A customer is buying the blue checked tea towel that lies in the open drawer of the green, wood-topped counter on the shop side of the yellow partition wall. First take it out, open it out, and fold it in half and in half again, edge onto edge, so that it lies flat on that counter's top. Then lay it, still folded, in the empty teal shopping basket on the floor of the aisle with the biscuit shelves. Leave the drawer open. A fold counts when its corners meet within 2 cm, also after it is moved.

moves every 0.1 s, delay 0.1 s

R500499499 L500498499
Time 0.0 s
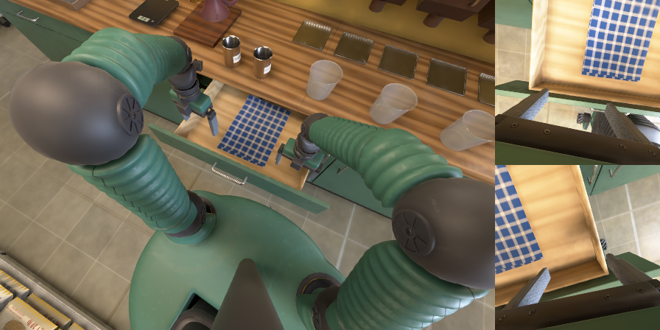C567 R538661318500600500586500449110e545542258 L457640352500600500586500449110e459534283 E531568

E508490
E528466
E555433
E581401
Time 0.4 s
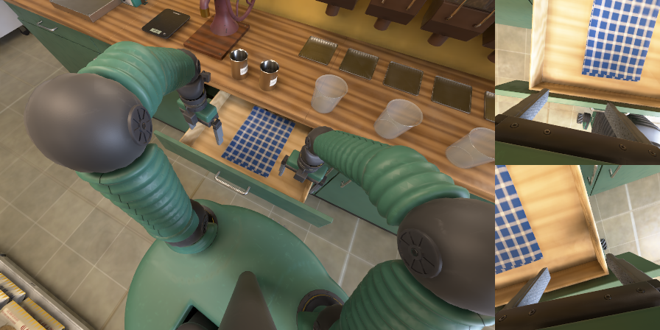C560 R546662311500600500580500441110e546544251 L468641353500600500580500441110e463535284 E536561

E597381
E600377
E589391
E566419
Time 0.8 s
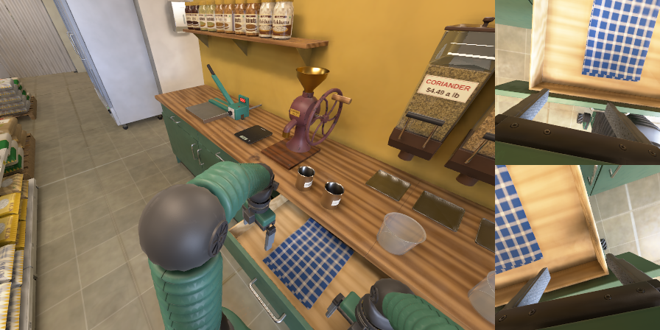C530 R571671276500600500550500413110e547552221 L517650346500600500550500413110e484544285 E560531

hold
hold
hold
hold
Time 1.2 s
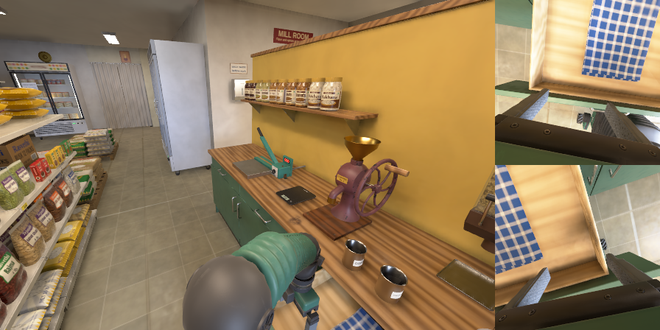C521 R576674264500600500538500407110e546556213 L531653340500600500538500407110e492547284 E568522

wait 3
E496502
E478512
E449527
E415545
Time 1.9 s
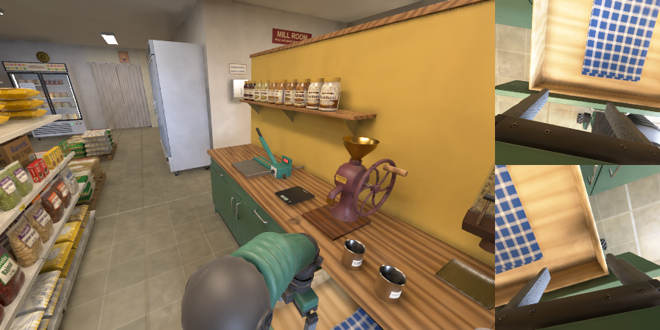C523 R574674268500600500542500409110e546555215 L526653342500600500542500409110e489547284 E565524

E386560
E365571
E355577
E357576
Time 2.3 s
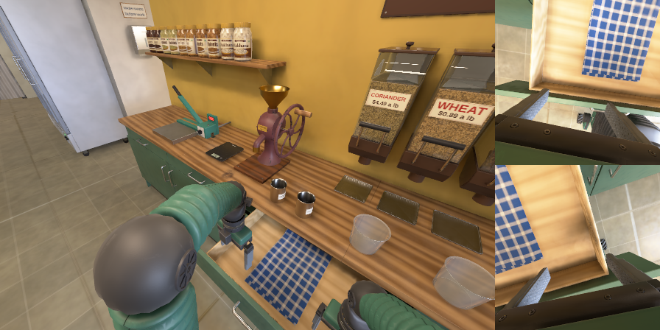C535 R551669299500600500575500434110e547550239 L477648347500600500575500434110e467542279 E541536

E371569
E395556
E428538
R501498499
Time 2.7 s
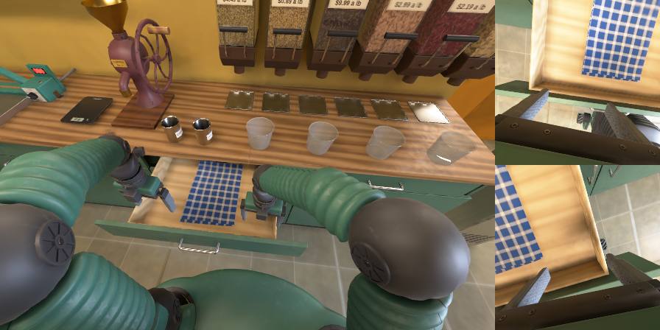C553 R505664323500600500599500487110e534545271 L417643322500600500599500487110e445537260 E508554

hold
hold
hold
hold
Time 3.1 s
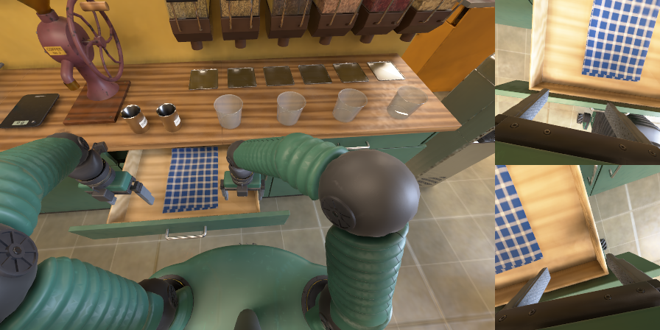C557 R493663324500600500600500500110e529544277 L406642312500600500600500500110e443536254 E500558

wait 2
R501498499 L501497499
R501493499e500494500 L501493499e500494500
R501486499e500487501 L501486499e500487501
R501480499e500481501 L501480499e500481501
R501475499e500479499 L502475499e500479499
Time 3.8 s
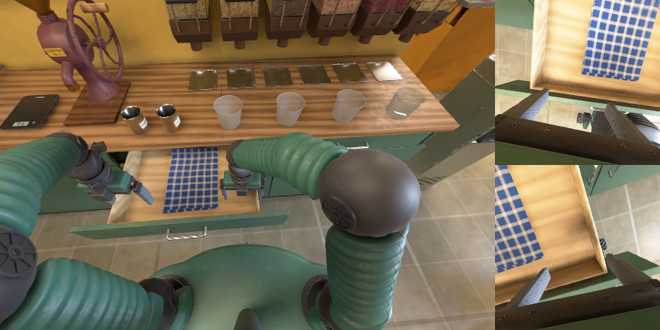C557 R493663324500600500600500500110e530544276 L406642312500600500600500500110e443536254 E500558

R501473499e501478498 L501473499e501479498
R501476499e501479499 L501475498e500479499
R501477499e500479500 L501476499e500479500
R501477499e500479500 L501477499e500479501
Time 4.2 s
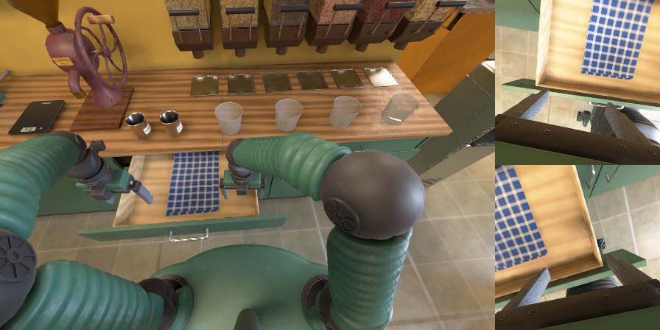C557 R493661324500600500600500500110e530543276 L406640312500600500600500500110e443535253 E500558

R501478499e500479501 L501478499e500479501
R501479499e499480501 L501479499e499479501
R501478499e499480501 L501478499e499479501
R501478499e500479501 L501478499e500479501
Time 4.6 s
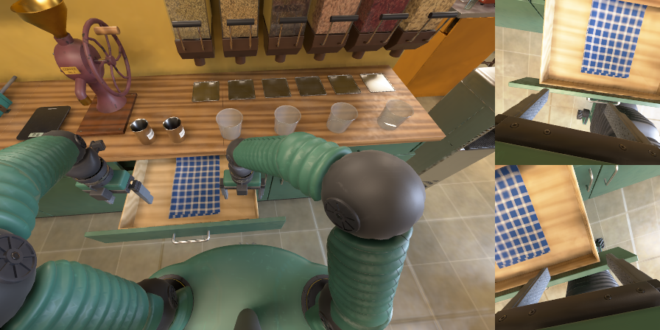C557 R493661324500600500600500500110e530544276 L406640312500600500600500500110e443536253 E500558

R501478499e500479501 L501478499e500479501
R501479499e499480501 L501478499e500479501
R501481499e499480502 L501480498e499479501
R501486499e498483504 L501485499e498481503
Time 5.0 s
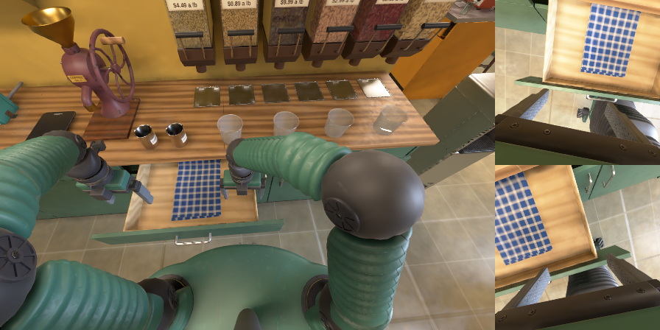C557 R493661324500600500600500500110e530544276 L406640312500600500600500500110e443536253 E500558

R501492499e498490503 Le498489503
hold
hold
hold
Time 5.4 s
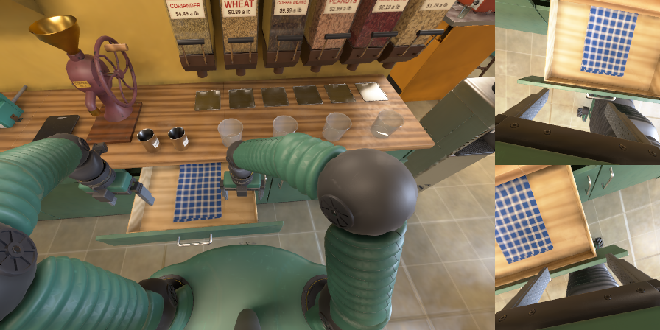C557 R493663324500600500600500500110e529544277 L406643312500600500600500500110e442536254 E500558

R501498499
hold
hold
Re506501504
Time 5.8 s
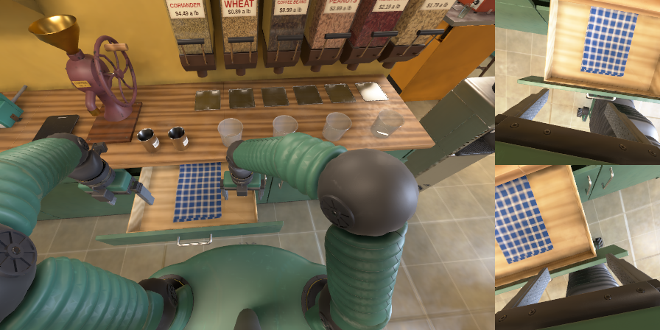C557 R493663324500600500600500500110e529544277 L406642312500600500600500500110e442536254 E500558

hold
Re506501504
hold
hold
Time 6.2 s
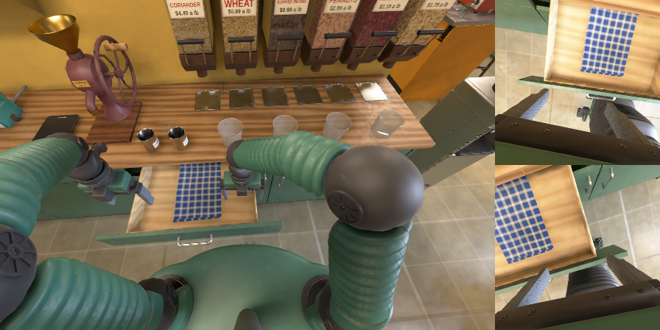C557 R493663324500600500600500500110e531544278 L406642312500600500600500500110e442536254 E500558

hold
B499504501
B498514503
B496527505
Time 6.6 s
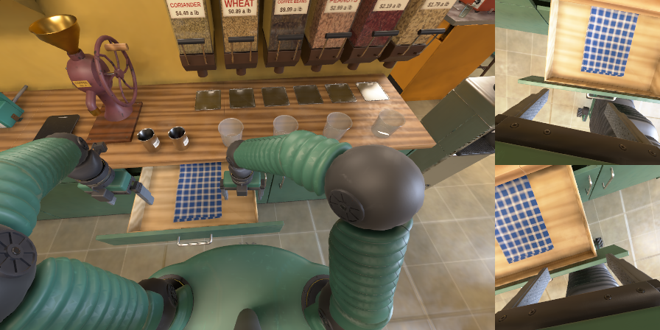C557 R492663324500600500600500500110e531544278 L405642312500600500600500500110e442536254 E500558

B493540507
B491549509
B490556510
B490560511
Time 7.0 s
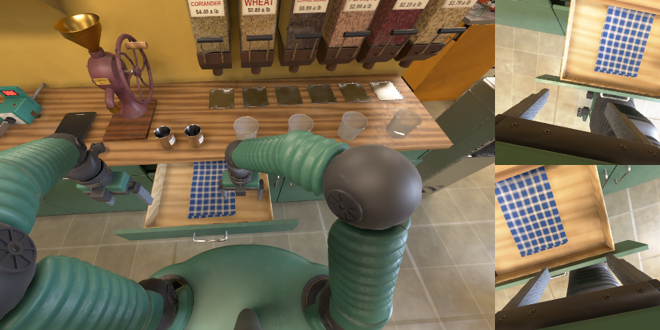C557 R491663324500600500600500500110e532545278 L404642312500600500600500500110e442536255 E500558

B489560511
B489557511
B491552510
B492545509
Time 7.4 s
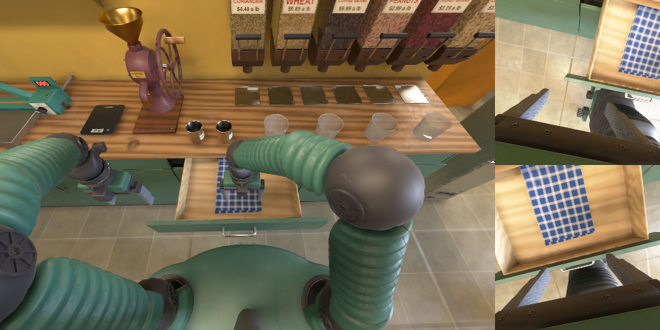C557 R494663324501600500600499500110e536544278 L406642312500600500600500500110e447536254 E500558

B494536507
B496525505
B498512503
hold
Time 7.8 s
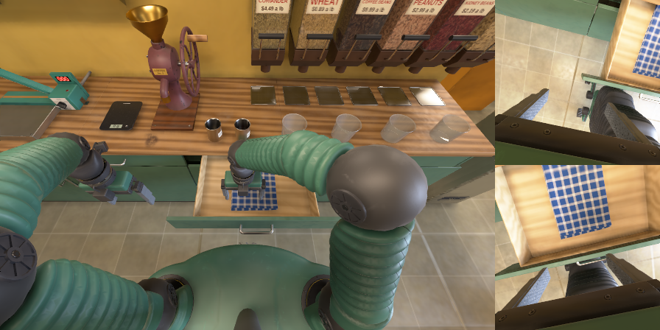C557 R496663325501600500600499500110e536544278 L408642312501600500600499500110e447536254 E500558

L507496499
hold
hold
hold
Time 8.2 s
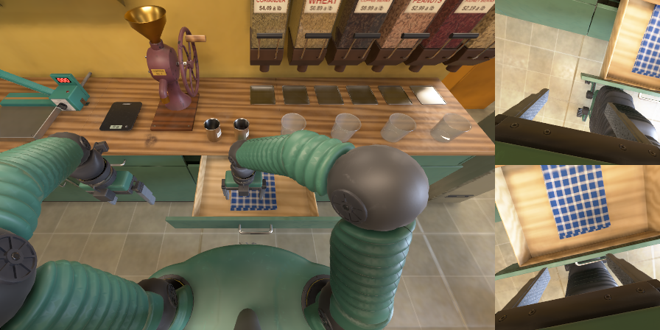C557 R494663324500600500600500500110e531544278 L406641312500600500600500500110e442536253 E500558

hold
hold
hold
hold
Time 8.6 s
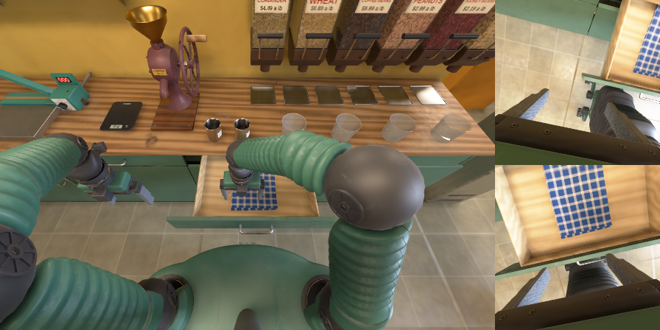C557 R493663324500600500600500500110e532544278 L406642312500600500600500500110e443536254 E500558

R502500500500499500495 L502499500500501500495
R500502501500497500489 L500500501500503500489
R498505504500493500500 L499502503500506500500
R497507506500490500495 L498505504500508500495
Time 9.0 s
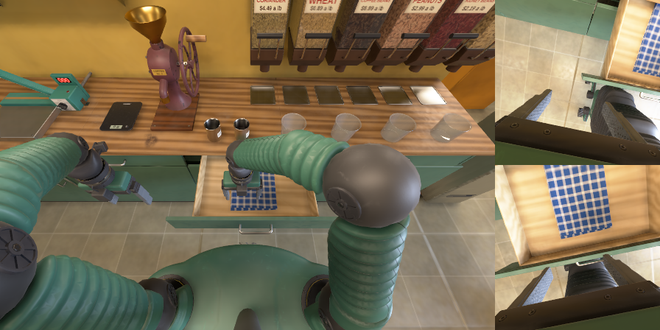C557 R493664325500600500600500503099e531545279 L405642313500600500600500497099e442536255 E500558

R497510508500487500500 L498507506500511500500
R497513510500485501495 L497508508500514500495
R496514511501483501500 L497508510501516501500
R496515511501482500494 L496509510501516501494
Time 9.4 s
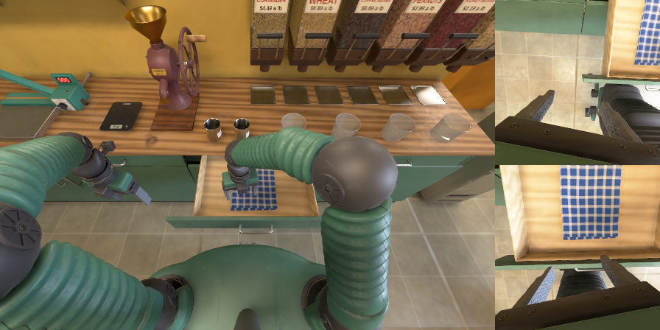C557 R491669329500600499597500523089e530548284 L404646316500600499598499479089e440537259 E500558

R495515512501482500500 L496509509500516500500
R495515512500482500495 L496509509500516500495
R496515512500482500500 L497509510501516500500
R496515512501482501494 L497509510501516500494
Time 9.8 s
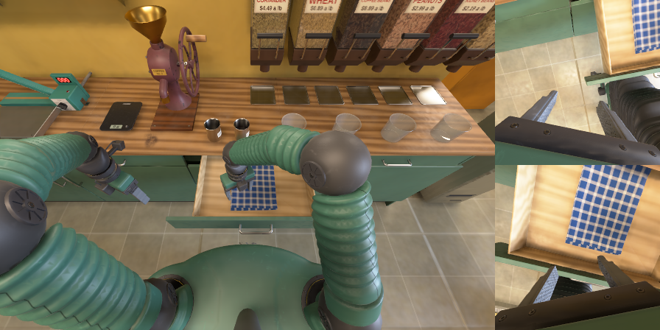C557 R489676335501600499587500549078e529554292 L402651320500600499590500456078e437539264 E500558

R496515512501482501500 L496509510500516501500
R496515511500483500496 L496509509500516501496
R495515511500483500500 L497509509500516500500
R496516511501482501495 L498509510501516500495
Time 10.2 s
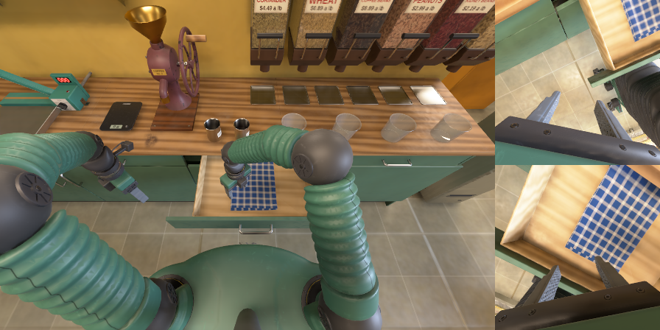C557 R486683340500600499571500570068e528561299 L400656325500600499577500436068e433541270 E500558

R496517510501482501500 L500510511501517500500
R496518508501483500496 L503511511501517500496
R497519505501484500500 L508512512500517500500
R497520503500484500495 L511513514500517501495
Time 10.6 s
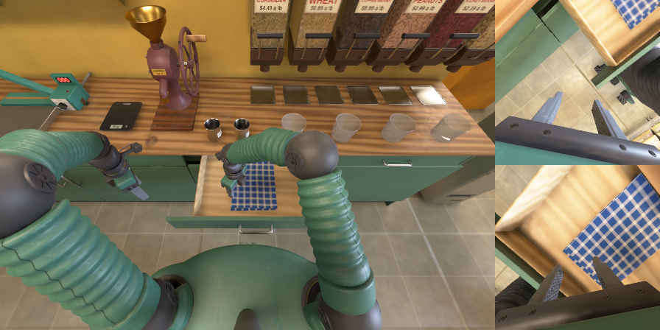C557 R484692344500600500551500586059e527568305 L400661330500600500558500419059e430544274 E500558

R497522501500485500500 L514514515501517501500
R498523500501485501496 L517515515501518500496
R497523499501485501500 L517515515500518500500
R497523499500485500500 L517514515500518500500
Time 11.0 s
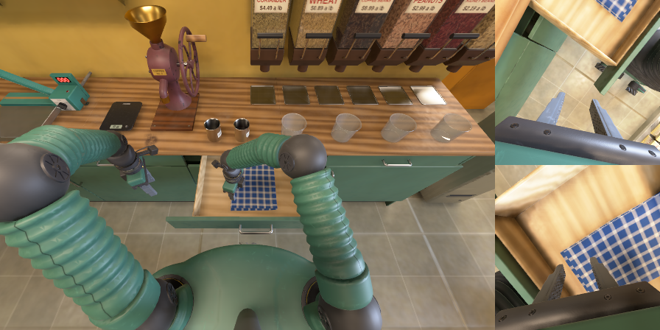C557 R483703345500600500527500596050e525578310 L407669337500600500532500405050e428548282 E500558

R497523499500485500500 L516514515501517500500
R498521499501486500500 L515513514501516500500
R498517499501488500500 L513511511500514500500
R499513499500491500497 L511508508500511500497
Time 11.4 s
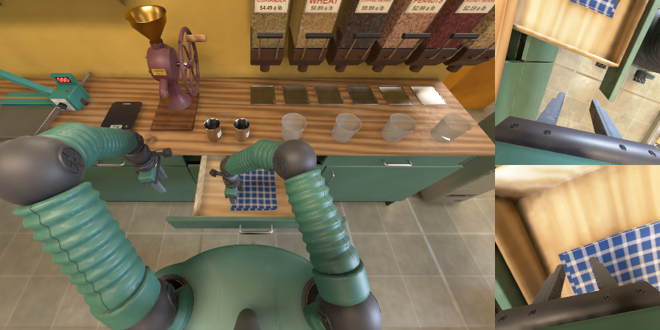C557 R481712344500600500508500600050e523584312 L412674343500600500511500401050e427552287 E500558

R500509499500494501497 L508505506501507500497
R500505499501497501500 L505502503501505500497
R500501499501498500500
L501498499
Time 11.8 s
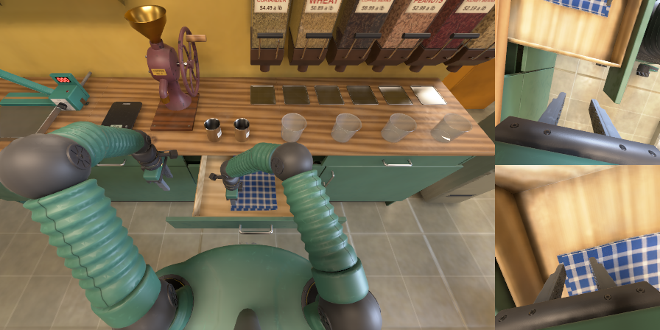C557 R481716344500600500500500600047e523588314 L415677346500600500500500400047e427554290 E500558

R501498500500500500500
hold
hold
hold
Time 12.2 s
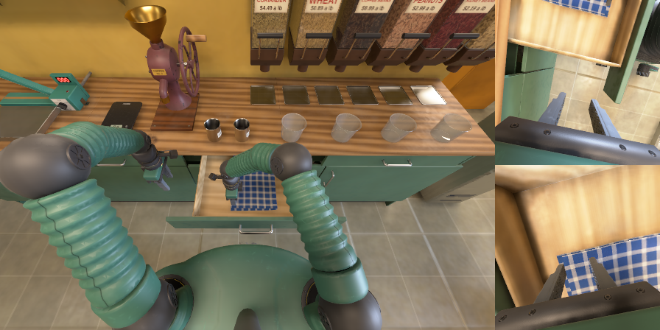C557 R481716345500600500500500600047e522588314 L415677346500600500500500400047e427554290 E500558

hold
R501498498
R501497498 L501497498
R501497498
hold
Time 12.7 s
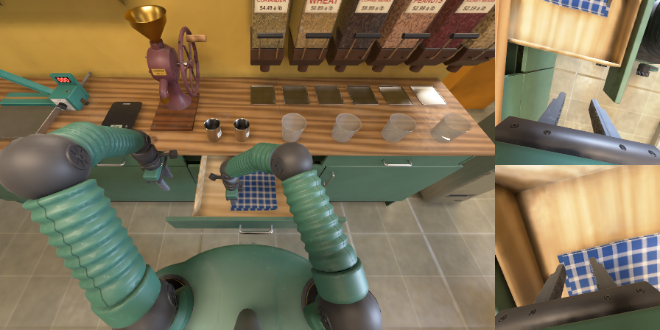C557 R481716344500600500500500600047e522588314 L415677345500600500500500400047e427554290 E500558

hold
R500501499 L501498499
R500505499
R499511498
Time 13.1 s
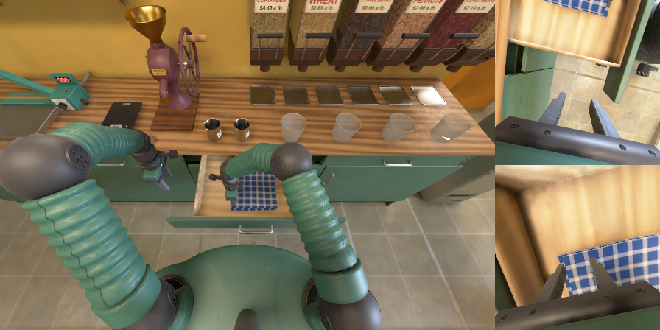C557 R481716344500600500500500600047e522588314 L415677345500600500500500400047e427554290 E500558

R498516497
R499517497
R499515498
R500512499
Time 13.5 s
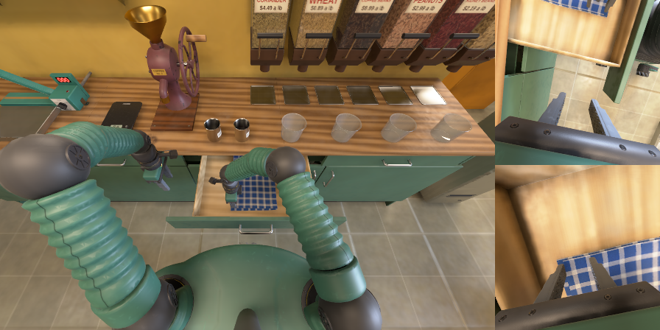C557 R480723344500600500500500600047e520593314 L415677345500600500500500400047e427554290 E500558

R501509499
R501506499
R501503499
hold
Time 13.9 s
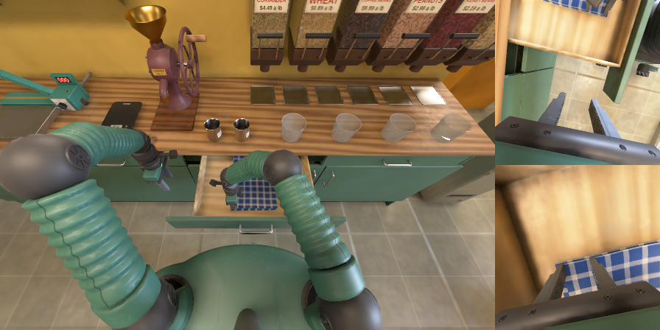C557 R480727344500600500500500600047e519597315 L415677345500600500500500400047e427554290 E500558

R501500499
hold
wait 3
R501500499500500500492
hold
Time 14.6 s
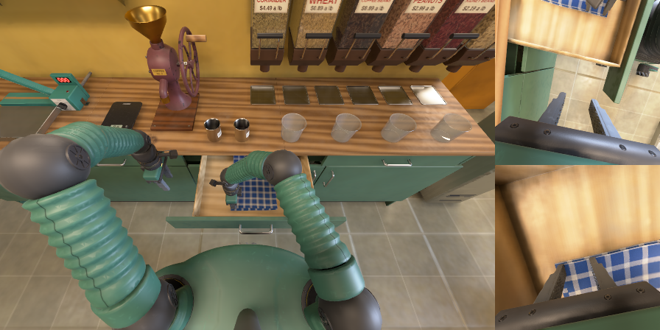C557 R480727344500600500500500600039e519597315 L415677346500600500500500400047e427554290 E500558

hold
hold
R501500499500500500492
hold
hold
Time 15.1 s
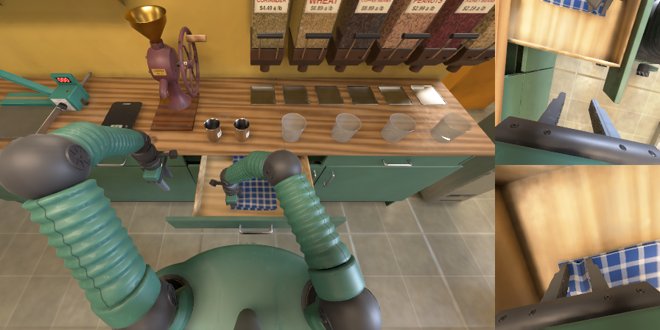C557 R480727344500600500500500600032e519597315 L415677346500600500500500400047e427554290 E500558

hold
R501500499500500500492
hold
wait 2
R501500498500500501491
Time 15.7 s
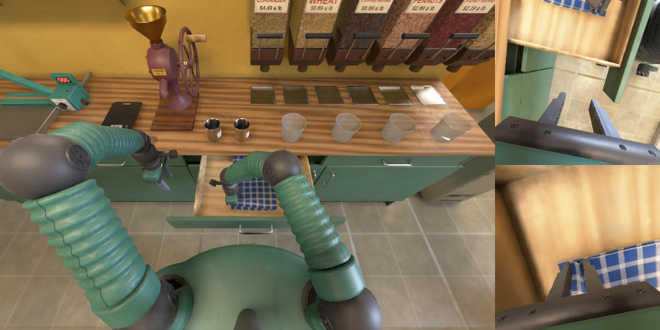C557 R480727344500600500500500600024e519597315 L415677346500600500500500400047e427554290 E500558

hold
R501500499500500500500
hold
hold
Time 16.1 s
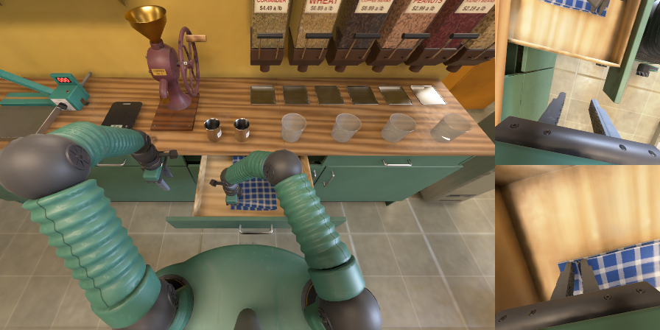C557 R480727344500600500500500600015e519597315 L415677346500600500500500400047e427554290 E500558

R501500499500500500494
hold
R501500498500500500497
hold
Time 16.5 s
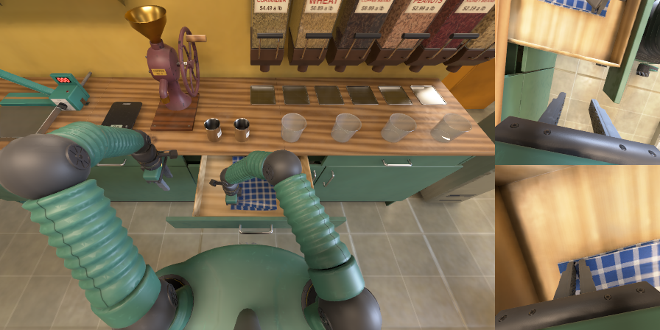C557 R480727344500600500500500600009e519597315 L415677346500600500500500400047e427554290 E500558

R501500498500500500506
hold
hold
R501500499499500500497
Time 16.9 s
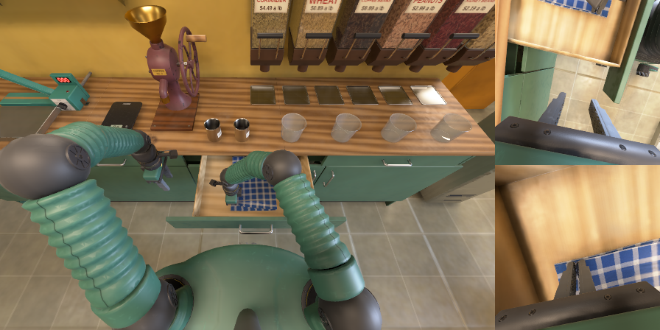C557 R480727344500600501500499600008e519597315 L415677346500600500500500400047e427554290 E500558

hold
hold
R501500498500500500506
hold
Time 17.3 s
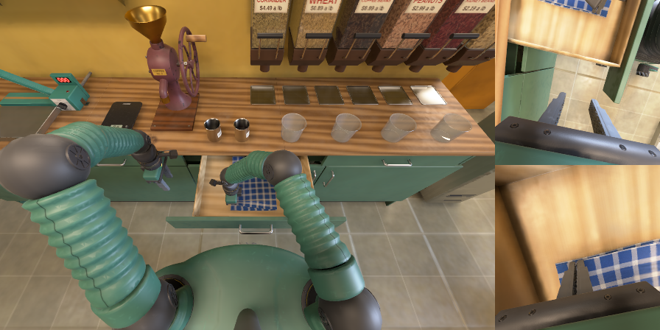C557 R480727344500600500500500600003e519597315 L415677345500600500500500400047e427554290 E500558

hold
hold
R501500499500500500495
hold
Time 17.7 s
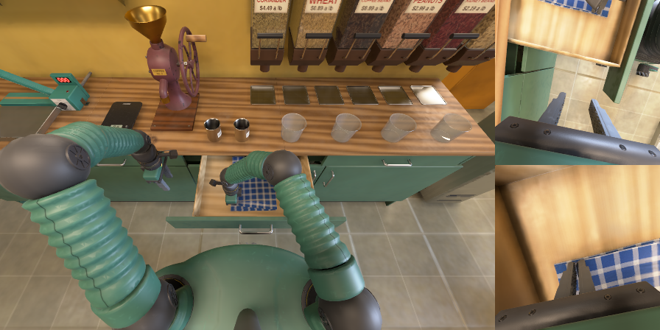C557 R480727344500600500500500600007e519597315 L415677346500600500500500400047e427554290 E500558

hold
hold
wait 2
R503497499500501501500 L502499499
R507492500500502501500 L504500499
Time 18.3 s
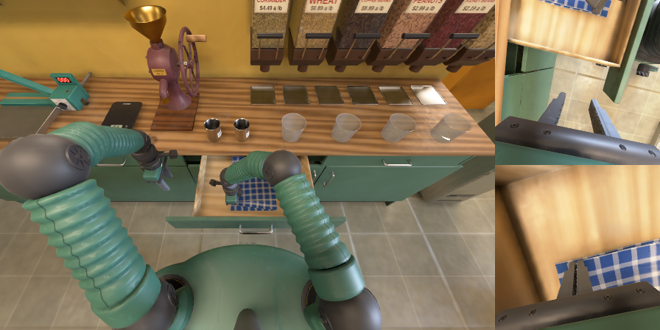C557 R480727344500600500500500600002e519597315 L415677346500600500500500400047e427554290 E500558

R513484502500505500500 L507502499
R518476504500508500500 L510504498
R525470504500511500500 L515506498
R531467505500514500500 L521508497
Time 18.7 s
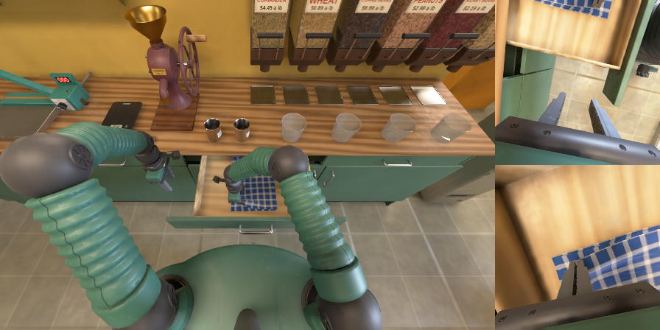C557 R484722345500600500508500600002e523591315 L417678345500600500500500400047e428554290 E500558

R535468505500516500500 L528510497
R537471504499517500500e527477496 L533512498
R538476504499518500500e527481496 L538514497
R539480504499519500500 L542515497
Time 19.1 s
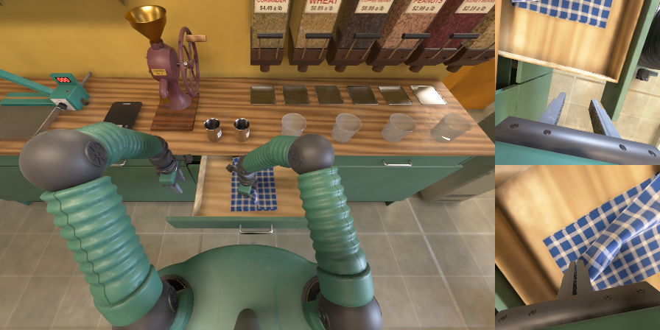C557 R500708348499600501533500594002e536576312 L430684345500600500500500400047e434556295 E500558

R541482503500519499500 L544515497
R541482503500519499500 L545515498
R539483503500518500500 L544517497
R537485503499518500500 L543520497500500500500
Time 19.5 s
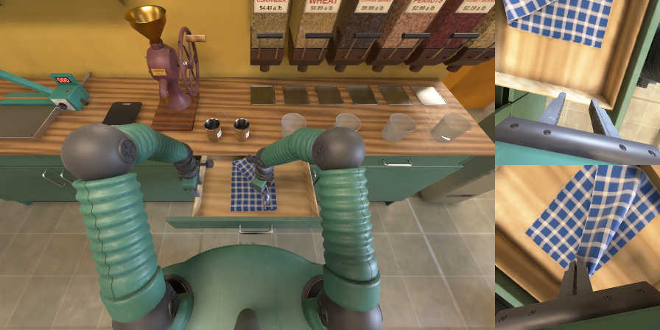C557 R517700349500600501558500581002e544569308 L449691344500600500500500400047e444559300 E500558

R534488503499519500500 L542523498
R531490502500519500500 L541526498
R528493501500518500500 L539529497
R524494501500517500500 L536531497
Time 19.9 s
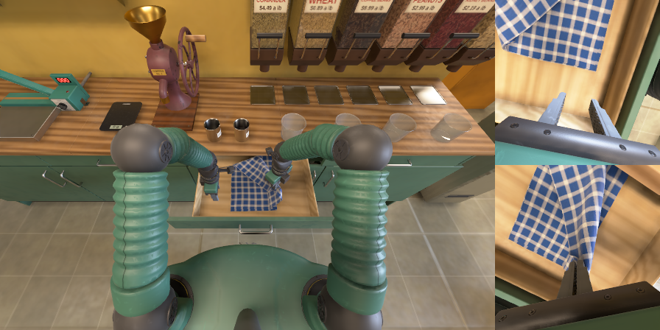C557 R529696351499600500576500565002e549566306 L464701343500600499500499400047e453565305 E500558

R519496501500515500500 L531528498
R515497501500512499500 L525522499
R509498501500508499500 L516514499
R505498500500505500500 L509508498
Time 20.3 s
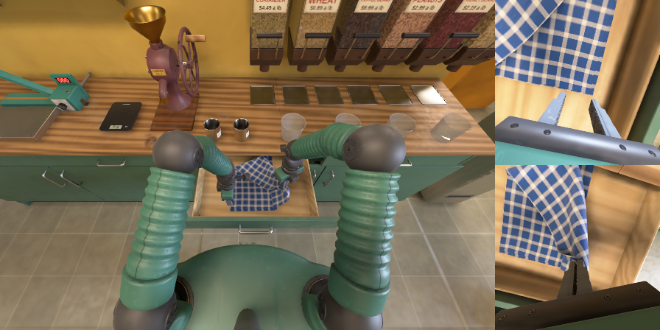C557 R538695351500600500589500545002e552565305 L478714343499600499500499400047e464576310 E500558

R502498499
R500498499500501500500 L501499499
hold
hold
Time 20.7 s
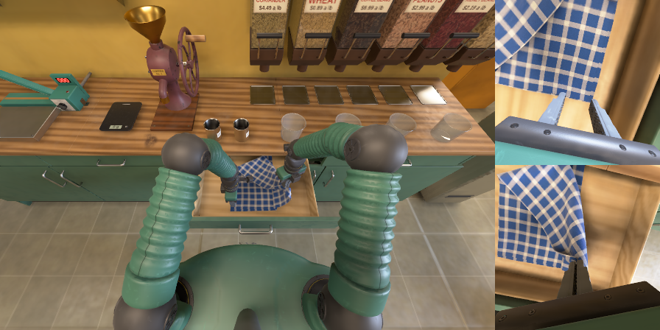C557 R539695352500600500591500542002e553565305 L480716343500600500500500400047e465577311 E500558

L499499499
hold
R499498499 L498499499
R498498499 L498499499
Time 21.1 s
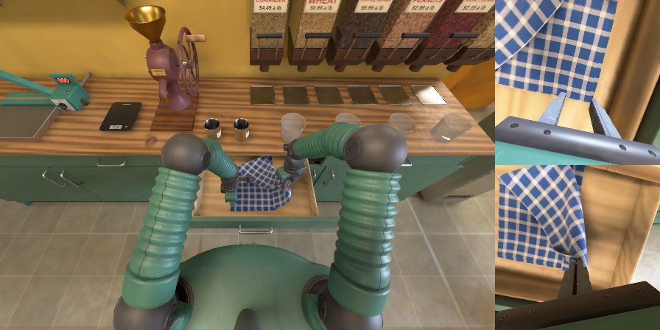C557 R540695352500600500591500542002e553565305 L480716343500600500500500400047e465577311 E500558

hold
L499499499
hold
R500499499
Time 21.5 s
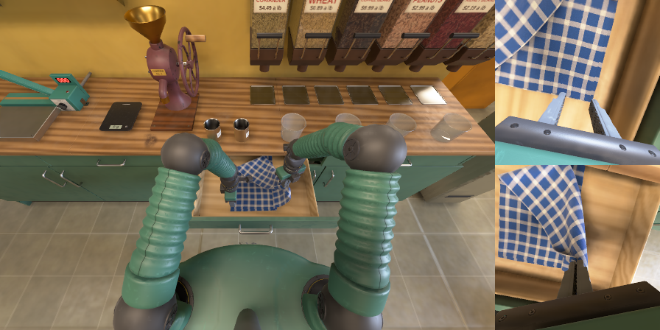C557 R539695352500600500591500542002e552565305 L479716343500600500500500400047e465577311 E500558

L500500499
L500503499
L499509499
L499514499
L499517499
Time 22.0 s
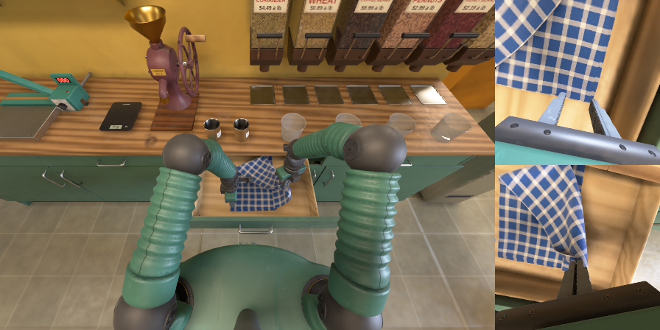C557 R539695352500600500591500542002e552565305 L479718343500600500500500400047e465579312 E500558

L500516499
L500514498
L499511499
L499508499
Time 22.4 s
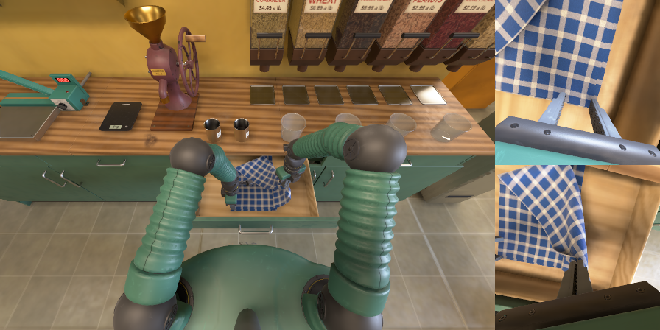C557 R539695352500600500591500542002e552565305 L479725342500600500500500400047e467585314 E500558

L499505499
hold
hold
hold
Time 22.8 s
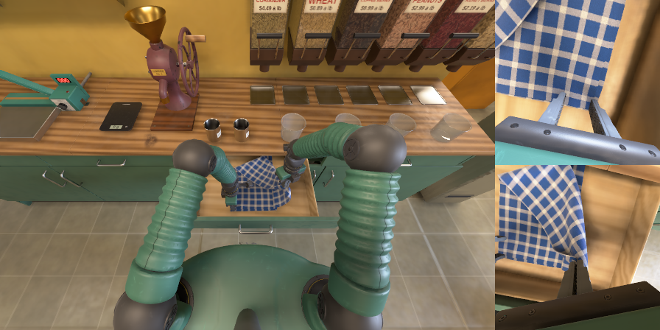C557 R539695352500600500591500542002e552565305 L479728343500600500500500400047e467587315 E500558

hold
hold
L499501499500500500492
hold
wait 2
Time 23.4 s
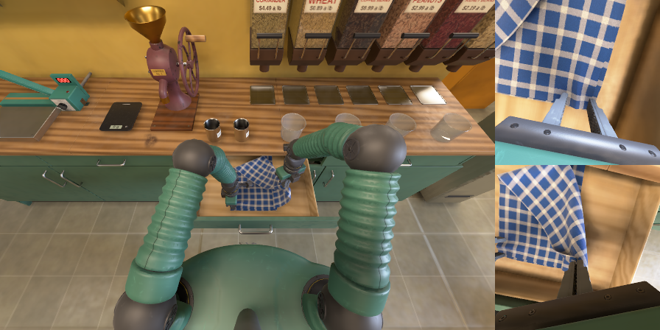C557 R539695352500600500591500542002e552565305 L479728343500600500500500400040e467587315 E500558

L499501499500500500492
hold
hold
hold
L499501499500500500491
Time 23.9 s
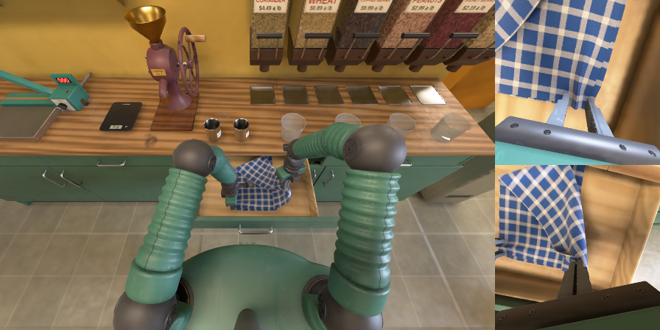C557 R539695352500600500591500542002e552565305 L479728343500600500500500400032e467587315 E500558

hold
hold
hold
L500501499500500500492
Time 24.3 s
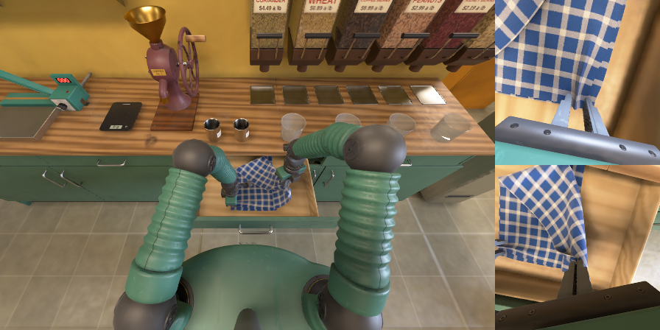C557 R539695352500600500591500542002e552565305 L479728343500600500500500400024e467587315 E500558

hold
hold
hold
L499501498500500500493
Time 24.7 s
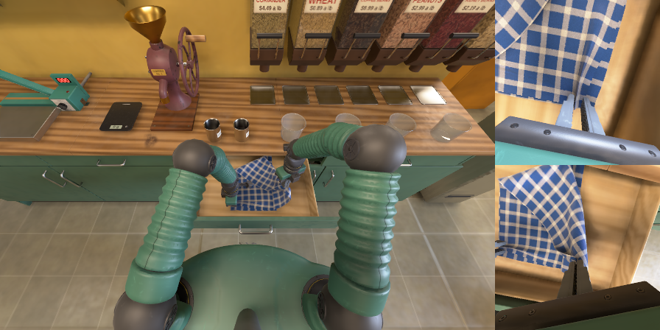C557 R539695352500600500591500542002e552565305 L479728343500600500500500400016e467587315 E500558

hold
hold
L499501499499500500495
hold
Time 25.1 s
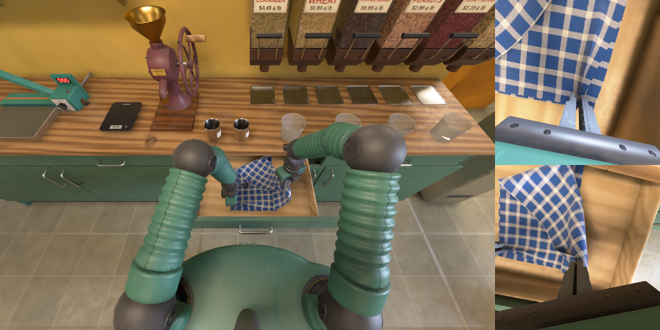C557 R539695352500600500591500542002e552565305 L479728343500600501500501400003e467587315 E500558

L499501498
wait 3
R499497499501502500500 L499497499
R500495499501503500500 L498492499501500501500
R500491499502506500500 L497483500503500500500
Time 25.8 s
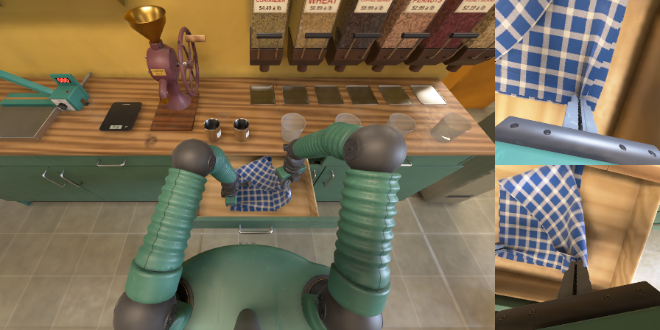C557 R539694352500600500591500541002e552564305 L479727343500600500500500400003e466587315 E500558

R501487499503509501500 L496474502504500500500
R502484498504512501500 L495464504504500500500
R502481498505515501500 L494457505504500500500
R502479499505517501500 L494453505505500500500
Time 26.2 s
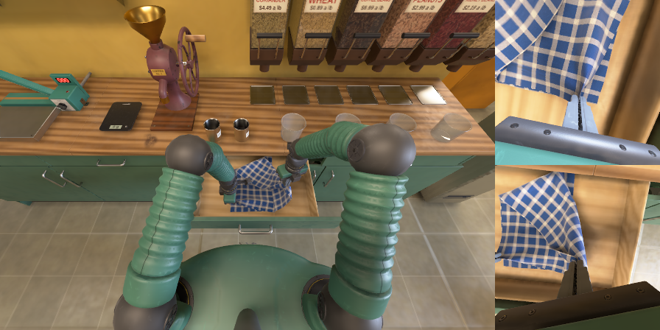C557 R540690352499600505595500530002e552560301 L478717344500600505500505400003e466577311 E500558

R502478499505517502500 L494452505506500500500
R502477499506517502500 L493452505506500500500
R503475499506517502500 L493453505505500501500
R503473500505517503500 L493454505505500501500
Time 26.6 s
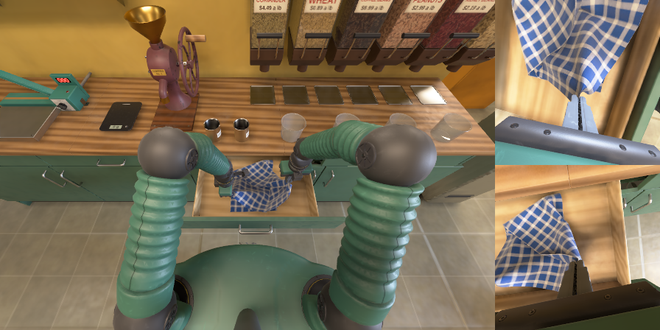C557 R541681352499599513600501505002e550553293 L475697346500599514500514401003e462561300 E500558

R502470501505517504500 L493455505506500500500
R503466501506517504500 L492456504506500500500
R503463501506517505500 L491457504506500500500
R503462501505516506500 L491458504506500500500
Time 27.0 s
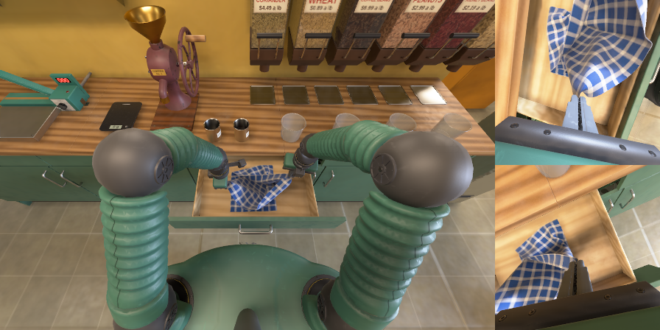C557 R542669352498598522598507480002e549546283 L472678349500598522500522402003e458549288 E500558

R503461502505516506500 L491458504506500500500
R503461502506516505500 L491458504506500500500
R503461501506517505500 L491458503506500500500
R502461501506517506500 L491458503506500500500
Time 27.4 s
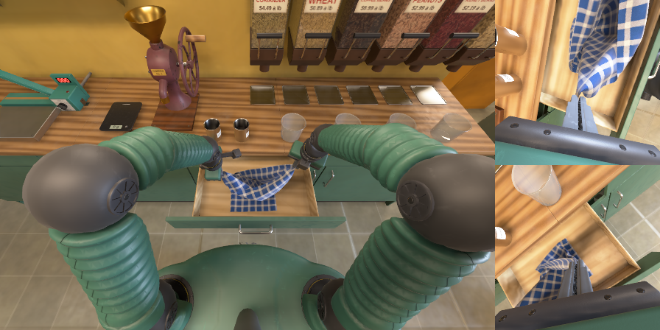C557 R544651354496595532588518455002e548539267 L468658351500595532500532405003e453540271 E500558

R503461502506516506500 L491457504507500500500
R504461502506516505500 L491457504507500500500
R504461502505516505500 L492458504506500500500
R504460503506516506500 L491457505506500500500
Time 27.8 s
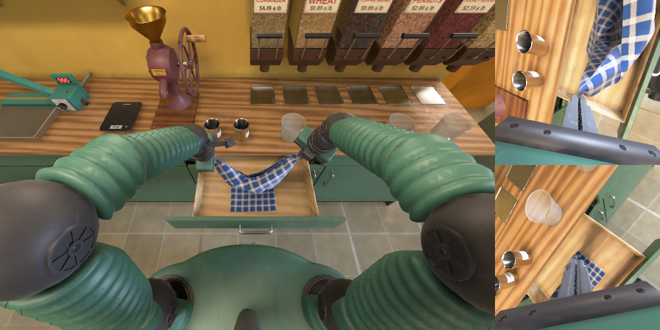C557 R545636355497592540574529440002e547536258 L465643353500592540500540408003e451537261 E500558

R504458503506515507500 L490455505506500500500
R504456504506513507500 L490453505507500500500
R504455505506512507500 L490451506507500500500
R504454506507511507500 L489449507507500501500
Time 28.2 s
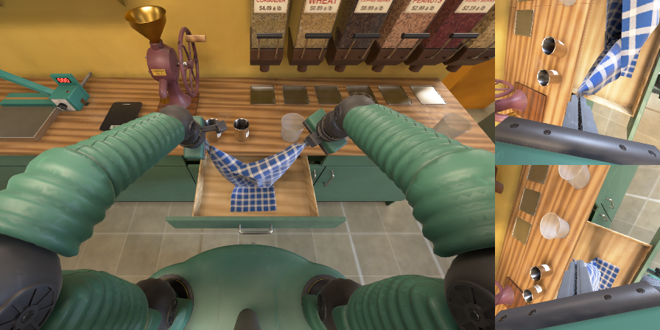C557 R547619357498588548556541428002e546535249 L461624355500588548500548412003e449535250 E500558

R505452507507510507500 L488448508507500501500
R505451507507510507500 L488448509507500500500
R504451507507510508500 L488448509507500500500
R504451507507510508500 L488447508508500500500
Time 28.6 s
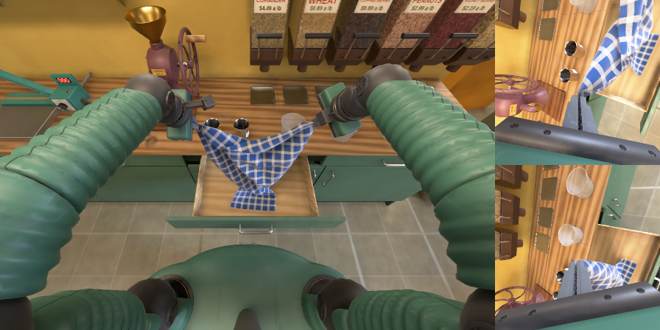C557 R549599360497582557539553425002e546535243 L456602359500583556500556417003e448535243 E500558

R505451507507510507500 L488447508508500500500
R505450507507510507500 L489447508508500500500
R505450507507510508500 L489448508507500500500
R505452507507509507500 L488449507507499500500
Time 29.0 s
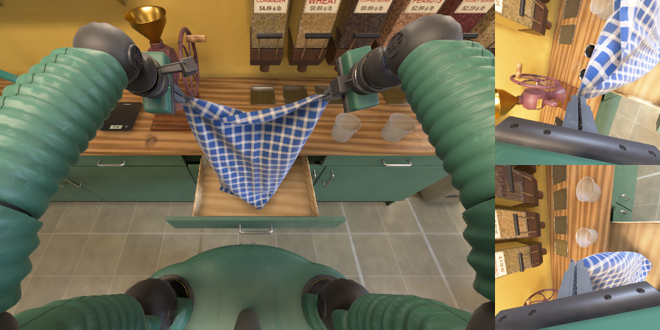C557 R551578363498576565522564426002e545535241 L451580363500576565499565424003e448535241 E500558

R504455506507509507500 L489451507507500500500
R504461505506508506500 L491458506506500500500
R503469504505506505500 L492467505505500500500
R502479502504504503500 L495477503504500500500
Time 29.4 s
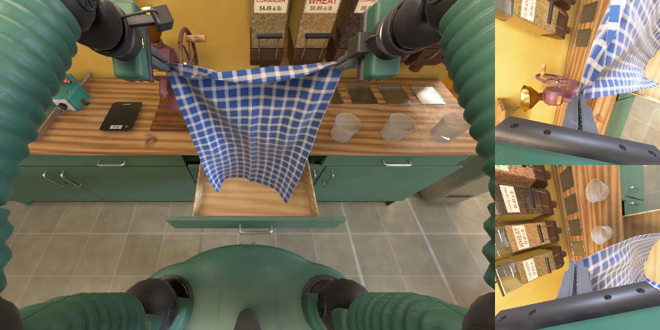C557 R553560366499570572505572430002e545535243 L447560366500570571500571430003e447535242 E500558

R501486501 L497486501
R501492500502501501500 L499492499
L499496499501500500500
hold
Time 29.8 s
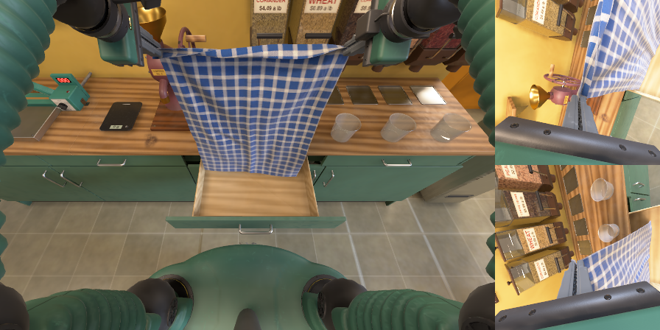C557 R554553367500567574500574433002e546535244 L445553367500568574499574432003e447535244 E500558

hold
hold
hold
R500498498 L501498498
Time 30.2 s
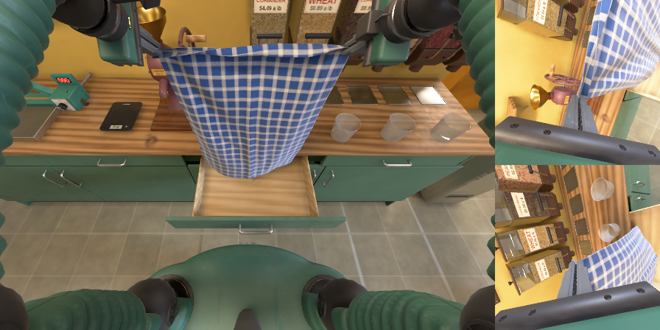C557 R554553367500567575500575433002e546535243 L445553367500567574499574433003e447535244 E500558

hold
hold
hold
hold
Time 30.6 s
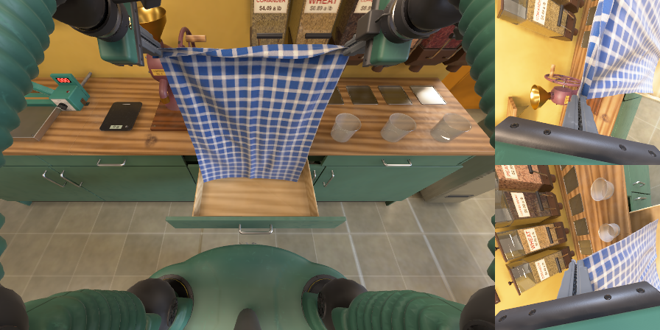C557 R554553367500567575500575433002e546535243 L445553367500567574499574433003e447535244 E500558

B500502500
B500506500
B499512500
B499517500
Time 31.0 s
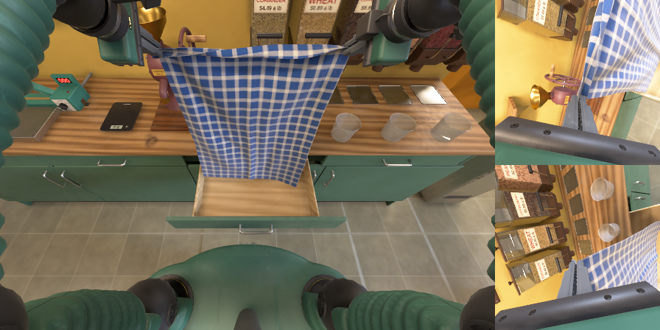C557 R554554367499567575500575433002e544535243 L445553367500567574499574433003e446535243 E500558

B498523500
B498528500
B498533500
B498538500
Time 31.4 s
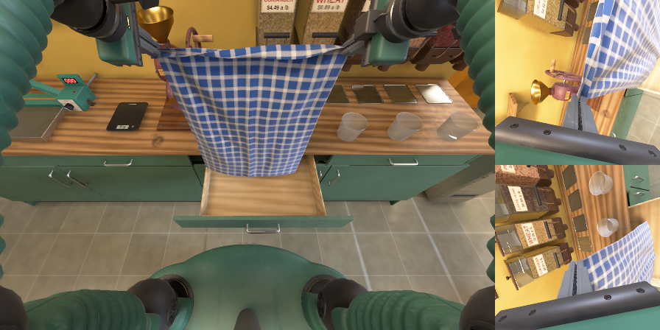C557 R553554367499567575500575433002e544535243 L444553367500567574499574433003e445535243 E500558

B497543500
B497547501
B496551501
B496555500
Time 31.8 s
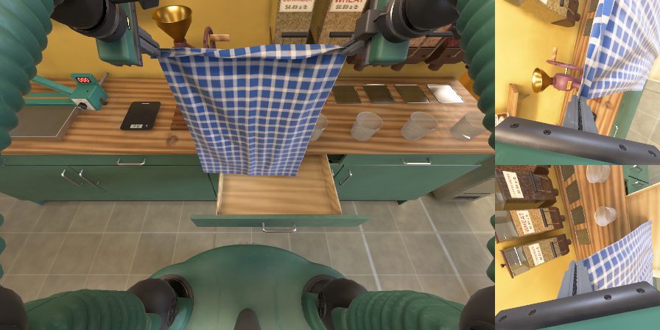C557 R553553367499567575500575433002e544535243 L445553367500567574499574433003e446535243 E500558

B496559500
B496562500
B496565500
B496567500
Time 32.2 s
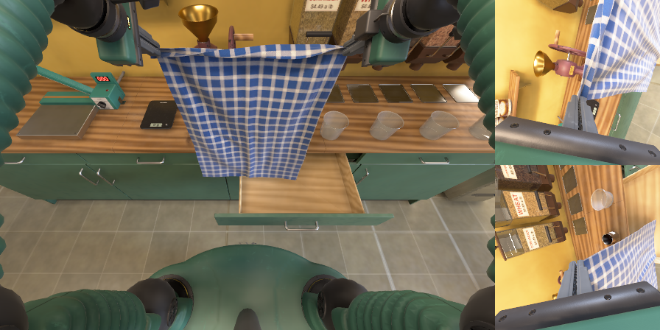C557 R553553367499567575500575433002e544535243 L445553367500567574499574433003e446535243 E500558

B495569501
B495570501
B495572500
B495572500
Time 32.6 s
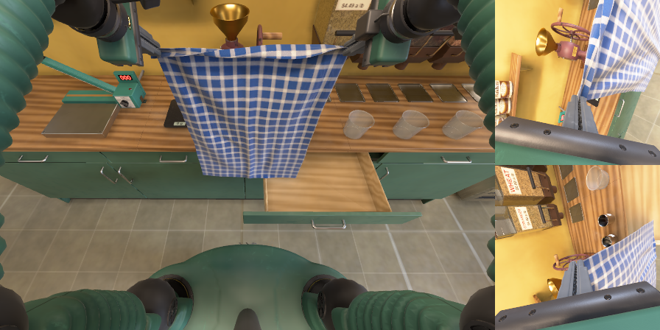C557 R553553367500567575500575433002e545535243 L445553367500567574499574433003e447535243 E500558

B495572500
B496572500
B496572501
B495570501
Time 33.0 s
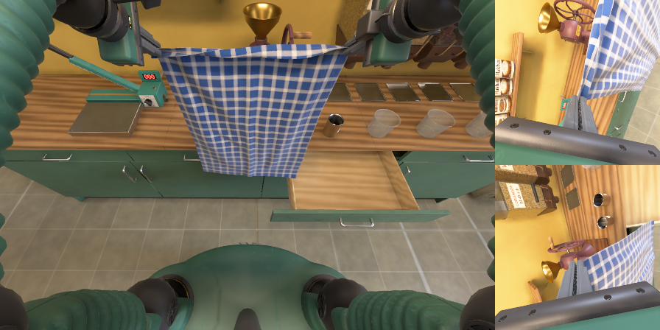C557 R554553367500567575500575433002e545535243 L445553367500567574499574433003e447535244 E500558

B495568500
B495567500
R502499498500500500500 B496565500
B496561500
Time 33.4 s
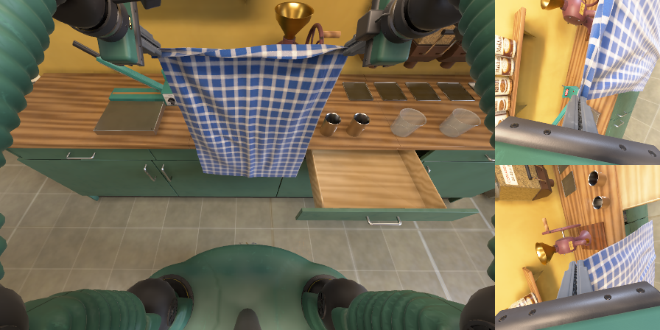C557 R554553367500567575500575433002e546535243 L445553367500567574499574433003e448535244 E500558

R501499499 B496558500
B496555501
B497551501
B497546500
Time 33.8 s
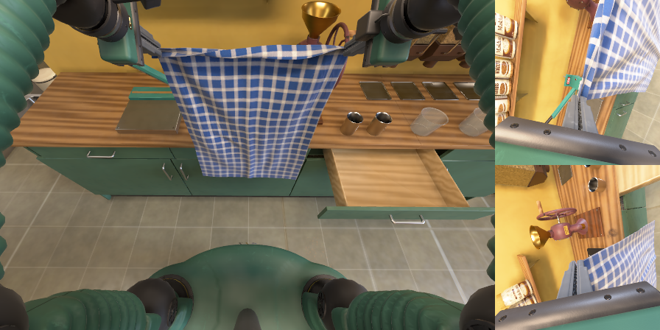C557 R554553367500567574500574433002e544535243 L446553367500567574500574433003e445535243 E500558

B497542500
B498537500
B498532500
B498527500
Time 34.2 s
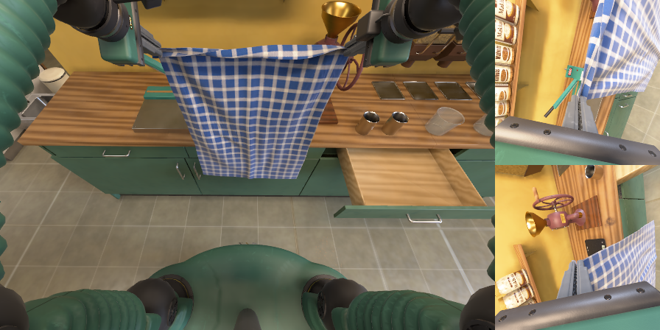C557 R554553367500567574500574433002e545535243 L446553367500567574500574433003e447535244 E500558

B498522500
B499516500
B500510500
B500505500
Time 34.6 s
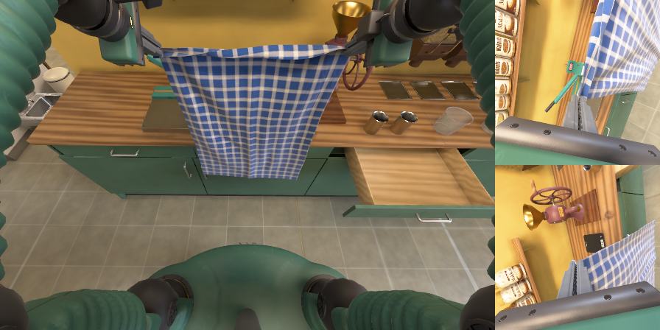C557 R554553367500567574500574433002e547535244 L446553367500567574500574433003e449535244 E500558

B500503500
B500506500
B500511500
B500518500
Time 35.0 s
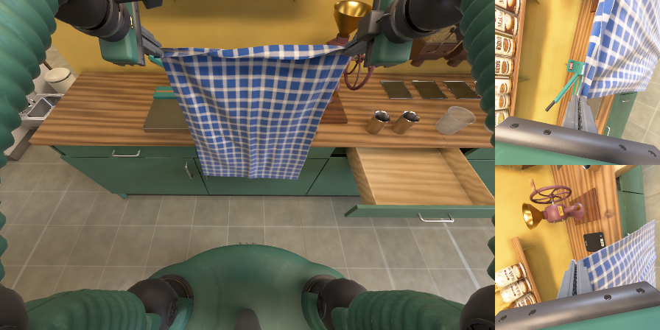C557 R554554367500567574500574433002e545535243 L446553367500567574499574433003e447535243 E500558

B500524500
B500529500
B500533500
B500538500
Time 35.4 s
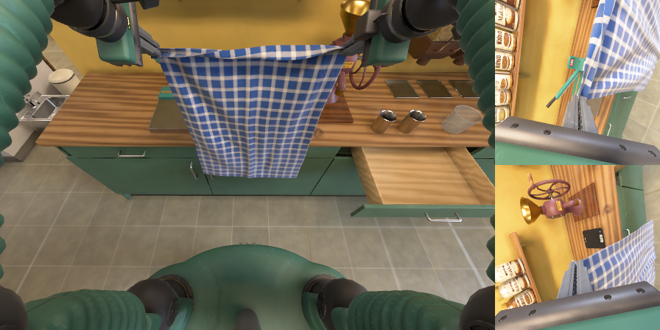C557 R553554367499567574500574433002e544535243 L444553367500567574499574433003e445535244 E500558

B500543500
B500547500
B500551500
B500555500
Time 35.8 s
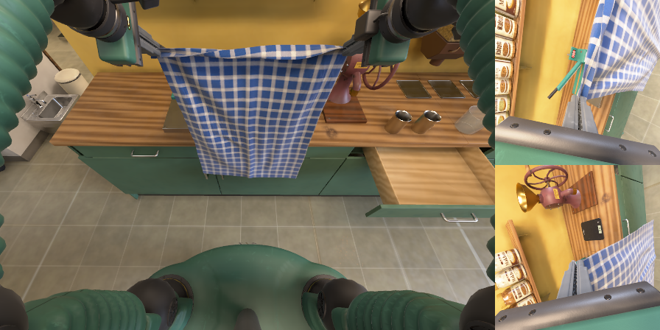C557 R553554367499567574500574433002e544535243 L445553367500567574499574433003e446535244 E500558

B500559500
B499562500
B500565500
B500567500
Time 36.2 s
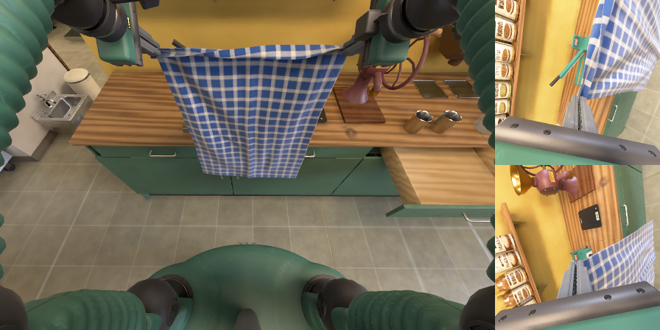C557 R553554367499567574500574433002e544535243 L445553367500567574499574433003e446535243 E500558

B500569500
B500570500
B500571500
B500572500
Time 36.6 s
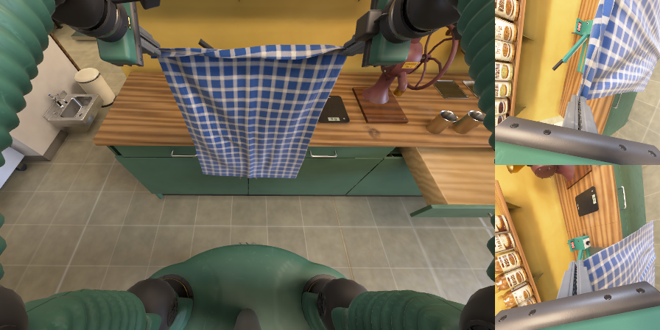C557 R553554367500567574500574433002e545535243 L445553367500567574499574433003e447535244 E500558

B500573500
B500573500
B500572500
B500570500
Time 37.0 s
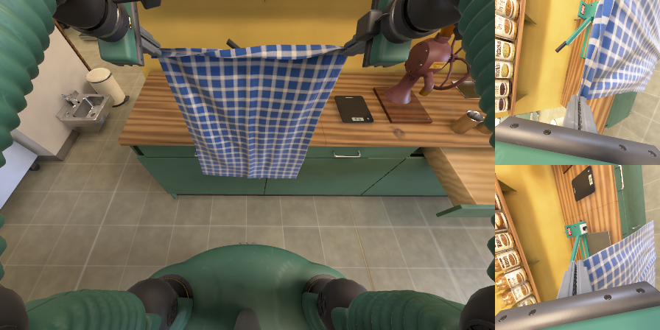C557 R554554367500567574500574433002e545535243 L445553367500567574499574433003e447535244 E500558

B500569500
B500567500
B500565500
B500562500
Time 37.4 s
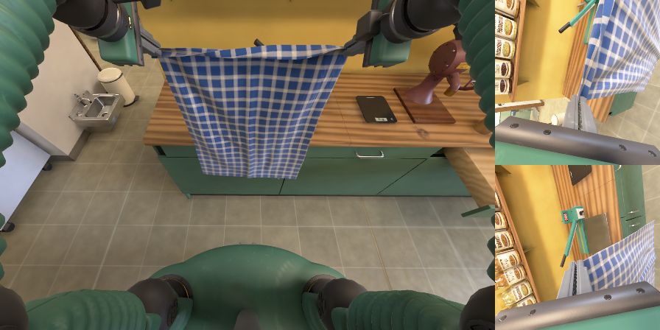C557 R554553367500567574500574433002e546535243 L445553367500567574499574433003e448535244 E500558

B500559500
B500556500
B500552500
B500548500
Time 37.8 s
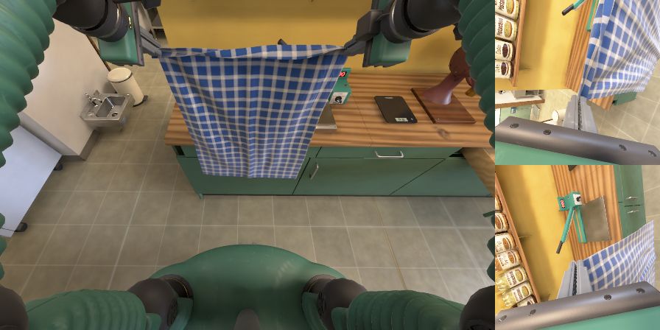C557 R554553367500567574500574433002e544535243 L446553367500567574500574433003e445535244 E500558

B500543500
B500539500
B500534500
B500529500
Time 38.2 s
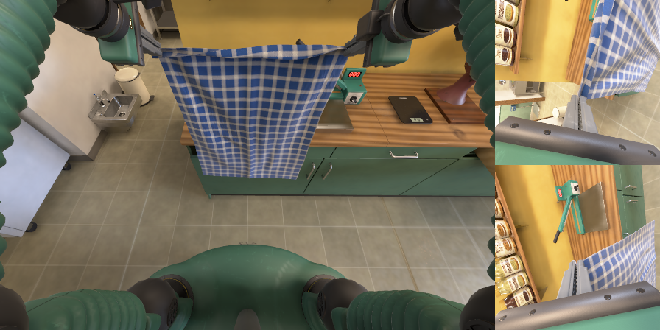C557 R554553367500567574500574433002e547535243 L446553367500567574500574433003e449535244 E500558

B500524500
B500518500
B500512500
B500507500
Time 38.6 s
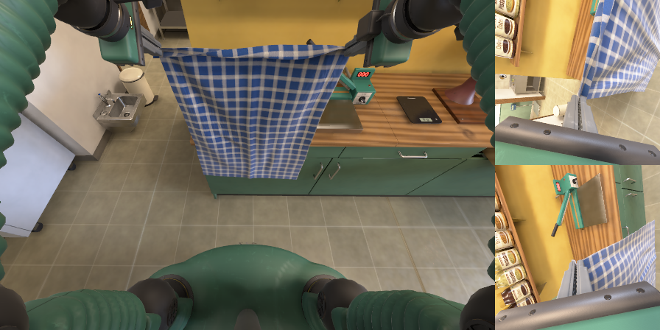C557 R554553367500567574500574433002e547535243 L446553367500567574500574433003e449535244 E500558

hold
hold
hold
hold
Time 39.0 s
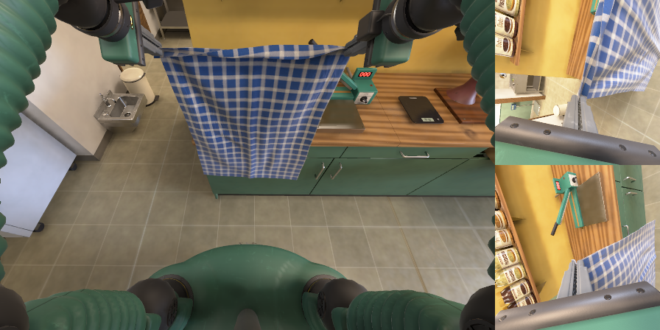C557 R554554367500567574500574433002e546535243 L446553367500567574499574433003e448535244 E500558

hold
hold
hold
hold
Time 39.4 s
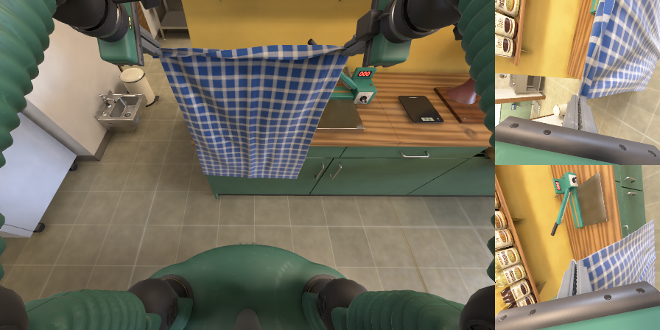C557 R554553367500567574500574433002e546535243 L445553367500567574499574433003e447535244 E500558

hold
hold
hold
R499502498 L499502498500500500500
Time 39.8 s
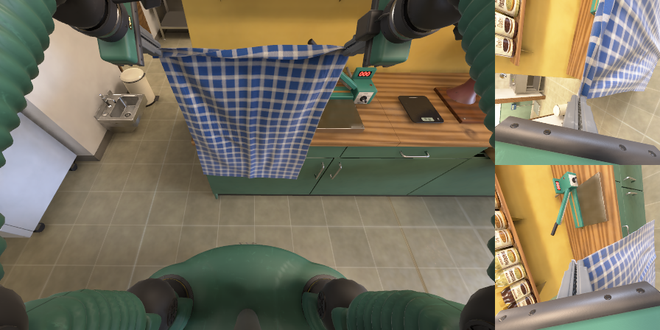C557 R554553367500567574500574433002e546535243 L445553367500567574499574433003e447535244 E500558

R498507496499500500500 L498507496499500500500
R496515494498500500500 L496515494498500500500
R494523492497500500500 L494523492497500500500
R492532491496500500500 L491533490496500500500
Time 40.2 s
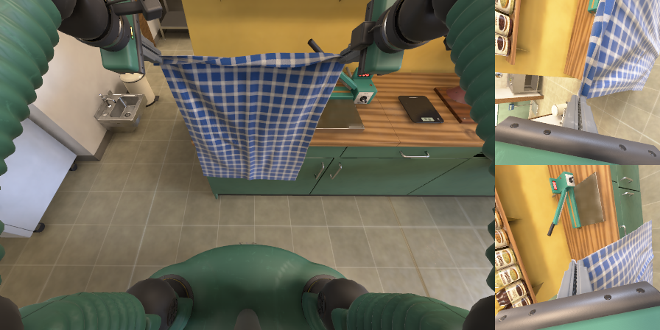C557 R552559366500568573500573432002e545535242 L444558366500569573499573431003e447535242 E500558

R490540489495500500500 L490540489495500500500
R489545488494500500500 L489545488495500500500
R489546487494500500500 L488547487494500500500
R489547487493500500500 L488547486494499500500
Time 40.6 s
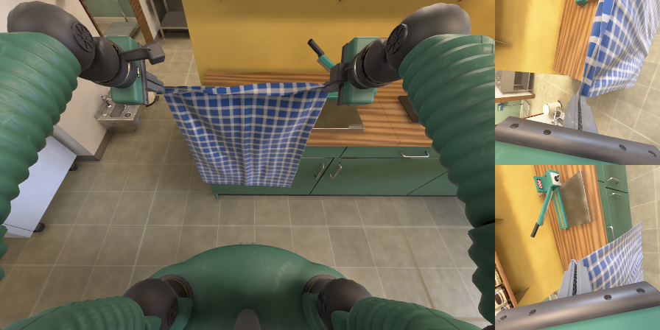C557 R548577362500573568500568427002e544535238 L440577362500574568499568426003e447535239 E500558

R489547487493500500500 L489547486494499500500
R490547487494500500500 L490547487494500500500
R491547486494500500500 L490547487494500500500
R492547486494500500500 L492547486494500500500
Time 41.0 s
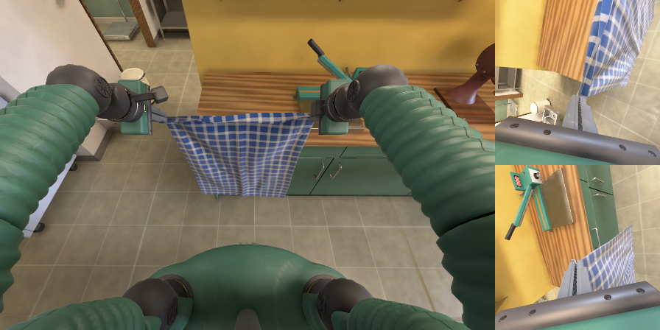C557 R543600356500580560500560420002e544535238 L435600356500580560500560420003e446535238 E500558

R494547486494500500500 L494547485494500500500
R496548485494500500500 L496547485494500500500
R498548485494500500500 L498548485494500500500
R500548485494500500500 L499548485494500501500
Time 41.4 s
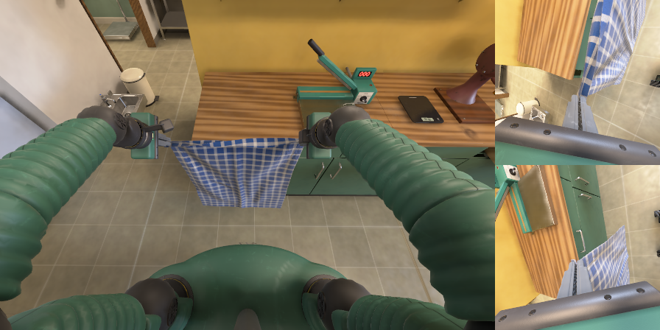C557 R541619351500584554501554416002e544535240 L433619351500584554500554416003e446535241 E500558

R501547485494500501500 L500548485494500501500
R501546485495500500500 L501545485495499500500
R501543486495500500500 L501542486495499500500
R500536488496500500500 L500536487496500500500
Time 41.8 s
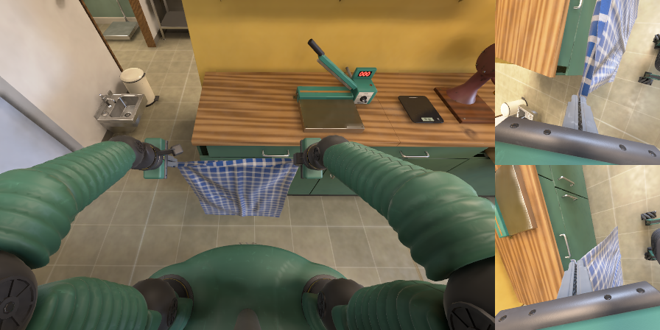C557 R541642345500589546501546411002e545535250 L433642345500589546500546411003e446535251 E500558

R500527490497500500500 L499528490497500500500
R500518493498500500500 L499518493498500500500
R500510495498500500500 L500510495498500500500
R500504497 L500503497
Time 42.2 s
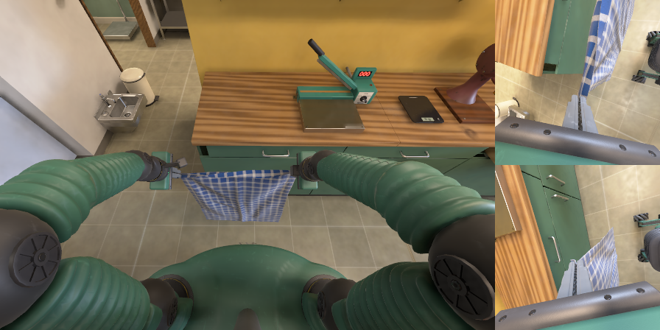C557 R541651342500590543500543410002e546536255 L433651342500590543500543410003e446536256 E500558

hold
hold
hold
hold
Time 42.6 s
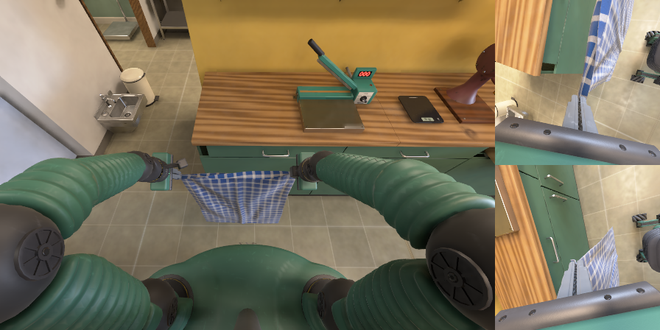C557 R541652342500591542501542409002e546536256 L433652342500591542500542409003e446536257 E500558

R501498499 L501499499
R502498499
L501498499
hold
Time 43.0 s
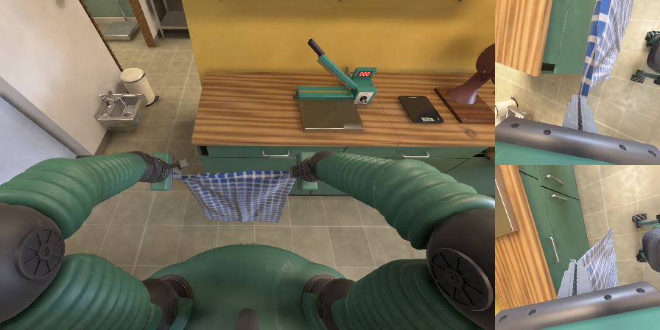C557 R541652342500591542500542409002e546536256 L433652342500591542500542409003e446536257 E500558

hold
hold
B501500500
B507500500
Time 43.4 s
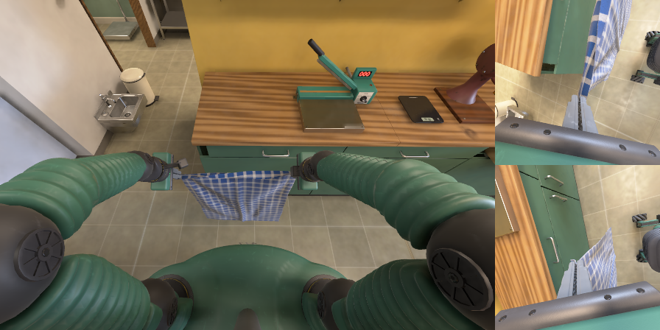C557 R542652342500591542501542409002e546536256 L433652342500591542500542409003e446536257 E500558

R501499499 B516499500
L500500502 B526498499
B535497499
B543497499
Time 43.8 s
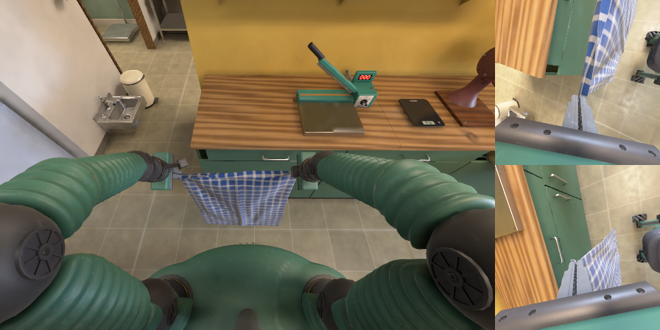C557 R542652343500591543501543409002e547536258 L433652342500591543500543409003e447536259 E500558

B550497499
B556496499
B561495499
B564495499
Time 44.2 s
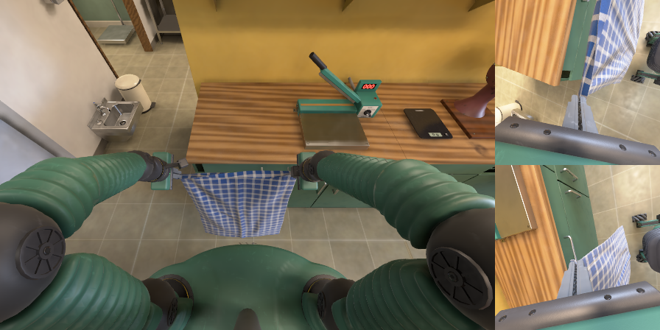C557 R542652342500591542501542409002e547536257 L433652342500591542500542409003e447536258 E500558

B566496499
B567495499
B567495499
B565495498
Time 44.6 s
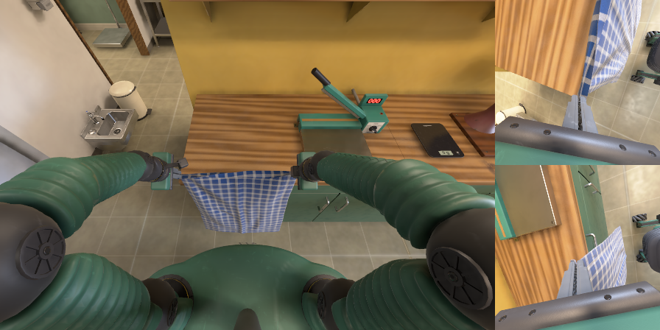C557 R542652342500591542501542409002e546536253 L433652342500591542500542409003e446536254 E500558

B561496498
B557496499
B551497499
B544497499
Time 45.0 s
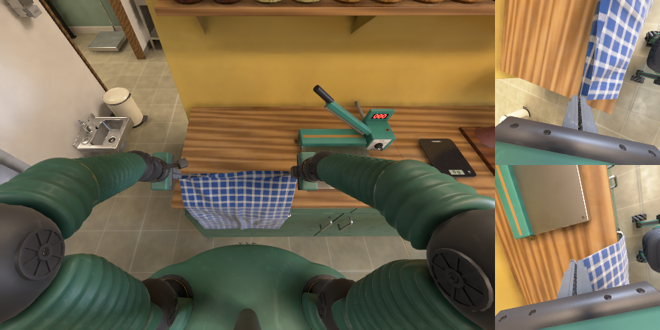C557 R542652342500591542501542409002e546536253 L433652341500591542500542409003e446536254 E500558

B536497500
B527498500
B518499499
B508500499
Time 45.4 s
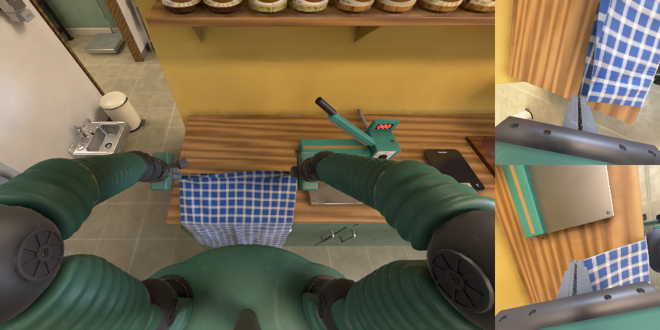C557 R542652341500591542501542409002e546536254 L433652341500591542500542409003e446536255 E500558

hold
hold
hold
hold
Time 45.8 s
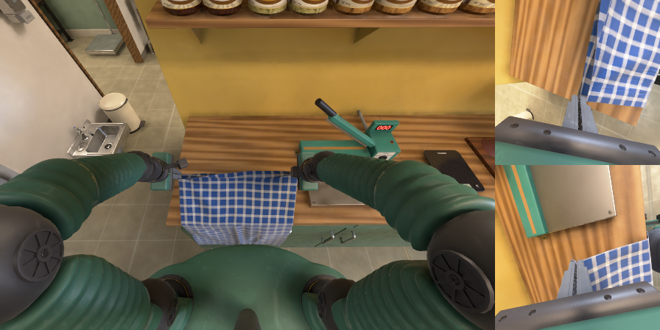C557 R542652342500591542501542409002e546536257 L433652342500591542500542409003e446536258 E500558

hold
hold
hold
hold
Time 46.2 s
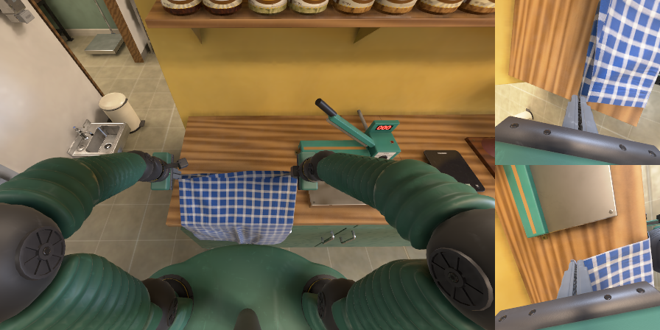C557 R542652342500591542501542409002e546536256 L433652342500591542500542409003e446536257 E500558

R500499503501500500500 L500499503501500500500
R500501509503500500500 L500501509503500500500
R500504519506500500500 L500504519506500500500
R500505526508500500500 L500505526508500500500
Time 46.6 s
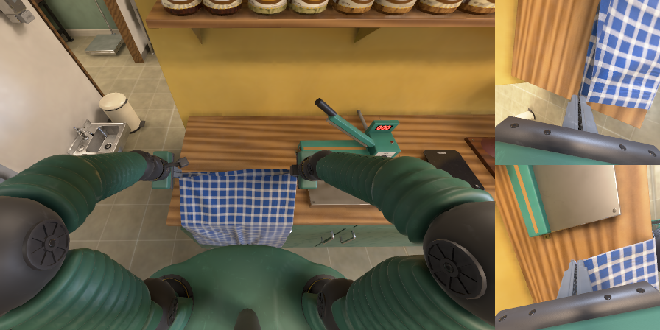C557 R542653345500589545501545411002e547536258 L433653345500589545500545411003e446537259 E500558

R499504523507500500500 L499504523507500500500
R499502517505500500500 L499502516506500500500
R500500512505500500500 L499500512505500500500
R500500511505500500500 L499501511504500500500
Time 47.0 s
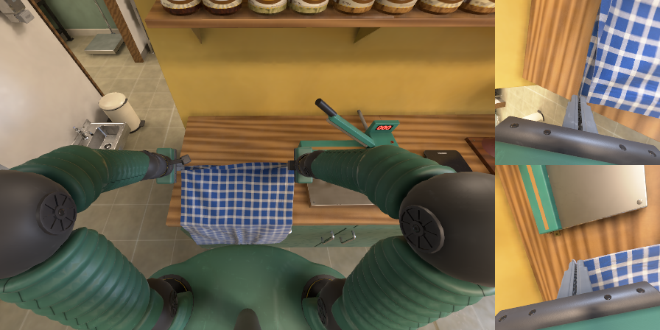C557 R541655354499585552501552415002e545538265 L432655353500585553500553415003e443538266 E500558

R500501512504500500500 L500502512504500501500e474506507
R500502513504500500500 L500502512504500500500e464508505
R500502514504500500500 L500499513504500500500e460510503
R499503523507500500500 L499501523507500500500e449519510
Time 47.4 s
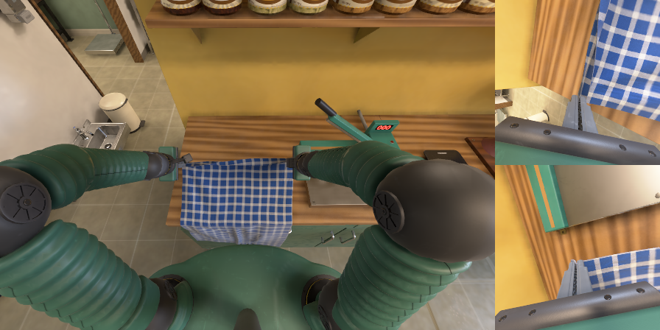C557 R541656360499582557501557418002e541540270 L432657359499582557500557418003e433541269 E500558

R499506539512500500500e468519531 L499504540513500500500e440533522
R499508551515500500500 L499505553517500499500e448540530
R498506555516500499500 L499506557517500499500e463541534
R500503555515501500500 L500506555515500500500e472541534
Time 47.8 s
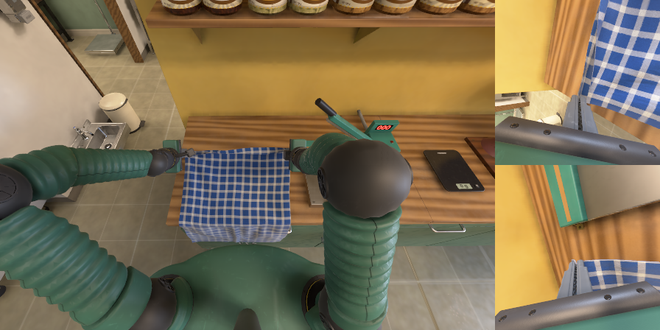C557 R540660380499570572501572430002e528550285 L431660379499570572501572430003e410556281 E500558

R501500553513501500500 L502504552513500500500e478542532
R501497552511500500500 L502503551511500500500e490537532
R501494552510500500500 L502502552510500500500e501533532
R501493553510500500500 L503501553510501501500
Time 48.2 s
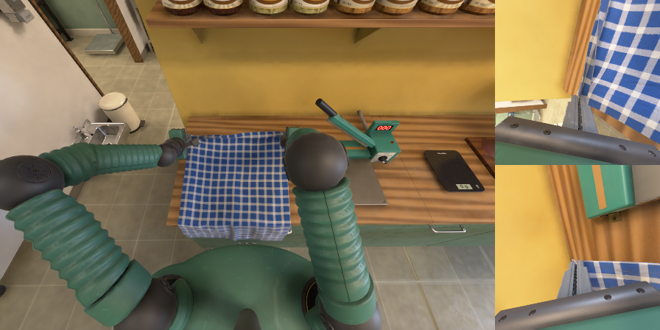C557 R540660403499558582501582442002e524562298 L431662402499557582502582443003e405571294 E500558

R501493553510500501500 L503501553510501501500
R501492553509500501500 L502500553509500501500
R501491552509501500500 L502500552509500500500e508540526
R501491551509501500500 L503500551509501500500e509544525
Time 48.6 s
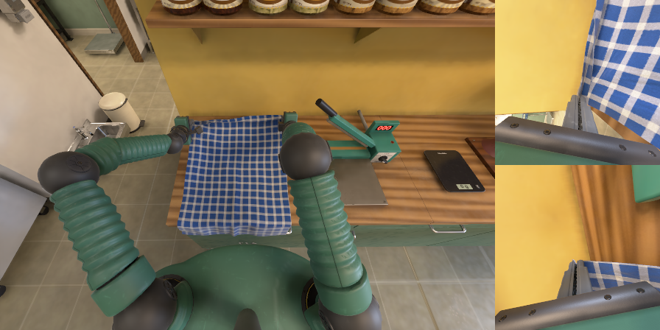C557 R539658423499548588501588452002e524571305 L431663422499548588501588452003e407582302 E500558

R501492550509500501500 L502501550509501501500e517543525
R502493544508500501500 L502500544508500501500e523537523
R503494536507500501500 L504499536507500501500
R502494525506501501500 L505498525505501501500
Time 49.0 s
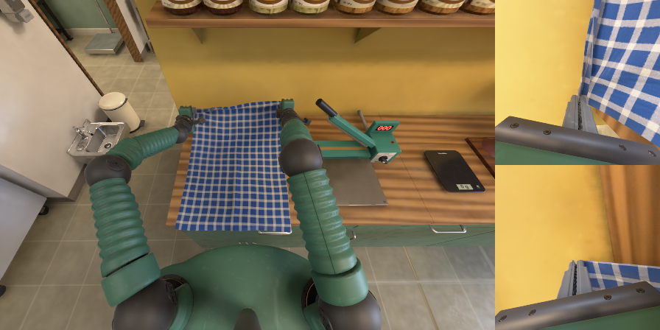C557 R538655443499538592501592462002e527585313 L430664442499538593501593462003e413598311 E500558

R502495514504501500500 L504498515503501501500
R502495506 L504498507502501500500
hold
hold
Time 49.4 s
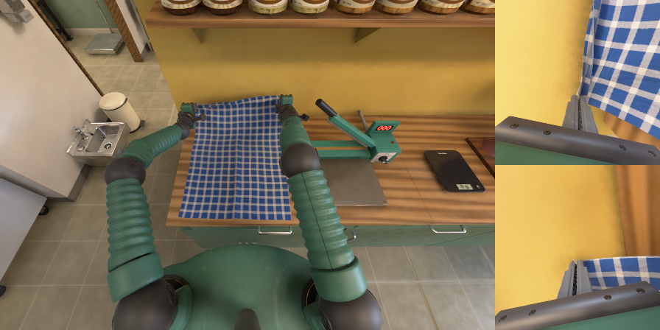C557 R538654450499534594501594466002e529593317 L430664449499534594501594466003e418606315 E500558

R502499499
R502499499
hold
hold
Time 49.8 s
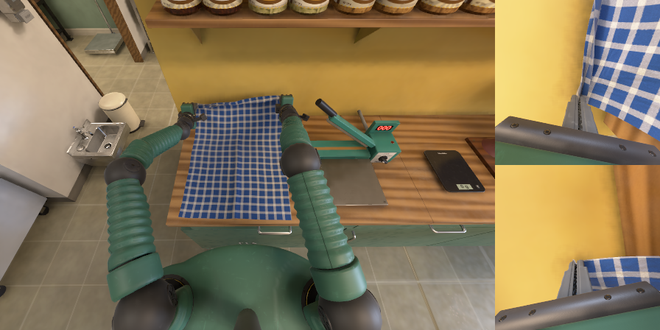C557 R539654450499534594501594466002e529593317 L431664449499534594500594466003e418606315 E500558

hold
R502497498 L502497498
hold
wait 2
R501497495499500500500 L501495495499500500500
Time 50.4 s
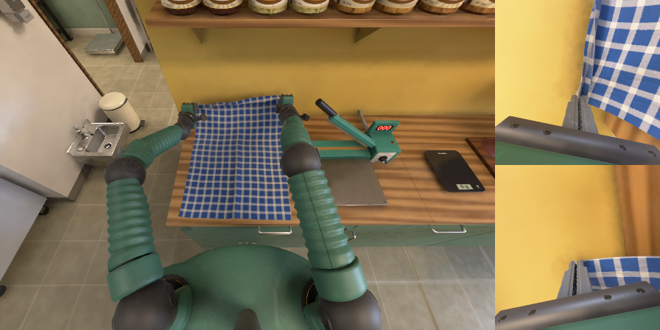C557 R539654450499534594500594466002e529593317 L431664449500534594500594466003e418606315 E500558

R501494491498500500500 L501490490498500500500
R501490483495500500500 L501483482495500500500
R501486475492500500500 L501478475492500500500
R502482468490500500500 L500472468490500501500
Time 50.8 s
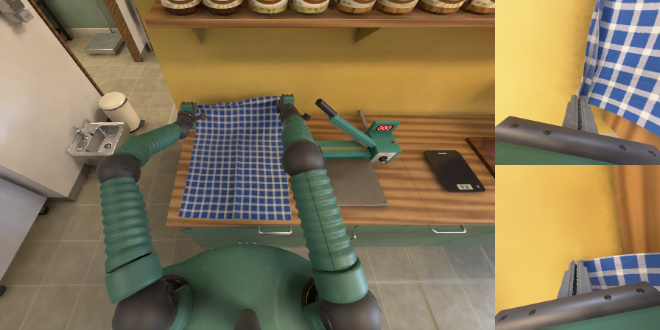C557 R539653446500538593500593462002e529587315 L432661445500537593501593463003e417598313 E500558

R502481463488500501500 L500468463488500501500
R501480460487500501500 L501467460486499500500
R501480460486499500500 L501468459486499500500
R502482459485499500500 L500471459485500500500
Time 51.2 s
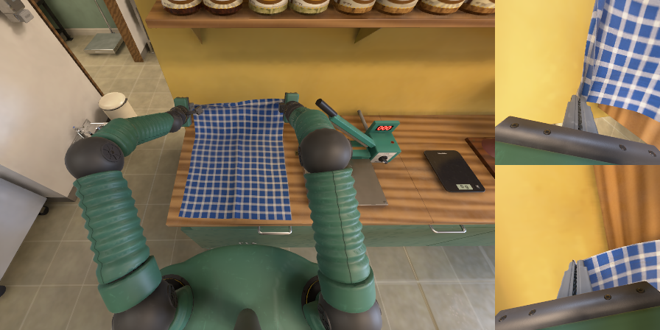C557 R540645432500552586500586448002e535569307 L432649431500552586500586448003e424573306 E500558

R502482457484500500500 L500474458484500500490
R501483456483500500500e537477477 L501475456483499500500e558472480
R500484454482499500500 L501479453482499500500e546480481
R500484453482499500500 L500483452482499500500e531486482
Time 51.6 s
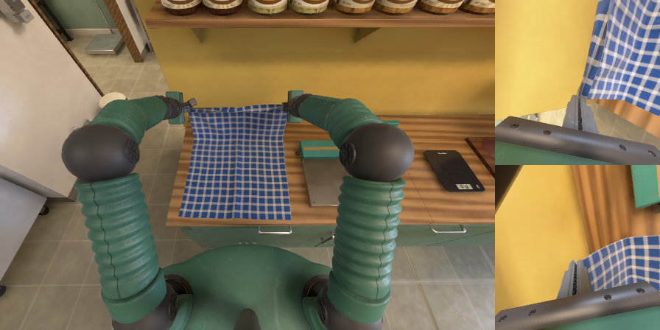C557 R540638415500569572500572431002e548555296 L432639414500569573500573431003e444555296 E500558

R499486452481500500500 L499487452481500500500e520489484
R499491451481500500500 L499492451481500500500
R499496450481500500500 L499497450481500500500
R500503449482500500500 L500504449481500500500
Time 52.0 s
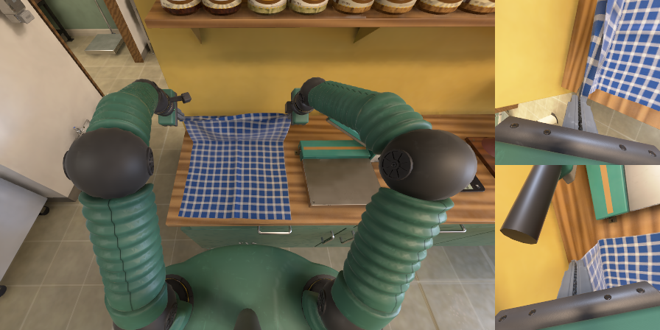C557 R540633393500587550501550413002e555547285 L431633392500586550501550414003e454547286 E500558

R500509449482500500500 L500509448482500500500
R500511454484500500500 L500511453484500501500
R501510461486500500500 L500510460486500500500
R501507472490500500500 L501507472490500500500
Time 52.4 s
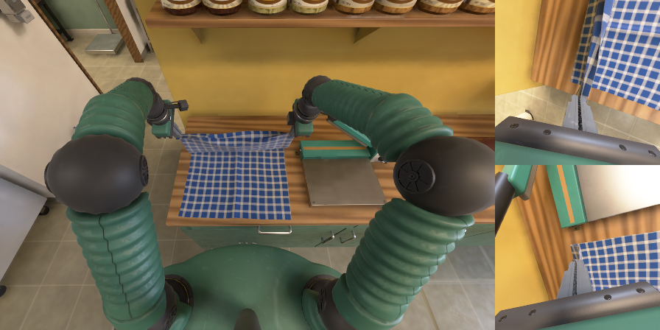C557 R540636375500595531501531405002e555545281 L432636374500595531501531405003e454545282 E500558

R500504482494500500500 L500504482493500500500
L500502491
R500500496
R500499499499500501500
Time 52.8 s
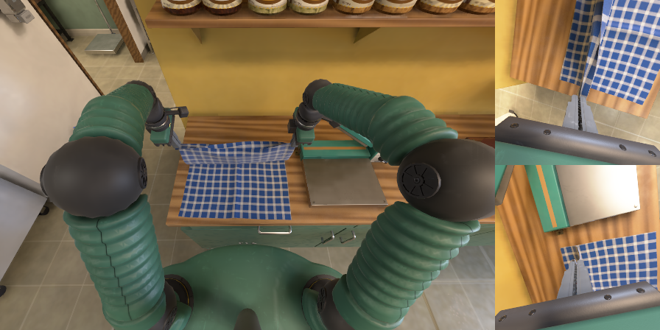C557 R540639367500598522501522402002e555544280 L432639366500598521501521402003e454545281 E500558

hold
hold
hold
L500498498
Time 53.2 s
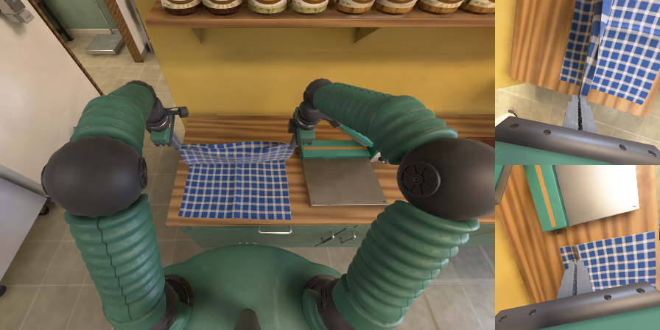C557 R540639367499598521501521402002e555545280 L432639366500598521501521402003e454545281 E500558

R499499498
hold
hold
hold
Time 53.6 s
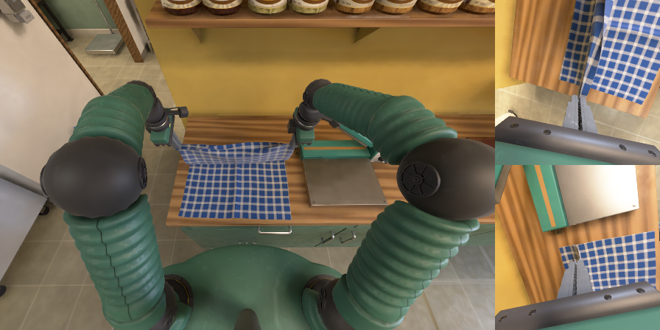C557 R540639367499598521501521402002e555545280 L432639366500598521501521402003e454545281 E500558

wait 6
R500502493499501500500 L500502494499501500500
R500507486 L500507487498502500500
R500513475497502500500 L499513478497502500500
R500518466496503500500 L499518471496502500500
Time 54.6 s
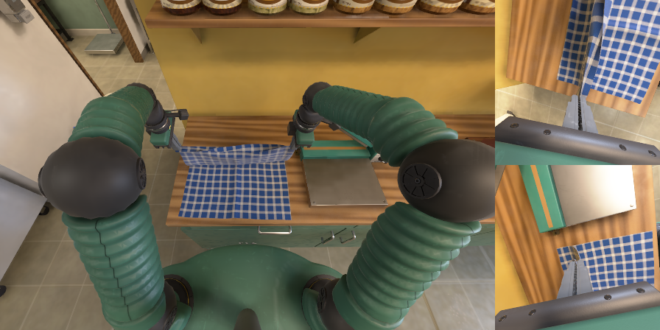C557 R540641364499598520500520402002e555544279 L432641363500598520500520402003e454544280 E500558

R500522463495503500500 L499523468495502500500e502498496
R500525464495502500500 L499525467495502500500e503500499
R500528466494501500500 L499528468494501501500
R500530468494500500500e504502505 L499530470494501501500
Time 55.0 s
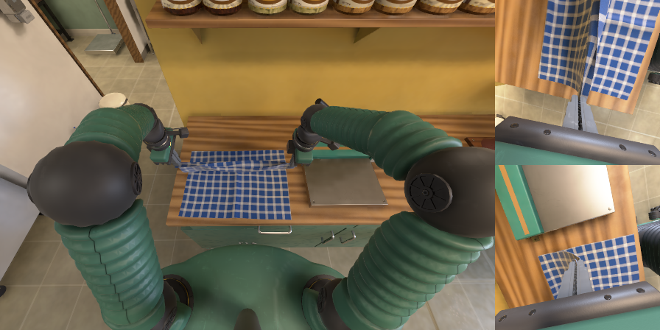C557 R540651350500599514497514401002e554542275 L431651351501599514497514401003e454543278 E500558

R499531471494500500500e505504509 L499531471495500500500
R499532473495500500500e504506512 L499531473495500500500
R499532475495500500500 L499531475495500500500
R499531477496500500500 L499531477495500500500
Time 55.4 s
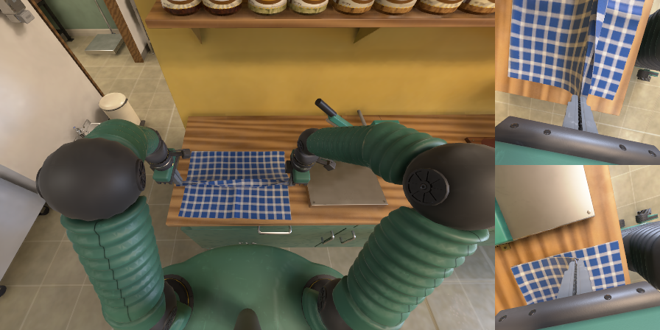C557 R539665338500600506496506400002e555543278 L431665339500600506497506400003e454545281 E500558

R499529480497500500500 L499529479496500500500
R499526482497500500500 L499527482
R500523484 L500524484
R500520486 L500520486
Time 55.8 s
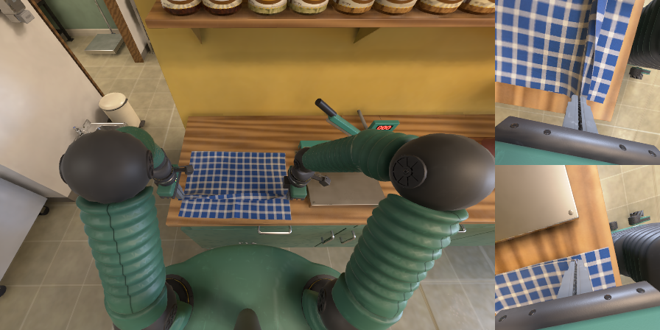C557 R539678329500600500496500400002e555547284 L430678330500600500496500400003e453548287 E500558

R500514489 L500514489
R500508493 L499508493
R500503496 L500503496
L500500498
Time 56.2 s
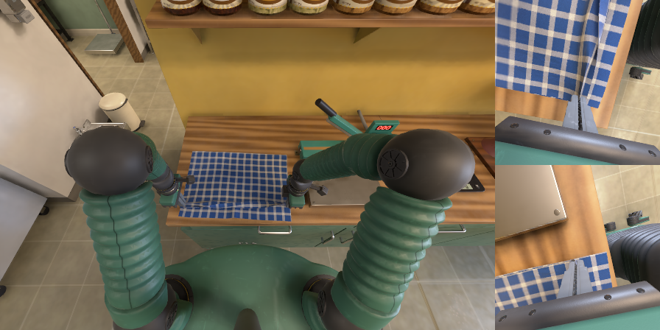C557 R539685325500600500496500400002e554549288 L430685326500600501496501400003e451550290 E500558

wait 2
R500499499
hold
L500499500
L499499500
L499499500
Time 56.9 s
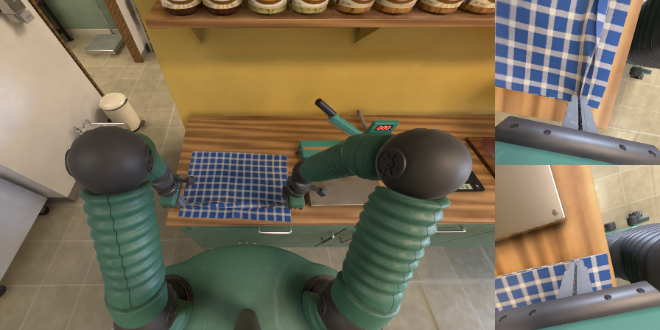C557 R539686325500600500496500400002e554549288 L430686326500600501496501400003e451550290 E500558

hold
hold
hold
R500500496 L499500497
R500501494500501500500 L499502496500501500500
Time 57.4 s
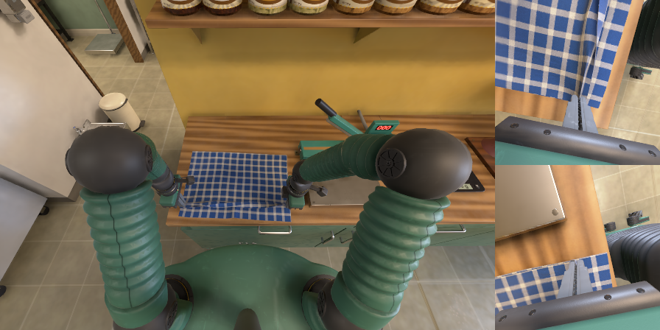C557 R539686325500600500496500400002e554549288 L430686326500600501496501400003e451551291 E500558

R500502494 L499505496
R499504494500501500500 L499507497500501501500
R500504496 L499506498
R501503498 L500504498
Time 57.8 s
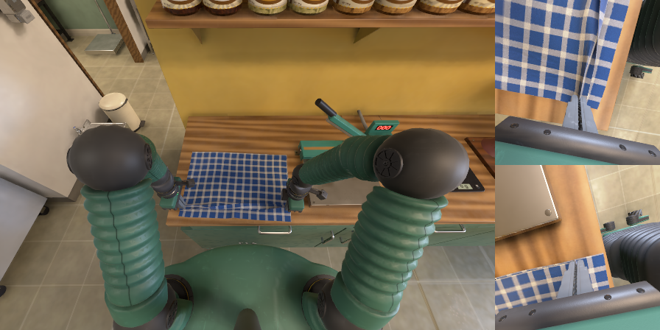C557 R538687323500600500495500400003e553549289 L430689325500600500495500400003e450552292 E500558

L500503499
hold
hold
R500500499500500500510 L499502497499500500510
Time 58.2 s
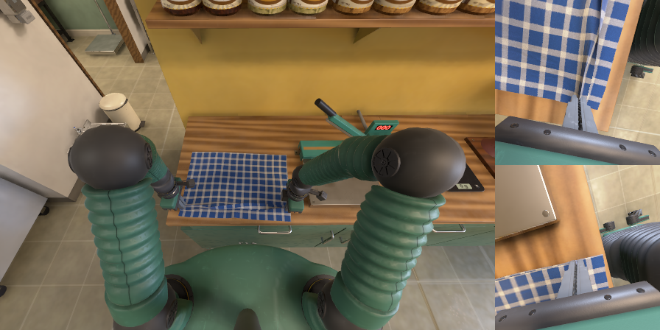C557 R538688323500600500495500400003e552550290 L429689326500600501495501400003e450552293 E500558

R500499497500500500522 L499502495499500500522
R499498494 L499502493
R499498493500500500516 L500501492500501500518
R499498492 L500501490
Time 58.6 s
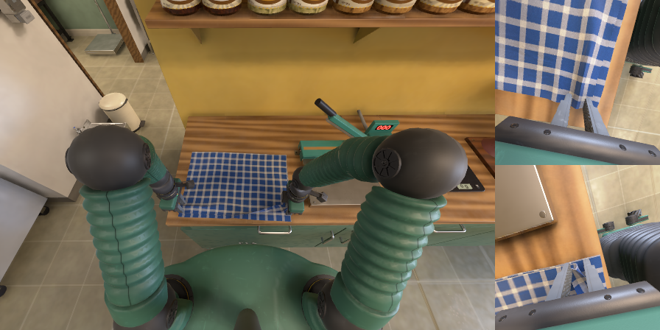C557 R538688321500600500495500400031e552549289 L429689324500600500495500400031e449552292 E500558

R499497492500500500512 L499501491500500500513
R499497492 L499500491
R499498493500500500503 L500500491499500500503
R499498492497500500500 L500498491497500500500
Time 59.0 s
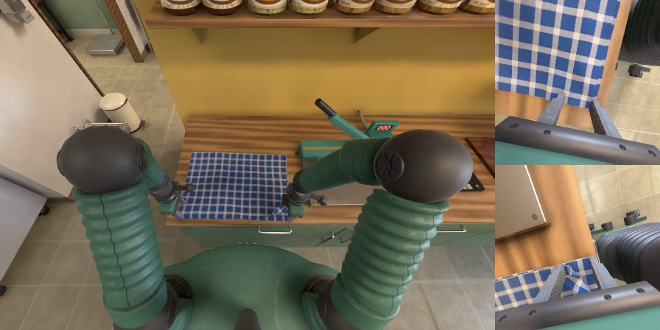C557 R538687318500600500495500400052e552548287 L429689321500600500495500400052e448551291 E500558

R500498491494500500500 L499496490494500500500e512503503
R500498489490500500500 L500495488490500501500
R500497487488500501500 L500493486488500501503
R499493485490500501500e512504504 L499490485490500501500
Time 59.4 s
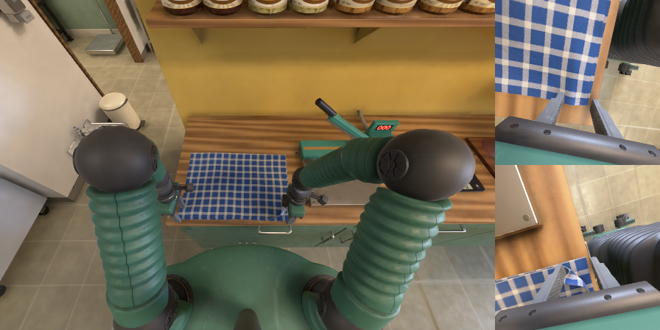C557 R538686314500599489495489401052e554549288 L429687316500599490495490401055e453551292 E500558

R499488487494500501507 L499486487494500500504
R500477495500500500500 L500477496499500500500
R500468504504500500500 L500469504504500500500
R500469507505500500500 L500469508506500500500
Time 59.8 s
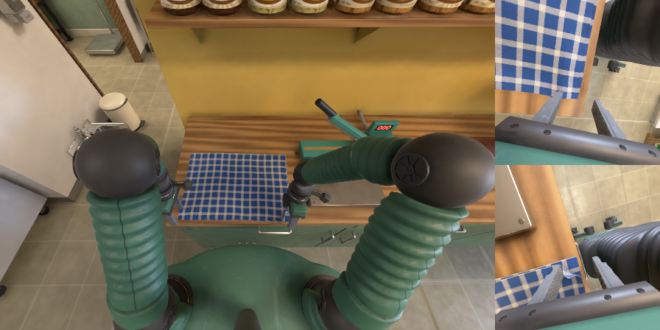C557 R538680311499599484495484401059e556547284 L429680313499599484495484401059e455549288 E500558

R500476507505500500500 L500475507505500500500
R501486505 L501486504
hold
L500499501
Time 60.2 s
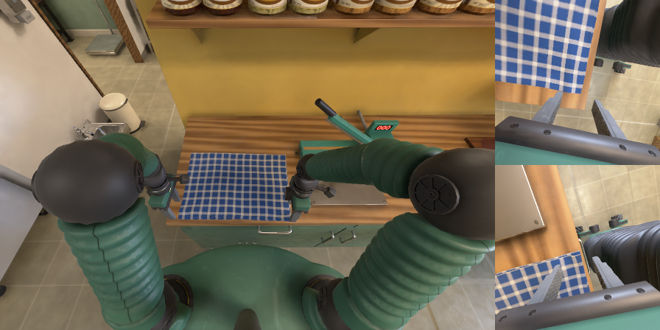C557 R538671314499599490495490401059e555542275 L429672316499599490495490401059e454544280 E500558

R500499499
hold
R496498499501499500500 L500498501501499500500
R492498500501497500500 L501498506501497500503
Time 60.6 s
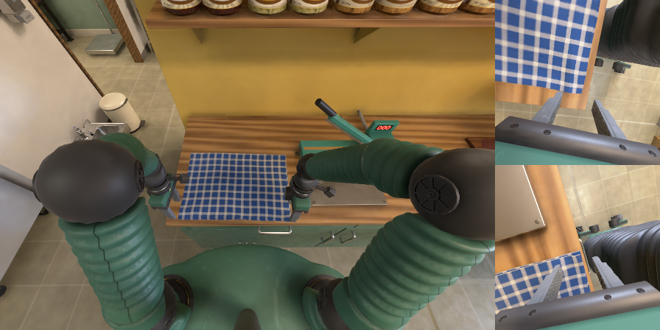C557 R537671314499599490495490401059e554542275 L429672317499599490495490401059e454544279 E500558

R485498502501493500500 L501497513502493500500
R477497504501490500500 L501496520502490500500
R469496506501486501500 L502495528503486500500
R463495507502484501503 L502494533504483500500
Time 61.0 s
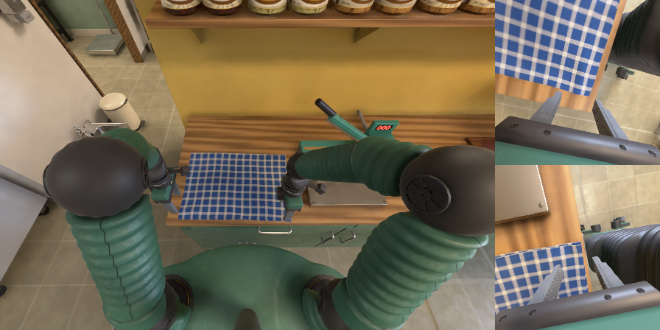C557 R530671315500600491507491401059e552542276 L429671323500600492507492401062e455545281 E500558

R459495507503482501500 L502493536504482499500e508510514
R458495507503482501500 L502493537504482499500
R458495507502482501500 L502493537505482500500
R461495507502483501500e491508515 L502493535505483500500
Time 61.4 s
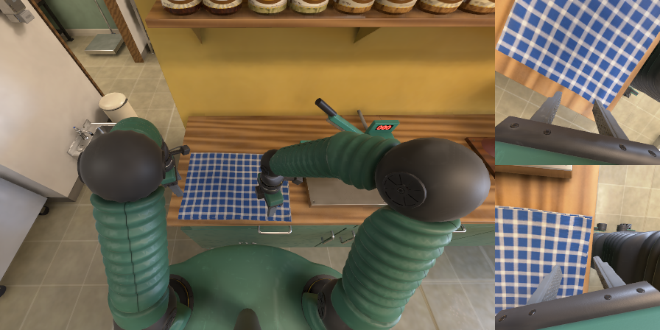C557 R511669319501600495536495407062e546544281 L431668341502600499536498407062e458550289 E500558

R475497504501489501500 L502495521503489500500e497505508
R491498501501496501500 L501497507e489499501
Le484496497
Le484496497
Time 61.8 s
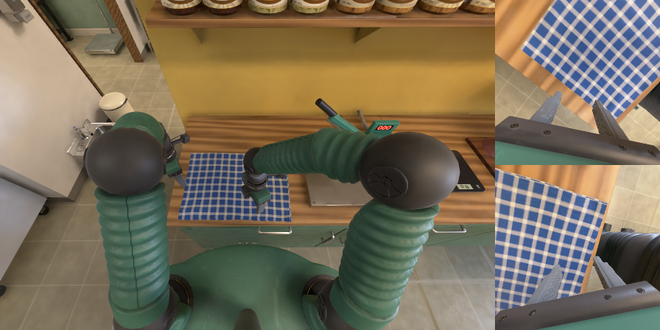C557 R504668320501600496545496411062e545546284 L431667347502600501545500411062e457551290 E500558

Re509503506
Re518507512
R502500500e523511515
Re524513516
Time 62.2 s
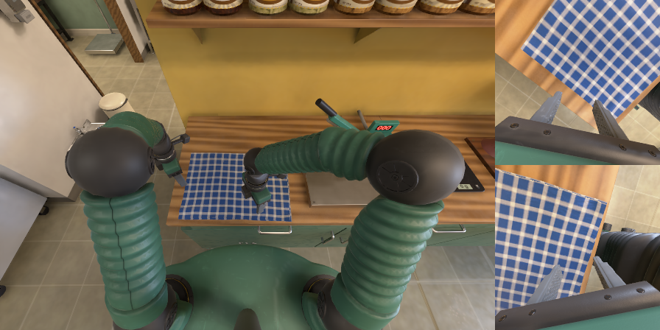C557 R504668320501600496545496411062e549547286 L431667347502600502545501411062e453550289 E500558

Re525515518
Re527518519
Re527523520
Re527527520
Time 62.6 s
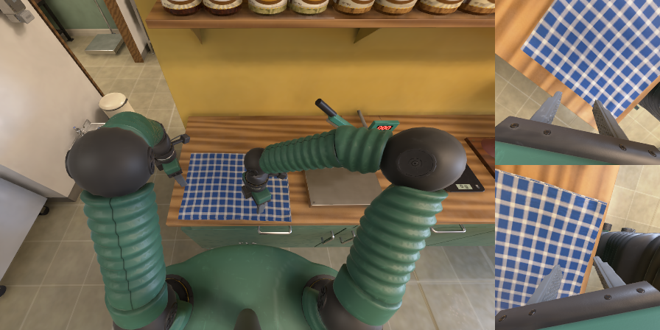C557 R504668320501600496545496411062e559553293 L431667347502600502545501411062e453550289 E500558

Re527530521
R492498500500496500500e516529521 L501497506501497500500e498502503
R476497503501489500500e493521520 L502495521502489500500e499507509
R462496506502484501500e476515519 L501495532503483500500
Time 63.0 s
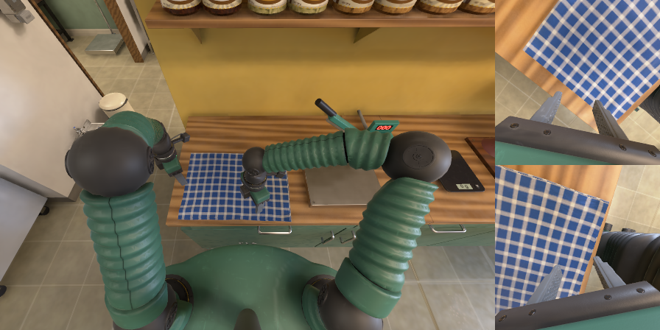C557 R499668321501600497551497414062e566567304 L431666351502600503551502414062e452551291 E500558

R456496507502482501500e469513518 L500495535504482500500
R456498506502481501500e466514517 L501497533504482499500
R457500503502481500500e465515515 L502500528504481499500
R457503501501481500500e463517513 L502503524503481498500
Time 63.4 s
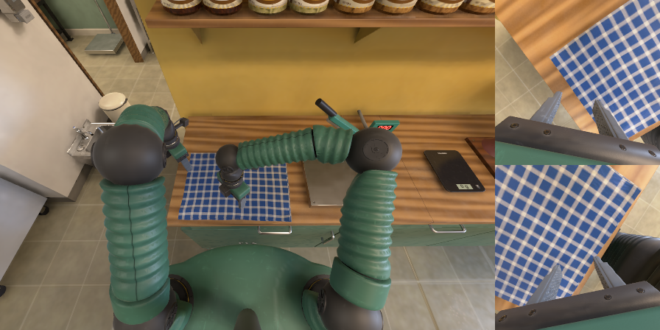C557 R484667323501600499570499429062e557571309 L432665364501600507570504429062e454555295 E500558

R457505499501481500500e462518511 L502506519503481497500
R457507498500482500500e461519509 L502508516503482497500
R457508498500482500500e460520506 L502509514502482497500
R456508498500481500500e459522503 L502510514502482497500
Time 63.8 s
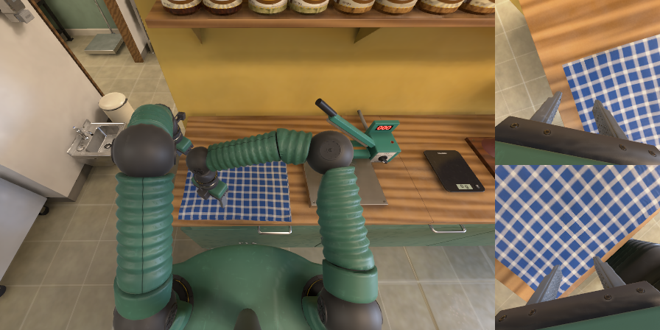C557 R465670324502600499587498451062e540579314 L432669372502599511587503451062e456560301 E500558

R457508498501481500500e458523500 L502511514502481497500
R458508498501482500500e459523497 L503510514502481496500
R458507498500482500500 L503509514502482496500
R461507498500483500500 L502508512502484497500
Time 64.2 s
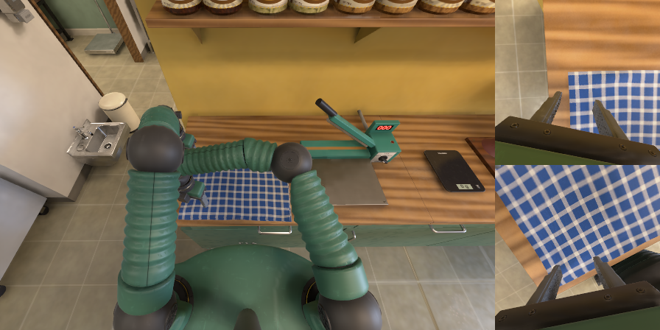C557 R446674323504600499597496477062e522588314 L433674379504599514597499478062e457566305 E500558

R468506498501486500500 L502507510502487498500e496509507
R477503498501490501500 L502504508502490498500e493505505
R485501499501493501500e486512495 L502502504501493499500e493504503
R492500499e492511498 L502500502
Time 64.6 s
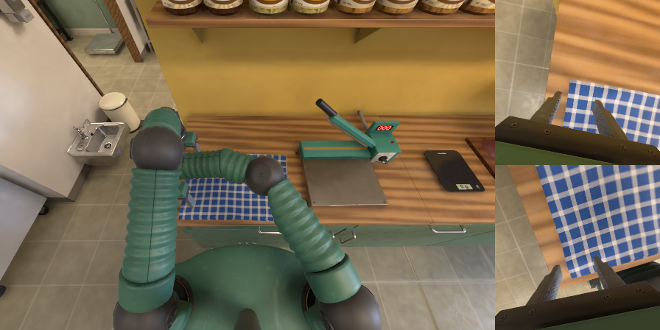C557 R433677322504600500600496497062e507597309 L434678383505598517600496497062e455570308 E500558

R498499499500499500500 L501499501501499500500
R501498500 L501498499
hold
hold
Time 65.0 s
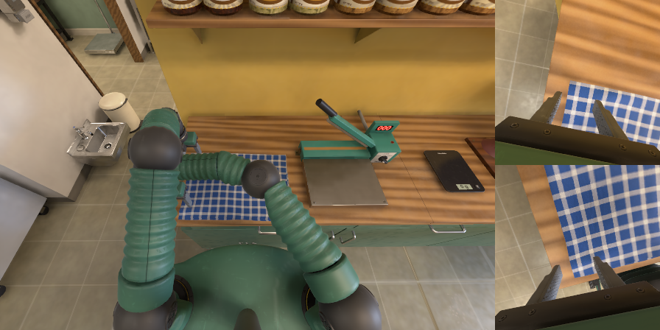C557 R432678323505600500600495498062e506598308 L434678384505598518600496498062e455570308 E500558

hold
hold
L502498499
R502498499
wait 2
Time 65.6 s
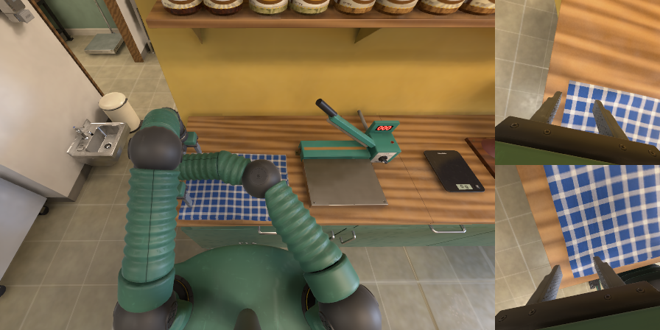C557 R433678323505600500600495498062e506598308 L434678384505598518600496497062e455570308 E500558

hold
R501502499 L500501498
R502506499500499501500 L500505498500499500500
R502511499 L500510499
R502515500500499501500 L500514500500499501500
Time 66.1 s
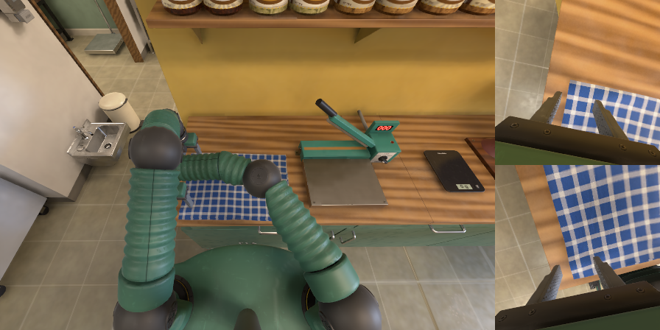C557 R433680323504600500600496498062e506599309 L434680384504598518600496498062e455570309 E500558

R502515499 L501515499
R502514499 L501513499
R502511499 L501510499
R501509499 L501509499
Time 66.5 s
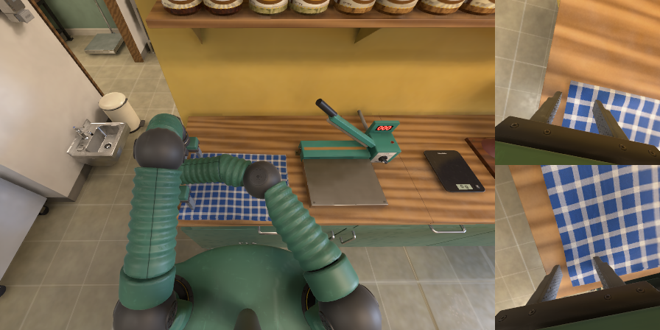C557 R433687323504600500600496499062e506601309 L434686384504598517600497499062e454574311 E500558

R501506499 L500505499
R501503499 L500503499
hold
R501500499
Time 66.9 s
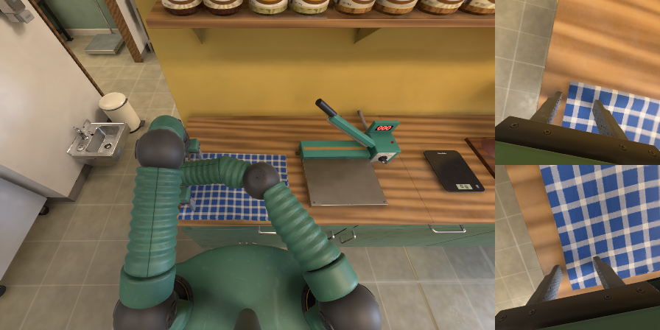C557 R433689323503600500600497499062e506603310 L434689384503598518600497499062e454575312 E500558

R501500499500499500500
hold
hold
R501501499
R501502499500500500491 L501502499500499500492
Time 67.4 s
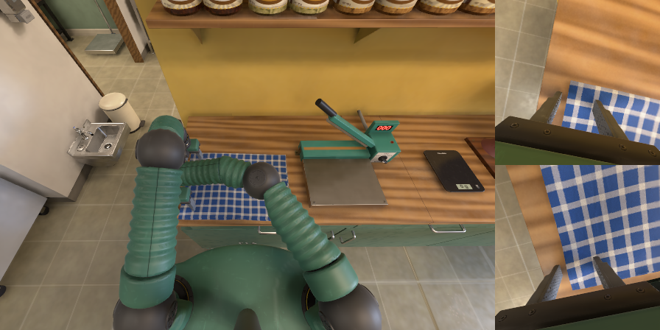C557 R433689323503600500600497499062e506603310 L433689384503598518600497499062e454575312 E500558

R504502499 L503502499
R507502499500500499487 L507502499500500499486
R507502500 L508502499
R507502500500500499492 L507502499499500499491
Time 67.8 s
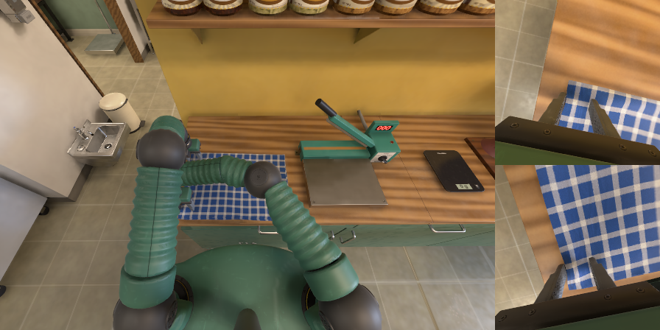C557 R434689323503600500600497499046e507602311 L435689384503598518600497500047e455575313 E500558

R508502500 L509502499
R507502500500500499492 L507502499500500499493
R508502500 L508502499
R507502500500500499493e504506503 L506502499500501499492
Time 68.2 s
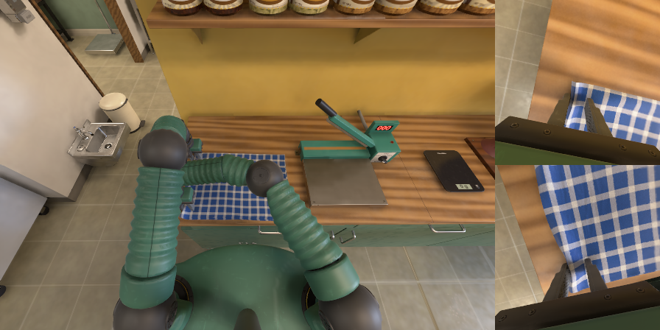C557 R436689323504600500600496499030e508602311 L437689384504598518600496500031e455575313 E500558

R507502500e502506503 L507502499
R506502500500500499492e500502501 L506502499500500499493
R506502500500499498500 L507502499500500498500
R505502500500499499494 L506502499500500498492
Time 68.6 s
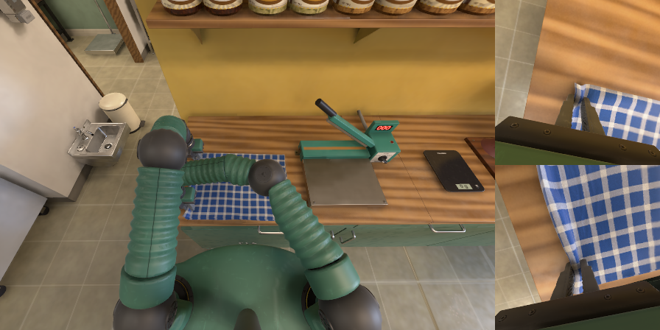C557 R438689323506600500600494499015e509602312 L438689384506598518600494499016e455575312 E500558

R505502500500500499500 L506502499
R506503500500500499495 L506503499499500500500
R505503500500500500495
hold
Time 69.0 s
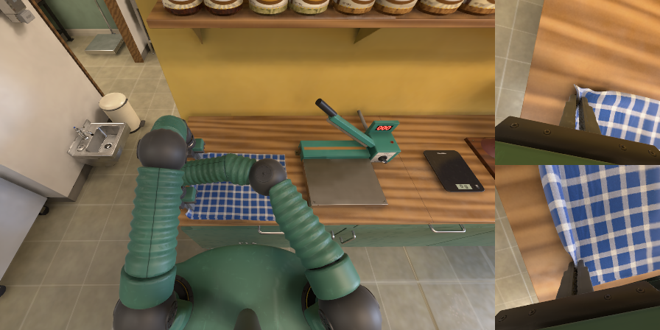C557 R440689323507600500600493500004e510602313 L440689384507598518600493499009e455575312 E500558

hold
R503503500
R503503500500500499490
hold
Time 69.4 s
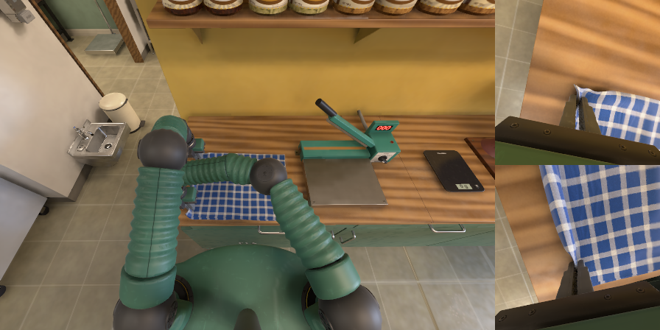C557 R440689323506600500600494500004e511602313 L440689384507598518600493499009e455575313 E500558

hold
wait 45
Le491500501
Le484498500
Le482499500
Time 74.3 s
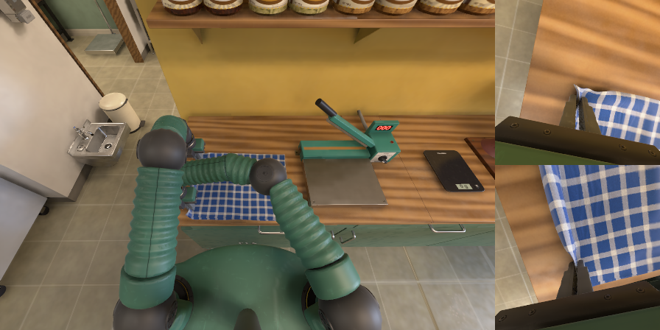C557 R440689323507600500600493500003e510602313 L440689384507598518600493499009e454575312 E500558

R505500500 L504500500500500500500
R507495499500500500500 L507496499e496497498
R512486499500500502500 L512488499500500502500e503493496
R517476498500500503500 L516479498500500503495
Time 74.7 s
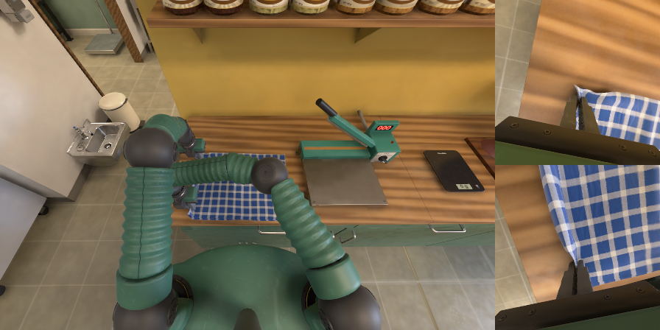C557 R442688323506600500600494500003e514599313 L442688384507598517600493500007e451572310 E500558

R521468498499500503500 L520473497500500503500
R522466497499499503500 L521471497500499503500
R524467498e529480503 L523472498500499503500
R527469499500500501500e530484503 L526475498
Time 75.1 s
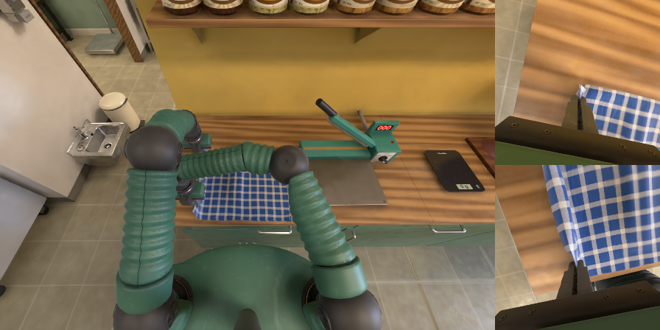C557 R449677322502600500600498500003e523591315 L448678383503598518600497500004e456567307 E500558

R532472498500500500500 L531477498
R538474498500499499500 L536479497500499499500
R542475497499499497500 L540481496500499498500
R544476497499499497500e535484495 L541482496500499498500
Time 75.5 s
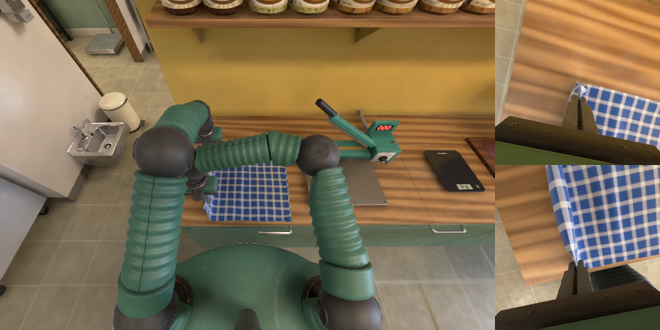C557 R464664322501600501600499501003e541580314 L463668382502598518600498501004e464562301 E500558

R544480498499499497500e536488494 L542484497500499497500
R545484498500499497500e536489492 L542488498500499497500
R547491498500499496500e534491491 L544494497500499497500
R548498497499499495500e534494491 L545500497500499496500
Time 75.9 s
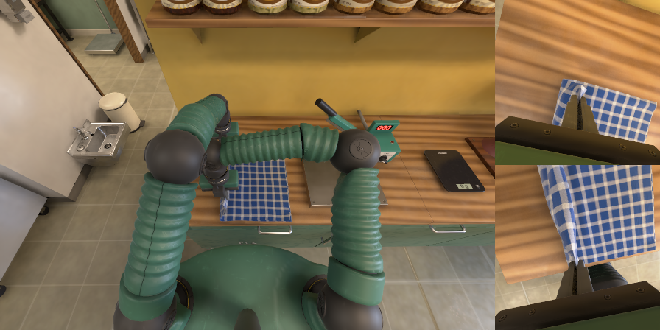C557 R480657322504600501600496502003e553575312 L478662382505598518600495503004e469562299 E500558

R548504498499499495500e533497491 L545504497500499496500
R546508498500498496500e532498490 L544506498501499496500
R543513498500499497500e530501491 L541511498501499497500e510511505
R539518497500499497500e527505492 L537515497501499497500e505513509
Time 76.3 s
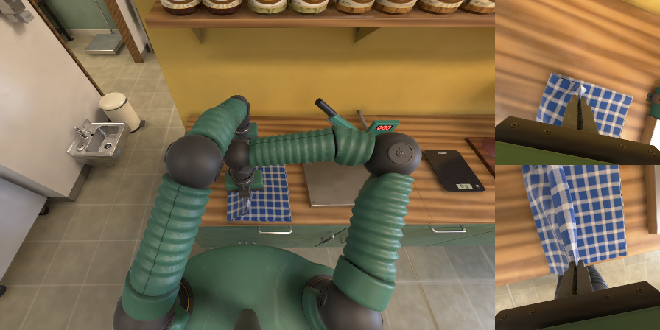C557 R500658321510600501599490505003e568573307 L497664381509598518599490504004e475565299 E500558

R535523498500499497500e523508494 L532518498500499497500e505516509
R531526498e520509495 L529521498e507518510
R528527499e518510496 L527521499e505518510
R525527498500499499500e516511497 L524520499501499499500e504518509
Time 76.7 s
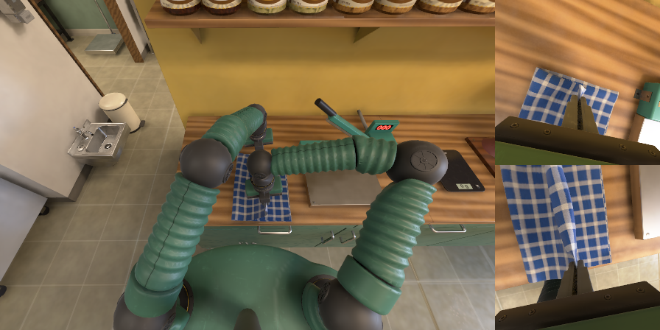C557 R517670320513599501599487506003e581577304 L514674381512598518599487505004e479574303 E500558

R521525498e513512499 L519517498e504517508
R517522498e510511499 L516515498e504515507
R512517499e507508500 L511511499
R507511499e504506500 L507507499
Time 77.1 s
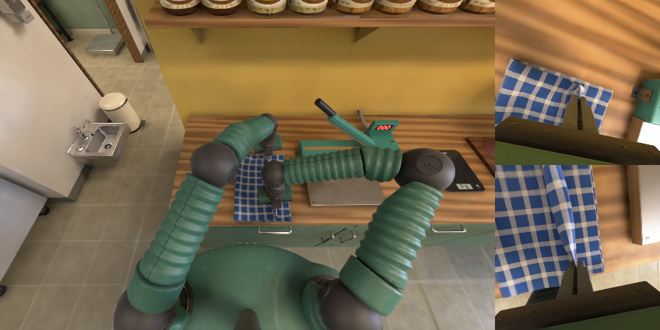C557 R525680320514599501599486506003e585580303 L521681380512598518599487506004e480579306 E500558

R503505499 L503503498
L500500498500499499500
hold
hold
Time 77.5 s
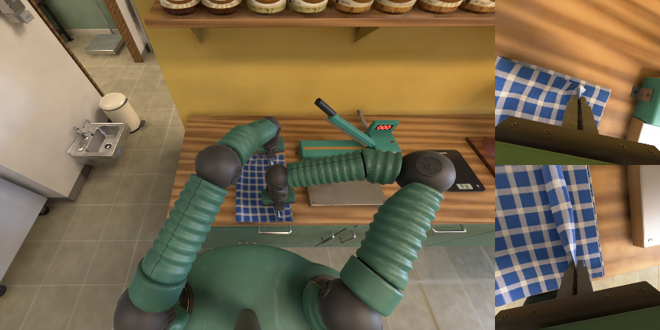C557 R527683320514599501599486506003e586581303 L523683380512598518599486507004e481581306 E500558

hold
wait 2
R498499499 L498499499
hold
R498499499
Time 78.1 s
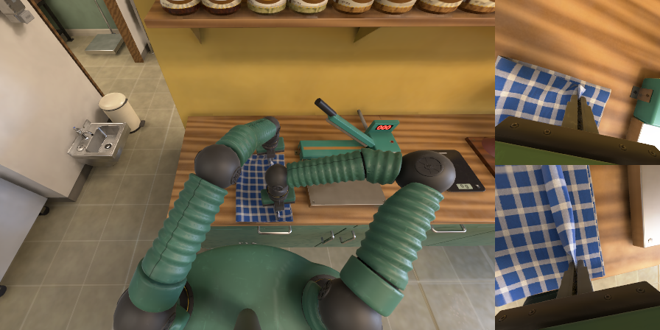C557 R527683320514599501599486506003e586581303 L523683380512598518599486507004e481581306 E500558

hold
hold
R502501499500499500500 L500500499
R506504499500498500510 L501502499500499500510
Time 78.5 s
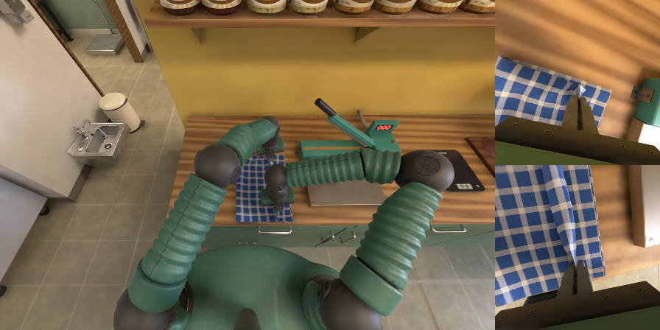C557 R527683320514599501599486507003e586581303 L523683380512598518599486507004e481581306 E500558

R508506499500498499509 L503503499500498500508
R509505499500498499515 L505502500501498499517
R508501499501498499500 L506500501501498498500e498505504
R508498499501499498524 L505498501500499498526e496506505
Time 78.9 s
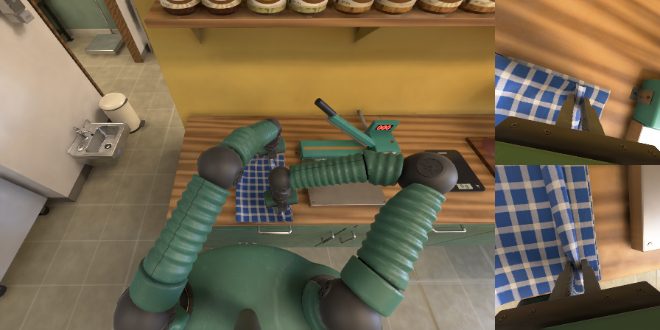C557 R531686320514599501598486510027e588582302 L525685381513597519598485510027e482582307 E500558

R507498499 L505497501e498506504
R506498499500500498500 L506498501500500499500
R504498499 Le496505504
Le490504506
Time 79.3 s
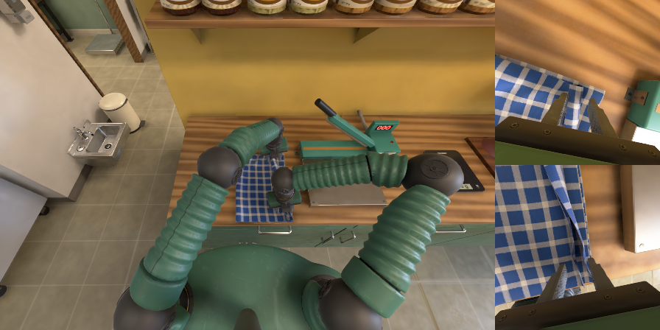C557 R534686320517599502598483510042e588581301 L528685381514597519598484510042e482584308 E500558

Le488503506
R499498499500500500503 L500498499500500499500e490504506
R503498499 L505497500500501499503e495507505
R508498499500501499500 L510497501500501498500
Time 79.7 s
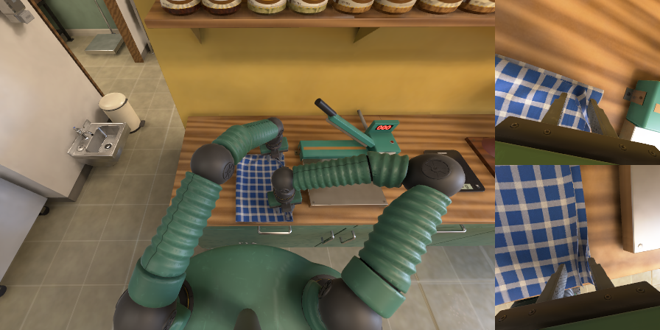C557 R534686320517599502598483510045e589581301 L528685382515597519598483510043e478585310 E500558

R511498499500502498500e506501496 L515498501500502498500
R512499499500503498500 L518498502501503499500
R512499499500503499500 L519499501501503499500
R512499499500503499500 L519499501500503498500
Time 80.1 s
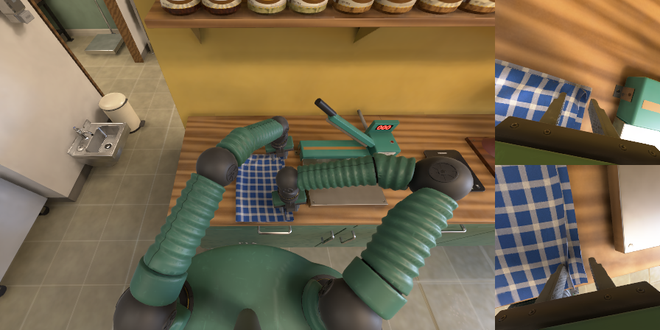C557 R539686320519598501598481507045e591581299 L535684383517597519598482506045e479589311 E500558

R512499499500503498500 L519498501500503498500
R510497500501503498503 L516496501500503499503
R505490500501501499500 L504490499501500500500
R498483499500497501505e504494492 L492483496501497500504
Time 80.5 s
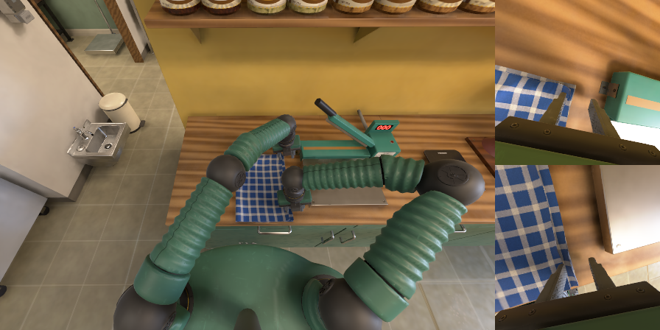C557 R544685320520598501598480503048e593579296 L542684384519597518598480503048e483597311 E500558

R492476498500495501500e503493492 L481476493500495501500
R489474498500494501500 L475473491500494502500
R489477499500494501500 L476475493500494501500
R492482500499495501500 L481481494499495501500
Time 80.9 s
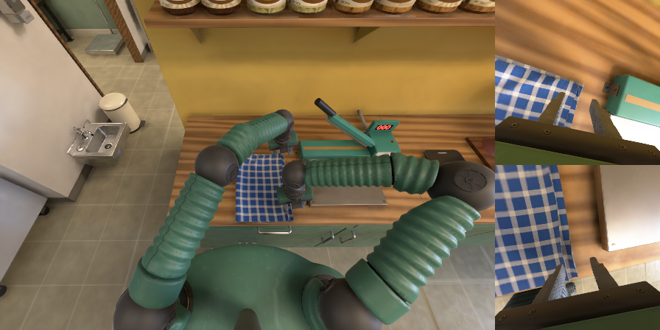C557 R541676320518598502598481510050e594575293 L535674381516597520598482510050e480585309 E500558

R496490500499497501500 L490490496
hold
hold
R499499499 L499499499
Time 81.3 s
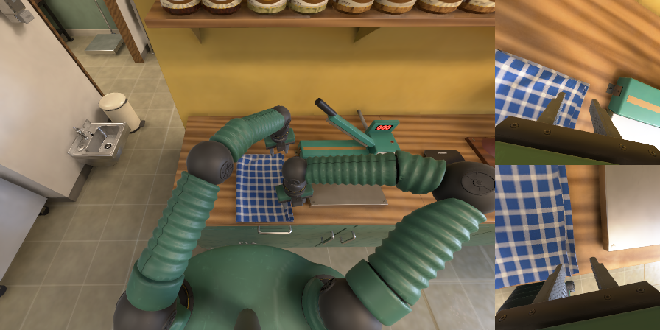C557 R540673320517599502597483514050e594573291 L532671380515597519598482514050e477579307 E500558

hold
Le494503504
Le489506508
Le486508510
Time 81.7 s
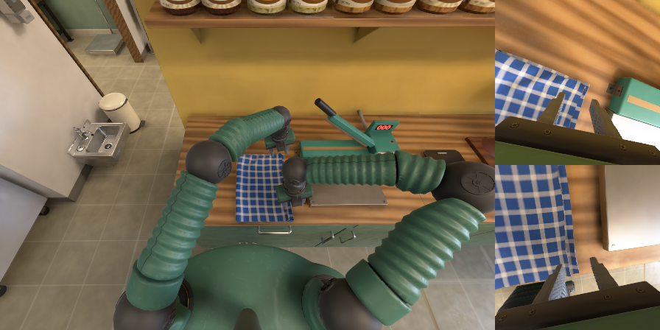C557 R540673320517599502598483514050e594573291 L531671380515597519598483513050e475580309 E500558

Le486509510
Le487510510
L500499498e489512509
R497503497500502503500 L501503498500502503500e499516507
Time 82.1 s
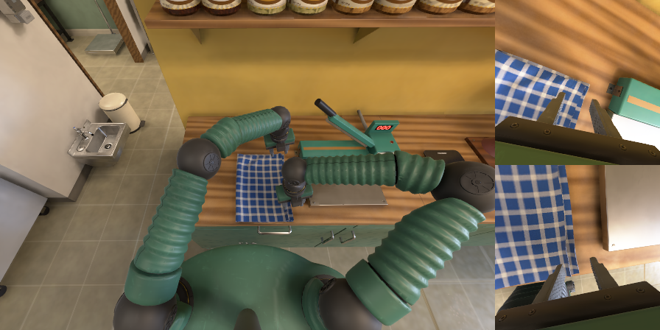C557 R540673320517599502598483514050e594573291 L532672380515597519598483513050e471582312 E500558

R494508494500504506500 L501509497498504506500
R492515491500507510500 L503516496496507509500
R490520489499509512500e519520494 L504522494495509512500
R490520490499508511500e519522495 L504523494496508511500
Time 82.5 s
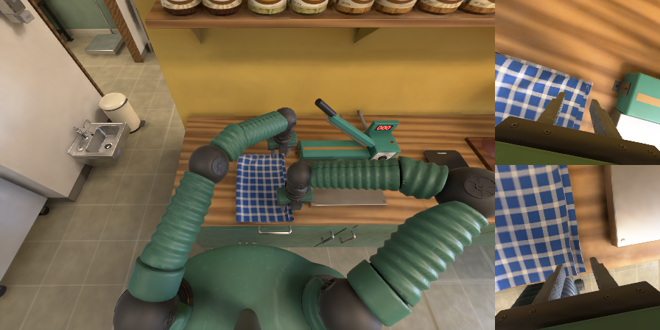C557 R538678318507600501600493506050e597576290 L533677380506599514600493506050e475591314 E500558

R492518492500506509500 L502520496497506508500
R494516495500503505500 L499516497499503505500
R497514497 L498514497
R498510499 L497510499
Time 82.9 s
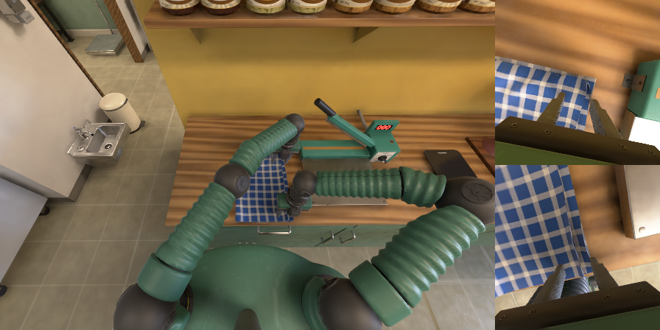C557 R534686315496600500600504499050e602584289 L533686378496599510600504499050e486607311 E500558

R498506500 L498507499
R499503499
L499502498
hold
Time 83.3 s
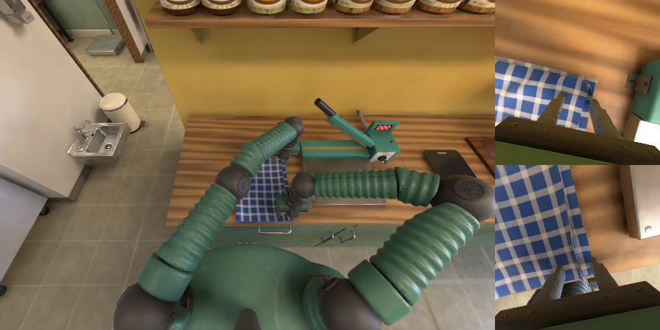C557 R535689316496600500600504499050e602585291 L534688379496599511600504499050e487609312 E500558

hold
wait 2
Le498505501
R499502500500500501496 L499502498500500500497
R501502500 L500501498
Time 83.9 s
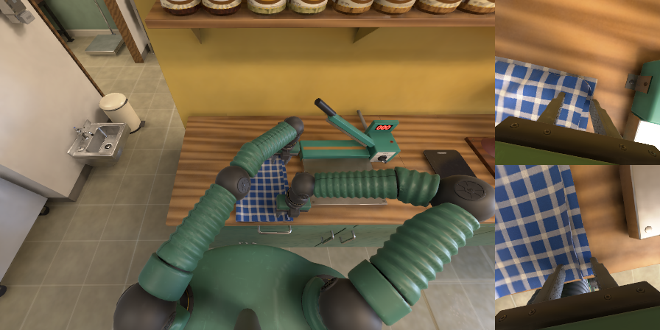C557 R535689316496600500600504499049e602585291 L534688379497599511600503500049e486610312 E500558

R502502499 L501501499500501501500
R502502499 Le507513497
hold
hold
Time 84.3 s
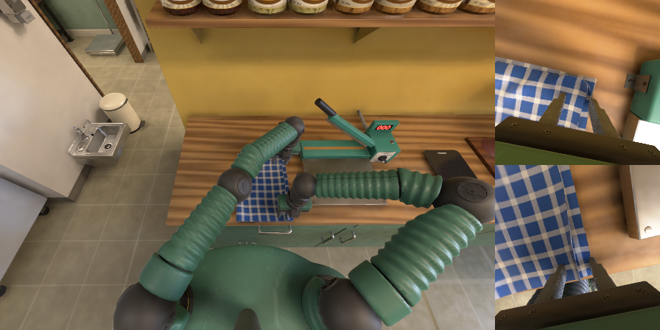C557 R535688316496600500600504499045e603585290 L535688379496599511600504499046e488612311 E500558

Re501502502 Le499507501
R501502499500500500496 L500501498500500500497
R502502500 L499501499500499500500
R502502499500500500496 L500501499500500501496
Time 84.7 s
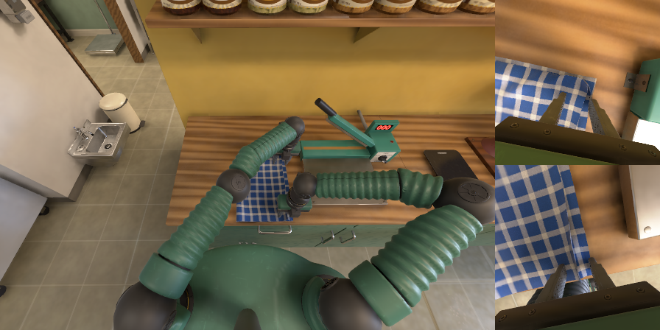C557 R536688316496600500600504499042e603585290 L535688379497599510600503499043e487614312 E500558

R503502499
R503502499500500501496 L500501499501500501497
R503502500
R502502500499500501496 L499501499500500500496
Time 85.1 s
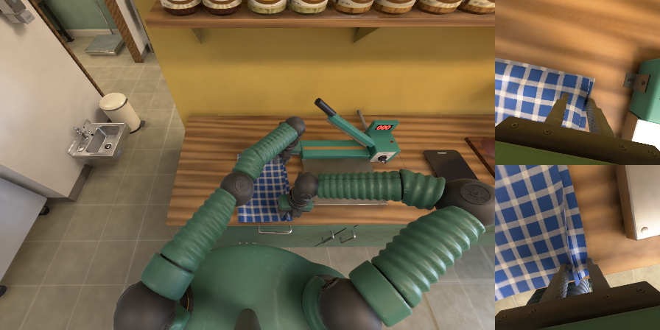C557 R537688316495600501600505499034e604585288 L535688379496599511600504499036e489615311 E500558

R502502500
R501502499500500501497
R501502499
hold
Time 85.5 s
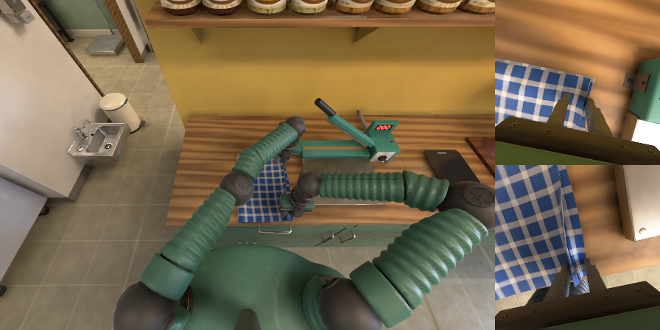C557 R537688316494600500600506499028e605585288 L535688379496599510600504499032e489615311 E500558

R500498499 L498497499
R500492499500500500510 L498491499500500501508
R500484499500500499500 L498483499500500500500
R499476499500500498514e499489495 L498475497501500499508
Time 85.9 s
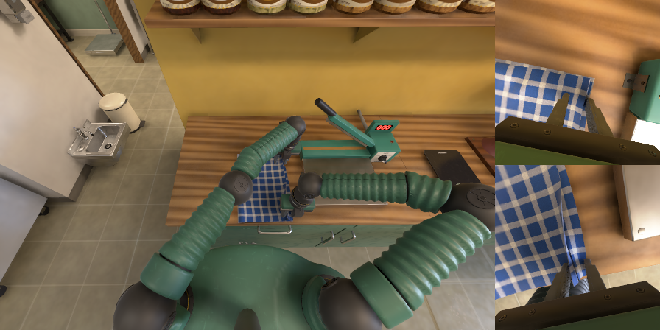C557 R537686315493600500600507499038e605583285 L535686378495599510600505499040e489613310 E500558

R498473498e500489493 L497472497501500498500e484483509
R500473499500500498505e501489490 L499472498500500498504e496491503
R502478499 L501478498
R502483499 L501483498
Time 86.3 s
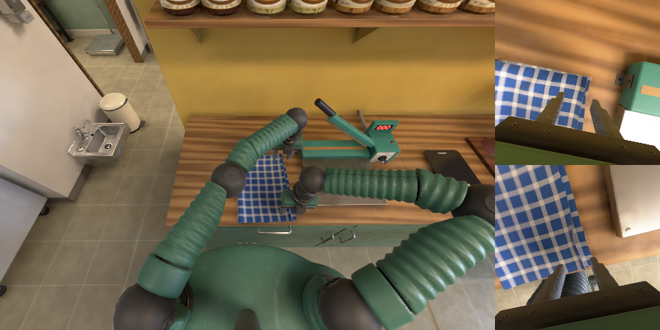C557 R537677315496600500600504499050e605579283 L535677379498599511600503499052e484608313 E500558

R502490499 L501490497
hold
hold
hold
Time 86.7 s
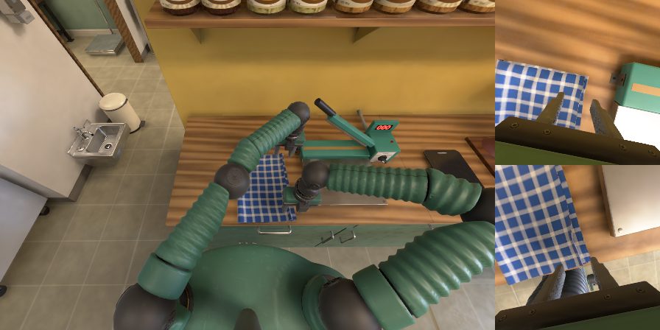C557 R538673315496600500600504499050e605577280 L535672379498599511600503499052e486606311 E500558

hold
hold
L497498497
hold
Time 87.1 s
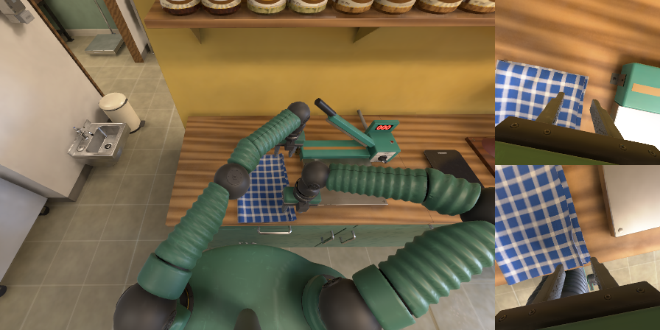C557 R538673315496600500600504499050e605577280 L535672378498599511600503499052e486606311 E500558

hold
hold
hold
R495505498500500499475 L494506493500500499475
R490513496500500498460 L489514489500500498460
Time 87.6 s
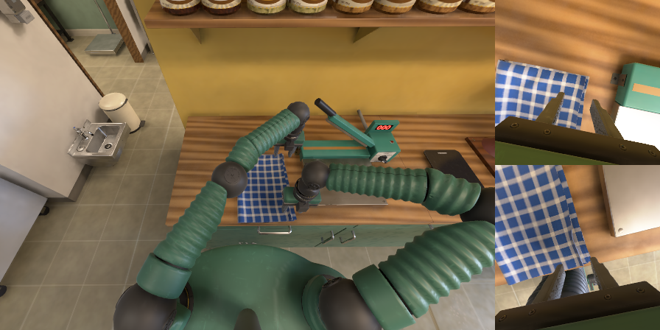C557 R538673315496600500600504499050e605577280 L535672378498599511600503499052e485606312 E500558

R485519495500500498460 L483519486500500497460
R485521495500500498463 L482521485500500497465
R490521494500500498500e492510519 L488521486
R497519495e497512513 L496519489
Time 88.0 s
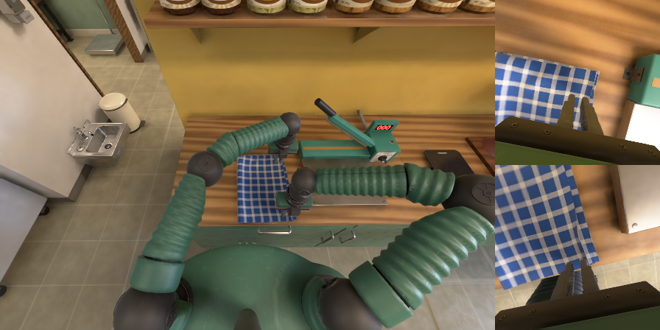C557 R533682313499600500600501499002e599580290 L529681373501599511600499499000e465603319 E500558

R506513497e503507502 L504514493499500499500
R511507498e507504495 L510508497
R514503498e509502490 L513502498
R514500499e509501489 L513499499
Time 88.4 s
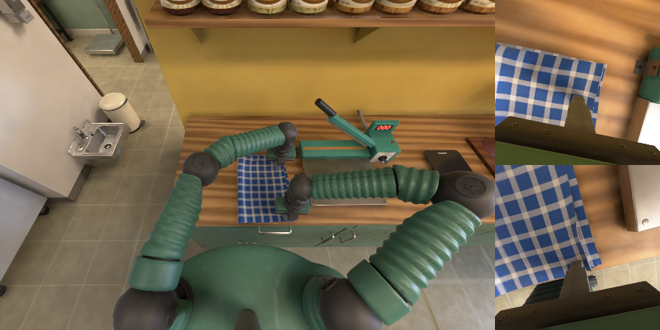C557 R535687313500600500600500499000e600582290 L531687371502599510600498499000e467606319 E500558

R510500499 L509499499
R504501500 L504500500
R500499502 L500499503
R499497506 L499497505
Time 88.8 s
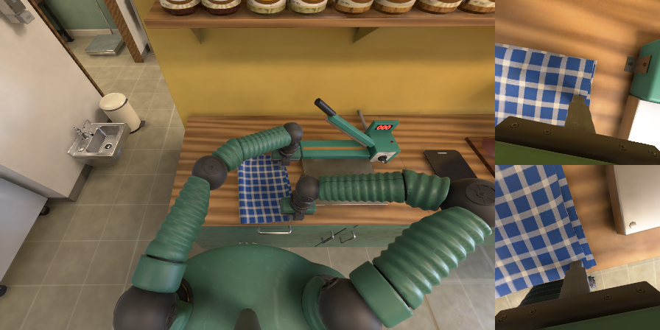C557 R539688313499600500600501499000e603582287 L535688371501599510600499499000e471607318 E500558

R498498512 L499497510
R498498518 L499498515
R498498520 L500498518
R497499520e497507509 L499498517
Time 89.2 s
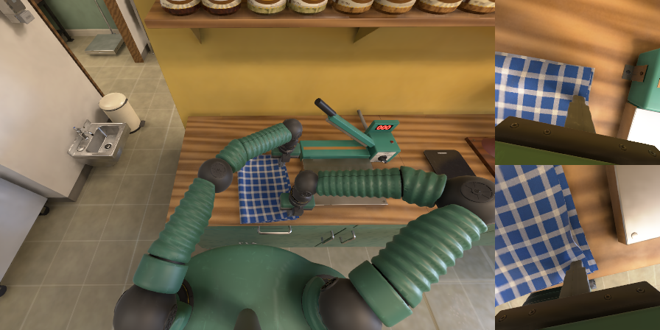C557 R539688319500600500600500499000e601583290 L535687377502599510600498499000e479611315 E500558

R497499519e497508509 L499498511
R497498518e495506509 L499498504
R498498511e497503505
Re499502502
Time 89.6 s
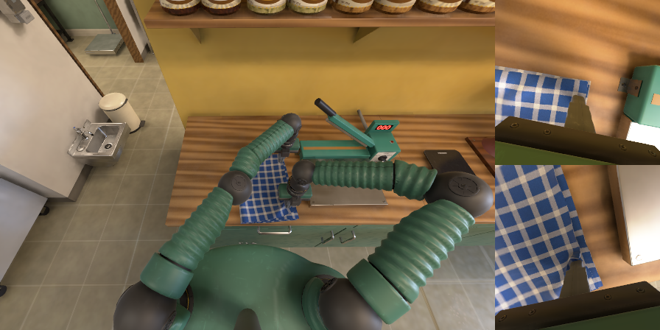C557 R538688326500600499600500499000e599585293 L535687381502599510600498499000e488615310 E500558

hold
L498498498
hold
hold
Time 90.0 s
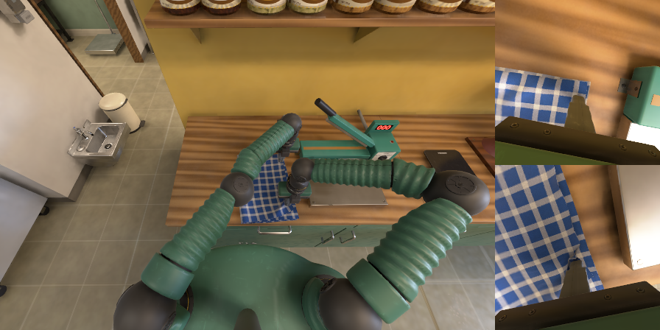C557 R538688327500600500600500499000e599585293 L535687381502599510600498499000e489615310 E500558

hold
hold
L498498497e495498503
Le493498504
hold
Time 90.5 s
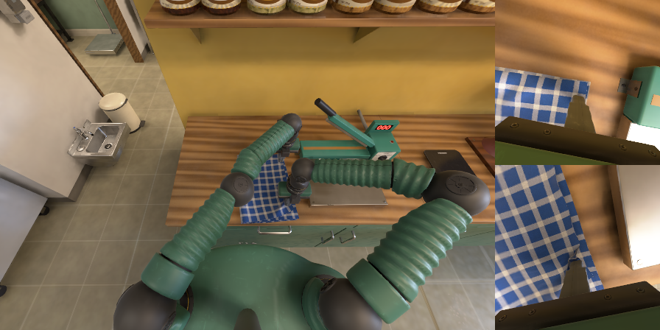C557 R538688327500600500600500499000e599585293 L536687381502599510600498499000e489615310 E500558

hold
hold
R500499499500500500526 L499498499503500500526
L498499498505500501500
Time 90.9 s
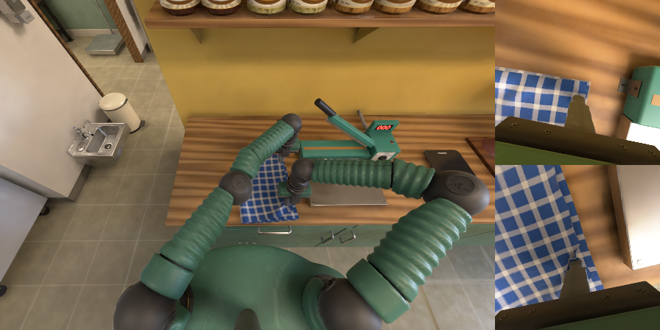C557 R538688327500600500600500499006e599585293 L536687381501599512600499499000e485614312 E500558

R499499500501500499495 L497500497507500501500
R498498499 L497501497507500500493
R499498495 L498501496505500500490
R501499492 L499500497503500500490
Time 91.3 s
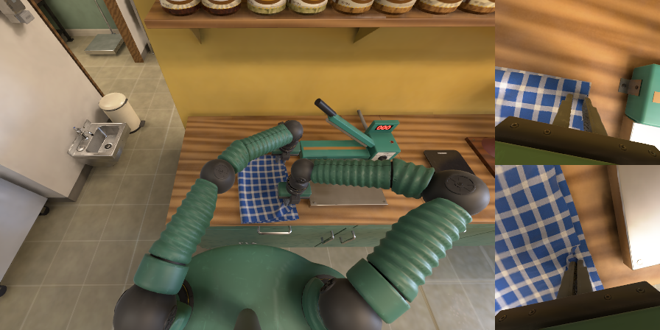C557 R538688327500600500600500499000e599585293 L535688381500598521600500499014e477609316 E500558

R502499489 L499500498502500500493
R502499487 L499501499501500500494
R502499487
R502499487e506501493
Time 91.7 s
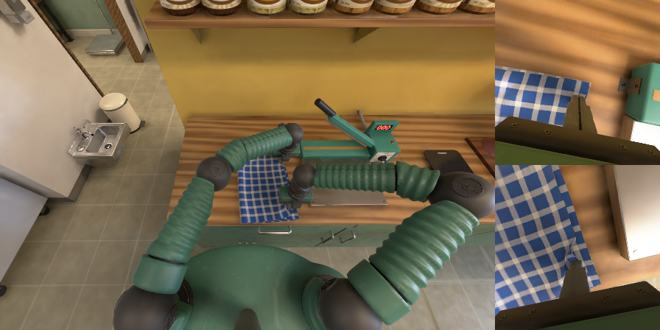C557 R539688323500600501600500499000e600583292 L535688381500597523600500499001e474607317 E500558

R503499487
R504499487
R504499487
R504499488
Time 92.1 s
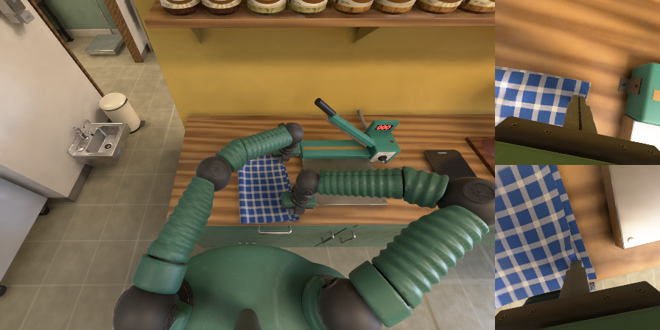C557 R541688317500600501600500499000e603582287 L535687381500597523600500499001e474607317 E500558

R503500491
R501500494 L499500499
R500496497 L499496499
R500491499499500500515 L499490499500500500513
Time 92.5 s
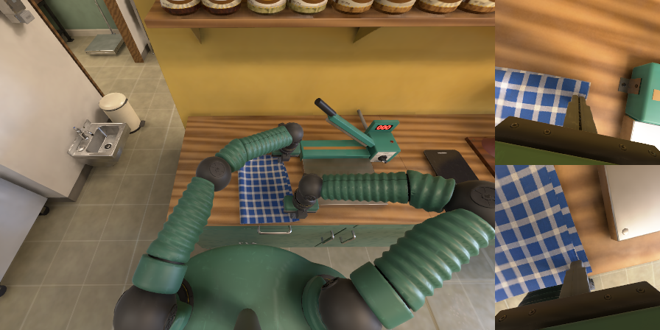C557 R542687314500600501600500499000e604581285 L535687381500597523600500499001e474607317 E500558

R499484500e501495495 L499483498
R497478501500500500534e501493493 L498478497500500500530
R496476503e498492495 L496477496
R494478505500500500521e497492497 L495479495500500500522
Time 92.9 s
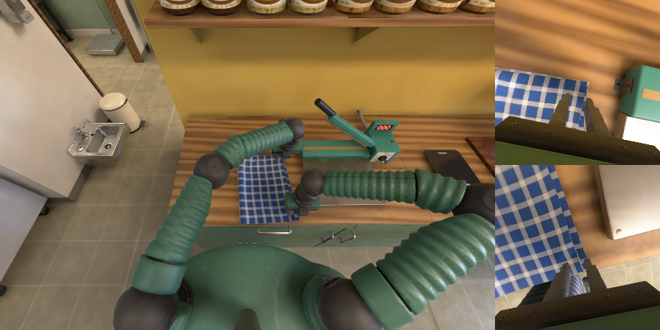C557 R541680315500600500600500499038e603577283 L535680380500597523600500499039e472602317 E500558

R494481505e497494499 L495481496
R495484504e498496499 L496485496
R497490502 L498490497
hold
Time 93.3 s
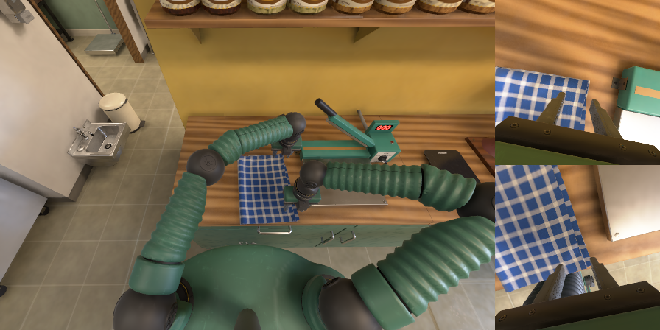C557 R540674317500600500600500499050e603575282 L534674379500597523600500499050e470599317 E500558

R499498499
hold
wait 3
L499499500
hold
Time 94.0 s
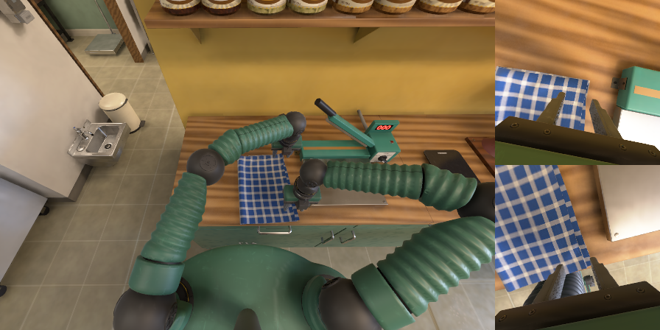C557 R540673317500600500600500499050e603575282 L534674379500597523600500499050e470599317 E500558

hold
hold
R498498501500499500503 L497497499500501500503
R498498503500497500506 L494497499499503500506
R497497507500495500500 L490496498499506501500e491502503
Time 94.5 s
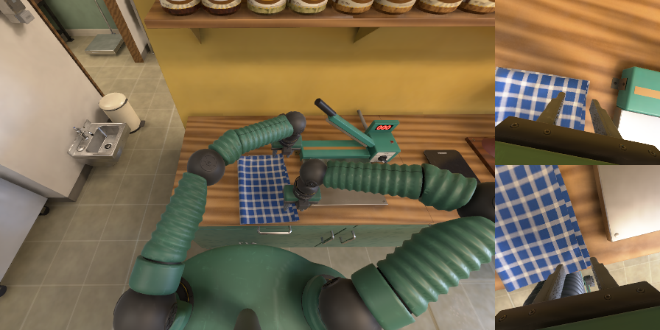C557 R540673318500600500600500500056e602575282 L533674379500597523600500498056e470599317 E500558

R496495512500492500503 L486495498499509501503
R495494516500489499500 L482494498498513502500
R495493520501487499503 L478493498497515502503
R494493522501486500500 L475493498497516503500
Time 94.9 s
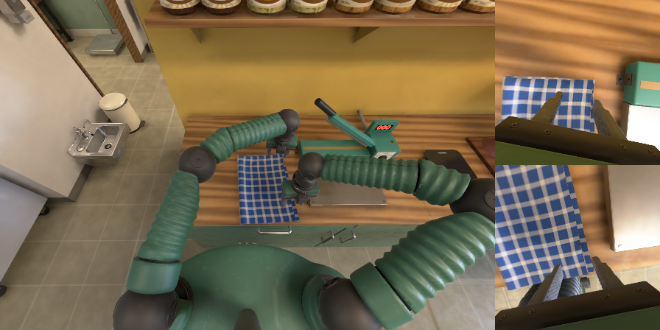C557 R539672323500600500599500511059e601576285 L528672379501598521599502486059e464598319 E500558

R494493523500486500504e496510514 L474492498497517503504
R494493523500486500500e495511515 L475492497497518503500
R494493523501485500503e493509514 L475492498497518503503
R494493523501485500500e492508514 L474492498497517503500
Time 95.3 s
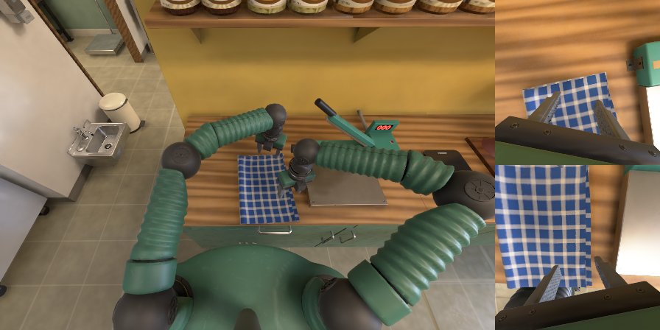C557 R537670333500600500595500532066e599580291 L518670378502599516592505461066e455595319 E500558

R495492522501485499500e491508514 L473493498497517503500
R495492522500485499500 L474493498497517503500
R494493523500485500500 L476493498497517503500
R494495523500485500500 L478495498498516502500
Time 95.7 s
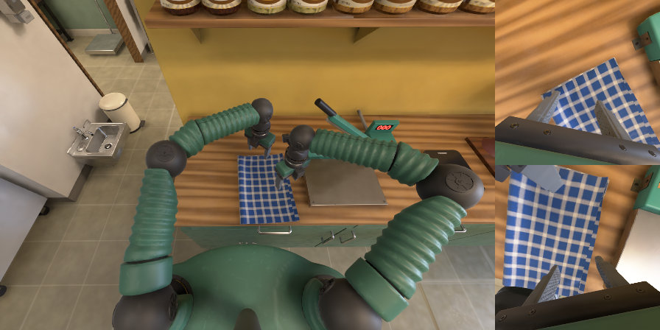C557 R535667343500600500585500552069e595583296 L507667378501599512578506438069e447593319 E500558

R495498522501485500500 L482497499498515502500e490505501
R495500522501484500500 L486499500497515502500
R496501522500483500500 L489502500497514501500
R495503522500483500500e488515515 L492504501497513500500
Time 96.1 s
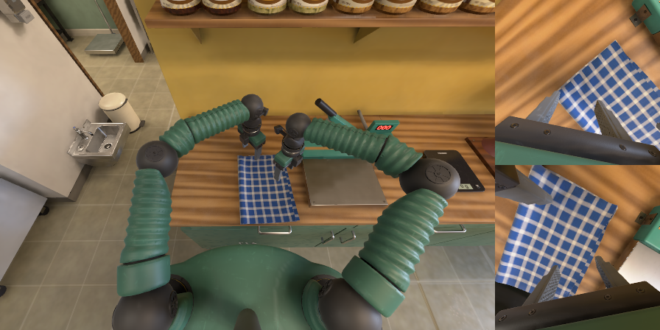C557 R533667353500600499571500571069e591586302 L500666378501600508562506421069e442594319 E500558

R495505521500482500500 L494505501498512500500
R496506521500482500500 L495505501498512501500
R496505521499482500500 L495505501498512501500
R496505521499482500500 L496505501497512500500
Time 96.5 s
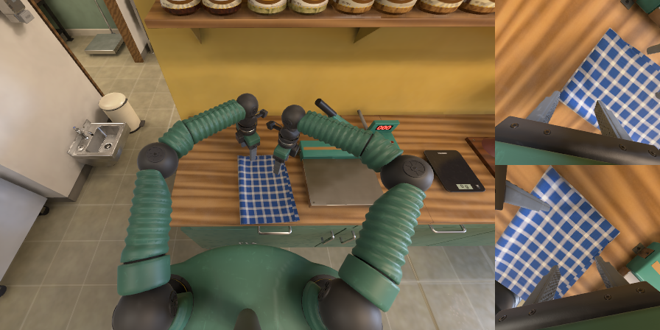C557 R531669362500600498550502587069e586592308 L497669379501600504545503411069e442597320 E500558

R496505522500482500500 L495506502497512500500
R496505522500483500500e482515512 L495505502498513500500
R496504522500483501500 L495505501498513500500
R496505520500483501500 L495505501498512500500
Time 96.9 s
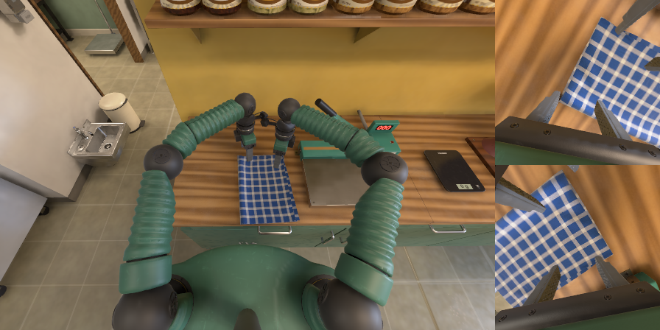C557 R530672373500600495522504597069e576599314 L495672380502600499526499403069e444600321 E500558

R496505519500483500500 L495505501498511500500
R497504516501486500500 L496503500498509501500
R497502512501489500500 L496502500499507501500
R498501508501493500500 L498501499500505500500
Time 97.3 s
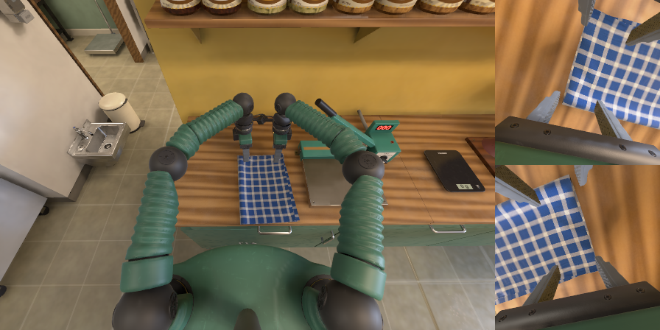C557 R528675381500600495501505600069e570602317 L494674381501600496512496401069e446602321 E500558

R499499504500496500500 L498500499500503500500
R499498501500498500500
R499499500
L500499499500500500500
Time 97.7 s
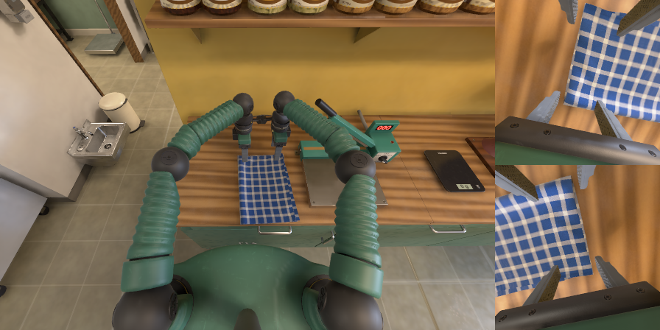C557 R528675383500600494494506600069e566603318 L493675381500600495507495400069e447603321 E500558

R500498499
hold
L499498498
hold
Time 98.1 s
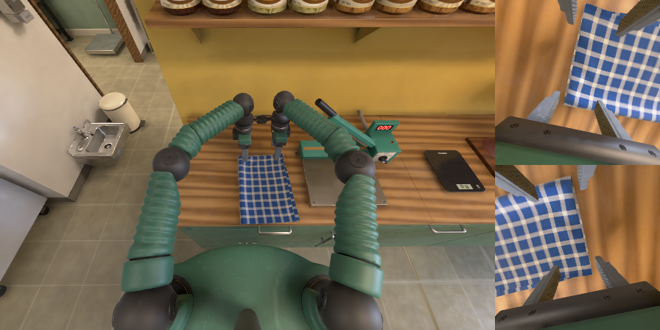C557 R528675384500600495494505600069e566603318 L493675381500600495507495400069e447603321 E500558

R500498498
hold
hold
hold
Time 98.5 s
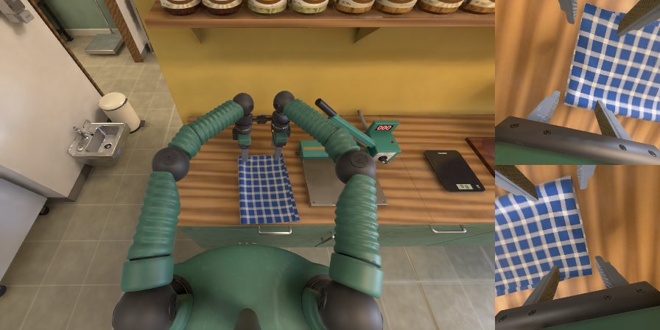C557 R528675383500600495494505600069e566603318 L493675381500600495507495400069e447603321 E500558

R500502499 L500502499
R501506499 L501507500
R502513500 L503513501
R503519501 L504518501e508516501
R503520501501501500500 L503519500500501500500
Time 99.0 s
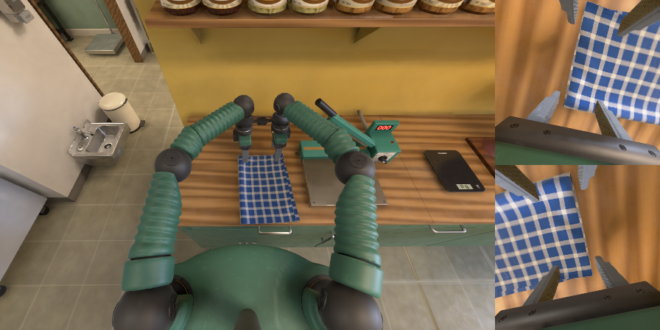C557 R529678384500600495494505600069e566604319 L494679382500600495507495400069e448605321 E500558

R502517500e501514501 L502517500
R501513499 L500514500
R500510498 L500511498
R500507498 L500507498
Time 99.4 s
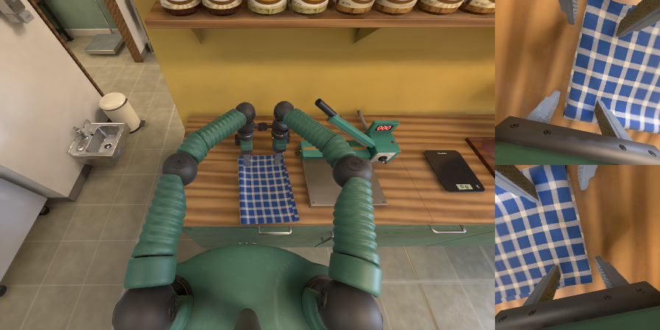C557 R530687384500600495495505600069e567610319 L495688382500600495506495400069e450611321 E500558

R499504499 L499504499
R499501499
hold
hold
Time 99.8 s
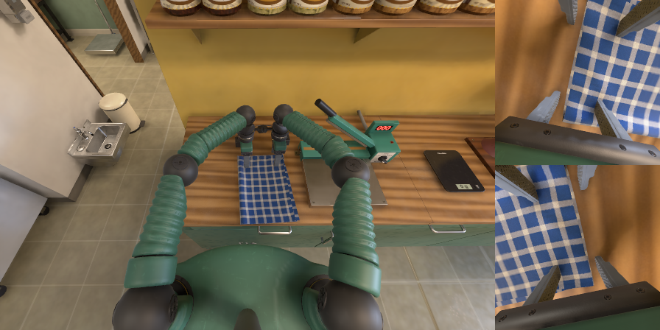C557 R530689385500600495495505600069e567610319 L495689383500600495506495400069e451611322 E500558

R499501499 L499502499
R499502499500500500493 L499503498500500500494
R500502496 L500503496
R500502494500500500487 L500503493499500500486
R500502493 L500502492
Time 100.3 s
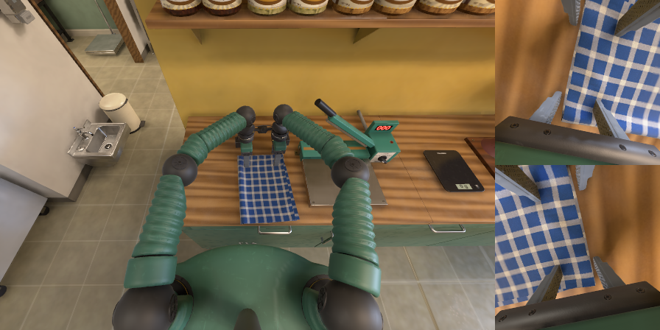C557 R530689384501600495495505600056e568610319 L495689382500600496506496400057e450611322 E500558

R500502495499500500492 L499502493499500500492
R500502495 L500502494
R500502495499500500493 L500502495499500500492
R500502494 L500502494
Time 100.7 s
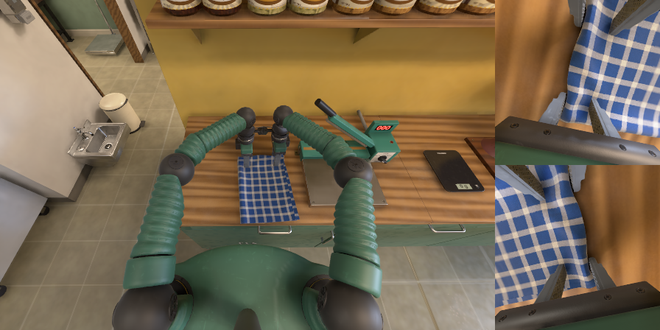C557 R530689382501600494494506600040e569610319 L496689380500600494506494400041e448610322 E500558

R500502495499500500492 L499503495499500499493
R501502495 L499503494498500499500
R501503495499500500492 L499503495498500500491
R501502494498500500500 L500503494498500500500
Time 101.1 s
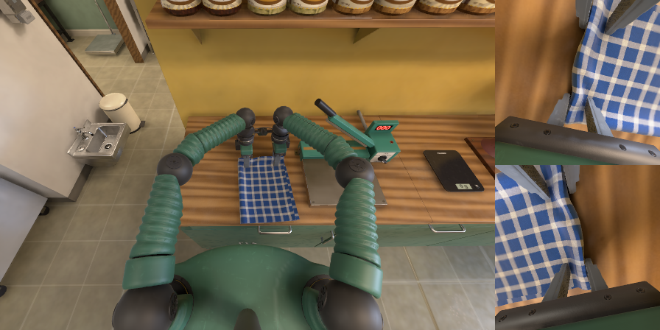C557 R530689380501600493494507600031e569610319 L496689379501600493506493400032e447610322 E500558

R500503495498500500491 L500503495498500500490
R500503495497500500500 L499503494497500500500
R500503494497500500492 L499503494497500500493
L499503495
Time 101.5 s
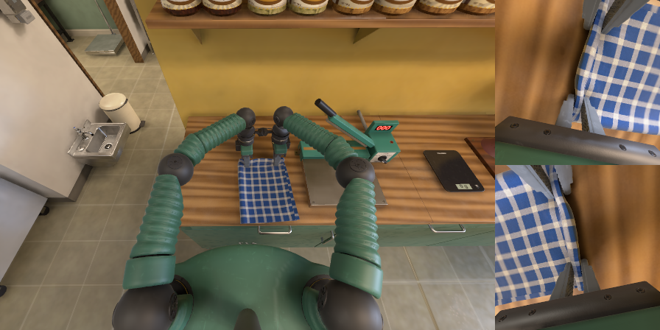C557 R530689379501599490494510599017e569610319 L496689377501599490506490401016e448611322 E500558

R501503496499500500494 L499503496500500500494
R501503497499500500494 L499503497500500500494
R501503498500500500495 L499503498500500500495
R500503498500500500495 L499503498499500500495
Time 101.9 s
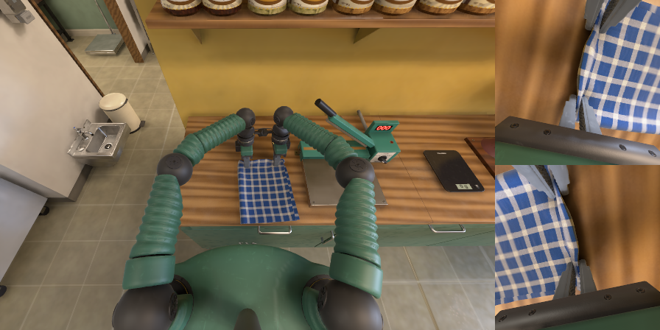C557 R530689378501599488494512599010e569610319 L496689376501599489506489401009e447610322 E500558

R500503498499500500495
hold
hold
hold
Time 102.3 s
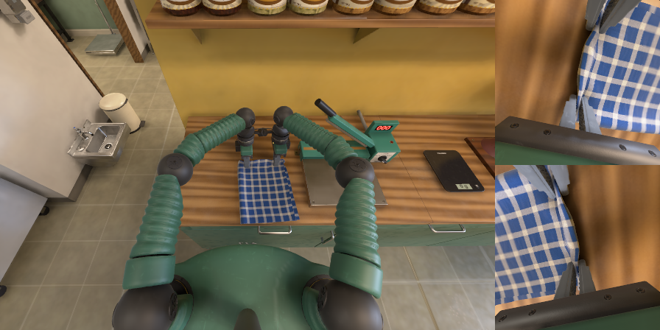C557 R530689377501599488494512599008e569610319 L496689376501599488506488401009e447611322 E500558

hold
R501500498500500500500 L499501498500500501500
R501497496501500500500 L499497497501500501500
R500491495502500500500 L499491495502500500500
R500483493502500500500e510493496 L498484492502500500500e488492499
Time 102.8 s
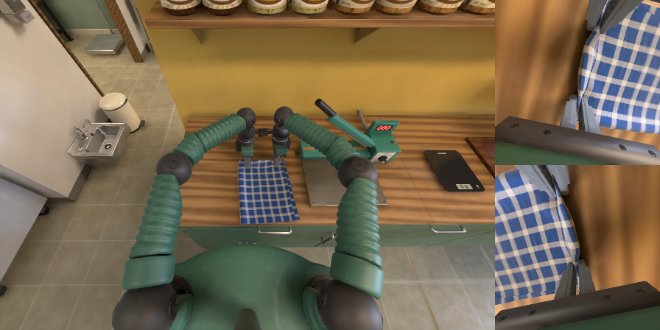C557 R530688376501599489494511599008e570609318 L496688375501599489506489401007e447610322 E500558

R500474491503500500500e513488494 L498477490503500500500e485489498
R500470489504500500500e514484493 L499470489504500500500
R500467488504500500500e514480491 L498466488504500500500
R499465487504500500500e512480491 L498465487504500500500
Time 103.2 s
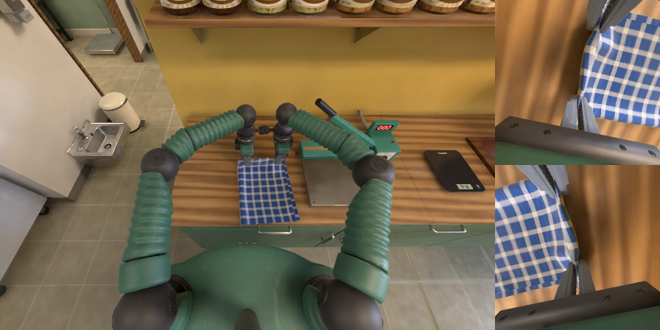C557 R530678373501600495494505600007e577603315 L496678371501600495506495400006e440603321 E500558

R498463485503500500500e511480490 L498464485503500500500
R498462483502500500500 L497463483502500501500
R496460481501500500500 L495461481502500501500
R495459479501500500500 L494459478
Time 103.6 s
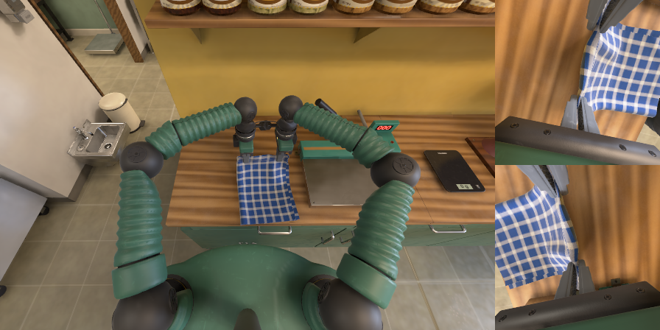C557 R529662367500600500494500600007e582593310 L495663365500600500506500400006e433593318 E500558

R493458476e503480490 L493458476e488479490
R493457475e502482491 L492458476e489482489
R493457476e500481491 L492458476e490480488
R493457477e498479490 L492457477e492479487
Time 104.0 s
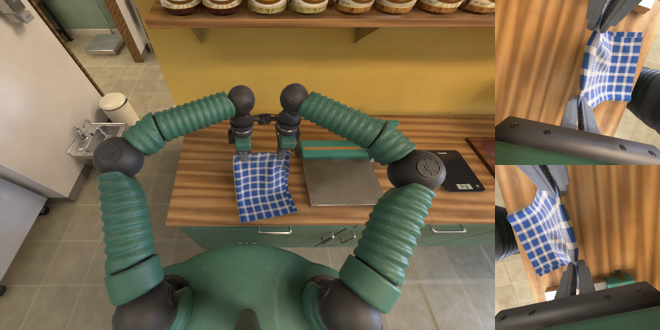C557 R527645357500600501494499600007e585583305 L492645356500600501506501400006e427583313 E500558

R493455479500501500500e496479490 L493455479500501500500e494479486
R493454481501501500500e495479489 L493454482502501500500e495480486
R493452485503501500500e494479489 L492453486503501500500e497480486
R493452488504501500500e490472485 L492453490504502501500e500478485
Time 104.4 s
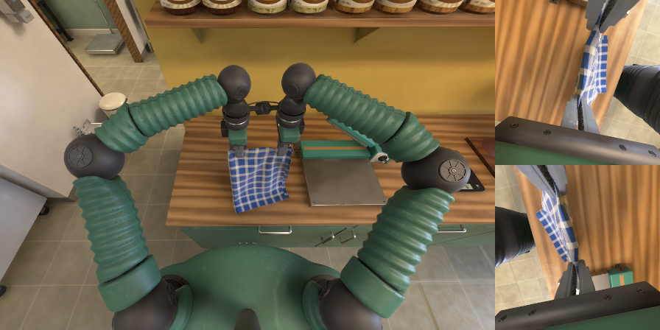C557 R524626349500600503495497600007e584574300 L490626348500600503505503400006e424573306 E500558

R493452492505502500500e487469482 L493453495505502501500e504472480
R493454494505502500500 L493454497505502501500e505473479
R495460495505502500500 L494460497505502500500e506477481
R496469497504501500500e490483488 L496469498504501500500e505481483
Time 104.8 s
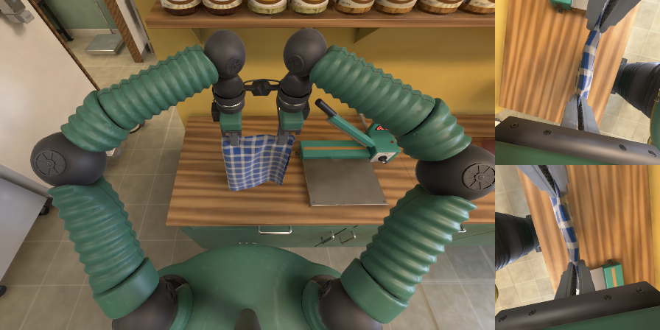C557 R521607347500599510498490599007e580562293 L487607346500599510502510401006e424562298 E500558

R497479498503501500500e491485488 L497479499503501500500e505488489
R498487498e493489491 L498487499
R499493499 L499494499
hold
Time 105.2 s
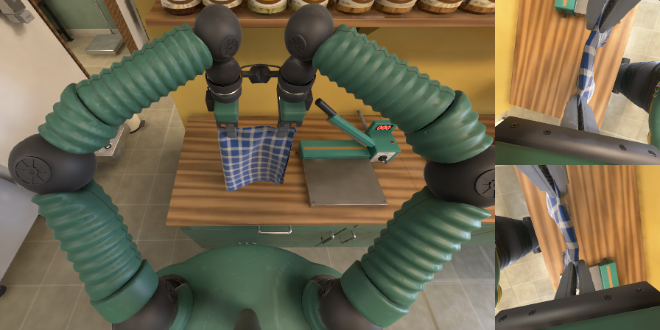C557 R520599346500599514499486599007e577556288 L486599346500599514501514401006e426556293 E500558

hold
hold
R500499498
hold
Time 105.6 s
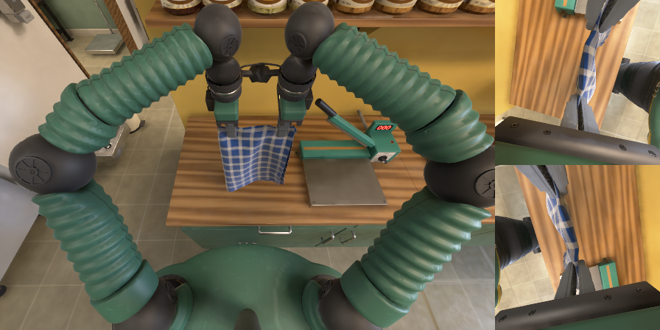C557 R520599346500599514499486599007e576556288 L486599346500599514501514401006e426556293 E500558

R500499498
L500498499
hold
hold
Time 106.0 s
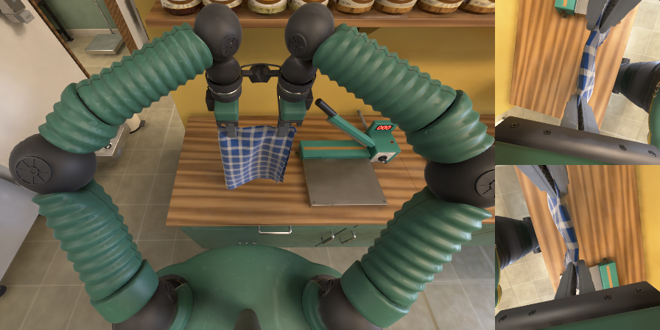C557 R520599346500599514499486599007e576556288 L486599346500599514501514401006e426556293 E500558

L500499498
hold
hold
hold
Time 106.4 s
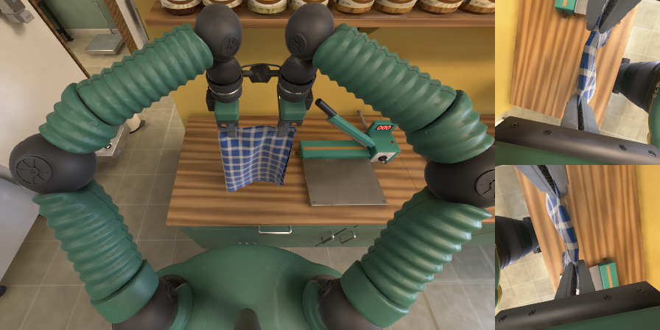C557 R520599346500599514499486599007e576556288 L486599346500599514501514401006e426556293 E500558

hold
hold
hold
hold
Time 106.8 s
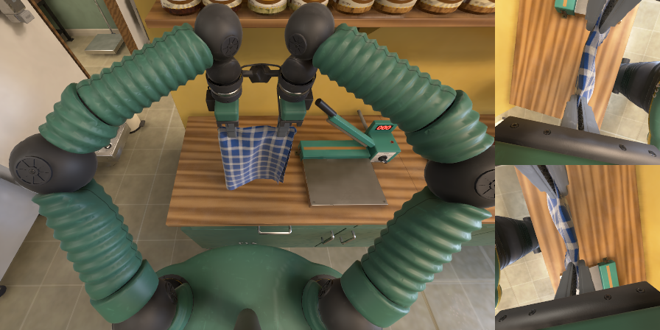C557 R520599346500599514499486599007e576556288 L486599346500599514501514401006e426556293 E500558

hold
hold
hold
B499499498
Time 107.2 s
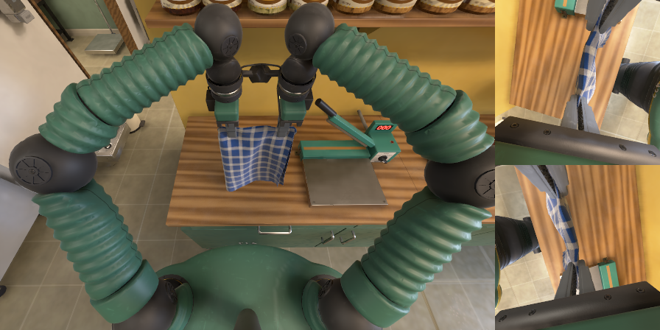C557 R520599346500599514499486599007e576556288 L486599346500599514501514401006e426556293 E500558

B496496493
R501499498 B491492484
B485487475
L505497496501500501500 B479482467
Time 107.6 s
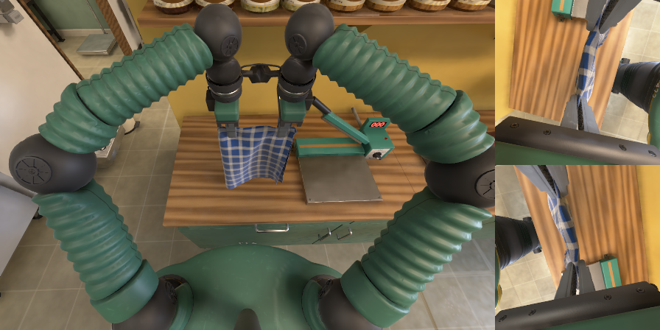C557 R521599346501599514499487599007e577556288 L487599345501599513501513401006e427556292 E500558

B475478458
B470475450
B466473444
B462470438
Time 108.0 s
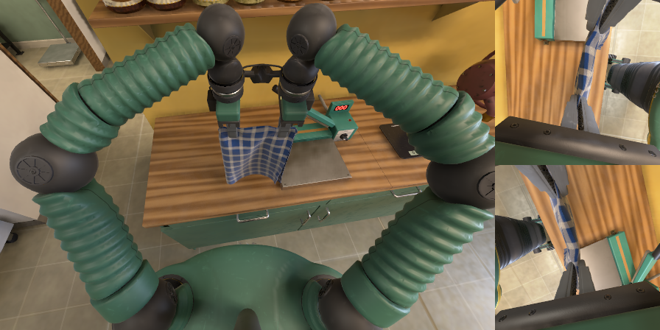C557 R521599346500599514499486599007e575556290 L487599345500599514501514401006e424556292 E500558

B459467433
B456465428
B454464424
B452463422
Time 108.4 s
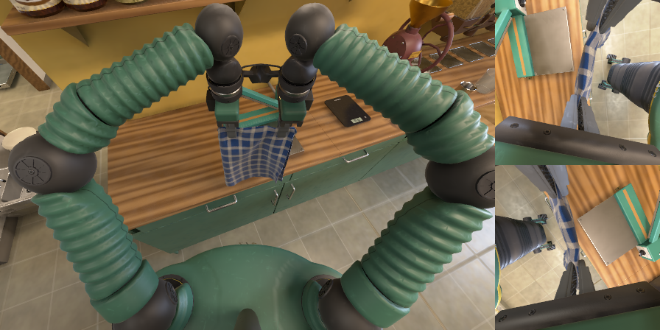C557 R521599346500599514499486599007e573556292 L486599345500599514501514401006e422556292 E500558

B451462421
B451461420
B451462421
B452463423
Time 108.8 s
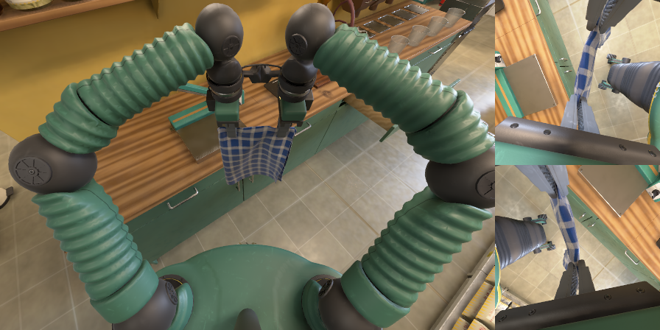C557 R520599346500599514499486599007e572556292 L486599345500599514501514401006e421556292 E500558

B454464425
B457465428
B459467433
R497498499 L496499499 B463470439
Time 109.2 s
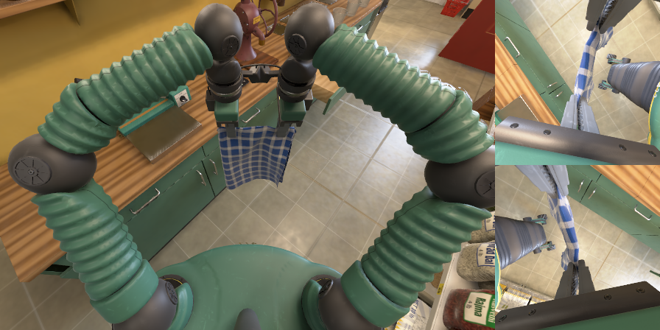C557 R520599346500599514499486599007e571556292 L486599346500599514501514401006e421556293 E500558

B467473445
B471476451
B475480459
B481484468
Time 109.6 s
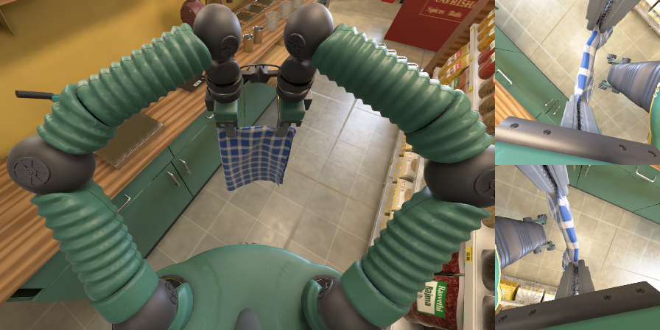C557 R519599346500599514499486599007e572556291 L485599346500599514501514401006e422556293 E500558

B486488476
B491492485
B496497494
hold
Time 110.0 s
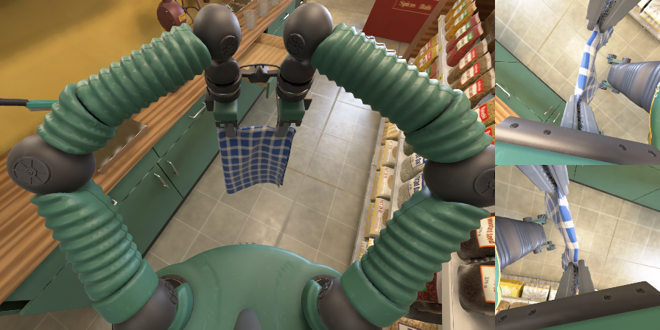C557 R519599346500599514499486599007e574556289 L485599346500599514501514401006e423556293 E500558

hold
R498503499 L498504499
R500509497 L500509497
R500519496 L500519496
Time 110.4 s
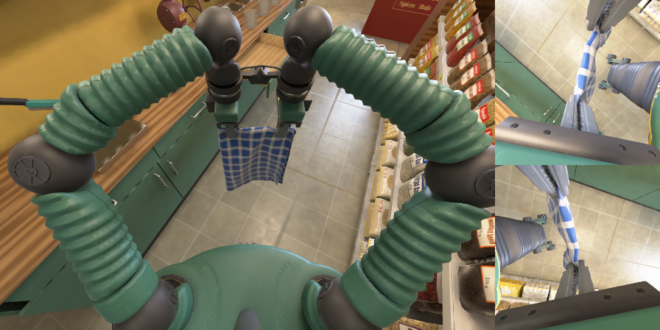C557 R520600346500599514499486599007e577556288 L486601346500599514501514401006e426556292 E500558

R499529496 L498529496
R497538497499500500500 L496538496499500500500e485512505
R496544497e510514509 L495544496e485515508
R495547497e509514510 L495547497499501500500
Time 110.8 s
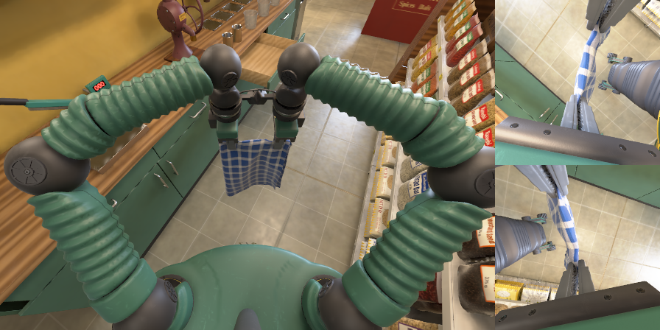C557 R519615345500599513499487599007e579558289 L485615345500599514502514401006e421559294 E500558

R496548496499501500500e507513510 L495548496
R496547495e505513510 L496547495
R495547495e503514511 L495547495499500499500
R495547496e502515512 L495547496
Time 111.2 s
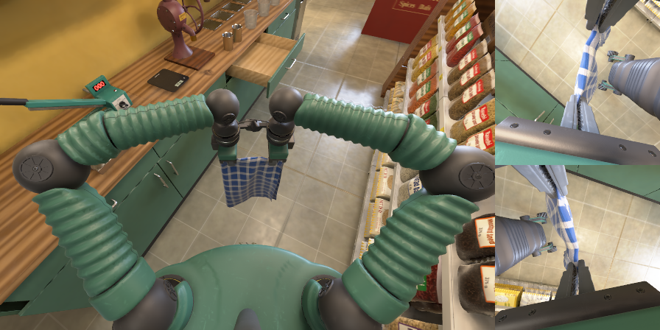C557 R517636344501599512499488599007e583564293 L483636343500599513501513401006e416565297 E500558

R496547496499500500500e501516514 L495547496499501500500
R496547496e499517515 L496547496
R496546496e498517515 L496546496
R497541496 L496540496500500500500
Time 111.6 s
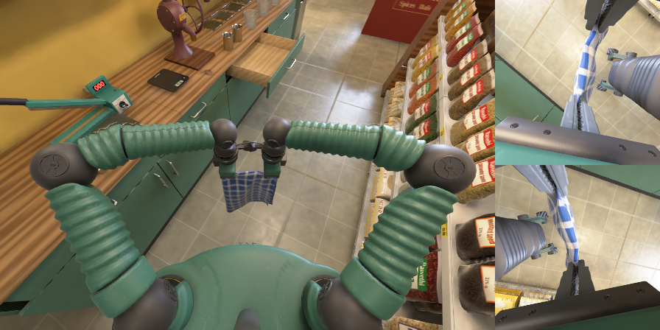C557 R516657342501599511499489599007e583571299 L482657342500599511500511401006e413572300 E500558

R498533497500501500500 L497533497499500500500
R498523497 L498523497
R499513498 L499513498
R500505499 L499504499
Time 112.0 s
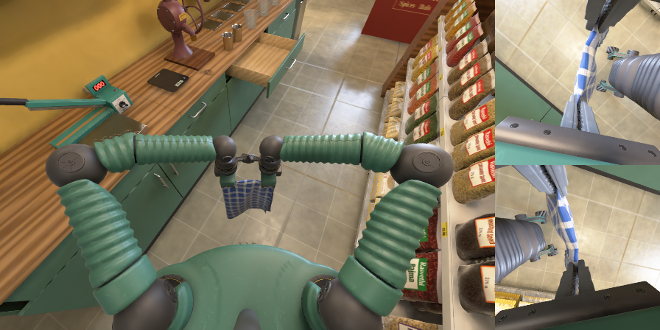C557 R514671341501599510500490599007e581576303 L480671341500599510500510401006e413578304 E500558

hold
hold
R500498499
hold
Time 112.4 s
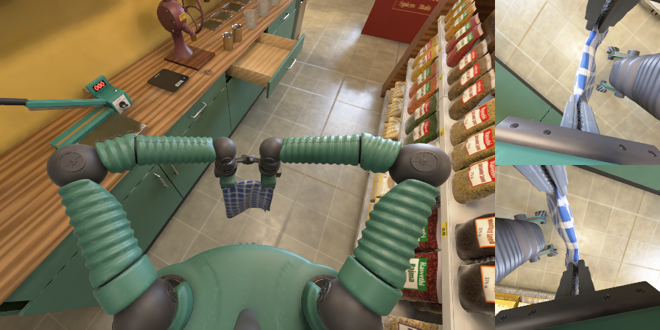C557 R514672342501599511500489599007e581577304 L480672341500599510500510401006e413578304 E500558

hold
R501498500 L501498499
hold
R501498499
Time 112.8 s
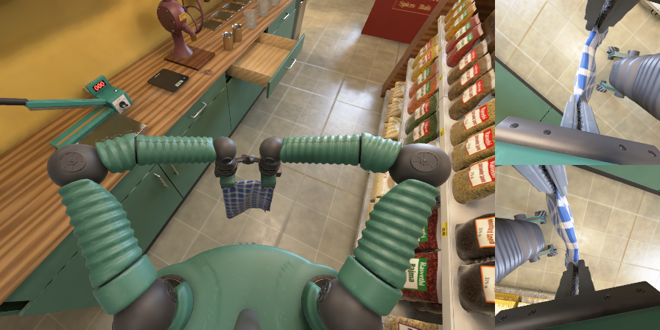C557 R515672342501599511500489599007e581577304 L481672342500599510500510401006e413578304 E500558

hold
hold
E500495
E500475
E500450
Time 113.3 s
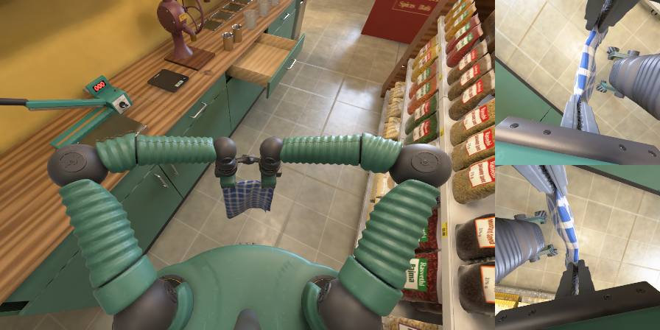C556 R515672342501599511500489599007e581577303 L481672341500599510500510401006e413578304 E500557

E500433
E500437
E500459
hold
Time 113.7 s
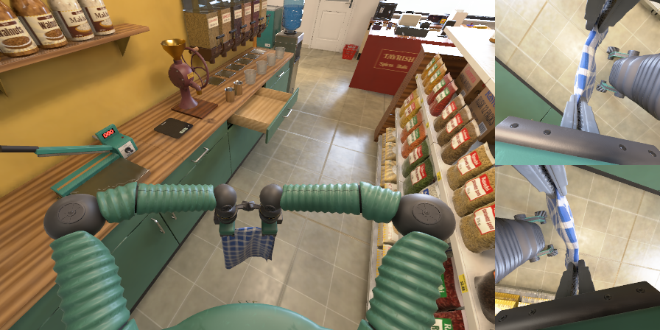C543 R515675337501599511500489599007e581580299 L481675337500599510500510401006e413582300 E500544

hold
hold
hold
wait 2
B500499499
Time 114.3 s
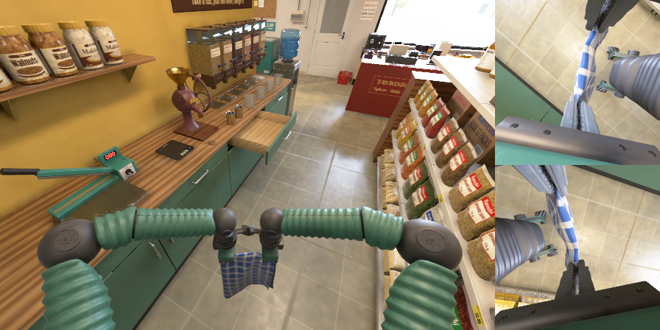C539 R515676336501599511500489599007e581581298 L481676336500599510500510401006e413583299 E500540

B504498498
L500499499 B510497496
B517496493
L501500502 B523494490
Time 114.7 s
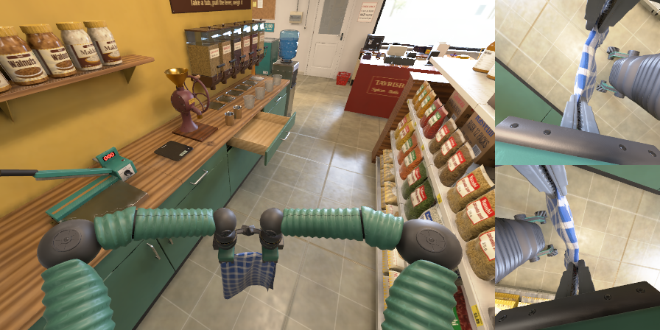C539 R515676337501599511500489599007e581581299 L481676336500599511500511401006e413583300 E500540

B530492488
B536490486
B541488484
B546487482
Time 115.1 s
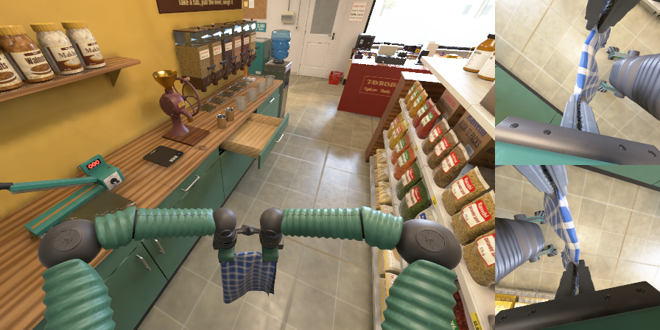C539 R515676337501599511500489599007e582581299 L481676336500599510500510401006e414583299 E500540

B550486480
B554485478
B558483476
B562482475
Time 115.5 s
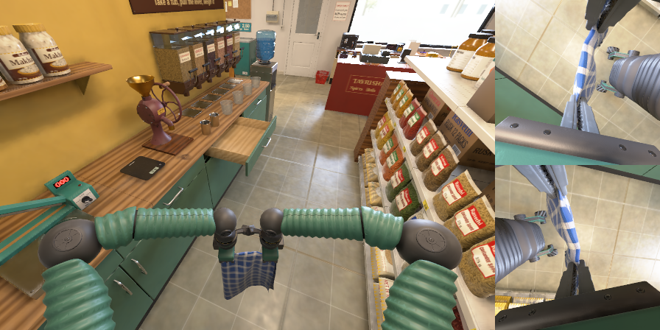C539 R515676336501599511500489599007e582581298 L481677336500599510500510401006e414583299 E500540

B564481474
B566481473
B567480473
B568480473
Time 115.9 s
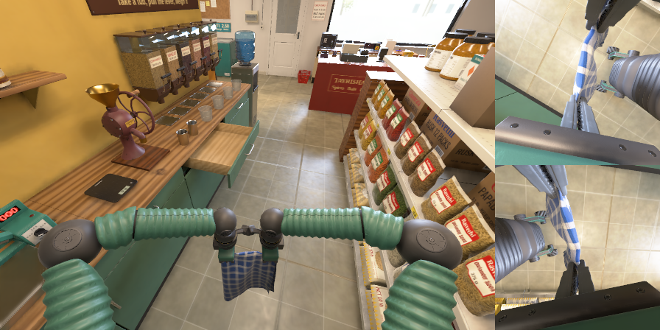C539 R515676336501599511500489599007e583581301 L481677336500599510500510401006e415583303 E500540

B569480472
B568481472
B567481473
B565481474
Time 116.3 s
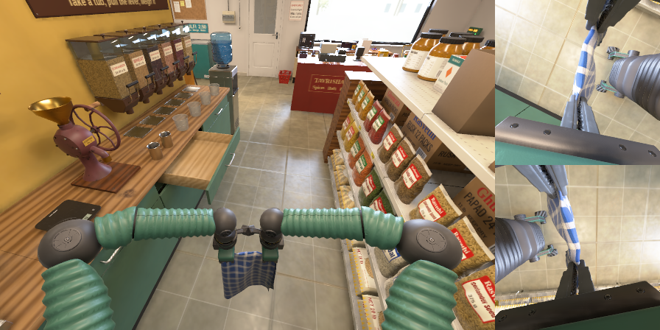C539 R515676336501599511500489599007e581581298 L481677336500599510500510401006e413583298 E500540

B563481475
B560482476
B556484477
B552485478
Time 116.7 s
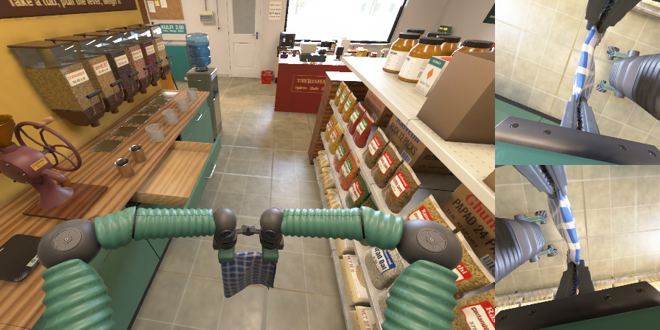C539 R515676336501599511500489599006e581581297 L481677336500599510500510401006e413583298 E500540

R500498498500500500500 B548486480
B544488483
R500498498 B538490485
B533491487
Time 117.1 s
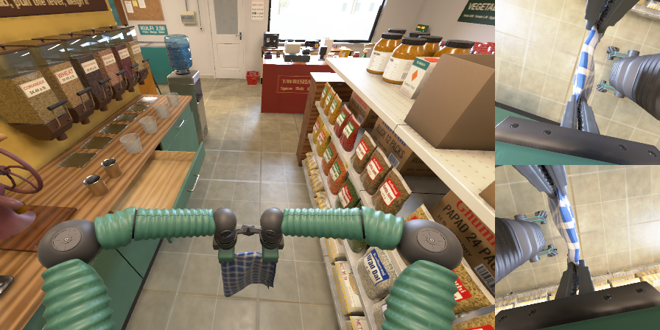C539 R514677336500599510500490599006e582581299 L480677335500599510500510401006e414583300 E500540

B527493489
B520494491
B514496494
B508498497
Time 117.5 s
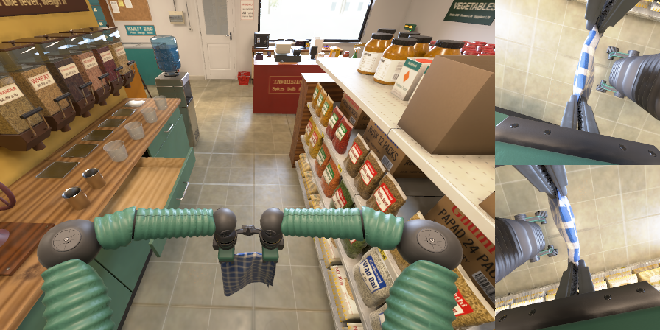C539 R514677335500599510500490599006e581581297 L480677335500600510500510400006e413583297 E500540

hold
B503500500
B507500500
B511500500
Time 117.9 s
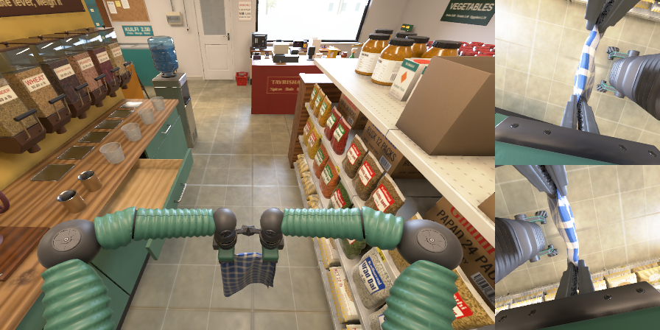C539 R515676336500599511500489599006e581581298 L480676336500599510500510401006e413583299 E500540

B515500500
B520500500
B524500500
B527500500
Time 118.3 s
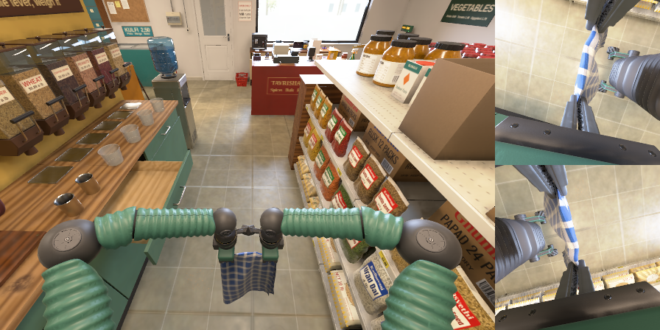C539 R515676336500599511500489599006e581582298 L480676336500599510500510401006e413583299 E500540

B531500500
B535500500
B538500500
B541500500
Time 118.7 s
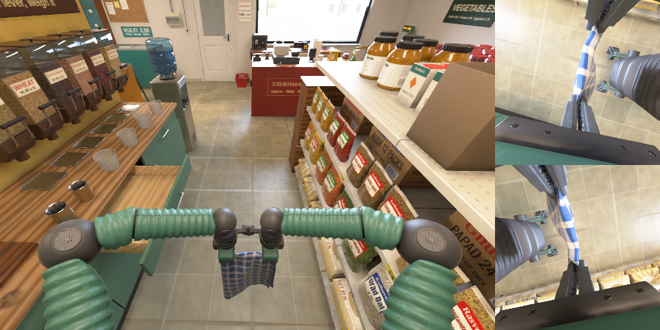C539 R515676336500599511500489599006e581582299 L481676336500599510500510401006e413583299 E500540

B545500500
B548500500
B551500500
B554500500
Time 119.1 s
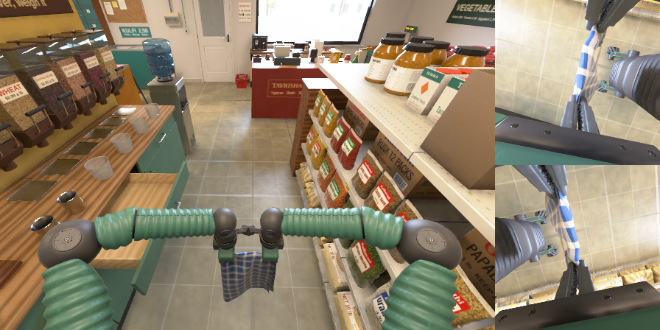C539 R515676336500599511500489599006e581582298 L481676336500599510500510401006e413583299 E500540

B556500500
B559500500
B562500500
B564500500
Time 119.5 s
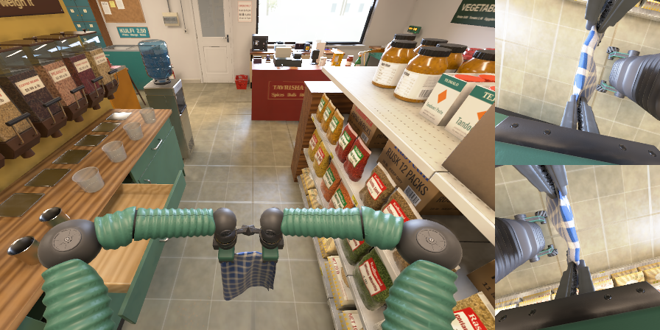C539 R515676336500599511500489599006e581582298 L481676336500599510500510401006e413583299 E500540

B565500500
B567500500
B569500500
B571500500
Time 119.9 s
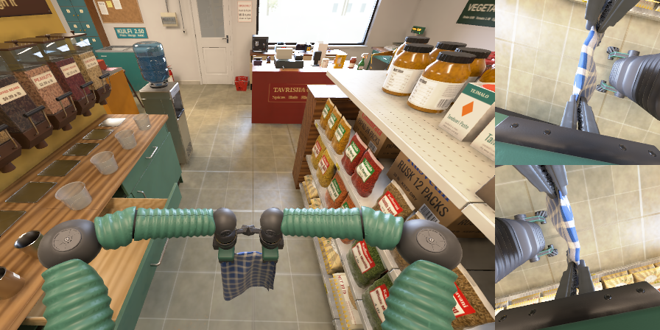C539 R515676336500599510500490599006e581582298 L481677336500599510500510401006e413583299 E500540

B572500500
B573500500
B573500500
B573500500
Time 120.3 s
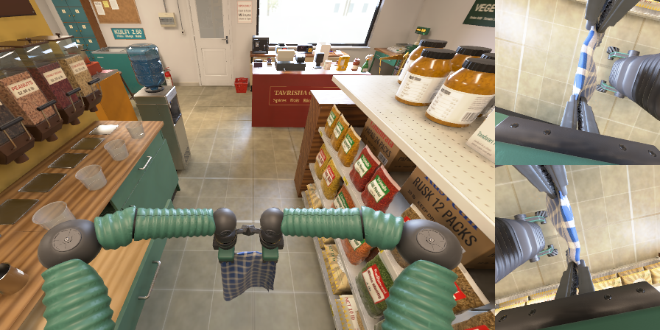C539 R515676336500599510500490599006e581581298 L481677336500599510500510401006e413583299 E500540

B574500500
B575500500
B574500500
B573500500
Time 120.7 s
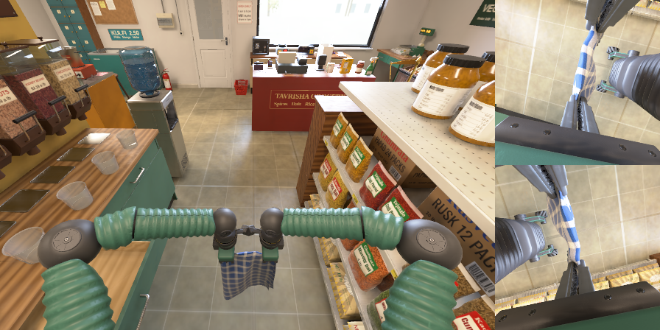C539 R515676336500599511500489599006e581581298 L481676336500599510500510401006e413583299 E500540

B573500500
B573500500
B571500500
B570500500
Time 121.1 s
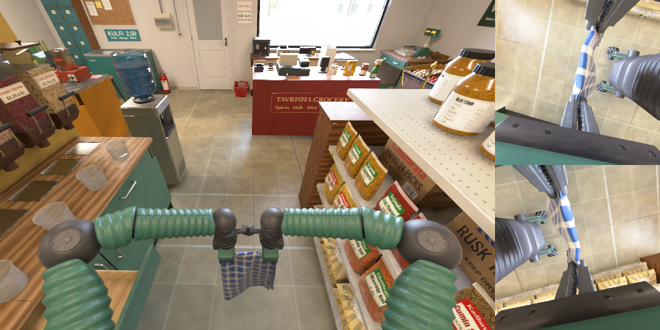C539 R515676336500599510500490599006e581581298 L481676336500599510500510401006e413583299 E500540

B569500500
B567500500
B565500500
B563500499
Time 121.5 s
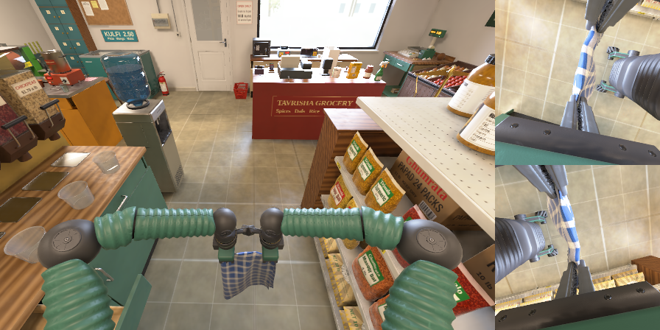C539 R515676336500599510500490599006e581581298 L481677336500599510500510401006e413583298 E500540

B561500499
B558500500
B556500500
B553500500
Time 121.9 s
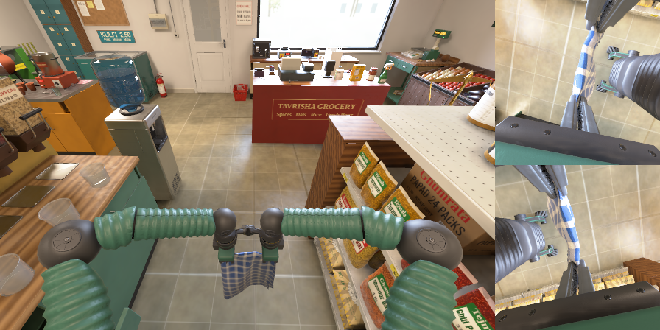C539 R515676336500599510500490599006e581581297 L481677336500599510500510401006e413583298 E500540

B550500500
B547500500
B544500500
B541500500
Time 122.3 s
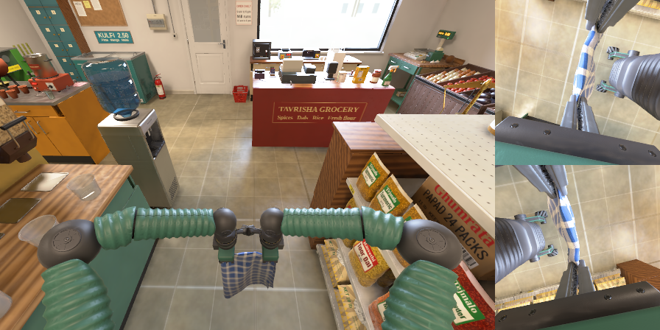C539 R515676336500599510500490599006e581581297 L481677336500599510500510401006e413583298 E500540

B537500500
B533500500
B530500500
B526500500
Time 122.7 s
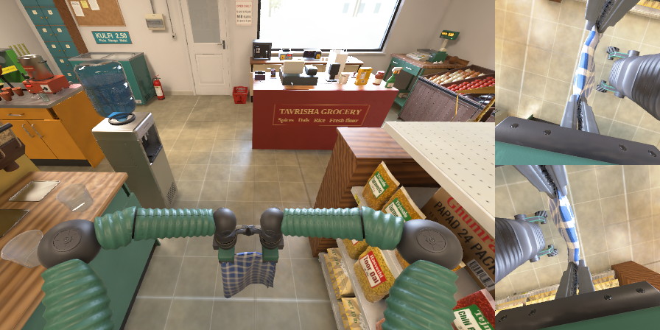C539 R515676336500599510500490599006e581581299 L481677335500599510500510401006e413583300 E500540

B522500500
B518500500
B515500500
B511500500
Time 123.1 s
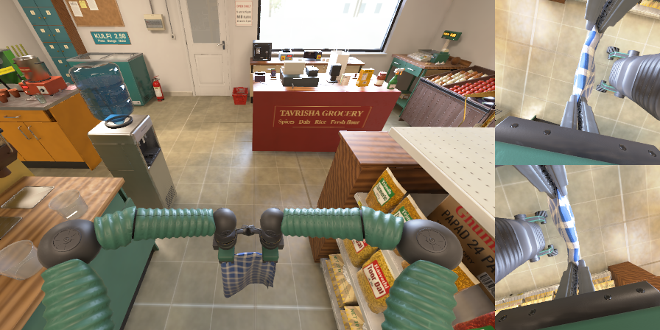C539 R515676336500599510500490599006e581581298 L481677336500599510500510401006e413583299 E500540

B506500500
B502500500
B503500500
B506500500
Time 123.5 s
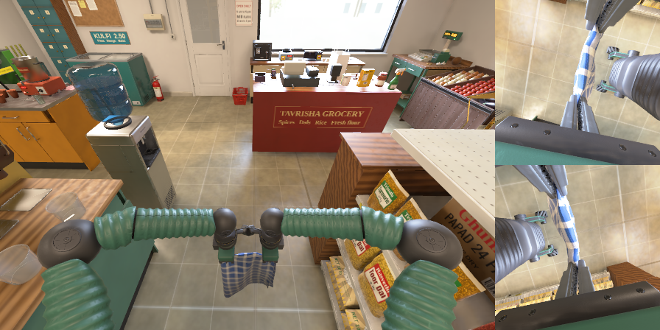C539 R515676336500599510500490599006e581581297 L481677335500599510500510401006e413583298 E500540

B510500500
B514500500
B518500500
B522500500
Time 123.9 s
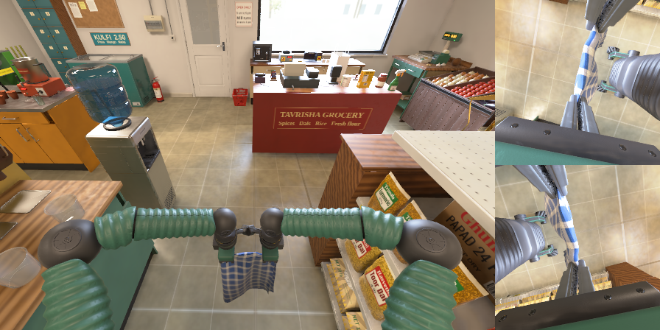C539 R515676336500599511500489599006e581582299 L481676336500599510500510401006e413583299 E500540

B527500500
B531500500
B534500500
B537500499
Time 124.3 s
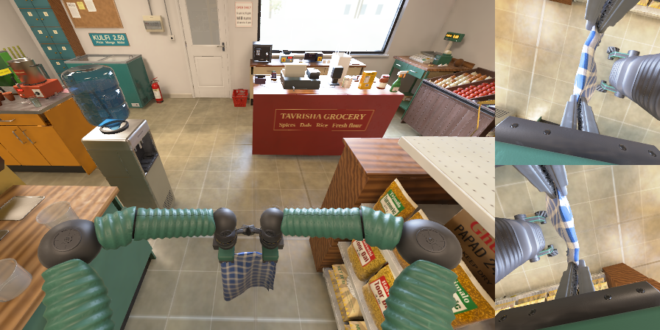C539 R515676337500599511500489599006e581582299 L481676336500599510500510401006e413583299 E500540

B541500499
B545500500
B548500500
B551500500
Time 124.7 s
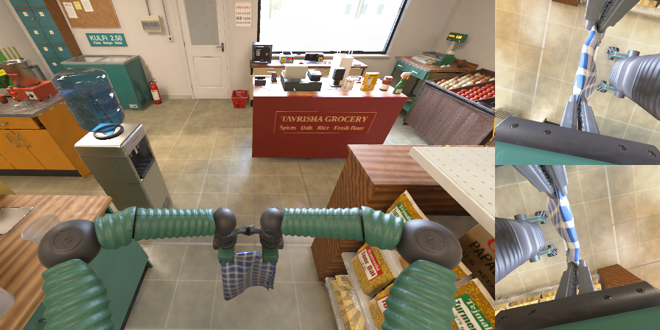C539 R515676336500599511500489599006e581582301 L481676336500599510500510401006e413583302 E500540

B554500499
B557500499
B560500500
B562500500
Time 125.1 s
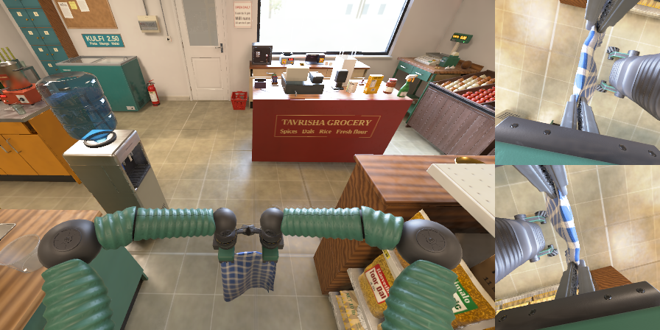C539 R515676336500599511500489599006e581582298 L481676336500599510500510401006e413583299 E500540

B564500499
B566500499
B568500500
B569500500
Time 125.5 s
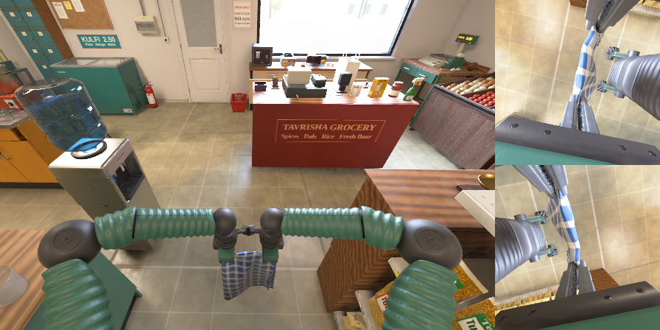C539 R515676336500599510500490599006e581582298 L481676336500599510500510401006e413583299 E500540

B571500499
B572500499
B573500500
B573500500
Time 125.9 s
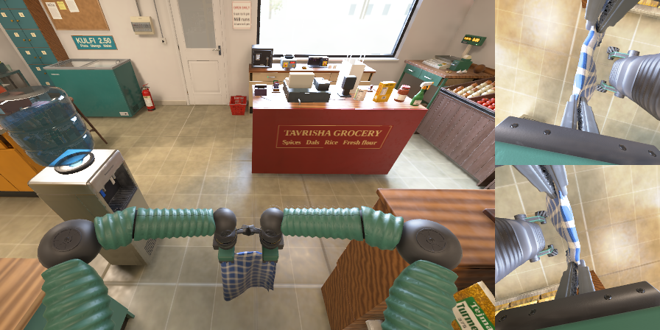C539 R515676336500599510500490599006e581581298 L481676336500599510500510401006e413583299 E500540

B574500499
B574500499
B574500500
B574500500
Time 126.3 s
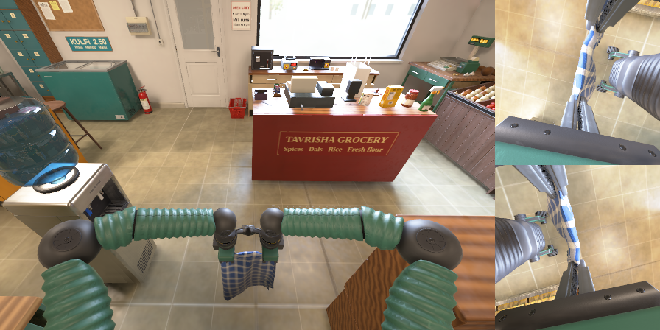C539 R515676336500599510500490599006e581581302 L481677336500599510500510401006e413583303 E500540

B573500499
B572500499
B571500499
B570500500
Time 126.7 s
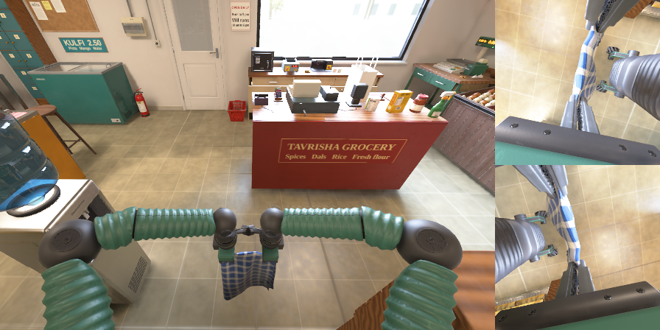C539 R515676336500599510500490599006e581581302 L481677336500599510500510401006e413583302 E500540

B569500500
B567500499
B565500499
B563500500
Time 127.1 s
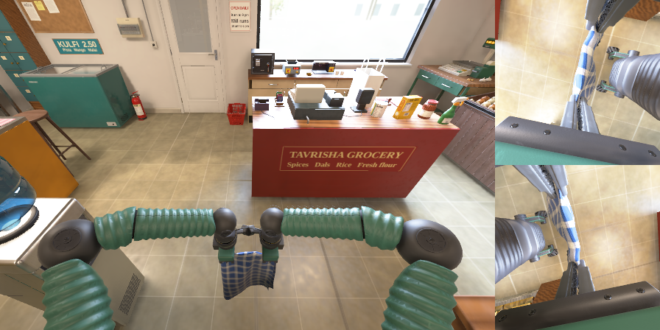C539 R515676336500599510500490599006e581581298 L481677336500599510500510401006e413583298 E500540

B561500500
B558500499
B556500499
B553500500
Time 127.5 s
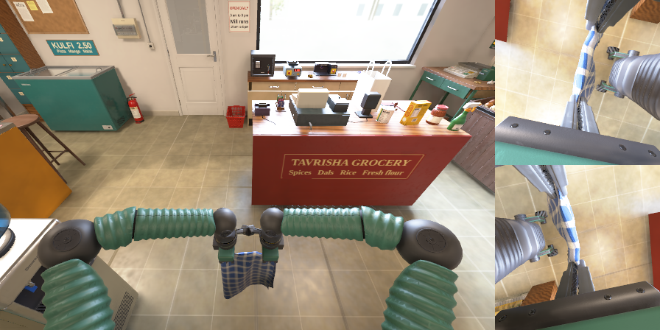C539 R515676336500599510500490599006e581581297 L481677336500599510500510401006e413583298 E500540

B550500500
B546500500
B543500500
B540500500
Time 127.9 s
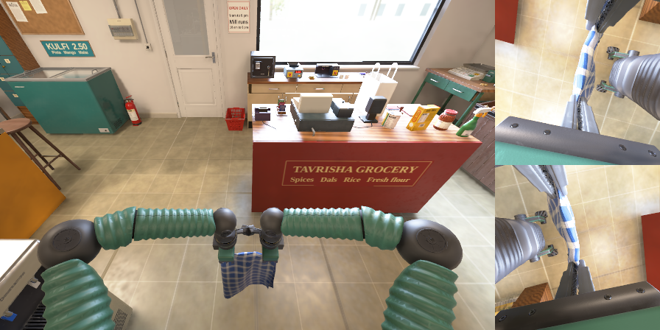C539 R515676336500599510500490599006e581581297 L481677335500599510500510401006e413583298 E500540

B536500499
B532500499
B528500500
B525500500
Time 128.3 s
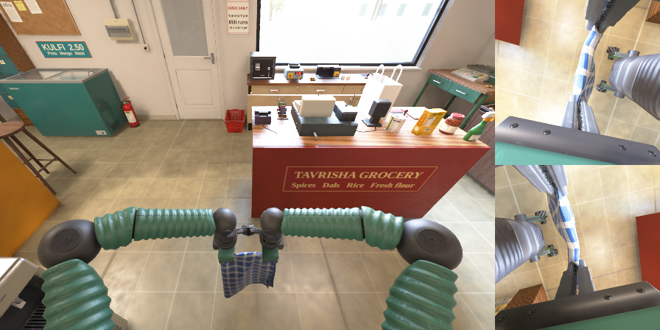C539 R515676336500599510500490599006e581581297 L481677335500599510500510401006e413583298 E500540

B521500500
B516500500
B512500500
B508500500
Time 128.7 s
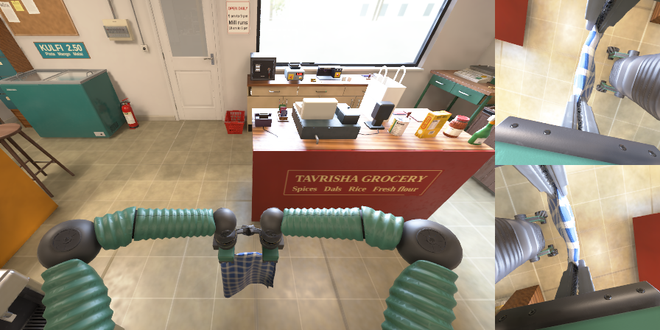C539 R515677336500599510500490599006e581581297 L481677335500599510500510401006e413583298 E500540

B504500500
B503500498
B508500493
B515499485
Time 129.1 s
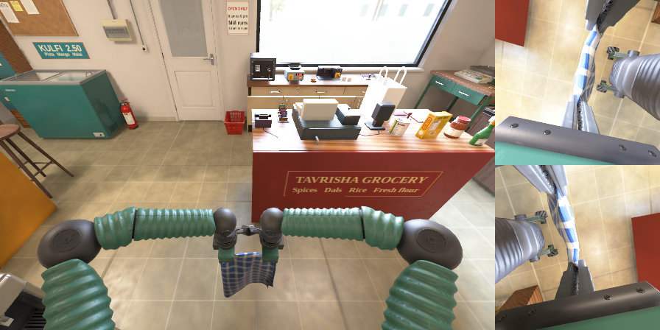C539 R515676336500599511500489599006e581581299 L481676336500599510500510401006e413583300 E500540

B523499478
B530499471
B537499464
B543499458
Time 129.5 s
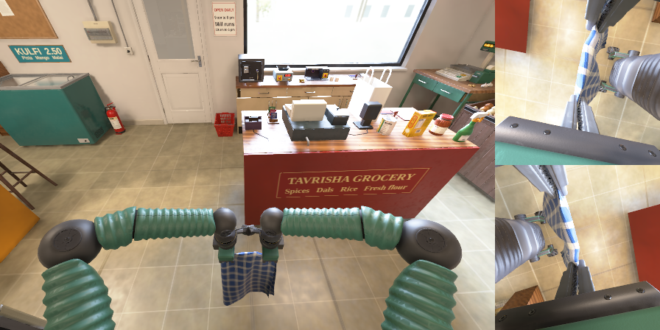C539 R515676337500599511500489599006e581582299 L481676336500599510500510401006e413583300 E500540

B549499452
B555498447
B559497443
B563497440
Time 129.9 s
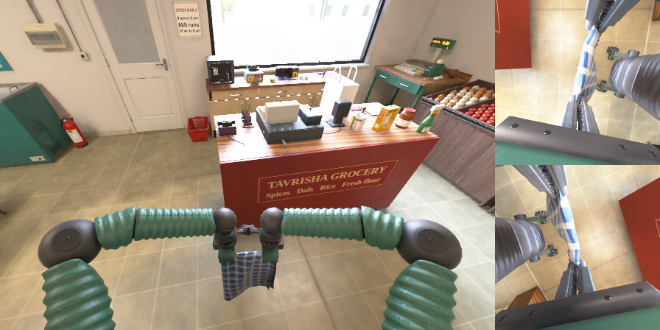C539 R515676337501599511500489599006e584582300 L481676336500599510500510401006e416583305 E500540

B566496437
B568496434
B569496433
B570496432
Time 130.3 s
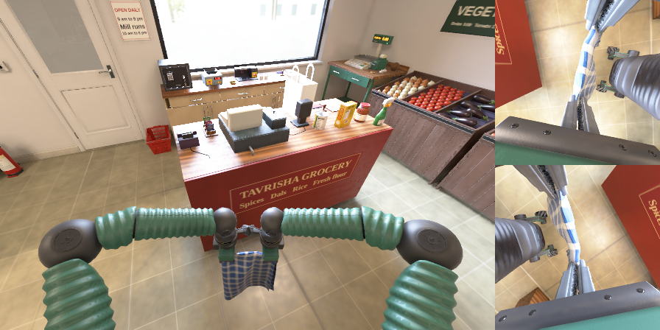C539 R515676336501599510500490599006e582582298 L481677336500599510500510401006e414583299 E500540

B569496432
B568496434
B566497436
B563497438
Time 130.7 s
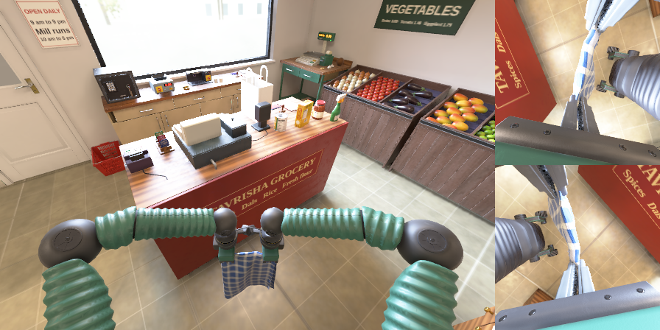C539 R515676336500599510500490599006e582581297 L481677336500600510500510400006e414583298 E500540

B560497442
B556497447
B550498451
B544498456
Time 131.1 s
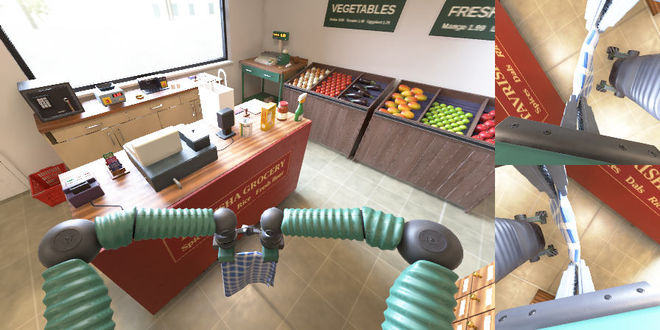C539 R515676336500599510500490599006e582581297 L481677335500600510500510400006e414583298 E500540

B539499462
B532500469
B525500476
B517500483
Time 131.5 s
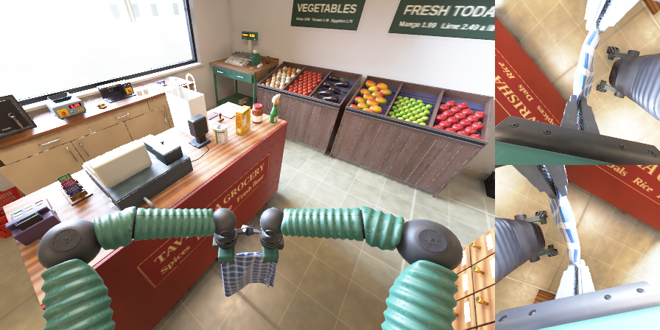C539 R514676335500599510500490599006e581581297 L480677335500600510500510400006e413583298 E500540

B510500491
hold
hold
hold
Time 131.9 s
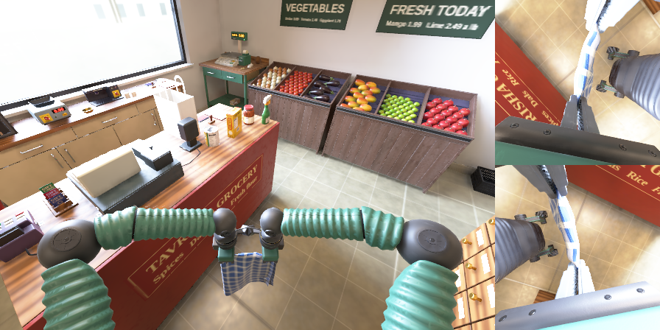C539 R515676336500599510500490599006e581581297 L480677335500599510500510401006e413583298 E500540

hold
hold
hold
hold
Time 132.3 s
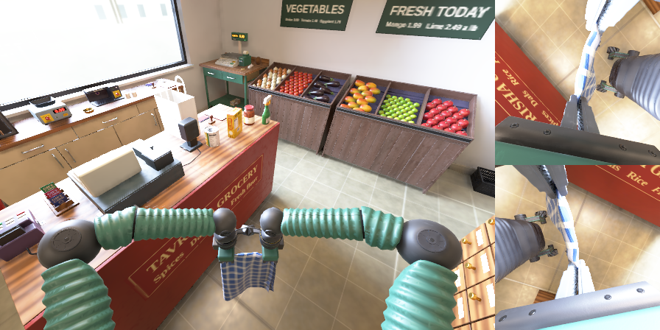C539 R515676336500599510500490599006e581581298 L481677336500599510500510401006e413583299 E500540

hold
hold
B503500497
B511500489
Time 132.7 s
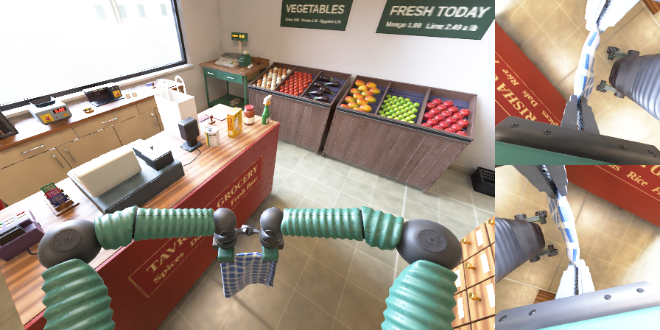C539 R515676336500599510500490599006e581581298 L481676336500599510500510401006e413583299 E500540

B522499480
B532499471
B540498462
B548497455
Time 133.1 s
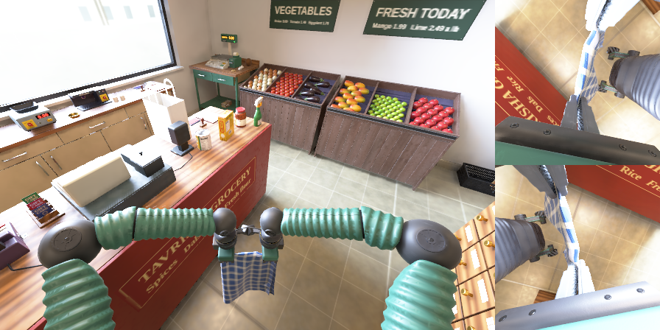C539 R515676337501599511500489599006e581582300 L481676337500599511500511401006e414583300 E500540

B555496449
B560496444
B563496440
B565495437
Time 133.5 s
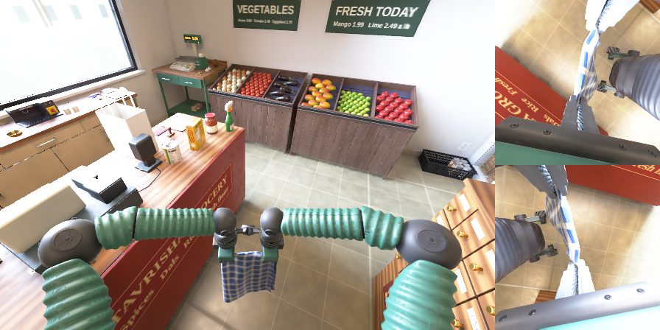C539 R515676337501599511500489599006e582582299 L481677336500599510500510401006e414583299 E500540

B566495437
B565495438
B563496441
B559496445
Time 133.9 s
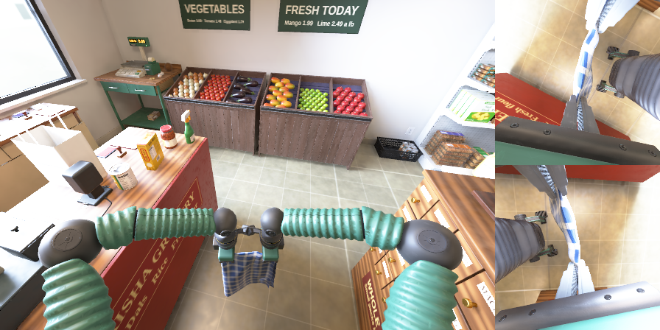C539 R515676336500599510500490599006e582581297 L481677336500600510500510400006e414583298 E500540

B553497450
B545497456
B537498464
B529499473
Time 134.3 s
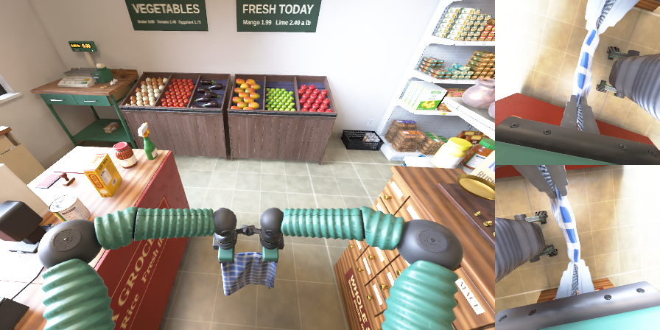C539 R515677335500599510500490599006e581581296 L481677335500600510500510400006e413583297 E500540

B520500482
B509500491
B503500498
B504500500
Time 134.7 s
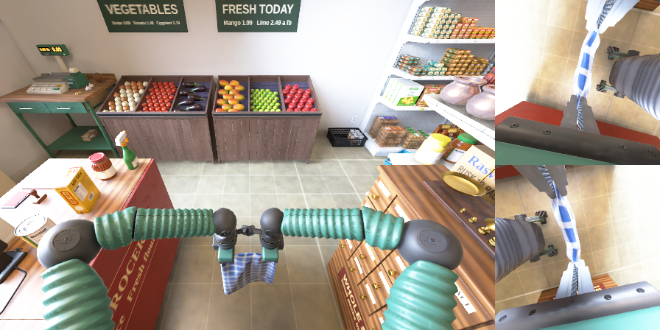C539 R514677335500599510500490599006e581581296 L480677335500600510500510400006e413583297 E500540

B509500500
B515500500
B520500500
B524500500
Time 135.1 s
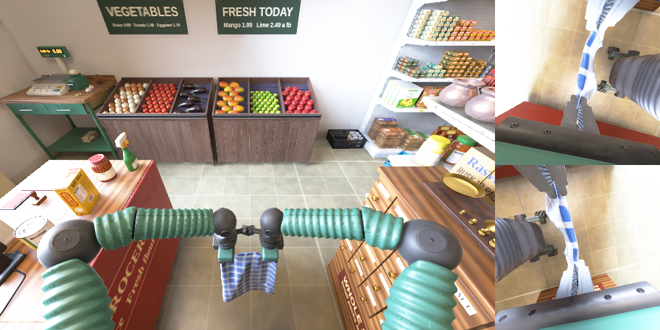C539 R515676337500599511500489599006e581582299 L481676337500599511500511401006e413583300 E500540

B528500500
B533500500
B537500499
B541500499
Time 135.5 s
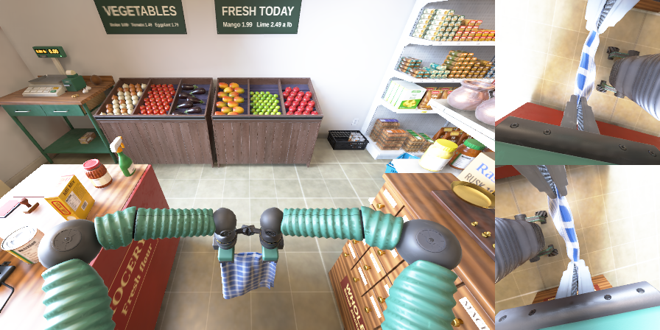C539 R515676337500599511500489599006e581582299 L481676336500599510500510401006e413583300 E500540

B545500500
B549500500
B552500499
B555500499
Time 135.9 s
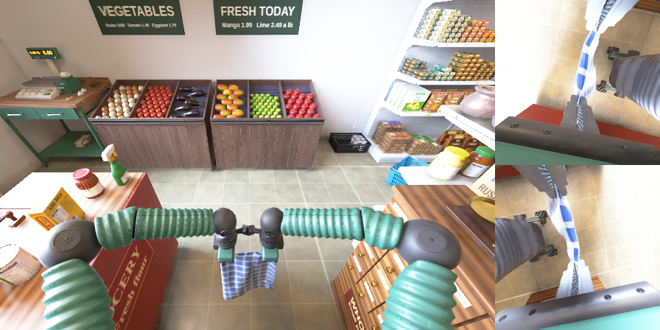C539 R515676336500599510500490599006e581582298 L481676336500599510500510401006e413583299 E500540

B558500499
B561500499
B564500499
B566500499
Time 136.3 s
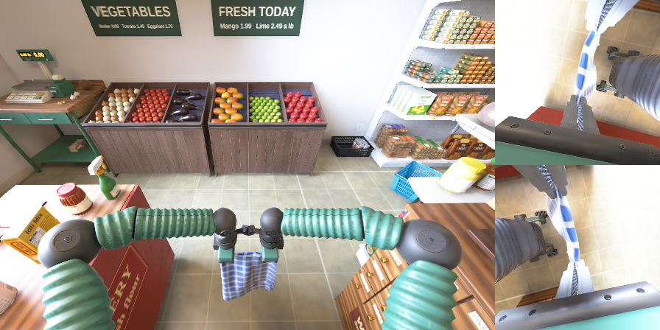C539 R515676336500599510500490599006e581582302 L481676336500599510500510401006e413583303 E500540

B568500499
B569500500
B571500500
B572499499
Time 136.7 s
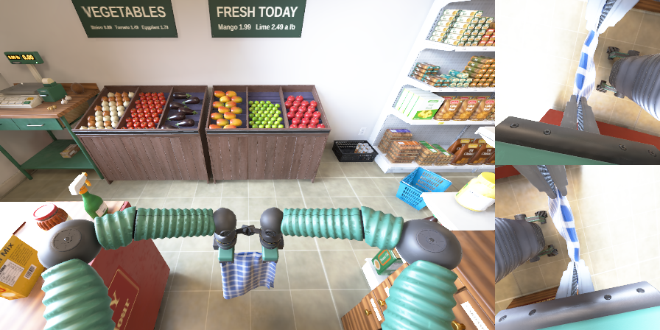C539 R515676336500599510500490599006e581582298 L481677336500599510500510401006e413583299 E500540

B573499499
B573500499
B573500499
B573500499
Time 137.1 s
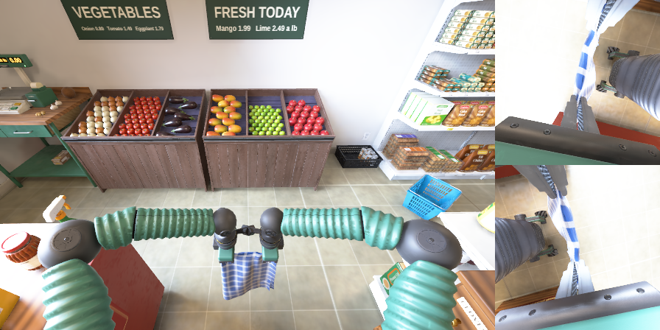C539 R515676336500599510500490599006e581581298 L480677336500599510500510401006e413583299 E500540

B573500499
B572500499
B571500499
B570500499
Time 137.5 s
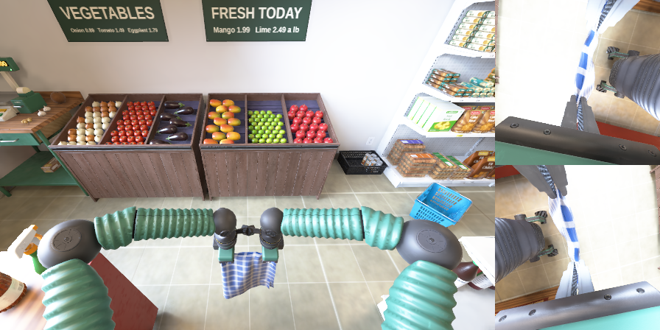C539 R515676336500599510500490599006e581581302 L481677336500599510500510401006e413583302 E500540

B568500499
B566500499
B564500499
B562500499
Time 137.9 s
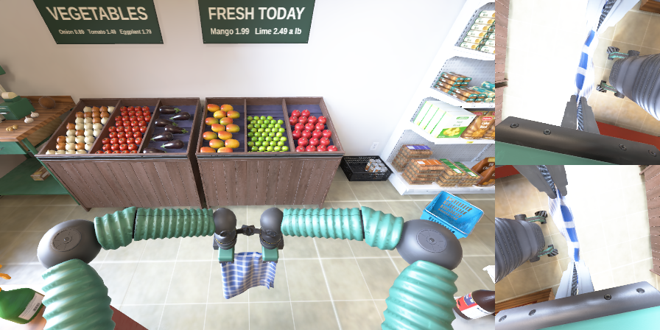C539 R515676336500599510500490599006e581581301 L481677336500599510500510401006e413583302 E500540

B559500499
B556500500
B553500500
B549500499
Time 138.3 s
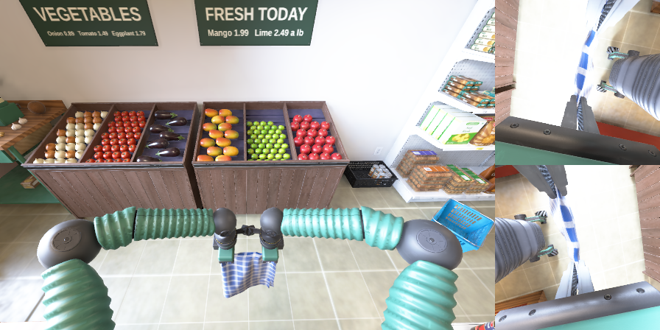C539 R515676336500599510500490599006e581581300 L481677336500599510500510401006e413583301 E500540

B545500499
B542500500
B538500500
B534500499
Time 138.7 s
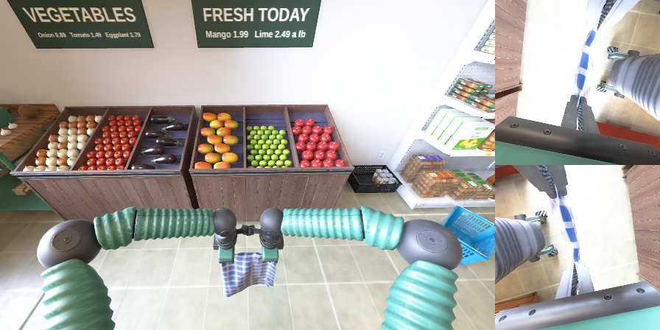C539 R515676336500599510500490599006e581581298 L481677336500599510500510401006e413583298 E500540

B530500499
B525500500
B520500500
B516500500
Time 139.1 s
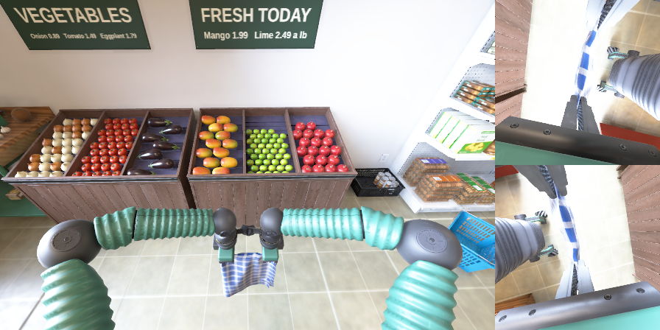C539 R515676336500599510500490599006e581581297 L481677335500600510500510401006e413583298 E500540

B511500500
B506500500
B503500499
B505500495
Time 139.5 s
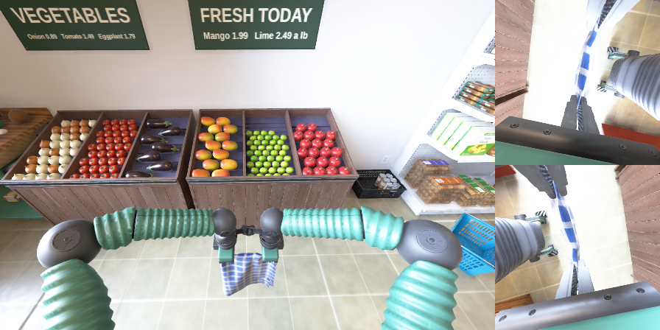C539 R515676336500599510500490599006e581581297 L481677335500599510500510401006e413583298 E500540

B511500488
B519500481
B526499473
B533499466
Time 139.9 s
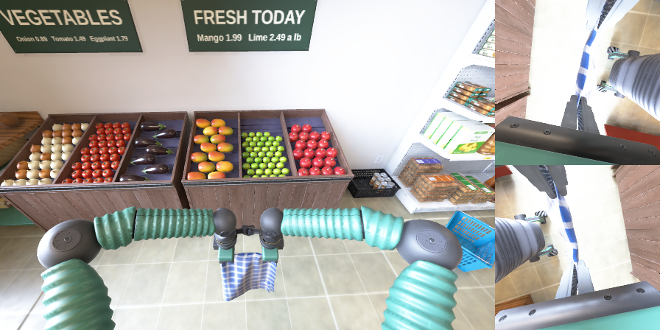C539 R515676337500599511500489599006e582582300 L481676337500599511500511401006e414583303 E500540

B540498460
B546498454
B551497448
B555497443
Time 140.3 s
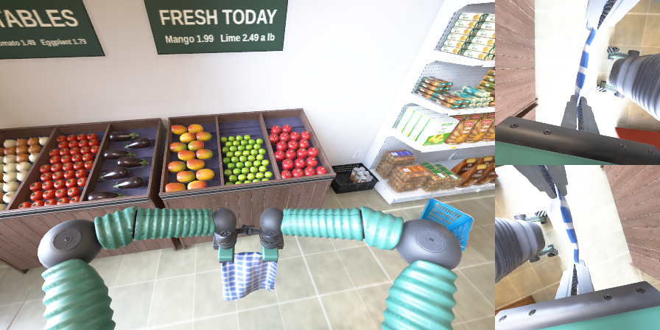C539 R515676337501599511500489599006e582582299 L481676336500599510500510401006e414583300 E500540

B560497439
B563496435
B566496432
B568496430
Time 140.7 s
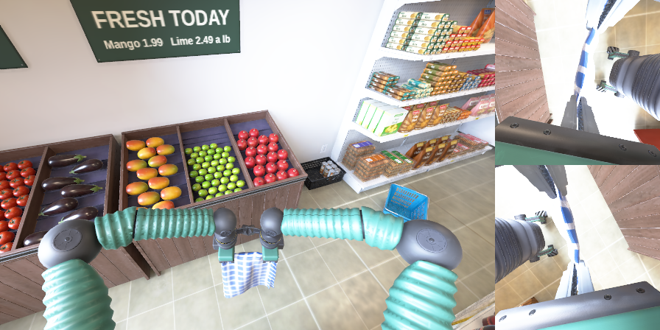C539 R515676336501599510500490599006e582582298 L481677336500599510500510401006e414583299 E500540

B570495429
B571495429
B570495429
B569495429
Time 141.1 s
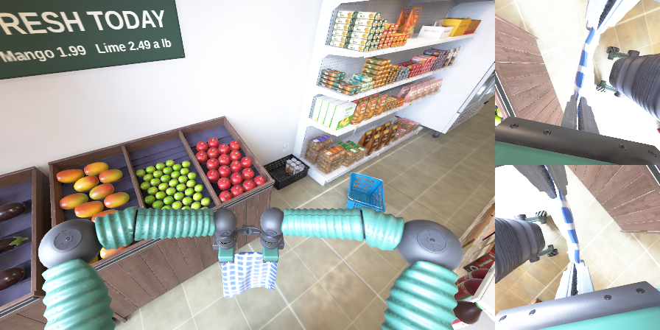C539 R515676336501599510500490599006e583582298 L481677336500599510500510401006e415583299 E500540

B567495430
B565496433
B562497437
B558497441
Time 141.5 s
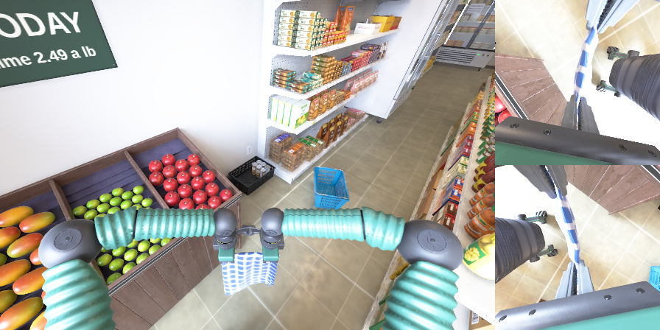C539 R515676336500599510500490599005e584581299 L481677336500600510500510401006e416583304 E500540

B553497445
B548497451
B542498457
B536499463
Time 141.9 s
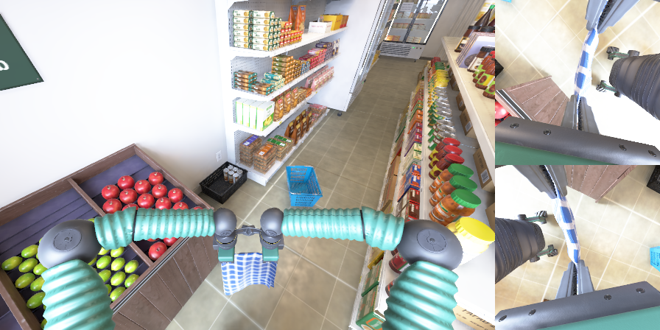C539 R515676336500599510500490599005e582581297 L481677335500600510500510400006e414583298 E500540

B530499469
B523499476
B516500483
B509500491
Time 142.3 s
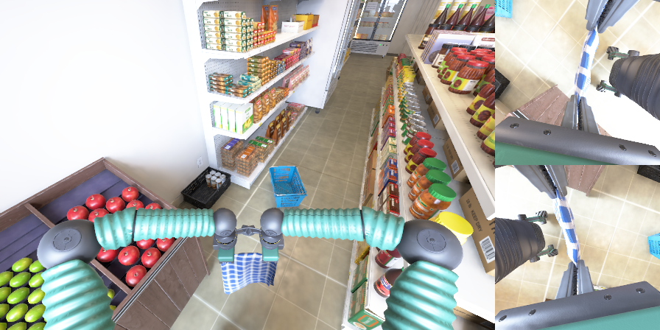C539 R515676335500599510500490599005e581581297 L481677335500600510500510400006e413583298 E500540

hold
hold
hold
hold
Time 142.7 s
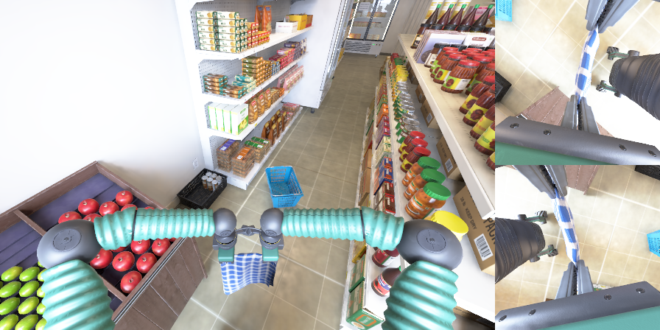C539 R515676336500599510500490599005e581581298 L481676336500599510500510401006e413583298 E500540

hold
hold
hold
hold
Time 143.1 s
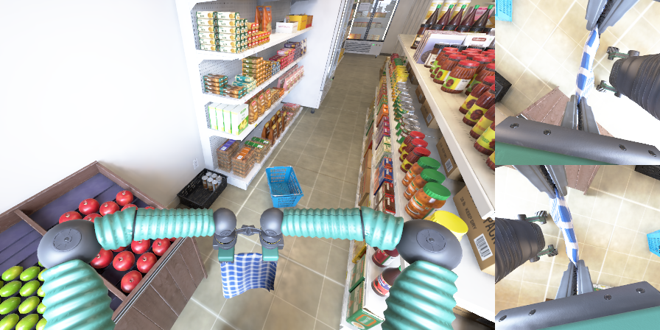C539 R515676336500599510500490599005e581581298 L481677336500599510500510401006e413583298 E500540

hold
hold
hold
hold
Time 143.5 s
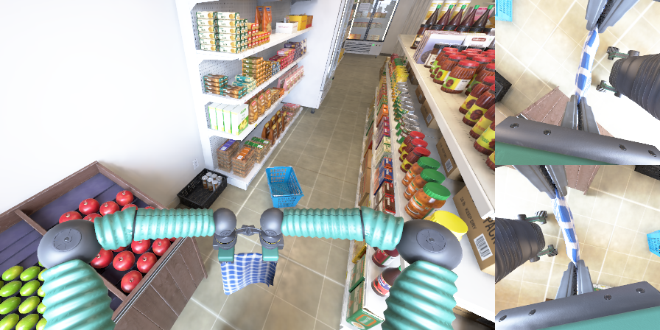C539 R515676336500599510500490599005e581581298 L481677336500599510500510401006e413583299 E500540

hold
hold
hold
hold
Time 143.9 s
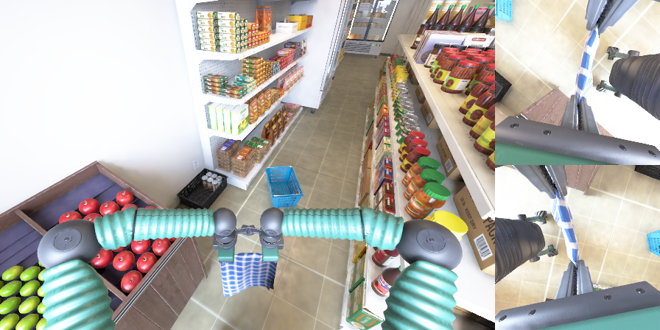C539 R515676336500599510500490599005e581581298 L481677336500599510500510401006e413583299 E500540

hold
hold
hold
hold
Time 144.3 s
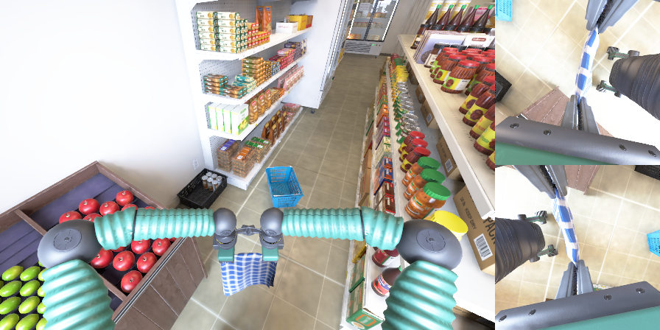C539 R515676336500599510500490599005e581581298 L481677336500599510500510401006e413583299 E500540

hold
hold
hold
hold
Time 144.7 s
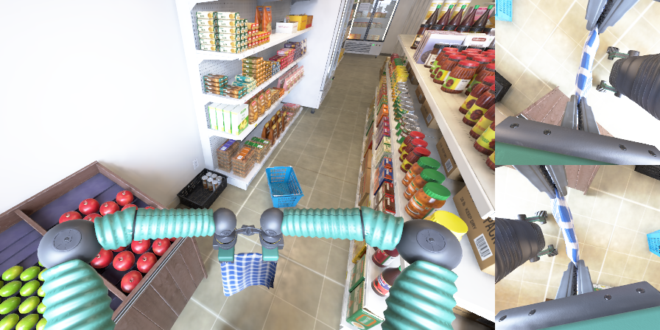C539 R515676336500599510500490599005e581581298 L481677336500599510500510401006e413583299 E500540

hold
B502500500
B507498500
B513496500
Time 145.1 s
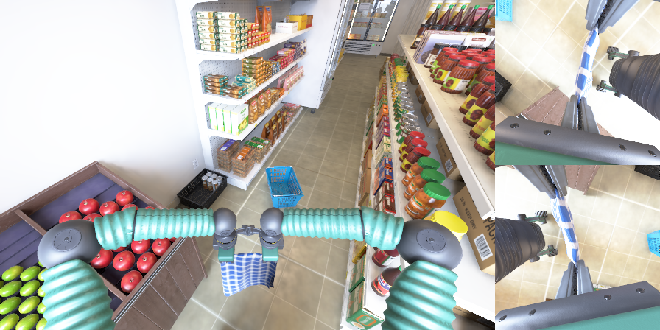C539 R515676336500599510500490599005e581581298 L481676336500599510500510401006e413583299 E500540

B519494500
B526493500
B532492500
B537490500
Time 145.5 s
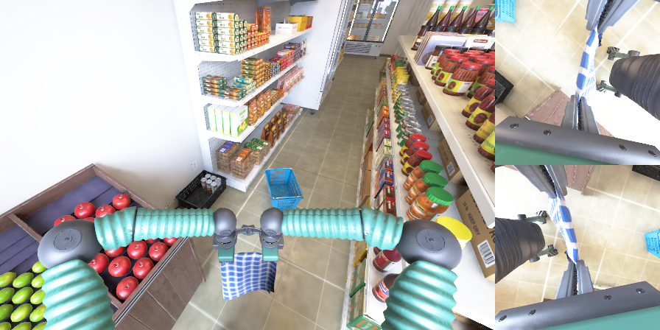C539 R515676337501599511500489599005e581582299 L481676336500599510500510401006e414583300 E500540

B543488501
B548487501
B552486500
B556485500
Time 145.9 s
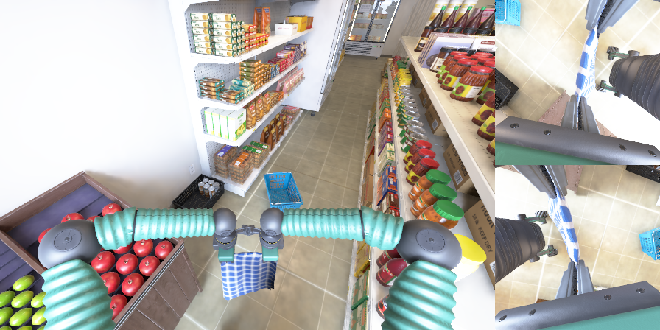C539 R515676337500599511500489599005e581582299 L481676336500599510500510401006e414583300 E500540

B560484501
B563483501
B565482500
B567481500
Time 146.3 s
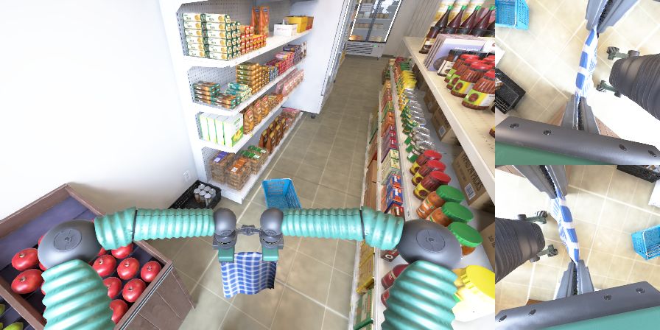C539 R515676336500599510500490599005e582582302 L481677336500599510500510401006e414583303 E500540

B568481501
B569482501
B568482501
B568481500
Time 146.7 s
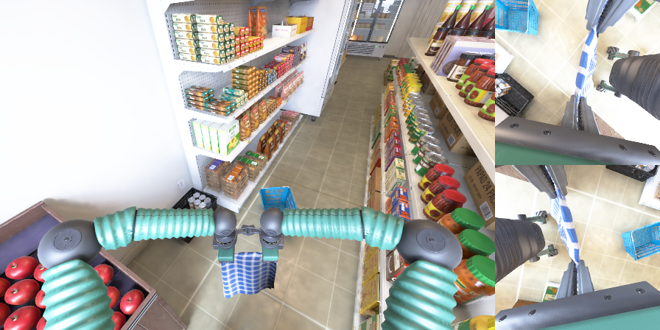C539 R514676336500599510500490599005e581581298 L480677336500599510500510401006e413583299 E500540

B567481500
B565482501
B562483501
B559484500
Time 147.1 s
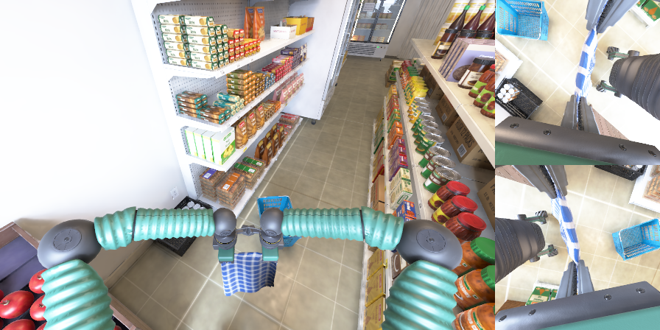C539 R515676336500599510500490599005e581581298 L480677336500599510500510401006e413583298 E500540

B555485500
B551486501
B547488501
B542489500
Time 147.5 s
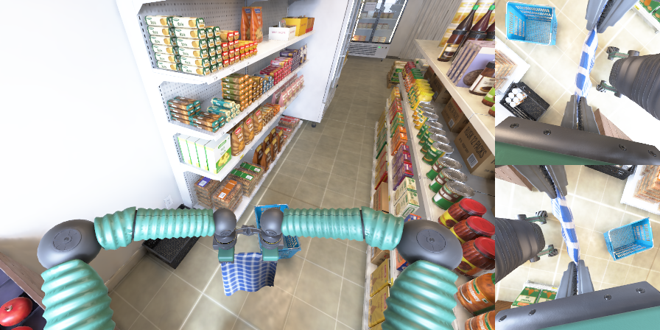C539 R514676336500599510500490599005e581581297 L480677335500599510500510401006e413583298 E500540

B536490500
B531491500
B525493500
B519495500
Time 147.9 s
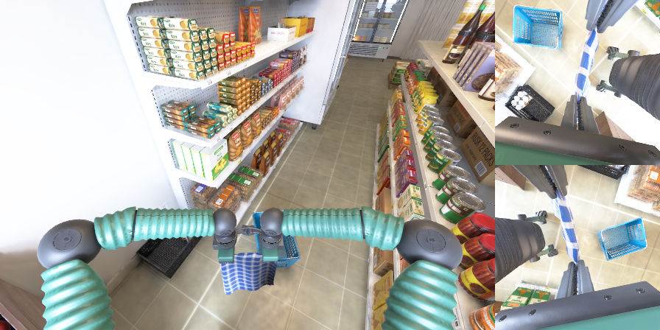C539 R514676336500599510500490599005e581581297 L480677335500600510500510400006e413583298 E500540

B512497500
B506499500
B504498500
B508495500
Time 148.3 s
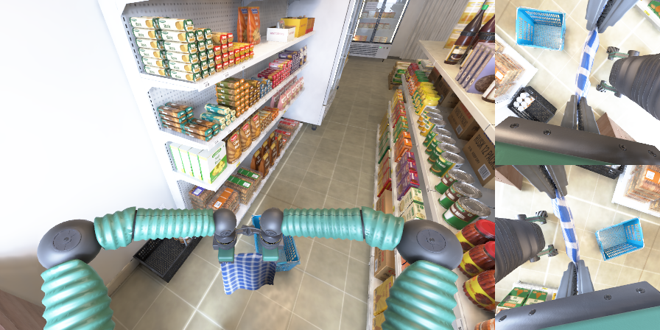C539 R514677335500599510500490599005e580581297 L480677335500600510500510400006e412583298 E500540

B516491500
B525487500
B533482501
B540478501
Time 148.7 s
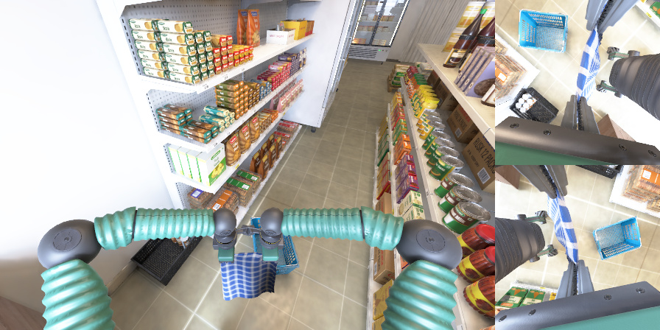C539 R515676337501599511500489599005e582582300 L481676337500599511500511401006e415583300 E500540

R503499500 B545476500
B550473500
B554471500
B557470500
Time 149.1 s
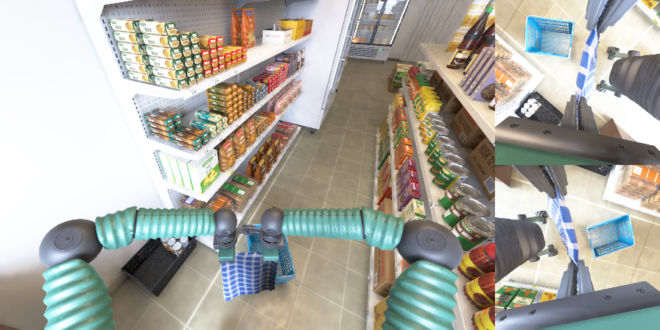C539 R515676337500599510500490599005e582582299 L481676336500599510500510401006e414583299 E500540

B559469500
B560468500
B560468500
B558469501
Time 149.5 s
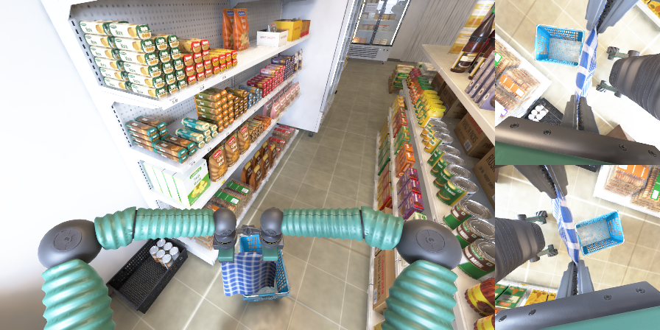C539 R515676336500599510500490599005e581581298 L481677336500599510500510401006e413583299 E500540

B555471501
B551473500
B546475500
B540478500
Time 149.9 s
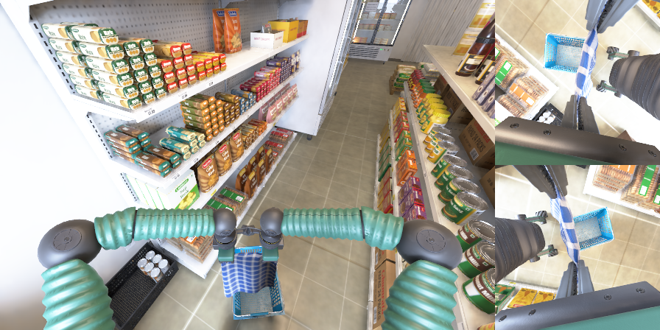C539 R514676336500599510500490599005e580581297 L480677335500599510500510401006e412583298 E500540

B534482500
B527486500
B520490500
B512494500
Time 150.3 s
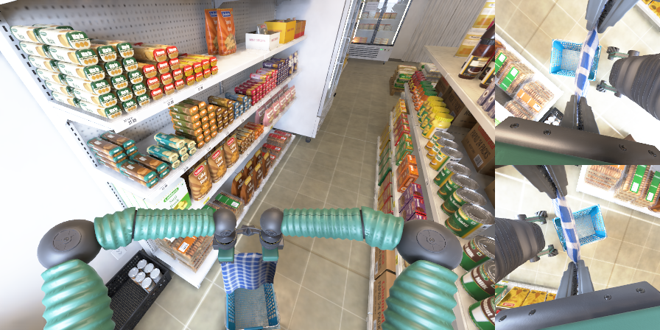C539 R514677335500599510500490599005e580581297 L480677335500600510500510400006e412583298 E500540

hold
hold
B500500500
hold
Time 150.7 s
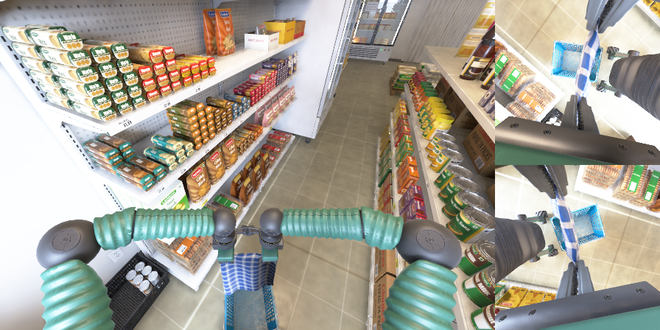C539 R514676336500599510500490599005e580581298 L480676335500599510500510401006e412583298 E500540

hold
hold
R500501499e500504501 L500501499e501504501
R500505498e500508501 L500505498e500508501
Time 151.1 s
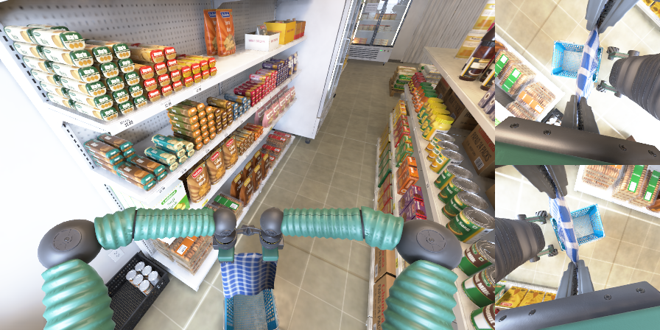C539 R515676336500599510500490599005e581581298 L481677336500599510500510401006e413583298 E500540

R500508499e500511500 L500509499e500511501
R500511499e500513500 L500511499e500514500
R500515499e500517500 L500514499e500517500
R500518499e500520500 L500517499e500520500
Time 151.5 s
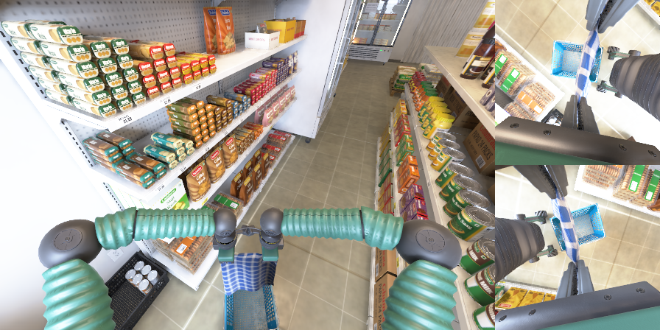C539 R515676336500599510500490599005e581582298 L481677336500599510500510401006e413583299 E500540

R500520499e500522501 L500520499e501522501
R500523499e499523502 L500523499e501523502
R500524499e499523502 L500525499e501523502
R500523499e499523501 L500523499e500523501
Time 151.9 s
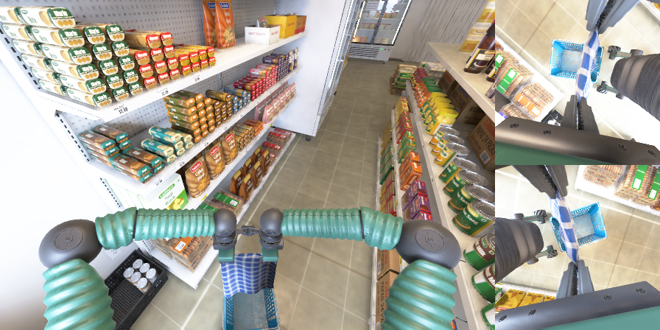C539 R514677336500599510500490599005e581582298 L481677336500599510501510401006e413583299 E500540

R500521499e500523501 L500521499e500523501
R500519499e500522500 L500519499e500522501
R500519499e500521500 L500519499e500522500
R501519499e500522500 L500519499e500522500
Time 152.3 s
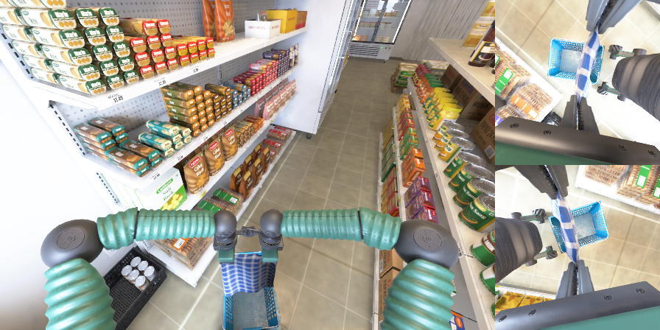C539 R514678336500599510500490599005e581583299 L481678336500599510500510401006e413585299 E500540

R501520499e500522500 L499520499e500522500
R500520499e500523501 L499520499e500522501
R500519499e499522501 L500519499e500522501
R500520500e499521501 L500520499e500522501
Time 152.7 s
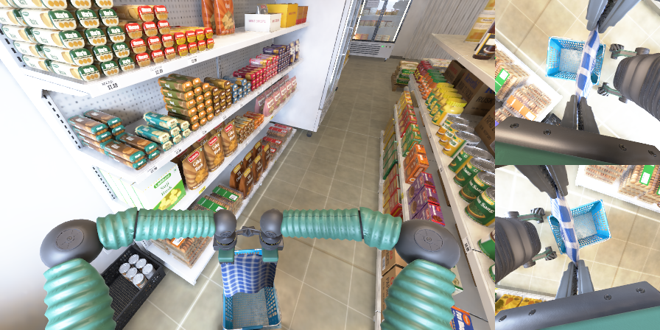C539 R515678336500599510500490599005e581582299 L480678336500599510500510401006e413584299 E500540

R500520499e499521501 L500519499e500521501
R500517499e500520500 L500517499e500520500
R500518499e500521500 L500518499e500521500
R500519499e500522500 L500519499e500522500
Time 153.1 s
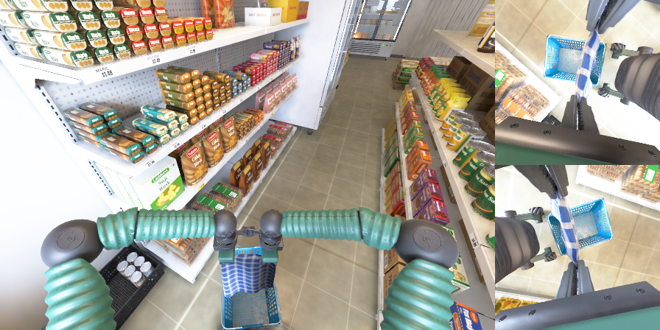C539 R514678336500599510500490599005e581583299 L481678336500599510500510401006e413585299 E500540

R500521499e500523501 L500521499e500523501
R501520499e500522501 L500520499e500522501
R500519499e500521500 L500519499e500521500
R500520499e500522500 L500520499e500522500
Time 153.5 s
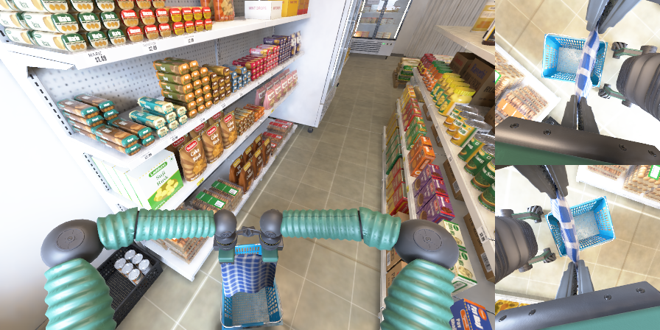C539 R515678336500599510500490599005e581582299 L481678336500599510500510401006e413584299 E500540

R500520499e500522500 L499520499e500523500
R500520500e500522501 L500520499e500523501
R500519500e500521501 L500519499e500521501
R501518499e500521501 L500519499e501520501
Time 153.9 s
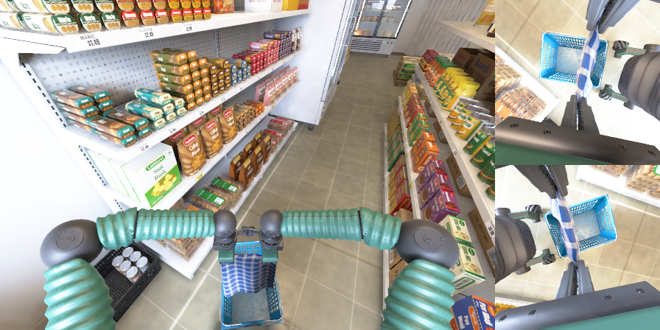C539 R514678336500599510500490599005e581583299 L481678336500599510500510401006e413585299 E500540

R500518499e500520500 L500518499e500520500
R500518499e500520500 L500517499e500521500
R500518499e500521500 L499518499e500521500
R500519499e500522500 L500520499e500521500
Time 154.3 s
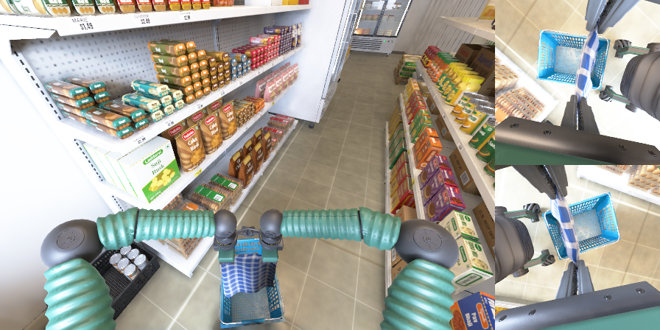C539 R514678336500599510500490599005e581582299 L481678336500599510500510401006e413584299 E500540

R500520499e500522500 L500520499e500522500
R500521500e500522501 L500520500e500523501
R500519500e500521501 L500519500e500522501
R500518499e500521500 L500518499e500521500
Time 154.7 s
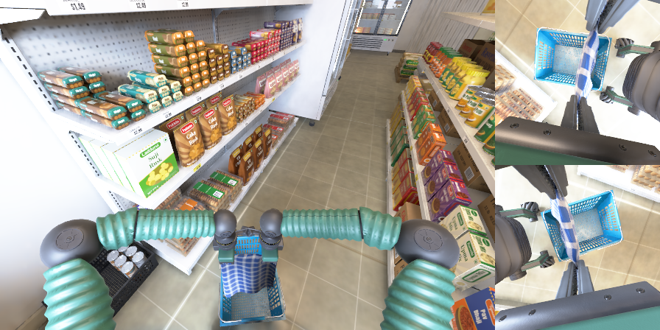C539 R514678336500599510500490599005e581582299 L481678336500599510500510401006e413584299 E500540

R501519499e500522500 L500519499e500522500
R501520499e500522500 L500520499e500522500
R500521500e500522501 L500521500e500522501
R500519499e500521501 L499519499e500521501
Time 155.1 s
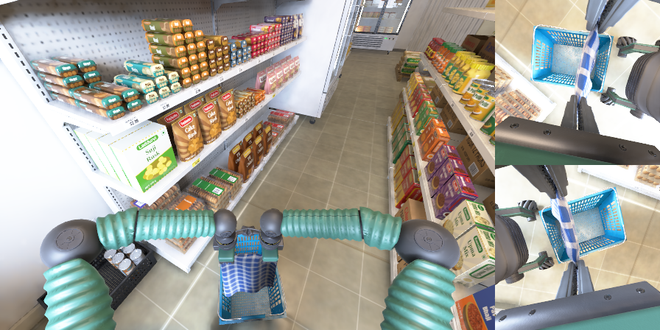C539 R515678336500599510500490599005e581583299 L481678336500599510500510401006e413585299 E500540

R500517499e500520500 L500517499e500520500
R500516499e500520499 L500516499e500520500
R500515500e500520499 L500515500e500520499
R500511500e500517499 L500512500e499517499
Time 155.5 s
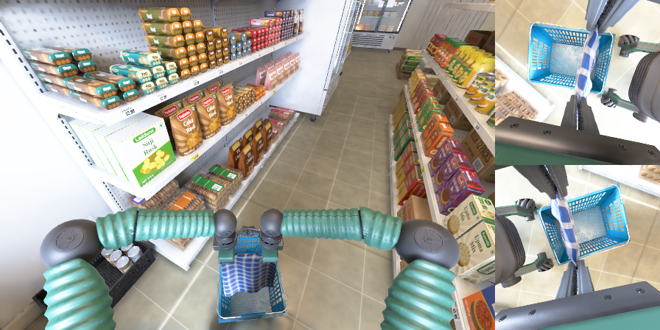C539 R514677336500599510500490599005e581583298 L481677336500599510500510401006e413584299 E500540

R500508499e500512500 L500508499e500512500
R500505499 L499504499e499506500
hold
hold
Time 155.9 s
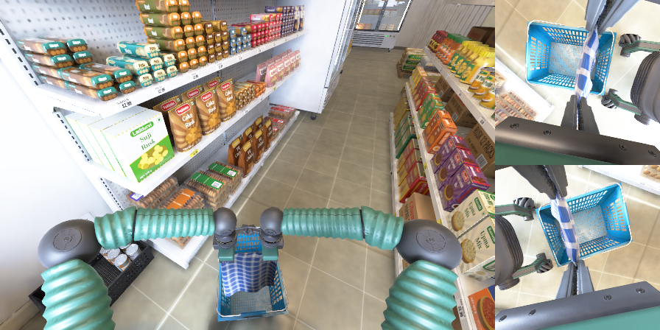C539 R514676336500599510500490599005e581581298 L481676336500599510500510401006e413583299 E500540

hold
E500504
E500523
E500552
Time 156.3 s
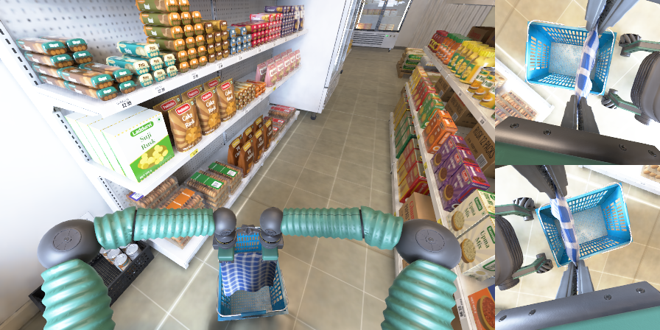C539 R514676336500599510500490599005e581582298 L480676336500599510500510401006e413583299 E500540

E500577
E500584
E500569
hold
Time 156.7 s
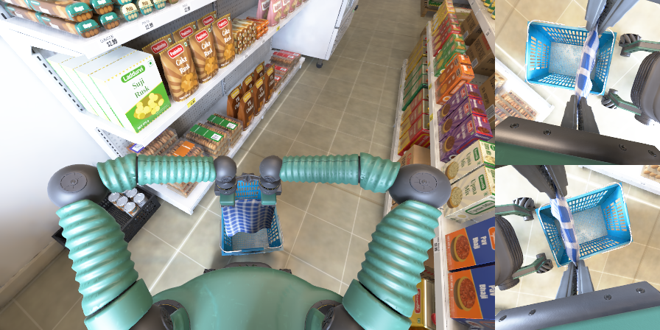C555 R514672341500599510500490599005e581577303 L481672341500599510500510401006e413579304 E500556

hold
hold
hold
hold
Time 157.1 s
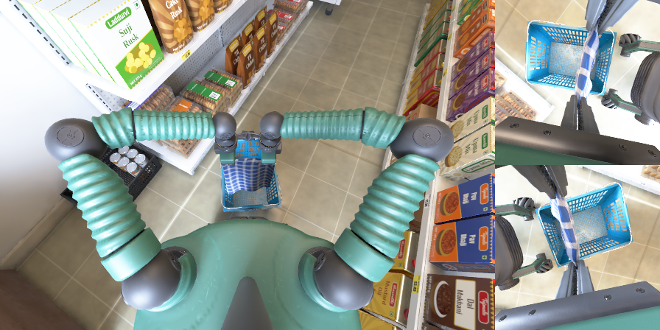C563 R514670344500599510500490599005e581576306 L481670344500599510500510401006e413577307 E500564

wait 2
R500503507501500500500 L500503507501500500500
R499508517502499500500 L499509516502500500500
R498515531504499500500 L498516529504499500500
R497521541506499500500e490521515 L497521539506498500500e508518513
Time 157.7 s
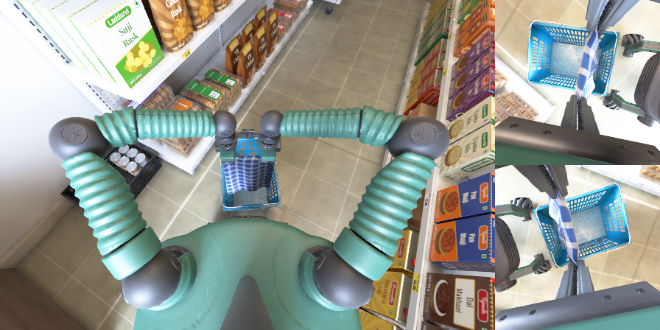C563 R514673349500599512499488599005e579579309 L480673349500599512501512401006e415580310 E500564

R497524546507498500500e490525517 L496523544507498500500e509522514
R497525548507498501500e488526516 L496524545507498501500e510523514
R497524548508498501500e487525515 L496524546508498501500e512523514
R497524548508498500500e485526514 L496524546508499500500e512524513
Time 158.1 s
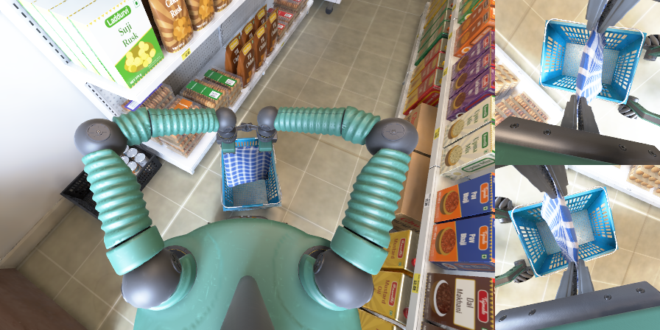C563 R513682366499598519497481598005e575587315 L479683365499598519504519402006e418587314 E500564

R497524549508498500500e483528513 L496524546508499500500e513524512
R497524548508498500500e482529512 L496524545508498500500e515526511
R498524546508498501500e481530510 L497524544508498500500e516527511
R498525543508499501500e480530509 L497525542508499500500e517527509
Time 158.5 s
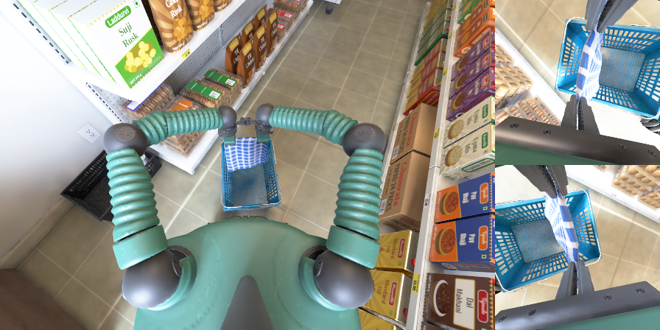C563 R511694387498596528494472596005e568599320 L477694384498596528506528404006e424598319 E500564

R498527536508499500500e482529507 L497527535508499501500e516526506
R498529529509500500500 L497529528508499501500e514527505
R498531524509500501500 L497531523508500501500
R499532522508500501500 L498531521508500500500
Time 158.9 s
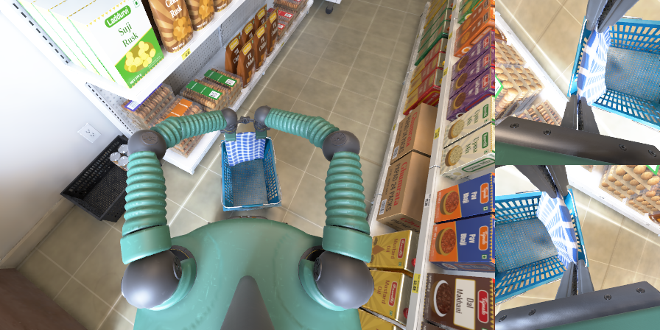C563 R510706402497593537493463593005e560611323 L476706400497593537508537407006e431609322 E500564

R499531521508500500500 L498531521508500500500
R499531521508500500500 L498532520508500501500
R498531521508500501500 L498532520508500501500
R499531518508500501500 L498530518508500500500e518535497
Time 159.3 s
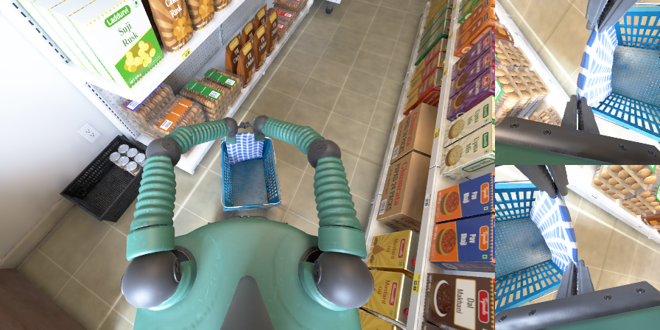C563 R510720411496589546493454588005e552623323 L475721409496589546507546412006e437620323 E500564

R500527508 L499526508e512529495
R501522495 L500522495
R503516481499501500500e509506498 L502516481499500500500
R504513471496501500500 L503513470496500500500
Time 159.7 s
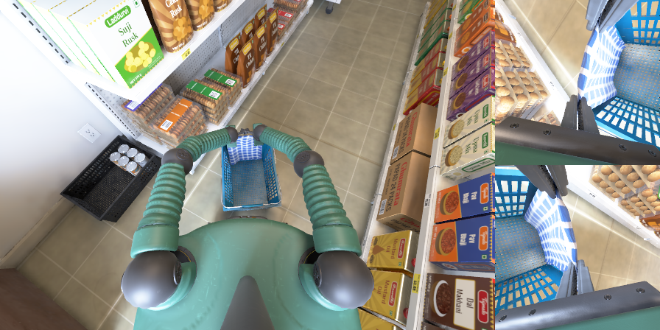C563 R509733415496586552493448585005e546634321 L475733412496586552507552415006e443631322 E500564

R503511466495500499500 L502511466495500500500
R504512465494500499500 L502513465495500500500
R504515464494500500500 L503515465494500500500e491504498
R504517464494500500500 L503517465494500500500
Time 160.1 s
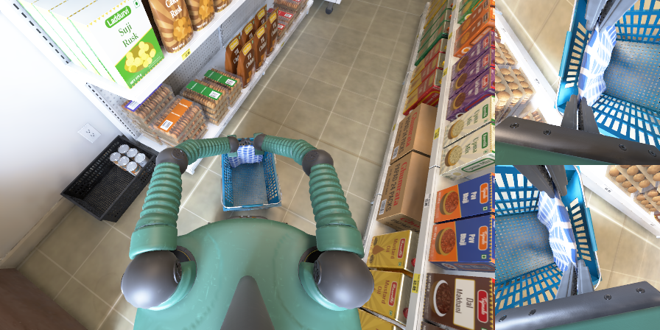C563 R511740402496589546493454588005e553632322 L477740399496589546507547412006e438630322 E500564

R504519464494500499500e509506498 L503519464494500499500
R504520464493500499500e508509497 L503520464494500499500
R504522465493500499500e506511496 L503522465493500500500
R504524465493500499500 L503524466493500500500
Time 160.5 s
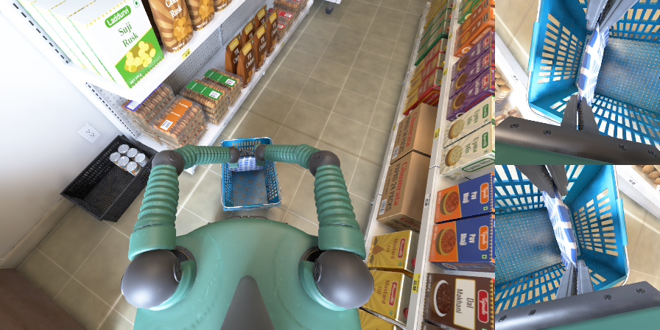C563 R512748387497592538492461592005e558633321 L478748384497592539508539408006e435632321 E500564

R504526465493500499500 L503525466493500500500
R504525467493500499500 L503525466493500500500
R503525470494501500500 L502525469494500500500e502518494
R503525472495501500500 L502525473496500499500
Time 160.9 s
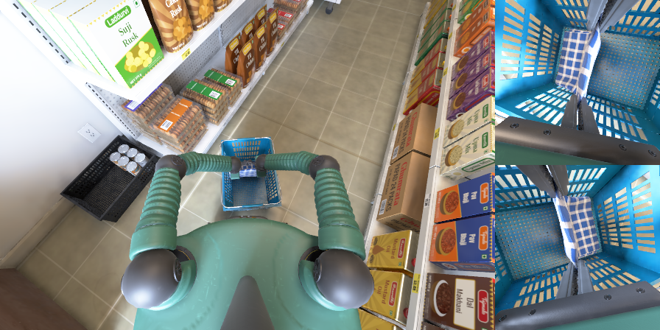C563 R514760371498596528492472596005e558639319 L480761368497596528508528404006e436640318 E500564

R503524474496500499500 L502524475496500499500
R502524475497500499500e498518492 L502524475496500500500
R502524476497500500500 L502524475497500500500
R502523477497500500500 L501523477497500500500
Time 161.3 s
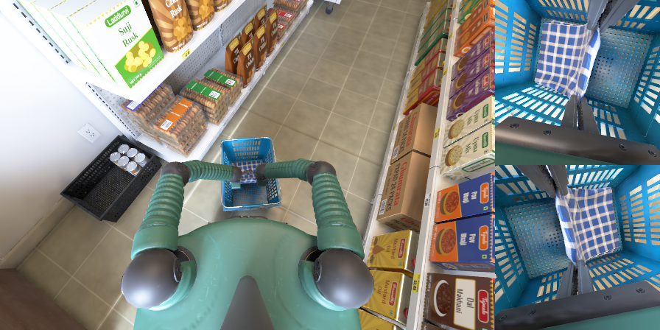C563 R515770361498597523492477597005e558645317 L480770359498597523508523403006e438645316 E500564

R502517482497500499500 L501517482
R502511487 L501510487498501500500
R501504494499500500500 L500504494
hold
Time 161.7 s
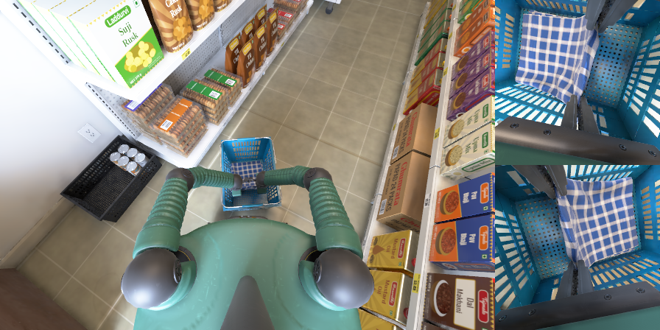C563 R515779354499598519492481598005e556650314 L481779351498598520508520402006e440650314 E500564

hold
hold
hold
R501493500 L500493500
R501487501499500500500 L500487501499500500500
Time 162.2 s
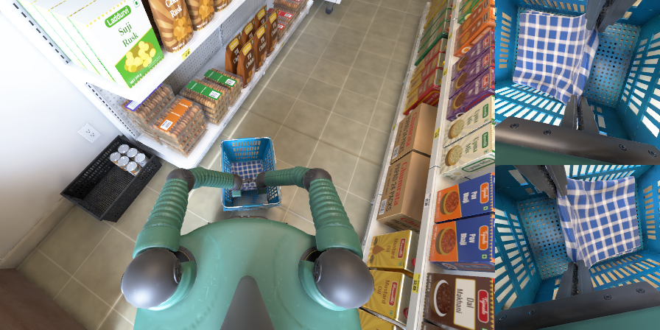C563 R515779353498598519492481598005e556650314 L481779350498598519508519402006e440651314 E500564

R500477502498500500500 L499477502498500500500
R500468503498500499500 L499468502498500500500
R500463503497500499500 L499463502497500500500
R500461503 L499461503497500500500
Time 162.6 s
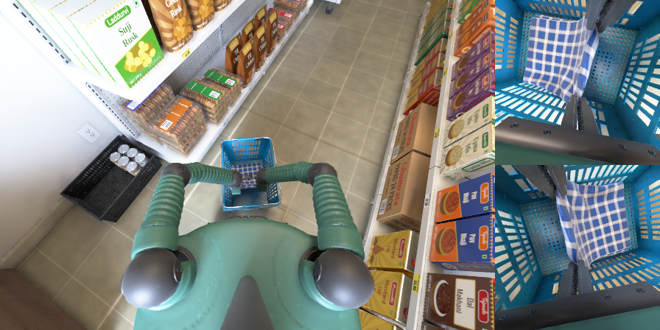C563 R515770354498598518492482598005e559643317 L481771351499598518508518402006e437644317 E500564

R501461503497500500500 L500461504497500500500e487474506
R501460502497500500500 L500460503497500500500
R500459501497500499500e510473504 L499459501497500500500
R500457500497500499500e510472503 L499458500497500500500
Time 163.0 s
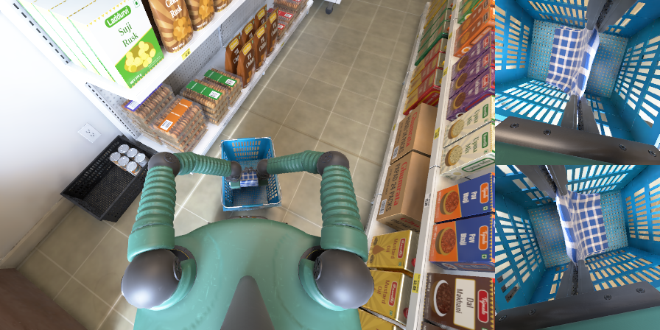C563 R515752356498599514492486599005e565627321 L481752353499599514508514401006e430628321 E500564

R500456498e510470502 L500457498
R501454496497500500500e512469500 L500455496498500500500
R501453494e511469499 L500454495498500500500
R501454494498500499500e510470497 L500454494497500500500e494484500
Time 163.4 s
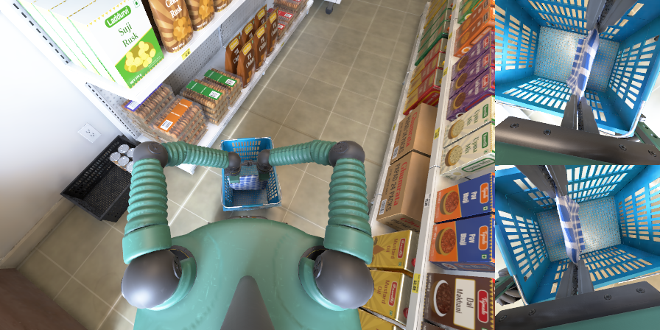C563 R515734355499599511492489599005e570613321 L481734352499599511508511401006e425615321 E500564

R501454494498500499500e509471496 L501454494e491471497
R500454494497500500500e509471495 L500454494498500500500e494467496
R501453494497500500500e508471494 L500453494498500500500e492468494
R501454493e508473492 L500455493e492473493
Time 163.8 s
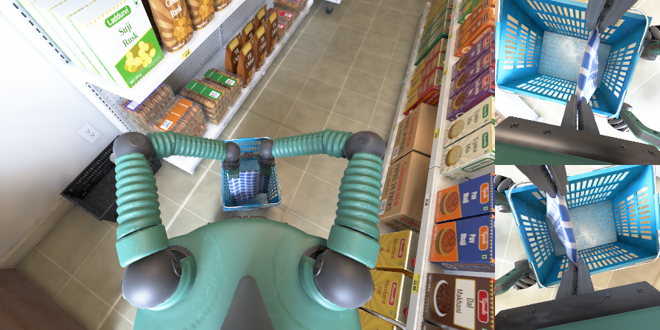C563 R515717353499600509492491599005e574604319 L481717350499600509508509401006e422605320 E500564

R501454492498500499500e508473491 L501454492498500500500e493473492
R501454491e507473490 L501454491498500500500e493474491
R501454490498500500500e507473489 L501455491498500500500e494475490
R501454490498500500500e506475488 L501455490498500500500e494476490
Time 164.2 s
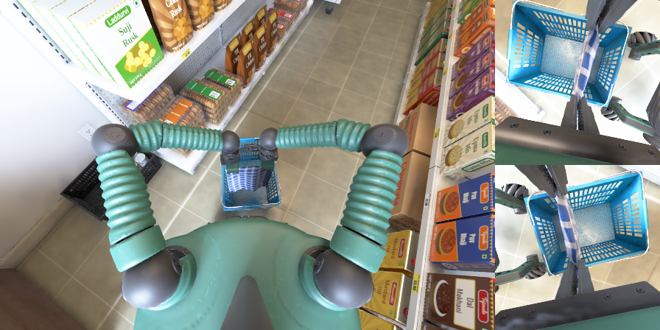C563 R516696349499600506492494599005e578588314 L481696346500600506508506401006e417590315 E500564

R501456490498500499500e505477488 L500456490498500500500e495478489
R500459491498500499500e504480489 L500460491498500500500e496480490
R500469493 L501470493498500500500e498486493
R501480495499500500500 L501480496e499492496
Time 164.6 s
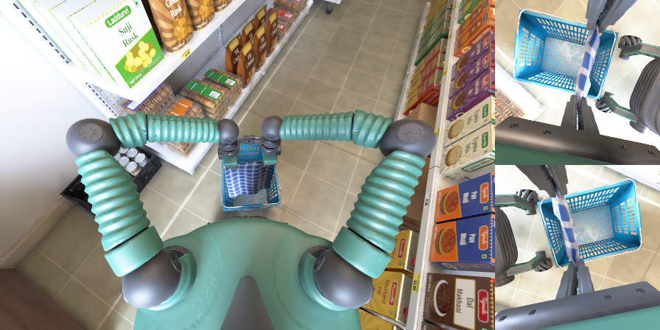C563 R516680346500600505492495600005e580581310 L482680343500600505508505400006e415582311 E500564

R501490498 L500490498
hold
hold
hold
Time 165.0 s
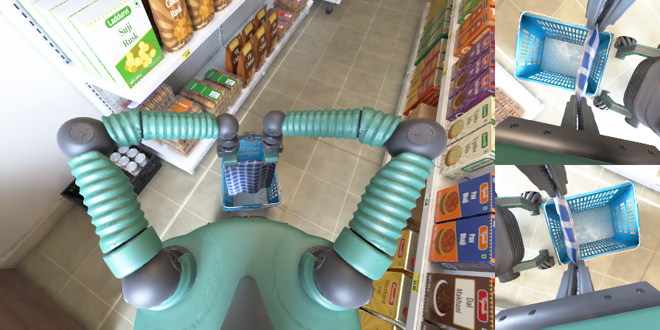C563 R516675344500600504492496600005e581578308 L482675341500600504508504400006e415580310 E500564

R500500499 L500500500
R500503499e499505501 L500503500e501506501
R500508500e499511501 L500509500e500512501
R500514500e499517501 L500515500e500517500
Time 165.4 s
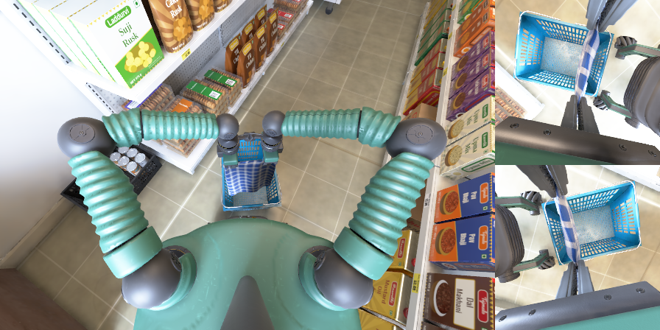C563 R516675344500600504492496600005e581578308 L482675342500600504508504400006e415580310 E500564

R500519500e499521501 L500519500e501520501
R500524500e498523502 L500523499e501523502
R500523500e499523502 L500523499e501523502
R500520499e499522501 L499521499e500521501
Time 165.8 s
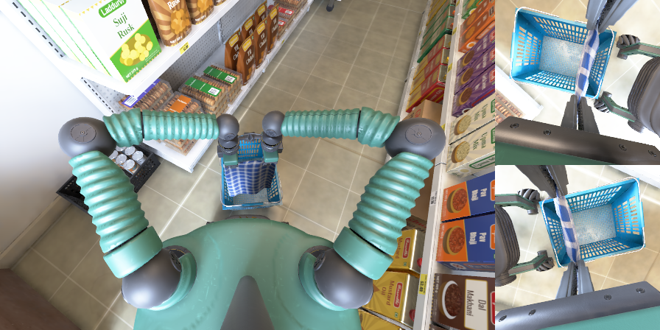C563 R516676345500600504492496600005e580579308 L482676342500600504508504400006e415581310 E500564

R500519499e500521500 L499519500e500521500
R500519499e499521500 L500519500e500522500
R501520499e500522500 L500519499e500522500
R501520499e500522501 L500519499e500522501
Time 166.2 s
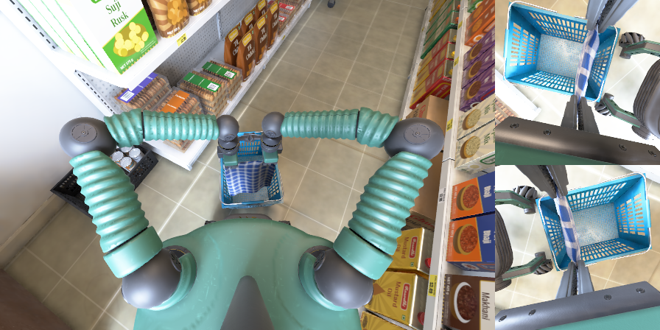C563 R516677344500600504492496600005e580580308 L482677342500600504508504400006e415582310 E500564

R500518499e500521501 L499518499e500521501
R500517500e499520501 L499518500e500520500
R500518500e499521500 L500518500e501520500
R500520500e499522501 L500520499e501522501
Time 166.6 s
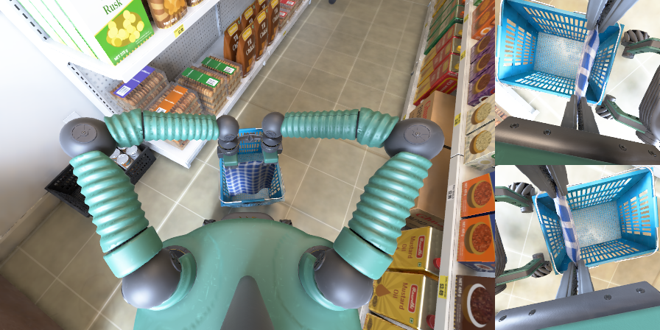C563 R516677344500600504492496600005e580579309 L482677342500600504508504400006e415581310 E500564

R500519499e500521501 L500519499e500522501
R501517499e500520500 L500517499e500520500
R501517499e500521500 L500517500e500520500
R500519500e499521501 L499519500e500521500
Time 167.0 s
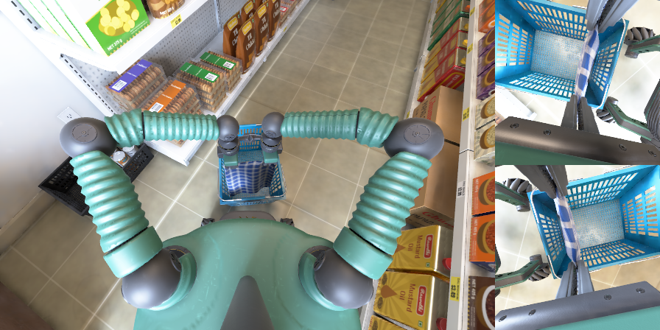C563 R516677344500600504492496600005e581580308 L482677342500600504508504400006e415582310 E500564

R500519500e499521501 L499519500e500522501
R500518499e500520500 L500518499e500521500
R501514499e500520499 L500514499e500519499
R500508500e500515499 L500508499e500514499
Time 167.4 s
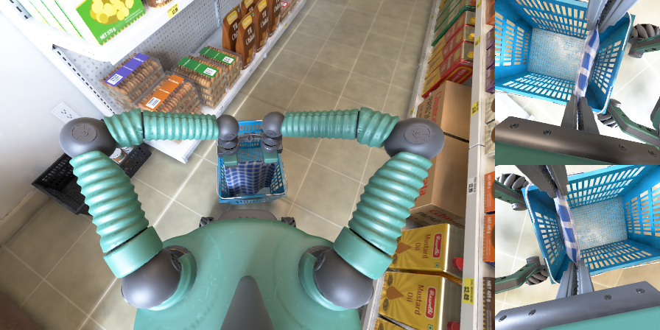C563 R516677344500600504492496600005e580579308 L482677342500600504508504400006e415581310 E500564

R500502500
L500500500
hold
hold
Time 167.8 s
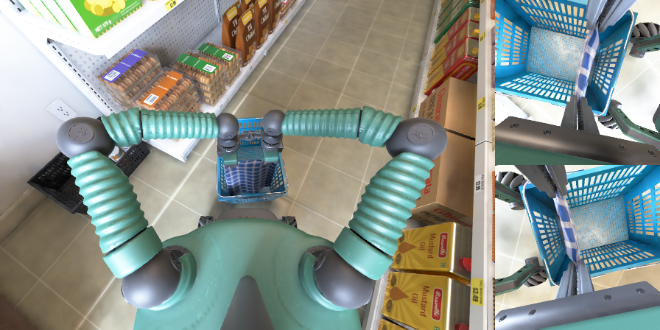C563 R516675345500600504492496600005e581578308 L482675342500600504508504400006e415580310 E500564

hold
hold
hold
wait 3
R501501494499500500500 L500500494
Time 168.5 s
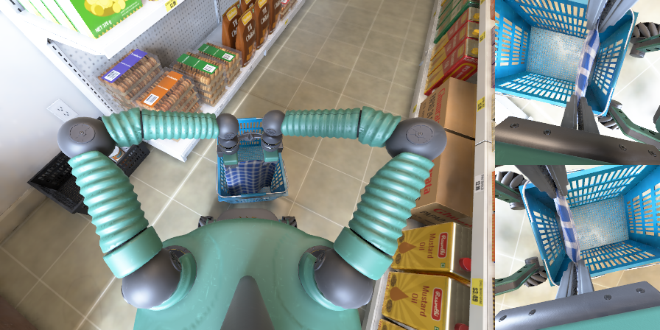C563 R516675344500600504492496600005e581578308 L482675342500600504508504400006e415580310 E500564

R501503488 L500502488499500500500
R502506481499500500500 L501505481
R503508475 L502507475498500500500
R503509472498500500500 L502508471e499502500
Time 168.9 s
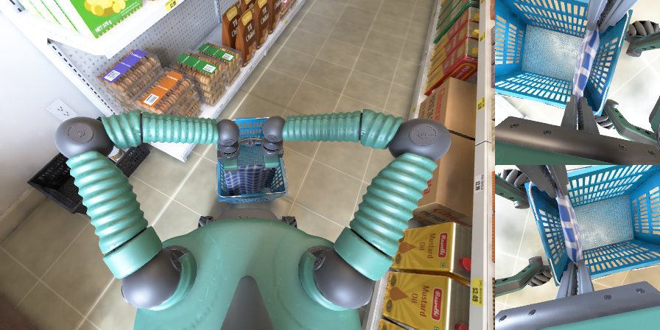C563 R517677339500600503492497600005e582577307 L482677336500600503508503400006e415579309 E500564

R503509472 L502509472498500500500
R502509477498500499500e503503500 L502509476498500500500
R502508483498500499500 L501508483
R501508498 L500508499
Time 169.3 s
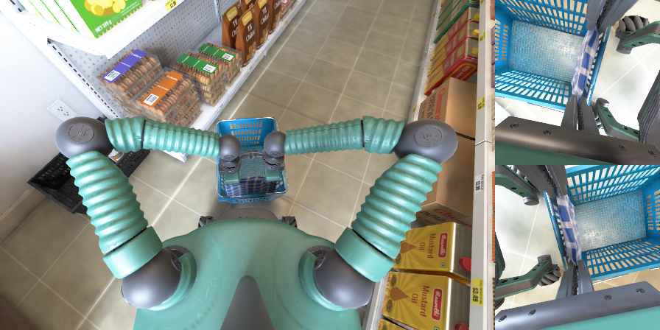C563 R517681328500600501492499600005e583576306 L483681325500600501508501400006e415579309 E500564

R499508513500500500500 L499508513
R498509522 L498508522500500500500
R498509525501500500500 L497509524501500500500
R499511524502500500500 L497511523502500500500e501513506
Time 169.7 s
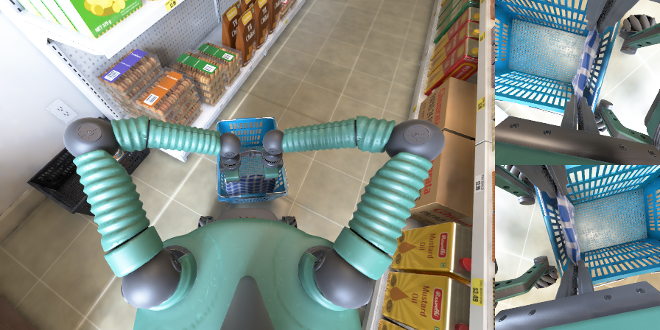C563 R517686334500600500492500600005e582580309 L483685331500600500508500400006e416582311 E500564

R499514521 L498514521
R499516520502500500500 L498517520502500500500
R499518520502500500500e495518510 L498518520502500500500
R499521518503500500500e494520510 L498521519502501500500
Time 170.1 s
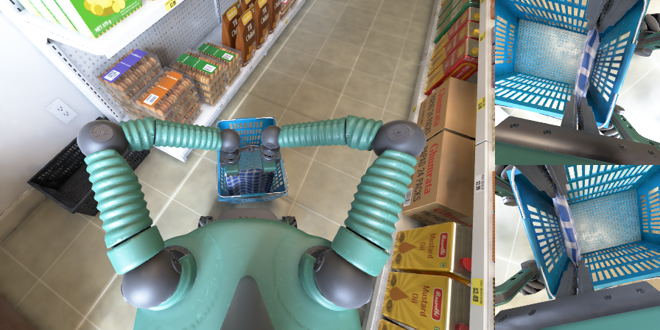C563 R516694344500600502492498600005e578588314 L482694341500600502508502400006e418589315 E500564

R499524517503500500500e494519509 L498523517503500500500
R499525517503500500500e492520509 L499525516503500500500
R499525518503500500500 L498525518503500500500
R498524522503500500500 L497525522503500500500
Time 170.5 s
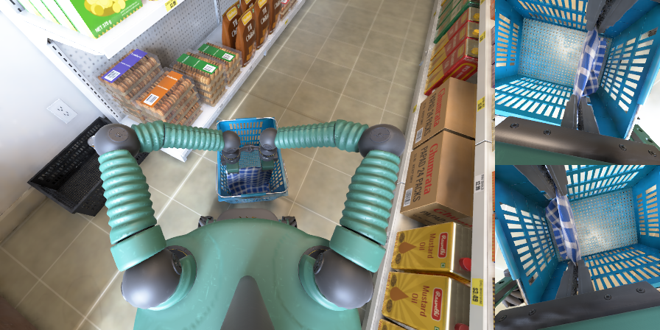C563 R516703350500600505492495600005e576594316 L481703348499600505508505400006e419595317 E500564

R498523526503500500500 L498523526503500500500e508523507
R498523529503500500500 L498522529503500501500e508523506
R498522530 L497522530
R498521530503500500500 L497521530503500500500
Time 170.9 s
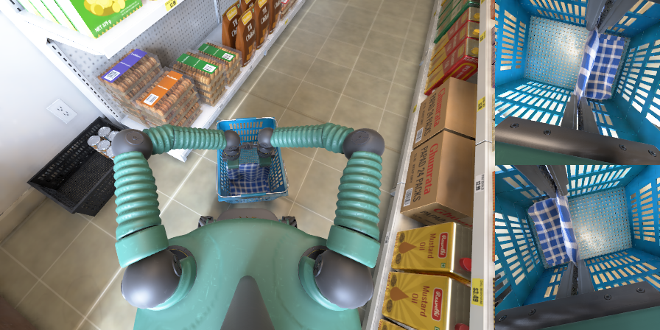C563 R515715363499600508492492599005e570605321 L480715360499600508508508401006e424606321 E500564

R498520530504500500500 L497521530
R498519530e487525504 L497520530504500500500e506512502
R498519529503500500500e493517503 L498519529504500500500e512523503
R498519528504500500500e484525502 L498519528503500501500e514526502
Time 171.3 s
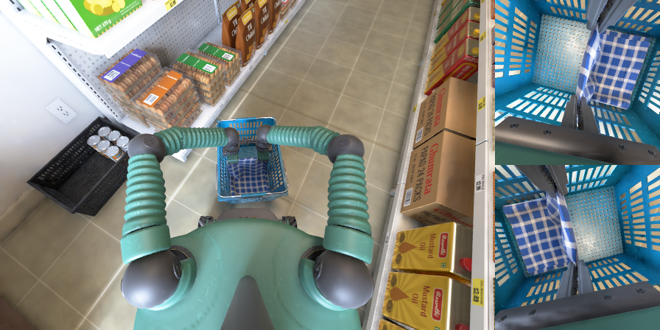C563 R514723374499599511492489599005e565613322 L479723371499599512508512401006e428612322 E500564

R498518528504500500500 L497518527503500501500e514525501
R499515521 L498514522e513518500
R499509515 L498509515503500500500
R500503508 L499503508
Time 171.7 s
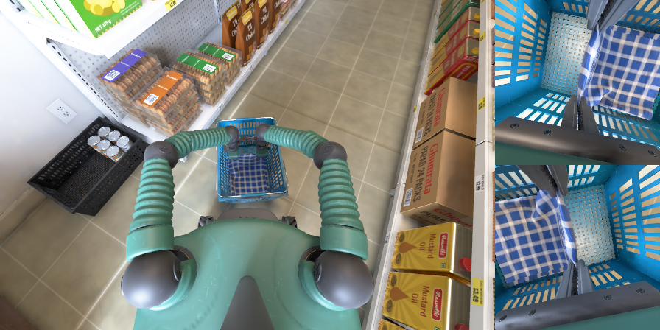C563 R513732384499599514492486599005e557624323 L479732381498599515508515401006e434623323 E500564

R500500503
R500498501501500500500
hold
hold
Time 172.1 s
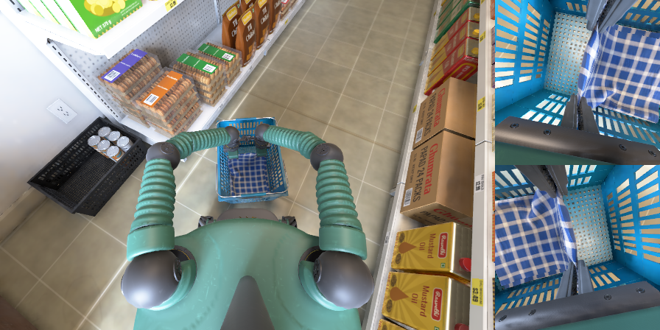C563 R513732385499599515492485599005e556625323 L479732382498599516508516402006e435623323 E500564

hold
R501498500500500500519 L500498500500500500519
R500499502 L500499503
R499499505501500500537 L500499506500500500540
R498500509502500500500 L499500509501500500527
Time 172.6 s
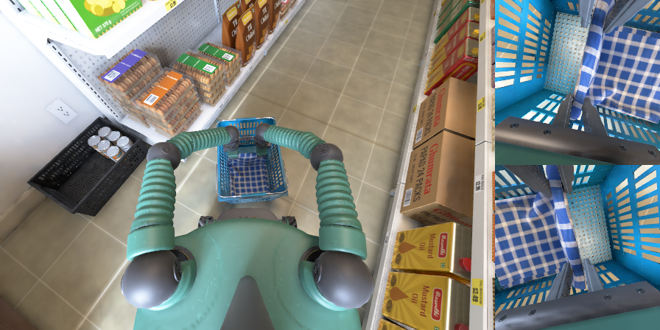C563 R513732386499599515492485599031e556625323 L478732383498599515508516402029e435623323 E500564

R499500513502500500526 L499499513502500500528
R499498514502500500500 L499498514502500500500
R499494512502500500510 L499494512502500500509
R500484506 L500484506
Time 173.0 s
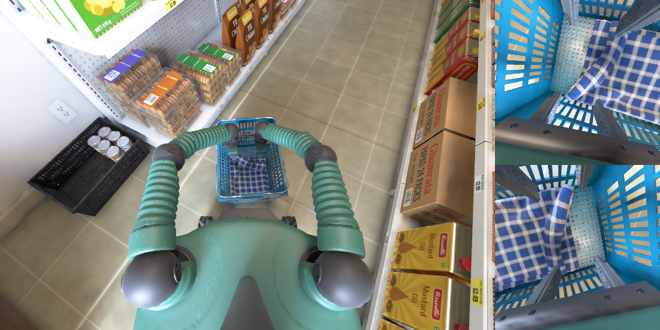C563 R512732392499598518492482598072e552627323 L478732389498598518508518402072e438625323 E500564

R500472500500500500507 L500472500501500500508
R501463496 L500464496500500500500e488477501
R500461493499500500505 L500461493499500500505e487477500
R501460490e516475499 L501460490498500500500e486476500
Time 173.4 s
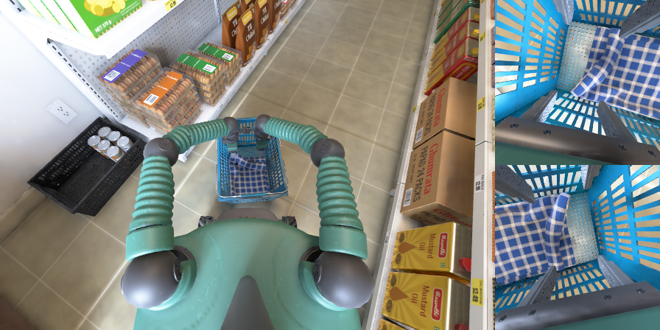C563 R512721391499598518492482598084e555620324 L478721388498598518508518402085e435618323 E500564

R501458487498500500504e516475498 L501458487498500500504e488475498
R502457481496500500500 L502457482496500500500
R502456477495500500504 L502456477495500499504
R502455475494500500500 L502455474494500499500
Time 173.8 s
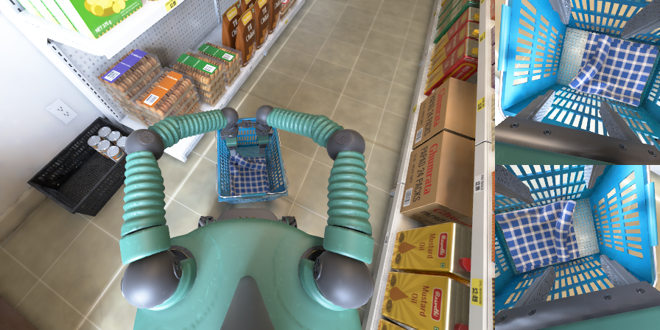C563 R513701383499599514492486599092e564604322 L479701381499599514508514401093e427603321 E500564

R502455474494500499504e512474493 L502455474494500500504e490474492
R502455474494500499500 L503455474494500500500e491477492
R502457475494500500500 L502457475494500500500e492477491
R501466480495500500500 L502465480495500499500e494482493
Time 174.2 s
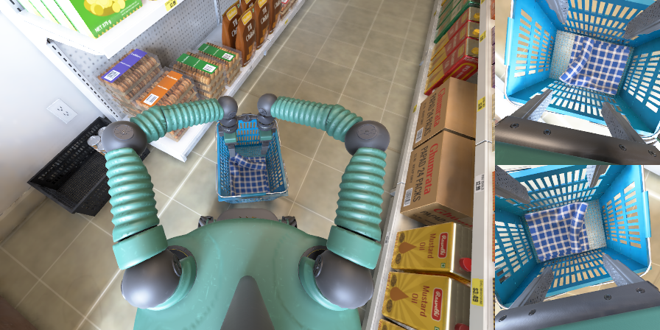C563 R514685374500600507492493599096e569594319 L480684371499600507508507401097e424594318 E500564

R501477486 L502476486e497490496
R500488493498500500500 L500488493498500500500
L500495497
R500498499499500500500
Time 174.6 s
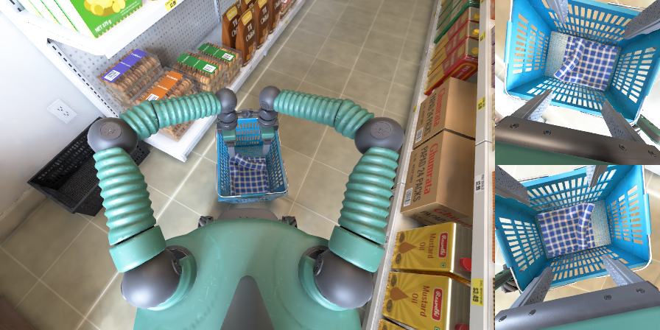C563 R514676369500600504492496600096e571588317 L480676367500600504508504400097e421588316 E500564

hold
hold
hold
R499499501 L500499500
hold
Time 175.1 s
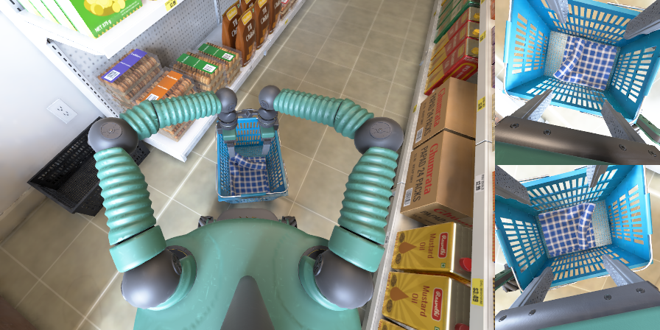C563 R514676369500600503492497600096e571588317 L480676366500600503508503400097e422588316 E500564

hold
L500499500
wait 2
B501500505
B503500519
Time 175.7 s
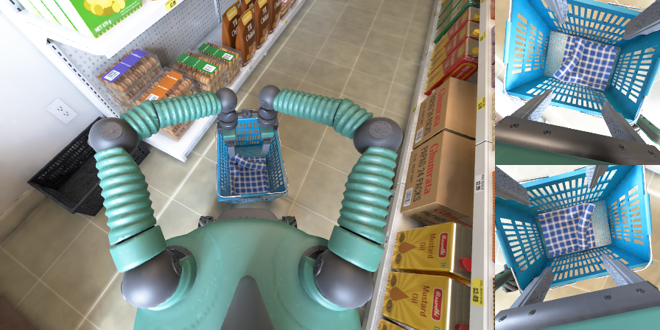C563 R514676370500600503492497600096e571588317 L480676367500600503508503400097e422588316 E500564

B506500536
B508500546
B508500545
B506500534
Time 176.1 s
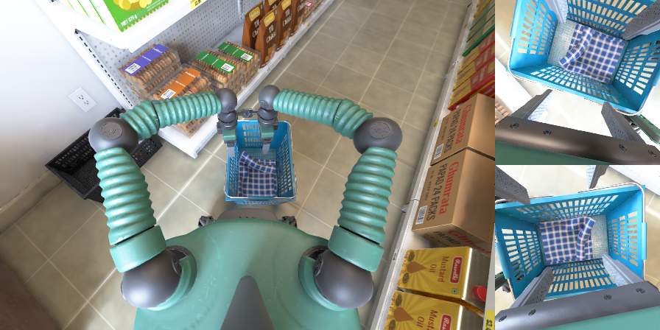C563 R514677369500600503492497600096e572588315 L480676367500600503508503400097e423588317 E500564

B503500517
R500498500
hold
hold
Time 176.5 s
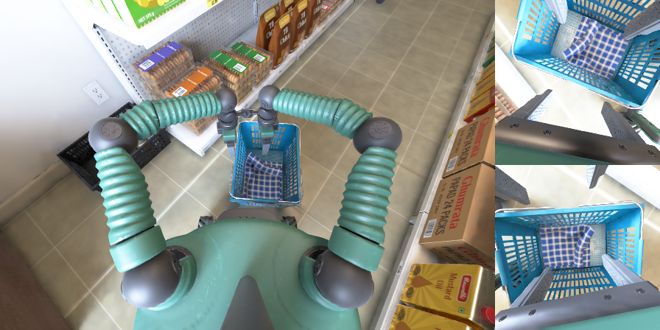C563 R514676370500600503492497600096e571588317 L480676367500600503508503400097e422588316 E500564

hold
R500500500 L500500500
R500507500e499509501 L500507500e500509500
R500515499e499518500 L500515499e500518500
R500521499e500524500 L500522499e500524500
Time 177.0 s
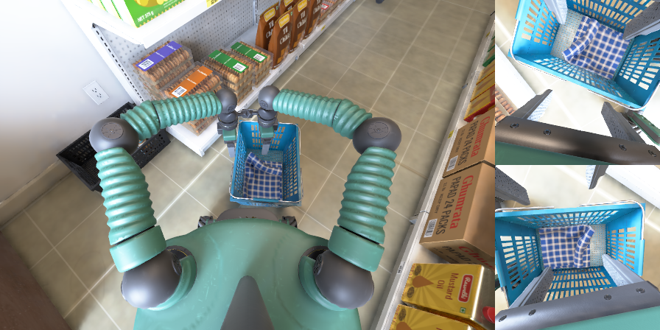C563 R514677370500600503492497600096e570588317 L480677367500600503508503400097e422587316 E500564

R500522500e500524501 L500522500e500524501
R500521500e499522501 L500521500e501522501
R500516499e499520500 L500516499e500519500
R500508499e500513500 L500507499e500512499
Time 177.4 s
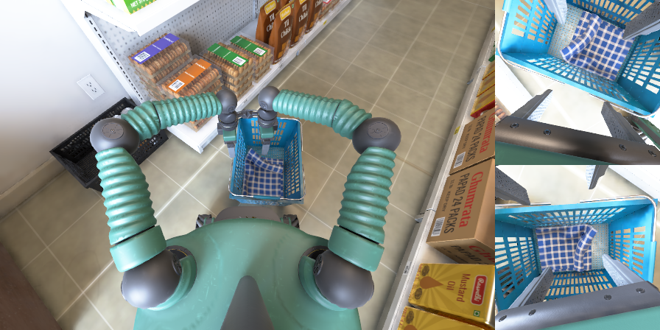C563 R514677370500600503492497600096e570588317 L480677367500600503508503400097e422588316 E500564

L500500500
L500498500
hold
hold
R504503499500501500486 L498495495500501500494
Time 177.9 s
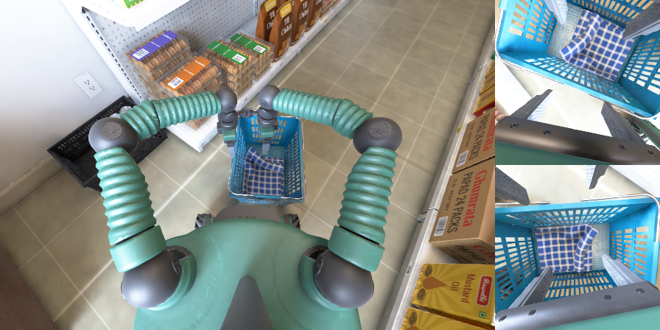C563 R514676370500600503492497600096e571589317 L480676367500600503508503400097e422588316 E500564

R509508497501502500473 L496489488500503500489
R516516495502504500500 L493481480499504500500
R522522494502506500473 L490476473498506500495
R525526493502507500500 L489473468498507500500e480483482
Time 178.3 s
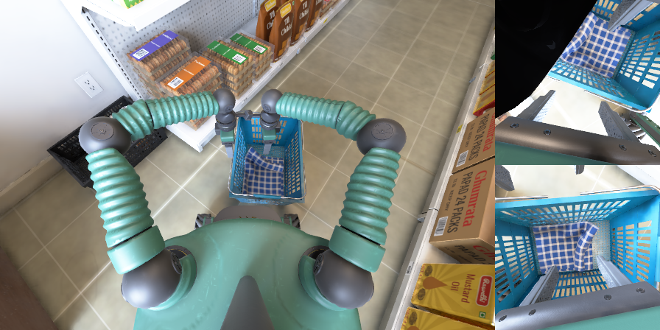C563 R518681369500600504495496600069e574589316 L478672362500600503505503400086e419584313 E500564

R524527493503507500500 L489472468498507500500e480484481
R521530495502506500500 L490476472498506500500
R518533499501505500503e510518500 L492481478498505500500
R512538503e503525505 L495488487
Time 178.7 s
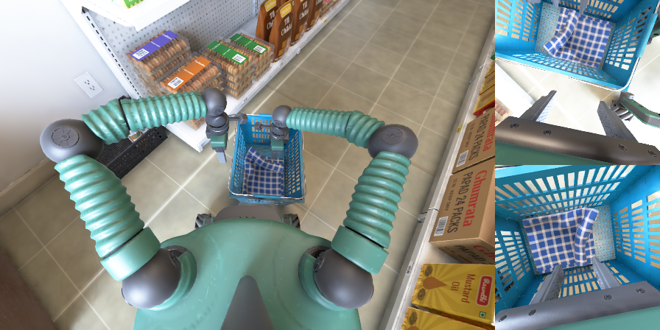C563 R528693366501600507505493600055e580592314 L474661350500600501495501400081e411576305 E500564

R506542507500502500500e496529508 L498494494499501500500
R502544509499501500500e490533510
R501544510499500500500e488534509 L500499499
R501541508e489532507
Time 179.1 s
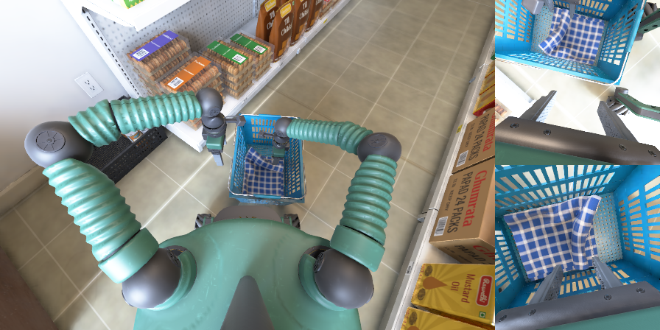C563 R531714369501600506508494599058e578608318 L472659346500600500492500400081e409574303 E500564

R501537506500500500500e489530505
R500533504
R500528501500500500500
R500520500
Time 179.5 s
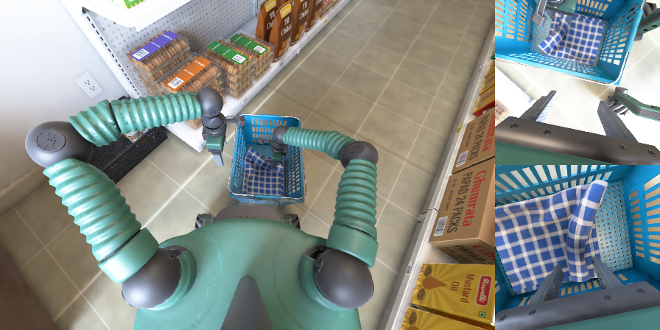C563 R531729371500600505508495600058e574617319 L472659346500600500492500400081e409575303 E500564

R500512500500500500500
R500505500
hold
hold
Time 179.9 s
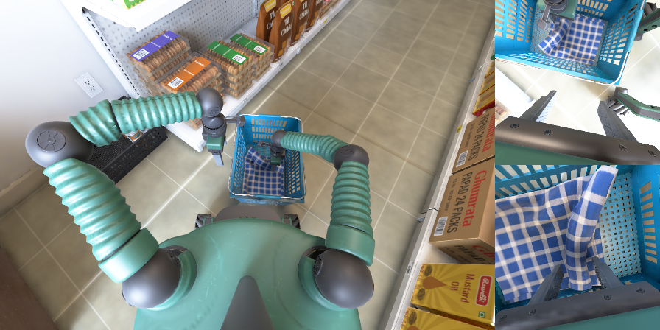C563 R531735371501600504508496600058e572622320 L472659346500600500492500400081e409575303 E500564

hold
R500502500
R500506500
R500510500499500500500
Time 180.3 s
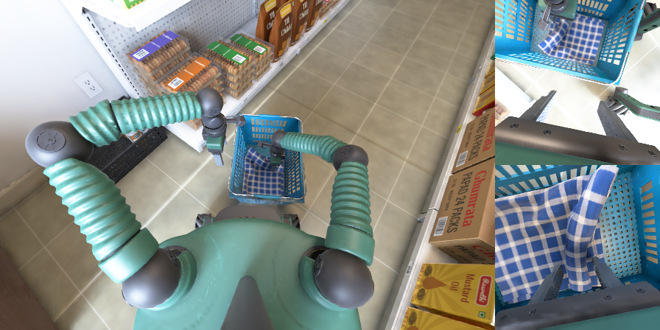C563 R531736371501600504508496600058e572622320 L472659346500600500492500400081e409575303 E500564

R500513500
R499513499
R500510500
R500507500e498510499
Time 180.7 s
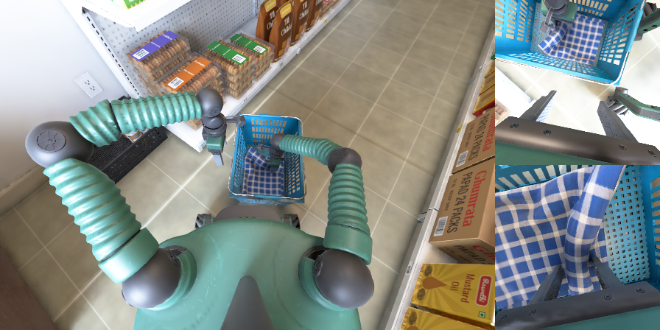C563 R531743371501600503508497600058e569627320 L472659346500600500492500400081e409575303 E500564

R500504500
hold
hold
R500499500
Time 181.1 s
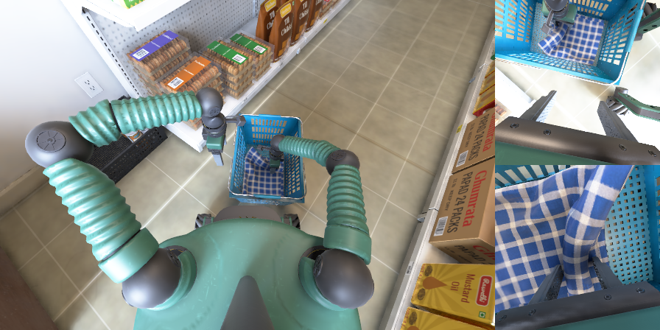C563 R531744371501600503508497600058e569629319 L472659346500600500492500400081e409575303 E500564

hold
hold
hold
hold
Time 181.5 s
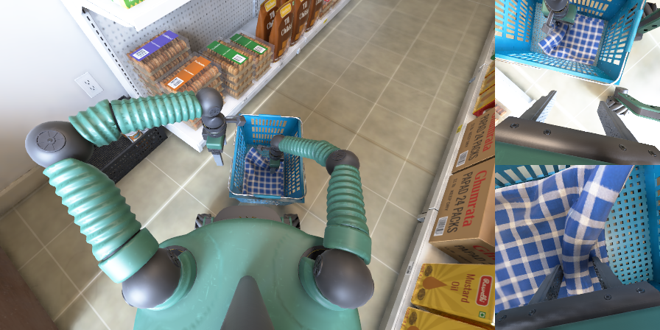C563 R531744371501600503508497600058e569629319 L472659346500600500492500400081e409575303 E500564

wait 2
R500500500501500500500
R500503500503500500500
R500504500504500500500
R500504499503500500500
R500504499502500500500
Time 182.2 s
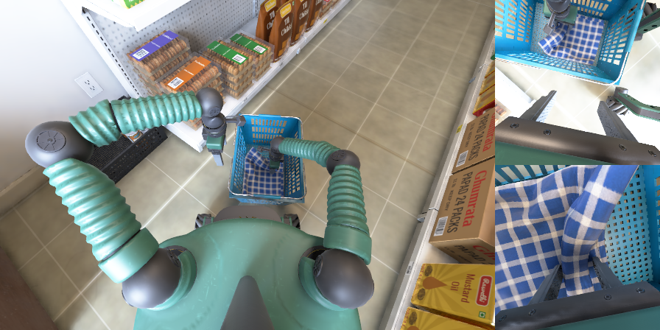C563 R531745372501600507508493599058e570628319 L473659346500600500492500400081e409575303 E500564

hold
hold
R500503499
R500502500501500500507
R500502502500500500500
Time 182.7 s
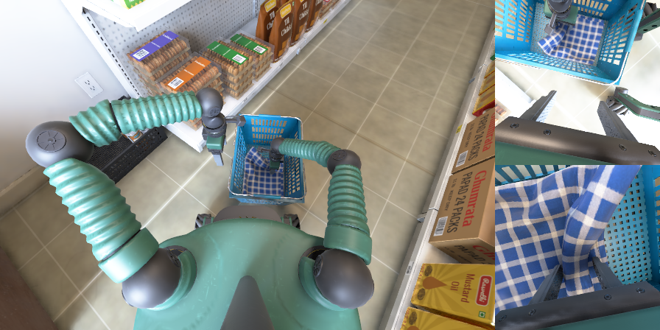C563 R531745372501600508508492599058e570628320 L473659346500600500492500400081e409575303 E500564

R500502504499500500513
R500502504
R500502504500500500506
R501502504500500500500
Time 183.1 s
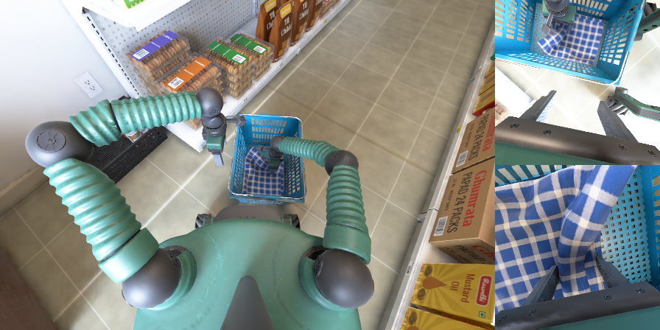C563 R532745373500600506508494600077e569629320 L473659346500600500492500400081e409575303 E500564

R501502503500500500507
R500501504
R500501504500499500506
R500501505
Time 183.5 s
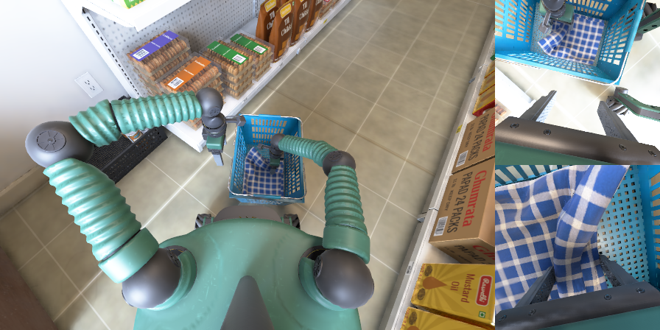C563 R532745375500600504508496600090e567630320 L473659346500600500492500400081e409575303 E500564

R500501504500500500506
R500501504
R500501503501500500507
R500501504501500500500
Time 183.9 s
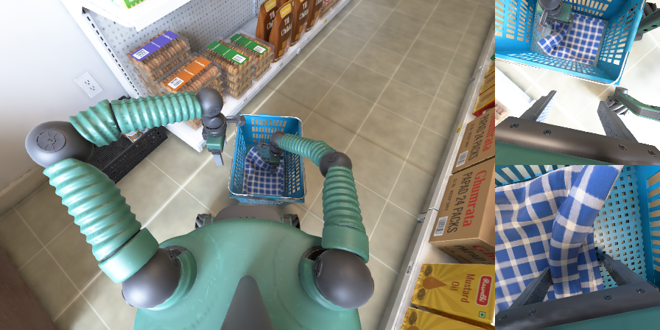C563 R532745376500600503508497600103e565632320 L473659346500600500492500400081e409575303 E500564

R500501504500500500506
R500501504
R500501502
hold
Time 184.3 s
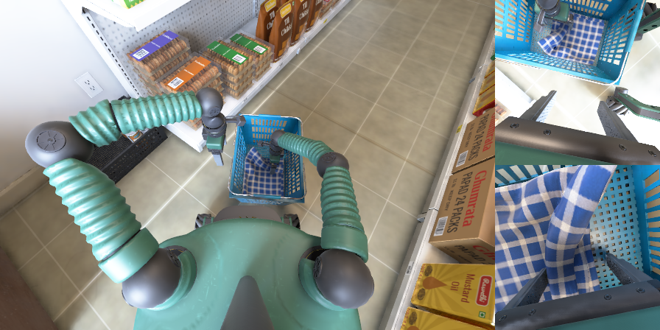C563 R532745378500600502508498600110e564633320 L473659346500600500492500400081e409575303 E500564

hold
R500495500
R500490499501500500490
R500485497500500500500
R500483495499500500474
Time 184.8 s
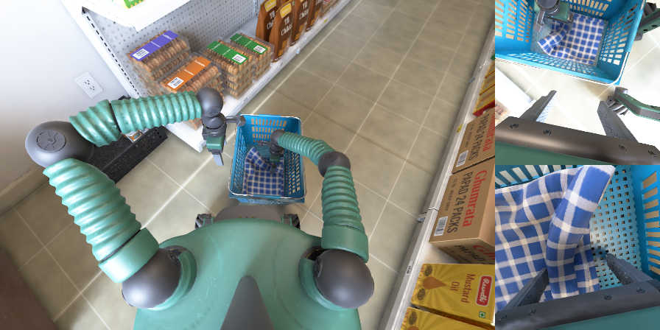C563 R532744377500600502508498600109e565631320 L472659346500600500492500400081e409575303 E500564

R499489492
R499495490499500500487e508498498
R500499490
R499502493498500500500
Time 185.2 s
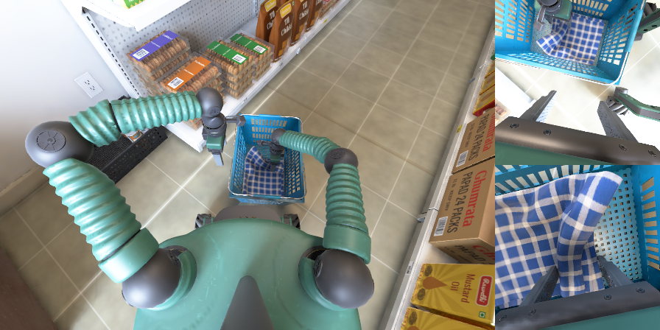C563 R532739374500600501508499600073e569627320 L473659346500600500492500400081e409575303 E500564

R499506498498500500500
R500510501498500501500
R500511501498500500500
R500510500
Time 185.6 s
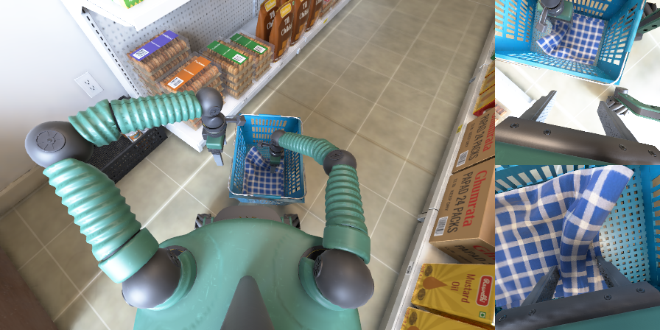C563 R531742373500600498508502600073e567630320 L472659346500600500492500400081e409575303 E500564

R500508500
R501506500
hold
hold
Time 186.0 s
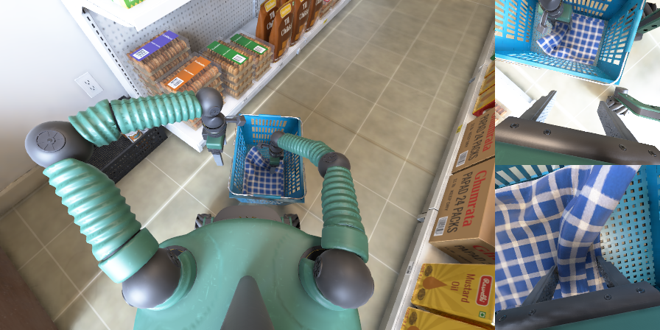C563 R531745374500600498508502600072e565633320 L473659346500600500492500400081e409575303 E500564

R500503499499500500497
R500502499498500500506
R500502500
R501502502499500500507
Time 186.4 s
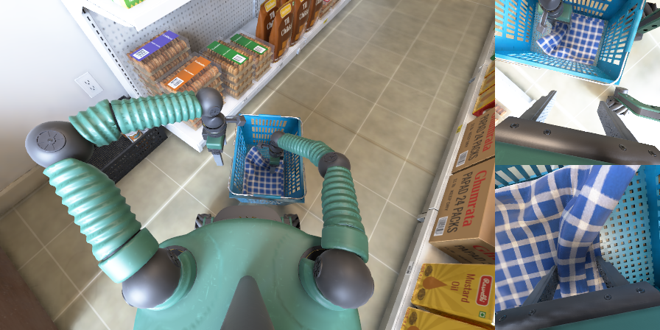C563 R531745374500600498508502600077e565633320 L473659346500600500492500400081e409575303 E500564

R501502503
R501502503499500500507
R501502502
R500502502500500500507
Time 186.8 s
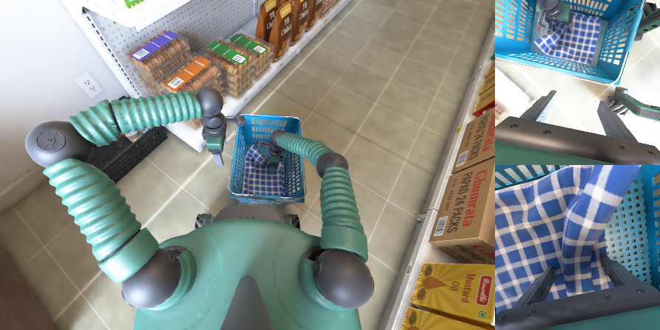C563 R532745376500600498508502600090e563634320 L473659346500600500492500400081e409575303 E500564

R500502502
R501502503499500500506
R501502503
R501502502499500500507
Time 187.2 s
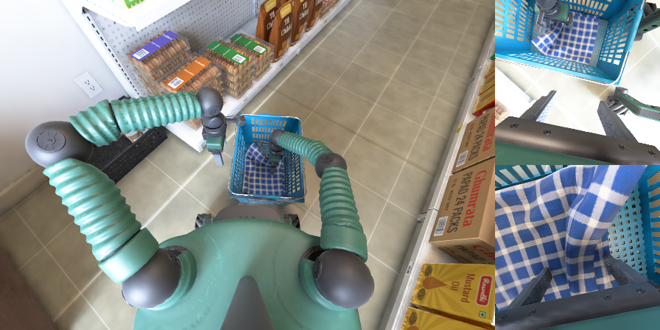C563 R532745377500600499508501600103e562634320 L473659346500600500492500400081e409575303 E500564

R500502501
R500502500
hold
hold
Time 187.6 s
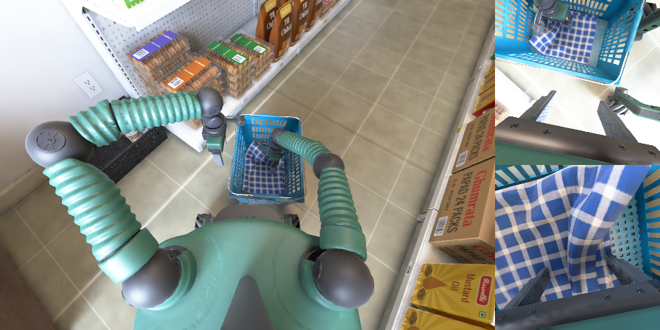C563 R532745378500600499508501600109e561635320 L473659346500600500492500400081e409575303 E500564

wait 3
R500492499 L509501499500500500494
R500482499500500500493 L520503499500500500488
R500471500 L530504499
R500466501501500500468e515478501 L535505498500500500496e525506518
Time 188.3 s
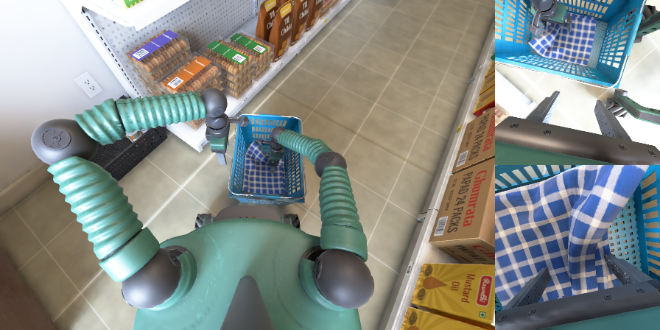C563 R532742378500600499508501600109e563632320 L476660346500600500492500400069e412575305 E500564

R500473503 L537510499e527510519
R501484506500500500464 L538516500501500500496e529513519
R501492508 L538519500
R501494508500500500464 L538519500500500499496
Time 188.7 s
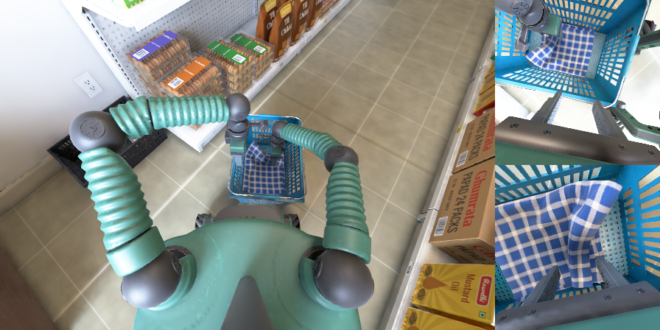C563 R532732380500600500508500600056e566625321 L494666345499600500492500400061e427580315 E500564

R500495508 L538519500500500499500
R500495509500500500477 L537520501
R500495508 L533524501e530520511
R501496506500500500494 L528529501501500500496e526524510
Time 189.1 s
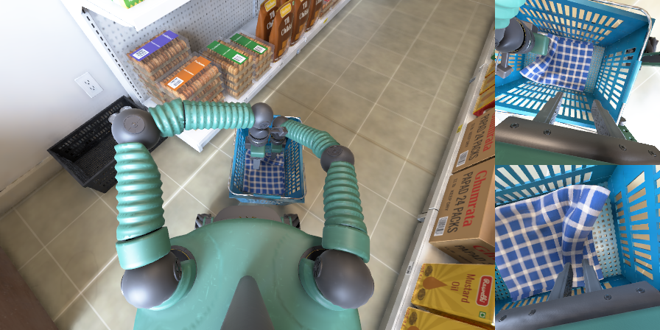C563 R532730383500600500508500600015e564626321 L508674346500600499492499400057e438584319 E500564

L520538501e521526509
R500498501 L513545502e515527507
L509549502e514530506
R500498500500500500491 L508550501e515532505
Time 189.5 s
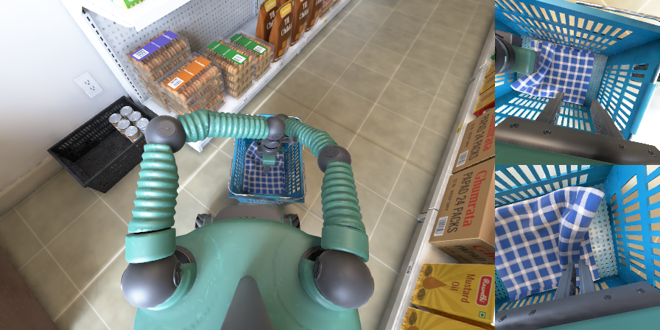C563 R532730385500600500507500600009e562626322 L518693347499600500492499400053e450599323 E500564

L508549501e515531503
R500498500 L507548501501500499497e512530501
L504545501e511530501
L501542501e509529499
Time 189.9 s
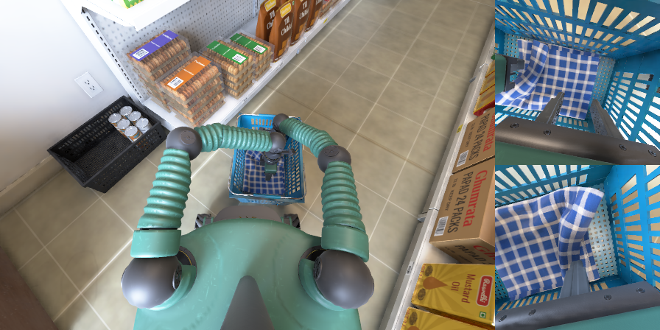C563 R532729385500600500507500600000e562626322 L521711347499600500492500400053e455608324 E500564

L499541501e508529498
L499541500
L500541500
L500537500
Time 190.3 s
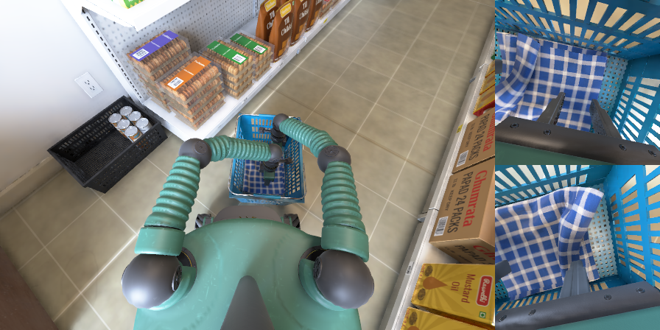C563 R532729385500600500507500600000e562626322 L521730347500600500492500400050e459621323 E500564

L500528500
L500519500
R500499499 L499512499
R500500498 L499509497500501500500
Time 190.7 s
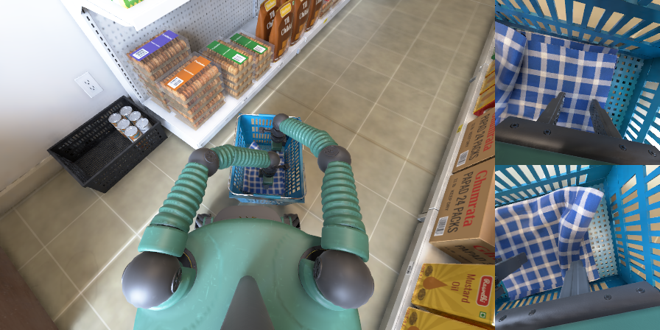C563 R532729385500600500507500600000e562626322 L521744347500600500492500400050e464630321 E500564

R500501495 L497505492500502500500e494505499
R499503492 L495504486500503500500
R499504491 L494504483500503500500
R500504491 L494504483500503500500
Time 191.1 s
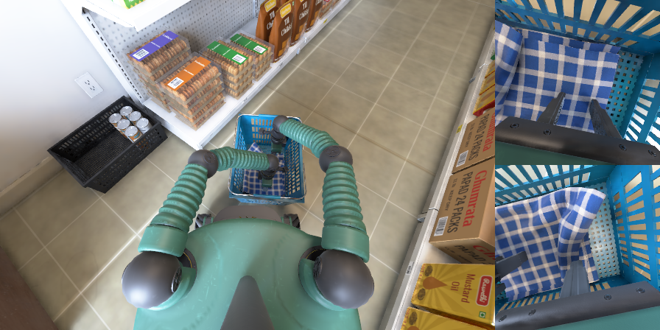C563 R532731383500600500507500600000e564626322 L520745344500600500489500401049e461630322 E500564

R500503493 L494504485
R499502494 L495504487501502500500
hold
hold
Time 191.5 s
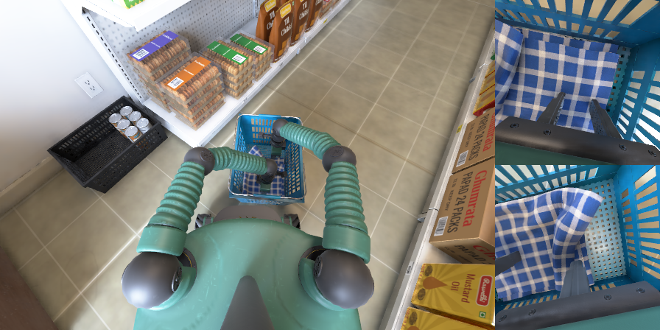C563 R532732380500600500507500600000e566625321 L519745339500600500487500401049e460628322 E500564

L498504497
hold
hold
hold
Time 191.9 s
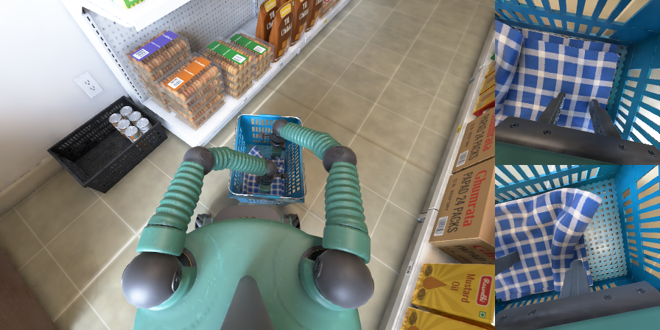C563 R532732380500600500507500600000e566625321 L519745339500600500486500401049e460628322 E500564

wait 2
R500500500
R500505500
R501512499
R501519499
R501522500
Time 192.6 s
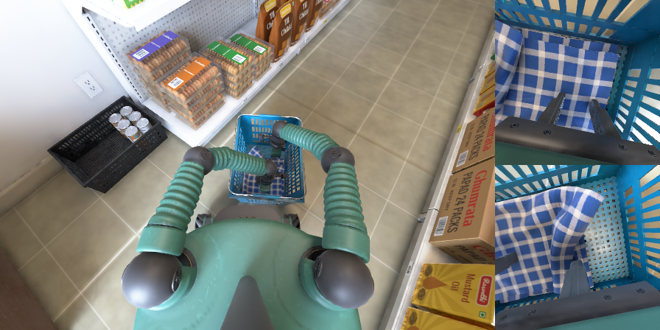C563 R532735380500600500507501600000e565627321 L519745339501600500486500401049e460628322 E500564

R501519500
R500514500
R500509500
R500506500
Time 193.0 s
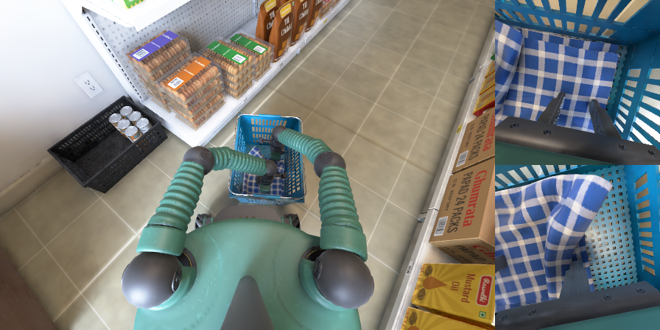C563 R532744380500600499507501600000e561634321 L519745339500600500486500401049e460628322 E500564

hold
hold
R500502500
R500502501
R500501502
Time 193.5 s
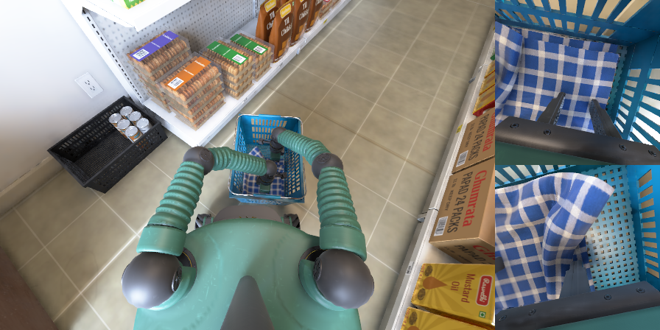C563 R532745380500600499507501600000e560635321 L519745339501600500486500401049e460628322 E500564

R500501506501500500500
R500501510502500500500
R500501514503500499500
R500501516504500499500
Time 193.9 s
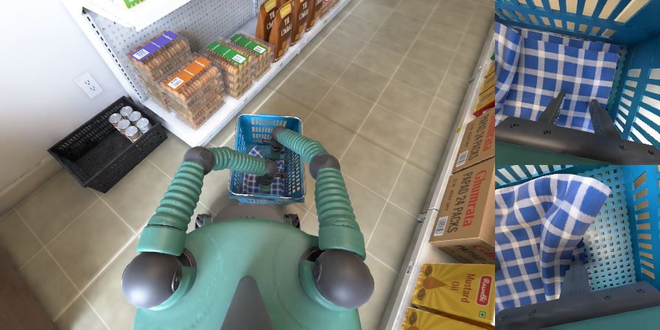C563 R532745383500600500507500600000e558636320 L519745339501600500486500401049e460628322 E500564

R501501517505500499500
R501501517507500500500
R500501517508500500500
R500499518508500499500
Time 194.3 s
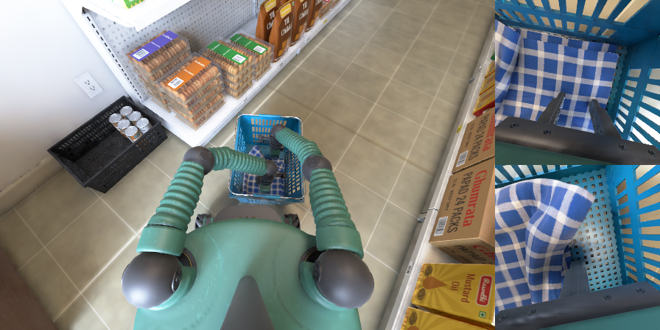C563 R533746389500600507507493600000e553638320 L519745339500600500486500401049e460628322 E500564

R500499518508500499500
R500499517508501499500
R500499517508500499500
R501499517508500499500
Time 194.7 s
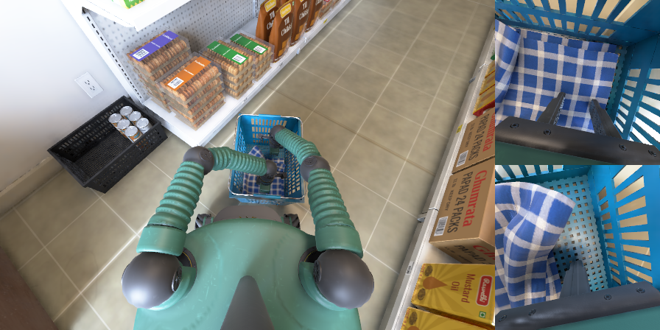C563 R532746397501598518508482598000e551639320 L519745339500600500486500401049e460628322 E500564

R501499515508500500500
R500500512506500500500
R500500507504500500500
hold
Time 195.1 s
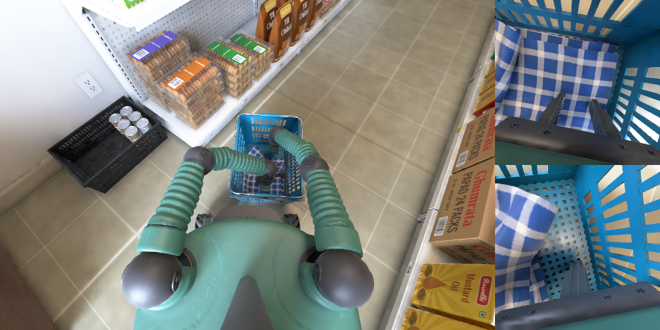C563 R533746403502596527507472596000e550639320 L519745339500600500486500401049e460628322 E500564

hold
hold
R499496499500500500510e504500500
R499490498500500500511e510494502
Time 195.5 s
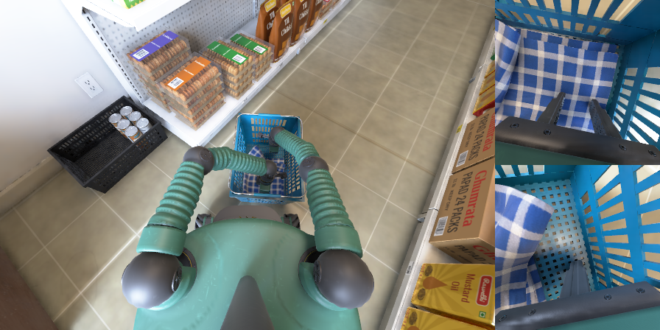C563 R533746404502596529508471595000e551639320 L519745339500600500486500401049e460628322 E500564

R499481497499500500500e516484503
R500474495498500500508
R500474489496500500500
R499477482494500500508
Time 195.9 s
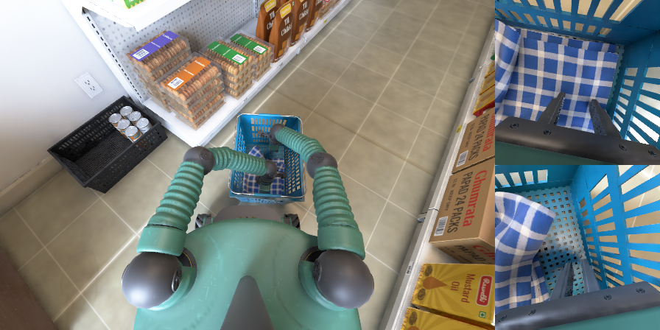C563 R532739403502596528507472596019e557633321 L519745339500600500486500401049e460628322 E500564

R498483473490500501500
R498488467487500501505
R497491465486500501500
R497493466486500501500
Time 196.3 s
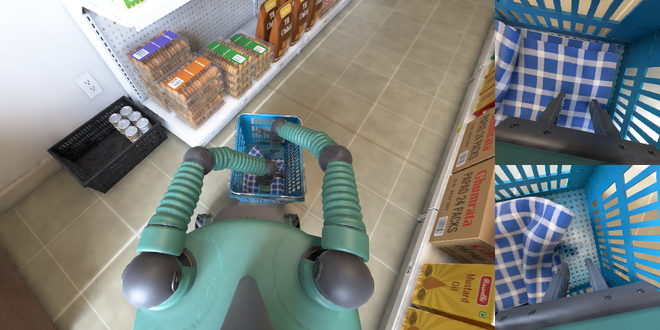C563 R532732392502599516508484598032e563625322 L519745339500600500486500401049e460628322 E500564

R497494473489500501500
R498496482493500501500
R499497491
R500498497498500500500
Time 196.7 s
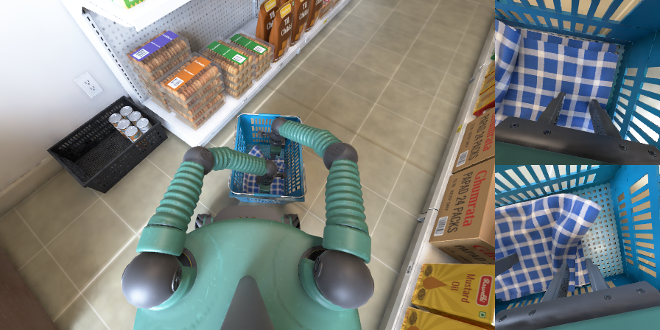C563 R531729381500600502508498600032e565622322 L519745339500600500486500401049e460628322 E500564

hold
hold
R498500501500502500500e499506499
R495501501500505500500
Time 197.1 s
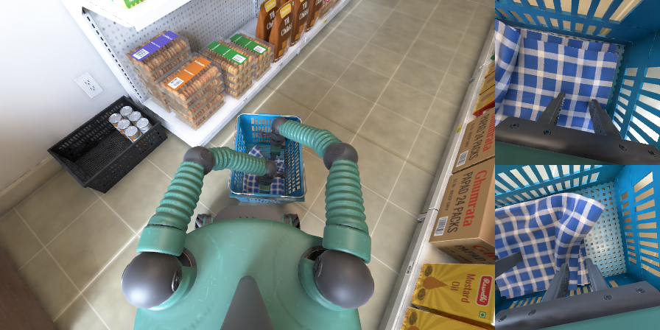C563 R531729381500600500508500600032e565622322 L519745339500600500486500401049e460628322 E500564

R492503501500509500500
R489504502500513500503
R487505503500515500500
R486505503500516500500
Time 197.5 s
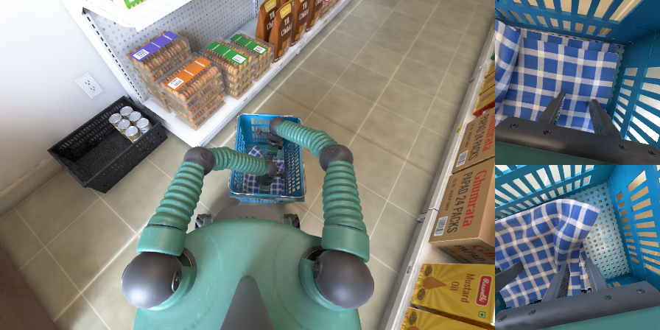C563 R528731381500600500520500598034e562625322 L519745339500600500486500401049e460628322 E500564

R486504503501515500500
R488504503501514500500
R491503502500511500500
R494501501500507500500
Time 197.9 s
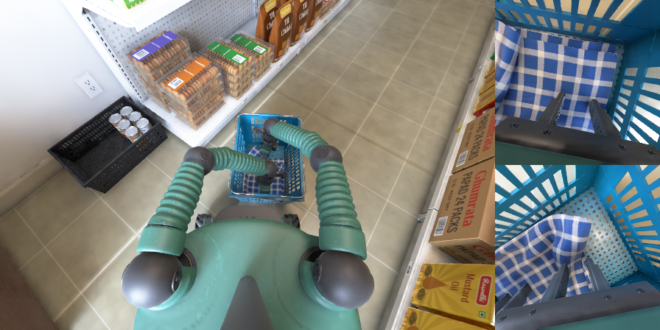C563 R522733383500600500542500591035e556627323 L519745339500600500486500401049e460628322 E500564

hold
hold
R500499499500500500500
hold
R500500500
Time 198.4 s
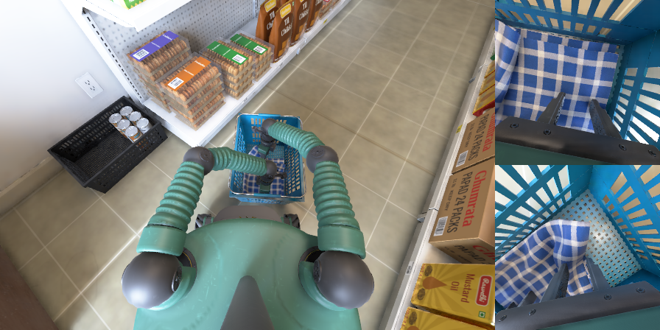C563 R521734383500600500548500588035e554628323 L519745339500600500486500401049e460628322 E500564

R499502502500503502500
R498505503500506504503
R498508504501509507500
R498510505501510508500
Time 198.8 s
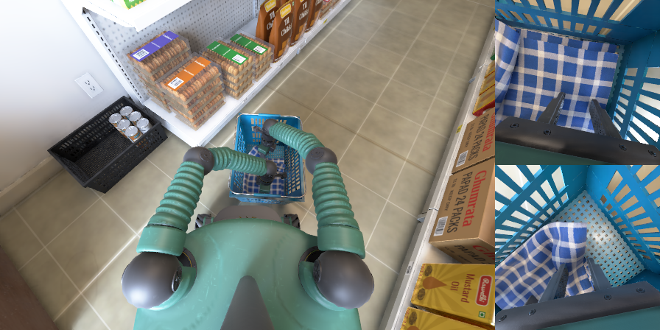C563 R520736384496600500553502585038e554630323 L519745339500600500486500401049e460628322 E500564

R498511504501507506500
R499510503501504503500
R499510501
R500509500
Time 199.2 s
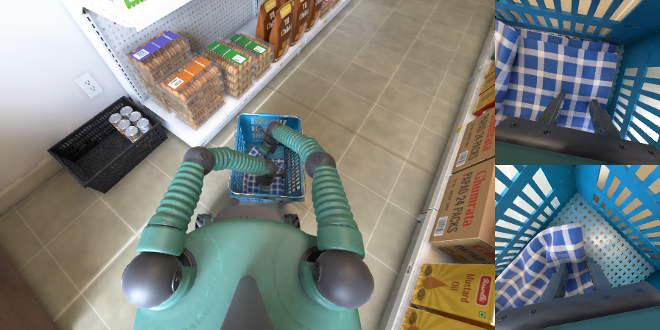C563 R519740385489599502560505580038e554634321 L519745339500600500486500401049e460628322 E500564

R500507499
R500505500
R500503500
hold
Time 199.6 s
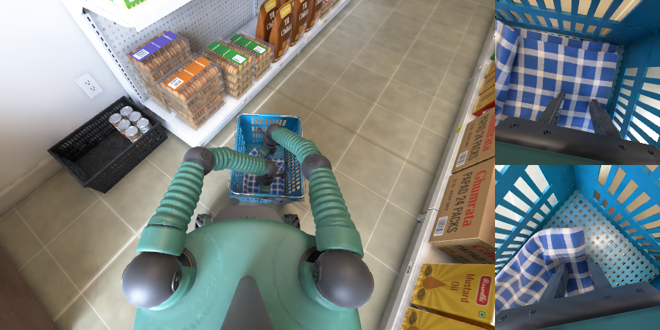C563 R519743385488599502560505580038e552637321 L519745339500600500486500401049e460628322 E500564

hold
R500501500499500501500
R499501499497500502493
R498501497497500502500
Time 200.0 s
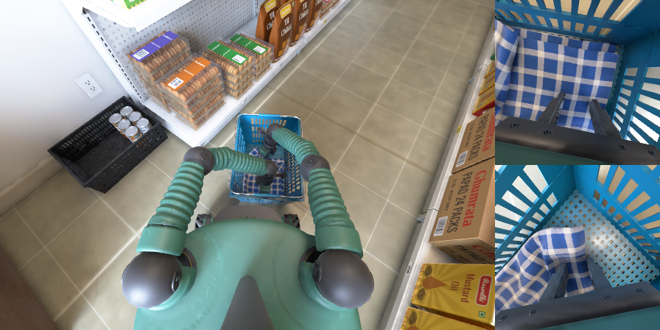C563 R519744386487599500560508580033e550639320 L519745339500600500486500401049e460628322 E500564

R497500496498500502490
R497499497
R498499497500500500494
R498499496
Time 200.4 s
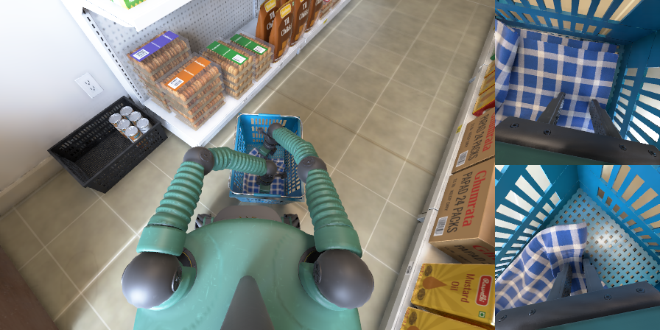C563 R518744384485599498560511580017e550639320 L519745339500600500486500401049e460628322 E500564

R497499496500500500493
R497499496501500499500
R498499497502500499496
R499498498502500499500
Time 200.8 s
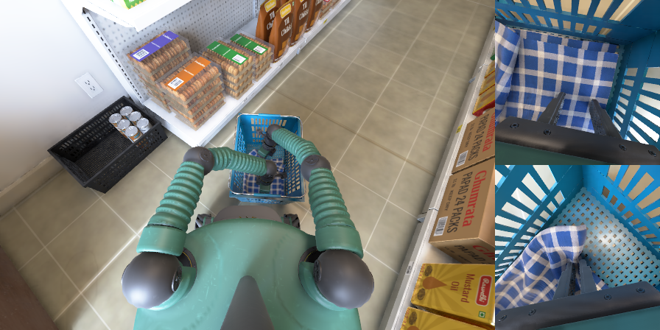C563 R517744383486599499560509580006e552638320 L519745339500600500486500401049e460628322 E500564

R499499498501500499500
R499499498
R500499499500500499497
hold
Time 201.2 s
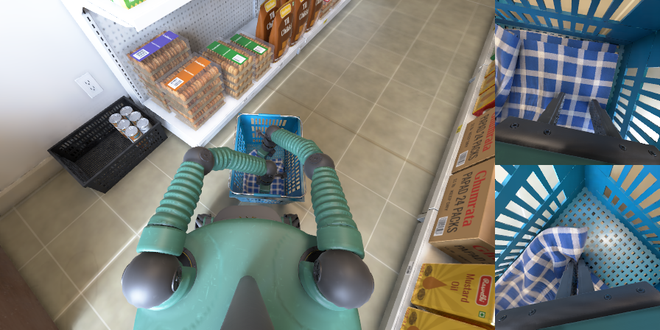C563 R517743382487599501560507580005e554636321 L519745339500600500486500401049e460628322 E500564

R500500499500500500500
hold
hold
hold
R500497500e502502499
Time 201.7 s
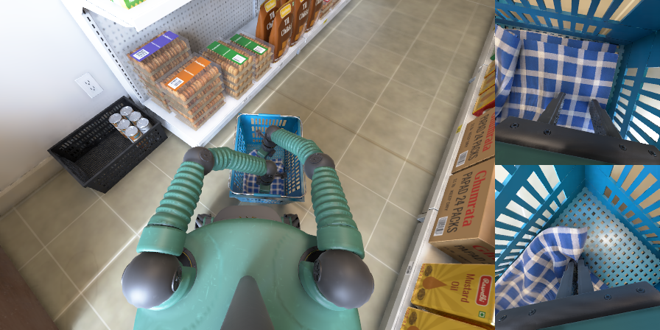C563 R517743382487599501560507580005e554636321 L519745339500600500486500401049e460628322 E500564

R501495501501499499500
R502491502502497497500
R501486503503494496500
R502484504503492496500
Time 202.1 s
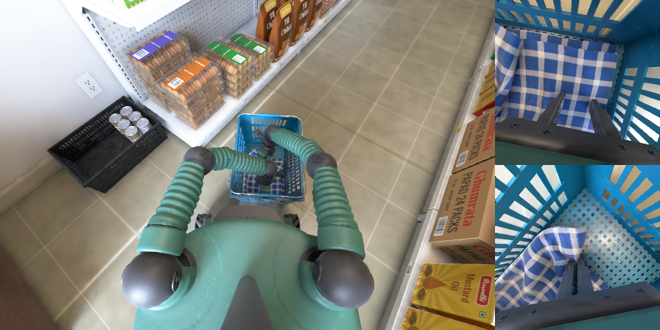C563 R517741383489599502558505581004e556634321 L519745339500600500486500401049e460628322 E500564

R503482505504491496500
R503481506504488496500
R504481507503486496500
R503482507503486496500
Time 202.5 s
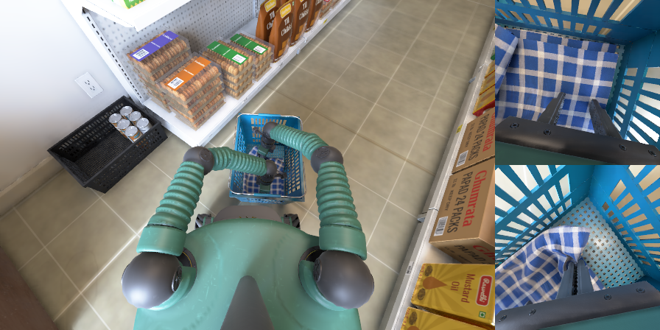C563 R519734385495600507546496589004e558627323 L519745339500600500486500401049e460628322 E500564

R503483506503487496500
R503487505502489496500
R502491503502493497500
R500495501501497499500
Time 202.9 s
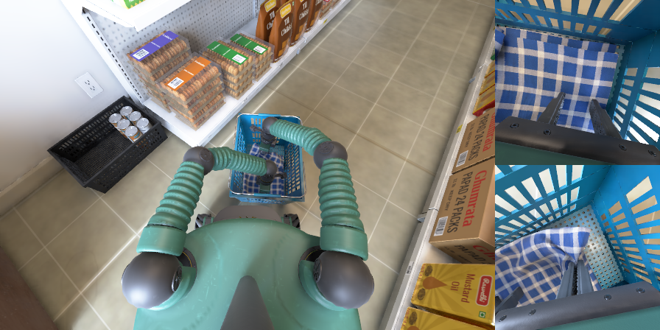C563 R520728388499599510528491596004e558622323 L519745339500600500486500401049e460628322 E500564

hold
R500499500
hold
hold
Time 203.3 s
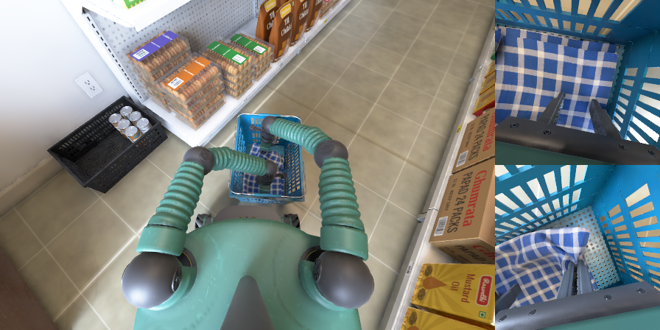C563 R520727388499599511525490596004e558621324 L519745339500600500486500401049e460628322 E500564

R500496498500501500500e504501499
R500493495499502500500
R499488492498504501500
R499486489497506501500
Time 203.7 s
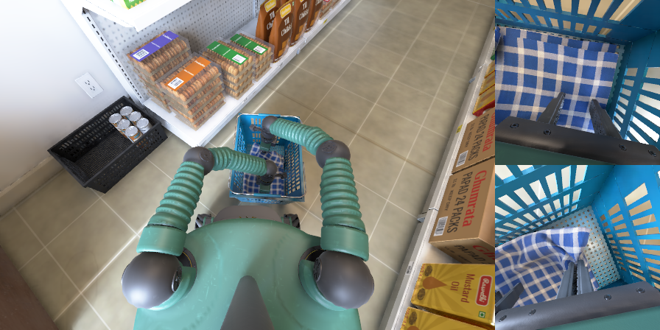C563 R520725387499600510528491596004e559621323 L519745339500600500486500401049e460628322 E500564

R499492489496506501500
R498502491497505501500
R498513493498504501500
R499521495498503501500
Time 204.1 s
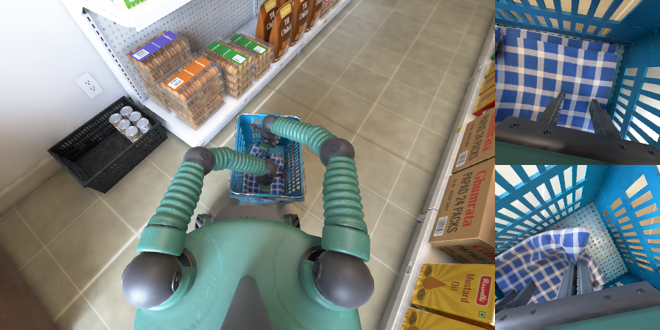C563 R519724383498600506536495593004e561618323 L519745339500600500486500401049e460628322 E500564

R499523497
R499522498499501500500
R500520499498501500500
R500518500498500501500
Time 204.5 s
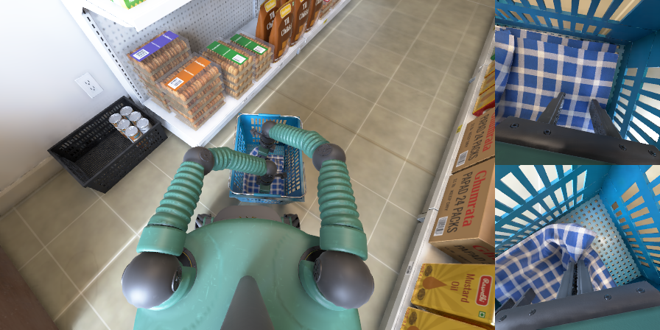C563 R519734382498600503538498592004e558625323 L519745339500600500486500401049e460628322 E500564

R500514500
R500509500
hold
hold
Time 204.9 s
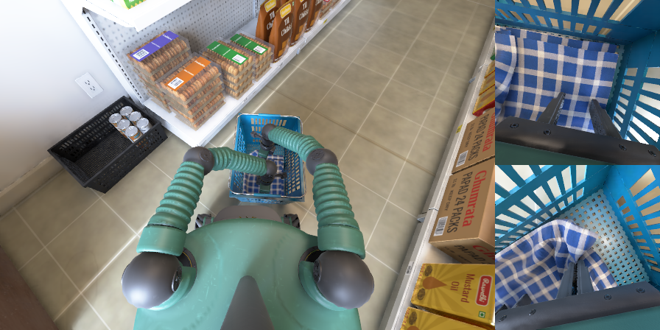C563 R519740382497600502538500592004e555631322 L519745339500600500486500401049e460628322 E500564

hold
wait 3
R500499501499500500510
R501499501499500500518
R501498502500500500500
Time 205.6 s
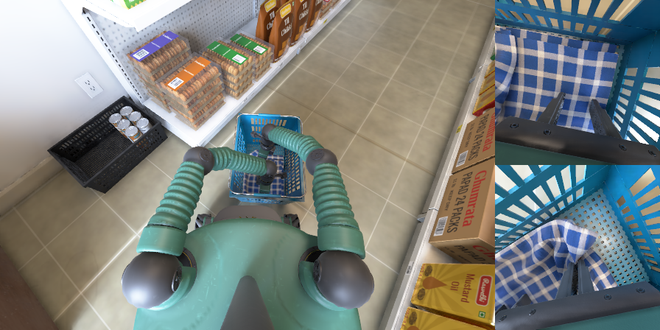C563 R519739382497600501538500592012e554631322 L519745339500600500486500401049e460628322 E500564

R501495503501499500506
R501488503500499499500
R502482501500498499500e507492502
R503479500499497499500
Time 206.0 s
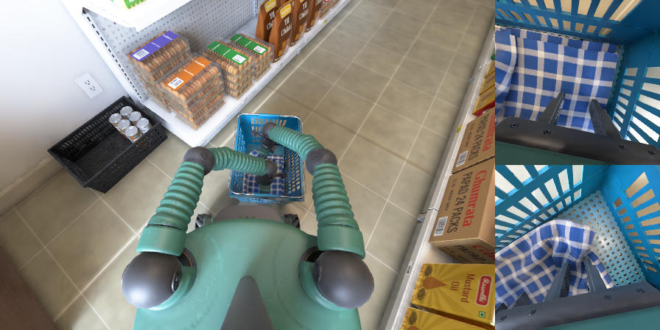C563 R520737383497600501537500593028e554630322 L519745339500600500486500401049e460628322 E500564

R508481499499495498503
R516488497498492495500
R526497495497489493500
R531502495496486493500
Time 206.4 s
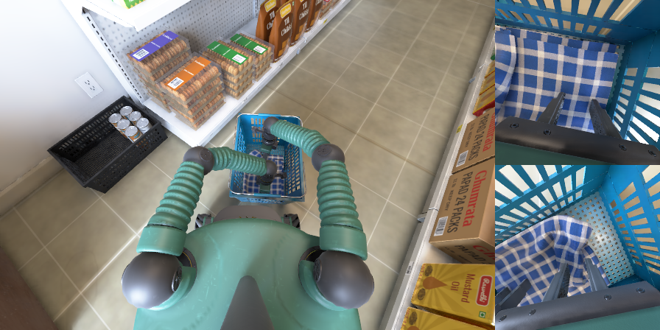C563 R523730383501600500530500595031e558625323 L519745339500600500486500401049e460628322 E500564

R531503495496486493500
R525502495497489494500
R517501497498492495500
R509500499
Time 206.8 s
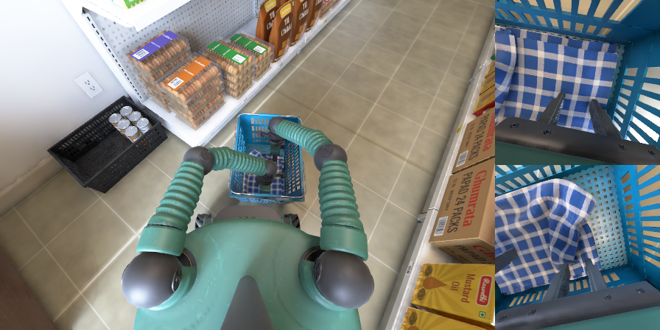C563 R536731380511599496512503599031e559625323 L519745339500600500486500401049e460628322 E500564

hold
hold
hold
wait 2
R499499499
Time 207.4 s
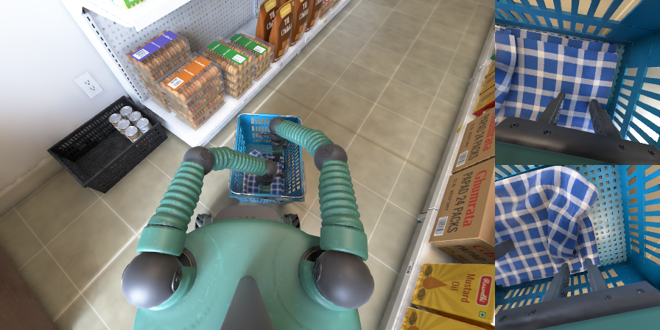C563 R538732380513599496508503600031e559625323 L519745339500600500486500401049e460628322 E500564

hold
R500499500
hold
hold
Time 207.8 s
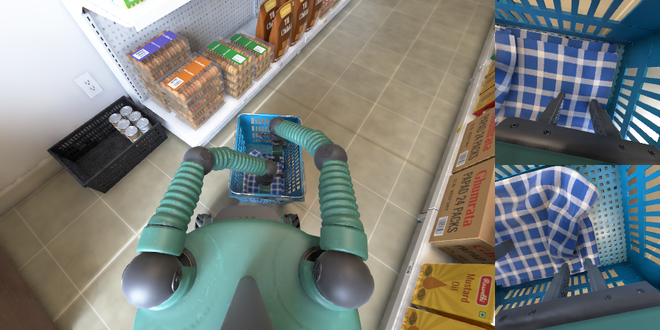C563 R538732380513599496508503600031e559625323 L519745339500600500486500401049e460628322 E500564

R497501505504499502486
R495503512509499504475
R495504519513499505500e516499496
R494505521515499506491
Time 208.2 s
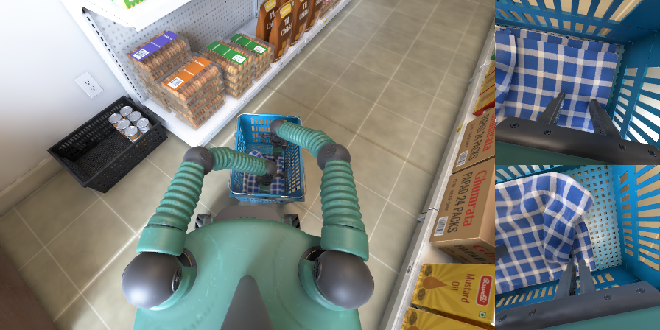C563 R537733384510599504507495600003e561624323 L519745339500600500486500401049e460628322 E500564

R493509519515499506500
R494512515512499505500
R496516509508500503500
R498519505505500501500
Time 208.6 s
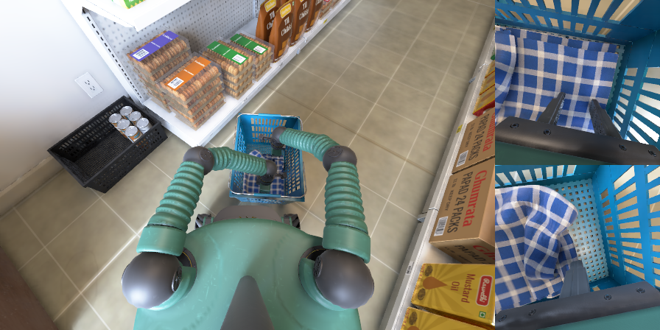C563 R534738391502597523507477597000e566625321 L519745339500600500486500401049e460628322 E500564

R499517501
R500512500
R500509500
R500506500
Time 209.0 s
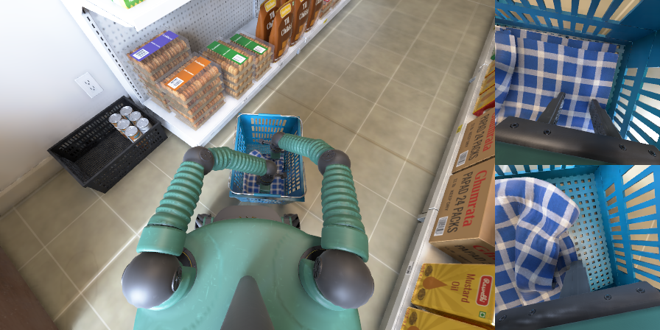C563 R534745392502597525507475596000e563630321 L519745339500600500486500401049e460628322 E500564

R500503500
hold
R500502499
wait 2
R500502501
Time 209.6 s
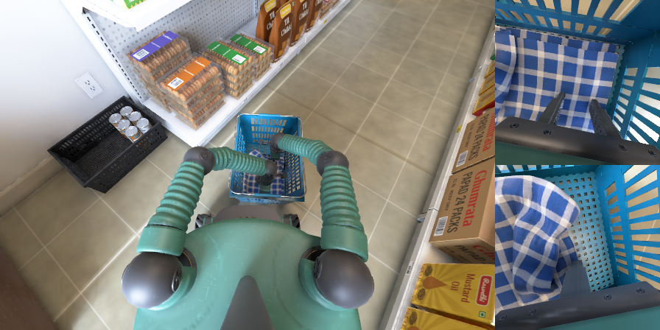C563 R534745392502597526507474596000e563631321 L519745339500600500486500401049e460628323 E500564

R500502504501500500500
R500502507
R500502510501500500500
R501502512
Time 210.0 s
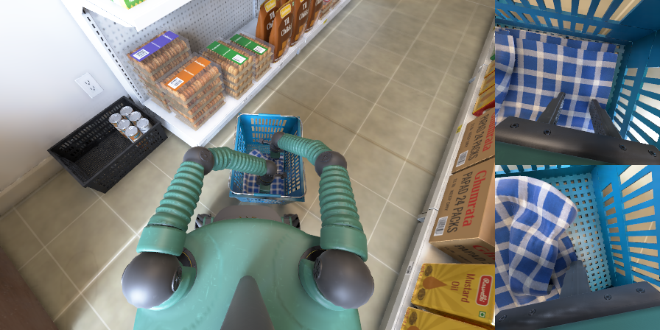C563 R534745394502596526507474596000e562632321 L519745339500600500486500401049e460628323 E500564

R501502513502500500500
R501502513
R501502513502500499500
R501502513503500499500
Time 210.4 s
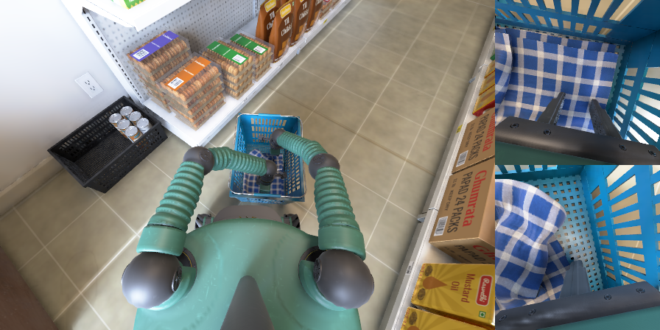C563 R534745400502596528507472596000e558636321 L519745339500600500486500401049e460628322 E500564

R501502512
R501502510502500500500
R501501506
hold
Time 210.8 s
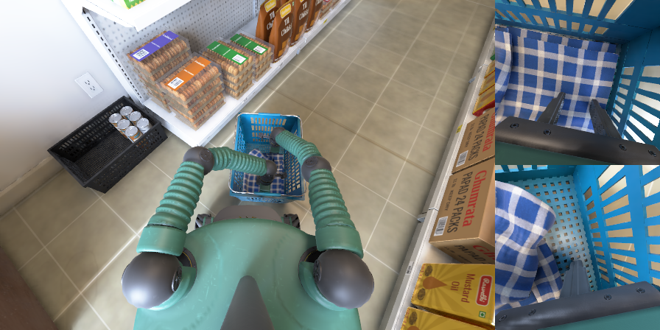C563 R534746404502595530507470595000e553639320 L519745339500600500486500401049e460628322 E500564

hold
R500501501
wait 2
R500490497500500500500
R499478492497500500500
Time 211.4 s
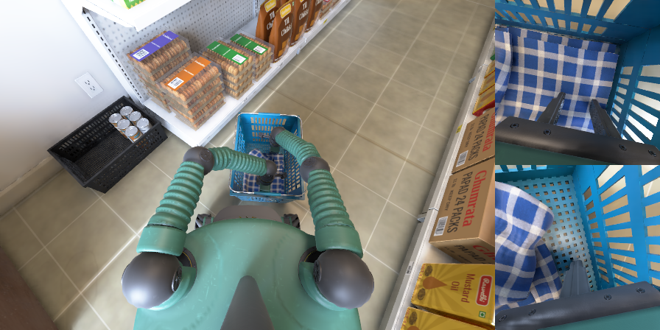C563 R534745404502595530507470595000e553638320 L519745339500600500486500401049e460628322 E500564

R499467486495500501500e526471506
R499465479492500501500e526470503
R499473470488500501500e519477501
R498484461484500501500e512489500
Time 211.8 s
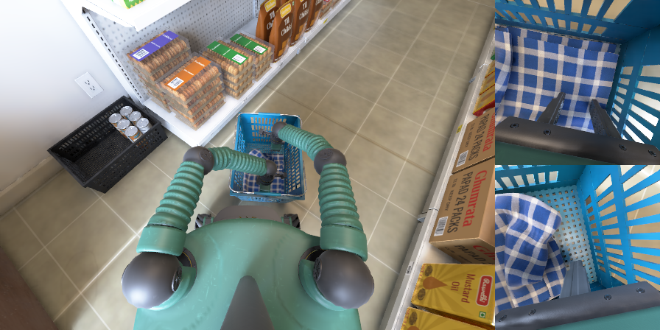C563 R534734399502597524507476597000e561628322 L519745339500600500486500401049e460628322 E500564

R498492456481500501500
R498495454480500501500
R498496454480500502500
R498498456481500501500
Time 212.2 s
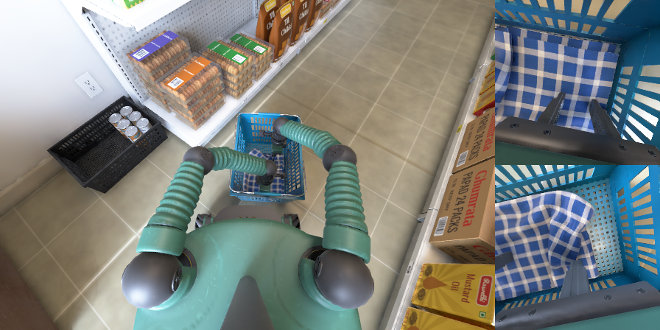C563 R533730379500600496508504600000e566624321 L519745339500600500486500401049e460628322 E500564

R499505461482500500500
R499512466484500499500
R499517474488500499500
R499518482492500499500
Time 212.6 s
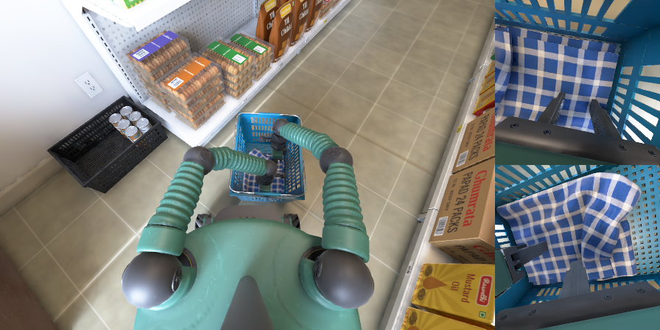C563 R532733365500597475508525596000e563628321 L519745339500600500486500401049e460628322 E500564

R500519490495500499500
R500518497498500499500
R501515503502500499500
R501511508504500499500
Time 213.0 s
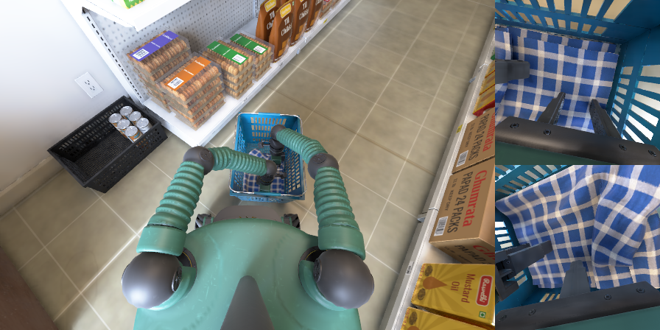C563 R532741360501594467508533594000e556636320 L519745339500600500486500401049e460628322 E500564

R501505513506500499500
R501501517508500500500
R501499519509500500500e506498501
R501500517508500499500e504500500
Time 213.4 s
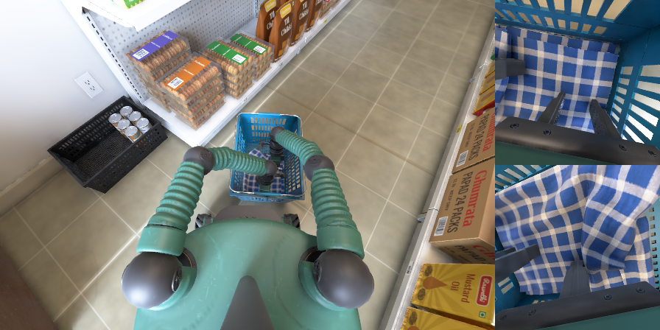C563 R533744365501597475508525596000e555637320 L519745339500600500486500401049e460628322 E500564

R501500517508500499500
R501500518507499499500
R501500518507499500500
R501500517506500500500
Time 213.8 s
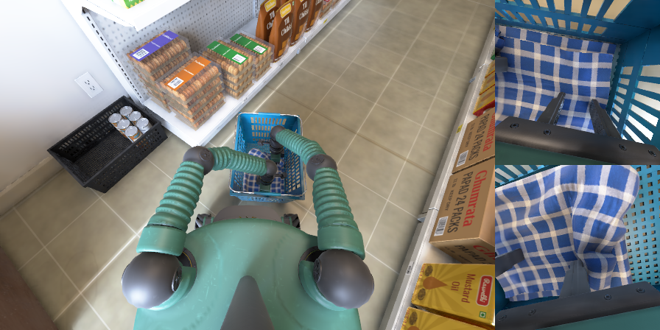C563 R533745373503599485508514599000e555637320 L519745339500600500486500401049e460628322 E500564

R502499517506500499500
R501499517506500499500
R502499516506500499500
R501500512505500500500
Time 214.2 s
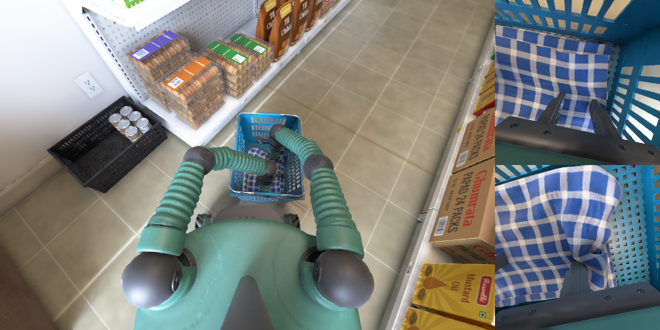C563 R534745380503600494508506600000e553637321 L519745339500600500486500401049e460628322 E500564

R500500507
hold
R500500501
hold
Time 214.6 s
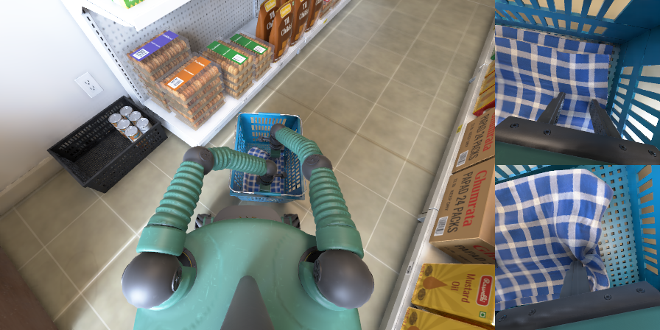C563 R534745383503600498508502600000e553637321 L519745339500600500486500401049e460628322 E500564

hold
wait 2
R501500503501500499500
R502501506503500498500
R503501509505500498500
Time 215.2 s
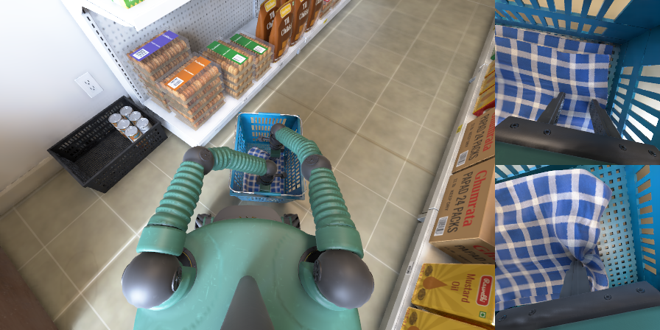C563 R534745384504600498508501600000e552638321 L519745339500600500486500401049e460628322 E500564

R504500512506500499500
R504500513505500499500
R504500511505500499500
R502501506
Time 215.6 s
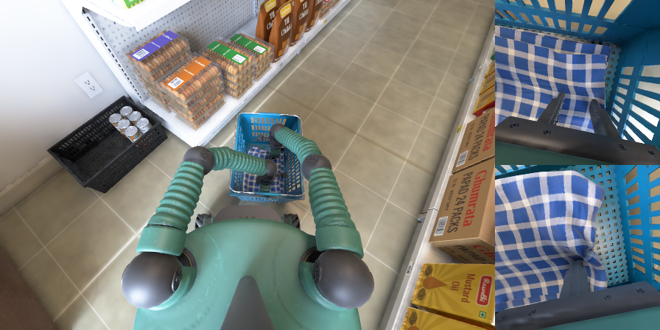C563 R535745388505600505507495600000e552637321 L519745339501600500486500401049e460628322 E500564

hold
hold
hold
hold
R500492499
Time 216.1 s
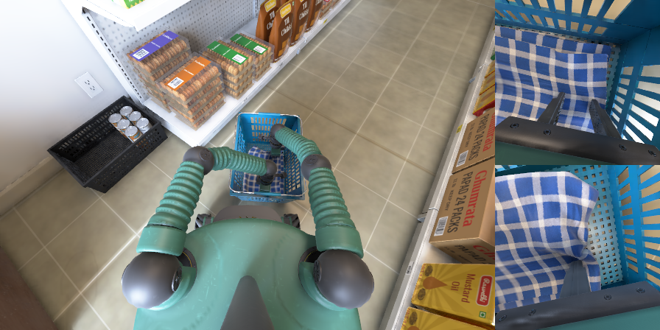C563 R535745390506600507507492599000e552637321 L519745339500600500486500401049e460628322 E500564

R501483499501500499500
R501475499
R501472500501500499500e516478503
R502478511505499498500e508486502
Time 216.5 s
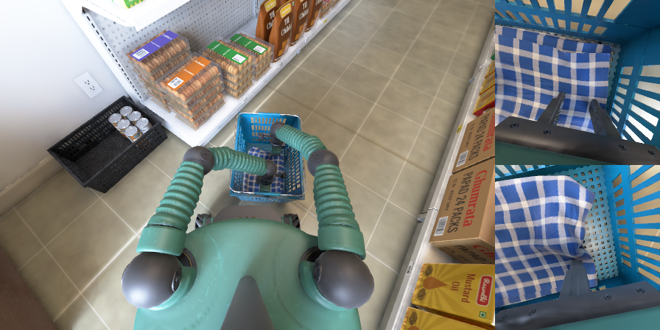C563 R536739390506599509507491599000e557631322 L519745339500600500486500401049e460628322 E500564

R503489524509499498500e498498501
R503499531511499499500
R503505530511500499500
R503513520507500498500
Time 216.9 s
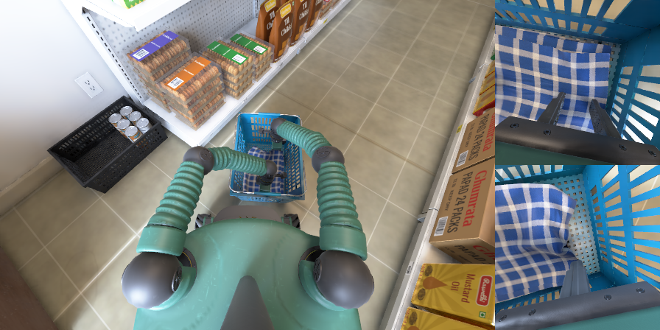C563 R537734400509597521506478597000e556630322 L519745339500600500486500401049e460628322 E500564

R501520508
R500517496500500499500
R500510488497500499500
R500504483495500500500
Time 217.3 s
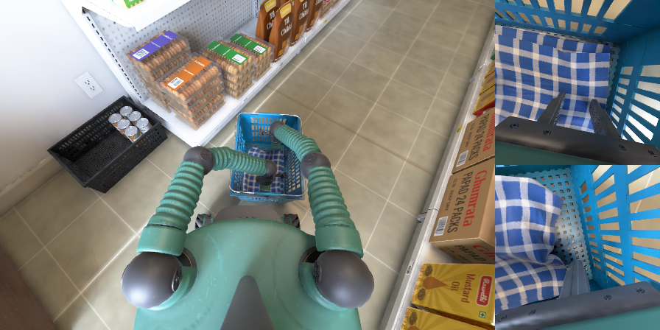C563 R537740402510596525506475597000e551636321 L519745339500600500486500401049e460628322 E500564

R499502480493500501500
R499499480492501501500
R499499480492501500500
R499499480493501500500
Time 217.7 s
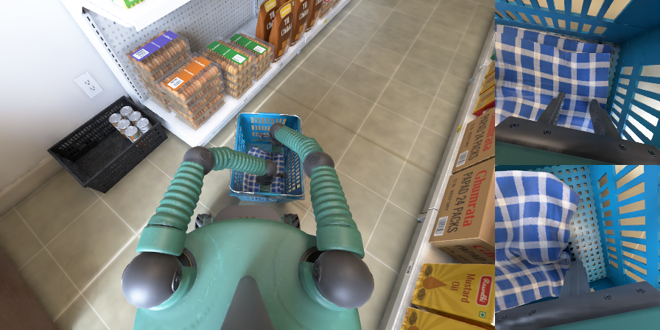C563 R537742394510599514506485599000e554634321 L519745339500600500486500401049e460628322 E500564

R499499481493501501500
R499499480492500501500
R499499480492500501500
R499499483493501500500
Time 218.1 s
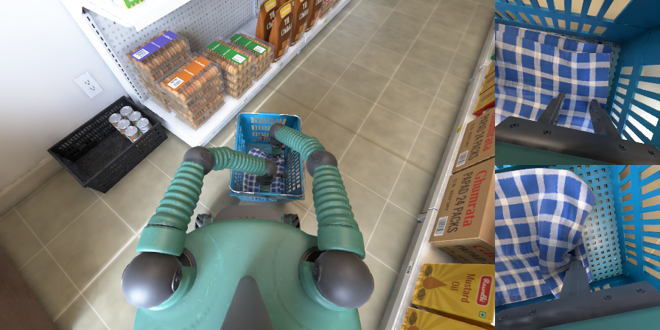C563 R537742387509599505507494600000e555633322 L519745339500600500486500401049e460628322 E500564

R499499487495501500500e502504499
R499499493
hold
hold
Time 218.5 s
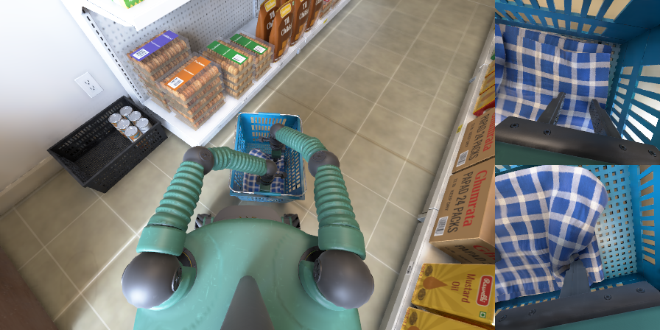C563 R536742381509600498508501600000e557633321 L519745339500600500486500401049e460628322 E500564

R500494500
R499489500500500500516
R499483501
R499479501500500500536
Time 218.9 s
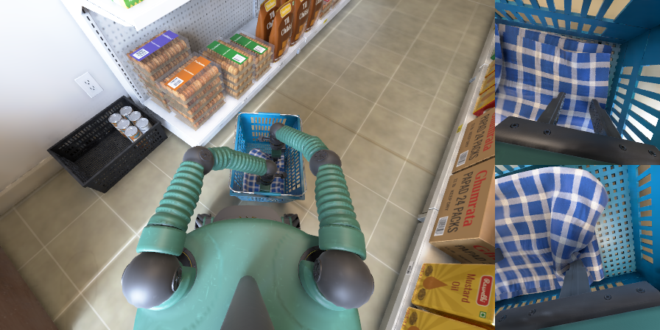C563 R536740382509600498508501600004e558631322 L519745339500600500486500401049e460628322 E500564

R499478502
R499480502501500500500
R499485502
R499490502
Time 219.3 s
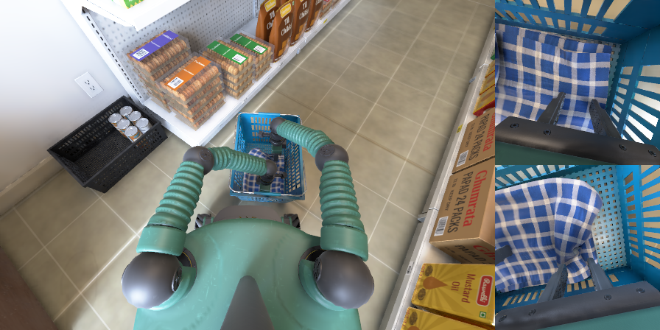C563 R536731382509600499508500600040e561624323 L519745339500600500486500401049e460628322 E500564

R499494501
hold
hold
hold
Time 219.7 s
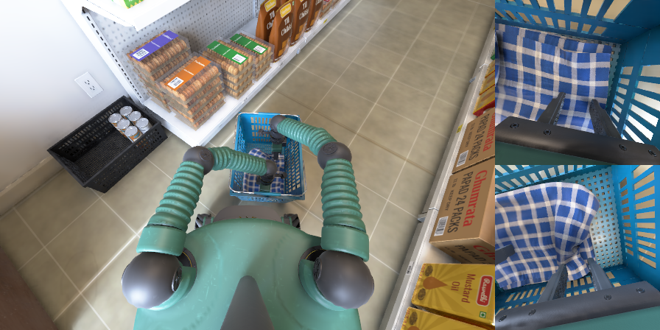C563 R535729383509600499508500600040e561623323 L519745339500600500486500401049e460628322 E500564

R502505501500500499496
R505511503500500497493
R507516504500500496500
R508518505500500495500
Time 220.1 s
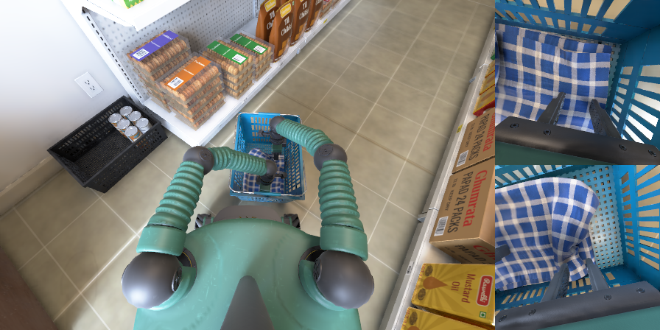C563 R537732384511599499508500600033e559625323 L519745339500600500486500401049e460628322 E500564

R507518503
R504515502500500498500
R501512501499500499500
R500510500
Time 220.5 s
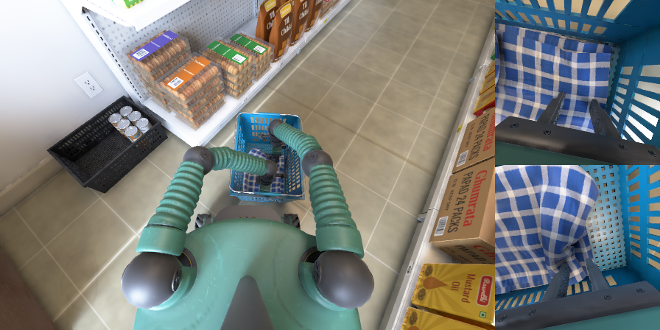C563 R539739385515599498508501600033e552633322 L519745339500600500486500401049e460628322 E500564

R500508500
R500506500
R500503500
hold
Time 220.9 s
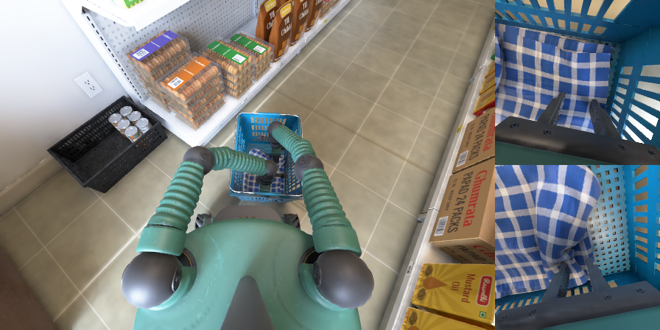C563 R539743385515599497508501600033e546639320 L519745339500600500486500401049e460628322 E500564

R500499500
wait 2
R500499500499500500500
R500499498498500500493e478515494
R500500495497500500500e480513493
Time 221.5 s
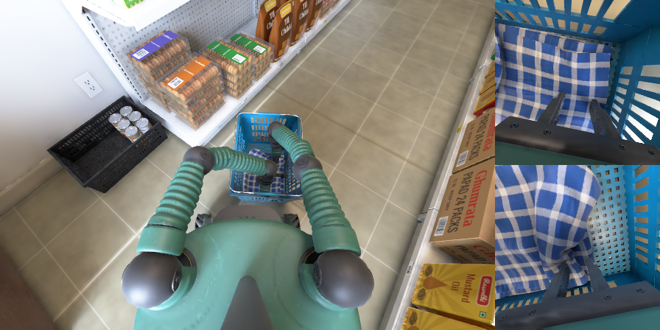C563 R539743386515599497508502600033e544640320 L519745339500600500486500401049e460628322 E500564

R501500494498501500492e489508497
R499498496499500500500e504498503
R499499495499500500493e515491504
R501499495e517491504
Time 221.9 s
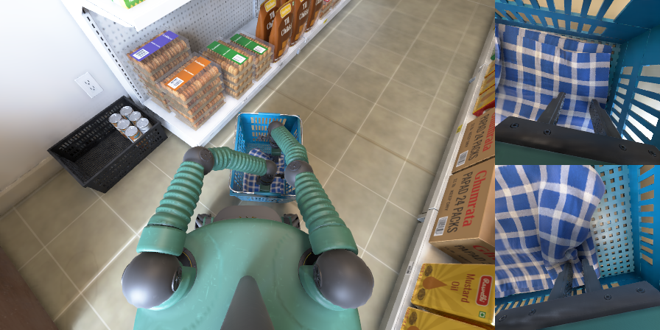C563 R539744384515599494508505600020e540643318 L519745339500600500486500401049e460628322 E500564

R500499495500500500495
R500498496
R500499496500500500495
R500499497501500500495
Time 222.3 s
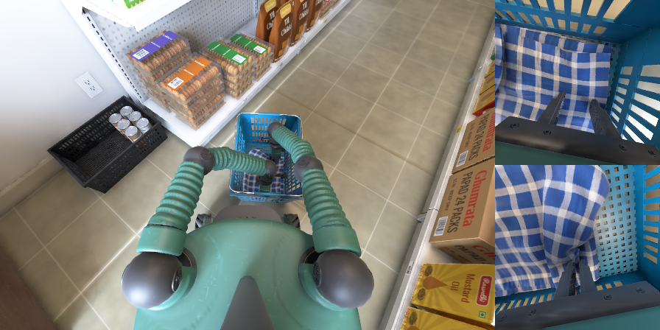C563 R539743382515599494508505600004e547638320 L519745339500600500486500401049e460628322 E500564

R500499499502500500500
hold
R500499499
R500499499500500500490
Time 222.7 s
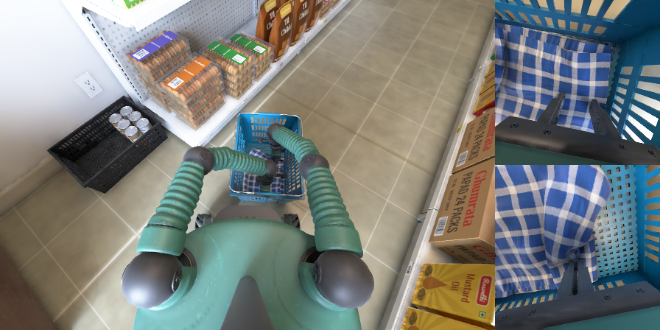C563 R539743382515599496508503600005e550637321 L519745339500600500486500401049e460628322 E500564

hold
hold
R500497500
R500493500
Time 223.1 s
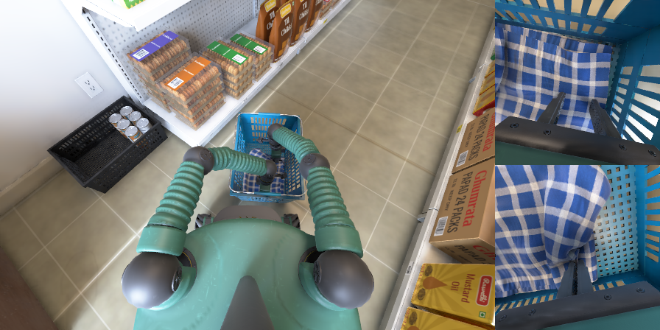C563 R539743382515599496508503600004e550636321 L519745339500600500486500401049e460628322 E500564

R500487500
R500481500501500500500
R500476500
R499474500
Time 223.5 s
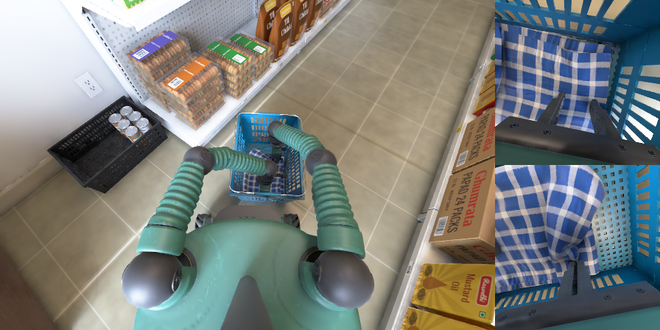C563 R539736382515599497508502600004e556629323 L519745339500600500486500401049e460628322 E500564

R499473498e513482501
R498472496499500501500
R498472495499500502500
R498472495498500502500
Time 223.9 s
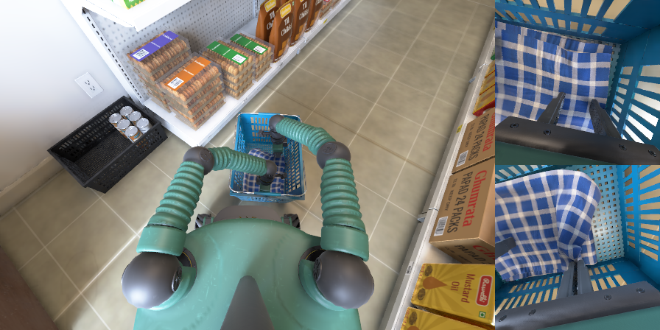C563 R538726381515599497508502600004e560622323 L519745339500600500486500401049e460628322 E500564

R498472495
R498473494498500501500
R498478495
R499484497499500501500
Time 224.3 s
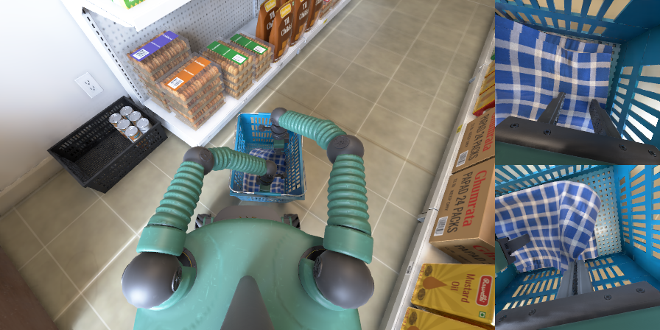C563 R537714379512599495508504600004e565612323 L519745339500600500486500401049e460628322 E500564

R499491498
hold
R500499500
hold
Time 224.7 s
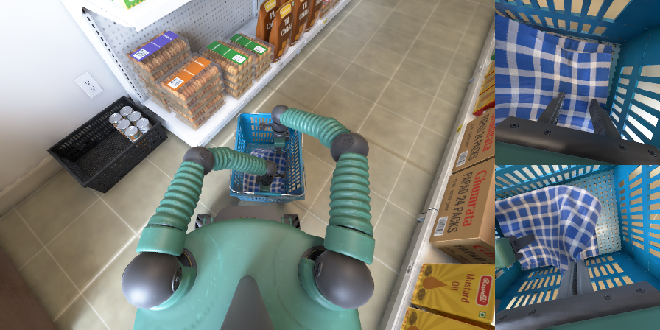C563 R537712378512599494508505600004e566610322 L519745339500600500486500401049e460628322 E500564

hold
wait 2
R499499494498501500500
R499500487495501500500e503506499
R499502479492501501500
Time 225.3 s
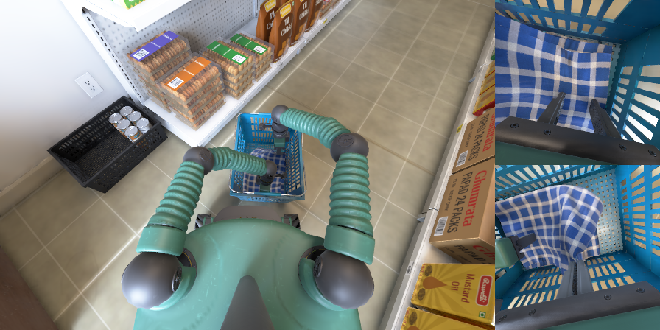C563 R537712377512599492509507599004e566610322 L519745339500600500486500401049e460628322 E500564

R498506475490501501500
R499511479492501500500
R500517487495501499500
R500523494
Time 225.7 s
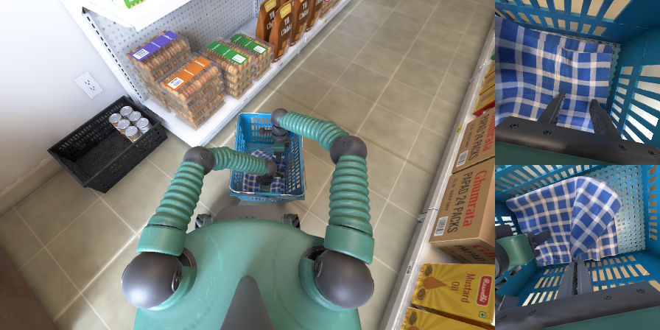C563 R536716368511598481510518598004e567613322 L519745339500600500486500401049e460628322 E500564

R500526498501500499500
R501527500502499499500
R502526502503499499500
R501525504504499499500
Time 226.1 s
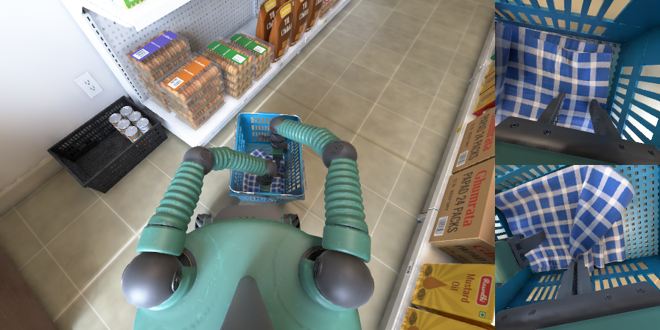C563 R537727367512597481510518598004e564620323 L519745339500600500486500401049e460628322 E500564

R501523505505500499500e497515498
R501522506506500500500e498515499
R501520507506499500500e499513498
R501518505504499500500
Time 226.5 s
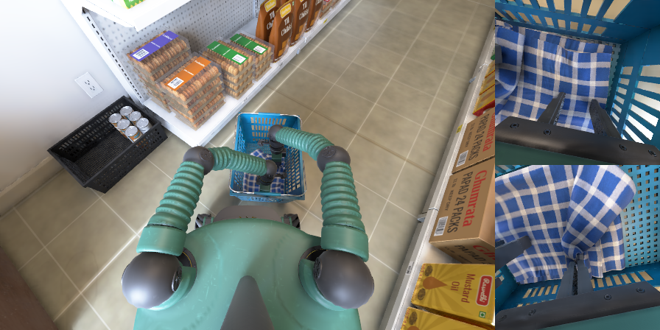C563 R537738369513598488509511599004e562627322 L519745339500600500486500401049e460628322 E500564

R501514503503500500500
R500510501502500500500
R500507500
R500504500
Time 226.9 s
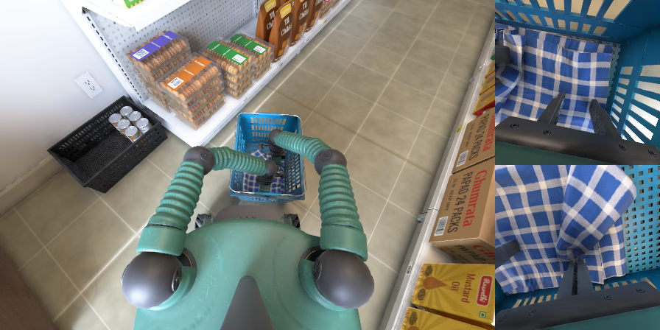C563 R537743371513599491509507599004e561630322 L519745339500600500486500401049e460628323 E500564

R500504500
hold
R501503500501500500500
hold
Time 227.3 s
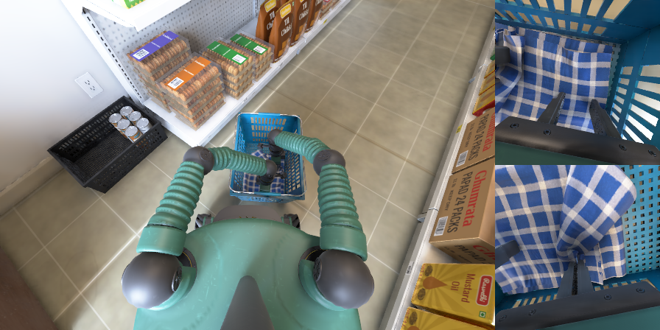C563 R538743371513599491509508599004e560631322 L519745339500600500486500401049e460628323 E500564

hold
R500500499500500500510
R500497499500500500513
R500495500
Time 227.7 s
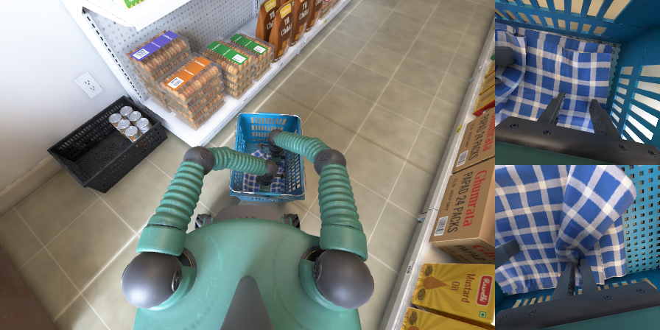C563 R537743371513599491509507599017e560630322 L519745339500600500486500401049e460628322 E500564

R500492502501500500508
R500491504
R501488505501499500507
R500481505502499501500
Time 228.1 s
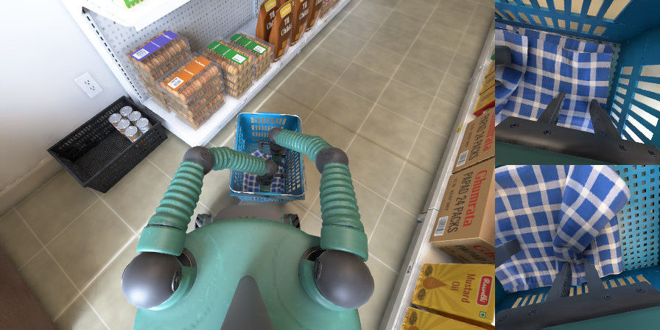C563 R538740372513599492509506599031e561628322 L519745339500600500486500401049e460628322 E500564

R499475506503500501525
R499480510503500501500
R498489515503500502535
R498497519504500502500
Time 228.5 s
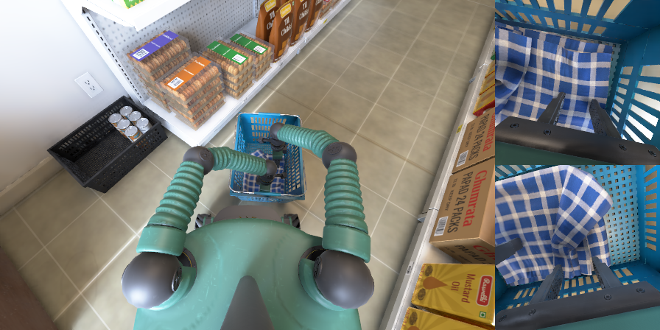C563 R537732376512599497508502600064e564622322 L519745339500600500486500401049e460628322 E500564

R498502522504499502534
R498504523504499502500
R499504522505500501515
R498502519505500501500
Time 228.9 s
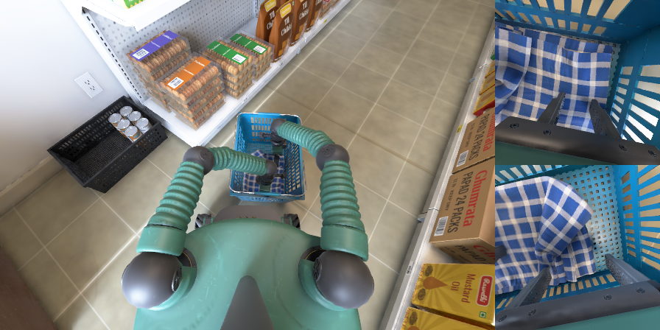C563 R536733385509600502507497600110e560625323 L519745339500600500486500401049e460628322 E500564

R499502515
R499500509502500501500
hold
R500499500
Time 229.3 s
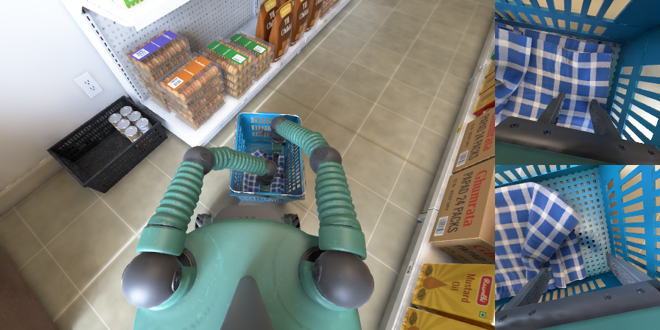C563 R536734390507600506508493599110e556628323 L519745339500600500486500401049e460628322 E500564

hold
hold
hold
R501504496499500499500e501508497
R502509492e500508499
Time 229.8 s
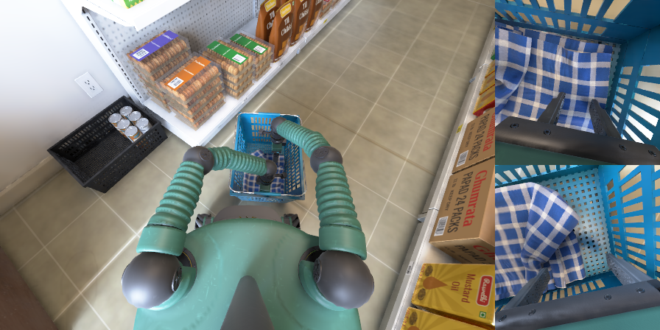C563 R536734390508600507507493599110e557628323 L519745339500600500486500401049e460628322 E500564

R502513492499500499500e497509499
R502514495499500499500e493512498
R501515497e492514497
R500512500500500500494e491513497
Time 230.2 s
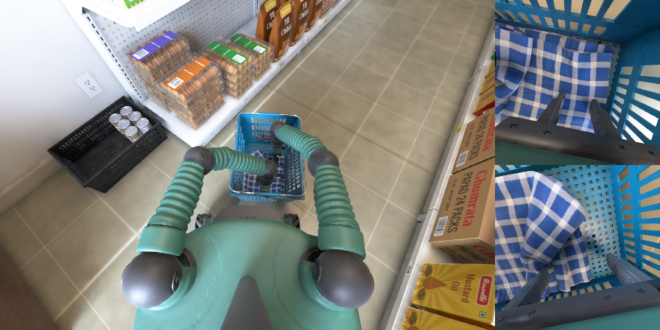C563 R537741387509600504508495600110e556632322 L519745339500600500486500401049e460628322 E500564

R500507504501500500500
R501503507502500499489
R500501509503499499500
R501500510504499499487
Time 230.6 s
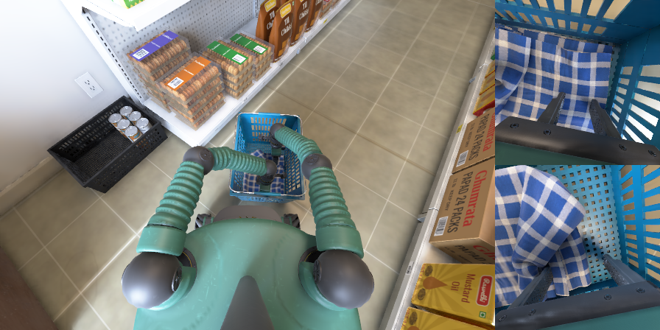C563 R537744389509599506507493600098e552637321 L519745339500600500486500401049e460628322 E500564

R501500511504500500500
R500500511504500500486
R500499511505500500500
R501499512505500499484
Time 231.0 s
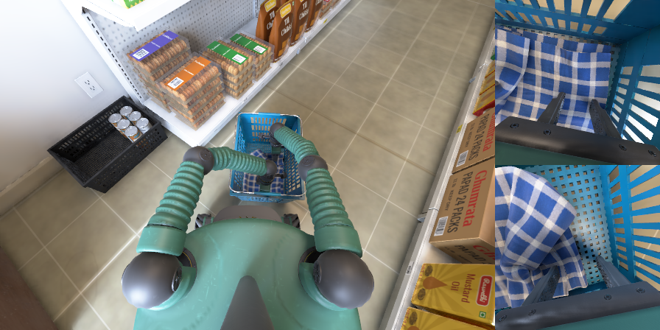C563 R537744394509599511506488599072e549638320 L519745339500600500486500401049e460628322 E500564

R502500512505500499500
R501500511505499499484
R501500512505499500500
R500500511505500500485
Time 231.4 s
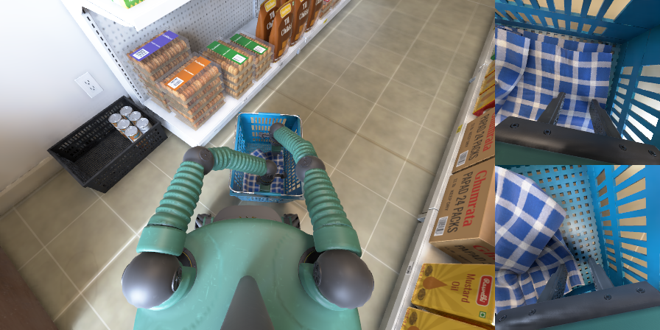C563 R538744398510598518506482598041e548639320 L519745339500600500486500401049e460628322 E500564

R500501511505500500500
R499501511504500499496
R500501509504500499500e476516493
R501501505e480513492
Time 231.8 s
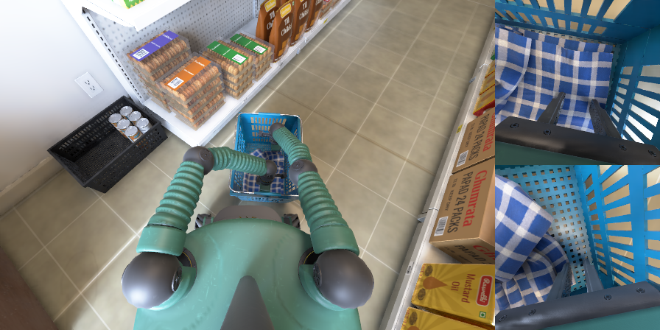C563 R537744403510597523506476597024e543643319 L519745339500600500486500401049e460628322 E500564

Re487508494
R500501501501500500500
hold
hold
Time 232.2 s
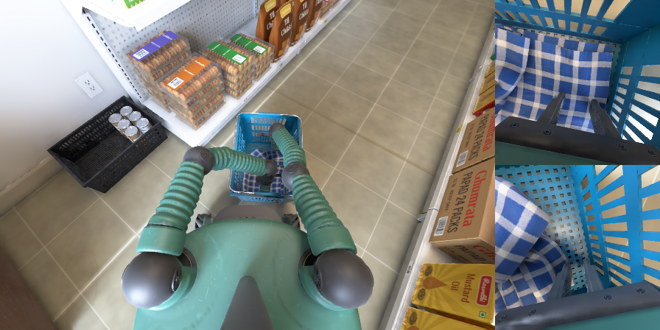C563 R538744404510596525506475597024e537646317 L519745339500600500486500401049e460628323 E500564

R500494501501500500503e525485509
R501487500501500499518e538474514
R504486495499500498500e529475510
R504490492498500497500
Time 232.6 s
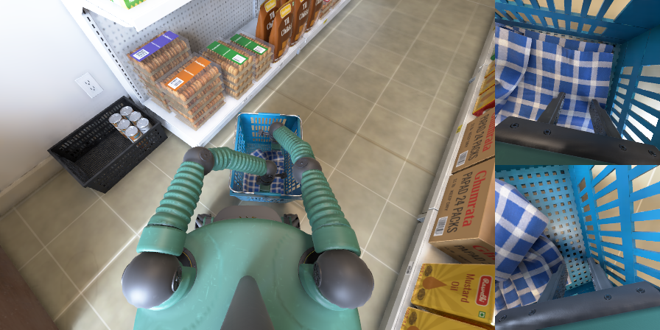C563 R538742404511596525505474596042e545640320 L519745339500600500486500401049e460628322 E500564

R504499492
R503508495499500499491
R501511499500500500500
R500508502501500500486
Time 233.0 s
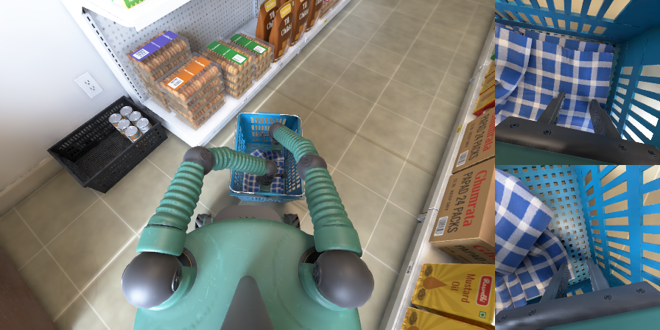C563 R539743402513596523505476597033e547639320 L519745339500600500486500401049e460628322 E500564

R502504505502500499500
R501502506503499499489
R501501507504499500500
R501500507504500500504
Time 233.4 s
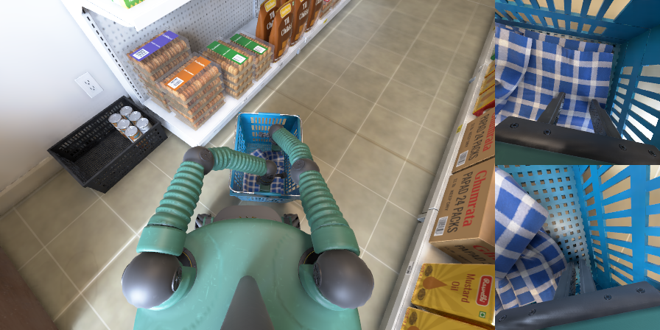C563 R540745404514595527504473596010e544642319 L519745339500600500486500401049e460628322 E500564

R501494506
R500487503501500500522
R499484498500500500500
R500483494498500500515
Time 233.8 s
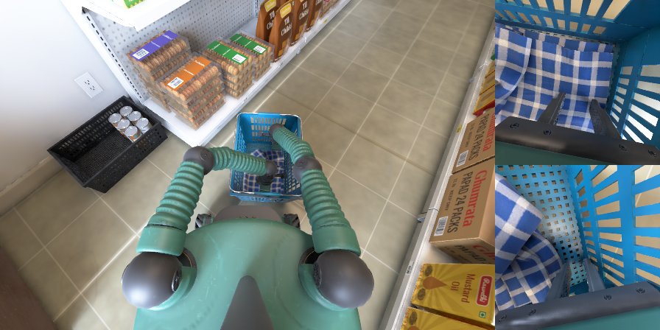C563 R539741406514595529504470595034e548637321 L519745339500600500486500401049e460628322 E500564

R499486490496500500500
R498491489495501500500
R499496492
R499498497498500501500
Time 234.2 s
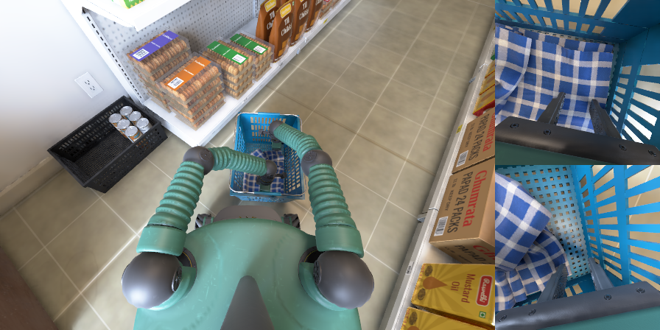C563 R539738402514596524505475597042e551633322 L519745339500600500486500401049e460628322 E500564

hold
R500499500500500500500
R500499499
hold
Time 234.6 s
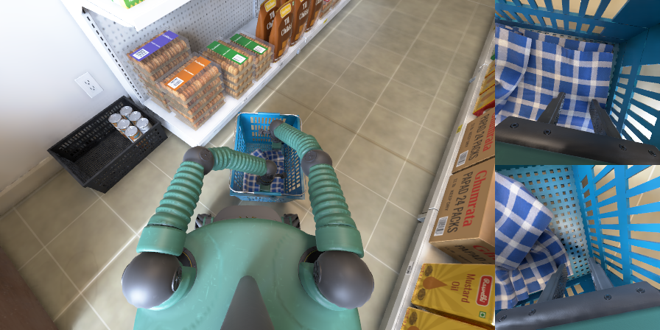C563 R539738402514596523505476597042e551632322 L519745339500600500486500401049e460628322 E500564

hold
R498493498500502501506
R494486497499506502509
R489477494498510504500
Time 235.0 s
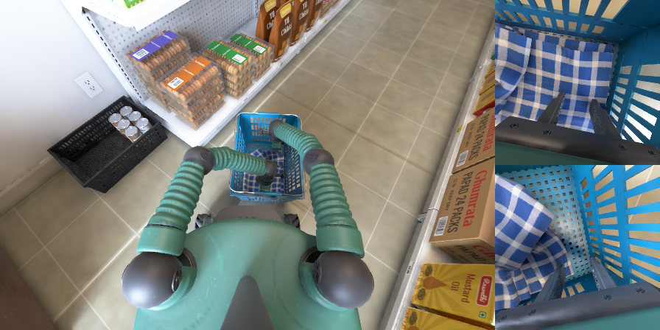C563 R538736402513596523507476597051e552631322 L519745339500600500486500401049e460628322 E500564

R484472491498514506500
R479475490498516507500
R473483490498517507504e497491502
R469489490498518507500e491497502
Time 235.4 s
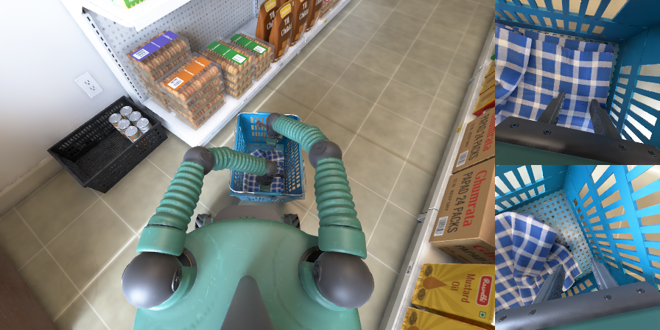C563 R531726398509598518529480594055e554622324 L519745339500600500486500401049e460628322 E500564

R468492491498518506500e488499500
R467493491498518506500
R468494491498517506500
R476495493499513505500
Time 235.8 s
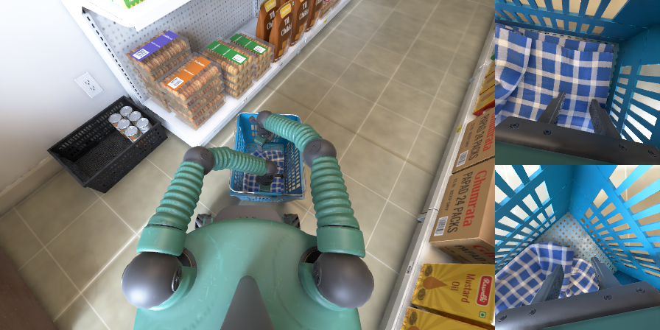C563 R517723394504599514555486583055e550621324 L519745339500600500486500401049e460628322 E500564

R484496495499508504500
R492497498499504502500
hold
hold
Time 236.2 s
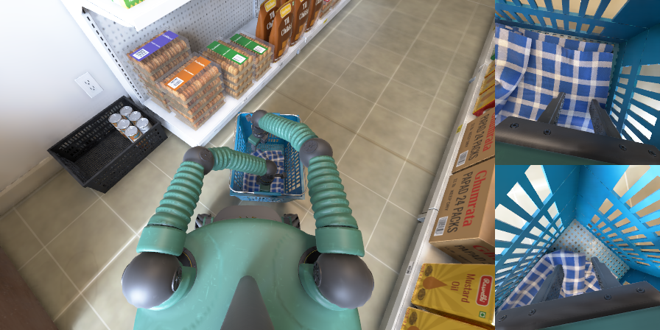C563 R511722393502599512564490576055e547620325 L519745339500600500486500401049e460628322 E500564

hold
R502504500501503503497
R505509501501507506494
R508514502501511508500
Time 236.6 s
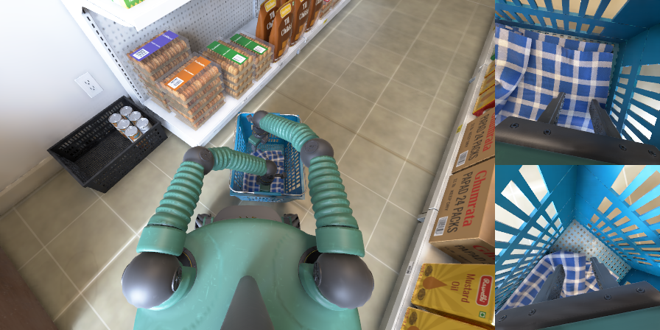C563 R511723393499599513566491574048e548620324 L519745339500600500486500401049e460628322 E500564

R508516502502513509500
R508517502502513508500
R507517502502510507500
R504515502501506504500
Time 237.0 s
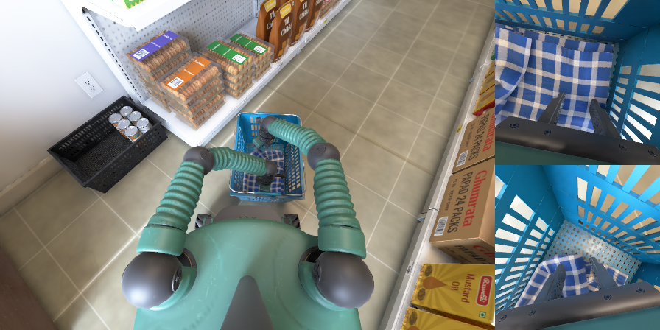C563 R515731394490598516579498561049e554624324 L519745339500600500486500401049e460628322 E500564

R501514500
R500514500
R500514500
R500514500
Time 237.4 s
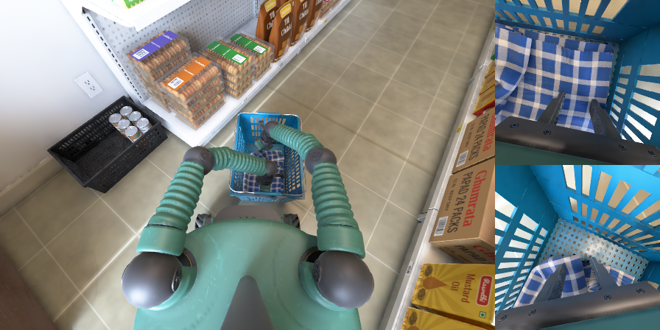C563 R516737394488598517581500558049e553630323 L519745339500600500486500401049e460628322 E500564

R500514499
R500511500
R500508500
R500504499500500500497
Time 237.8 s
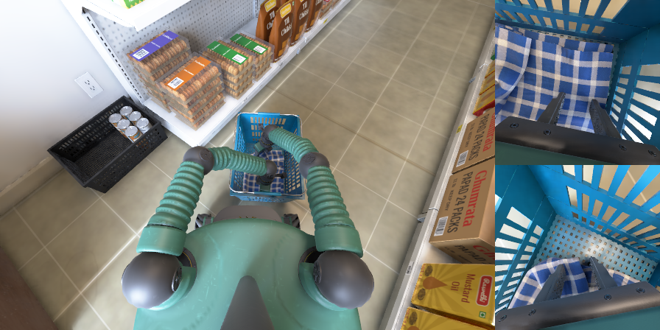C563 R516743395488598517581500558049e550635321 L519745339500600500486500401049e460628322 E500564

R500501499500500500509
hold
R500499500
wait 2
R499502500499500502500
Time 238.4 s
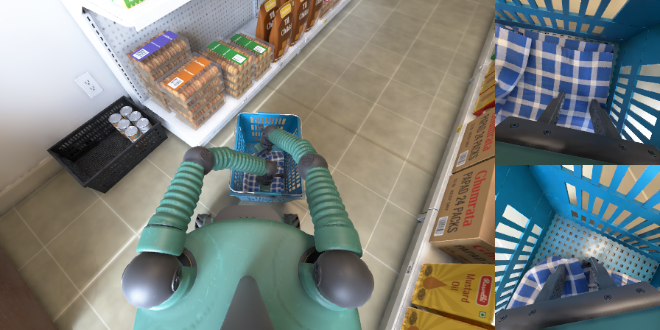C563 R516744394488598517581500558048e549636321 L519745339500600500486500401049e460628322 E500564

R499504499498499503492
R497504498498499503500
R496502497499500502490
R496501496499500501500
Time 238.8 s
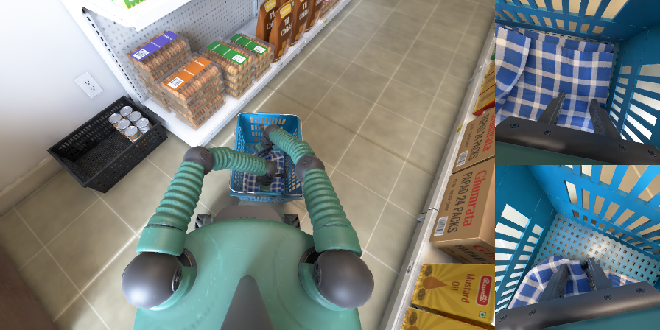C563 R515745394485598514581504559040e547639320 L519745339500600500486500401049e460628322 E500564

R496501496499499501490
R496501496
R497501496500500501490
R496501496
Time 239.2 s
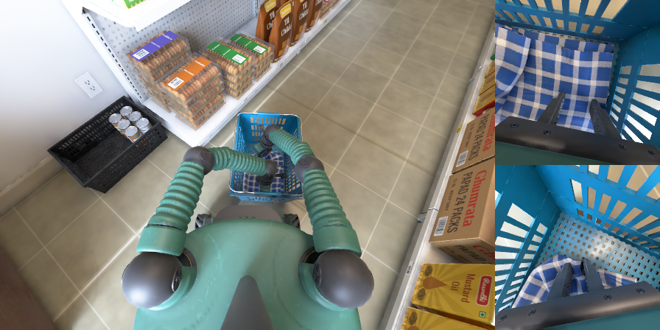C563 R513745393483598513580506559024e547639320 L519745339500600500486500401049e460628322 E500564

R496502496500500500493
R496502496
R497502496500500500494
R498502497500500500494
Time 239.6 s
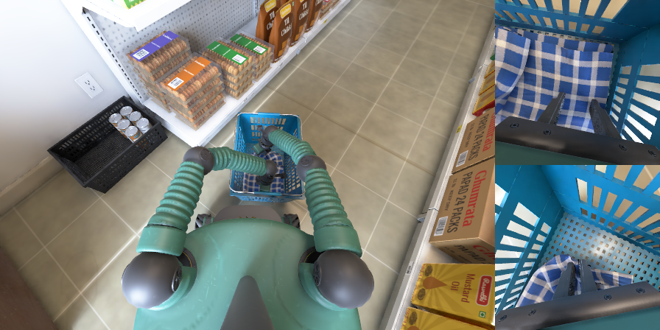C563 R512744392482598513580506559008e549638321 L519745339500600500486500401049e460628323 E500564

R499502498501500499500
hold
hold
hold
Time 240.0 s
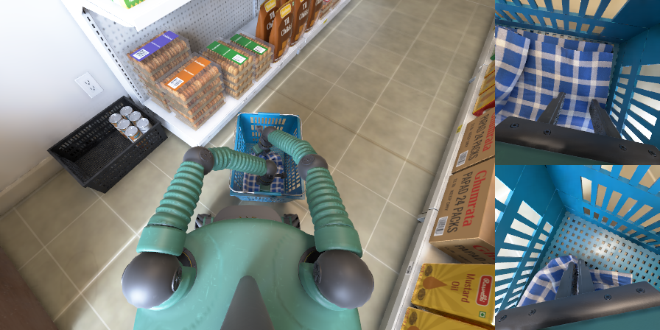C563 R511744392483598514580505559006e549637321 L519745339500600500486500401049e460628323 E500564

R500499498500499499500e502502499
R499495499
R499489500501497499500
R499483501502496498490
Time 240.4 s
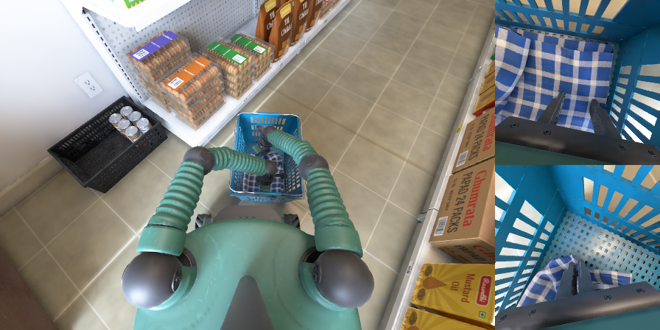C563 R511744391484598514580505560006e550637321 L519745339500600500486500401049e460628322 E500564

R499481501502494497500
R498482501502493497500
R496486502502491497500
R494490503503489497500
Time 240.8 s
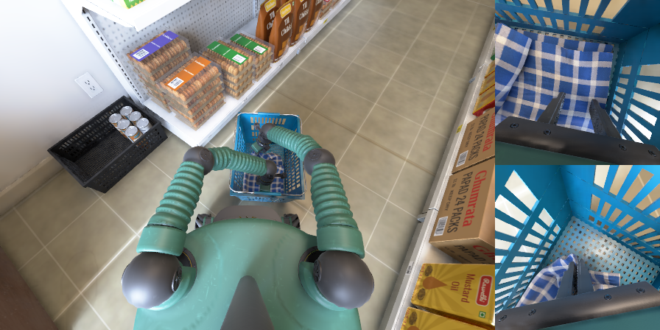C563 R510737392486598516575500566004e553630323 L519745339500600500486500401049e460628322 E500564

R492494505504486496500
R492496505505485496500
R491496505506485496500
R491496506506485496500
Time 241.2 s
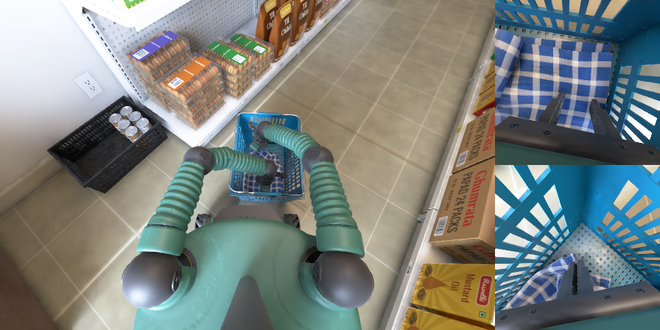C563 R508734394488598518561492579004e551628323 L519745339500600500486500401049e460628322 E500564

R491498506505484496500
R492501507505484497500
R492505508506484497500
R493509508506484498500
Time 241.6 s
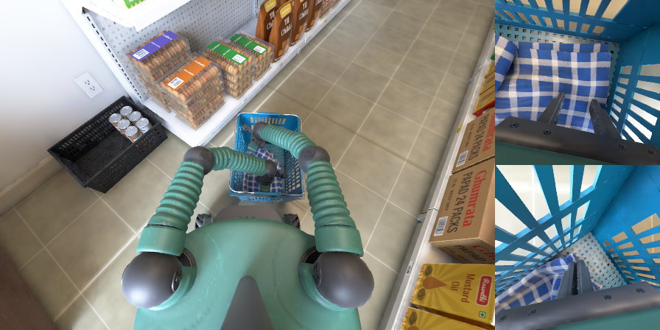C563 R504734395489597522541484590005e548629323 L519745339500600500486500401049e460628322 E500564

R493511509506484498500
R493511510506485498500
R495508509505488499500
R497505507504492499500
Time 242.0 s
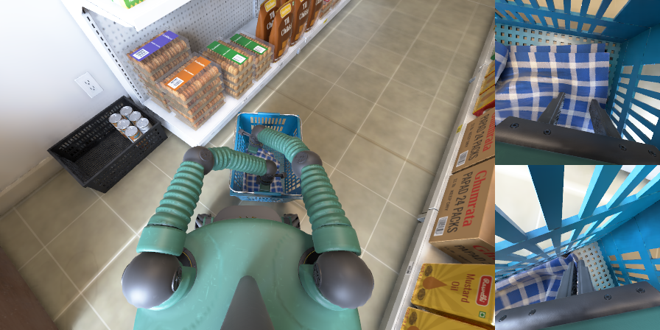C563 R501739397487596525519478596005e543635321 L519745339500600501486501401049e460628322 E500564

hold
hold
hold
hold
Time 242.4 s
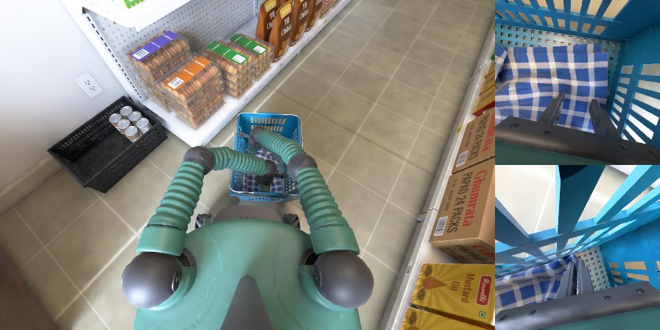C563 R500741398486596526513476596005e541637321 L519745339500600501486501401049e460628322 E500564

R500501501
R501504500501499501510
R501505501501499501508
R501505501501499500511
R501502503
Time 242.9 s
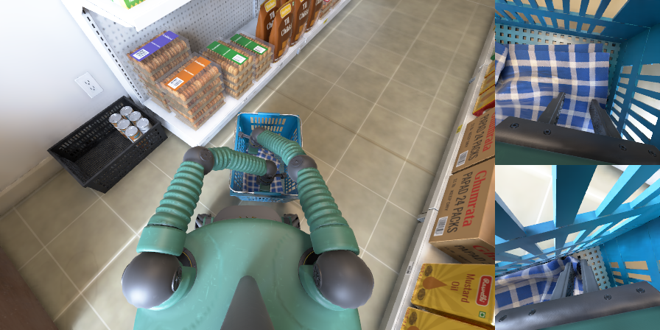C563 R500743399485595527512475596013e540639320 L519745339500600500486500401049e460628322 E500564

R501500505500500500522
R501497504
R502492502500500500507
R504482500500500499500
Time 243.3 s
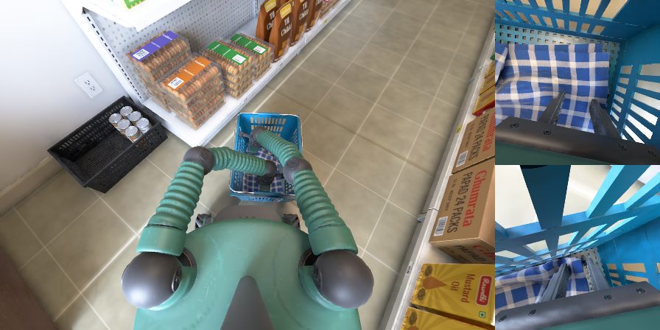C563 R501743400485595527511475596035e538640319 L519745339500600500486500401049e460628322 E500564

R505474496499500499506e525477509
R511472493498500498500
R518473492497500497505
R528476490496500495500
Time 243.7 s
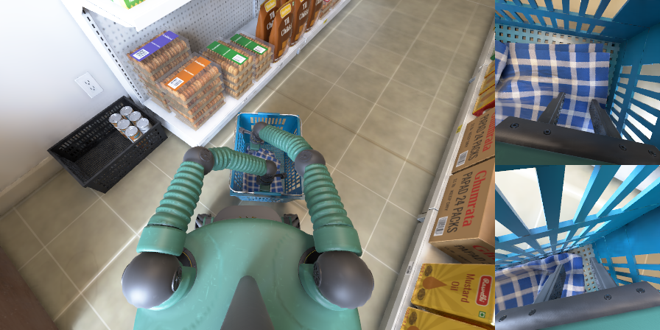C563 R504732399488596525511476596053e550628323 L519745339500600500486500401049e460628322 E500564

R536479489494500494506
R539480488494500494500
R539480488494500494500
R534483490495500494500
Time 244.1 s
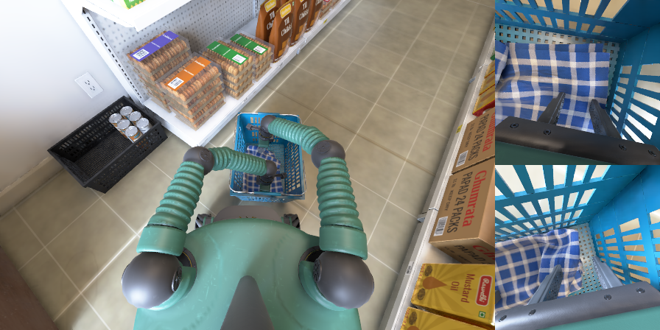C563 R517724395495598520509481598059e558620324 L519745339500600500486500401049e460628322 E500564

R527487492495499495500e511491498
R515492495e507499499
R505496498
hold
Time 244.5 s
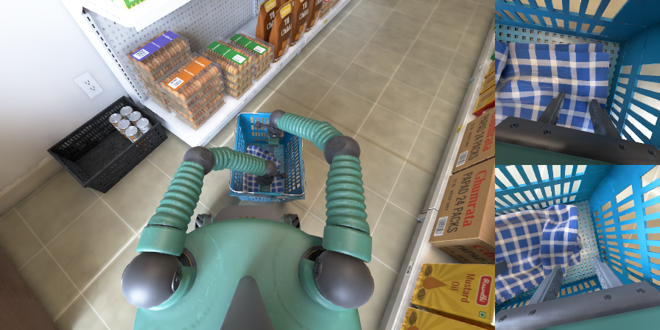C563 R528719392501599514507486599059e564615323 L519745339500600500486500401049e460628322 E500564

hold
R500500500500502500500
R500500501500504500496
R501501501500507501500
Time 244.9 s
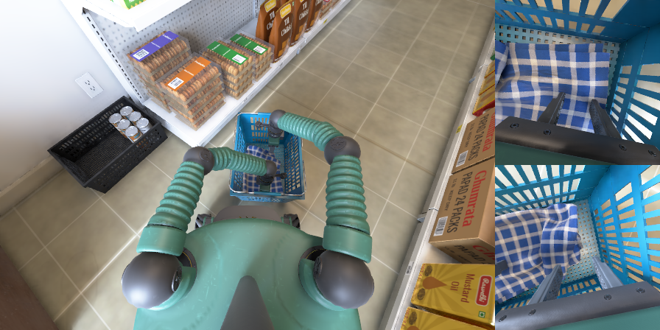C563 R529719392501599514509486599059e564615323 L519745339500600500486500401049e460628322 E500564

R501502502500509501496
R502503503501513502500
R501504503501516502500
R502505503501517503500
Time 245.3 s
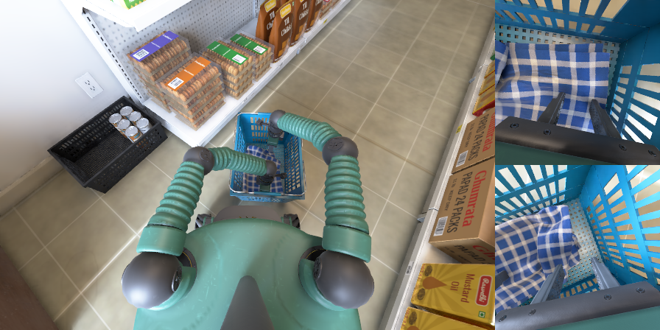C563 R529720393501599514525486596053e563616323 L519745339500600500486500401049e460628322 E500564

R502505503500518503495
R503504504500518503500
R502504504501518502500
R502504504501518502500
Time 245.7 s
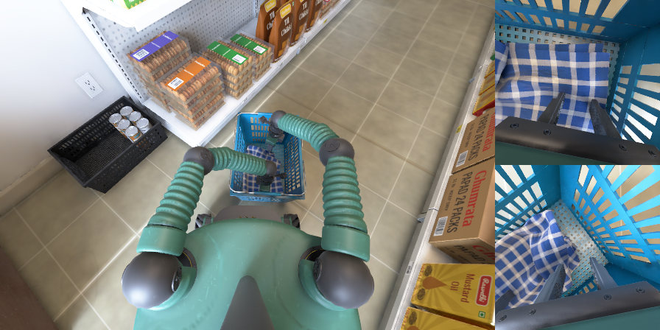C563 R530723395501599515550487586048e561618323 L519745339500600500486500401049e460628322 E500564

R502504504501518503496e498508500
R502505503501518503500e498508500
R502505503501518503500e498508500
R502505503500518503500
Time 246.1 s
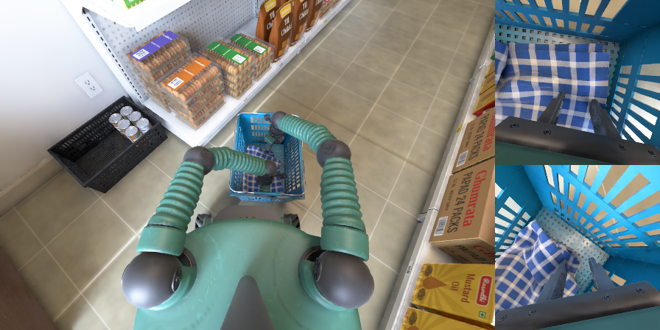C563 R531725397501599516574489566044e559621323 L519745339500600500486500401049e460628322 E500564

R502506501500518503496
R501507500500518503500
R502507500500518504500
R502508499500518504500
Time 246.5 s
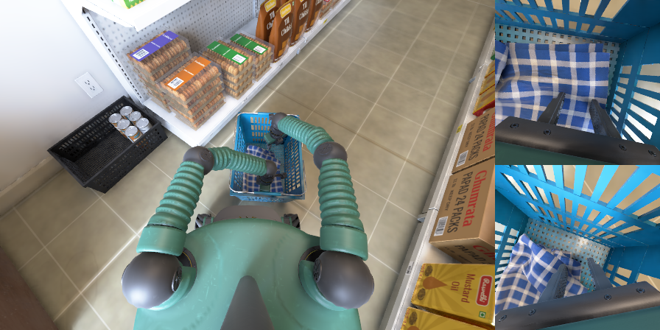C563 R532728397500599515588493547040e558623323 L519745339500600500486500401049e460628322 E500564

R502509498500518504497
R501509498500518504500
R501508498500518504500
R501508498500517504500
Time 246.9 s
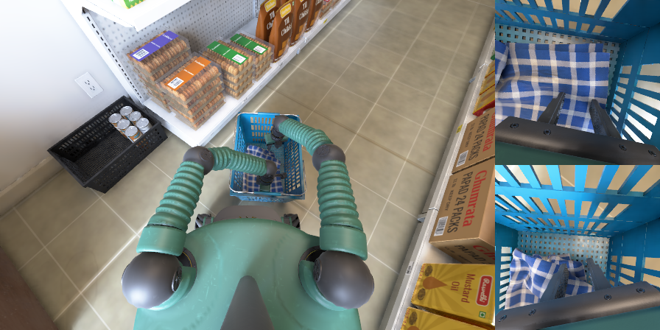C563 R532733396498599515598499518037e558626323 L519745339500600500486500401049e460628322 E500564

R501508498500516504500
R501507499500514503500
R501505499500511503500
R501502499501508502500
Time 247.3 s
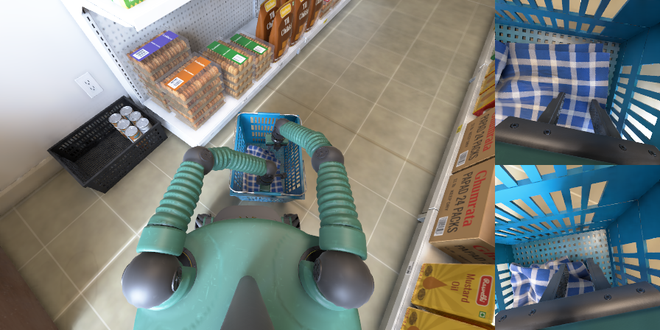C563 R533736396497599515600504499037e558628322 L519745339500600500486500401049e460628322 E500564

R501501499500505501500
hold
R499499500500500500500
R500499500
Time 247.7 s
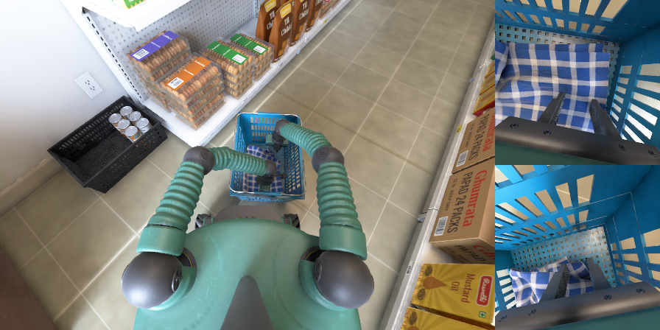C563 R533737396496599516600505492037e558628322 L519745339500600500486500401049e460628322 E500564

hold
hold
R500500499
R500501499
R500503500
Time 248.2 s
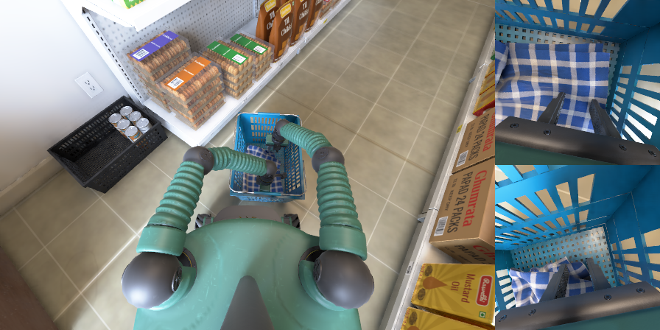C563 R533737396496599516600505493037e558628322 L519745339500600500486500401049e460628322 E500564

R500505500
R500508500
R501510500
R500511500
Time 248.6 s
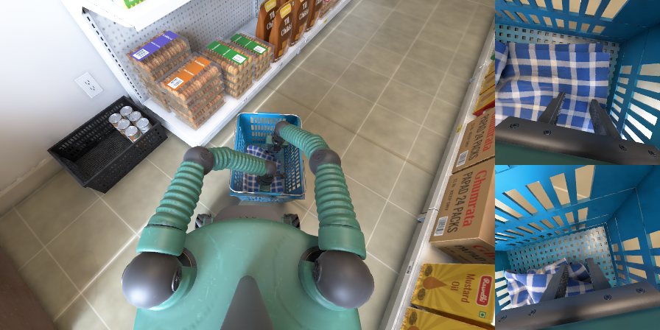C563 R533740396496599516600505493037e557631322 L519745339500600500486500401049e460628322 E500564

R500510500
R501508500
R501506500
R500504500
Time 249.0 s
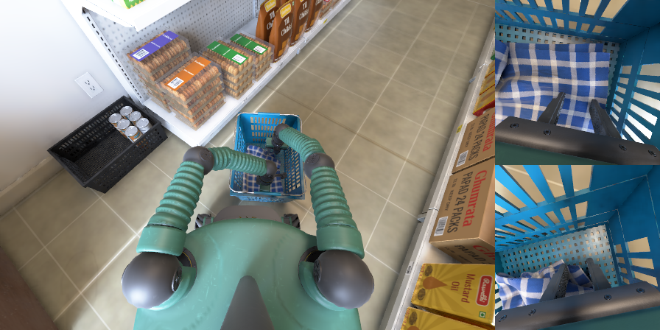C563 R534745396496599516600505493037e554636321 L519745339500600500486500401049e460628322 E500564

R499502500
hold
R500501499
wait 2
R500501499500500500494
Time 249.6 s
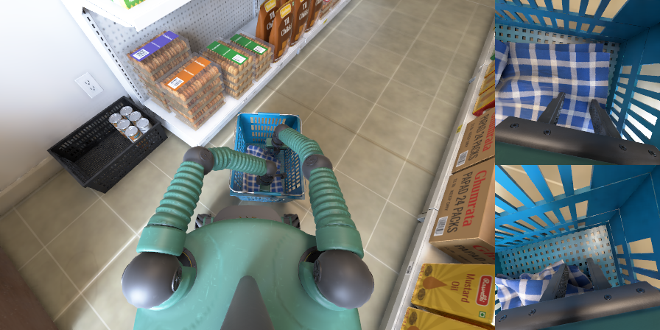C563 R533745396496599516600505493037e553637321 L519745339500600500486500401049e460628323 E500564

hold
hold
hold
R500501499500500499494
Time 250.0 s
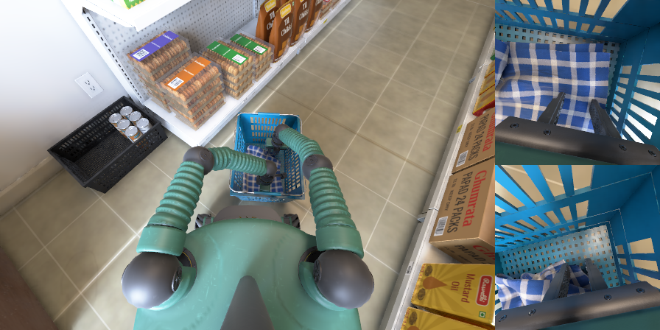C563 R533745396495599516600506493031e553637321 L519745339500600500486500401049e460628323 E500564

R499501499
R498501499500500499494
R497501499
R497501499500500500494
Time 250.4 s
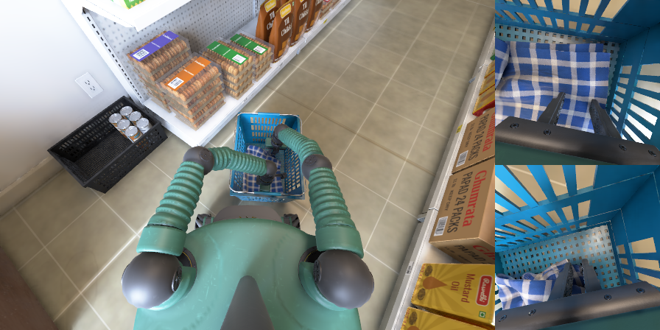C563 R533745396496599516600505493019e552637321 L519745339500600500486500401049e460628323 E500564

R496501499
R496501499500500500495
R495501499
R496501499
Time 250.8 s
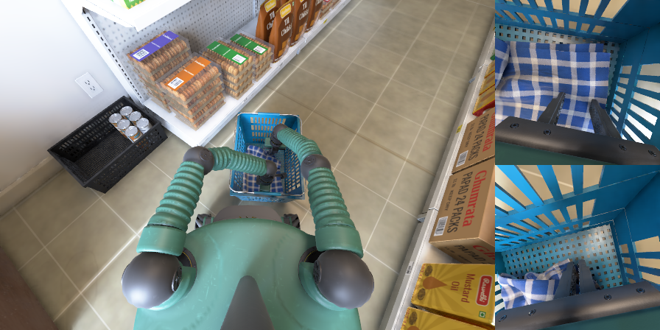C563 R531745397496599516600506493008e552637321 L519745339500600500486500401049e460628323 E500564

R496501499
R496501499
hold
R498501498
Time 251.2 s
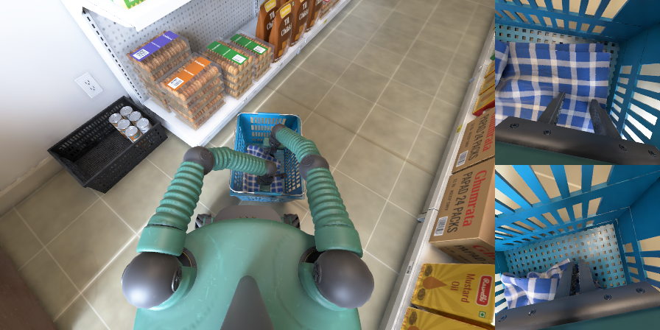C563 R530745397496599516600506493008e550638321 L519745339500600500486500401049e460628322 E500564

hold
hold
R500501499
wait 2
R500500499500500499500
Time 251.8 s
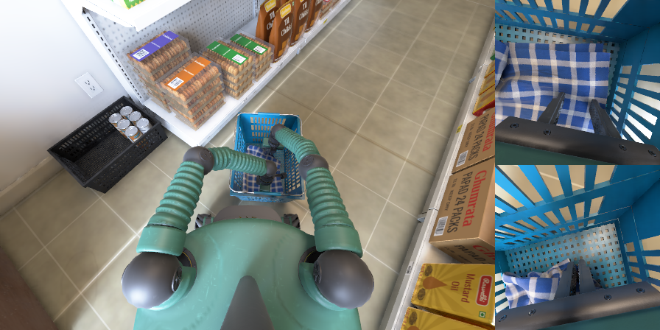C563 R529745397496599516600506493008e550638321 L519745339500600500486500401049e460628323 E500564

R501499499
R502497499500500498495
R504494499500501497500
R506491499501501495500e505493503
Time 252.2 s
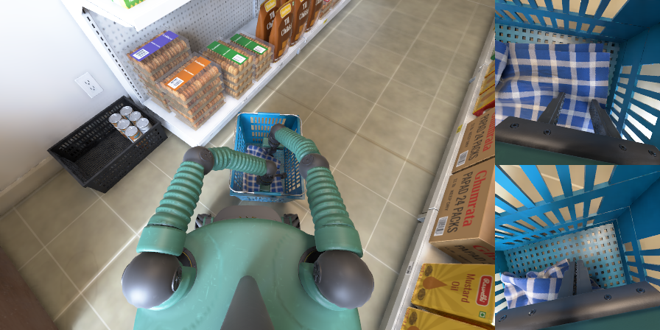C563 R530744396498599516600503493002e550637321 L519745339500600500486500401049e460628322 E500564

R509491499501500493500e504492502
R511491500501500492500
R513491500500501491500
R516492500500501490500
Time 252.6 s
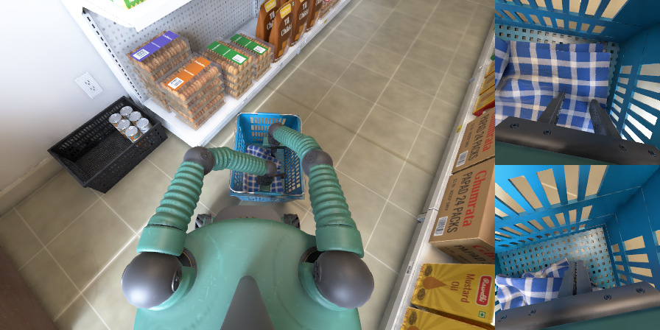C563 R534741396508598518599493492002e552633322 L519745339500600500486500401049e460628322 E500564

R517493500500501489500
R516496499500501490500
R516497500500501490500
R514498500500501491500
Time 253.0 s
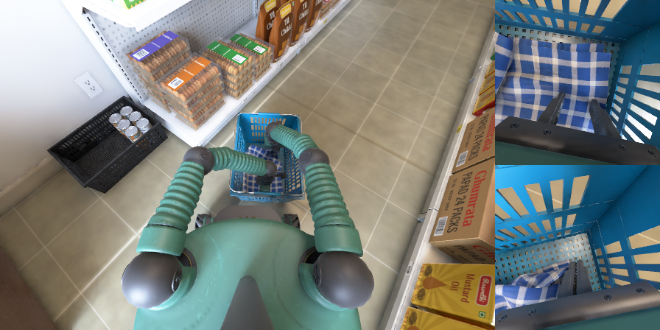C563 R541739396522596517597479490002e548631323 L519745339500600500486500401049e460628322 E500564

R510499499499501493500
R507499499499500495500
R504498499500500497500
hold
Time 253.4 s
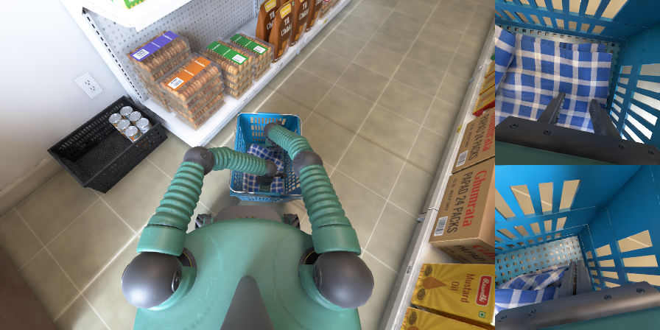C563 R545739396531594517595470490002e544634322 L519745339500600500486500401049e460628322 E500564

hold
hold
R500500501
R500501501
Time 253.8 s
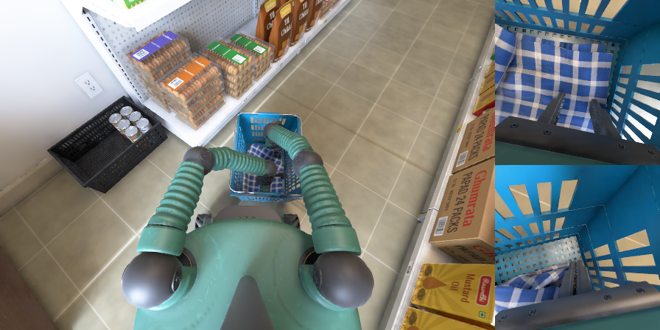C563 R545739396532593517595470490002e544633322 L519745339500600500486500401049e460628322 E500564

R500502501501500500500
R499503503501500501500
R499505504501499502500
R499506504501499502500
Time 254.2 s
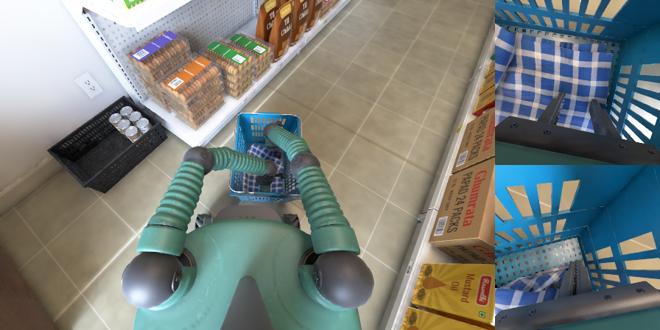C563 R545741397531594517595471490002e543636321 L519745339500600500486500401049e460628322 E500564

R499506503501500502500
R499504502501500502500
R499503501
R499501501501500501500
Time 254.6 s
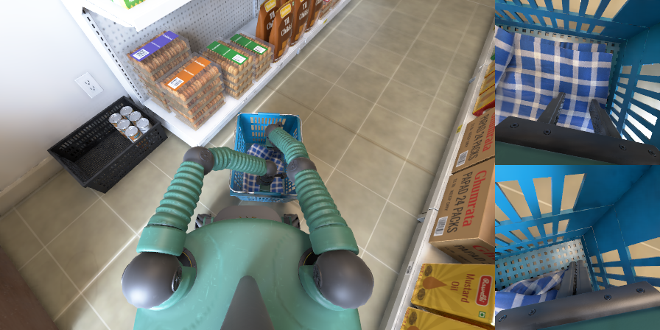C563 R545743399528594519596474490002e541640319 L519745339500600500486500401049e460628322 E500564

hold
hold
R500499499
hold
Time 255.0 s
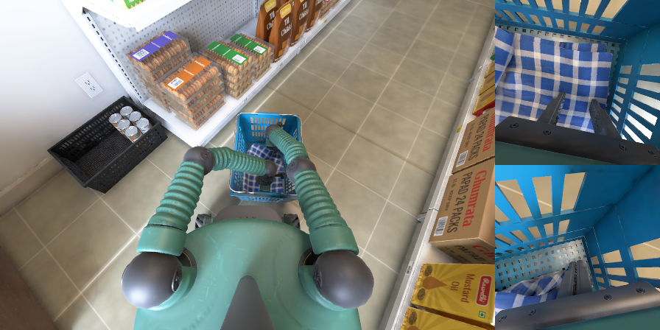C563 R544744399527594519596475490002e541641319 L519745339500600500486500401049e460628322 E500564

hold
R500499500500500500512
hold
R500499499
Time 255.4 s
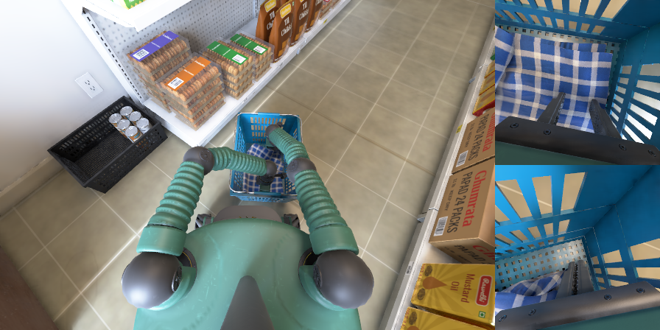C563 R545744399527594519596475490011e541641319 L519745339500600500486500401049e460628322 E500564

hold
hold
hold
R500498499
R500497499
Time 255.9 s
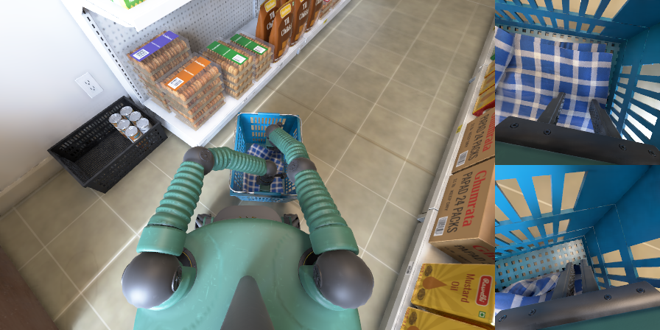C563 R544744399527594519596475490014e542640320 L519745339500600500486500401049e460628322 E500564

R501497500
hold
hold
hold
R500497499500500500503
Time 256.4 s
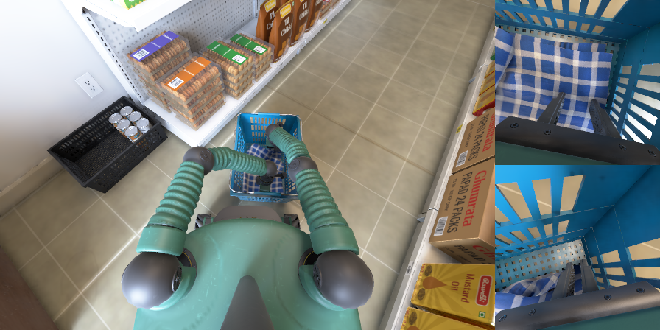C563 R545743399527594519596475490014e542640320 L519745339500600500486500401049e460628322 E500564

R499495499500500501506
R499492500
R498490500500499501505
R497487499499497501500
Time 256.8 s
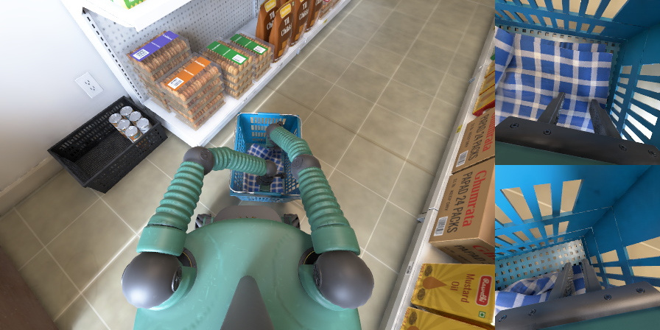C563 R544742399526595519596476490020e544637321 L519745339500600500486500401049e460628322 E500564

R497484499499495501504
R495483499498492501500
R495484499497489501505
R494485498496486500500
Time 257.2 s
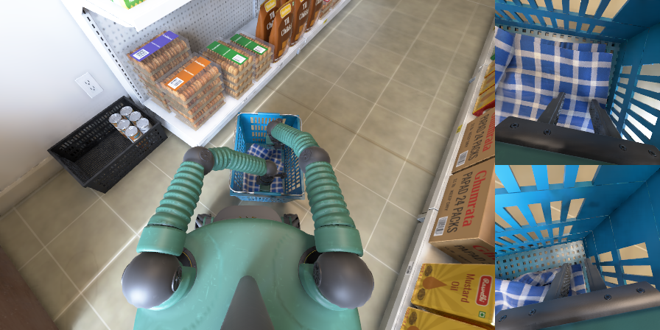C563 R543736399523595520597477497029e549628323 L519745339500600500486500401049e460628322 E500564

R494486497495484500505
R493486497495483500500
R494486497496483499500e509491501
R495486497496484499500
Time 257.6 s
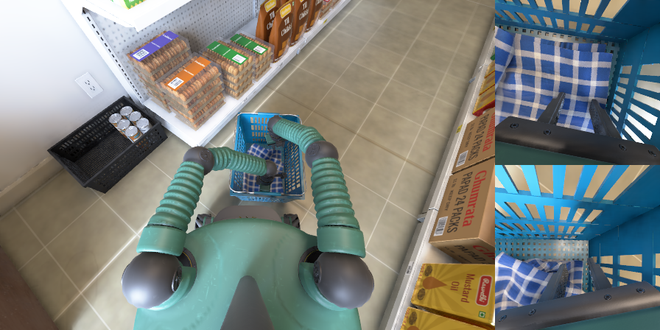C563 R540730398519596519595477521039e552622324 L519745339500600500486500401049e460628322 E500564

R495487497496485500500
R495489498496488500500
R496492498497490499500
R497494499498493499500
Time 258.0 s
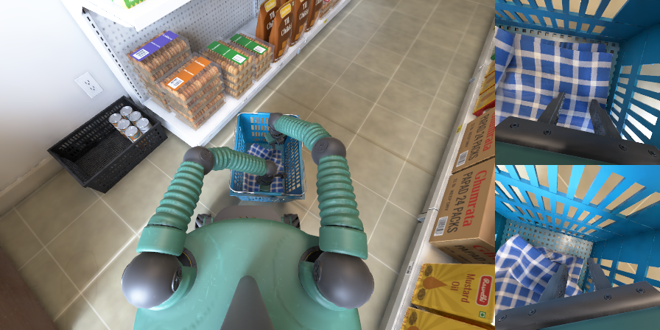C563 R538725397516597517588478542039e555618324 L519745339500600500486500401049e460628322 E500564

R499496499499496500500
hold
hold
hold
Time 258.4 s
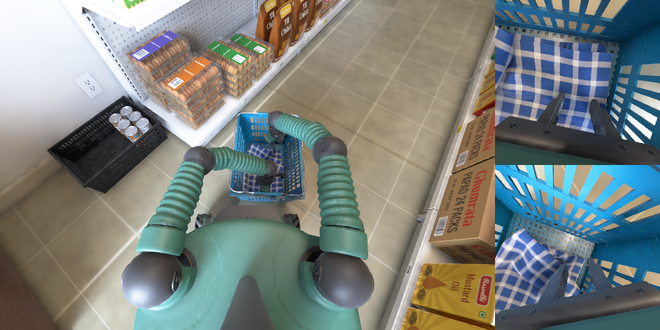C563 R537723397515597516585479549039e556617324 L519745339500600500486500401049e460628322 E500564

R500500498499499500497
R500501497498497499494
R502503495496494499500
R502505492495491499496
R503508489493488498500
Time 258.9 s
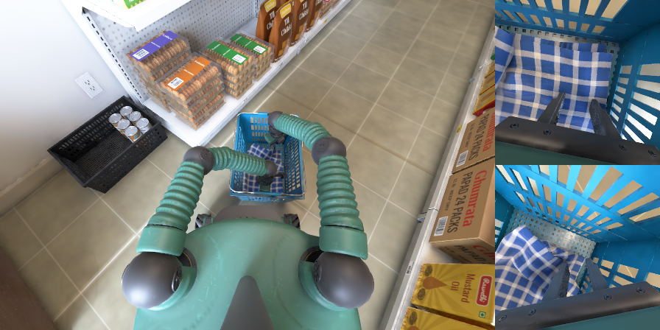C563 R537724395515598514582480554033e556618324 L519745339500600500486500401049e460628322 E500564

R504510486492486497500
R504511485491485497500
R504512486491484498496
R503514486491484499500
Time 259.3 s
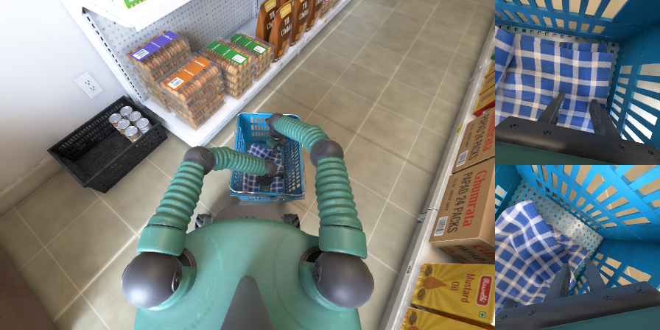C563 R539728390516598506569484571029e555622324 L519745339500600500486500401049e460628322 E500564

R503514486492485499500
R503513488493487499500
R503511491495489500500
R502507493496493500500
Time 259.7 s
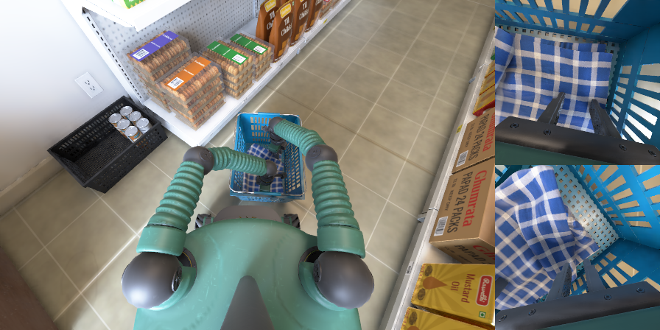C563 R540735385517598498551493586025e553628323 L519745339500600500486500401049e460628322 E500564

R501504495498496500500
R500501498499498500500
hold
hold
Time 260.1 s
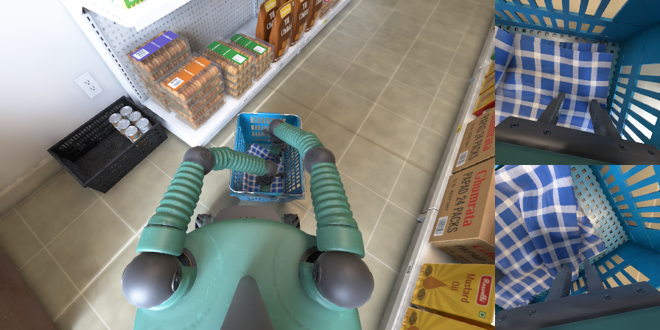C563 R541737383517598495544497590025e552630323 L519745339500600500486500401049e460628322 E500564

R500500500
R500501500
R500504499
R500506499
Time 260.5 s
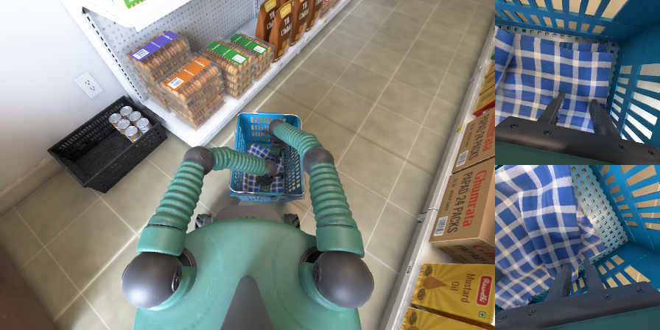C563 R541738383517598495544497590025e551631322 L519745339500600500486500401049e460628322 E500564

R499508499499500500500
R500509499
R500508499
R500507499500500500500
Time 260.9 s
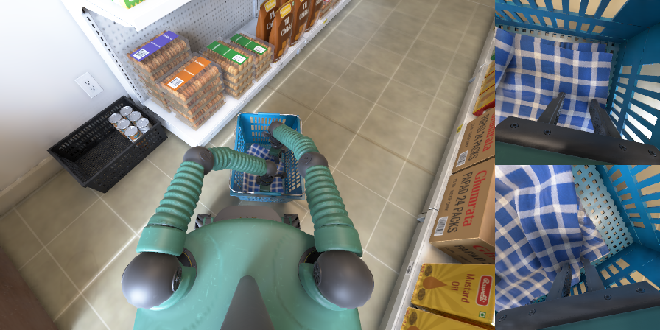C563 R541742382517598494544498590025e548636321 L519745339500600500486500401049e460628322 E500564

R500504499
R500502499
R500500500
hold
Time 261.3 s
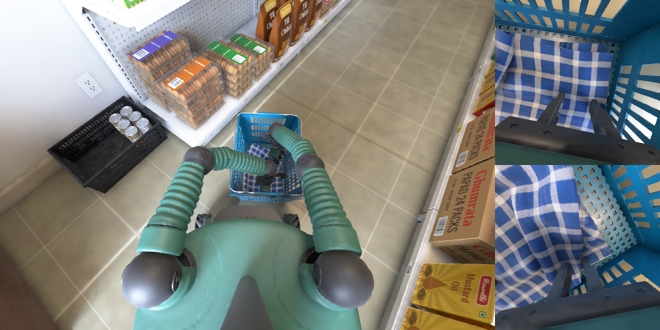C563 R541744382517598494544498590025e547637321 L519745339500600500486500401049e460628322 E500564

hold
hold
R500500499499500500495
R500500499499500500490
R500500498500500500500
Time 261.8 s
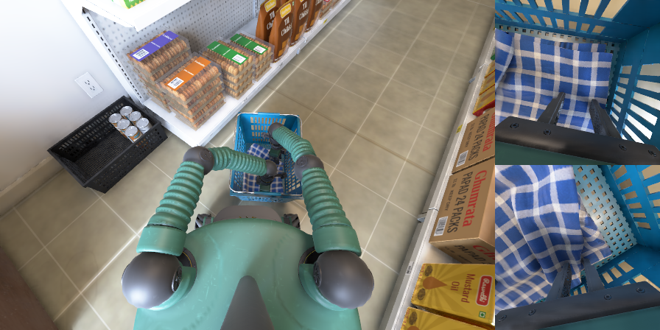C563 R541744382517598494544498590024e546638320 L519745339500600500486500401049e460628322 E500564

R499499499501500500495
R500499498
R499500497500500500497
hold
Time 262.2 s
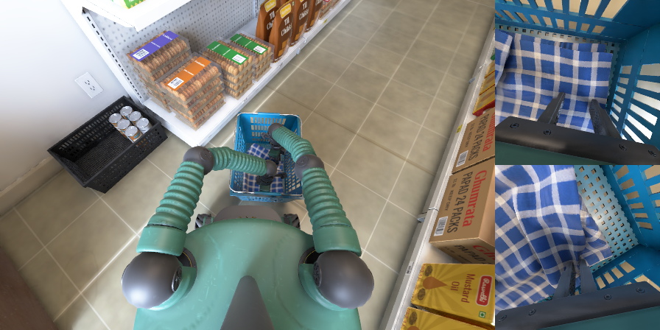C563 R541744382517598494544498590011e547637321 L519745339500600500486500401049e460628322 E500564

R499499498500500500495
R499499497
hold
hold
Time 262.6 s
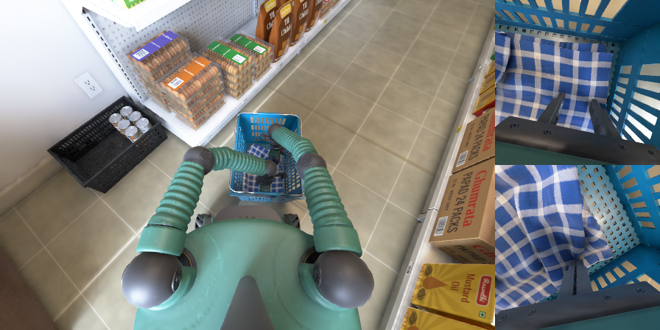C563 R540744381517598494544498590002e548636321 L519745339500600500486500401049e460628322 E500564

R499500499
hold
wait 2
R500499499
R500497499
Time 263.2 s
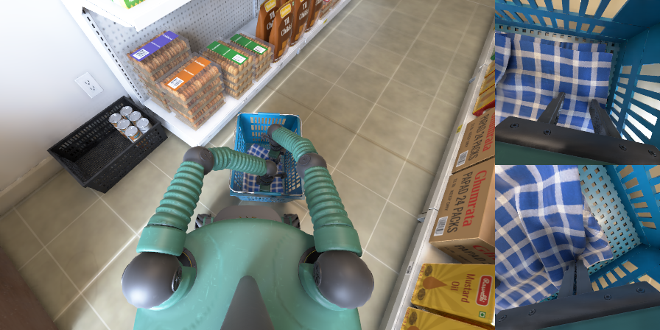C563 R540744381517598494544498590002e548636321 L519745339500600500486500401049e460628322 E500564

R500495500501499500500
R500493500502498500500e512492503
R500491501502497500500
R500489502503496500500
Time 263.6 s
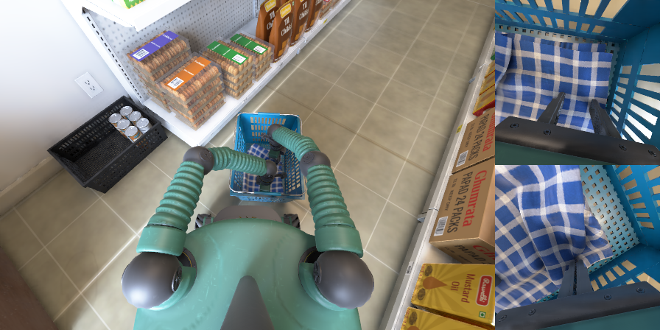C563 R540742381517598496543496590002e553632322 L519745339500600500486500401049e460628322 E500564

R501487503503495500500
R501486503502495501500
R500487504502494501500
R500488504502494500500
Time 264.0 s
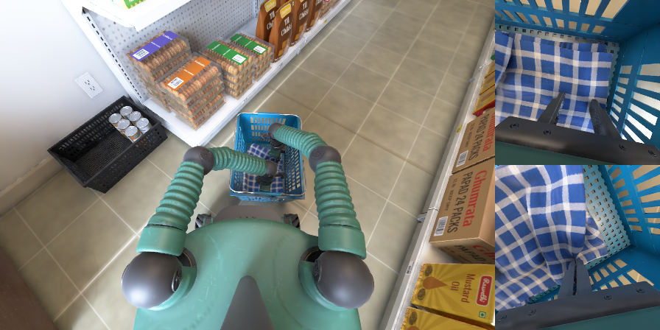C563 R540738382517599501537493593002e556627323 L519745339500600500486500401049e460628322 E500564

R500490503502494500500
R501492502501495500500
R501494502501497500500
R500496502
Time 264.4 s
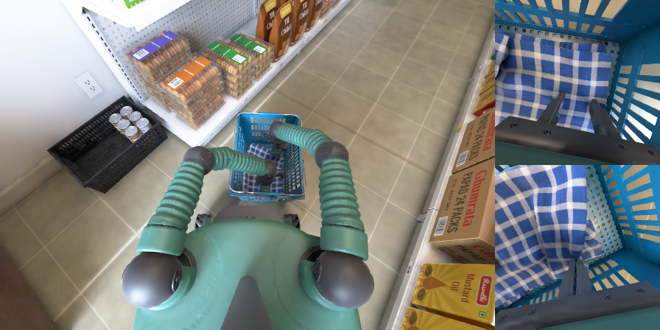C563 R540734383516599505529491595002e559622323 L519745339500600500486500401049e460628322 E500564

R500497501501499500500
hold
hold
hold
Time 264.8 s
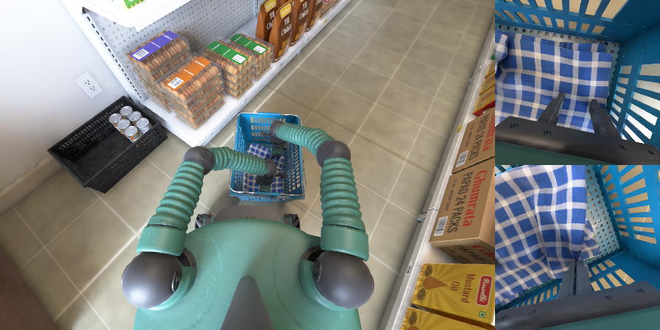C563 R540733384516598506527490596002e560621323 L519745339500600500486500401049e460628322 E500564

R500498500
R500497501500498500500
R500494503501497500500
R500492505501496500500
R501489507501494500500
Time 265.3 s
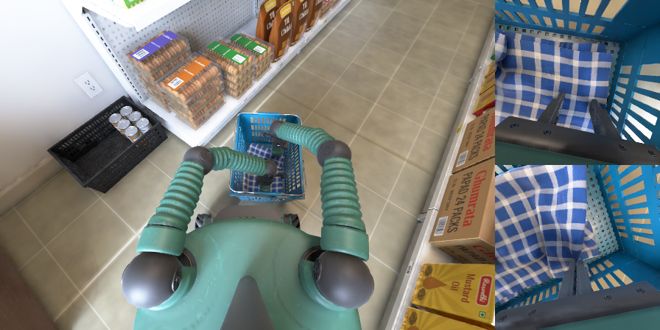C563 R540732384516598507525489596002e560620323 L519745339500600500486500401049e460628322 E500564

R501488508502493501500
R501487508502493501500
R501486508502493501500
R500487506502494501500
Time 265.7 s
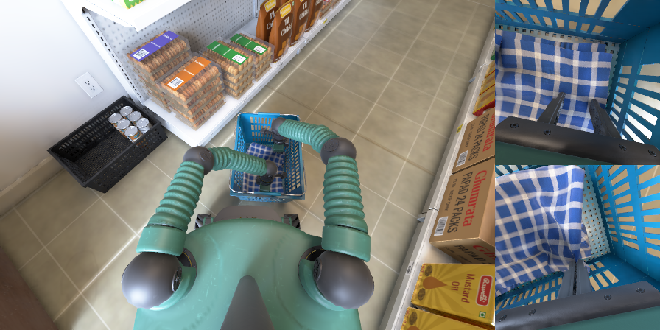C563 R541727388514598511515487598002e563616323 L519745339500600500486500401049e460628322 E500564

R500488505502495501500
R500490504501496500500e506498498
R499492503500497500500e503500499
R500494502500498500500
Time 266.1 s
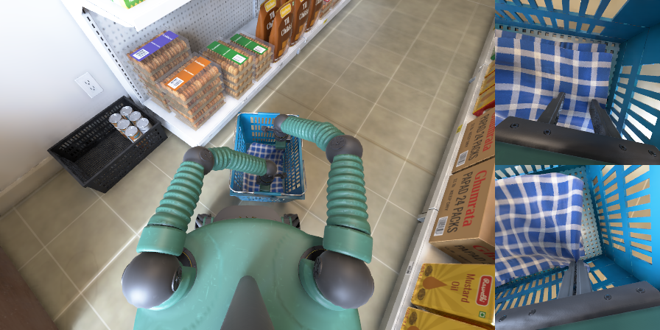C563 R541723390512598514508485598002e565614323 L518746339500600500486500401049e460628322 E500564

hold
hold
R500498500
hold
hold
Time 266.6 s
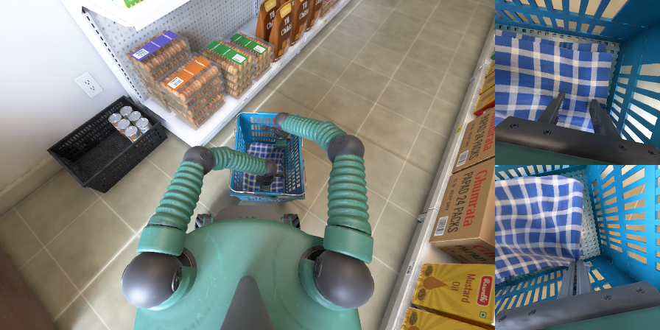C563 R541721391512598514507485599002e565613323 L519745339500600500486500401049e459628322 E500564

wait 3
R499499500501499501500
R497499500501499502500
R495498500500500503500
R493498500500500504500
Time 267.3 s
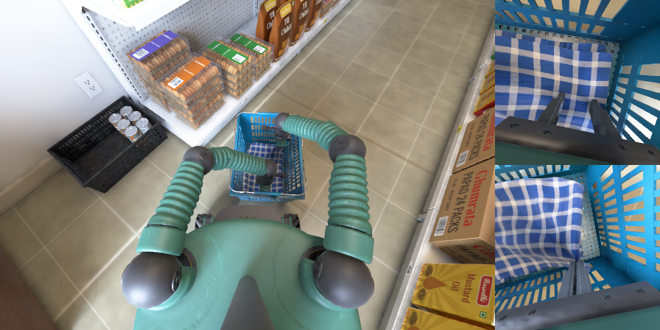C563 R540721391510598515507484599002e566613322 L519745339500600500486500401049e459628322 E500564

R492498500501500505500
R491498500501499506500
R491498499500499506500
R492498499500499505500
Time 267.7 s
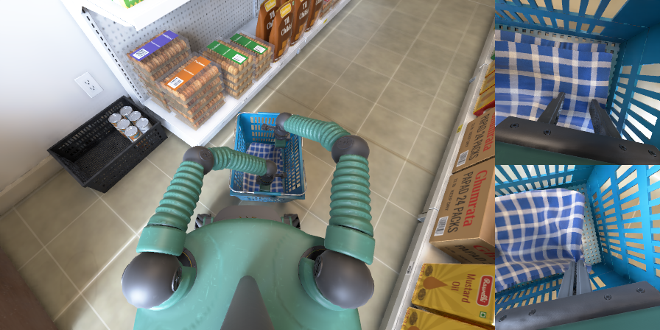C563 R536720391502599516507484598002e568613322 L519745339500600500486500401049e459628322 E500564

R494498500500500504500
R496499500
hold
hold
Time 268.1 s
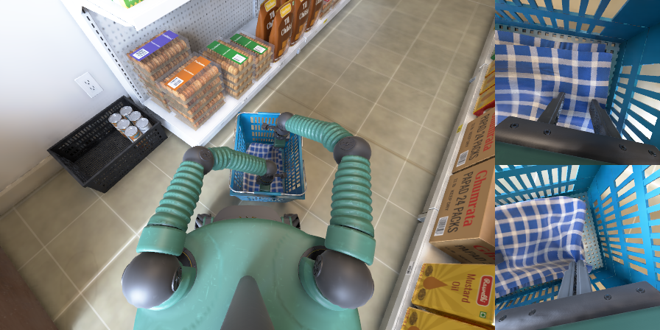C563 R534720391498599516508485598002e569613322 L519745339500600500486500401049e459628322 E500564

hold
R498499499
R496499497499500500500
R492500495498500499500
R488502492497499499500
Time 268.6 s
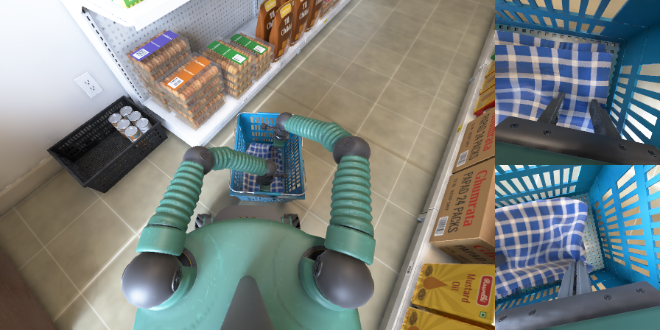C563 R532720390498599514508486599002e568613322 L518745339500600500486500401049e459628322 E500564

R483503490495499499500
R480503488494500499500
R478504486493500499500
R479506487494500500500
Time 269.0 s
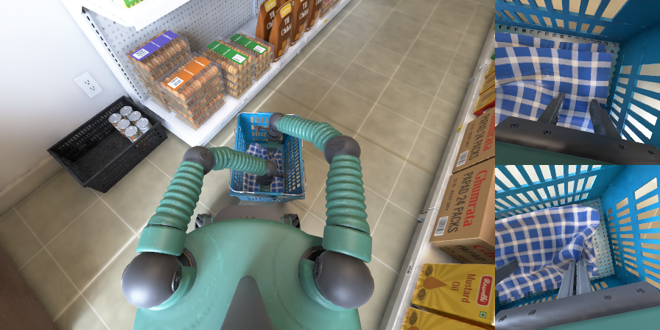C563 R525722386499600507508493599002e563615323 L519745339500600500486500401049e459628322 E500564

R479507488494500501500
R480508488493500501500e485518500
R482508489493500501500e485519499
R484509489494500502500e485515500
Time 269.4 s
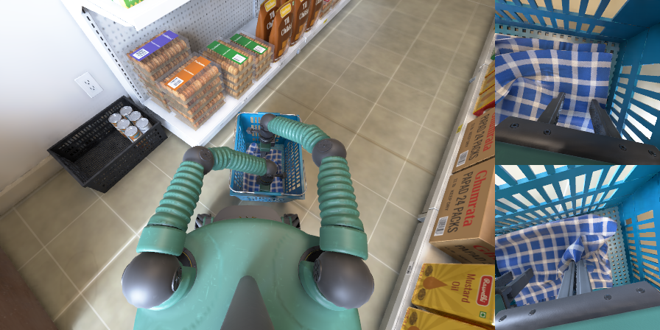C563 R517725380498600497508503600002e556620324 L519745339500600500486500401049e460628322 E500564

R486507491496500502500
R488506493496500501500
R492503495497500501500
R495501497
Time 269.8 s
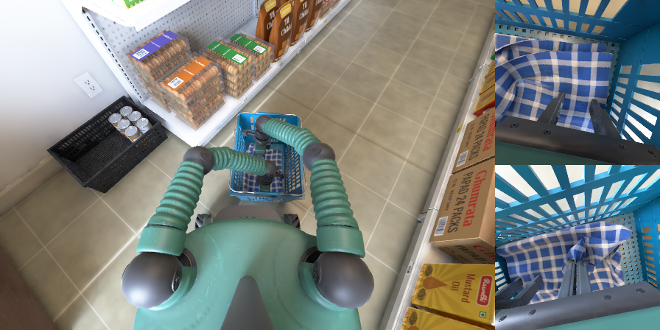C563 R511729377496600491508510599002e550625324 L519745339500600500486500401049e460628322 E500564

hold
hold
hold
R500501500499500500500
R500502499
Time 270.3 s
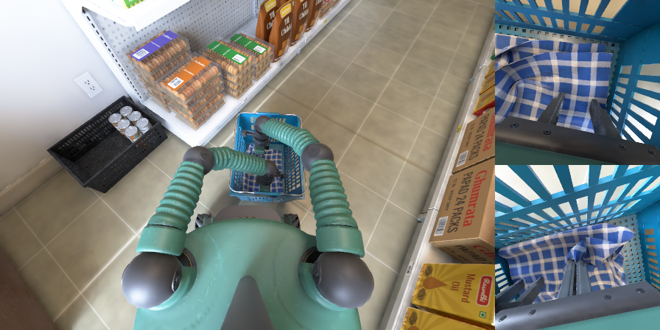C563 R511729377496599490508510599002e550626324 L519745339500600500486500401049e460628322 E500564

R499504499
R499505499
R498508499
R499510499
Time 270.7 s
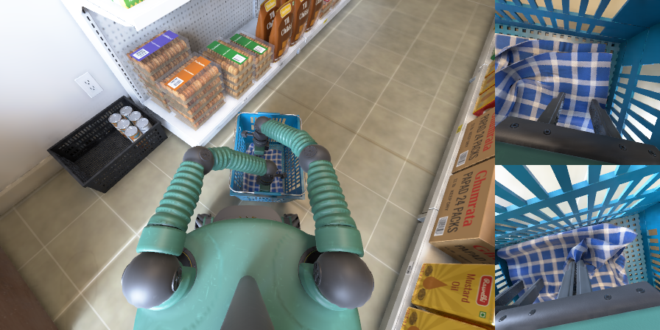C563 R510731376496599489508511599002e548628323 L519745339500600500486500401049e460628322 E500564

R498511498499500500500
R498511499
R498510499
R499507499
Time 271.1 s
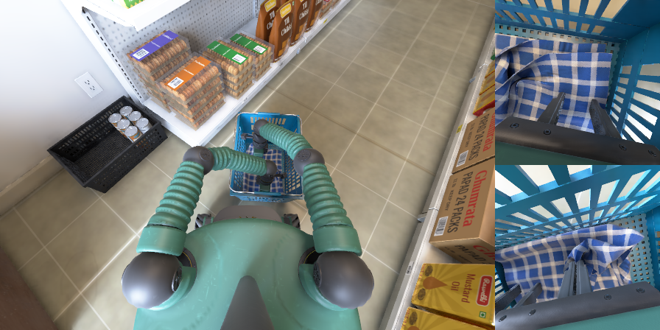C563 R509736376496599488508512599002e544632322 L519745339500600500486500401049e460628322 E500564

R499504499
R499502500
hold
hold
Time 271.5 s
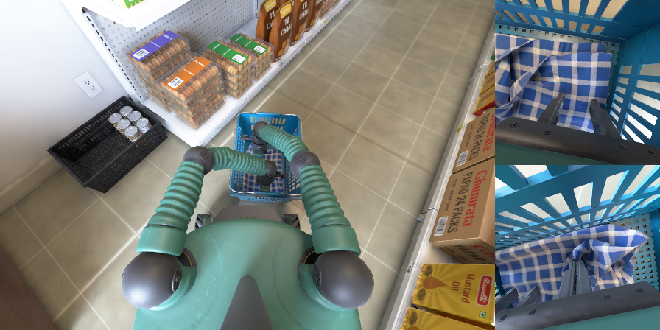C563 R509739376496599489508512599002e542634322 L519745339500600500486500401049e460628322 E500564

hold
R500499499499500500514
hold
R500499499
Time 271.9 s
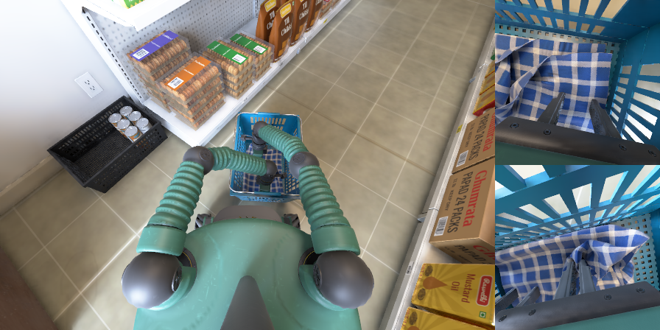C563 R509739376496599488508512599015e542635322 L519745339500600500486500401049e460628322 E500564

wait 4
R500498500
hold
hold
hold
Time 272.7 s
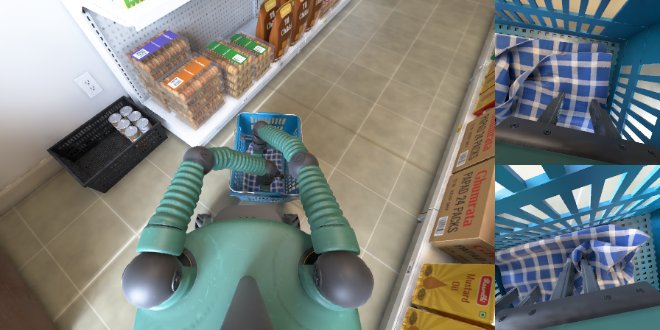C563 R509738376496599488508513599016e541635321 L519745339500600500486500401049e460628322 E500564

R501497500501500500500
R501494500501500500504
R502489501502500499500
R503485503502500499504
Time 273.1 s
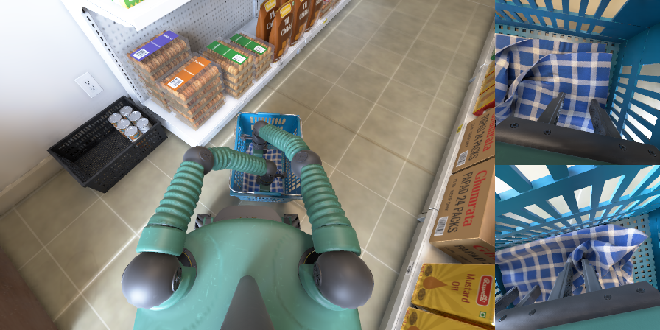C563 R509737376496599489508511599020e543633322 L519745339500600500486500401049e460628322 E500564

R506482505504498499500
R512482508505497498504
R518484513506496497500e516486501
R523487517507495497500
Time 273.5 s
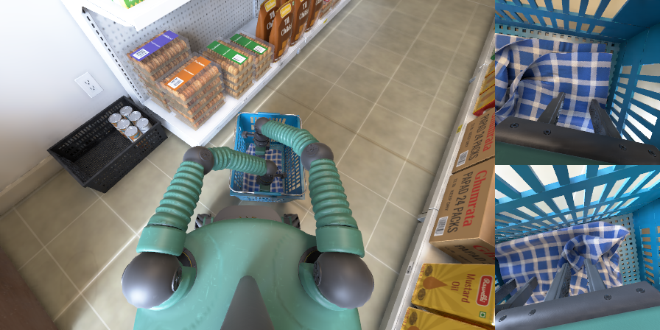C563 R513730379499600496505504600028e549625324 L519745339500600500486500401049e460628322 E500564

R528491520508493496500
R529494521509493496500
R526496519508494497500
R522496515506495497503
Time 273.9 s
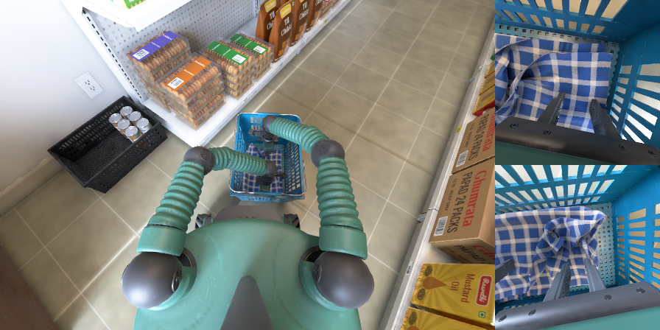C563 R525727388504600508495492600028e556621324 L519745339500600500486500401049e460628322 E500564

R515497510504496497500
R509498506503497498500
R504499503
hold
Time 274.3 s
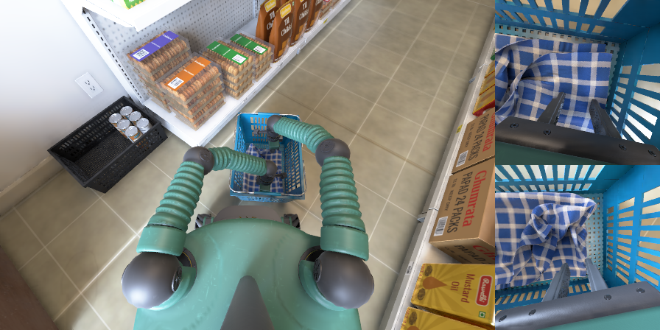C563 R530727392506599514489487599031e559619324 L519745339500600500486500401049e460628322 E500564

hold
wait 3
R501500500500499500500
R502501500500497499500
R504504501499494498500
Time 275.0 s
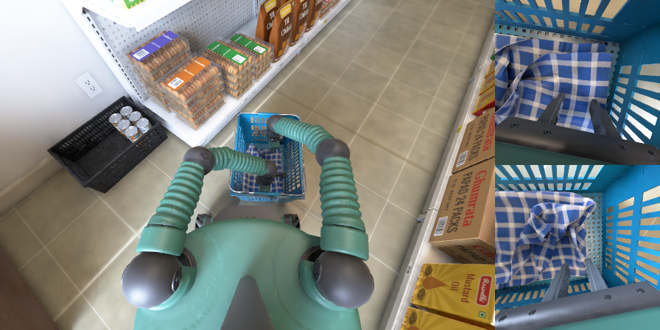C563 R530727392506599514489487599031e559619324 L519745339500600500486500401049e460628322 E500564

R505506501499492496500
R507509501499489495500
R508511502498486494500
R509512503498484493500
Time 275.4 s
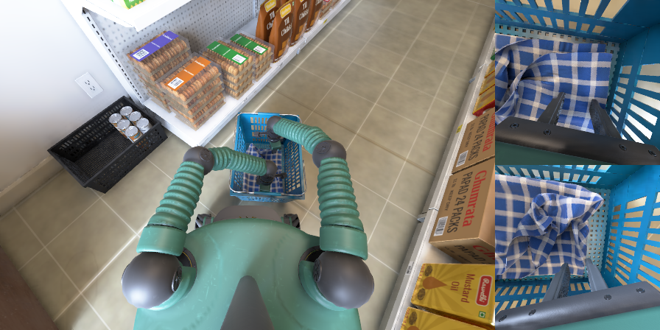C563 R533730392510599513477489597031e557622324 L519745339500600500486500401049e460628322 E500564

R509512503499484493500
R508513503499486494500
R508513502499489495500
R506512502499491496500
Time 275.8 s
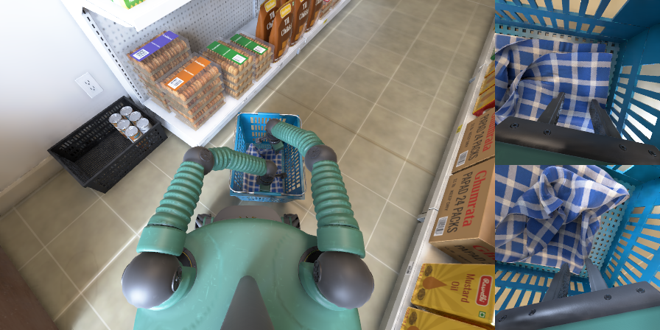C563 R536736394516598513455495589031e552628323 L519745339500600500486500401049e460628322 E500564

R504512501499493497500
R503512501500495498500
R503510501500496499500
R503509500500497499500
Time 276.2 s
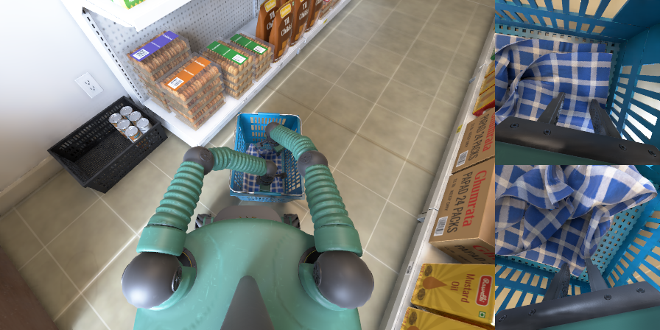C563 R539741394519597514445499584031e548634322 L519745339500600500486500401049e460628322 E500564

R502507500500498499500
R501504500
R501502500500499500500
hold
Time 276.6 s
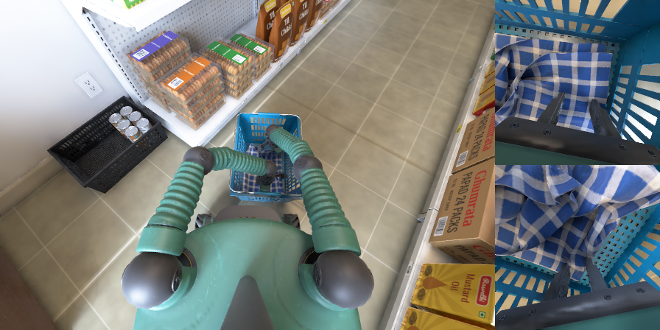C563 R539745395519597514442500582031e545639320 L519745339500600500486500401049e460628322 E500564

hold
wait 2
R500501499500500499495
hold
hold
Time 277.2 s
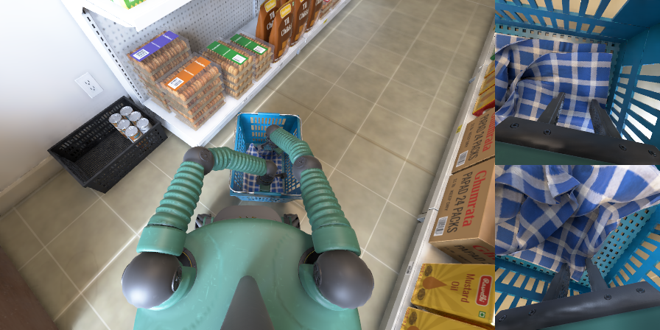C563 R539745395519597514442500581030e545639320 L519745339500600500486500401049e460628322 E500564

hold
R501501499499500500494
hold
R500501498500500500497
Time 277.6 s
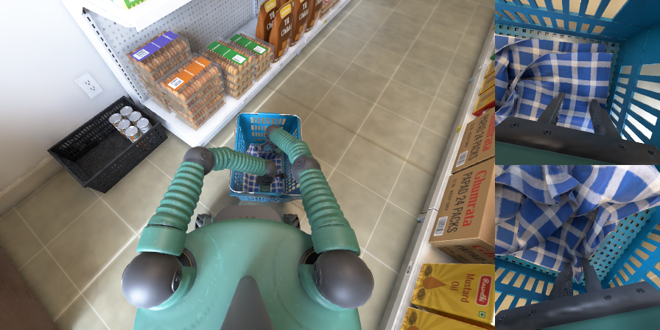C563 R540745395519597514442500581021e543640320 L519745339500600500486500401049e460628322 E500564

R500501498
hold
hold
R500501498500500500496
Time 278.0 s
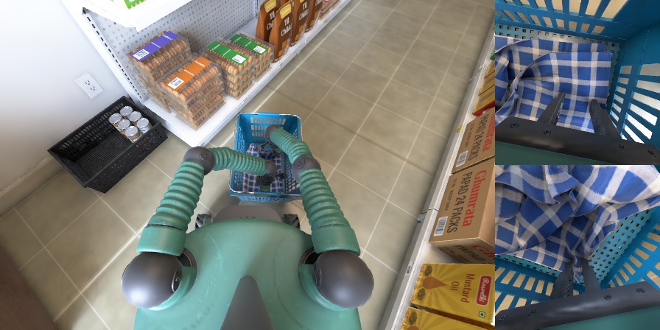C563 R540745395519597514442500581018e544639320 L519745339500600500486500401049e460628322 E500564

hold
R500501499500500500497
hold
R501501498499500500497
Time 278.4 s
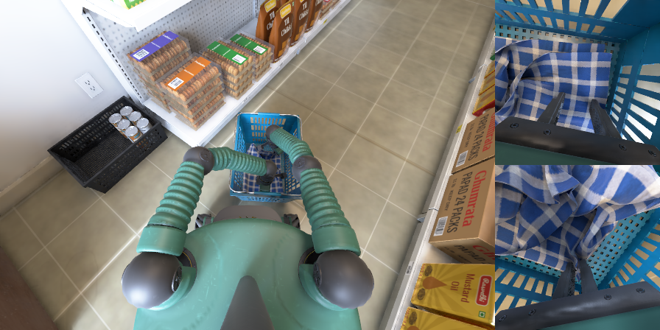C563 R539745395519597515442499581012e545639320 L519745339500600500486500401049e460628322 E500564

hold
R500501498500500499497
hold
R500501499
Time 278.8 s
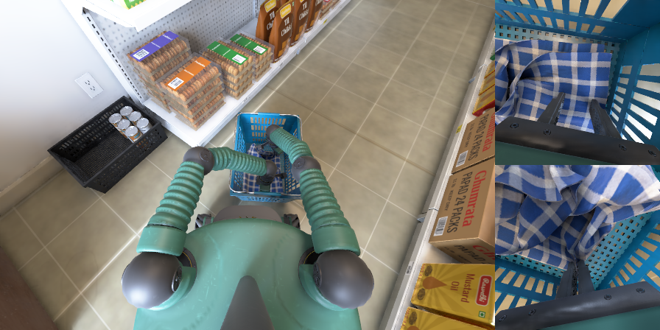C563 R540745395519597514442500581006e545639320 L519745339500600500486500401049e460628322 E500564

hold
hold
R500501499500500500490
hold
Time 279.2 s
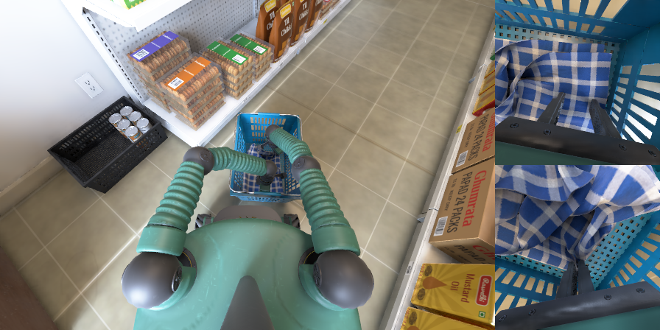C563 R540745395520597514442500581006e544639320 L519745339500600500486500401049e460628322 E500564

hold
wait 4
R500500499
R500499498
R500496498499501501500
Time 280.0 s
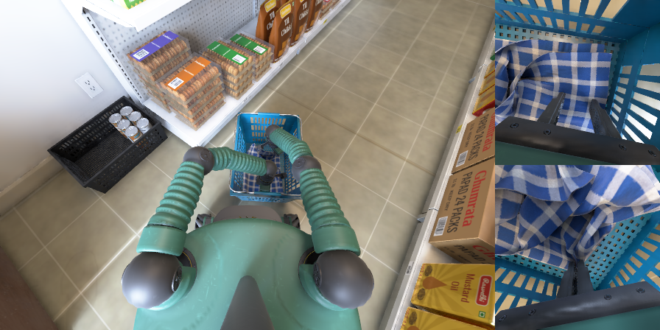C563 R540745395520597514442500581004e545638320 L519745339500600500486500401049e460628322 E500564

R500493497
R501490497500502501500
R501488496500503501500e515488504
R501486494499504501500e515489503
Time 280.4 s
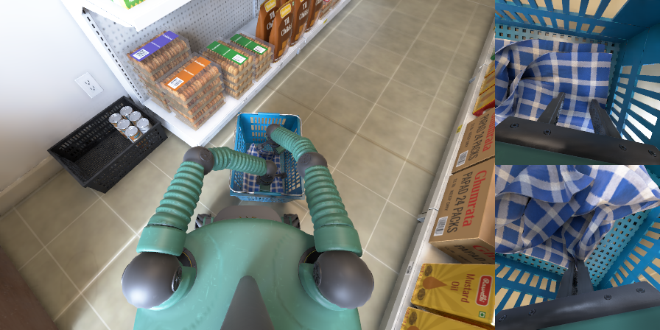C563 R540741393519597513444499583004e550634322 L519745339500600500486500401049e460628322 E500564

R500485493498505502500
R500485492498506502500
R500486491498507502500
R500487493499506501500
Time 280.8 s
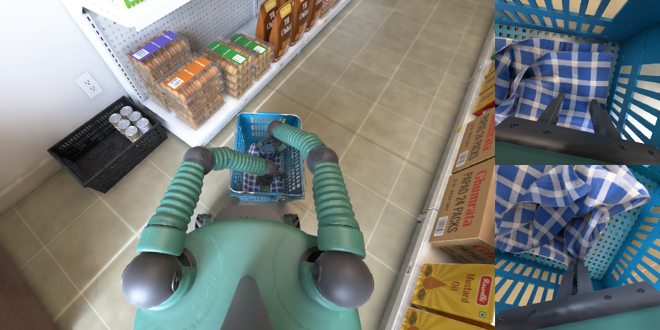C563 R540736390517598510451500587004e556627323 L519745339500600500486500401049e460628322 E500564

R501490494499505501500
R500493496499504501500
R500495498
R500497499499501500500
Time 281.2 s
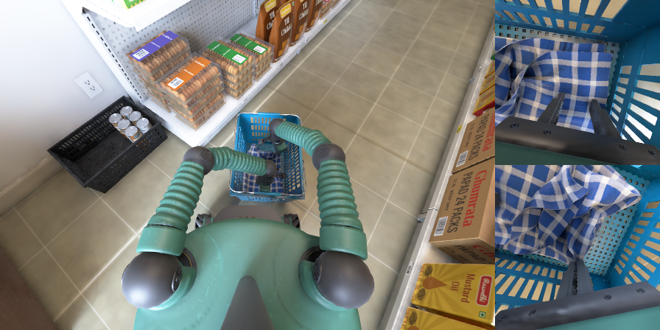C563 R540733389516598508456500590004e558625323 L519745339500600500486500401049e460628322 E500564

hold
hold
hold
R500500500501501500500
R500502501501503500500
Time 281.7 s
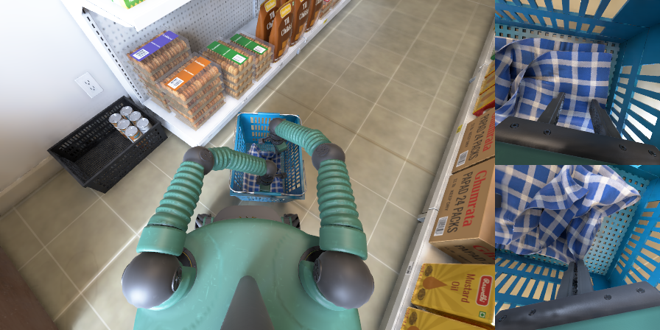C563 R540732388516598507457500590004e557625323 L519745339500600500486500401049e460628322 E500564

R501504504502504500500
R501507506504506500500
R501510507505508500500
R501512508506510500500
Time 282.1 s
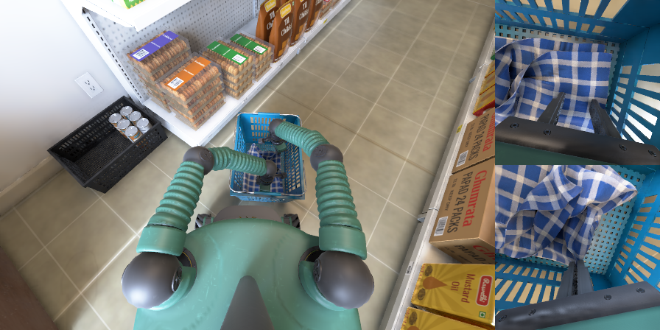C563 R540735390517598510462497592004e556626323 L519745339500600500486500401049e460628322 E500564

R502512508506511500500
R501511507507511501500
R501509506507511501500
R501508506506510501500
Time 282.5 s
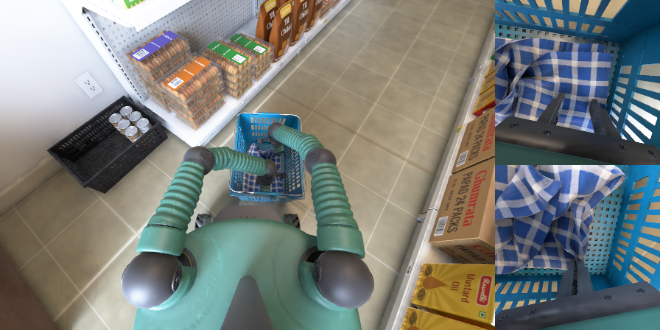C563 R541740393518597515477489597004e553631322 L519745339500600500486500401049e460628322 E500564

R501507504505508501500
R500505503504507501500
R500502502503505501500
R500501501
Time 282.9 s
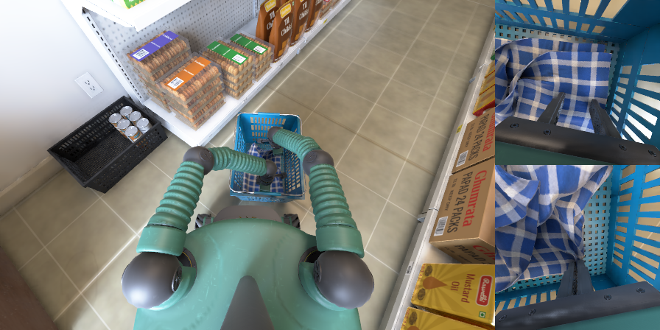C563 R541743395518596520489482598004e552633322 L519745339500600500486500401049e460628322 E500564

R500501501501501500500
hold
hold
hold
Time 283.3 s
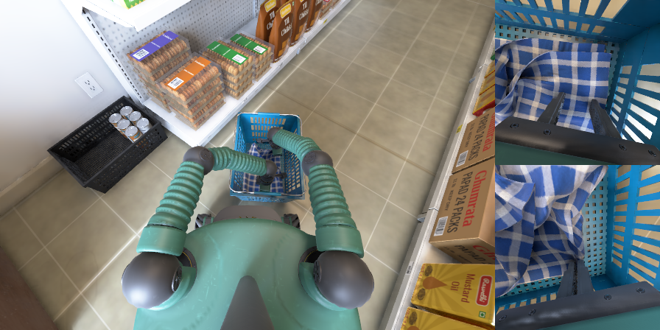C563 R541744396518596521492480598004e552633322 L519745339500600500486500401049e460628322 E500564

R501500500500500500512
hold
hold
hold
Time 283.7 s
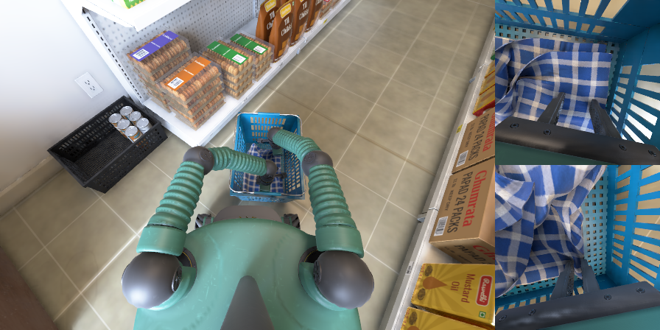C563 R541744396518596521492480598016e552633322 L519745339500600500486500401049e460628322 E500564

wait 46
R500498500
hold
R499497501
R499497501
R500497501
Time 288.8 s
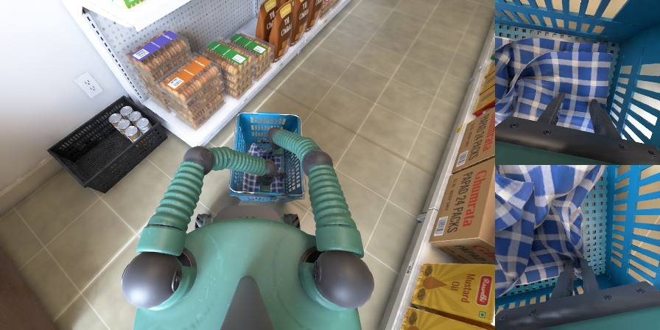C563 R541744396518596521492480598016e552633322 L519745339500600500486500401049e460628322 E500564

hold
hold
hold
R500498500500501500506
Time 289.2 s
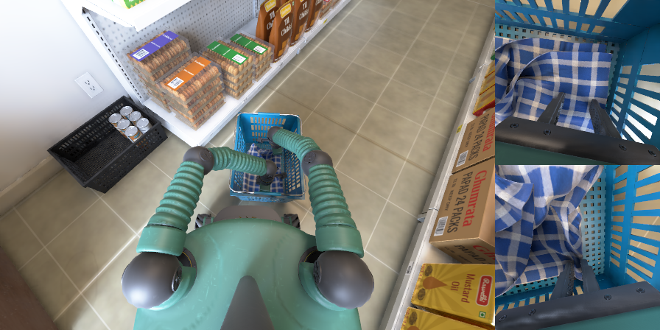C563 R541743396518596521492480598016e552633322 L519745339500600500486500401049e460628322 E500564

R500496500500501500512
R500494500500502500500
R500492501500503501500
R499491501500504501500
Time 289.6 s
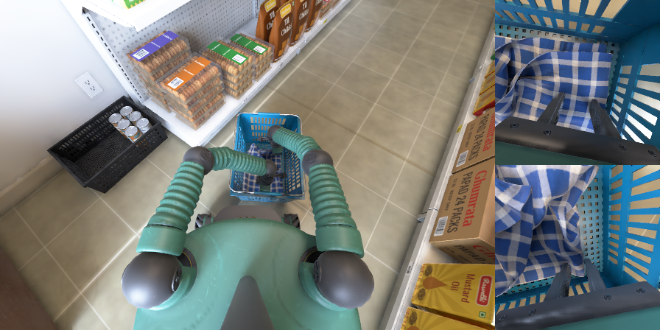C563 R541742396519596520494480598028e552632322 L519745339500600500486500401049e460628322 E500564

R499490501500504501500
R499490500500504501500
R500491501500504501500
R501493501
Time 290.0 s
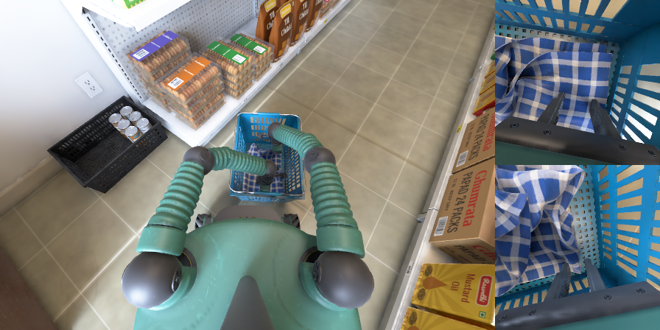C563 R540738397518596520500480598028e552630323 L519745339500600500486500401049e460628322 E500564

R500496500500501500500
R500498499500501500500
hold
hold
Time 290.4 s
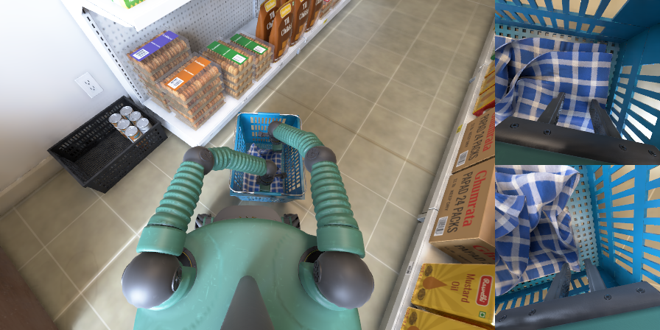C563 R541737397518596519502480598028e553629323 L519745339500600500486500401049e460628322 E500564

hold
R500500500
R500501500
R499503500500501500500
R499506500
R500508500500501500500
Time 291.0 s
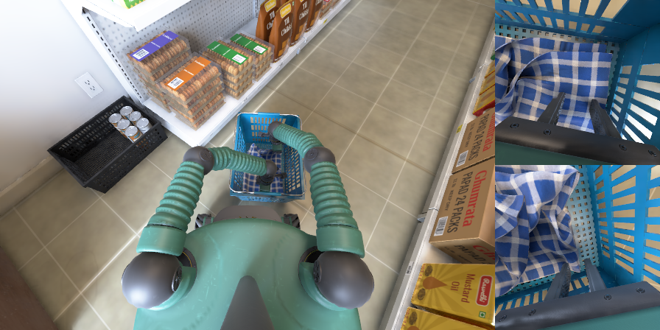C563 R541738397518596519503480598028e552630323 L519745339500600500486500401049e460628322 E500564

R500508501500502500500
R500508500
R500507500500501501500
R500505500
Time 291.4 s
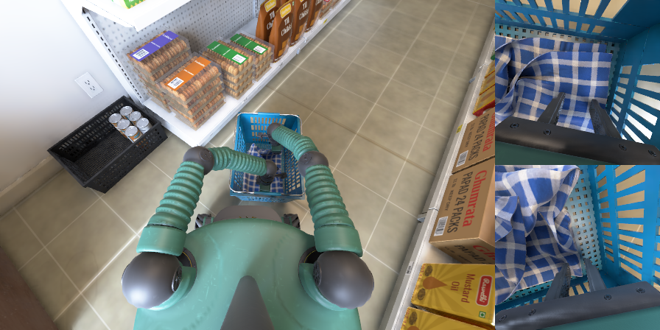C563 R540742397519597518505481598028e548635322 L519745339500600500486500401049e460628322 E500564

R500502500500501500500
hold
hold
hold
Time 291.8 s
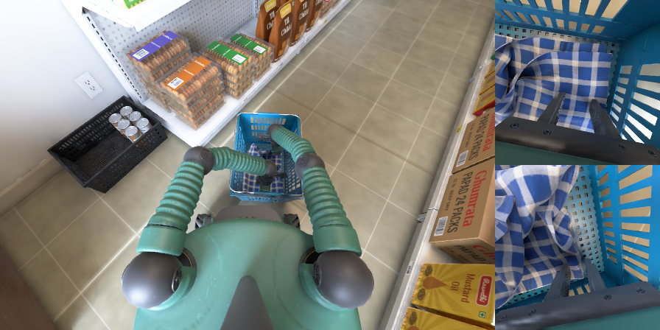C563 R540743397518597518506481598028e547637321 L519745339500600500486500401049e460628322 E500564

R500500500
R500501500500500500495
R500501499
R500499498500500500493
R500499497
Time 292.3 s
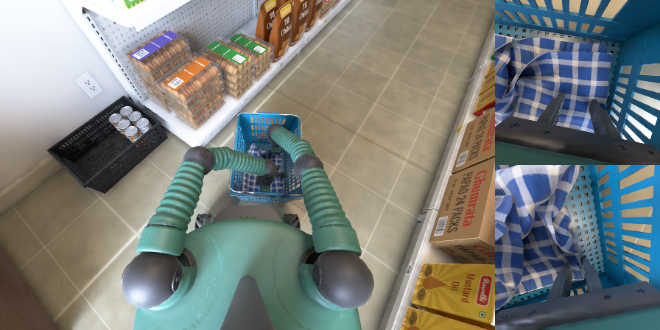C563 R540744397518597518506481598023e546638321 L519745339500600500486500401049e460628322 E500564

R500499498500500500495
R500500498
R500499497500500500496
R500499497
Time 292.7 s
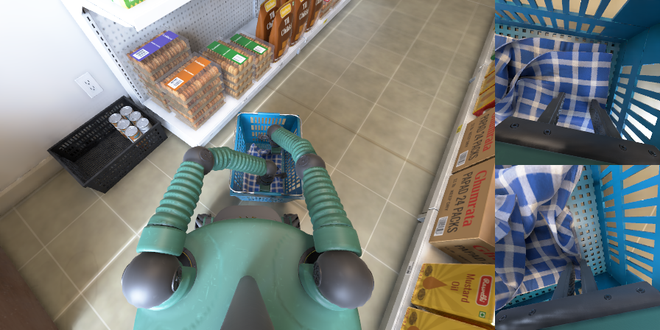C563 R540744396518597518506481598013e547637321 L519745339500600500486500401049e460628322 E500564

R500500497500500500495
R500500497
hold
R500500498
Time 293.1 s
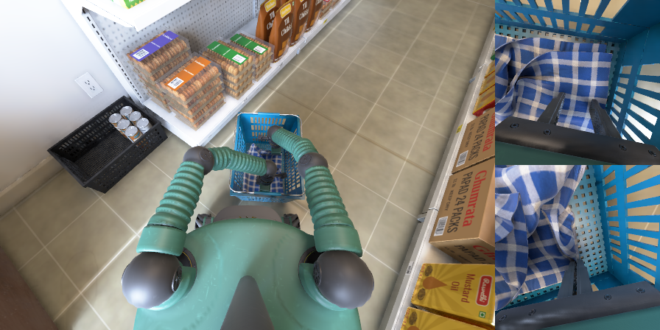C563 R540744396518597518506481598002e549635321 L519745339500600500486500401049e460628322 E500564

R500500498
hold
hold
R500499499
R500497499
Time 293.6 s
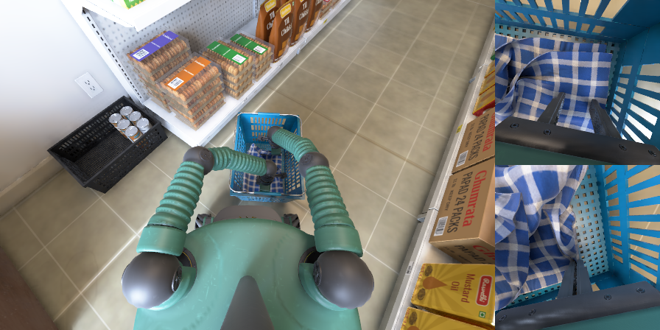C563 R540744395518597518506481598002e550635322 L519745339500600500486500401049e460628322 E500564

R500495499499500500500
R500493498e505498501
R500491498499500500500
R500488498499500500500
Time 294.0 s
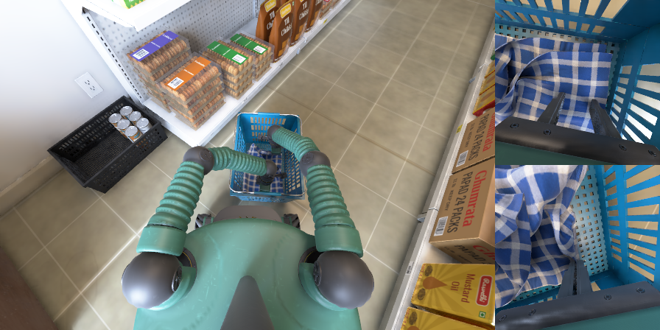C563 R540743395518597517506482598002e551634322 L519745339500600500486500401049e460628322 E500564

R500486496498500500500
R500485495497500501500
R500485495497500501500
R499485494496500502500
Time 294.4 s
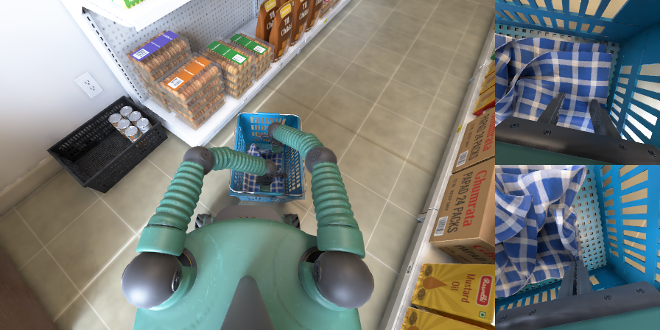C563 R540738393518597515506484599002e554629323 L519745339500600500486500401049e460628322 E500564

R499485493496500502500
R500486493496501502500
R500488494496501501500
R499490495496500501500
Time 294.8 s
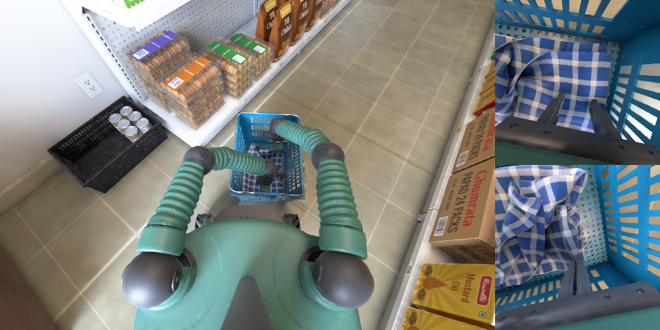C563 R540732391515598510507489599002e557624323 L519745339500600500486500401049e460628322 E500564

R499493497
R500495499
hold
hold
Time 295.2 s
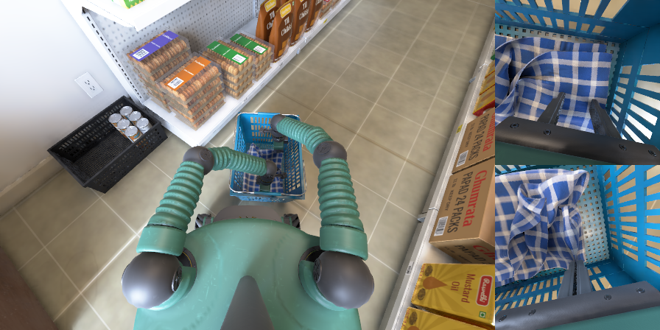C563 R540729390514599506507493599002e558622323 L519745339500600500486500401049e460628322 E500564

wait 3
R500499499499500500500
hold
R500498499500500500500
R500497499501500500500
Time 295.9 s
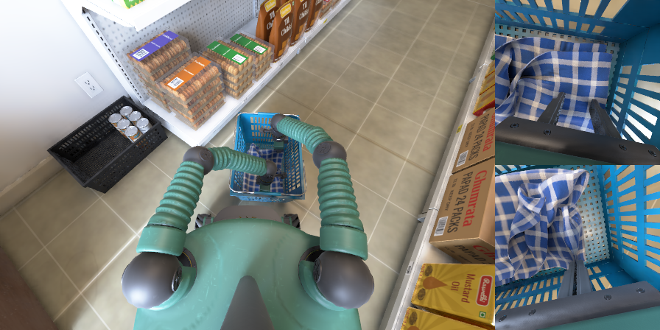C563 R540729389514599506507493600002e557622323 L519745339500600500486500401049e460628322 E500564

R500495498
R499493498501500501500
R499491497502500501500
R499489496503500501500e515489498
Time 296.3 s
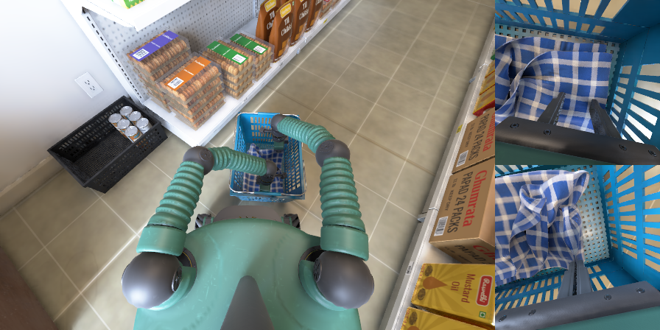C563 R540727389514599507507492599002e560620323 L519745339500600500486500401049e460628322 E500564

R499489496502500501500e513489497
R499490496502500502500
R500491496502500501500
R499493497
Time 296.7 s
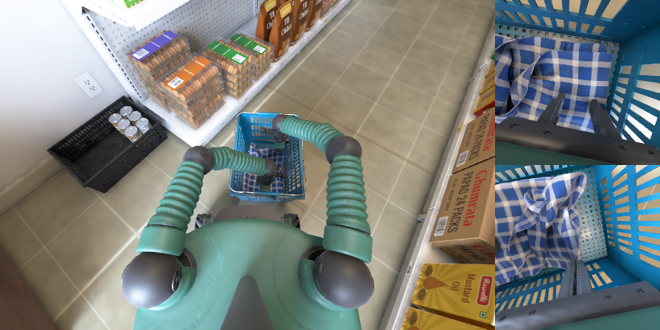C563 R540723387512599512507487599002e566613322 L519745339500600500486500401049e460628322 E500564

R499495498
R500496499500500501500
hold
hold
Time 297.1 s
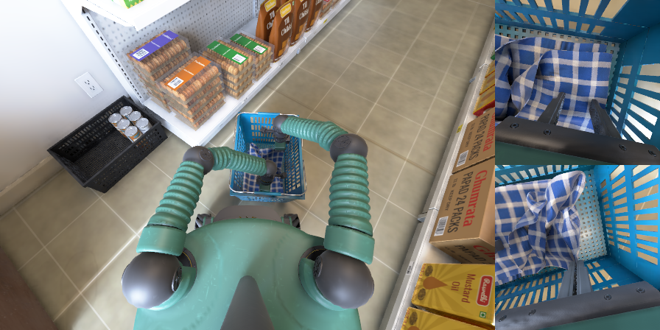C563 R539721387511599512507487599002e567611322 L519745339500600500486500401049e460628322 E500564

hold
hold
hold
hold
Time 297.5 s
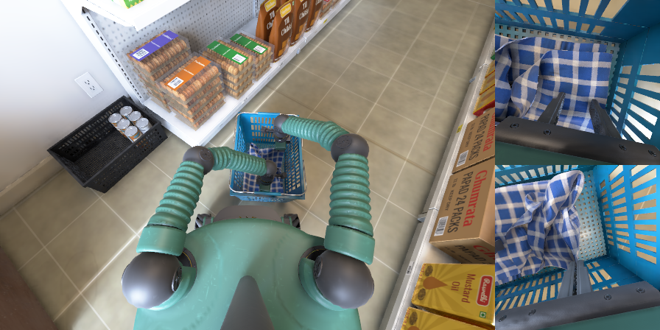C563 R539721387511599512507487599002e567611322 L519745339500600500486500401049e460628322 E500564

hold
hold
R499499499501500499500
hold
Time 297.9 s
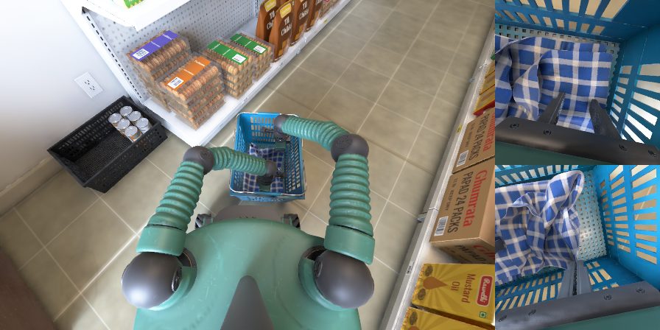C563 R539721387511599513507487599002e567611322 L519745339500600500486500401049e459628322 E500564

R500499500500500500500
hold
hold
hold
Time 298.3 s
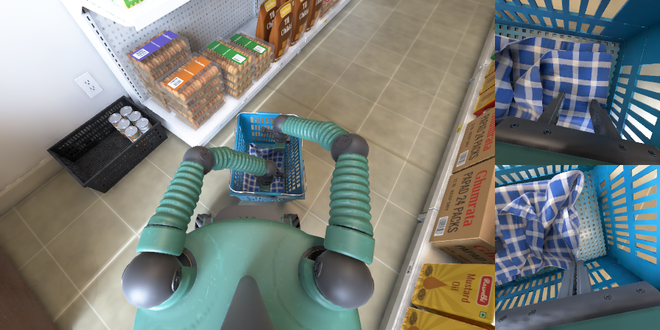C563 R539721387511599513507486599002e567611322 L519745339500600500486500401049e459628322 E500564

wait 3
R500500500
R500501501
R500504503501500499500
R501506504
R502509506501500498500
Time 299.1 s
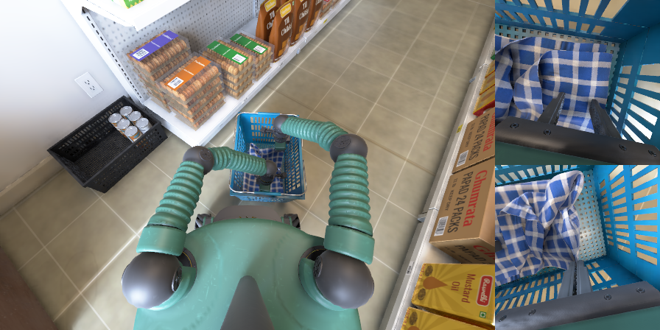C563 R539722387512598513507486599002e566612322 L519745339500600500486500401049e459628322 E500564

R502510507502500498500
R501512507502500498500
R501512507502500498500
R501512506501500498500
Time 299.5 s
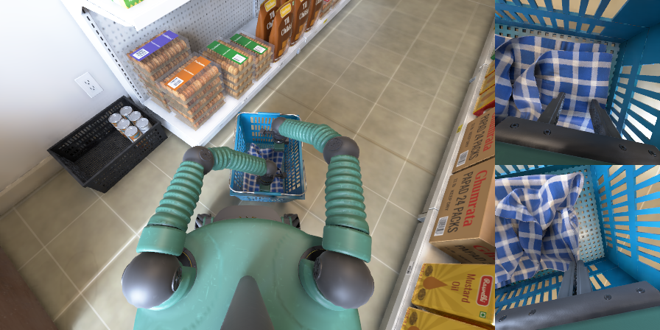C563 R540728390514598515507484598002e561618323 L519745339500600500486500401049e460628322 E500564

R501511505501500498500
R501510504500500498500
R500509504
R500508503500500499500
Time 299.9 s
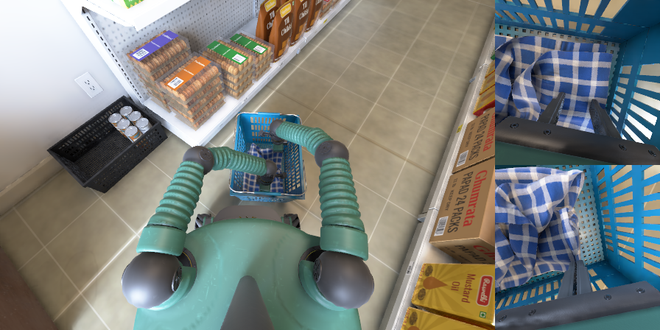C563 R540732392517597516506483598002e558622323 L519745339500600500486500401049e460628322 E500564

R500506502
R500504501
R500501501500500499500
hold
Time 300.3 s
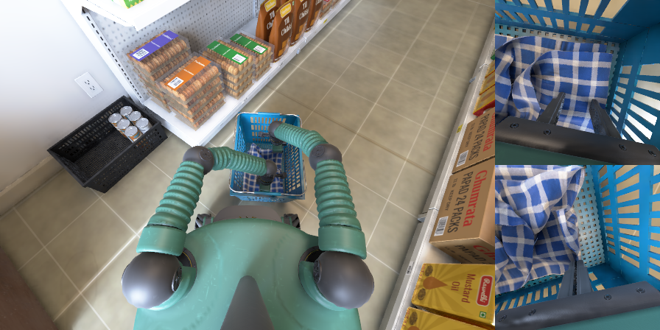C563 R540735393518597516506483598002e555626323 L519745339500600500486500401049e460628322 E500564

R500499500
hold
hold
R500499498
R500499497499500500500
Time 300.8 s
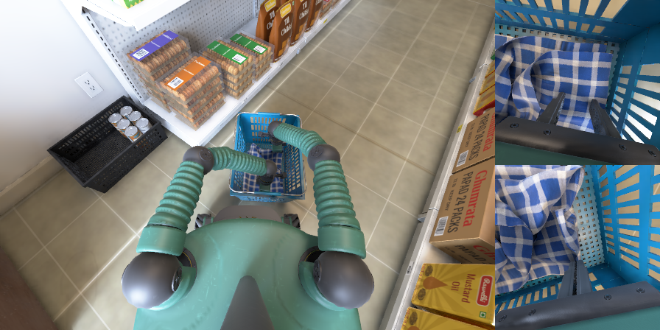C563 R541735394518597516506483598002e555626323 L519745339500600500486500401049e460628322 E500564

R499499495497500500500
R499499493495501501500
R499500490493501501500
R499500488492501500500
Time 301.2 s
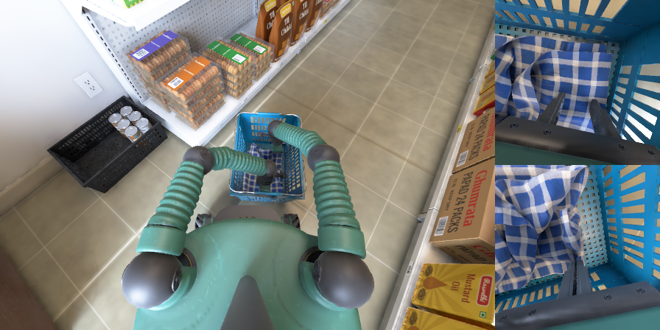C563 R540736392518598512507487599002e554627323 L519745339500600500486500401049e460628322 E500564

R499500487492500500500
R499500487492500500500
R499501488493501501500
R499501490494501501500
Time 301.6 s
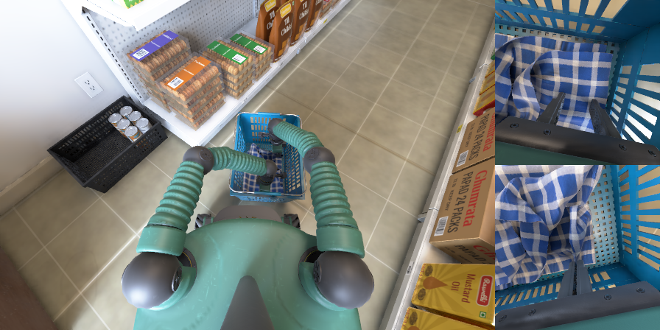C563 R540736386517598500507499600002e551630323 L519745339500600500486500401049e460628322 E500564

R499500493496501500500
R499500496497500500500
hold
hold
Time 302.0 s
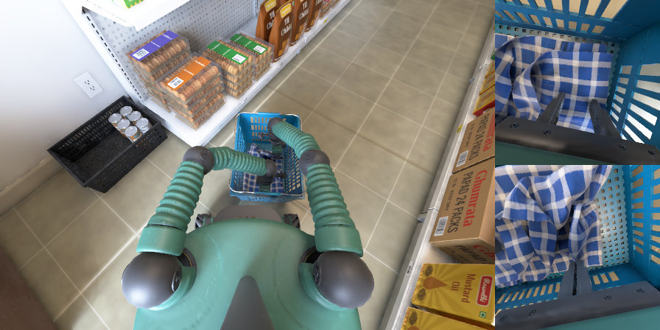C563 R539737384517598494508505600002e549633322 L519745339500600500486500401049e460628322 E500564

hold
hold
R501499498
R500500497
R500501495498500500500
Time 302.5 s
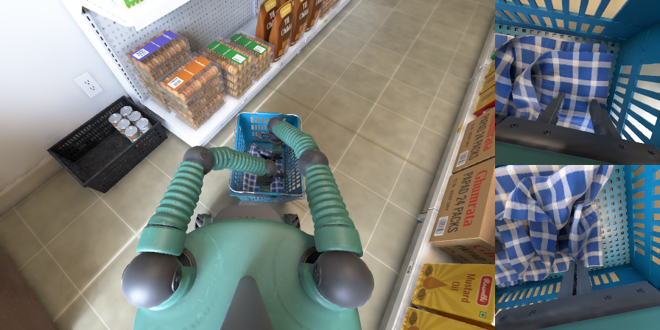C563 R539737383516598493508505600002e549633322 L519745339500600500486500401049e460628322 E500564

R500502494497500500500
R499503492497501500500
R499505490497501500500
R499506490497500500500
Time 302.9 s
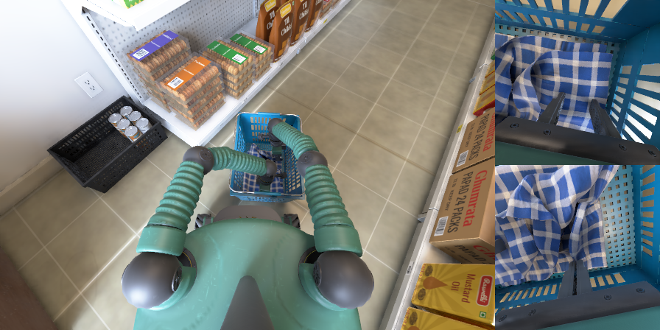C563 R539738381516598490509509599002e548634322 L519745339500600500486500401049e460628322 E500564

R499506491497500500500
R500505493
R500504495498500500500
R500502496
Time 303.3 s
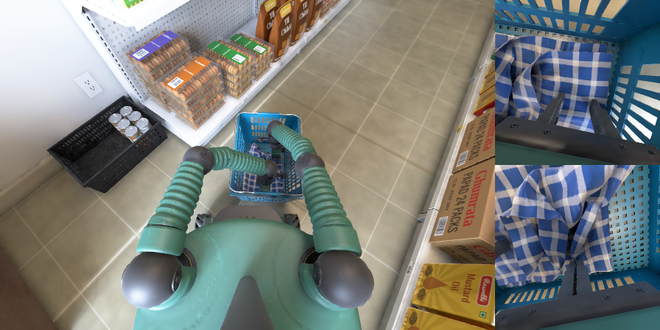C563 R539741378516598486509512599002e547636321 L519745339500600500486500401049e460628322 E500564

hold
R500500498
hold
hold
R500500499500500500514
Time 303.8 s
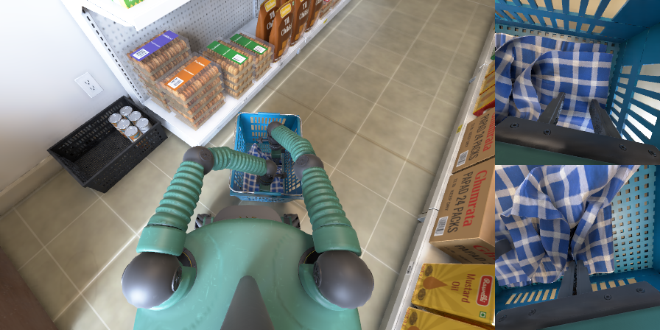C563 R539742377516598485509513599002e546637321 L519745339500600500486500401049e460628322 E500564

hold
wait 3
R500498500
hold
R500498500
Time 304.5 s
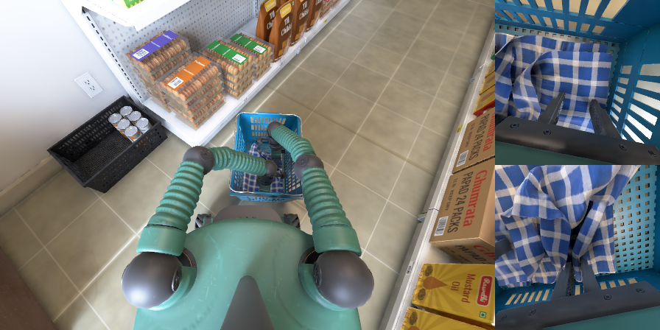C563 R539742377516598485509513599016e546637321 L519745339500600500486500401049e460628322 E500564

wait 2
R500497499
R500496499500500500504
R500493500
R499491501501500500513
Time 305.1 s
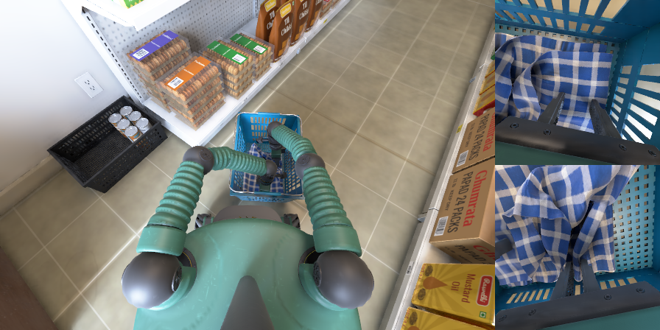C563 R539741377516598485509513599017e547636321 L519745339500600500486500401049e460628322 E500564

R499489503502499500500
R500488505503498500500
R500488508503497501500e510492501
R500489511504496501500
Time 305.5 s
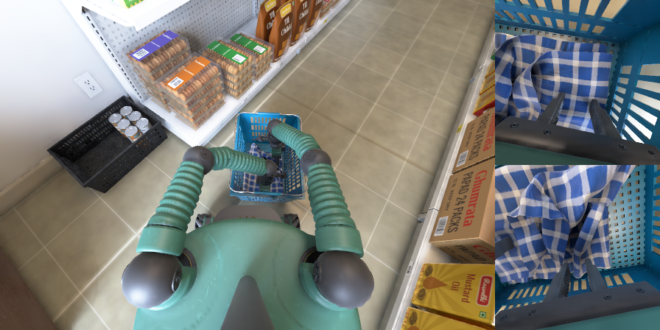C563 R539737378517598488507511599030e551631323 L519745339500600500486500401049e460628322 E500564

R500493512504496501500
R500495512504496501503
R501497509503497500500
R501498506502498500500
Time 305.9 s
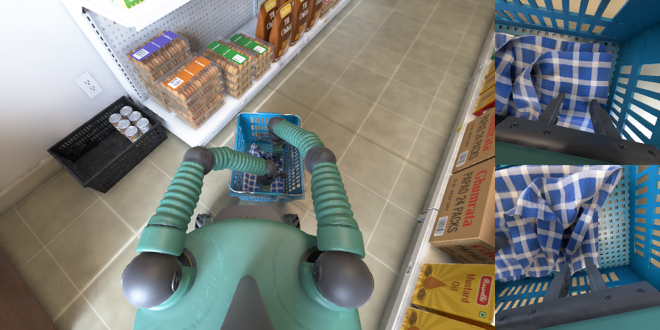C563 R539734384515599495501504600033e553629323 L519745339500600500486500401049e460628322 E500564

hold
hold
hold
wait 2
R500500500500498500496
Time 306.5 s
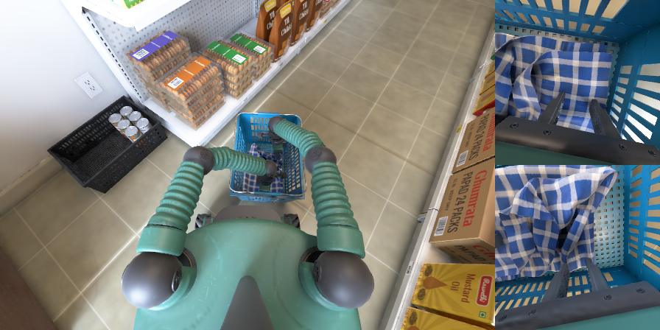C563 R539734385515599497499503600033e553629323 L519745339500600500486500401049e460628322 E500564

R500502500500496499495
R500506499500494498500
R501509499499492498500
R501511499499492498500
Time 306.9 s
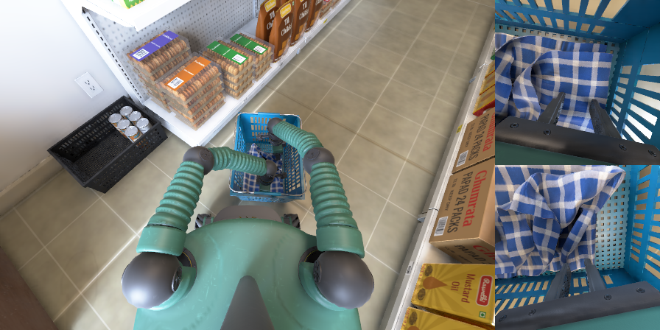C563 R539736385517598498493504600028e552630323 L519745339500600500486500401049e460628322 E500564

R501513499500492498500
R501512500500494499500
R500511500500497499500
R500509500500499499500
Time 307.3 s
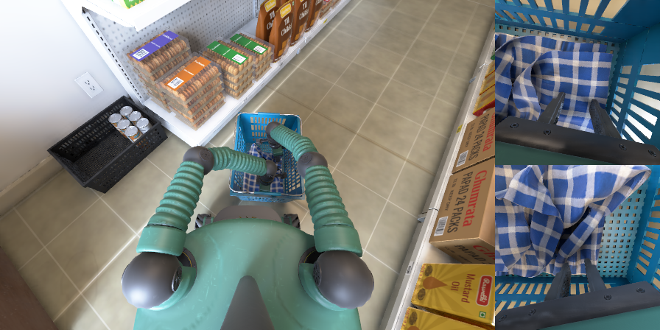C563 R539742384519598498483505598028e548635322 L519745339500600500486500401049e460628322 E500564

R500507500
R500504500
hold
R500500500
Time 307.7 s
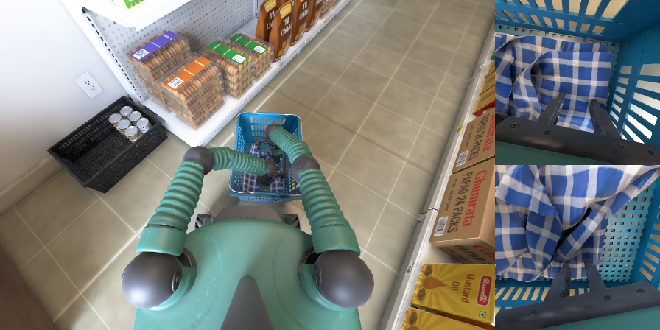C563 R539745384520598498482505598028e544639320 L519745339500600500486500401049e460628322 E500564

hold
hold
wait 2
R500500499500500500495
hold
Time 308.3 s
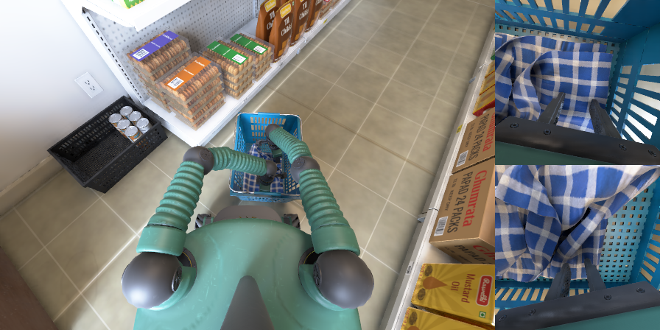C563 R540745385520598498482505598028e544640320 L519745339500600500486500401049e460628322 E500564

hold
hold
R500500500500500500495
hold
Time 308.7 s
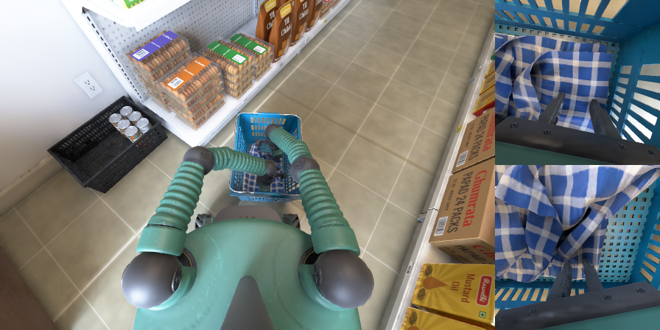C563 R540745385520598498482505598018e544640320 L519745339500600500486500401049e460628322 E500564

hold
hold
R500500499500500500495
hold
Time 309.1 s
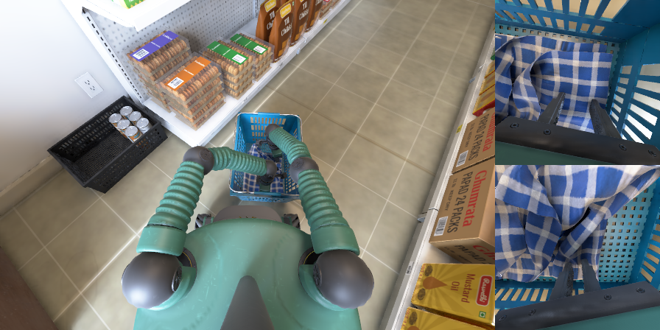C563 R539745385520598498482505598014e543640320 L519745339500600500486500401049e460628322 E500564

hold
hold
R500500499500500500495
hold
hold
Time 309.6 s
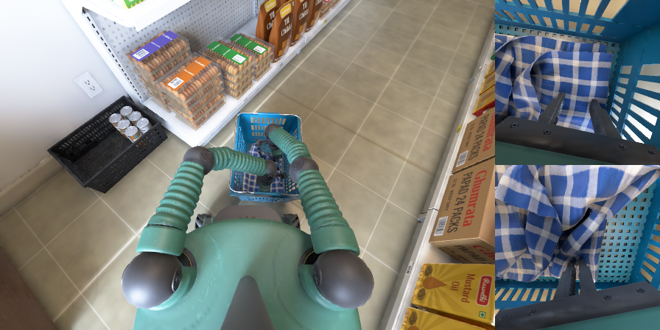C563 R539745385520598498483505598009e543640320 L519745339500600500486500401049e460628322 E500564

hold
R500500499500500500495
R500500499500500500495
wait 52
R500498500
R500497500
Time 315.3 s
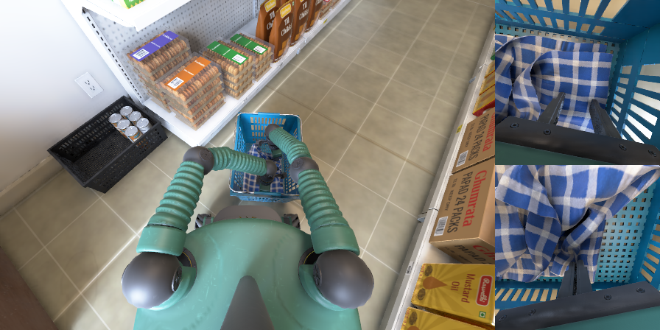C563 R539745385520598498483505598002e543640320 L519745339500600500486500401049e460628322 E500564

R500495500501501500500
R501492501502502501500
R501488503502502501500
R501486504502503500500
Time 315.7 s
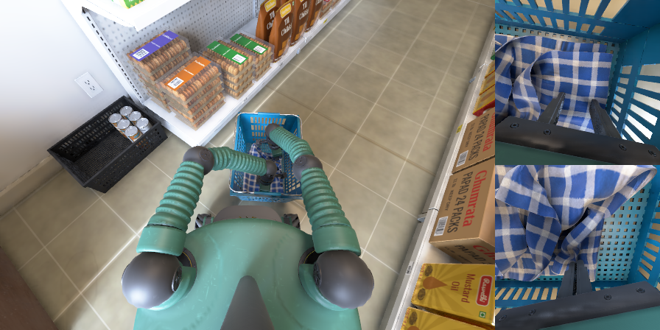C563 R539743385520598499484504599002e546637321 L519745339500600500486500401049e460628322 E500564

R500485507504504501500
R501484511506504501500
R502485513507505501500
R502487516509506501500e511490501
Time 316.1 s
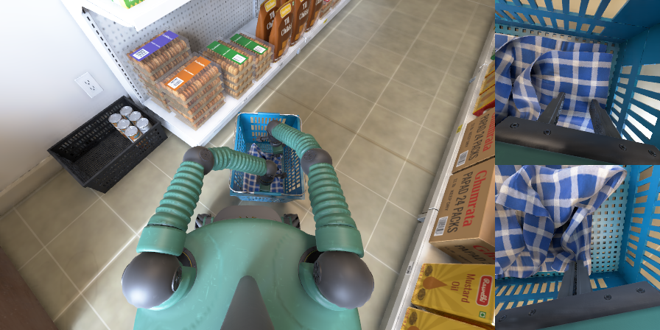C563 R540737388519598504489498599002e551630323 L519745339500600500486500401049e460628322 E500564

R501490517510505501500
R501494517510505501500
R501500516510505501500
R501504514510505500500
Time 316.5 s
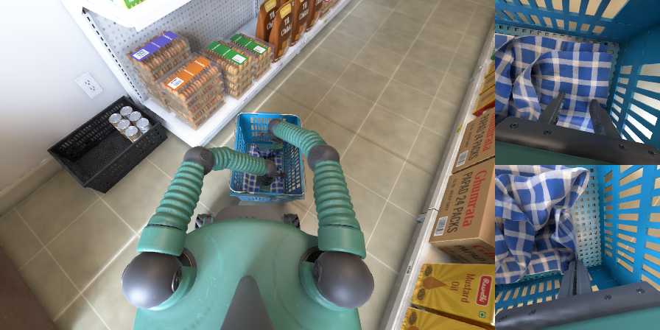C563 R540734395518597516497484599002e555627323 L519745339500600500486500401049e460628322 E500564

R500505512509504500500
R500504510507503500500
R501503507504502500500
R501501504503501500500
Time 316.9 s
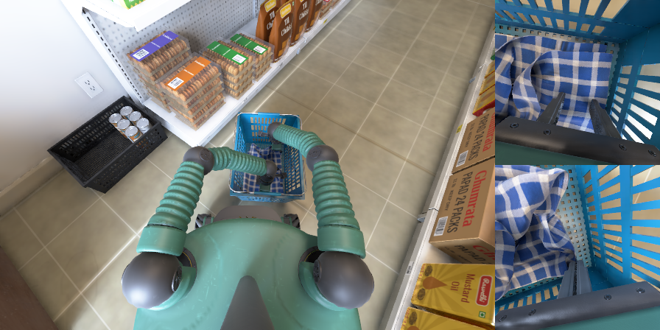C563 R540736401519594527503472596002e554627323 L519745339500600500486500401049e460628322 E500564

R501500502502501500500
hold
hold
hold
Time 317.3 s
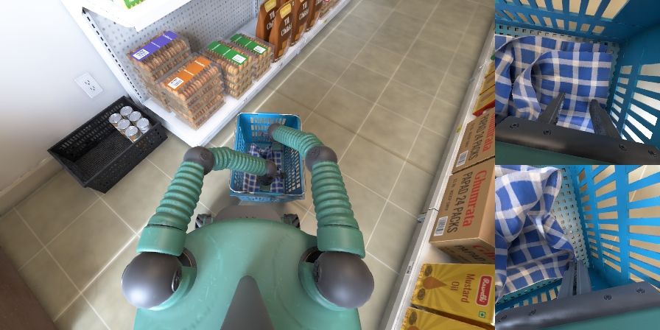C563 R541737402520594529505469595002e553628323 L519745339500600500486500401049e460628322 E500564

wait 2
R500499500
R501500501501500499500
R501501503502500498500
R502503504503500497500
R503505505504500496500
R504506505504500496500
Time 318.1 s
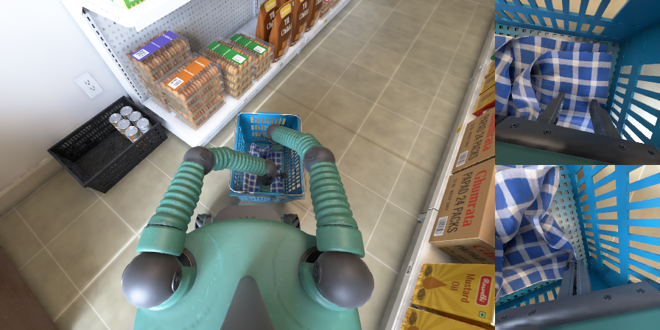C563 R541738403522592531504467594002e552629323 L519745339500600500486500401049e460628322 E500564

R503506505504500497500
R503505505503500497500
R502505503502500498500
R501504502502500499500
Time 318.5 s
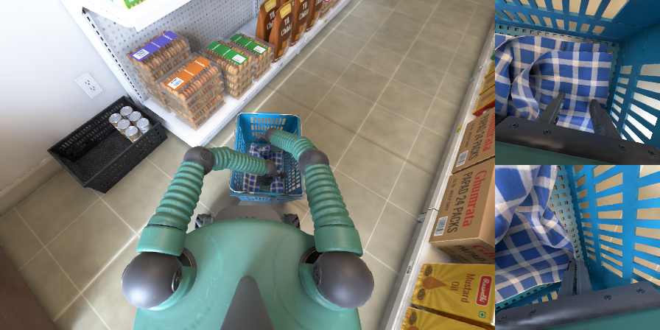C563 R543741405526590536502462593002e548633322 L519745339500600500486500401049e460628322 E500564

R501502502
R501501501501500499500
hold
hold
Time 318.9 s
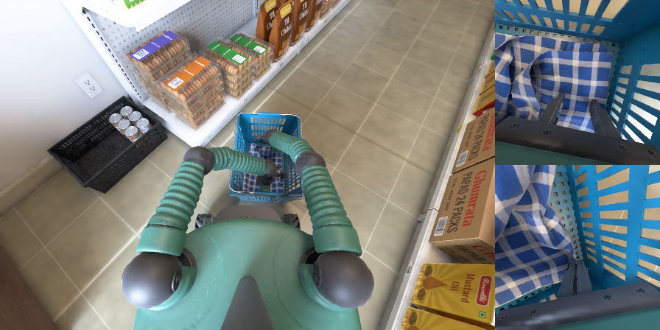C563 R543742406527589537502461592002e547635321 L519745339500600500486500401049e460628322 E500564

hold
hold
R500499500500500500511
hold
hold
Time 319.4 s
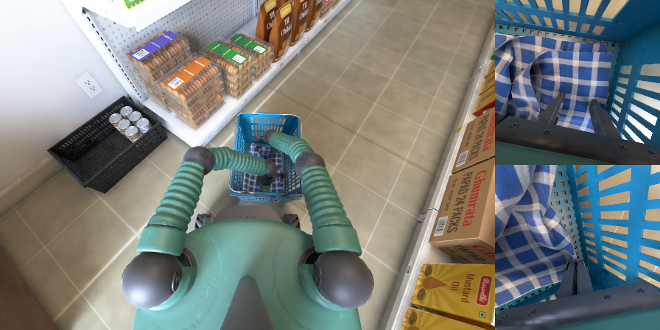C563 R543742406527589538501461592013e546635321 L519745339500600500486500401049e460628322 E500564

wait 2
R500499499
R500498499
R500497499
R500498498
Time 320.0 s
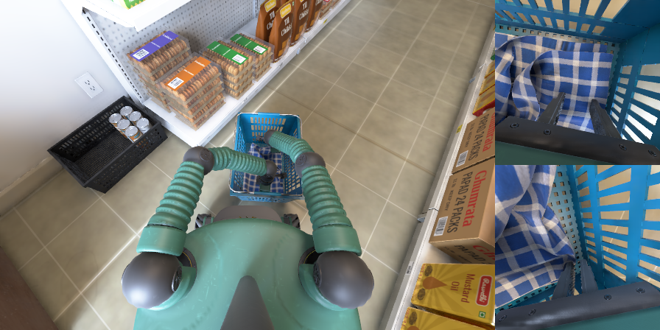C563 R543742406527588538501461592013e547635322 L519745339500600500486500401049e460628322 E500564

hold
hold
R500498500
R500496500
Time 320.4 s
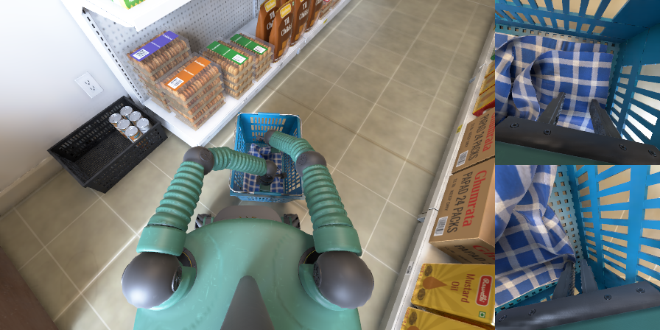C563 R543742406527589538501461592013e547634322 L519745339500600500486500401049e460628322 E500564

R499493500500500501500
R499491500500500501507
R498488500499500501500
R497486499497500502512
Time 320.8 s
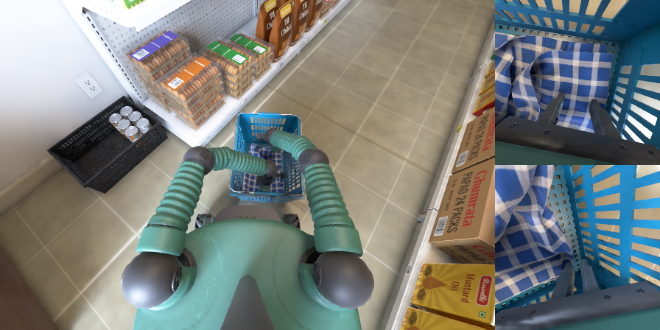C563 R543739406527589537502461592020e548632322 L519745339500600500486500401049e460628322 E500564

R494483497496500503500
R491482493494500504503
R489481489492500505500e510489502
R487481487490500506500
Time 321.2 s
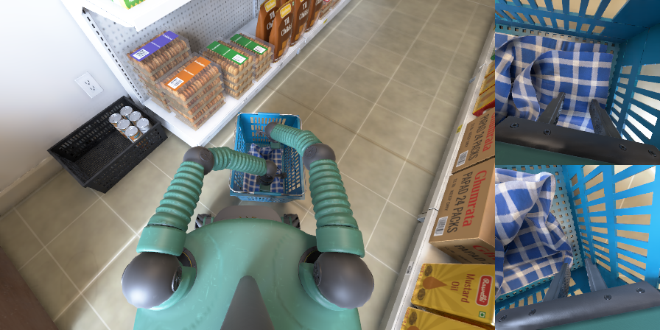C563 R540732404522592531503467594030e551626324 L519745339500600500486500401049e460628322 E500564

R487483487490500506500
R488485489491500505500
R492489492494501504500
R495494494496501502500
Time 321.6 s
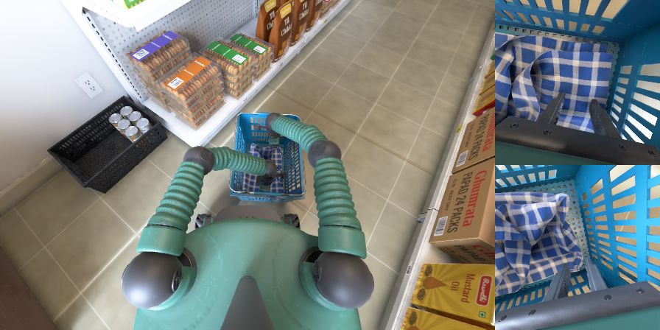C563 R535726399515597519506480598030e554622324 L519745339500600500486500401049e460628322 E500564

R497497496498500501500
R499499498
hold
hold
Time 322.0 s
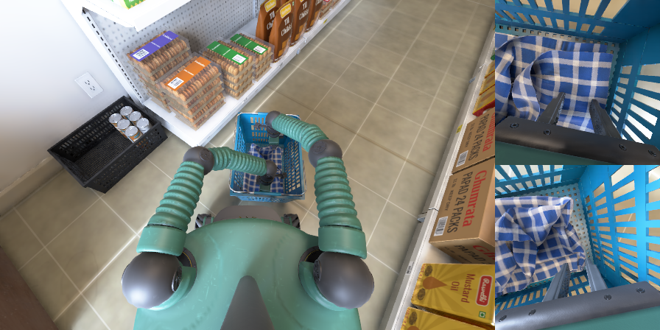C563 R534725398513598516506483598030e554621324 L519745339500600500486500401049e460628322 E500564

R497499498
R494499496499500501500
R489498492497500502500
R484497488495500502500
R477497484494500503500
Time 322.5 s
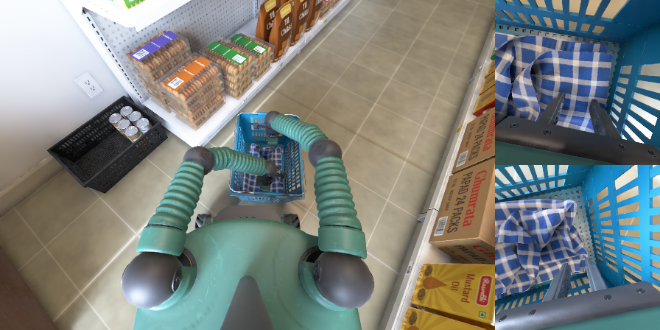C563 R531725396512598514507485599030e554621324 L519745339500600500486500401049e460628322 E500564

R473498480493500504500
R470500479492500505500
R470502478491500505500
R472504480491501504500
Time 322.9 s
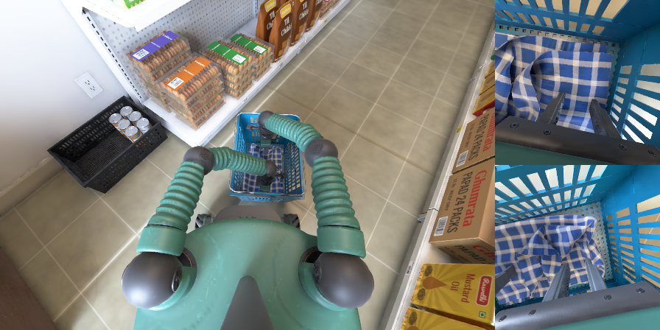C563 R520724388506600505507495600030e550621324 L519745339500600500486500401049e460628322 E500564

R475504482491501504500
R480504486492500503500
R485504489494500503500
R490503492496500502500
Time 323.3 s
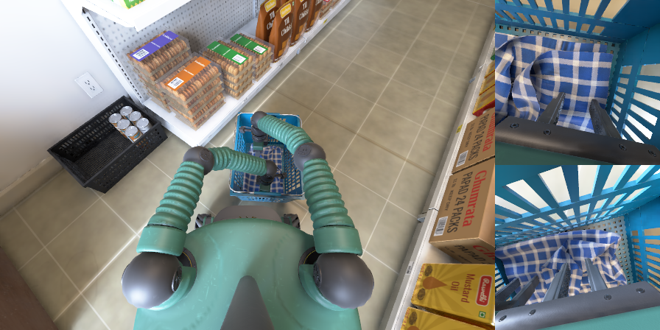C563 R509727380501600491508509599030e541627323 L519745339500600500486500401049e460628322 E500564

R494501496
R497500498
hold
hold
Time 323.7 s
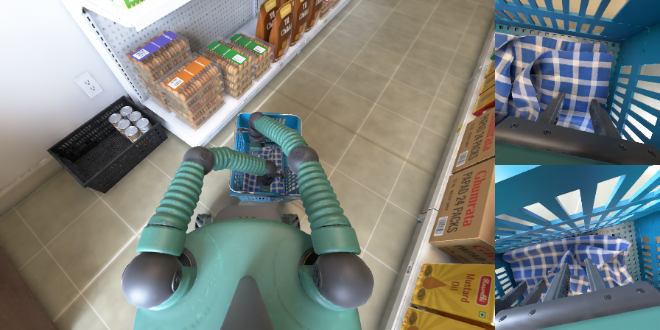C563 R506727379499599488508512599030e540628323 L519745339500600500486500401049e460628322 E500564

hold
hold
R500499499500498500500
R501499499500496501500
R502499499500494501500
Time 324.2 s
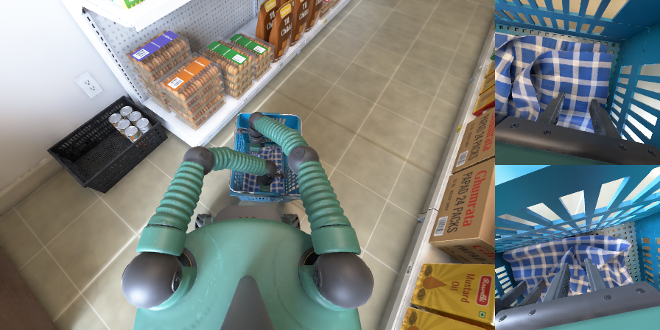C563 R506727378499599488506512599030e540628323 L519745339500600500486500401049e460628322 E500564

R502499499499490501503
R502499498499486502500
R503498498500484502500e507502500
R504498498500482502500
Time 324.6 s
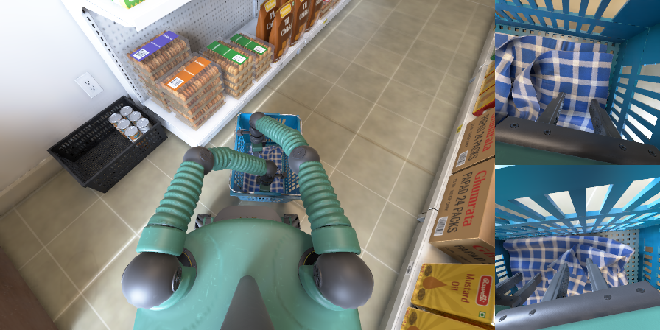C563 R507727378499599487489512599033e540628323 L519745339500600500486500401049e460628322 E500564

R503498497500481503500
R503498498500481503500
R504498498500482502503
R503500497499482502500
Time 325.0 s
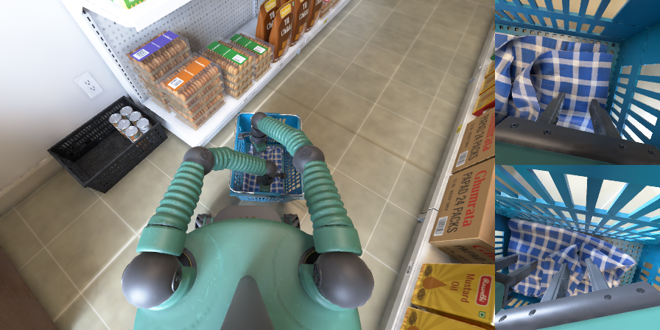C563 R509727377499599487462511592033e544628323 L519745339500600500486500401049e460628322 E500564

R503500497500481502500
R502501496500481503500
R502501496500481503500
R502502495500482502500
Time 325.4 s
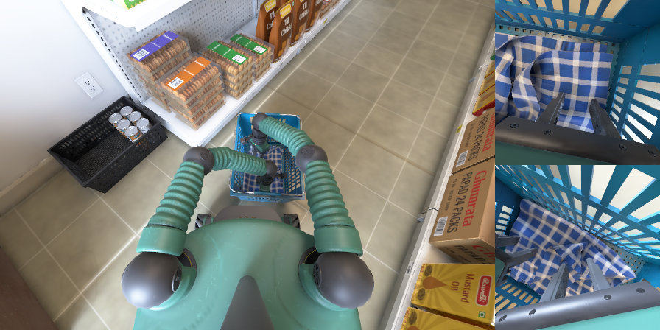C563 R510728376499599486434509575036e546628323 L519745339500600500486500401049e460628322 E500564

R502502495500482502500
R501502495500482503500
R501503496500482503500
R502504496500484502500e504506499
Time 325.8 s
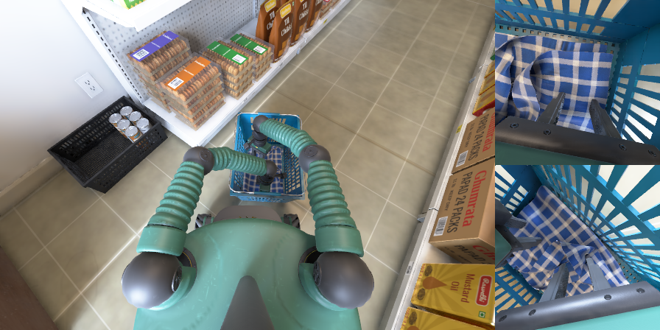C563 R511729374499599486416506555036e548627323 L519745339500600500486500401049e460628322 E500564

R501506496500487502500
R501508498500491501500
R501509499500494501500
R500511499
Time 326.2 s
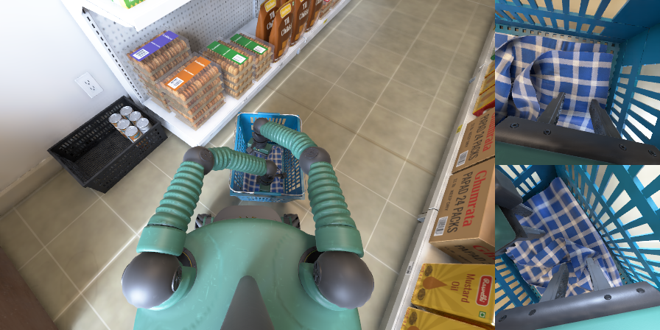C563 R511732373499599486409505542036e549629323 L519745339500600500486500401049e460628322 E500564

R500512499
R500510500
R501508500
R500504500
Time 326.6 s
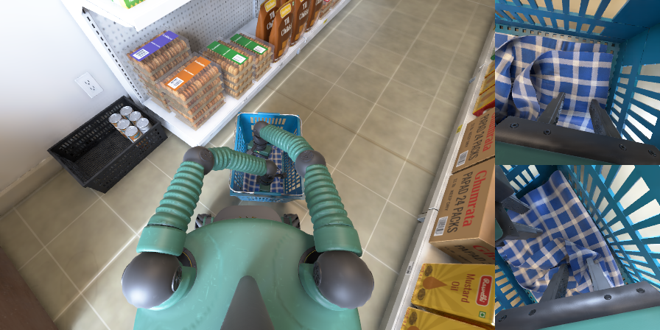C563 R511737373499599486409505541036e546633322 L519745339500600500486500401049e460628322 E500564

R499502500
R500501500
hold
hold
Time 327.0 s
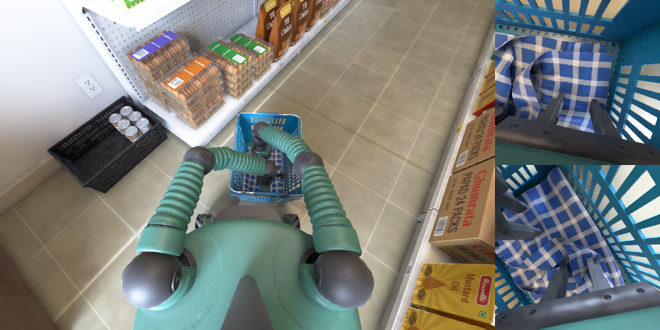C563 R511738373499599486409505541036e545635322 L519745339500600500486500401049e460628322 E500564

hold
R499498500501500500496
R499498500501500500488
R498498501
R497499501500500500492
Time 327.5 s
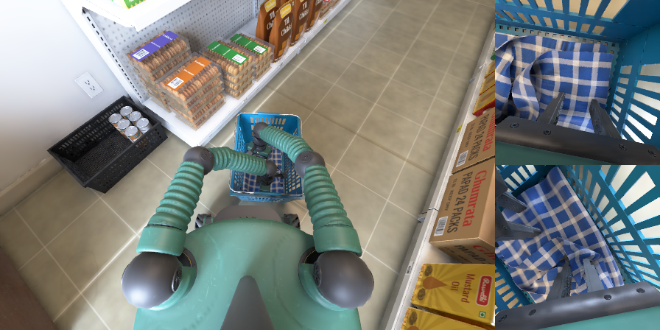C563 R511738373499599487409504541024e546634322 L519745339500600500486500401049e460628322 E500564

R496499501
R496499501500500500493
R495498502
R495499502500500500495
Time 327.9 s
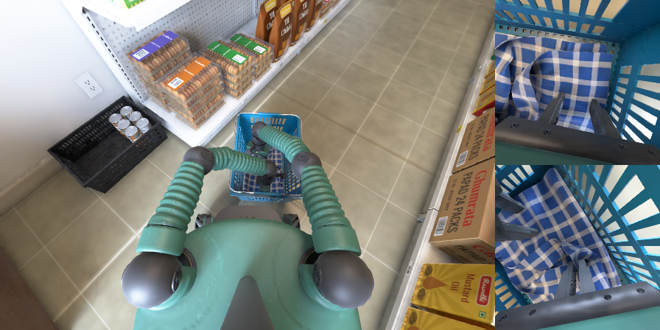C563 R509738374499599487409504541008e544635322 L519745339500600500486500401049e460628322 E500564

R496499502
R496499501
R497498501
R498498501
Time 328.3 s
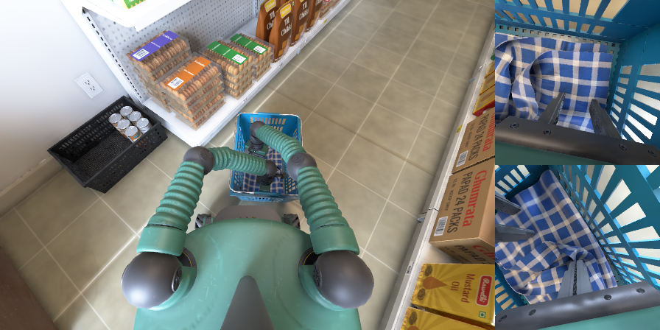C563 R508738374499599487409504541002e540636321 L519745339500600500486500401049e460628322 E500564

hold
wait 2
R501498500
R501496500
R501494501501499500500
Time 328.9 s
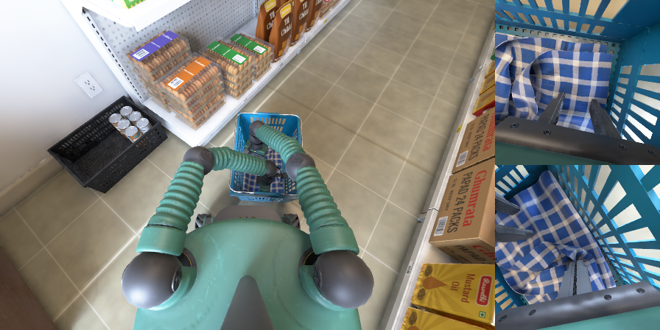C563 R507738375499599487409504541002e539636321 L519745339500600500486500401049e460628322 E500564

R502491501
R504487501501499500500
R505485502502499500500
R507484503503498499500
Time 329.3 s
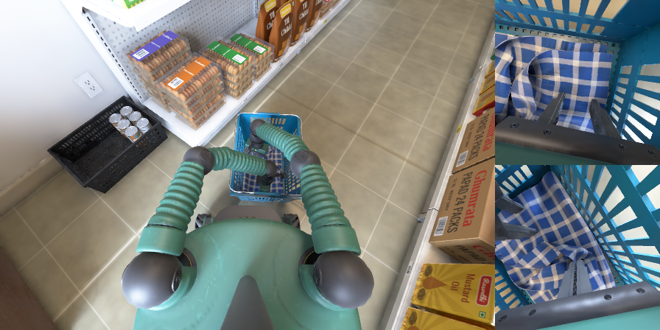C563 R508734375499599488408504540002e543632322 L519745339500600500486500401049e460628322 E500564

R508484505503497499500
R510484507504497499500e517489501
R514485509504496499500
R517486512505495498500
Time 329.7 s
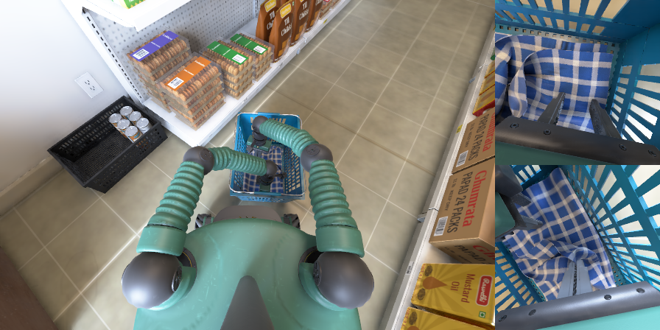C563 R512728378500600493407503537002e550626324 L519745339500600500486500401049e460628322 E500564

R519487513506494497500
R521488514507494497500
R521490515507494497500
R520492515506494497500
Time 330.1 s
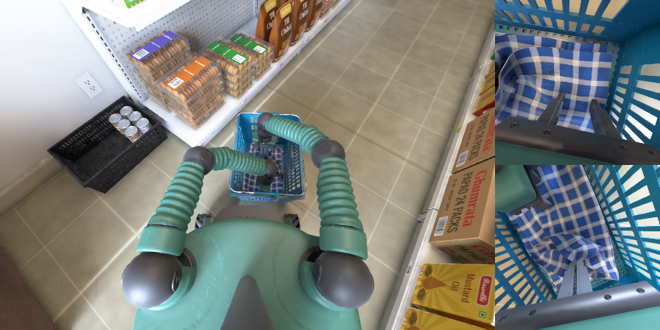C563 R521722384505600504404503528002e558619324 L519745339500600500486500401049e460628322 E500564

R520495514506493496500
R520498513506493496500
R520500513505493495500
R518501512505493495500
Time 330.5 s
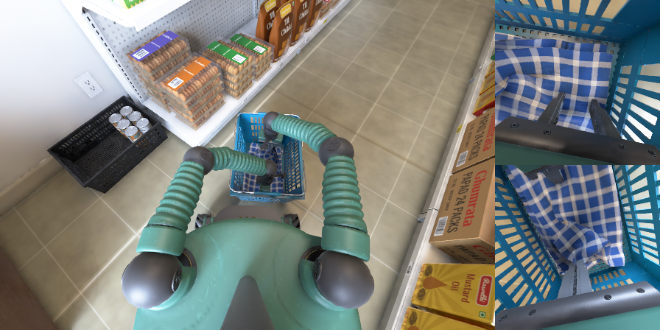C563 R528721389509599512402506520002e561617323 L519745339500600500486500401049e460628322 E500564

R516502511504494495500
R514502510504495496500
R511501507503496497500e503505500
R508500505502497498500
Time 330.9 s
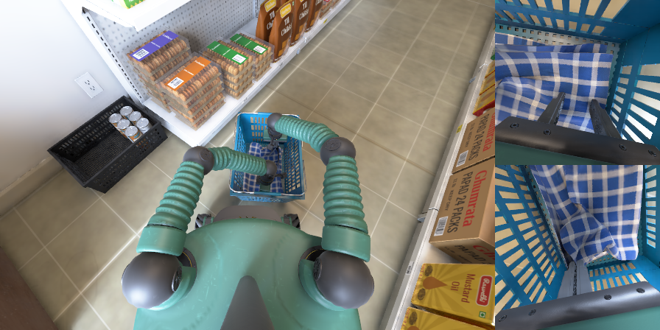C563 R535722394514597519401512512002e561617323 L519745339500600500486500401049e460628322 E500564

R504500503501498499500
hold
R501499500
hold
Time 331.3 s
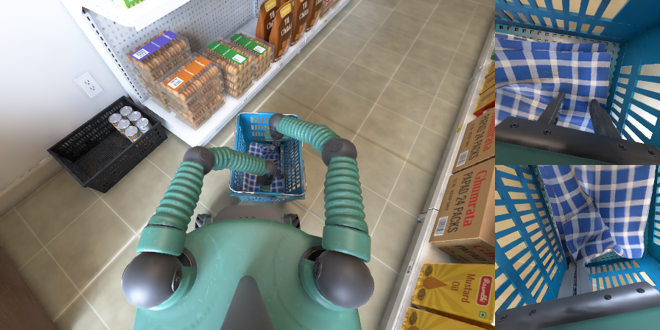C563 R537722396515597521401513509002e563618323 L519745339500600500486500401049e460628322 E500564

hold
R500500501501500499500
R501502502
R502504504501500499500
R503506506502500498500
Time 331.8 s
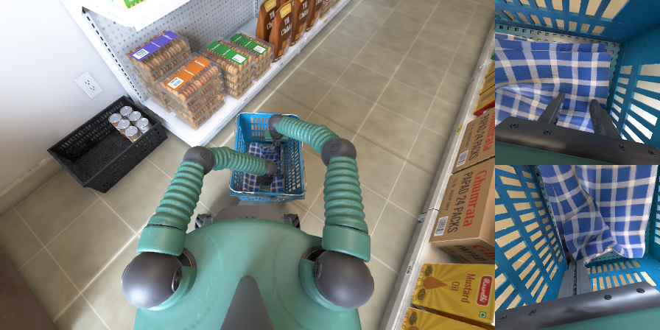C563 R538723396516596522401514509002e562618323 L519745339500600500486500401049e460628322 E500564

R504509508503500498500
R505510509503500498500
R505512509503500497500
R504512509503500497500
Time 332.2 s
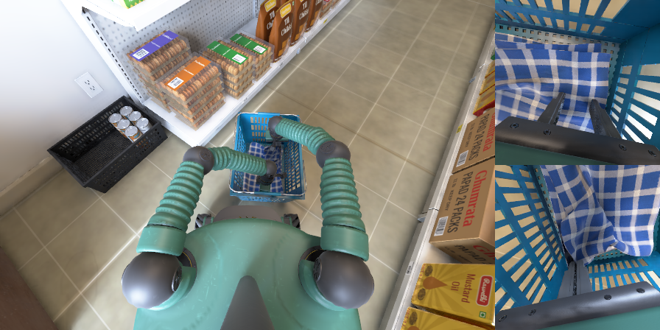C563 R540727399518595525402516510002e559622323 L519745339500600500486500401049e460628322 E500564

R503512508504500498500
R502511506504499499500
R501511505503499499500
R501511505502500499500
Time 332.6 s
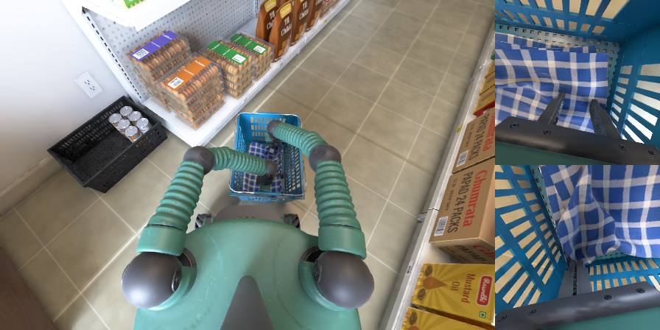C563 R541733403521593529402518510002e555628323 L519745339500600500486500401049e460628322 E500564

R501509504502500499500
R501507503502500499500
R501504502502500499500
R500502501
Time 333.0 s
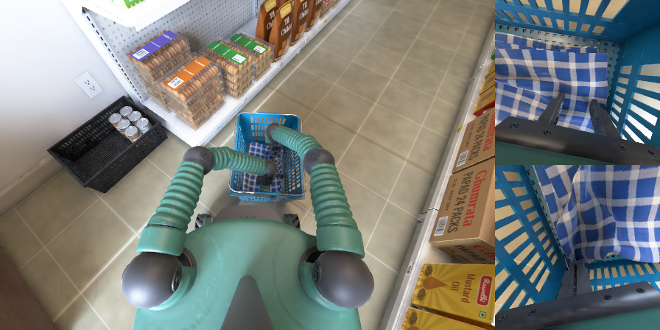C563 R541737404522593531402519511002e552632322 L519745339500600500486500401049e460628322 E500564

R500500501
hold
hold
R500499500
R500499499
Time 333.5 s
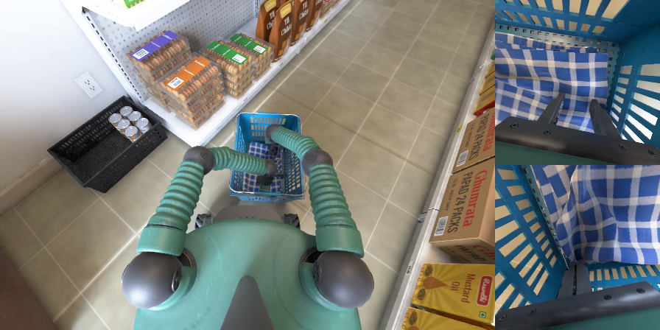C563 R541738404522592532403519511002e551632322 L519745339500600500486500401049e460628322 E500564

R500500497
R500500496
R499500496499500500500
R499501496
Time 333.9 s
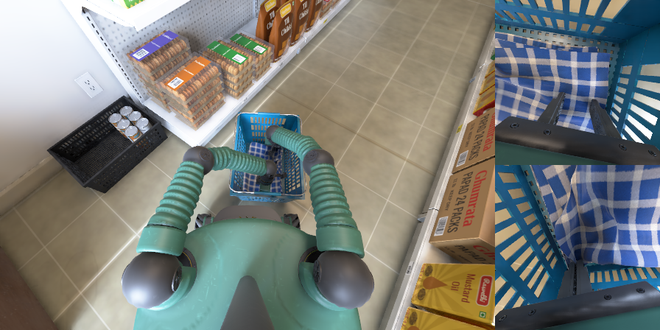C563 R541738403522592532403520511002e552632322 L519745339500600500486500401049e460628322 E500564

R499501496
R500500497
hold
R500499499499500500500
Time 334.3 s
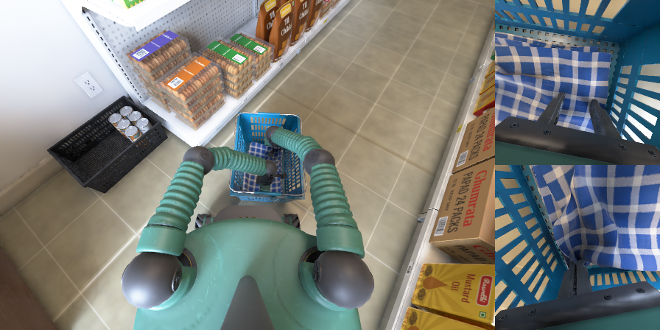C563 R541739402522592531403520511002e553631322 L519745339500600500486500401049e460628322 E500564

hold
hold
L499503498
L499501498
L499498499
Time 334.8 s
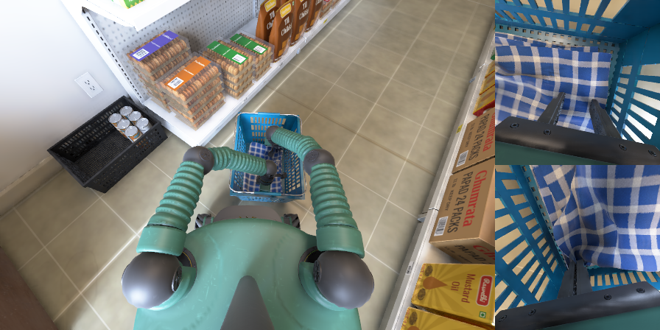C563 R541739402522593530403520511002e553632322 L519745339500600500486500401049e460628322 E500564

L499494499500500500503
L500489500
L501484501500500500504
L503483501
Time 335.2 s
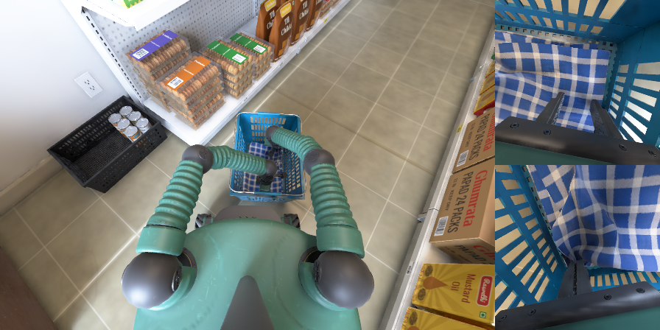C563 R541739402522593530403520511002e553631322 L518743338500600500486500401052e459626323 E500564

L506484502500500500504
L511485502e506498500
L515485503e509499499
L518487503e514501498
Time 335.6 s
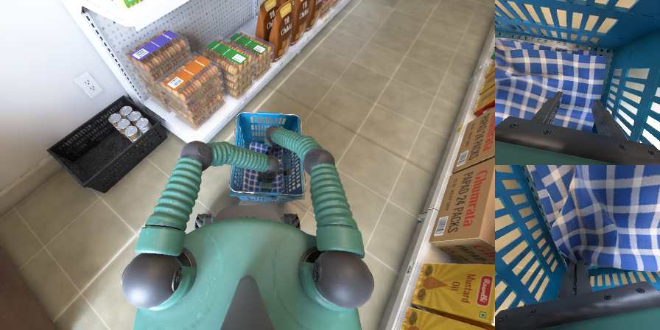C563 R541739402522593530403520511002e553631322 L522736339500600500486500401060e461622323 E500564

L520489503
L518491502
L515492503
L510494502
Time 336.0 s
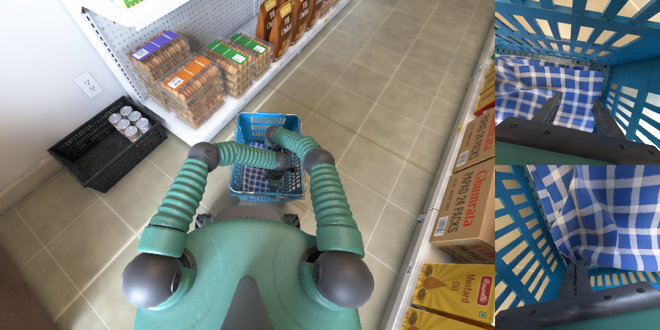C563 R541739402522593530403520511002e552631322 L529732340500600500486500401060e465622322 E500564

L506497501
L503498500
hold
hold
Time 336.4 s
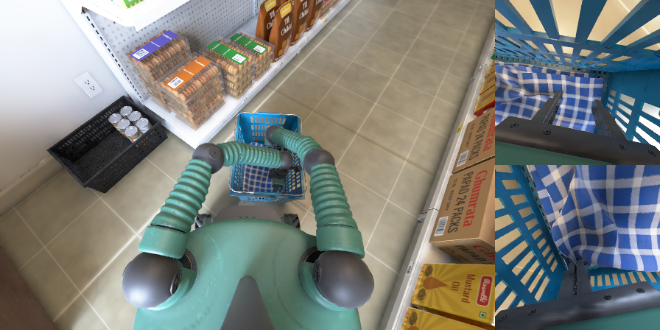C563 R541739402522593530403520511002e552631322 L532731341500600500486500401060e468622321 E500564

hold
R501499500500500500511
hold
R500498499
hold
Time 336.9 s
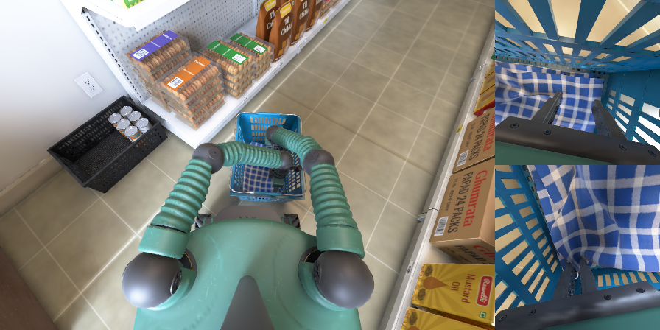C563 R541739402522593530403520511013e552632322 L532731341500600500486500401060e468622321 E500564

R500498500
hold
R499498501
hold
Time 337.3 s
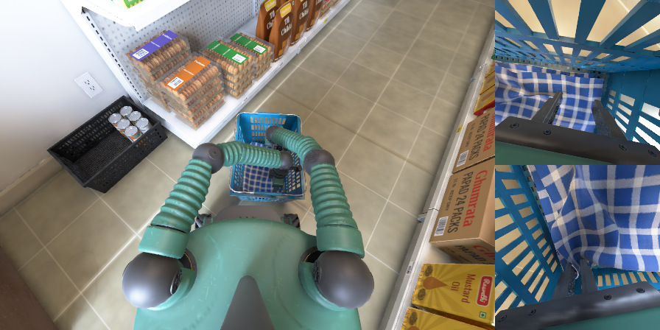C563 R541739402522593530403520511013e552632322 L532731341500600500486500401060e468622321 E500564

R499498500
hold
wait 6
R500496500
R500495500
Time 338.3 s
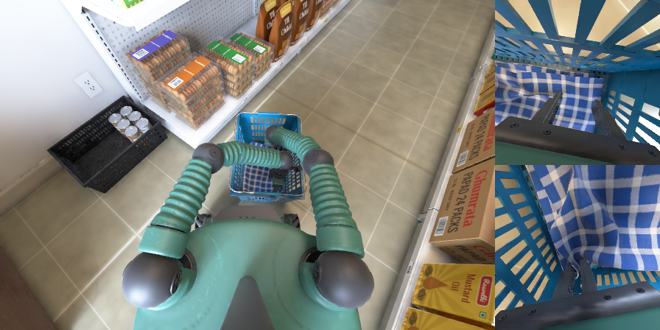C563 R541739402522593530403520511013e552632322 L532731341500600500486500401060e468622321 E500564

R500493500
R499490499
R499487500e507495500
R499485500499500501503e506493501
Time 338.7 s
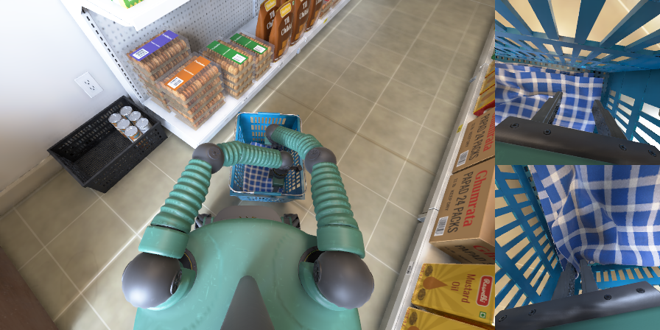C563 R540735402522593530403520511013e554629322 L532731341500600500486500401060e468622321 E500564

R499484500e506492501
R499483500500501501504e505490502
R498484499500504502500
R496485499500506503504
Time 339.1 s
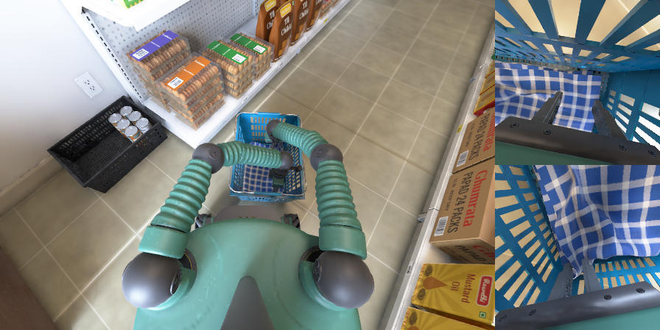C563 R540730402521593529402518512020e556626323 L532731341500600500486500401060e468622321 E500564

R494487498500509504500
R494488497500512505504
R493489497500515506500
R493489497500516507500
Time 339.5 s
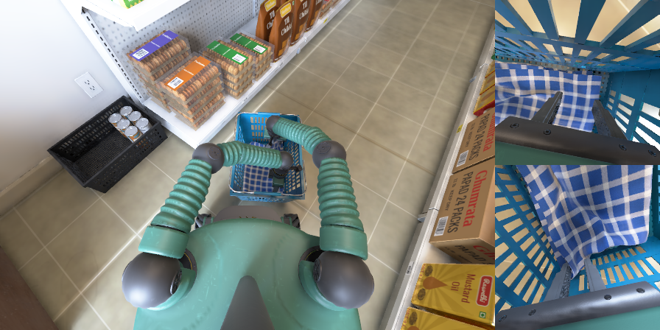C563 R538725401519595527404511527028e557622323 L532731341500600500486500401060e468622321 E500564

R492490496500516507500
R493490497500515506500
R494491497500513505500
R495493498500511504503e501501499
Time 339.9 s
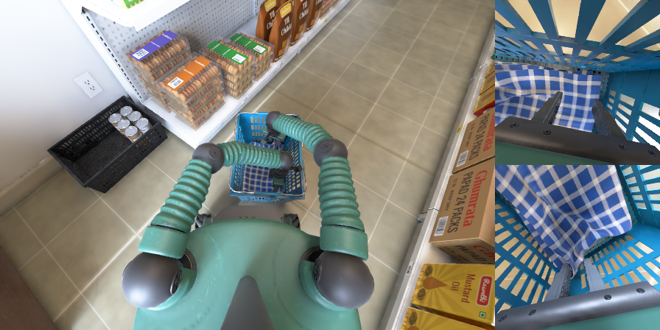C563 R534722400515596523412502548028e557620323 L532731341500600500486500401060e468622321 E500564

R497495498500507503500
R498497499500504502500
hold
hold
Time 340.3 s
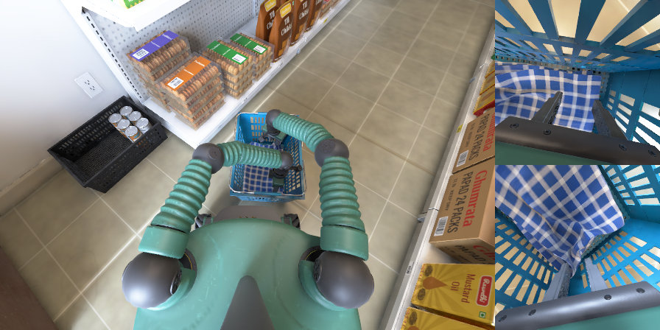C563 R533720400513597521417499556031e558619323 L532731341500600500486500401060e468622321 E500564

R500498499
hold
hold
R500498500
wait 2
R501498499500500500491
R502498498500500500483
R503498498
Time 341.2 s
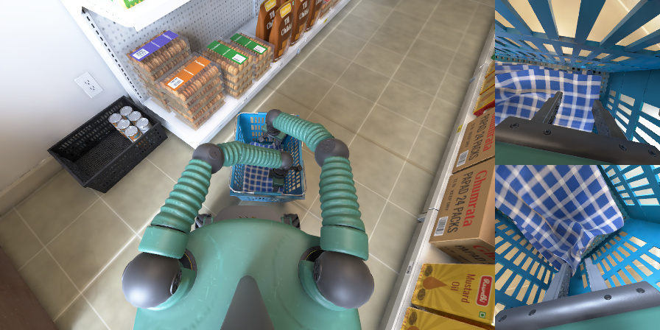C563 R533720399513597521417499556031e558619323 L532731341500600500486500401060e468622321 E500564

R503498498500500499491
R503498497
R503499497500500500495
R503499497
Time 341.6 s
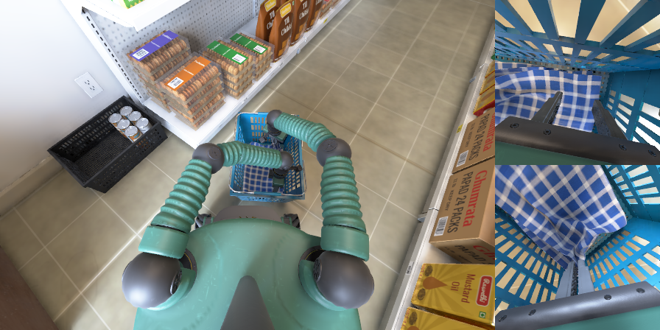C563 R535720398514597521417499556002e560618323 L532731341500600500486500401060e468622321 E500564

R503498498
R502498498
R501498499
hold
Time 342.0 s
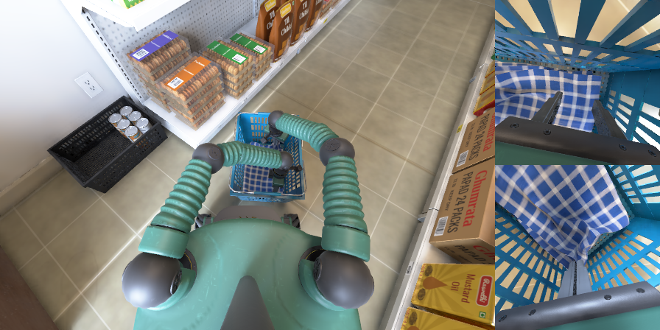C563 R536720398513597521417499556002e561618323 L532731341500600500486500401060e468622321 E500564

hold
R500498499
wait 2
R500500500
R500501500
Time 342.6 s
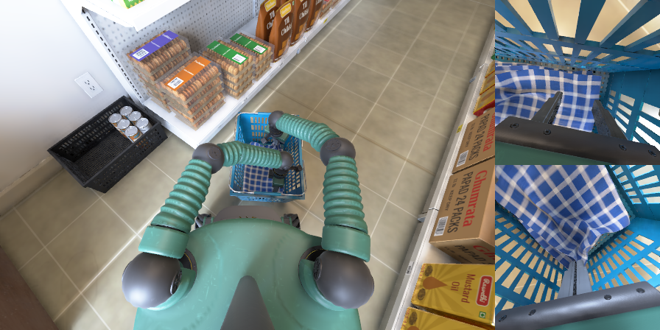C563 R536720397513597521417499556002e561618323 L532731341500600500486500401060e468622321 E500564

R500504500
R501507500501499499500
R501511499
R502513500501499499500
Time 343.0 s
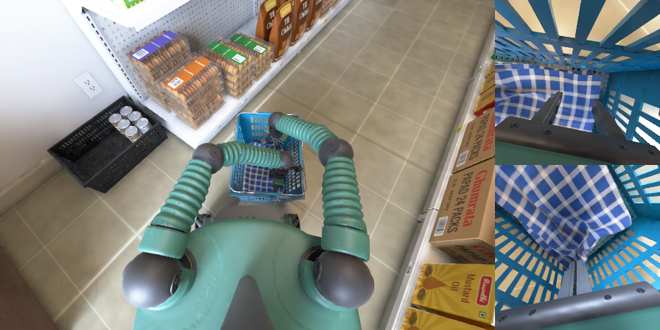C563 R536723398514597522417499556002e560620323 L532731341500600500486500401060e468622321 E500564

R502514501501499499500
R502514500501499499500
R501511500501499499500
R501509499500499499500
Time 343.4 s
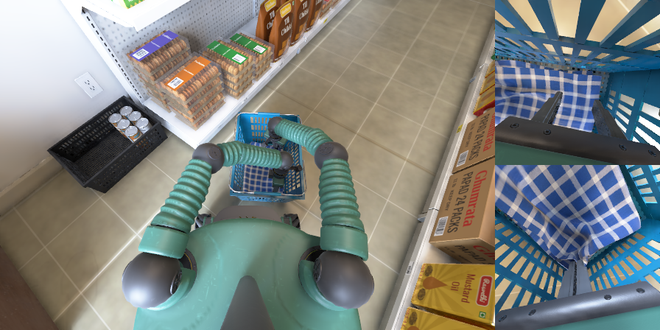C563 R537729398515596523416500555002e558623323 L532731341500600500486500401060e468622321 E500564

R501505500500499499500
R500502500
hold
hold
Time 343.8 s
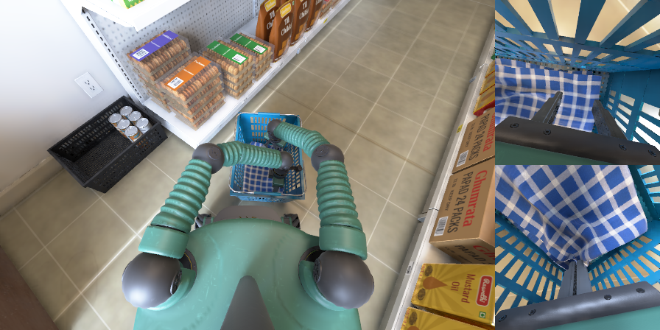C563 R537733398515596523416501554002e557626323 L532731341500600500486500401060e468622321 E500564

hold
L500500500500500500485
L502502500500499500469
L504504500
L506507500500498500500
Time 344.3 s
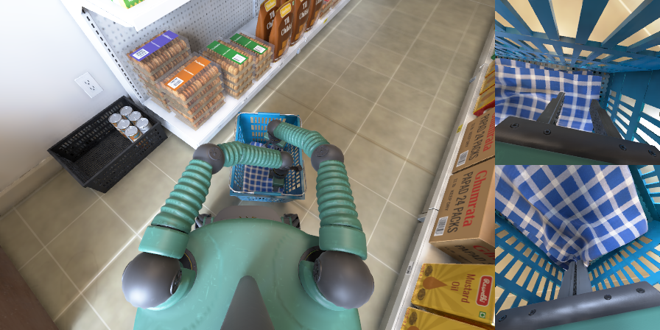C563 R537733398515596523416501554002e557626323 L532732341500600500487500401043e469623321 E500564

L508509501500498500500
L508510501501497500500
L508510501
L507509501500498500500
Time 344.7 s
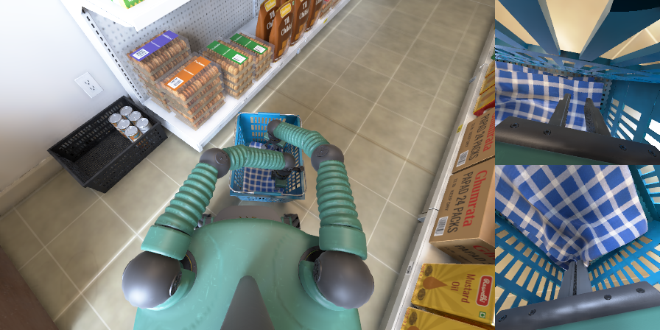C563 R537733398515596523416501554002e557626323 L535736341500600500490500401029e473627319 E500564

L505505501
L503502500501499499500
hold
hold
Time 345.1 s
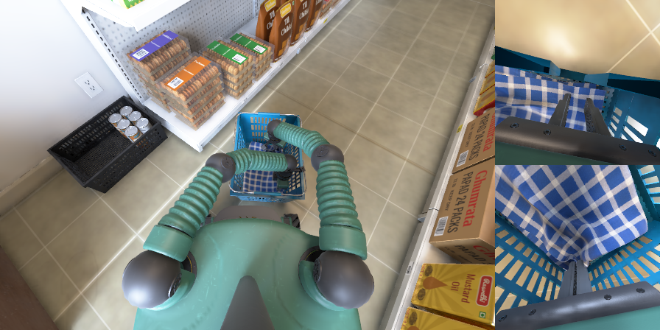C563 R537733398515596523416501554002e557626323 L538739341500600500492500400029e476630317 E500564

L500498501500500500500
hold
hold
L500500499
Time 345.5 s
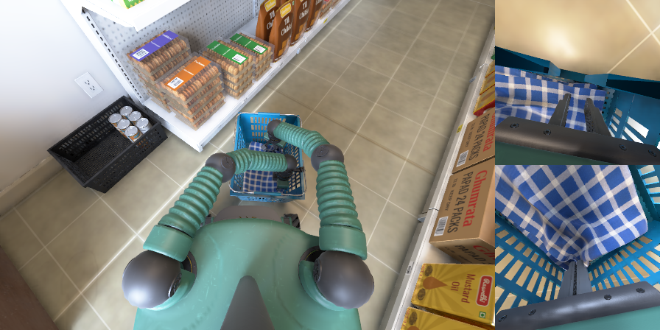C563 R537733398515596523416501554002e557626323 L538739342500600500492500400029e476630317 E500564

L500501499
L500503499
L501504500
L501506499
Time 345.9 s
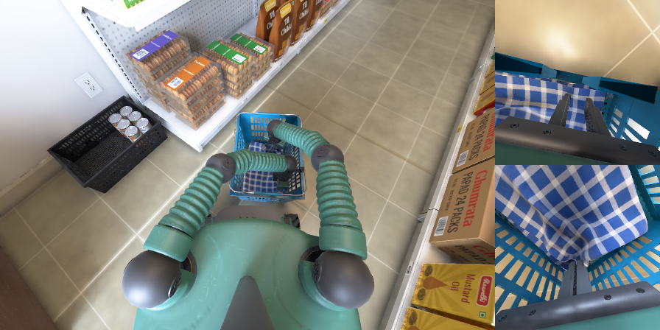C563 R537733398515596523416501554002e557626323 L538741341500600500492500400029e477631316 E500564

L501507499
L501507499
L501505499
L501503499e500508498
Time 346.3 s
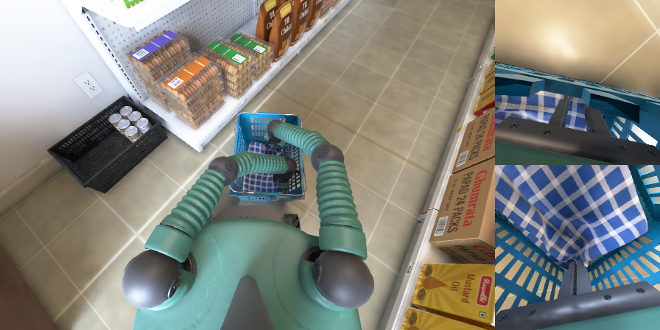C563 R537733398515596523416501554002e557626323 L538744341500600500492500400029e478633315 E500564

L500501500
hold
L500500500
hold
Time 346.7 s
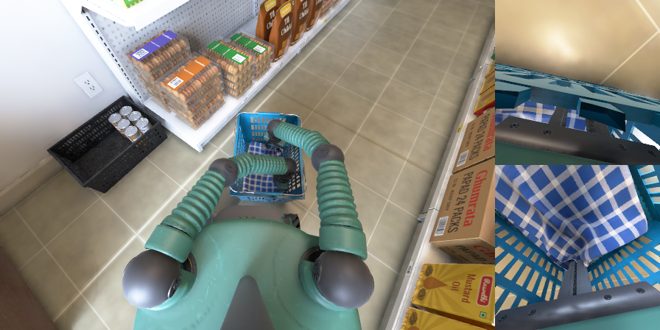C563 R537732398515596523416501554002e557626323 L539745341500600500492500400029e478634315 E500564

hold
hold
L500499500500500500495
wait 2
L500500499500500500497
hold
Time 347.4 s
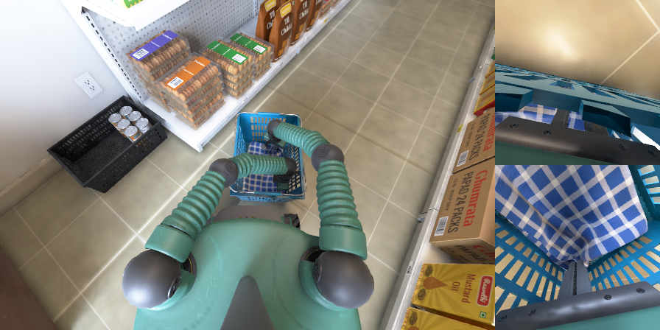C563 R537732398515596523416501554002e557626323 L539745341500600500492500400021e478634315 E500564

hold
L499499500500500500497
hold
hold
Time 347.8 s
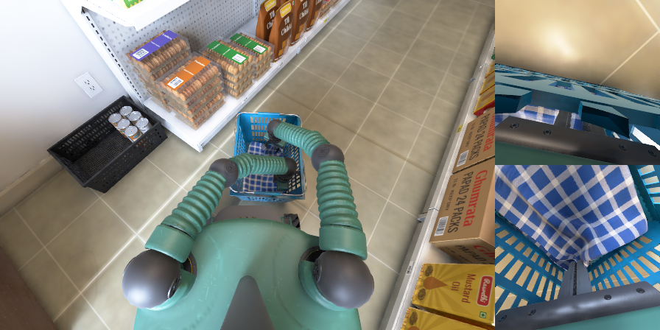C563 R537732398515596523416501554002e557626323 L538745341500600500492500400018e478634315 E500564

L500500499500500500495
hold
hold
L500499500500500500496
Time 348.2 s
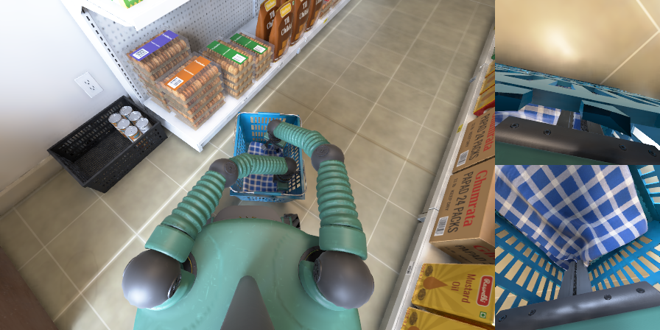C563 R537732398515596523416501554002e557626323 L538745341500600500492500400014e478634315 E500564

hold
L500500499500500500497
hold
L500499500500500500507
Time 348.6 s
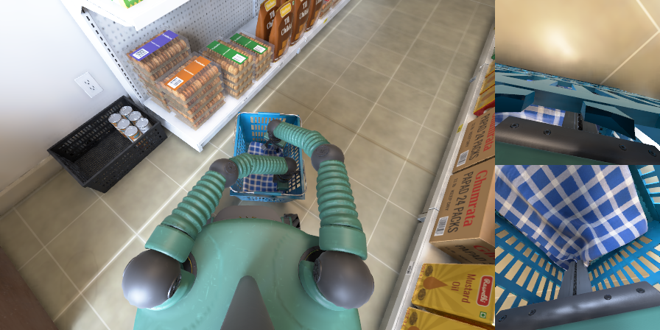C563 R537732398515596523416501554002e557626323 L539745341500600500492500400003e478634315 E500564

hold
hold
hold
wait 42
L500500499501500500495
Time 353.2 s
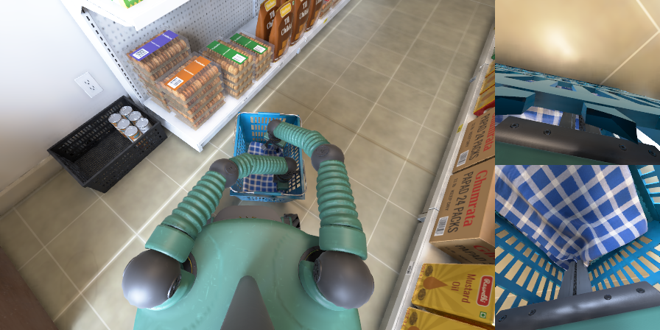C563 R537732398515596523416501554002e557626323 L539745341500600500492500400009e478634315 E500564

hold
hold
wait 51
R500499500500501500500 L499499500
R500499500501503501500
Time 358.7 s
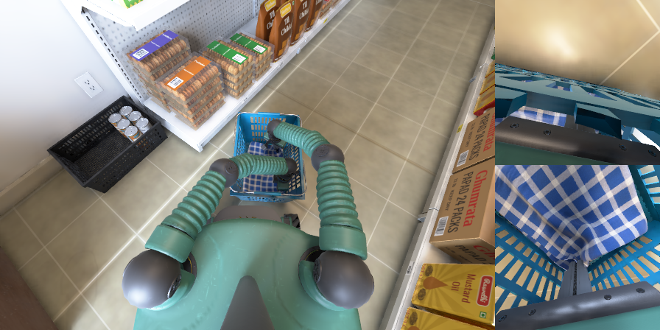C563 R537732398515596523416501554002e557626323 L539745341500600500492500400000e478634315 E500564

R500498500501507501500 L500498500
R501497500502510502500 L500497500
R501497500502513503500e501503499 L500496500
R501497500503516503500 L499496500
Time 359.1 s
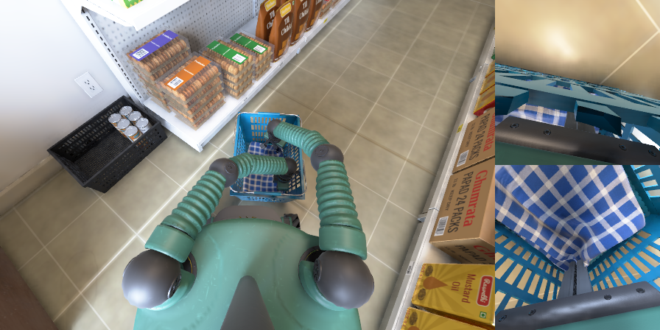C563 R537732398515596523422497563002e557626323 L539744341500600500492500400000e478634315 E500564

R501498500503518503500 L499495500
R500497500503518504500 L500495501
R501497500503518504500 L500495501
R501497500503518504500 L500495500
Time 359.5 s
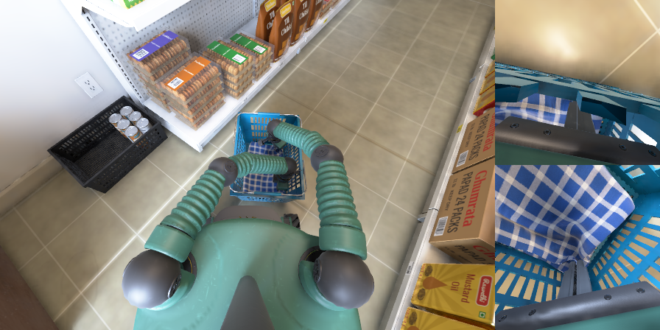C563 R537732398516596523439491579002e557626323 L538743341500600500492500400000e478633315 E500564

R500498500503518504500 L499495500
R500497500503518504500 L499495500
R501497501503518503500e499504499 L499495501
R501497501503518504500 L499495502
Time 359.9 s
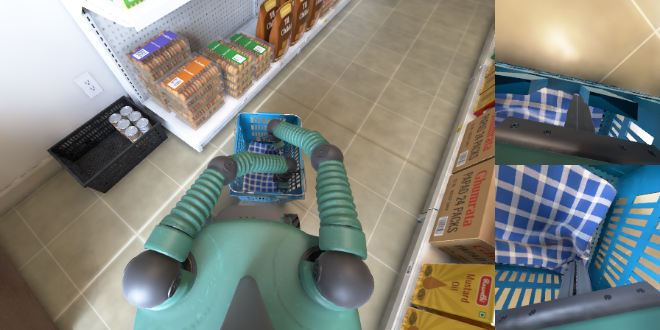C563 R538732398516596523466484593002e557626323 L538742341500600500492500400000e477632316 E500564

R501499500504518504500 L498494502
R500498500504517504500 L497494503
R501498500504517504500 L497495503
R501499501503518504500 L497495503
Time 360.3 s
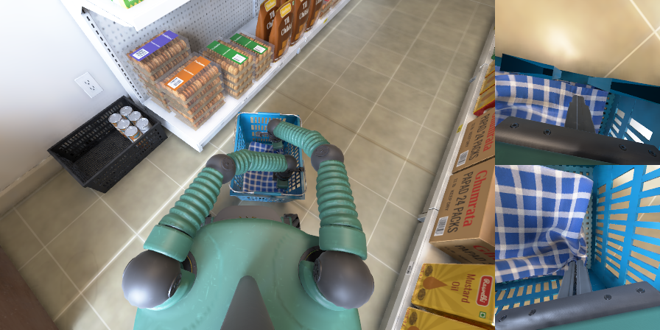C563 R538732399517596523489478597002e557626323 L537740342500600501492500400000e476631317 E500564

R501499501503518504500 L497494504
R501498500504518505500 L497494504
R501498500504517505500 L497495504
R501498500503517504500 L497495503
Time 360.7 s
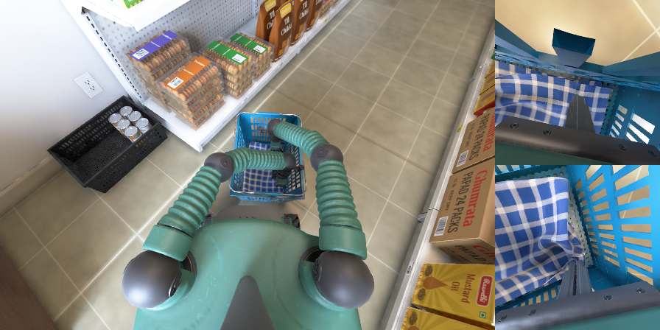C563 R539732399517596524517473595002e557626323 L536738344500600500492500400000e475629318 E500564

R501498501503515503500e500504499 L498495503
R501498501503511502500 L498496503
R501499500502507502500 L499497502
R500498500501505501500 L499497501
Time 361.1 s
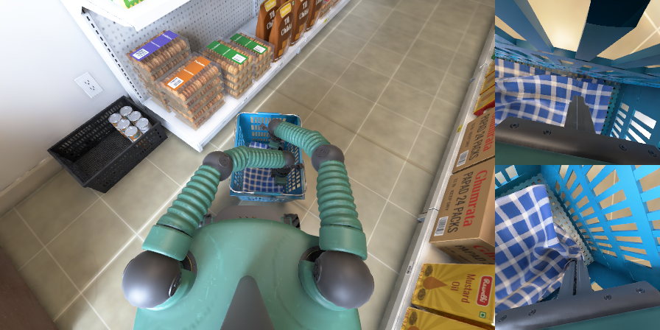C563 R539732399517595524538471588002e557626323 L535737345500600500492500400000e474629318 E500564

R500498500
hold
hold
R500498499
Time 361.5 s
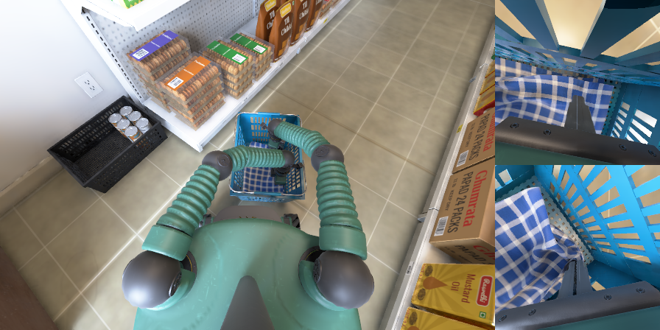C563 R539732399517595524542470586002e557626323 L535737346500600500492500400000e474628318 E500564

hold
hold
hold
R501498501
R501498503501501500500
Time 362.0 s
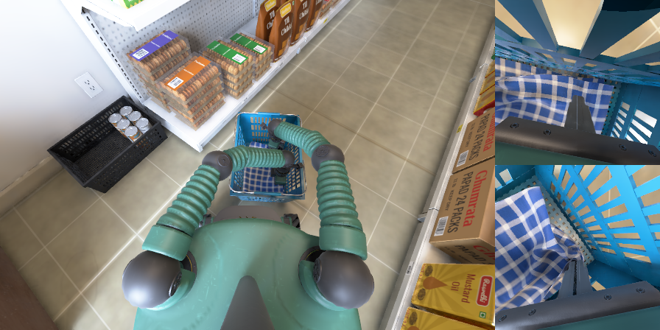C563 R539732399517595524542470586002e557626323 L535737346500600500492500400000e474628318 E500564

R501498503502502500500
R501498504503502500500
R502498505503502500500
R502498505503502500500
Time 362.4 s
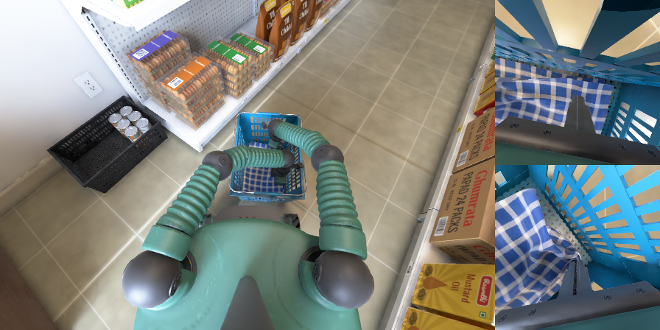C563 R540732401518595527544468584002e557626323 L535737346500600500492500400000e474628318 E500564

R501498504
R501498503502501499500
hold
R500498500501501500500
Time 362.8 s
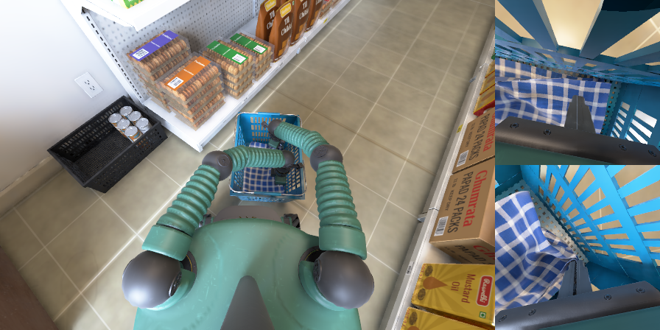C563 R540732403519594529545466582002e556626323 L535737346500600500492500400000e474628318 E500564

R500498500
hold
hold
R500498500
R500498501501501501500
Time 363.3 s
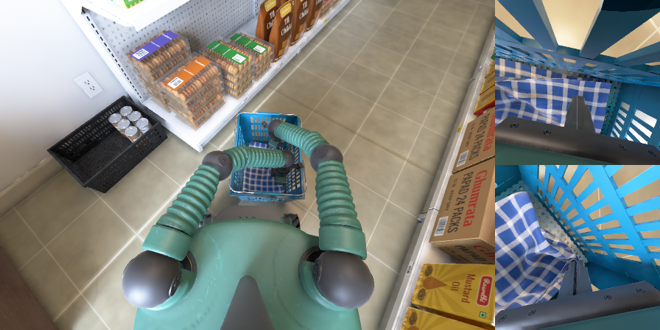C563 R540732403519594529546465582002e556626323 L535737346500600500492500400000e474628318 E500564

R500498503502503501500
R500498504503503502500
R499498504504503502500
R500497504504504502500
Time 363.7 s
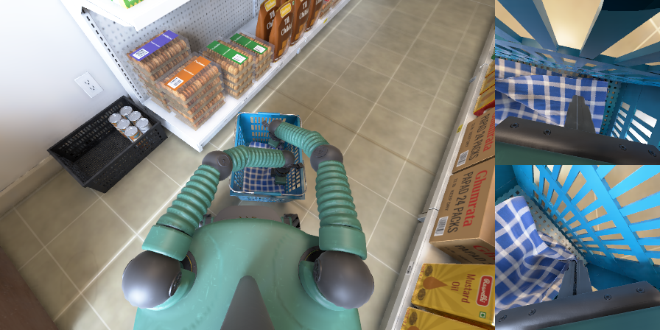C563 R540732404517593531549464579002e557626323 L535737346500600500492500400000e474628318 E500564

R500497503503503501500
R500498501502502501500
R500498500
hold
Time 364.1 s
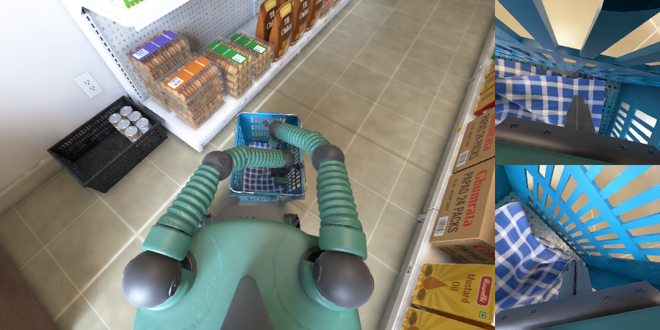C563 R540732405517592534553462576002e557626323 L535737346500600500492500400000e474628318 E500564

hold
L501498497499500499500
R500498500 L501498494497500498500
L501499489494500497500
L502499483492500497500
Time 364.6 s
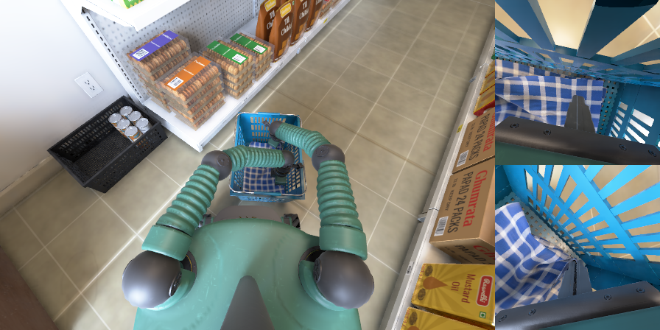C563 R540731405517592534553462576002e557626323 L535737344501600498492499400000e473628318 E500564

L503499479490500496500
L504501477489500495500
L504503478489500495500e492516498
L503504480490500496500
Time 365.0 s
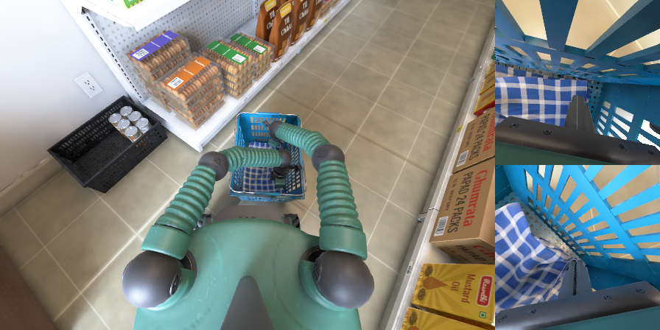C563 R540732405517592534553462576002e557626323 L537737336507599485492485401000e470631319 E500564

L502505484491500496500
L502505488493500497500
L501503493496500498500
L501501495498500499500
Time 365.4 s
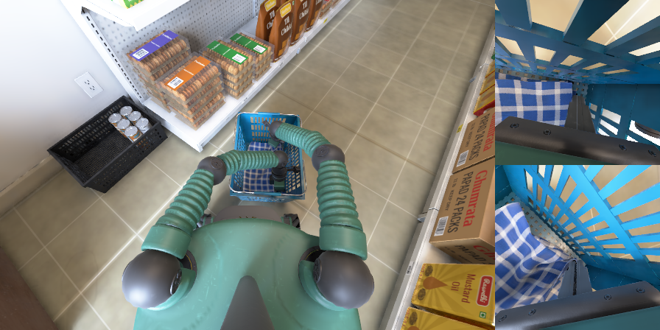C563 R540731405517592534553462576002e558626323 L538740329512595472491473404000e469637317 E500564

hold
hold
hold
L500501500
L500503500
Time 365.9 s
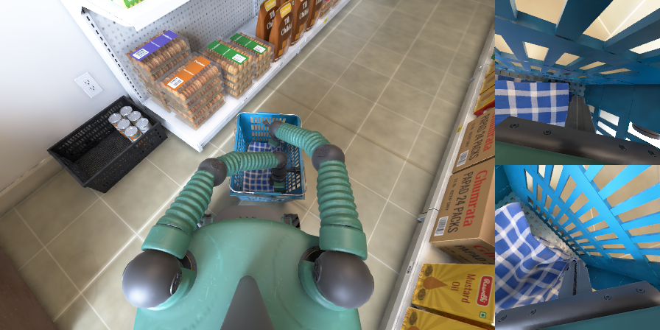C563 R540731405517592534553462576002e558626323 L538741328513595470490471405000e469638317 E500564

L500506500
L499507500
L499506500
L500504501
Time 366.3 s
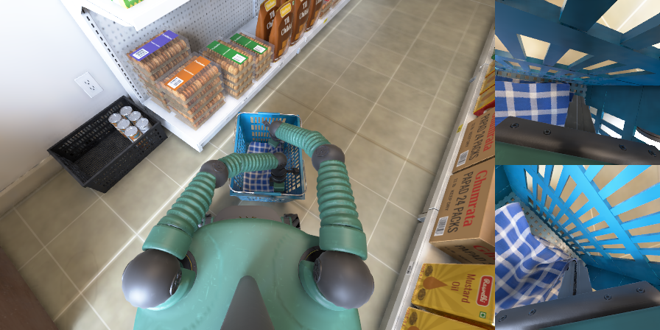C563 R540731405517592534553462576002e558626323 L538743328513595470490471405000e470640316 E500564

hold
hold
hold
L501500500
L503500500
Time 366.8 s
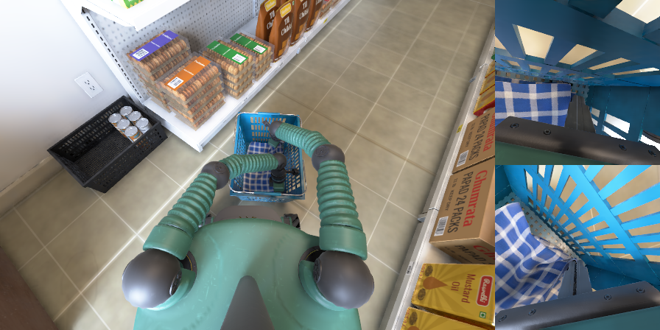C563 R540731405517592534553462576002e558626323 L538745328513595470490471405000e471641316 E500564

L505500500
L505500500
L505500500
L506500500
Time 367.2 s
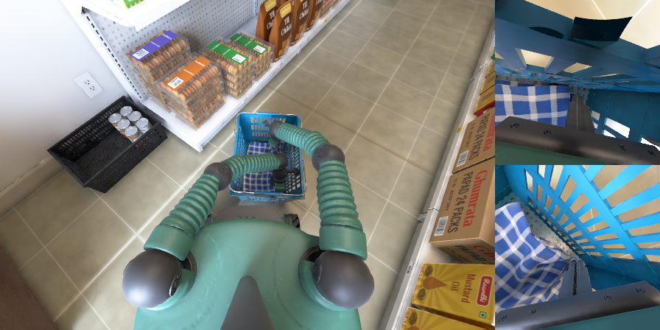C563 R540731405517592534553462576002e558626323 L540745329512595470490471405000e473641315 E500564

L506500500
L504500499
L503500499
hold
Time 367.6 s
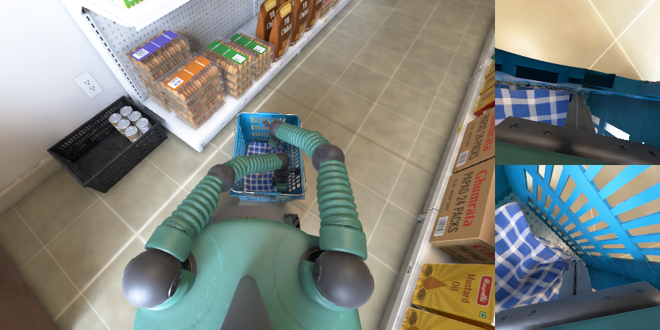C563 R540731405517592534553462576002e558626323 L542745329512595470490471405000e475641313 E500564

hold
hold
L499496499
L499492499
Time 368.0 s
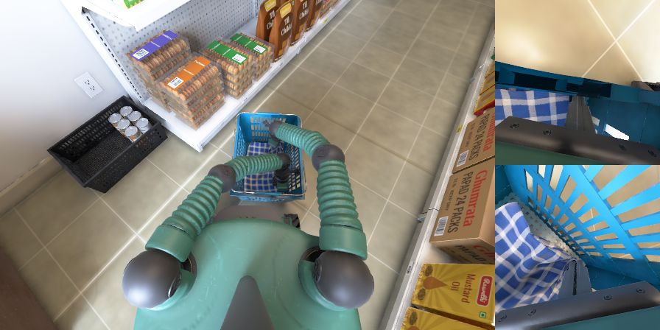C563 R540731405517592534553462576002e558626323 L542745329512595470490471405000e476641313 E500564

L498487499
L496483499501500500500
L492480501502500501500e485487510
L490479501502500502500e485487509
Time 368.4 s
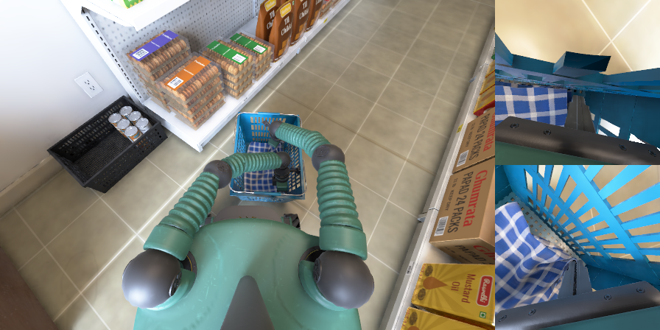C563 R540731405517592534553462576002e557626323 L541740328512595471490472404000e472637316 E500564

L491481501
L492485501501500501500
L495491500
hold
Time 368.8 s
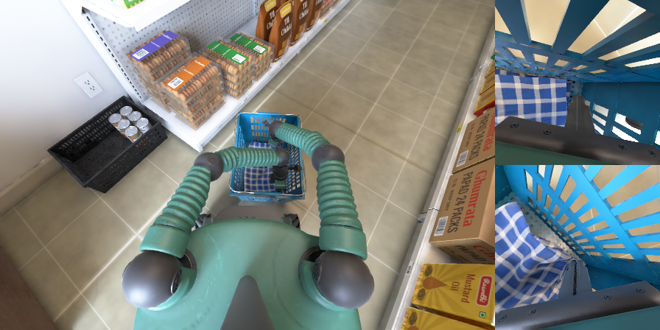C563 R540732405517592534553462576002e557626323 L537733329511596473491474404000e466632320 E500564

hold
hold
R500498499500497499500 L500499501501500500508
R500498499499494497500 L500499502502500500513
R499498498498490496500 L500498504503499500500
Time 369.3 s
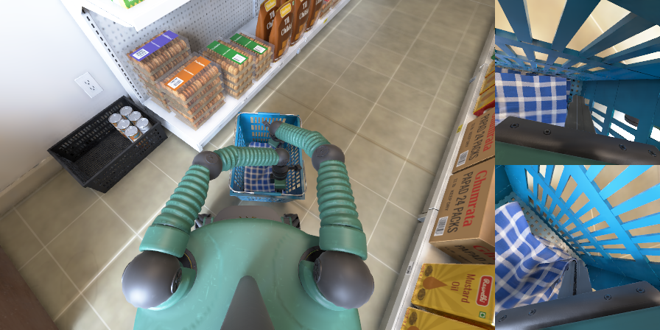C563 R540732405517592534550462578002e558626323 L537733329510596474491475404008e466631320 E500564

R499499497497486495500 L500498505504498500506
R499498497497484494500 L500499506505498500500
R499498496496483494500e502502500 L501499506505498500506
R499498496496483494500e502502500 L501499506505498500500
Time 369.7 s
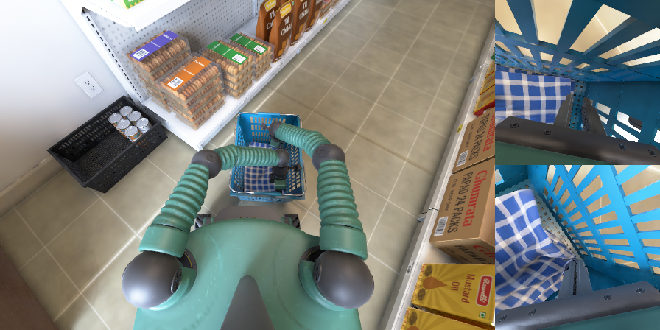C563 R540732404517593534533462586002e558625323 L537733331511597479493480402019e465630321 E500564

R499499496497483493500e501501500 L501499506505498500506
R499498497497483493500 L500499507505498499500
R499498497496483494500 L501499506504498499506
R499498497496483494500 L501499507504498500500
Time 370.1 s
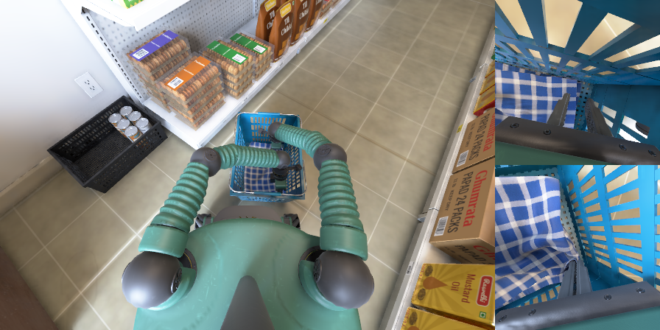C563 R540732403517593533507465594002e558625323 L537733334511598487496487401031e465627321 E500564

R499499496497483494500 L501499506505499500503
R499499496497483494500 L500499505505499500500
R499499497496483494500 L501500503503499500503
R499499498496482494500 L502502502502499500500
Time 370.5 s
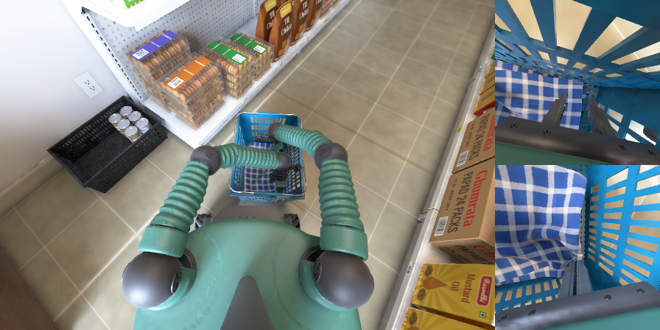C563 R539732401517593533480471594002e559623323 L538733336512599493498494400040e465626321 E500564

R500500497496483495500 L501503501502500500503
R500500497496483495500 L501503501503500499500
R500500497495483495500 L501502501502500499503
R499500497495483494500e499506499 L502502501502500500500
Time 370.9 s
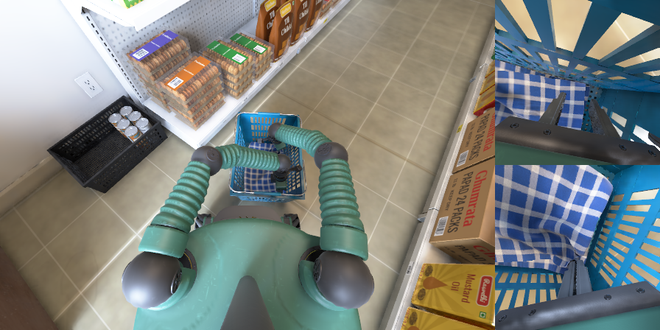C563 R539732400516594531454479587002e559623323 L538735337512599497499497400046e466626321 E500564

R499500497496483494500 L502503500502500500503
R500501497496483495500 L502503500502500500500
R500500497496483495500 L501502501502500500503
R499500497496483495500 L501502501502500500500
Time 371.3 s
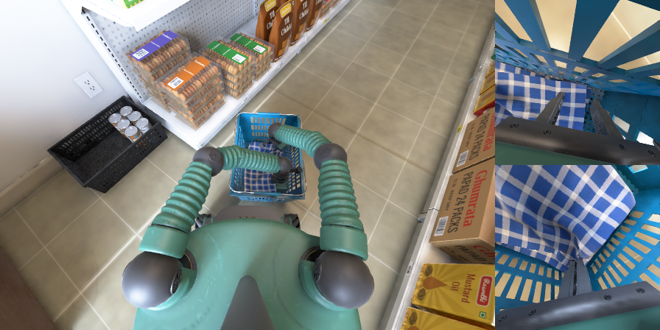C563 R539733399516594529433489573002e559624323 L539737337512599499499499400052e468626321 E500564

R499500497496483494500 L501502501502500499500
R500500497496483494500 L502503501502499499500
R500499498496484495500 L502502501502499500500
R500499498497487496500 L501501501502500500500
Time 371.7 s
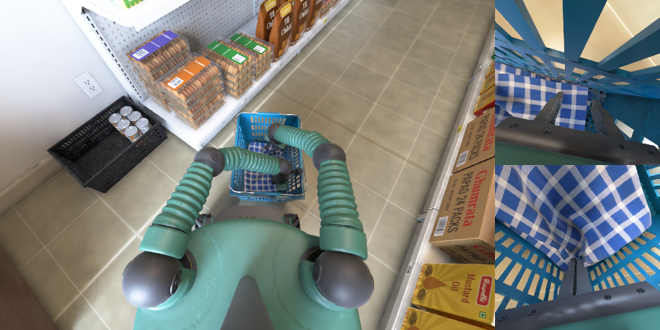C563 R539734398517595527416499554002e558625323 L540738338513599502500502400055e468627320 E500564

R500499498498492498500 L500500501502500500503
R500499499499496499500 L500500500
R500498500
hold
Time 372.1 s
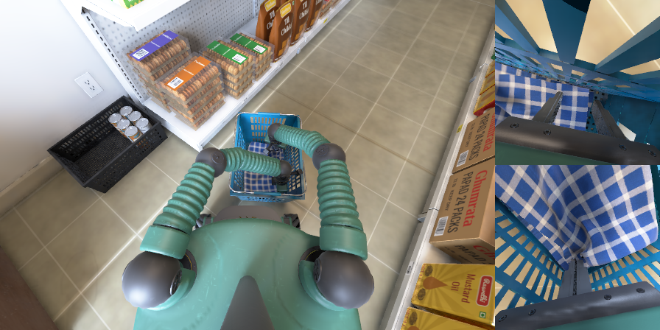C563 R539734397517595526409504542002e558625323 L540739338512599504500504400058e469627320 E500564

hold
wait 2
L500501500
L500504500
L500508500
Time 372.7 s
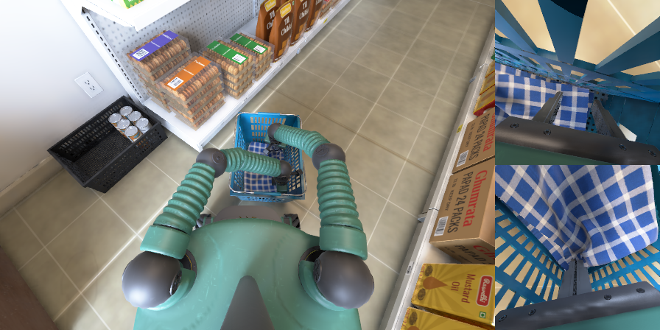C563 R539734397517595526409504542002e558625323 L540740338512599504500504400058e470627320 E500564

L499510500499500500500e500513497
L499509499
L500506500
hold
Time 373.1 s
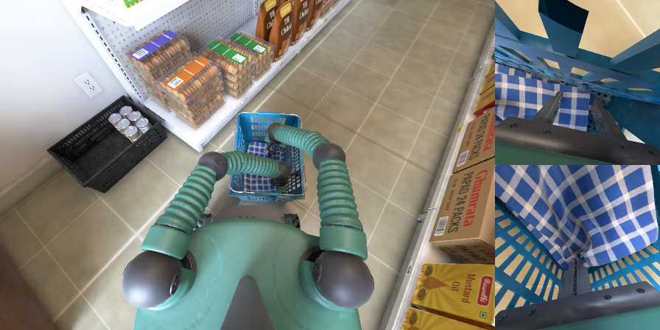C563 R539734397517595526409504542002e558625323 L540744338512599503500503400058e470631319 E500564

L500500500
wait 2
L500499501500500500495
L500499502499500500490
L500499503
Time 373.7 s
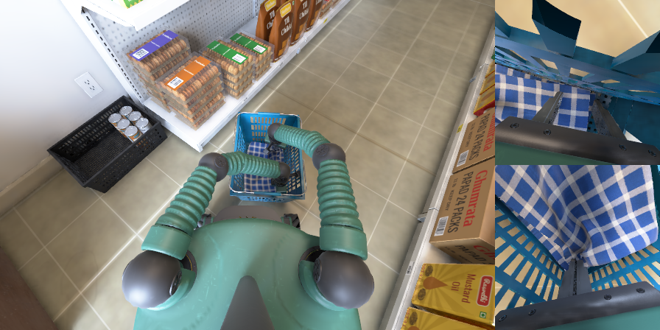C563 R539734397517595526409504542002e558625323 L540745339512599503500503400049e471632318 E500564

L500499503500500499493
L500499503
L500499503500500500495
L500499503
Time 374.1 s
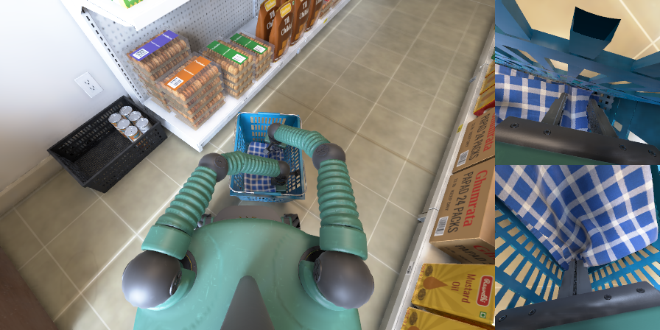C563 R539734397517595526409504542002e558625323 L540745340513599503500503400037e471632318 E500564

L500499502
hold
hold
hold
L500499502501500500492
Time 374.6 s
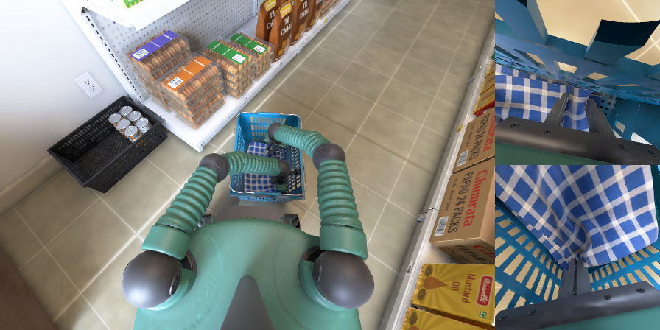C563 R539734397517595526409504542002e558625323 L540745341512599503500503400036e471632318 E500564

L500499504501500500490
L500499504501500499490
L500499504501500499490
L500499504500500500493
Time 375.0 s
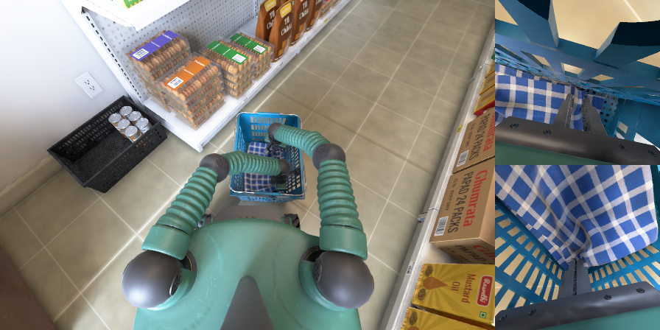C563 R539734397517595526409504542002e558625323 L540745342513599504500504400019e471632318 E500564

L500499504500500500492
L500499503499500500494
L500499503
L500499503499500500500
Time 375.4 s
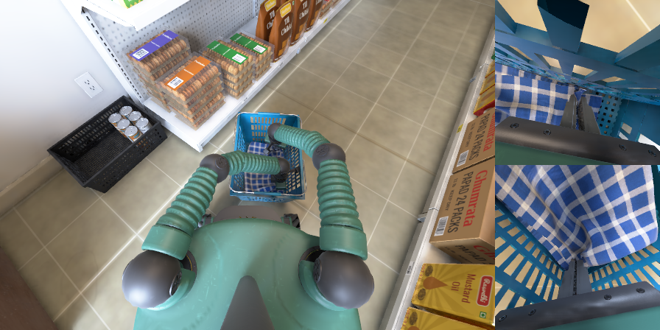C563 R539734397517595526409504542002e558625323 L540745344512599503500503400007e471633318 E500564

hold
hold
L500499501
hold
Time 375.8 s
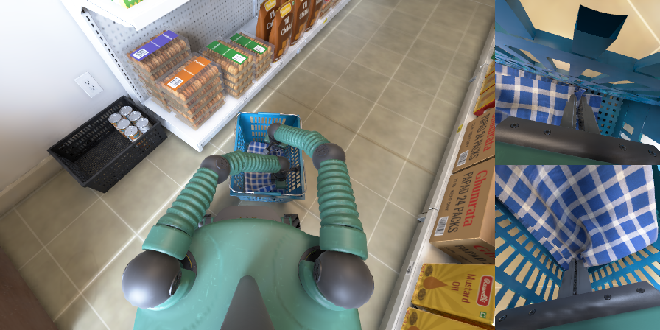C563 R539734397517595526409504542002e558625323 L540745344512599502500502400007e472634318 E500564

hold
hold
L499497499
L498495498500500501500
L497495498501501501500
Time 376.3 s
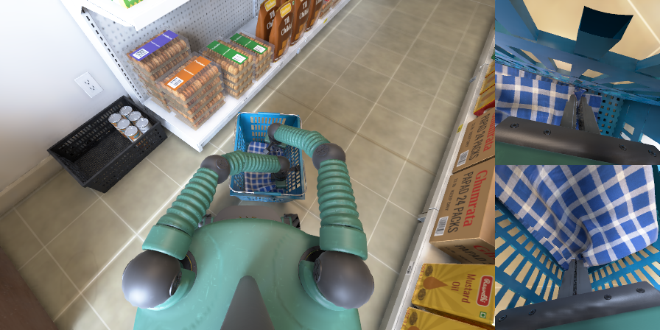C563 R539734397517595526409504542002e558625323 L540744344512599502500502400007e471633318 E500564

L496495497501502501500
L494496497500503501500
L493496497500504500500
L494498497501504500500
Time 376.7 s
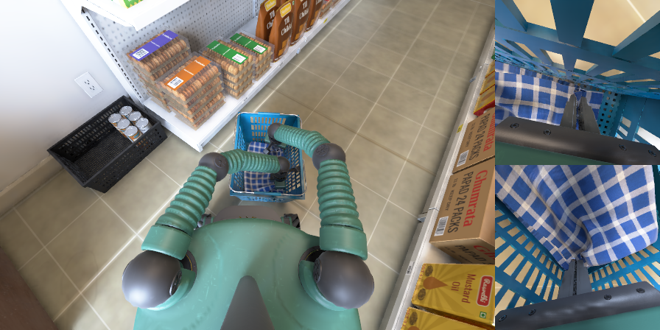C563 R539734397517595526409504542002e558625323 L538743343511599503496503400007e469631319 E500564

L496498498501503500500
hold
L499498499
hold
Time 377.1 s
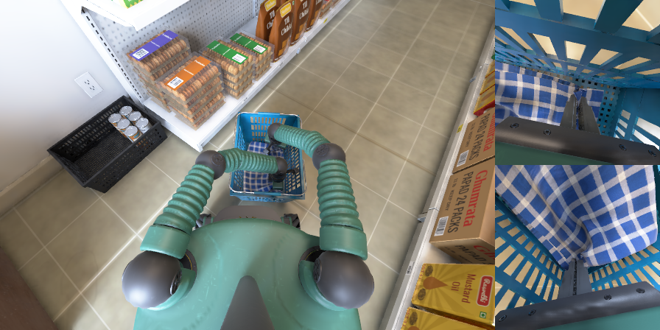C563 R539734397517595526409504542002e558625323 L536743343511599503493504400007e468630320 E500564

hold
L500497500
L500494499
L500492498500501500500
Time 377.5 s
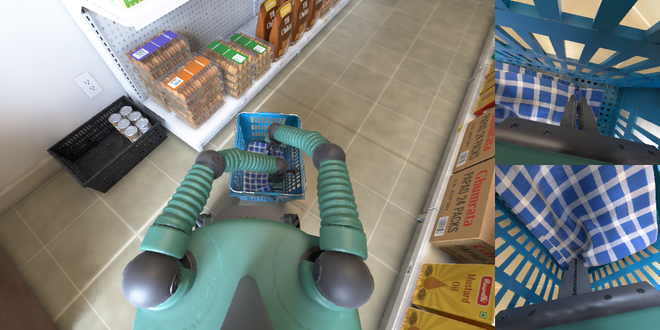C563 R539734397517595526409504542002e558625323 L536742342511599503493504400007e468630320 E500564

L499492498500502500500
L498495496500502500500e495500501
L498497496500502500500
L499498497500502500500
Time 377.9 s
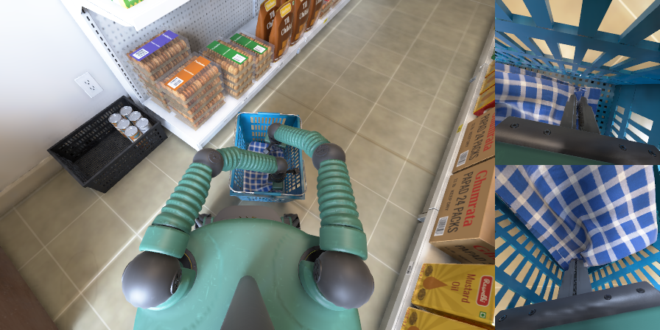C563 R539734397517595526409504542002e558625323 L536740341511599503490504401007e467628320 E500564

L500498499
hold
hold
L500499499
L500502499499500501500
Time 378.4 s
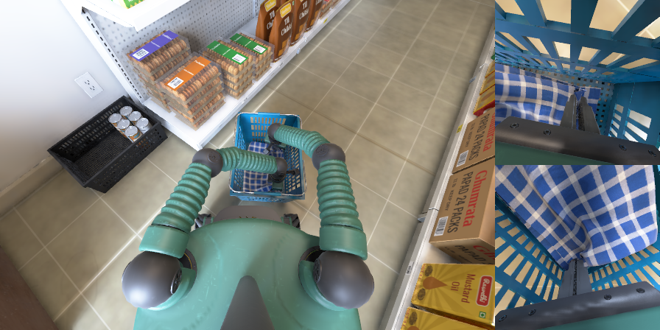C563 R539735397517595526409504542002e558625323 L536740341511599503489504401007e466628321 E500564

L500505499498499502500
L501507500498499502500
L501507500498499502514
L500505496496499502500
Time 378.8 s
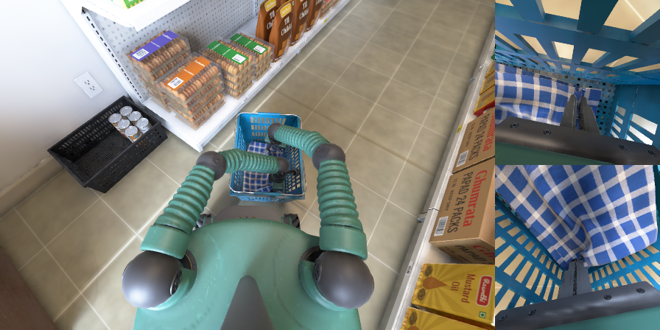C563 R539735397517595526409504542002e558625323 L536743341508600500490501400007e469631319 E500564

L499501495496499501523
L499499494496499500500
L500497494496499500510
L500497494496500500500
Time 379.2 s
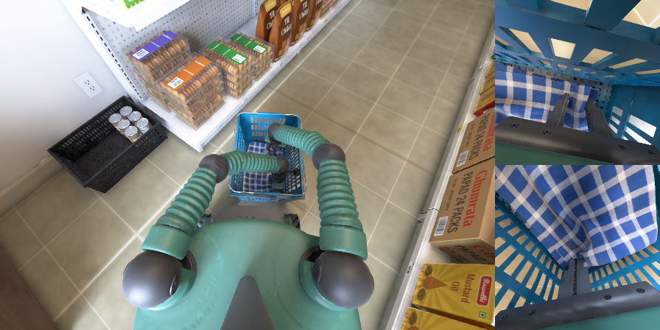C563 R539735397517595526409504542002e558625323 L536744338507600493492494401044e470634318 E500564

L499497494497500501510
L499498495498500501500
L500497495498500500503
L500497495498500500500
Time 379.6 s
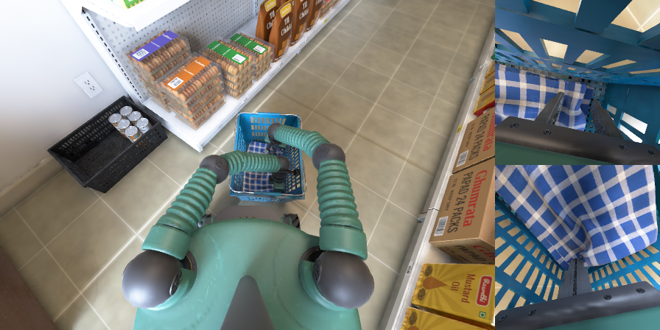C563 R539735397517595526409504542002e557625323 L536744336506599490492490401057e471634318 E500564

L499498496498500500500
L499498497
hold
hold
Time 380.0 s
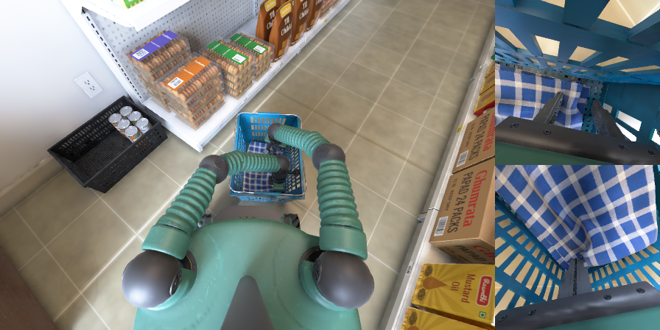C563 R539735397517595526409504542002e558625323 L535744334506599487492488401057e470634318 E500564

hold
L500498502
L500498503
L501497504
L501494505501500500500
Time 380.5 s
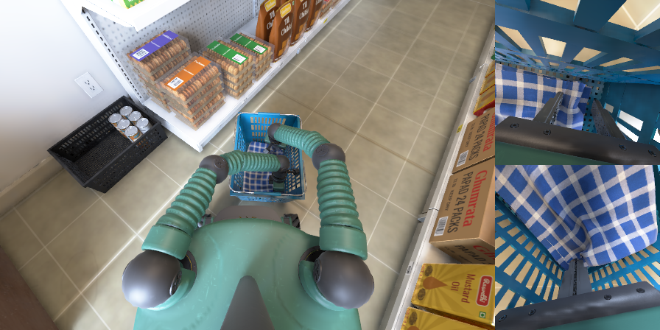C563 R539735397517595526409504542002e558625323 L535743336506599487492488401057e471634318 E500564

L501490505502500500500
L501487505502500499500
L501488504502500499500
L500490503
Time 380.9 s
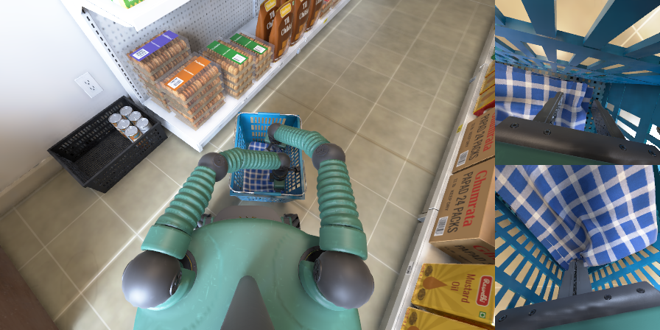C563 R539735397517595526409504542002e558625323 L536740338507599490492490401057e470632319 E500564

L500493502501500500500
hold
hold
L504503497503500499488e499503499
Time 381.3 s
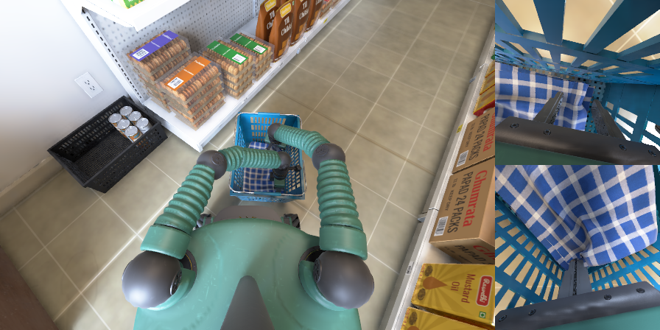C563 R539735397517595526409504542002e558625323 L536738338507599491492491401057e469630319 E500564

L507507495506499498486
L507509495506499498500
L505510496505500499500
L502510497
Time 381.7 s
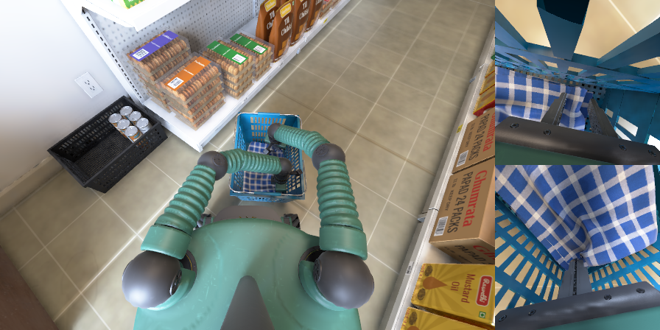C563 R539735397517595526409504542002e557625323 L539741337509600498492499400043e470630319 E500564

L500508498
L500503499
L500500500
hold
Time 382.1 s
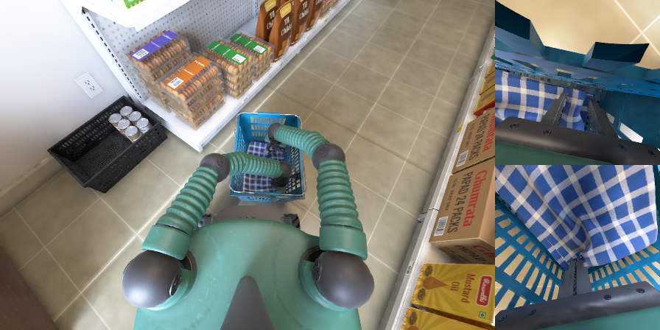C563 R539735397517595526409504542002e557625323 L539745336509600499492500400043e471632318 E500564

hold
L500498502500500500491
L500498504500500500482
L501498504
L501499504500500500490
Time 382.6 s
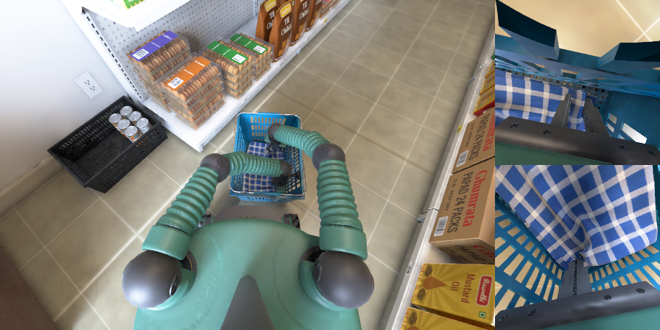C563 R539735397517595526409504542002e557625323 L539745337509600499492500400025e472632318 E500564

L500499505
L500498505500500500493
L500498504
L500499504501500500494
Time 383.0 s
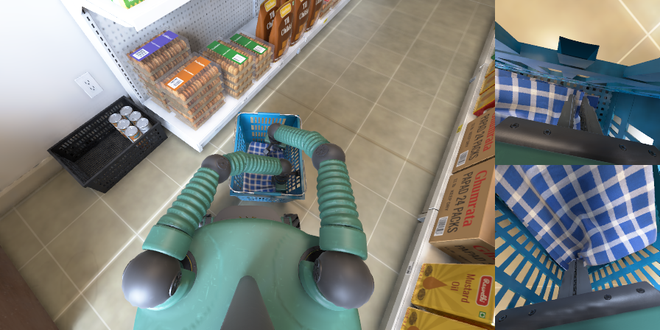C563 R539735397517595526409504542002e557625323 L539745339508600499492500400013e472633318 E500564

L500499503501500499494
L500498502500500499494
L500498501500500500500
hold
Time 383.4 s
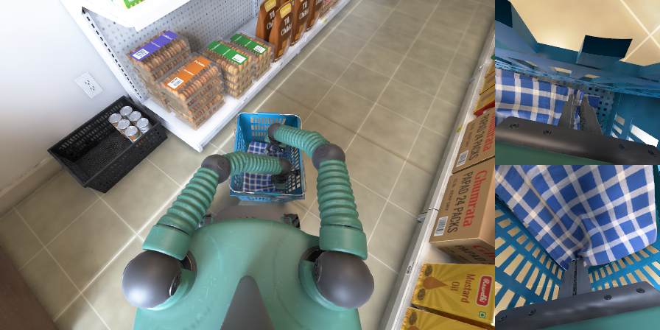C563 R539735397517595526409504542002e557625323 L539745340509600499492500400011e472633318 E500564

L500499500
hold
hold
L500494500498500500500
L500489499496500500500
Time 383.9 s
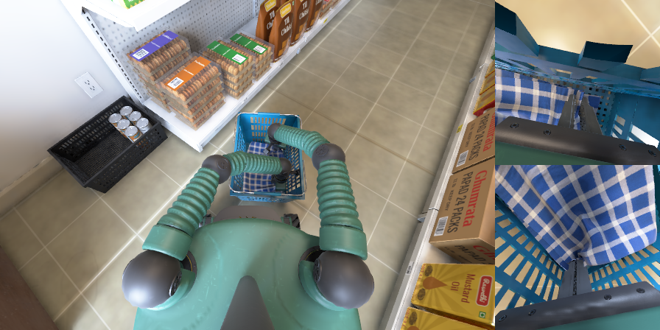C563 R539735397517595526409504542002e557625323 L539745340509600499492500400011e473633317 E500564

L500486498494500500500
L499486497493500501500
L498490493491501501500
L499494491490501500500
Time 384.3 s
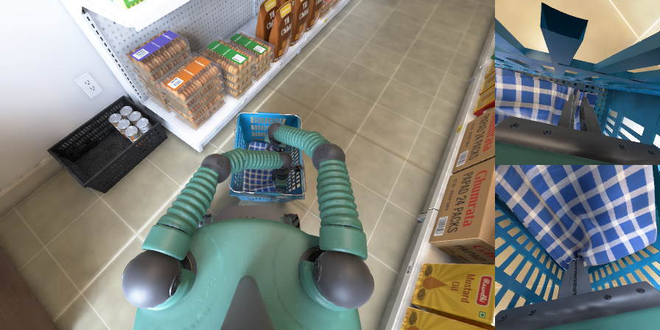C563 R539735397517595526409504542002e557625323 L539740339508599490492490401011e472632318 E500564

L499497493
L500498497498500500500
L500498500
hold
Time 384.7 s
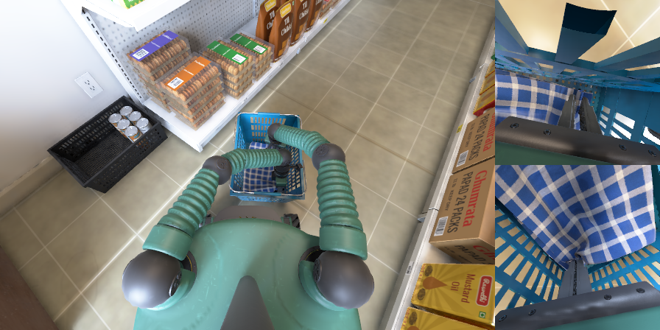C563 R539735397517595526409504542002e557625323 L539739337508598482492483402011e473634317 E500564

hold
hold
R500499497498500500500 L499496499
R500499494497500500500 L499493498
R499500493497500500500 L499491498
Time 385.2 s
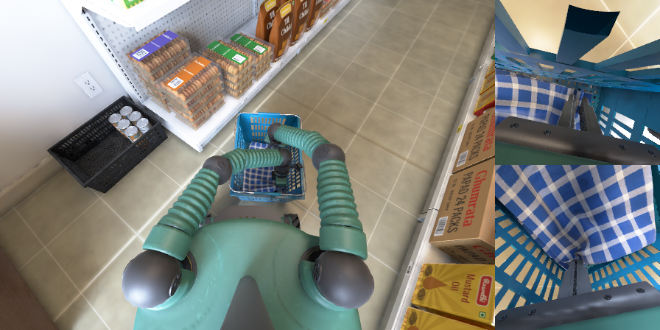C563 R539735397517595525409505542002e557625323 L539738337508598482492483402011e473634317 E500564

R499499494497500500500 L499491499e495498502
R499499496 L499494499
hold
L500498499
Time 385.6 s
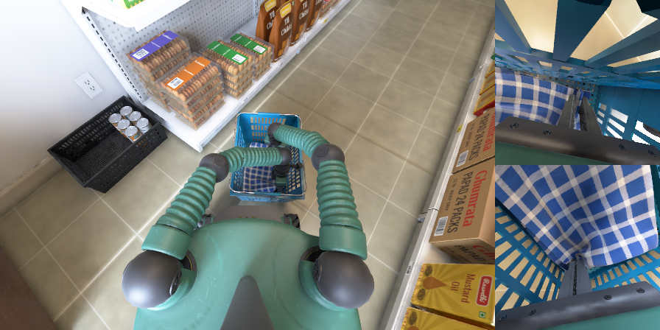C563 R538735395516596521409506542002e557625323 L538736337508598482492483402011e471632318 E500564

hold
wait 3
L500498500500500500540
L500498500500500500540
L500498500500500500539
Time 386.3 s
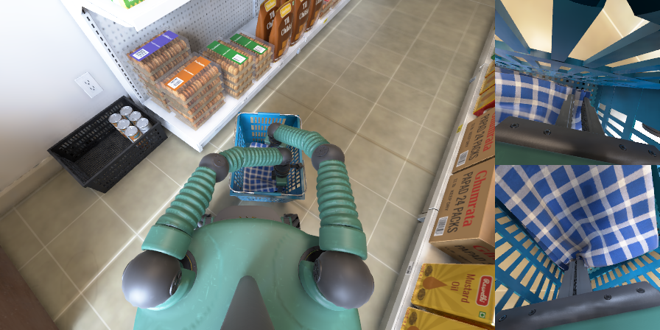C563 R538735395517596521409506542002e557625323 L538736336508598482492483402023e471632318 E500564

hold
hold
hold
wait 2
L502501496500500500477
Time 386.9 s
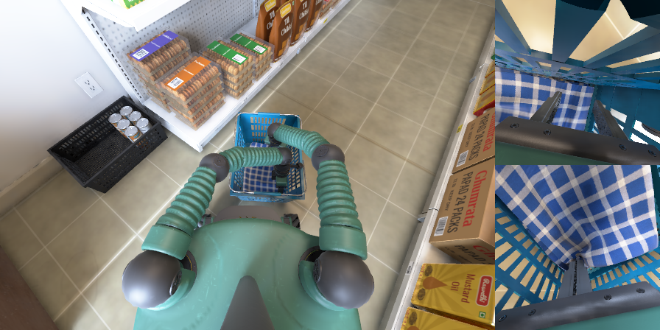C563 R538735395517596521409506542002e557625323 L538736336508598482492482402062e471632318 E500564

L504502493500500499460
L505504491500500498460
L506504490500500498460
L507505489500500498468
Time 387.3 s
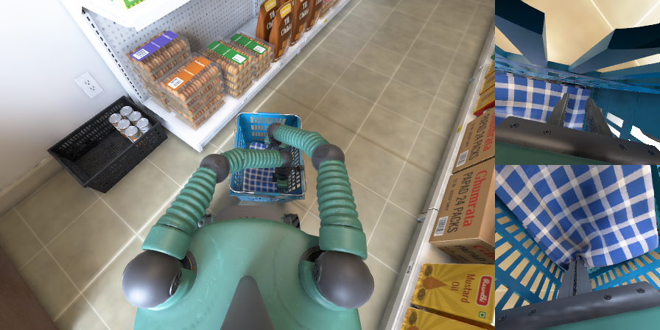C563 R538735395517596521409506542002e557625323 L540737333509598482491482402025e471633318 E500564

L506505490
L503507494
L501508497
L500509499
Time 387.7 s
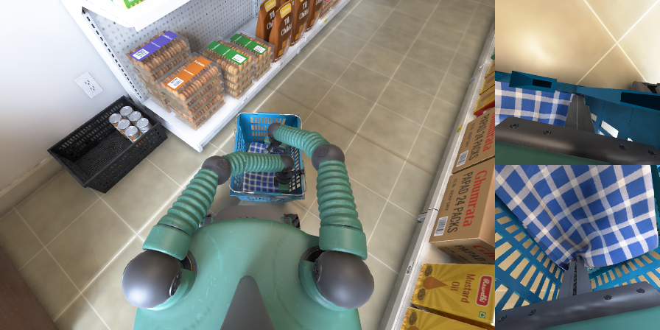C563 R538735395517596521409506542002e557625323 L542741330510598482491482402000e472634317 E500564

L500509500
L500507500
L500505500
L500503500
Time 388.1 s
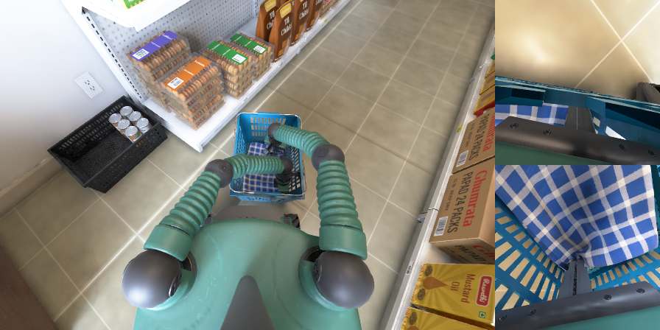C563 R538735395517596521409506542002e557625323 L542745330510598481491482402000e474637316 E500564

hold
hold
L499497500
L499492501
L501491508
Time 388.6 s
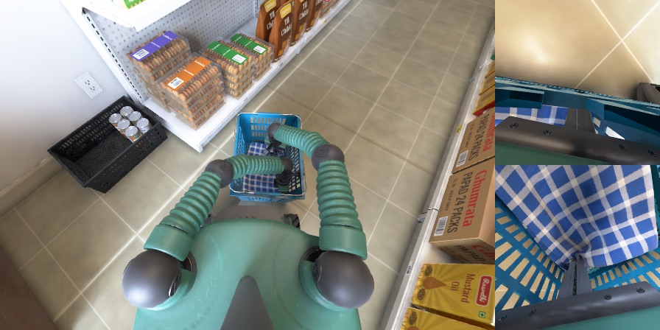C563 R538735395517596521409506542002e557626323 L542744330510598482491483402000e474637316 E500564

L502492516
L502495523
L502498525
L501502518
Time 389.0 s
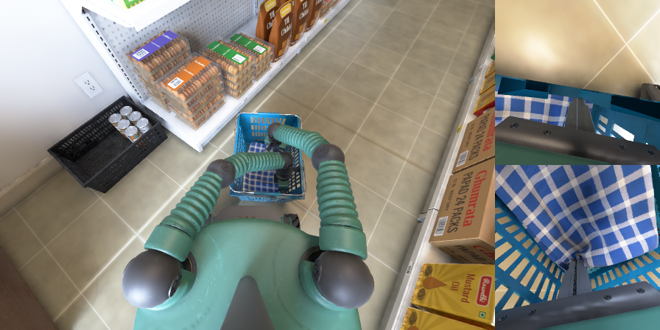C563 R538735395517596521409506542002e557625323 L543742338510598481491482402000e479638313 E500564

L501506509
L500507503
L500505500
L500503500
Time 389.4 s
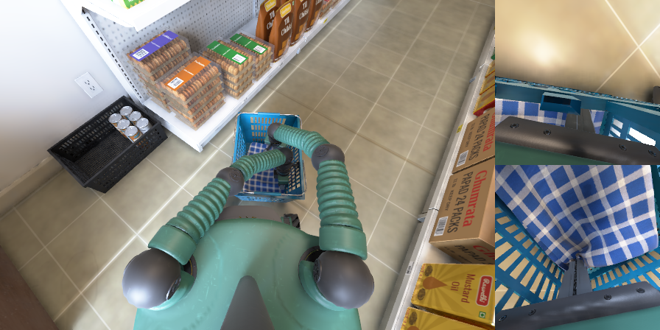C563 R538735395517596521409506542002e557625323 L543744341510598481491482402000e483641310 E500564

hold
hold
L499497499
L499492497499500499500
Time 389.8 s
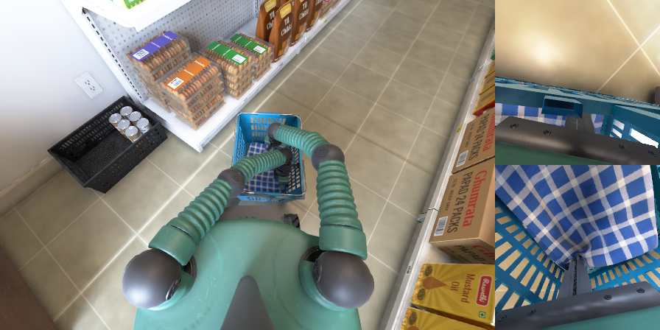C563 R538735395517596521409506542002e557626323 L543745342510598481491482402000e483641310 E500564

L498488492498500499500e484495511
L498488486497500499500
L498491478495500499500
L497495472493500499500
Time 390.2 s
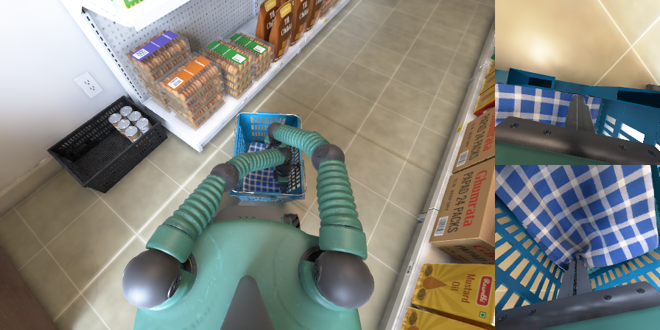C563 R538735395517596521409506542002e557625323 L543741338511597479491480402000e477639314 E500564

L496499473494500499500
L497502479495500499500
L499505488
L499508495
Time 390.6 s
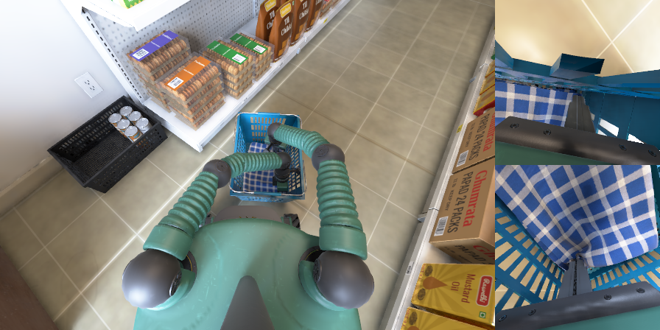C563 R538735395517596521409506542002e557625323 L541741328513595471491472404000e472638316 E500564

L499508499
L500506500
L500503500
hold
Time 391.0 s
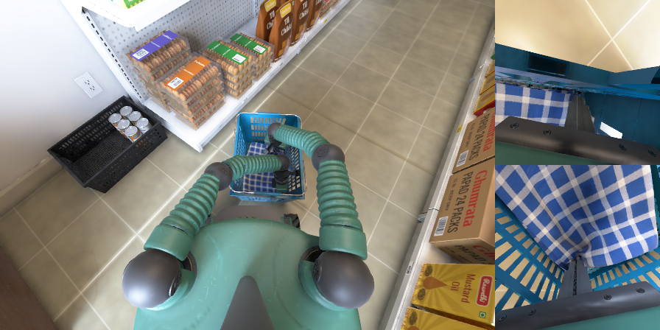C563 R538735395517596521409506542002e557625323 L541744327513595470491471405000e473641315 E500564

hold
L499499501
L498494502501500500500
L496487504503500500500
L495481506504500500500
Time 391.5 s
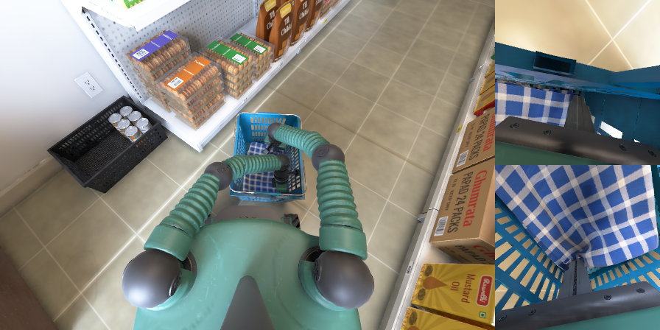C563 R538735395517596521409506542002e557625323 L541743327512595471491472404000e471638316 E500564

L495481509505497501500e487486509
L494485512505493502500
L493490516506489502500
L493494519507486503500
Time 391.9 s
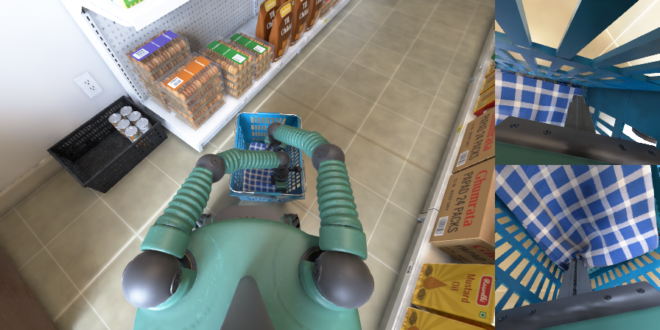C563 R538735395517596521409506542002e557625323 L539737331512597478496478402000e467633319 E500564

L493496520507485503500
L493496520508484503500
L492497520508484503500
L492496519508485503500
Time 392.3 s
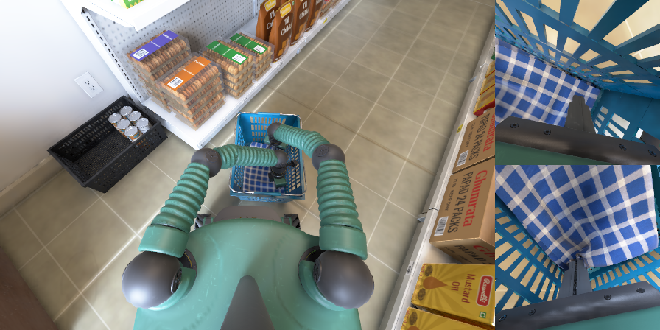C563 R538735395517596521409506542002e557625323 L535735340511599493522491403000e465626321 E500564

L492496519508485503500e500493501
L492496518507485502500
L494497515505488502500
L496497509504493501500
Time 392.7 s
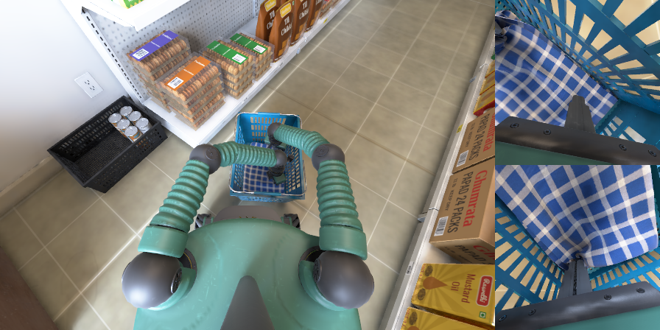C563 R538735395517596521409506542002e557625323 L532734348508600505543502410000e466623322 E500564

L498498504502497501500
hold
hold
hold
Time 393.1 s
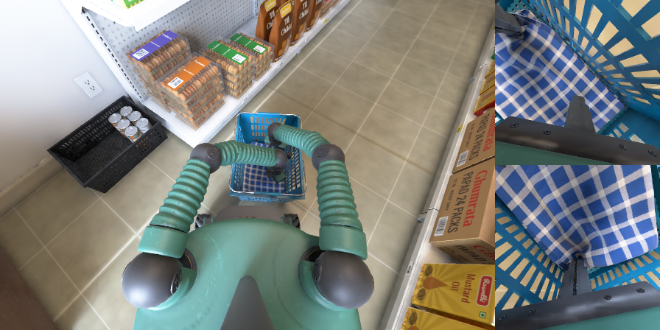C563 R538735395517596521409506542002e557625323 L531734350506600508546504412000e466623322 E500564

R500498500500502500500
R501498501502505501500
R501497502503510502500e502502499
R501496503504513503500
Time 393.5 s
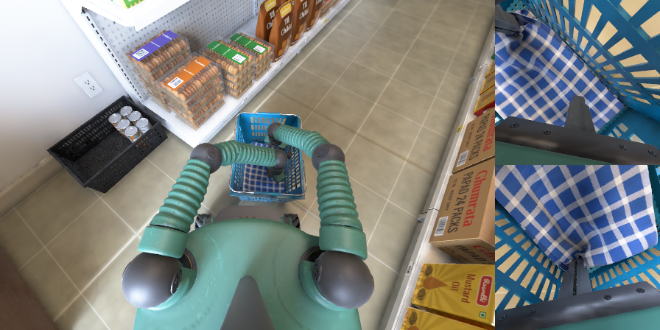C563 R539735395517596522412505547002e557625323 L531734350506600508546504411000e466623322 E500564

R501496504505514504500
R501496504506514504500
R501497504505514503500
R501497503505514503500
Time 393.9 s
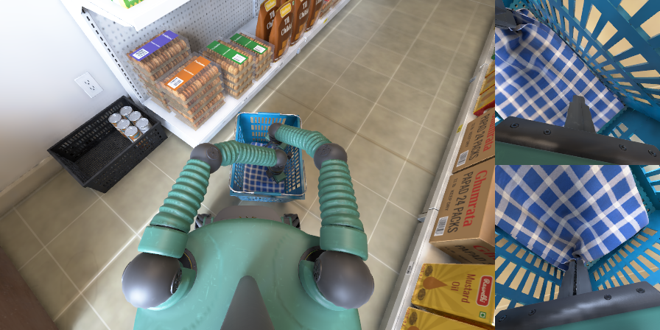C563 R539734397516595526425495566002e558624323 L531734350506600508546504411000e466623322 E500564

R500497502504511503500
R501497501503507502500
R501498501501504501500
hold
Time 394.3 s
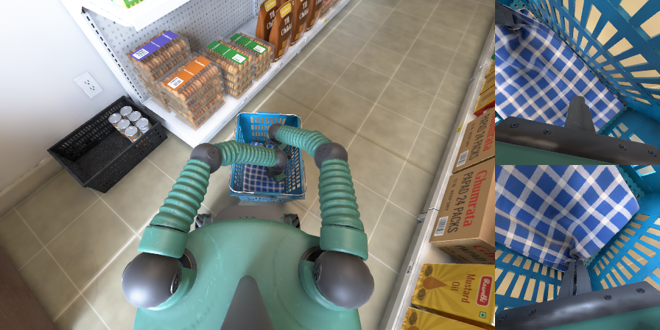C563 R539734398517595528434490574002e559623323 L531734350506600508546504411000e466623322 E500564

hold
hold
L504501498500504499500
L508504497499509499500
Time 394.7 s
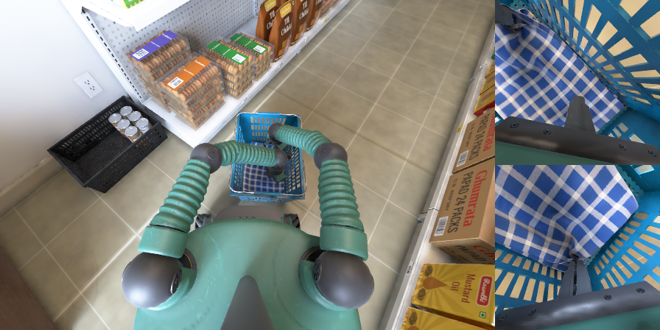C563 R539734398517595528434490575002e559624323 L531734350506600508546504411000e466623322 E500564

L511506495498513499500
L512507494498516499500
L514508494498517498500
L514509494498516498500
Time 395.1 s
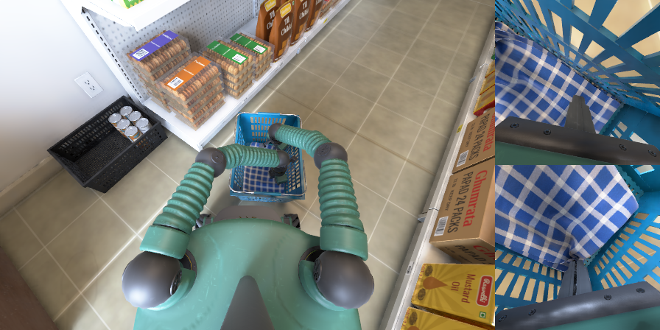C563 R539734398517595528434490574002e559624323 L537738347509600503524500403000e470628319 E500564

R501499499500498499500 L511509495498513499500
R502501499499496498500 L508509497499510499500
R503503500499494497500 L504510498500507499500
R503505501499493496500 L502510499501504500500
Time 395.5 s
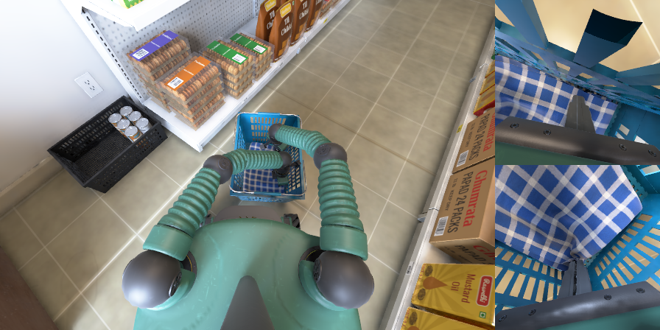C563 R540735398517595527430492571002e558625323 L541743346510599499508498400000e474634317 E500564

R504505501499493496500 L501507500
R505505502499493495500 L500503500
R505505504499494495500 L500501500500500499500
R505505504500495495500
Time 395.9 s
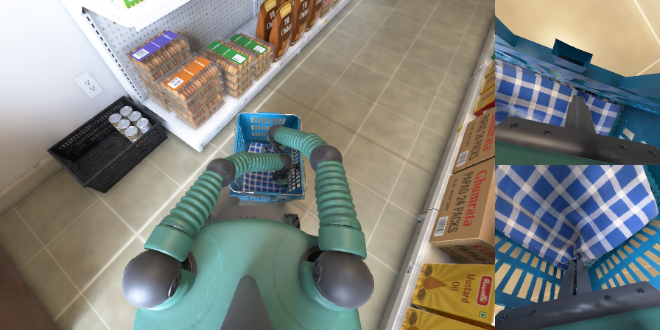C563 R542737399520594528423498564002e556627323 L541745346510599499507499400000e476635316 E500564

R504504504500496496500
R502503502500497497500
R502501501
hold
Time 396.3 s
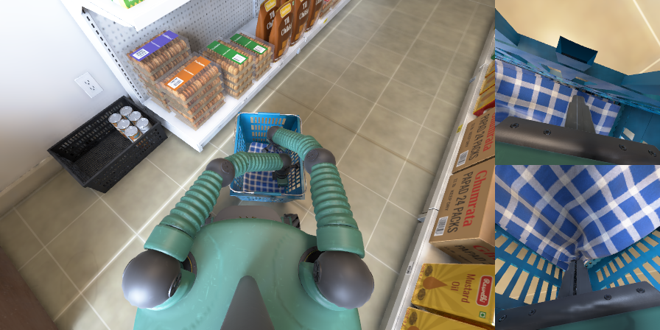C563 R543740400524593528420502560002e553631322 L541745346511599499506498400000e475635316 E500564

R500498500500499500500
hold
hold
R500499500
R501500500
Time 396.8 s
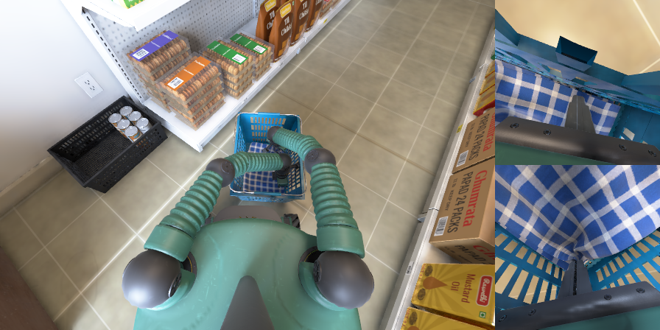C563 R543740400523593529420502559002e553631322 L541745346511599499506498400000e475635316 E500564

R501501500
R501501500
hold
hold
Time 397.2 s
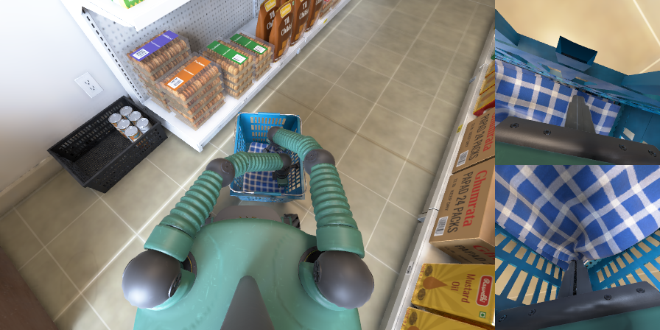C563 R544741400523593529420502560002e553632322 L541745346511599499506498400000e475635316 E500564

hold
R500499500500500500514
hold
hold
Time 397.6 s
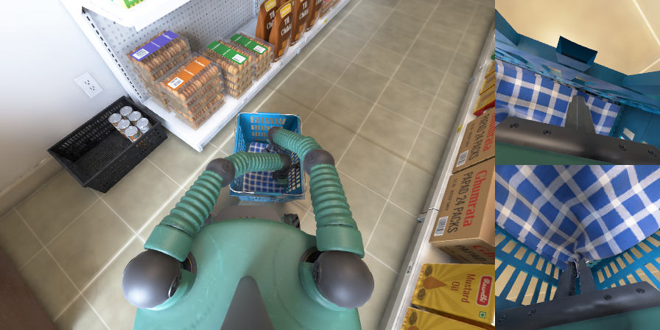C563 R544741400523593529420502559016e552632322 L541745346511599499506498400000e475635316 E500564

hold
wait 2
R500496498
R500494497e507497500
R499492495
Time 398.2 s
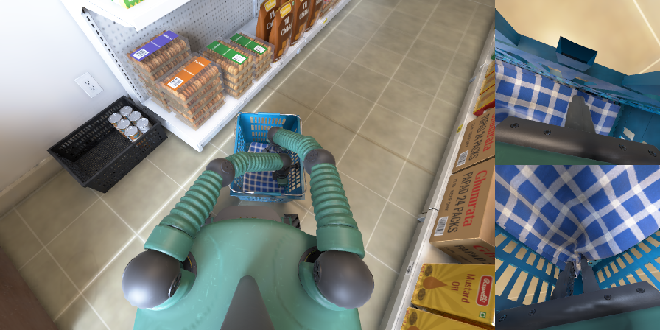C563 R544740400523593529420502559016e554631322 L541745346511599499506498400000e475635316 E500564

R498491494
R498490495
R499490494
R498488494
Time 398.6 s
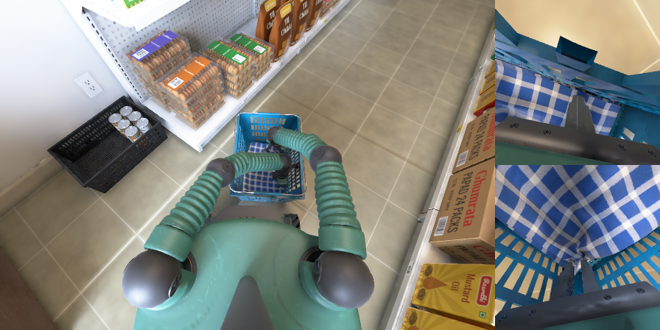C563 R543737398523593529420502559016e556627323 L541745346511599499506498400000e475635316 E500564

R496486494
R495483494
R494483494
R495486495
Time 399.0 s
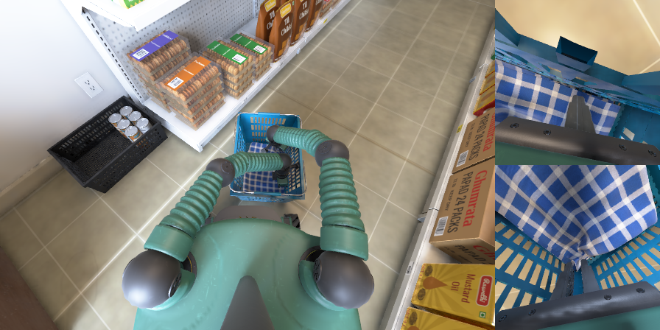C563 R541730395523593529420502559016e559619323 L541745346511599499506498400000e475635316 E500564

R496489496
R498493498
hold
hold
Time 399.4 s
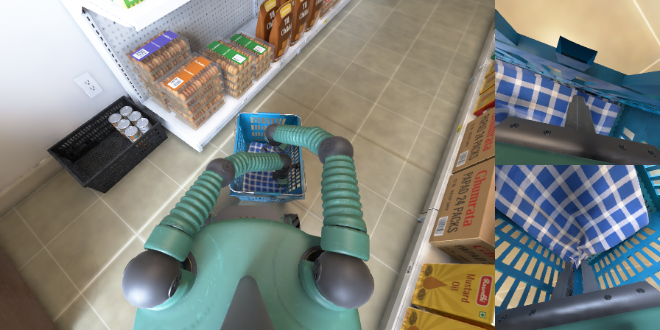C563 R540728394523593529420502560016e559616324 L541745346511599499506498400000e475635316 E500564

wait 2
R499503497498501501493
R497508494497502504484
R495513491496503506500
R495516490495503506500
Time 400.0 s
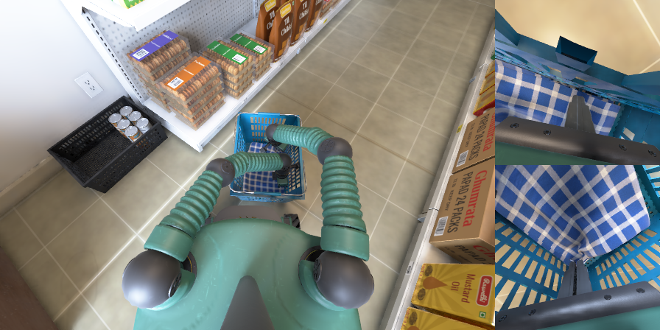C563 R539730393521594526420501561000e560618323 L541745346511599499506498400000e475635316 E500564

R497517492496502505500
R499515496498501503500e501516497
R500514499e499517497
R501513501501500500500
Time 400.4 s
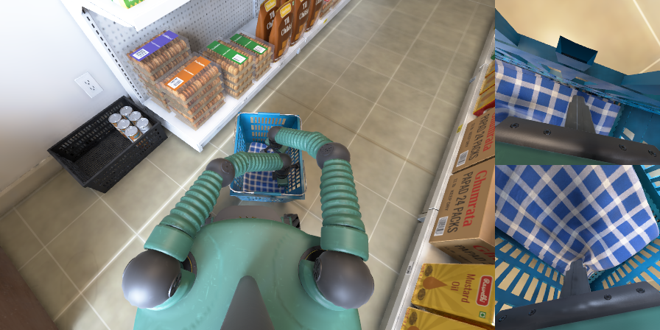C563 R538737390515597520422499563000e560624323 L541745346511599499506498400000e475635316 E500564

R502510503502500500500
R503507504502500499500
R503503507503500498500
R503500509503500498500
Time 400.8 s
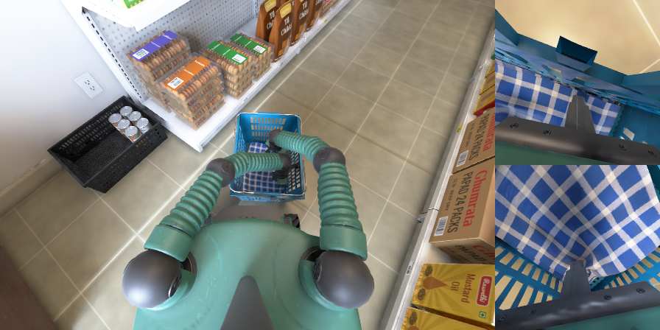C563 R539742391516596522423498563000e559629322 L541745346511599499506498400000e475635316 E500564

R505498511503500498500
R506498510503500497500
R505498510503500497500
R505498510503500497500
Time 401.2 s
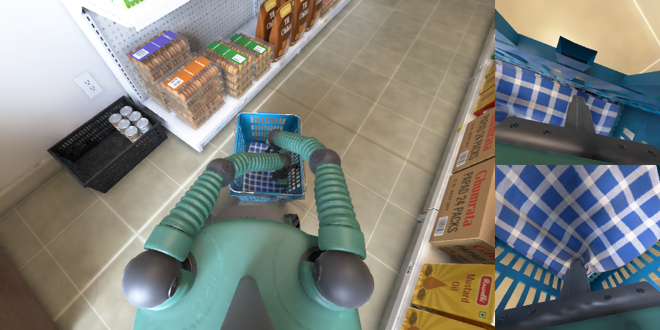C563 R541743395519595525422498563000e556631322 L541745346511599499506498400000e475635316 E500564

R505498510503500497500
R505499510503500496500
R506499510503501496500
R506498510503501496500
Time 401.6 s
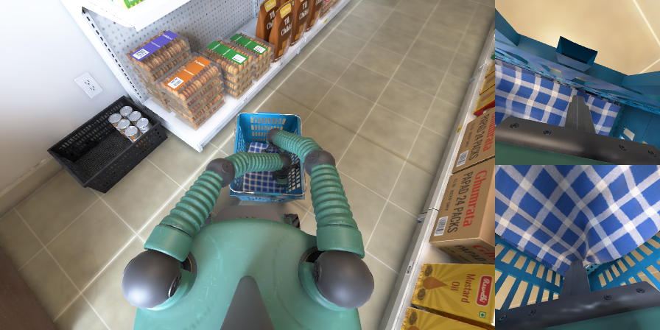C563 R543742400523593529422499563000e553633322 L541745346511599499506498400000e475635316 E500564

R504498509503500496500
R503499506502500497500
R502498503
R501498501
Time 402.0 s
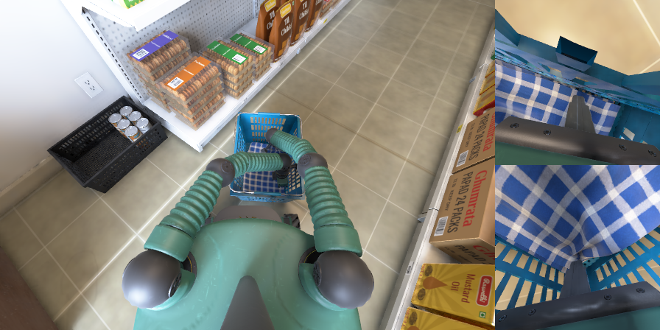C563 R545742403528591532423501564000e548636321 L541745346511599499506498400000e475635316 E500564

hold
hold
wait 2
R500495499
R499491498500500501500
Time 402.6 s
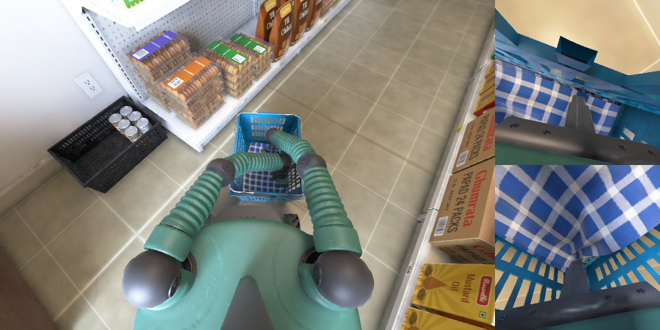C563 R545742404528590532423501564000e548636321 L541745346511599499506498400000e475635316 E500564

R498487498499499502500
R497485497499499503500
R494483494498498503500
R492483491497497503500
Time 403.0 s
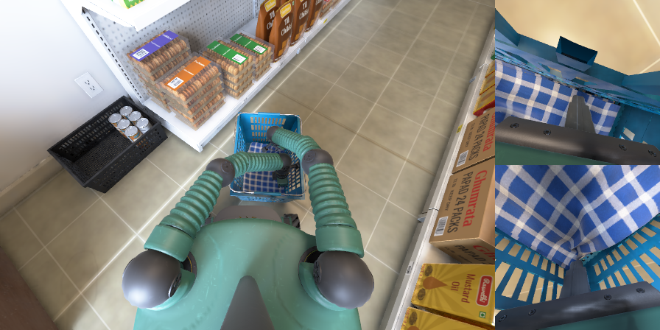C563 R544738403525591532422499563000e552630322 L541745346511599499506498400000e475635316 E500564

R489482489497496504500e518483501
R488482488497495504500
R490484490497496504500
R493488493497497503500
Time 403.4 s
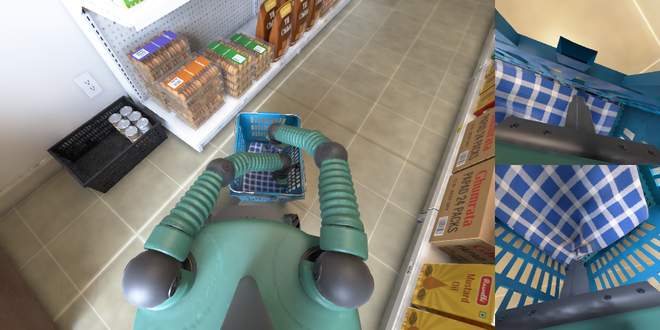C563 R540731399519594530419498558000e559622323 L541745346511599499506498400000e475635316 E500564

R496493496
hold
hold
hold
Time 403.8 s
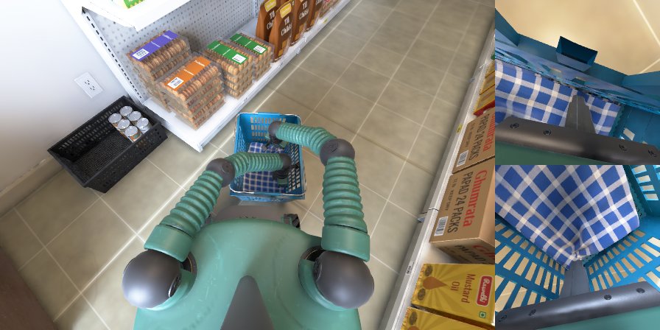C563 R538728397516595528417497556000e561619323 L541745346511599499506498400000e475635316 E500564

hold
hold
R500500500
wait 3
R499498500500496499500
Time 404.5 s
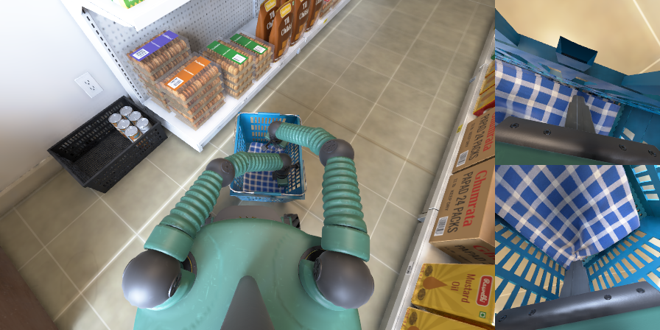C563 R538729397515595528417497556000e561619323 L541745346511599499506498400000e475635316 E500564

R498499501499492498500
R498499502498488497500
R497499502498484497500
R497499502498483496500
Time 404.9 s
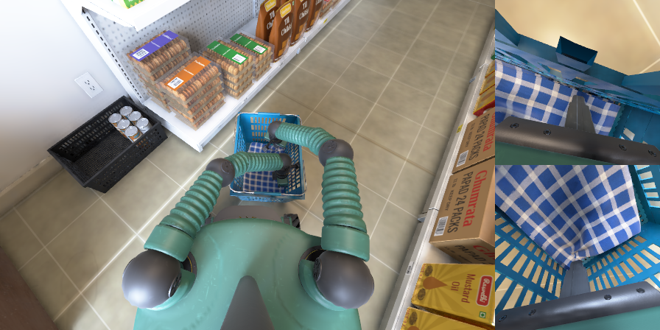C563 R537729397515595528412500547000e561619323 L541745346511599499506498400000e475635316 E500564

R497499502498483496500
R497500502498482496500
R497499502498482496500
R497499502497483495500
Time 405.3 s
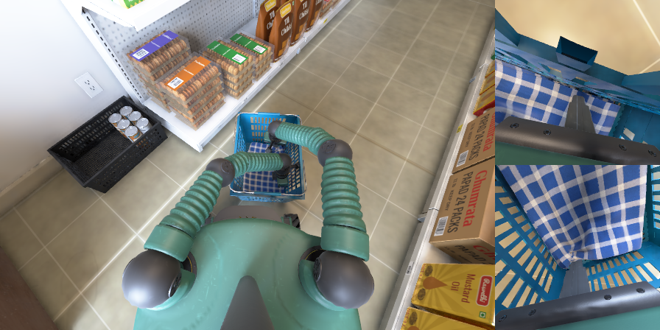C563 R536729398513595529403506523000e560620323 L541745346511599499506498400000e475635316 E500564

R498499502498483495500e499507500
R498500502498483495500
R500501502498483494500
R499501502498483494500
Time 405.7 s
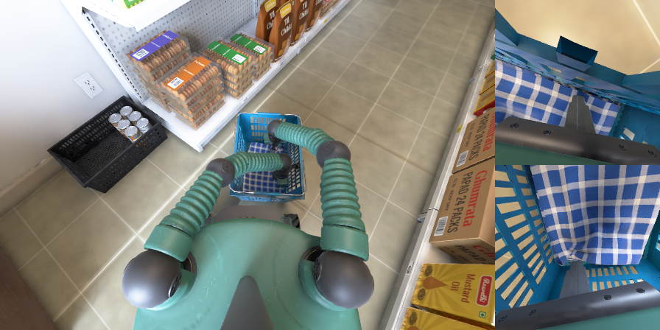C563 R535729399513595528401515493000e559622323 L541745346511599499506498400000e475636316 E500564

R500501502499483494500
R501501503499483494500
R500501503499483493500
R500501502499483493500
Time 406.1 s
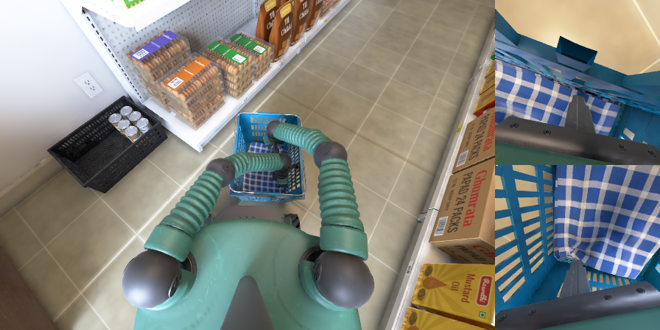C563 R535731400514595529407522471000e558623323 L541745346511599499506498400000e475636316 E500564

R500500502499484494500
R500500502499487495500
R500500501499491496500
R500499501499495498500
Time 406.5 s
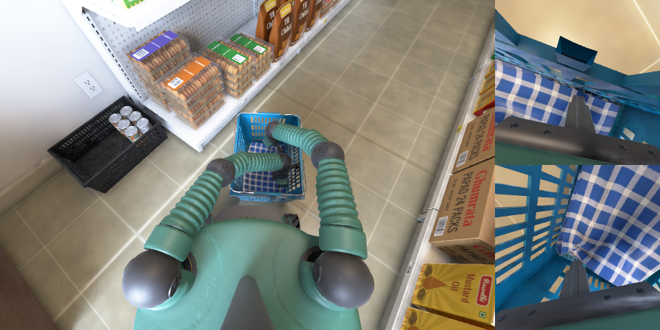C563 R535731401515594531418530450000e556623323 L541745346511599499506498400000e475636316 E500564

hold
hold
R500499499
R500499498
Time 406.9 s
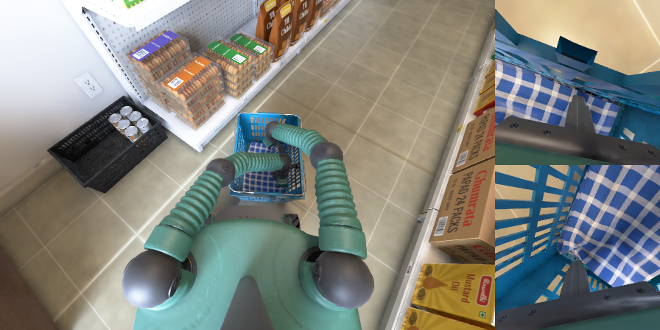C563 R535731402515594531421531447000e555624323 L541745346511599499506498400000e475636316 E500564

R499502492498500501500
R498504484496500502500e510502498
R498507477494500503500
R497509474492500504500
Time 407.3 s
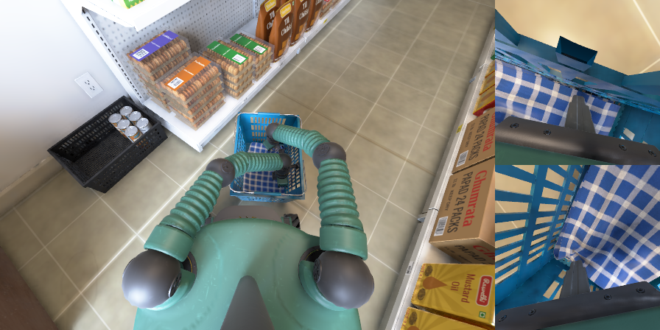C563 R535733397514595527421527445000e558624323 L541745346511599499506498400000e475636316 E500564

R498512481494500503500
R498513490
R499514497
R500513501501500500500
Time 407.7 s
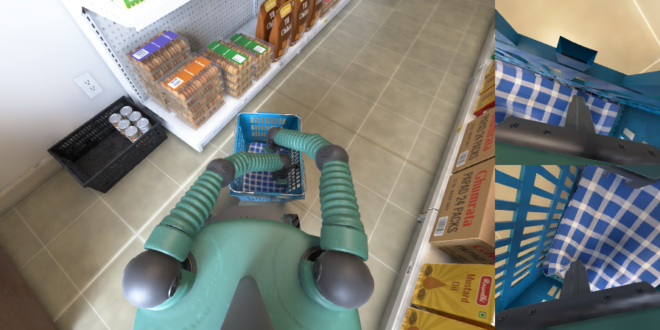C563 R534739390510597521420520444000e560626322 L541745346511599499506498400000e475636316 E500564

R501510504502500500500
R502505508503500500500
R502502511503500500500
R503500513504500500500
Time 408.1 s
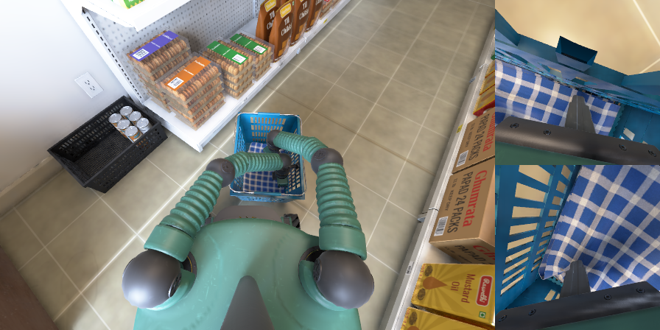C563 R534743393510597524420522444000e558630322 L541745346511599499506498400000e475636316 E500564

R503498513504500500500
R503498513504500499500
R502499513504500499500
R503499513504500499500
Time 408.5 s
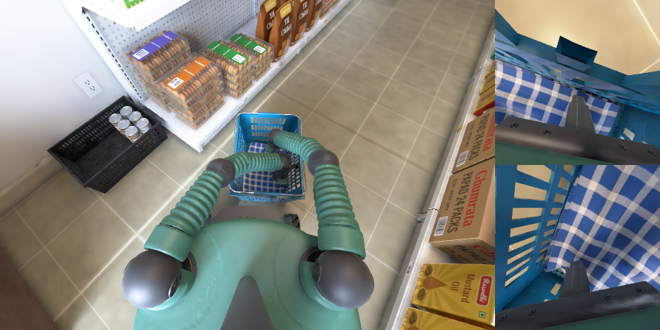C563 R536743398511595529420525446000e556632322 L541745346511599499506498400000e475636316 E500564

R503498514504500499500
R502498513504499499500
R501494508503498498500
R500489504502496498500
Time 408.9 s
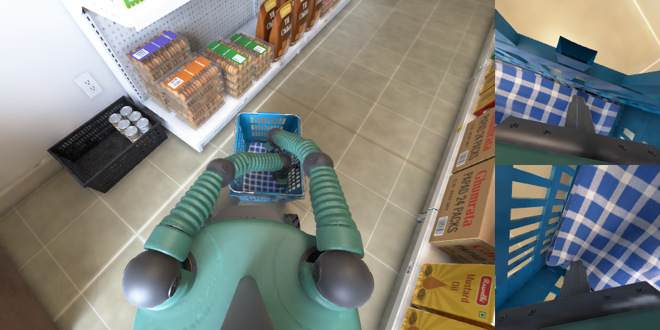C563 R537743404512594533421529446000e553635321 L541745346511599499506498400000e475636316 E500564

R498485501501495498500
R497484498499494497500e507489502
R492482495498494497500
R487482493497494498500
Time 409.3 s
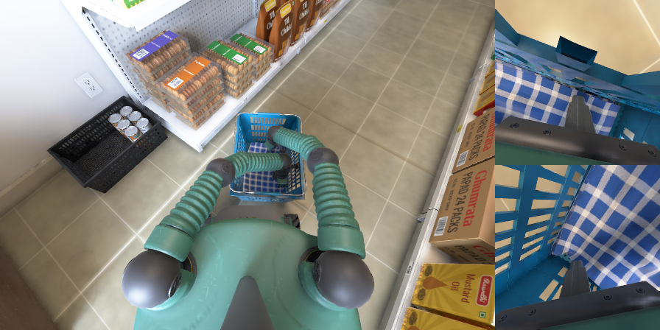C563 R536737404512593535426532440000e555630322 L541745346511599499506498400000e475635316 E500564

R487484493497494498500
R489487495497495498500
R493492497
hold
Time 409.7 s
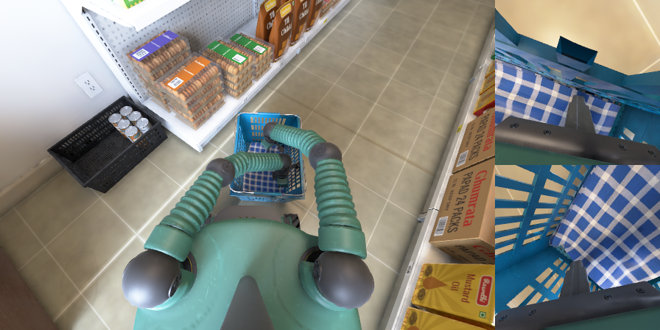C563 R530731402513594532432532434000e555624323 L541745346511599499506498400000e475635316 E500564

hold
hold
R502499500501505501500
R504498500501510502500
R506498500502514503500
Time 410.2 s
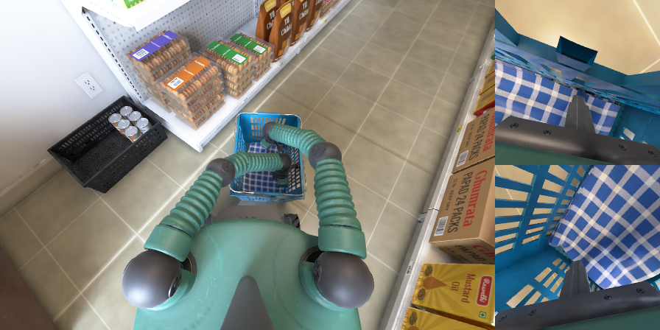C563 R531732401513594532430531436000e555624323 L541745346511599499506498400000e475635316 E500564

R507498500503516503500
R508497499503518503500
R508497500503518503500
R508497500503518503500
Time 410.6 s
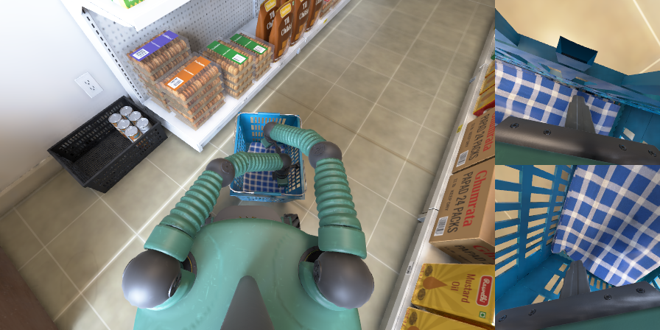C563 R533731401516593532416530455000e555623324 L541745346511599499506498400000e475635316 E500564

R507497499503518503500e500503500
R507497499503518503500
R508498500503518503500
R507500500504518503500
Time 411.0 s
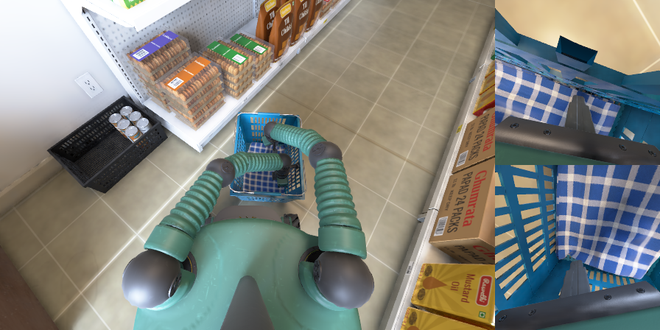C563 R537731401520593531406527480000e555623323 L541745346511599499506498400000e476636316 E500564

R506501500504518504500
R506502501505518505500
R506503501505517504500
R506503501505517504500
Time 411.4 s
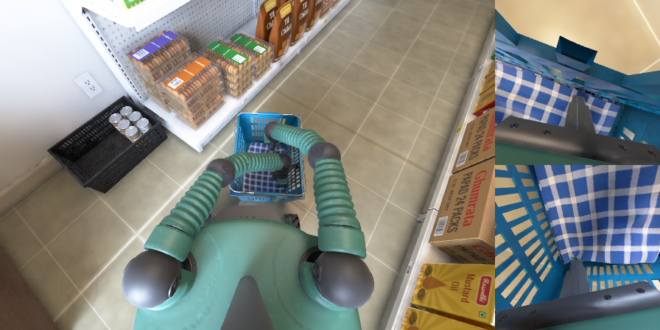C563 R539732402522592531403521508000e554624323 L541745346511599499506498400000e476636316 E500564

R505503501506517504500
R505503501506517504500e500507499
R505503501505517505500e501509499
R506503502505517505500
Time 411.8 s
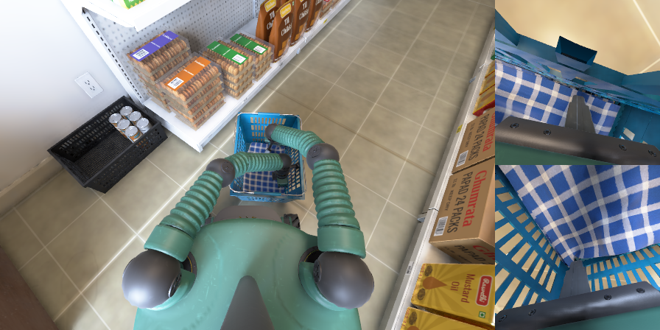C563 R542734402525591532407513534000e554626323 L541745346511599499506498400000e476636316 E500564

R506504501505516504500
R504507501504511502500
R503509501502507500500
R502511501501504499500
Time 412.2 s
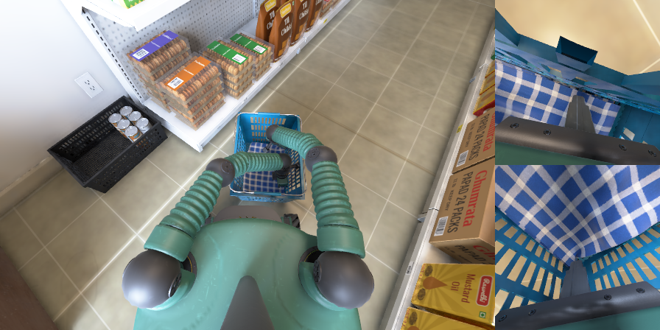C563 R544736403527591533416505554000e553629323 L541745346511599499506498400000e475635316 E500564

R501512501501503499500
R501510501501503500500
R499508500501502501500
R496504501501501502500
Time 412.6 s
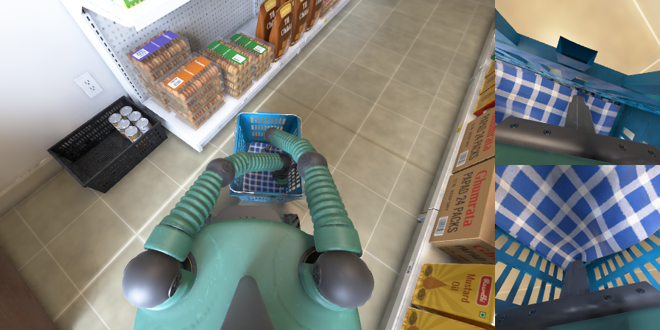C563 R545741403529590532420505559000e548636321 L541745346511599499506498400000e475635316 E500564

R492501500501500504500
R492499500501499504500
R494498500501499503500
hold
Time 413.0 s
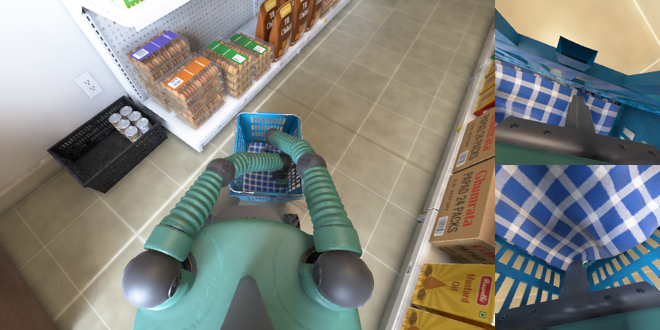C563 R542743404525591533420500560000e548636321 L541745346511599499506498400000e475635316 E500564

hold
R500499500
hold
hold
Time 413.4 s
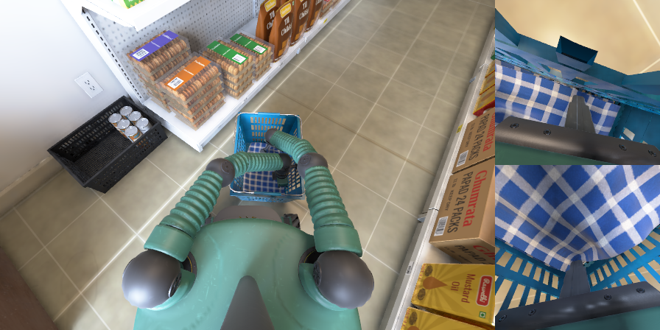C563 R541743404524591534419499559000e549636321 L541745346511599499506498400000e475635316 E500564

R500498499
R499495499500500501500
R499491499
R499487498500499501500
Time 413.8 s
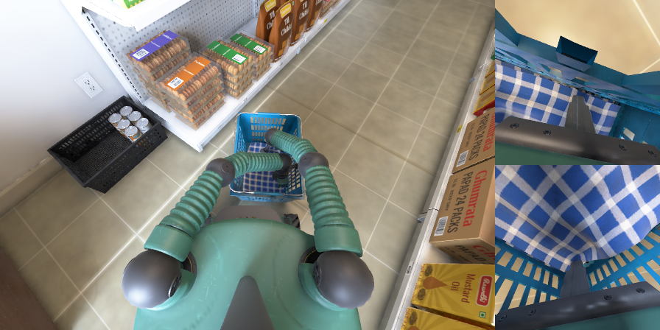C563 R541742404523591534420498559000e549635321 L541745346511599499506498400000e475635316 E500564

R498485497500499502500
R496483495499500503500
R494483492498500503500e515485501
R493483489497500504500
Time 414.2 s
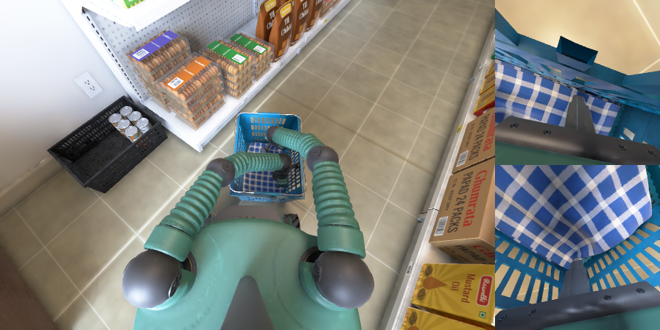C563 R540736402520592533419496559000e554628323 L541745346511599499506498400000e475635316 E500564

R492483487496500504500
R493484488497499504500
R495488490497499503500
R497493495
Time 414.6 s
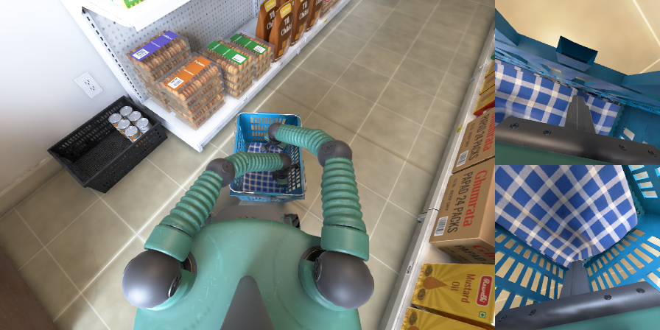C563 R537730397514594530419494558000e560620323 L541745346511599499506498400000e475635316 E500564

hold
hold
R499496498499501500510 L499496499500501500510
R498492497499501501513 L498490499500501500513
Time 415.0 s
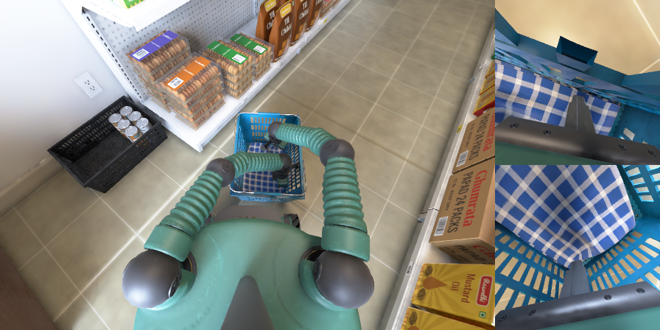C563 R536729396514595528419494558000e561619323 L541745346511599499506498400000e475635316 E500564

R498486497498500501500 L496480499501501501500e490488507
R498481496497500501511 L494471499501502501511
R499475494496502502500 L490464499500503501500
R499470493496504503511 L486460499500503502511
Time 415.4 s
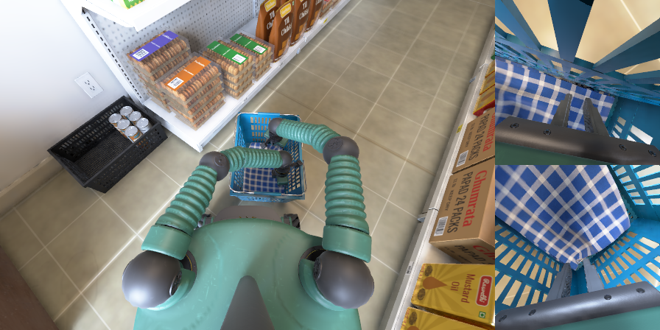C563 R535723395512596525419495559024e563616323 L539736345510600500504499400024e471630319 E500564

R501464494497507503500e513482496 L481456499500503502500
R502460494497508504511 L479454499500503502511e477468509
R503459494496509504500 L478454499500503503500e475470506
R503459494496509504509 L477454499500503503509
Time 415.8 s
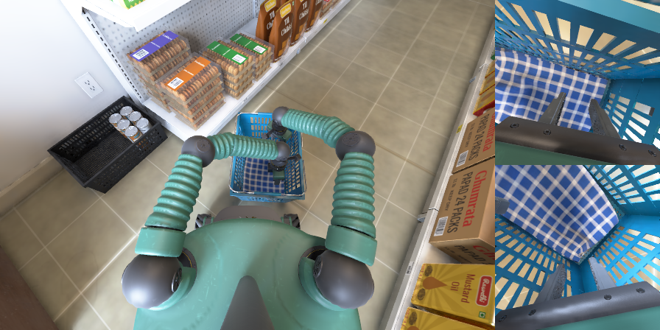C563 R536708392509598519426494567046e568607321 L531718345507600500499501400047e462615323 E500564

R505459495496510504500 L476453499499502502500
R507461494496511504510 L475454499499502502510
R511462494497512504500 L472455500499502502500e474472497
R515462495497512503510 L470456501500502502510e471475495
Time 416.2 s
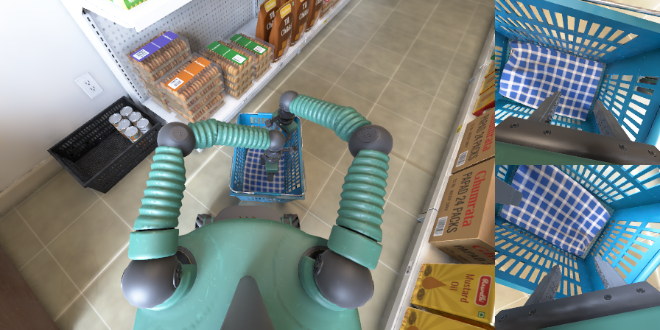C563 R538692390506599513438493578066e572598319 L521699345504600501496501400066e451602324 E500564

R517463495497513503500 L468457502
R517463495497513504504 L468456502499501502504
R516465495497512504500 L469457501499501502500
R515468496497511503500 L472461501499501502500
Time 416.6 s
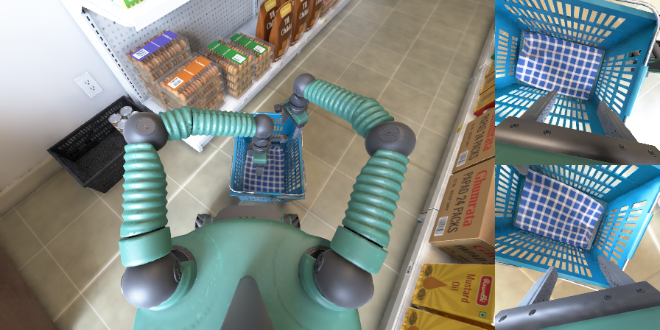C563 R546676388502600508454494589080e577589314 L508681346502600501494501400080e438589320 E500564

R511475497498509502500 L479470501e483488492
R507484498499506501500 L487481500500501501500e489494495
R503492499 L493491500
hold
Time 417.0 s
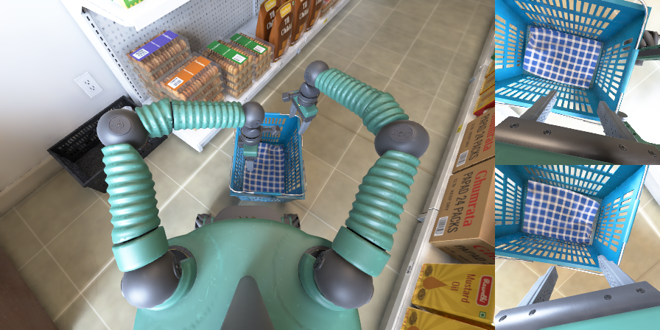C563 R550667387500600506465494593080e579585312 L500670346500600501492501400080e431582316 E500564

L499498500
hold
hold
hold
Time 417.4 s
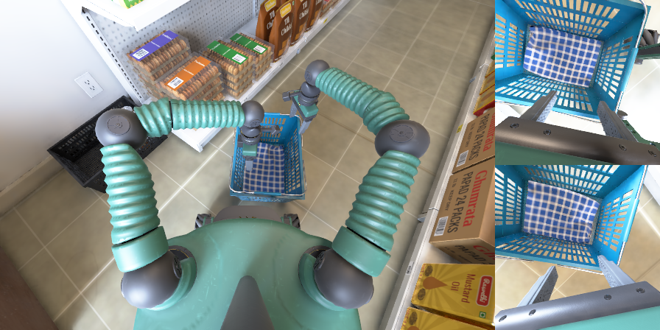C563 R550667387500600506465495593080e579584312 L500670346500600500492500400080e430581316 E500564

hold
hold
hold
hold
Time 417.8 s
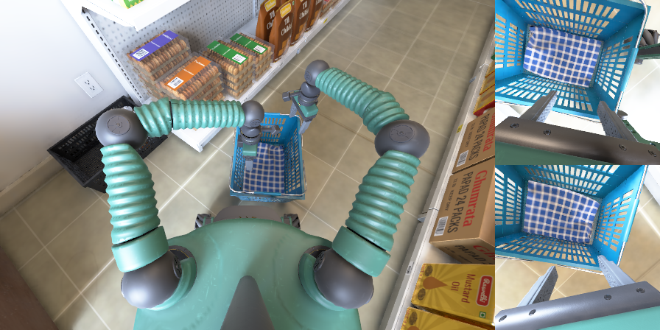C563 R550667387500600506465495593080e579584312 L500670346500600500492500400080e430581316 E500564

hold
hold
hold
hold
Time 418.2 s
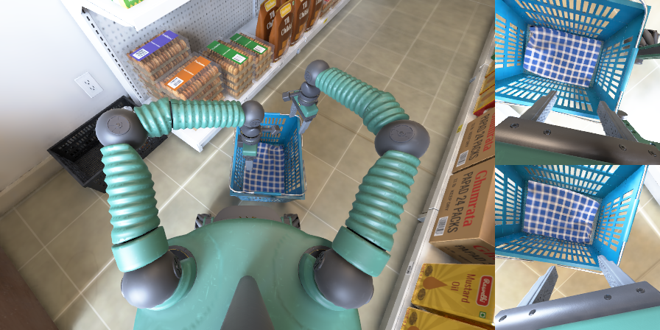C563 R550667387500600506465495593080e579584312 L500670346500600500492500400080e430581316 E500564

hold
hold
hold
hold
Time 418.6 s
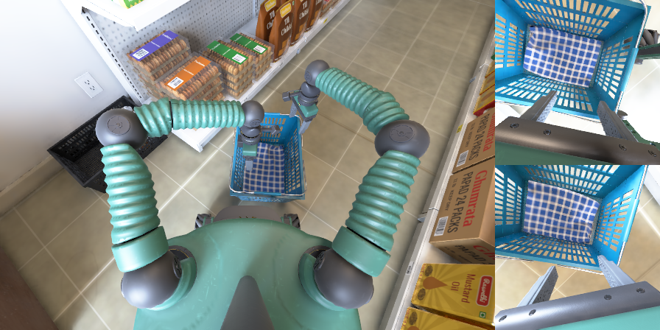C563 R550667387500600506465495593080e579584312 L500670346500600500492500400080e430581316 E500564

done
